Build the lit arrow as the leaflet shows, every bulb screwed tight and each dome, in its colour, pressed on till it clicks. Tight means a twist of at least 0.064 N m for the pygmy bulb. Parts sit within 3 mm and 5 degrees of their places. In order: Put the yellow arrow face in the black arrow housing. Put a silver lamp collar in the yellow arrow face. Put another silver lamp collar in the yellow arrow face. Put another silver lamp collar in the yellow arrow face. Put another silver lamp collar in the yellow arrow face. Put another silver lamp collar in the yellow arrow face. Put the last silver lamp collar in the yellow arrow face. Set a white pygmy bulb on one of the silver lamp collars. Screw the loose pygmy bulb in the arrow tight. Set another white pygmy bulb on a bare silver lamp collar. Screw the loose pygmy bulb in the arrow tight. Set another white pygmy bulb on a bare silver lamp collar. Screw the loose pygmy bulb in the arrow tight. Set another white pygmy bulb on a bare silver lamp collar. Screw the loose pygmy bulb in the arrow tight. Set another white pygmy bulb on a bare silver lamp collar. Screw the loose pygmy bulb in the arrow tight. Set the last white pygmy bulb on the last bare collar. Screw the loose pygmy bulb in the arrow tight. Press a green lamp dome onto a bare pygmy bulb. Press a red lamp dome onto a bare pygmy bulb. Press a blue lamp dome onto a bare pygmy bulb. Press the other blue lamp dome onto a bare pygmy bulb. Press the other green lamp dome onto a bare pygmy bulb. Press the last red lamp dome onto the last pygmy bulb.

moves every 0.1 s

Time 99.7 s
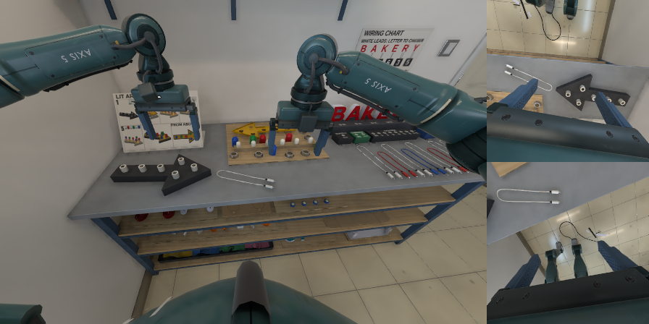C540 R532564336500600500600500496110e593533299 L452559345500600500400500503110e397519296 E502540

hold
R500503500 L500503500
R500510500e500509500 L500510500e500509500
R500518500e500518500 L500518500e500518500
R500523500e500523500 L500523500e500523500
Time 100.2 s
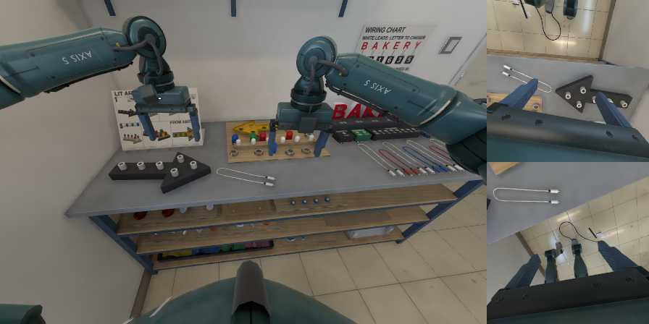C540 R532565336500600500600500495110e593532299 L452560345500600500400500503110e397518296 E502540

R500522500e500522500 L500522500e500522500
R500517500e499519500 L500517500e501519500
R500509500 L500509500
L500502500
hold
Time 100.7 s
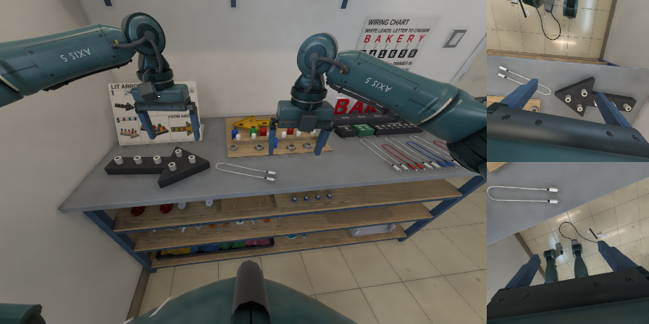C540 R532564336500600500600500496110e593533299 L452559345500600500400500503110e397519296 E502540

hold
hold
R503500496 L496501499500496500474
R507500491e509494494 L489502497500492500500
R513500483e520488486 L479503495500487500500
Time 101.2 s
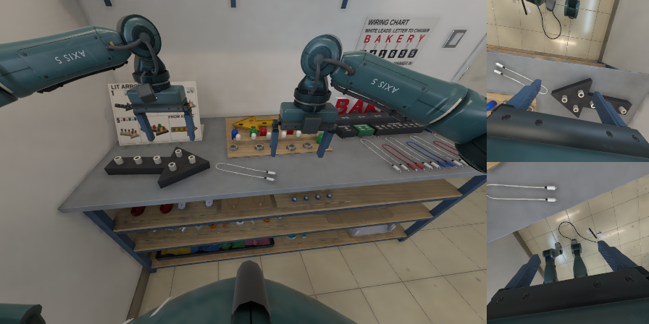C540 R534564334500600500600500495110e595532297 L449559344500600500400500495094e396519295 E502540

R519499476e526484480 L470505493500482500500
R525499468e530491476 L462507491500481500500
R528500464e532498473 L457508491500481500500
R529500463 L455508490500481500500
R529499463 L455508489500480500500
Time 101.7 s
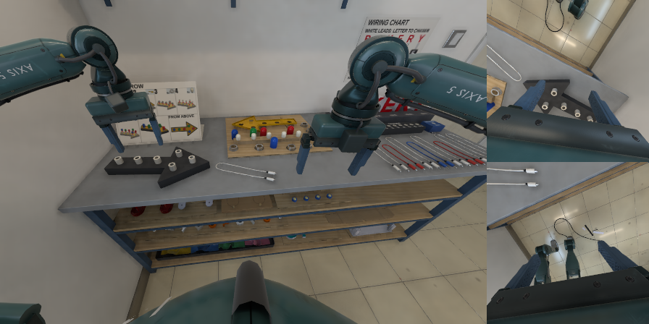C540 R547564316499600500600501495110e610529284 L428563340500600500408500461084e383523284 E502540

R530499463 L455508489500480500500
R530499463 L456508490500481500500
R530500462 L460507491500481500500
R530500462 L466506493500481500500
R530499463 L476504495500481500500
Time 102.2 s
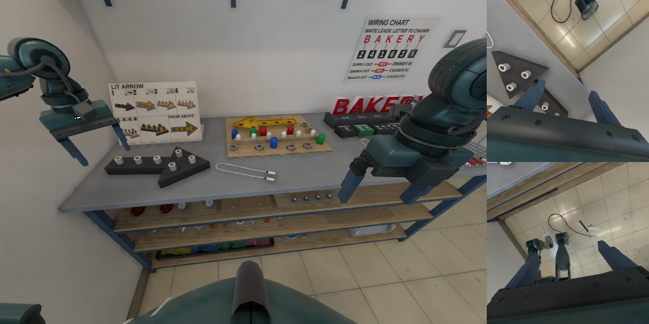C540 R563564296499600500600501496110e625532264 L407567335501600500427501431084e373529271 E502540

R529499464 L485502497500481501500
R527500467499500499500 L493501498500480501500
R523500471 L498500499500480500500
R517499480 L500500500500481500500e500497499
R510499488 L500500501500480500500
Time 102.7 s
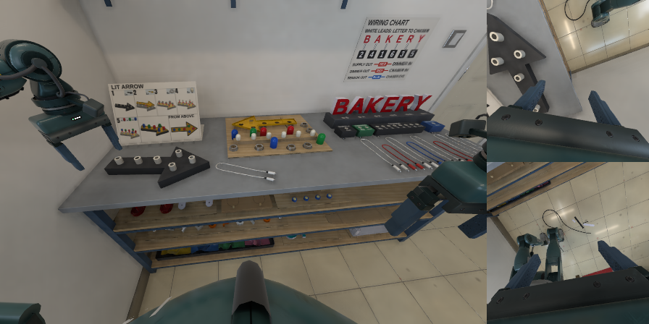C540 R574564282499600500600501496110e632536243 L404567334500600500457500410084e371529269 E502540

R505500494 L500500501500474500500
L500500500500466499500
R500500500 L500500500500456499500
L500500500500450500500
L500500500500447500500e501495500
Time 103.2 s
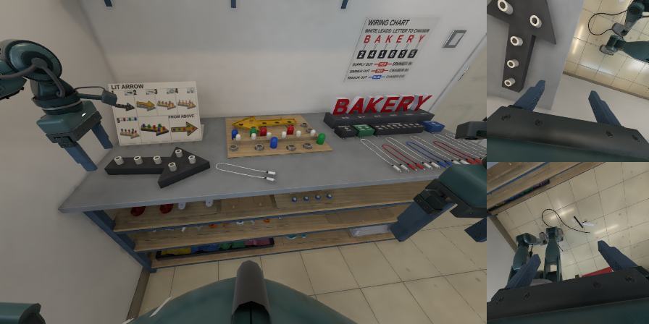C540 R575564281500600500600500496110e632536240 L404567334500600500529500404084e371529269 E502540

L500500500500446500500
L500500500500445500500
L500501500500446499500
L500500500500446499500
L500500500500446500500
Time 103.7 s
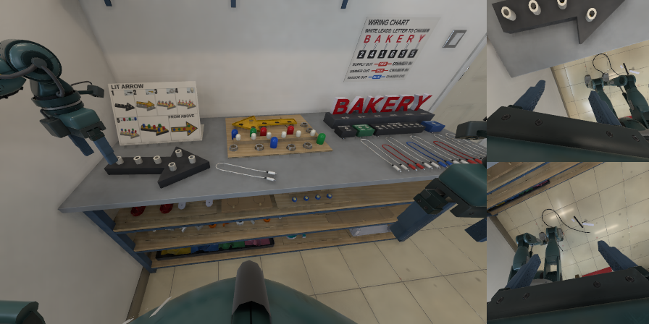C540 R575564281500600499600500496110e632536241 L404567334500600500596500472084e371528268 E502540

L500500500500446500500e501497501
L500500500500446500500
L500499500500445500500
L500500500500445500500
L500500500500446500500e500495498
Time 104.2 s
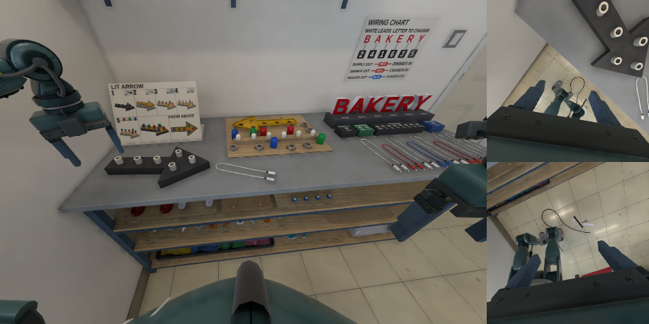C540 R575564281500600499600500496110e632536241 L404567334500600500576500565084e372528269 E502540

L500500500500446500500
L500500500500446499500
L500501500500447499500
L500500500500452500500
L500500500500460500500
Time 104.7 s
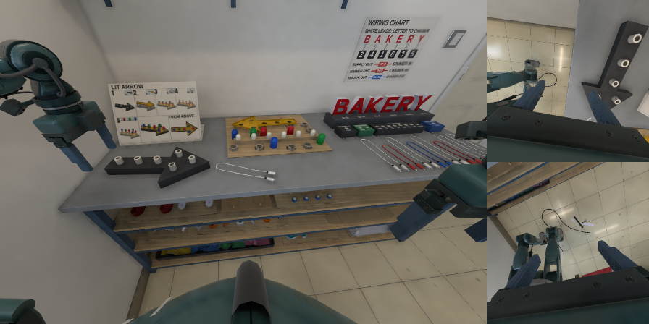C540 R575564281500600499600500496110e632536241 L404567334500600500493500600084e372527268 E502540

L500500500500470500500
L500500500500478500500
L500500500500488500500
hold
hold
hold
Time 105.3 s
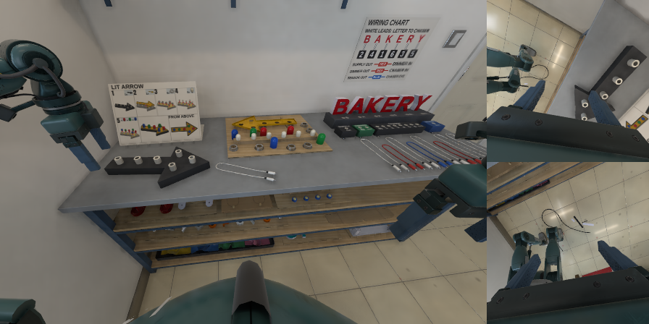C540 R575564281500600499600500496110e632536241 L404567334500600500467500594084e372527268 E502540

B503499495
B507498487
B513497477
B518495468
B523494459
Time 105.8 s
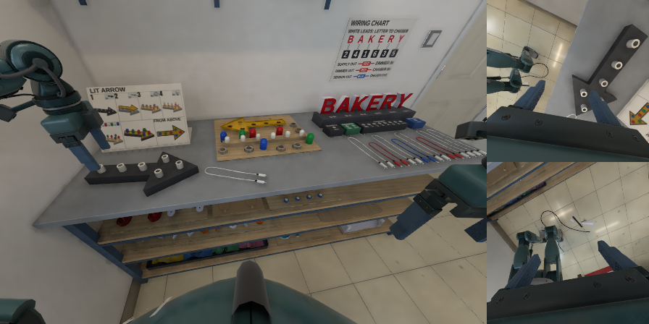C540 R575564281500600500600500496110e632536241 L404567334500600500467500594084e371527265 E502540

B528492451
B532491444
B535490437
B538489431
B541487426
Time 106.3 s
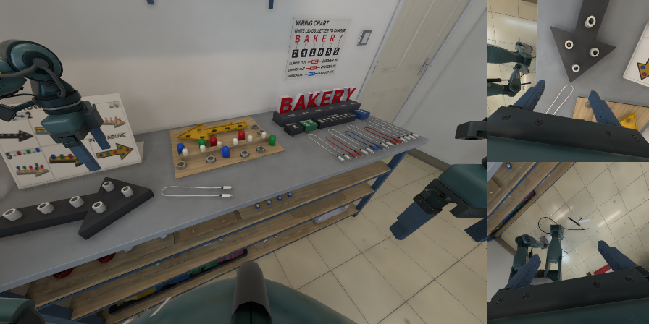C540 R575564281500600500600500496110e631536242 L404567334500600500467500594084e370527263 E502540

B543486422
B545486419
B546486417
B546485417
B546485417
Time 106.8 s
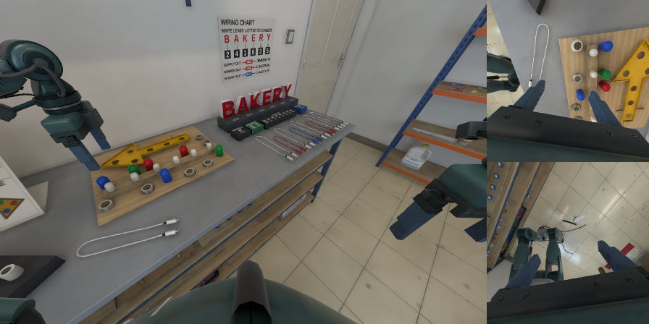C540 R575564281500600500600500496110e631536242 L404568334500600500467500594084e370527262 E502540

B545486419
B544486421
B542487425
B539488430
B536489435
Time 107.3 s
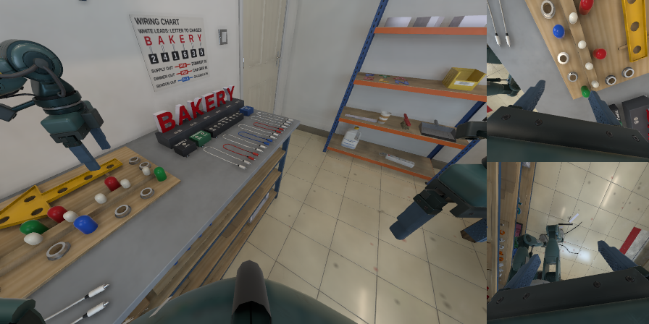C540 R575564281499600499600500496110e631536242 L404567334500600500467500594084e370527263 E502540

B532490442
B528492449
B524494457
B519495466
B514496475
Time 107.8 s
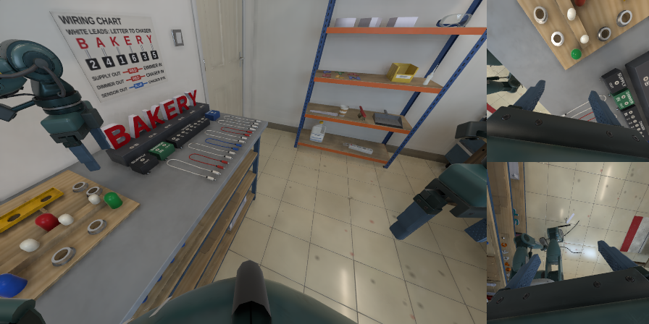C540 R575564281500600499600500496110e632536241 L404568334500600500467500594084e371527266 E502540

B509498484
hold
hold
hold
hold
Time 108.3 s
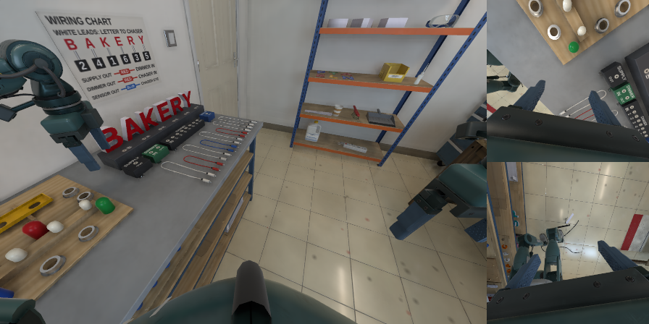C540 R575564281500600499600500496110e632536241 L404567334500600500467500594084e372527268 E502540

hold
hold
hold
E507500
E529498
E560496
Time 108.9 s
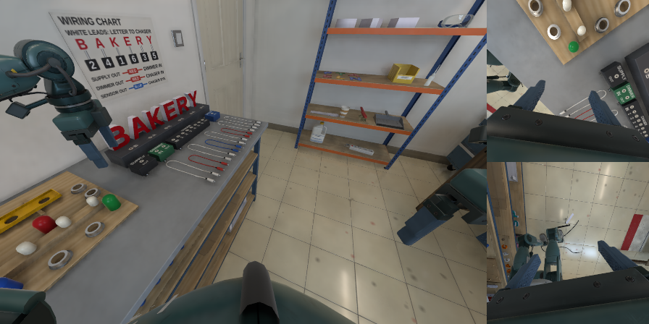C540 R578564276500600499599500490110e633536233 L410568340500600500473500596084e374527276 E505540

E594494
E622492
E639491
E642491
E632492
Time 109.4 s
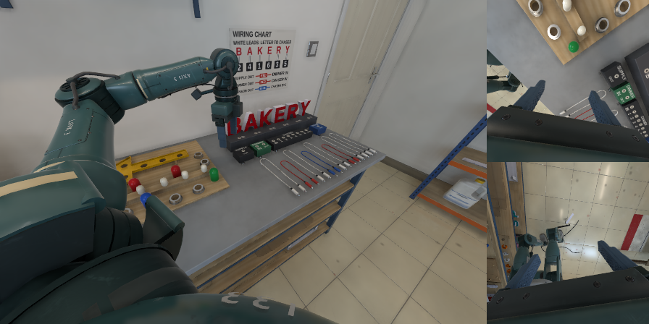C537 R590565217499600500572500431110e607537149 L497568369500600500537500593084e429528341 E543537

E608494
E574496
hold
hold
hold
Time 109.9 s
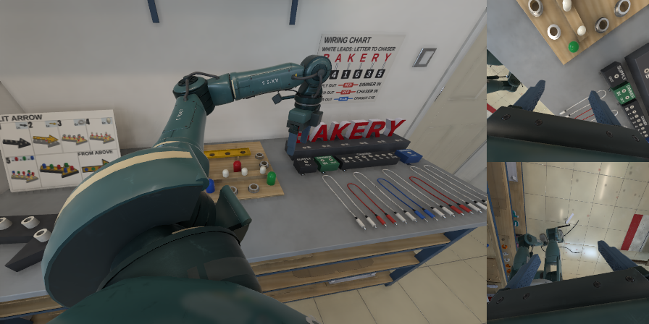C536 R582565188499600500547500412110e576538118 L542569362500600500565500576084e468528357 E561536

hold
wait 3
L496501503500499500500
L490503507500497500500
L481506514500494500500
L473508520500491500500
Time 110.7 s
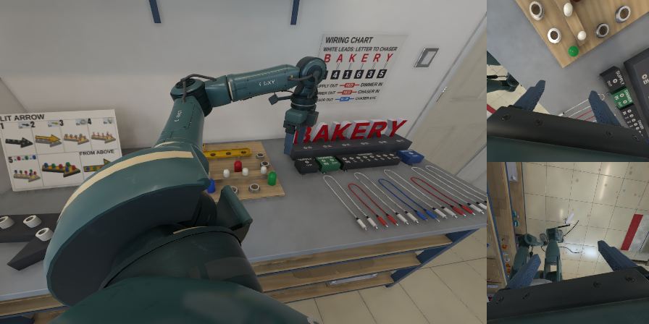C536 R582565188499600500546500411110e576538118 L538570365500600500561500579084e465530357 E562536

L466511526500489500500
L462512529500488500500
L461512530500488500500
L461512530500488500500
L460512530500487500500
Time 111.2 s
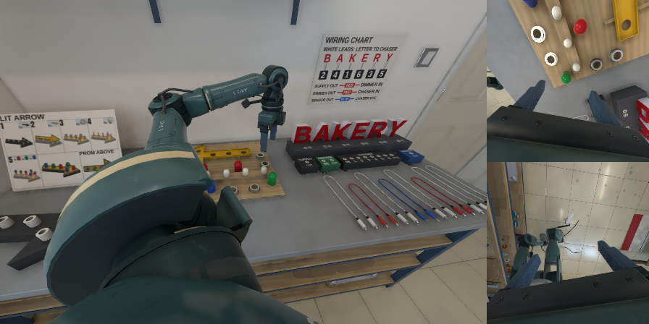C536 R582565188499600500546500411110e576538118 L519576380500600500543500590084e450538354 E562536

L460512530500487500500
L460512530500487500500
L460513530501488501500
L460513530501488501500
L460512530500487500500
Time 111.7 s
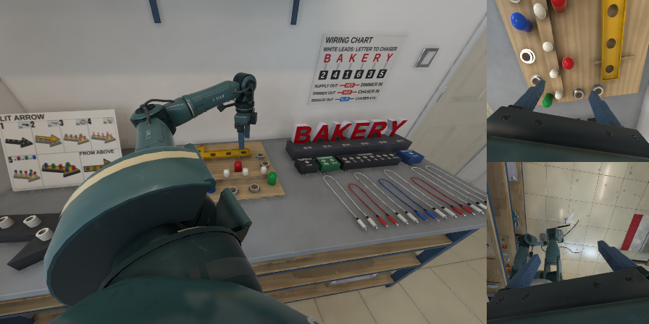C536 R582565188499600500546500411110e576538118 L497583396500600500521500598084e440543350 E562536

L460512530500487500500
L460512530501488500500
L461512530501488500500
L461512530500488500500
L463514528500489500500
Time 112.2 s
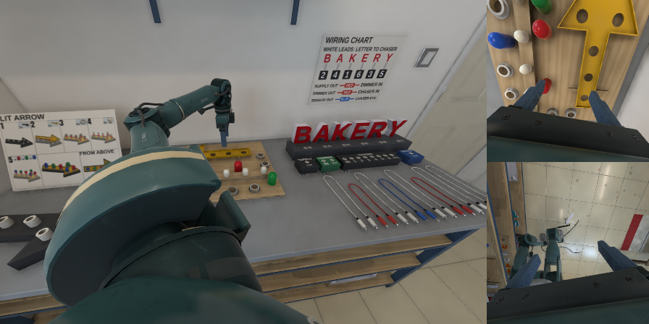C536 R582565188499600500546500411110e576538118 L476589412501600500498500600084e437544348 E562536

L466515527501491500500
L469517524501494501500
L473519521500496501500
L479520517
L483517514
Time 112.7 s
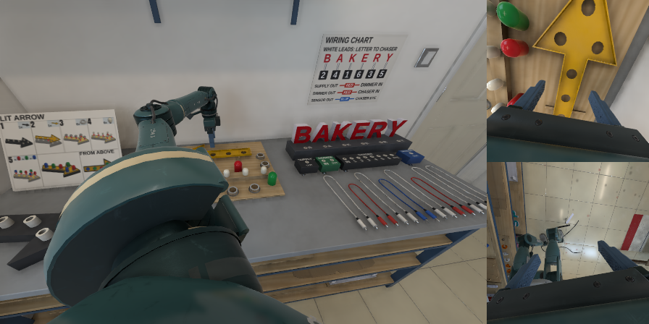C536 R582565188499600500546500411110e576538118 L460599424500600499488501599084e442543351 E562536

L488512510501500500500
L492507506
L496503503
hold
hold
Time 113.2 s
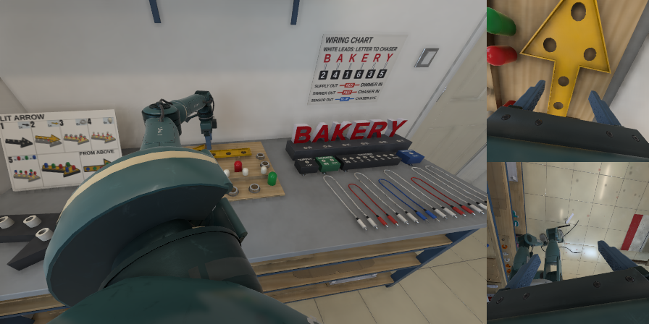C536 R582565188499600500546500411110e576538118 L456602427500600500488500599084e445543352 E562536

hold
L499503497500499500494
L498507494
L497516494
L498524495
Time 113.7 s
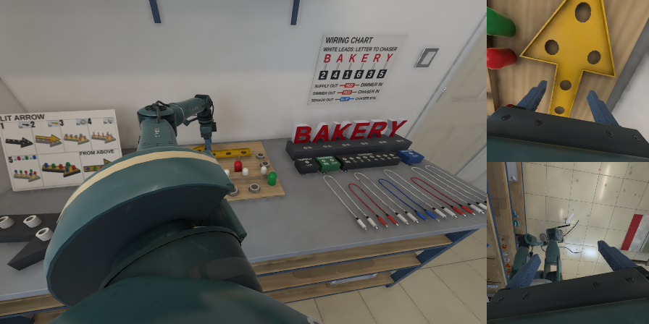C536 R582565188499600500546500411110e576538118 L455607425500600500487500599078e443543351 E562536

L499527497
L499525499500499500500
L500518500
L501511500500500500500
hold
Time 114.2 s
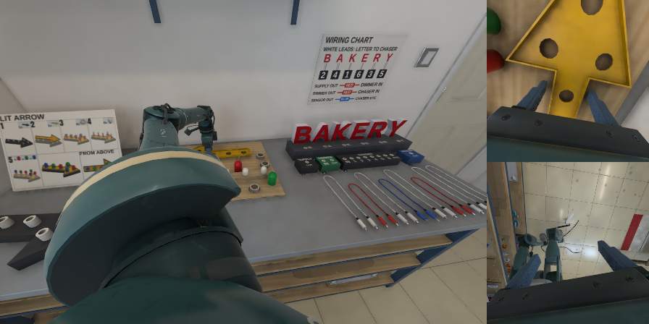C536 R582565188499600500546500411110e576538118 L455617424500600500486500599078e444544352 E562536

hold
hold
L500500500500500500460
L500500500500500500460
L500500500500500500460
L500500500500500500460
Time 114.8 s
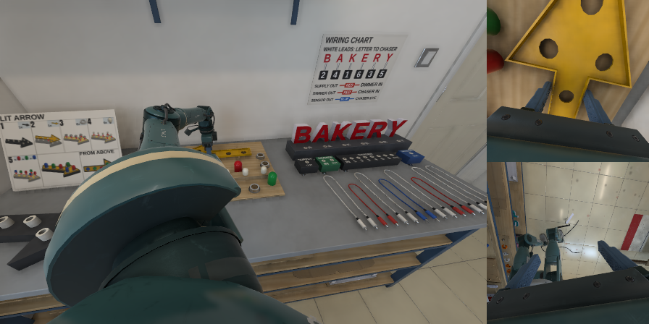C536 R582565188499600500546500411110e576538118 L455617424500600500486500599058e444544352 E562536

L500500500500500500460
L500500500500500500490
L500500500500500500490
L500500500500500500490
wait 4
L500497500
L500494500
L500487500
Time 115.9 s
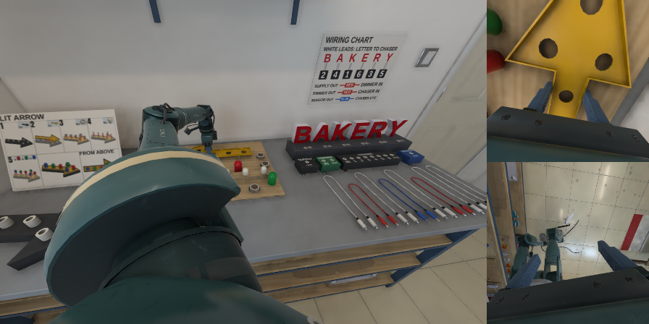C536 R582565188499600500546500411110e576538118 L455615424500600500487500599058e444544352 E562536

L500480500
L500473500
L500470500
L499471498500501500500
L499475497500502500500
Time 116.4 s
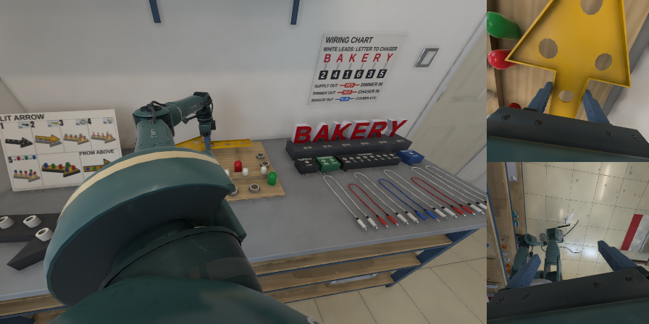C536 R582565188499600500546500411110e576538118 L455601424500600500487500599058e441543350 E562536

L500482494500505500500
L499488490500509500500
L498493485500513500500
L498497481500515500500
L498499479500517500500e480509486
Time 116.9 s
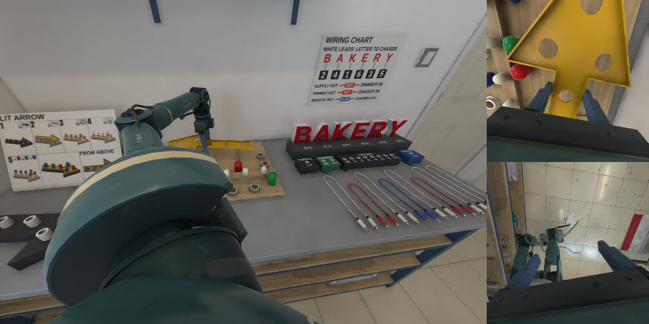C536 R582565188499600500546500411110e576538118 L454597417499600501508499600058e433544346 E562536

L497499478500518500500
L497499478500518500500
L497500477499518500500
L497499478499518500500
L497499478500518500500
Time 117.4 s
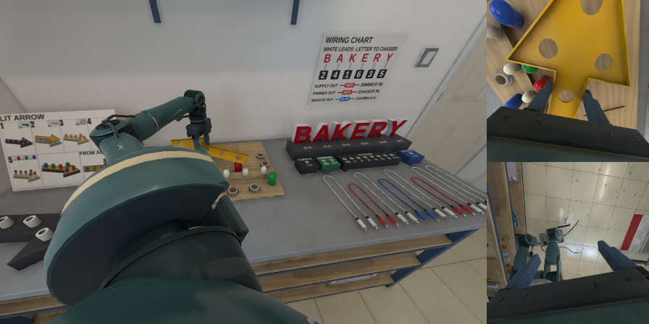C536 R582565188499600500546500411110e576538118 L453597405499600500541500591058e423548338 E562536

L497499478500518500500
L497499478500518500500
L497499478499519500500e487506484
L498499478499519500500
L498500478500518500500
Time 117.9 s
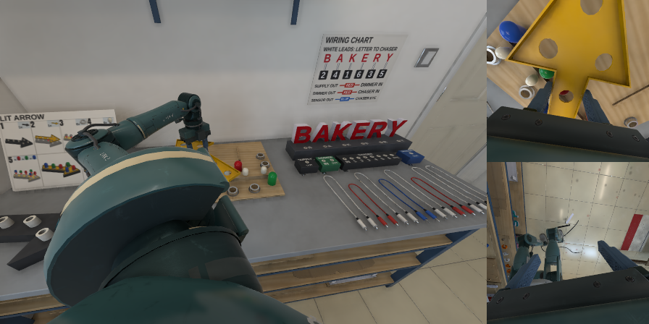C536 R582565188499600500546500411110e576538118 L451597393500600500570500571058e415550329 E562536

L497500478500518500500
L497499478500518500500
L497499478500518500500
L497499478500518500500e490505483
L497499478499518500500e492505485
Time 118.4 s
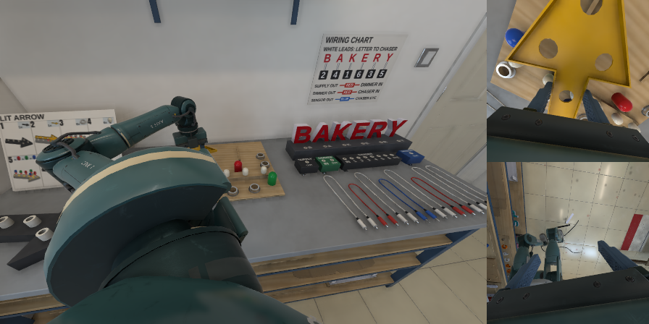C536 R582565188499600500546500411110e576538118 L450597382500600501590500544058e409551320 E562536

L497499478499518500500e491503483
L497499478500518500500e491501482
L498499478500518500500e492502483
L498499479500517500500
L498500482500514500500e493494485
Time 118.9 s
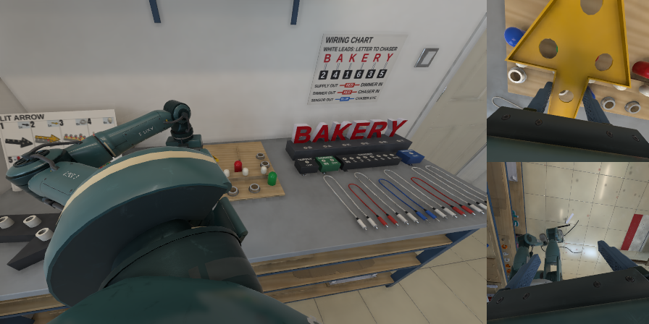C536 R582565188499600500546500411110e576538118 L448597370500600501599500512058e405552311 E562536

L498499485500512500500e494486488
L499499490500508500500
L499499494500505500500
hold
hold
hold
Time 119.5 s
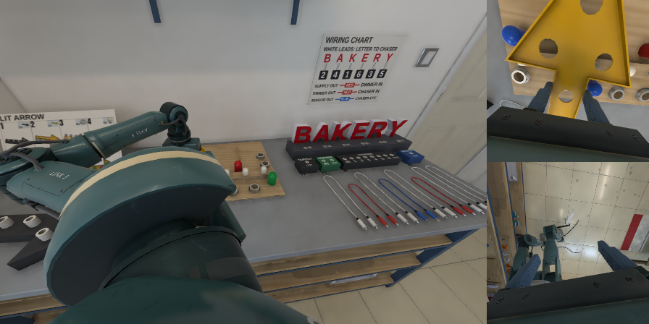C536 R582565188499600500546500411110e576538118 L448597366500600500600500501058e403549307 E562536

B501499504
B504497514
B509493528
B514490543
B518487555
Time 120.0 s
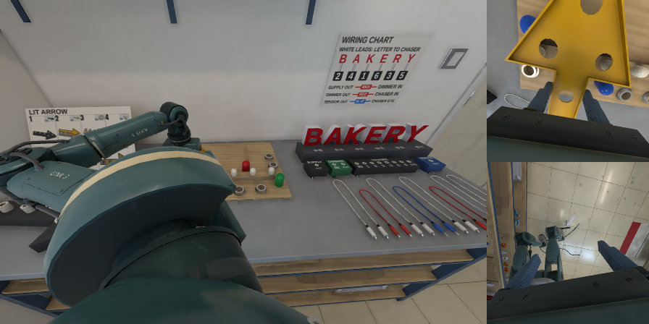C536 R582565188499600500546500411110e572538116 L448597367500600501600500502058e403549309 E562536

B521485565
B523483571
B524483574
B524483574
B522484571
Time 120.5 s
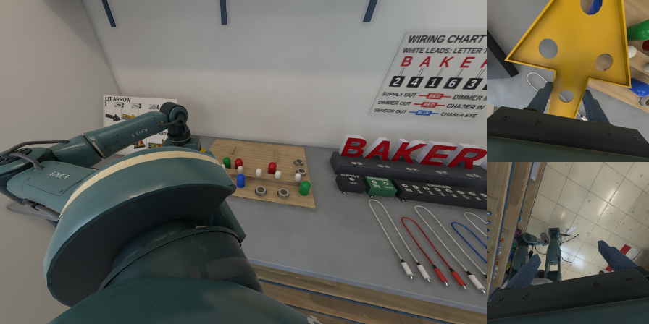C536 R582565188499600500546500411110e571538116 L448597367500600501600500502058e403549309 E562536

B520486564
B517488554
B513491541
B508494527
B504497512
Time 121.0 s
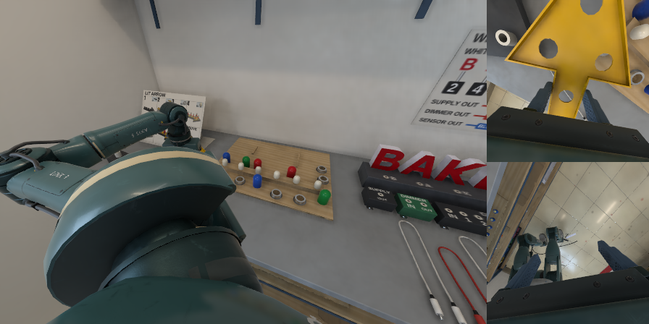C536 R582565188499600500546500411110e575538117 L448597367500600501600500502058e403549307 E562536

hold
hold
hold
hold
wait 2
L499499500500501500500
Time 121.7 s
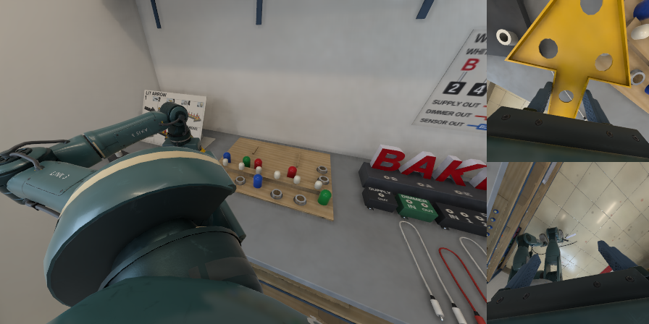C536 R582565188499600500546500411110e576538118 L448597367500600500600500501058e403549307 E562536

L496499502500504500500
L493499503500506500500
L489499505500510500500
L486500507500513500500
L483500508500515500500
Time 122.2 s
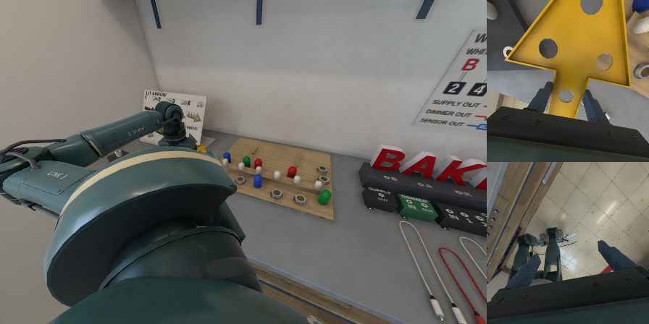C536 R582565188499600500546500411110e576538118 L442597369500600500599500484058e402548306 E562536

L481500509501517500500e499500497
L480499509501518500500e499501497
L480499509500518500500e500502499
L480500509500518500500
L480501509500518500500
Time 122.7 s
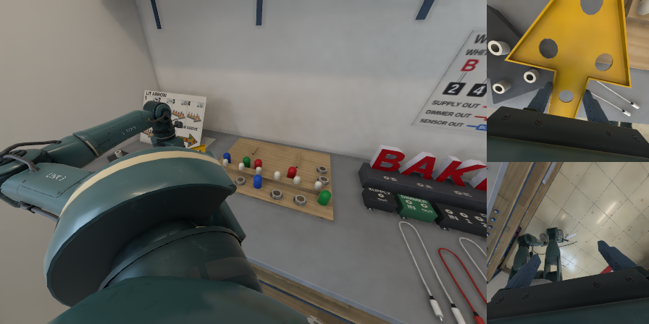C536 R582566188499600500546500411110e576538118 L432598374501600500588499452058e402549305 E562536

L480500509501518501500
L481499509501518501500
L480499509500518500500
L480500509500518500500e501501503
L480500509500518500500
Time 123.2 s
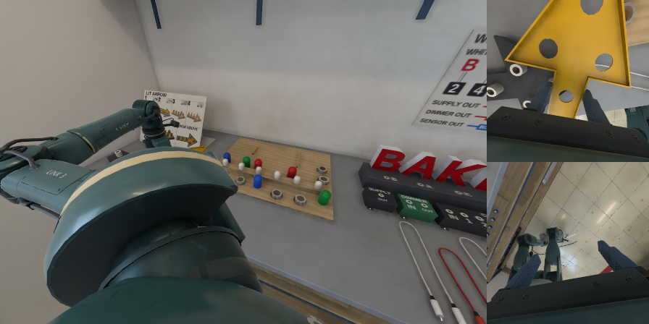C536 R582565188499600500546500411110e576538118 L421598379501600500567500426058e402547306 E562536

L481499509500518501500
L481499509500518501500
L480500509501518500500
L480500509501518500500
L480500509500518500500e503502508
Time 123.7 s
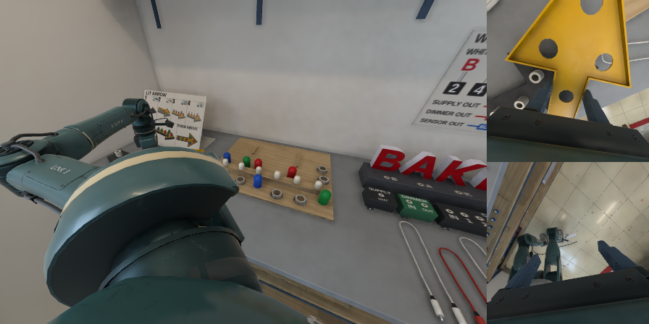C536 R582565188499600500546500411110e576538118 L411598384501600500538500408058e403546309 E562536

L480500509500518501500
L480500509500518501500
L480499510501518500500
L481499509500518500500
L480500509500518500500
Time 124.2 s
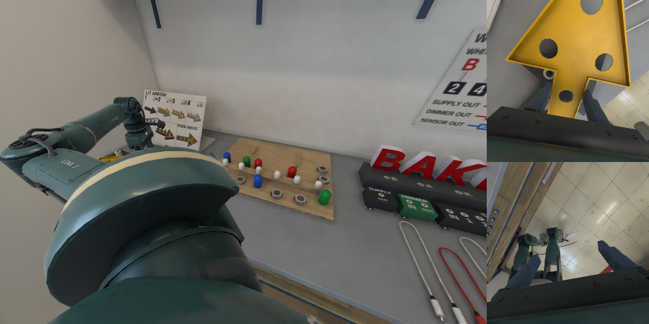C536 R582565188499600500546500411110e576538118 L400598389501600500505500400058e405545313 E562536

L480500509500518501500
L480500509501518501500
L481499509501518501500
L481499509500518500500
L481500509500518500500
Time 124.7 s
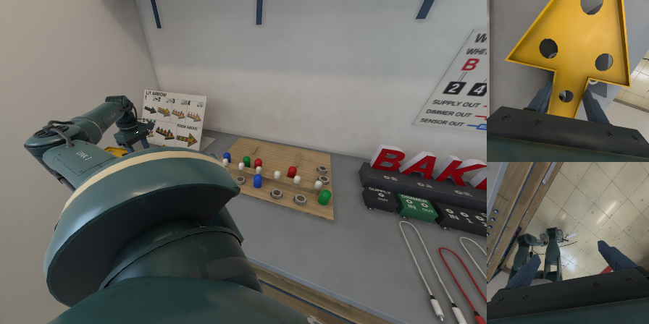C536 R582565188499600500546500411110e576538118 L390599394501600500472500404058e409544320 E562536

L482503508500516501500
L485504507500513501500
L489505505500510501500
L493505503500507501500
L496504502
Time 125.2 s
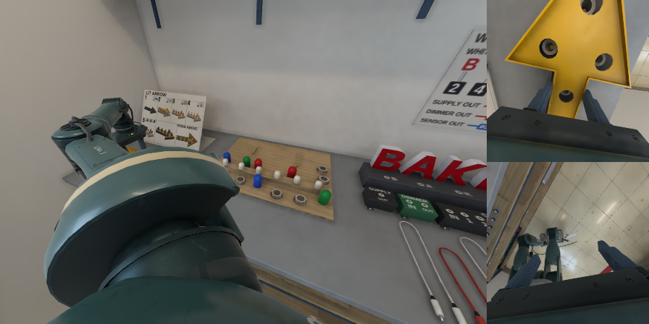C536 R582565188499600500546500411110e576538118 L383602396500600499453499411058e414544328 E562536

L499503501
L500502500
hold
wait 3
L501500500
L502501500
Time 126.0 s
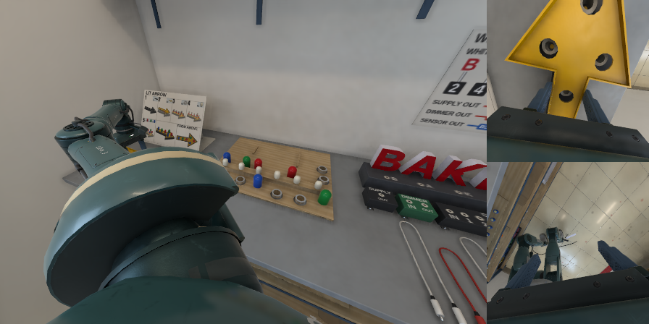C536 R582565188499600500546500411110e576538118 L383603397500600499454499411058e414545328 E562536

L503501500501501501500
L502501500
L501502499500500500500
L501504500
L500505500
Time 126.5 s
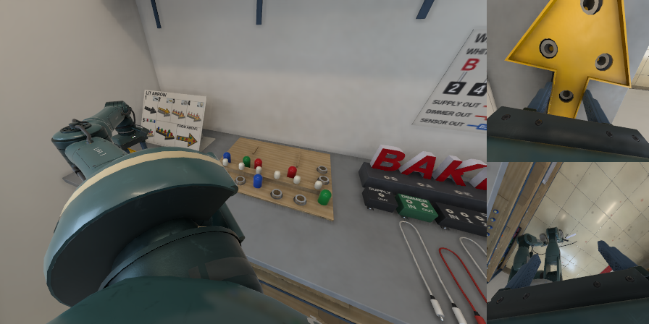C536 R582565188499600500546500411110e576538118 L384604396499600500453499412058e413546327 E562536

L500504500
L500504500
L500499500
hold
hold
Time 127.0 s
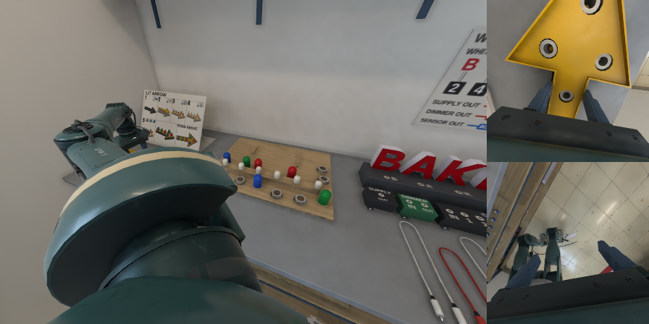C536 R582565188499600500546500411110e576538118 L384605396499600500453499412058e414546327 E562536

hold
hold
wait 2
L501497501
L501494501
hold
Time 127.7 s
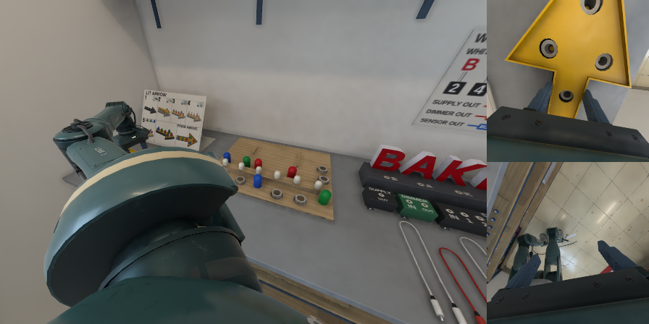C536 R582565188499600500546500411110e576538118 L384604397499600500453499412058e414546327 E562536

L500499499500499500500
L500502499499498501500
L500503499
L501504500
L500504500
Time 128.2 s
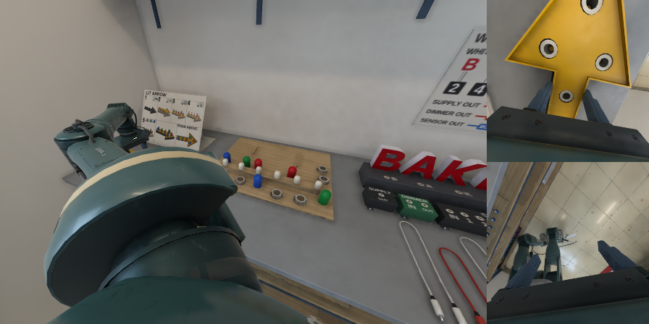C536 R582565188499600500546500411110e576538118 L384606396498600499455498411058e414546328 E562536

L500504500
L500504500
L500504500
L500504500
L500504500
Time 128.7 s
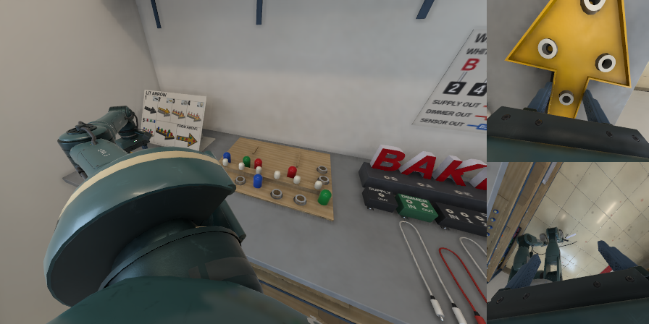C536 R582565188499600500546500411110e576538118 L384609397498600499455498411058e414547328 E562536

L500504500
L500503500
L500503499
L500504499
L500504500
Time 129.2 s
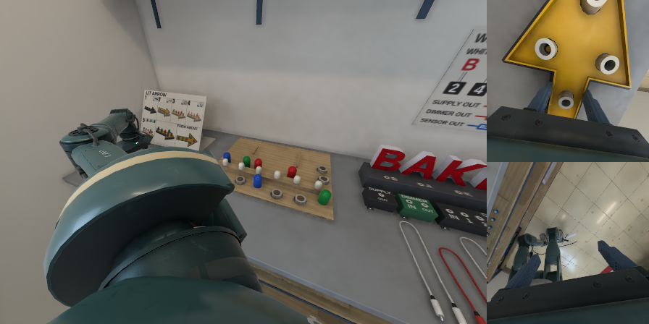C536 R582565188499600500546500411110e576538118 L384611396498600499455498411058e414548328 E562536

L500503500
L500498500
L500498500
hold
hold
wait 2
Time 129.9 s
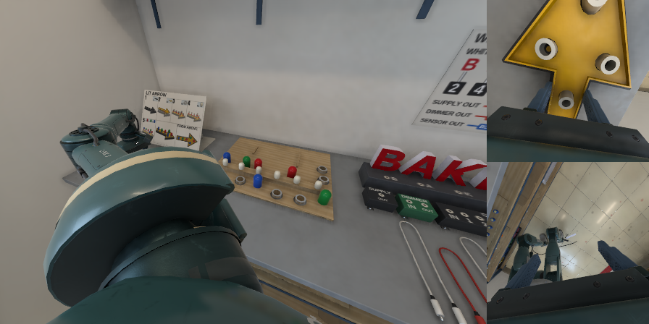C536 R582565188499600500546500411110e576538118 L384611396498600499455498411058e414548328 E562536

L500500500500500500514
L500500500500500500510
hold
hold
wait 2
L500498500
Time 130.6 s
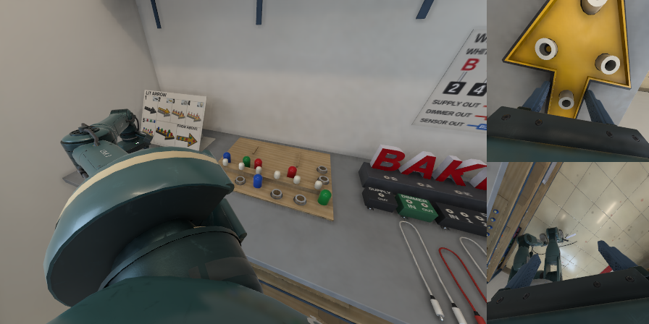C536 R582565188499600500546500411110e576538118 L384611397498600499455498411068e414549328 E562536

L500493500
L500487500
L501481499
L504478498500499499500
L513480496501496499500
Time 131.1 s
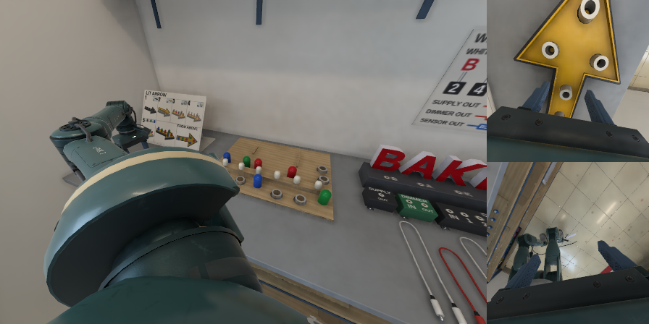C536 R582565188499600500546500411110e576538118 L385603396499600499456499410068e413545327 E562536

L523486494501492500486
L535493490501488500500
L546498487501486499500e486500475
L552500485500484499500e489502479
L554500485500483499500e493502485
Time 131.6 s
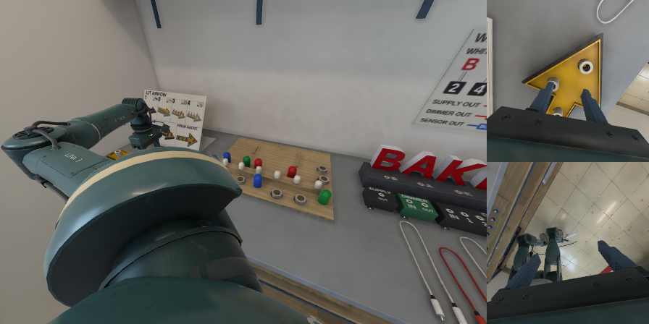C536 R582565188499600500546500411110e576538118 L407600390498600501479500402054e406542315 E562536

L555500485499482499500e496501491
L555500484499482499500e498500496
L554501484499483499500e499499498
L554501484500483499500e501501502
L555500485500482499500e503501507
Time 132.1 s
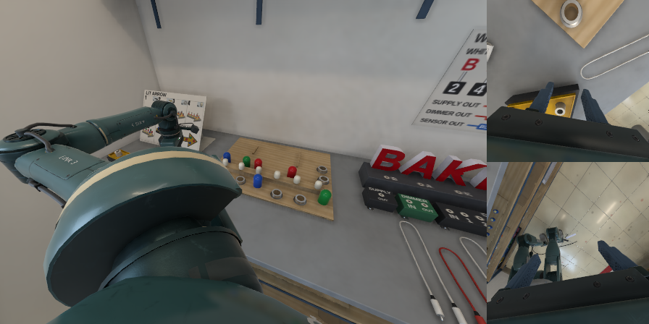C536 R582565188499600500546500411110e576538118 L436600382499600501510501401054e405543313 E562536

L555500485500482499500e505501510
L555500484499483499500e507500515
L555500484499483499500e510500519
L554500485499482499500e513500522
L554500485500482500500e515501524
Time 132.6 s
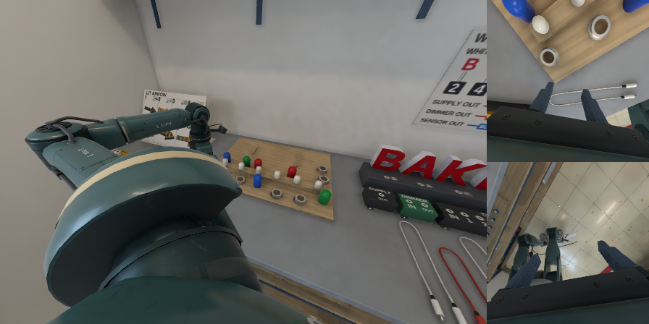C536 R582565188499600500546500411110e576538118 L465600373499600500541500409054e409543321 E562536

L554500484500482500500e518501527
L554500484500482499500e522501529
L554500485500483499500e526501530
L554500485500483499500
L554500485500482499500
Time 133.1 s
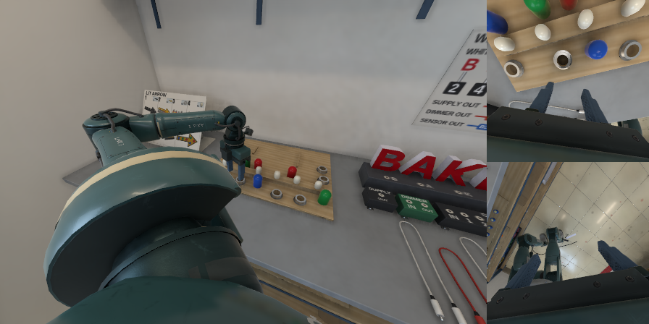C536 R582565188499600500546500411110e576538118 L494600365499600500568501426054e422543337 E562536

L554500484500482499500
L554500484499482500500
L554500485499483500500
L554500485500483500500
L554499485500485499500
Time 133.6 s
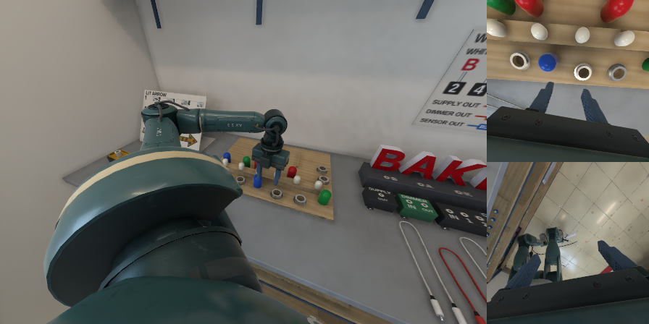C536 R582565188499600500546500411110e576538118 L522600357499600500587501451054e445543352 E562536

L554499485500488499500
L552501485500491499500
L547506486500494500500e548499509
L538510489500497500500e541500505
L526515493e527502502
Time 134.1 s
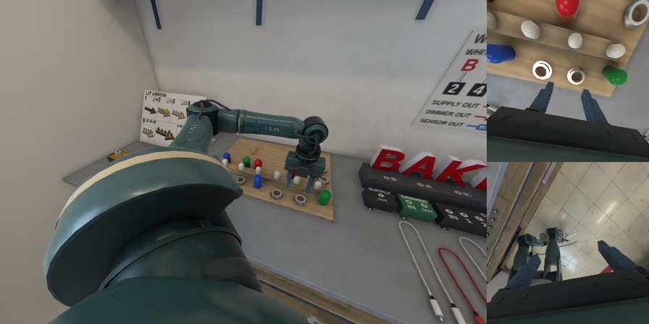C536 R581566188499600500546500411110e576538118 L546603350499600500593501462054e471543358 E562536

L515518496
L506515499
L501511499
hold
L500501500
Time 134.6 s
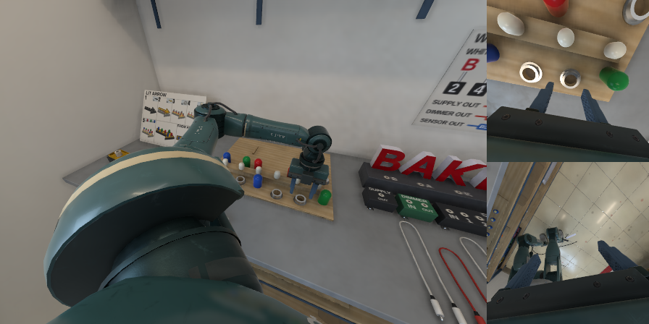C536 R582565188499600500546500411110e576538118 L549609349500600500592500462054e475545358 E562536

hold
hold
L501501502
L503503504500500499500
L504508505
L504512504
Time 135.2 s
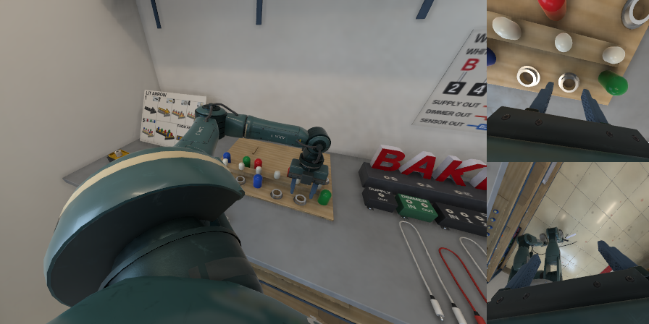C536 R582565188499600500546500411110e576538118 L550611351500600500592500462054e476545358 E562536

L503515502
L501514501
L500511500
L500507500
hold
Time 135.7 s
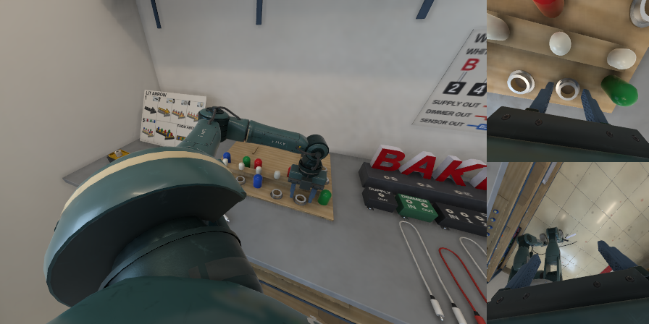C536 R582565188499600500546500411110e576538118 L551617351500600500592500462054e477547358 E562536

hold
L500500500500500500460
L500500500500500500460
L500500500500500500460
L500500500500500500461
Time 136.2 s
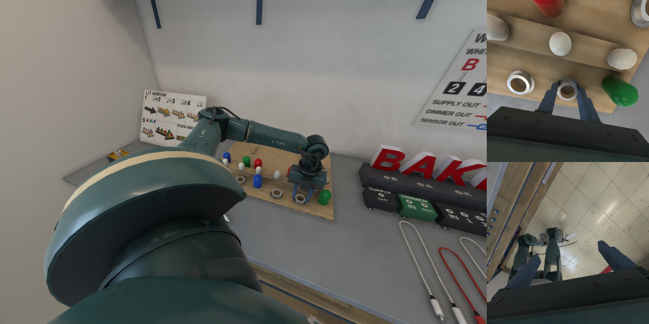C536 R582565188499600500546500411110e576538118 L551617351500600500592500462037e477547358 E562536

hold
hold
L500495500
L500488500
L499477500
L498469500
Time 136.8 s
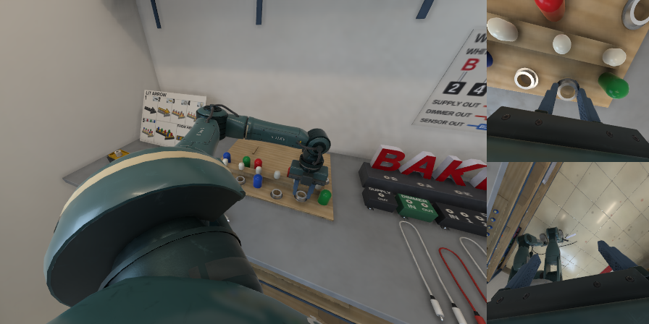C536 R582565188499600500546500411110e576538118 L550610351501600500592499462037e476546358 E562536

L493466502
L485468505
L473477509
L462487512500501501500
L455495515
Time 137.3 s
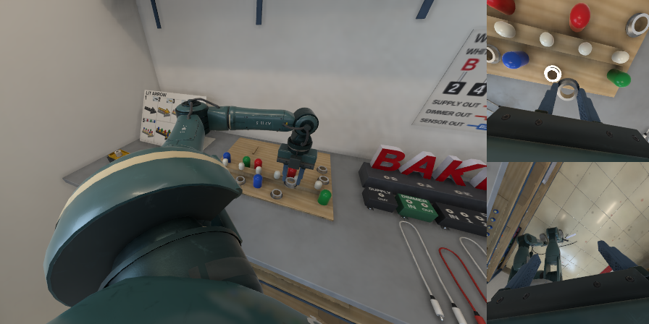C536 R582565188499600500546500411110e576538118 L537598355500600500592500461037e465542358 E562536

L451499517
L449501517500501500500
L449500517
L450500516
L450500516500501501500
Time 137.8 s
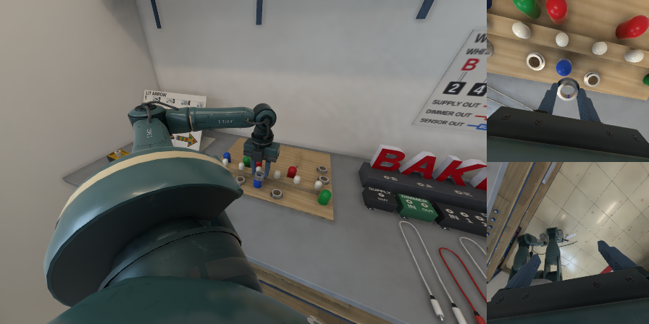C536 R582565188499600500546500411110e576538118 L511598364501600500592500460037e439542349 E562536

Re500499500 L449501517e462503476
L449500517
L450500517500501500500
L449500516
L449500516
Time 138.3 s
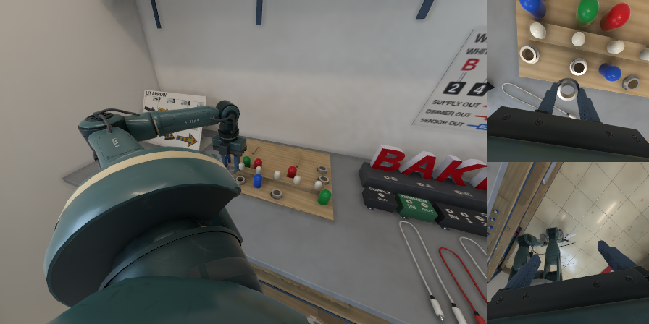C536 R582565188499600500546500411110e576538118 L483598373500600500591500458037e421543336 E562536

L450500517500501500500e478502475
L450500517e482503478
L450500517e484504478
L449500517501501501500
L449501517
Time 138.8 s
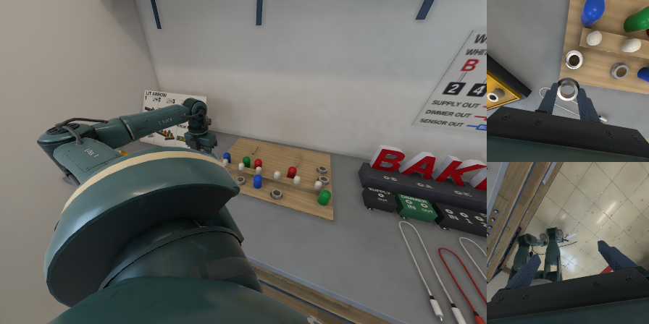C536 R582566188499600500546500411110e576538118 L457598382500600500590500457037e411544324 E562536

L449501517
L450500517500501500500e494501490
L450499516e496502493
L449499516e498501497
L449500517500501501500e500500499
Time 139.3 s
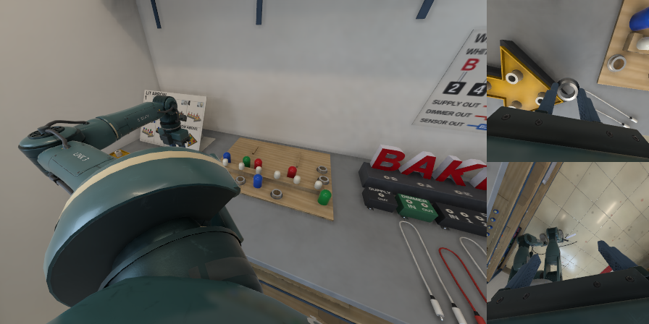C536 R582565188499600500546500411110e576538118 L430598391501600500590499456037e408544319 E562536

L450501517
L452502517
L454503516
L462505513
L472508510
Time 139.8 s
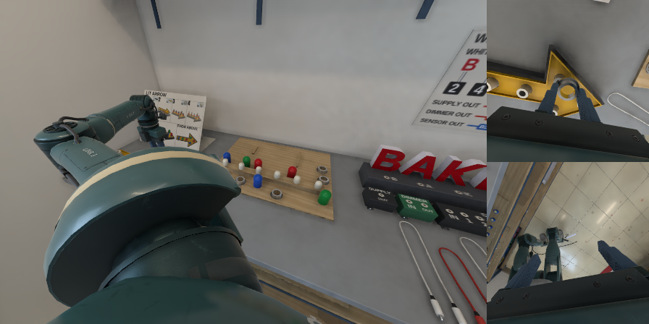C536 R582565188499600500546500411110e576538118 L406600398501600499589499455037e410543323 E562536

L485509506
L494507503
L498504501
hold
hold
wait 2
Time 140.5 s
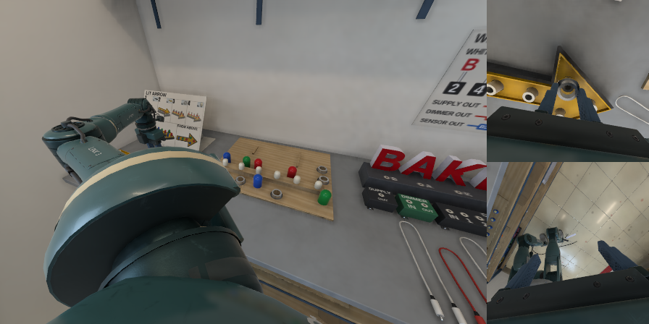C536 R582565188499600500546500411110e576538118 L403602400500600500589500455037e412544325 E562536

L500502500
L500504500
L500505500
L500504500
L500504500
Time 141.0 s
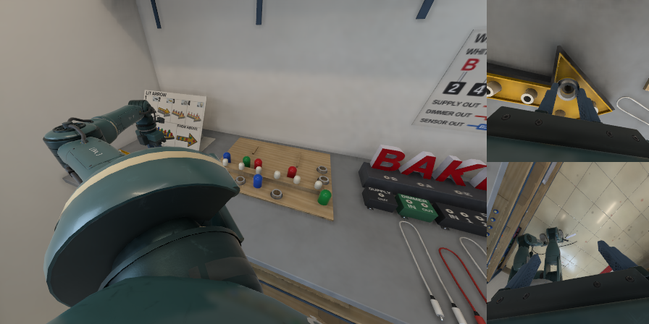C536 R582565188499600500546500411110e576538118 L403604399500600500589500455037e412545325 E562536

L500505500
L500505500e500505498
L500504500
L500504500
L500505500
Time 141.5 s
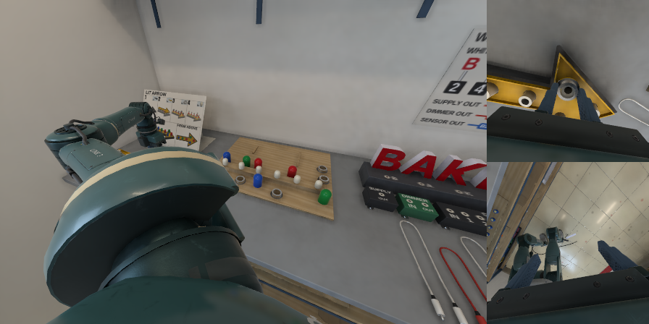C536 R582565188499600500546500411110e576537118 L403606399500600500589500455037e412546325 E562536

L500505500
L500505500
L500504500
L500503500
L500502500
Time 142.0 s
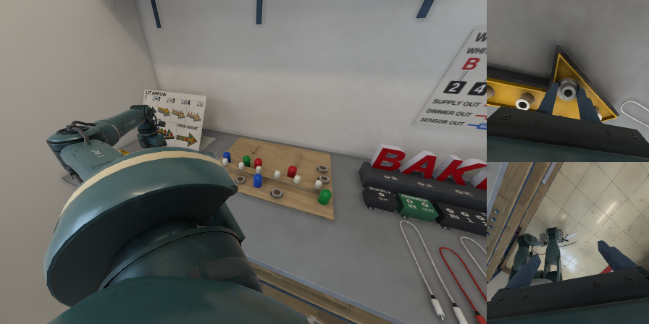C536 R582565188499600500546500411110e576537118 L403608399500600500589500455037e412546325 E562536

hold
hold
L500500500500500500514
L500500500500500500511
hold
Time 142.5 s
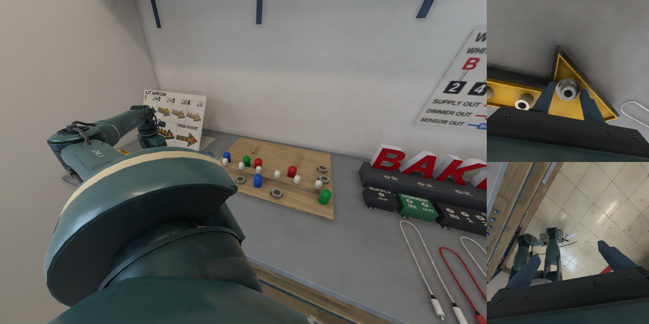C536 R582565188499600500546500411110e576537118 L403608399500600500589500455048e412546325 E562536

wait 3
L500499500
L500495500
L500490500
L500484500
L502482500
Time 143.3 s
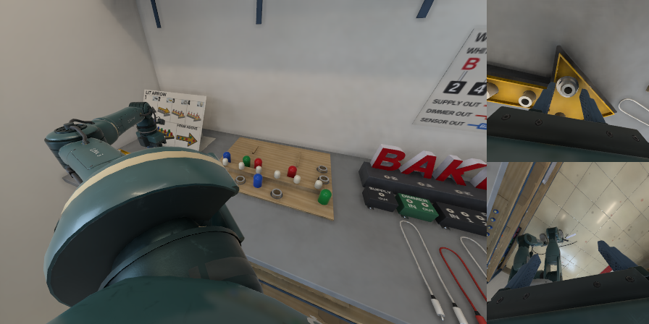C536 R582565188499600500546500411110e576537118 L403604399500600500589500455048e412545325 E562536

L508484499501500500500
L517489499
Re500500499 L529494499502500499500e497502495
L541498499502500499506e497504495
L549500499503499498500e498504497
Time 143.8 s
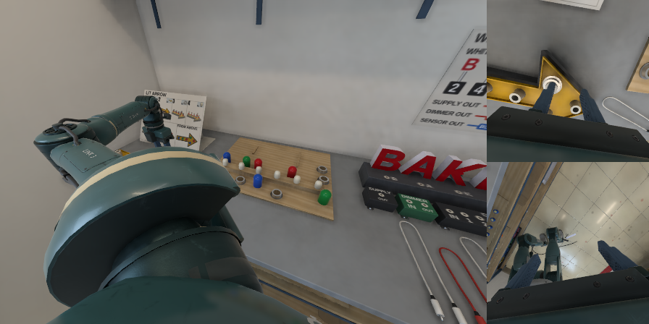C536 R582565188499600500546500411110e576538118 L415600399501600503589501455050e410544323 E562536

L552500499503499498500e501503502
L554499499503499498500e503502505
L555500499503499498500e505500508
L554500498e507502510
L554499499502500498500
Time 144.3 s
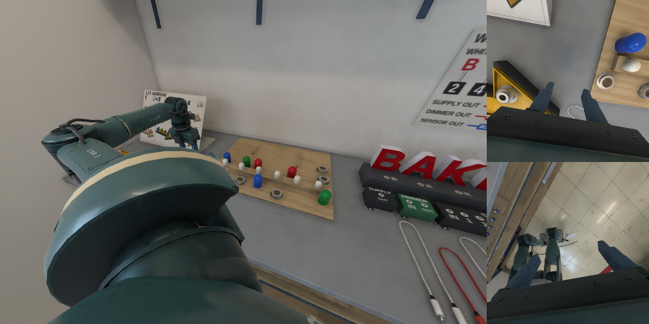C536 R582565188499600500546500411110e576538118 L443600398503600508590501457054e412545325 E562536

L554499499503500498500
L554500499503499498500
L554500498503499498500
L554500498503500498500e518500520
L554499499503500498500e520501521
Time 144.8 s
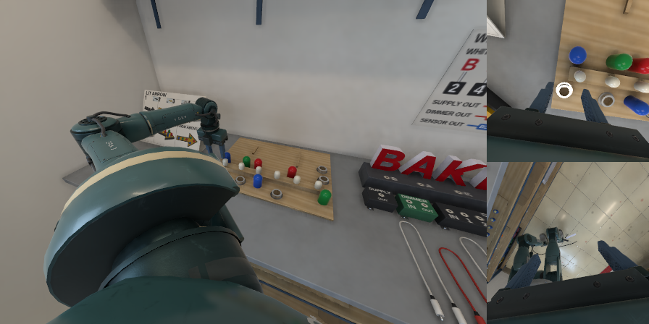C536 R582565188499600500546500411110e576538118 L472600398506599513591500458054e419544334 E562536

L554499499503499498500e523499522
L554500499503499499500e525497522
L554500499503500499500e529497523
L554500499503500498500e531498522
L553499499503499498500
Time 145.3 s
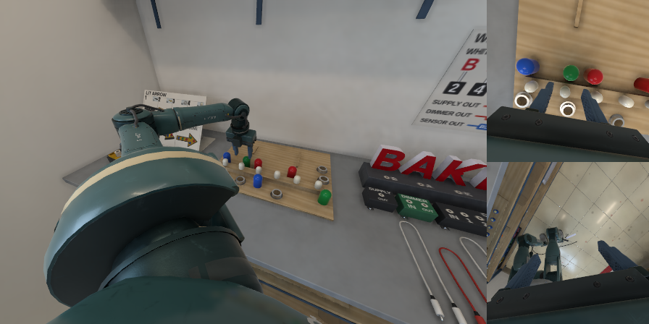C536 R582565188499600500546500411110e576538118 L501600397508598519591500459054e434543346 E562536

L553499498503499498500
L554499498503499498500
L554499499503499499500
L554499499503500499500
L554500499503500498500
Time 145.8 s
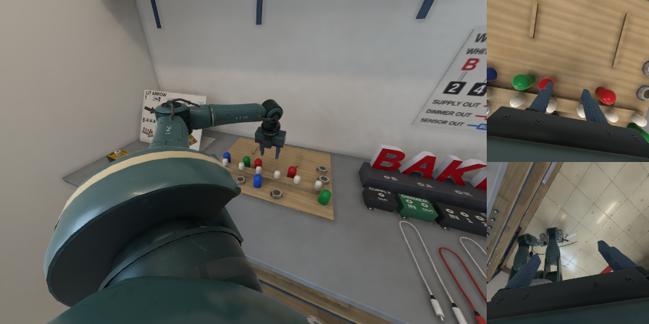C536 R582565188499600500546500411110e576538118 L529599396510597524592501460054e454542356 E562536

Re500500500 L554500499503499498500e545496509
L554499499503499499500e548496507
L554498499504500498500e549497504
L554500498504500498500e547499500
L553500499e552499497
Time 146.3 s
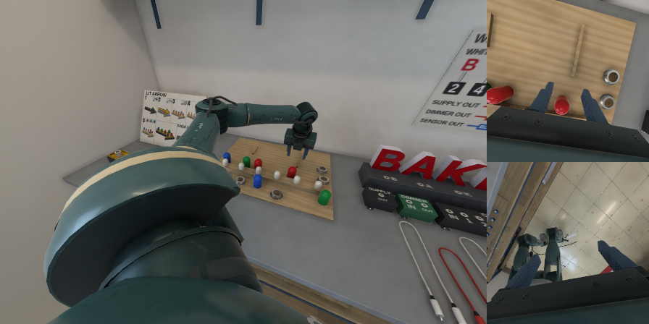C536 R582565188499600500546500411110e576538118 L558599396512595530592500461054e480541358 E562536

L554499498502499499500
L553500498
L547505498
L538510499
L526516500
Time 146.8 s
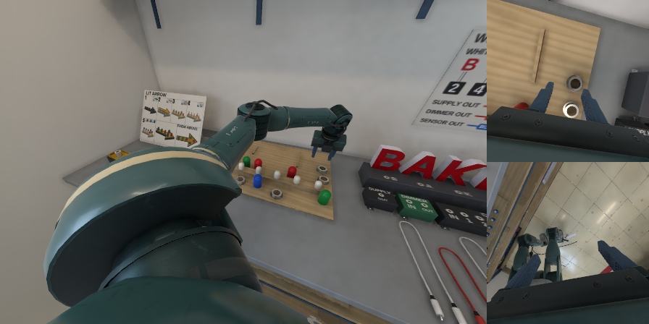C536 R582565188499600500546500411110e576538118 L584601395512594531593500462054e507543352 E562536

L515519500
L506516500
L501511500
L500506500
hold
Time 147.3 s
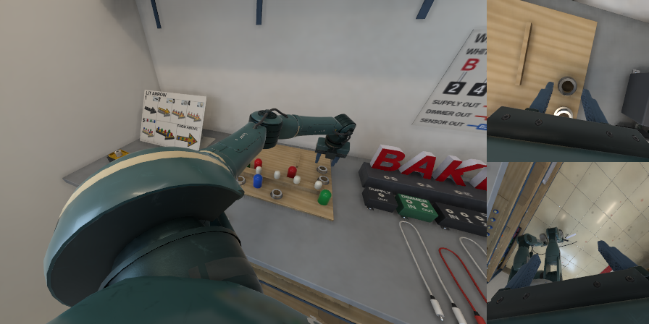C536 R582565188499600500546500411110e576538118 L588608395513594531592500462054e512546349 E562536

hold
hold
L501503502
L502508504501500500500
L502515504
L501518504
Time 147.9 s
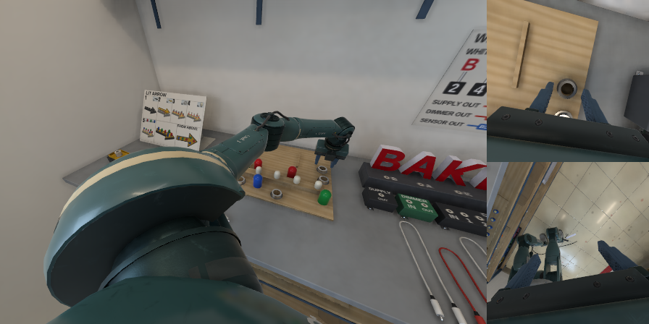C536 R582565188499600500546500411110e576538118 L588612396513594532592501462054e514548348 E562536

L501515502
L501510500
L500505500
L500502500
hold
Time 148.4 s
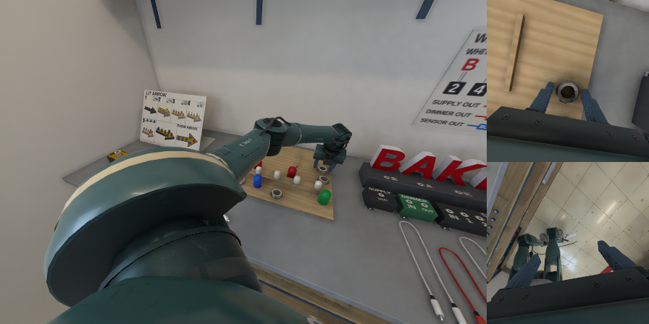C536 R582565188499600500546500411110e576538118 L589617396513594532592501462054e515551347 E562536

L500500500500500499460
L500500500500500499460
L500500500500500500460
L500500500500500501461
hold
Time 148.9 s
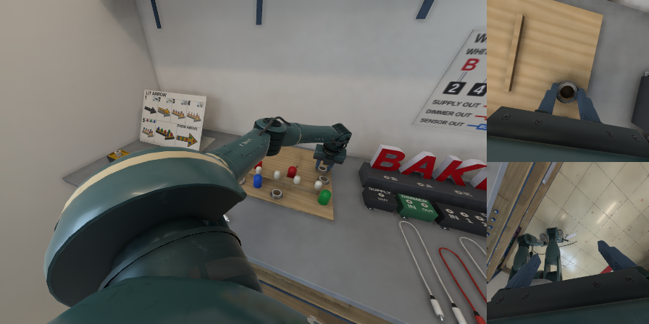C536 R582565188499600500546500411110e576538118 L589617396513594532592500462037e515551347 E562536

hold
L500495500
L500488500
L500476500
L498467500
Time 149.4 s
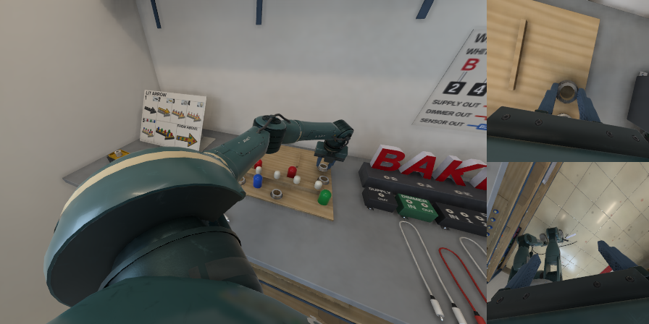C536 R582565188499600500546500411110e576538118 L589612396513594532592501462037e514548348 E562536

L491465500
L482468500
L469478501499500499500
L458488501499501499500
L450496501
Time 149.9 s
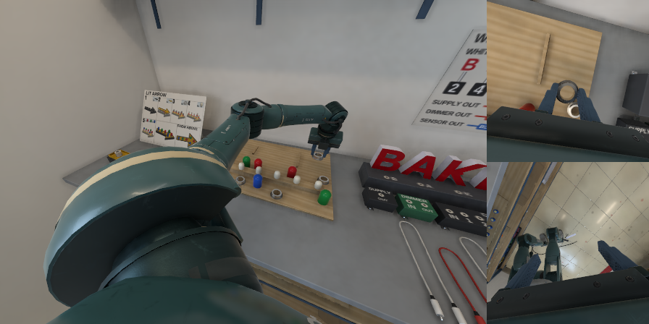C536 R582565188499600500546500411110e576538118 L577598396514594532592499461037e498541355 E562536

L446499501
L445500501
L444501501500501501500
L444501500
L444501500499501500500
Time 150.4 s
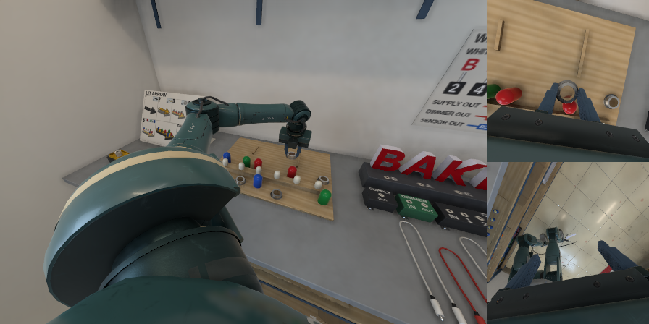C536 R582565188499600500546500411110e576538118 L548597397514594532592500460037e468542358 E562536

L445501501
L445501501
L445500501500501501500
L445500501
L445500501
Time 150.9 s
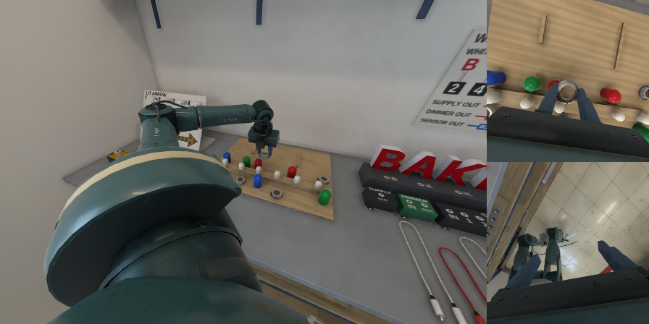C536 R582565188499600500546500411110e576538118 L518597397515594532591500459037e441543351 E562536

Re501500500 L445501501e458505475
L445501501500501500500e460507472
L445500500e464507471
L445500500
L445500501
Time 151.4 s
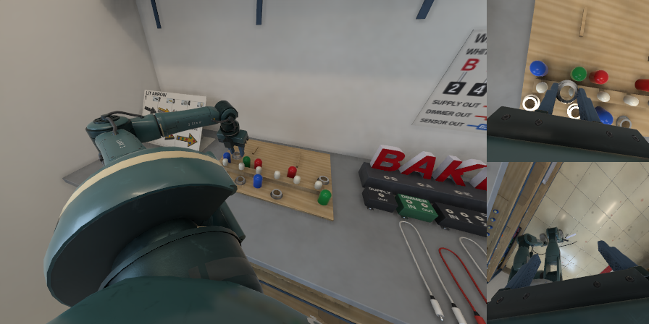C536 R582565188499600500546500411110e576538118 L489597397515594531591499458037e421545336 E562536

L445500501500501501500
L445500501e477504470
L445500501500501500500e479507469
L445501501e483506472
L445501501e486502475
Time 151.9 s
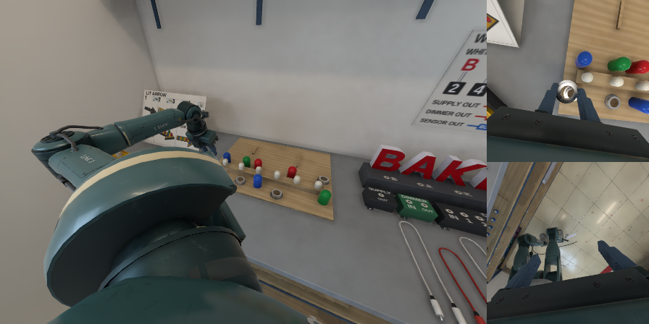C536 R582565188499600500546500411110e576538118 L460598398516594531590500456037e408547319 E562536

L445500501e488504476
L445500501500501501500e490504478
L445500501e493504483
L445500501
L445500501500500500500
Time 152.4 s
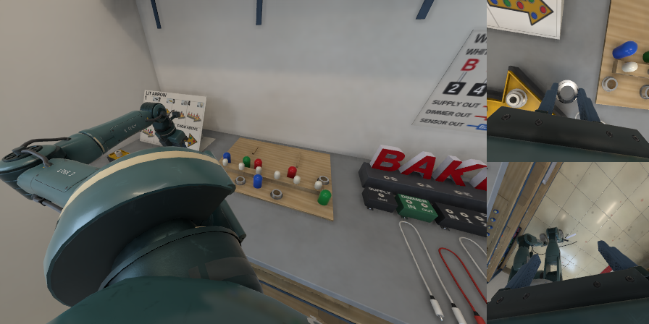C536 R582565188499600500546500411110e576538118 L431598398516594531589500455037e403549309 E562536

L444500500500501500500
L445500501e499503497
L445500501e501505501
L445500501
L446502500500500501500
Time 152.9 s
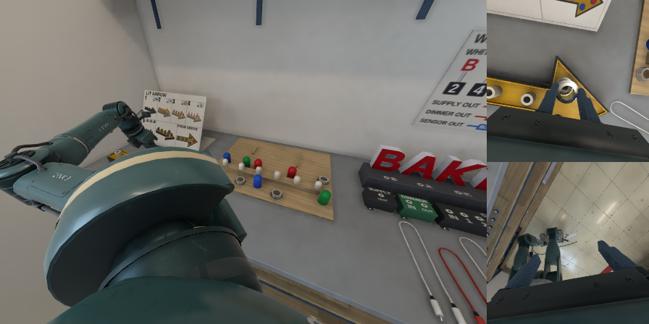C536 R582566188499600500546500411110e576538118 L401598399517594530589499454037e403550308 E562536

L450503501
L459505502
L469508501
L482509501
L492507501
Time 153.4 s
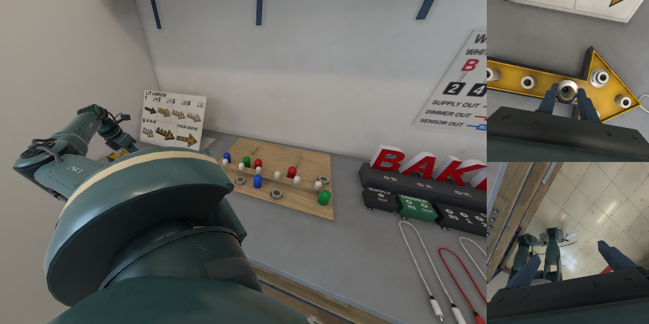C536 R582566188499600500546500411110e576538118 L382601399516594530589499454037e406550315 E562536

L498504501
hold
hold
hold
hold
L501502500
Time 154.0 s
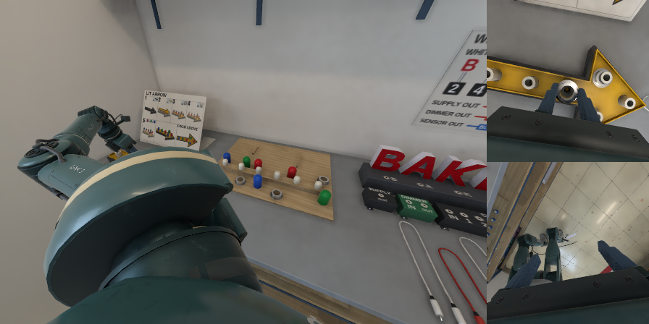C536 R582566188499600500546500411110e576538118 L381602399516594530589500454037e406550315 E562536

L501504500
L500505500
L500505500
L500505500
L500500500
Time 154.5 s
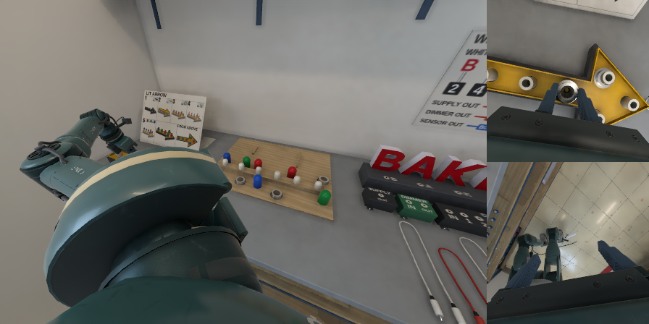C536 R582566188499600500546500411110e576538118 L381605399516594530589500454037e407552315 E562536

hold
hold
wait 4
L500501500
L500502500
L500503500
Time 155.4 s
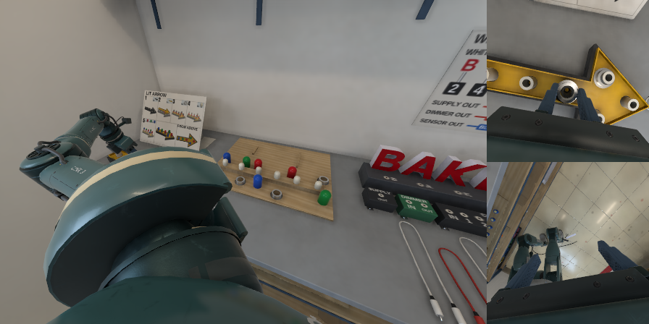C536 R582566188499600500546500411110e576538118 L381604399516594530589500454037e407551315 E562536

L500503500
L500503500
L500503500
L500503500
L500503500
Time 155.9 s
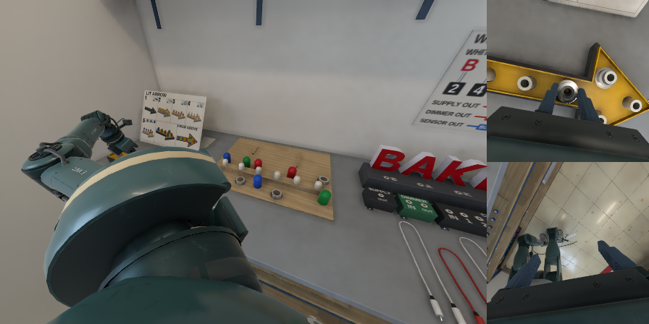C536 R582566188499600500546500411110e576538118 L381606399516594530589500454037e407552316 E562536

L500503500
L500503500
L500503500
L500503500
L500503500
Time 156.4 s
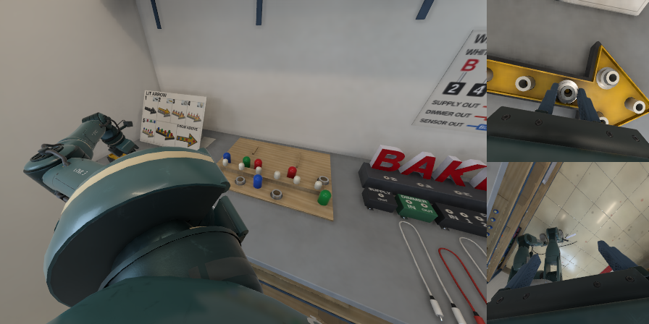C536 R582566188499600500546500411110e576538118 L381608399516594530589500454037e407553316 E562536

L500503500
L500503500
L500503500
L500502500
L500502500
L500504500
hold
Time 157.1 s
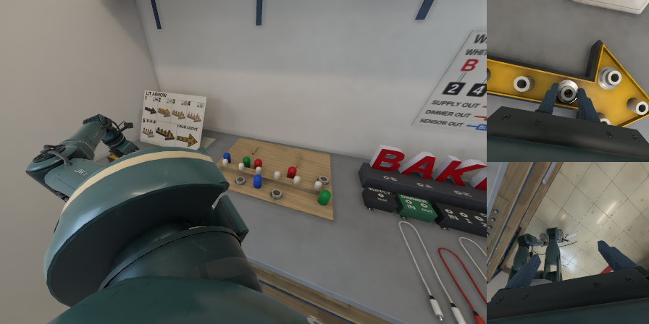C536 R582566188499600500546501411110e576538118 L381609399516594531589500454037e407554316 E562536

hold
L500503500
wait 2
L501504500
L501503499
L500503499
L498504500
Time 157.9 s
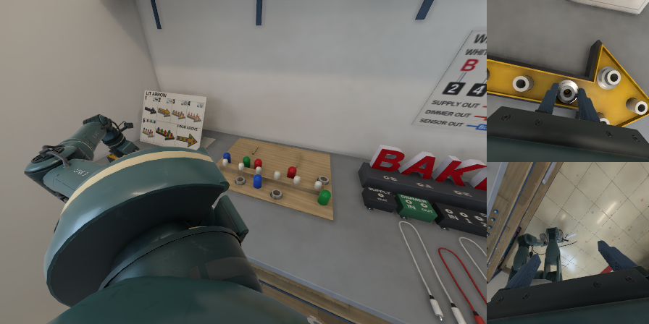C536 R582566188499600500546500411110e576538118 L381609399516594531589500454037e407554316 E562536

L497504500
L497503501
L497503502
L497504502
L498504501
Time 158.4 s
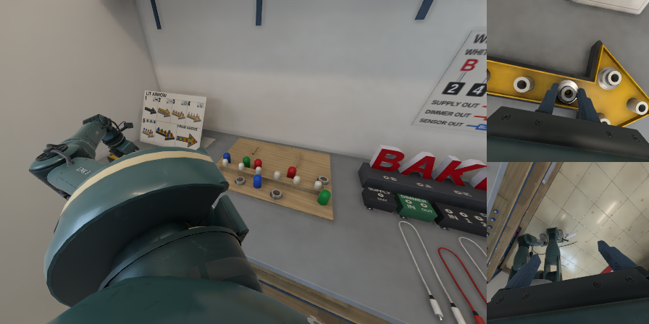C536 R581566188499600500546501411110e576538118 L381609400516594530589499454037e407554317 E562536

L499504501
hold
L500504500
hold
L501504500
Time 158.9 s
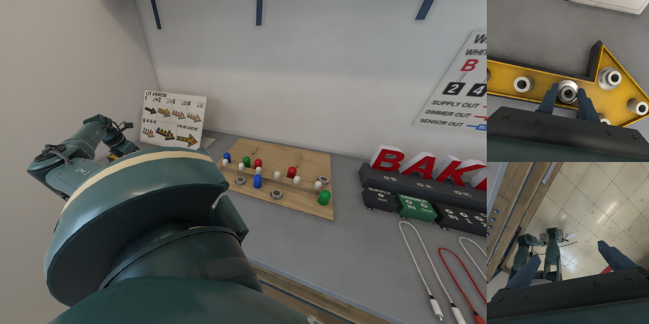C536 R582566188499600500546500411110e576538118 L381609400516594531589500454037e407554317 E562536

L501504499
L501503498
L500504497
L499504498
L497503498
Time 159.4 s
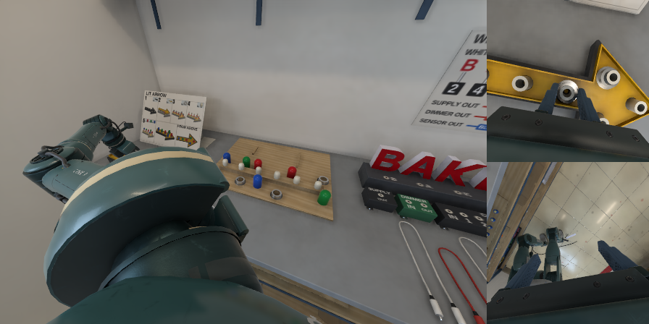C536 R581566188499600500546500411110e576538118 L382609399516594531589500454037e406554315 E562536

L496504498
L496504499
L495504499
L494504499
L494504499
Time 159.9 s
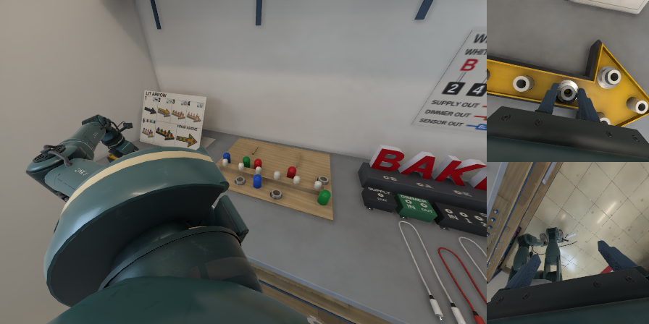C536 R581566188499600500546501411110e576538118 L381609399517594531589499454037e407554316 E562536

L494504499
L494504500
L493504500
hold
L494505500
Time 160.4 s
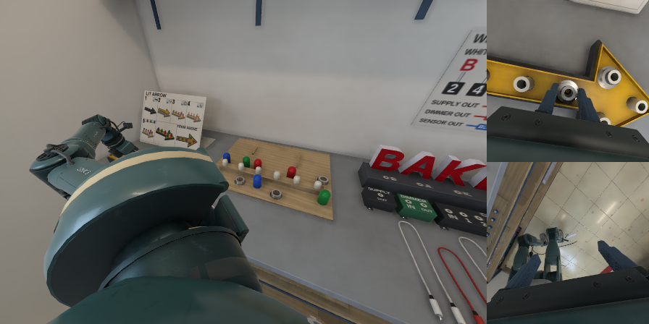C536 R581566188499600500546501411110e575538118 L381609399517594530589499453037e407554317 E562536

L496505499500500501500
L498505498500501501500
L499505497
L500504497499501501500
L501504497
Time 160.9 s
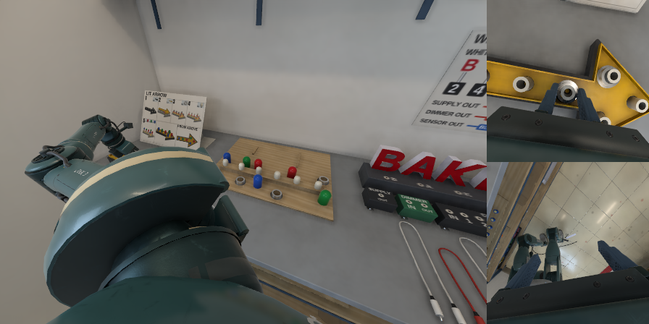C536 R582566188499600500546500411110e576538118 L382609399517594531588500452037e407554316 E562536

L500504499
hold
L500504500499499500500
hold
hold
L501504501
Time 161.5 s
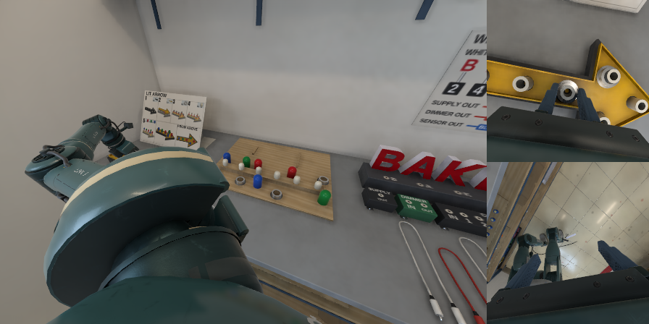C536 R582566188499600500546500411110e576538118 L382609399517594531588500453037e407554316 E562536

L502504501
L503504502
L503503501
L502504501
L503504501
hold
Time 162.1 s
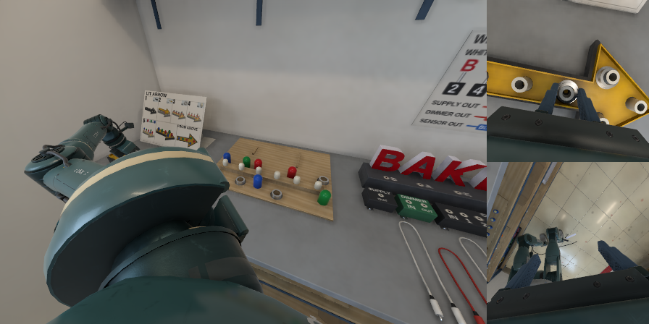C536 R582566188499600500546500411110e576538118 L382609399516594531588500453037e407554316 E562536

L504503500
L505503499
hold
hold
L502504500
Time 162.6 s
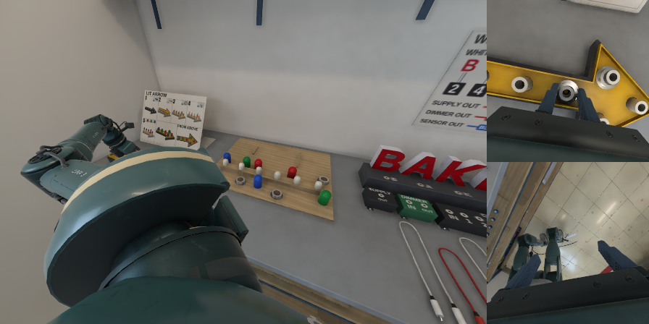C536 R582566188499600500546500411110e576538118 L382609399516594531588501453037e407553315 E562536

L501504500499501500500
L500505501
L501505501500501501500
L500505501500500501500
hold
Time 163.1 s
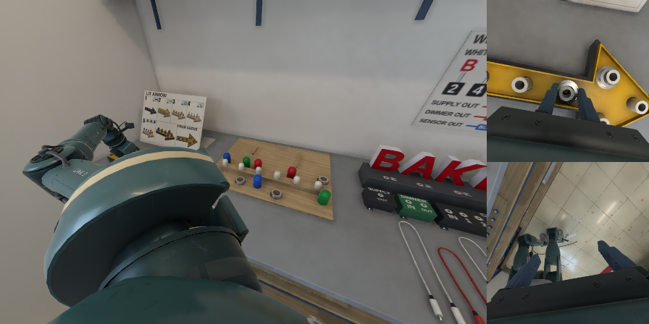C536 R582566188499600500546501411110e576538118 L382609399516594531588501453037e407554316 E562536

hold
L500504501
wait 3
L500503500
L501502499
L502500498
L502500496
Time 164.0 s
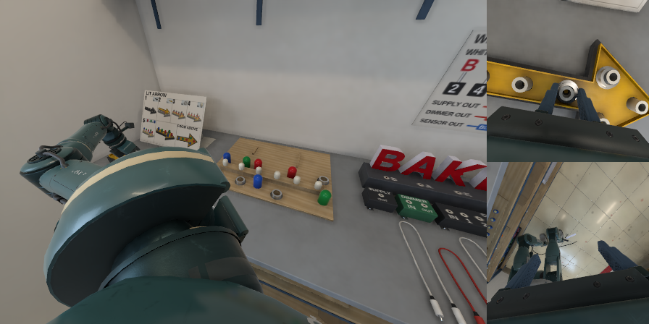C536 R582566188499600500546500411110e576538118 L382609399515594531588501453037e406553314 E562536

L502501495
L502502494
L502503494
L501503496
L500503498
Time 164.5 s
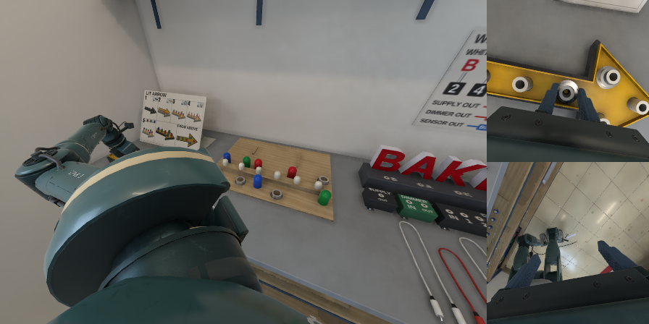C536 R582566188499600500546500411110e576538118 L382609399515593532588502453037e406554313 E562536

L498503500
L498503502
L497503503
hold
L498504501
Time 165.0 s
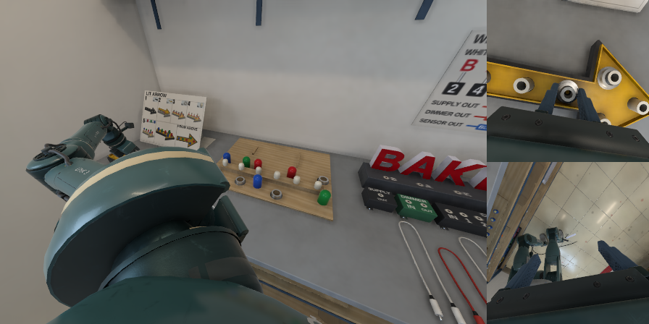C536 R581566188499600500546501411110e576538118 L381609400516594531588501453037e407553316 E562536

L499504500
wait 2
L497504500
L497504499
hold
L495503500500500500500
L494504499
hold
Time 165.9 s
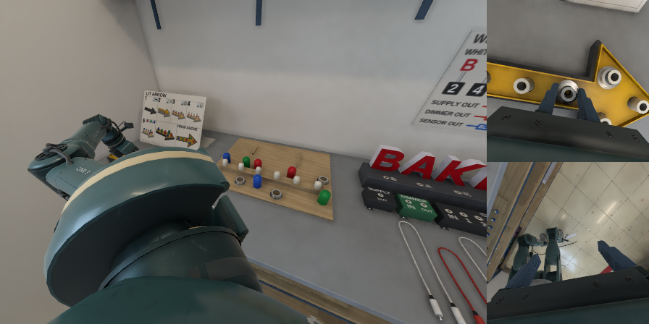C536 R581566188499600500546501411110e575538118 L381609400517594531588500452037e407553317 E562536

L493504500
L491504501
hold
L495505500500499501500
L498504498
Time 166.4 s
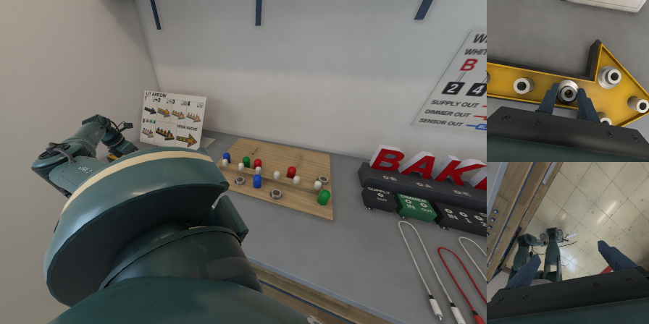C536 R581566188499600500546501411110e575538118 L381609400517594531588500452037e407553318 E562536

L500503497500500501500
L501501497499501500500
L502501498499502500500
L501502499
L501503499
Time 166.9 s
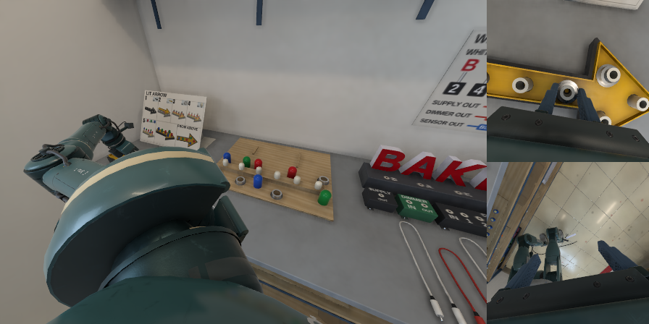C536 R582566188499600500546500411110e576538118 L381609399517594530587501450037e407553316 E562536

hold
L500503500
L500503501
hold
L499504502
L499504503
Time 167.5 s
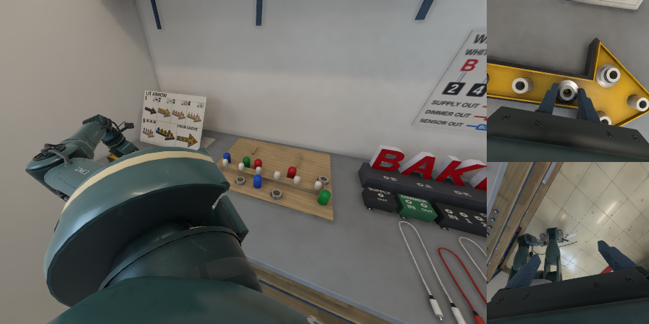C536 R582566188499600500546501411110e576538118 L381609399517594530587501450037e407553317 E562536

L500503503
hold
L501504503
hold
L502503502
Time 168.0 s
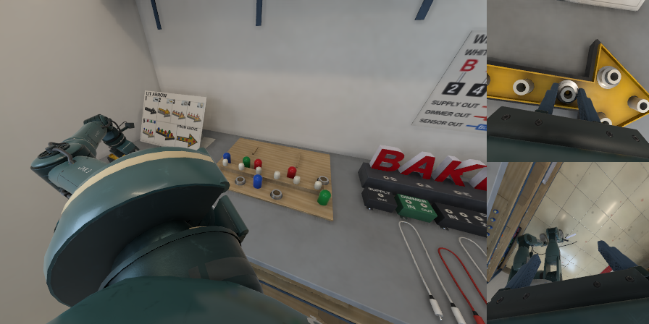C536 R581566188499600500546501411110e576538118 L381609400517594530587500450037e408553318 E562536

L503503502
L504504503
L505503503
L505503503
L506503503
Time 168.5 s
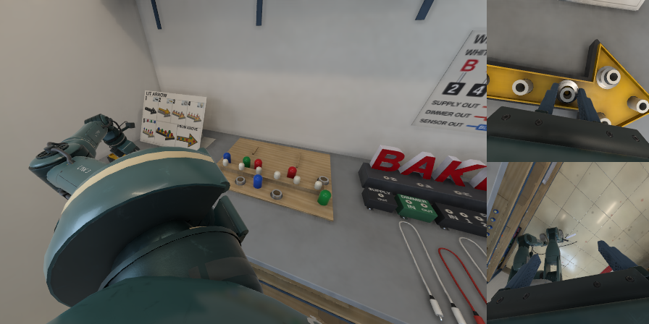C536 R582566188499600500546500411110e576538118 L382609400516594530587501450037e408553317 E562536

L507503503
L508503503
L508502502
L506501502
L504500502
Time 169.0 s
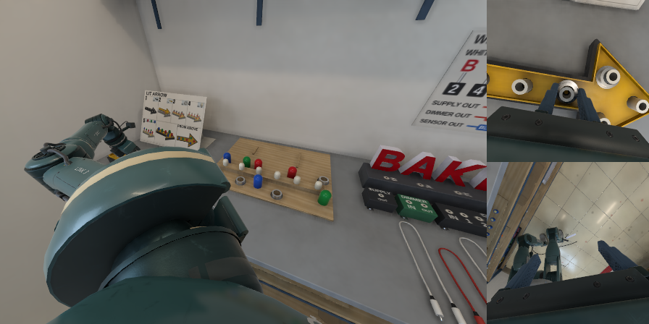C536 R582566188499600500546500411110e576538118 L382609399516594530587501451037e407553316 E562536

L502499502
L501500502
L500501502
L500502502
L500503502
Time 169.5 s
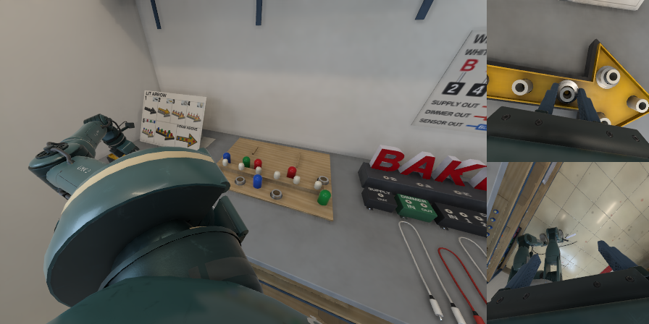C536 R582566188499600500546500411110e576538118 L382609400517594530587500450037e407553317 E562536

hold
L500504501
hold
L500503500
hold
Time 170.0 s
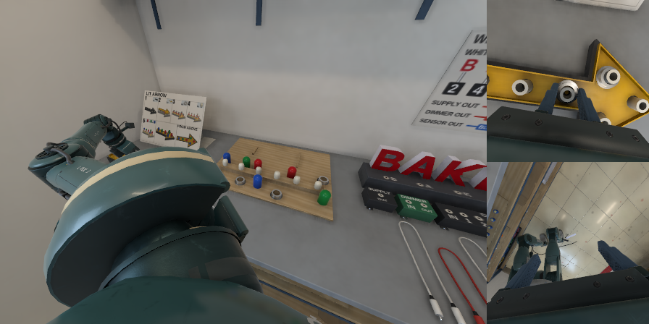C536 R582566188499600500546500411110e576538118 L382609400517594530587500450037e407553317 E562536

L500504499
hold
L501503498
hold
L499504497
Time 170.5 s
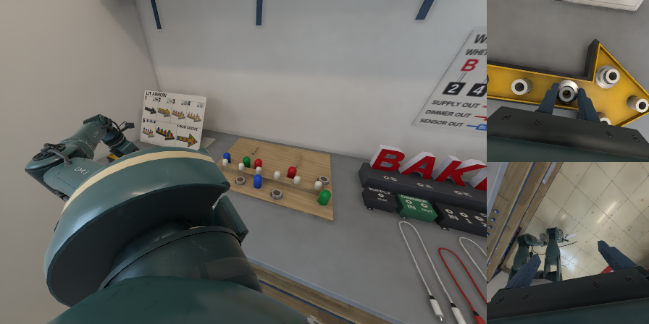C536 R582566188499600500546500411110e576538118 L382609399517594531587501450037e407553316 E562536

L499503497
L499503497
L498503497
L497504497
hold
L496503497
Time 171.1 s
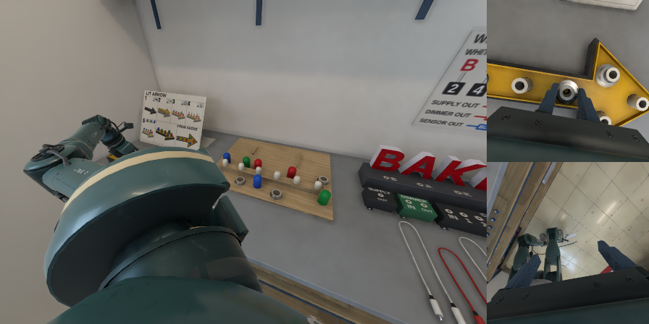C536 R581566188499600500546500411110e576538118 L381609399517594531587501450037e407553316 E562536

L495503498
L495504499
L496504500
L497504500
hold
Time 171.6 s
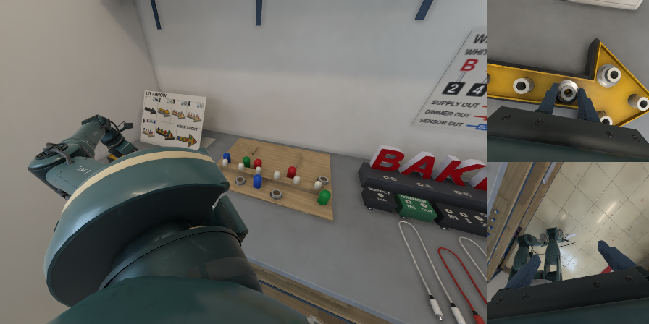C536 R581566188499600500546501411110e576538118 L381609399517594531586500450037e407553317 E562536

L497504499499501501500
hold
L498504500499498500500
L498504500499496500500
hold
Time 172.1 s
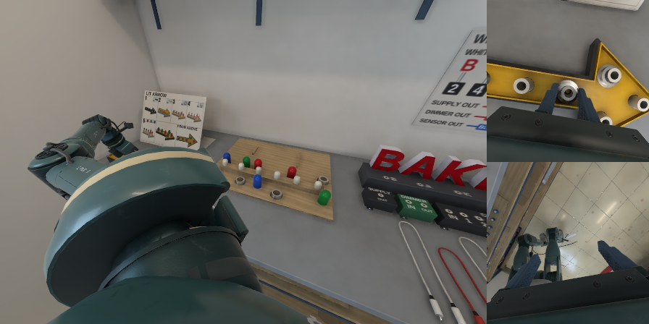C536 R581566188499600500546501411110e576538118 L381609399517594530587500451037e407553317 E562536

L498504499500501500500
L499504499500503500500
hold
L499503499499499500500
L499504500499497500500
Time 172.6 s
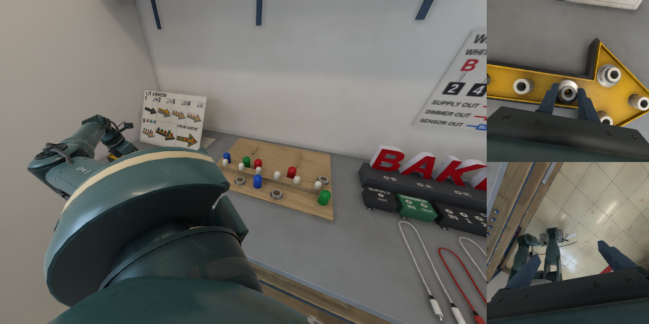C536 R582566188499600500546500411110e576538118 L381609399517594531586500450037e407553317 E562536

L499504499499497500500
L500504499499500500500
L499503499499503500500
hold
L499504499499500500500
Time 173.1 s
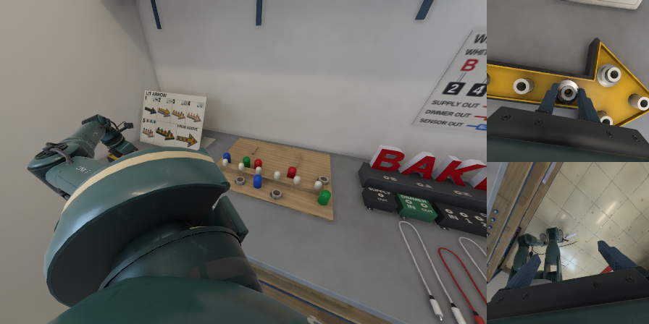C536 R581566188499600500546500411110e576538118 L381609399517594530586500449037e407553317 E562536

L499504500499497500500
L499503500499496500500
hold
hold
L500501500500500500514
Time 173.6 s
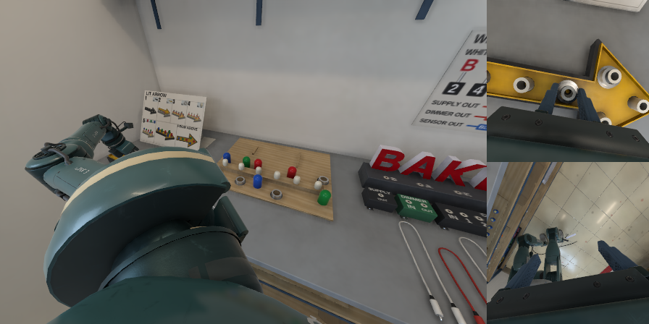C536 R582566188499600500546500411110e576538118 L381609399516594531588500452037e407553316 E562536

L500501500500500500511
hold
hold
hold
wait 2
L499496500500501500500
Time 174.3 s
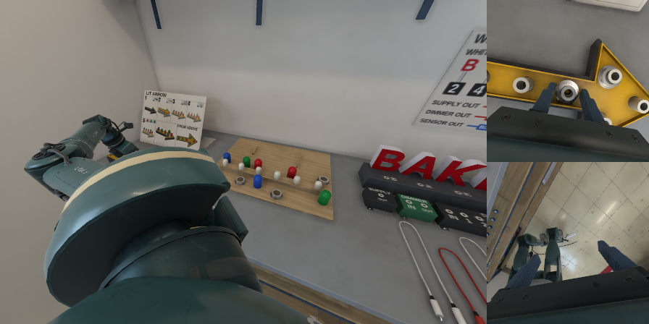C536 R582566188499600500546500411110e576538118 L381609399516594531588500452048e407553316 E562536

L499492500500502500500
L500486500
L502482499
L508483498499500500500
L516488498
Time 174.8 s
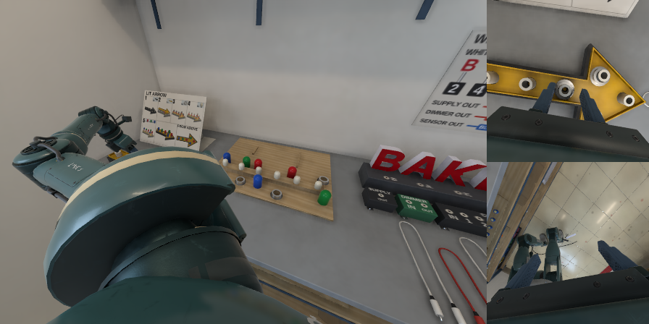C536 R582566188499600500546500411110e576538118 L383602399517594530587500451048e406549315 E562536

L529494497498500501500
L540498495498499501506
L549500494497499501500
L553500494497499501500e496498490
L555500494497499501500
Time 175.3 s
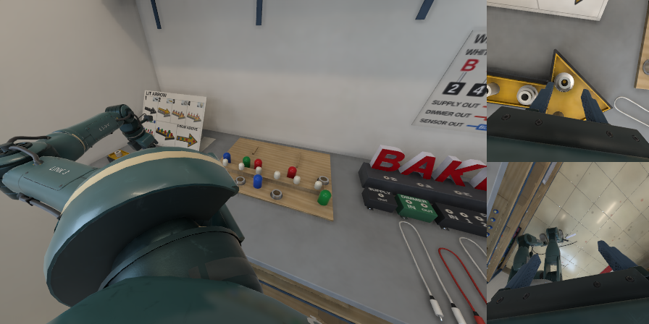C536 R582566188499600500546500411110e576538118 L407601396514596526588501452054e403546307 E562536

L556500494497499501500
L555501493497499501500
L555501494497500500500e503495508
L555500494497500500500e504497511
L556500494497499501500e507496517
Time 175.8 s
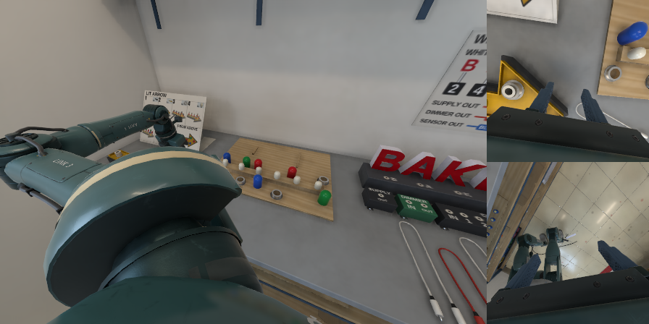C536 R582566188499600500546500411110e576538118 L436601393511597521588500453054e403543310 E562536

L555500493497499501500e509495520
L555500494497499501500e511495523
L555500494497499501500e513497525
L555500494497499501500e517498529
L555500493497499501500e520500531
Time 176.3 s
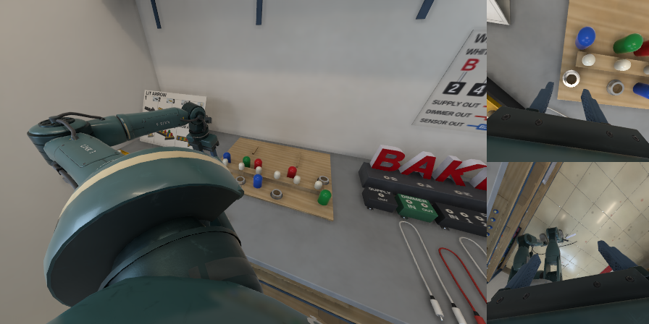C536 R582565188499600500546500411110e576538118 L465601389508598516589500455054e410541323 E562536

L555500494497499501500
L555501494497499501500
L555501494497499501500
L555500493497499501500
L555500494497499501500
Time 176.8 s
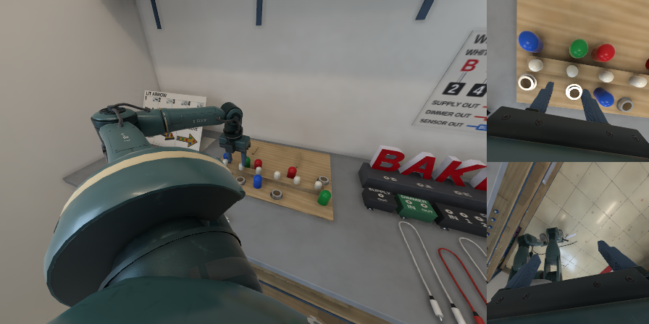C536 R582566188499600500546500411110e576538118 L494601386506599511590500457054e425541340 E562536

L555500494497499501500
L555500494497499501500
L554500493497500501500
L555500493498500501500
L555500494498499501500
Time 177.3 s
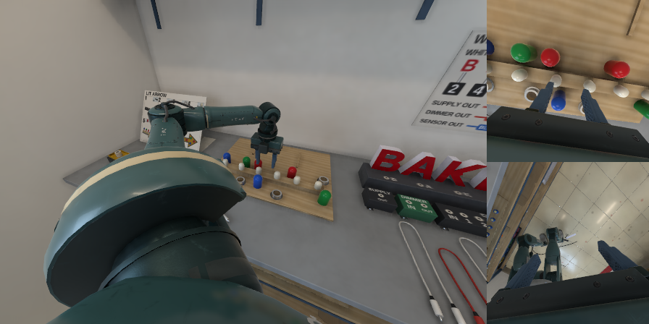C536 R582566188499600500546500411110e576538118 L524601382503600506591500458054e448543354 E562536

L555500494497499501500
L555500494497499501500e553501511
L555500494497499501500e554499507
L555499494498499500500
L555500494498499500500
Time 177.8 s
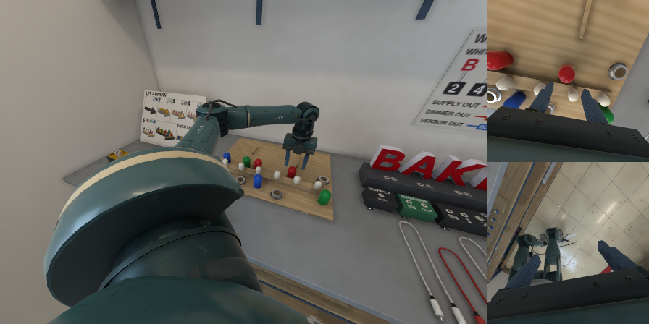C536 R582566188499600500546500411110e576538118 L553601379501600501592499460054e477544358 E562536

L555500494
L555501494499500501500
L550504495
L542509495
L529515498
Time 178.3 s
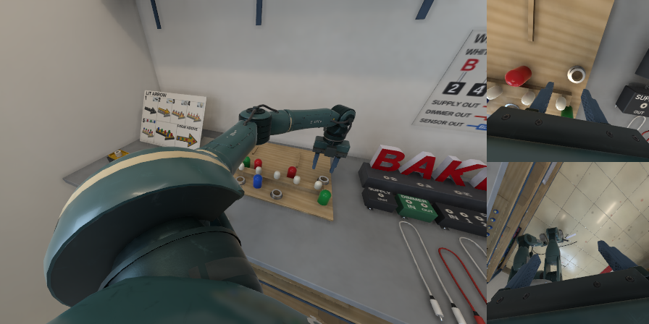C536 R582566188499600500546500411110e576538118 L578604376500600499592500460054e506545352 E562536

L517519499
L508517500
L503512501
L500507500
hold
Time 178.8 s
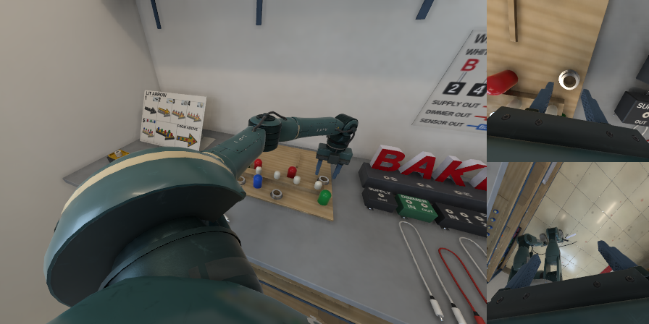C536 R582566188499600500546500411110e576538118 L582610376500600499592500460054e512549349 E562536

hold
L500499501
hold
hold
L501503501500499500500
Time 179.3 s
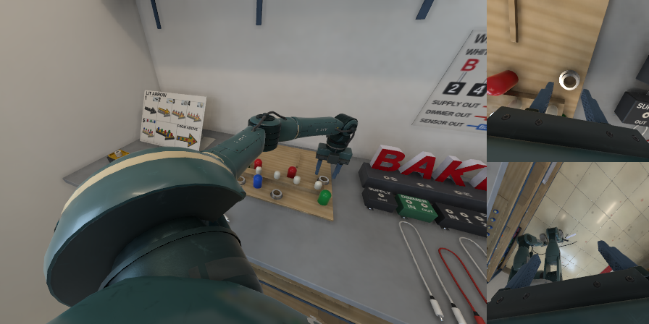C536 R582566188499600500546500411110e576538118 L582610376500600500592500460054e512549349 E562536

L503506503
L503511504500499500500
L502515503501499500500
L501515501
L501511501
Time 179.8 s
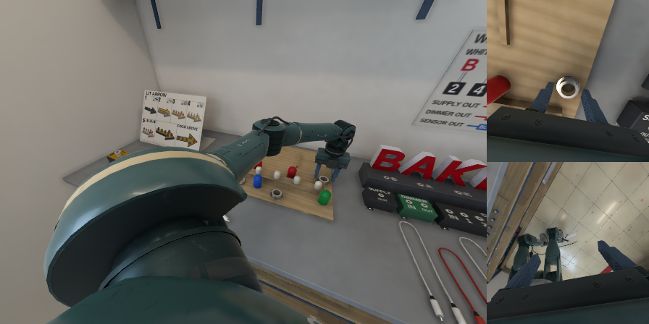C536 R582566188499600500546500411110e576538118 L583616377500600500593500462054e514551347 E562536

hold
hold
L500500500500500500460
L500500500500500500460
L500500500500500500460
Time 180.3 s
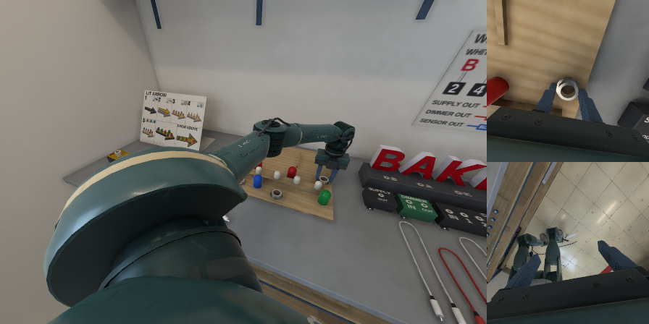C536 R582566188499600500546500411110e576538118 L583617378500600500592500462038e515552347 E562536

L500500500500500500460
L500500500500500500490
L500500500500500500490
L500500500500500500490
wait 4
L500495500
L500488500
L499477500
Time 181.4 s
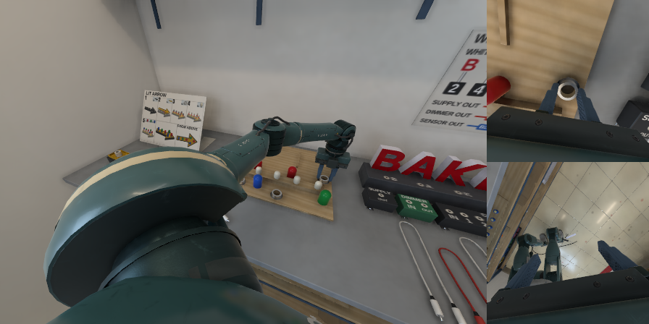C536 R582566188499600500546500411110e576538118 L583615378500600500593500462036e515551347 E562536

L498468500
L492465501
L484468502
L470477504
L459487505
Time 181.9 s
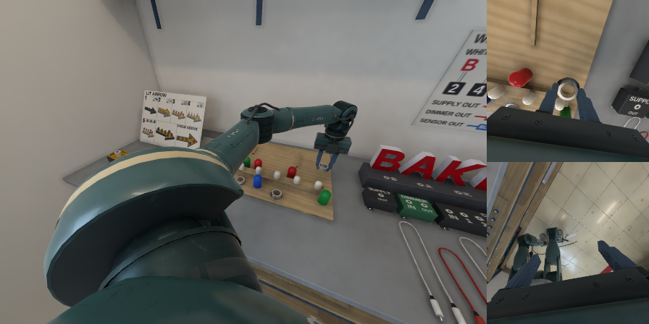C536 R582566188499600500546500411110e576538118 L576599378500600501593500462036e505544353 E562536

L451495506499501500500
L447499507
L446501507
L446501507499501501500
L446501507
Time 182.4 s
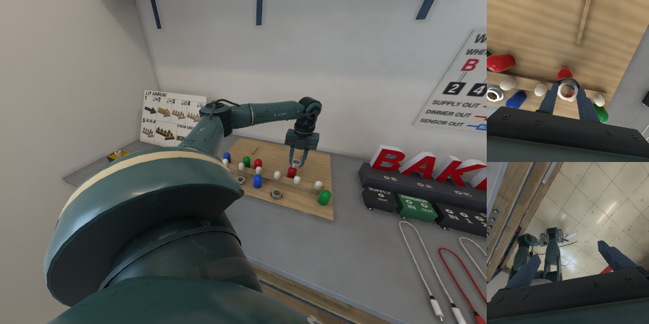C536 R582566188499600500546500411110e576538118 L549598382500600500592500461036e477544358 E562536

L446500507500501500500
L446500507500501500500
L445500507
L446500507
L446500507500501500500
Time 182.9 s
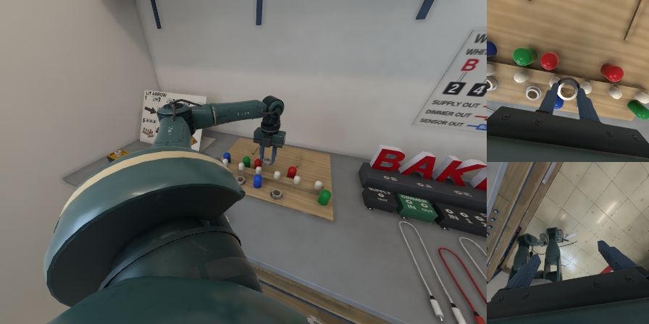C536 R582566188499600500546500411110e576538118 L520598386501600500591499460036e451543355 E562536

L446501507
L446501507500501501500
L447500507499501501500
L446500507e467500480
L446500507500501500500e468502478
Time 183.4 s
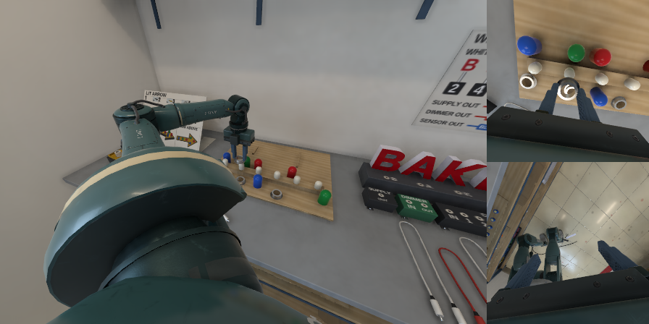C536 R582565188499600500546500411110e576538118 L491598390500600499591500458036e431541345 E562536

L446500507e471501478
L446500507500501500500e475499478
L446500507500501501500e478499479
L446500507500501501500e481501481
L446500508
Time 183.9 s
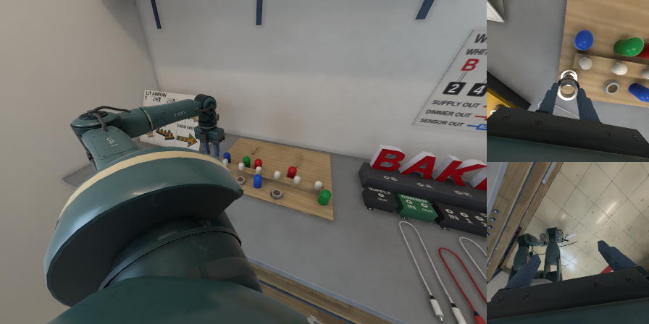C536 R582566188499600500546500411110e576538118 L462598393500600500590500456036e418542333 E562536

L446500508500501500500
L446500507
L446500507
L447500507e493501491
L448501507e495503493
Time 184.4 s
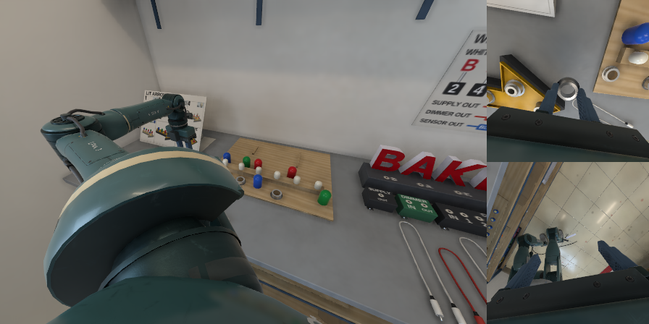C536 R582566188499600500546500411110e576538118 L434598397501600499589499455036e412541326 E562536

L450503506500501501500e497503496
L459506505
L470508504
L483508503501500500500
L493507502
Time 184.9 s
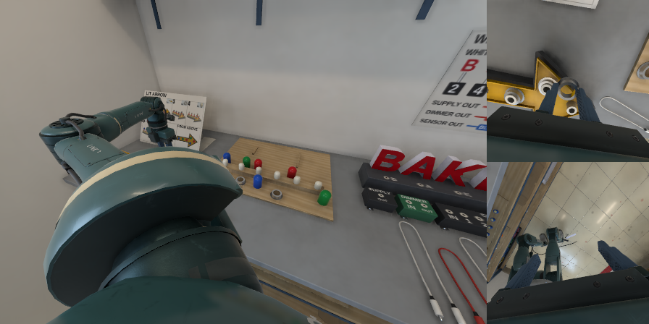C536 R582566188499600500546500411110e576538118 L415601400500600499589500454036e412542325 E562536

L498504501
hold
hold
hold
B497503500
B491508500
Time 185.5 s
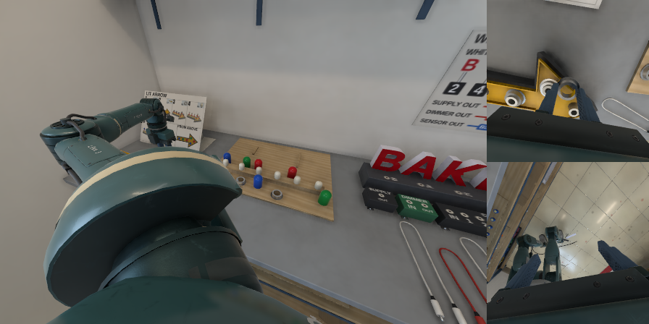C536 R581566188499600500546501411110e576538118 L414602400500600500589500454036e412543325 E562536

B483514500
B476520500
B471525500
B467529501
B463532501
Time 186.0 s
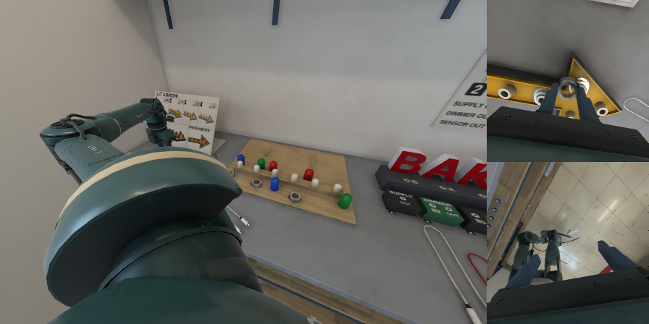C536 R581566188499600500546500411110e578538117 L414602400500600500589500454036e414543325 E562536

B459535501
B458536500
B457537500
B458536500
B460535501
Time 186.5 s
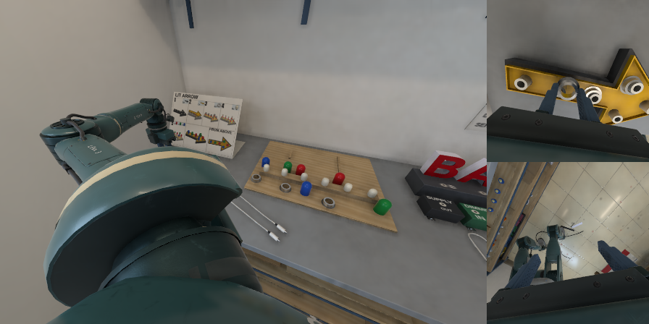C536 R582566188499600500546500411110e579538117 L414602400500600500589500454036e415543325 E562536

B463532501
B467529500
B471524500
B477519500
B483514500
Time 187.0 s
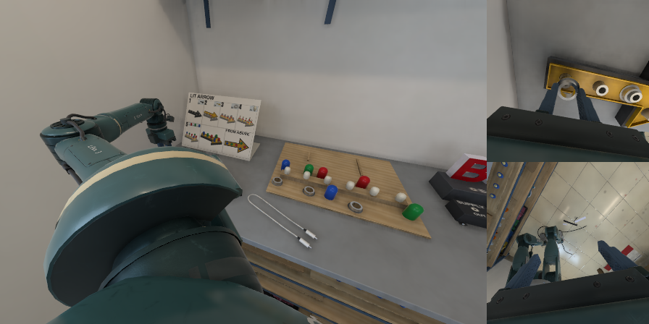C536 R582566188500600500546500411110e577538117 L414603400500600500589500454036e413543325 E562536

B490509500
hold
hold
hold
hold
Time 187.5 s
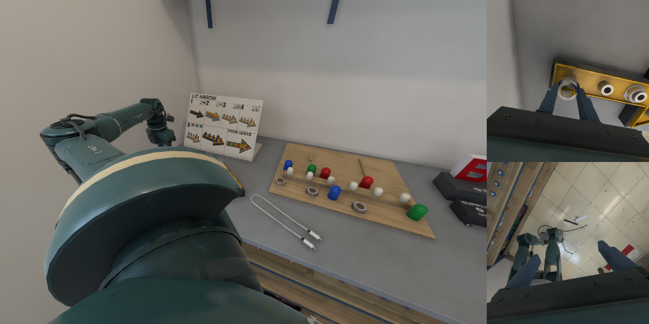C536 R582566188499600500546500411110e576538118 L414602400500600500589500454036e411543325 E562536

hold
L502500501
L504500502
L505500503
L504500503
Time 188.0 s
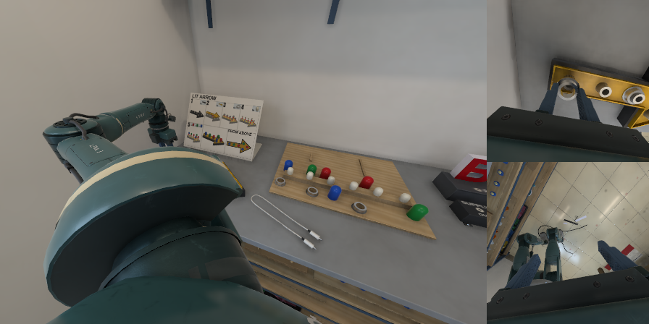C536 R582566188499600500546500411110e576538118 L416602401500600500589500454036e412543326 E562536

L503500502
L501500500
hold
hold
hold
L500502500
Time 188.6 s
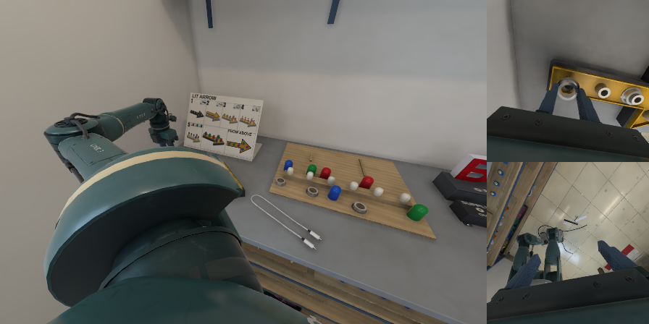C536 R582566188499600500546500411110e576538118 L416603401500600500589500454036e412543326 E562536

L501503500
L501504501
L501504501
L500505500
L500505500
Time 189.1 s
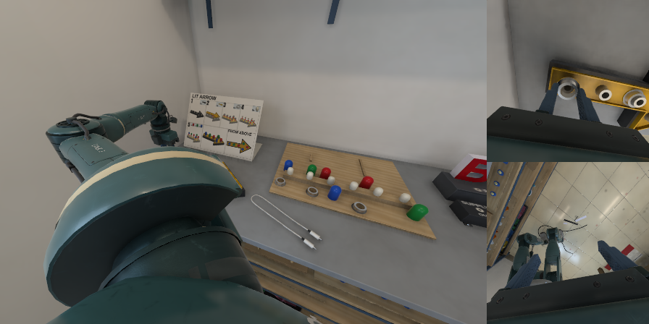C536 R582566188499600500546500411110e576538118 L416605401500600500589500454035e413543327 E562536

L500500500
hold
hold
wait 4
L500501500
L500502500
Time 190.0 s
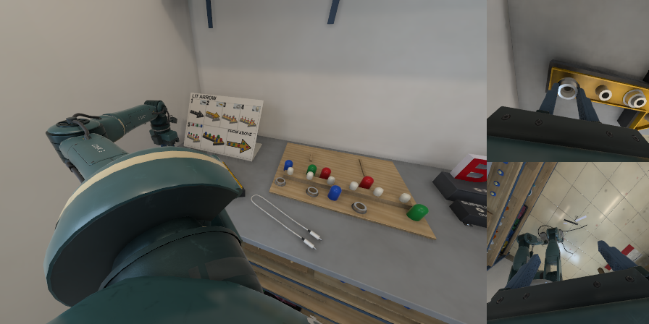C536 R582566188499600500546500411110e576538118 L416605401500600500589500454034e413543327 E562536

L500503500
L500503500
L500503500
L500503499
L500503499
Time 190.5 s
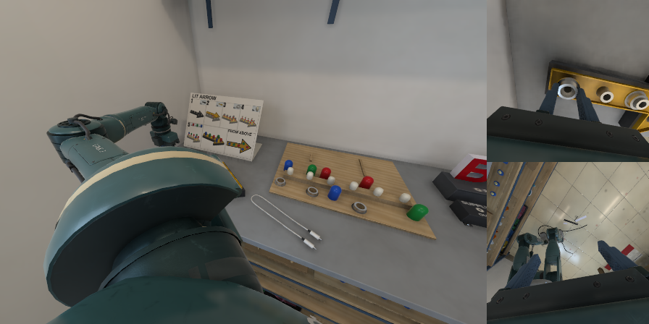C536 R582566188499600500546500411110e576538118 L416606401500600500589500454034e413543327 E562536

L501503499
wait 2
L500503499
hold
L500504499
hold
L500504500
L500503500
hold
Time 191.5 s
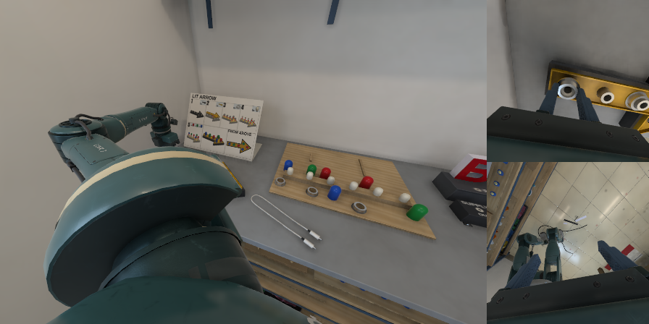C536 R582566188499600500546500411110e576538118 L416607402500600500589500454034e413543327 E562536

L500503500
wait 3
L501504499
L500503499
L500503500
hold
hold
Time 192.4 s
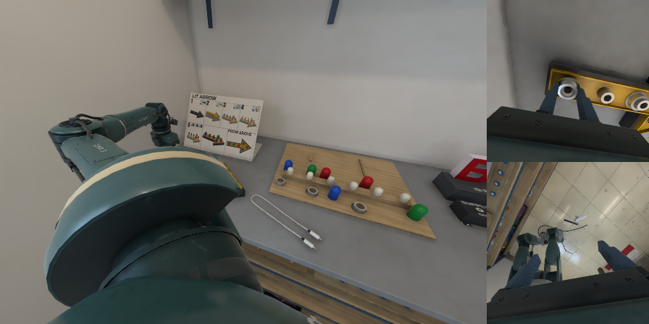C536 R582566188499600500546501411110e576538118 L416607402500600500589500454034e413543327 E562536

L500504500
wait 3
L499504500
L499505500
hold
L500505500
hold
L499504499
L499503499
L499503500
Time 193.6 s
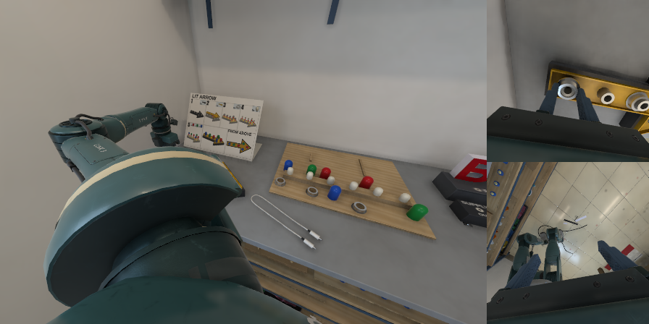C536 R582566188499600500546500411110e576538118 L416607402500600500589500454034e413543327 E562536

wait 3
L500504500
L500505500499500501500
hold
hold
L499505499
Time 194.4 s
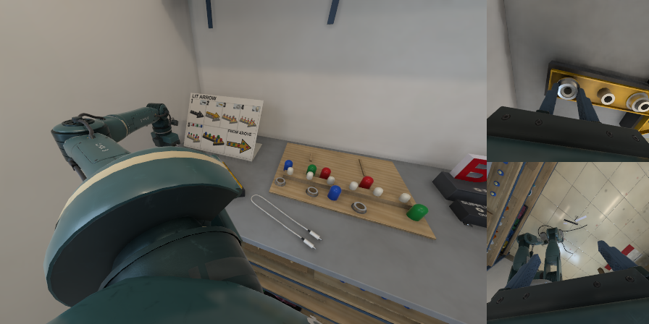C536 R582566188499600500546500411110e576538118 L416607402499600499589500454034e413543328 E562536

L499506499
L499506500499500500500
hold
hold
L499504499
hold
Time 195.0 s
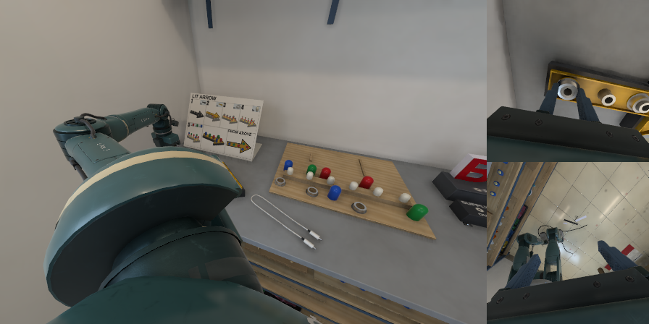C536 R582566188499600500546500411110e576538118 L416608402499600499589500454034e414543329 E562536

L499505499499501500500
hold
L499506500499500500500
hold
hold
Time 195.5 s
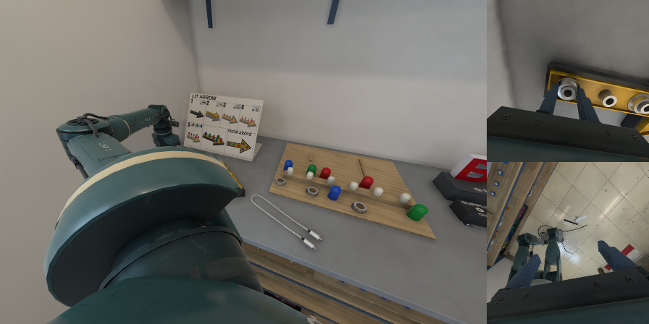C536 R582566188499600500546500411110e576538118 L416609402499600497589500454034e414543329 E562536

L499504499
L499504499499500500500
L500505499
L500505500499500501500
L499505500
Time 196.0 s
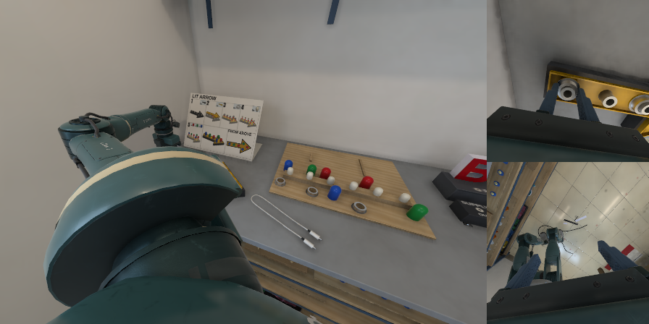C536 R582566188499600500546500411110e576538118 L416609402498600496589500454034e415543330 E562536

L499505500
L499505499500500500500
L499506499
L499506499499500500500
hold
L499505500499500501500
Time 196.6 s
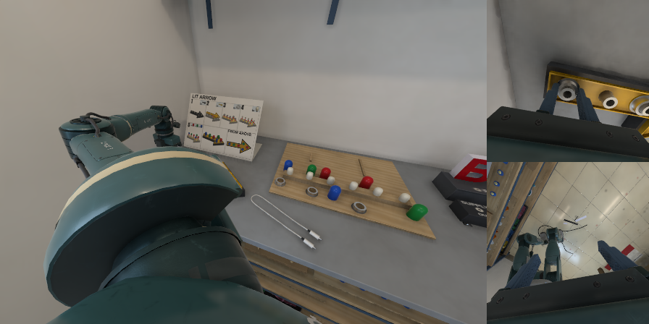C536 R581566188499600500546501411110e576538118 L416610402497600497589501454034e415543330 E562536

hold
hold
L499504500
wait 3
L499503500
hold
hold
L499504500
L500501500500500500500
hold
hold
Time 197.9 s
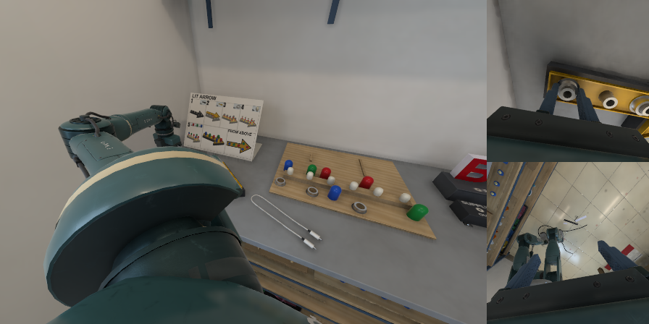C536 R582566188499600500546500411110e576538118 L417610402497600496589501454034e415543330 E562536

hold
hold
L500501500500500500514
L500501500500500500513
hold
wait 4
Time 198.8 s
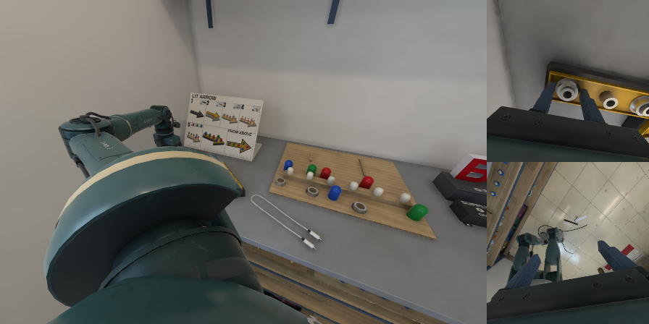C536 R582566188499600500546500411110e576538118 L417610402497600496589501454047e415543330 E562536

L500496500
L500490500
L500484500
L501481500
L507483498
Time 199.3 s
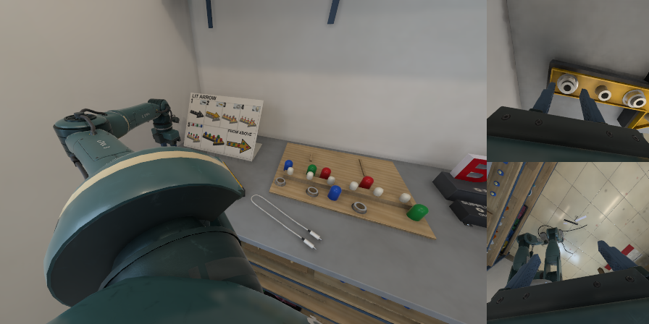C536 R582566188499600500546500411110e576538118 L417603402497600497589501454047e415541329 E562536

L515488495
L528494491
L539498487500499499506e496502496
L548500484
L552500483500499499500
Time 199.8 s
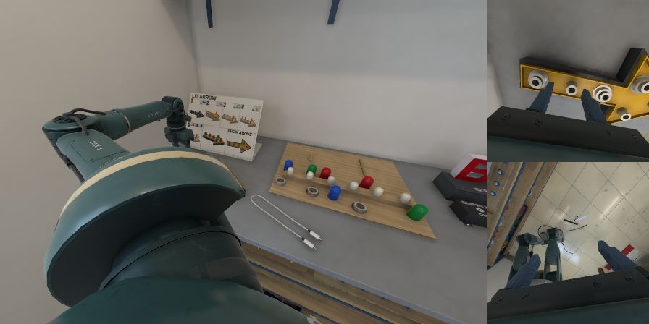C536 R582566188499600500546500411110e576538118 L436601396497600497589501454053e413540327 E562536

L553500483
L554500483
L554500483500499499500e508503511
L554500482e509505512
L553500482500499499500
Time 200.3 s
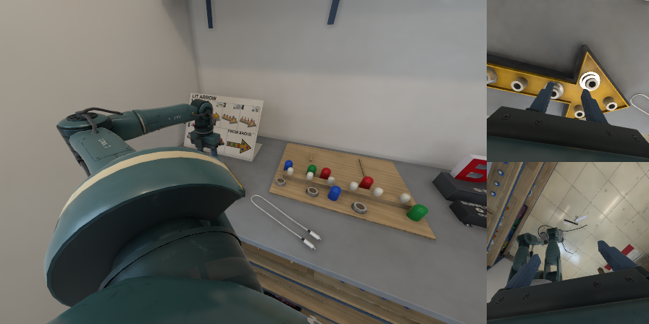C536 R582566188499600500546500411110e576538118 L464601386498600497590500456053e416541330 E562536

L553500483
L553500483
L554500483500499499500
L554500483
L554500483
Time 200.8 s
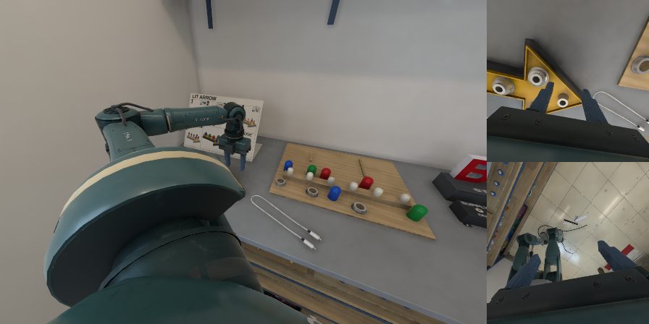C536 R582566188499600500546500411110e576538118 L493601377499600498590500457053e426541341 E562536

L553500482500499500500
L553500482
L553500483
L553500483500499499500
L553500483
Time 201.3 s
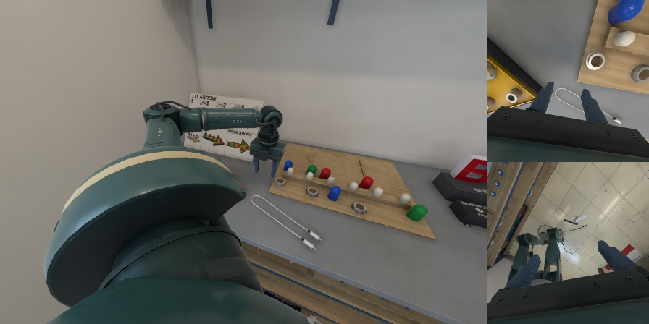C536 R582566188499600500546500411110e576538118 L521601368499600498591500459053e446543353 E562536

L553499483501499499500
L554499483
L554500483
L553500483500499500500e551500506
L553500482e552498502
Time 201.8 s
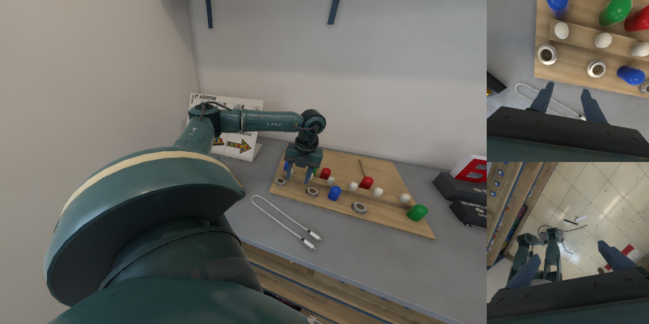C536 R582566188499600500546500411110e576538118 L549601359499600498592500460053e472545358 E562536

L554499483501499499500
L553500483
L553500483
L553500482
L553500482501499499500
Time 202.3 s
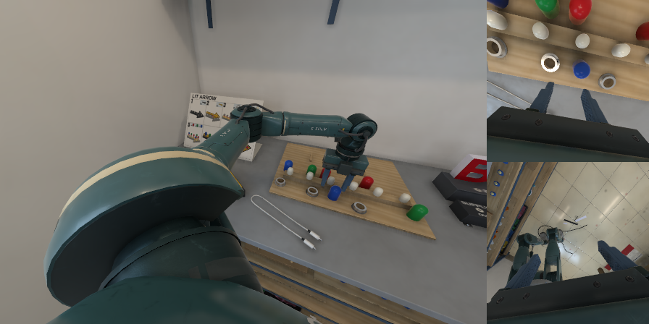C536 R582566188499600500546500411110e576538118 L578601349499600499592500461053e501545354 E562536

L553500483
L549503485
L542508487
L530514491
L519519495
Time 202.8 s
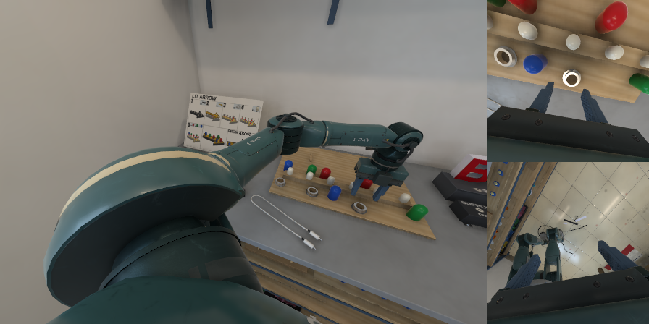C536 R582566188499600500546500411110e576538118 L599605342500600500592500462053e523547342 E562536

L509518498
L503513500
L500507500
hold
hold
hold
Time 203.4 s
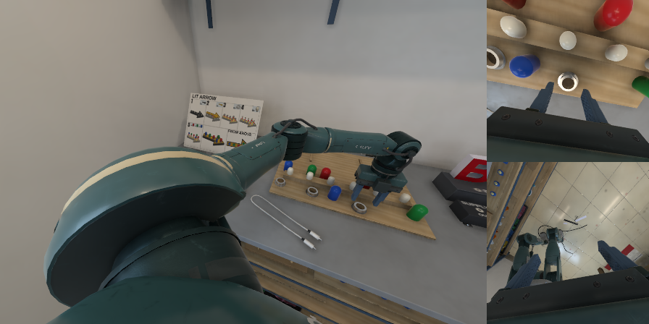C536 R582566188499600500546500411110e576538118 L601610342500600500592500461053e526549340 E562536

L500504501
L500508501
L500514501
L500517501499500500500
L500516501
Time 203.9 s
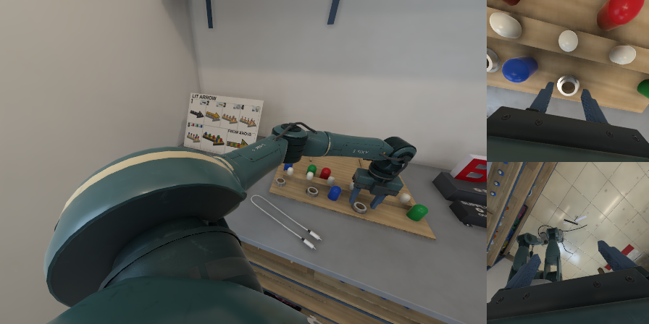C536 R582566188499600500546500411110e576538118 L600615342500600500592500461053e526552339 E562536

L500510500
L500504500
hold
hold
L500500500500500500460
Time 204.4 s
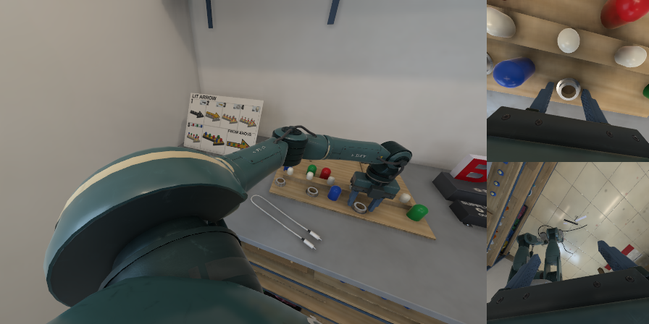C536 R582566188499600500546500411110e576538118 L600618342500600499592500461053e526553339 E562536

L500500500500500500460
L500500500500500500460
L500500500500500500460
L500500500500500500490
L500500500500500500490
L500500500500500500490
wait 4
L500495500
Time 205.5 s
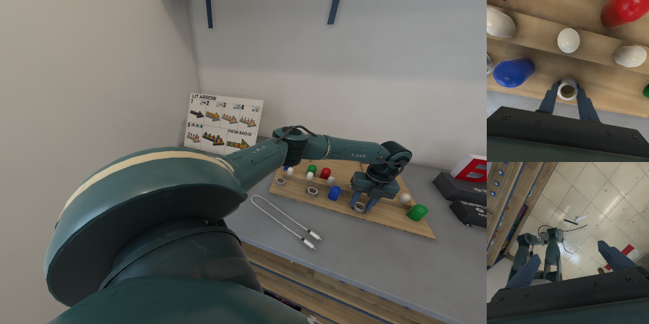C536 R582566188499600500546500411110e576538118 L600618342500600499592500461036e526553339 E562536

L500488500
L500476500
L498468501
L492465503
L483468505500500501500
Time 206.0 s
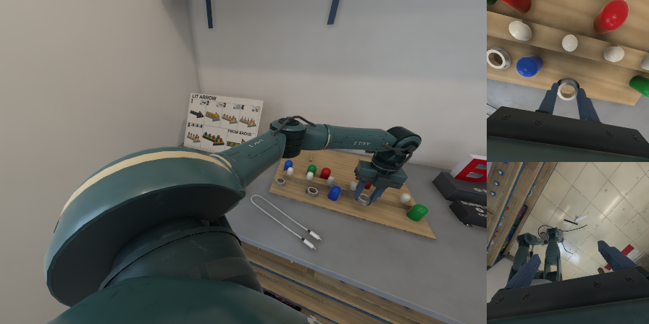C536 R582566188499600500546500411110e576538118 L599605343500600499592499461036e524547341 E562536

L470477509
L459488512
L451495514500501500500
L448499515
L447501516500501501500e448496519
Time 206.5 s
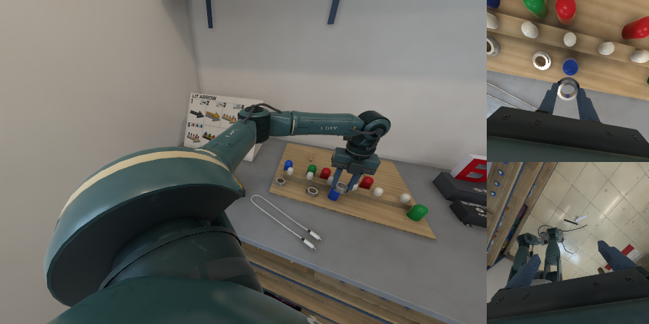C536 R582566188499600500546500411110e576538118 L578598349500600500592500461036e503545353 E562536

L447501516
L446500516
L446501516500501501500
L446501516
L447501516499501500500
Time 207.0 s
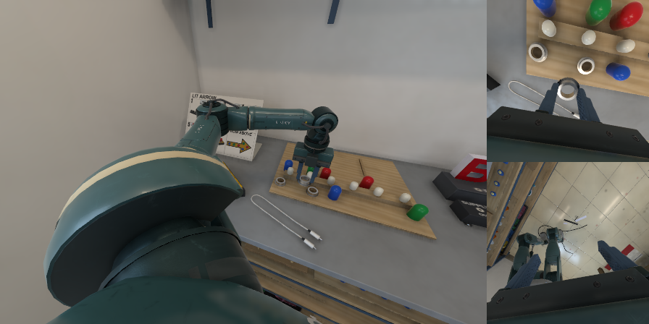C536 R582566188499600500546500411110e576538118 L550598358500600501591501460036e475543358 E562536

L447500516499501500500
L446500516
L447500516500501501500
L447500516
L447500516500501500500
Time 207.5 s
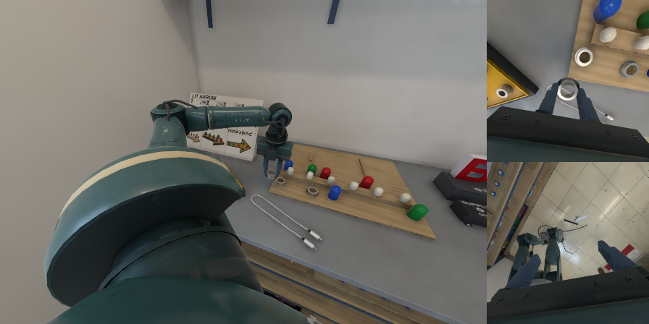C536 R582566188499600500546500411110e576538118 L521598366500600500591500458036e448543353 E562536

L447501516500501500500
L447501516
L447500516500501500500
L447500516e465499475
L447500516501501501500e469501474
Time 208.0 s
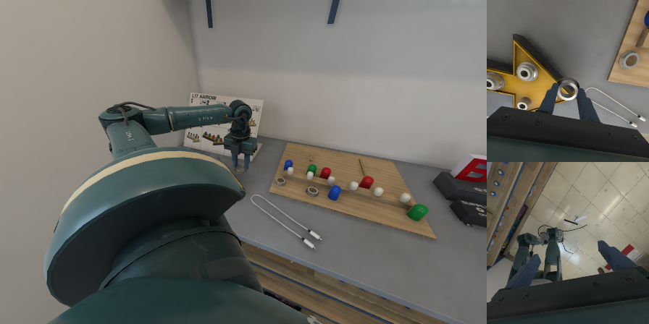C536 R582566188499600500546500411110e576538118 L493598375500600500590500457036e426541341 E562536

L447500516e473501475
L447500516500501501500
L447500516
L447500516500501500500
L447500516
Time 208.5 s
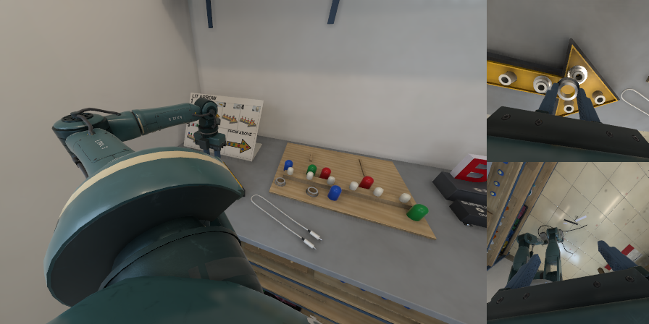C536 R582566188499600500546500411110e576538118 L465598383500600500589500455036e414541328 E562536

L447500516e487502482
L448501516e491504487
L451503515
L460506512
L470508509
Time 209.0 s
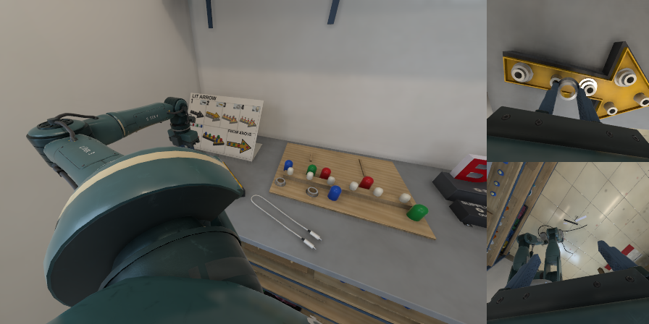C536 R582566188499600500546500411110e576538118 L439600391500600500589500455036e410541322 E562536

L483508505
L493508502
hold
L500501501
L500500500
hold
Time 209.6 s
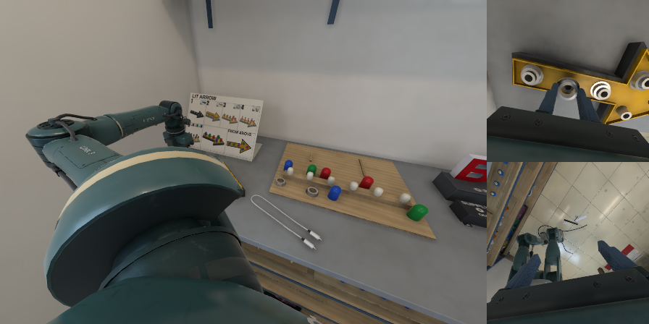C536 R582566188499600500546500411110e576538118 L434603392500600500589500455036e410541322 E562536

hold
L500501500
L500503501
L500504501
L500505500
L500505500
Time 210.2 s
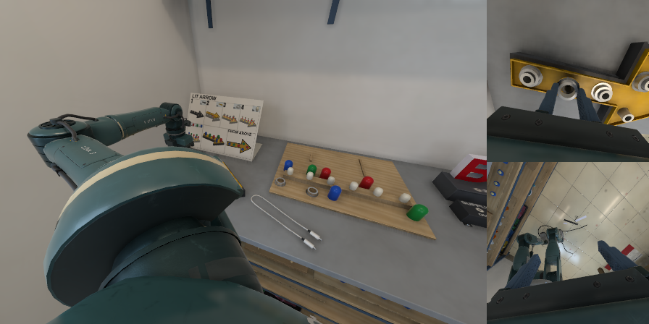C536 R582566188499600500546500411110e576538118 L434605393500600500589500455036e410542322 E562536

L500504500
L500500500
hold
hold
hold
hold
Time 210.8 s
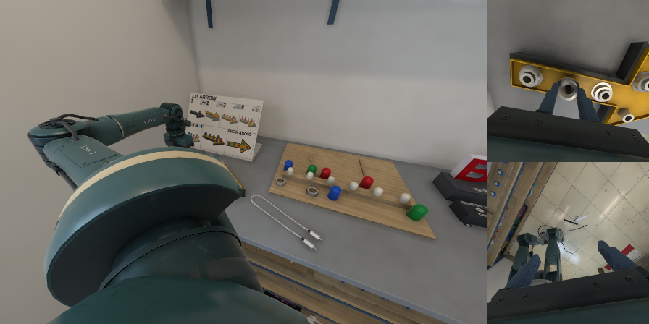C536 R582566188499600500546500411110e576538118 L434605393500600500589500455036e410542322 E562536

hold
L500499500
L501497500
L501497500
L500499499
L500502499
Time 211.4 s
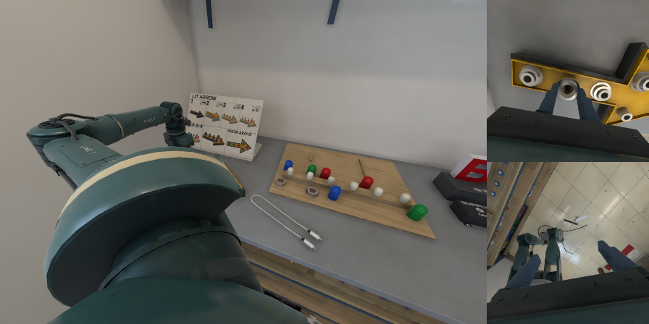C536 R582566188499600500546500411110e576538118 L434604392500600500589500455036e410541322 E562536

L500505499
L500506500
L500505500
L500505500
L500505500
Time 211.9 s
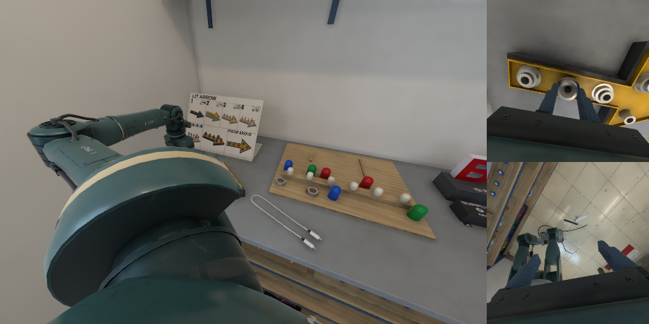C536 R582566188499600500546500411110e576538118 L434606392500600500589500455036e410542322 E562536

L500505500
L500505500
L501506500
L500506500
L500504500
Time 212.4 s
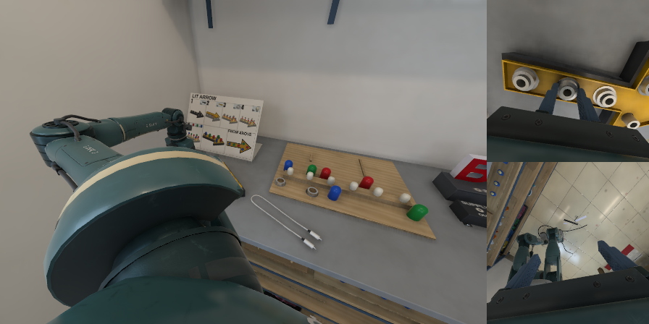C536 R582566188499600500546500411110e576538118 L434609392500600500589500455036e410542323 E562536

hold
hold
L500501500500501500515
L500501500500500500512
L500500500500500500500
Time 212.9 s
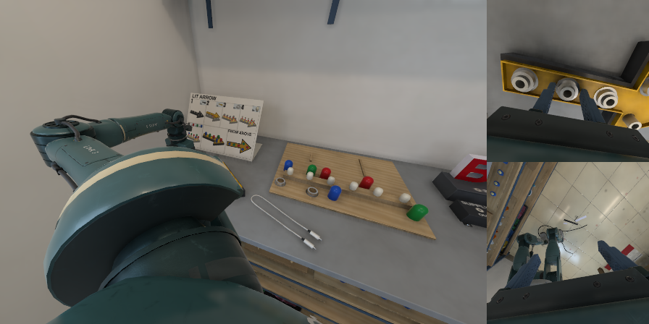C536 R582566188499600500546500411110e576538118 L434610392500600500589500455048e410542323 E562536

hold
L500500500
hold
L500498500
L500493500
L500487500
L500482500e499501499
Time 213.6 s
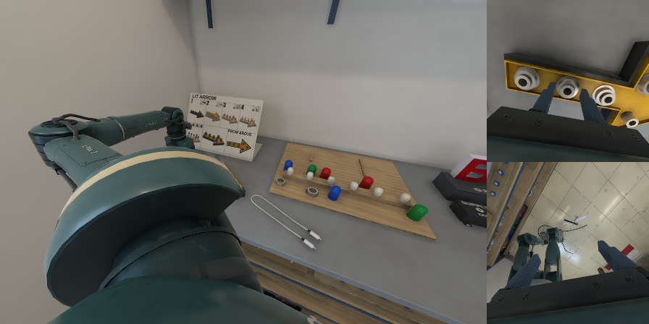C536 R582566188499600500546500411110e576538118 L434607392500600500589500454048e410541322 E562536

L503482499e499500498
L509486498
L519491495
L532496493500499500500
L541499491500499500506
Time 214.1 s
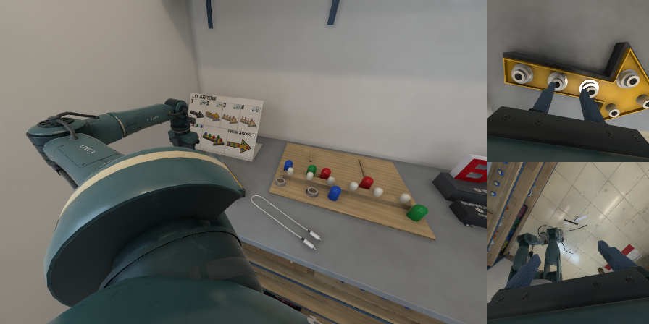C536 R582566188499600500546500411110e576538118 L442601390500600500589500455048e410541323 E562536

L548500489e508502512
L551500488500499500500
L552500488
L551500488
L551500488499499499500
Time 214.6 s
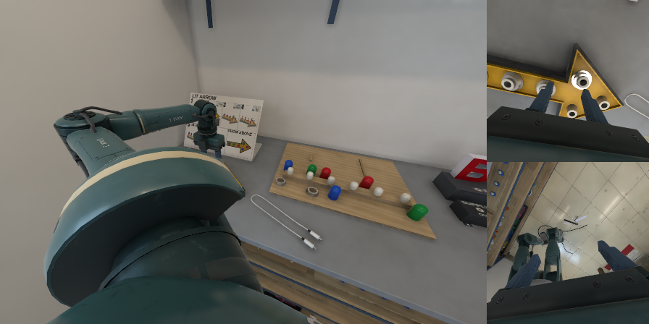C536 R582566188499600500546500411110e576538118 L469600384499600501590501456054e416540331 E562536

L552500488
L552500488500499500500
L551500488500499500500
L551499488
L552499487500499499500
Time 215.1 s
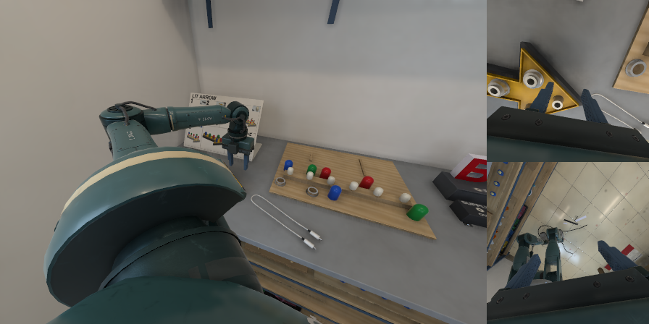C536 R582566188499600500546500411110e576538118 L496600378500600500591500458054e430541344 E562536

L552500487
L551500488500499500500
L551500489500499500500
L551500488e543503518
L551500488500499500500e544501515
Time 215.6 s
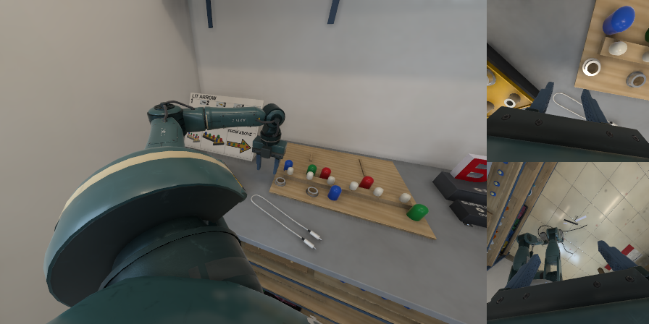C536 R582566188499600500546500411110e576538118 L523601371499600500591501459054e451543354 E562536

Re498498499 L552500488e546499512
L552500488500499499500
L552499488500499499500
L551500488
L548502489
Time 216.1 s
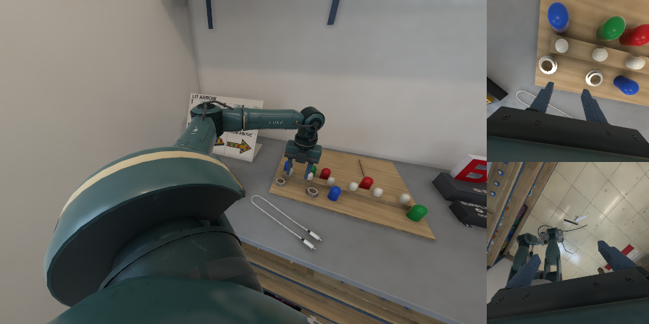C536 R582566188499600500546500411110e575538117 L551601365500600500592500461054e476544358 E562536

L542507490
L532512492
L520517495
L510518498
L504515500
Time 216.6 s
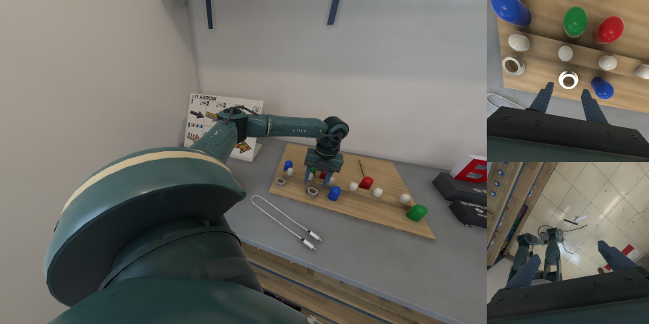C536 R582566188499600500546500411110e575538118 L565608361500600500592500461054e491548357 E562536

L501509500
hold
hold
hold
L500504500500499500500
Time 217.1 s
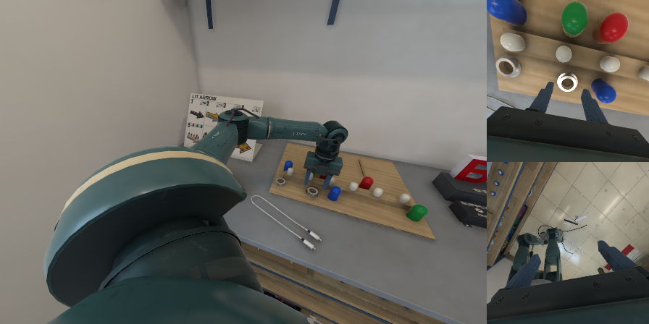C536 R582566188499600500546500411110e575538118 L566610361500600500592500461054e491548357 E562536

L500509500
L499515501
L499517501
L500515500
L500509500
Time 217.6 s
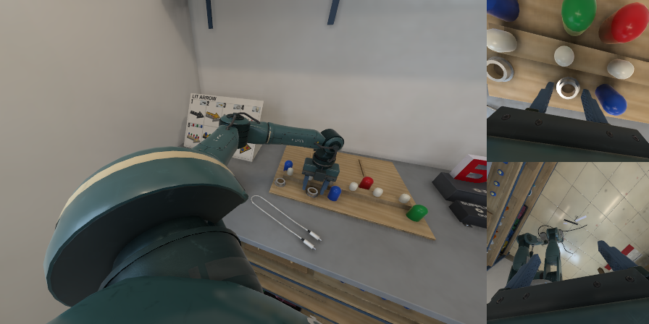C536 R582566188499600500546500411110e575538117 L566618361500600500592500462054e492551356 E562536

L500504500
hold
hold
L500500500500499500460
L500500500500499500460
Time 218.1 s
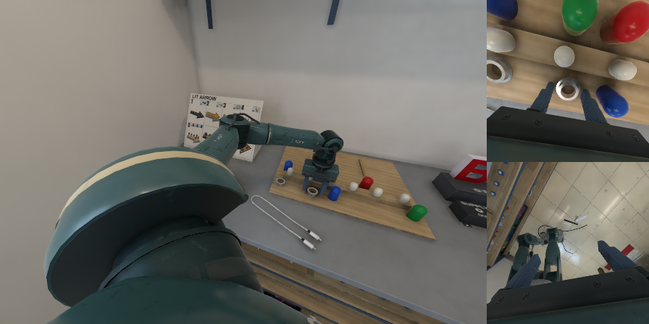C536 R582566188499600500546500411110e575538117 L565618362500600500593500462047e492551356 E562536

L500500500500500500460
L500500500500500500460
L500500500500500500490
L500500500500500500490
L500500500500500500490
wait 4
L500495500
L500488500e499493501
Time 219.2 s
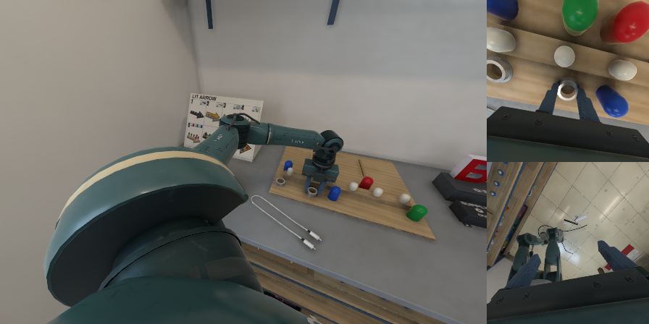C536 R582566188499600500546500411110e575538117 L565618361500600500593500462036e492551356 E562536

L500476500e498487502
L498468500
L491465501
L483468502499501500500
L470478503
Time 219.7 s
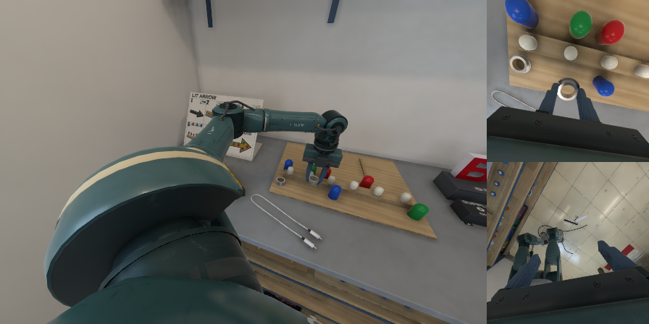C536 R582565188499600500546500411110e576538118 L562601362500600500592500462036e487543358 E562536

L459488504500501500500
L450495505500501500500
L447498505500502501500
L446500504499502501500
L445501503
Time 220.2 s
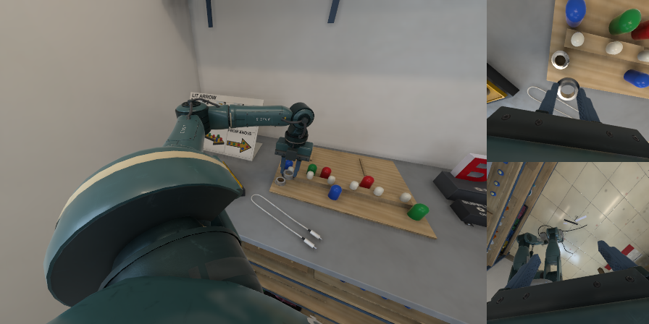C536 R582565188499600500546500411110e576538118 L537597364500600500591500459036e462543357 E562536

L444501503500502500500
L445501502
L446500502500502501500
L446500501
L445500501499501501500
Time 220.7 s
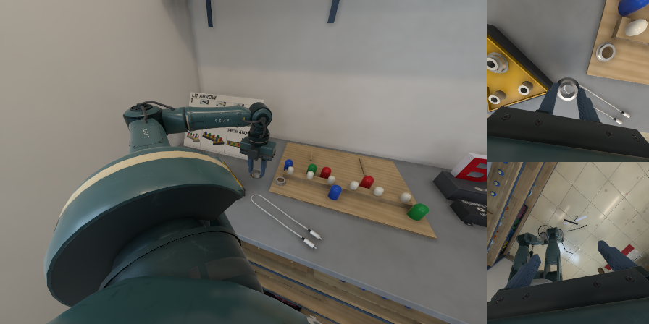C536 R582565188499600500546500411110e576538118 L507598365500600500590500457036e435542347 E562536

L445500500499501500500
L445500499500502500500
L446501499e462498462
L447501498500501501500e468499462
L450502498e472501463
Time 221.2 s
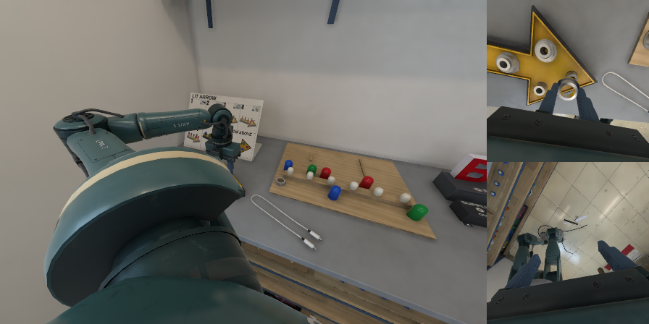C536 R582566188499600500546500411110e576538118 L478599365500600500589500455036e413541328 E562536

L458506498
L469508499500501500500
L482509499
L492507500
L498504500
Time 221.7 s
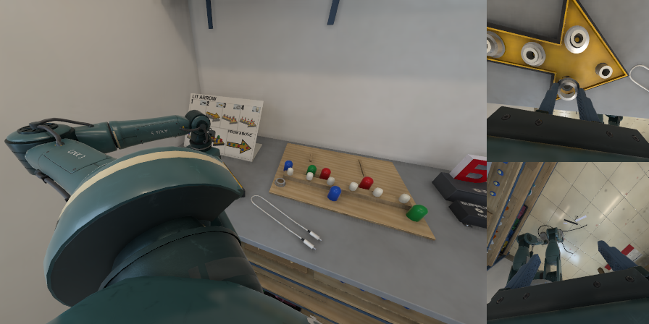C536 R582567188499600500546500411110e575538117 L464603364500600500589500454036e407541317 E562536

hold
hold
hold
L500501500
L500502501
L500503501
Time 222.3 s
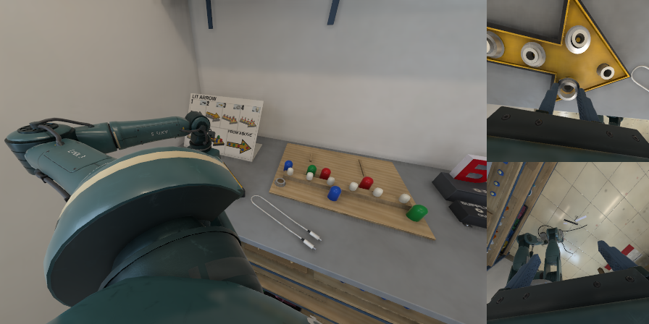C536 R582566188499600500546500411110e575538117 L464604364500600500589500454036e407541317 E562536

L500504500
L500505500
L500504500
L500504500
L500505500
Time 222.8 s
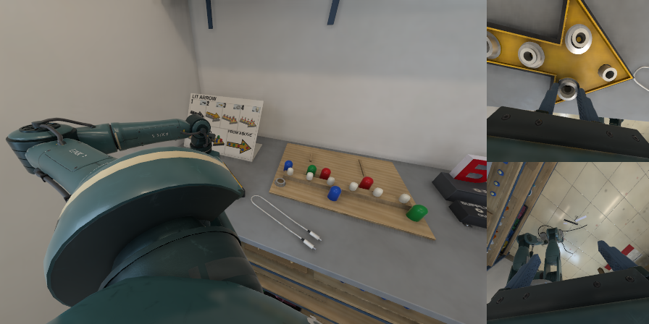C536 R582566188499600500546500411110e575538118 L464606364500600500589500454036e407541317 E562536

L500505500
L500504500
L500504500
L500505500
L500505500
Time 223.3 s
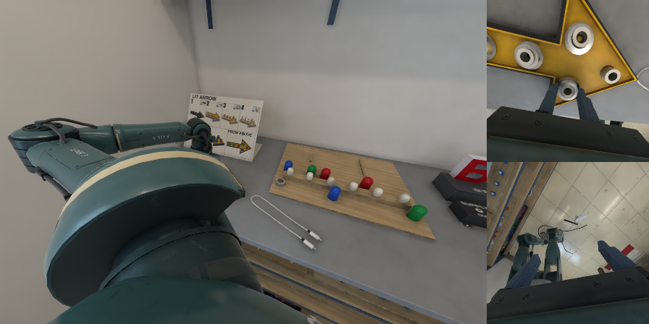C536 R582567188499600500546500411110e575538118 L464609364500600500589500454036e407541317 E562536

L500505500
hold
L500501500
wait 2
L500500500500500500514
L500500500500500500512
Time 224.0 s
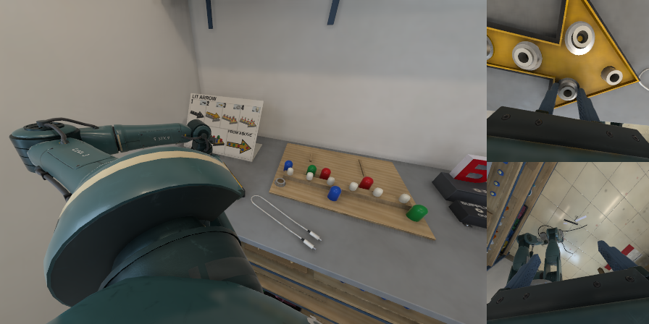C536 R582567188499600500546500411110e575538117 L464610364500600500589500454036e407541318 E562536

hold
hold
hold
hold
L500497500
L500493500e499503498
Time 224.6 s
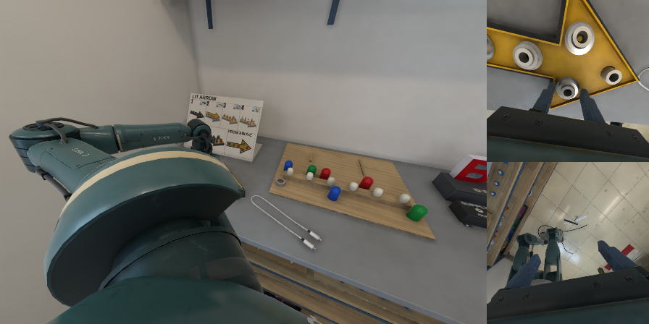C536 R582566188499600500546500411110e575538117 L464609364500600500589500454048e407541318 E562536

L500487500e499504498
L501482500
L506483501
L514488502
L526493504500502500500
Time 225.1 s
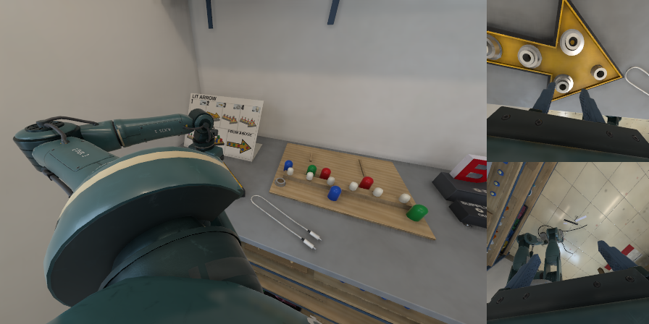C536 R582566188499600500546500411110e576538118 L468601365500600500588500453048e408541319 E562536

L538497506500503500500
L547499507500504500506
L552500508500504500500e533505541
L555500508500504500500
L555500509500504500500
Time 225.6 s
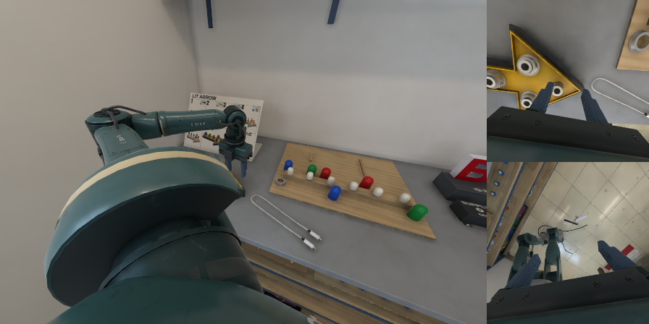C536 R582566188499600500546500411110e576538118 L494601369500600500585500447054e423542338 E562536

L555499509500504500500
L555500508500504500500
L555500508500504499500
L555500508501504499500
L552502508501504500500
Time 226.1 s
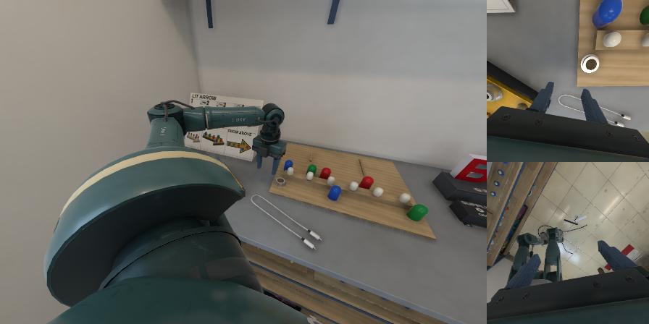C536 R582566188499600500546500411110e576538118 L523601373500600500581500441054e448543354 E562536

L546506507
L534512506500501499500e533501509
L522517504500501499500
L511517502
L504515501
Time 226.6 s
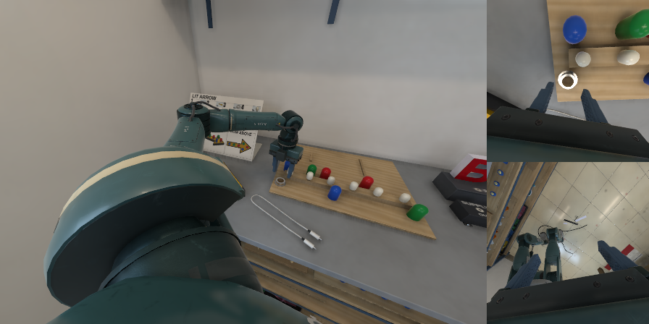C536 R582566188499600500546500411110e576538118 L537608375500600499579500439054e465544358 E562536

L500509501
L500504500
hold
hold
hold
L499504500
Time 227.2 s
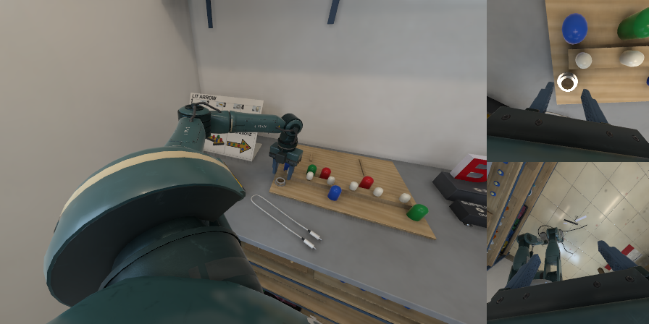C536 R582566188499600500546500411110e576538118 L537610375500600500579500439054e465545358 E562536

L499508501
L500514501
L501517500501500500500
L500515500
L500510500
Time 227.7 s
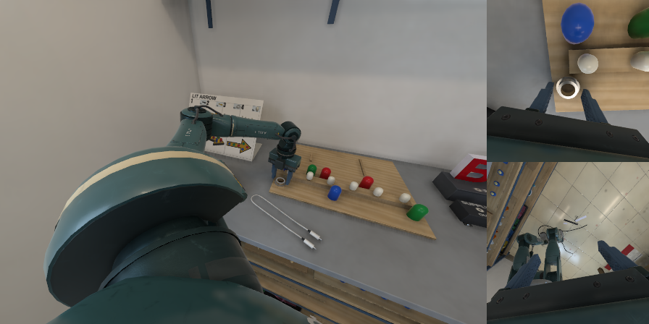C536 R582566188499600500546500411110e576538118 L537617376500600500579500439054e466547358 E562536

hold
hold
L500500500
L500500500500500500460
L500500500500500500460
L500500500500500500460
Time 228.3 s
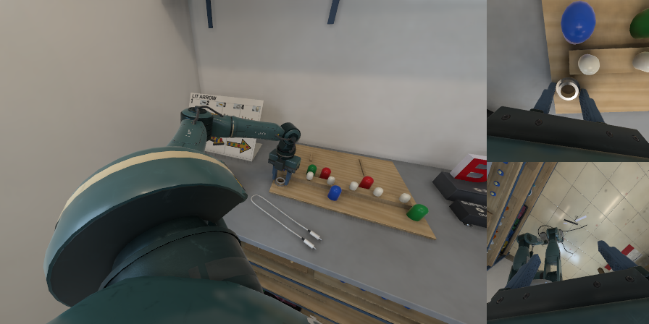C536 R582566188499600500546500411110e576538118 L537617376500600500579500439041e466547358 E562536

L500500500500500500460
hold
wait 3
L500495500
L500488500
L500477500
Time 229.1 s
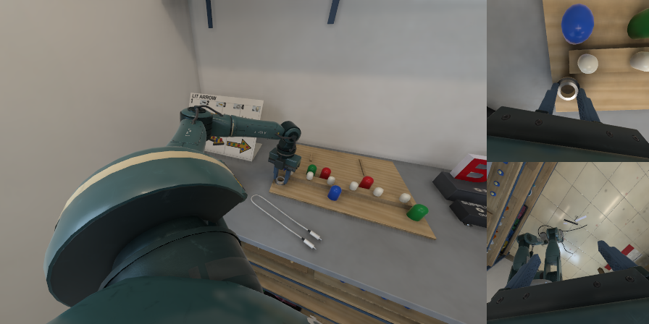C536 R582566188499600500546500411110e576538118 L537615376500600500579500439036e465546358 E562536

L498468500
L492465499500499500500
L484468497499498500500
L471478495499497500500
L461487493500496500500
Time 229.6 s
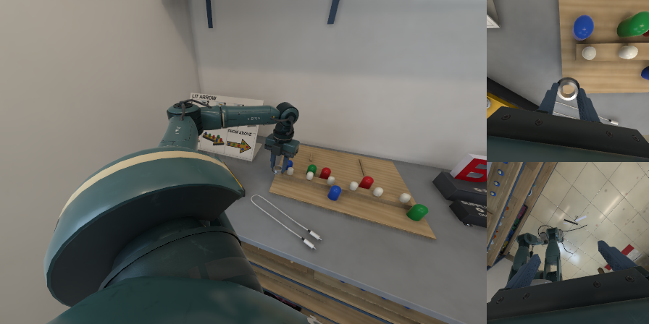C536 R582566188499600500546500411110e576538118 L530600374500600500581500441036e457543356 E562536

L453495492500495500500
L449499491499495500500
L447501491499495500500
L447501490499494500500
L449501490500495501500e457500471
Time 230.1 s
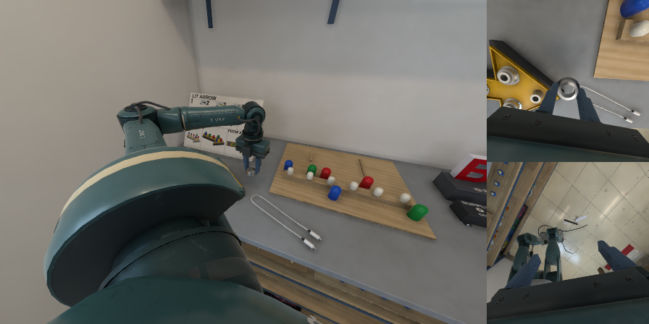C536 R582566188499600500546500411110e576538118 L503598370501600500586499449036e432541345 E562536

L451502491500496501500e461502470
L460505493499497500500e470502473
L470508495499498500500
L483509497
L492507499
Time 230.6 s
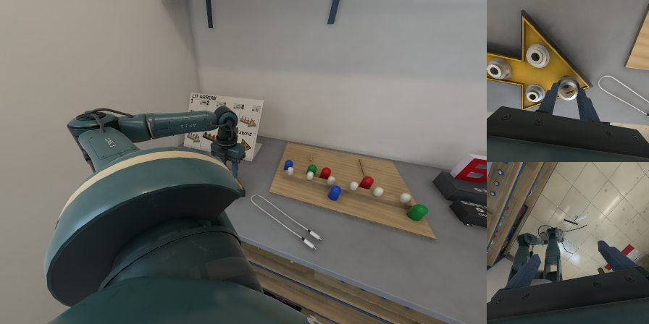C536 R582566188499600500546500411110e576538118 L485601367501600499589499454036e418542333 E562536

L498504500
L500502500500499500500
hold
hold
hold
L500501501
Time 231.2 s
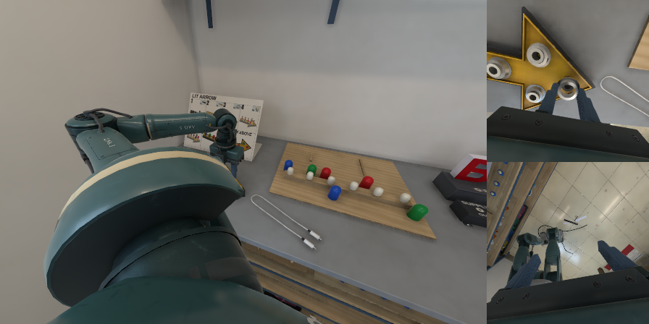C536 R582566188499600500546500411110e576538118 L484602366500600499589499454036e417541332 E562536

L500503501
L500504500
L500504500
L500505500
L500505500
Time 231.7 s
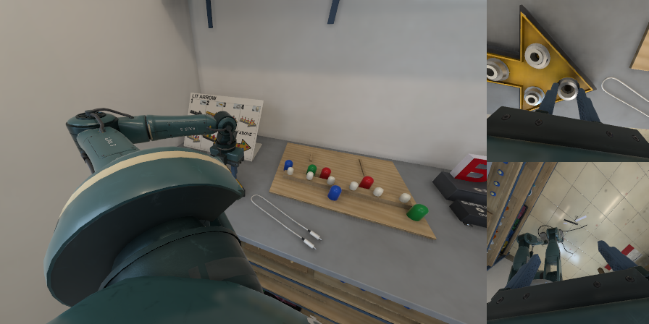C536 R582566188499600500546500411110e576538118 L484605367500600499589499454036e418541333 E562536

L500505500
L500505500
L500505500
L500504500
L500504500
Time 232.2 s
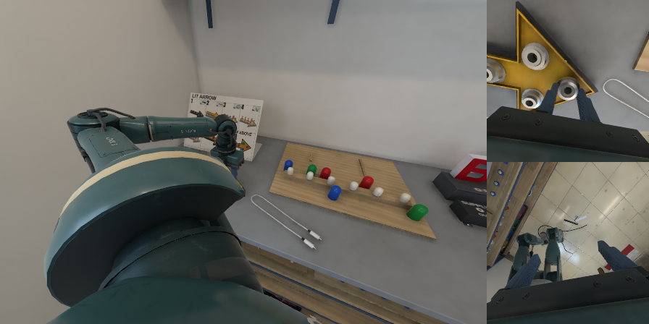C536 R582566188499600500546500411110e576538118 L484607367500600499589499454036e418541333 E562536

L500505500
L500505500
L500505500
hold
hold
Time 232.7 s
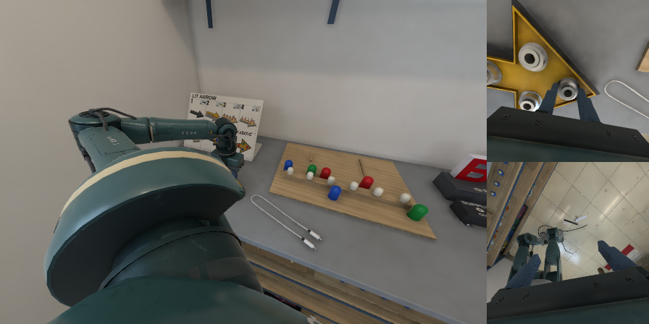C536 R582566188499600500546500411110e576538118 L484609367500600499589499454036e418541333 E562536

hold
L500500500500500500514
L500500500500500500511
hold
hold
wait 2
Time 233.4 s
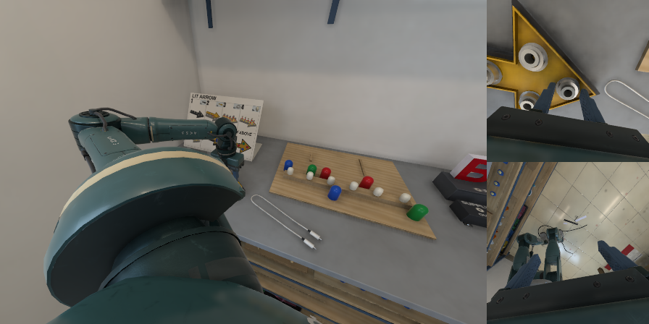C536 R582566188499600500546500411110e576538118 L484609367500600499589499454047e418541333 E562536

L500497500
L500493500
L500488500
L501483500
L506482502500499500500
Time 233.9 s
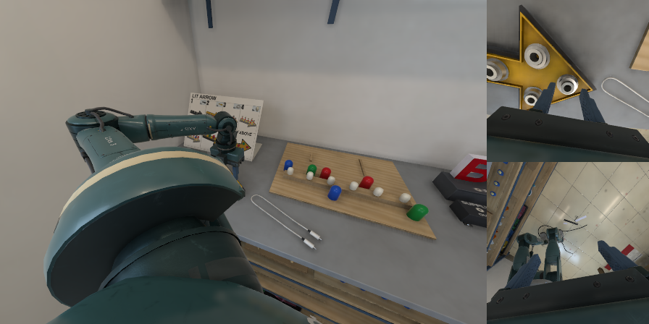C536 R582566188499600500546500411110e576538118 L484604367501600500589499454047e418541333 E562536

L514486504500498500500
L526492508500496501500
L536497511500494501500
L543500512500492500495
L547500513501492500500
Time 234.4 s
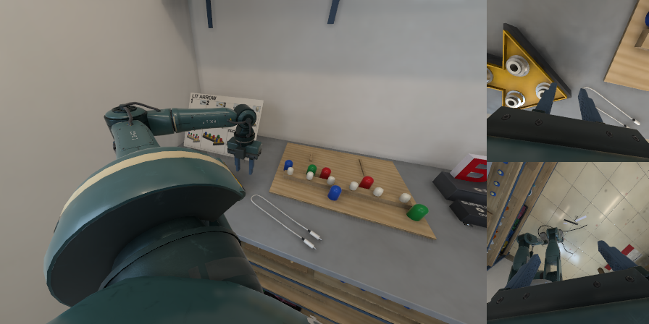C536 R582566188499600500546500411110e576538118 L501601372500600500593500464042e430541343 E562536

L548500514501492500500
L548500514500492500500
L548500514500492500500
Re499500500 L548499513501492499500e546500517
L548499514501492499500
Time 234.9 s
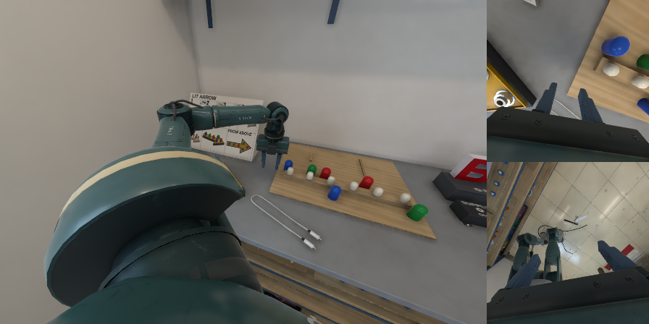C536 R582566188499600500546500411110e576538118 L527601379500600500598500478042e454543355 E562536

L548499514501493499500
L545502512500494500500
L539502511500496500500
L528502508500497500500
L517502505
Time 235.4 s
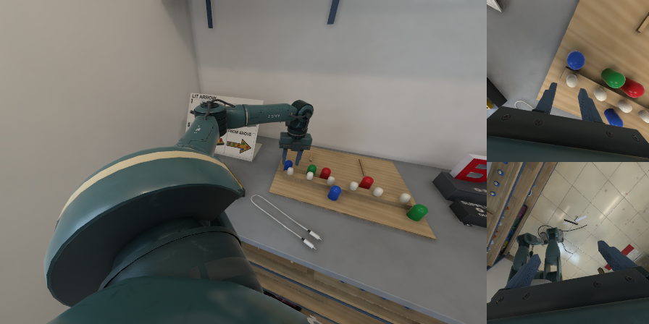C536 R582566188499600500546500411110e576538118 L547601384499600500599501487042e476544358 E562536

L508502503
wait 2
L500500500
hold
L500502500
L500506500
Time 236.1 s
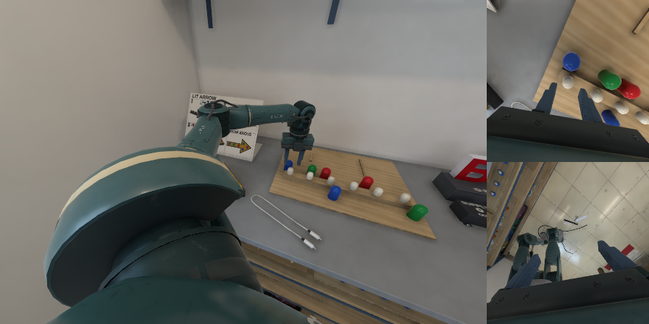C536 R582566188499600500546500411110e576538118 L548602385500600500599500487042e478544358 E562536

L500512500
L500518501
L500520501
L500518500
L500514499
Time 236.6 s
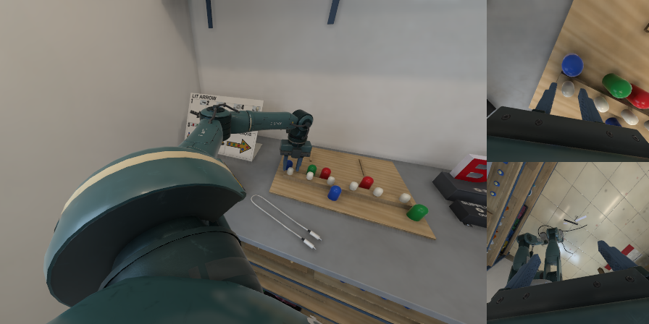C536 R582566188499600500546500411110e576538118 L548610385500600500599500487042e479547358 E562536

L500509500
L500505500
L500502500
hold
L500500500501500499460
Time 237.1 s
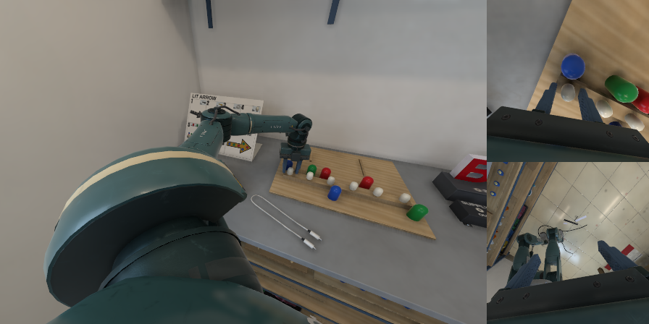C536 R582566188499600500546500411110e576538118 L548613385500600500599500487042e479548358 E562536

L500500500501500499460
L500500500500500500460
hold
hold
hold
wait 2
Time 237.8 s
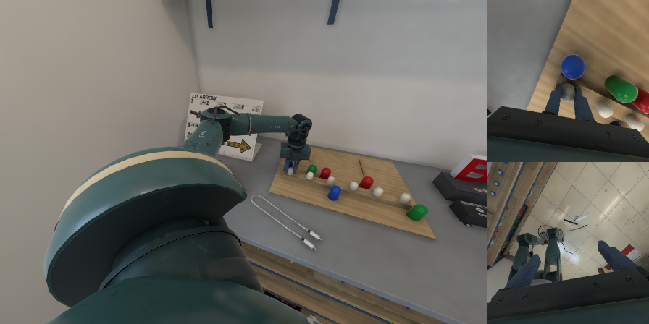C536 R582566188499600500546500411110e576538118 L548613385500600501599500487023e479548358 E562536

L500495500
L500488500
L499477500
L497469500
L491466499e489487501
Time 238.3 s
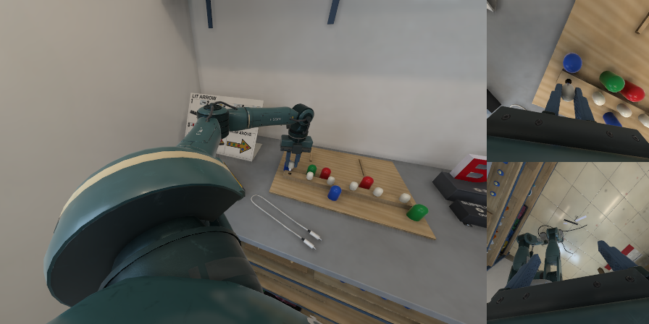C536 R582566188499600500546500411110e576538118 L548603385500600501599500486023e478545358 E562536

L482469499500501500500e482488500
L469479498500502500500e470493498
L459489497500503500500
L451496496499504501500
L448499496499504501500
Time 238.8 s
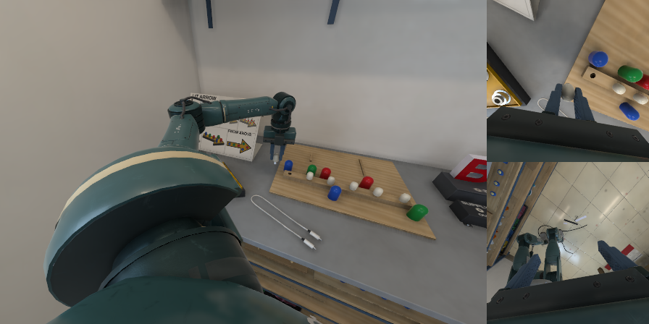C536 R582566188499600500546500411110e576538118 L528595383500600501598500481023e460542357 E562536

L446501497499504500500
L445501498500504500500
L446500499500504500500
L447500499500504501500
L447500501499504501500e462502477
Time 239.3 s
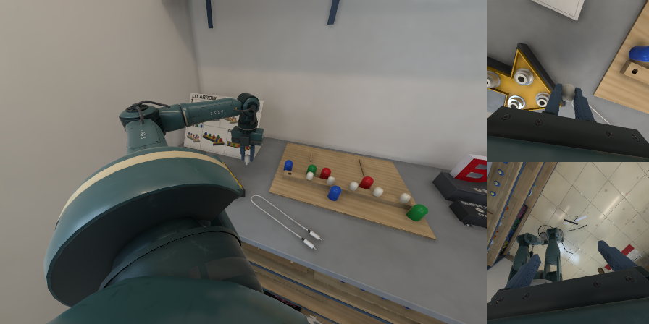C536 R582566188499600500546500411110e576538118 L499595383500600501597500474023e436542347 E562536

L446500502499504500500e464503476
L446500504500505500500e467503474
L446500505500505500500e470501474
L446500507500504501500e476502474
L447500509500504501500e479502476
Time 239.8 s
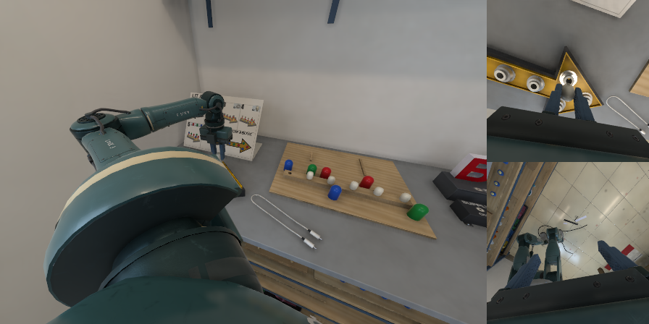C536 R582565188499600500546500411110e576538118 L471594385500600500594500466023e419543334 E562536

L448501510500504501500e482500479
L448501511500504500500e486500482
L447500513500504500500e489501485
L448500515500505500500e492500489
L448500516500505501500e495499492
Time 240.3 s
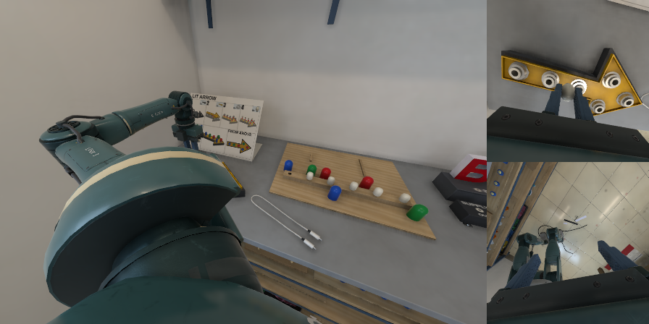C536 R582566188499600500546500411110e576538118 L443595392501600499591499459023e411543325 E562536

L449500517501504501500e498498498
L450501517501503501500e500499500
L453503517e503501505
L462505514500501500500
L472507511500501500500
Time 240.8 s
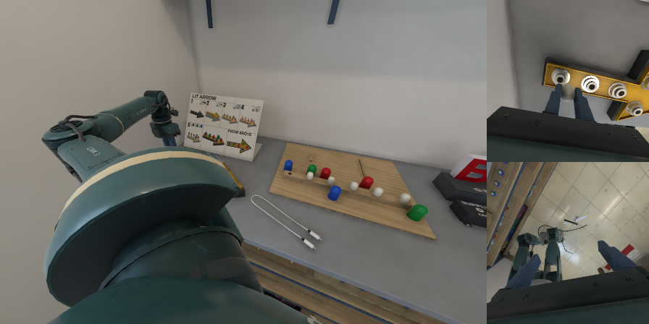C536 R582566188499600500546500411110e576538118 L419596400501600499589499455023e412544325 E562536

L484508507
L493507503
L498504501
hold
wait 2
L501501500
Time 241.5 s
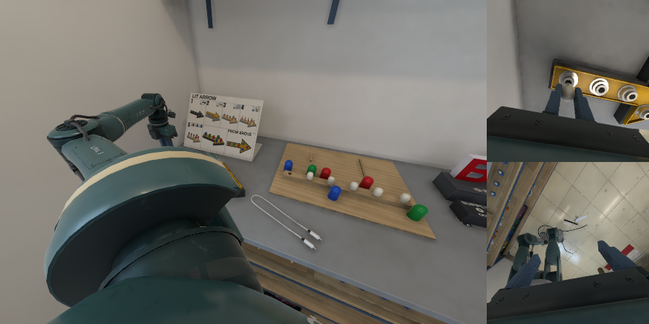C536 R582566188499600500546500411110e576538118 L416599401500600500589500455023e413544327 E562536

L501502500
L501504500
L500505500
L500505500
L500505500
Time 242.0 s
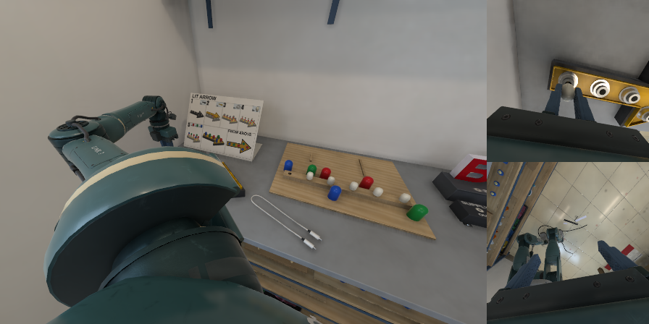C536 R582566188499600500546500411110e576538118 L416601401500600500589500455023e413544327 E562536

L500505500
L500506500
L500506500
L500505500
L500500500
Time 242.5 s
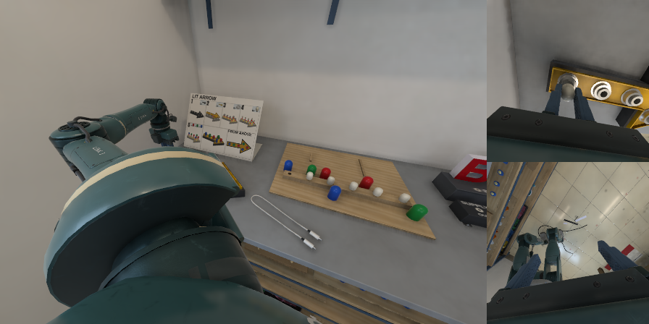C536 R582566188499600500546500411110e576538118 L416603402500600500589500455023e413545327 E562536

hold
hold
hold
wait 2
L500500500500520500505
L500501500500540500500
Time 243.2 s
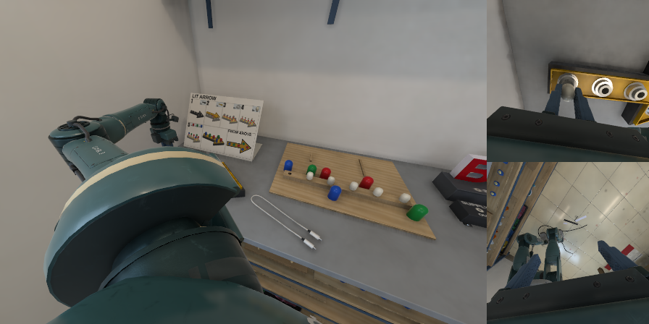C536 R582566188499600500546500411110e576538118 L416603401500600500579499439024e413544327 E562536

L500501500501549500500e500502501
L499501501501549500500
L499501501501549500500
L499501501501549500500e500501501
L499501501501549500500
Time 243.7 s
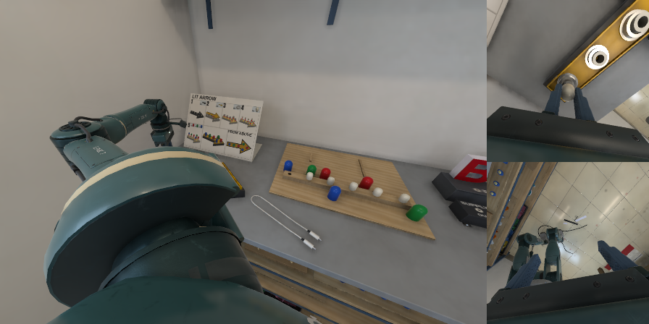C536 R581566188499600500546500411110e575538118 L416603401500600499501499400024e413544327 E562536

L499501501501549500500
L499501501501549500500e500502500
L499501501501550500500
L499501501501550500500
L499501501501549500500
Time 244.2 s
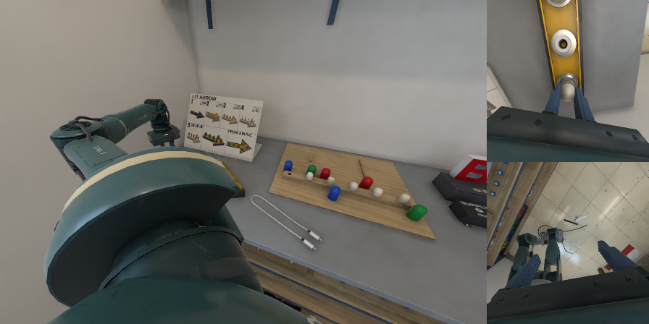C536 R582567188499600500546500411110e575538118 L416604401500600499422499437024e413545327 E562536

L500501501501549499500e499501498
L500501501501546499500
L500501501501529500500
L500501501501511500500
hold
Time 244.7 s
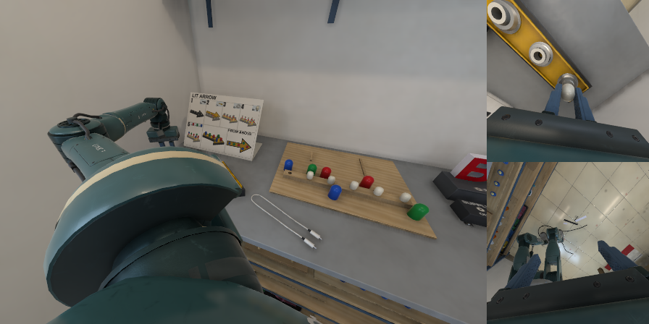C536 R582565188499600500546500411110e576538118 L416602401500600499401500485024e413543327 E562536

hold
L500501501501500499515
L500501501501500499511
hold
L500500500500500500500
L500500500500496500500
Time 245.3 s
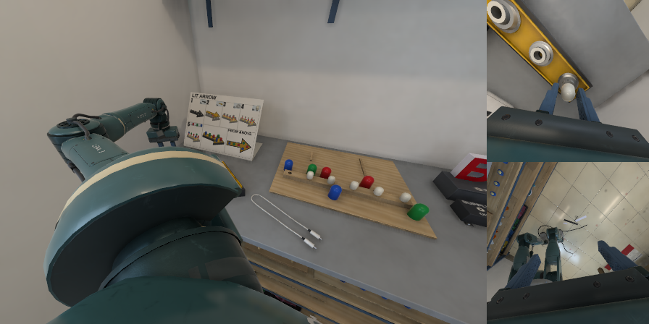C536 R582565188499600500546500411110e576538118 L416603401501600500401501485035e413543327 E562536

L500500500500477500500e500503499
L500500500500457500500
L500500500500446501500
L499501500499444501500e501501501
L500500500500444500500
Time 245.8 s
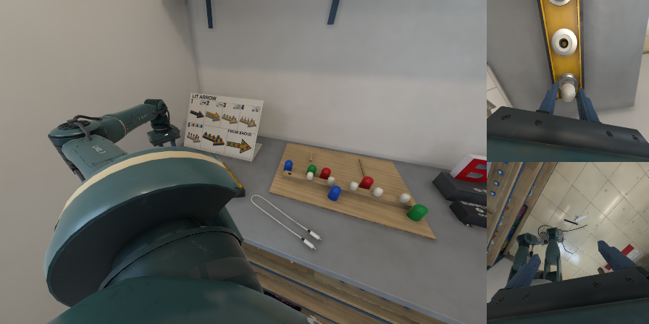C536 R581566188499600500546500411110e576538118 L416604402500600500436499423035e413544327 E562536

L500500500500444500500
L500500500500444500500e500501499
L500500500500443500500
L500500500500443500500
L500500500499444501500e501499500
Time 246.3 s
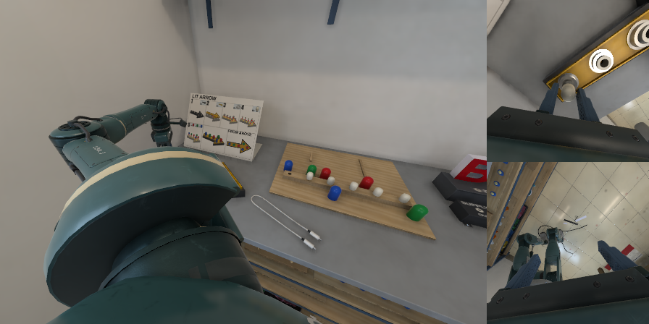C536 R582566188499600500546500411110e576538118 L416604401499600500533500406035e413544327 E562536

L500500500499444500500
L500500500500444500500e500502500
L500499500500444501500
L500500500500444501500e501502501
L500500500500444500500
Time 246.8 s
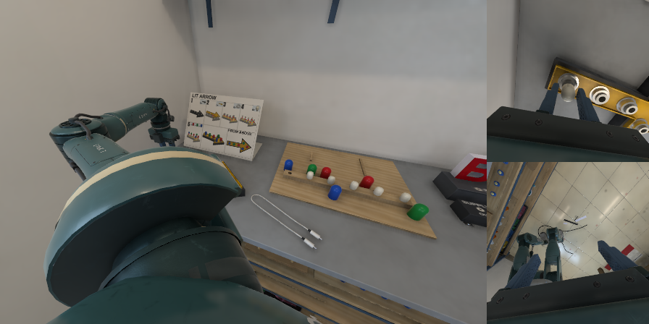C536 R582566188499600500546500411110e576538118 L416603401499600498598501479035e413544328 E562536

L500501500500443500500
L500501500499443501500e501501500
L501500500500444500500
L500499500500444500500
L499499500500444500500e500501501
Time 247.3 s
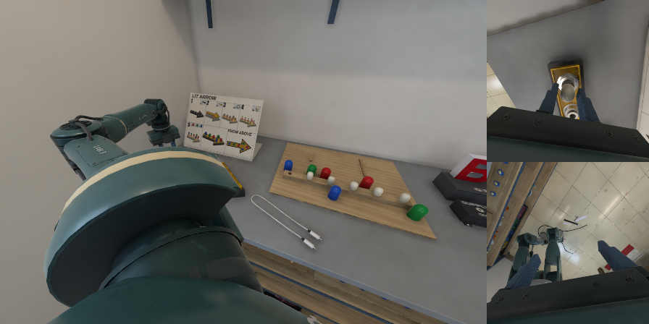C536 R582566188499600500546500411110e576538118 L416603401500600498568501573035e413544327 E562536

L500500500499444501500
L500501500499444500500
L501500500500444500500e499501499
L500500500500443501500
Re502501501 L500500500499443501500e500502500
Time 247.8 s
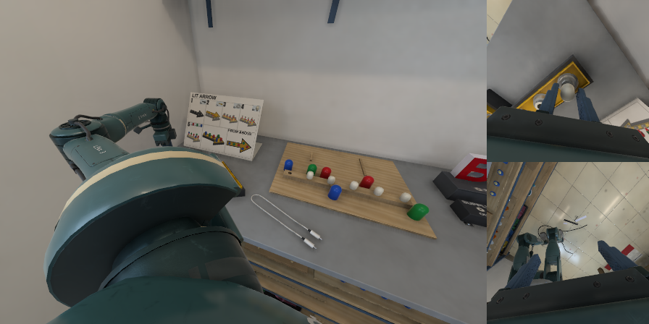C536 R582565188499600500546500411110e576538118 L416603401500600499472501596035e413544327 E562536

L500500500500444500500
L500500500500444500500
L500500500500448500500e500502501
L500500501500467500500
L500500500500487500500
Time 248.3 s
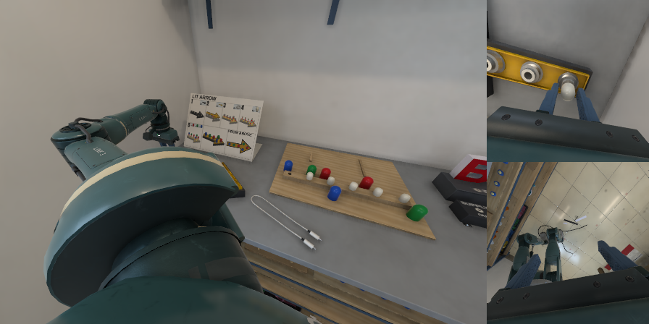C536 R582566188499600500546500411110e576539118 L416604402501600500408501539035e413545327 E562536

hold
L500500500500500500486
L500500500
hold
hold
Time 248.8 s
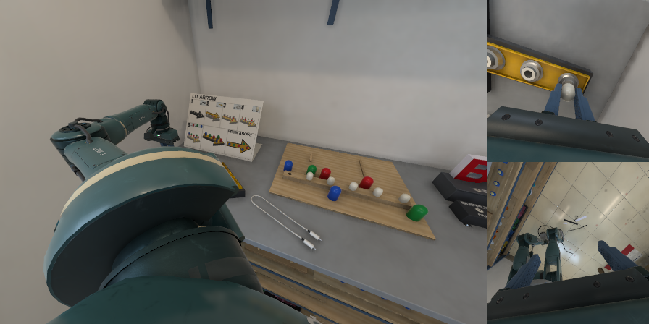C536 R582566188499600500546500411110e576539118 L416604401501600499407501536024e413545327 E562536

L500500500500504500500
L500500500500523500495
L500500500500544500500
L500500500500554500500e501501502
L500500500500556500500
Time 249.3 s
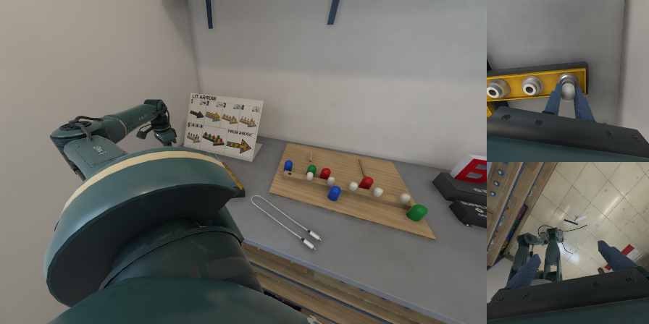C536 R582566188499600500546500411110e576539118 L416604401500600499438501578024e413545327 E562536

L500500500500556499500
L499500500500556499500e501499502
L499500500500556499500
L499500500500556500500e500501499
Re498498499 L499500501501557500500
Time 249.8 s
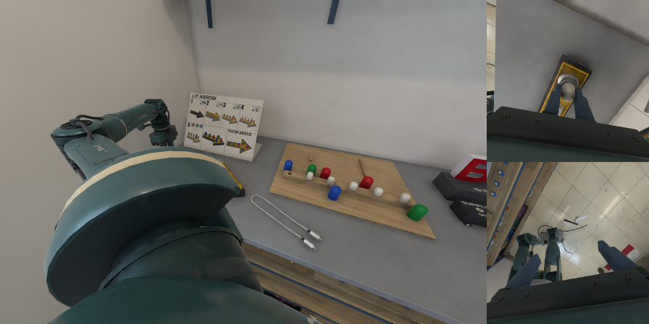C536 R582566188499600500546500411110e576538118 L416603401500600498535502594024e413544328 E562536

L499500501501557499500e500502500
L499500501501556499500
L499500501501556500500
L499500501501556500500e499501499
L499500501501556499500
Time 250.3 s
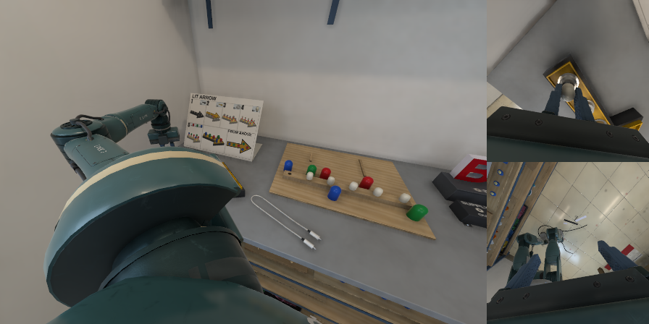C536 R582566188499600500546500411110e576538118 L416604401499600498598501518024e413544328 E562536

L500500501501556499500
Re501500500 L500500501501556499500e500501499
L500500501500557499500
L500500501500557499500
L500500501500556499500e500502498
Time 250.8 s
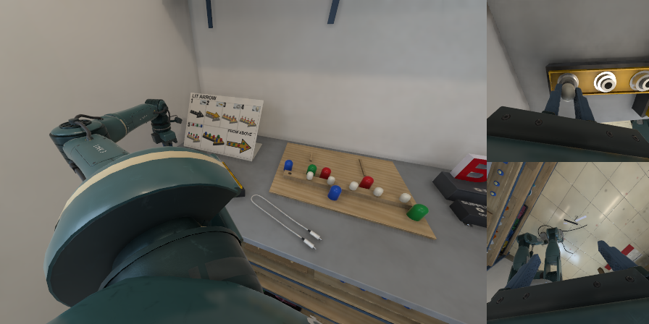C536 R582566188499600500546500411110e576538118 L416604401499600499566500425024e413543327 E562536

L500500501500556499500
L500500501500556499500
L500500501500556499500e500500499
L500500501500556499500
L500500501500557499500e500502499
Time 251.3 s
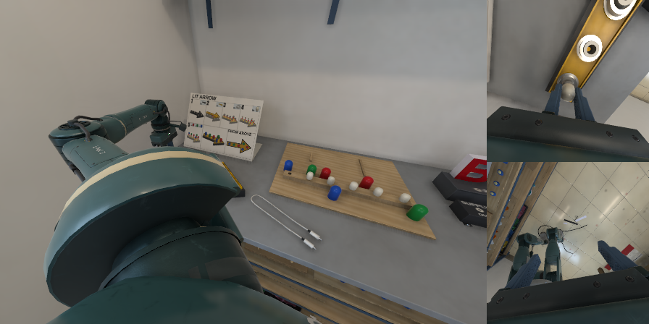C536 R582566188499600500546500411110e576539118 L416604401499600500471499404024e413544327 E562536

L500500501500557499500
L500500501500556499500e500501499
Re498498499 L500500500500556499500
L500500500500552499500e500501499
L500500500500533499500
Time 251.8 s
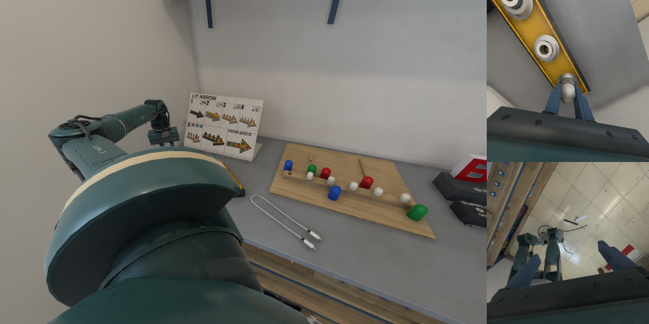C536 R582566188499600500546500411110e576538118 L416604401500600500403500474024e413544327 E562536

L500500500500513499500
hold
hold
L500500500500500499514
L500500500500500499511
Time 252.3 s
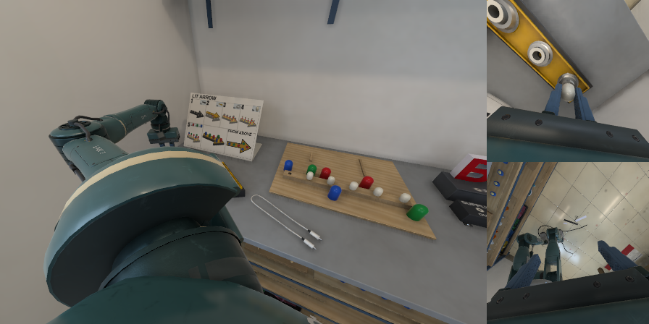C536 R582566188499600500546500411110e576538118 L416604401500600500401500486025e413544327 E562536

hold
hold
L500500500500496500500
L500500500500477500500
L500500500500456500500e500503501
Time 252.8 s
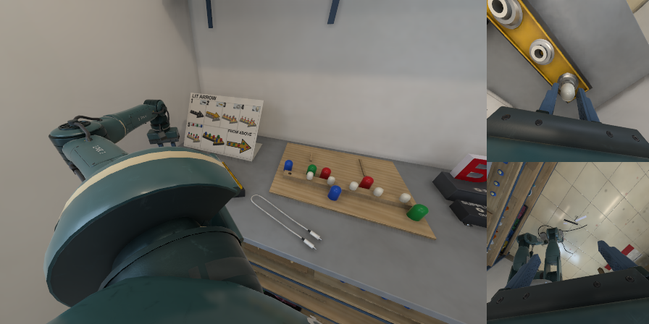C536 R582566188499600500546500411110e576538118 L416604402501600500404500472035e413544327 E562536

L500500500500446500500
L500500500500444500500
L500500500499444500500e500499499
L501500500500444500500
L500500500500444500500e500502500
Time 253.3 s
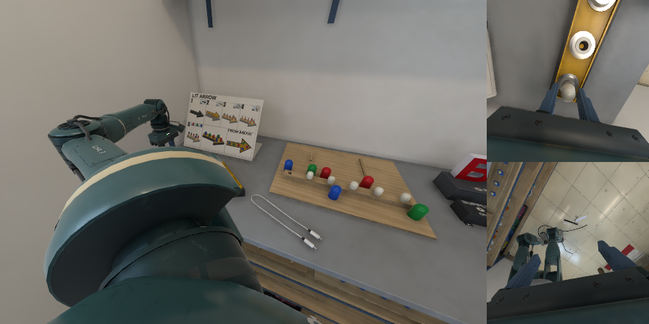C536 R582565188499600500546500411110e576538118 L416603402500600500472500404035e413544327 E562536

L500499500500444500500
L500501500500443499500
L500501500500443500500e500501500
L500500500500444500500
L500500500500444500500e500501500
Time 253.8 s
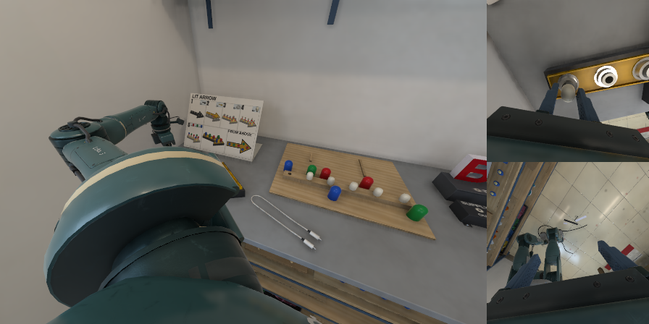C536 R582566188499600500546500411110e576538118 L416605402500600500568500427035e413545327 E562536

L499500500500444500500
L500499500500444500500e500501500
L500499500500444500500
L500500500500444500500e501502502
L500500500499443500500
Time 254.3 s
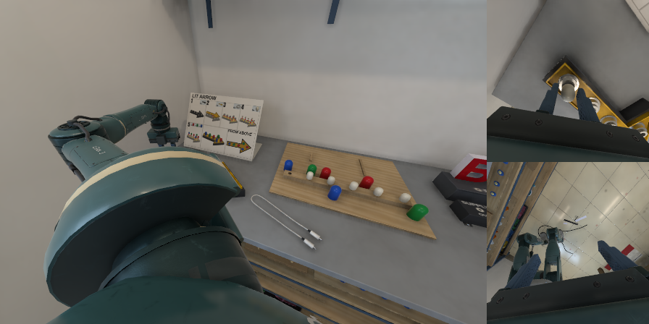C536 R582566188499600500546500411110e576538118 L416604402499600500598501520035e413545327 E562536

L501501500500443500500
L500501500500444500500e500500501
L500500500500444500500
L500499500500444500500e500503499
L501499500500444500500
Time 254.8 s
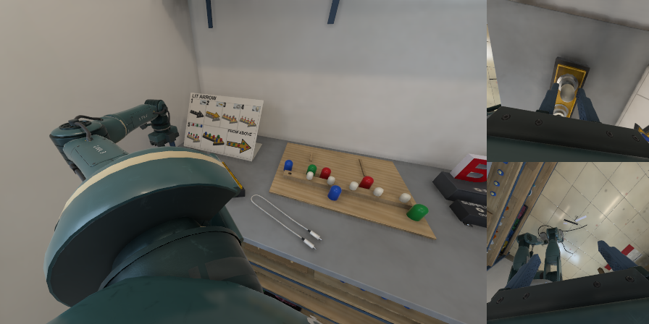C536 R582566188499600500546500411110e576538118 L416604402499600499533501594035e413545327 E562536

L500500500500444500500
L500501500499444500500e501501500
L500500500500444499500
L500500500500443500500
L500500500500443500500e500501501
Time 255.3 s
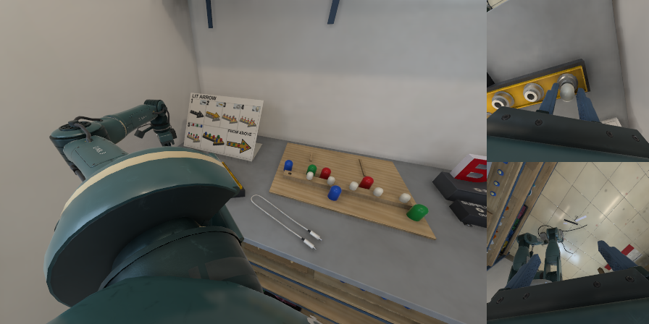C536 R582566188499600500546500411110e576538118 L416604401500600499436500577035e413544327 E562536

L501500500500448500500
L500500500500467500500
L499500500500487500500
L500500500
L500500500500500500486
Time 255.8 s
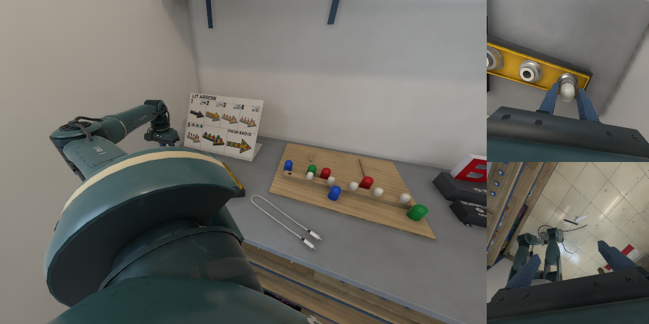C536 R582566188499600500546500411110e576538118 L416604402500600500407500536035e413545327 E562536

hold
L500500500
hold
L500500500500504500500
L500500500500523500495
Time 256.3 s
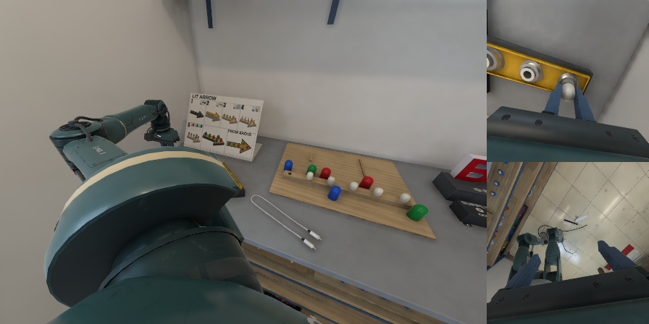C536 R582566188499600500546500411110e576538118 L416604402500600500408500538024e413545327 E562536

L500500500500544500500e501503502
L499500500500554500500
L499500500500556500500
L499500500500556500500e500499500
L499500500500556500500
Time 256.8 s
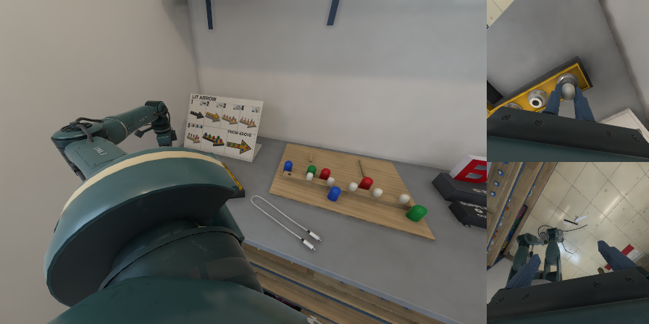C536 R582567188499600500546500411110e575538118 L416605401500600499474501597024e413545327 E562536

L499500501500556500500e501502501
L499500501500556500500
L499500501500556500500
L499500501501557500500e499500499
L499500501501557500500
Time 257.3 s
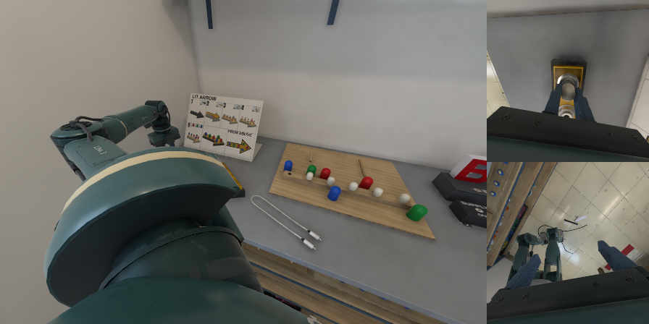C536 R582566188499600500546500411110e576538118 L416604401500600499569501572024e413545327 E562536

L499500501501556500500
Re501500500 L499500501501556500500e500501500
L499500502501556500500
L500500502501556500500
L500500502501556500500e500501500
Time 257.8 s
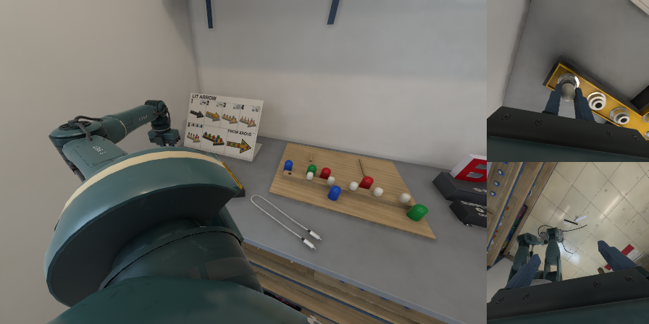C536 R582566188499600500546500411110e576539118 L416604401499600499598501478024e413544327 E562536

L500500502501557500500
L500500502501557499500e500503500
L500500502501556499500
L500500501501556499500
L500500501501556500500e499501499
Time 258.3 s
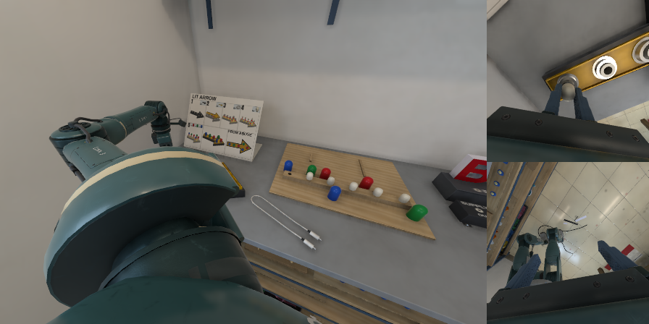C536 R582566188499600500546500411110e576539118 L416605401500600500531500405024e413545327 E562536

Re499499501 L501500501501556500500
L501500501500556500500
L501501501500557499500e501500500
L501501501500557499500
L500501501500556500500e501502501
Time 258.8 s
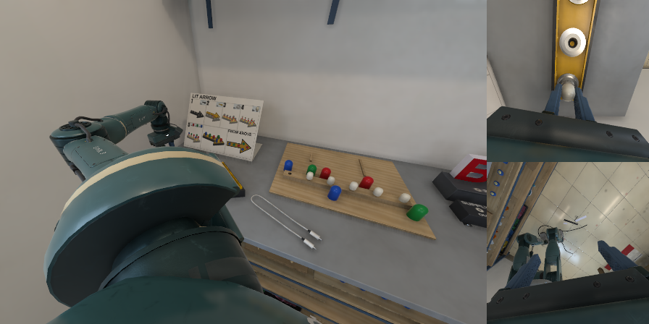C536 R582566188499600500546500411110e576538118 L416605402500600500435500424024e413545327 E562536

L500501500501556499500
L500501500500553499500
L500500500500534500500e500503499
hold
hold
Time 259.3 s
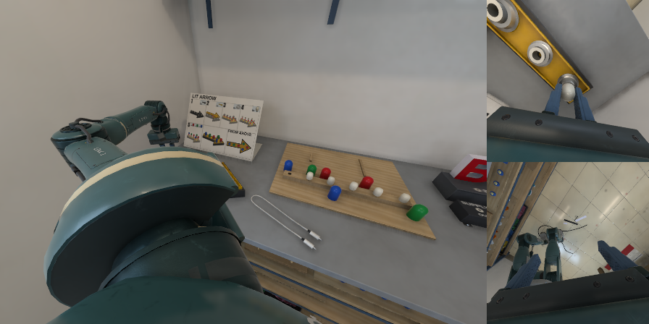C536 R582566188499600500546500411110e576538118 L416605401500600499401500485024e413546327 E562536

L500500500500500500500
L500500500500500500515
L500500500500500500511
hold
hold
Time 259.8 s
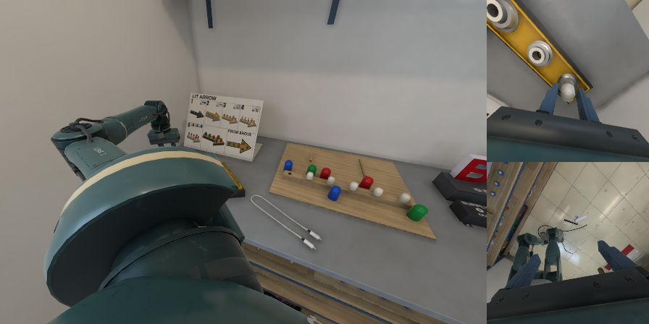C536 R582566188499600500546500411110e576538118 L416605401500600499401500485035e413546327 E562536

L500500500500496500500
L500500500500477500500
L500500500500457500500
L500500500500446500500
L500500500500444500500e500502501
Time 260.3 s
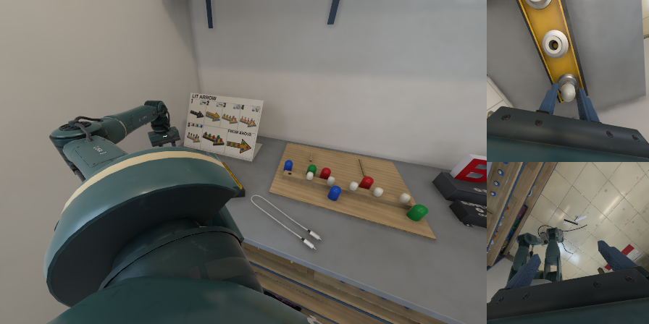C536 R582566188499600500546500411110e576538118 L416605402500600500422500438035e413544327 E562536

L500500500499444500500
L500500500499444500500
L500500500500444500500e500501501
L500500500500443500500
L500500500500443500500
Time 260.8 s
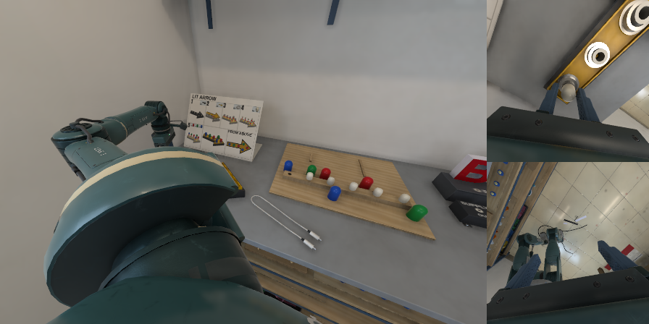C536 R582567188499600500546500411110e575538118 L416605402500600500513500401035e413545327 E562536

L500500500499444500500e500499499
L501500500500444500500
L500500500500444500500e500502500
L500500500499444500500
L500501500499444500500e501501502
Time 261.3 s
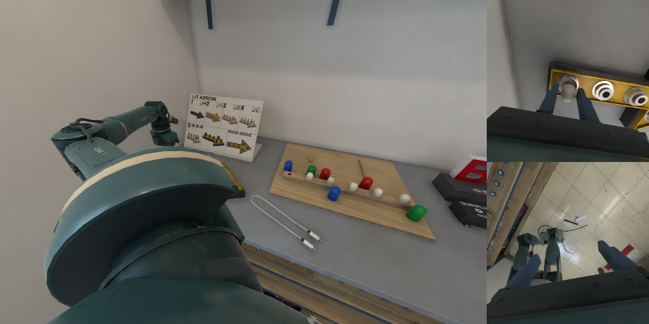C536 R582567188499600500546500411110e575538117 L416606402501600499592499460035e413546327 E562536

L500501500499444501500
L500499500500443501500e499500498
L500499500500443500500
L500500500500444500500e500502500
L500500500499444500500
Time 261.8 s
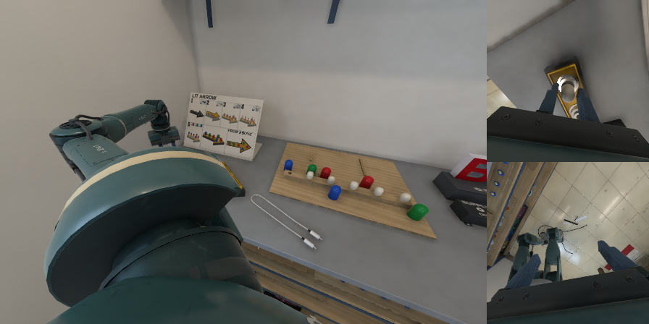C536 R582566188499600500546500411110e576538118 L416604402500600499581500558035e413544327 E562536

L500501500499444500500
L500500500500444500500e500502501
L500500500500444500500
L500500500499444500500
L500500499499443500500e499500499
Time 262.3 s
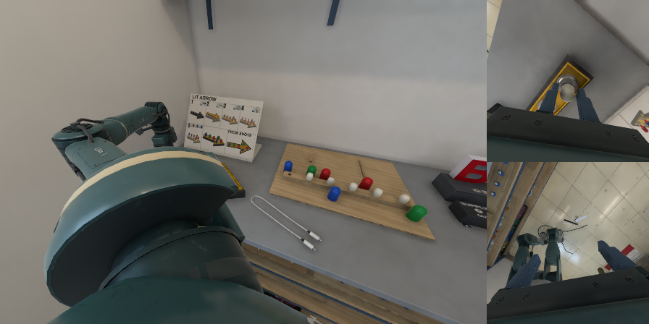C536 R582567188499600500546500411110e575538117 L416606402501600499493501600035e413545327 E562536

L501500500500443500500
L499500500499444500500e500501499
L500499500499444500500
Re501500500 L500500500499447500500e500501500
L500500500500467500500
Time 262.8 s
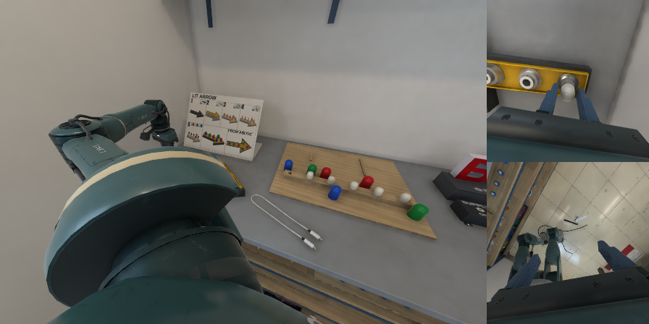C536 R582565188499600500546500411110e576538118 L416604401501600499411501547035e413544327 E562536

L500500500500487500500
hold
L500500500500500500486
hold
hold
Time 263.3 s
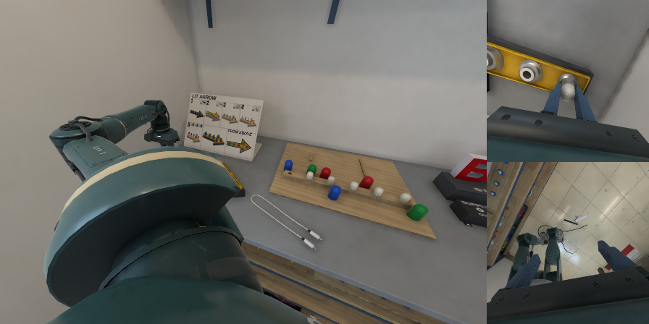C536 R582566188499600500546500411110e576538118 L416605401501600500407501536025e413545327 E562536

hold
L500500500500504500500
L500500500500523500495
L500500500500544500500
L500500500500554500500e501502500
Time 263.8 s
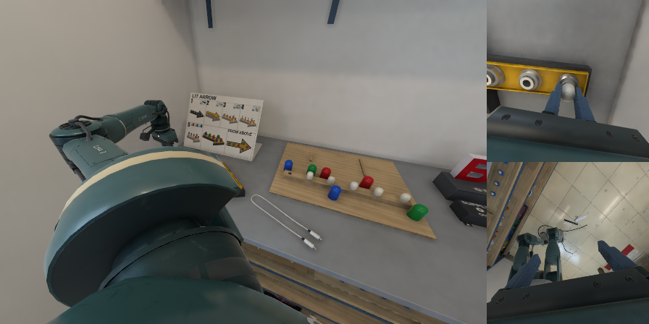C536 R582566188499600500546500411110e576538118 L416605401501600499423501564024e413544327 E562536

L500501500501555500500
L499501500501556500500
L499501500501556500500e500502501
L499501501501556500500
L499501501501556500500
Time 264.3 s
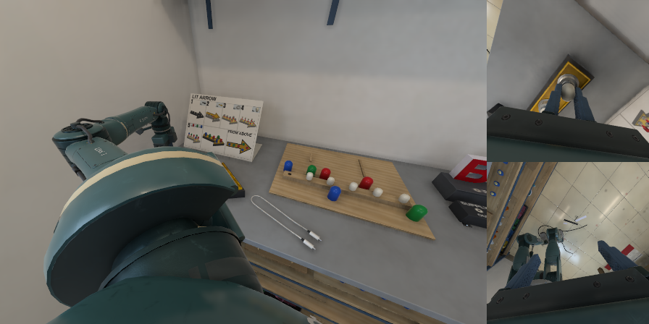C536 R582567188499600500546500411110e576539118 L416606401500600499514501599024e413546327 E562536

L499501501501556500500e500501501
L499501501501556500500
L499501501501556499500
L499501501501556499500e499501498
Re499499500 L500501501501556499500
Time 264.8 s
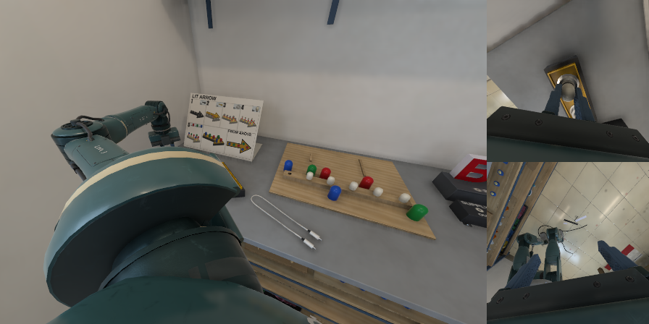C536 R582566188499600500546500411110e576538118 L416605401500600498592501540024e413544328 E562536

L500501501501556499500e500503500
L500501501501556499500
L500501501501556499500
L500501501501556499500e499501498
L500501501501556499500
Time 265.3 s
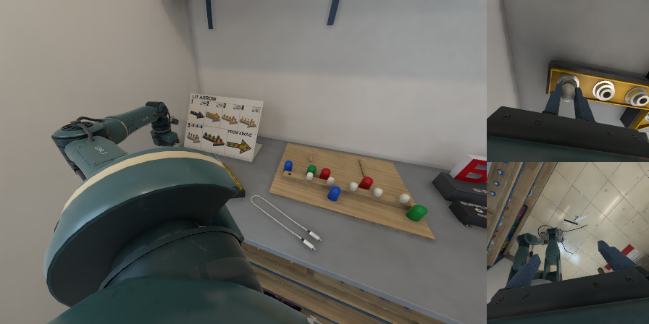C536 R582567188499600500546500411110e575538118 L416606401499600499582500442024e413545327 E562536

L500501501501556499500
L500501501501556499500e499502499
L500501501500556499500
L500501501500554499500
L500500501501546499500e500501501
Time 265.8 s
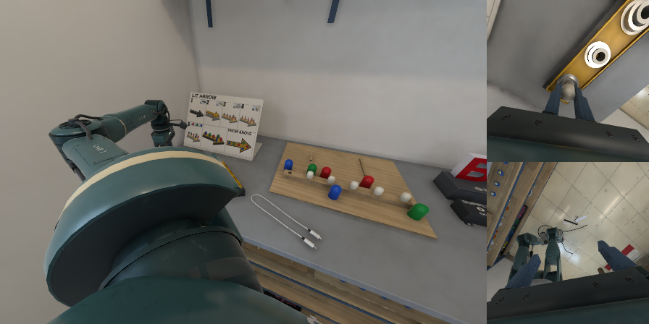C536 R582565188499600500546500411110e576538118 L416604401500600499494499400024e413544327 E562536

L500500501500537499500
L500500501500533499500
L500500501501532500500
L500500501501532500500e500503500
L501500500500531500500
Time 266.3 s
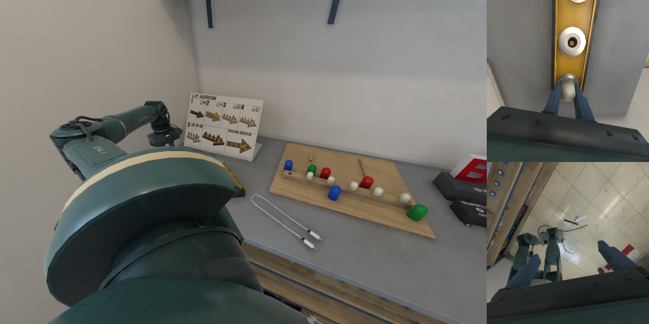C536 R582566188499600500546500411110e576538118 L416606402500600500438500422025e413545327 E562536

L501500500500520500500
L501500500500508500500
hold
hold
L500500500500501500514
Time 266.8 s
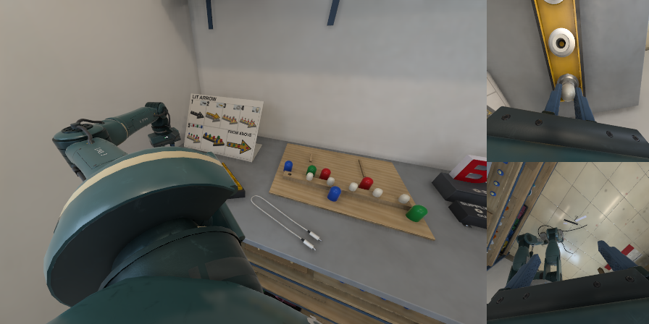C536 R582567188499600500546500411110e575538117 L416606401500600499425500434024e413546327 E562536

hold
hold
hold
hold
hold
Re502505502 L500495500e500504500
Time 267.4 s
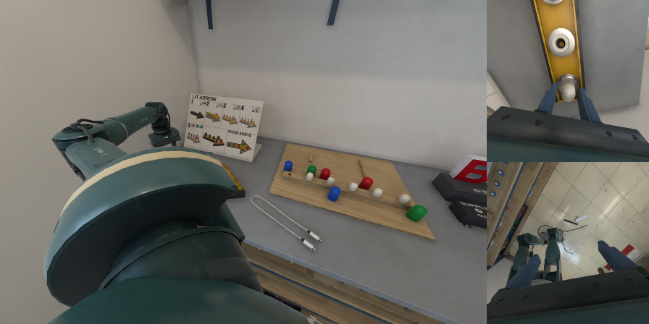C536 R582567188499600500546500411110e575538117 L416606401500600499425500434038e413546327 E562536

L500489500
L500481500
L500476500
L504479499500498500500
L510484499500496500500
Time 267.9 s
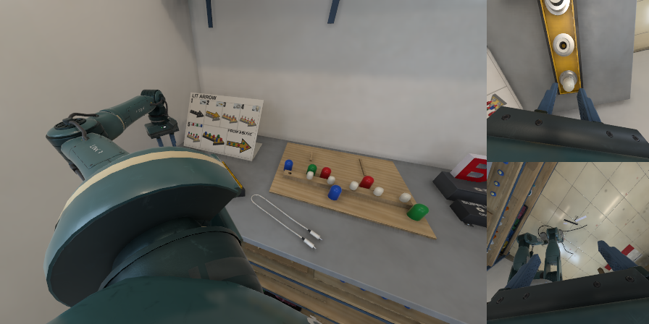C536 R582565188499600500546500411110e576538118 L418595401500600499426500433038e413543327 E562536

L519491497500492500500
L529497495500488500504
L537500494500484500500e501504499
L541501493500482499500
L543502493500481499500
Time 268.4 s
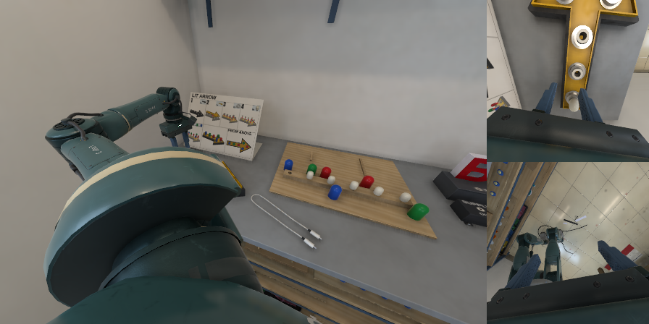C536 R582565188499600500546500411110e576538118 L435593398500600500445500416042e413543327 E562536

L544503493500481500500
L544504493500481500500
L544504493500481499500
L543503493500481499500e511503511
L543502493499481500500e512503514
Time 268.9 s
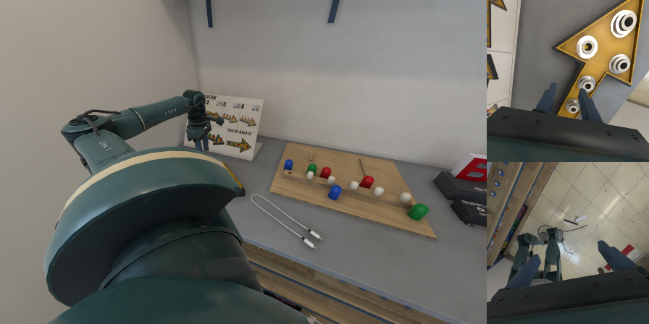C536 R582565188499600500546500411110e576538118 L458595395500600500477500403042e416543331 E562536

L544502493499481500500e514501515
L544502493500481500500e515501515
L543501493500481499500
L543502493500481499500
L543502493500481500500
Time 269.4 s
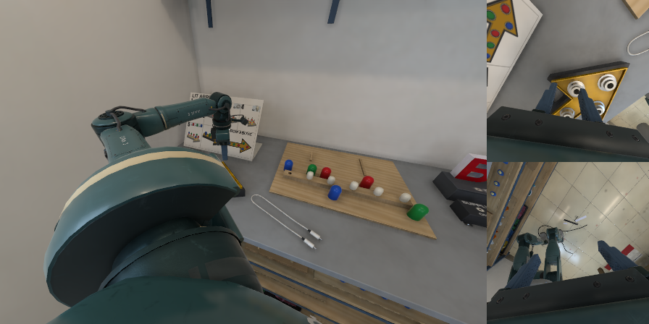C536 R582565188499600500546500411110e576538118 L481596391500600500512500401042e425543340 E562536

L544502493500481500500
L544502493500481500500
L544502493500481500500
L543501493500481500500
L543501493500481499500
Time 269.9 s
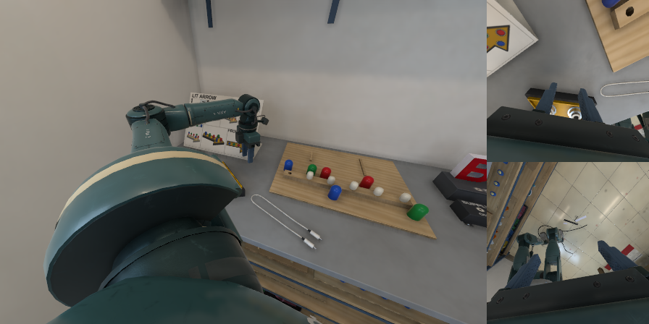C536 R582565188499600500546500411110e576538118 L504597387499600500545501411042e438542349 E562536

L543502493500481499500
L543502493500481500500
L544502493500481500500
L544502493500481500500
L543502493500482500500
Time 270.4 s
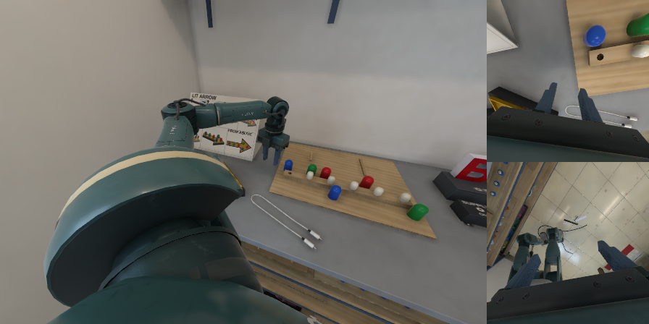C536 R582565188499600500546500411110e576538118 L528598383499600500573501432042e456543356 E562536

L543502493500482500500e537498508
L544502493500482499500e539498507
L546501493500482499500e541499504
L548502493500485500500e545501502
L549502492500489500500e547500498
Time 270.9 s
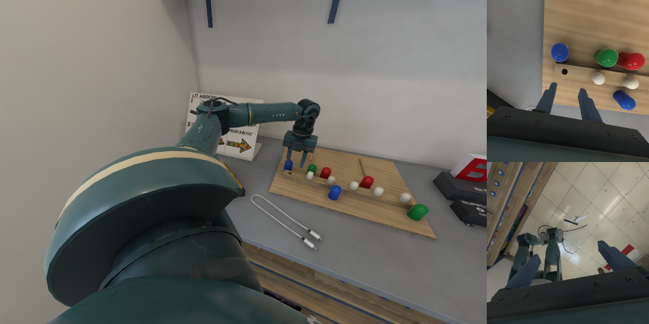C536 R582565188499600500546500411110e576538118 L552599380499600500590501456042e478542358 E562536

L545503492500493500500
L538504494500495499500
L526504496
L514503498
L506501499
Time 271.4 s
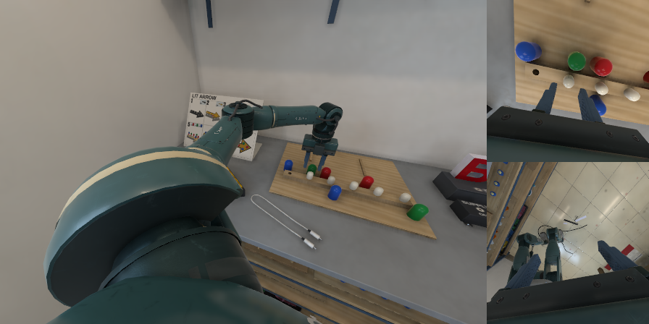C536 R582566188499600500546500411110e576538118 L567601377500600500593500462042e495543356 E562536

hold
L500500500
hold
L500501500
L500504500
L500509501
L500515501
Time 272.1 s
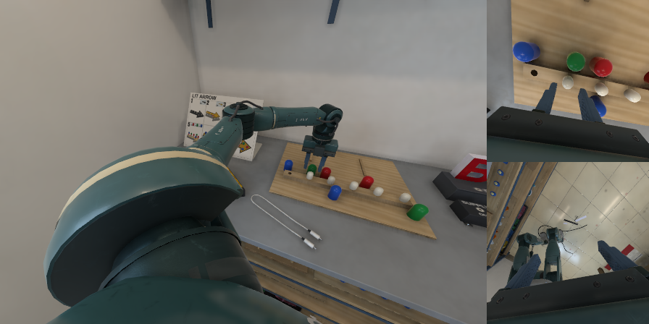C536 R582566188499600500546500411110e576538118 L567603377500600500592500462042e495544356 E562536

L500519501
L500519500501501500500
L500517500
L500512500500500500500
L500507500
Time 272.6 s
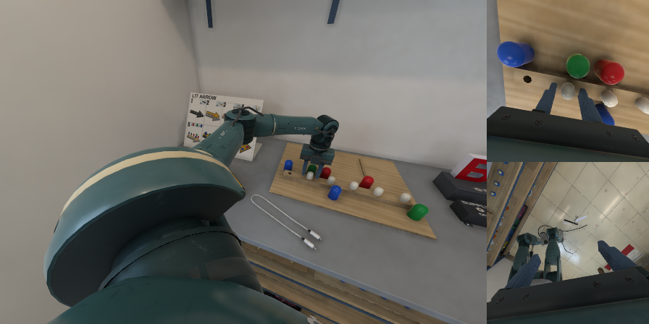C536 R582566188499600500546500411110e576538118 L567612377500600500592500461042e496548356 E562536

L500503500
L500501500
L500500500500500500460
L500500500500500500460
L500500500500500500464
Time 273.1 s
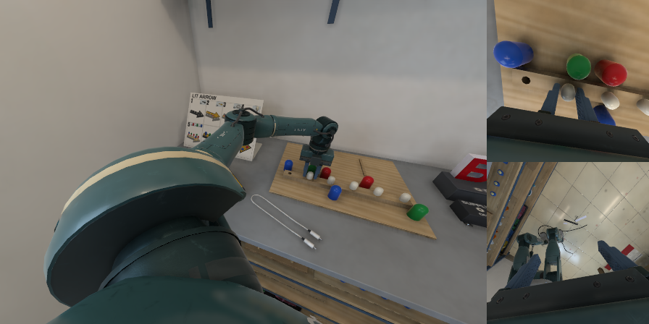C536 R582566188499600500546500411110e576538118 L567613377500600500592500462027e496548355 E562536

hold
hold
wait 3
L500495500
L500488500
L499476500
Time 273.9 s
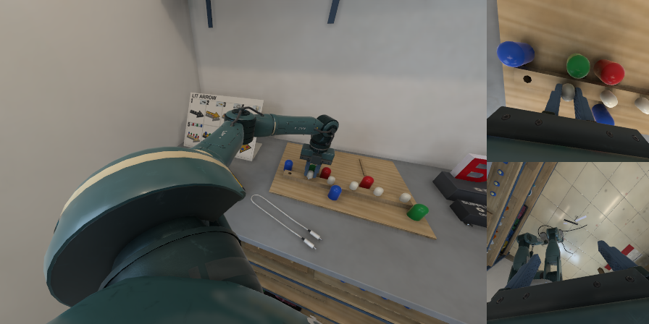C536 R582566188499600500546500411110e576538118 L567611377500600500592500462024e496547356 E562536

L497468500
L490466499
L481470497500501500500
L467480496
L457489495
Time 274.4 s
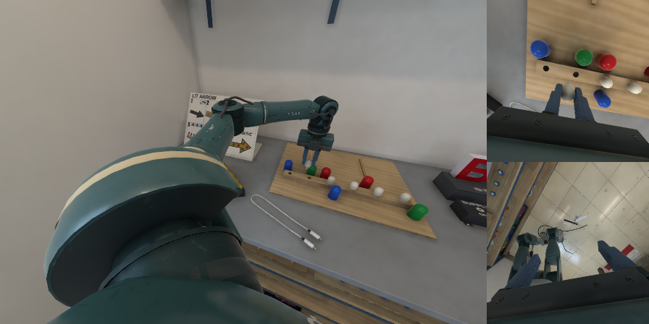C536 R582566188499600500546500411110e576538118 L559595376500600501592500461024e486542358 E562536

L449496494499501500500
L446499493499502501500
L444501492
L445501492500501501500
L445501492500502500500
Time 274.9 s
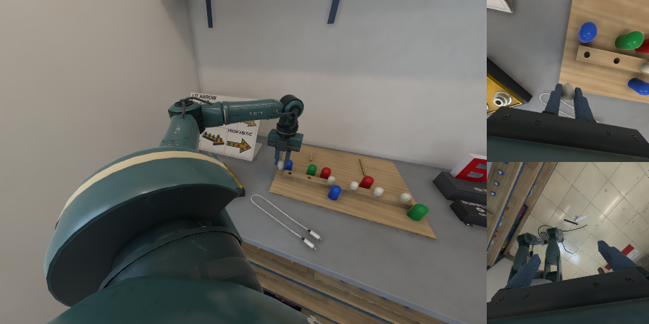C536 R582566188499600500546500411110e576538118 L531594373500600501591500459024e458542356 E562536

L444501493
L444501493
L445500493499501501500e452502476
Re502502501 L445500493499502501500e454505471
L445501493e455506467
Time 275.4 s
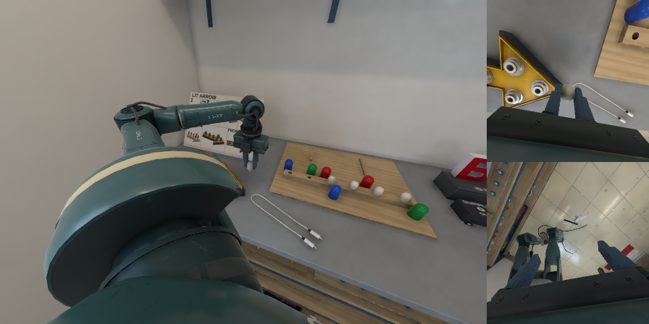C536 R582565188499600500546500411110e576538118 L501594369500600500590500456024e431542344 E562536

L445501493500501500500e457505463
L445501493500501500500e460504460
L446501493500502501500e464502459
L449502493e470502460
L458505494e479504467
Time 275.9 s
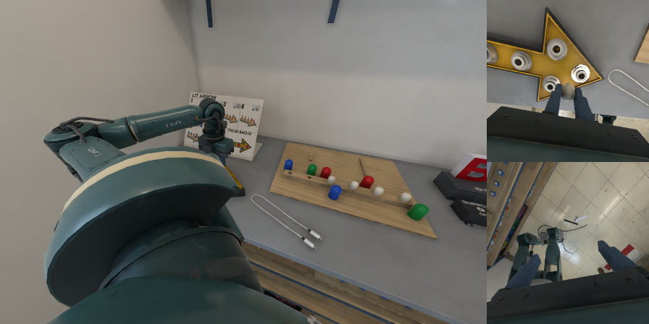C536 R582565188499600500546500411110e576538118 L473594365500600501589500454024e411545324 E562536

L469507496e485501475
Re500500500 L482509498e492500486
L492507499
L498504500
hold
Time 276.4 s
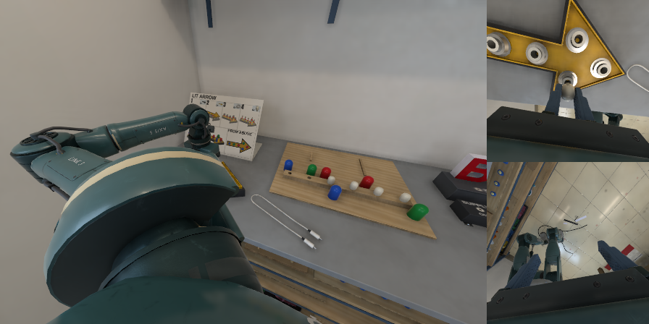C536 R582565188499600500546500411110e576538118 L464598364500600500589500454024e406546316 E562536

L500500500
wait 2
L500501500
L500503501
L500505501
L500505500
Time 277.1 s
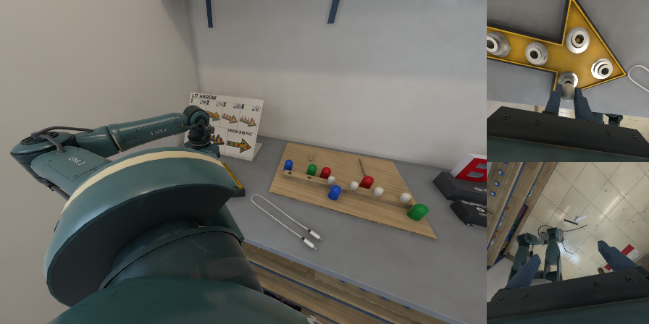C536 R582565188499600500546500411110e576538118 L464599364500600500589501454024e406545316 E562536

L500505500
L500505500
L500505500
L500505500
L500505500
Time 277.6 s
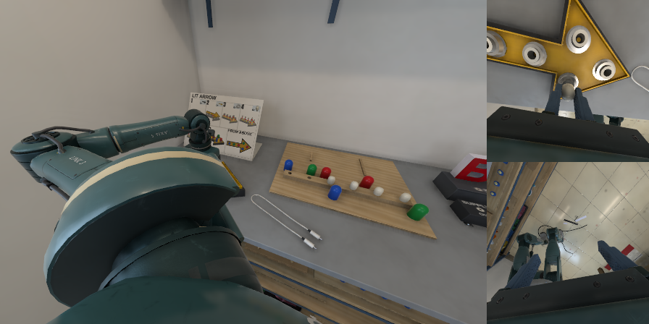C536 R582565188499600500546500411110e576538118 L464602364500600500589501454024e406545316 E562536

L500505500
L500500500
hold
hold
hold
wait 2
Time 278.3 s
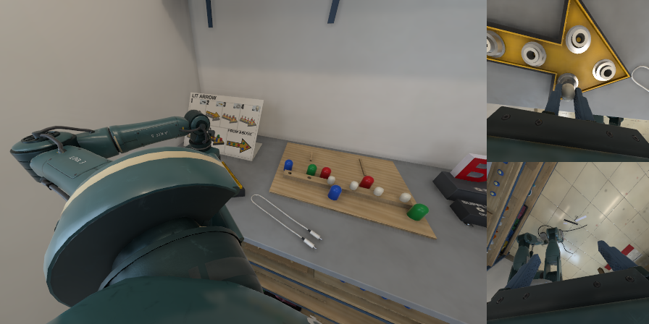C536 R582565188499600500546500411110e576538118 L464602364500600500589500454024e406545316 E562536

L500500500500521500506
L500500500500541500500e501499501
L500501500500550500500
L499501500500550500500e500499500
L499501500500551500500
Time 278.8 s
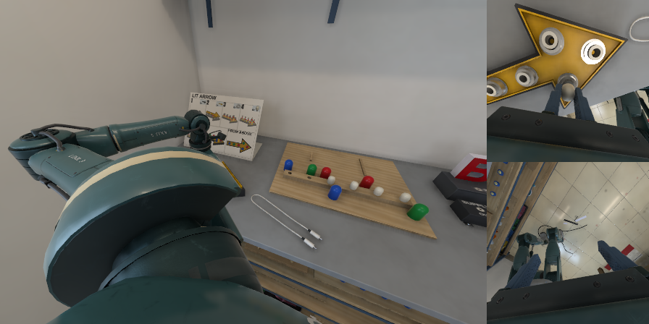C536 R582565188499600500546500411110e576538118 L464602364500600500542500409024e406544316 E562536

L499501500500551500500e500501499
L500501500500551501500
L500501500500551501500e500499501
L499501500500551500500
L499501500500550500500e500499500
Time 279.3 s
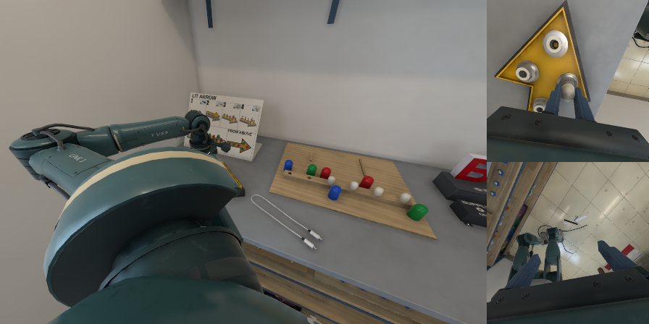C536 R581566188499600500546500411110e576538118 L464603364500600500452500412024e406544317 E562536

L499501500500550501500
L499501500501551500500e501500499
L500501500500551500500
L500501500500551501500e500501500
L499501500501551501500
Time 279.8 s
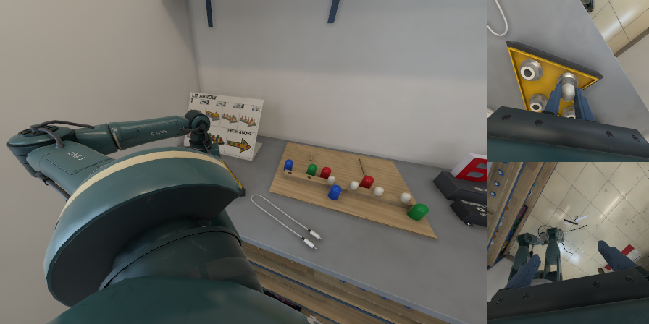C536 R582565188499600500546500411110e576538118 L464602364500600500401499485024e406543317 E562536

L499501500500551501500
L499501500500551501500e500497501
L500501500500547501500
L500501501500530501500
hold
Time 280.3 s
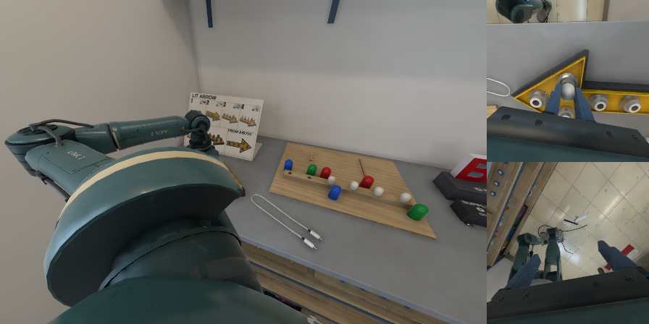C536 R582565188499600500546500411110e576538118 L464603364500600500421500562024e407542317 E562536

hold
hold
L499501500500500500514
L499501500500500500511
hold
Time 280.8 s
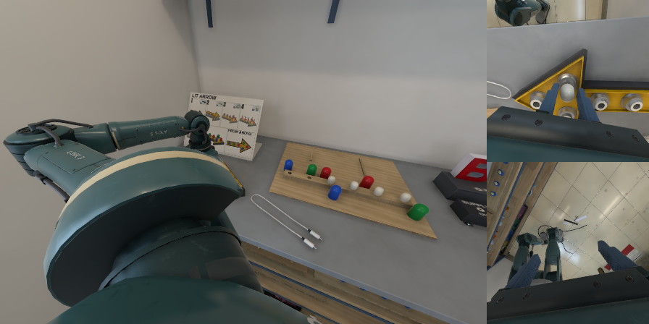C536 R582565188499600500546500411110e576538118 L463603364500600500422500563035e406542316 E562536

hold
L501500500500488500500e500503501
L501500500500466500500
L500500500500450500500e500502502
L500500500500445500500e500502499
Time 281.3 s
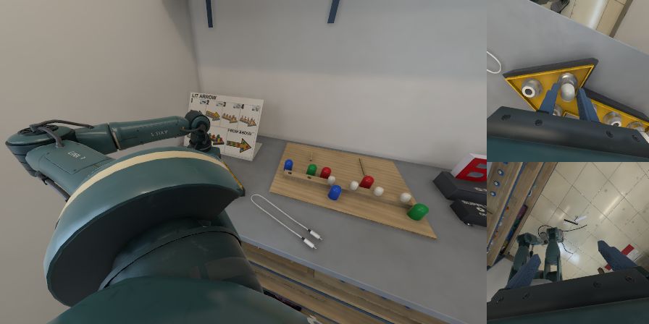C536 R582565188499600500546500411110e576538118 L464603364499600500401499516035e406542317 E562536

L500500500500444500500e500503500
L500500500500443500500
L500500500500443500500e501503500
L500500500500444500500
L500500501500444500500e500504500
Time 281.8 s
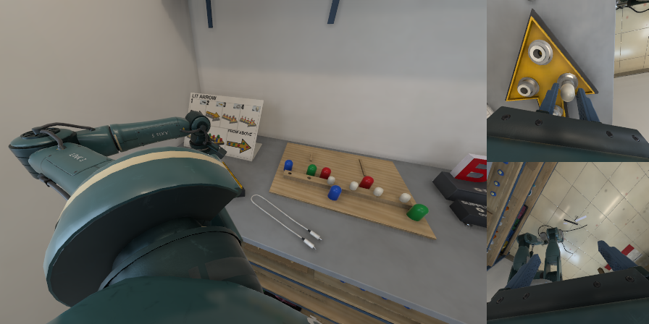C536 R582566188499600500546500411110e576538118 L464603364499600500435499424035e407544317 E562536

L500500500500444500500
L500500500500444500500e500502500
L500500500500444500500
L500499500500444500500e500502500
L500499500500444500500
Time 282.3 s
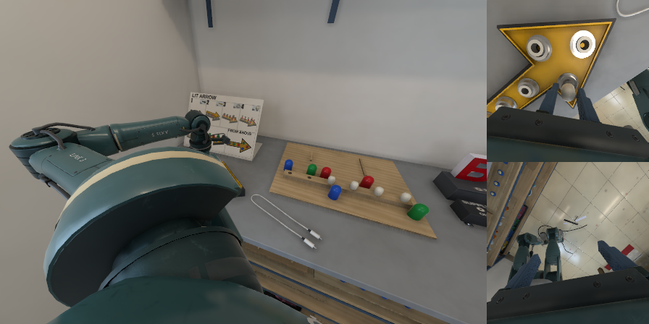C536 R582565188499600500546500411110e576538118 L464602364499600499532499405035e407543317 E562536

L500500500500443500500e500505499
L500500500500443500500
L500501500500444500500e500502500
L500501500500444500500
L500499500500444500500e500504499
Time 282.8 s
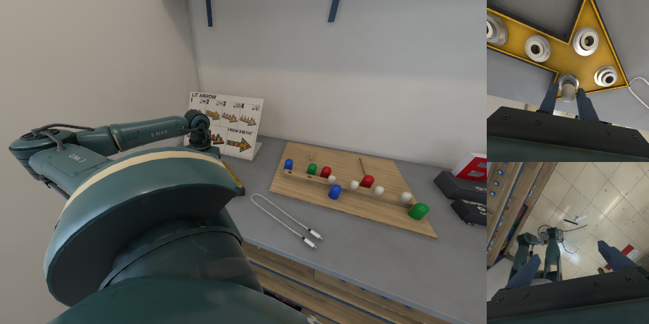C536 R581564188499600500546500411110e576538118 L464602364500600499598500479035e406544316 E562536

L500499500500444500500
L500501500500444500500e500504499
L500501500500444500500
L500500500500443500500e500502500
L500500500500443500500e500503500
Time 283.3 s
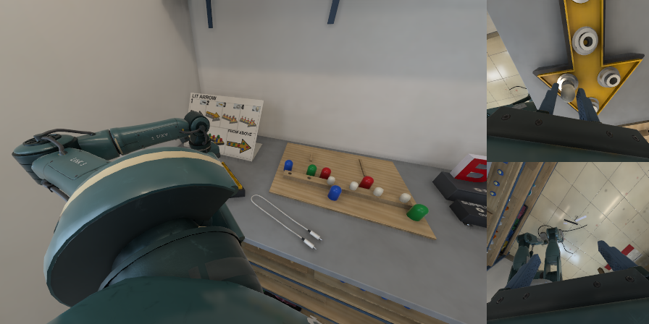C536 R582565188499600500546500411110e576538118 L464603364500600500569500573035e406546316 E562536

L500499500500444500500
L500499500500444500500e500501500
L500501500500444500500e500503500
L500500500500444500500e501504501
L500500500500456500500
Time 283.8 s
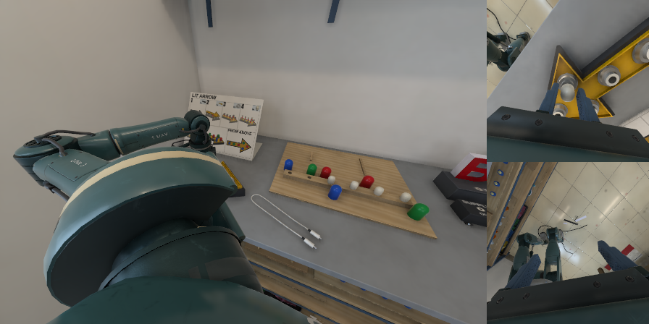C536 R582565188499600500546500411110e576538118 L464602364500600501475499597035e406547316 E562536

L500500500500478500500
hold
hold
L500500500500500500486
hold
hold
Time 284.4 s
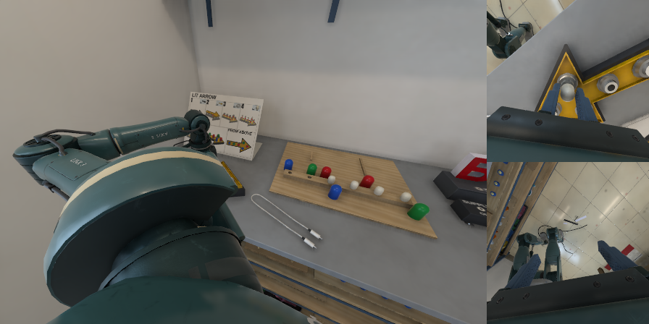C536 R582565188499600500546500411110e576538118 L464602364499600501464499593026e406547316 E562536

hold
hold
hold
L500500501500512500495e500501500
L500500501500534500500
L500500500500550500500e500498500
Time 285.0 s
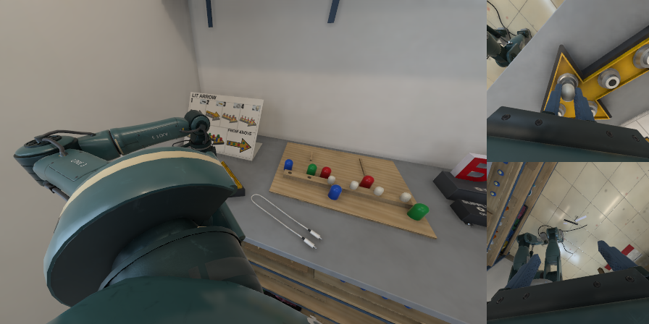C536 R582565188499600500546500411110e576538118 L464603364500600500486500599024e406547316 E562536

L500500500500556500500e500499500
L500500500500557500500
L500500500500556500500e501498501
L500500500500556501500
L500500500500556500500e500500500
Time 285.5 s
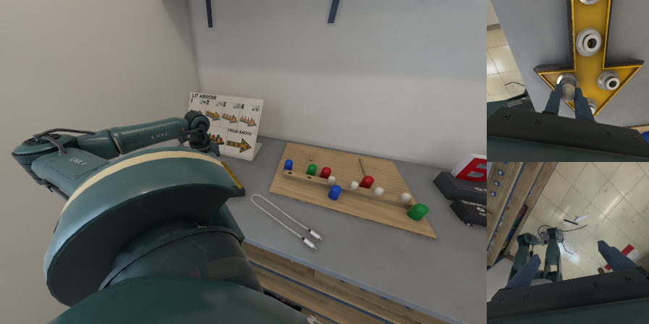C536 R582565188499600500546500411110e576538118 L464603364500600500577500564024e406546316 E562536

L500500500500557500500
L500500500500557501500e500498501
L500500500500556501500
L500500500500556500500e500500500
L499500500500556500500
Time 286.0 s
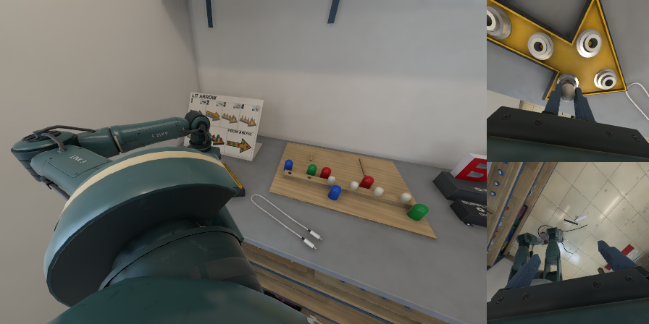C536 R582565188499600500546500411110e576538118 L464603364500600499594500467024e406545316 E562536

L499500500500556500500e500499500
L499500500500556500500
L499500500500557500500e500500500
L499500500500557500500
L499500500501556500500e500497500
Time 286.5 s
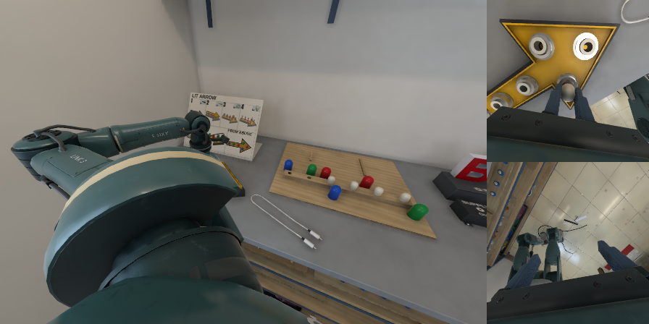C536 R582565188499600500546500411110e576538118 L464603364500600499520499402024e407544317 E562536

L499501500501556500500e501497500
L499501500500556500500e500499500
L499501500500556500500
L499501500500556500500e500498500
L499501500500557500500e500500500
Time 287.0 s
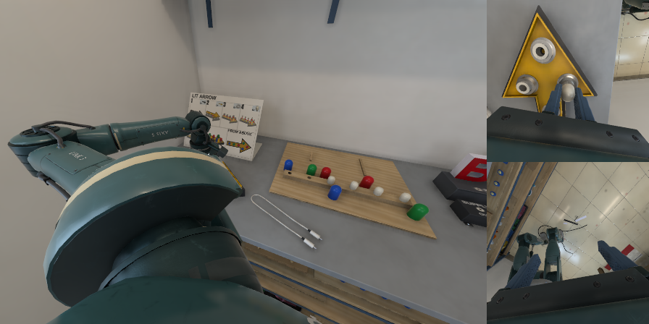C536 R581565188499600500546500411110e576538118 L464603364499600499427499432024e407543317 E562536

L499501501501557500500
L499501501501556500500e500498500
L499501501500556500500e500502499
L499501501500556500500
L500501501501556500500e500498500
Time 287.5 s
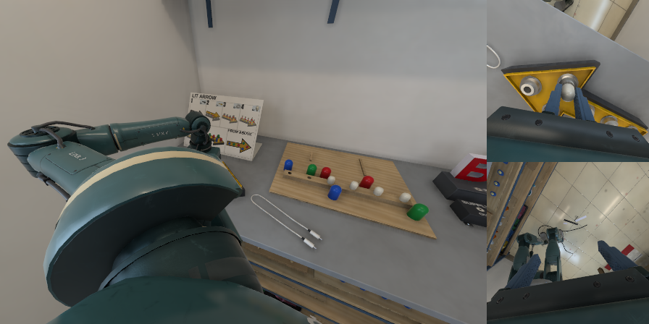C536 R582565188499600500546500411110e576538118 L464604364499600500404499528024e406542317 E562536

L500501501500544500500
L500500501500522500500
hold
hold
L500500501501500500515
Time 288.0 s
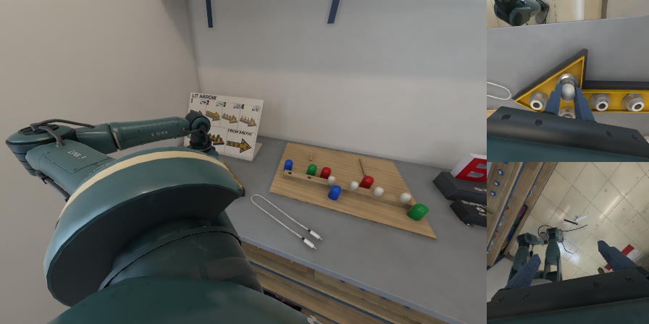C536 R582565188499600500546500411110e576538118 L464604364499600500423500563024e407542317 E562536

L500500501501500500511
L500500500500500500500
hold
L500500500500496500500
L500500500500477500500e500503501
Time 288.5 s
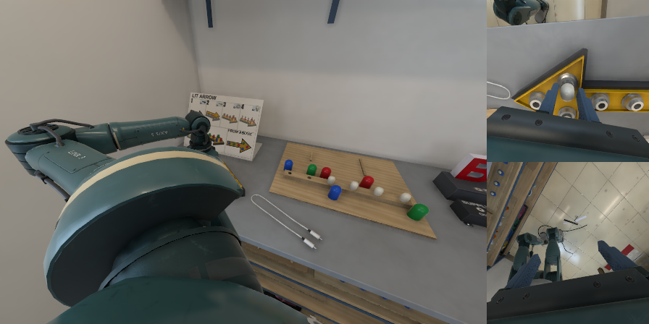C536 R582565188499600500546500411110e576538118 L464604364499600500421499562035e407542317 E562536

L500500500500456500500
L500500500500446500500e500502501
L500500500500444500500
L500501500500444500500e499503500
L500500500500444499500
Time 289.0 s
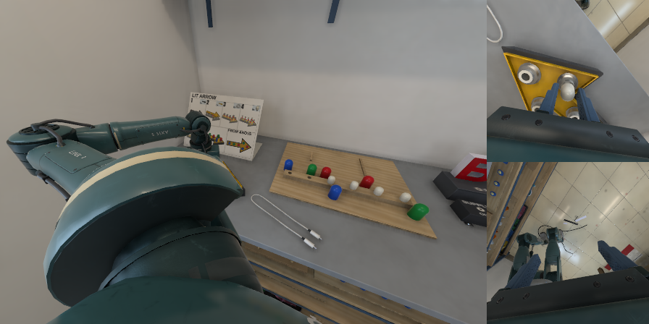C536 R582565188499600500546500411110e576538118 L464603364499600500403499475035e407542317 E562536

Re501501500 L500500500501444499500e499504499
L500500500500443500500
L500500499500443500500e501502500
L500500500500444500500
L500500500500444500500e500504500
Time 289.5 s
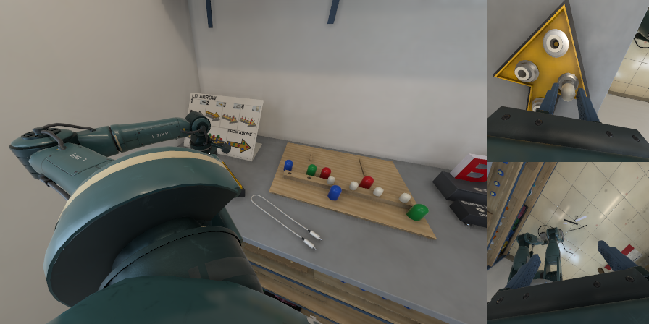C536 R582566188499600500546500411110e576538118 L464604364499600500471500404035e407544317 E562536

L500501500500444500500
L500500500500444500500e500503500
L500499500500444500500
L500500500501444500500e500505499
L500500500501444500500
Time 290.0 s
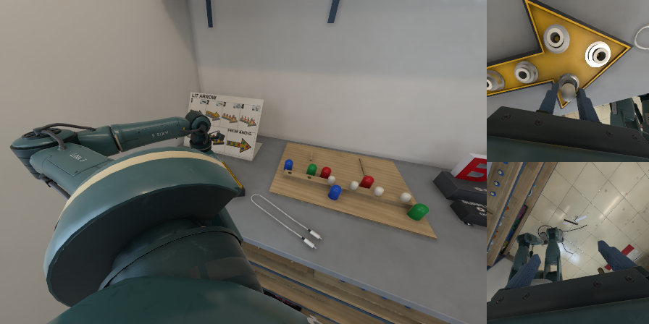C536 R582565188499600500546500411110e576538118 L464604364499600500567501426035e407545317 E562536

L500500500500443499500e500504499
L500500500500443500500
L500500500500444500500e500502500
L500500500500444500500
L500500500500444500500e500503500
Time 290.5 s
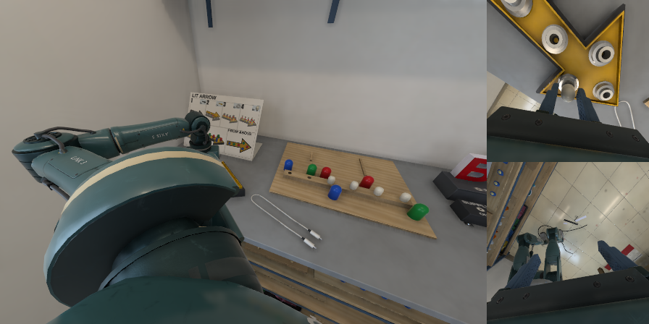C536 R582565188499600500546500411110e576538118 L464603364500600500598500519035e406545316 E562536

L500500500500444500500e500506499
L500500500500444500500
L500500500501443500500e500503499
L500501500500443500500
L500500500500444499500e500504499
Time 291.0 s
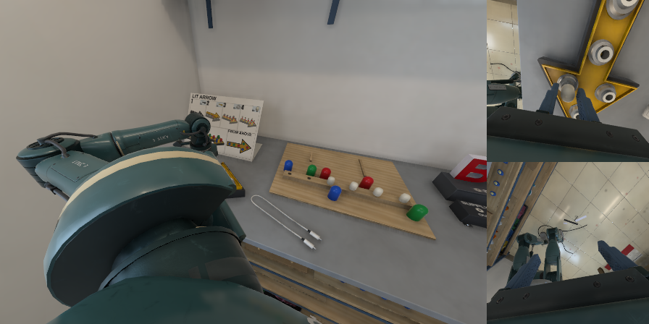C536 R582566188499600500546500411110e576539118 L464605364499600500534500594035e406548316 E562536

L500500500500444500500
L500500500500448500500e500504500
L500499500500467500500
L500499500500487500500
hold
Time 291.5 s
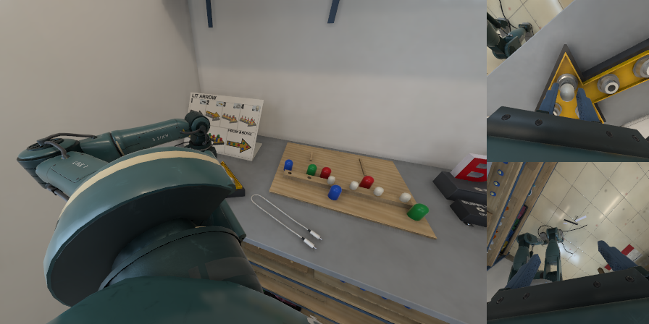C536 R582565188499600500546500411110e576538118 L464603364499600500464499593035e406549316 E562536

L500501500500500500486
hold
L500500500
hold
L500500501500504500500
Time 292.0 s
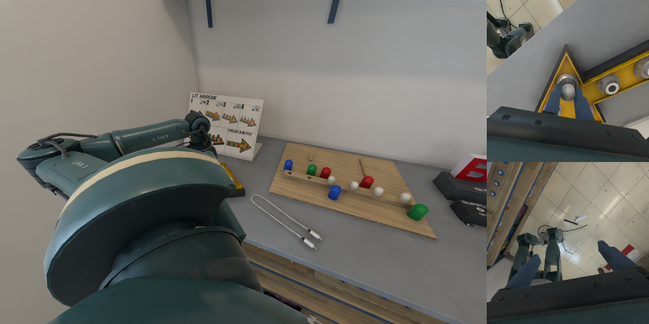C536 R582565188499600500546500411110e576538118 L464604364499600500464500593024e406549316 E562536

L500500501500523500495
L500500501500544500500e500499500
L500500500500554500500
L500500500500556500500e500499500
L500500500500556500500
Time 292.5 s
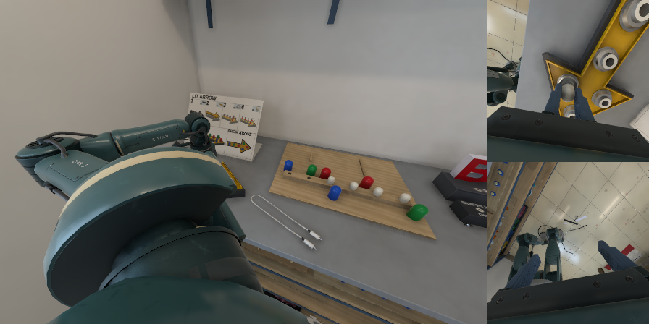C536 R582566188499600500546500411110e576539118 L464604364500600500536500593024e406548316 E562536

L500500500500556500500e500498500
L500500500500557501500
L500500500500557501500e500498501
L500500500500556500500
L500500500500556500500e500499500
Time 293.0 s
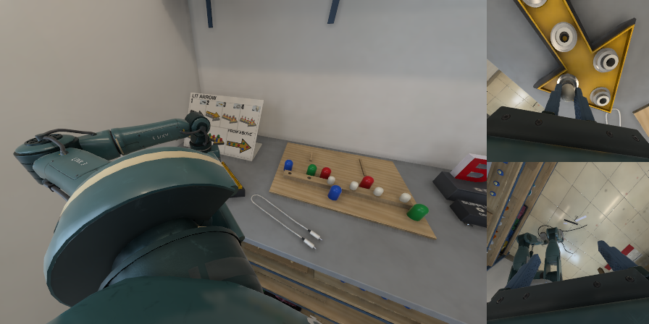C536 R582566188499600500546500411110e576538118 L464604364500600500598500517024e406546316 E562536

L500500500500556501500
L499500500500556501500e500497501
L499500500500557500500
L499500500500557500500e500499500
Re499497499 L499500500500556501500
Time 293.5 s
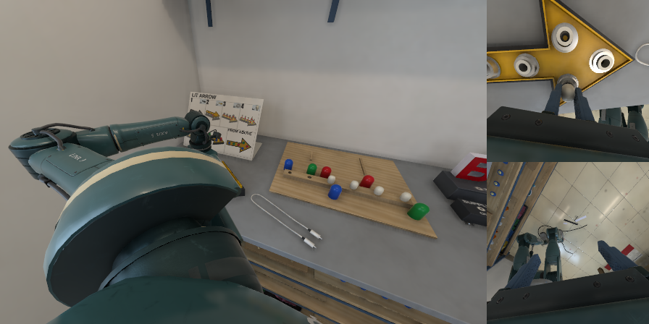C536 R582564188499600500546500411110e576538118 L464603364500600499565500424024e406544317 E562536

L499500500500556501500e500500500
L499500500500556500500
L499500500500556500500e500500500
L499500500500556501500
L499500500500557501500e500500500
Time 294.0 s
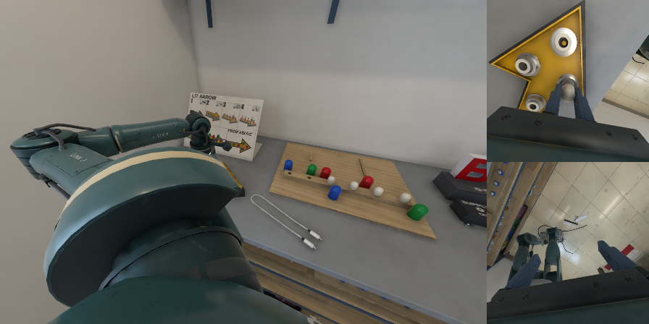C536 R581565188499600500546500411110e576538118 L464604364499600500470499405024e407544317 E562536

L499500500500557500500
L499500501500556500500e500498500
L499500501500556501500
L499500501501556500500e500499499
L499500501501556500500
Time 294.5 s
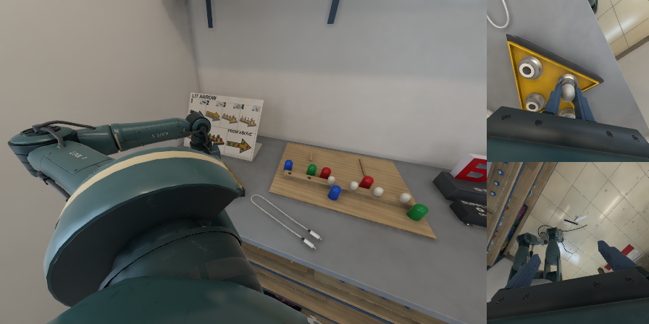C536 R582566188499600500546500411110e576538118 L464604364499600500403499477024e406543317 E562536

L499500501500556500500e500499500
L500500501500557500500
L500500501501553501500e499500500
L500500501501533500500
L500500501500513500500
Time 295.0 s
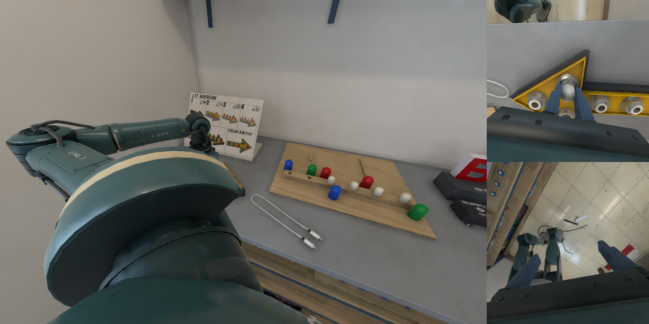C536 R582565188499600500546500411110e576538118 L464604364500600500421500562024e406542317 E562536

hold
hold
L500500501500499500515
L500500501501499500511
hold
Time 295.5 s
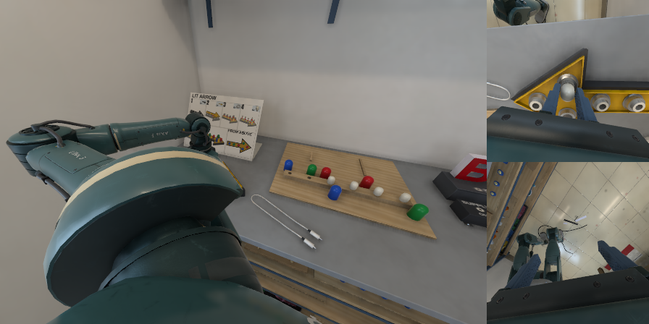C536 R582565188499600500546500411110e576538118 L464604364500600500423499563034e407542317 E562536

hold
L500500499499496500500
L500500499499477500500
L500500500500457500500e499501500
L500500500500446500500
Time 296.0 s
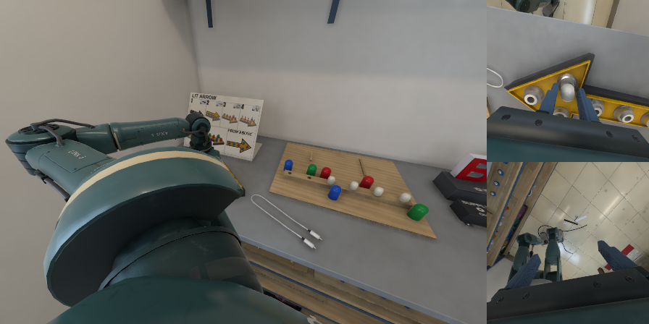C536 R582565188499600500546500411110e576538118 L464604364499600500407499536035e407542317 E562536

L500500500500444500500e500502501
L500500500500444500500e501503500
L500500500500444500500e500504500
L500500500500443500500
L500500500500443500500e500502500
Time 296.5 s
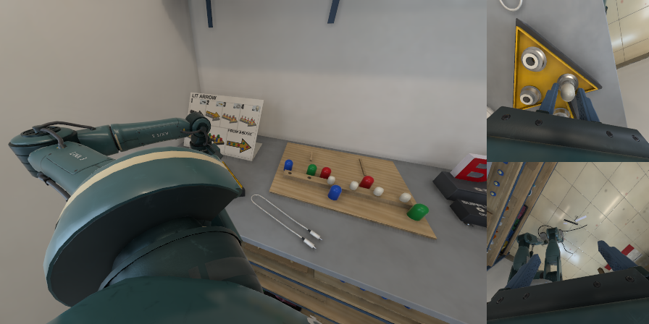C536 R582565188499600500546500411110e576538118 L464604364499600500421499439035e407543317 E562536

L500500500500444500500
L500500500500444500500e500503500
L500500500500444500500e500505499
L500500500500444500500
L500500500500444500500e500501500
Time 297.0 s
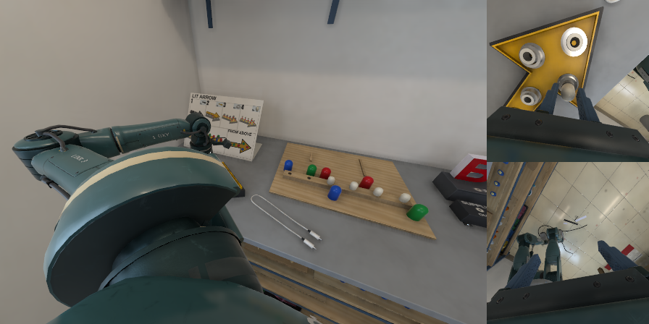C536 R582566188499600500546500411110e576539118 L464605364499600499512499401035e407545317 E562536

L500501500500444500500
L500500500500443500500e500505499
L500500500500443500500
L500500500500444500500e500502500
Re500501500 L500500500500444500500
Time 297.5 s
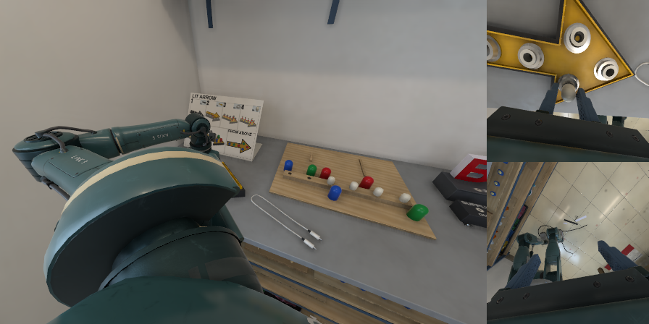C536 R582565188499600500546500411110e576538118 L464604364500600499591500459035e407545317 E562536

L501499500500444500500e500505499
L500500500500444500500
L500501500500444500500e500505499
L500500500500443501500
L500499500500443500500e500502500
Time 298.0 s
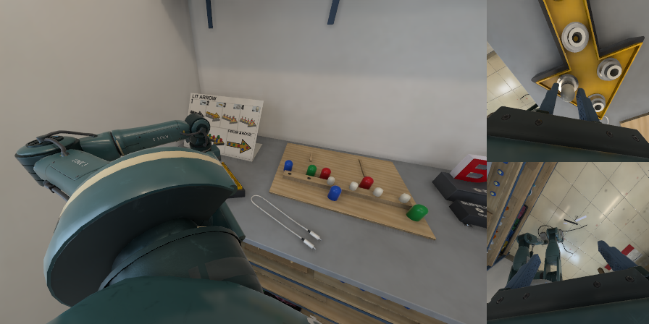C536 R582566188499600500546500411110e576538118 L464605364500600500582500557035e406547316 E562536

L500500500500444500500e500502500
L500500500500444500500e500506499
L500500500500444500500
L499501500500444500500e500501500
L500500500500447500500e500503500
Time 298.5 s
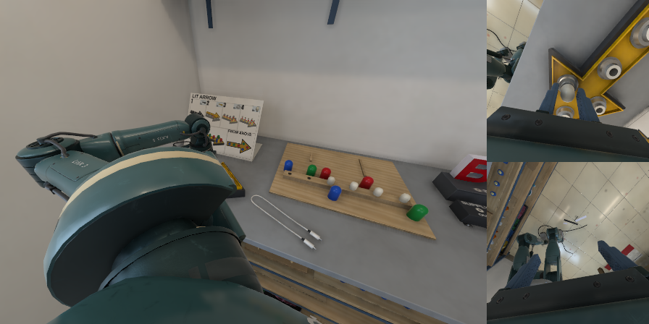C536 R582566188499600500546500411110e576538118 L464605364500600500494500600035e406548316 E562536

L501499500500466500500
hold
hold
L500500500500500500486
hold
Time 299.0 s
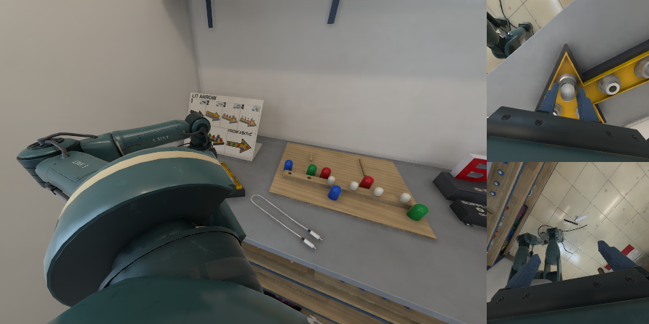C536 R582566188499600500546500411110e576538118 L464605364500600500464499593032e406549316 E562536

hold
hold
L499500500500504500500
L499500500500523500495e500499500
L500500500500543500500
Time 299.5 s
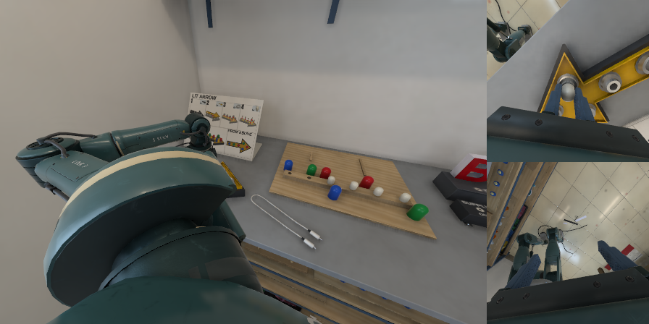C536 R582565188499600500546500411110e576538118 L464604364500600500477500597024e406548316 E562536

L500500500500554500500e500498500
L500500500500556500500
L499500500500556500500e500498500
L499500500500555500500
L499500500500555500500e501498501
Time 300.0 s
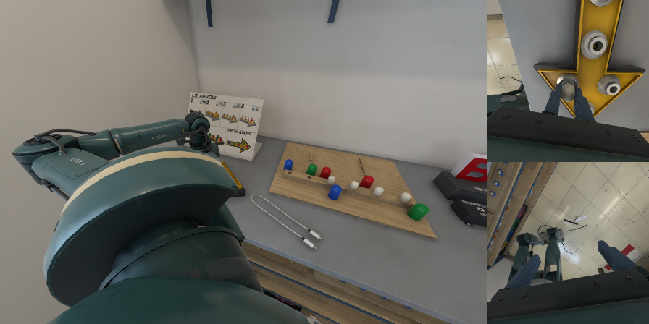C536 R581565188499600500546500411110e576538118 L464604364500600500569500572024e406546316 E562536

L500500500500556500500e501500501
L500500500500556500500
L500500500500556500500e500496501
L499500500500556500500e500500500
L499500500500556500500
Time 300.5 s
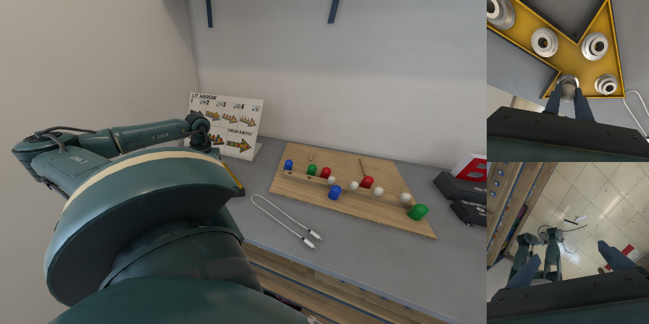C536 R581565188499600500546500411110e576538118 L464605364500600499598500478024e406546316 E562536

L500501500500555500500e501496502
L500501500500555501500e500499501
L500501500500556500500
L499501500500556500500e500497500
L499501500500556500500
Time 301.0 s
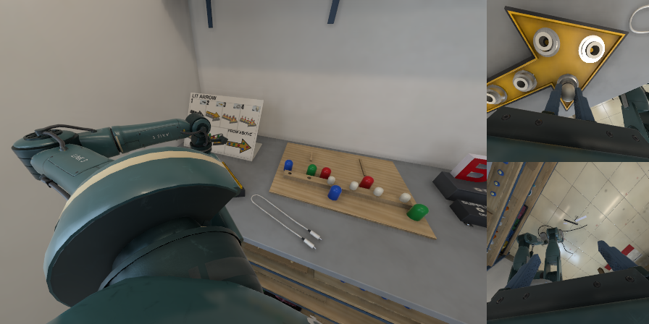C536 R582566188499600500546500411110e576538118 L464605364499600499533499406024e407544317 E562536

L500501500500554500500e500499500
L500501500500546500500
L500500500500538500500
L500500500500533500500e500499500
L500500500500532500500
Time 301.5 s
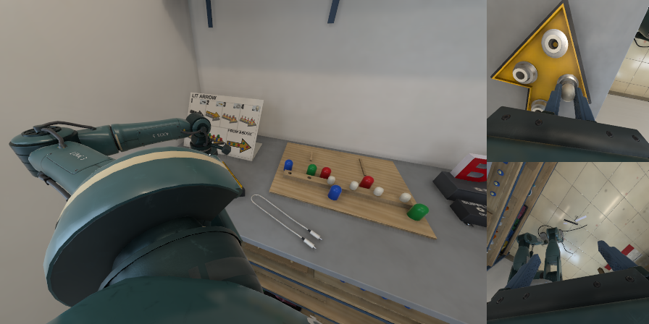C536 R582565188499600500546500411110e576538118 L464605364499600499456499410024e407543317 E562536

L499500500500532500500
L500500500500530500500e501500499
L500500500500520500500
hold
L500500499
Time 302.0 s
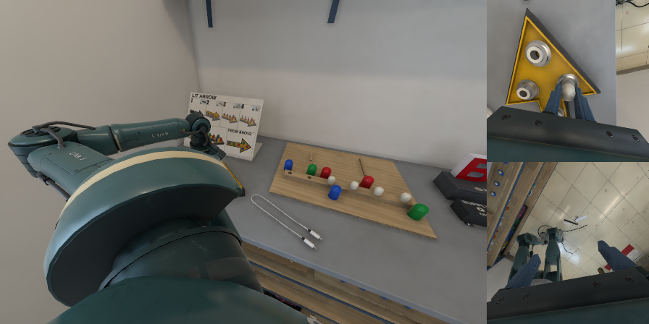C536 R582565188499600500546500411110e576538118 L463605364499600500425499434024e407543317 E562536

hold
L500500499499501500515
L500500499499501500514
L500500500500500500500
hold
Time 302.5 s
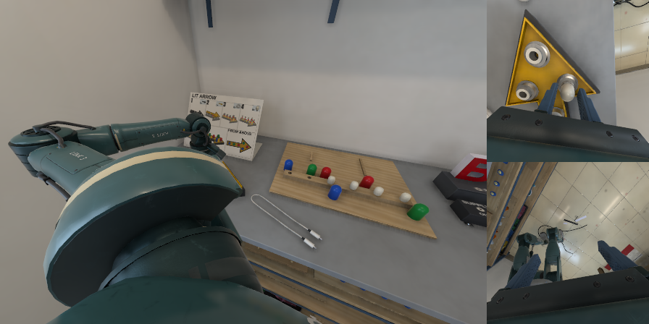C536 R582565188499600500546500411110e576538118 L464605364499600500424499435038e407543317 E562536

hold
hold
L500495500
L500489500
L500481500
L501476500
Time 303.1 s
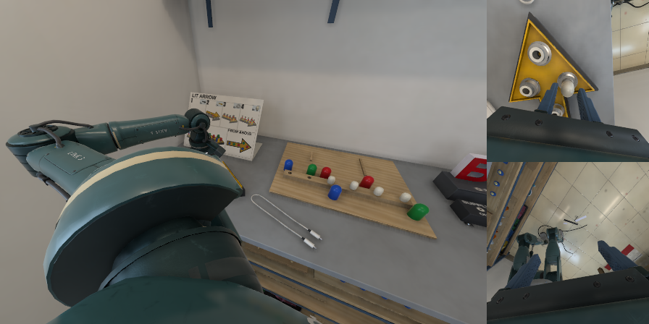C536 R582565188499600500546500411110e576538118 L464600364499600500424499435038e406542317 E562536

L503478500500499500500e501501503
L507483500500496500500
L515491501500492500500
L522497501500488500504
L528500501500485500500
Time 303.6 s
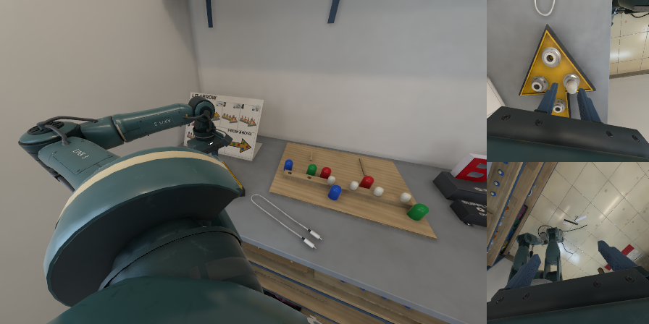C536 R582565188499600500546500411110e576538118 L469593365499600500432499427042e409542321 E562536

L532500502500483499500
L535501502500482499500e519502527
L535502502500481500500e521503527
L535503502500481500500
L534503502500482500500
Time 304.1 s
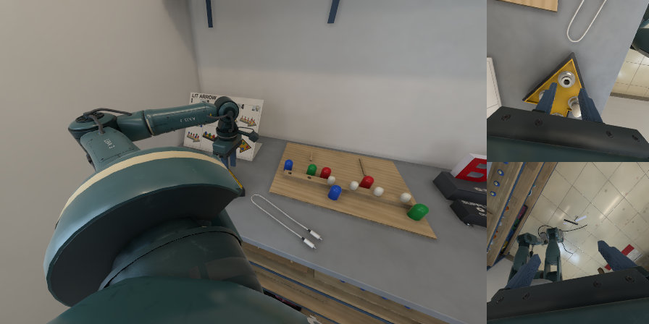C536 R582565188499600500546500411110e576538118 L487594365499600500459499409042e420542335 E562536

L534504501500482500500
L535503501501481499500
L535503502501481499500
L534502502500482500500
L534502502500482500500
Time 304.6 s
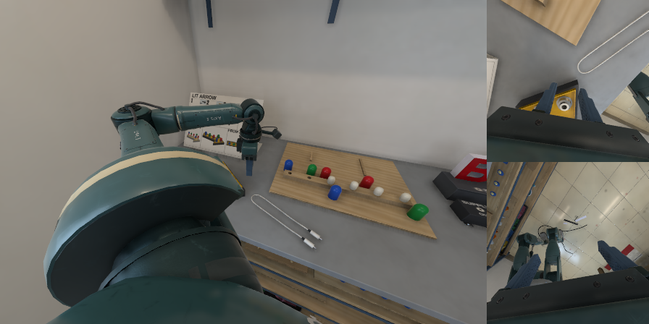C536 R582565188499600500546500411110e576538118 L506595366499600500492500400042e434542346 E562536

L534502501500481500500
L534502501500481499500
L535502502500482499500
L535502502500482500500
L535502502500481500500
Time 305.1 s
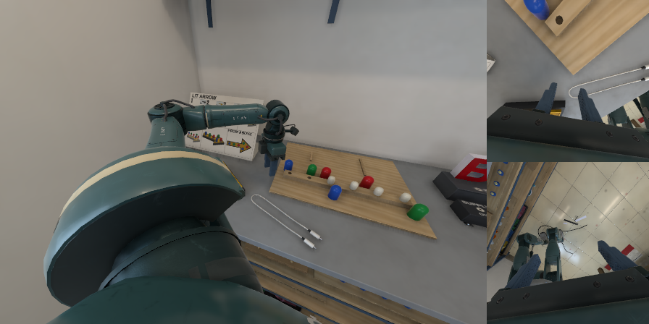C536 R582565188499600500546500411110e576538118 L524597367499600500526500403042e451543354 E562536

L534502502500481500500
L534502501500482500500e531499508
L534502501500482499500e533498507
L535501502501482499500
L534501502500482500500
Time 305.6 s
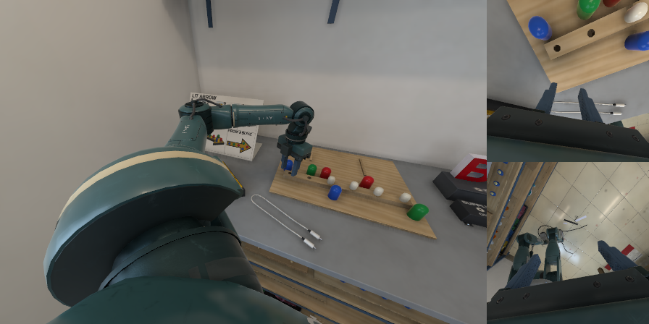C536 R582565188499600500546500411110e576538118 L542598368500600500557500418042e468543358 E562536

L535501502500482500500
L534502502500481500500
L535502501501481499500
L536502501501482499500
L537502502500482500500
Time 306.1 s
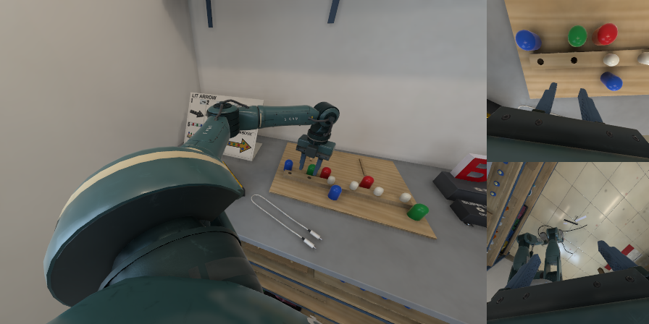C536 R582565188499600500546500411110e576538118 L561599369500600500581500442042e487544358 E562536

L540502502500484500500
L542503502500486500500
L540504502500490499500
L535504502501494499500
L524504501
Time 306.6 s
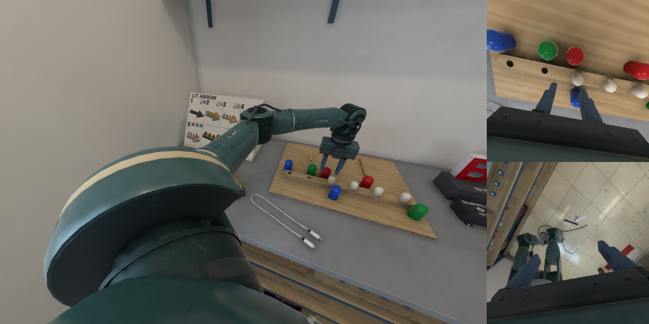C536 R582565188499600500546500411110e576538118 L581600370500600499592500462042e509545351 E562536

L514503501
L506502501500500500500
hold
hold
hold
L500504500
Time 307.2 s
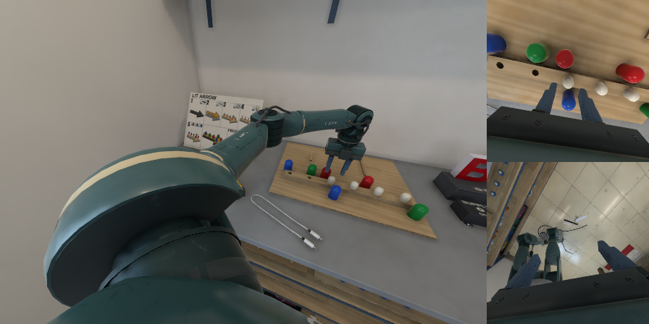C536 R582565188499600500546500411110e576538118 L585601370500600499592500462042e514545348 E562536

L500509500
L500515500
L501519500
L501519500501501500500
L500516500
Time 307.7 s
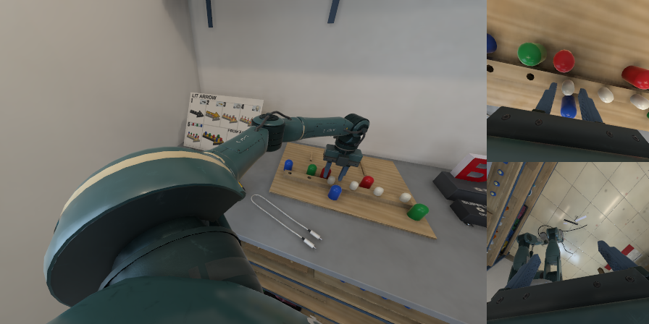C536 R582565188499600500546500411110e576538118 L585609370500600500592500461042e514549348 E562536

L500512500
L500507500
L500504500
hold
hold
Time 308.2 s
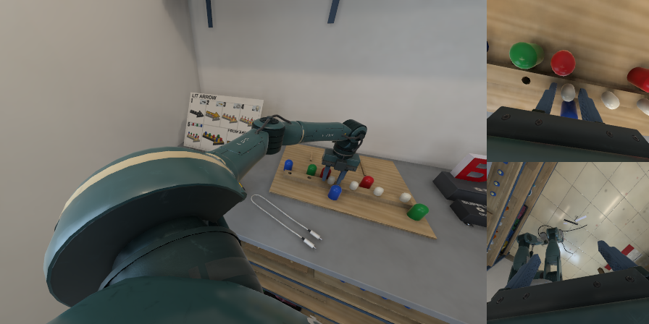C536 R582565188499600500546500411110e576538118 L585613370500600500592500461042e514550348 E562536

L500499500500499500460
L500499500500500500460
L500500500500500500460
hold
hold
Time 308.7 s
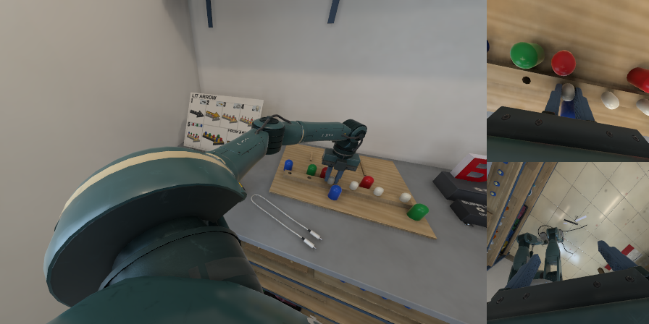C536 R582565188499600500546500411110e576538118 L585612370500600500592500461024e514550348 E562536

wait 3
L500495500
L500488500
L500477500
L498469499
L491465499
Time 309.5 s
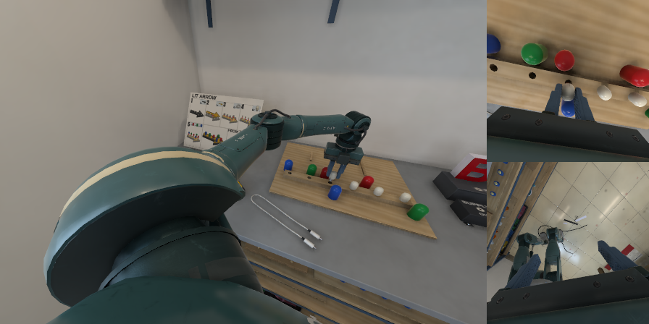C536 R582565188499600500546500411110e576538118 L585604370500600501592500461024e513546349 E562536

L482467500
L469476500499501500500e466488516
L459486499e455492516
L451493498499501500500e449497516
L447496498500502500500e445498512
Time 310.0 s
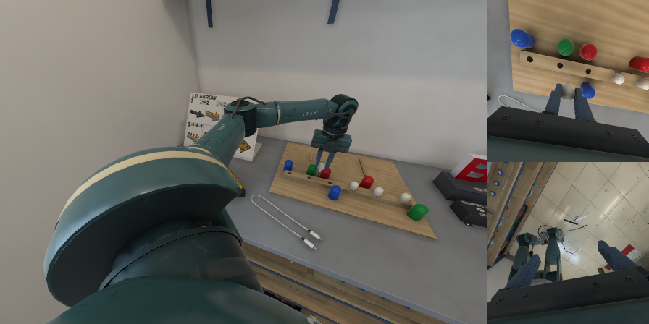C536 R582566188499600500546500411110e576538118 L568593369501600500592500460024e494542356 E562536

L446496498e444498508
L446497498499501501500
L446497498499501501500
L446497498
L445497499499502500500
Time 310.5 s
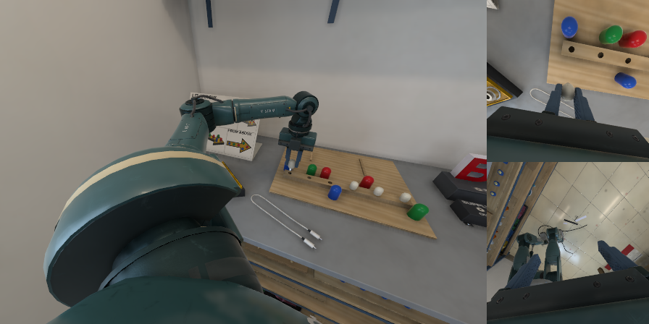C536 R582565188499600500546500411110e576538118 L540591368501600500591499458024e465541358 E562536

L445497499
L446497498500502501500
L446496498
L446496498
L446497498499501500500
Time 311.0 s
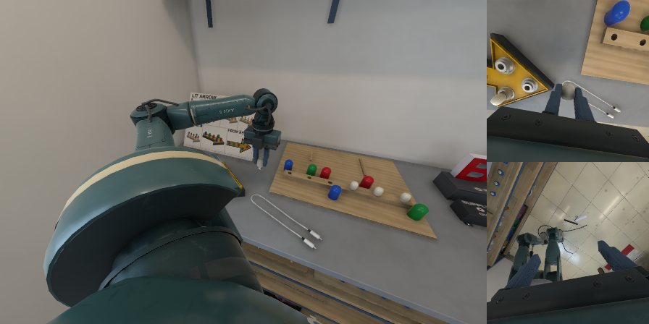C536 R582565188499600500546500411110e576538118 L511589367501600500590500456024e438542349 E562536

L447497499
L449499499500501501500e461504471
Re502502501 L457505499500501501500e469506473
L467512499
L480518499
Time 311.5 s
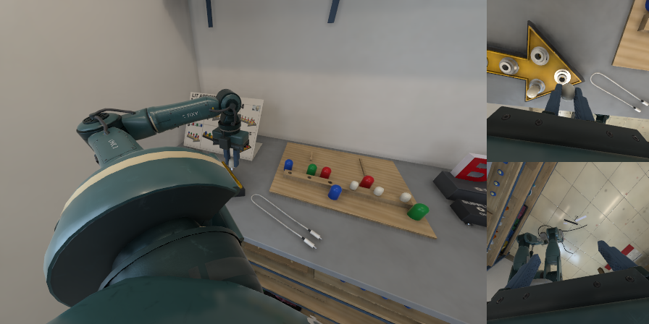C536 R582565188499600500546500411110e576539118 L487590367501600500589499454024e419543334 E562536

L490522500
L497518500
L499512500
L500505500
hold
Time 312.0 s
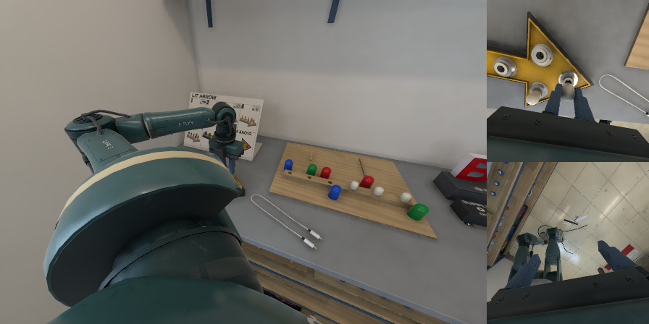C536 R582565188499600500546500411110e576539118 L484598367500600500589500454024e417542332 E562536

hold
L500501500
L500502500
L500504500
L500505500
L500505500
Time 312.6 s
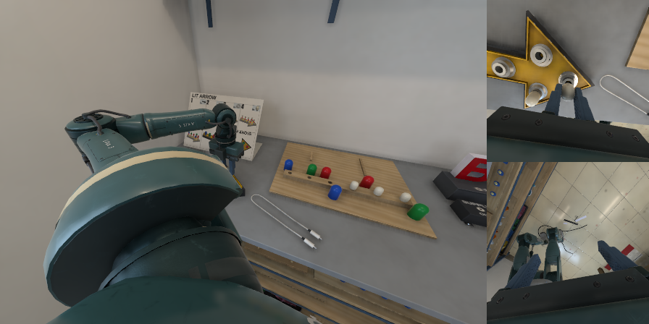C536 R582565188499600500546500411110e576539118 L484599367500600500589500454024e417542332 E562536

L501505500
L500505500
L500505500
L500506500
L500506500
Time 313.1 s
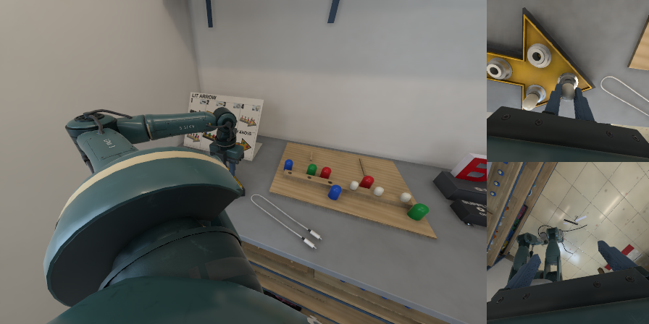C536 R582565188499600500546500411110e576539118 L484602367500600500589500454024e417542333 E562536

L500504501
L500500501
hold
hold
hold
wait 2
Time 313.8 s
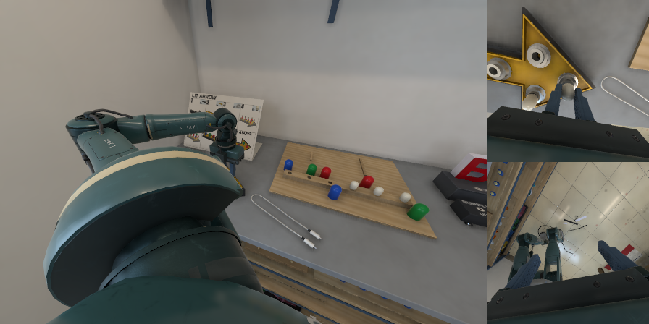C536 R582565188499600500546500411110e576539118 L484602367500600500589500454024e418542333 E562536

L500500501500522500506
L500500501500544500500
L499501501500554500500e499501500
L499501501500554500500
L499501501500554500500
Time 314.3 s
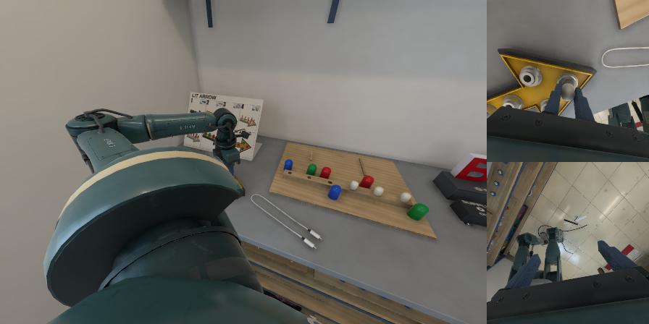C536 R582565188499600500546500411110e576539118 L484602367500600500539500408024e418542333 E562536

L499501501500555500500e499500500
L499501501500555500500
L499501501501555500500
L499501501501555500500e500501500
L499501501501554500500
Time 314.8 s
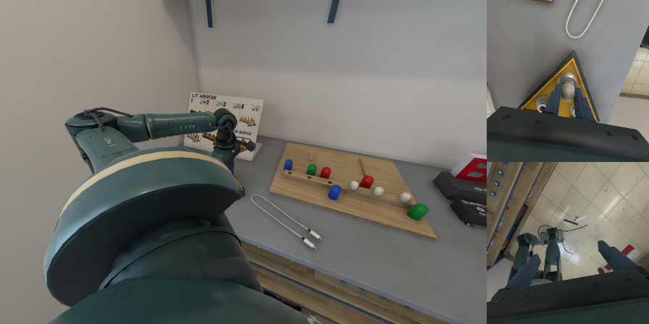C536 R581565188499600500546500411110e576539118 L484602366500600499444499417024e418541333 E562536

L499501502501554500500
L499501502501555500500e499501500
L499501502501555500500
L499501502501555500500
L499501502501555500500e500500500
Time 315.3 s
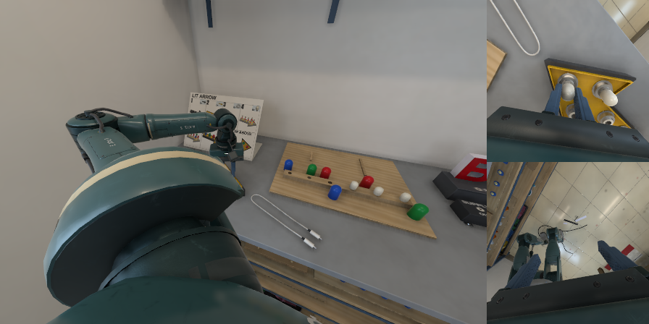C536 R582565188499600500546500411110e576539118 L484602367500600499400500502024e418541333 E562536

L500501502501554500500
L500501502501554500500
L500501502501551500500e498499499
L500501502501533499500
L500501502501513499500
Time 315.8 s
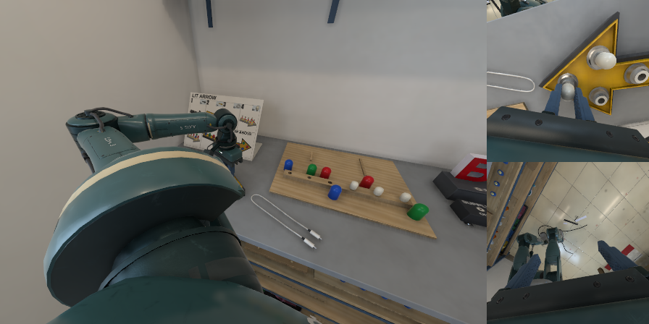C536 R582565188499600500546500411110e576539118 L484602367500600500436500577024e418541333 E562536

hold
hold
L500500500500500500500
hold
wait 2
L500500501500500500515
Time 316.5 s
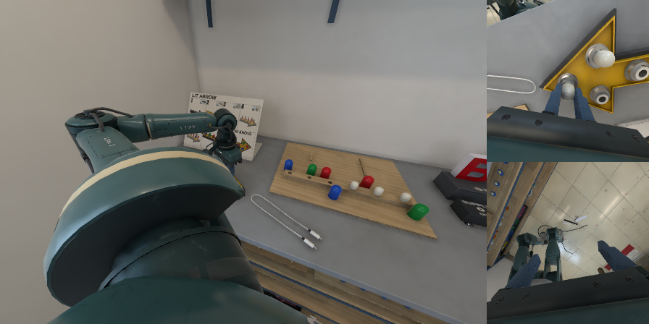C536 R582565188499600500546500411110e576539118 L484602366500600500438500578024e418541333 E562536

L500500501500500500511
hold
hold
L500500499500499500500
L500501500501482500500
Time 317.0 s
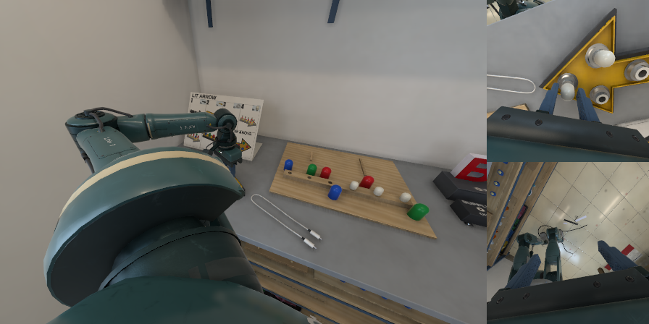C536 R582565188499600500546500411110e576539118 L484602366500600500435500576035e418541333 E562536

L500501501501460500500
L500500501500447500500e499501500
L500500500500444500500
L500500500500443500500
L500500500500444500500e499501500
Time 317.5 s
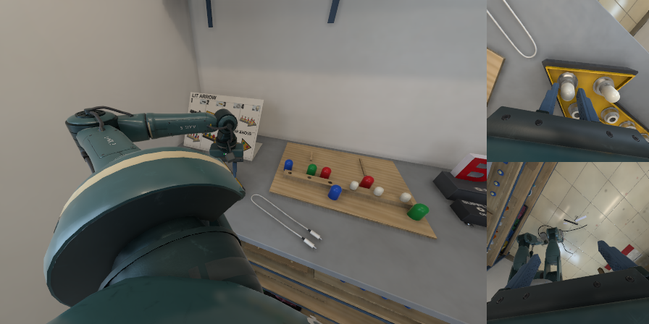C536 R582565188499600500546500411110e576539118 L484603367499600500400499490035e418540333 E562536

L500500500500444500500
L500500500500444500500
L500500500500444500500e499501500
L500500500500444499500
L500500500500443499500e500503500
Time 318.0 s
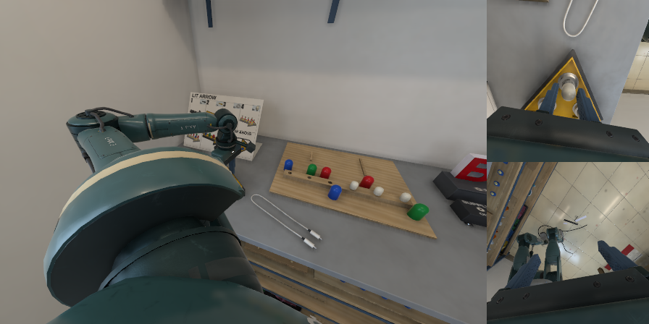C536 R582565188499600500546500411110e576539118 L484603367499600500457499410035e418541333 E562536

L500500500500443500500
L500500500500444500500
L500500500500444500500e500500500
L500500500500444500500
L500500500500444500500e499503500
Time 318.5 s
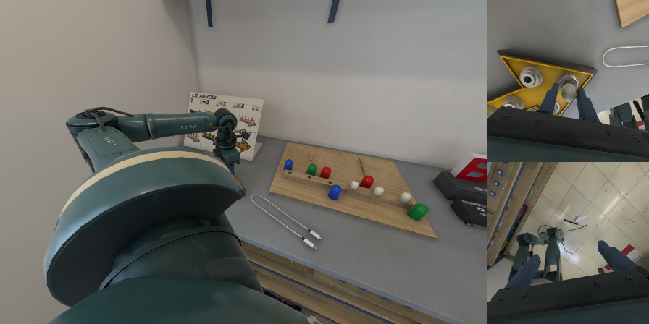C536 R582565188499600500546500411110e576539118 L484602367499600499555500416035e418541333 E562536

L500500500500444500500
L500500500500443500500
L500500500500443500500e500501500
L500500500500444500500
L500500500500444500500
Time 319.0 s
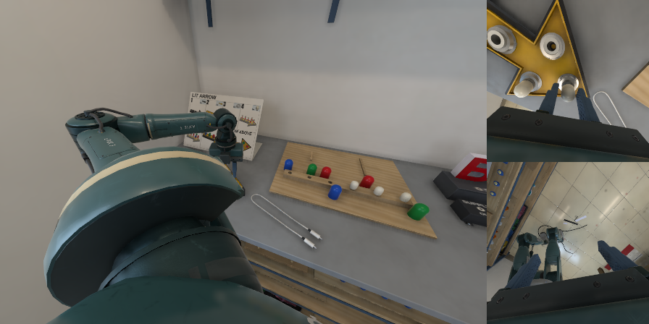C536 R582565188499600500546500411110e576539118 L484602367500600499600500504035e418541333 E562536

L500500500500444500500e499501500
L500500500500444500500
L500500500500444500500
L500500500500444500500e499501500
L500500500500444499500
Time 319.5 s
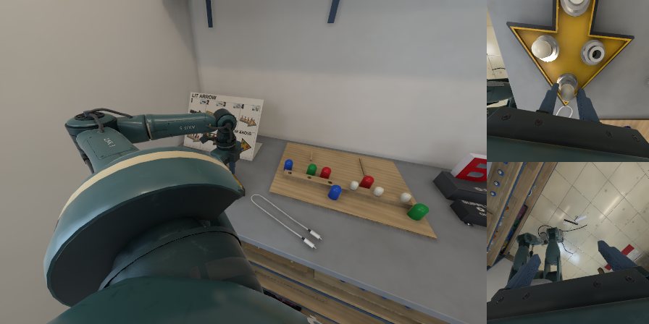C536 R582565188499600500546500411110e576539118 L484603367500600500549500587035e417541333 E562536

L500500500500443499500
L500500500499445500500e500501501
L500500500499462500500
L500500500500484500500
hold
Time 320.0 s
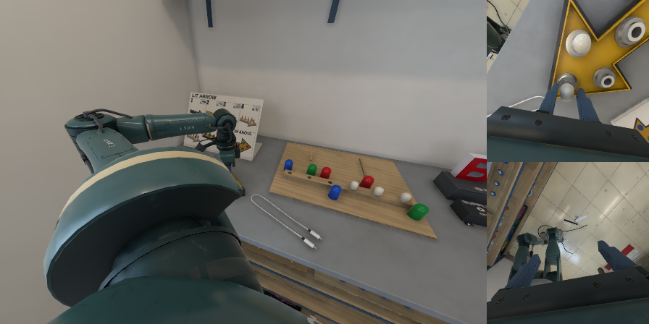C536 R582565188499600500546500411110e576539118 L484603367500600501485500599035e417542332 E562536

L501500500500500500486
hold
L500500500
hold
L500500501500502500500
L500500501500519500495
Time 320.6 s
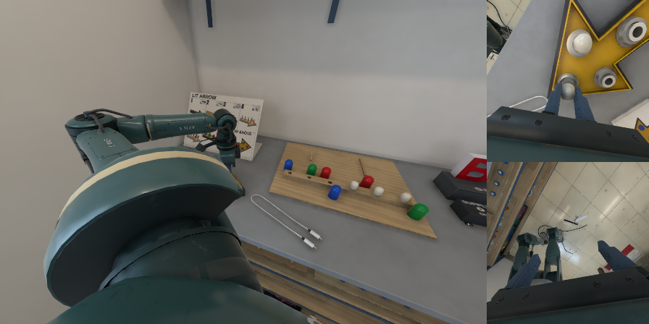C536 R582565188499600500546500411110e576539118 L484603367500600500486500599024e417542333 E562536

L500500501501540500500
L500500501501553500500e501501501
L500500501500556500500
L500500501501556500500
L500500501501556500500e499501500
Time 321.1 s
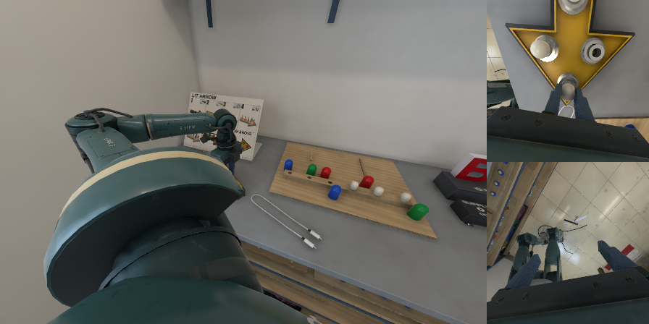C536 R582565188499600500546500411110e576539118 L484603366500600500568500573024e418541333 E562536

L500500501500557500500
L500500501500557500500
L500500501501556499500e500501500
L500500501501556499500
L500500501500556500500
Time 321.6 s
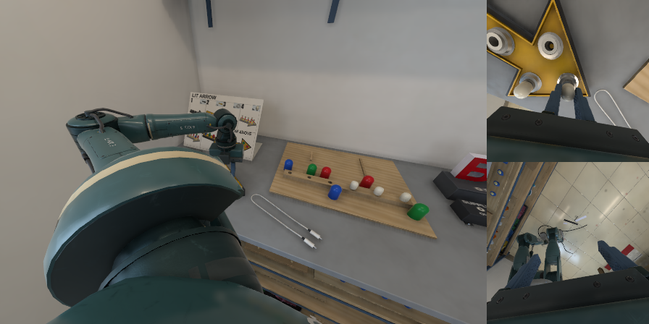C536 R582565188499600500546500411110e576539118 L484603366500600499598500479024e418541333 E562536

L500500501500556499500e499500500
L500500501500557499500
L500500501500557499500
L500500501500556499500e500500500
L500500501500556500500
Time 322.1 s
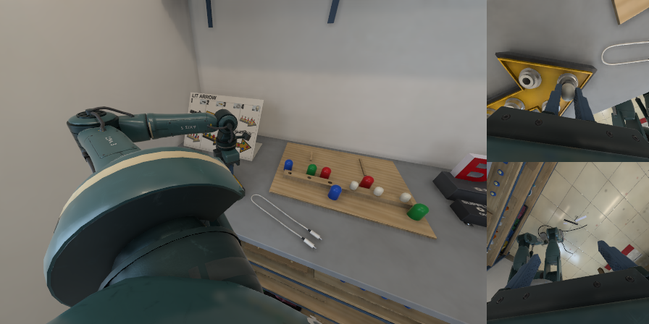C536 R581565188499600500546500411110e576539118 L484603367499600499533499406024e418541333 E562536

L500500501500556499500e498502499
L500500501500556499500
L500501501500556500500
L500501501500557500500e499501500
L499501501500557500500
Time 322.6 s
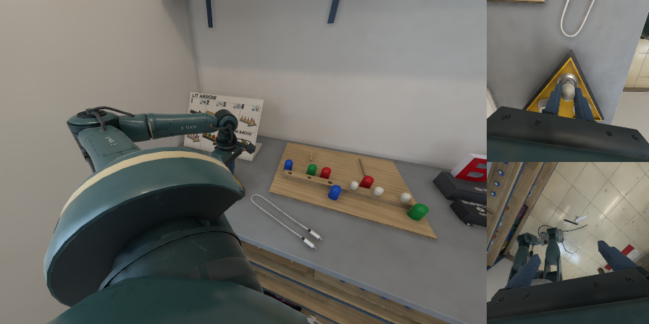C536 R582565188499600500546500411110e576539118 L484603367499600499436499423024e418541333 E562536

L499501501500556500500
L500501501500556500500e498499499
L500501501500556500500
L500501501500556500500e498501499
L500501501500556499500
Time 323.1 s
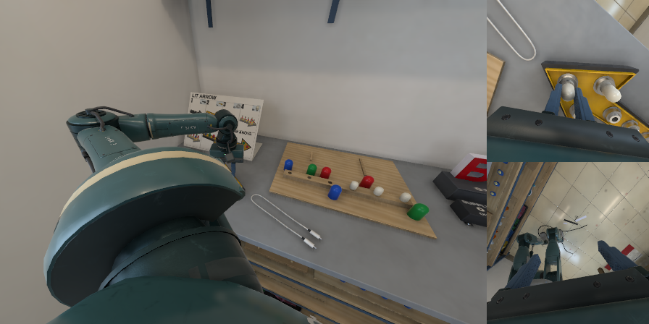C536 R582565188499600500546500411110e576539118 L484603367499600500401499515024e418541333 E562536

L500501501500557499500
L500501501501555500500e500501500
L500500501501538500500
L500500501500516500500
hold
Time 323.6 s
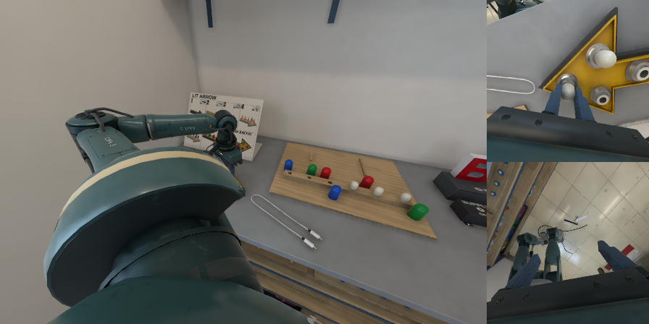C536 R582565188499600500546500411110e576539118 L484603367499600500438500579024e418541333 E562536

hold
L500500501500500500515
L500500501500500500511
hold
hold
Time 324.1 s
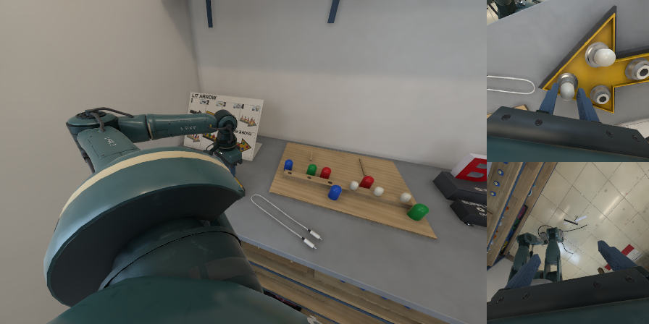C536 R582565188499600500546500411110e576539118 L484603367500600500439500579035e418541333 E562536

L500500500500498500500
L500501500500481500500
L500500500500459499500
L500500500501447499500e499501499
L500500500500444500500
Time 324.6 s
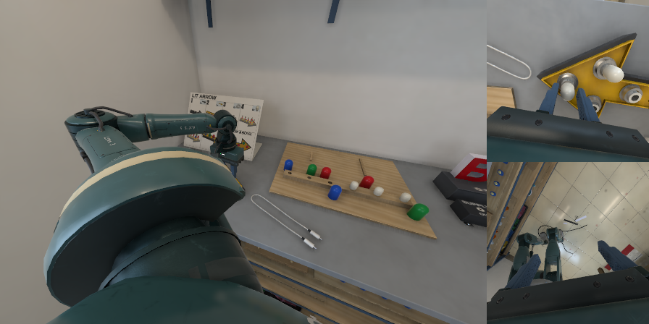C536 R582565188499600500546500411110e576539118 L484603367500600501409500541035e418541333 E562536

L500500500500444500500e499503500
L500500500500444500500
L500500500500444500500
L500500500500444500500e499499500
L500500500500444499500
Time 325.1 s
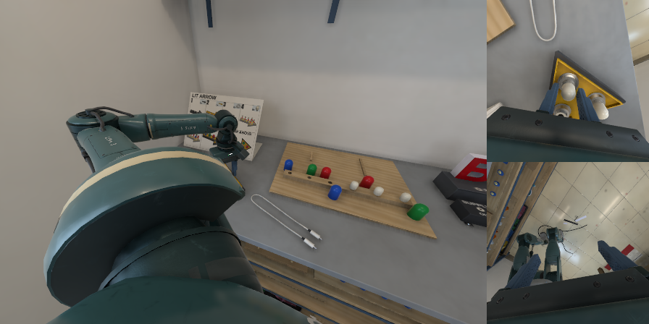C536 R582565188499600500546500411110e576539118 L484603367499600501418499443035e418541333 E562536

L500500500500444499500e500502500
L499500500500443500500
L500500500500443500500e499502500
L500500500500444500500
L500500500500444500500
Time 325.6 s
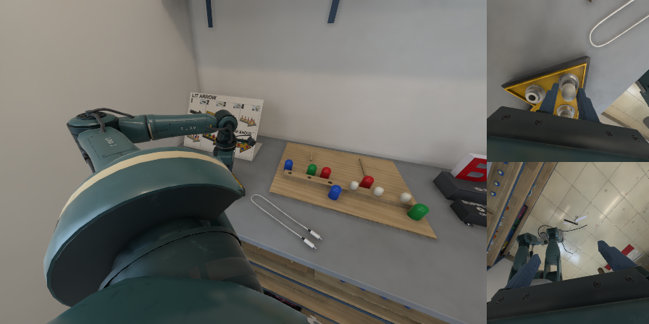C536 R582565188499600500546500411110e576539118 L484603367499600500507500400035e418541333 E562536

L500500500500444500500e499501500
L500500500500444500500
L500500500500444500500
L500500500501444500500e499502500
L500500500501444500500
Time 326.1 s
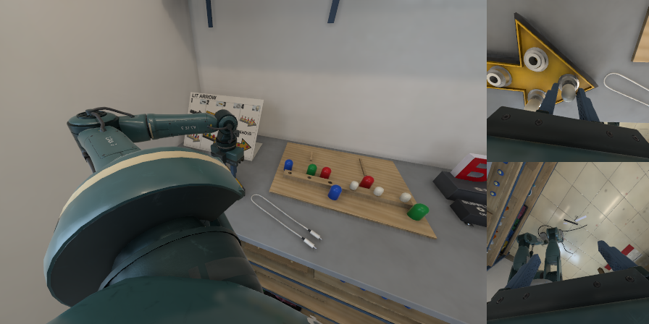C536 R582565188499600500546500411110e576539118 L484603367499600500589501454035e418541333 E562536

L500500500500443499500
L500500500500443499500e498501499
L500500500500444500500
L501500500500444500500
L501500500500444500500e499502501
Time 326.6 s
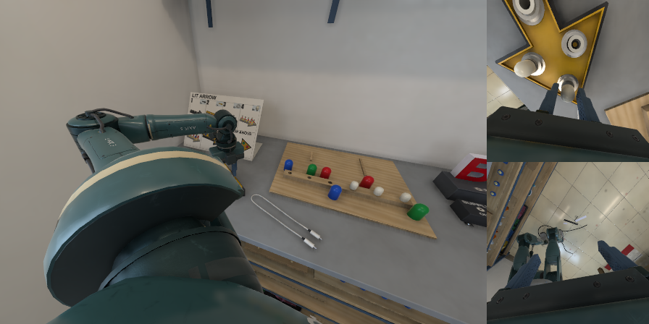C536 R582565188499600500546500411110e576539118 L484603367500600500585500552035e418541333 E562536

L500500500500444500500
L500500500500444500500
L500500500500444500500e499500500
L500500500500445499500
L500500500500462499500
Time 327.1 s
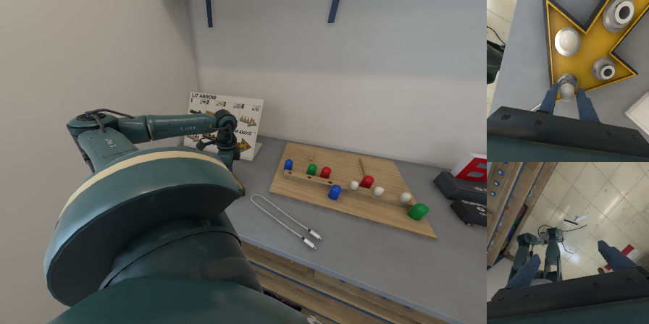C536 R582565188499600500546500411110e576539118 L484603367500600500500500600035e418542333 E562536

L500500500500484500500
hold
L500500500500500500486
hold
hold
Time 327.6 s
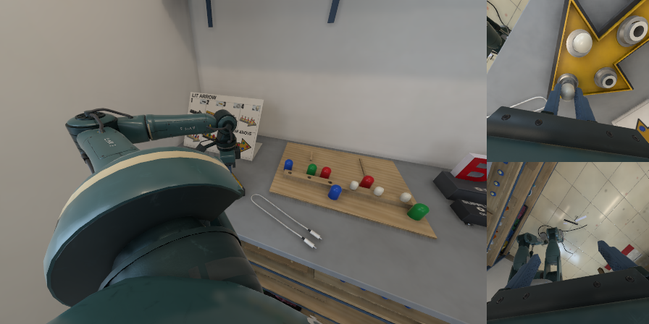C536 R582565188499600500546500411110e576539118 L484603367500600500486500599024e418541333 E562536

hold
L500500501500502500500
L500500501500518500495e500502501
L500500501500540500500
L500500501500553500500e500501501
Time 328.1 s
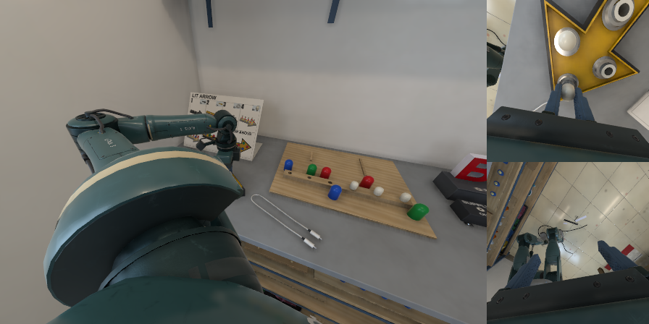C536 R582565188499600500546500411110e576539118 L484603367500600500523500597024e418542333 E562536

L499500501500556500500
L499500501500557500500
L499500501501557501500e501501502
L500500501501557501500
L500500501500556500500
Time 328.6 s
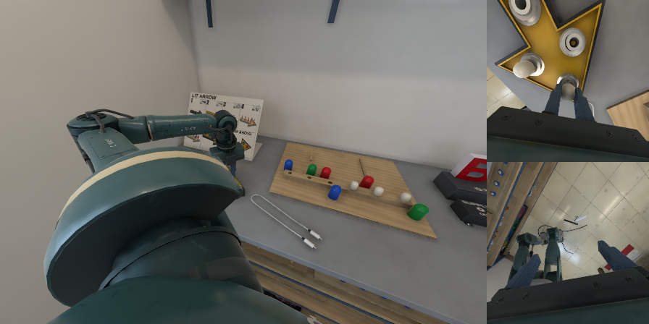C536 R582565188499600500546500411110e576539118 L484604366500600500595501530024e418542333 E562536

L499500501500556500500e499500500
L499500501501556500500
L499500502501557501500
L500500502501557501500e501501502
L500500502500556500500
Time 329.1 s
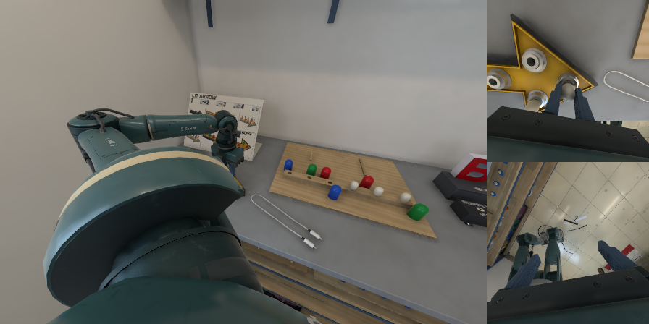C536 R582565188499600500546500411110e576539118 L484604367499600500575500434024e418542333 E562536

L500500502500556500500
L500500501501557500500e500499500
L500500501501557500500
L500500501501556500500
L500500502501556500500e499502500
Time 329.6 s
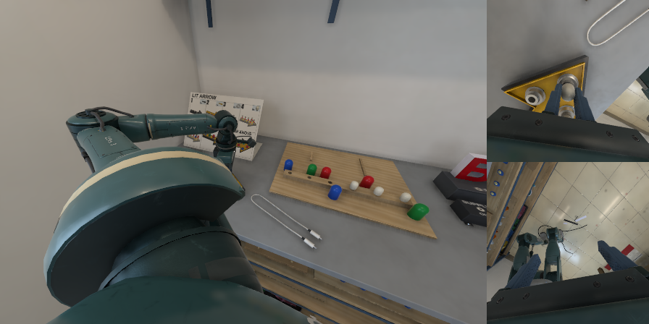C536 R582565188499600500546500411110e576539118 L484604367499600500482500402024e418541333 E562536

L500500502501556500500
L500500502501556500500
L500500501501556500500
L500500501501557500500e500501500
L500500501501557500500
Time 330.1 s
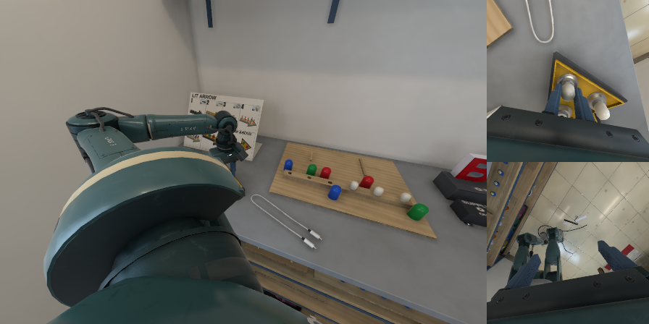C536 R582565188499600500546500411110e576539118 L484604367499600500406499465024e418541333 E562536

L500500501501556500500
L500500501501556500500e500501500
L500500501500556500500
L500500501500556500500
L500500501501555500500e499499499
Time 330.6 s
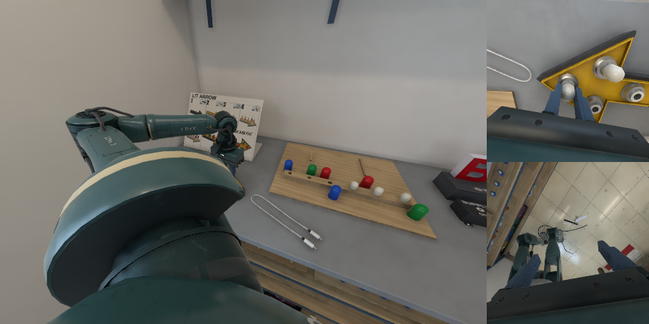C536 R582565188499600500546500411110e576539118 L484604367500600500421500562024e418541333 E562536

L500500501501538500500
L500500501500516500500
hold
hold
L500500501501500500514
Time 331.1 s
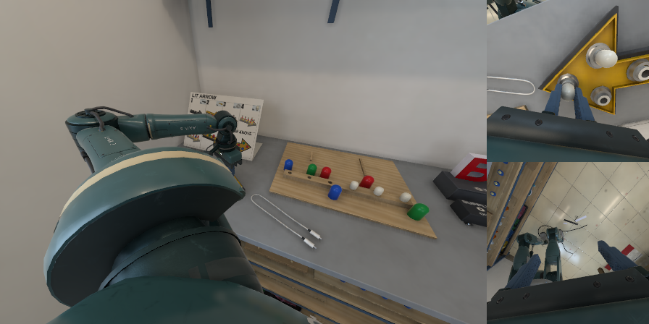C536 R582565188499600500546500411110e576539118 L484604367500600500438500579024e418540333 E562536

L500500501501500500511
hold
hold
L500500500500498500500
L500500500500481500500
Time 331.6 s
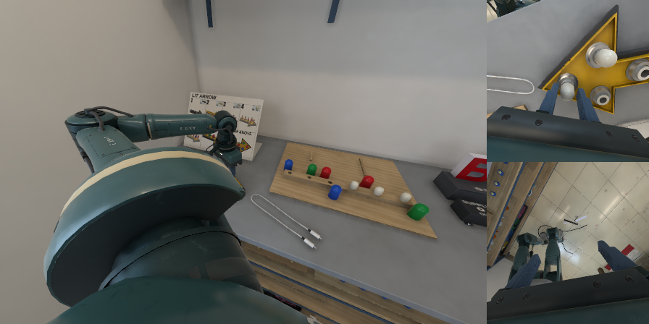C536 R582565188499600500546500411110e576539118 L484604367500600501436499577035e418540333 E562536

L500500500499460500500e500503501
L500500500499447500500
L500500500500444500500
L499501500500444500500e500500500
L500500500500444500500
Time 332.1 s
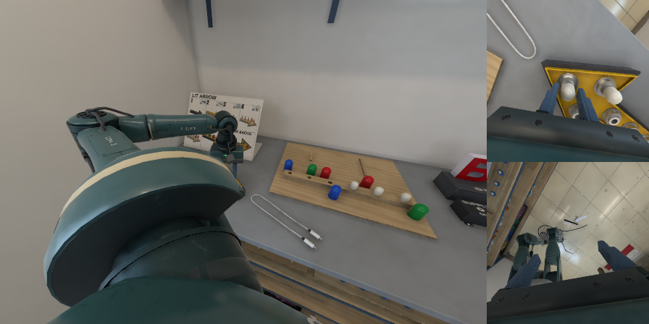C536 R582565188499600500546500411110e576539118 L484604367499600500400499491035e418541333 E562536

L500500500500443500500
L500500500500443500500e499502500
L500500500500444500500
L500500500500444500500
L500500499500444500500e498500499
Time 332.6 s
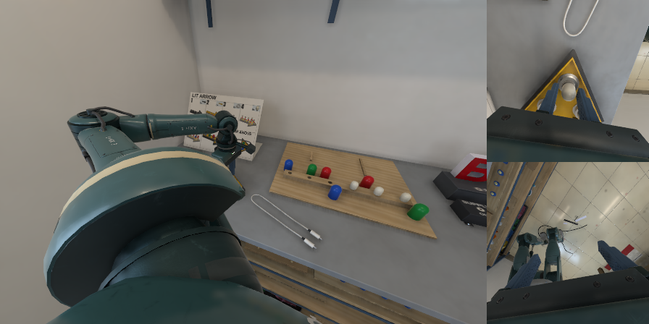C536 R582565188499600500546500411110e576539118 L484604367499600500456499410035e418541333 E562536

L500500500500444499500
L500500500500444500500e498502499
L500500500500444500500
L500500500500444500500
L500500500500443500500e499502500
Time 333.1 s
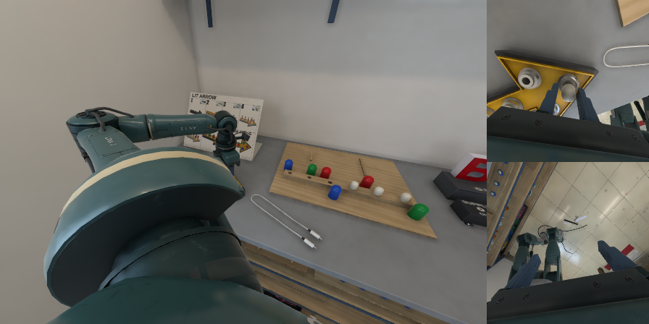C536 R582565188499600500546500411110e576539118 L484604367499600499554500416035e418541333 E562536

L500500500500443500500
L500500500500444500500
L500500500500444500500e499501500
L500500500500444500500
L500500500500444500500
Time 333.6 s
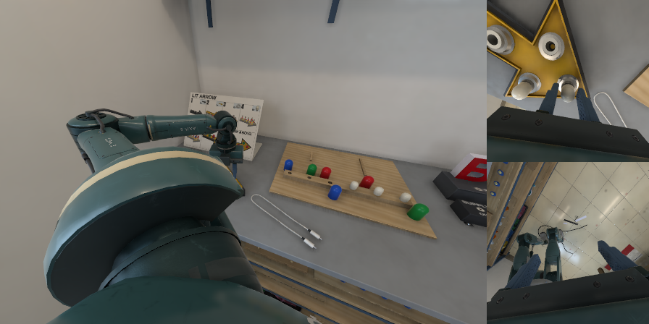C536 R582565188499600500546500411110e576539118 L484604367500600500600500503035e418542333 E562536

L500500500500444500500e499501500
L501500500500444500500
L500500500500443500500
L500500500500443500500e499501500
L500500500500444499500
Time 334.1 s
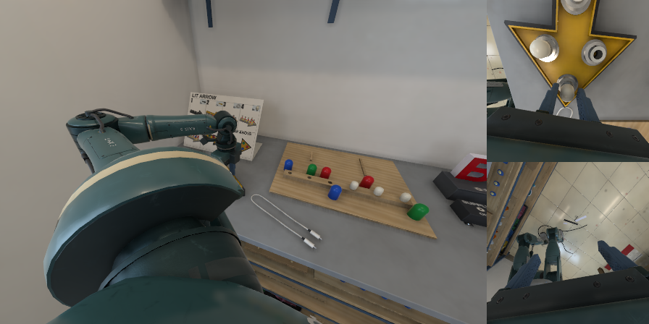C536 R582565188499600500546500411110e576539118 L484604367500600500548500588035e418541333 E562536

L500500500500444499500
L500500500499445500500e499502501
L500500500499462500500
L500500500500484500500
hold
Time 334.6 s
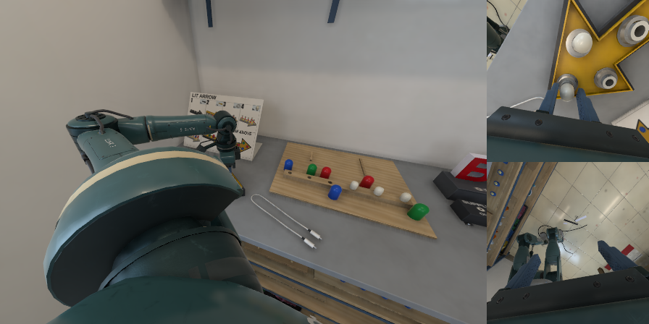C536 R582565188499600500546500411110e576539118 L484604367500600500485500599035e418542333 E562536

L500500500500500500486
hold
hold
hold
L500500501500502500500
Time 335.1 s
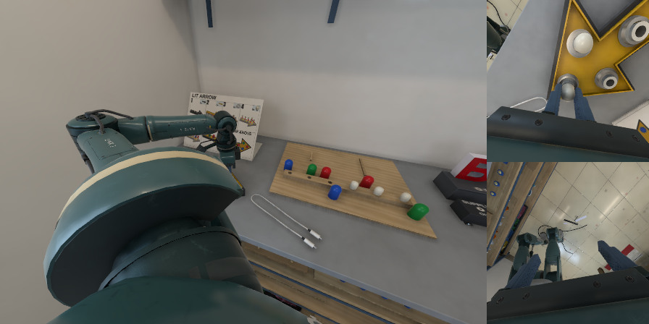C536 R582565188499600500546500411110e576539118 L484604367500600500486500599024e417542333 E562536

L500500501500518500500
L500500501501538500495
L500500501501549500500e500501501
L500500501501552500500
L500500501501552500500
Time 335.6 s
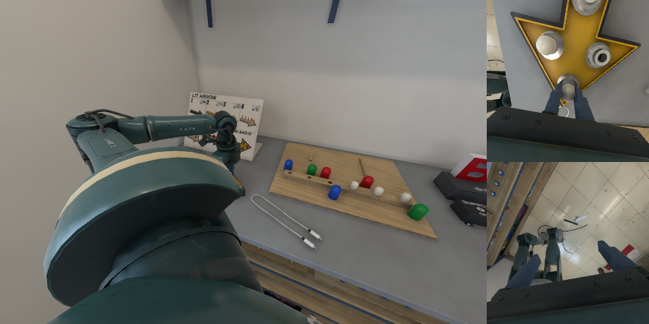C536 R582565188499600500546500411110e576539118 L484604366500600500556500583024e418542333 E562536

L500500501501553500500e499500500
L500500501501553500500
L500500501501552500500
L500500501501552500500e501500501
L500500501501552500500
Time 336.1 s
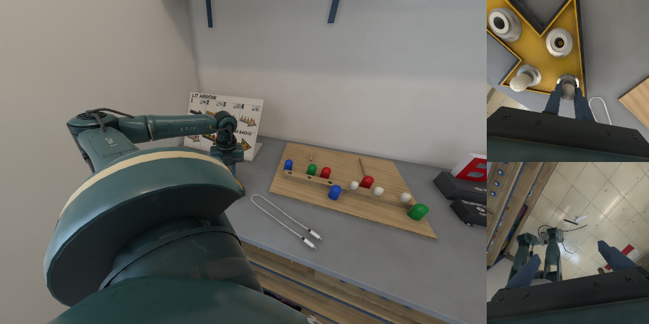C536 R582565188499600500546500411110e576539118 L484604366500600499600500502024e418541333 E562536

L500500501501553500500
L500500501501553500500e499501500
L500500501500552499500
L500500501500552499500
L500500501501552500500e499501500
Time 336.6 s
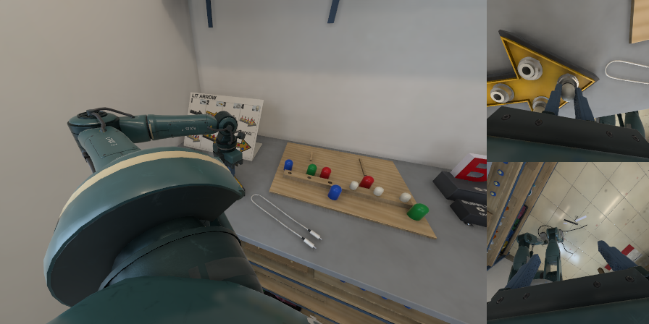C536 R582565188499600500546500411110e576539118 L484604367499600499559500419024e418541333 E562536

L500500501501553500500
L500500501500553499500
L500500501500552500500
L500500501500545500500e499501500
L500500501500537499500
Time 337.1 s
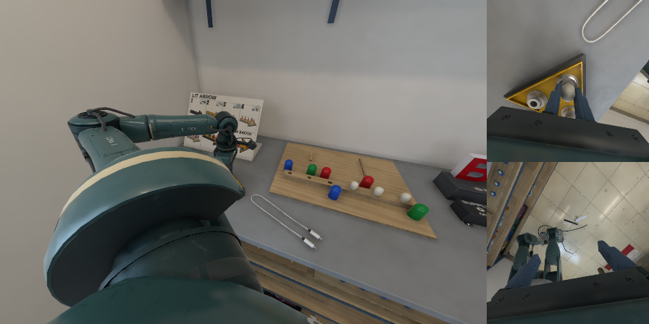C536 R582565188499600500546500411110e576539118 L484605367499600499475499403024e418541333 E562536

L500500501500533500500
L500500501500532500500
L500500501500532500500
L500500501500532500500e498501499
L500500501500523500500
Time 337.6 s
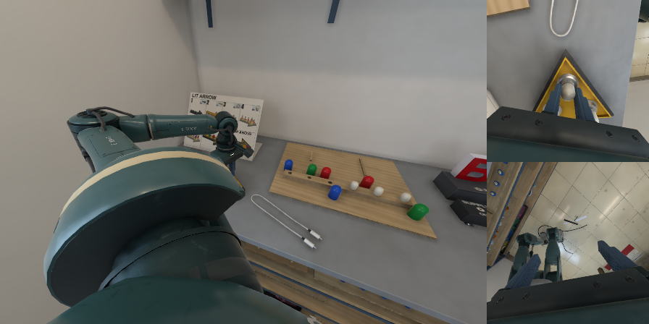C536 R582565188499600500546500411110e576539118 L484604367499600500427499432024e418541333 E562536

hold
hold
L500500500500501500514
hold
L500500500
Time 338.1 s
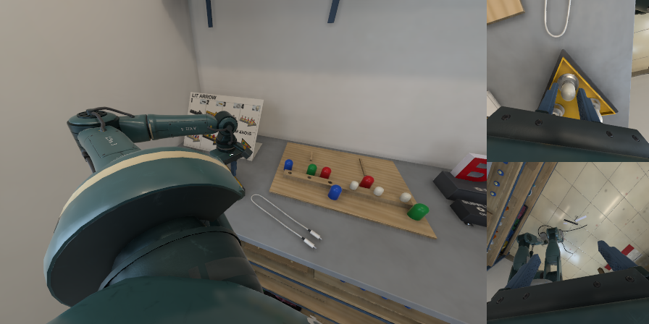C536 R582565188499600500546500411110e576539118 L484604367499600500424499435038e418541333 E562536

hold
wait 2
L500495500
L500489500
L500481500
L501477500500499499500
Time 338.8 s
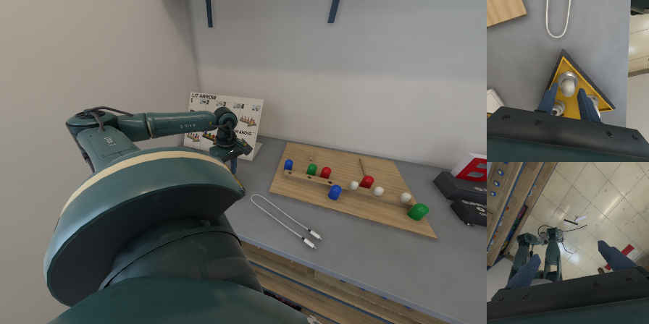C536 R582565188499600500546500411110e576539118 L484600367499600500424499435038e418541333 E562536

L504478500500497500500
L507484500500494500500
L512491500500490500500
L516497500500486500500
L520500500500483500500
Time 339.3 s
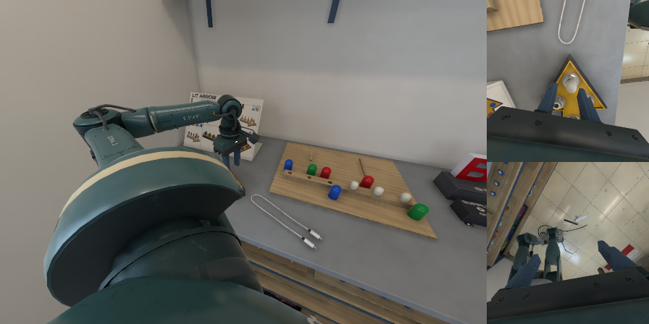C536 R582565188499600500546500411110e576539118 L489593367499600500434499425038e421541336 E562536

L522501500501482499504
L522502500501482499500
L522502500500482500500
L522503500500481500500
L522503500500481500500
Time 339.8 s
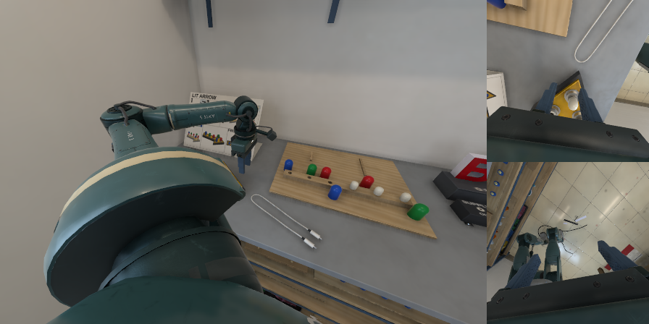C536 R582565188499600500546500411110e576539118 L500594367500600501463500407042e429541343 E562536

L522503500500482500500
L522503500500482500500
L522503501500482499500
L522502501500482499500
L522502500500481500500
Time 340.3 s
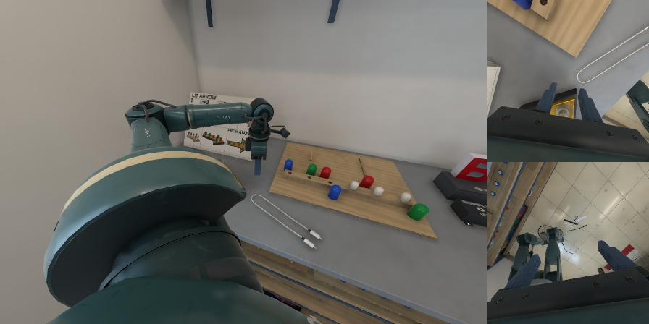C536 R582565188499600500546500411110e576539118 L512595367500600500496500400042e439542350 E562536

L522502500500481500500
L521502500500482500500
L521502500500482500500
L522502500500482500500
L522502500500482499500
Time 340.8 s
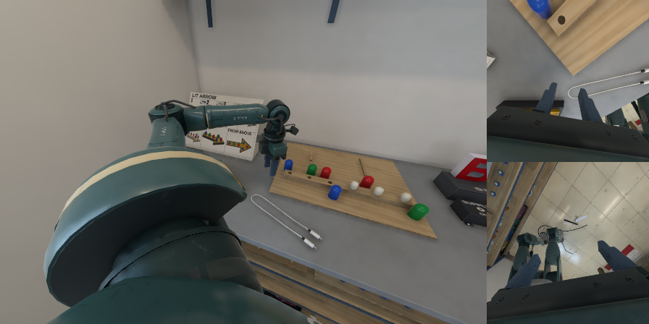C536 R582565188499600500546500411110e576539118 L524596367499600500529500404042e450543354 E562536

L522502500500482499500e519499507
L522502500500481500500e520499507
L522502500500481500500e521499506
L522502500500482500500
L522501501500482500500
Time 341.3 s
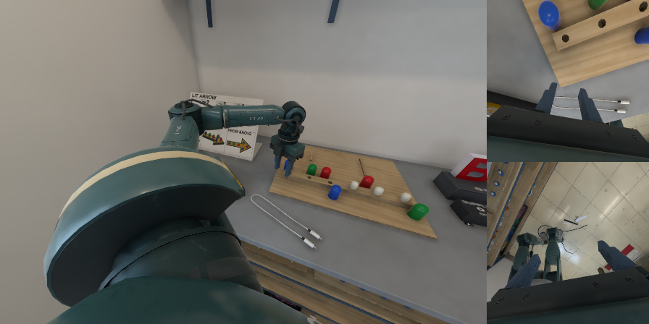C536 R582565188499600500546500411110e576539118 L535597367499600500560500420042e461543357 E562536

L521502500500482500500
L521502500501482499500
L522502500501482499500
L525502500500482500500
L528503500500483500500
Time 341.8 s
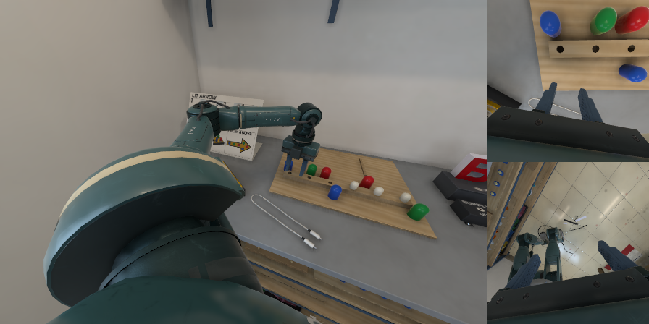C536 R582565188499600500546500411110e576539118 L547599367500600500583501444042e473544358 E562536

L531503500500485500500
L530502500500488500500
L524502500500492500500
L516501501500496499500
L508501501500498499500
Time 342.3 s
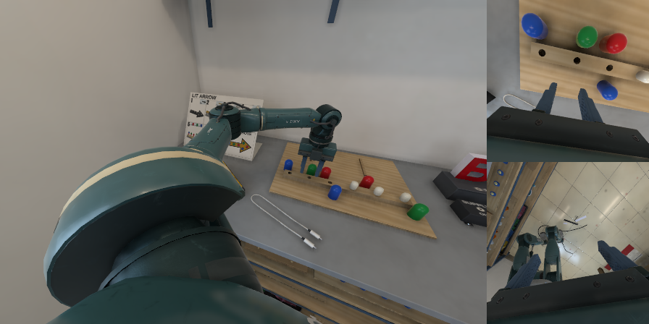C536 R582565188499600500546500411110e576539118 L560600367499600500592501461042e486545358 E562536

L503500500
hold
hold
B503498500
B511492500
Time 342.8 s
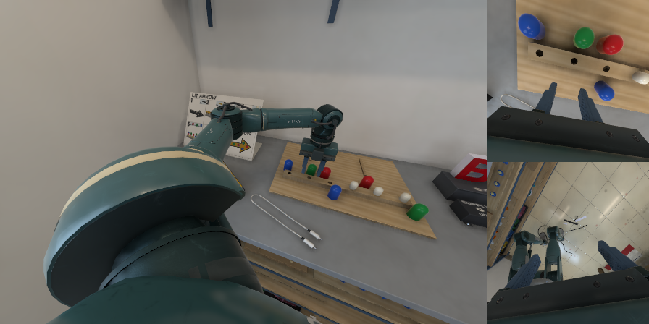C536 R582565188500600500546500411110e576539118 L561600367500600500592500462042e487545358 E562536

B522485499
B533477498
B542471498
B546468498
B546468498
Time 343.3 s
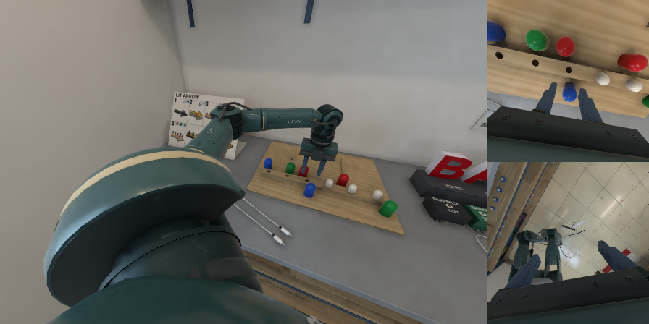C536 R581565188499600500546500411110e573539119 L561600367500600500592500462042e484545358 E562536

B543471498
B536475499
B527482499
B515489499
hold
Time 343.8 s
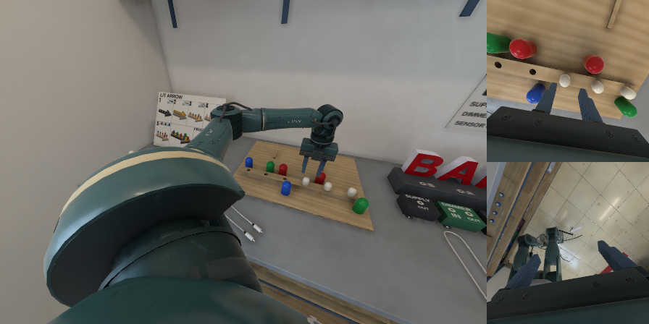C536 R581565188499600500546501411110e576539118 L561600367499600500592500462042e486545358 E562536

hold
hold
hold
hold
hold
hold
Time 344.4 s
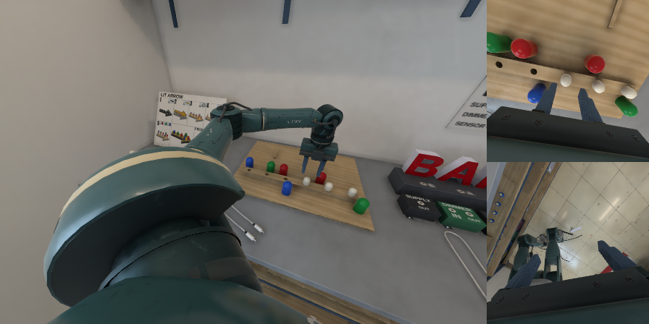C536 R582565188499600500546500411110e576539118 L561600367500600500592500462042e487545358 E562536

L499504501
L498510502
L498517502500499500500
L498521502
L499521501
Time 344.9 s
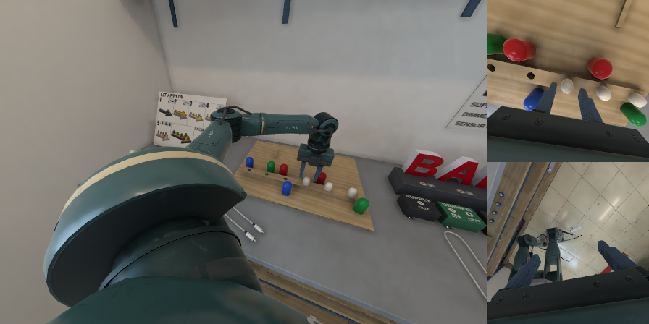C536 R582565188499600500546500411110e576539118 L560607368500600500593500463042e487547357 E562536

L499519500
L500514500
L500509500
hold
hold
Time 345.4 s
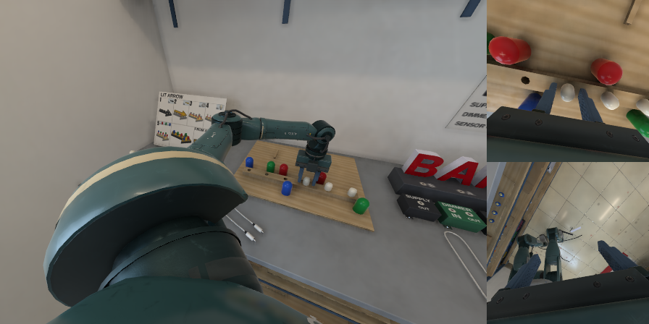C536 R582565188499600500546500411110e576539118 L560613368500600500593500462042e487550357 E562536

L500500500500500500460
L500500500500500500460
L500500500500500500460
L500500500500500500467
hold
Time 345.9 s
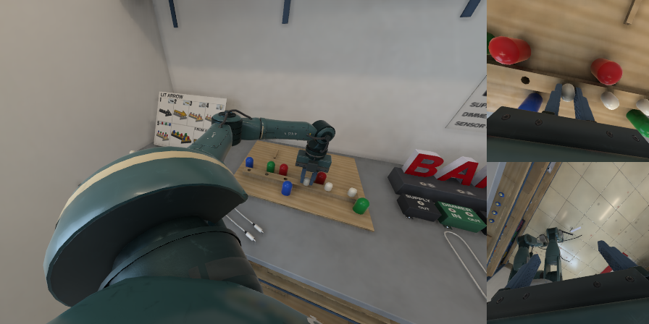C536 R582565188499600500546500411110e576539118 L560613368500600500593500462024e487550357 E562536

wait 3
L500494500
L500488500
L500477500
L498469501
L491465502
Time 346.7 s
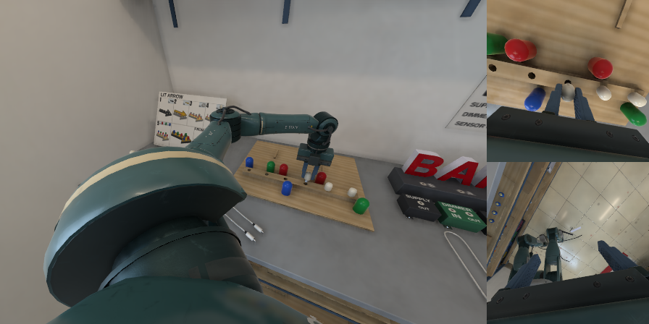C536 R582565188499600500546500411110e576539118 L560604368500600500593500463024e486547358 E562536

L481469503
L468478505
L458487507500501500500
L451494508
L447497508
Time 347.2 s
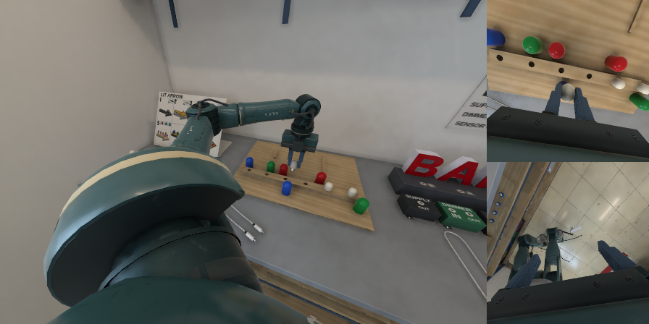C536 R582565188499600500546500411110e576539118 L542593371501600500592500462024e469544358 E562536

L446498508
L446498509500501500500
L447498509
L446498509
L446498509500501501500
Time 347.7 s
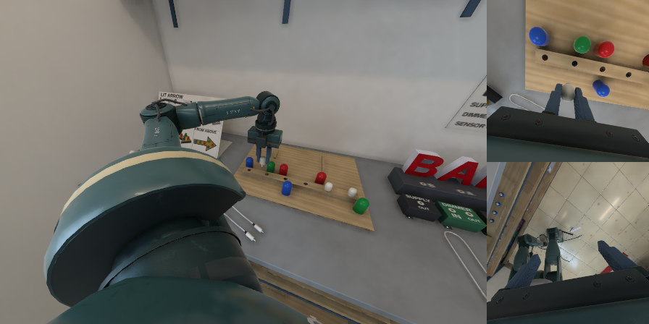C536 R582565188499600500546500411110e576539118 L514592376501600500592499461024e443542351 E562536

L446498509
L447498509e463499477
L447498509499501500500e466500475
L447498509e469502475
L446498509500501501500
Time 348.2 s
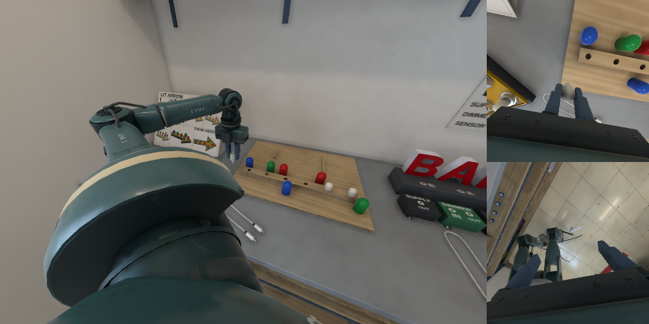C536 R582565188499600500546500411110e576539118 L485591381501600500591499459024e423541338 E562536

L446497509
L446495509
L447493509
L447493509500501500500e484502479
L447494509
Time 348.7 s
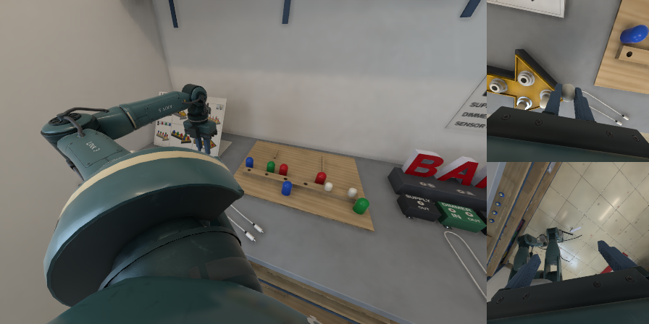C536 R582565188499600500546500411110e576539118 L457588385500600500591500458024e412541326 E562536

L447496509
L446499509500501501500
L446500509e493500488
L447502509501501500500e495502492
L447502509e496501493
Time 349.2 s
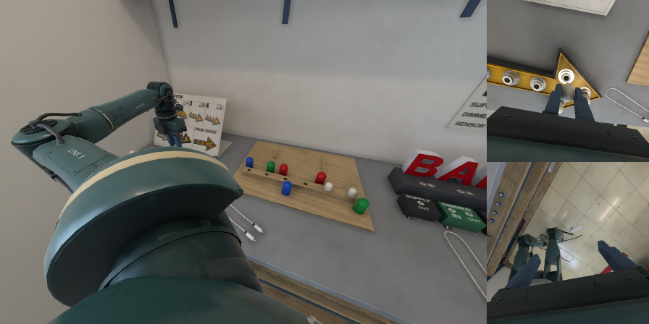C536 R582565188499600500546500411110e576539118 L428587390501600500590499457024e408541319 E562536

L446502509e499499498
L446501509500501501500e501499501
L447500509
L450500509
L457506507
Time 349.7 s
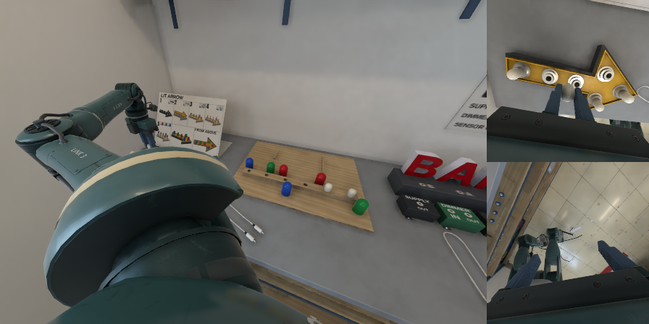C536 R582566188499600500546500411110e576539118 L400589395501600500590499456024e409541321 E562536

L466512506
L479519505
L490522503
L497518501
L500512500
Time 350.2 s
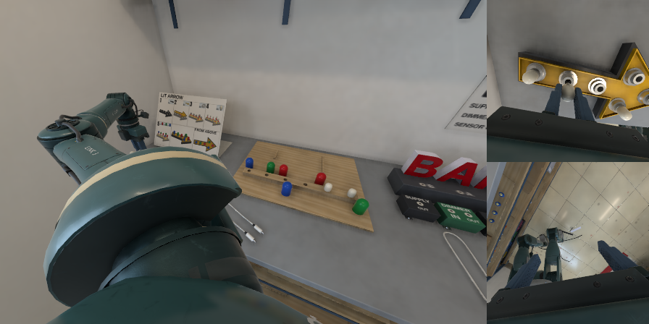C536 R582566188499600500546500411110e576539118 L390598396500600500590500455024e411543325 E562536

hold
hold
hold
L500501500
L500502499
L500504499e499505500
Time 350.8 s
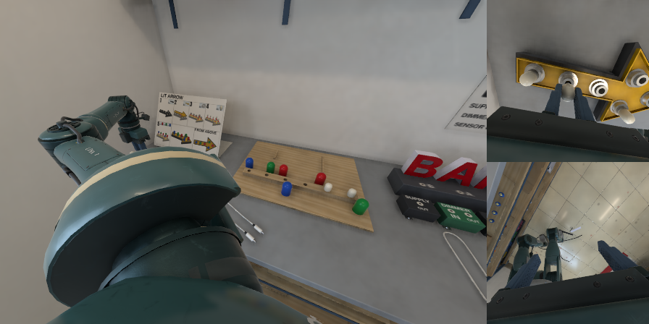C536 R582566188499600500546500411110e576539118 L390599396500600500590500455024e411544324 E562536

L500505500
L500505500
L500505500
L500506500
L500505500
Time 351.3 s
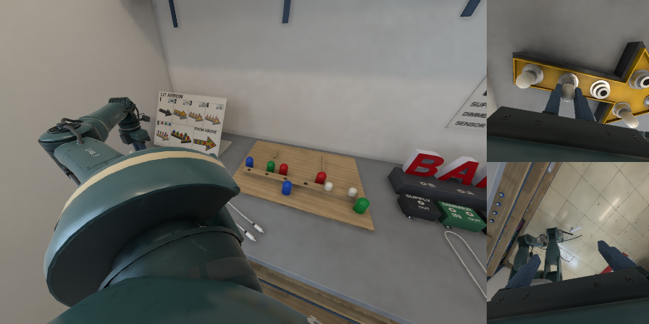C536 R582565188499600500546500411110e577539118 L390601396500600500590500456024e411544324 E562536

L500505500
L500505500
L500500500
hold
hold
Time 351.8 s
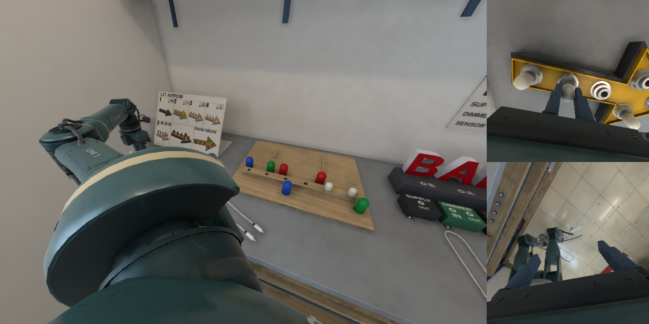C536 R582565188499600500546500411110e577539118 L390602396500600500590500455024e411545324 E562536

hold
hold
hold
L499500500501520500506
L499501500501541500500
L499501500501549500500
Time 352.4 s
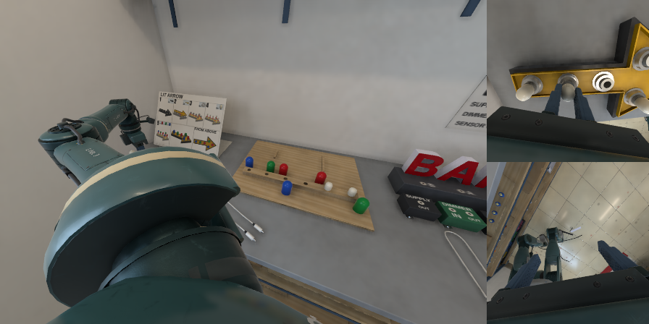C536 R582565188499600500546500411110e576539118 L390602396500600500567500426024e411544324 E562536

L500501500500550500500
L500501500500550500500e501504500
L499501500501550500500
L499501500501550500500
L499501500501550500500
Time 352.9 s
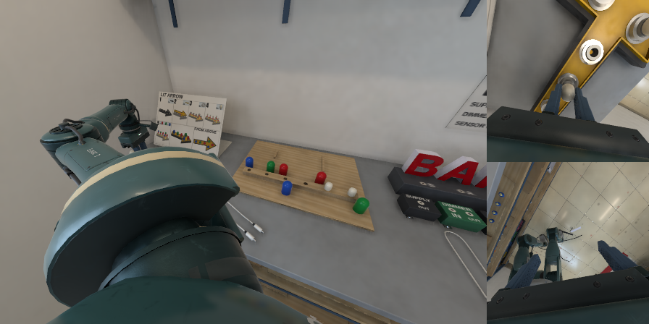C536 R582565188499600500546500411110e576539118 L390602396501600500482500402024e411545324 E562536

L499501500501550500500
L499501500501550501500e499503500
L499501500501550501500
L499501500501547500500
L499501500500530500500
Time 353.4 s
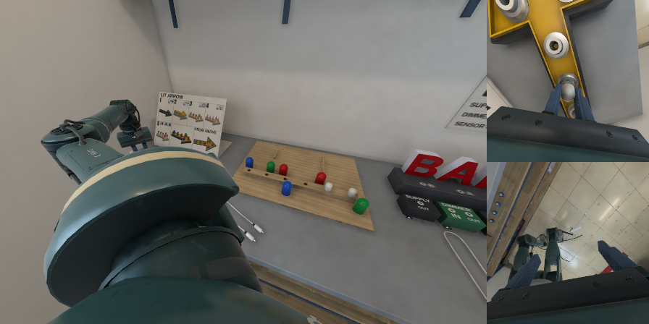C536 R581565188499600500546500411110e576539118 L390603396500600499413500450024e411545325 E562536

L499501500500511500500
hold
hold
L499501500500500500514
L499501500500500500511
hold
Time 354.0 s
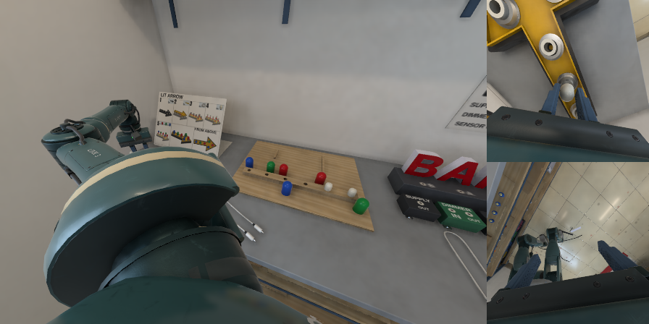C536 R582565188499600500546500411110e576539118 L390603396500600499411500454034e411545325 E562536

L501500501
L501500501500487500500
L501500500500466500500
L500500500500450500500e499501500
L500500500500444500500
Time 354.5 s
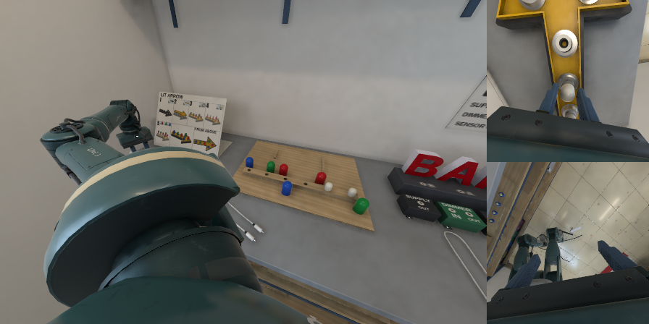C536 R582565188499600500546500411110e576539118 L390603396500600500438500422035e411544325 E562536

L500500500499444500500
L500500500499444500500e501500502
L500500500500444500500
L500500500500444500500
L500500500499443500500e501501500
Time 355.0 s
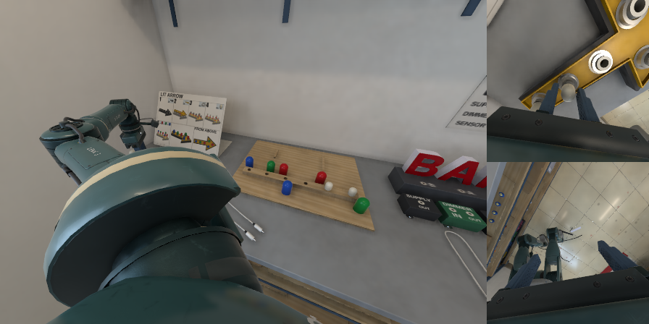C536 R582565188499600500546500411110e577539118 L390602396500600499535499406035e411544325 E562536

L501500500499443500500
L500500500500444500500
L499500500500444501500e499501499
Re500499500 L500500500500444500500
L501500500499444500500e501502501
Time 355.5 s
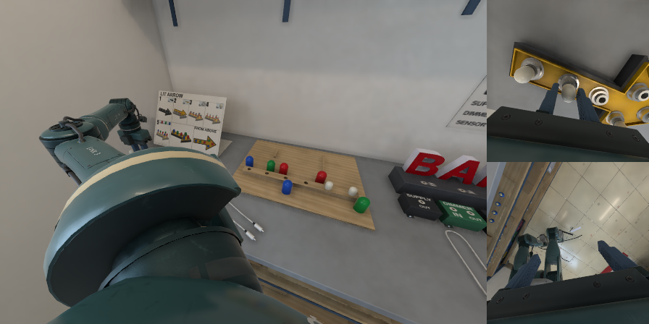C536 R581564188499600500546500411110e577538119 L390602396500600500598500482035e411544325 E562536

L500500500499444500500
L500501500500444500500
L500500500500443500500
L500500500499443500500e501501500
L500500500499444500500
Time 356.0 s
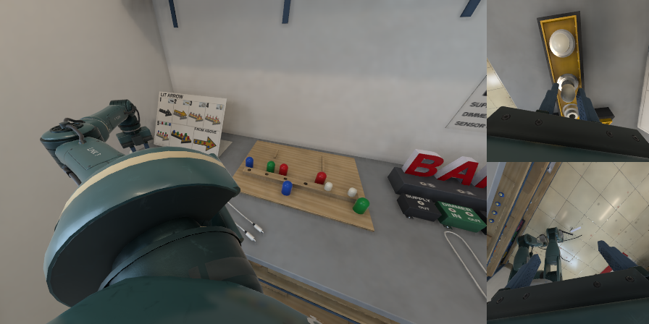C536 R582565188499600500546500411110e577539118 L390603396501600499566500575035e411544325 E562536

L500500500500444500500
L500499500500444500500e499500500
L500500500499444500500
L500500500499444500500e501503500
L499500500499443500500
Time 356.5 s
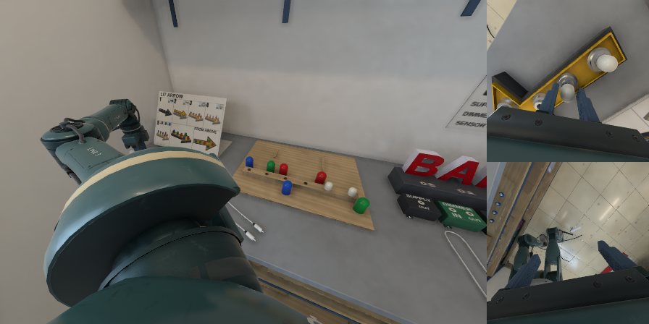C536 R582565188499600500546500411110e576539118 L390603396500600499471501596035e411545325 E562536

L500500500500443500500
L500501500499444500500
L500500500499444500500
L500500500499444500500e501503500
L501500500500456500500
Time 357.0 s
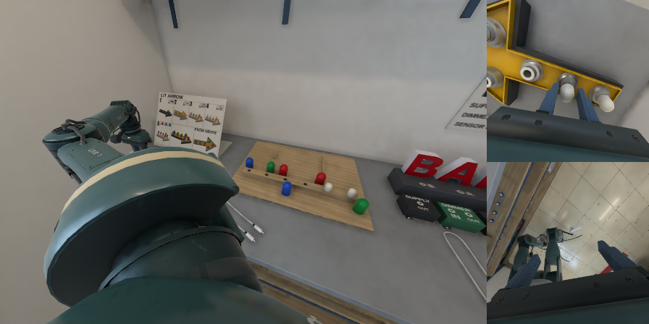C536 R582566188499600500546500411110e576539118 L390604396500600499403501524035e412546325 E562536

L500500500500478500500
hold
hold
L500500500500500500486
hold
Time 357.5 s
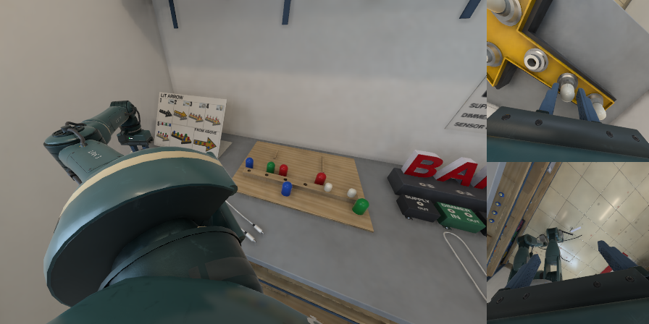C536 R582566188499600500546500411110e576539118 L390604396500600499400500504031e412546325 E562536

hold
L500500500
hold
hold
L500500500500512500495
L499500500500534500500
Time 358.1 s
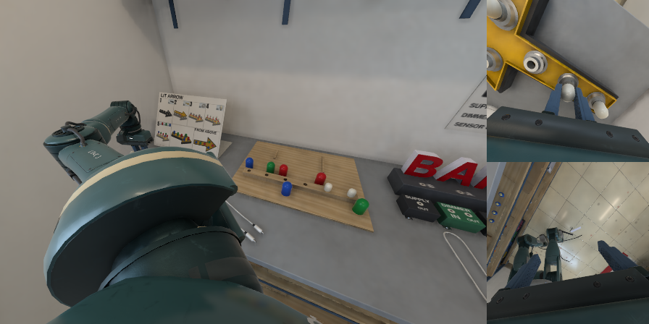C536 R582566188499600500546500411110e576539118 L390604396501600499401501517024e411546325 E562536

L499500500501550500500
L499500500501556500500e499501499
L499500500501556500500
L499500500501556500500
L499500500501556500500
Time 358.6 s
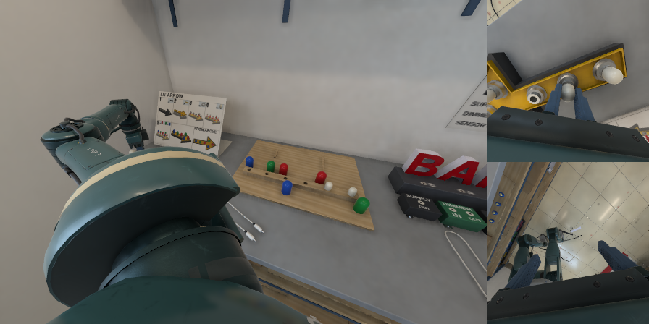C536 R582564188499600500546500411110e577539118 L390602396501600499462501593024e411544325 E562536

L499500500501557500500e500503499
L499500500501557500500
L499500500501556500500
L499500500501556500500
L499500501501556500500
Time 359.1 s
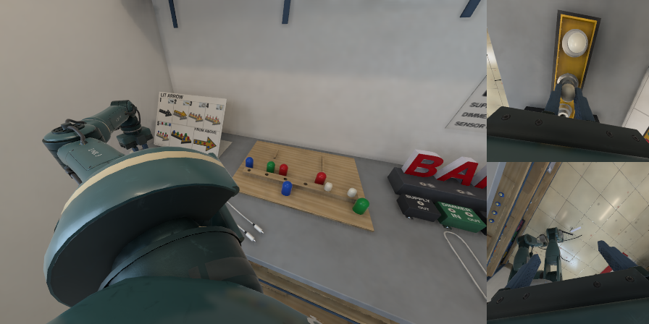C536 R582565188499600500546500411110e576539118 L390603396500600499560501580024e411545325 E562536

L499500501501556500500e500503498
L499500501501556499500
L499500501501556499500
L499500501501556499500
L499500501501557499500
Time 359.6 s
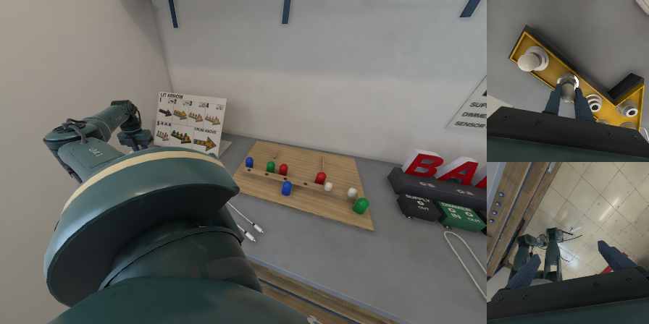C536 R582565188499600500546500411110e576539118 L390603396500600498600500491024e412545325 E562536

L500500501501557499500e500503498
L500500501501556499500
L500500501501556499500
L500500501501556499500
L500500500501556499500
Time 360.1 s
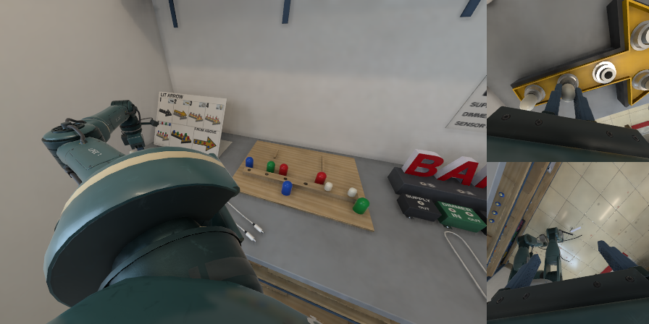C536 R582565188499600500546500411110e576539118 L390603396500600499544499410024e411545325 E562536

L500500500501557499500e499502499
L500500500501557499500
L500500500501556499500
L500500500500556500500
L500500500500556500500e501504501
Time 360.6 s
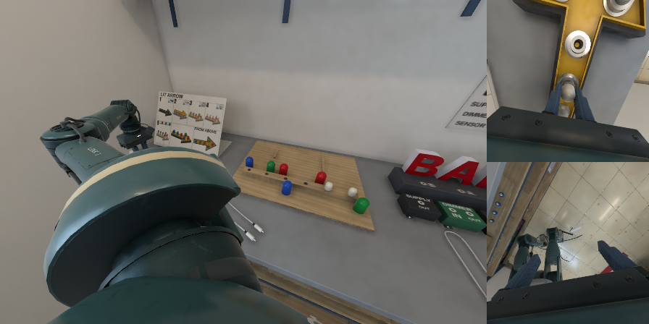C536 R582565188499600500546500411110e577539118 L390603396500600499445499416024e411544325 E562536

L500500500501556499500
L500500500501544499500
L500500500500523500500
hold
hold
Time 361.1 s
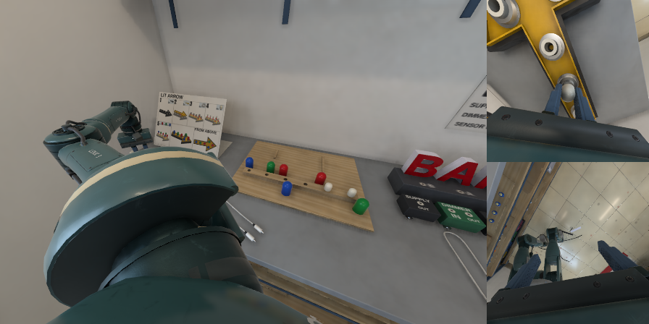C536 R582566188499600500546500411110e576539118 L390604396500600499411500454024e412546325 E562536

L500500500500500500515
L500500500500500500511
hold
hold
L500500500500496500500
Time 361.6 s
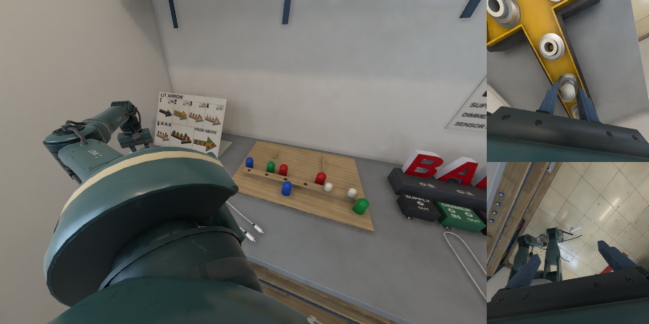C536 R582566188499600500546500411110e576539118 L390604396500600499412500453035e412546325 E562536

L500500500500477500500
L500500500500456500500
L499500500500446500500e499500500
Re501502501 L500500500500444500500
L500499500500444501500e499501499
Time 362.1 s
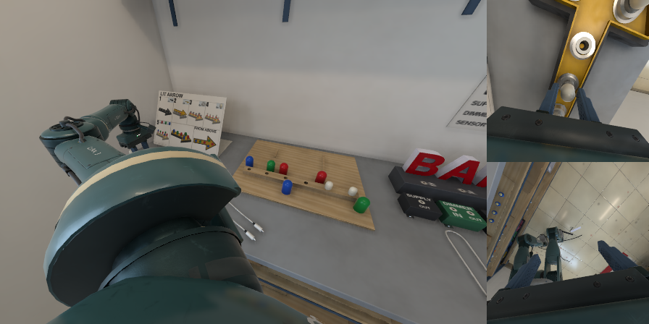C536 R582564188499600500546500411110e577539118 L390603396500600499475499403035e411544325 E562536

L500499500500444501500
L500501500500443500500
Re501500500 L500500500500443500500e501502501
Re499498500 L500500500500444500500
L500500500500444500500
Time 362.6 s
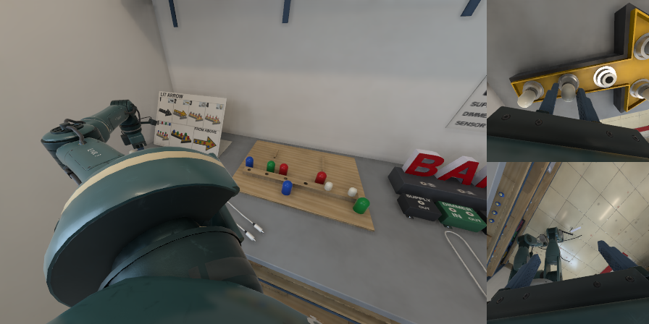C536 R582565188499600500546500411110e577539119 L390603396500600499570500428035e411545325 E562536

L500501500500444500500
L500500500500444501500e500502501
L500500500499444501500
L501500500500444500500
L500500500500444500500
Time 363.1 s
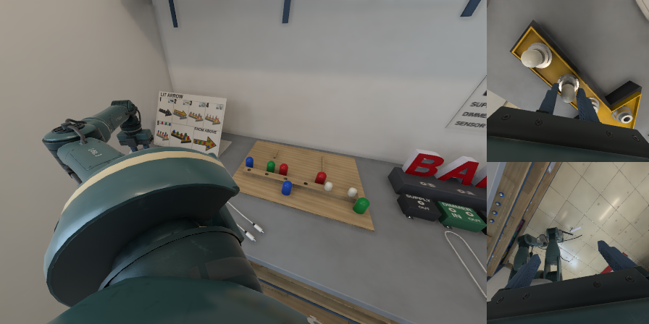C536 R582565188499600500546500411110e577539118 L390603396499600499597501523035e412545325 E562536

L500500500500443500500e500500502
Re499499500 L500500500500443500500
L500500500500444501500e500503499
Re499498499 L500500500499444501500
L500501500499444500500
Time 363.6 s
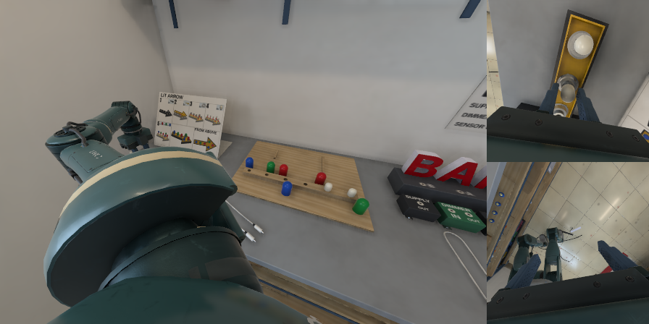C536 R582565188499600500546500411110e576538118 L390604396500600498531502595035e412546325 E562536

L500500500500444500500
L500499500500444500500
L500500500500443500500
L500500500500443500500
L500500500499444501500
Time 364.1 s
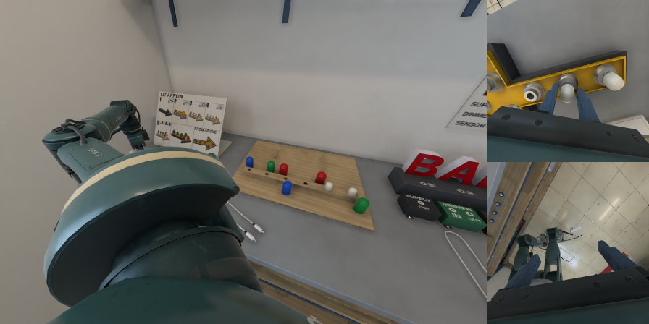C536 R582565188499600500546500411110e577539118 L390603396501600499434501575035e412545325 E562536

L500500500499444500500e501501500
L501500500500444500500
L500500500500448500500
L500499500500467500500
L500500500500487500500
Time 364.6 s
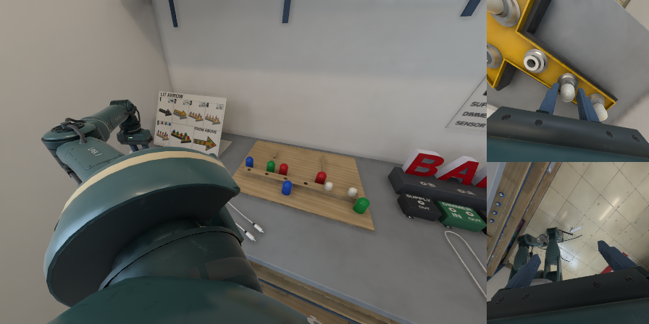C536 R582565188499600500546500411110e577539118 L390603396501600499400501504035e411544325 E562536

hold
L500500500500500500486
hold
L500500500
hold
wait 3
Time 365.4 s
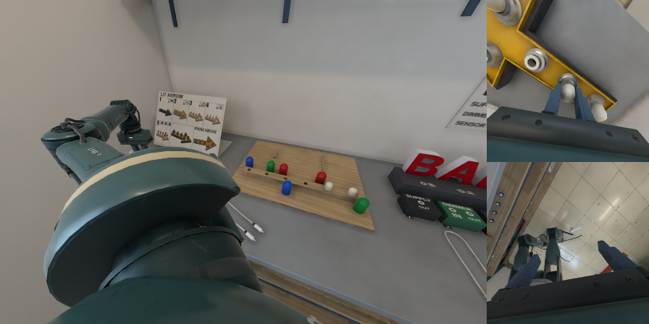C536 R582565188499600500546500411110e577539118 L390603396501600499400501504024e411544325 E562536

hold
L499500500500504500500
L500500500500523500496e500502501
Re500499500 L500500500500543500500
L500500500500554500500e501503500
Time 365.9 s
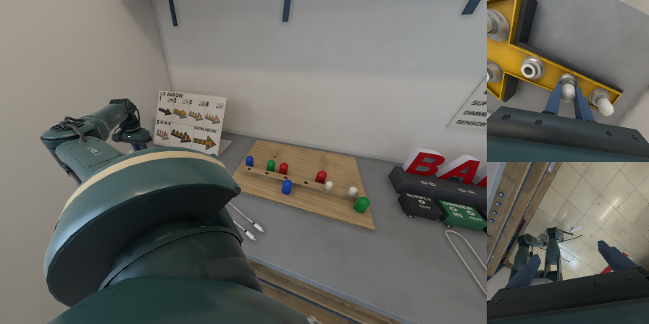C536 R581564188499600500546500411110e577539118 L390602396501600499406501535024e411544325 E562536

L499500500500556500500
L499500500500556500500
L499500500500556499500
L499500500500557499500
L499500500500556500500e500501501
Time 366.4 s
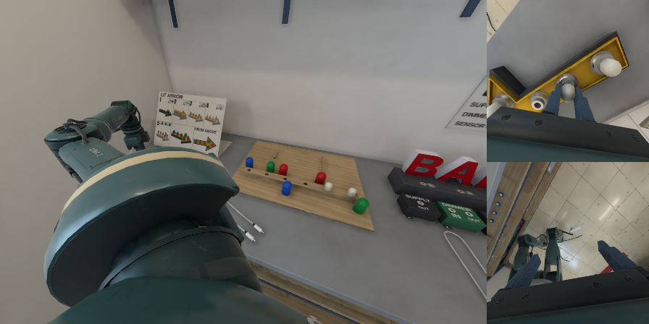C536 R581565188499600500546500411110e576539118 L390604396500600498482502598024e412545325 E562536

L499500500500556500500
L499500500501556499500
L499500500501557500500
L499500500500556500500e500501501
Re499498500 L499500500500556500500
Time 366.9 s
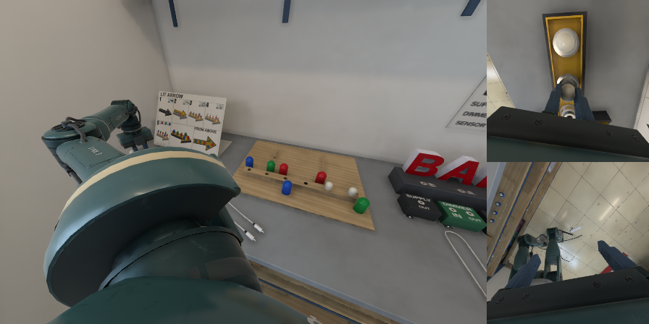C536 R582564188499600500546500411110e577539118 L390603396500600498575501567024e412544325 E562536

L499500500501556500500
L499500500501557500500e499503499
Re500501500 L499500500500556500500
L499500501500556499500e501502500
L499500500500556499500
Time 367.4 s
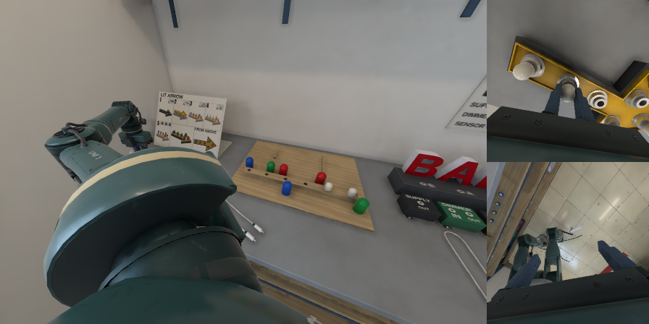C536 R581565187499600500546500411110e576539118 L390604396499600499596500471024e411546325 E562536

L499500500500556499500
L500500500501556499500
L500500500501557499500
L500500500500557500500e500503499
L499500500500556500500
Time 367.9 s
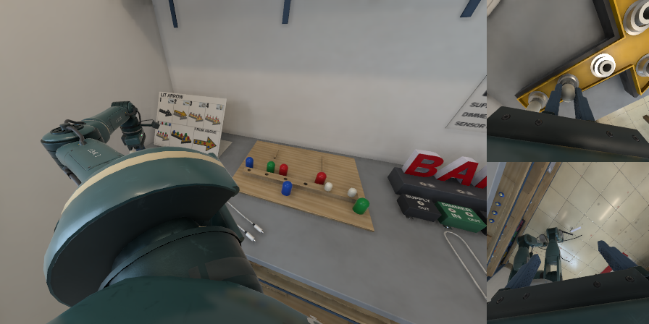C536 R582565188499600500546500411110e576539118 L390604396499600499524500403024e411546324 E562536

L500500500500556499500
L500500500500556500500
L500500500500556500500
L500500500500557499500e501503501
L500500500500553499500
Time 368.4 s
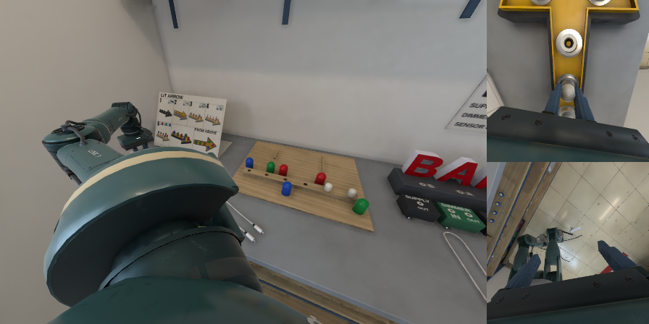C536 R582566188499600500546500411110e576539118 L390605396500600499429499429024e411546325 E562536

L500500500500533500500
L500500500500513500500
hold
hold
L500500500500500500515
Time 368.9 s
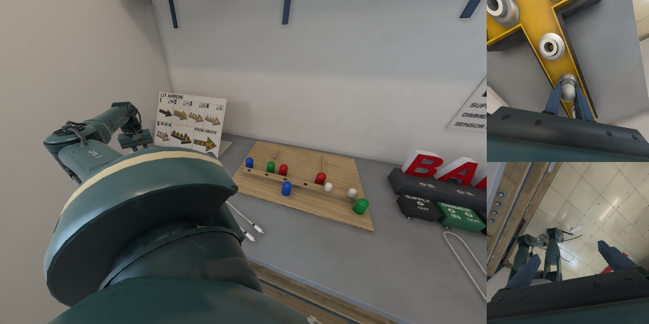C536 R582566188499600500546500411110e576539118 L390605396500600499412500453024e411546325 E562536

L500500500500500500511
hold
hold
L500500500500496500500
L500500500500477500500
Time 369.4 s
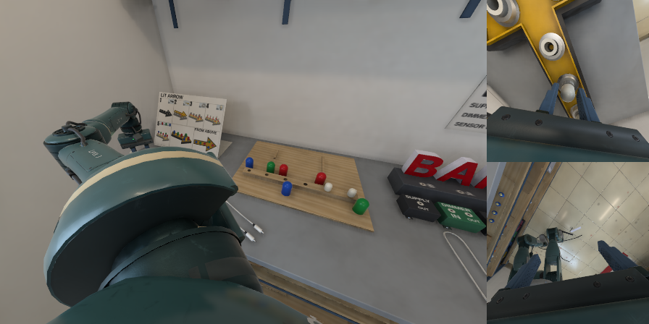C536 R582566188499600500546500411110e576539118 L390605396500600499412500452035e411546325 E562536

L500500500500456500500
L500500500500446500500e499501500
Re501503500 L500500500500444500500
L500500500500444500500e500503499
Re499497499 L500500500500444500500
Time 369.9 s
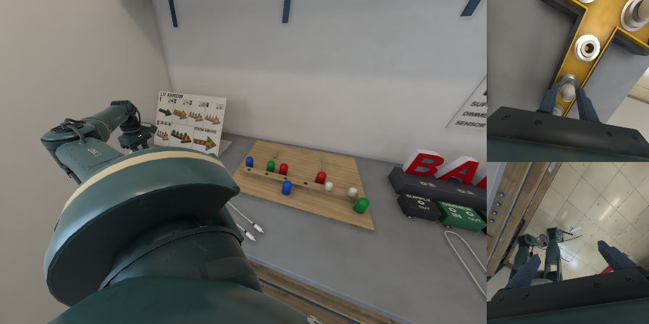C536 R582565188499600500546500411110e576539118 L390604396500600499485499401035e411546325 E562536

L499501500500443500500
L500500500500443500500
L500499500500444500500
L500500500499444500500
L500500500499444500500
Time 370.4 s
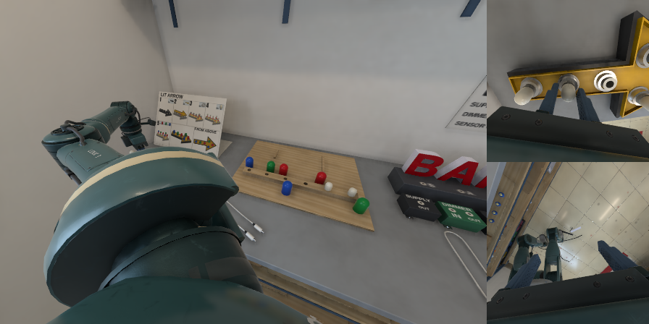C536 R582565188499600500546500411110e576539118 L390604396500600499577500436035e411545325 E562536

L500500500500444501500e499500500
Re500500500 L500500500500444501500
L500500500500444500500e500501501
L500500500500444500500
L500501500500443500500
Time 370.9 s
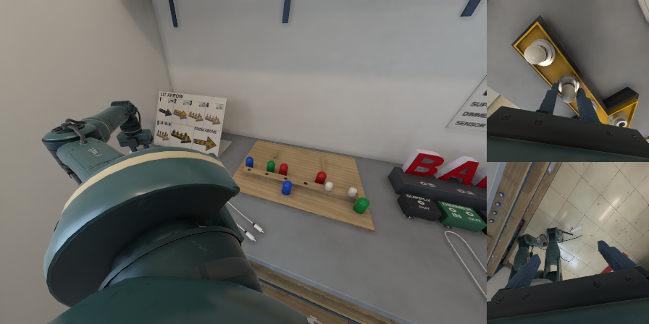C536 R582565188499600500546500411110e577539118 L390604396500600499594500533035e411545325 E562536

L500499500500443500500e500502500
L500500500499444500500
L500500500499444500500
L500500500499444501500
L500500500500444501500e499501500
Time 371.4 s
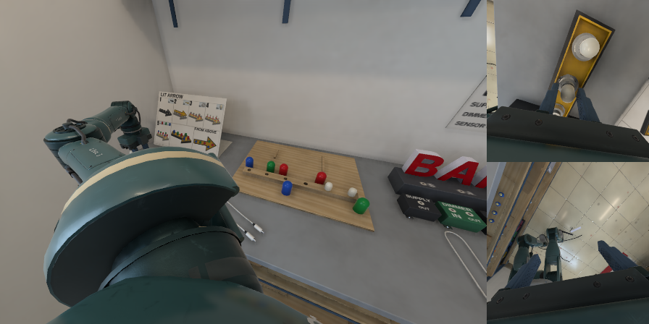C536 R582565188499600500546500411110e576539118 L390604396500600499520501598035e412545325 E562536

Re500501499 L501500500500444500500
L500500500500444500500e500503499
L500500500500444500500
L500501500500443500500
L500500500499443500500
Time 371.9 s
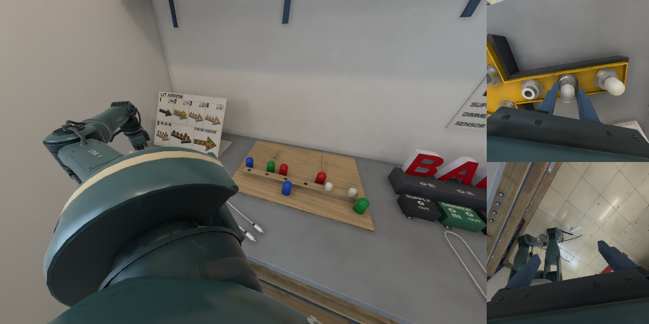C536 R582565188499600500546500411110e576539118 L390604396500600499427501568035e412545325 E562536

L500500500499444500500e501501500
L500500500500448500500
L500499500500467500500
L500499500500487500500
hold
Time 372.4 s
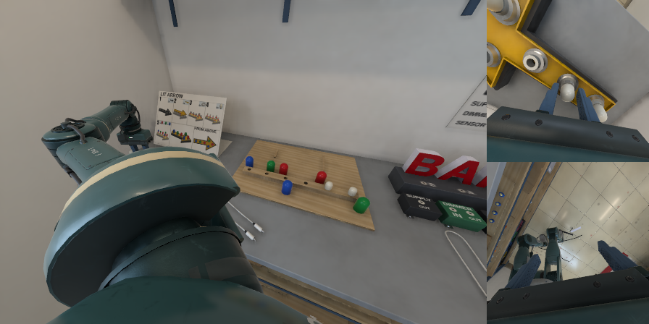C536 R582564188499600500546500411110e577538118 L390603396500600499400500504035e412544325 E562536

L500501500500500500486
hold
L500500500
hold
L500500500500504500500
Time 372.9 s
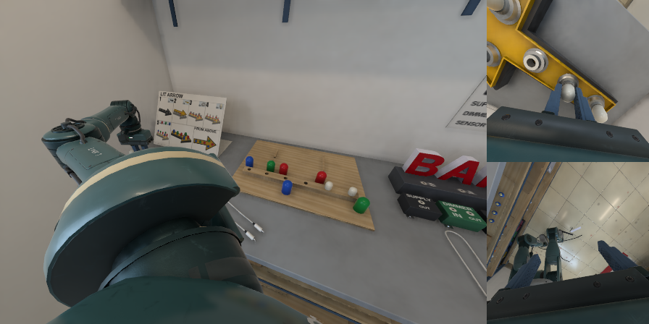C536 R582564188499600500546500411110e577538118 L390603396501600499400501503024e411545325 E562536

L499500500500523500496
L499500500500543500500e501502501
L499500500500552500500
L500500500501554500500
L499500500501555500500
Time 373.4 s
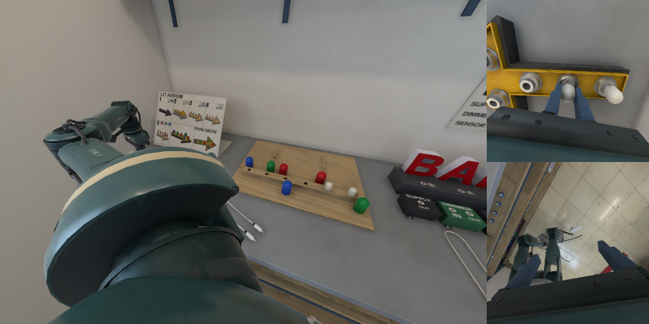C536 R582565188499600500546500411110e577539118 L390604396500600499427501568024e411545325 E562536

L499500500500555500500e501502500
L499500500500555500500
L499500500500555500500
L499500500500555500500
L499500500500555500500e500501500
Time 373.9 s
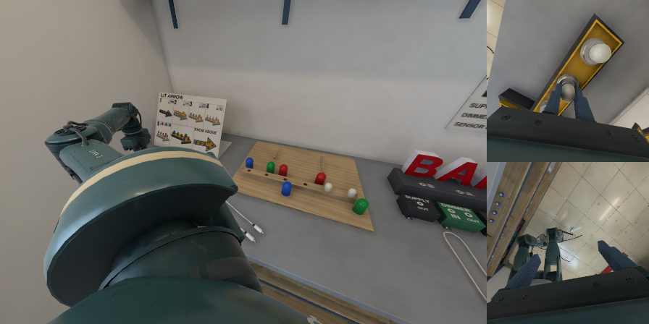C536 R581566188499600500546500411110e576539118 L390605396500600499518501598024e412546325 E562536

L499500500500555499500
L499500500500555499500
L499500500501555500500
L499500501501555500500e499501499
L499500501501555500500
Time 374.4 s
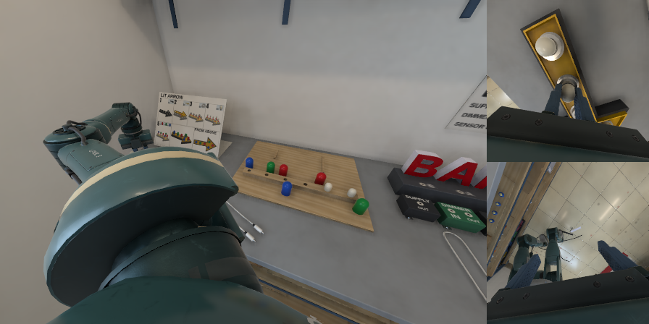C536 R582565188499600500546500411110e576539118 L390605396500600499593501538024e412546325 E562536

L499500501501555500500
L499500501500555500500e501502500
Re500500500 L499500501500555499500
L500500501501555499500
L500500501501555500500
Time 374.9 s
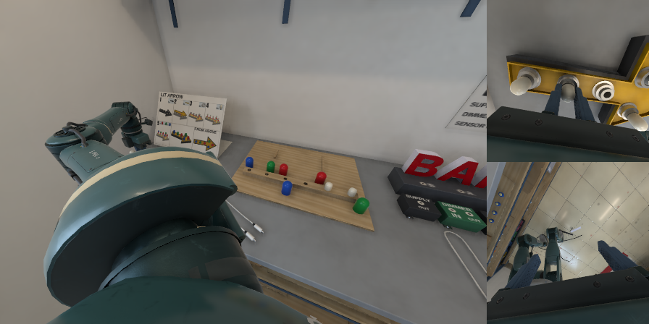C536 R581565188499600500546500411110e576539118 L390604396500600499581500442024e411546325 E562536

L500500501501555500500
L500500500501555499500
L500500500500555499500
L500500500500554500500
L500500500500546500500e500501500
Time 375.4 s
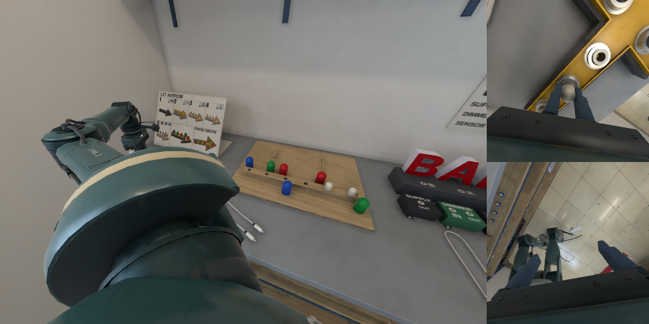C536 R582565188499600500546500411110e577539118 L390604396500600499495499400024e411545325 E562536

L500500500500537499500
L500500500500533500500
L500500500500530500500
L500500500500519500500
L500500500500508500505
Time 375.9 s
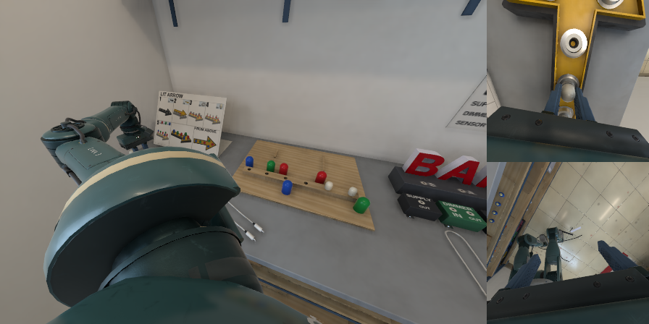C536 R582564188499600500546500411110e577538118 L390604396500600499444499417024e411544325 E562536

hold
hold
hold
hold
L500500500500513500500
L500500500500524500500
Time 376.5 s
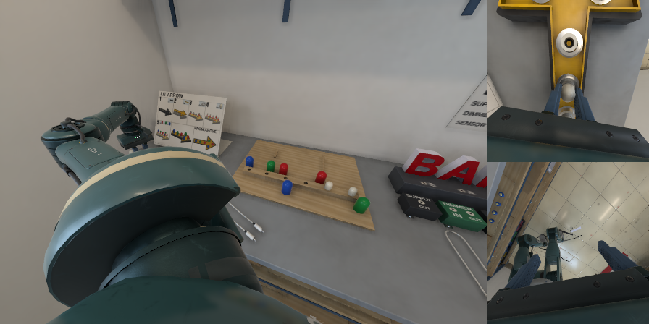C536 R582564188499600500546500411110e577539118 L390604396500600499434499425025e411544325 E562536

L500500500500520500500
hold
hold
hold
L500500500500500500515
L500500500500500500514
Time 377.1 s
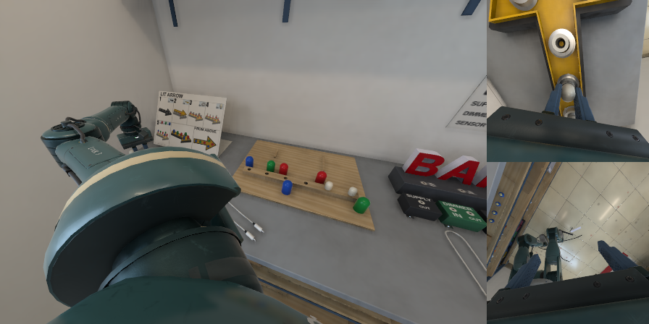C536 R582564188499600500546500411110e577539118 L390604396500600499426499433027e411544325 E562536

hold
hold
hold
hold
L500495500e500502499
L500488500
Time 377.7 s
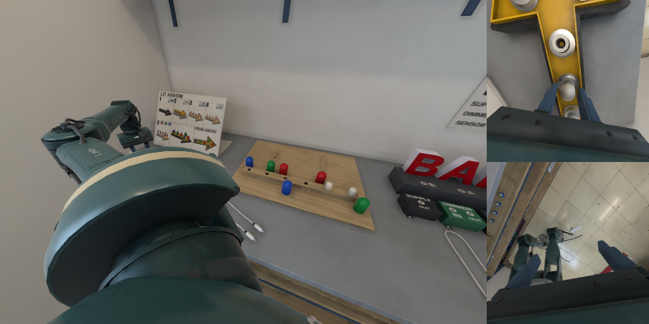C536 R582565188499600500546500411110e577539118 L390603396500600499426500433038e411545325 E562536

L500481500
L500476499
L502478499
L506483499500498499500
L516491497500494499500
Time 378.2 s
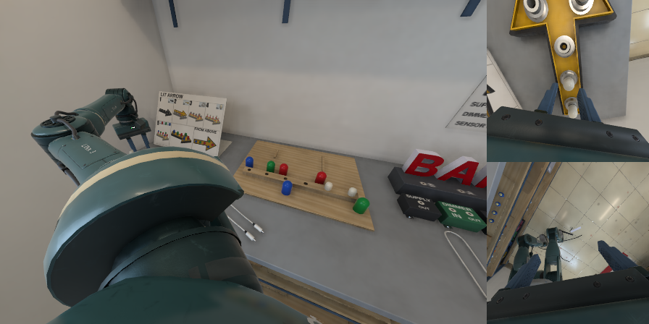C536 R582565188499600500546500411110e577539118 L392593396501600500427500432038e411541324 E562536

L527497495500491500504
L540500493500487500500
L548501491500484500500e492504486
L552501490500482499500e494506489
L554501490500481499500
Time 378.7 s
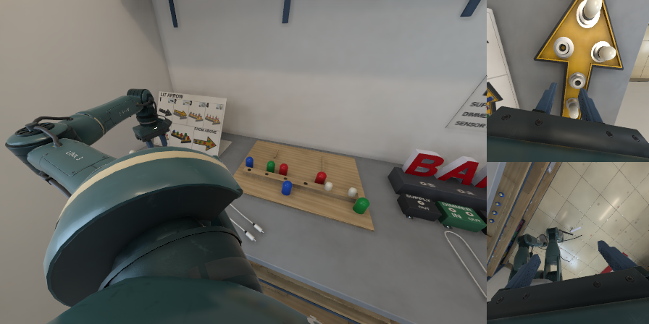C536 R582565188499600500546500411110e577539118 L415593392500600500448501415042e407541317 E562536

L554500490499481499500
L555500490499482499500
L554499490500482499500e503502506
L554499490500481500500e505504510
L554501490500481500500
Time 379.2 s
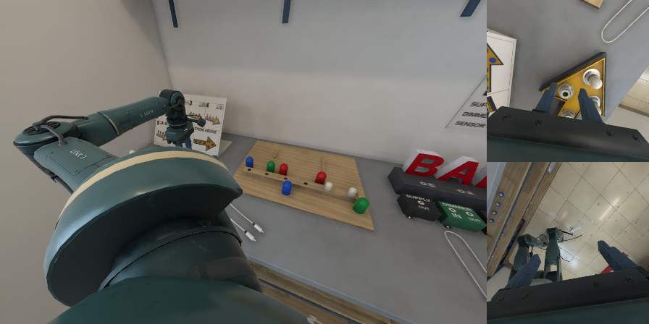C536 R582565188499600500546500411110e577539118 L443593386500600501479501402042e408542319 E562536

L554504490500481499500
L554505490499481499500
L554505490499481499500
L554505490500482500500e516503523
L553505490500482500500
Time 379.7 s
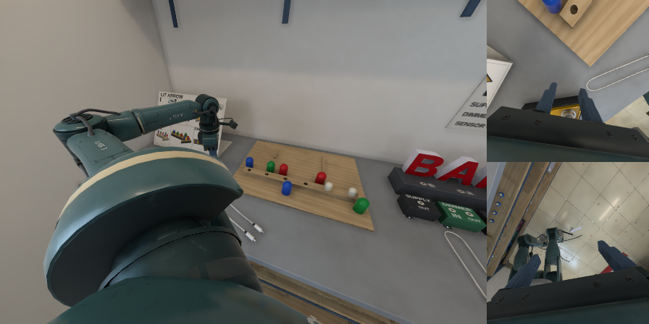C536 R582565188499600500546500411110e576539118 L472596381500600501513501401042e415541329 E562536

L553503490500481499500
L554503490500481499500
L554502490500481500500
L554501490500481500500
L554501490500481499500
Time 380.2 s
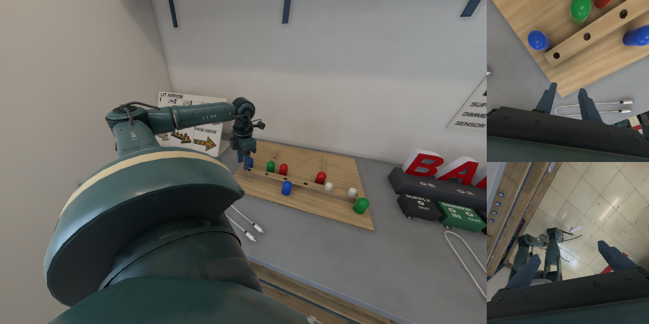C536 R582565188499600500546500411110e576539118 L501597375500600501546501411042e430541344 E562536

L554502490499481499500
L554502490499482500500
L554502490500482500500
L554502490500481499500
L553502490500481499500
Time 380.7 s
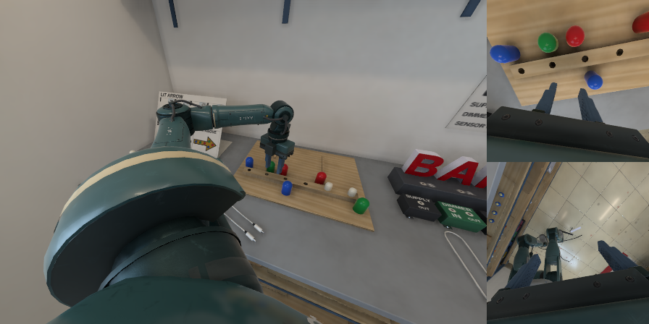C536 R582565188499600500546500411110e576539118 L529598370500600500573500432042e453543355 E562536

L553502490500481500500e549501511
L554502490500482500500e551499508
L554501490501483500500
L554501490501485500500
L554501490500488499500
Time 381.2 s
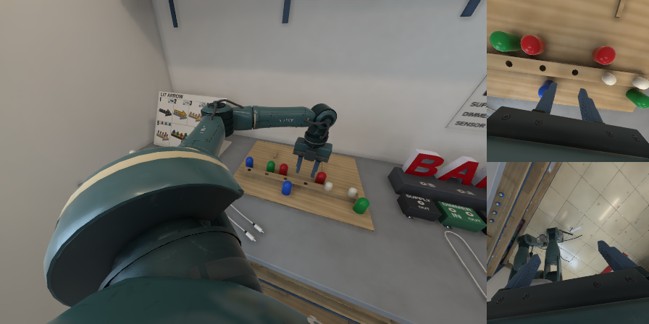C536 R582565188499600500546500411110e576539118 L558599365499600500590501457042e481544358 E562536

L553502490500492499500
L547503491500496499500
L538504493
L525504496
L514503498
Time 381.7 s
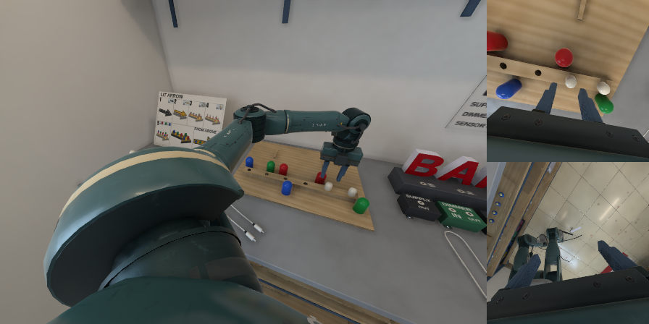C536 R582565188499600500546500411110e576539118 L578601361500600500592500462042e503545353 E562536

L506502499
hold
hold
hold
L500504500500499500500
L500509500
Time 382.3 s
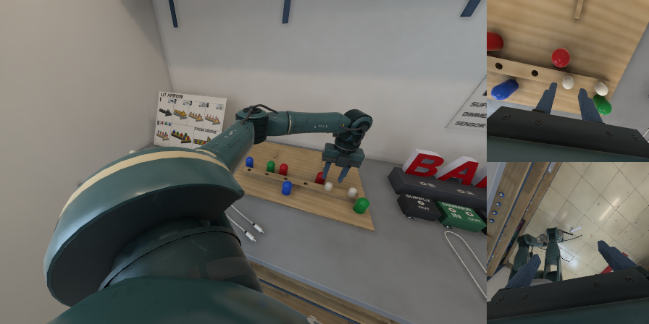C536 R582565188499600500546500411110e577539118 L579602361500600500593500463042e504545353 E562536

L500515500
L500518501
L500519500
L500517500
L500512500
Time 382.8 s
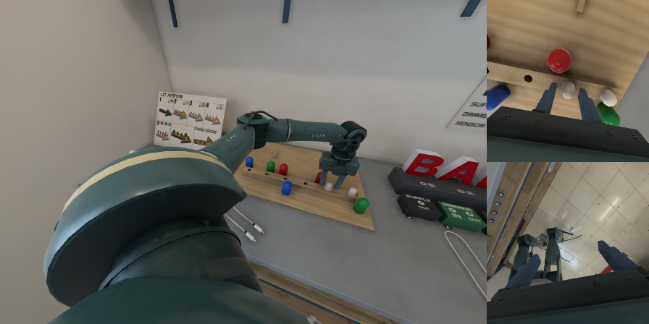C536 R582565188499600500546500411110e576539118 L579611361500600500593500463042e504549353 E562536

L500507500
hold
hold
L500500500500500500460
L500500500500500500460
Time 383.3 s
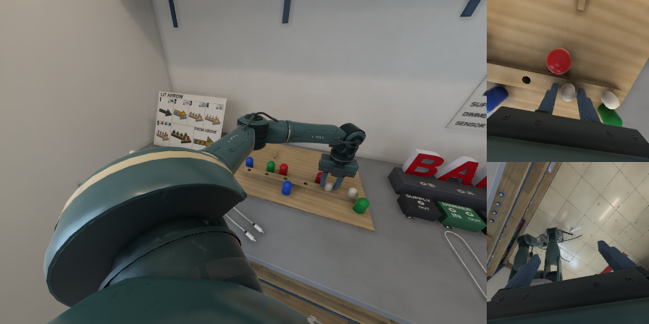C536 R582565188499600500546500411110e576539118 L579612361500600500593500463032e504550352 E562536

L500500500500500500463
hold
hold
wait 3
L500495500
L500488500
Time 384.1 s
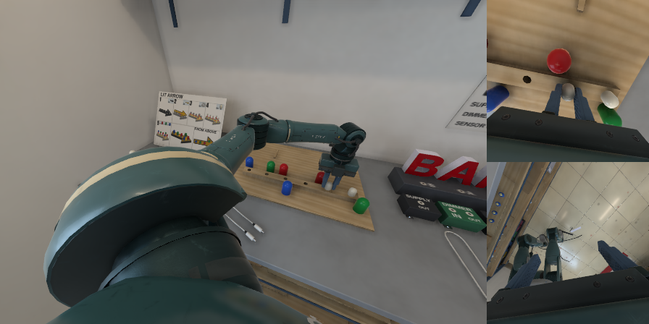C536 R582565188499600500546500411110e576539118 L579611361500600500593500463024e504550352 E562536

L500477500
L498468500
L491465502
L482468503
L469478505e470489510
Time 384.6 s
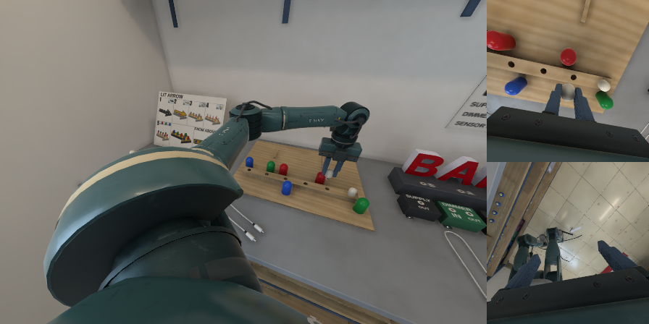C536 R582565188499600500546500411110e576539118 L573595361500600500593500463024e500544354 E562536

L458487506e459493510
L450494507500501500500e451496509
L447497508
L446498509499501501500
L446498509499501501500
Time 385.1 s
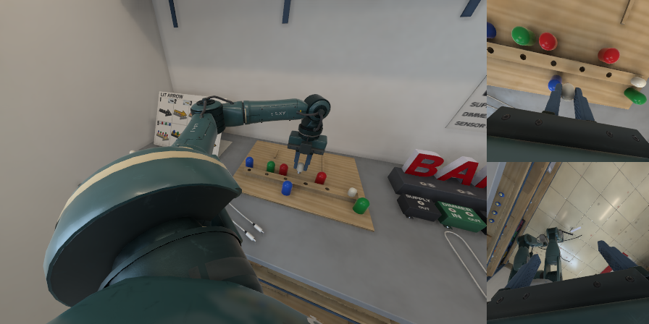C536 R582565188499600500546500411110e576539118 L547592366500600500592500461024e475542358 E562536

L446499508
L446499508500501501500
L446498508
L446497508500501500500
L446498508
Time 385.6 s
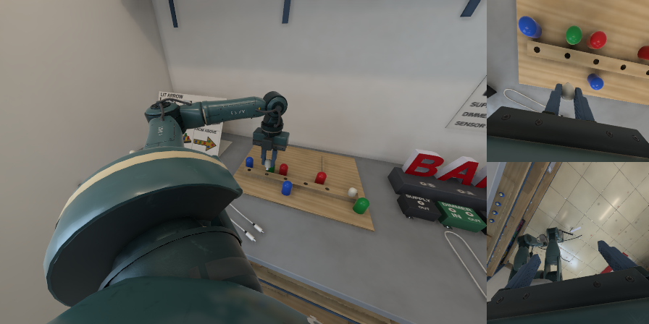C536 R582565188499600500546500411110e576539118 L518591370501600501592500460024e448542353 E562536

L446498509
L447498509500501501500
L447498508e462502476
L446498508e464504474
L446498508499501500500e466503471
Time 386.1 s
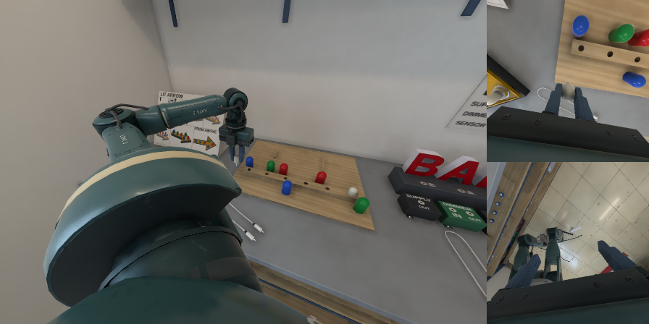C536 R582565188499600500546500411110e577539118 L489589374500600500591500459024e426542340 E562536

L446497508e470501470
L446496508500501501500e475504472
L447494509
L447494509
L446495509500501500500
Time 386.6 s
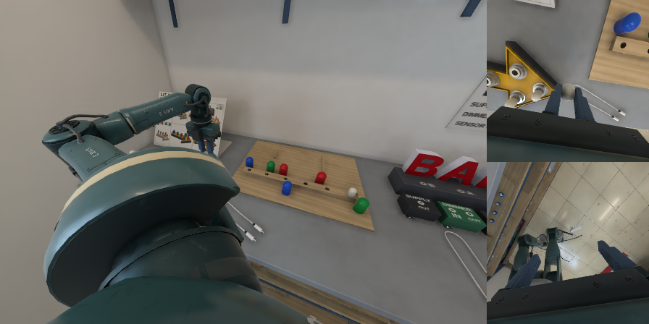C536 R582565188499600500546500411110e576539118 L461587379500600500590500457024e412544326 E562536

L446497508
L446498508e488503479
L446499508500501501500
L446500509
L446500509
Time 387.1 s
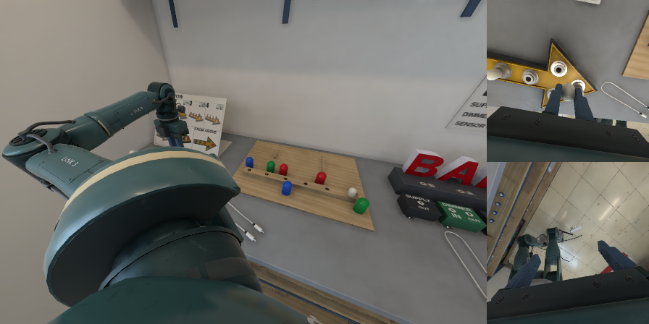C536 R582565188499600500546500411110e576539118 L432587383500600499590500456024e406544315 E562536

L447501508e496500491
L449502508e497501493
L456508507e499501497
L466513505e499502497
Re502502501 L480519504e500506499
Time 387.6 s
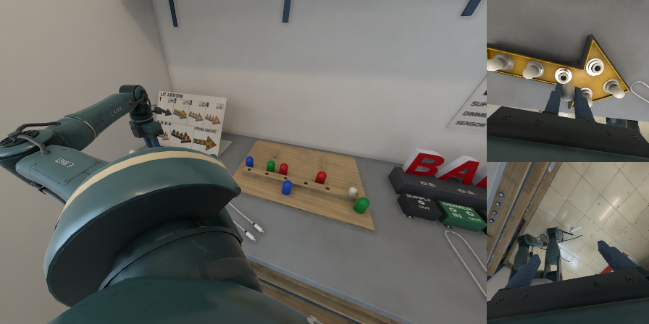C536 R582564188499600500546500411110e577538118 L409590387500600499590500456024e405543313 E562536

L490522502
L497519501501501500500
L499513500
hold
hold
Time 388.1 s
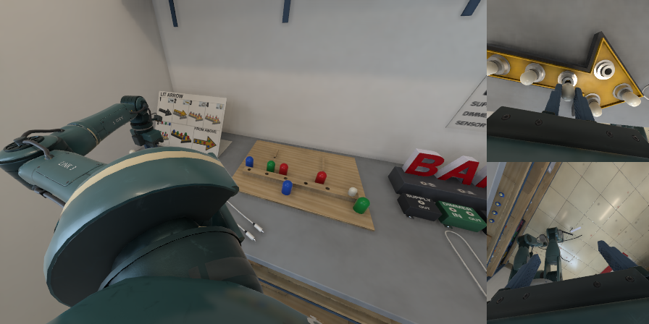C536 R582564188499600500546500411110e577539119 L408597387500600500589500455024e404546312 E562536

hold
L500501500
L500502500
L501504500
L501505500
L500505500
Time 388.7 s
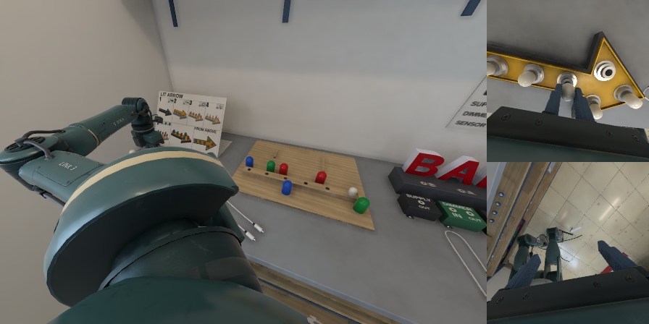C536 R582564188499600500546500411110e577539119 L408599387500600500589500455024e404546312 E562536

L499505500
L500505500
L500506500
L500506500
L500505500
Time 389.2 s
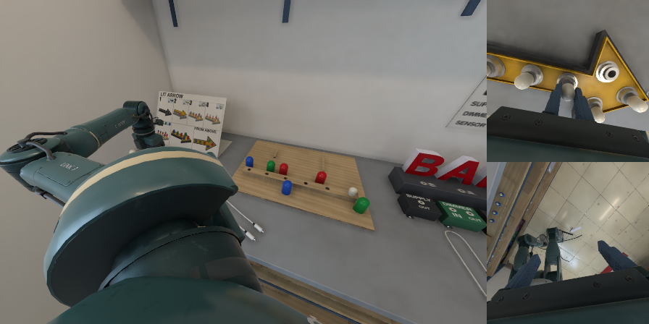C536 R582564188499600500546500411110e577539119 L408601387500600500589500455024e404547312 E562536

L500500500
hold
hold
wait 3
L500500500500520500506
L500500500500540500500
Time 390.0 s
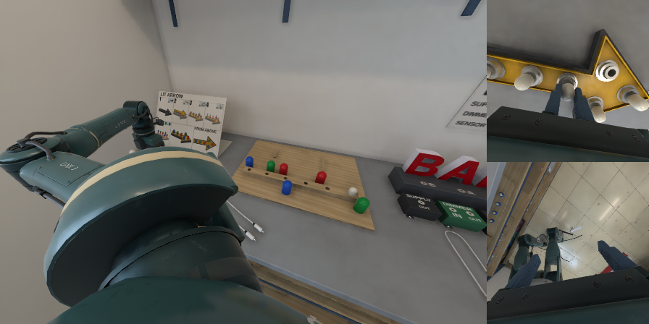C536 R582564188499600500546500411110e577539119 L408601387500600500584500446024e404546312 E562536

L500501500501548501500e500501501
L500501500501549501500
L500501500500549500500
L500501500500549500500e500500501
L500501500501550500500
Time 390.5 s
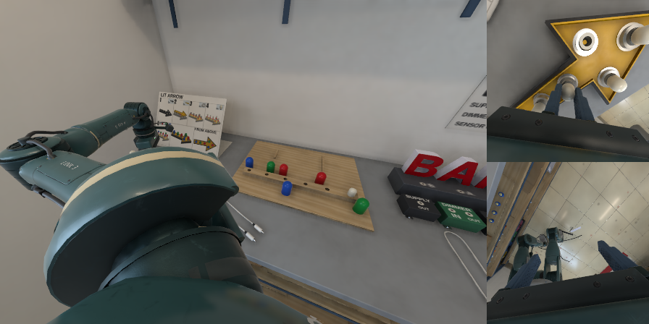C536 R582565188499600500546500411110e577539118 L408602387500600500511500401024e404546312 E562536

L500501500501550500500
L500501500501549500500e500501501
L500501500501549500500
L501501500501550500500
L500501500501550500500e499500499
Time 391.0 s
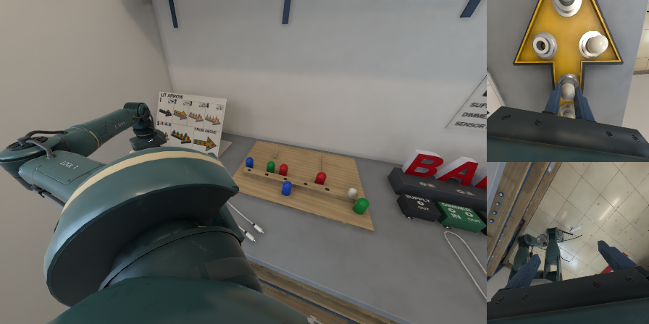C536 R582565188499600500546500411110e577539118 L408602387500600500429500430024e404546312 E562536

Re501503501 L500501500501549500500
L500501500501546501500e500503501
L500501500500529500500
L500501500500511500500
hold
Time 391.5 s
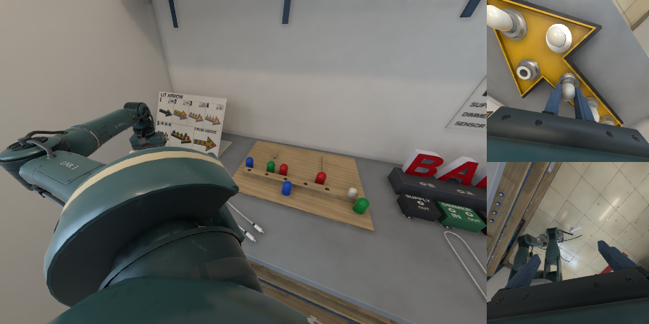C536 R582565188499600500546500411110e576539118 L408602387500600500401500485024e404546312 E562536

hold
L500500500
hold
hold
hold
L500500500500500500515
L500500500500500500511
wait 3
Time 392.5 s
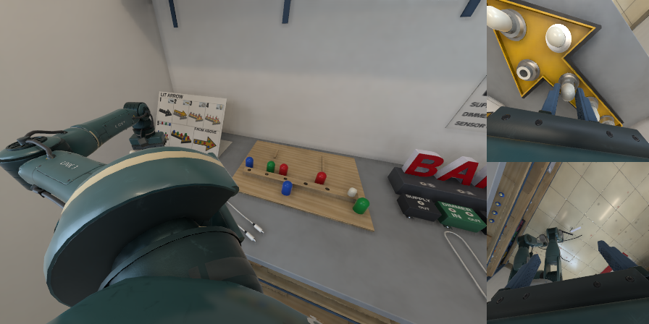C536 R582565188499600500546500411110e577539118 L408602387500600500401500485034e404546312 E562536

hold
L500500500500499500500
L500500500500482500500
L500501500500460500500e500501500
L500501500500447500500
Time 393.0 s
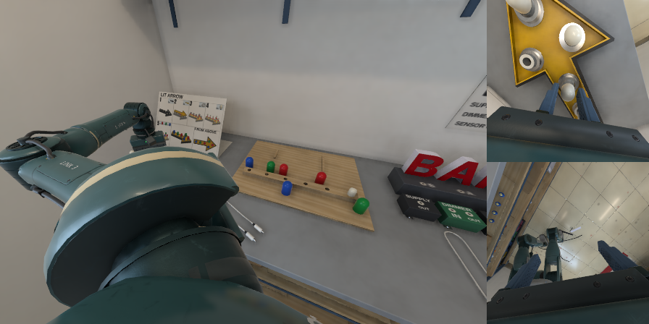C536 R582565188499600500546500411110e577539118 L408603387500600500414500450035e404546312 E562536

L500500500500444499500e500503501
L500500500500443499500
L500500500500443500500e500503500
L500500500499444500500
L500500500500444499500e500503500
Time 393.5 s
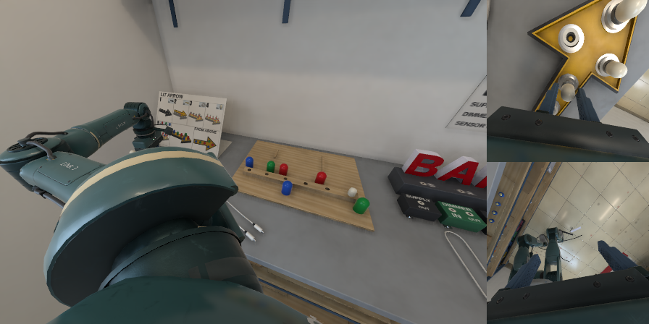C536 R582565188499600500546500411110e577539118 L408602387500600500499500400035e404547312 E562536

L500500500500444499500
L501500500500444500500e500503499
L500500500500443500500
L500500500500443500500e500503499
L499500500500444499500
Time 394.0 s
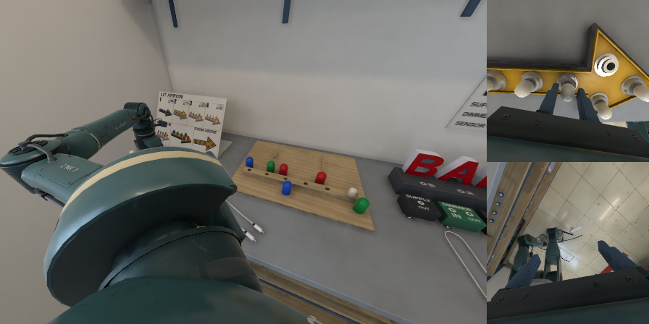C536 R582565188499600500546500411110e577539118 L408602387500600500585500448035e404548312 E562536

L500500500500444499500e500503500
L500500500499444500500
L500500500499444500500e501504501
L500500501500444500500
L500500500500443500500e501505500
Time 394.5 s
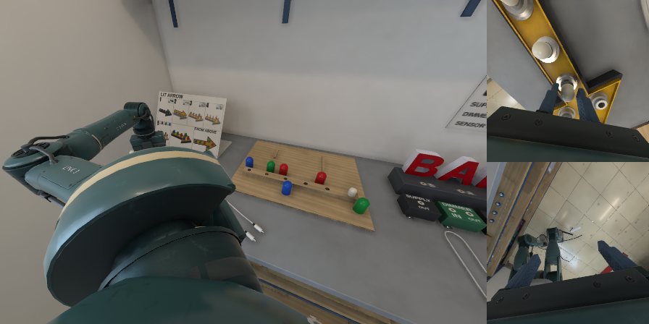C536 R582565188499600500546500411110e577539118 L408602387500600500589500546035e405549312 E562536

L500500499500443500500
L500500500500444499500
L500500500500444499500e500504500
L500500500500444500500
L500500500499444500500e501505500
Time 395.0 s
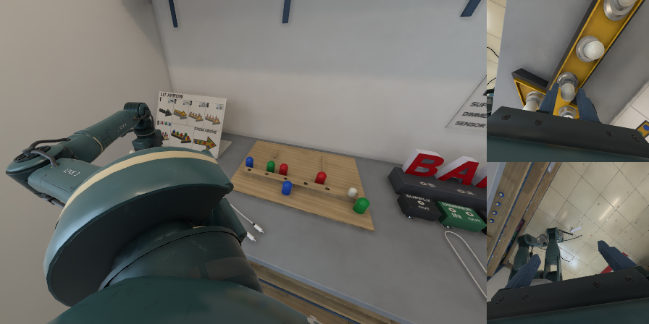C536 R582565188499600500546500411110e577539118 L408602387499600500507500600035e405551312 E562536

L500499500499444499500
L500500500500443499500e501506501
L500500500500444500500
L500500500500444500500e501506501
L500500500499445500500
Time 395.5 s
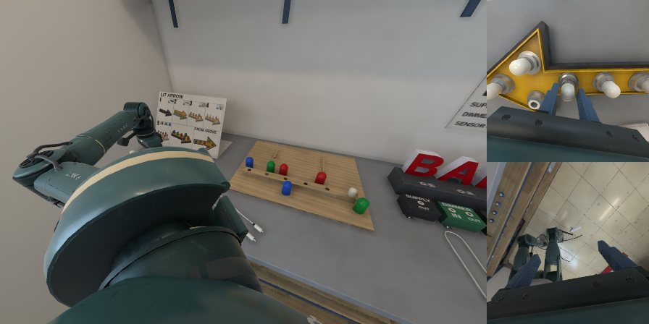C536 R582565188499600500546500411110e577539118 L408602387500600500418500557035e405553312 E562536

L500500500500462499500
L500500500500484500500
hold
L501500500500500500486
hold
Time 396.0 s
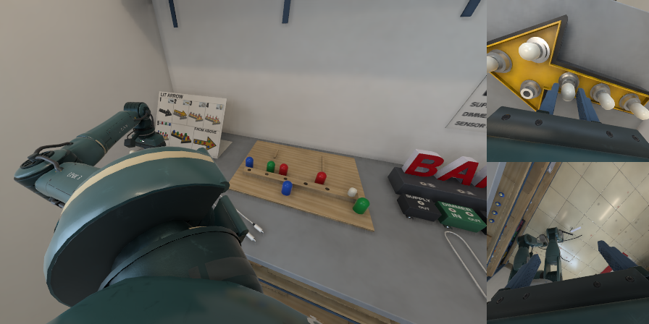C536 R582565188499600500546500411110e577539118 L408602387500600500407500536030e405554312 E562536

L500500500
hold
L500500500500502500500
L500500500500519500500e500499501
L500501500500540500496
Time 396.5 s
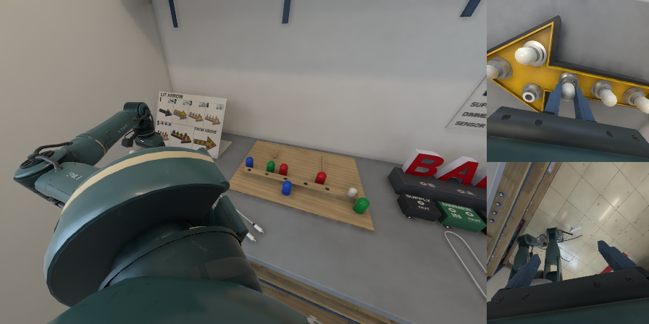C536 R582565188499600500546500411110e577539118 L408602387500600500415500553024e405554312 E562536

L500501500500553500500e500498501
L500501500500556501500
L500501500500556501500
L500501500500556501500e499495498
L500501500501556501500
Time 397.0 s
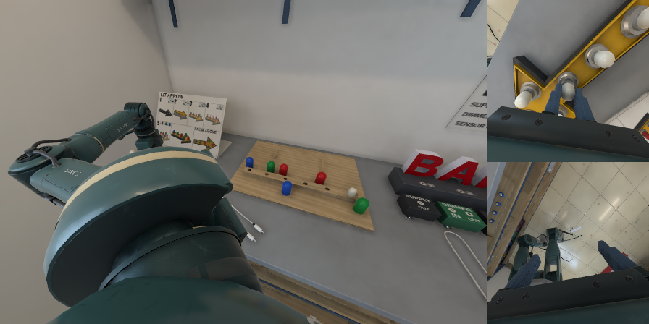C536 R582565188499600500546500411110e576539118 L408602387500600500500500600024e405551313 E562536

L500501500501556500500e499499498
L500501500500557500500
L500501501501557500500e500499501
L500501501501556500500
L500501501501556501500e499497498
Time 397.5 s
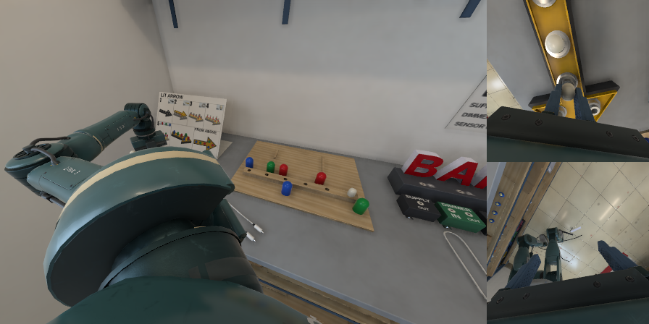C536 R582565188499600500546500411110e576539118 L408603387500600500586500552024e405550313 E562536

L500501501501556500500
L500501501501556500500e500501500
L500501501501557500500
L500501501501557500500
L500501501501556500500e500500501
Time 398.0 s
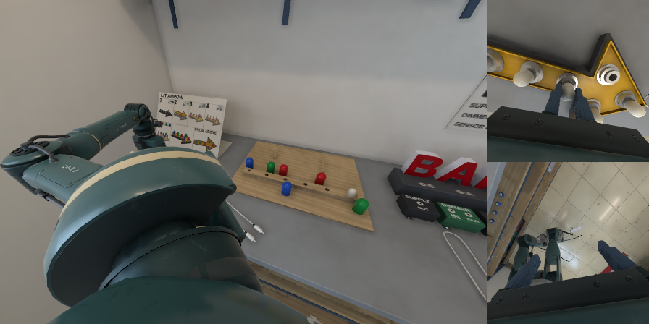C536 R582566188499600500546500411110e576539118 L408603387500600500588500453024e405548312 E562536

L501501501501556500500
L501501501501556500500
L501501501501557500500e500500501
L501501501501557501500
L501501501501556501500e500501500
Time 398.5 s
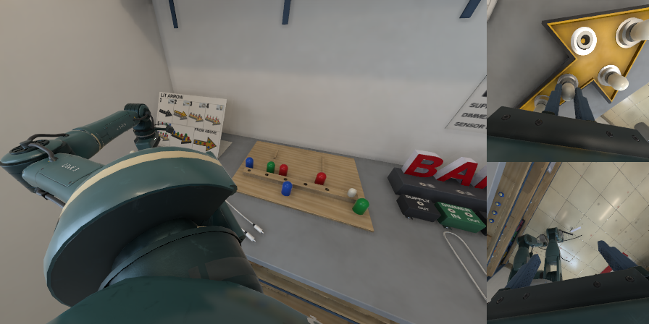C536 R582566188499600500546500411110e576539118 L408603387500600500505500400024e405548312 E562536

L501501500501556500500
L501501500500557500500
L501501500500557500500e500500501
L501501500501556500500
L501501500501556500500
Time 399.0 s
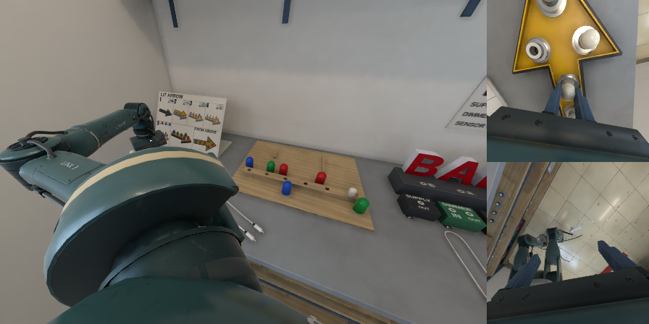C536 R582565188499600500546500411110e577539118 L408603387500600500417500444024e405546312 E562536

L501501500500555500500e500499499
L501501500500538500500
L501501500500516500500
hold
hold
L500500500
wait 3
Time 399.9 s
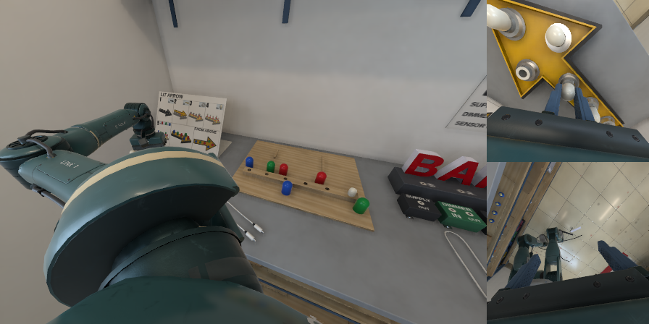C536 R582565188499600500546500411110e577539118 L408603387500600500401500485024e405546312 E562536

L500500500500500500514
L500500500500500500511
hold
hold
L500500500500495500500
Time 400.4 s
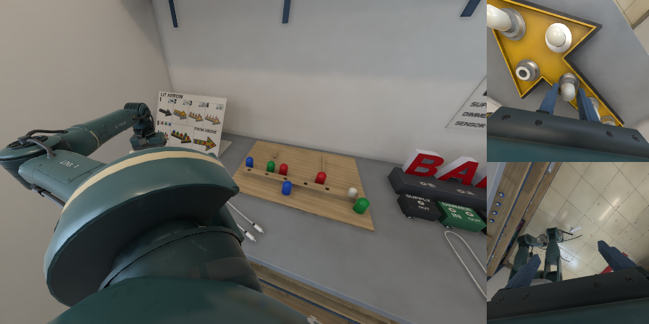C536 R582565188499600500546500411110e577539118 L408603387500600500401500484035e405546312 E562536

L500501500500475500500
L500501500500455500500e500502500
L500500500500445500500
L500500500500444499500
L500500499500444500500e500503501
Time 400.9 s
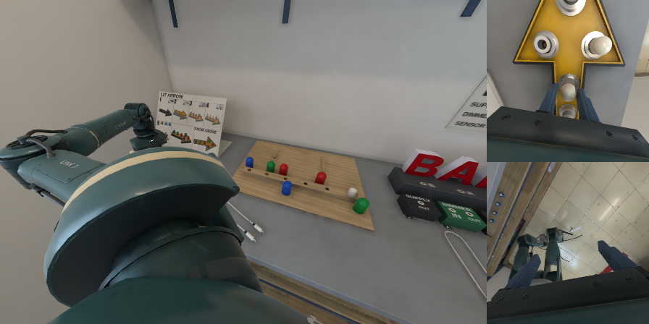C536 R582565188499600500546500411110e577539118 L408603387500600500446500416035e404546312 E562536

L500500499500444500500
L500500500500444500500
L500500500500443499500e500501501
L500500500500443499500
L500500500500444500500e500502500
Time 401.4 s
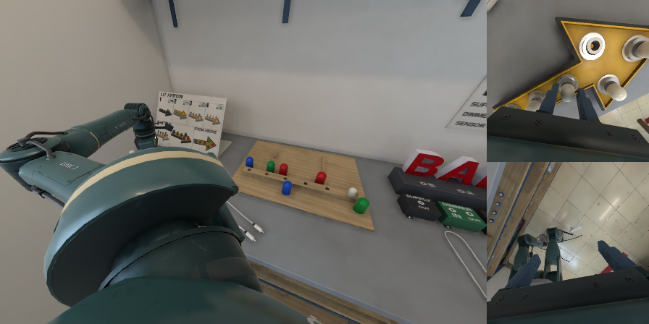C536 R582565188499600500546500411110e577539118 L408603387500600500545500411035e404546312 E562536

L500500500500444500500
L500500501500444500500e501505502
L500500500500444499500
L500500500500444499500
L499500499499444500500e500501499
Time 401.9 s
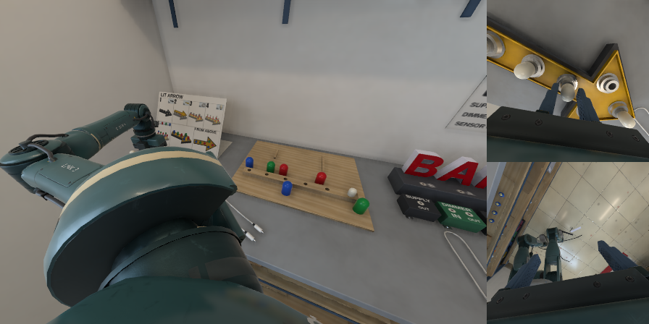C536 R582565188499600500546500411110e577539118 L408603387500600500600500492035e405548312 E562536

L500500500499443500500
L501500501500443500500e501505502
L500500500500444500500
L500500500500444500500
L500500500500444500500e500503500
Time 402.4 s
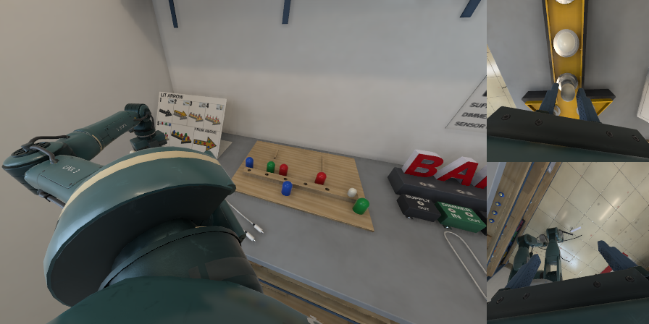C536 R582565188499600500546500411110e576539118 L408603387500600500558500581035e405549312 E562536

L500500500500444499500
L500500500500444499500e500504499
L500500500499444500500
L500500500499444500500e501503501
L500500500500443500500
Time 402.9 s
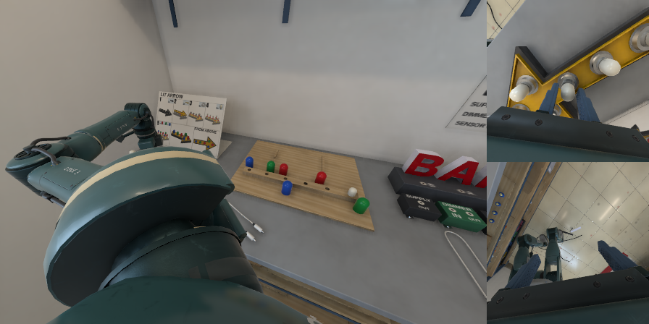C536 R582565188499600500546500411110e577539118 L408603387500600500461500592035e405550312 E562536

L500500500500443500500e501507500
L500500500500444499500
L500500500500449499500
L500500500500469500500
L500500500500489500500
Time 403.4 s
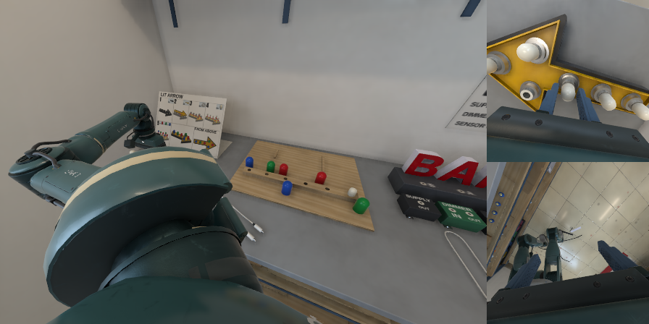C536 R582565188499600500546500411110e577539118 L408603387500600500407500537035e405552312 E562536

hold
L500500500500500500486
hold
hold
hold
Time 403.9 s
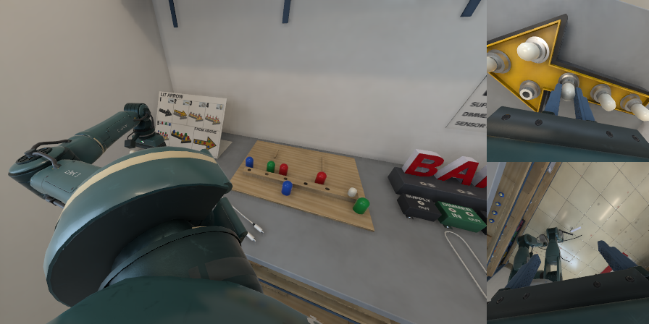C536 R582565188499600500546500411110e577539118 L408603387500600500407500536024e405552312 E562536

L500500500500506500500
L500500500500525500496e500500500
L500500500500545500500
L500500500500554501500e500498501
L500500500500556501500
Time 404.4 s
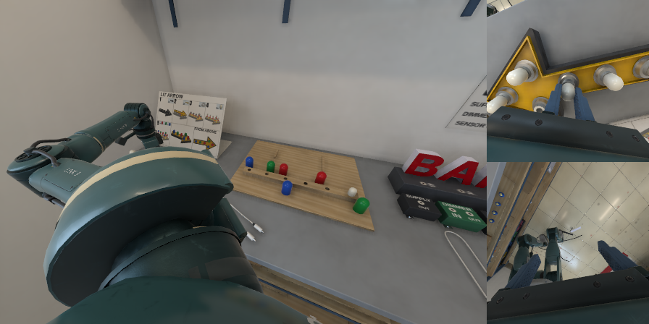C536 R582565188499600500546500411110e577539118 L408603387500600500447500585024e405551312 E562536

L500500500500556500500e500498500
L500500500500557500500
L500500500501557501500e499498498
L500500500501556501500
L500500500501556500500
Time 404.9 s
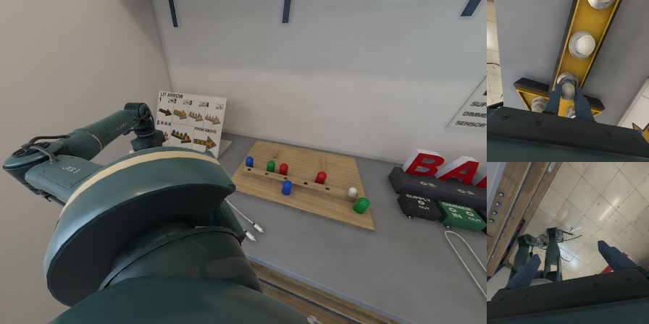C536 R582565188499600500546500411110e577539118 L408603387500600500546500589024e405549312 E562536

L500500500501556500500e500499501
L500501501500556500500
L500501501501556500500e500500501
L500501501501557500500
L500501501501557500500
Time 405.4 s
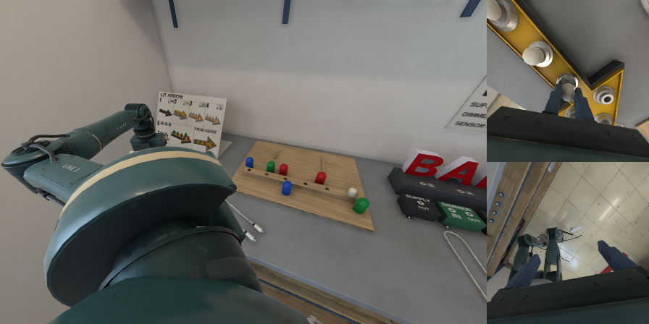C536 R582565188499600500546500411110e576539118 L408603387500600499600500506024e405548313 E562536

L500501501501556500500e500500500
L500501501501556500500
L500501501501557500500
L501501501501557500500e499498499
L501501501501556500500
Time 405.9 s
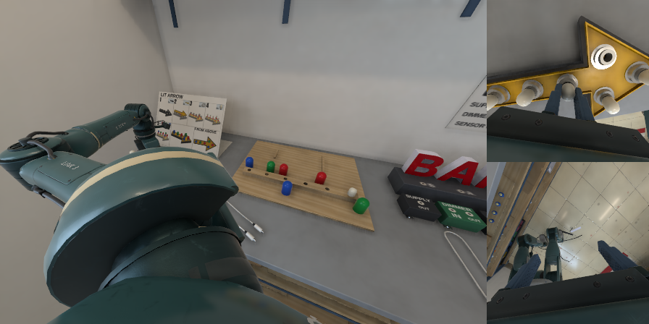C536 R582564188499600500546500411110e577538118 L408602387500600500557500418024e405546312 E562536

L501501501501556500500e500501501
L501501501500556500500
L501501500501557500500e500502501
L501501500501557500500
L501501500501556500500
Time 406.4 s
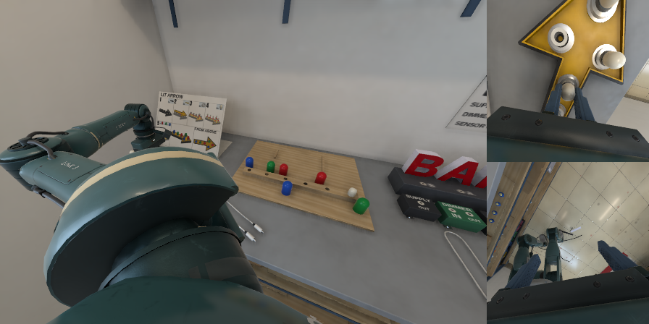C536 R582565188499600500546500411110e577539118 L408604387500600500459500409024e405546312 E562536

L501501500501556500500e500501501
L501501500500557500500
L501501500500557500500
L501501500501551500500e499500498
L501501500500531500500
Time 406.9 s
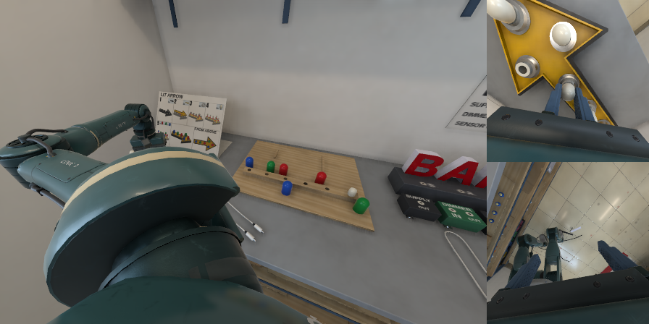C536 R582564188499600500546500411110e577538118 L408603387500600500402500481024e405544313 E562536

L501501500500511500500
hold
hold
L501500500500500500514
L501500500500500500511
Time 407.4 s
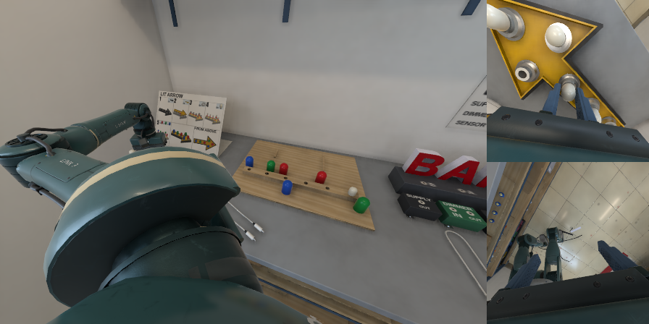C536 R582564188499600500546500411110e577539119 L408603387500600500401500486033e405545312 E562536

hold
hold
L499501499500494500500
L499501500500475500500
L500500500500455499500e500503499
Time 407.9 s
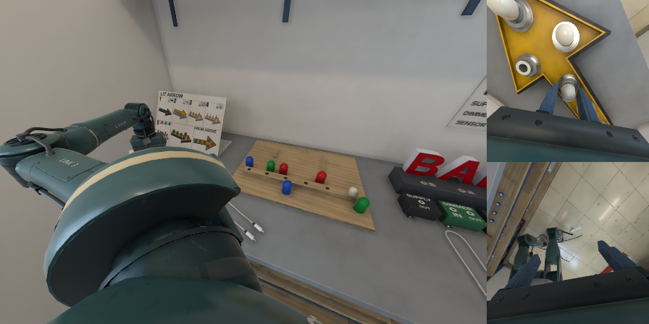C536 R582564188499600500546500411110e577539119 L408603387500600500407500462035e404544312 E562536

L500499500500445499500
L500500500500444500500e500504499
L500501500499444500500
L500500500500444499500
L499500500500444499500e500502500
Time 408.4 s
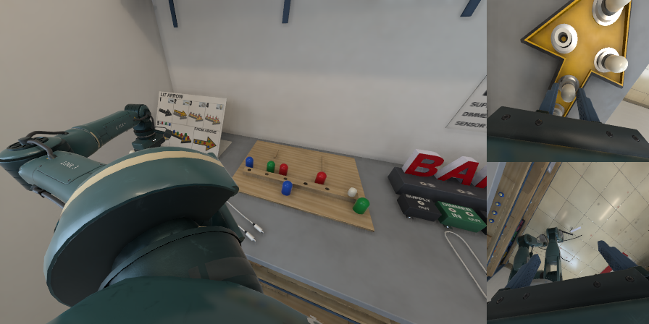C536 R582565188499600500546500411110e577539118 L408604387500600500484500401035e404546312 E562536

L500500500500444500500
L500500500499443500500e500501499
L500500500500443500500
L500499500500444499500e500503500
L500499500500444499500
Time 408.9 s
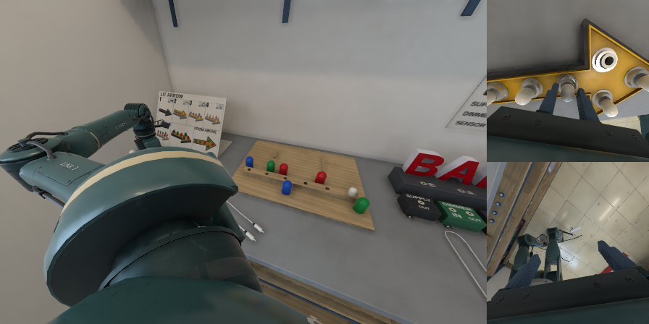C536 R582565188499600500546500411110e577539118 L408603387500600500576500436035e404547312 E562536

L500501500500444500500e500502499
L500501500499444500500
L500500500500444499500e500503500
L500500500500444500500e500504499
L500500500500444500500
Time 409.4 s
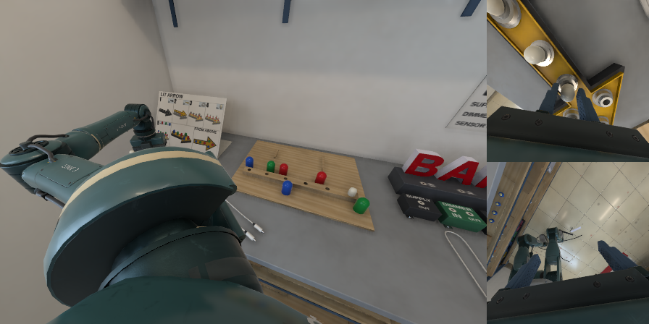C536 R582565188499600500546500411110e577539118 L408603387500600500595500532035e405548312 E562536

L500500500499443500500e501503501
L500500500500443499500
L500500500500444499500e500503499
L500500499499444500500
L500500500499444500500e501504501
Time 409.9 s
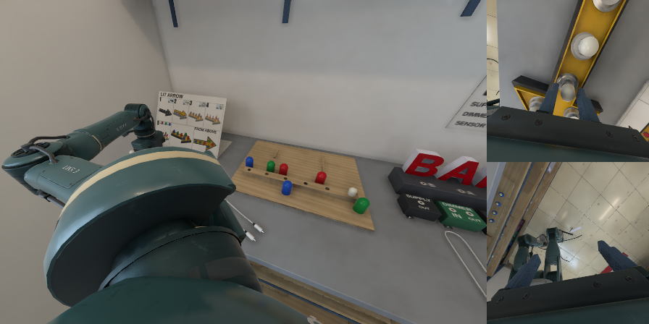C536 R582565188499600500546500411110e577539118 L408603387500600500521500598035e405549312 E562536

L500500500500444500500
L500500500500444500500e501506501
L500500500500444499500
L500500500500443499500
L500500500500443500500e500503500
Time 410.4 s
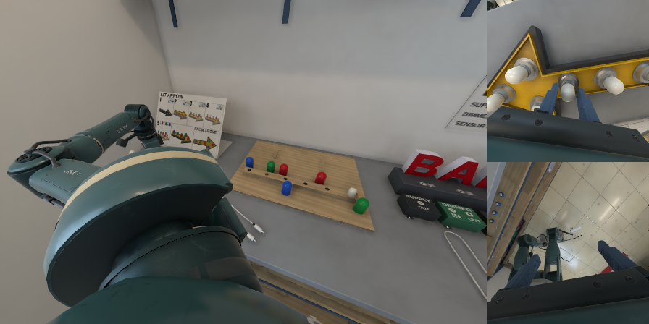C536 R582565188499600500546500411110e577539118 L408604387500600500427500568035e405551312 E562536

L500500500499449500500
L500500500500469499500
hold
L500500500500499500500
L500500501500500500486
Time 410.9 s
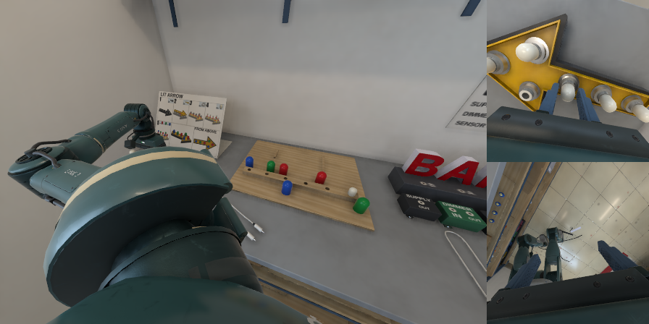C536 R582564188499600500546500411110e577539118 L408603387500600500407500537035e405552312 E562536

hold
hold
hold
L500500500500506500500
L500500500500525501496e500500499
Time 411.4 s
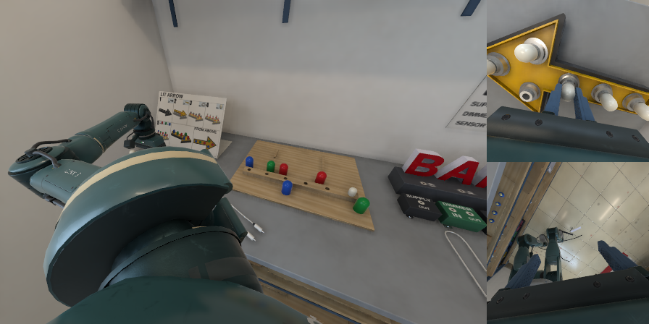C536 R582565188499600500546500411110e577539118 L408603387500600500410500543024e405551312 E562536

L500500500500544501500
L500500500500554500500e500498500
L500500500500556501500
L500500500501556501500e499497498
L500500500501556501500
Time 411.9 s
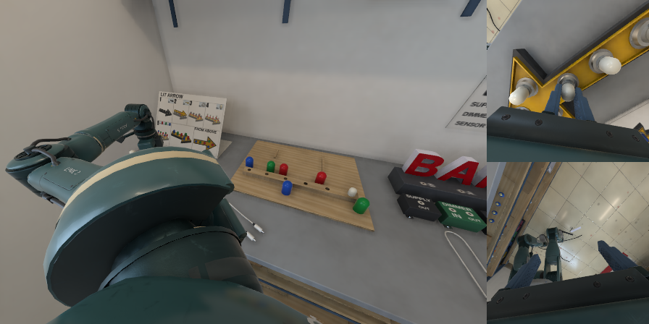C536 R582565188499600500546500411110e577539118 L408604387500600500486500599024e405550312 E562536

L500500500501556501500e499498498
L500500500501556501500
L500500500501556500500e500500501
L500500501501556500500
L500500501501556500500
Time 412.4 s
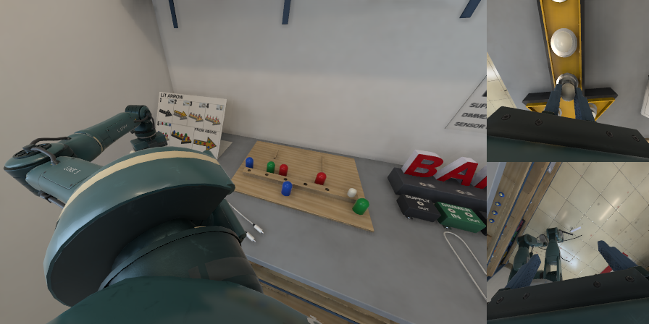C536 R582566188499600500546500411110e576539118 L408605387500600500577500564024e405550312 E562536

L500500501501556500500e499497499
L500500501501556500500
L500500501501556500500e500502500
L500500501501556500500
L500500501501556500500
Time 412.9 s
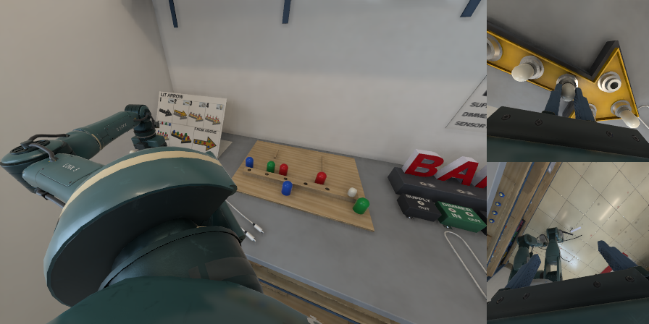C536 R582565188499600500546500411110e577539118 L408604387500600500595500468024e405548312 E562536

L501500501501556500500e500500500
L501500501501555500500
L501500501501555500500
L501500501501556500500e500500500
L501500501501556500500
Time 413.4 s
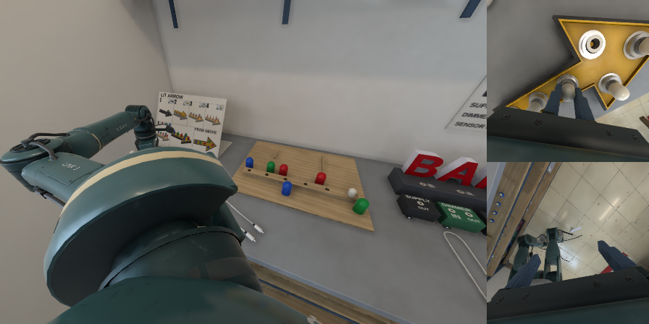C536 R582566188499600500546500411110e576539118 L408605387500600500523500403024e405547312 E562536

L501500501501554500500e500501500
L501500500501546500500
L501500500501537500500
L501500500501533500500
L501500500501532500500e499502499
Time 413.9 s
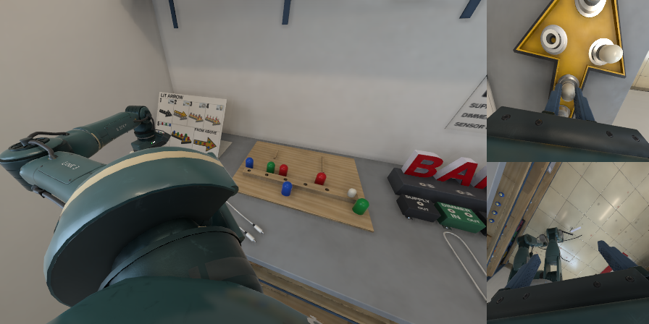C536 R582566188499600500546500411110e576539118 L408605387500600500450500413024e405546312 E562536

Re501503501 L501500500500532500500
L500500501500529500505
L500500501501518500500
L500500501501508500500
hold
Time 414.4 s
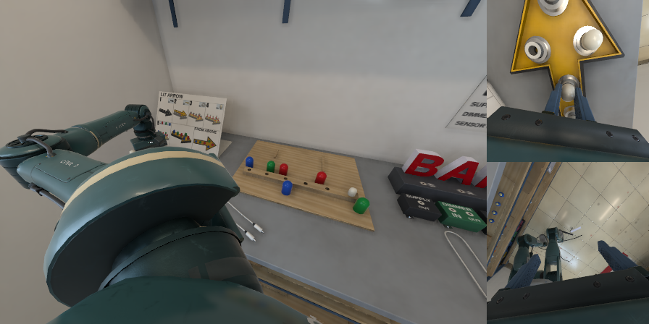C536 R582565188499600500546500411110e577539118 L408604387500600500425500434024e404545312 E562536

hold
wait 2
L500500500500500500515
L500500500500500500514
hold
L500500500
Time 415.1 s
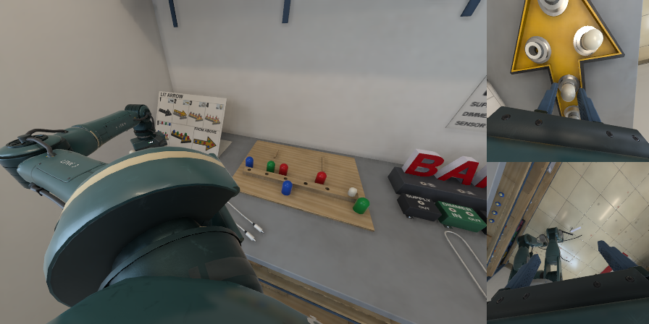C536 R582565188499600500546500411110e577539118 L408604387500600500425500434038e405545312 E562536

hold
hold
L500495500e500501500
L500489500e500501500
L500482500
L501477499
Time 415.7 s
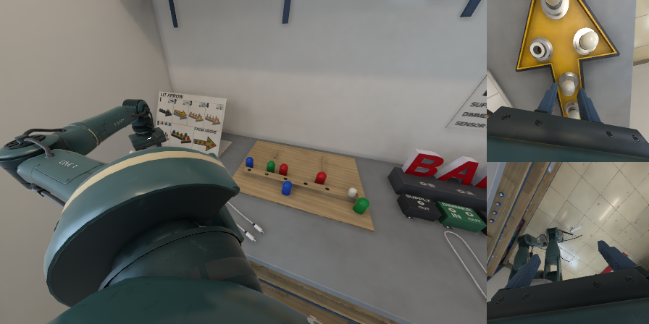C536 R582565188499600500546500411110e576539118 L408599387500600500425500434038e405545312 E562536

L505478498500498500500
L511484498500496500500
L523492496500492500500
L534497494500488500504
L544499492500485500500e501504501
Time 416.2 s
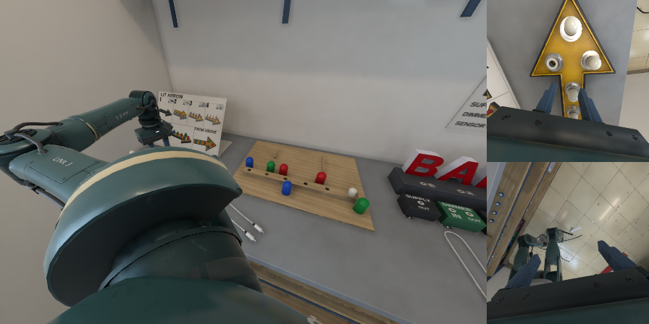C536 R582565188499600500546500411110e576539118 L419593385500600500435500424042e404542312 E562536

L550500491500483499500
L553500491499482499500
L553500490499482500500
L553500490500482500500e506500515
L553501491500481499500e509503516
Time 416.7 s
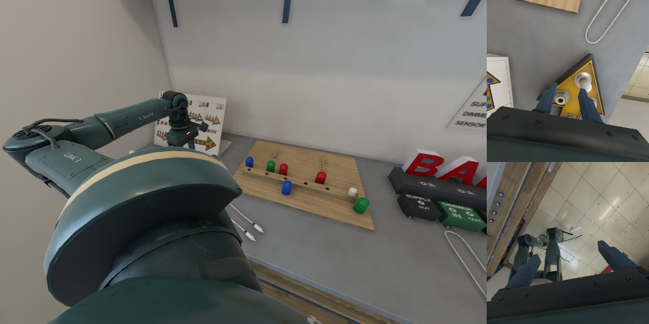C536 R582565188499600500546500411110e577539118 L447592380499600501462500407042e406542316 E562536

L553502491500481499500e512502521
L553504491499481499500e514500523
L553505490499482499500e516500525
L553505491500482499500e519500526
L553504491500482500500e522500528
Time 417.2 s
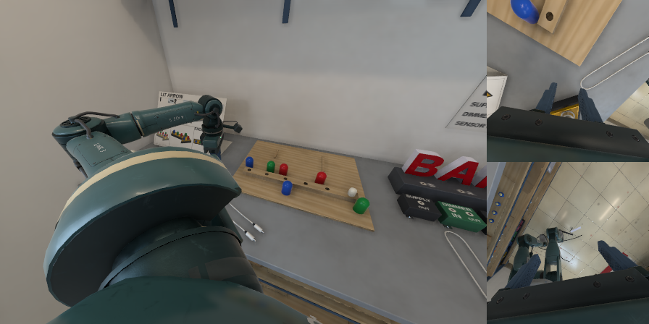C536 R582565188499600500546500411110e576539118 L475595375500600500495500400042e414543329 E562536

L553503491500481500500e526499530
L553503490500481500500e529499530
L553502490500481499500e532500529
L553502491500482499500
L553502491500482499500
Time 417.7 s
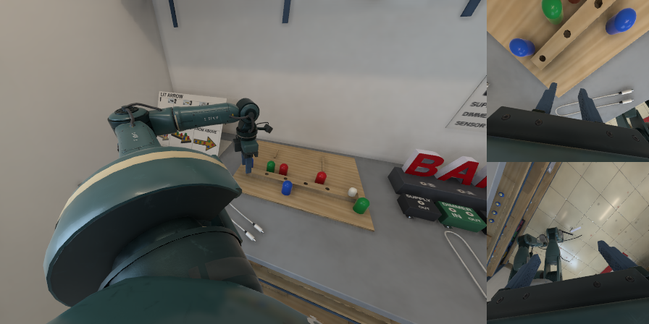C536 R582565188499600500546500411110e577539118 L504596370500600500528500404042e431542344 E562536

L553502491500481500500
L553501491500481500500
L553501491500482499500
L552502490500482499500
L552502490500482500500
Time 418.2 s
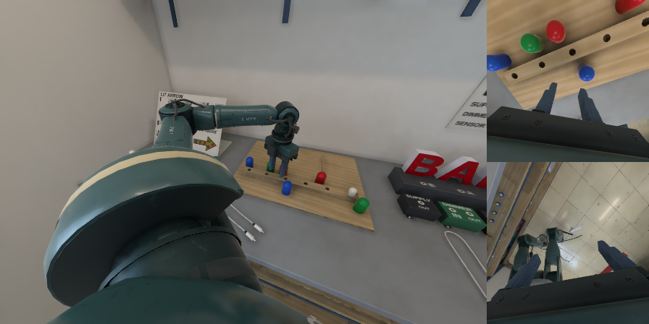C536 R582565188499600500546500411110e577539118 L532597365499600500559500419042e455543356 E562536

L553502491500481500500e550499510
L553502491500481499500e551498507
L553501491500482499500e551498503
L553502491500482500500
L553501491500482500500
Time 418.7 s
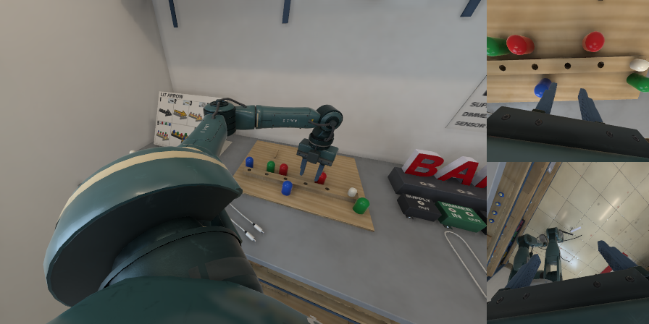C536 R582565188499600500546500411110e576539118 L560598360499600500582501443042e483543358 E562536

L553502490500483499500
L553502490501485499500
L553502491501489500500
L551502491500493500500
L545503492500496499500
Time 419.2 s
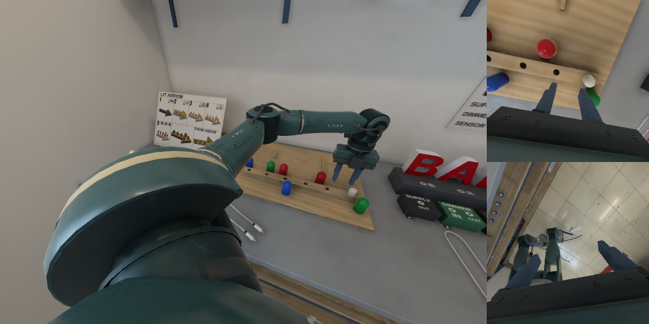C536 R582565188499600500546500411110e576539118 L588600355499600499593501462042e511543350 E562536

L537504494
L525504497
L514503498
L506502500
hold
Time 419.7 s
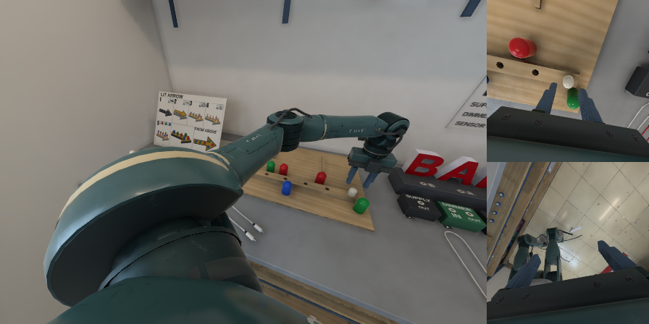C536 R582565188499600500546500411110e577539118 L597601353500600500593500463042e523544342 E562536

hold
hold
L500504500
L500509500
L500515500
L501518500
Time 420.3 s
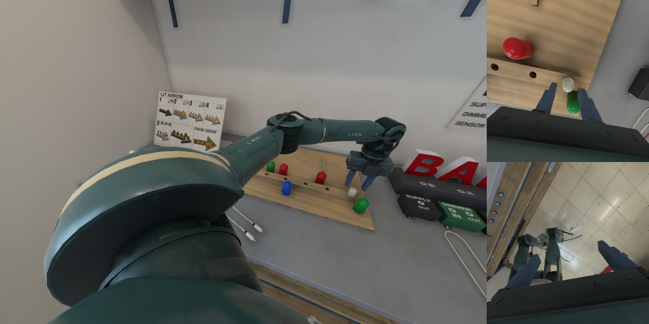C536 R582565188499600500546500411110e576539118 L597606353500600500593500463042e523546342 E562536

L501519500
L500517500
L500511500
L500507500
L500503500
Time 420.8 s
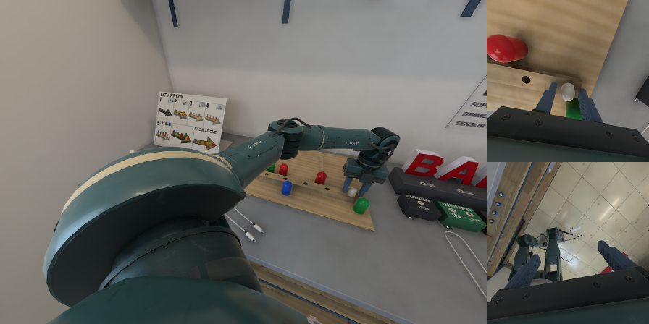C536 R582565188499600500546500411110e576539118 L597612353500600500593500463042e524549341 E562536

hold
L500500500500500500460
L500500500500500500460
L500500500500500500460
hold
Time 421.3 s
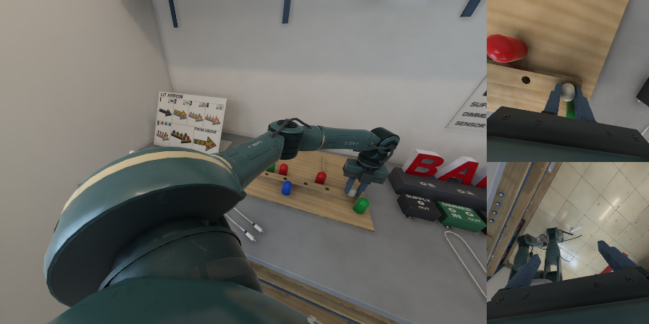C536 R582565188499600500546500411110e576539118 L597612353500600500593500463024e524550341 E562536

hold
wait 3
L500495500
L500488500
L500477500
L498469500
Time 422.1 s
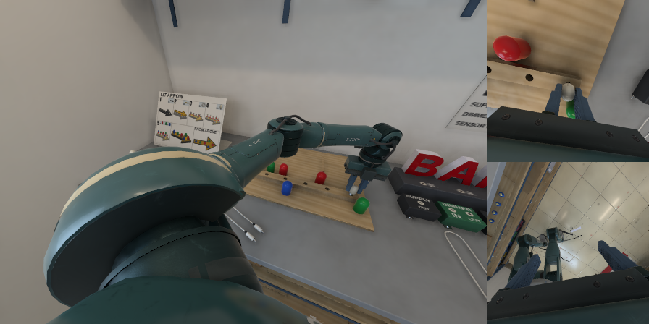C536 R582565188499600500546500411110e576539118 L597607353500600500593500463024e523547342 E562536

L491465502
L482468504
L470477506500501500500
L459487508
L451494510
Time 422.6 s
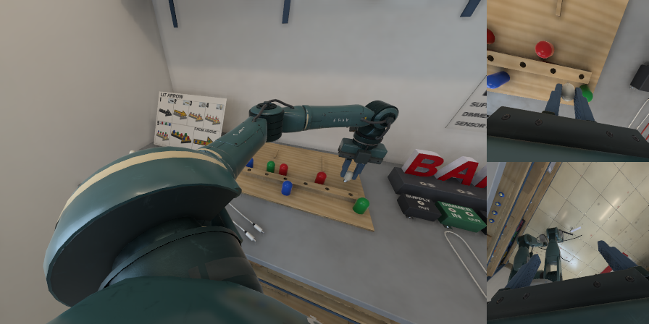C536 R582565188499600500546500411110e576539118 L585593356501600501592500462024e510541350 E562536

L448497511499501501500
L447498511
L447499511e448498512
Re501501500 L447499511e447497508
L446499511500501500500
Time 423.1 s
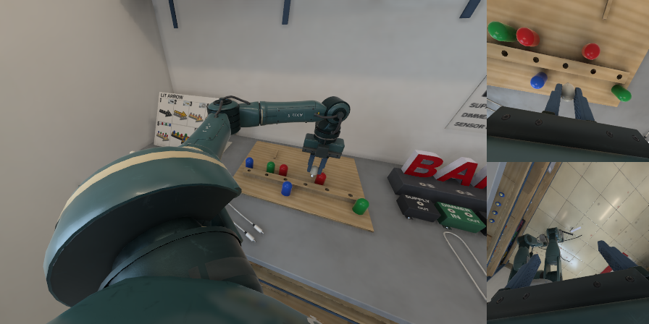C536 R582566188499600500546500411110e576539118 L558592362500600500592500461024e483541358 E562536

L447499511
L447498512499501501500
L447498512499501501500
L447498511500501501500
L447498511
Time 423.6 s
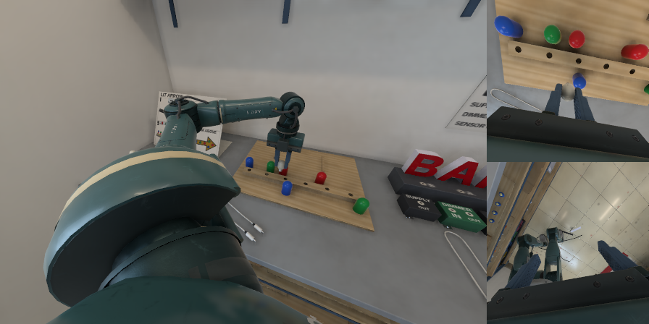C536 R582565188499600500546500411110e577539118 L530591368500600500591500459024e456542356 E562536

L447498511500501500500
L447498511
L447498511500501500500
L447498511500501501500e462503477
L448498511e465504476
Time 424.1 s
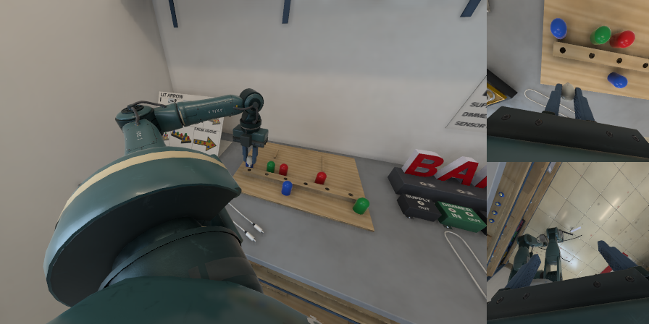C536 R582565188499600500546500411110e577539118 L501590373500600500591500458024e432542345 E562536

L448498511500501501500e468504474
L447498512500501500500e471504473
L447498512e474505474
L447498511
L447498511500501501500
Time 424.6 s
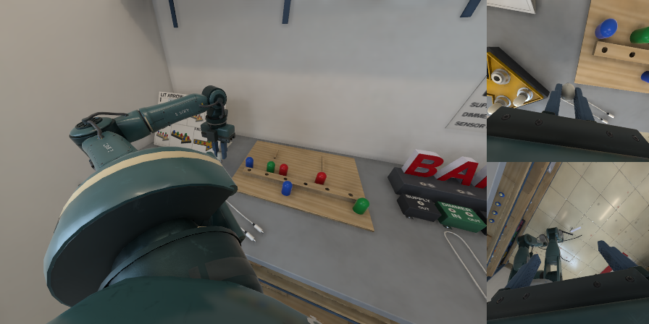C536 R582565188499600500546500411110e577539118 L473589379501600500590500457024e417545332 E562536

L447497511
L448496511
L448497511500501500500e488503482
L448499511e489497483
L450501511e490491485
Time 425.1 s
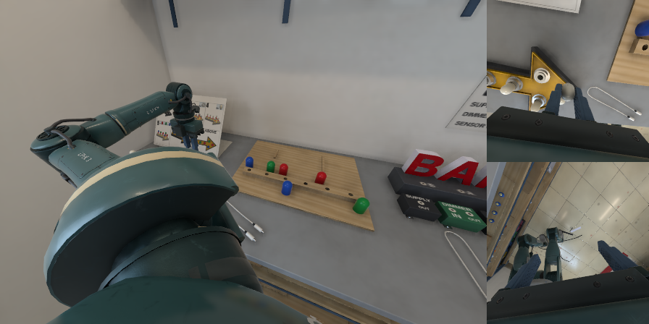C536 R582565188499600500546500411110e577539118 L446587385501600499589499455024e409544321 E562536

L457506509
L467513507
L480520504
L490522502
L497518501
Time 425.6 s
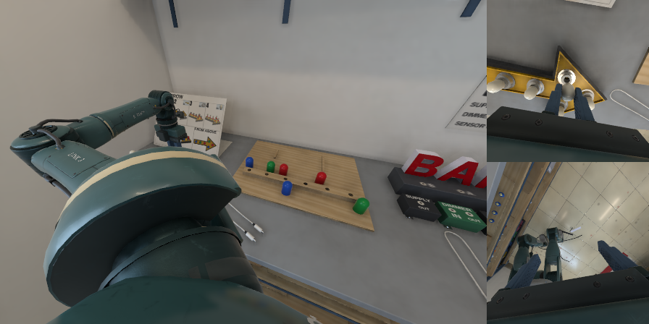C536 R582565188499600500546500411110e577539118 L430595388500600499589500455024e407543317 E562536

L499512501
hold
hold
L501500500
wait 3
L500501500
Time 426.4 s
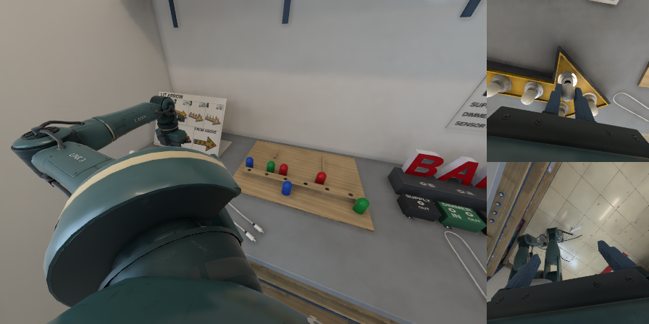C536 R582565188499600500546500411110e577539118 L430598389500600500589500455024e407543317 E562536

L500502500
L499503500
L499504500
L500505500
L500506500
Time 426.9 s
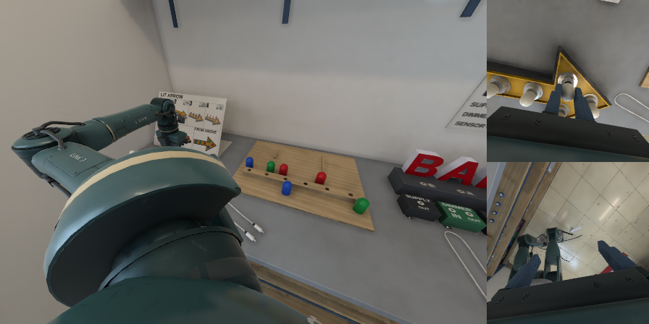C536 R582565188499600500546500411110e577539118 L430600389500600500589500455024e407544317 E562536

L500506500
L500505500
L500505500
L500505500
L500500500
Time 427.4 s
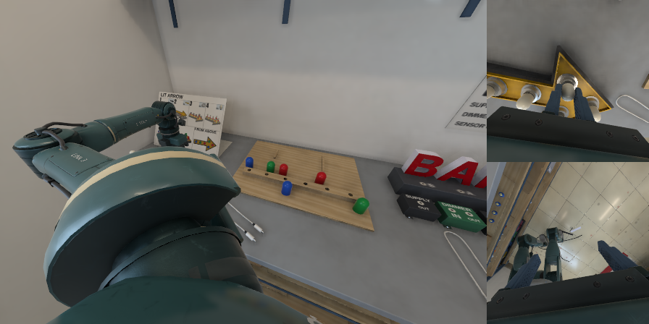C536 R582565188499600500546500411110e577539119 L430602389500600500589500455024e407544318 E562536

hold
hold
hold
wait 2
L500500500501522500506
L500501500501544500500e500501500
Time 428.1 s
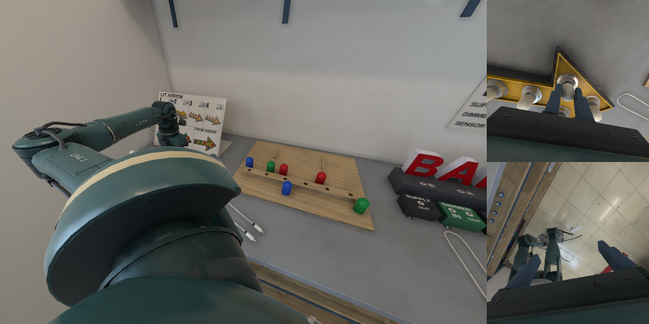C536 R582565188499600500546500411110e577539118 L430602388500600500584500445024e407544317 E562536

L500501500501554500500
L500501500501554500500e500499501
L500501500501555500500e500500500
L500501500501555500500
L500501500501555500500e500501500
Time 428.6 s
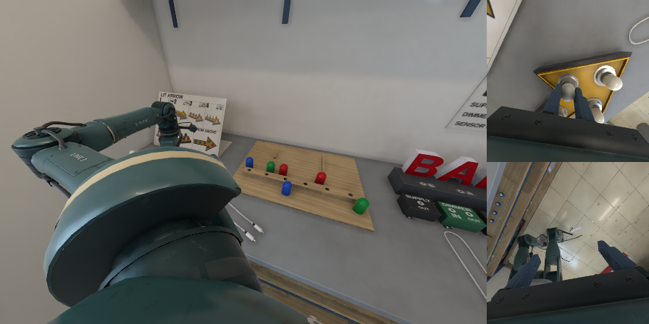C536 R582565188499600500546500411110e577539118 L430602388501600500500500400024e407543317 E562536

L500501500501554500500
L500501500501554500500e500503500
L500501500501555500500
L500501500501555500500
L500501500501555500500e500500500
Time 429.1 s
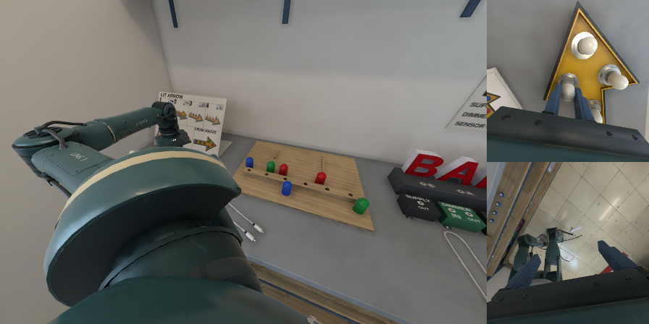C536 R582565188499600500546500411110e576539118 L430602389500600499416500446024e407543318 E562536

L500501500501555500500
L500501500501551500500e500502500
L500501500501532500500
L500501500500512500500
hold
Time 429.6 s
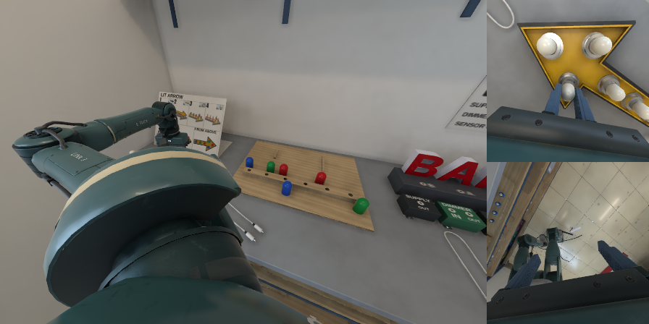C536 R582565188499600500546500411110e577539118 L430603389500600500401500512024e407544318 E562536

hold
L500501500500500500515
L500501500500500500511
hold
hold
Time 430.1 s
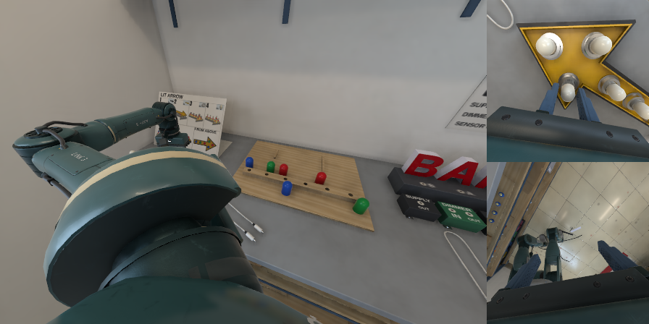C536 R582565188499600500546500411110e577539118 L430603388500600499401500512035e407544318 E562536

L500500500500496500500
L500500500500477500500
L500500500500456500500e500501500
L500499500500446500500
L500500500500444500500e500501500
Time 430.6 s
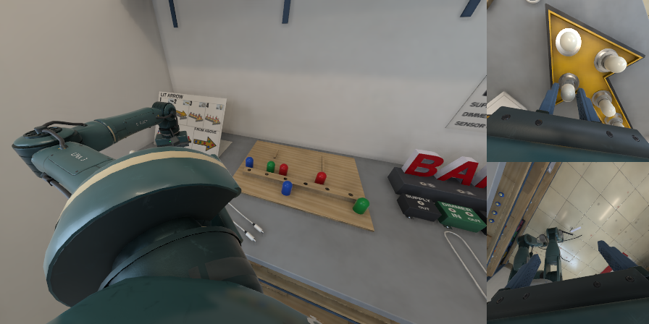C536 R582565188499600500546500411110e577539118 L430602389500600500408500461035e407543318 E562536

L500500500500444500500
L500500500500444500500e500502499
L500500500500443500500
L500500500500443499500e500503500
L500500500500444499500
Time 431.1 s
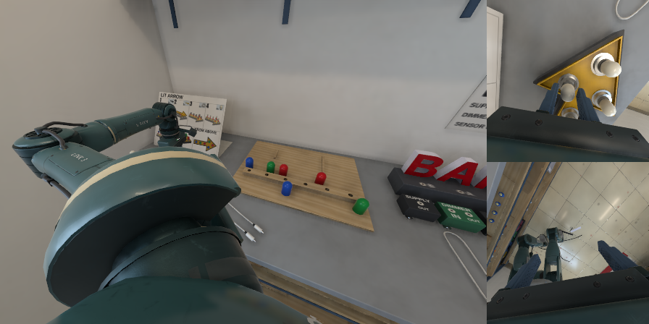C536 R582566188499600500546500411110e576539118 L430603389500600500487500401035e407544317 E562536

L499500500500444500500
L499500500499444500500e500499500
L500500500499444500500
L501500500500444500500e500503499
L501500500500444500500
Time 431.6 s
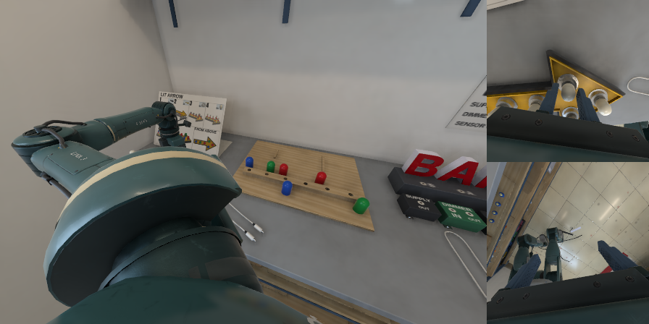C536 R582565188499600500546500411110e577539118 L430603388500600500578500437035e407544317 E562536

L500500500500443500500e500502500
L499500500499443500500
L500500500500444500500e500501500
L500500500500444500500
L500500500500444500500e500501500
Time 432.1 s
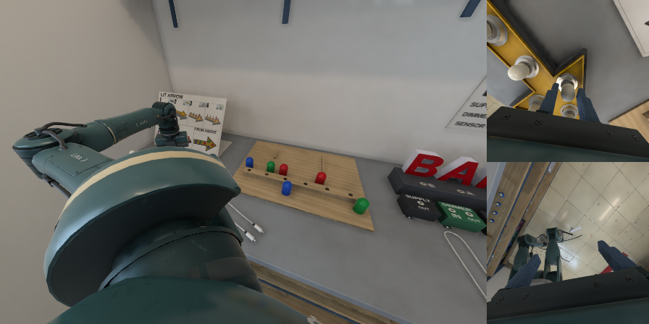C536 R582565188499600500546500411110e577539118 L430603388500600500594500534035e407544317 E562536

L500500500499444500500
L500500500499444500500e501501502
L500500500500444500500
L500500500500443500500e500503500
L500500500499443500500
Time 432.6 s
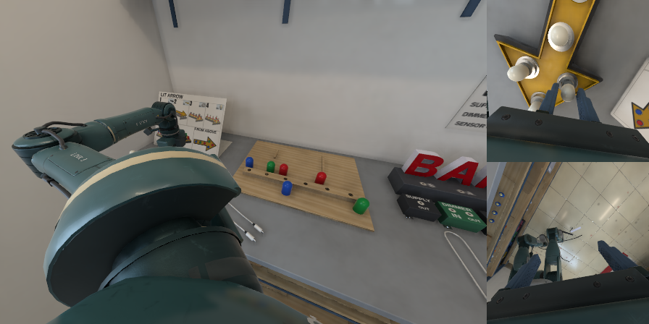C536 R582565188499600500546500411110e577539118 L430602388500600500519500598035e407544317 E562536

L500500500499444500500e501502502
L500500500500444500500
L500500500500444500500e500502500
L500500500499448500500
L500500500499467500500
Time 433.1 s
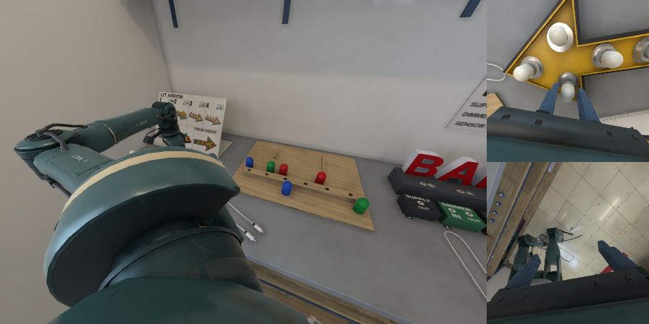C536 R582565188499600500546500411110e577539118 L430603389500600499427501569035e407545318 E562536

L500500500500487500500
hold
L500500500500500500486
hold
hold
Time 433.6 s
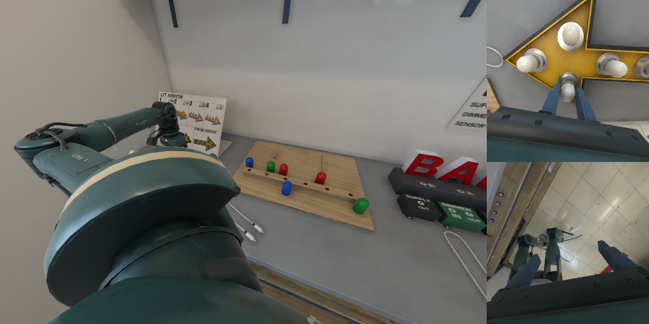C536 R582565188499600500546500411110e577539118 L430603389500600499420501560025e407544318 E562536

hold
L500500500500504500500
L500500500500523500496e500501500
L500501500500544500500
L500501500501554500500e500501500
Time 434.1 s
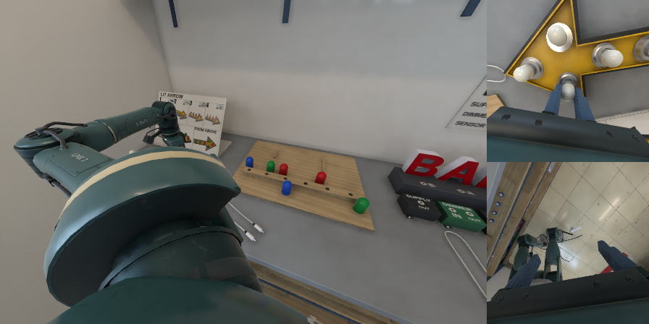C536 R582565188499600500546500411110e577539118 L430602389500600499443501582024e407544318 E562536

L500501500501556500500
L500501500501556500500e500501500
L500501500500556500500
L500501500500556500500e500500500
L500501500501556500500
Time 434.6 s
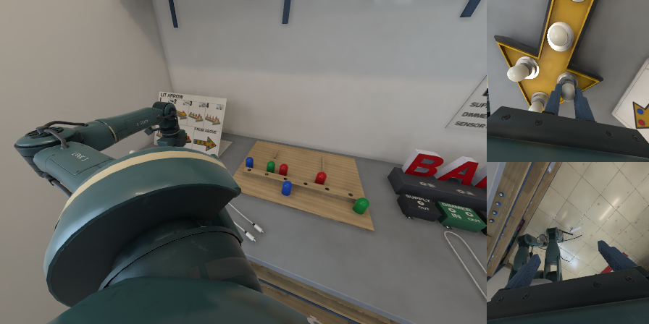C536 R582565188499600500546500411110e577539118 L430602389500600499540501591024e407544318 E562536

L500501500501556500500e500502500
L500501500501556500500
L500501500501557499500e499501498
L500501500500557499500
L500501500500556500500e500501499
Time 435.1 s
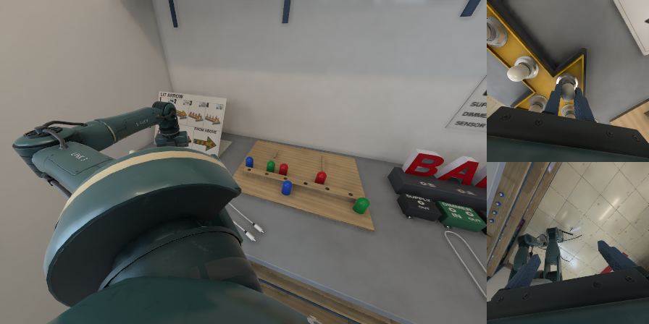C536 R582565188499600500546500411110e577539118 L430602388500600499599500512024e407543318 E562536

L500501500500556500500
L500501500500556499500e500501500
L500501500500556500500
L500501500500556500500e500501500
L500501500500557499500
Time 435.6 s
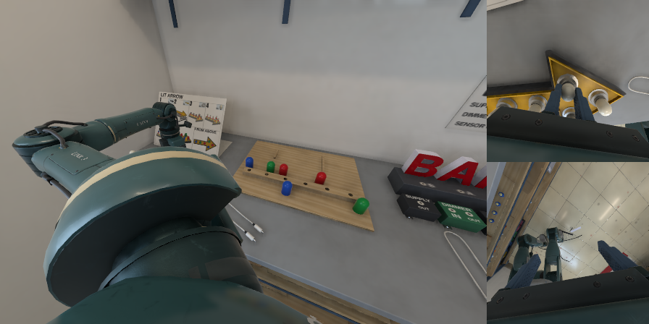C536 R582565188499600500546500411110e577539118 L430603389499600500562500422024e407543318 E562536

L500501500500557499500e500501500
L500501500500556500500
L500501500500556500500e500502499
L500501500500556499500
L500501500500556499500e500501500
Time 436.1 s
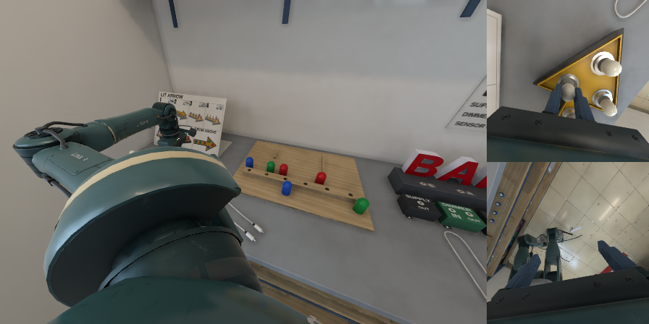C536 R582565188499600500546500411110e577539118 L430603389500600500465500406024e407544318 E562536

L500501500501556500500
L500501500501557500500e500502500
L500501500500557500500
L500501500500556500500e500500500
L500501500500552499500
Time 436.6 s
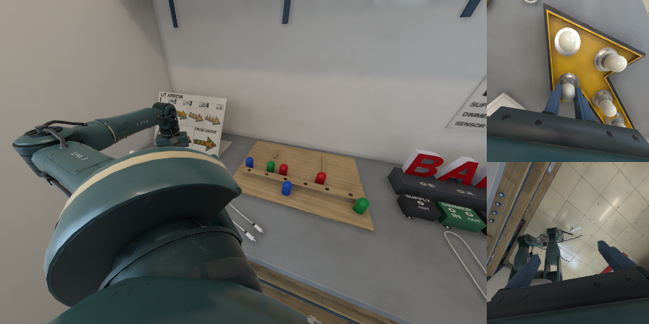C536 R582565188499600500546500411110e577539118 L430603389500600500402500482024e407543318 E562536

L500501500500534499500
hold
L500501500500502500500
hold
L500500500500500500514
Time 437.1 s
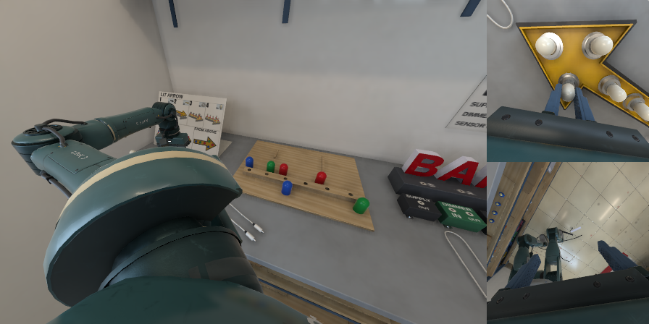C536 R582565188499600500546500411110e577539118 L430603389500600499401500512024e407543318 E562536

L500500500500500500511
hold
L500500500
L500500500500496500500e500504499
L500500500500477500500e500504500
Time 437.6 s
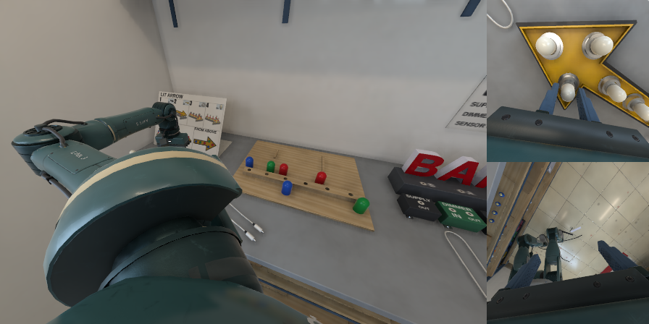C536 R582565188499600500546500411110e577539118 L430603389500600499401500510035e407543318 E562536

L500500500500456500500
L500500500500446500500e500500500
L500500500500444500500
L500500500500444500500e500501500
L500500500500444500500
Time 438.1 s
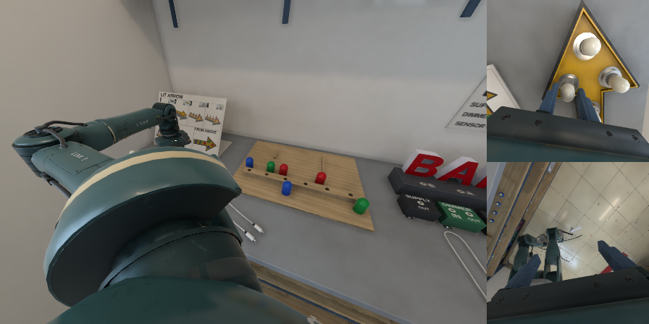C536 R582565188499600500546500411110e577539118 L430603389500600500432500427035e407544318 E562536

L500500500500443500500e500502500
L500500500500443500500
L500500500500444500500e500501500
L500500500500444500500
L500500500500444500500e500502499
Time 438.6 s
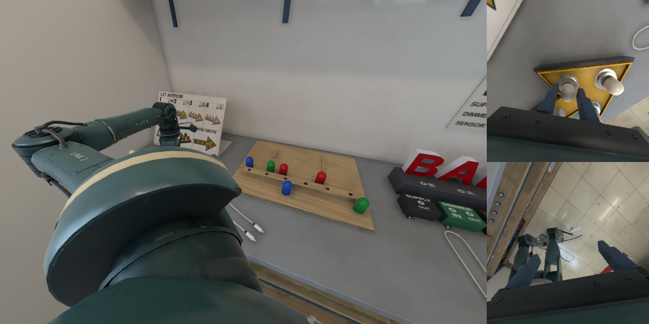C536 R582565188499600500546500411110e577539118 L430603389500600500527500404035e407543318 E562536

L500500500500444500500
L500501500499444500500e501501502
L500500500499443500500
L500500500500443500500e500502500
L500500500500444500500
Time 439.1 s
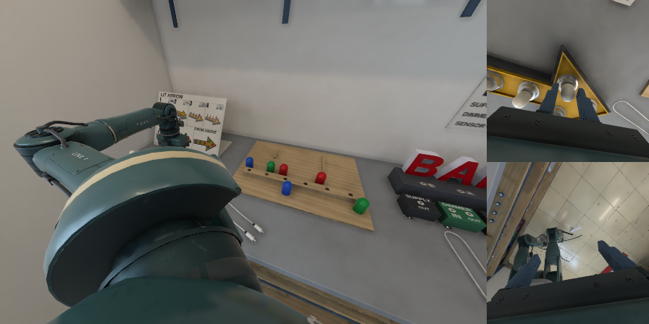C536 R582565188499600500546500411110e577539118 L430603389500600499597500474035e407544318 E562536

L500500500500444500500e500501500
L500499500500444501500
L500500500500444500500e500501500
L500500500500444500500e500503500
L500500500499443500500
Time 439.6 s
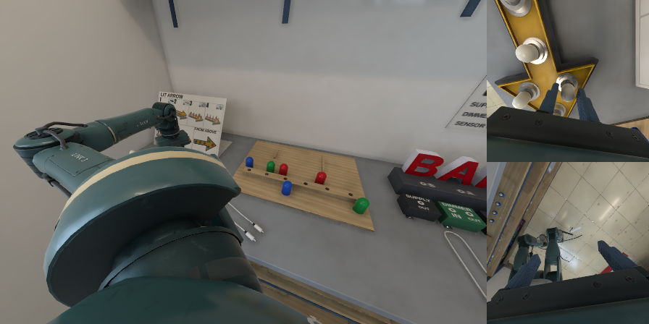C536 R582565188499600500546500411110e577539118 L430603388500600499572500569035e407544318 E562536

L500500500499444500500e501501502
L500500500500444500500
L500500500500444500500e500502500
L500500500499444500500
L500501500499443500500e500501500
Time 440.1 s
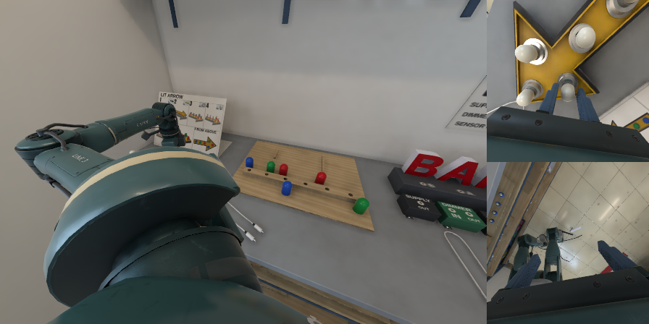C536 R582565188499600500546500411110e577539118 L430603389501600499478501598035e407545318 E562536

L500500500500443501500
L500499500500448500500e500501500
L500500500500467500500
L500501500500487500500
hold
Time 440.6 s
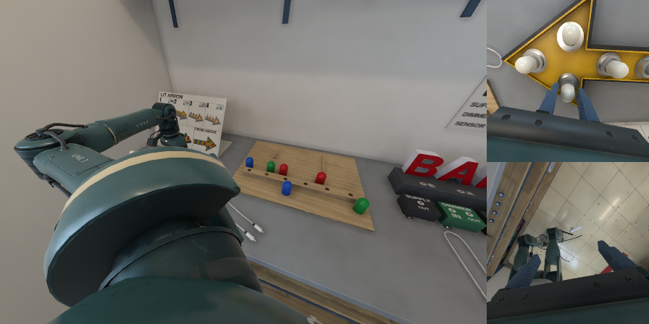C536 R582565188499600500546500411110e577539118 L430603388500600499420500560035e407545318 E562536

L500499500500500500486
hold
hold
hold
L500501500500504500500
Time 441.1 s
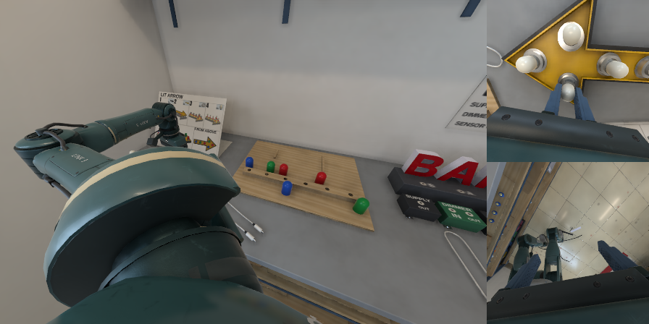C536 R582565188499600500546500411110e577539118 L430603388500600499420500559024e407544318 E562536

L500501500500523500496e500501500
L500501500500544500500
L500501500500554500500e500502499
L500501500500556500500
L500501500500556500500e500500500
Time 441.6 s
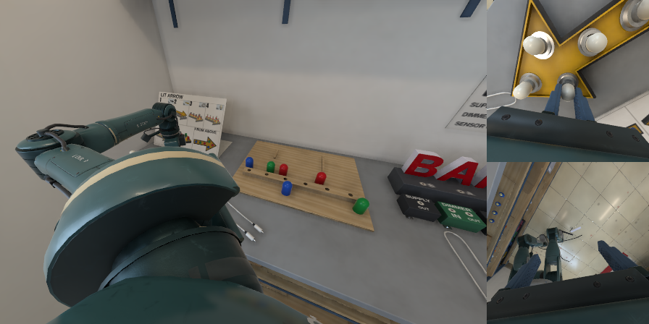C536 R582565188499600500546500411110e577539118 L430604389500600499480501598024e407545318 E562536

L500501500500557500500
L500501500500557500500e500502499
L500501500500556499500
L500501500500556499500
L500501500500556500500e500500500
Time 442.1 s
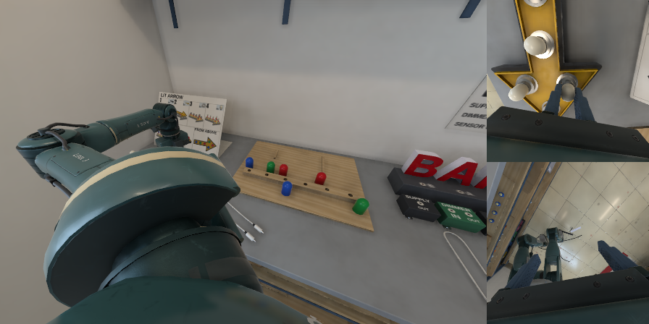C536 R582566188499600500546500411110e576539118 L430604389500600499573501568024e407544318 E562536

L500501500501556500500
L500501500501556499500e499500498
L500501500500557500500e500500500
L500501500500557500500
L500501500500556499500e500501500
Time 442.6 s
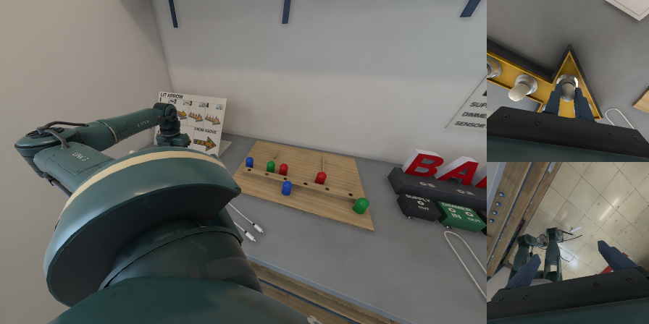C536 R582565188499600500546500411110e577539118 L430603389499600499596501472024e407544318 E562536

L500501500500556499500
L500501500500556499500e500502500
L500501500500556499500
L500501500500556499500e500501500
L500501500500556499500
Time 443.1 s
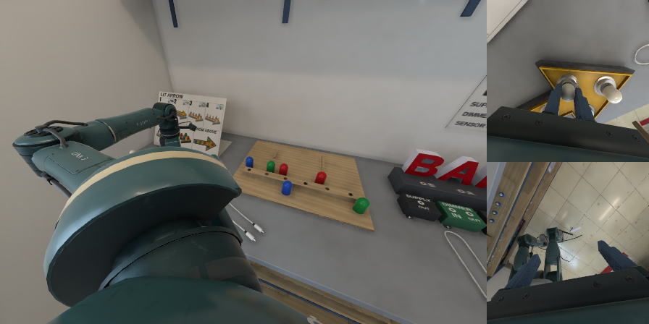C536 R582565188499600500546500411110e577539118 L430603389499600500526500403024e407543318 E562536

L500501500500557499500e500500500
L500501500500557500500
L500501500500556500500e500502499
L500501500500556499500
L500501500500556499500e500501500
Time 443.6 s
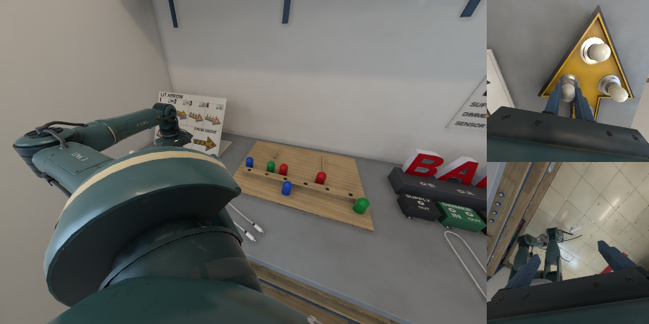C536 R582565188499600500546500411110e577539118 L430604389500600500431500428024e407544318 E562536

L500501500501556500500
L500501500501556500500e500501500
L500501500500553500500
L500501500500534500500
L500501500500513499500
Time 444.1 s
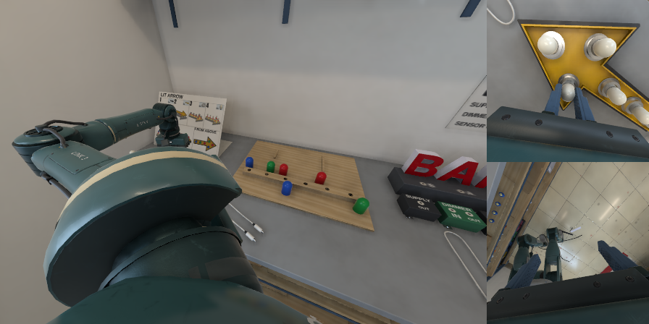C536 R582565188499600500546500411110e577539118 L430604389500600500400500510024e407543318 E562536

hold
hold
L500501500500500500515
L500501500500500500511
hold
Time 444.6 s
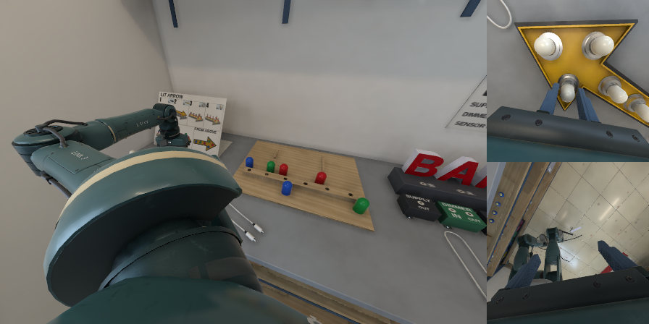C536 R582565188499600500546500411110e577539118 L430604388500600499401500512035e407543318 E562536

hold
L500499500500496500500e500503500
L500500500500477500500e500503500
L500500500500456500500
L500500500500446500500e500500500
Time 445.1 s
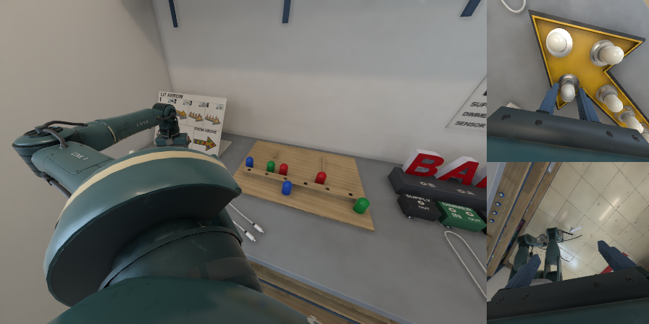C536 R582565188499600500546500411110e577539118 L430604388500600500402500480035e407543318 E562536

L500500500500444500500
L500500500500443500500e500502499
L500500500500443500500
L500500500500444500500e500502500
L500500500500444500500
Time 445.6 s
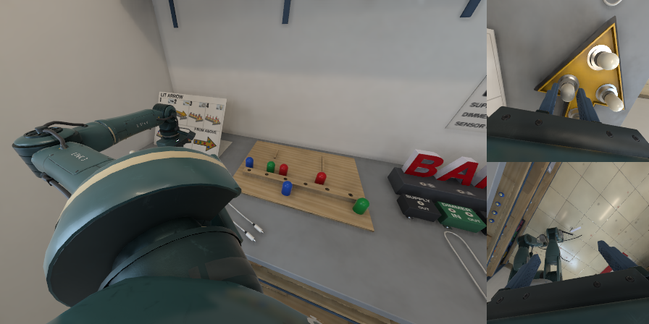C536 R582565188499600500546500411110e577539118 L430604388500600500467500406035e407544318 E562536

L500500500500444500500e500501500
L500500500500444500500
L500500500500444500500e501502502
L500500500500444500500
L500500500500443500500e500501500
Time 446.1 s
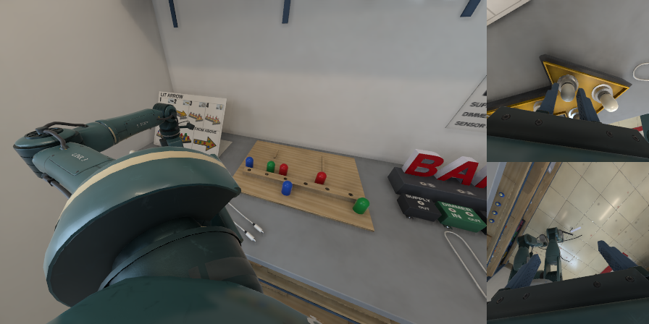C536 R582565188499600500546500411110e577539118 L430604388500600500563500423035e407544318 E562536

L500500500499443500500
L500500500500444500500e501502502
L500500500500444500500
L500500500500444500500e500502500
L499500500499444500500
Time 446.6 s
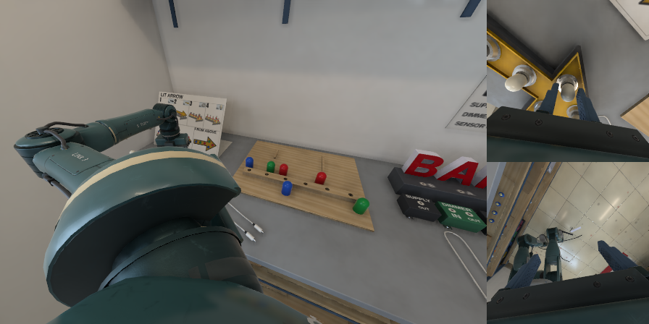C536 R582565188499600500546500411110e577539118 L430604388500600499599500515035e407544318 E562536

L500500500500444500500e500501500
L500500500500443500500
L500500500500443500500e500502500
L500500500499444500500
L500500500499444500500e500503499
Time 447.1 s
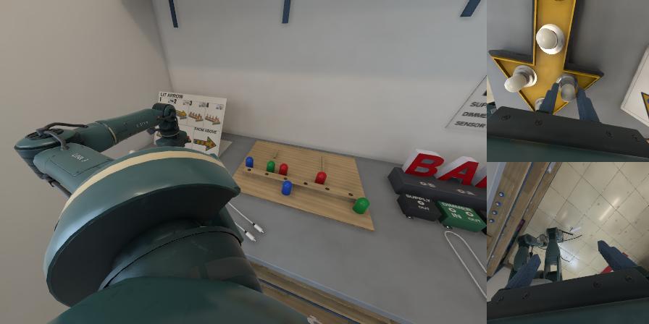C536 R582565188499600500546500411110e577539118 L430604388500600499538501592035e407544318 E562536

L500500500500444501500
L500500500500444501500e500501500
L500500500499444500500
L500500500500443499500e500503500
L500500500500447500500
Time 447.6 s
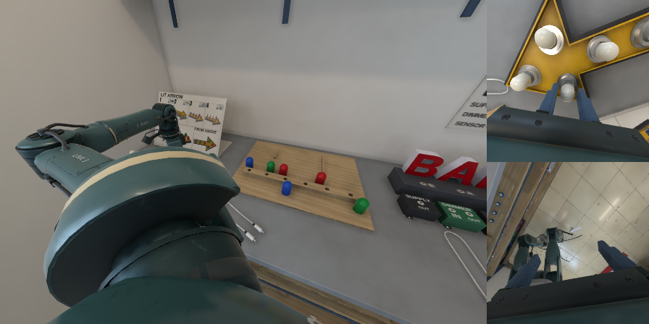C536 R582565188499600500546500411110e577539118 L430604389500600499441501580035e407545318 E562536

L500500500500467500500
L501500500500488500500
L501500500500498500500
L500500500500500500486
hold
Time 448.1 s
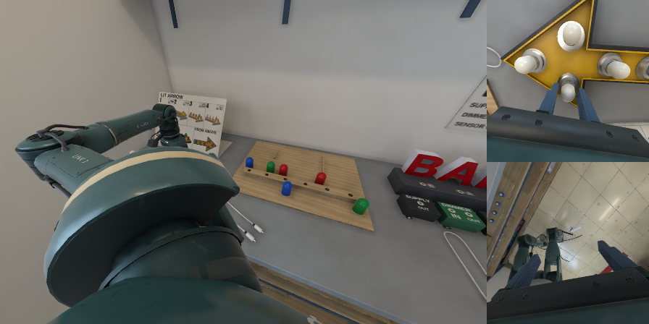C536 R582566188499600500546500411110e576539118 L430604388500600500420500559034e407545318 E562536

hold
hold
L500500500500504500500
L500500500500521500500e500502500
L500500500500540500496
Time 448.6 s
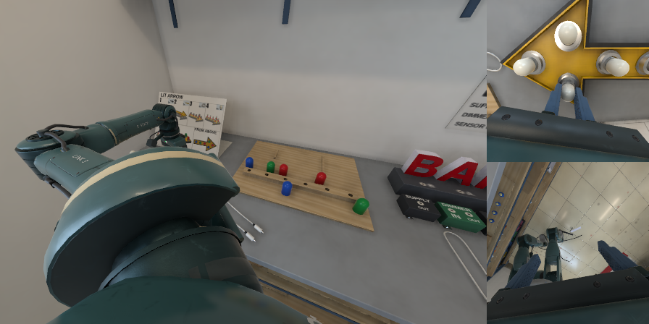C536 R582565188499600500546500411110e577539118 L430604389500600500428500569024e407545318 E562536

L500500500500550500500e500499500
L500500500500553500500
L500500500500553500500e500502499
L500501500500552500500
L500501500500552500500
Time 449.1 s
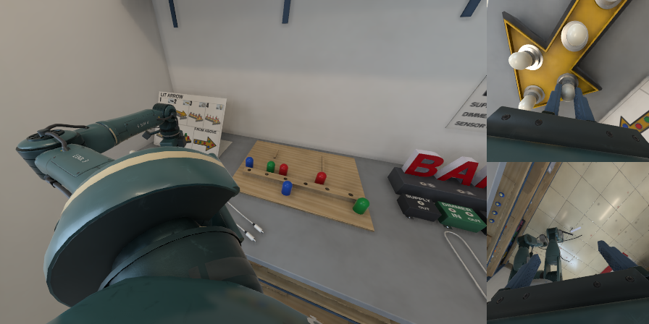C536 R582565188499600500546500411110e577539118 L430604388500600499513501599024e407545318 E562536

L500501500500553500500e500499500
L500501500500553500500
L500501500500553499500e500503499
L500501500500552499500
L500501500500552500500
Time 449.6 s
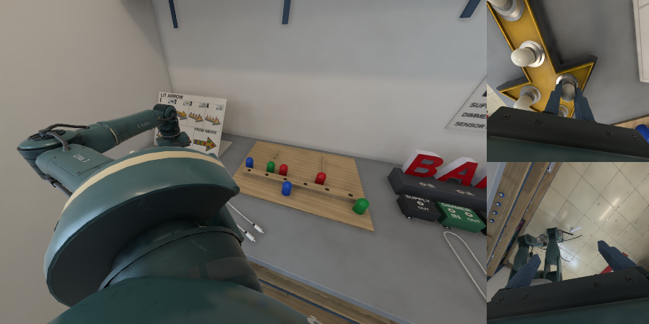C536 R582566188499600500546500411110e576539118 L430605388500600499589501546024e407545318 E562536

L500501500501553500500e499501498
L500501500500553499500
L500501500500552499500
L500501500500552499500e500500500
L500501500500553500500
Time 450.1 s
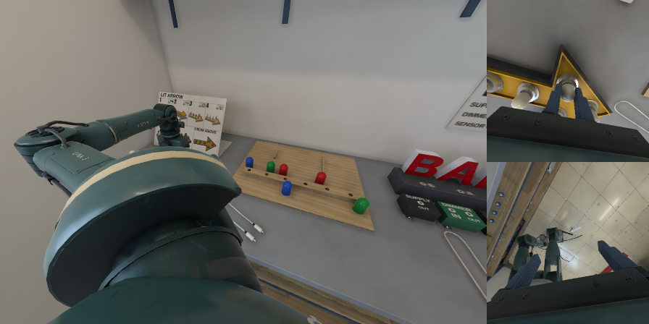C536 R582565188499600500546500411110e577539118 L430604389499600499589500454024e407544318 E562536

L500501500501553499500e499501498
L500501500500552499500
L500501500500552500500e500501500
L500501500500553500500
L500501500500551500500e500503499
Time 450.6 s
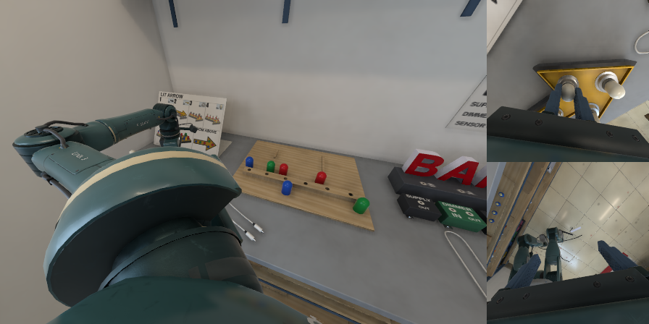C536 R582565188499600500546500411110e577539118 L430604389500600500513500401024e407543318 E562536

L500501500500544500500
L500501500500537499500
L500501500500533500500
L500500500500532500500e500501500
L500500500500532500500
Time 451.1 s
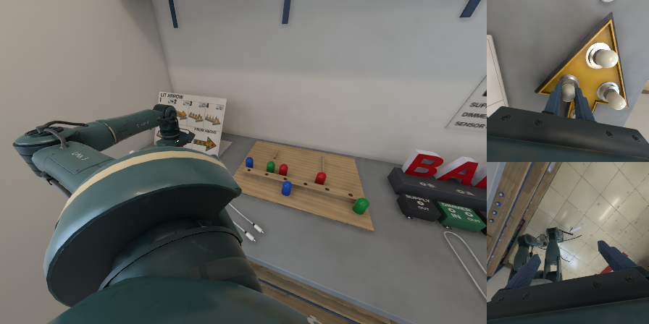C536 R582565188499600500546500411110e577539118 L430605389500600500447499415025e407544318 E562536

L500500500500530500505
L500500500500520500500
hold
hold
hold
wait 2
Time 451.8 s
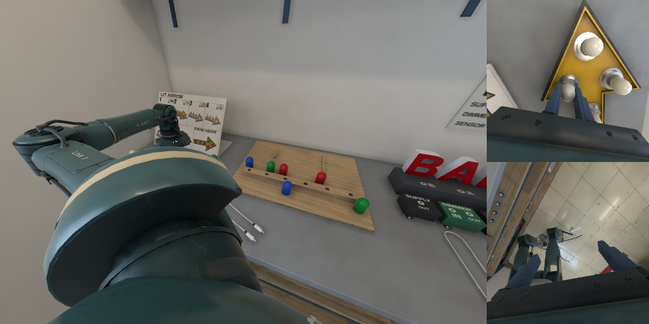C536 R582565188499600500546500411110e577539118 L430604389500600499425499433024e407543318 E562536

L500500500500501500515
L500500500500501500514
hold
hold
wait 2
L500495500
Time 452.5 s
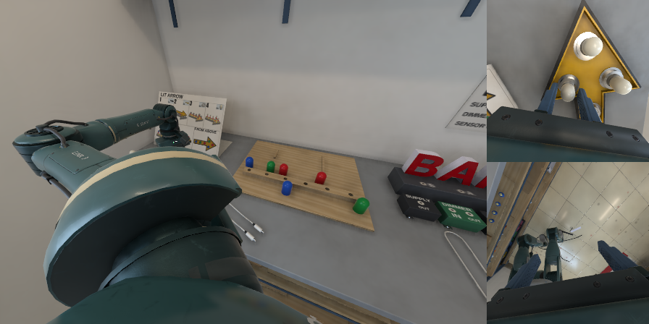C536 R582565188499600500546500411110e577539118 L430604389500600499425499434038e407543318 E562536

L500489500e499502497
L500481500
L501477499500499500500
L505478498500498500500
L511484497500496500500
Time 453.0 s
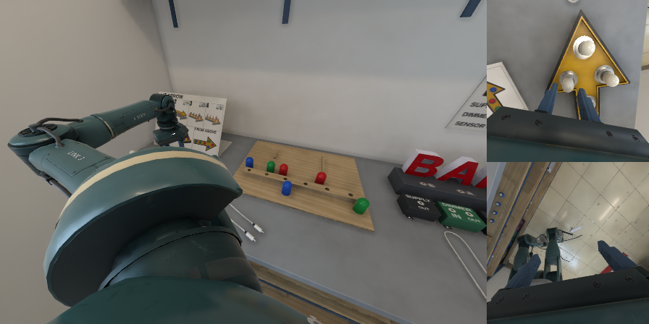C536 R582565188499600500546500411110e577539118 L431595388500600500426500433038e407542317 E562536

L522491494500491499500
L533497491500487499515
L542501488500484500500e503502506
L547502487500482500500e506504511
L549503486500481500500
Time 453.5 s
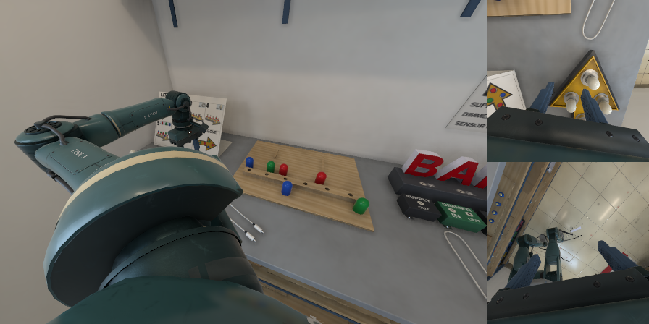C536 R582565188499600500546500411110e577539118 L449593383500600500444500417053e408542320 E562536

L549503486500481500500
L549503486500481499500
L549503486500481499500
L549502486499481499500e517502523
L550502486499481500500e520503525
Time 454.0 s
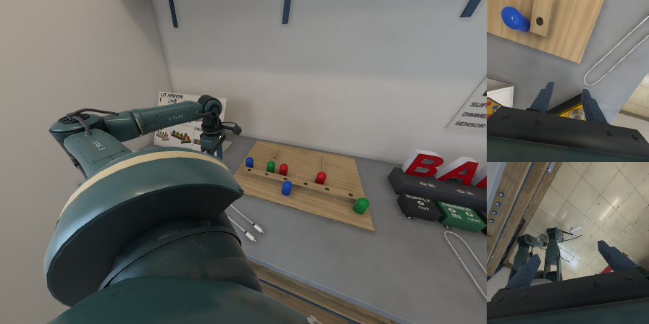C536 R582565188499600500546500411110e577539118 L475595376500600500475500403053e415541330 E562536

L550502486500480500500e523502526
L549502486500480500500
L549502486500481499500
L549502486500481499500
L549502486500481500500
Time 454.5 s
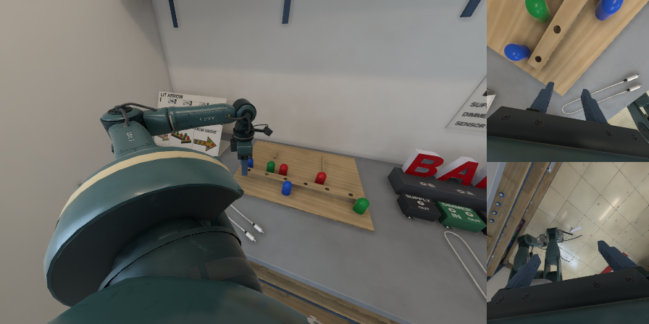C536 R582565188499600500546500411110e577539118 L501596368500600501510501401053e430542344 E562536

L549502486499481500500
L549502486499481499500
L549502486500480499500
L549502486500480500500
L550502486500481500500
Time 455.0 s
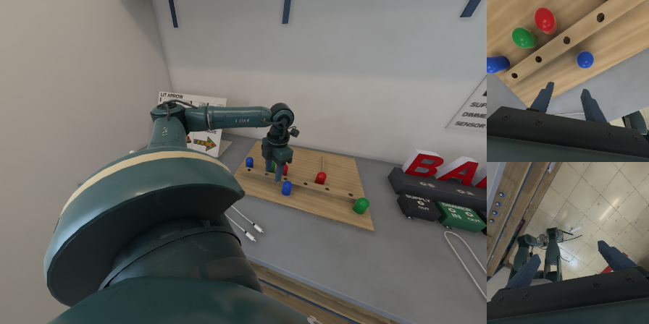C536 R582565188499600500546500411110e577539118 L527597361499600500544500410053e453543355 E562536

L550501486500481500500e548500511
L549501486500481499500e548499508
L549502486500481499500e548500504
L549502486500481500500e549502501
L549501487500481500500e549500498
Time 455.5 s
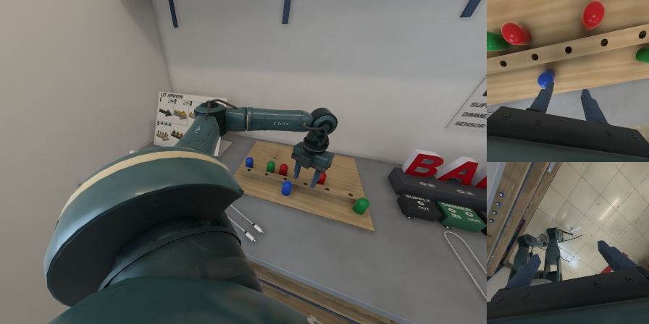C536 R582565188499600500546500411110e577539118 L553598353499600500572500431053e479543358 E562536

L549502486501481499500
L549502486501482499500
L550502486500483500500
L551502486500486500500
L550502485500490499500
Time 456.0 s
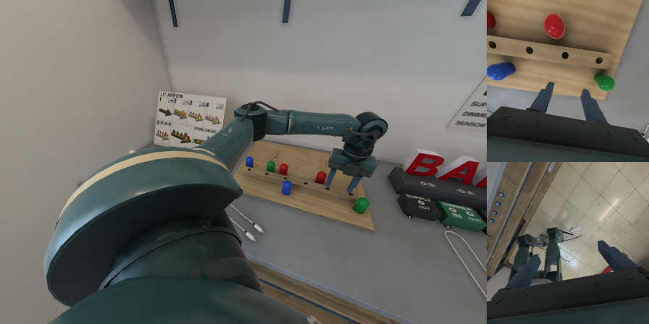C536 R582564188499600500546500411110e577539118 L580599346499600500590501457053e506543352 E562536

L546502486500494499500
L540503489500497500500
L528502493
L517502496
L507501499
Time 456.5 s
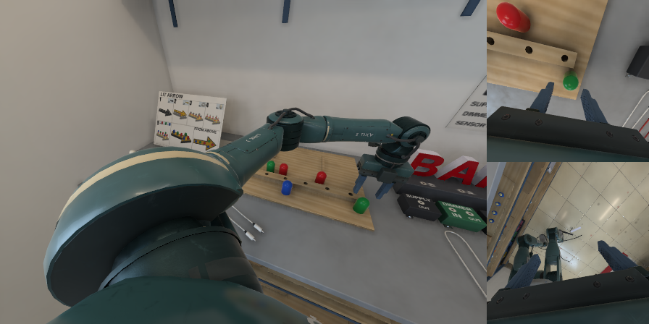C536 R582565188499600500547500411110e577539119 L598600340499600500593501463053e524544342 E562536

L502501500500500499500
L500500500
hold
L500501500
L500505500
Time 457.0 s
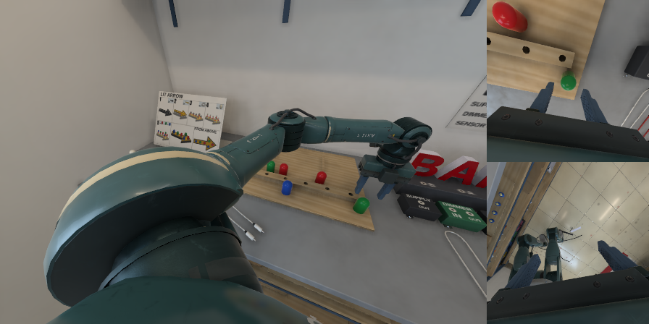C536 R582565188499600500546500411110e577539119 L599600340500600500593500463053e524544341 E562536

L500512500
L501521499
L501527499
L500527499
L500523500501500499500
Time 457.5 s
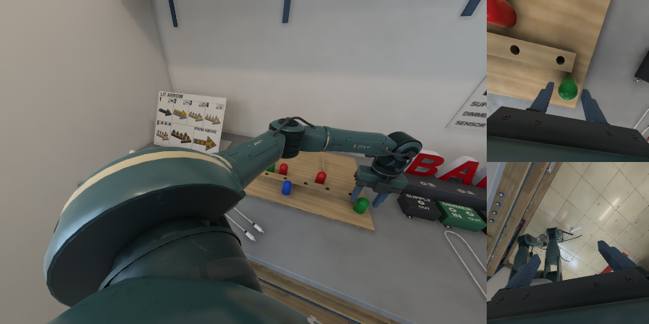C536 R582565188499600500546500411110e577539118 L599611340499600500593500463053e524549341 E562536

L500516500
L500509500
L500504500
L500502500
hold
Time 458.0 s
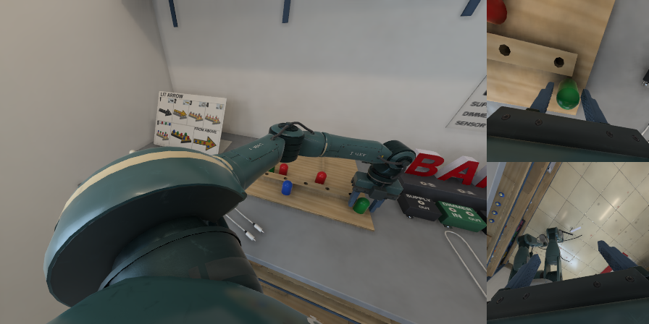C536 R582565188499600500546500411110e577539118 L599615340500600501593500463053e524551341 E562536

L500500501500500500460
L500500500500500500460
L500500500500500500460
L500500500500500500462
hold
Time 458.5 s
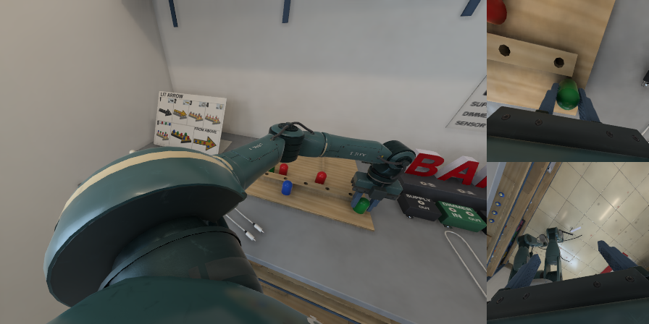C536 R582565188499600500546500411110e577539118 L599616340500600500593500463035e524551340 E562536

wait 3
L500495500
L500488500
L500476500
L498468500
L493464502
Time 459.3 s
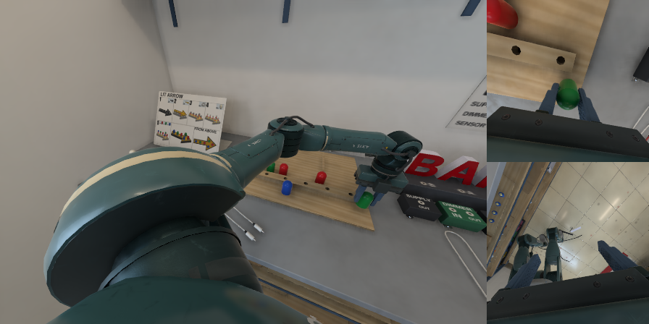C536 R582565188499600500546500411110e577539118 L599607340500600501593500463035e523547342 E562536

L485467504
L472476508
L461485510499501501500
L453493512
L449497513
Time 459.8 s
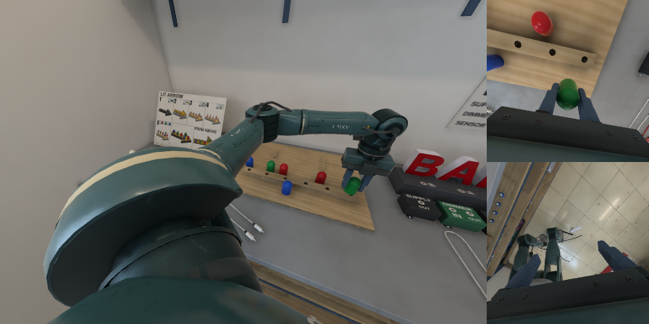C536 R582565188499600500546500411110e577539118 L583595344500600500593500462035e508543351 E562536

L447499514500501500500
L447499514
L447499514
L447499514
L447499514500501501500
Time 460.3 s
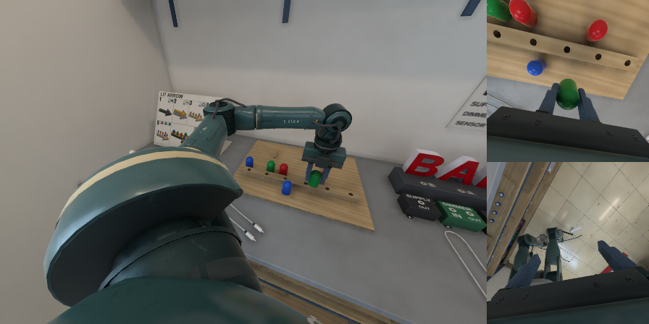C536 R582565188499600500546500411110e577539118 L555594352501600500592500461035e480543358 E562536

L447499514e447497499
L447499514e447496494
L447498514
L447499514499501501500
L448498514
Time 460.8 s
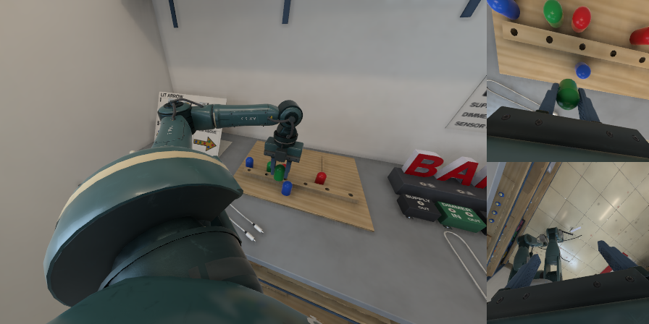C536 R582565188499600500546500411110e577539118 L527594359500600500592500460035e452542355 E562536

L448498514
L448498514500501500500
L448499514
L448499514e461500474
L447498514e464503472
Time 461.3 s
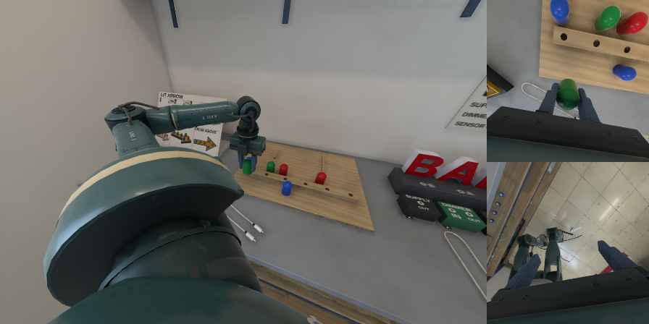C536 R582565188499600500546500411110e577539118 L499593367500600500591499459035e428542342 E562536

L447498514500501501500
L448497514
L448496514
L448494514e477502474
L448494514500501500500
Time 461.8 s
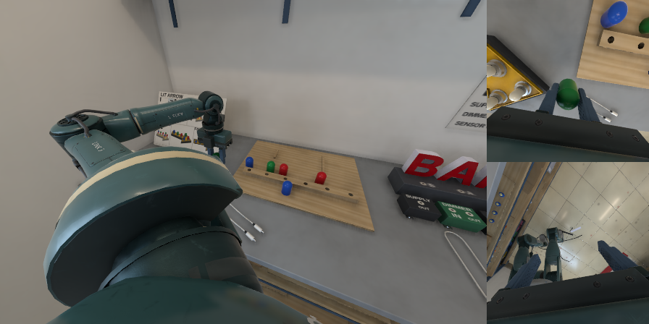C536 R582565188499600500546500411110e577539118 L471591374500600500591500458035e413542327 E562536

L448495514
L448496514
L448498514e489501483
L448499514501501501500e492502486
L448500514e494501488
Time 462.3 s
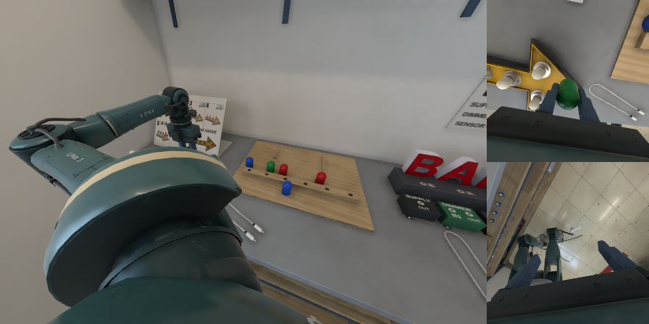C536 R582565188499600500546500411110e577539118 L443589381500600499590499456035e407542317 E562536

L447500515e496499492
L447500515e498499496
L448500514500501500500e500498499
L448500514e502498504
L448500514e503499507
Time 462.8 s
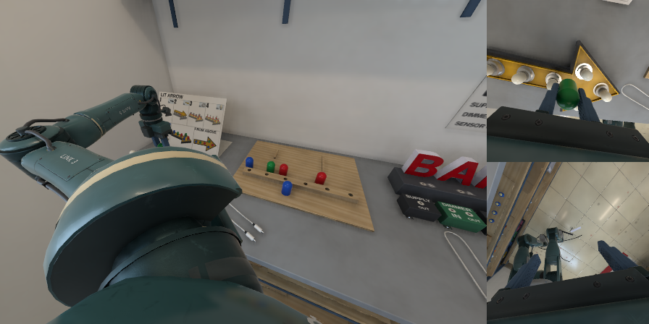C536 R582565188499600500546500411110e577539118 L415589389501600499590499455035e406542315 E562536

L449501514
L451502514
L459505512
L469506510
L481507506
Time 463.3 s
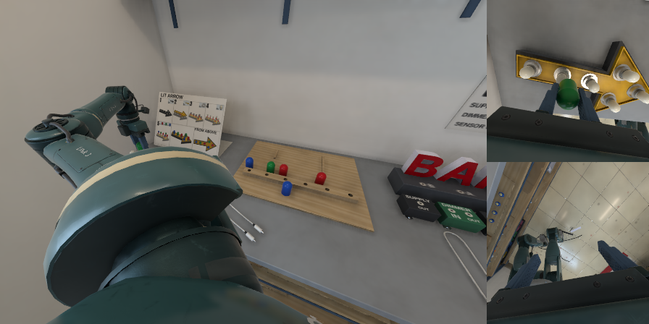C536 R582566188499600500546500411110e576539118 L392592395501600499589499455035e410541323 E562536

L491506504
hold
L500501501
hold
hold
L501500500
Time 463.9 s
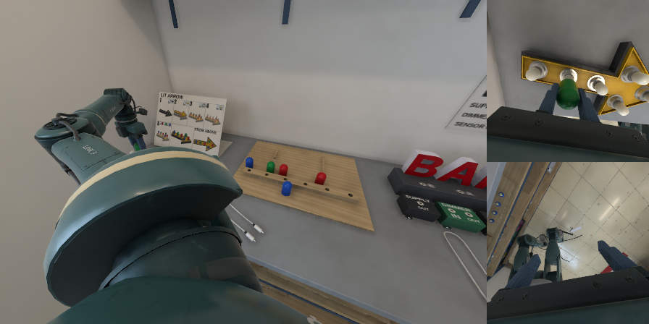C536 R582566188499600500546500411110e576539118 L390593396500600500589500455035e411542324 E562536

L501501500
L501503500
L501504500
L500505500
L500506500
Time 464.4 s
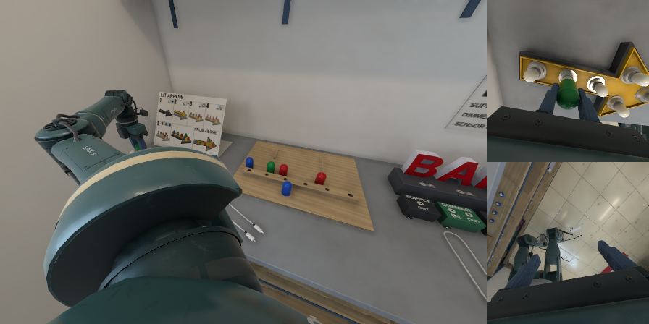C536 R582566188499600500546500411110e576539118 L390595396500600500589500455035e411542324 E562536

L500506500
L500505500
L500505500
L500505500
L500505500
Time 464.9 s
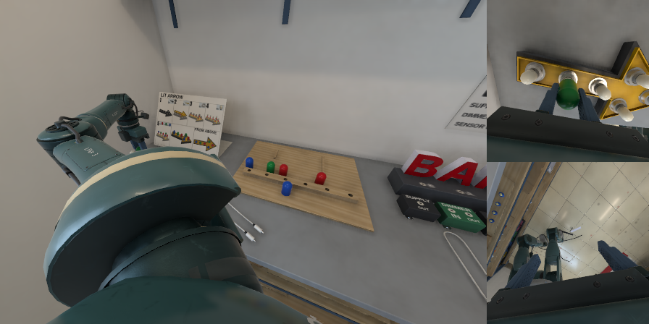C536 R582566188499600500546500411110e576539118 L390598396500600500589500455035e411543324 E562536

L500505500
L500506500
L500506500
L500505500
L500505500
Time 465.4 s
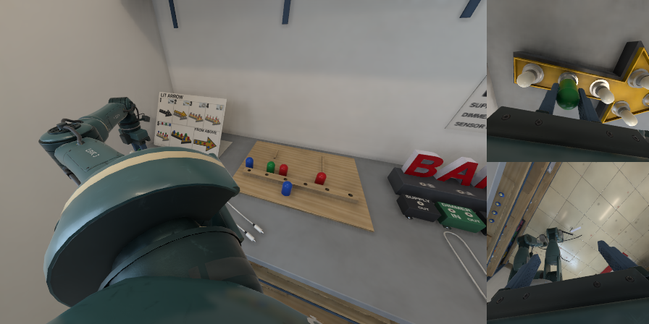C536 R582566188499600500546500411110e576539118 L390601396500600500589500455035e411545324 E562536

L500505500
L500505500
L500505500
L500506500
L500506500
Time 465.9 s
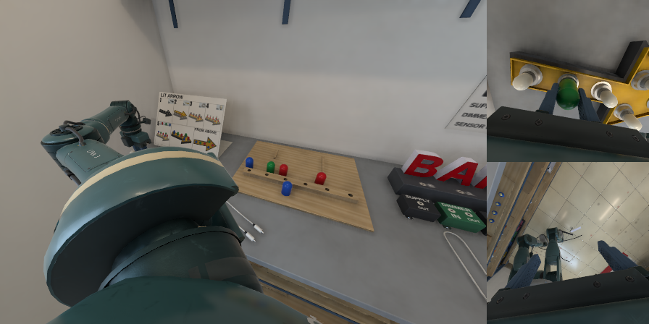C536 R582566188499600500546500411110e576539118 L390604396500600500589500455035e411546324 E562536

L500505500
L500504500e500505501
L500504500
L500500500
hold
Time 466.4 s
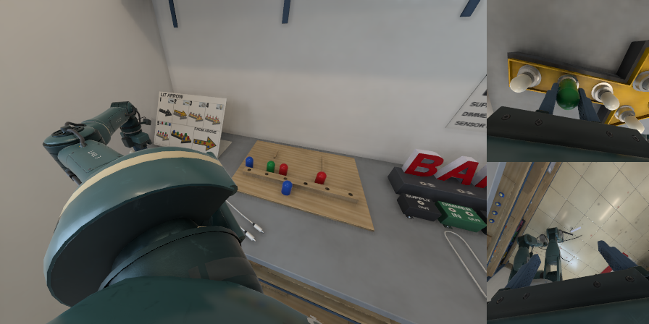C536 R582565188499600500546500411110e577539118 L390604396500600500589500455035e411546325 E562536

hold
hold
hold
hold
L500500500500500501517
hold
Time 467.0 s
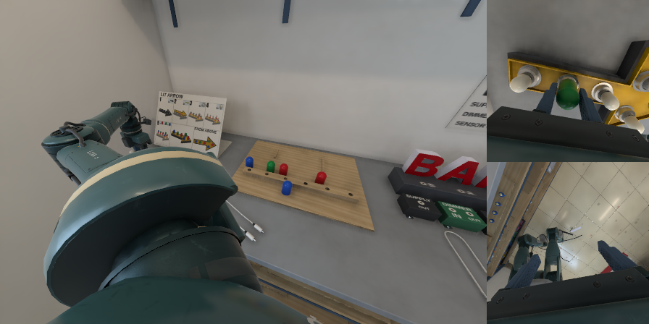C536 R582565188499600500546500411110e577539118 L390604396500600500589500455045e411546324 E562536

hold
hold
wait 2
L500497500
L500493500
L500485500
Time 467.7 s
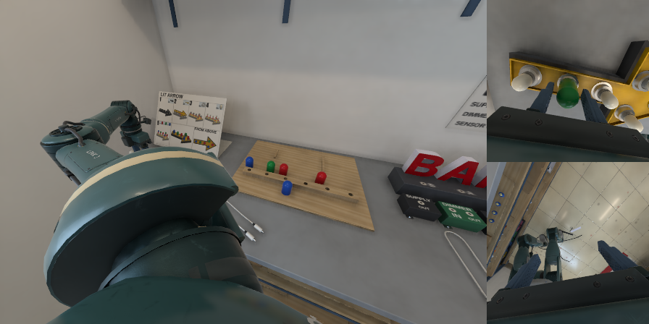C536 R582565188499600500546500411110e577539118 L390603396499600500589500455052e411545324 E562536

L500475500
L500470500
L500471500
L504478499
L513488498
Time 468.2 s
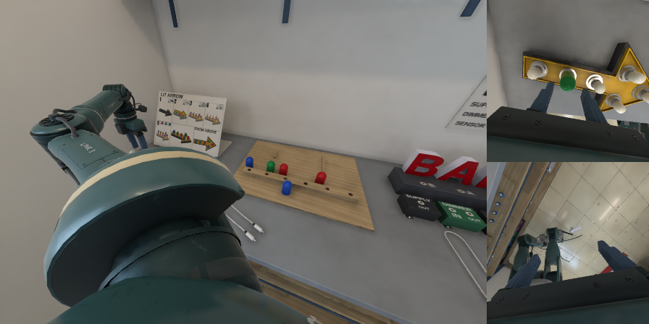C536 R582565188499600500546500411110e577539118 L391589396499600500589500455052e411539324 E562536

L524496497
L536499497
L545501495500499500500
L551503494
L554504493e497504495
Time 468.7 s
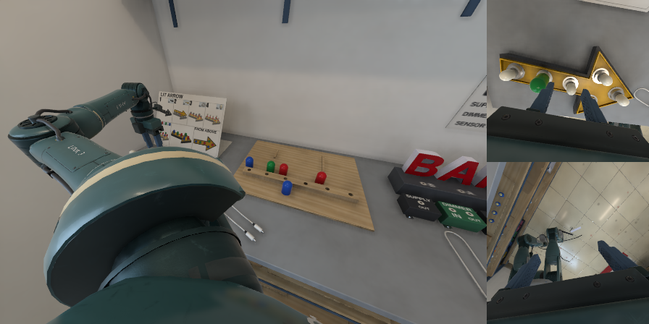C536 R582565188499600500546500411110e577539118 L410589394499600500590501456052e408539319 E562536

L555505494e500506500
L555505494500499499500
L554505494
L555503494
L554503494500499500500e509503515
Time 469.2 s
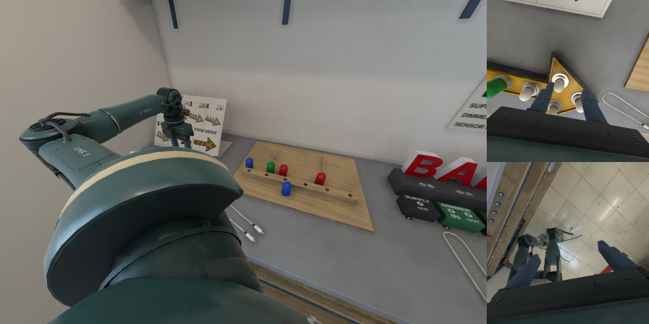C536 R582566188499600500546500411110e576539118 L439592390499600500590501457052e409541322 E562536

L554503494
L555503494500499499500
L555504493
L554503493
L554503494499499500500e522503525
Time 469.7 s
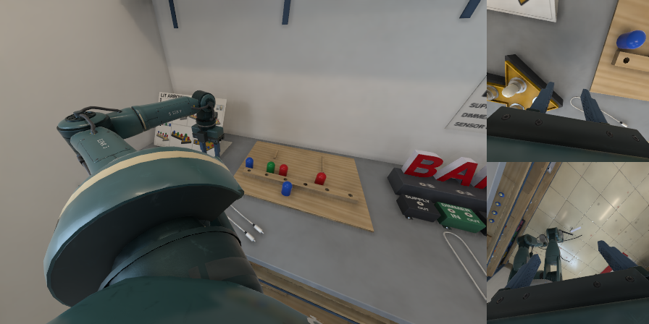C536 R582566188499600500546500411110e576539118 L468594387499600501591501458052e417541332 E562536

L555503494e525504526
L554503494e528503526
L554503494
L554503494500499499500
L555503494
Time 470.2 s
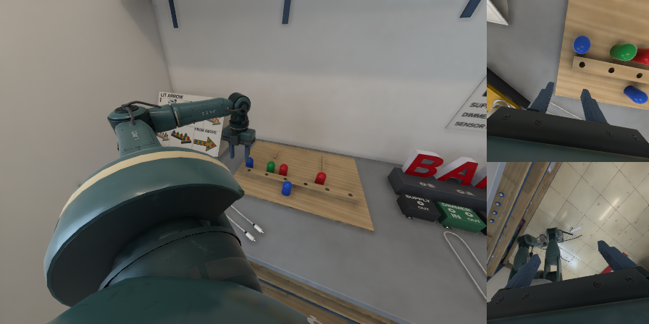C536 R582565188499600500546500411110e577539118 L497595384499600500592501460052e433542346 E562536

L554503494
L554503494500499500500
L554503494
L555503493
L554503493e547501513
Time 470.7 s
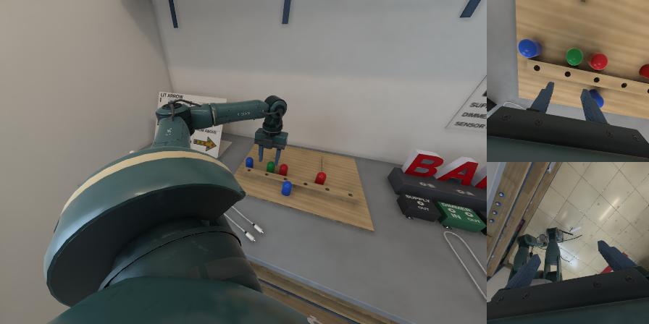C536 R582565188499600500546500411110e577539118 L526597380499600500592501461052e456543356 E562536

L554503494501499500500e548500509
L554503494e549500506
L555504494
L555503494500500499500
L555502494500499499500
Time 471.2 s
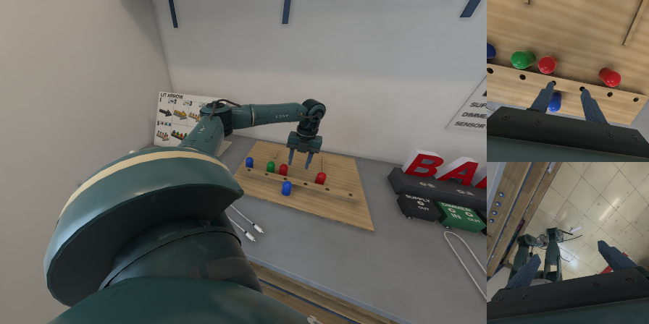C536 R582565188499600500546500411110e576539118 L555599377499600500592501462052e483544358 E562536

L551503494
L546503495
L536503496
L524502497
L512501499
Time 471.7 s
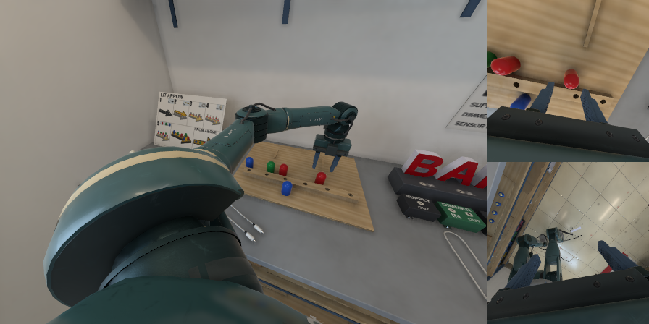C536 R582565188499600500546500411110e576539118 L576600374499600500593501463052e505545353 E562536

L505501500
hold
hold
hold
L499505501
L499512501
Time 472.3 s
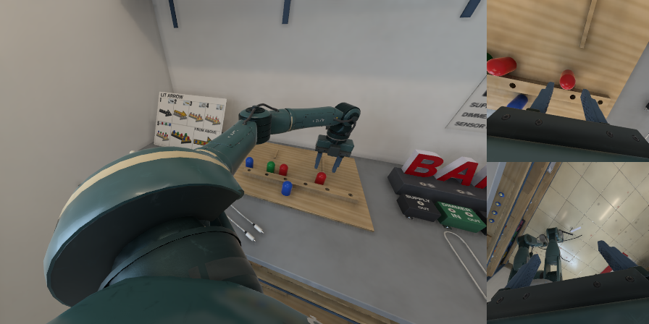C536 R582565188499600500546500411110e577539118 L578601374499600500593501463052e506545352 E562536

L499521501
L500527501
L500526500500500499500
L500522500
L500516500
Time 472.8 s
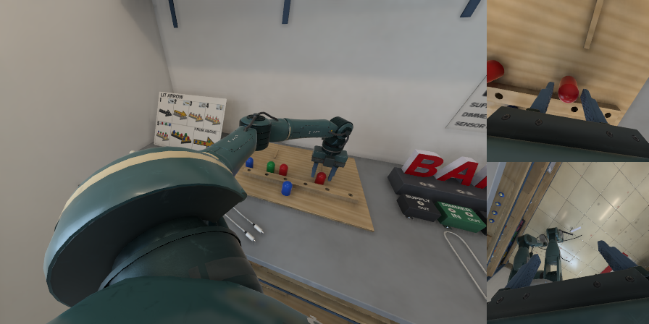C536 R582565188499600500546500411110e577539118 L577613374500600500593500463052e506550352 E562536

L500510500
hold
L500501500
L500500500500500500460
L500500500500500500460
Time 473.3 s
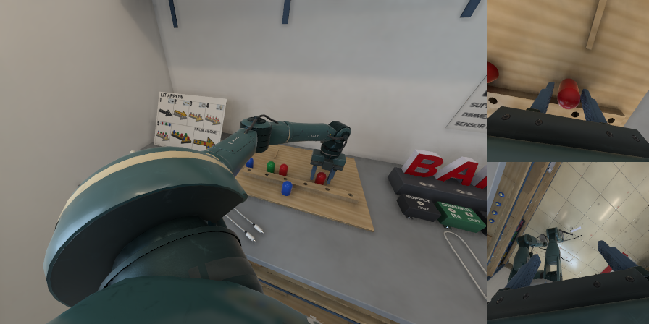C536 R582565188499600500546500411110e577539118 L577616375500600500593500463048e506552351 E562536

L500500499500500500460
L500500500500500500461
L500500500
hold
hold
hold
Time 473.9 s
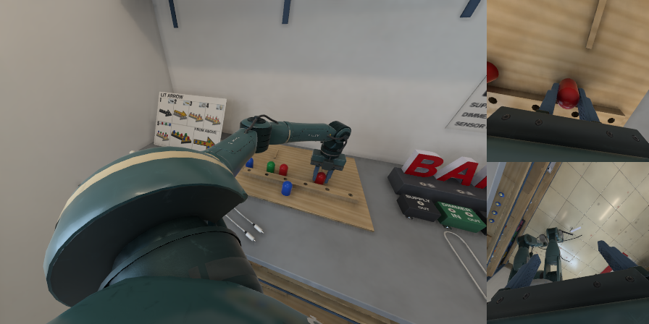C536 R582565188499600500546500411110e577539118 L577616374500600500593500463035e506552351 E562536

L500495500
L500488500
L500476500
L498467500
L491463501
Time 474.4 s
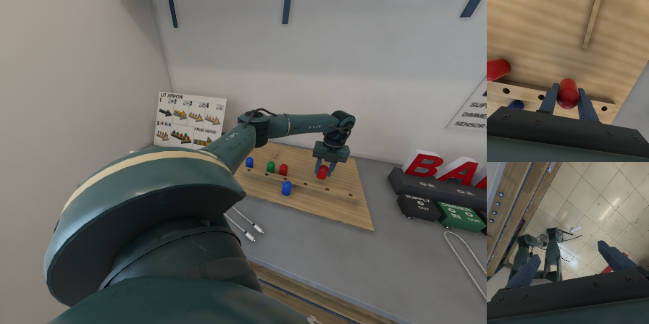C536 R582565188499600500546500411110e576539118 L577605374500600500593500463035e505548352 E562536

L482466501
L468476502500501500500
L457486503
L449492503499501501500
L446495503499501501500e447495507
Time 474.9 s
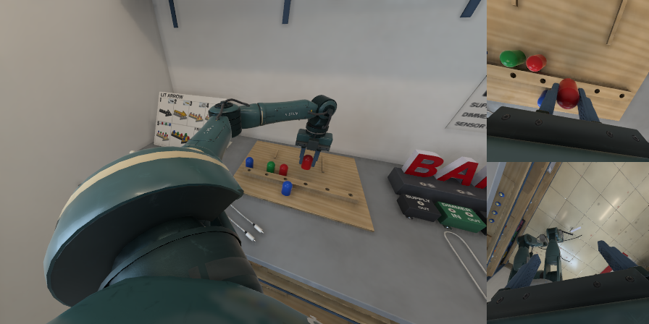C536 R582565188499600500546500411110e577539118 L556595376500600500592500461035e486544358 E562536

L444498503
L444498503500501500500
L444498503500502501500
L444498503
L444498503499501500500
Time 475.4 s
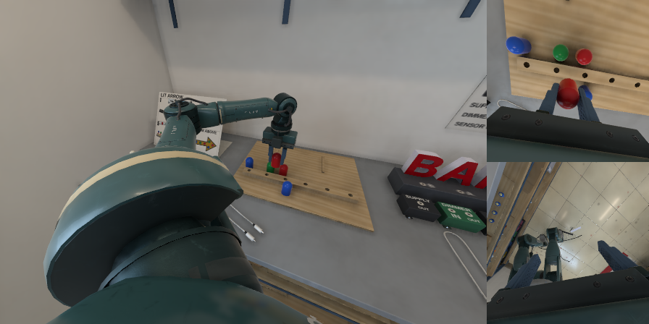C536 R582566188499600500546500411110e576539118 L527594377500600501591500459035e458543356 E562536

L444497503499501500500
L444497503
L444497503500501501500
L444497503500502501500
L445497503e460501474
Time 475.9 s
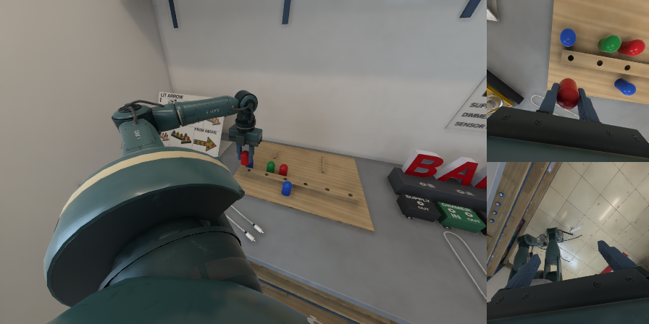C536 R582565188499600500546500411110e576539118 L497592379500600500590500457035e433541346 E562536

L445497503500501500500e464502473
L444497503500501500500e466502470
L444497503
L445498503500501501500
L445498504
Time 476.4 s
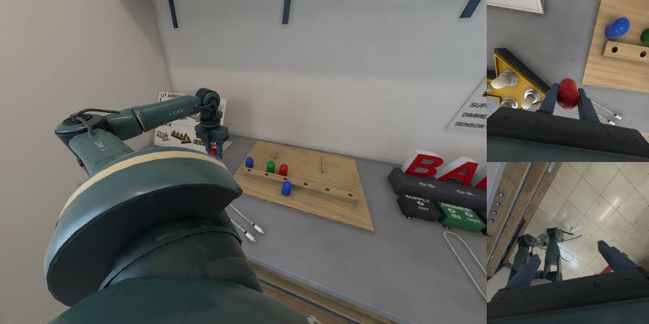C536 R582566188499600500546500411110e576539118 L468591381500600500589500455035e415542330 E562536

L447499504500501500500e480501473
L456501503e485503478
L466505502e490503484
L479506501
L490505501
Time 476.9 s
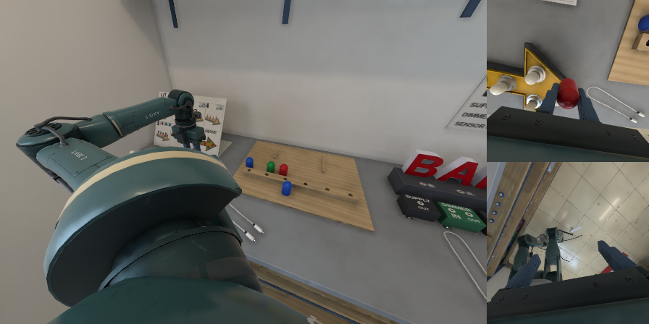C536 R582565188499600500546500411110e577539118 L449592382500600500589500455035e408542319 E562536

L497503500
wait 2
L500500500
B499500500
B494504500
B485512500
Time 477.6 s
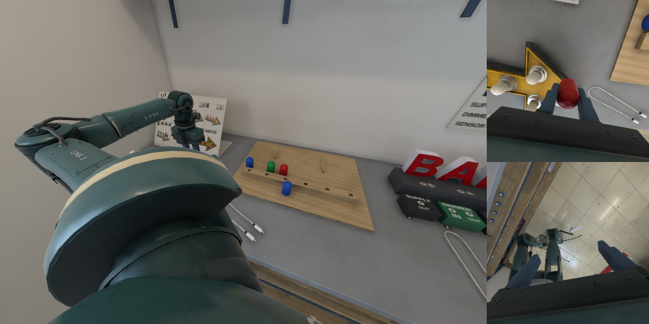C536 R581566188499600500546500411110e576539118 L449592382500600500589500455035e407542319 E562536

B474520500
B464526500
B458530501
B456532501
B458531500
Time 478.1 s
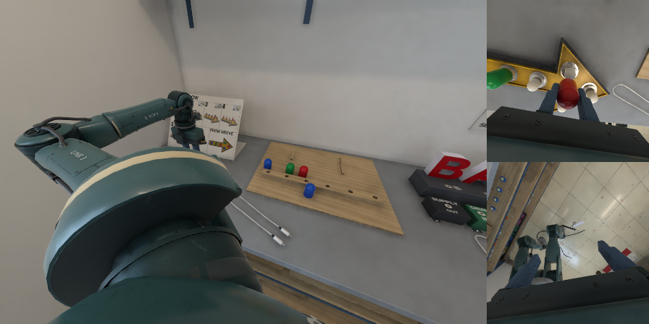C536 R582565188499600500546500411110e577539118 L449593382500600500589500455035e408542319 E562536

B462527500
B470522500
B480515500
B491507500
hold
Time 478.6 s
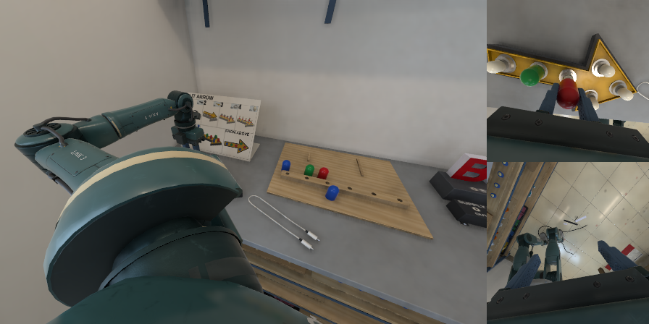C536 R582565187500600500546500411110e577539118 L449593382500600500589500455035e408542319 E562536

hold
hold
hold
hold
hold
hold
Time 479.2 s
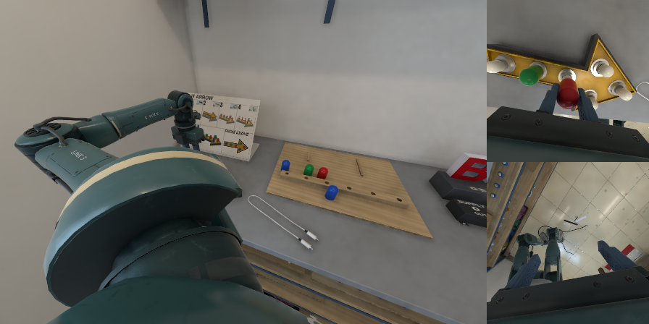C536 R582565188499600500546500411110e576539118 L449593382500600500589500455035e408542319 E562536

L499501500
L499503500
L499504500
L500505500
L500505500
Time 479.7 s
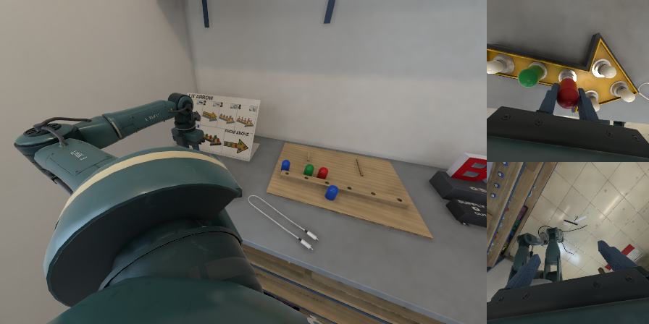C536 R582565188499600500546500411110e576539118 L449595382500600500589500455035e408542319 E562536

L500505500
L500506500
L500506500
L500505500
L500505500
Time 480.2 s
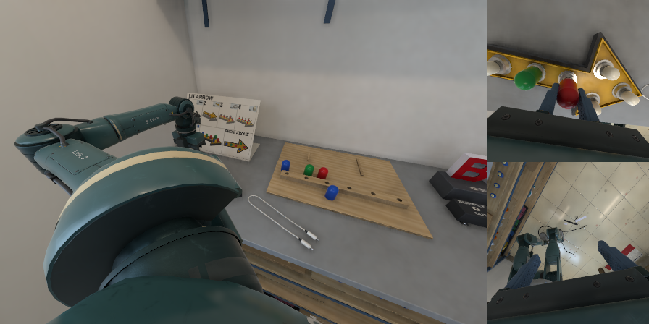C536 R582565188499600500546500411110e576539118 L448597382500600500589500455035e408542319 E562536

L500506500
L500506500
L500505500
L500505500
L500505500
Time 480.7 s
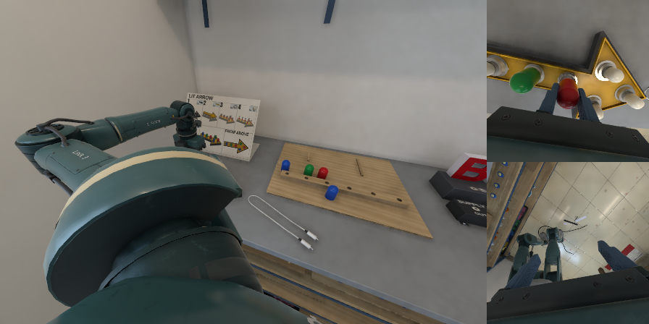C536 R582565188499600500546500411110e576539118 L448600382500600500589500455035e408543319 E562536

L500505500
L500505500
L500506500
L500506500
L500505500
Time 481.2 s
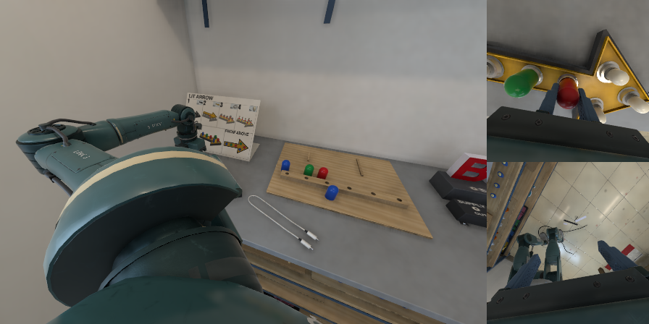C536 R582565188499600500546500411110e576539118 L448603382500600500589500455035e408543319 E562536

L500505500e501504501
L500505500
hold
L500500500
hold
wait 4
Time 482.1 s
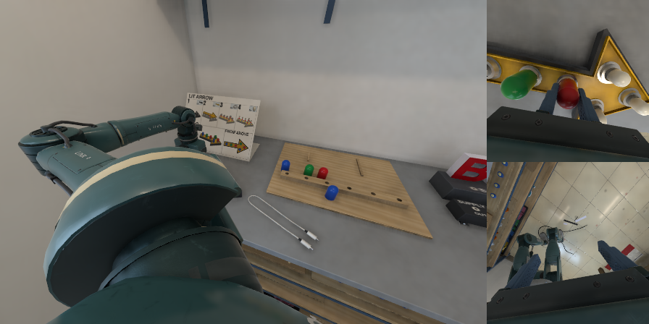C536 R582565188499600500546500411110e576539118 L449605382500600500589500455035e408544319 E562536

L500499500500500500518
hold
hold
hold
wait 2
L500499500
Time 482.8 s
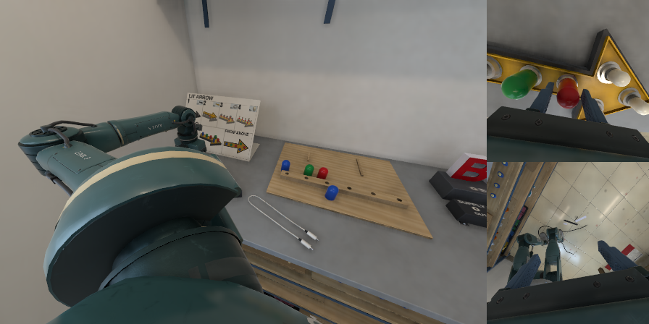C536 R582565188499600500546500411110e576539118 L449604382500600500589500455053e408544319 E562536

L500494500
L500487500
L500477500
L500471500
L501471499
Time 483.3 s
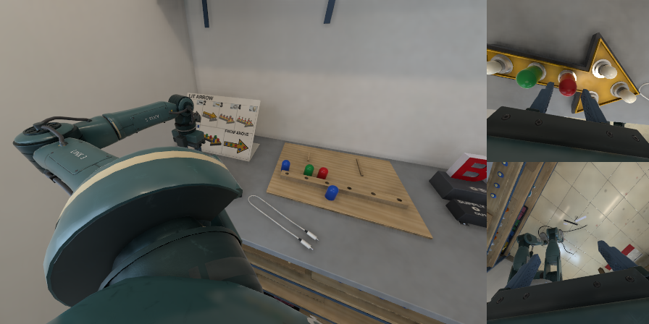C536 R582566188499600500546500411110e576539118 L449594382500600500589500455053e408542319 E562536

L504477499e501499502
L512487498e503500505
L523495496e505501509
L536499493500499501500e509501515
L546501491
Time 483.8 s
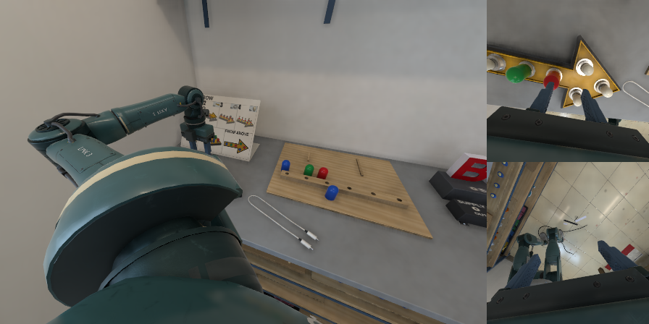C536 R582565188499600500546500411110e577539118 L461589379500600500590501456053e410542323 E562536

L552503489500499500500
L554504489
L554506489500499499500
L554508489
L554507489499499500500
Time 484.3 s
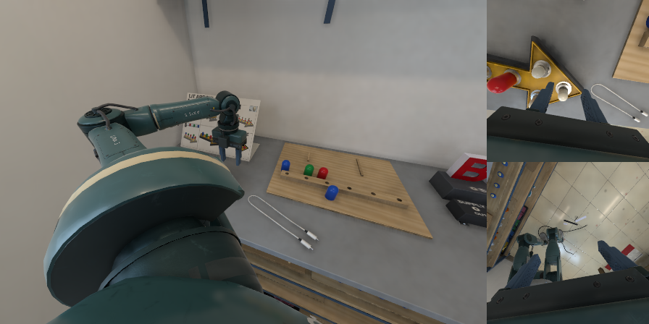C536 R582565188499600500546500411110e577539118 L489592373500600501590500457053e421541337 E562536

L555506489499498500500
L555506489
L555505489
L554504489500499500500
L554504490
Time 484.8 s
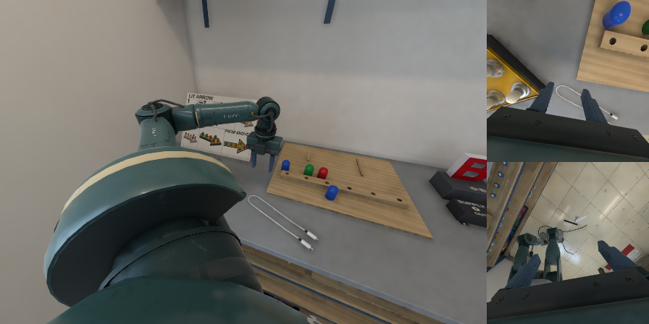C536 R582565188499600500546500411110e576539118 L518595368499600500591501459053e443542351 E562536

L555505490501499499500
L555505489500499499500e549502515
L554505488500499499500e550500511
L555504489500499500500e552499508
L554504489500499500500
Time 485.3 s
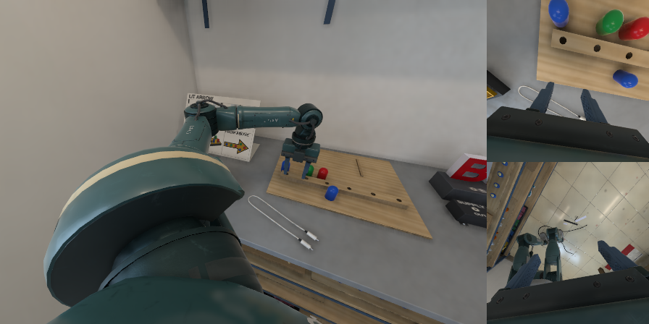C536 R582566188499600500546500411110e576539118 L547598362499600500592501461053e470543358 E562536

L555504489
L554504489501499499500
L553504490
L548504491
L539505492
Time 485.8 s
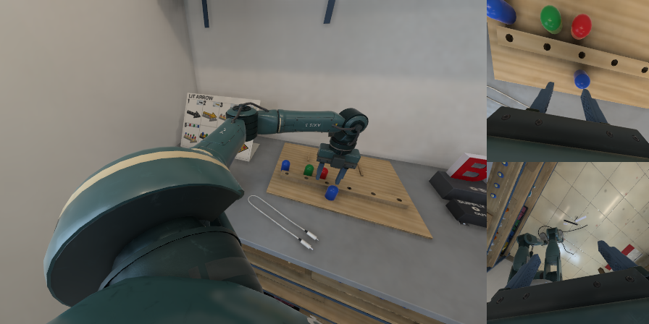C536 R582566188499600500546500411110e576539118 L574600356499600500593501462053e498545355 E562536

L526504495
L515502497
hold
hold
hold
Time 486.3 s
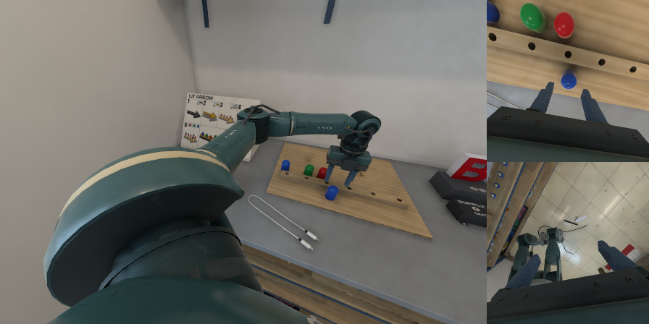C536 R582566188499600500546500411110e576539118 L580600355500600501593500462053e505545352 E562536

L500506501
L501512501499499500500
L501521501
L502527501
L501528500
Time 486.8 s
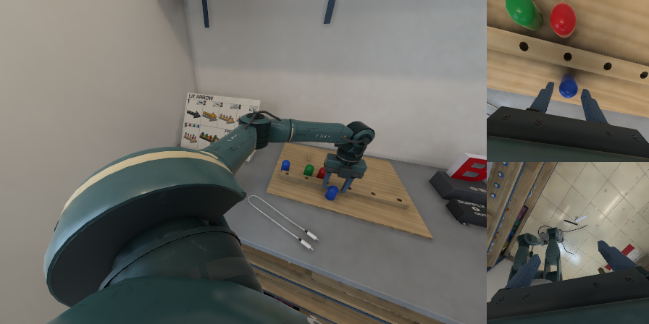C536 R582566188499600500546500411110e576539118 L580610355500600500593500463053e506549352 E562536

L501524500
L500516501
L500510500
hold
hold
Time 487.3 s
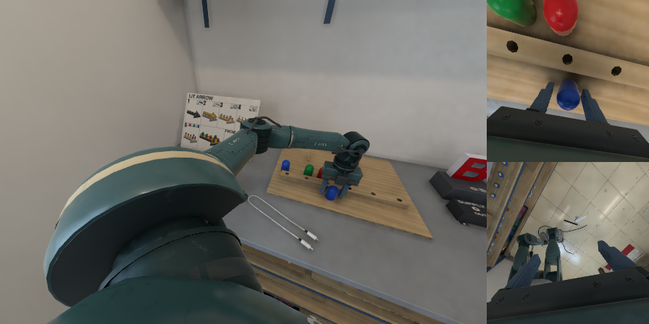C536 R582566188499600500546500411110e576539118 L580617355500600500593500463053e506552351 E562536

hold
L500500500500500500460
L500500500500500500460
L500500500500500500460
L500500500500500500462
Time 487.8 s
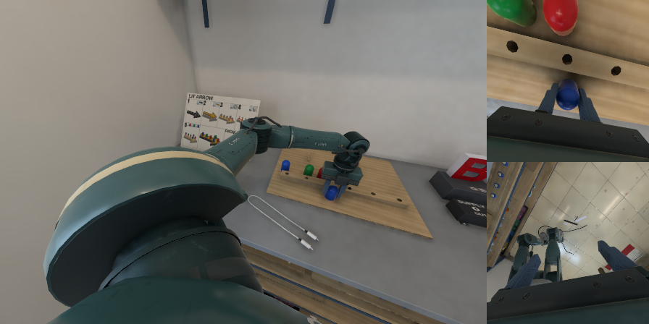C536 R582566188499600500546500411110e576539118 L580616355500600500593500463036e506552351 E562536

hold
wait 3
L500495500
L500488500
L500477500
L498468501
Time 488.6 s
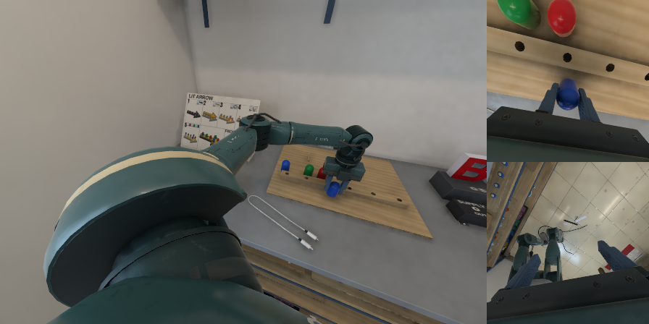C536 R582566188499600500546500411110e576539118 L580610355500600500593500463036e506550352 E562536

L493464503
L485467504
L473475507
L462484510500501500500
L453492512
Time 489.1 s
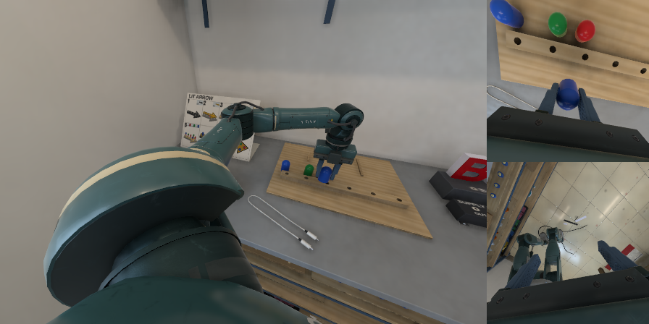C536 R582566188499600500546500411110e576539118 L567596359501600500593500462036e495544356 E562536

L449495513
L448497513499501501500
L448497513
L448497514
L448497514500501500500
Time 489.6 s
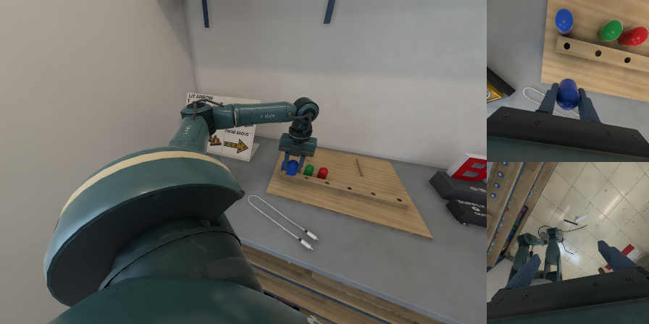C536 R582566188499600500546500411110e576539118 L540594366500600500592500461036e468544358 E562536

L448497514
L448496514500501501500
L449496513500501501500
L449497513
L448496514500501500500
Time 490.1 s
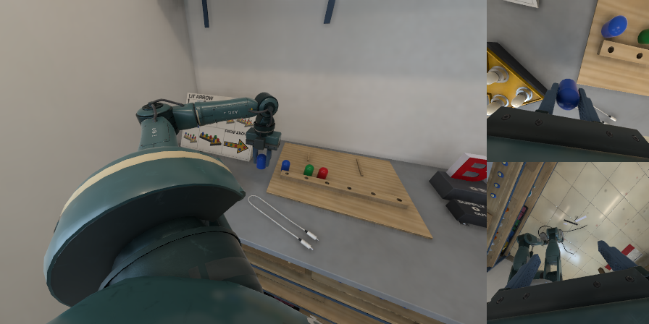C536 R582566188499600500546500411110e576539118 L512592373500600500591500460036e443542351 E562536

L448495514
L448495513500501500500e464500478
L449494513e467503478
L449493514500501501500
L449493514
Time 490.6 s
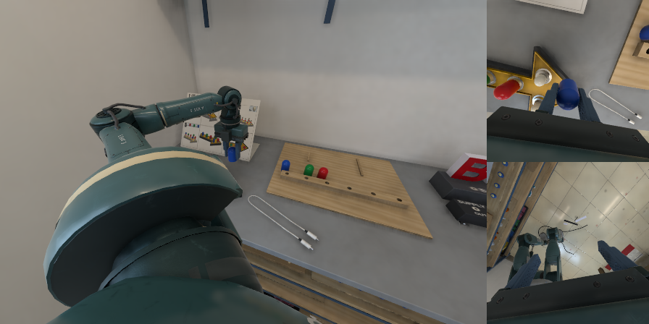C536 R582565188499600500546500411110e577539118 L485589381500600500591500458036e425542340 E562536

L448493514
L448493513500501500500
L449494513e482502480
L449495514e485503482
L449497514500501501500e488502485
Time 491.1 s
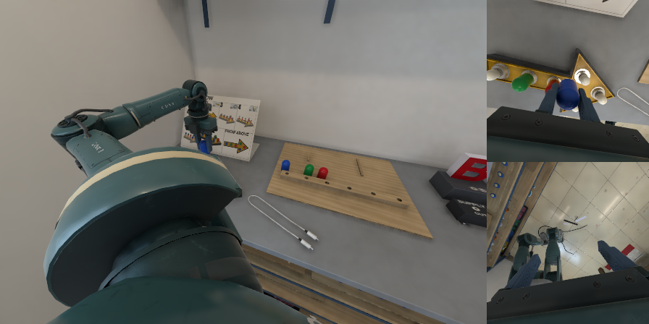C536 R582565188499600500546500411110e576539118 L457586388501600499590499457036e414542329 E562536

L448499514
L448500514501501500500
L448500514501501500500
L448500514
L449500513e499501499
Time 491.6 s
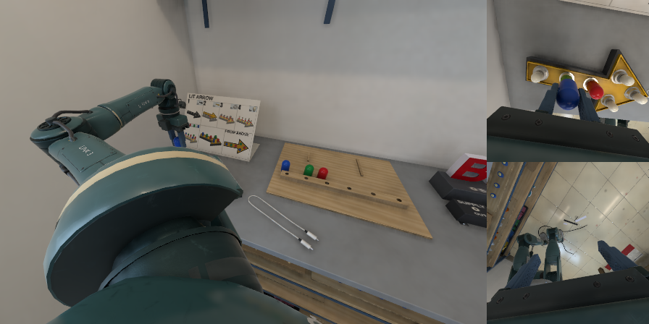C536 R582566188499600500546500411110e576539118 L430586395501600500589499455036e411541324 E562536

L453503512
L459507511
L470512509
L481516506
L492514503
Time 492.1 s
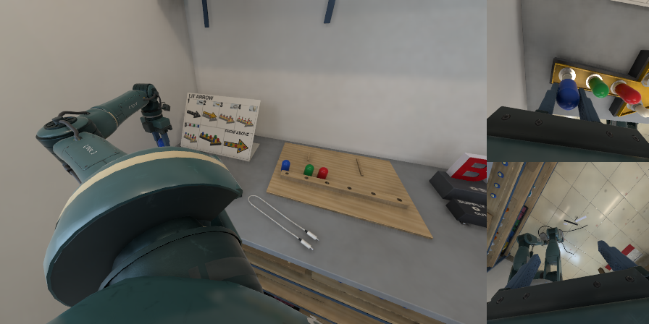C536 R582565188499600500546500411110e577539118 L413591400500600500589500455036e412541325 E562536

L498510501
L500505500
hold
hold
L500501500
L500502500
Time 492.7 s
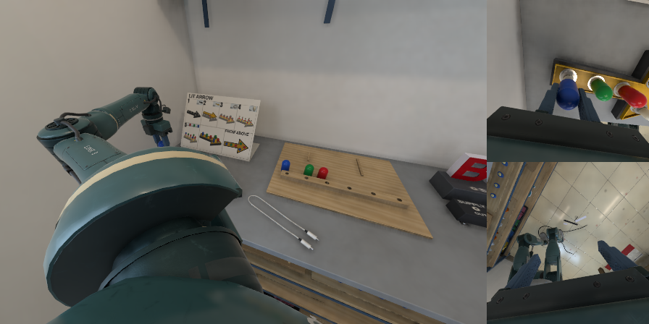C536 R582565188499600500546500411110e577539118 L413593400500600500589500455036e411542325 E562536

L500503500
L501504500
L501505500
L500505500
L499505500
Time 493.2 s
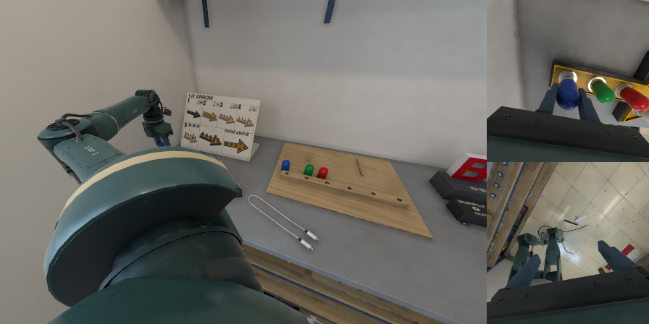C536 R582565188499600500546500411110e577539118 L413596400500600500589500455036e411543325 E562536

L500506500
L500506500
L500505500
L500505500
L500506500
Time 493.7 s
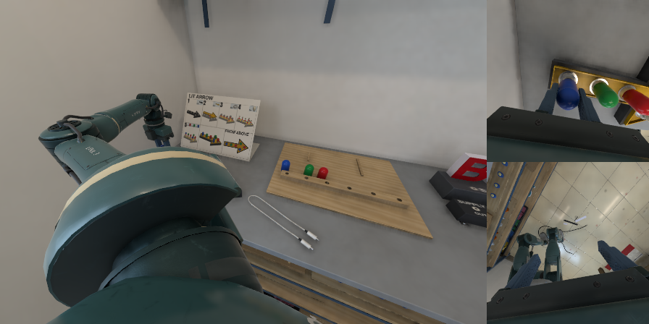C536 R582565188499600500546500411110e577539118 L413599400500600500589500455036e411543325 E562536

L500506500e500504499
L500505500e500506499
L500505500
L500505500
L500506500
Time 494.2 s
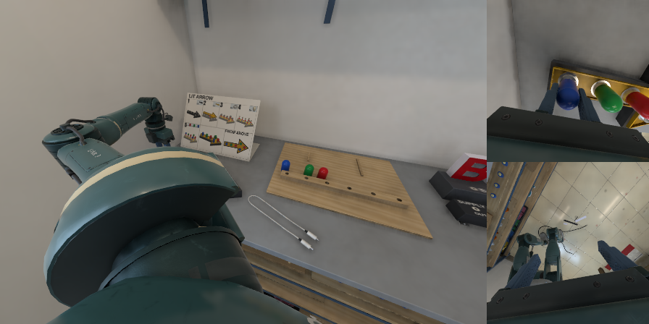C536 R582565188499600500546500411110e576539118 L413602400500600500589500455036e411545325 E562536

L500506500
L500505500
L500505500
L501505500
L500506500
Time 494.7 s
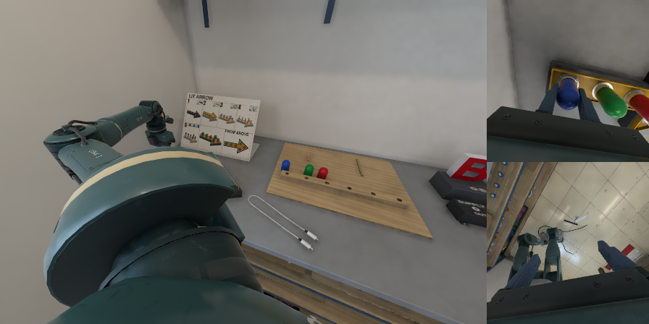C536 R582565188499600500546500411110e576539118 L413605400500600500589500455036e412546325 E562536

L500505500
L500500500
hold
hold
hold
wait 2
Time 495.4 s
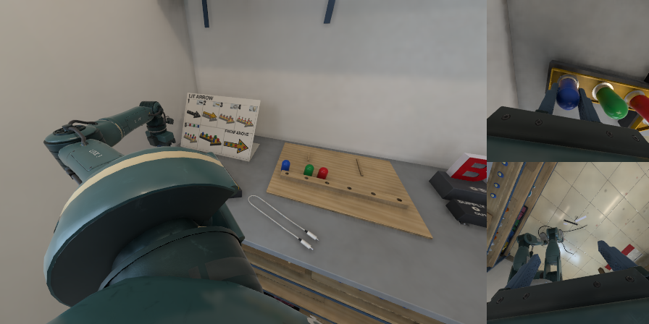C536 R582565188499600500546500411110e576539118 L413605400500600500589500455036e412546325 E562536

L500500500500500500516
hold
hold
hold
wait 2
L500499500
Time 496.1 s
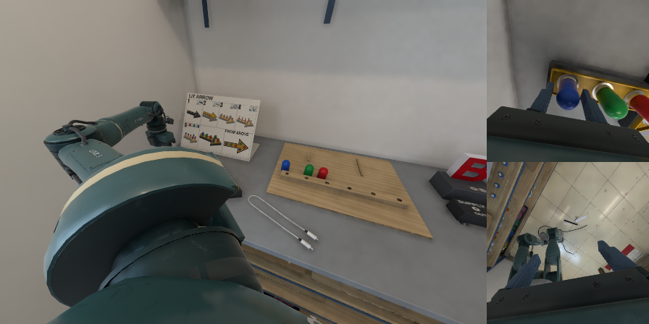C536 R582565188499600500546500411110e576539118 L413605400500600500589500455052e412546325 E562536

L500495500
L500490500
L500481500
L500472500
L500470500
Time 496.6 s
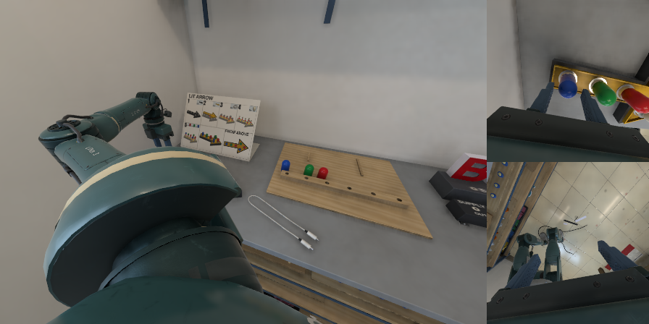C536 R582565188499600500546500411110e576539118 L413595400500600500589500455052e411543325 E562536

L501474500
L507483499
L515491498e499502498
L527497496
L539499493500499500500
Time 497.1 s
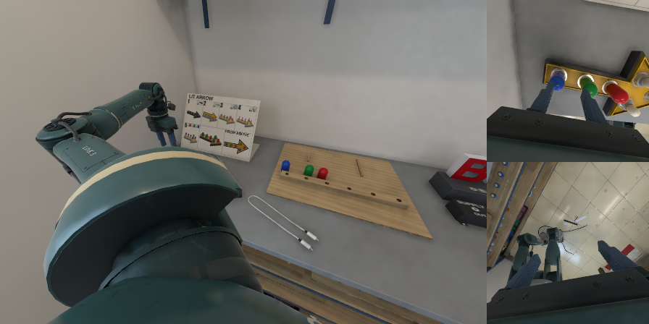C536 R582566188499600500546500411110e576539118 L422589398500600500589500455052e411542325 E562536

L547500490
L551500487500499499500
L552500485500499499500e501503502
L551500483e503504505
L551500482499499500500e505502507
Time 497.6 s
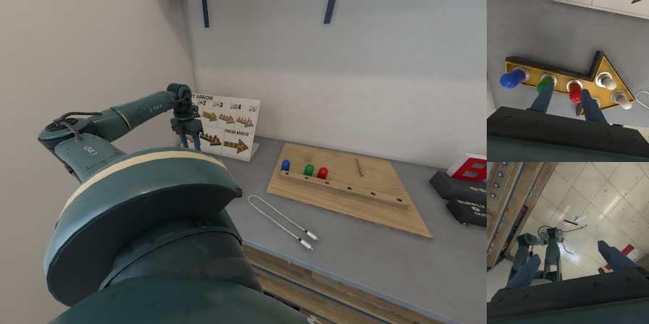C536 R582566188499600500546500411110e576539118 L448589391500600501590500457052e412542325 E562536

L551500482e507500510
L551501482500499499500e509500512
L551502482500499499500e511501515
L551504484e515500519
L552507487499499500500e520500522
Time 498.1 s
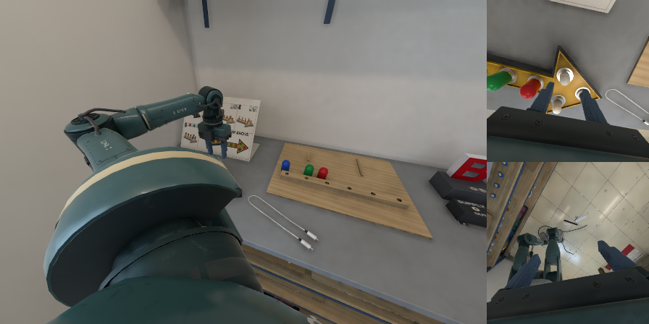C536 R582566188499600500546500411110e577539118 L475590382500600500591500459052e417542332 E562536

L552508490500498500500
L553508493
L553508498500499499500
L553508502
L552508507
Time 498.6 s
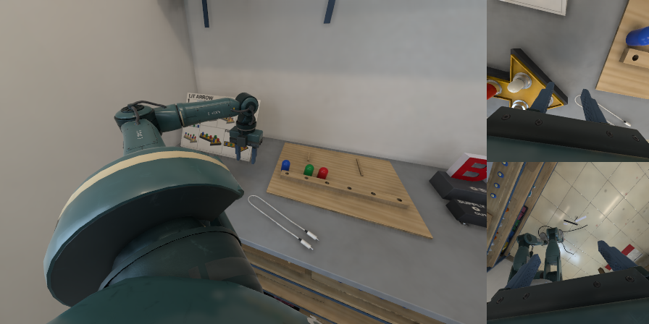C536 R582565188499600500546500411110e577539118 L503595380500600500592500461052e434542346 E562536

L552507510500499500500
L551507514
L551507517
L550506519e550501515
L549506521501499499500e551499511
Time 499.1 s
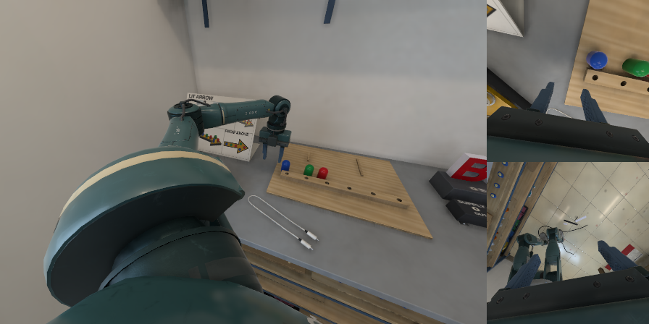C536 R582566188499600500546500411110e576539118 L530599388500600499592500462052e460544357 E562536

L544505521
L538505519
L527503515
L517502510
L507501505
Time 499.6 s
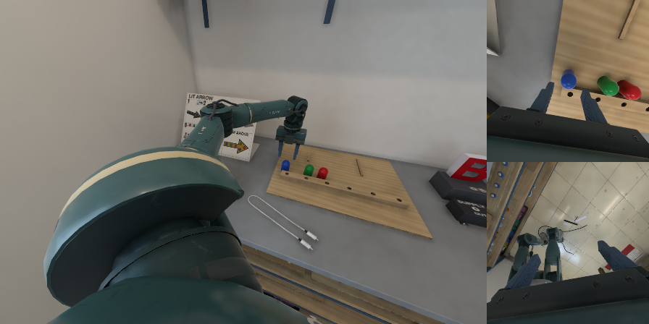C536 R582566188499600500546500411110e576539118 L546601396500600500593500463052e480544358 E562536

hold
hold
L500505501
L500512501
L500521500
L500527500
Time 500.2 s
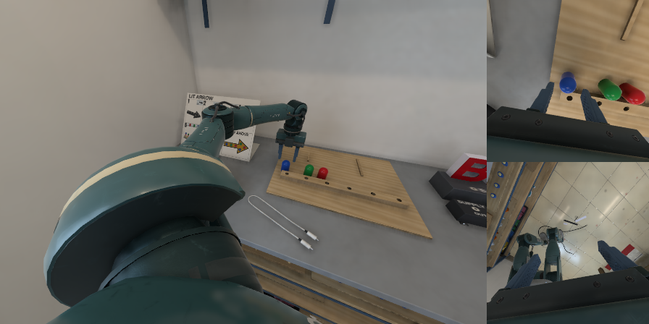C536 R582566188499600500546500411110e576539118 L546605396500600501593500463052e481546358 E562536

L500528500499500500500
L500523500
L500516500500500500500
L500510500
hold
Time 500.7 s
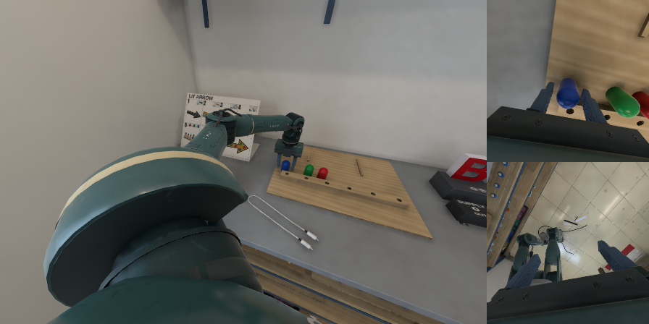C536 R582566188499600500546500411110e576539118 L546616396500600500593500462052e482550358 E562536

L500501500
L500500500500500500460
L499500500500500500460
L500500500500500500460
L500500500500500500461
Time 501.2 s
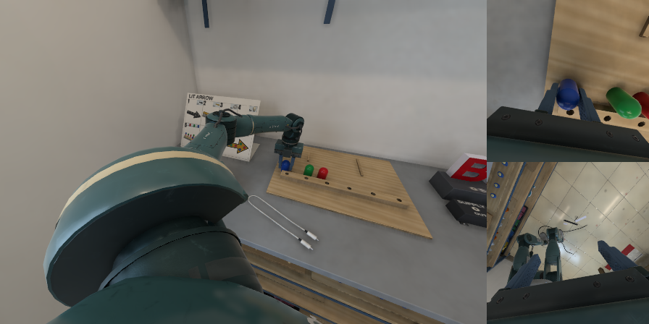C536 R582566188499600500546500411110e576539118 L546616396500600500593500462037e482550358 E562536

hold
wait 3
L500495500
L500488500
L500476500
L498467499
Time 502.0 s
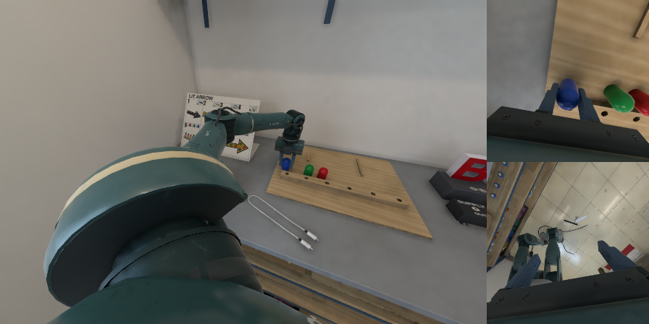C536 R582566188499600500546500411110e576539118 L546611396500600500593500462036e482548358 E562536

L492464497
L484466494500501501500
L471475489
L461484485500501500500
L453491482499501500500
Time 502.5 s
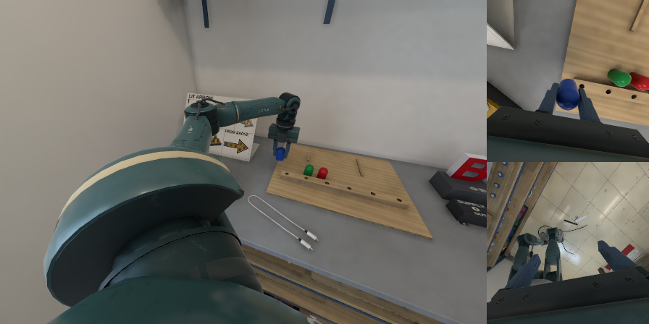C536 R582566188499600500546500411110e576539118 L535596392500600501592500461036e467543358 E562536

L450494480499502500500
L449496479
L448495480499502501500
L448494480
L449493480499502500500e452499475
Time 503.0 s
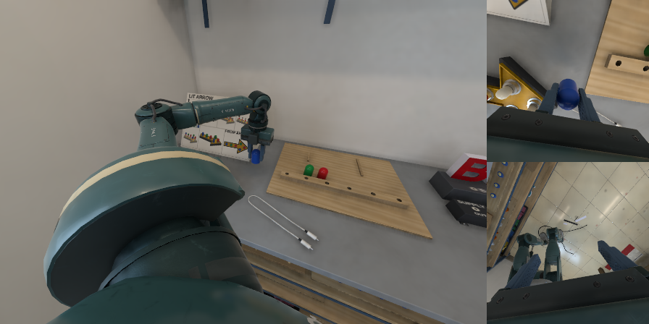C536 R582566188499600500546500411110e576539118 L508593381500600500591501459036e440542350 E562536

L449493480e453502471
L448494480500502500500e456503468
L448496479e459502465
L448498479499501501500e462504460
L449500480499501501500
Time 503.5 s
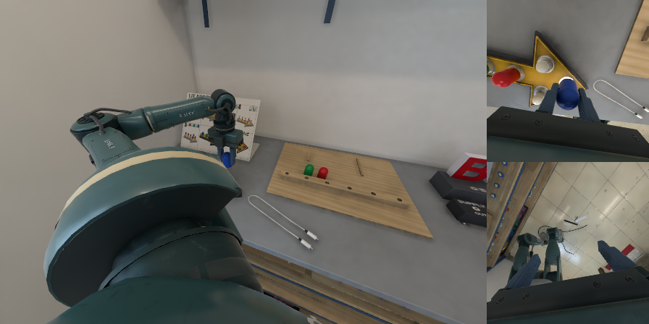C536 R582565188499600500546500411110e577539118 L481590371500600500590500456036e417543332 E562536

L452502482
L459504484500501500500
L469506488e483502469
L481507493e492504483
L491506497
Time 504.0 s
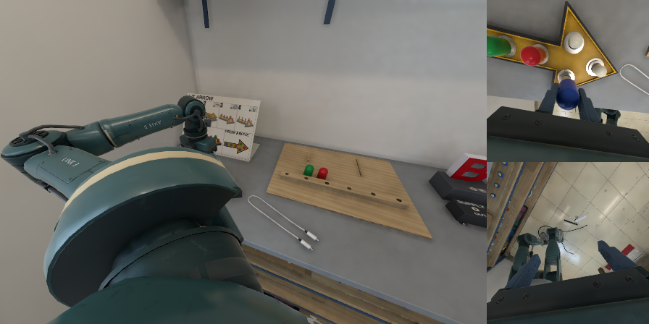C536 R582566188499600500546500411110e576539118 L462592363500600500589500455036e405544314 E562536

L497504499
hold
L500500500
hold
L500500500
L500501500
L499503500
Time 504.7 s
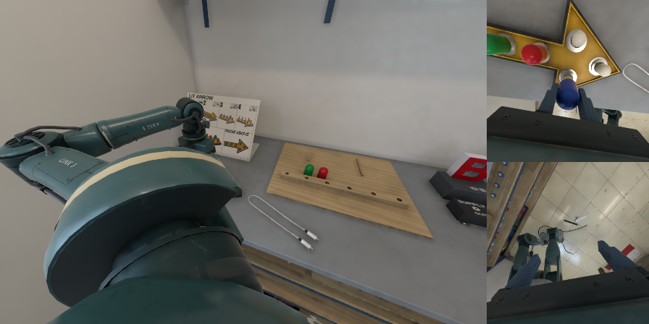C536 R582565188499600500546500411110e577539118 L461593363500600500589500455036e405544313 E562536

L499504500
L500505500
L500506500
L500506500
L500505500
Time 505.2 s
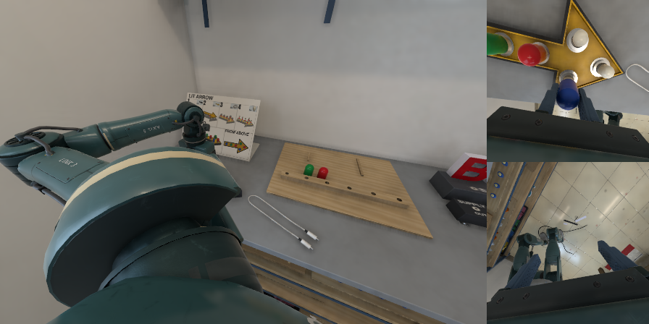C536 R582565188499600500546500411110e577539118 L460596363500600500589500455036e405544313 E562536

L500505500
L500506500
L500506500
L500505500
L501505500
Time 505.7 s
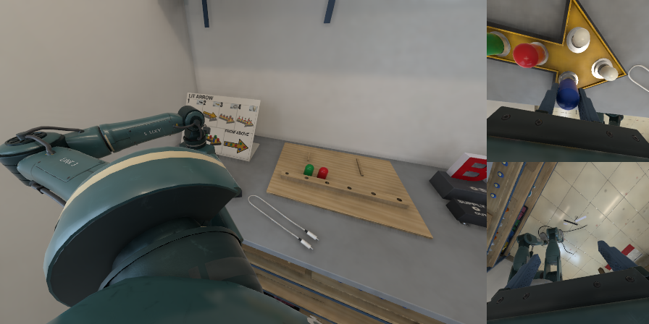C536 R582565188499600500546500411110e577539118 L460599363500600500589500455036e405544313 E562536

L500506500
L500506500
L500505500
L500505500
L500506500
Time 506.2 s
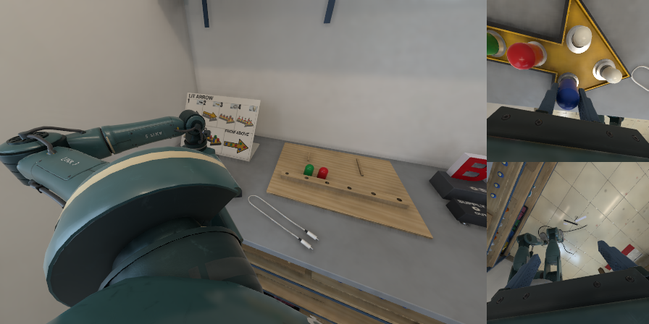C536 R582565188499600500546500411110e577539118 L460602363500600500589500455036e405544313 E562536

L500506500e501503501
L500505500e500503500
L500505500e500504499
Re499498499 L500505500e501502501
L500505501
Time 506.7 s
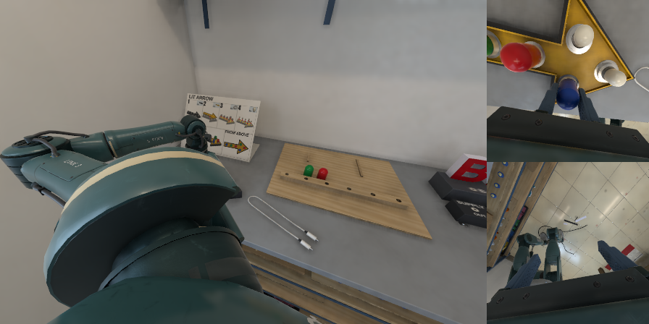C536 R582566188499600500546500411110e576539118 L461605363500600500589500455036e405546313 E562536

L500504500
L500500500
hold
hold
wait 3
L499500500500500500516
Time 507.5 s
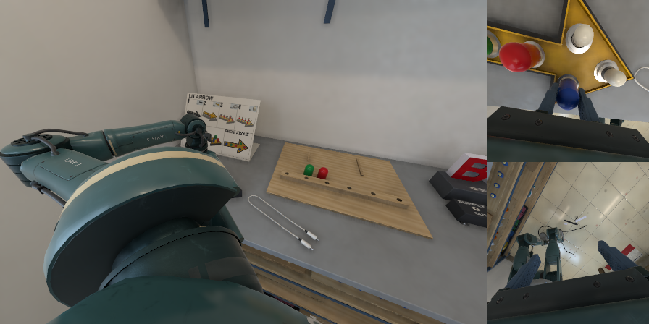C536 R582565188499600500546500411110e576539118 L461605363500600500589500455036e405545313 E562536

hold
hold
hold
hold
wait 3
L500498500
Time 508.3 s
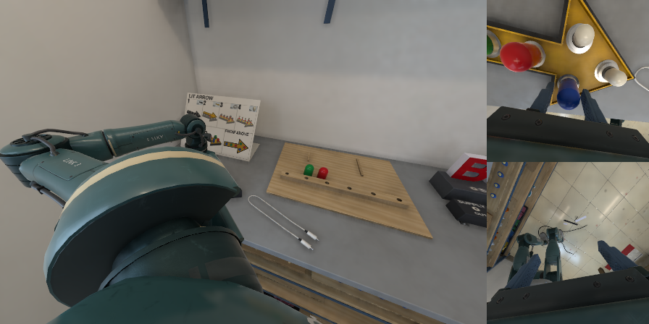C536 R582565188499600500546500411110e576539118 L460605363500600500589500455052e405545313 E562536

L500493500
L500485500
L500475500
L500470500
L500471500e501499502
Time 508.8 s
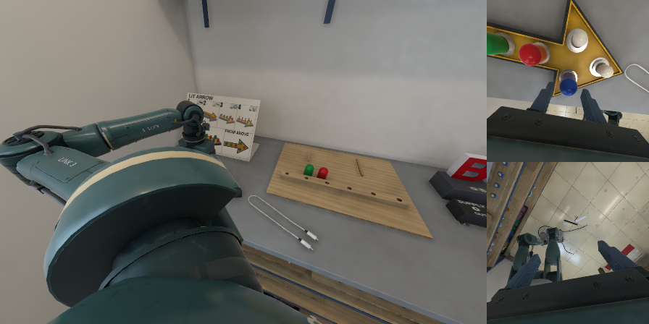C536 R582566188499600500546500411110e576539118 L460594363500600500589500455052e405544313 E562536

L503478501500501500500
L510488503500502500500
L519495504500504500500
L531499507500507500500
L541501509500509500500e523499536
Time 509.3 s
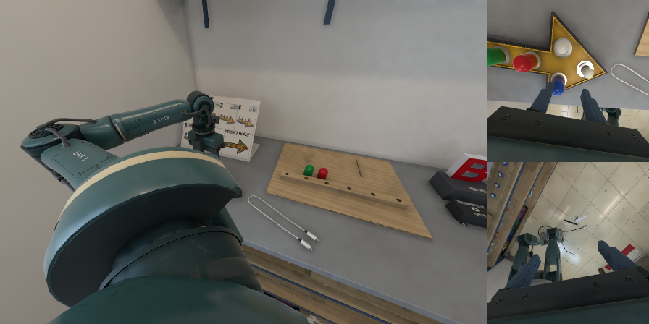C536 R582566188499600500546500411110e576539118 L471590365500600500585500448052e409543320 E562536

L547502511500509500500e529501541
L550503512500510500500
L551505511500510500500
L551507511500511500500
L550508511500511500500
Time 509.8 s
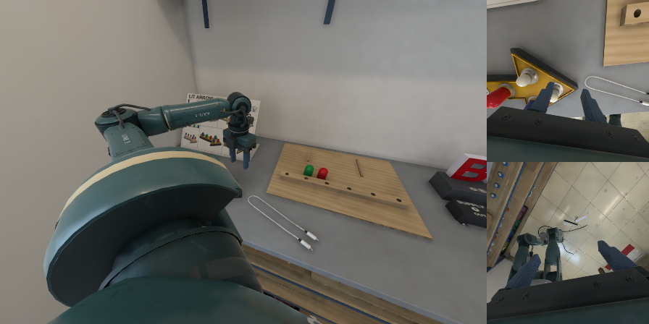C536 R582566188499600500546500411110e576539118 L497592371499600500574500433052e426542341 E562536

L550508512500510499500
L550507512500510499500
L551506512501510499500
L551506511501511500500
L551506511501511500500
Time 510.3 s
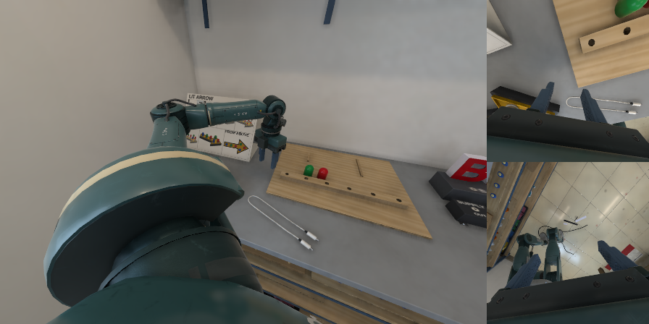C536 R582566188499600500546500411110e576539118 L524596377499600500560500420052e450543354 E562536

L550505511500510500500e548500513
L550505512500510499500e549499510
L551505512501510499500e551500506
L551505512501510500500e553501502
L551504512501509500500
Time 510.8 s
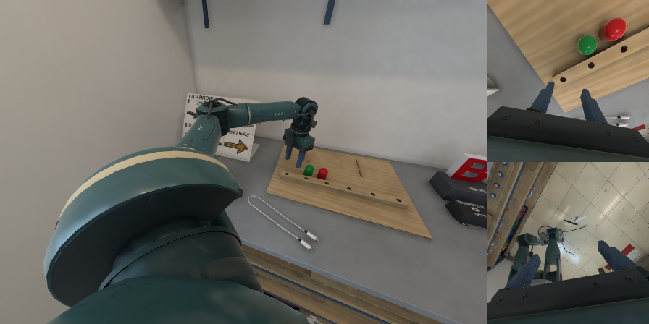C536 R582566188499600500546500411110e576539118 L551599383499600500544500410052e478543358 E562536

L548505512501507499500
L542505510500505499500
L532504508
L521503506501501500500
L511502504
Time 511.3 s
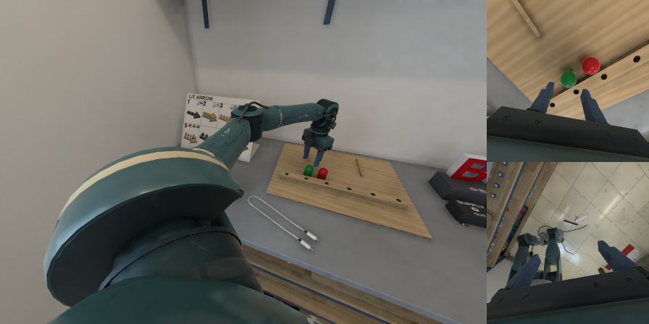C536 R582566188499600500546500411110e576539118 L569601387499600500538500408052e501544354 E562536

L505501502
L501500501
hold
hold
L500504500
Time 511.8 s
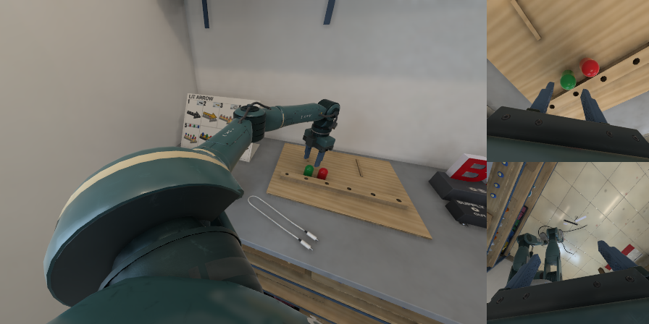C536 R582566188499600500546500411110e576539118 L569601387500600500539500408052e503544354 E562536

L500509500
L500517500500499500500
L500521500
L500521500
L500518500
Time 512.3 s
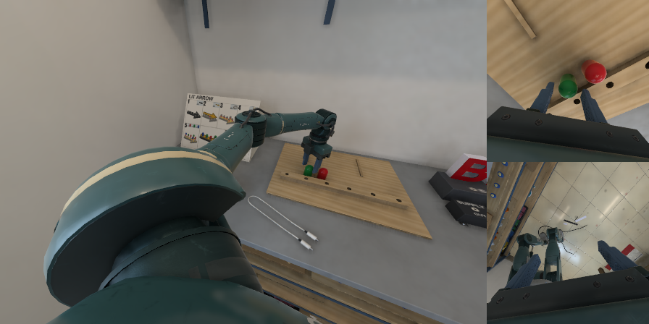C536 R582566188499600500546500411110e576539118 L569611387500600500539500408052e503548353 E562536

L500513500
L500508500
hold
L500501500
L500500500500500499460
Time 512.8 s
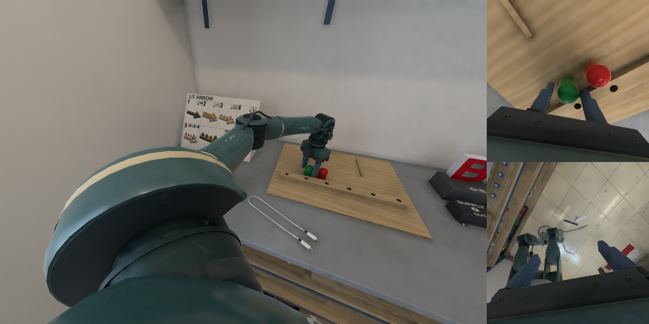C536 R582566188499600500546500411110e576539118 L569614387500600500539500408052e503550353 E562536

L500500500500500500460
L500500500500500500460
L500500500500500500460
L500500500500500500490
L500500500500500500490
L500500500500500500490
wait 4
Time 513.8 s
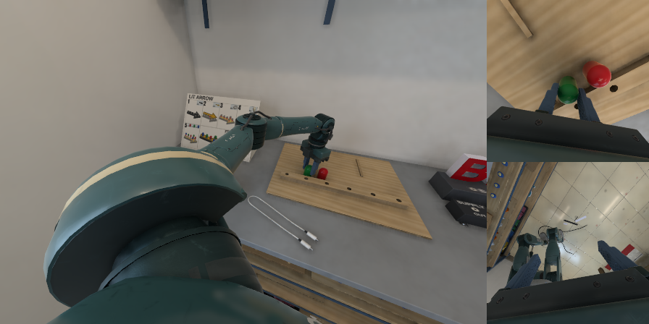C536 R582566188499600500546500411110e576539118 L569614387500600500539500408036e503550353 E562536

L500495500
L500488500
L500476500
L499468500
L493464499500499500500
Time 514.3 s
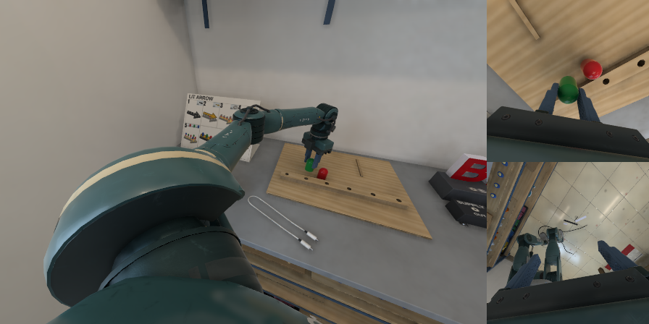C536 R582566188499600500546500411110e576539118 L569603387500600500540500408036e502546354 E562536

L485466499499497500500
L472474499499493500500
L461484498499491500500
L453491498500490500500
L448495497500488500500
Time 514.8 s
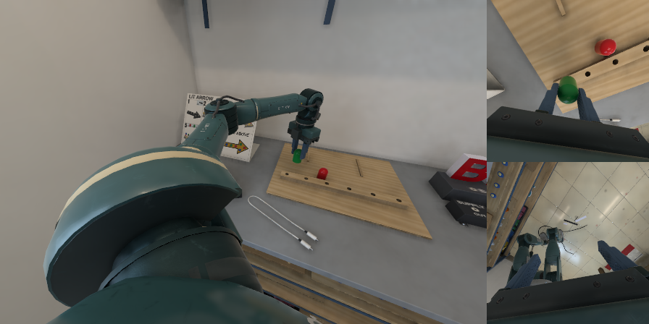C536 R582566188499600500546500411110e576539118 L551593387501600500552500415036e484542358 E562536

L446497497499488501500
L446497497499488501500
L446497498499488501500
L446497498499488500500
L446497497499488500500
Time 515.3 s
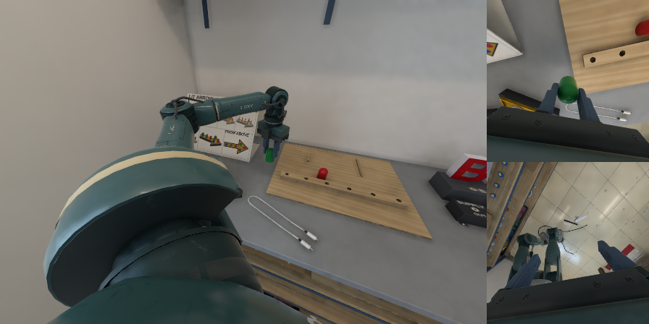C536 R582566188499600500546500411110e576539118 L522591385501600500570499428036e456542356 E562536

L447497497500488500500
L447496497500488501500
L447496498500488501500
Re501500500 L447496498499488500500e461504477
L447496497499488500500e463506475
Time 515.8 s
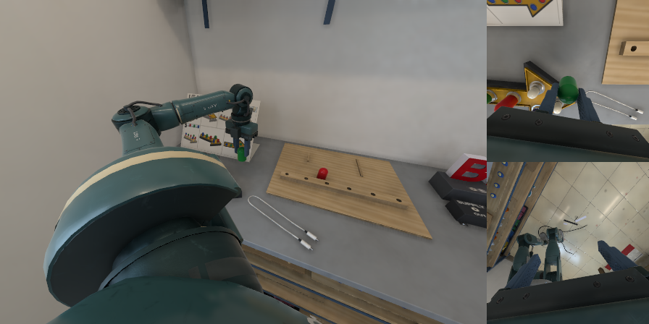C536 R582566188499600500546500411110e576539118 L494588384501600500584499446036e433542346 E562536

L448496497500490500500e466506473
L450498498500492501500
L458502498500495501500
L468505499500497500500
L480506499500499500500
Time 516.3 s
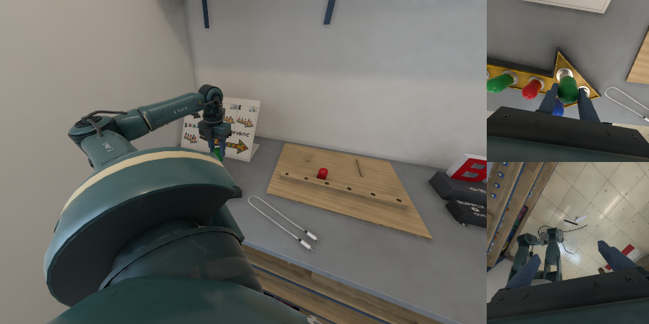C536 R582566188499600500546500411110e576539118 L472589383501600500589499455036e418544333 E562536

L490506500
L497504500
hold
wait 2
L501501500
L501502500
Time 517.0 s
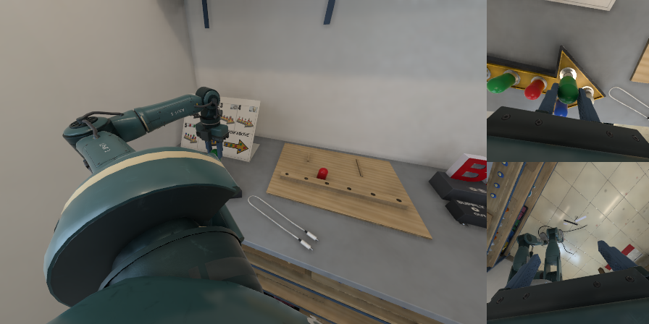C536 R582566188499600500546500411110e576539118 L470590383500600500589500455036e416544331 E562536

L501503500
L501504500
L500505500
L500505500
L500505500
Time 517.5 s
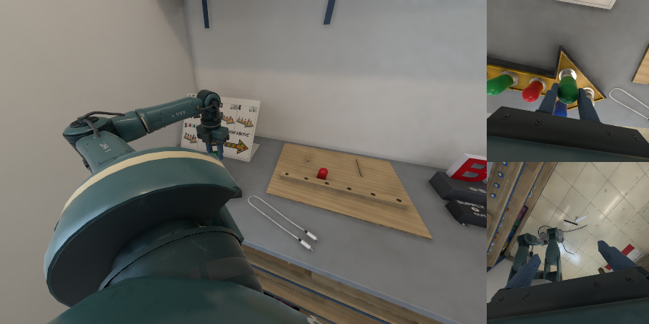C536 R582566188499600500546500411110e576539118 L471593383500600500589500455036e416544331 E562536

L500506500
L500506500
L500505500
L500505500
L500505500
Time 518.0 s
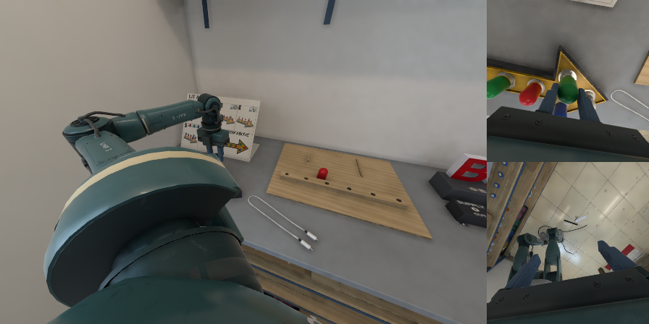C536 R582566188499600500546500411110e576539118 L471596383500600500589500455036e416544331 E562536

L500505500e500503500
L500505500e500503500
L500505500e500501500
L500505500e501502500
L500505500e500502500
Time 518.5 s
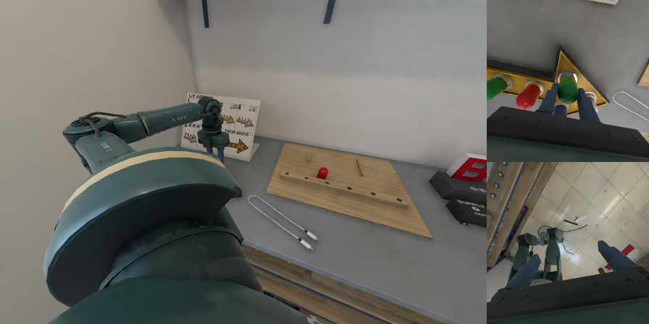C536 R582566188499600500546500411110e576539118 L471598383500600500589500455036e416545331 E562536

L500505500
L500506500
L500505500
L500505500
L500505500
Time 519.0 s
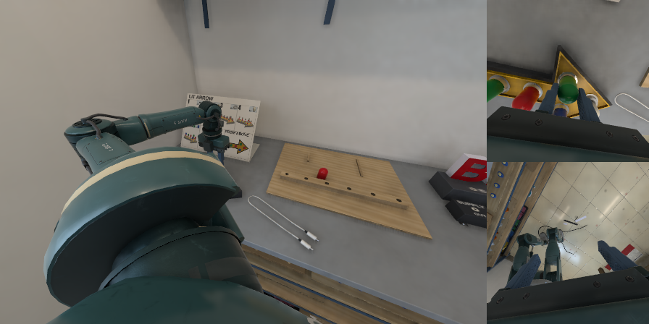C536 R582566188499600500546500411110e576539118 L471601383500600500589500455036e416545331 E562536

L500505500
L500505500
L500505500
L500499500
hold
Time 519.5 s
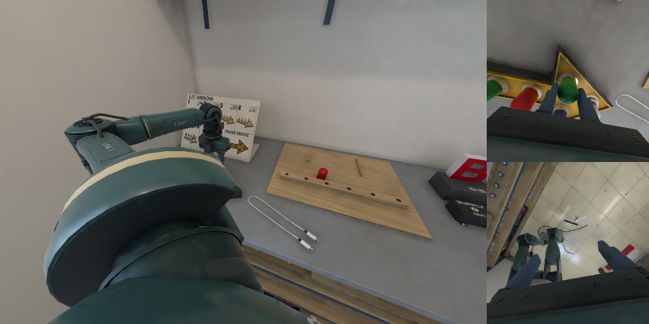C536 R582566188499600500546500411110e576539118 L471602383500600500589500455036e416544331 E562536

hold
hold
hold
hold
L500500500500500500517
hold
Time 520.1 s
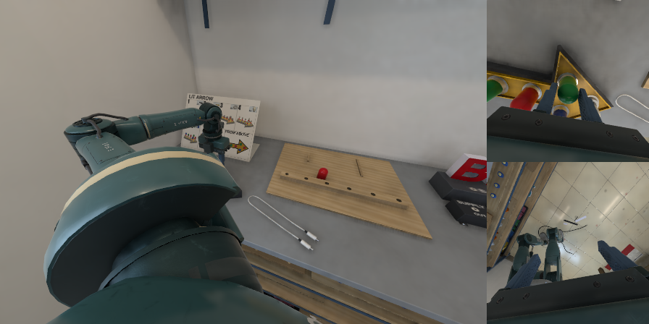C536 R582566188499600500546500411110e576539118 L471602383500600500589500455045e416544331 E562536

hold
hold
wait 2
L500497500
L500492500
L500485500
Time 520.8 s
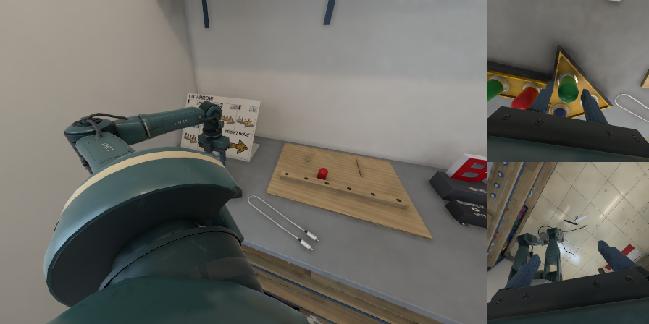C536 R582566188499600500546500411110e576539118 L471601383500600500589500455053e416544331 E562536

L500478500
L501475500
L503478500
L509485500500500499500
L519492500501499499500
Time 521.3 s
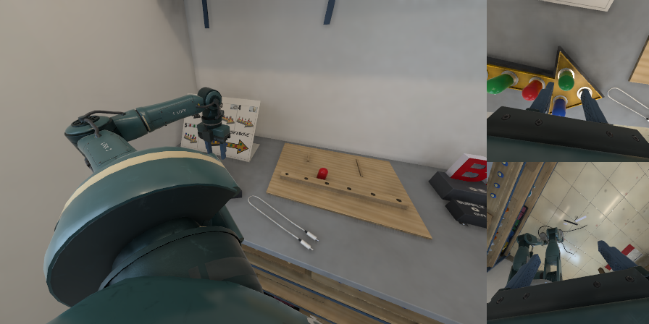C536 R582566188499600500546500411110e576539118 L473590383501600500589499455053e417543332 E562536

L532498500503499499500e514502514
L544500501504499498500e520502520
L552502501505499497500
L555504501505499498500
L555506500505499498500
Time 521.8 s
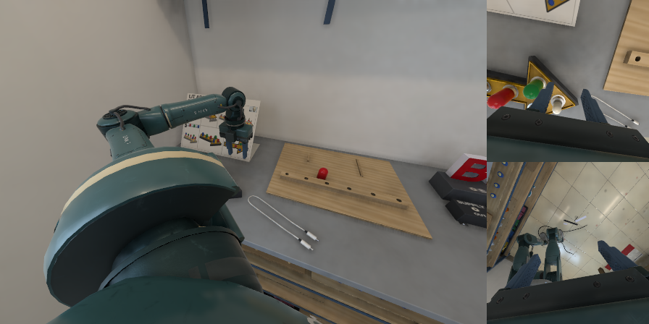C536 R582566188499600500546500411110e576539118 L496590383504600507590500457053e428543343 E562536

L555507500505499497500
L555508501505499497500
L555508501505498497500
L555507500505498497500
L555506500505499497500
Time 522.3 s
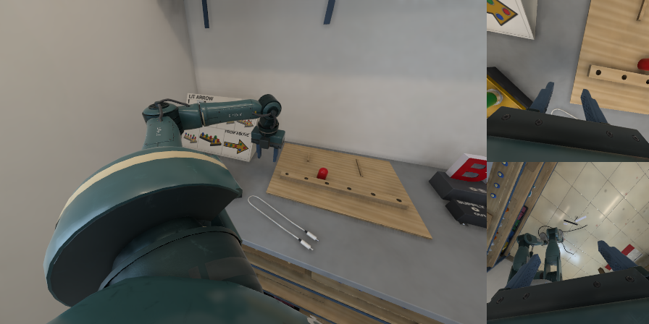C536 R582566188499600500546500411110e576539118 L525594383508598516591500459053e448542354 E562536

L556505501505499497500e545499514
L556505501505499498500e547498511
L555505501506499498500e548499508
L555505500506499498500e549501505
L555504500505499497500e550501501
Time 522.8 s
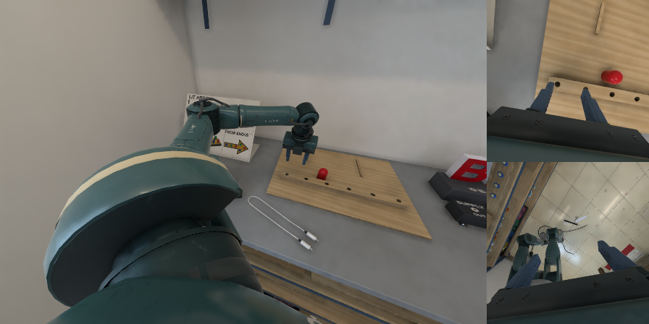C536 R582566188499600500546500411110e576539118 L554598383511596526592500461053e474543358 E562536

L555504501504499497500
L552504501504499498500
L546504500
L536504500502500499500
L524503501
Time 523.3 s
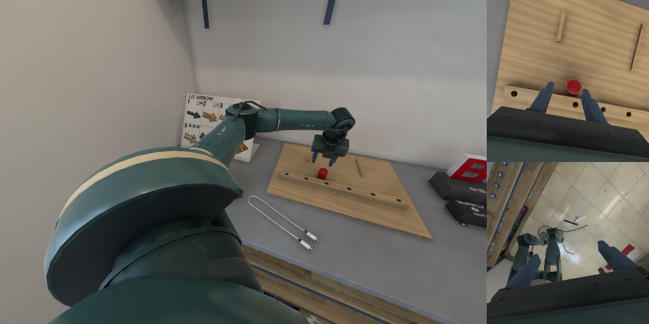C536 R582566188499600500546500411110e576539118 L580600383513594531593500463053e499544355 E562536

L513502501
hold
hold
hold
hold
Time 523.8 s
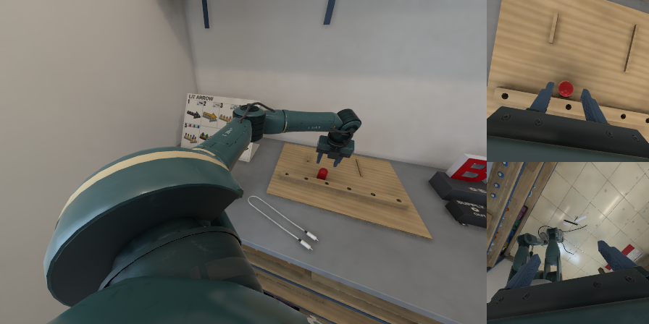C536 R582566188499600500546500411110e576539118 L583600384513594531593499462053e502544354 E562536

L500505500
L500511500
L500520500500500501500
L500525500
L500525500
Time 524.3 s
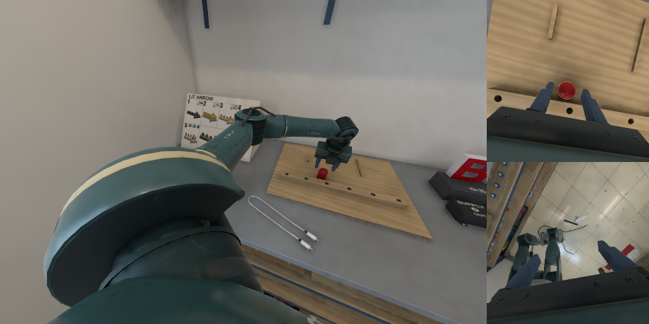C536 R582566188499600500546500411110e576539118 L583608384513594531593500462053e503547353 E562536

L500520500
L500515500
L500509500
L500504500
hold
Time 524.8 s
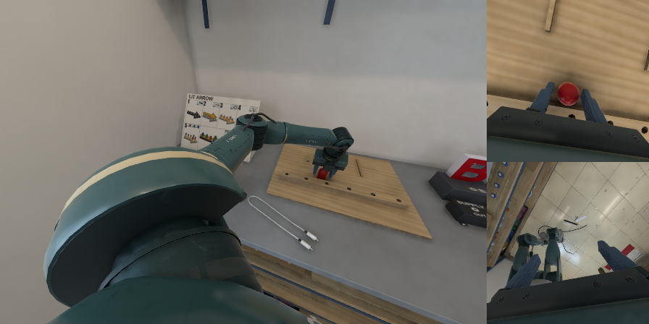C536 R582566188499600500546500411110e576539118 L583615384513594531593500462053e503550353 E562536

L500500500500500500460
L500500500500500500460
L500500500500500500460
L500500500500500500460
hold
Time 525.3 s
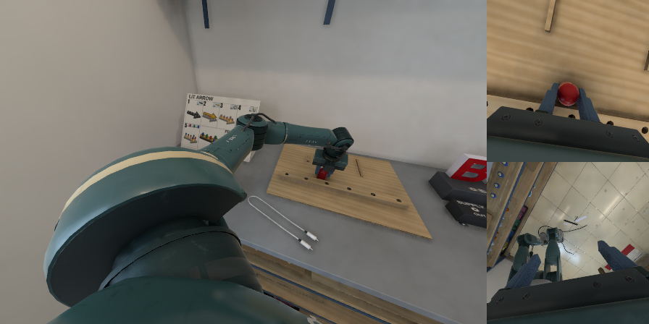C536 R582566188499600500546500411110e576539118 L583615384513594531593500462036e503550353 E562536

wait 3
L500495500
L500488500
L500477500
L498469499
L493464498
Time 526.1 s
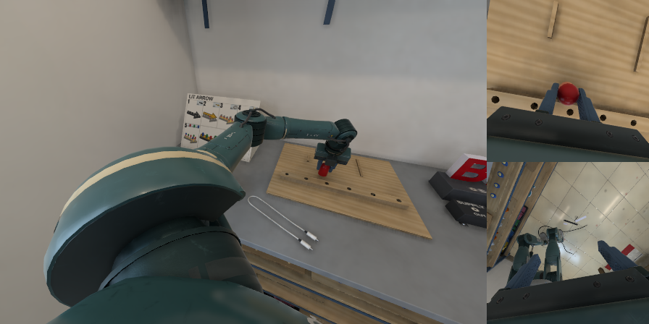C536 R582566188499600500546500411110e576539118 L583606383513594532593500462036e502547354 E562536

L485466497
L472474496e470486509
L462483494500501500500
L454490493
L450494492500501501500
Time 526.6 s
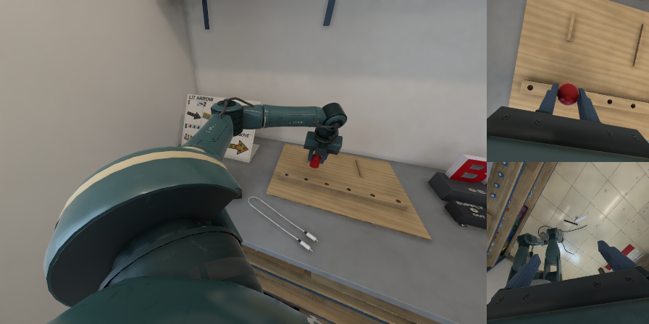C536 R582567188499600500546500411110e576539118 L567595381514594532592500461036e485542358 E562536

L448495491500501501500
L447495491
L447495491499501500500
L448495491499502500500
L448495491
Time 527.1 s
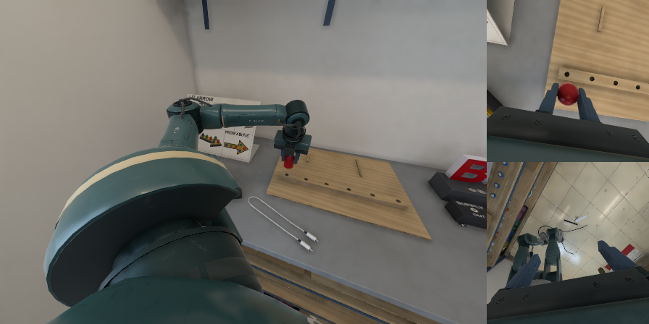C536 R582567188499600500546500411110e576539118 L540591376514594532591500459036e457542356 E562536

L448495491500501501500
L448496491500501501500e450505478
L448495491e450507474
Re503503501 L447495491499501500500e451508469
L448494492499502500500e452508464
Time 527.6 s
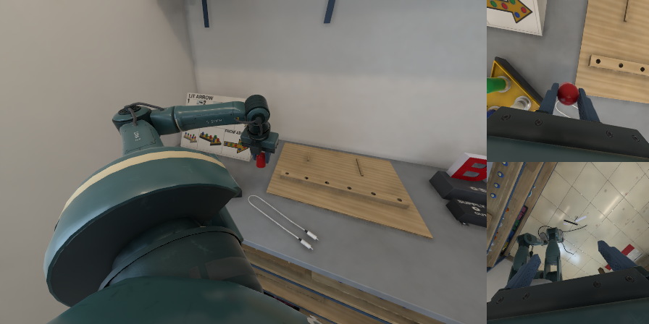C536 R582565188499600500546500411110e576539118 L512587371515594531591500458036e430543344 E562536

L448495491
L449496491500501501500
L453499492
L459503493e472508460
L470509496500500500500
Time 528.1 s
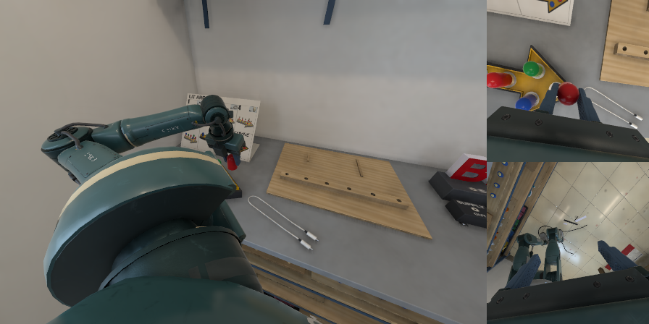C536 R582566188499600500546500411110e576540118 L487586367515594531590500456036e410547322 E562536

L481513497
L491513499
L497510500
L500506500
L500502500
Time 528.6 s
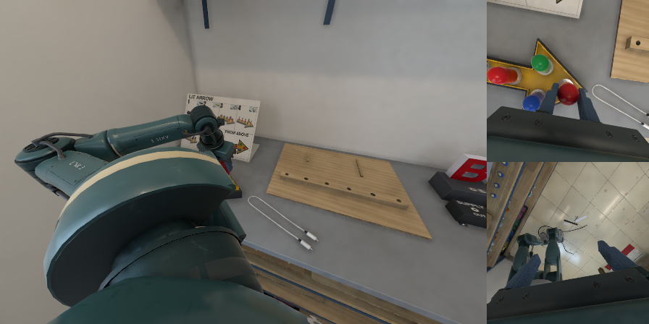C536 R582566188499600500546500411110e576540118 L481592366515594531590500456036e406548316 E562536

hold
hold
L500501500
L500502500
L500503500
L500505500
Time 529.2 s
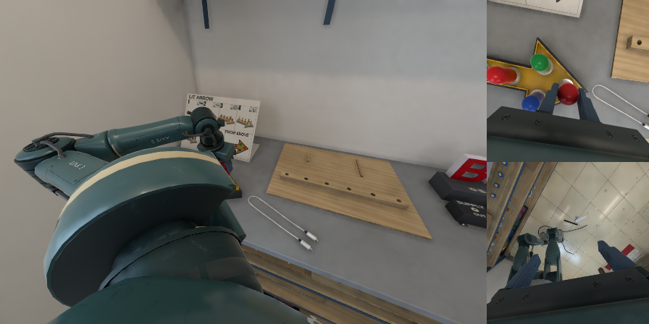C536 R582566188499600500546500411110e576540118 L481593366515594531590500456036e406548316 E562536

L500505500
L500505500
L500505500
L500506500
L500506500
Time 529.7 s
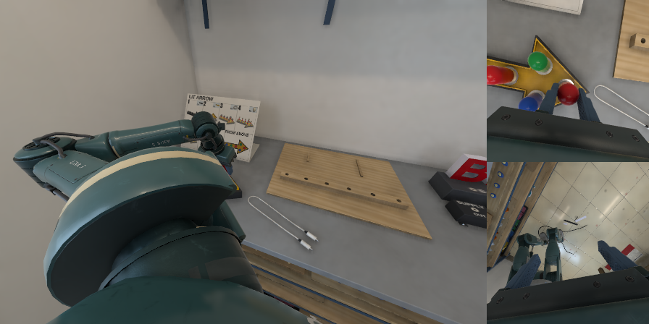C536 R582566188499600500546500411110e576540118 L481596366515594531590500456036e406548316 E562536

L500505500
L500505500
L500505500
L500505500e501505500
L500506500e499504499
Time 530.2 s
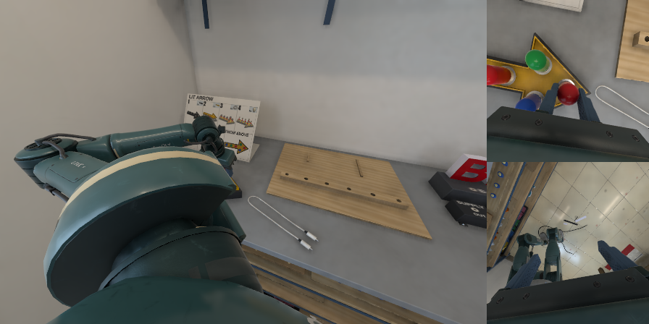C536 R582566188499600500546500411110e576539118 L481599366515594531590500456036e406548315 E562536

L500506500
L500505500
L500505500
L500505500
L500505500
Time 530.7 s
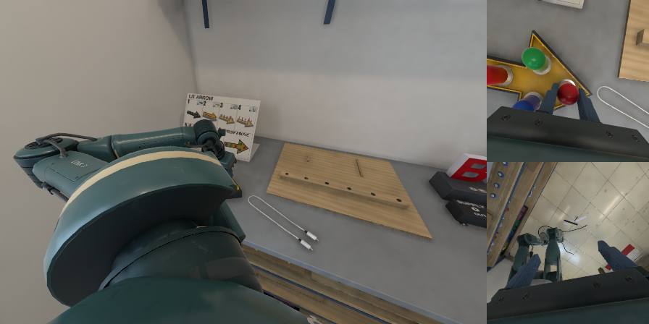C536 R582566188499600500546500411110e576539118 L481602366515594531590500456036e406548315 E562536

L500505500
L500506500
L500506500
L500504500
L500499500
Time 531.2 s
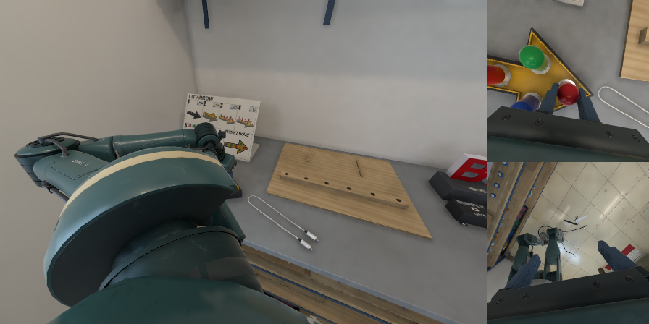C536 R582566188499600500546500411110e576539118 L481603366515594531590500456036e406548316 E562536

hold
hold
hold
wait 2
L500499500500500500517
hold
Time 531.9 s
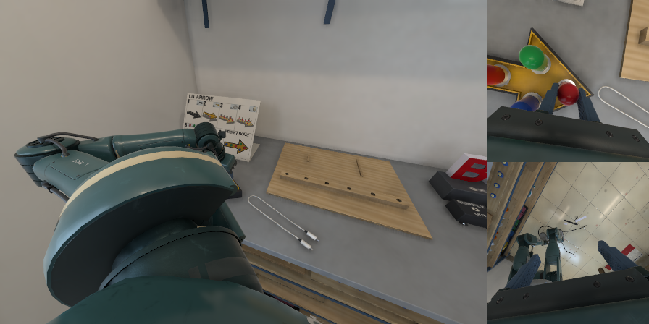C536 R582566188499600500546500411110e576539118 L481603366515594531590500456039e406548316 E562536

hold
hold
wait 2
L500499500
L500496500
L500490500
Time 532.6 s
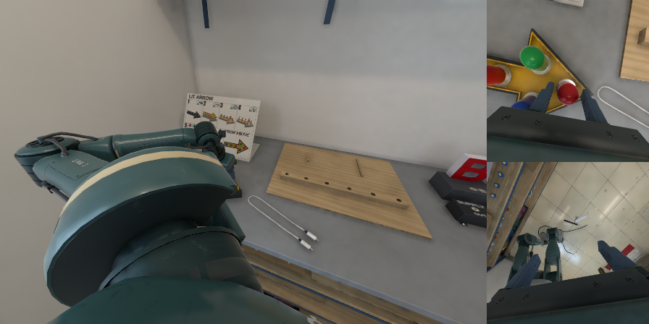C536 R582566188499600500546500411110e576539118 L481602366515594531590500456053e406548316 E562536

L500481500
L499475499
L499472498
L499473495e499502499
L498476487e499504496
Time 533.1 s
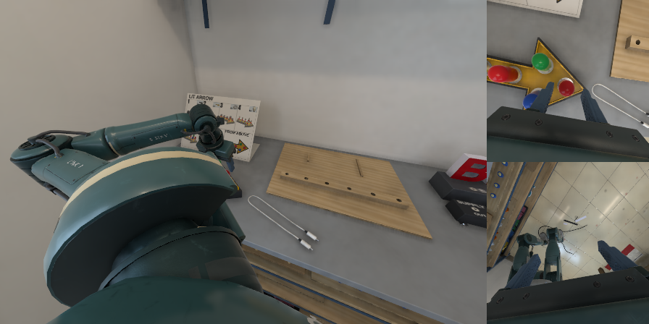C536 R582566188499600500546500411110e576539118 L481590365515594531590500456053e406547315 E562536

L497479477500500500527
L495480467
L495484470
L497492484
hold
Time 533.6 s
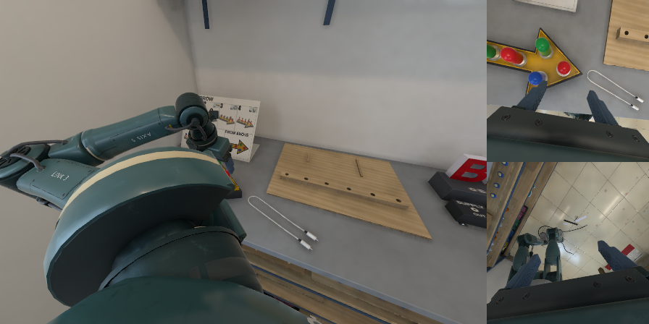C536 R582567188499600500546500411110e576540118 L479581353515594531590500456080e403549309 E562536

hold
hold
hold
hold
hold
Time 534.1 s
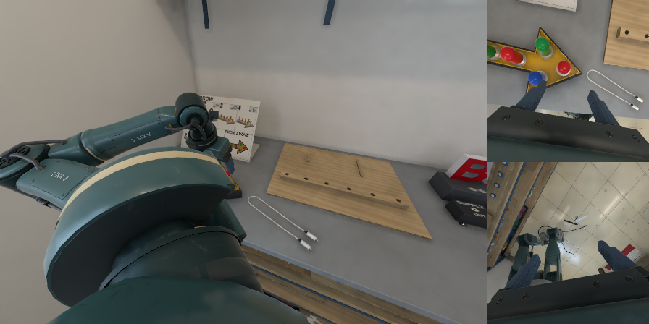C536 R582566188499600500546500411110e576540118 L479581353515594531590500456080e403549309 E562536

hold
hold
hold
hold
hold
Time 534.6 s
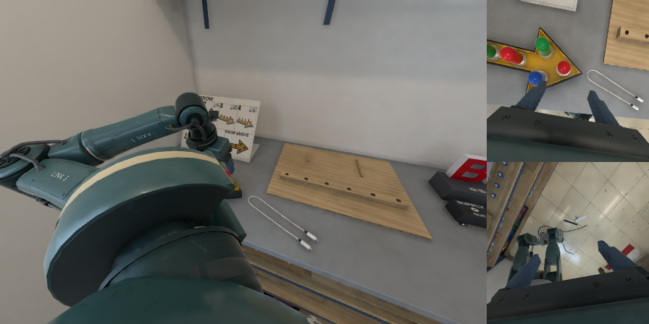C536 R582566188499600500546500411110e576540118 L479581353515594531590500456080e403549309 E562536

done
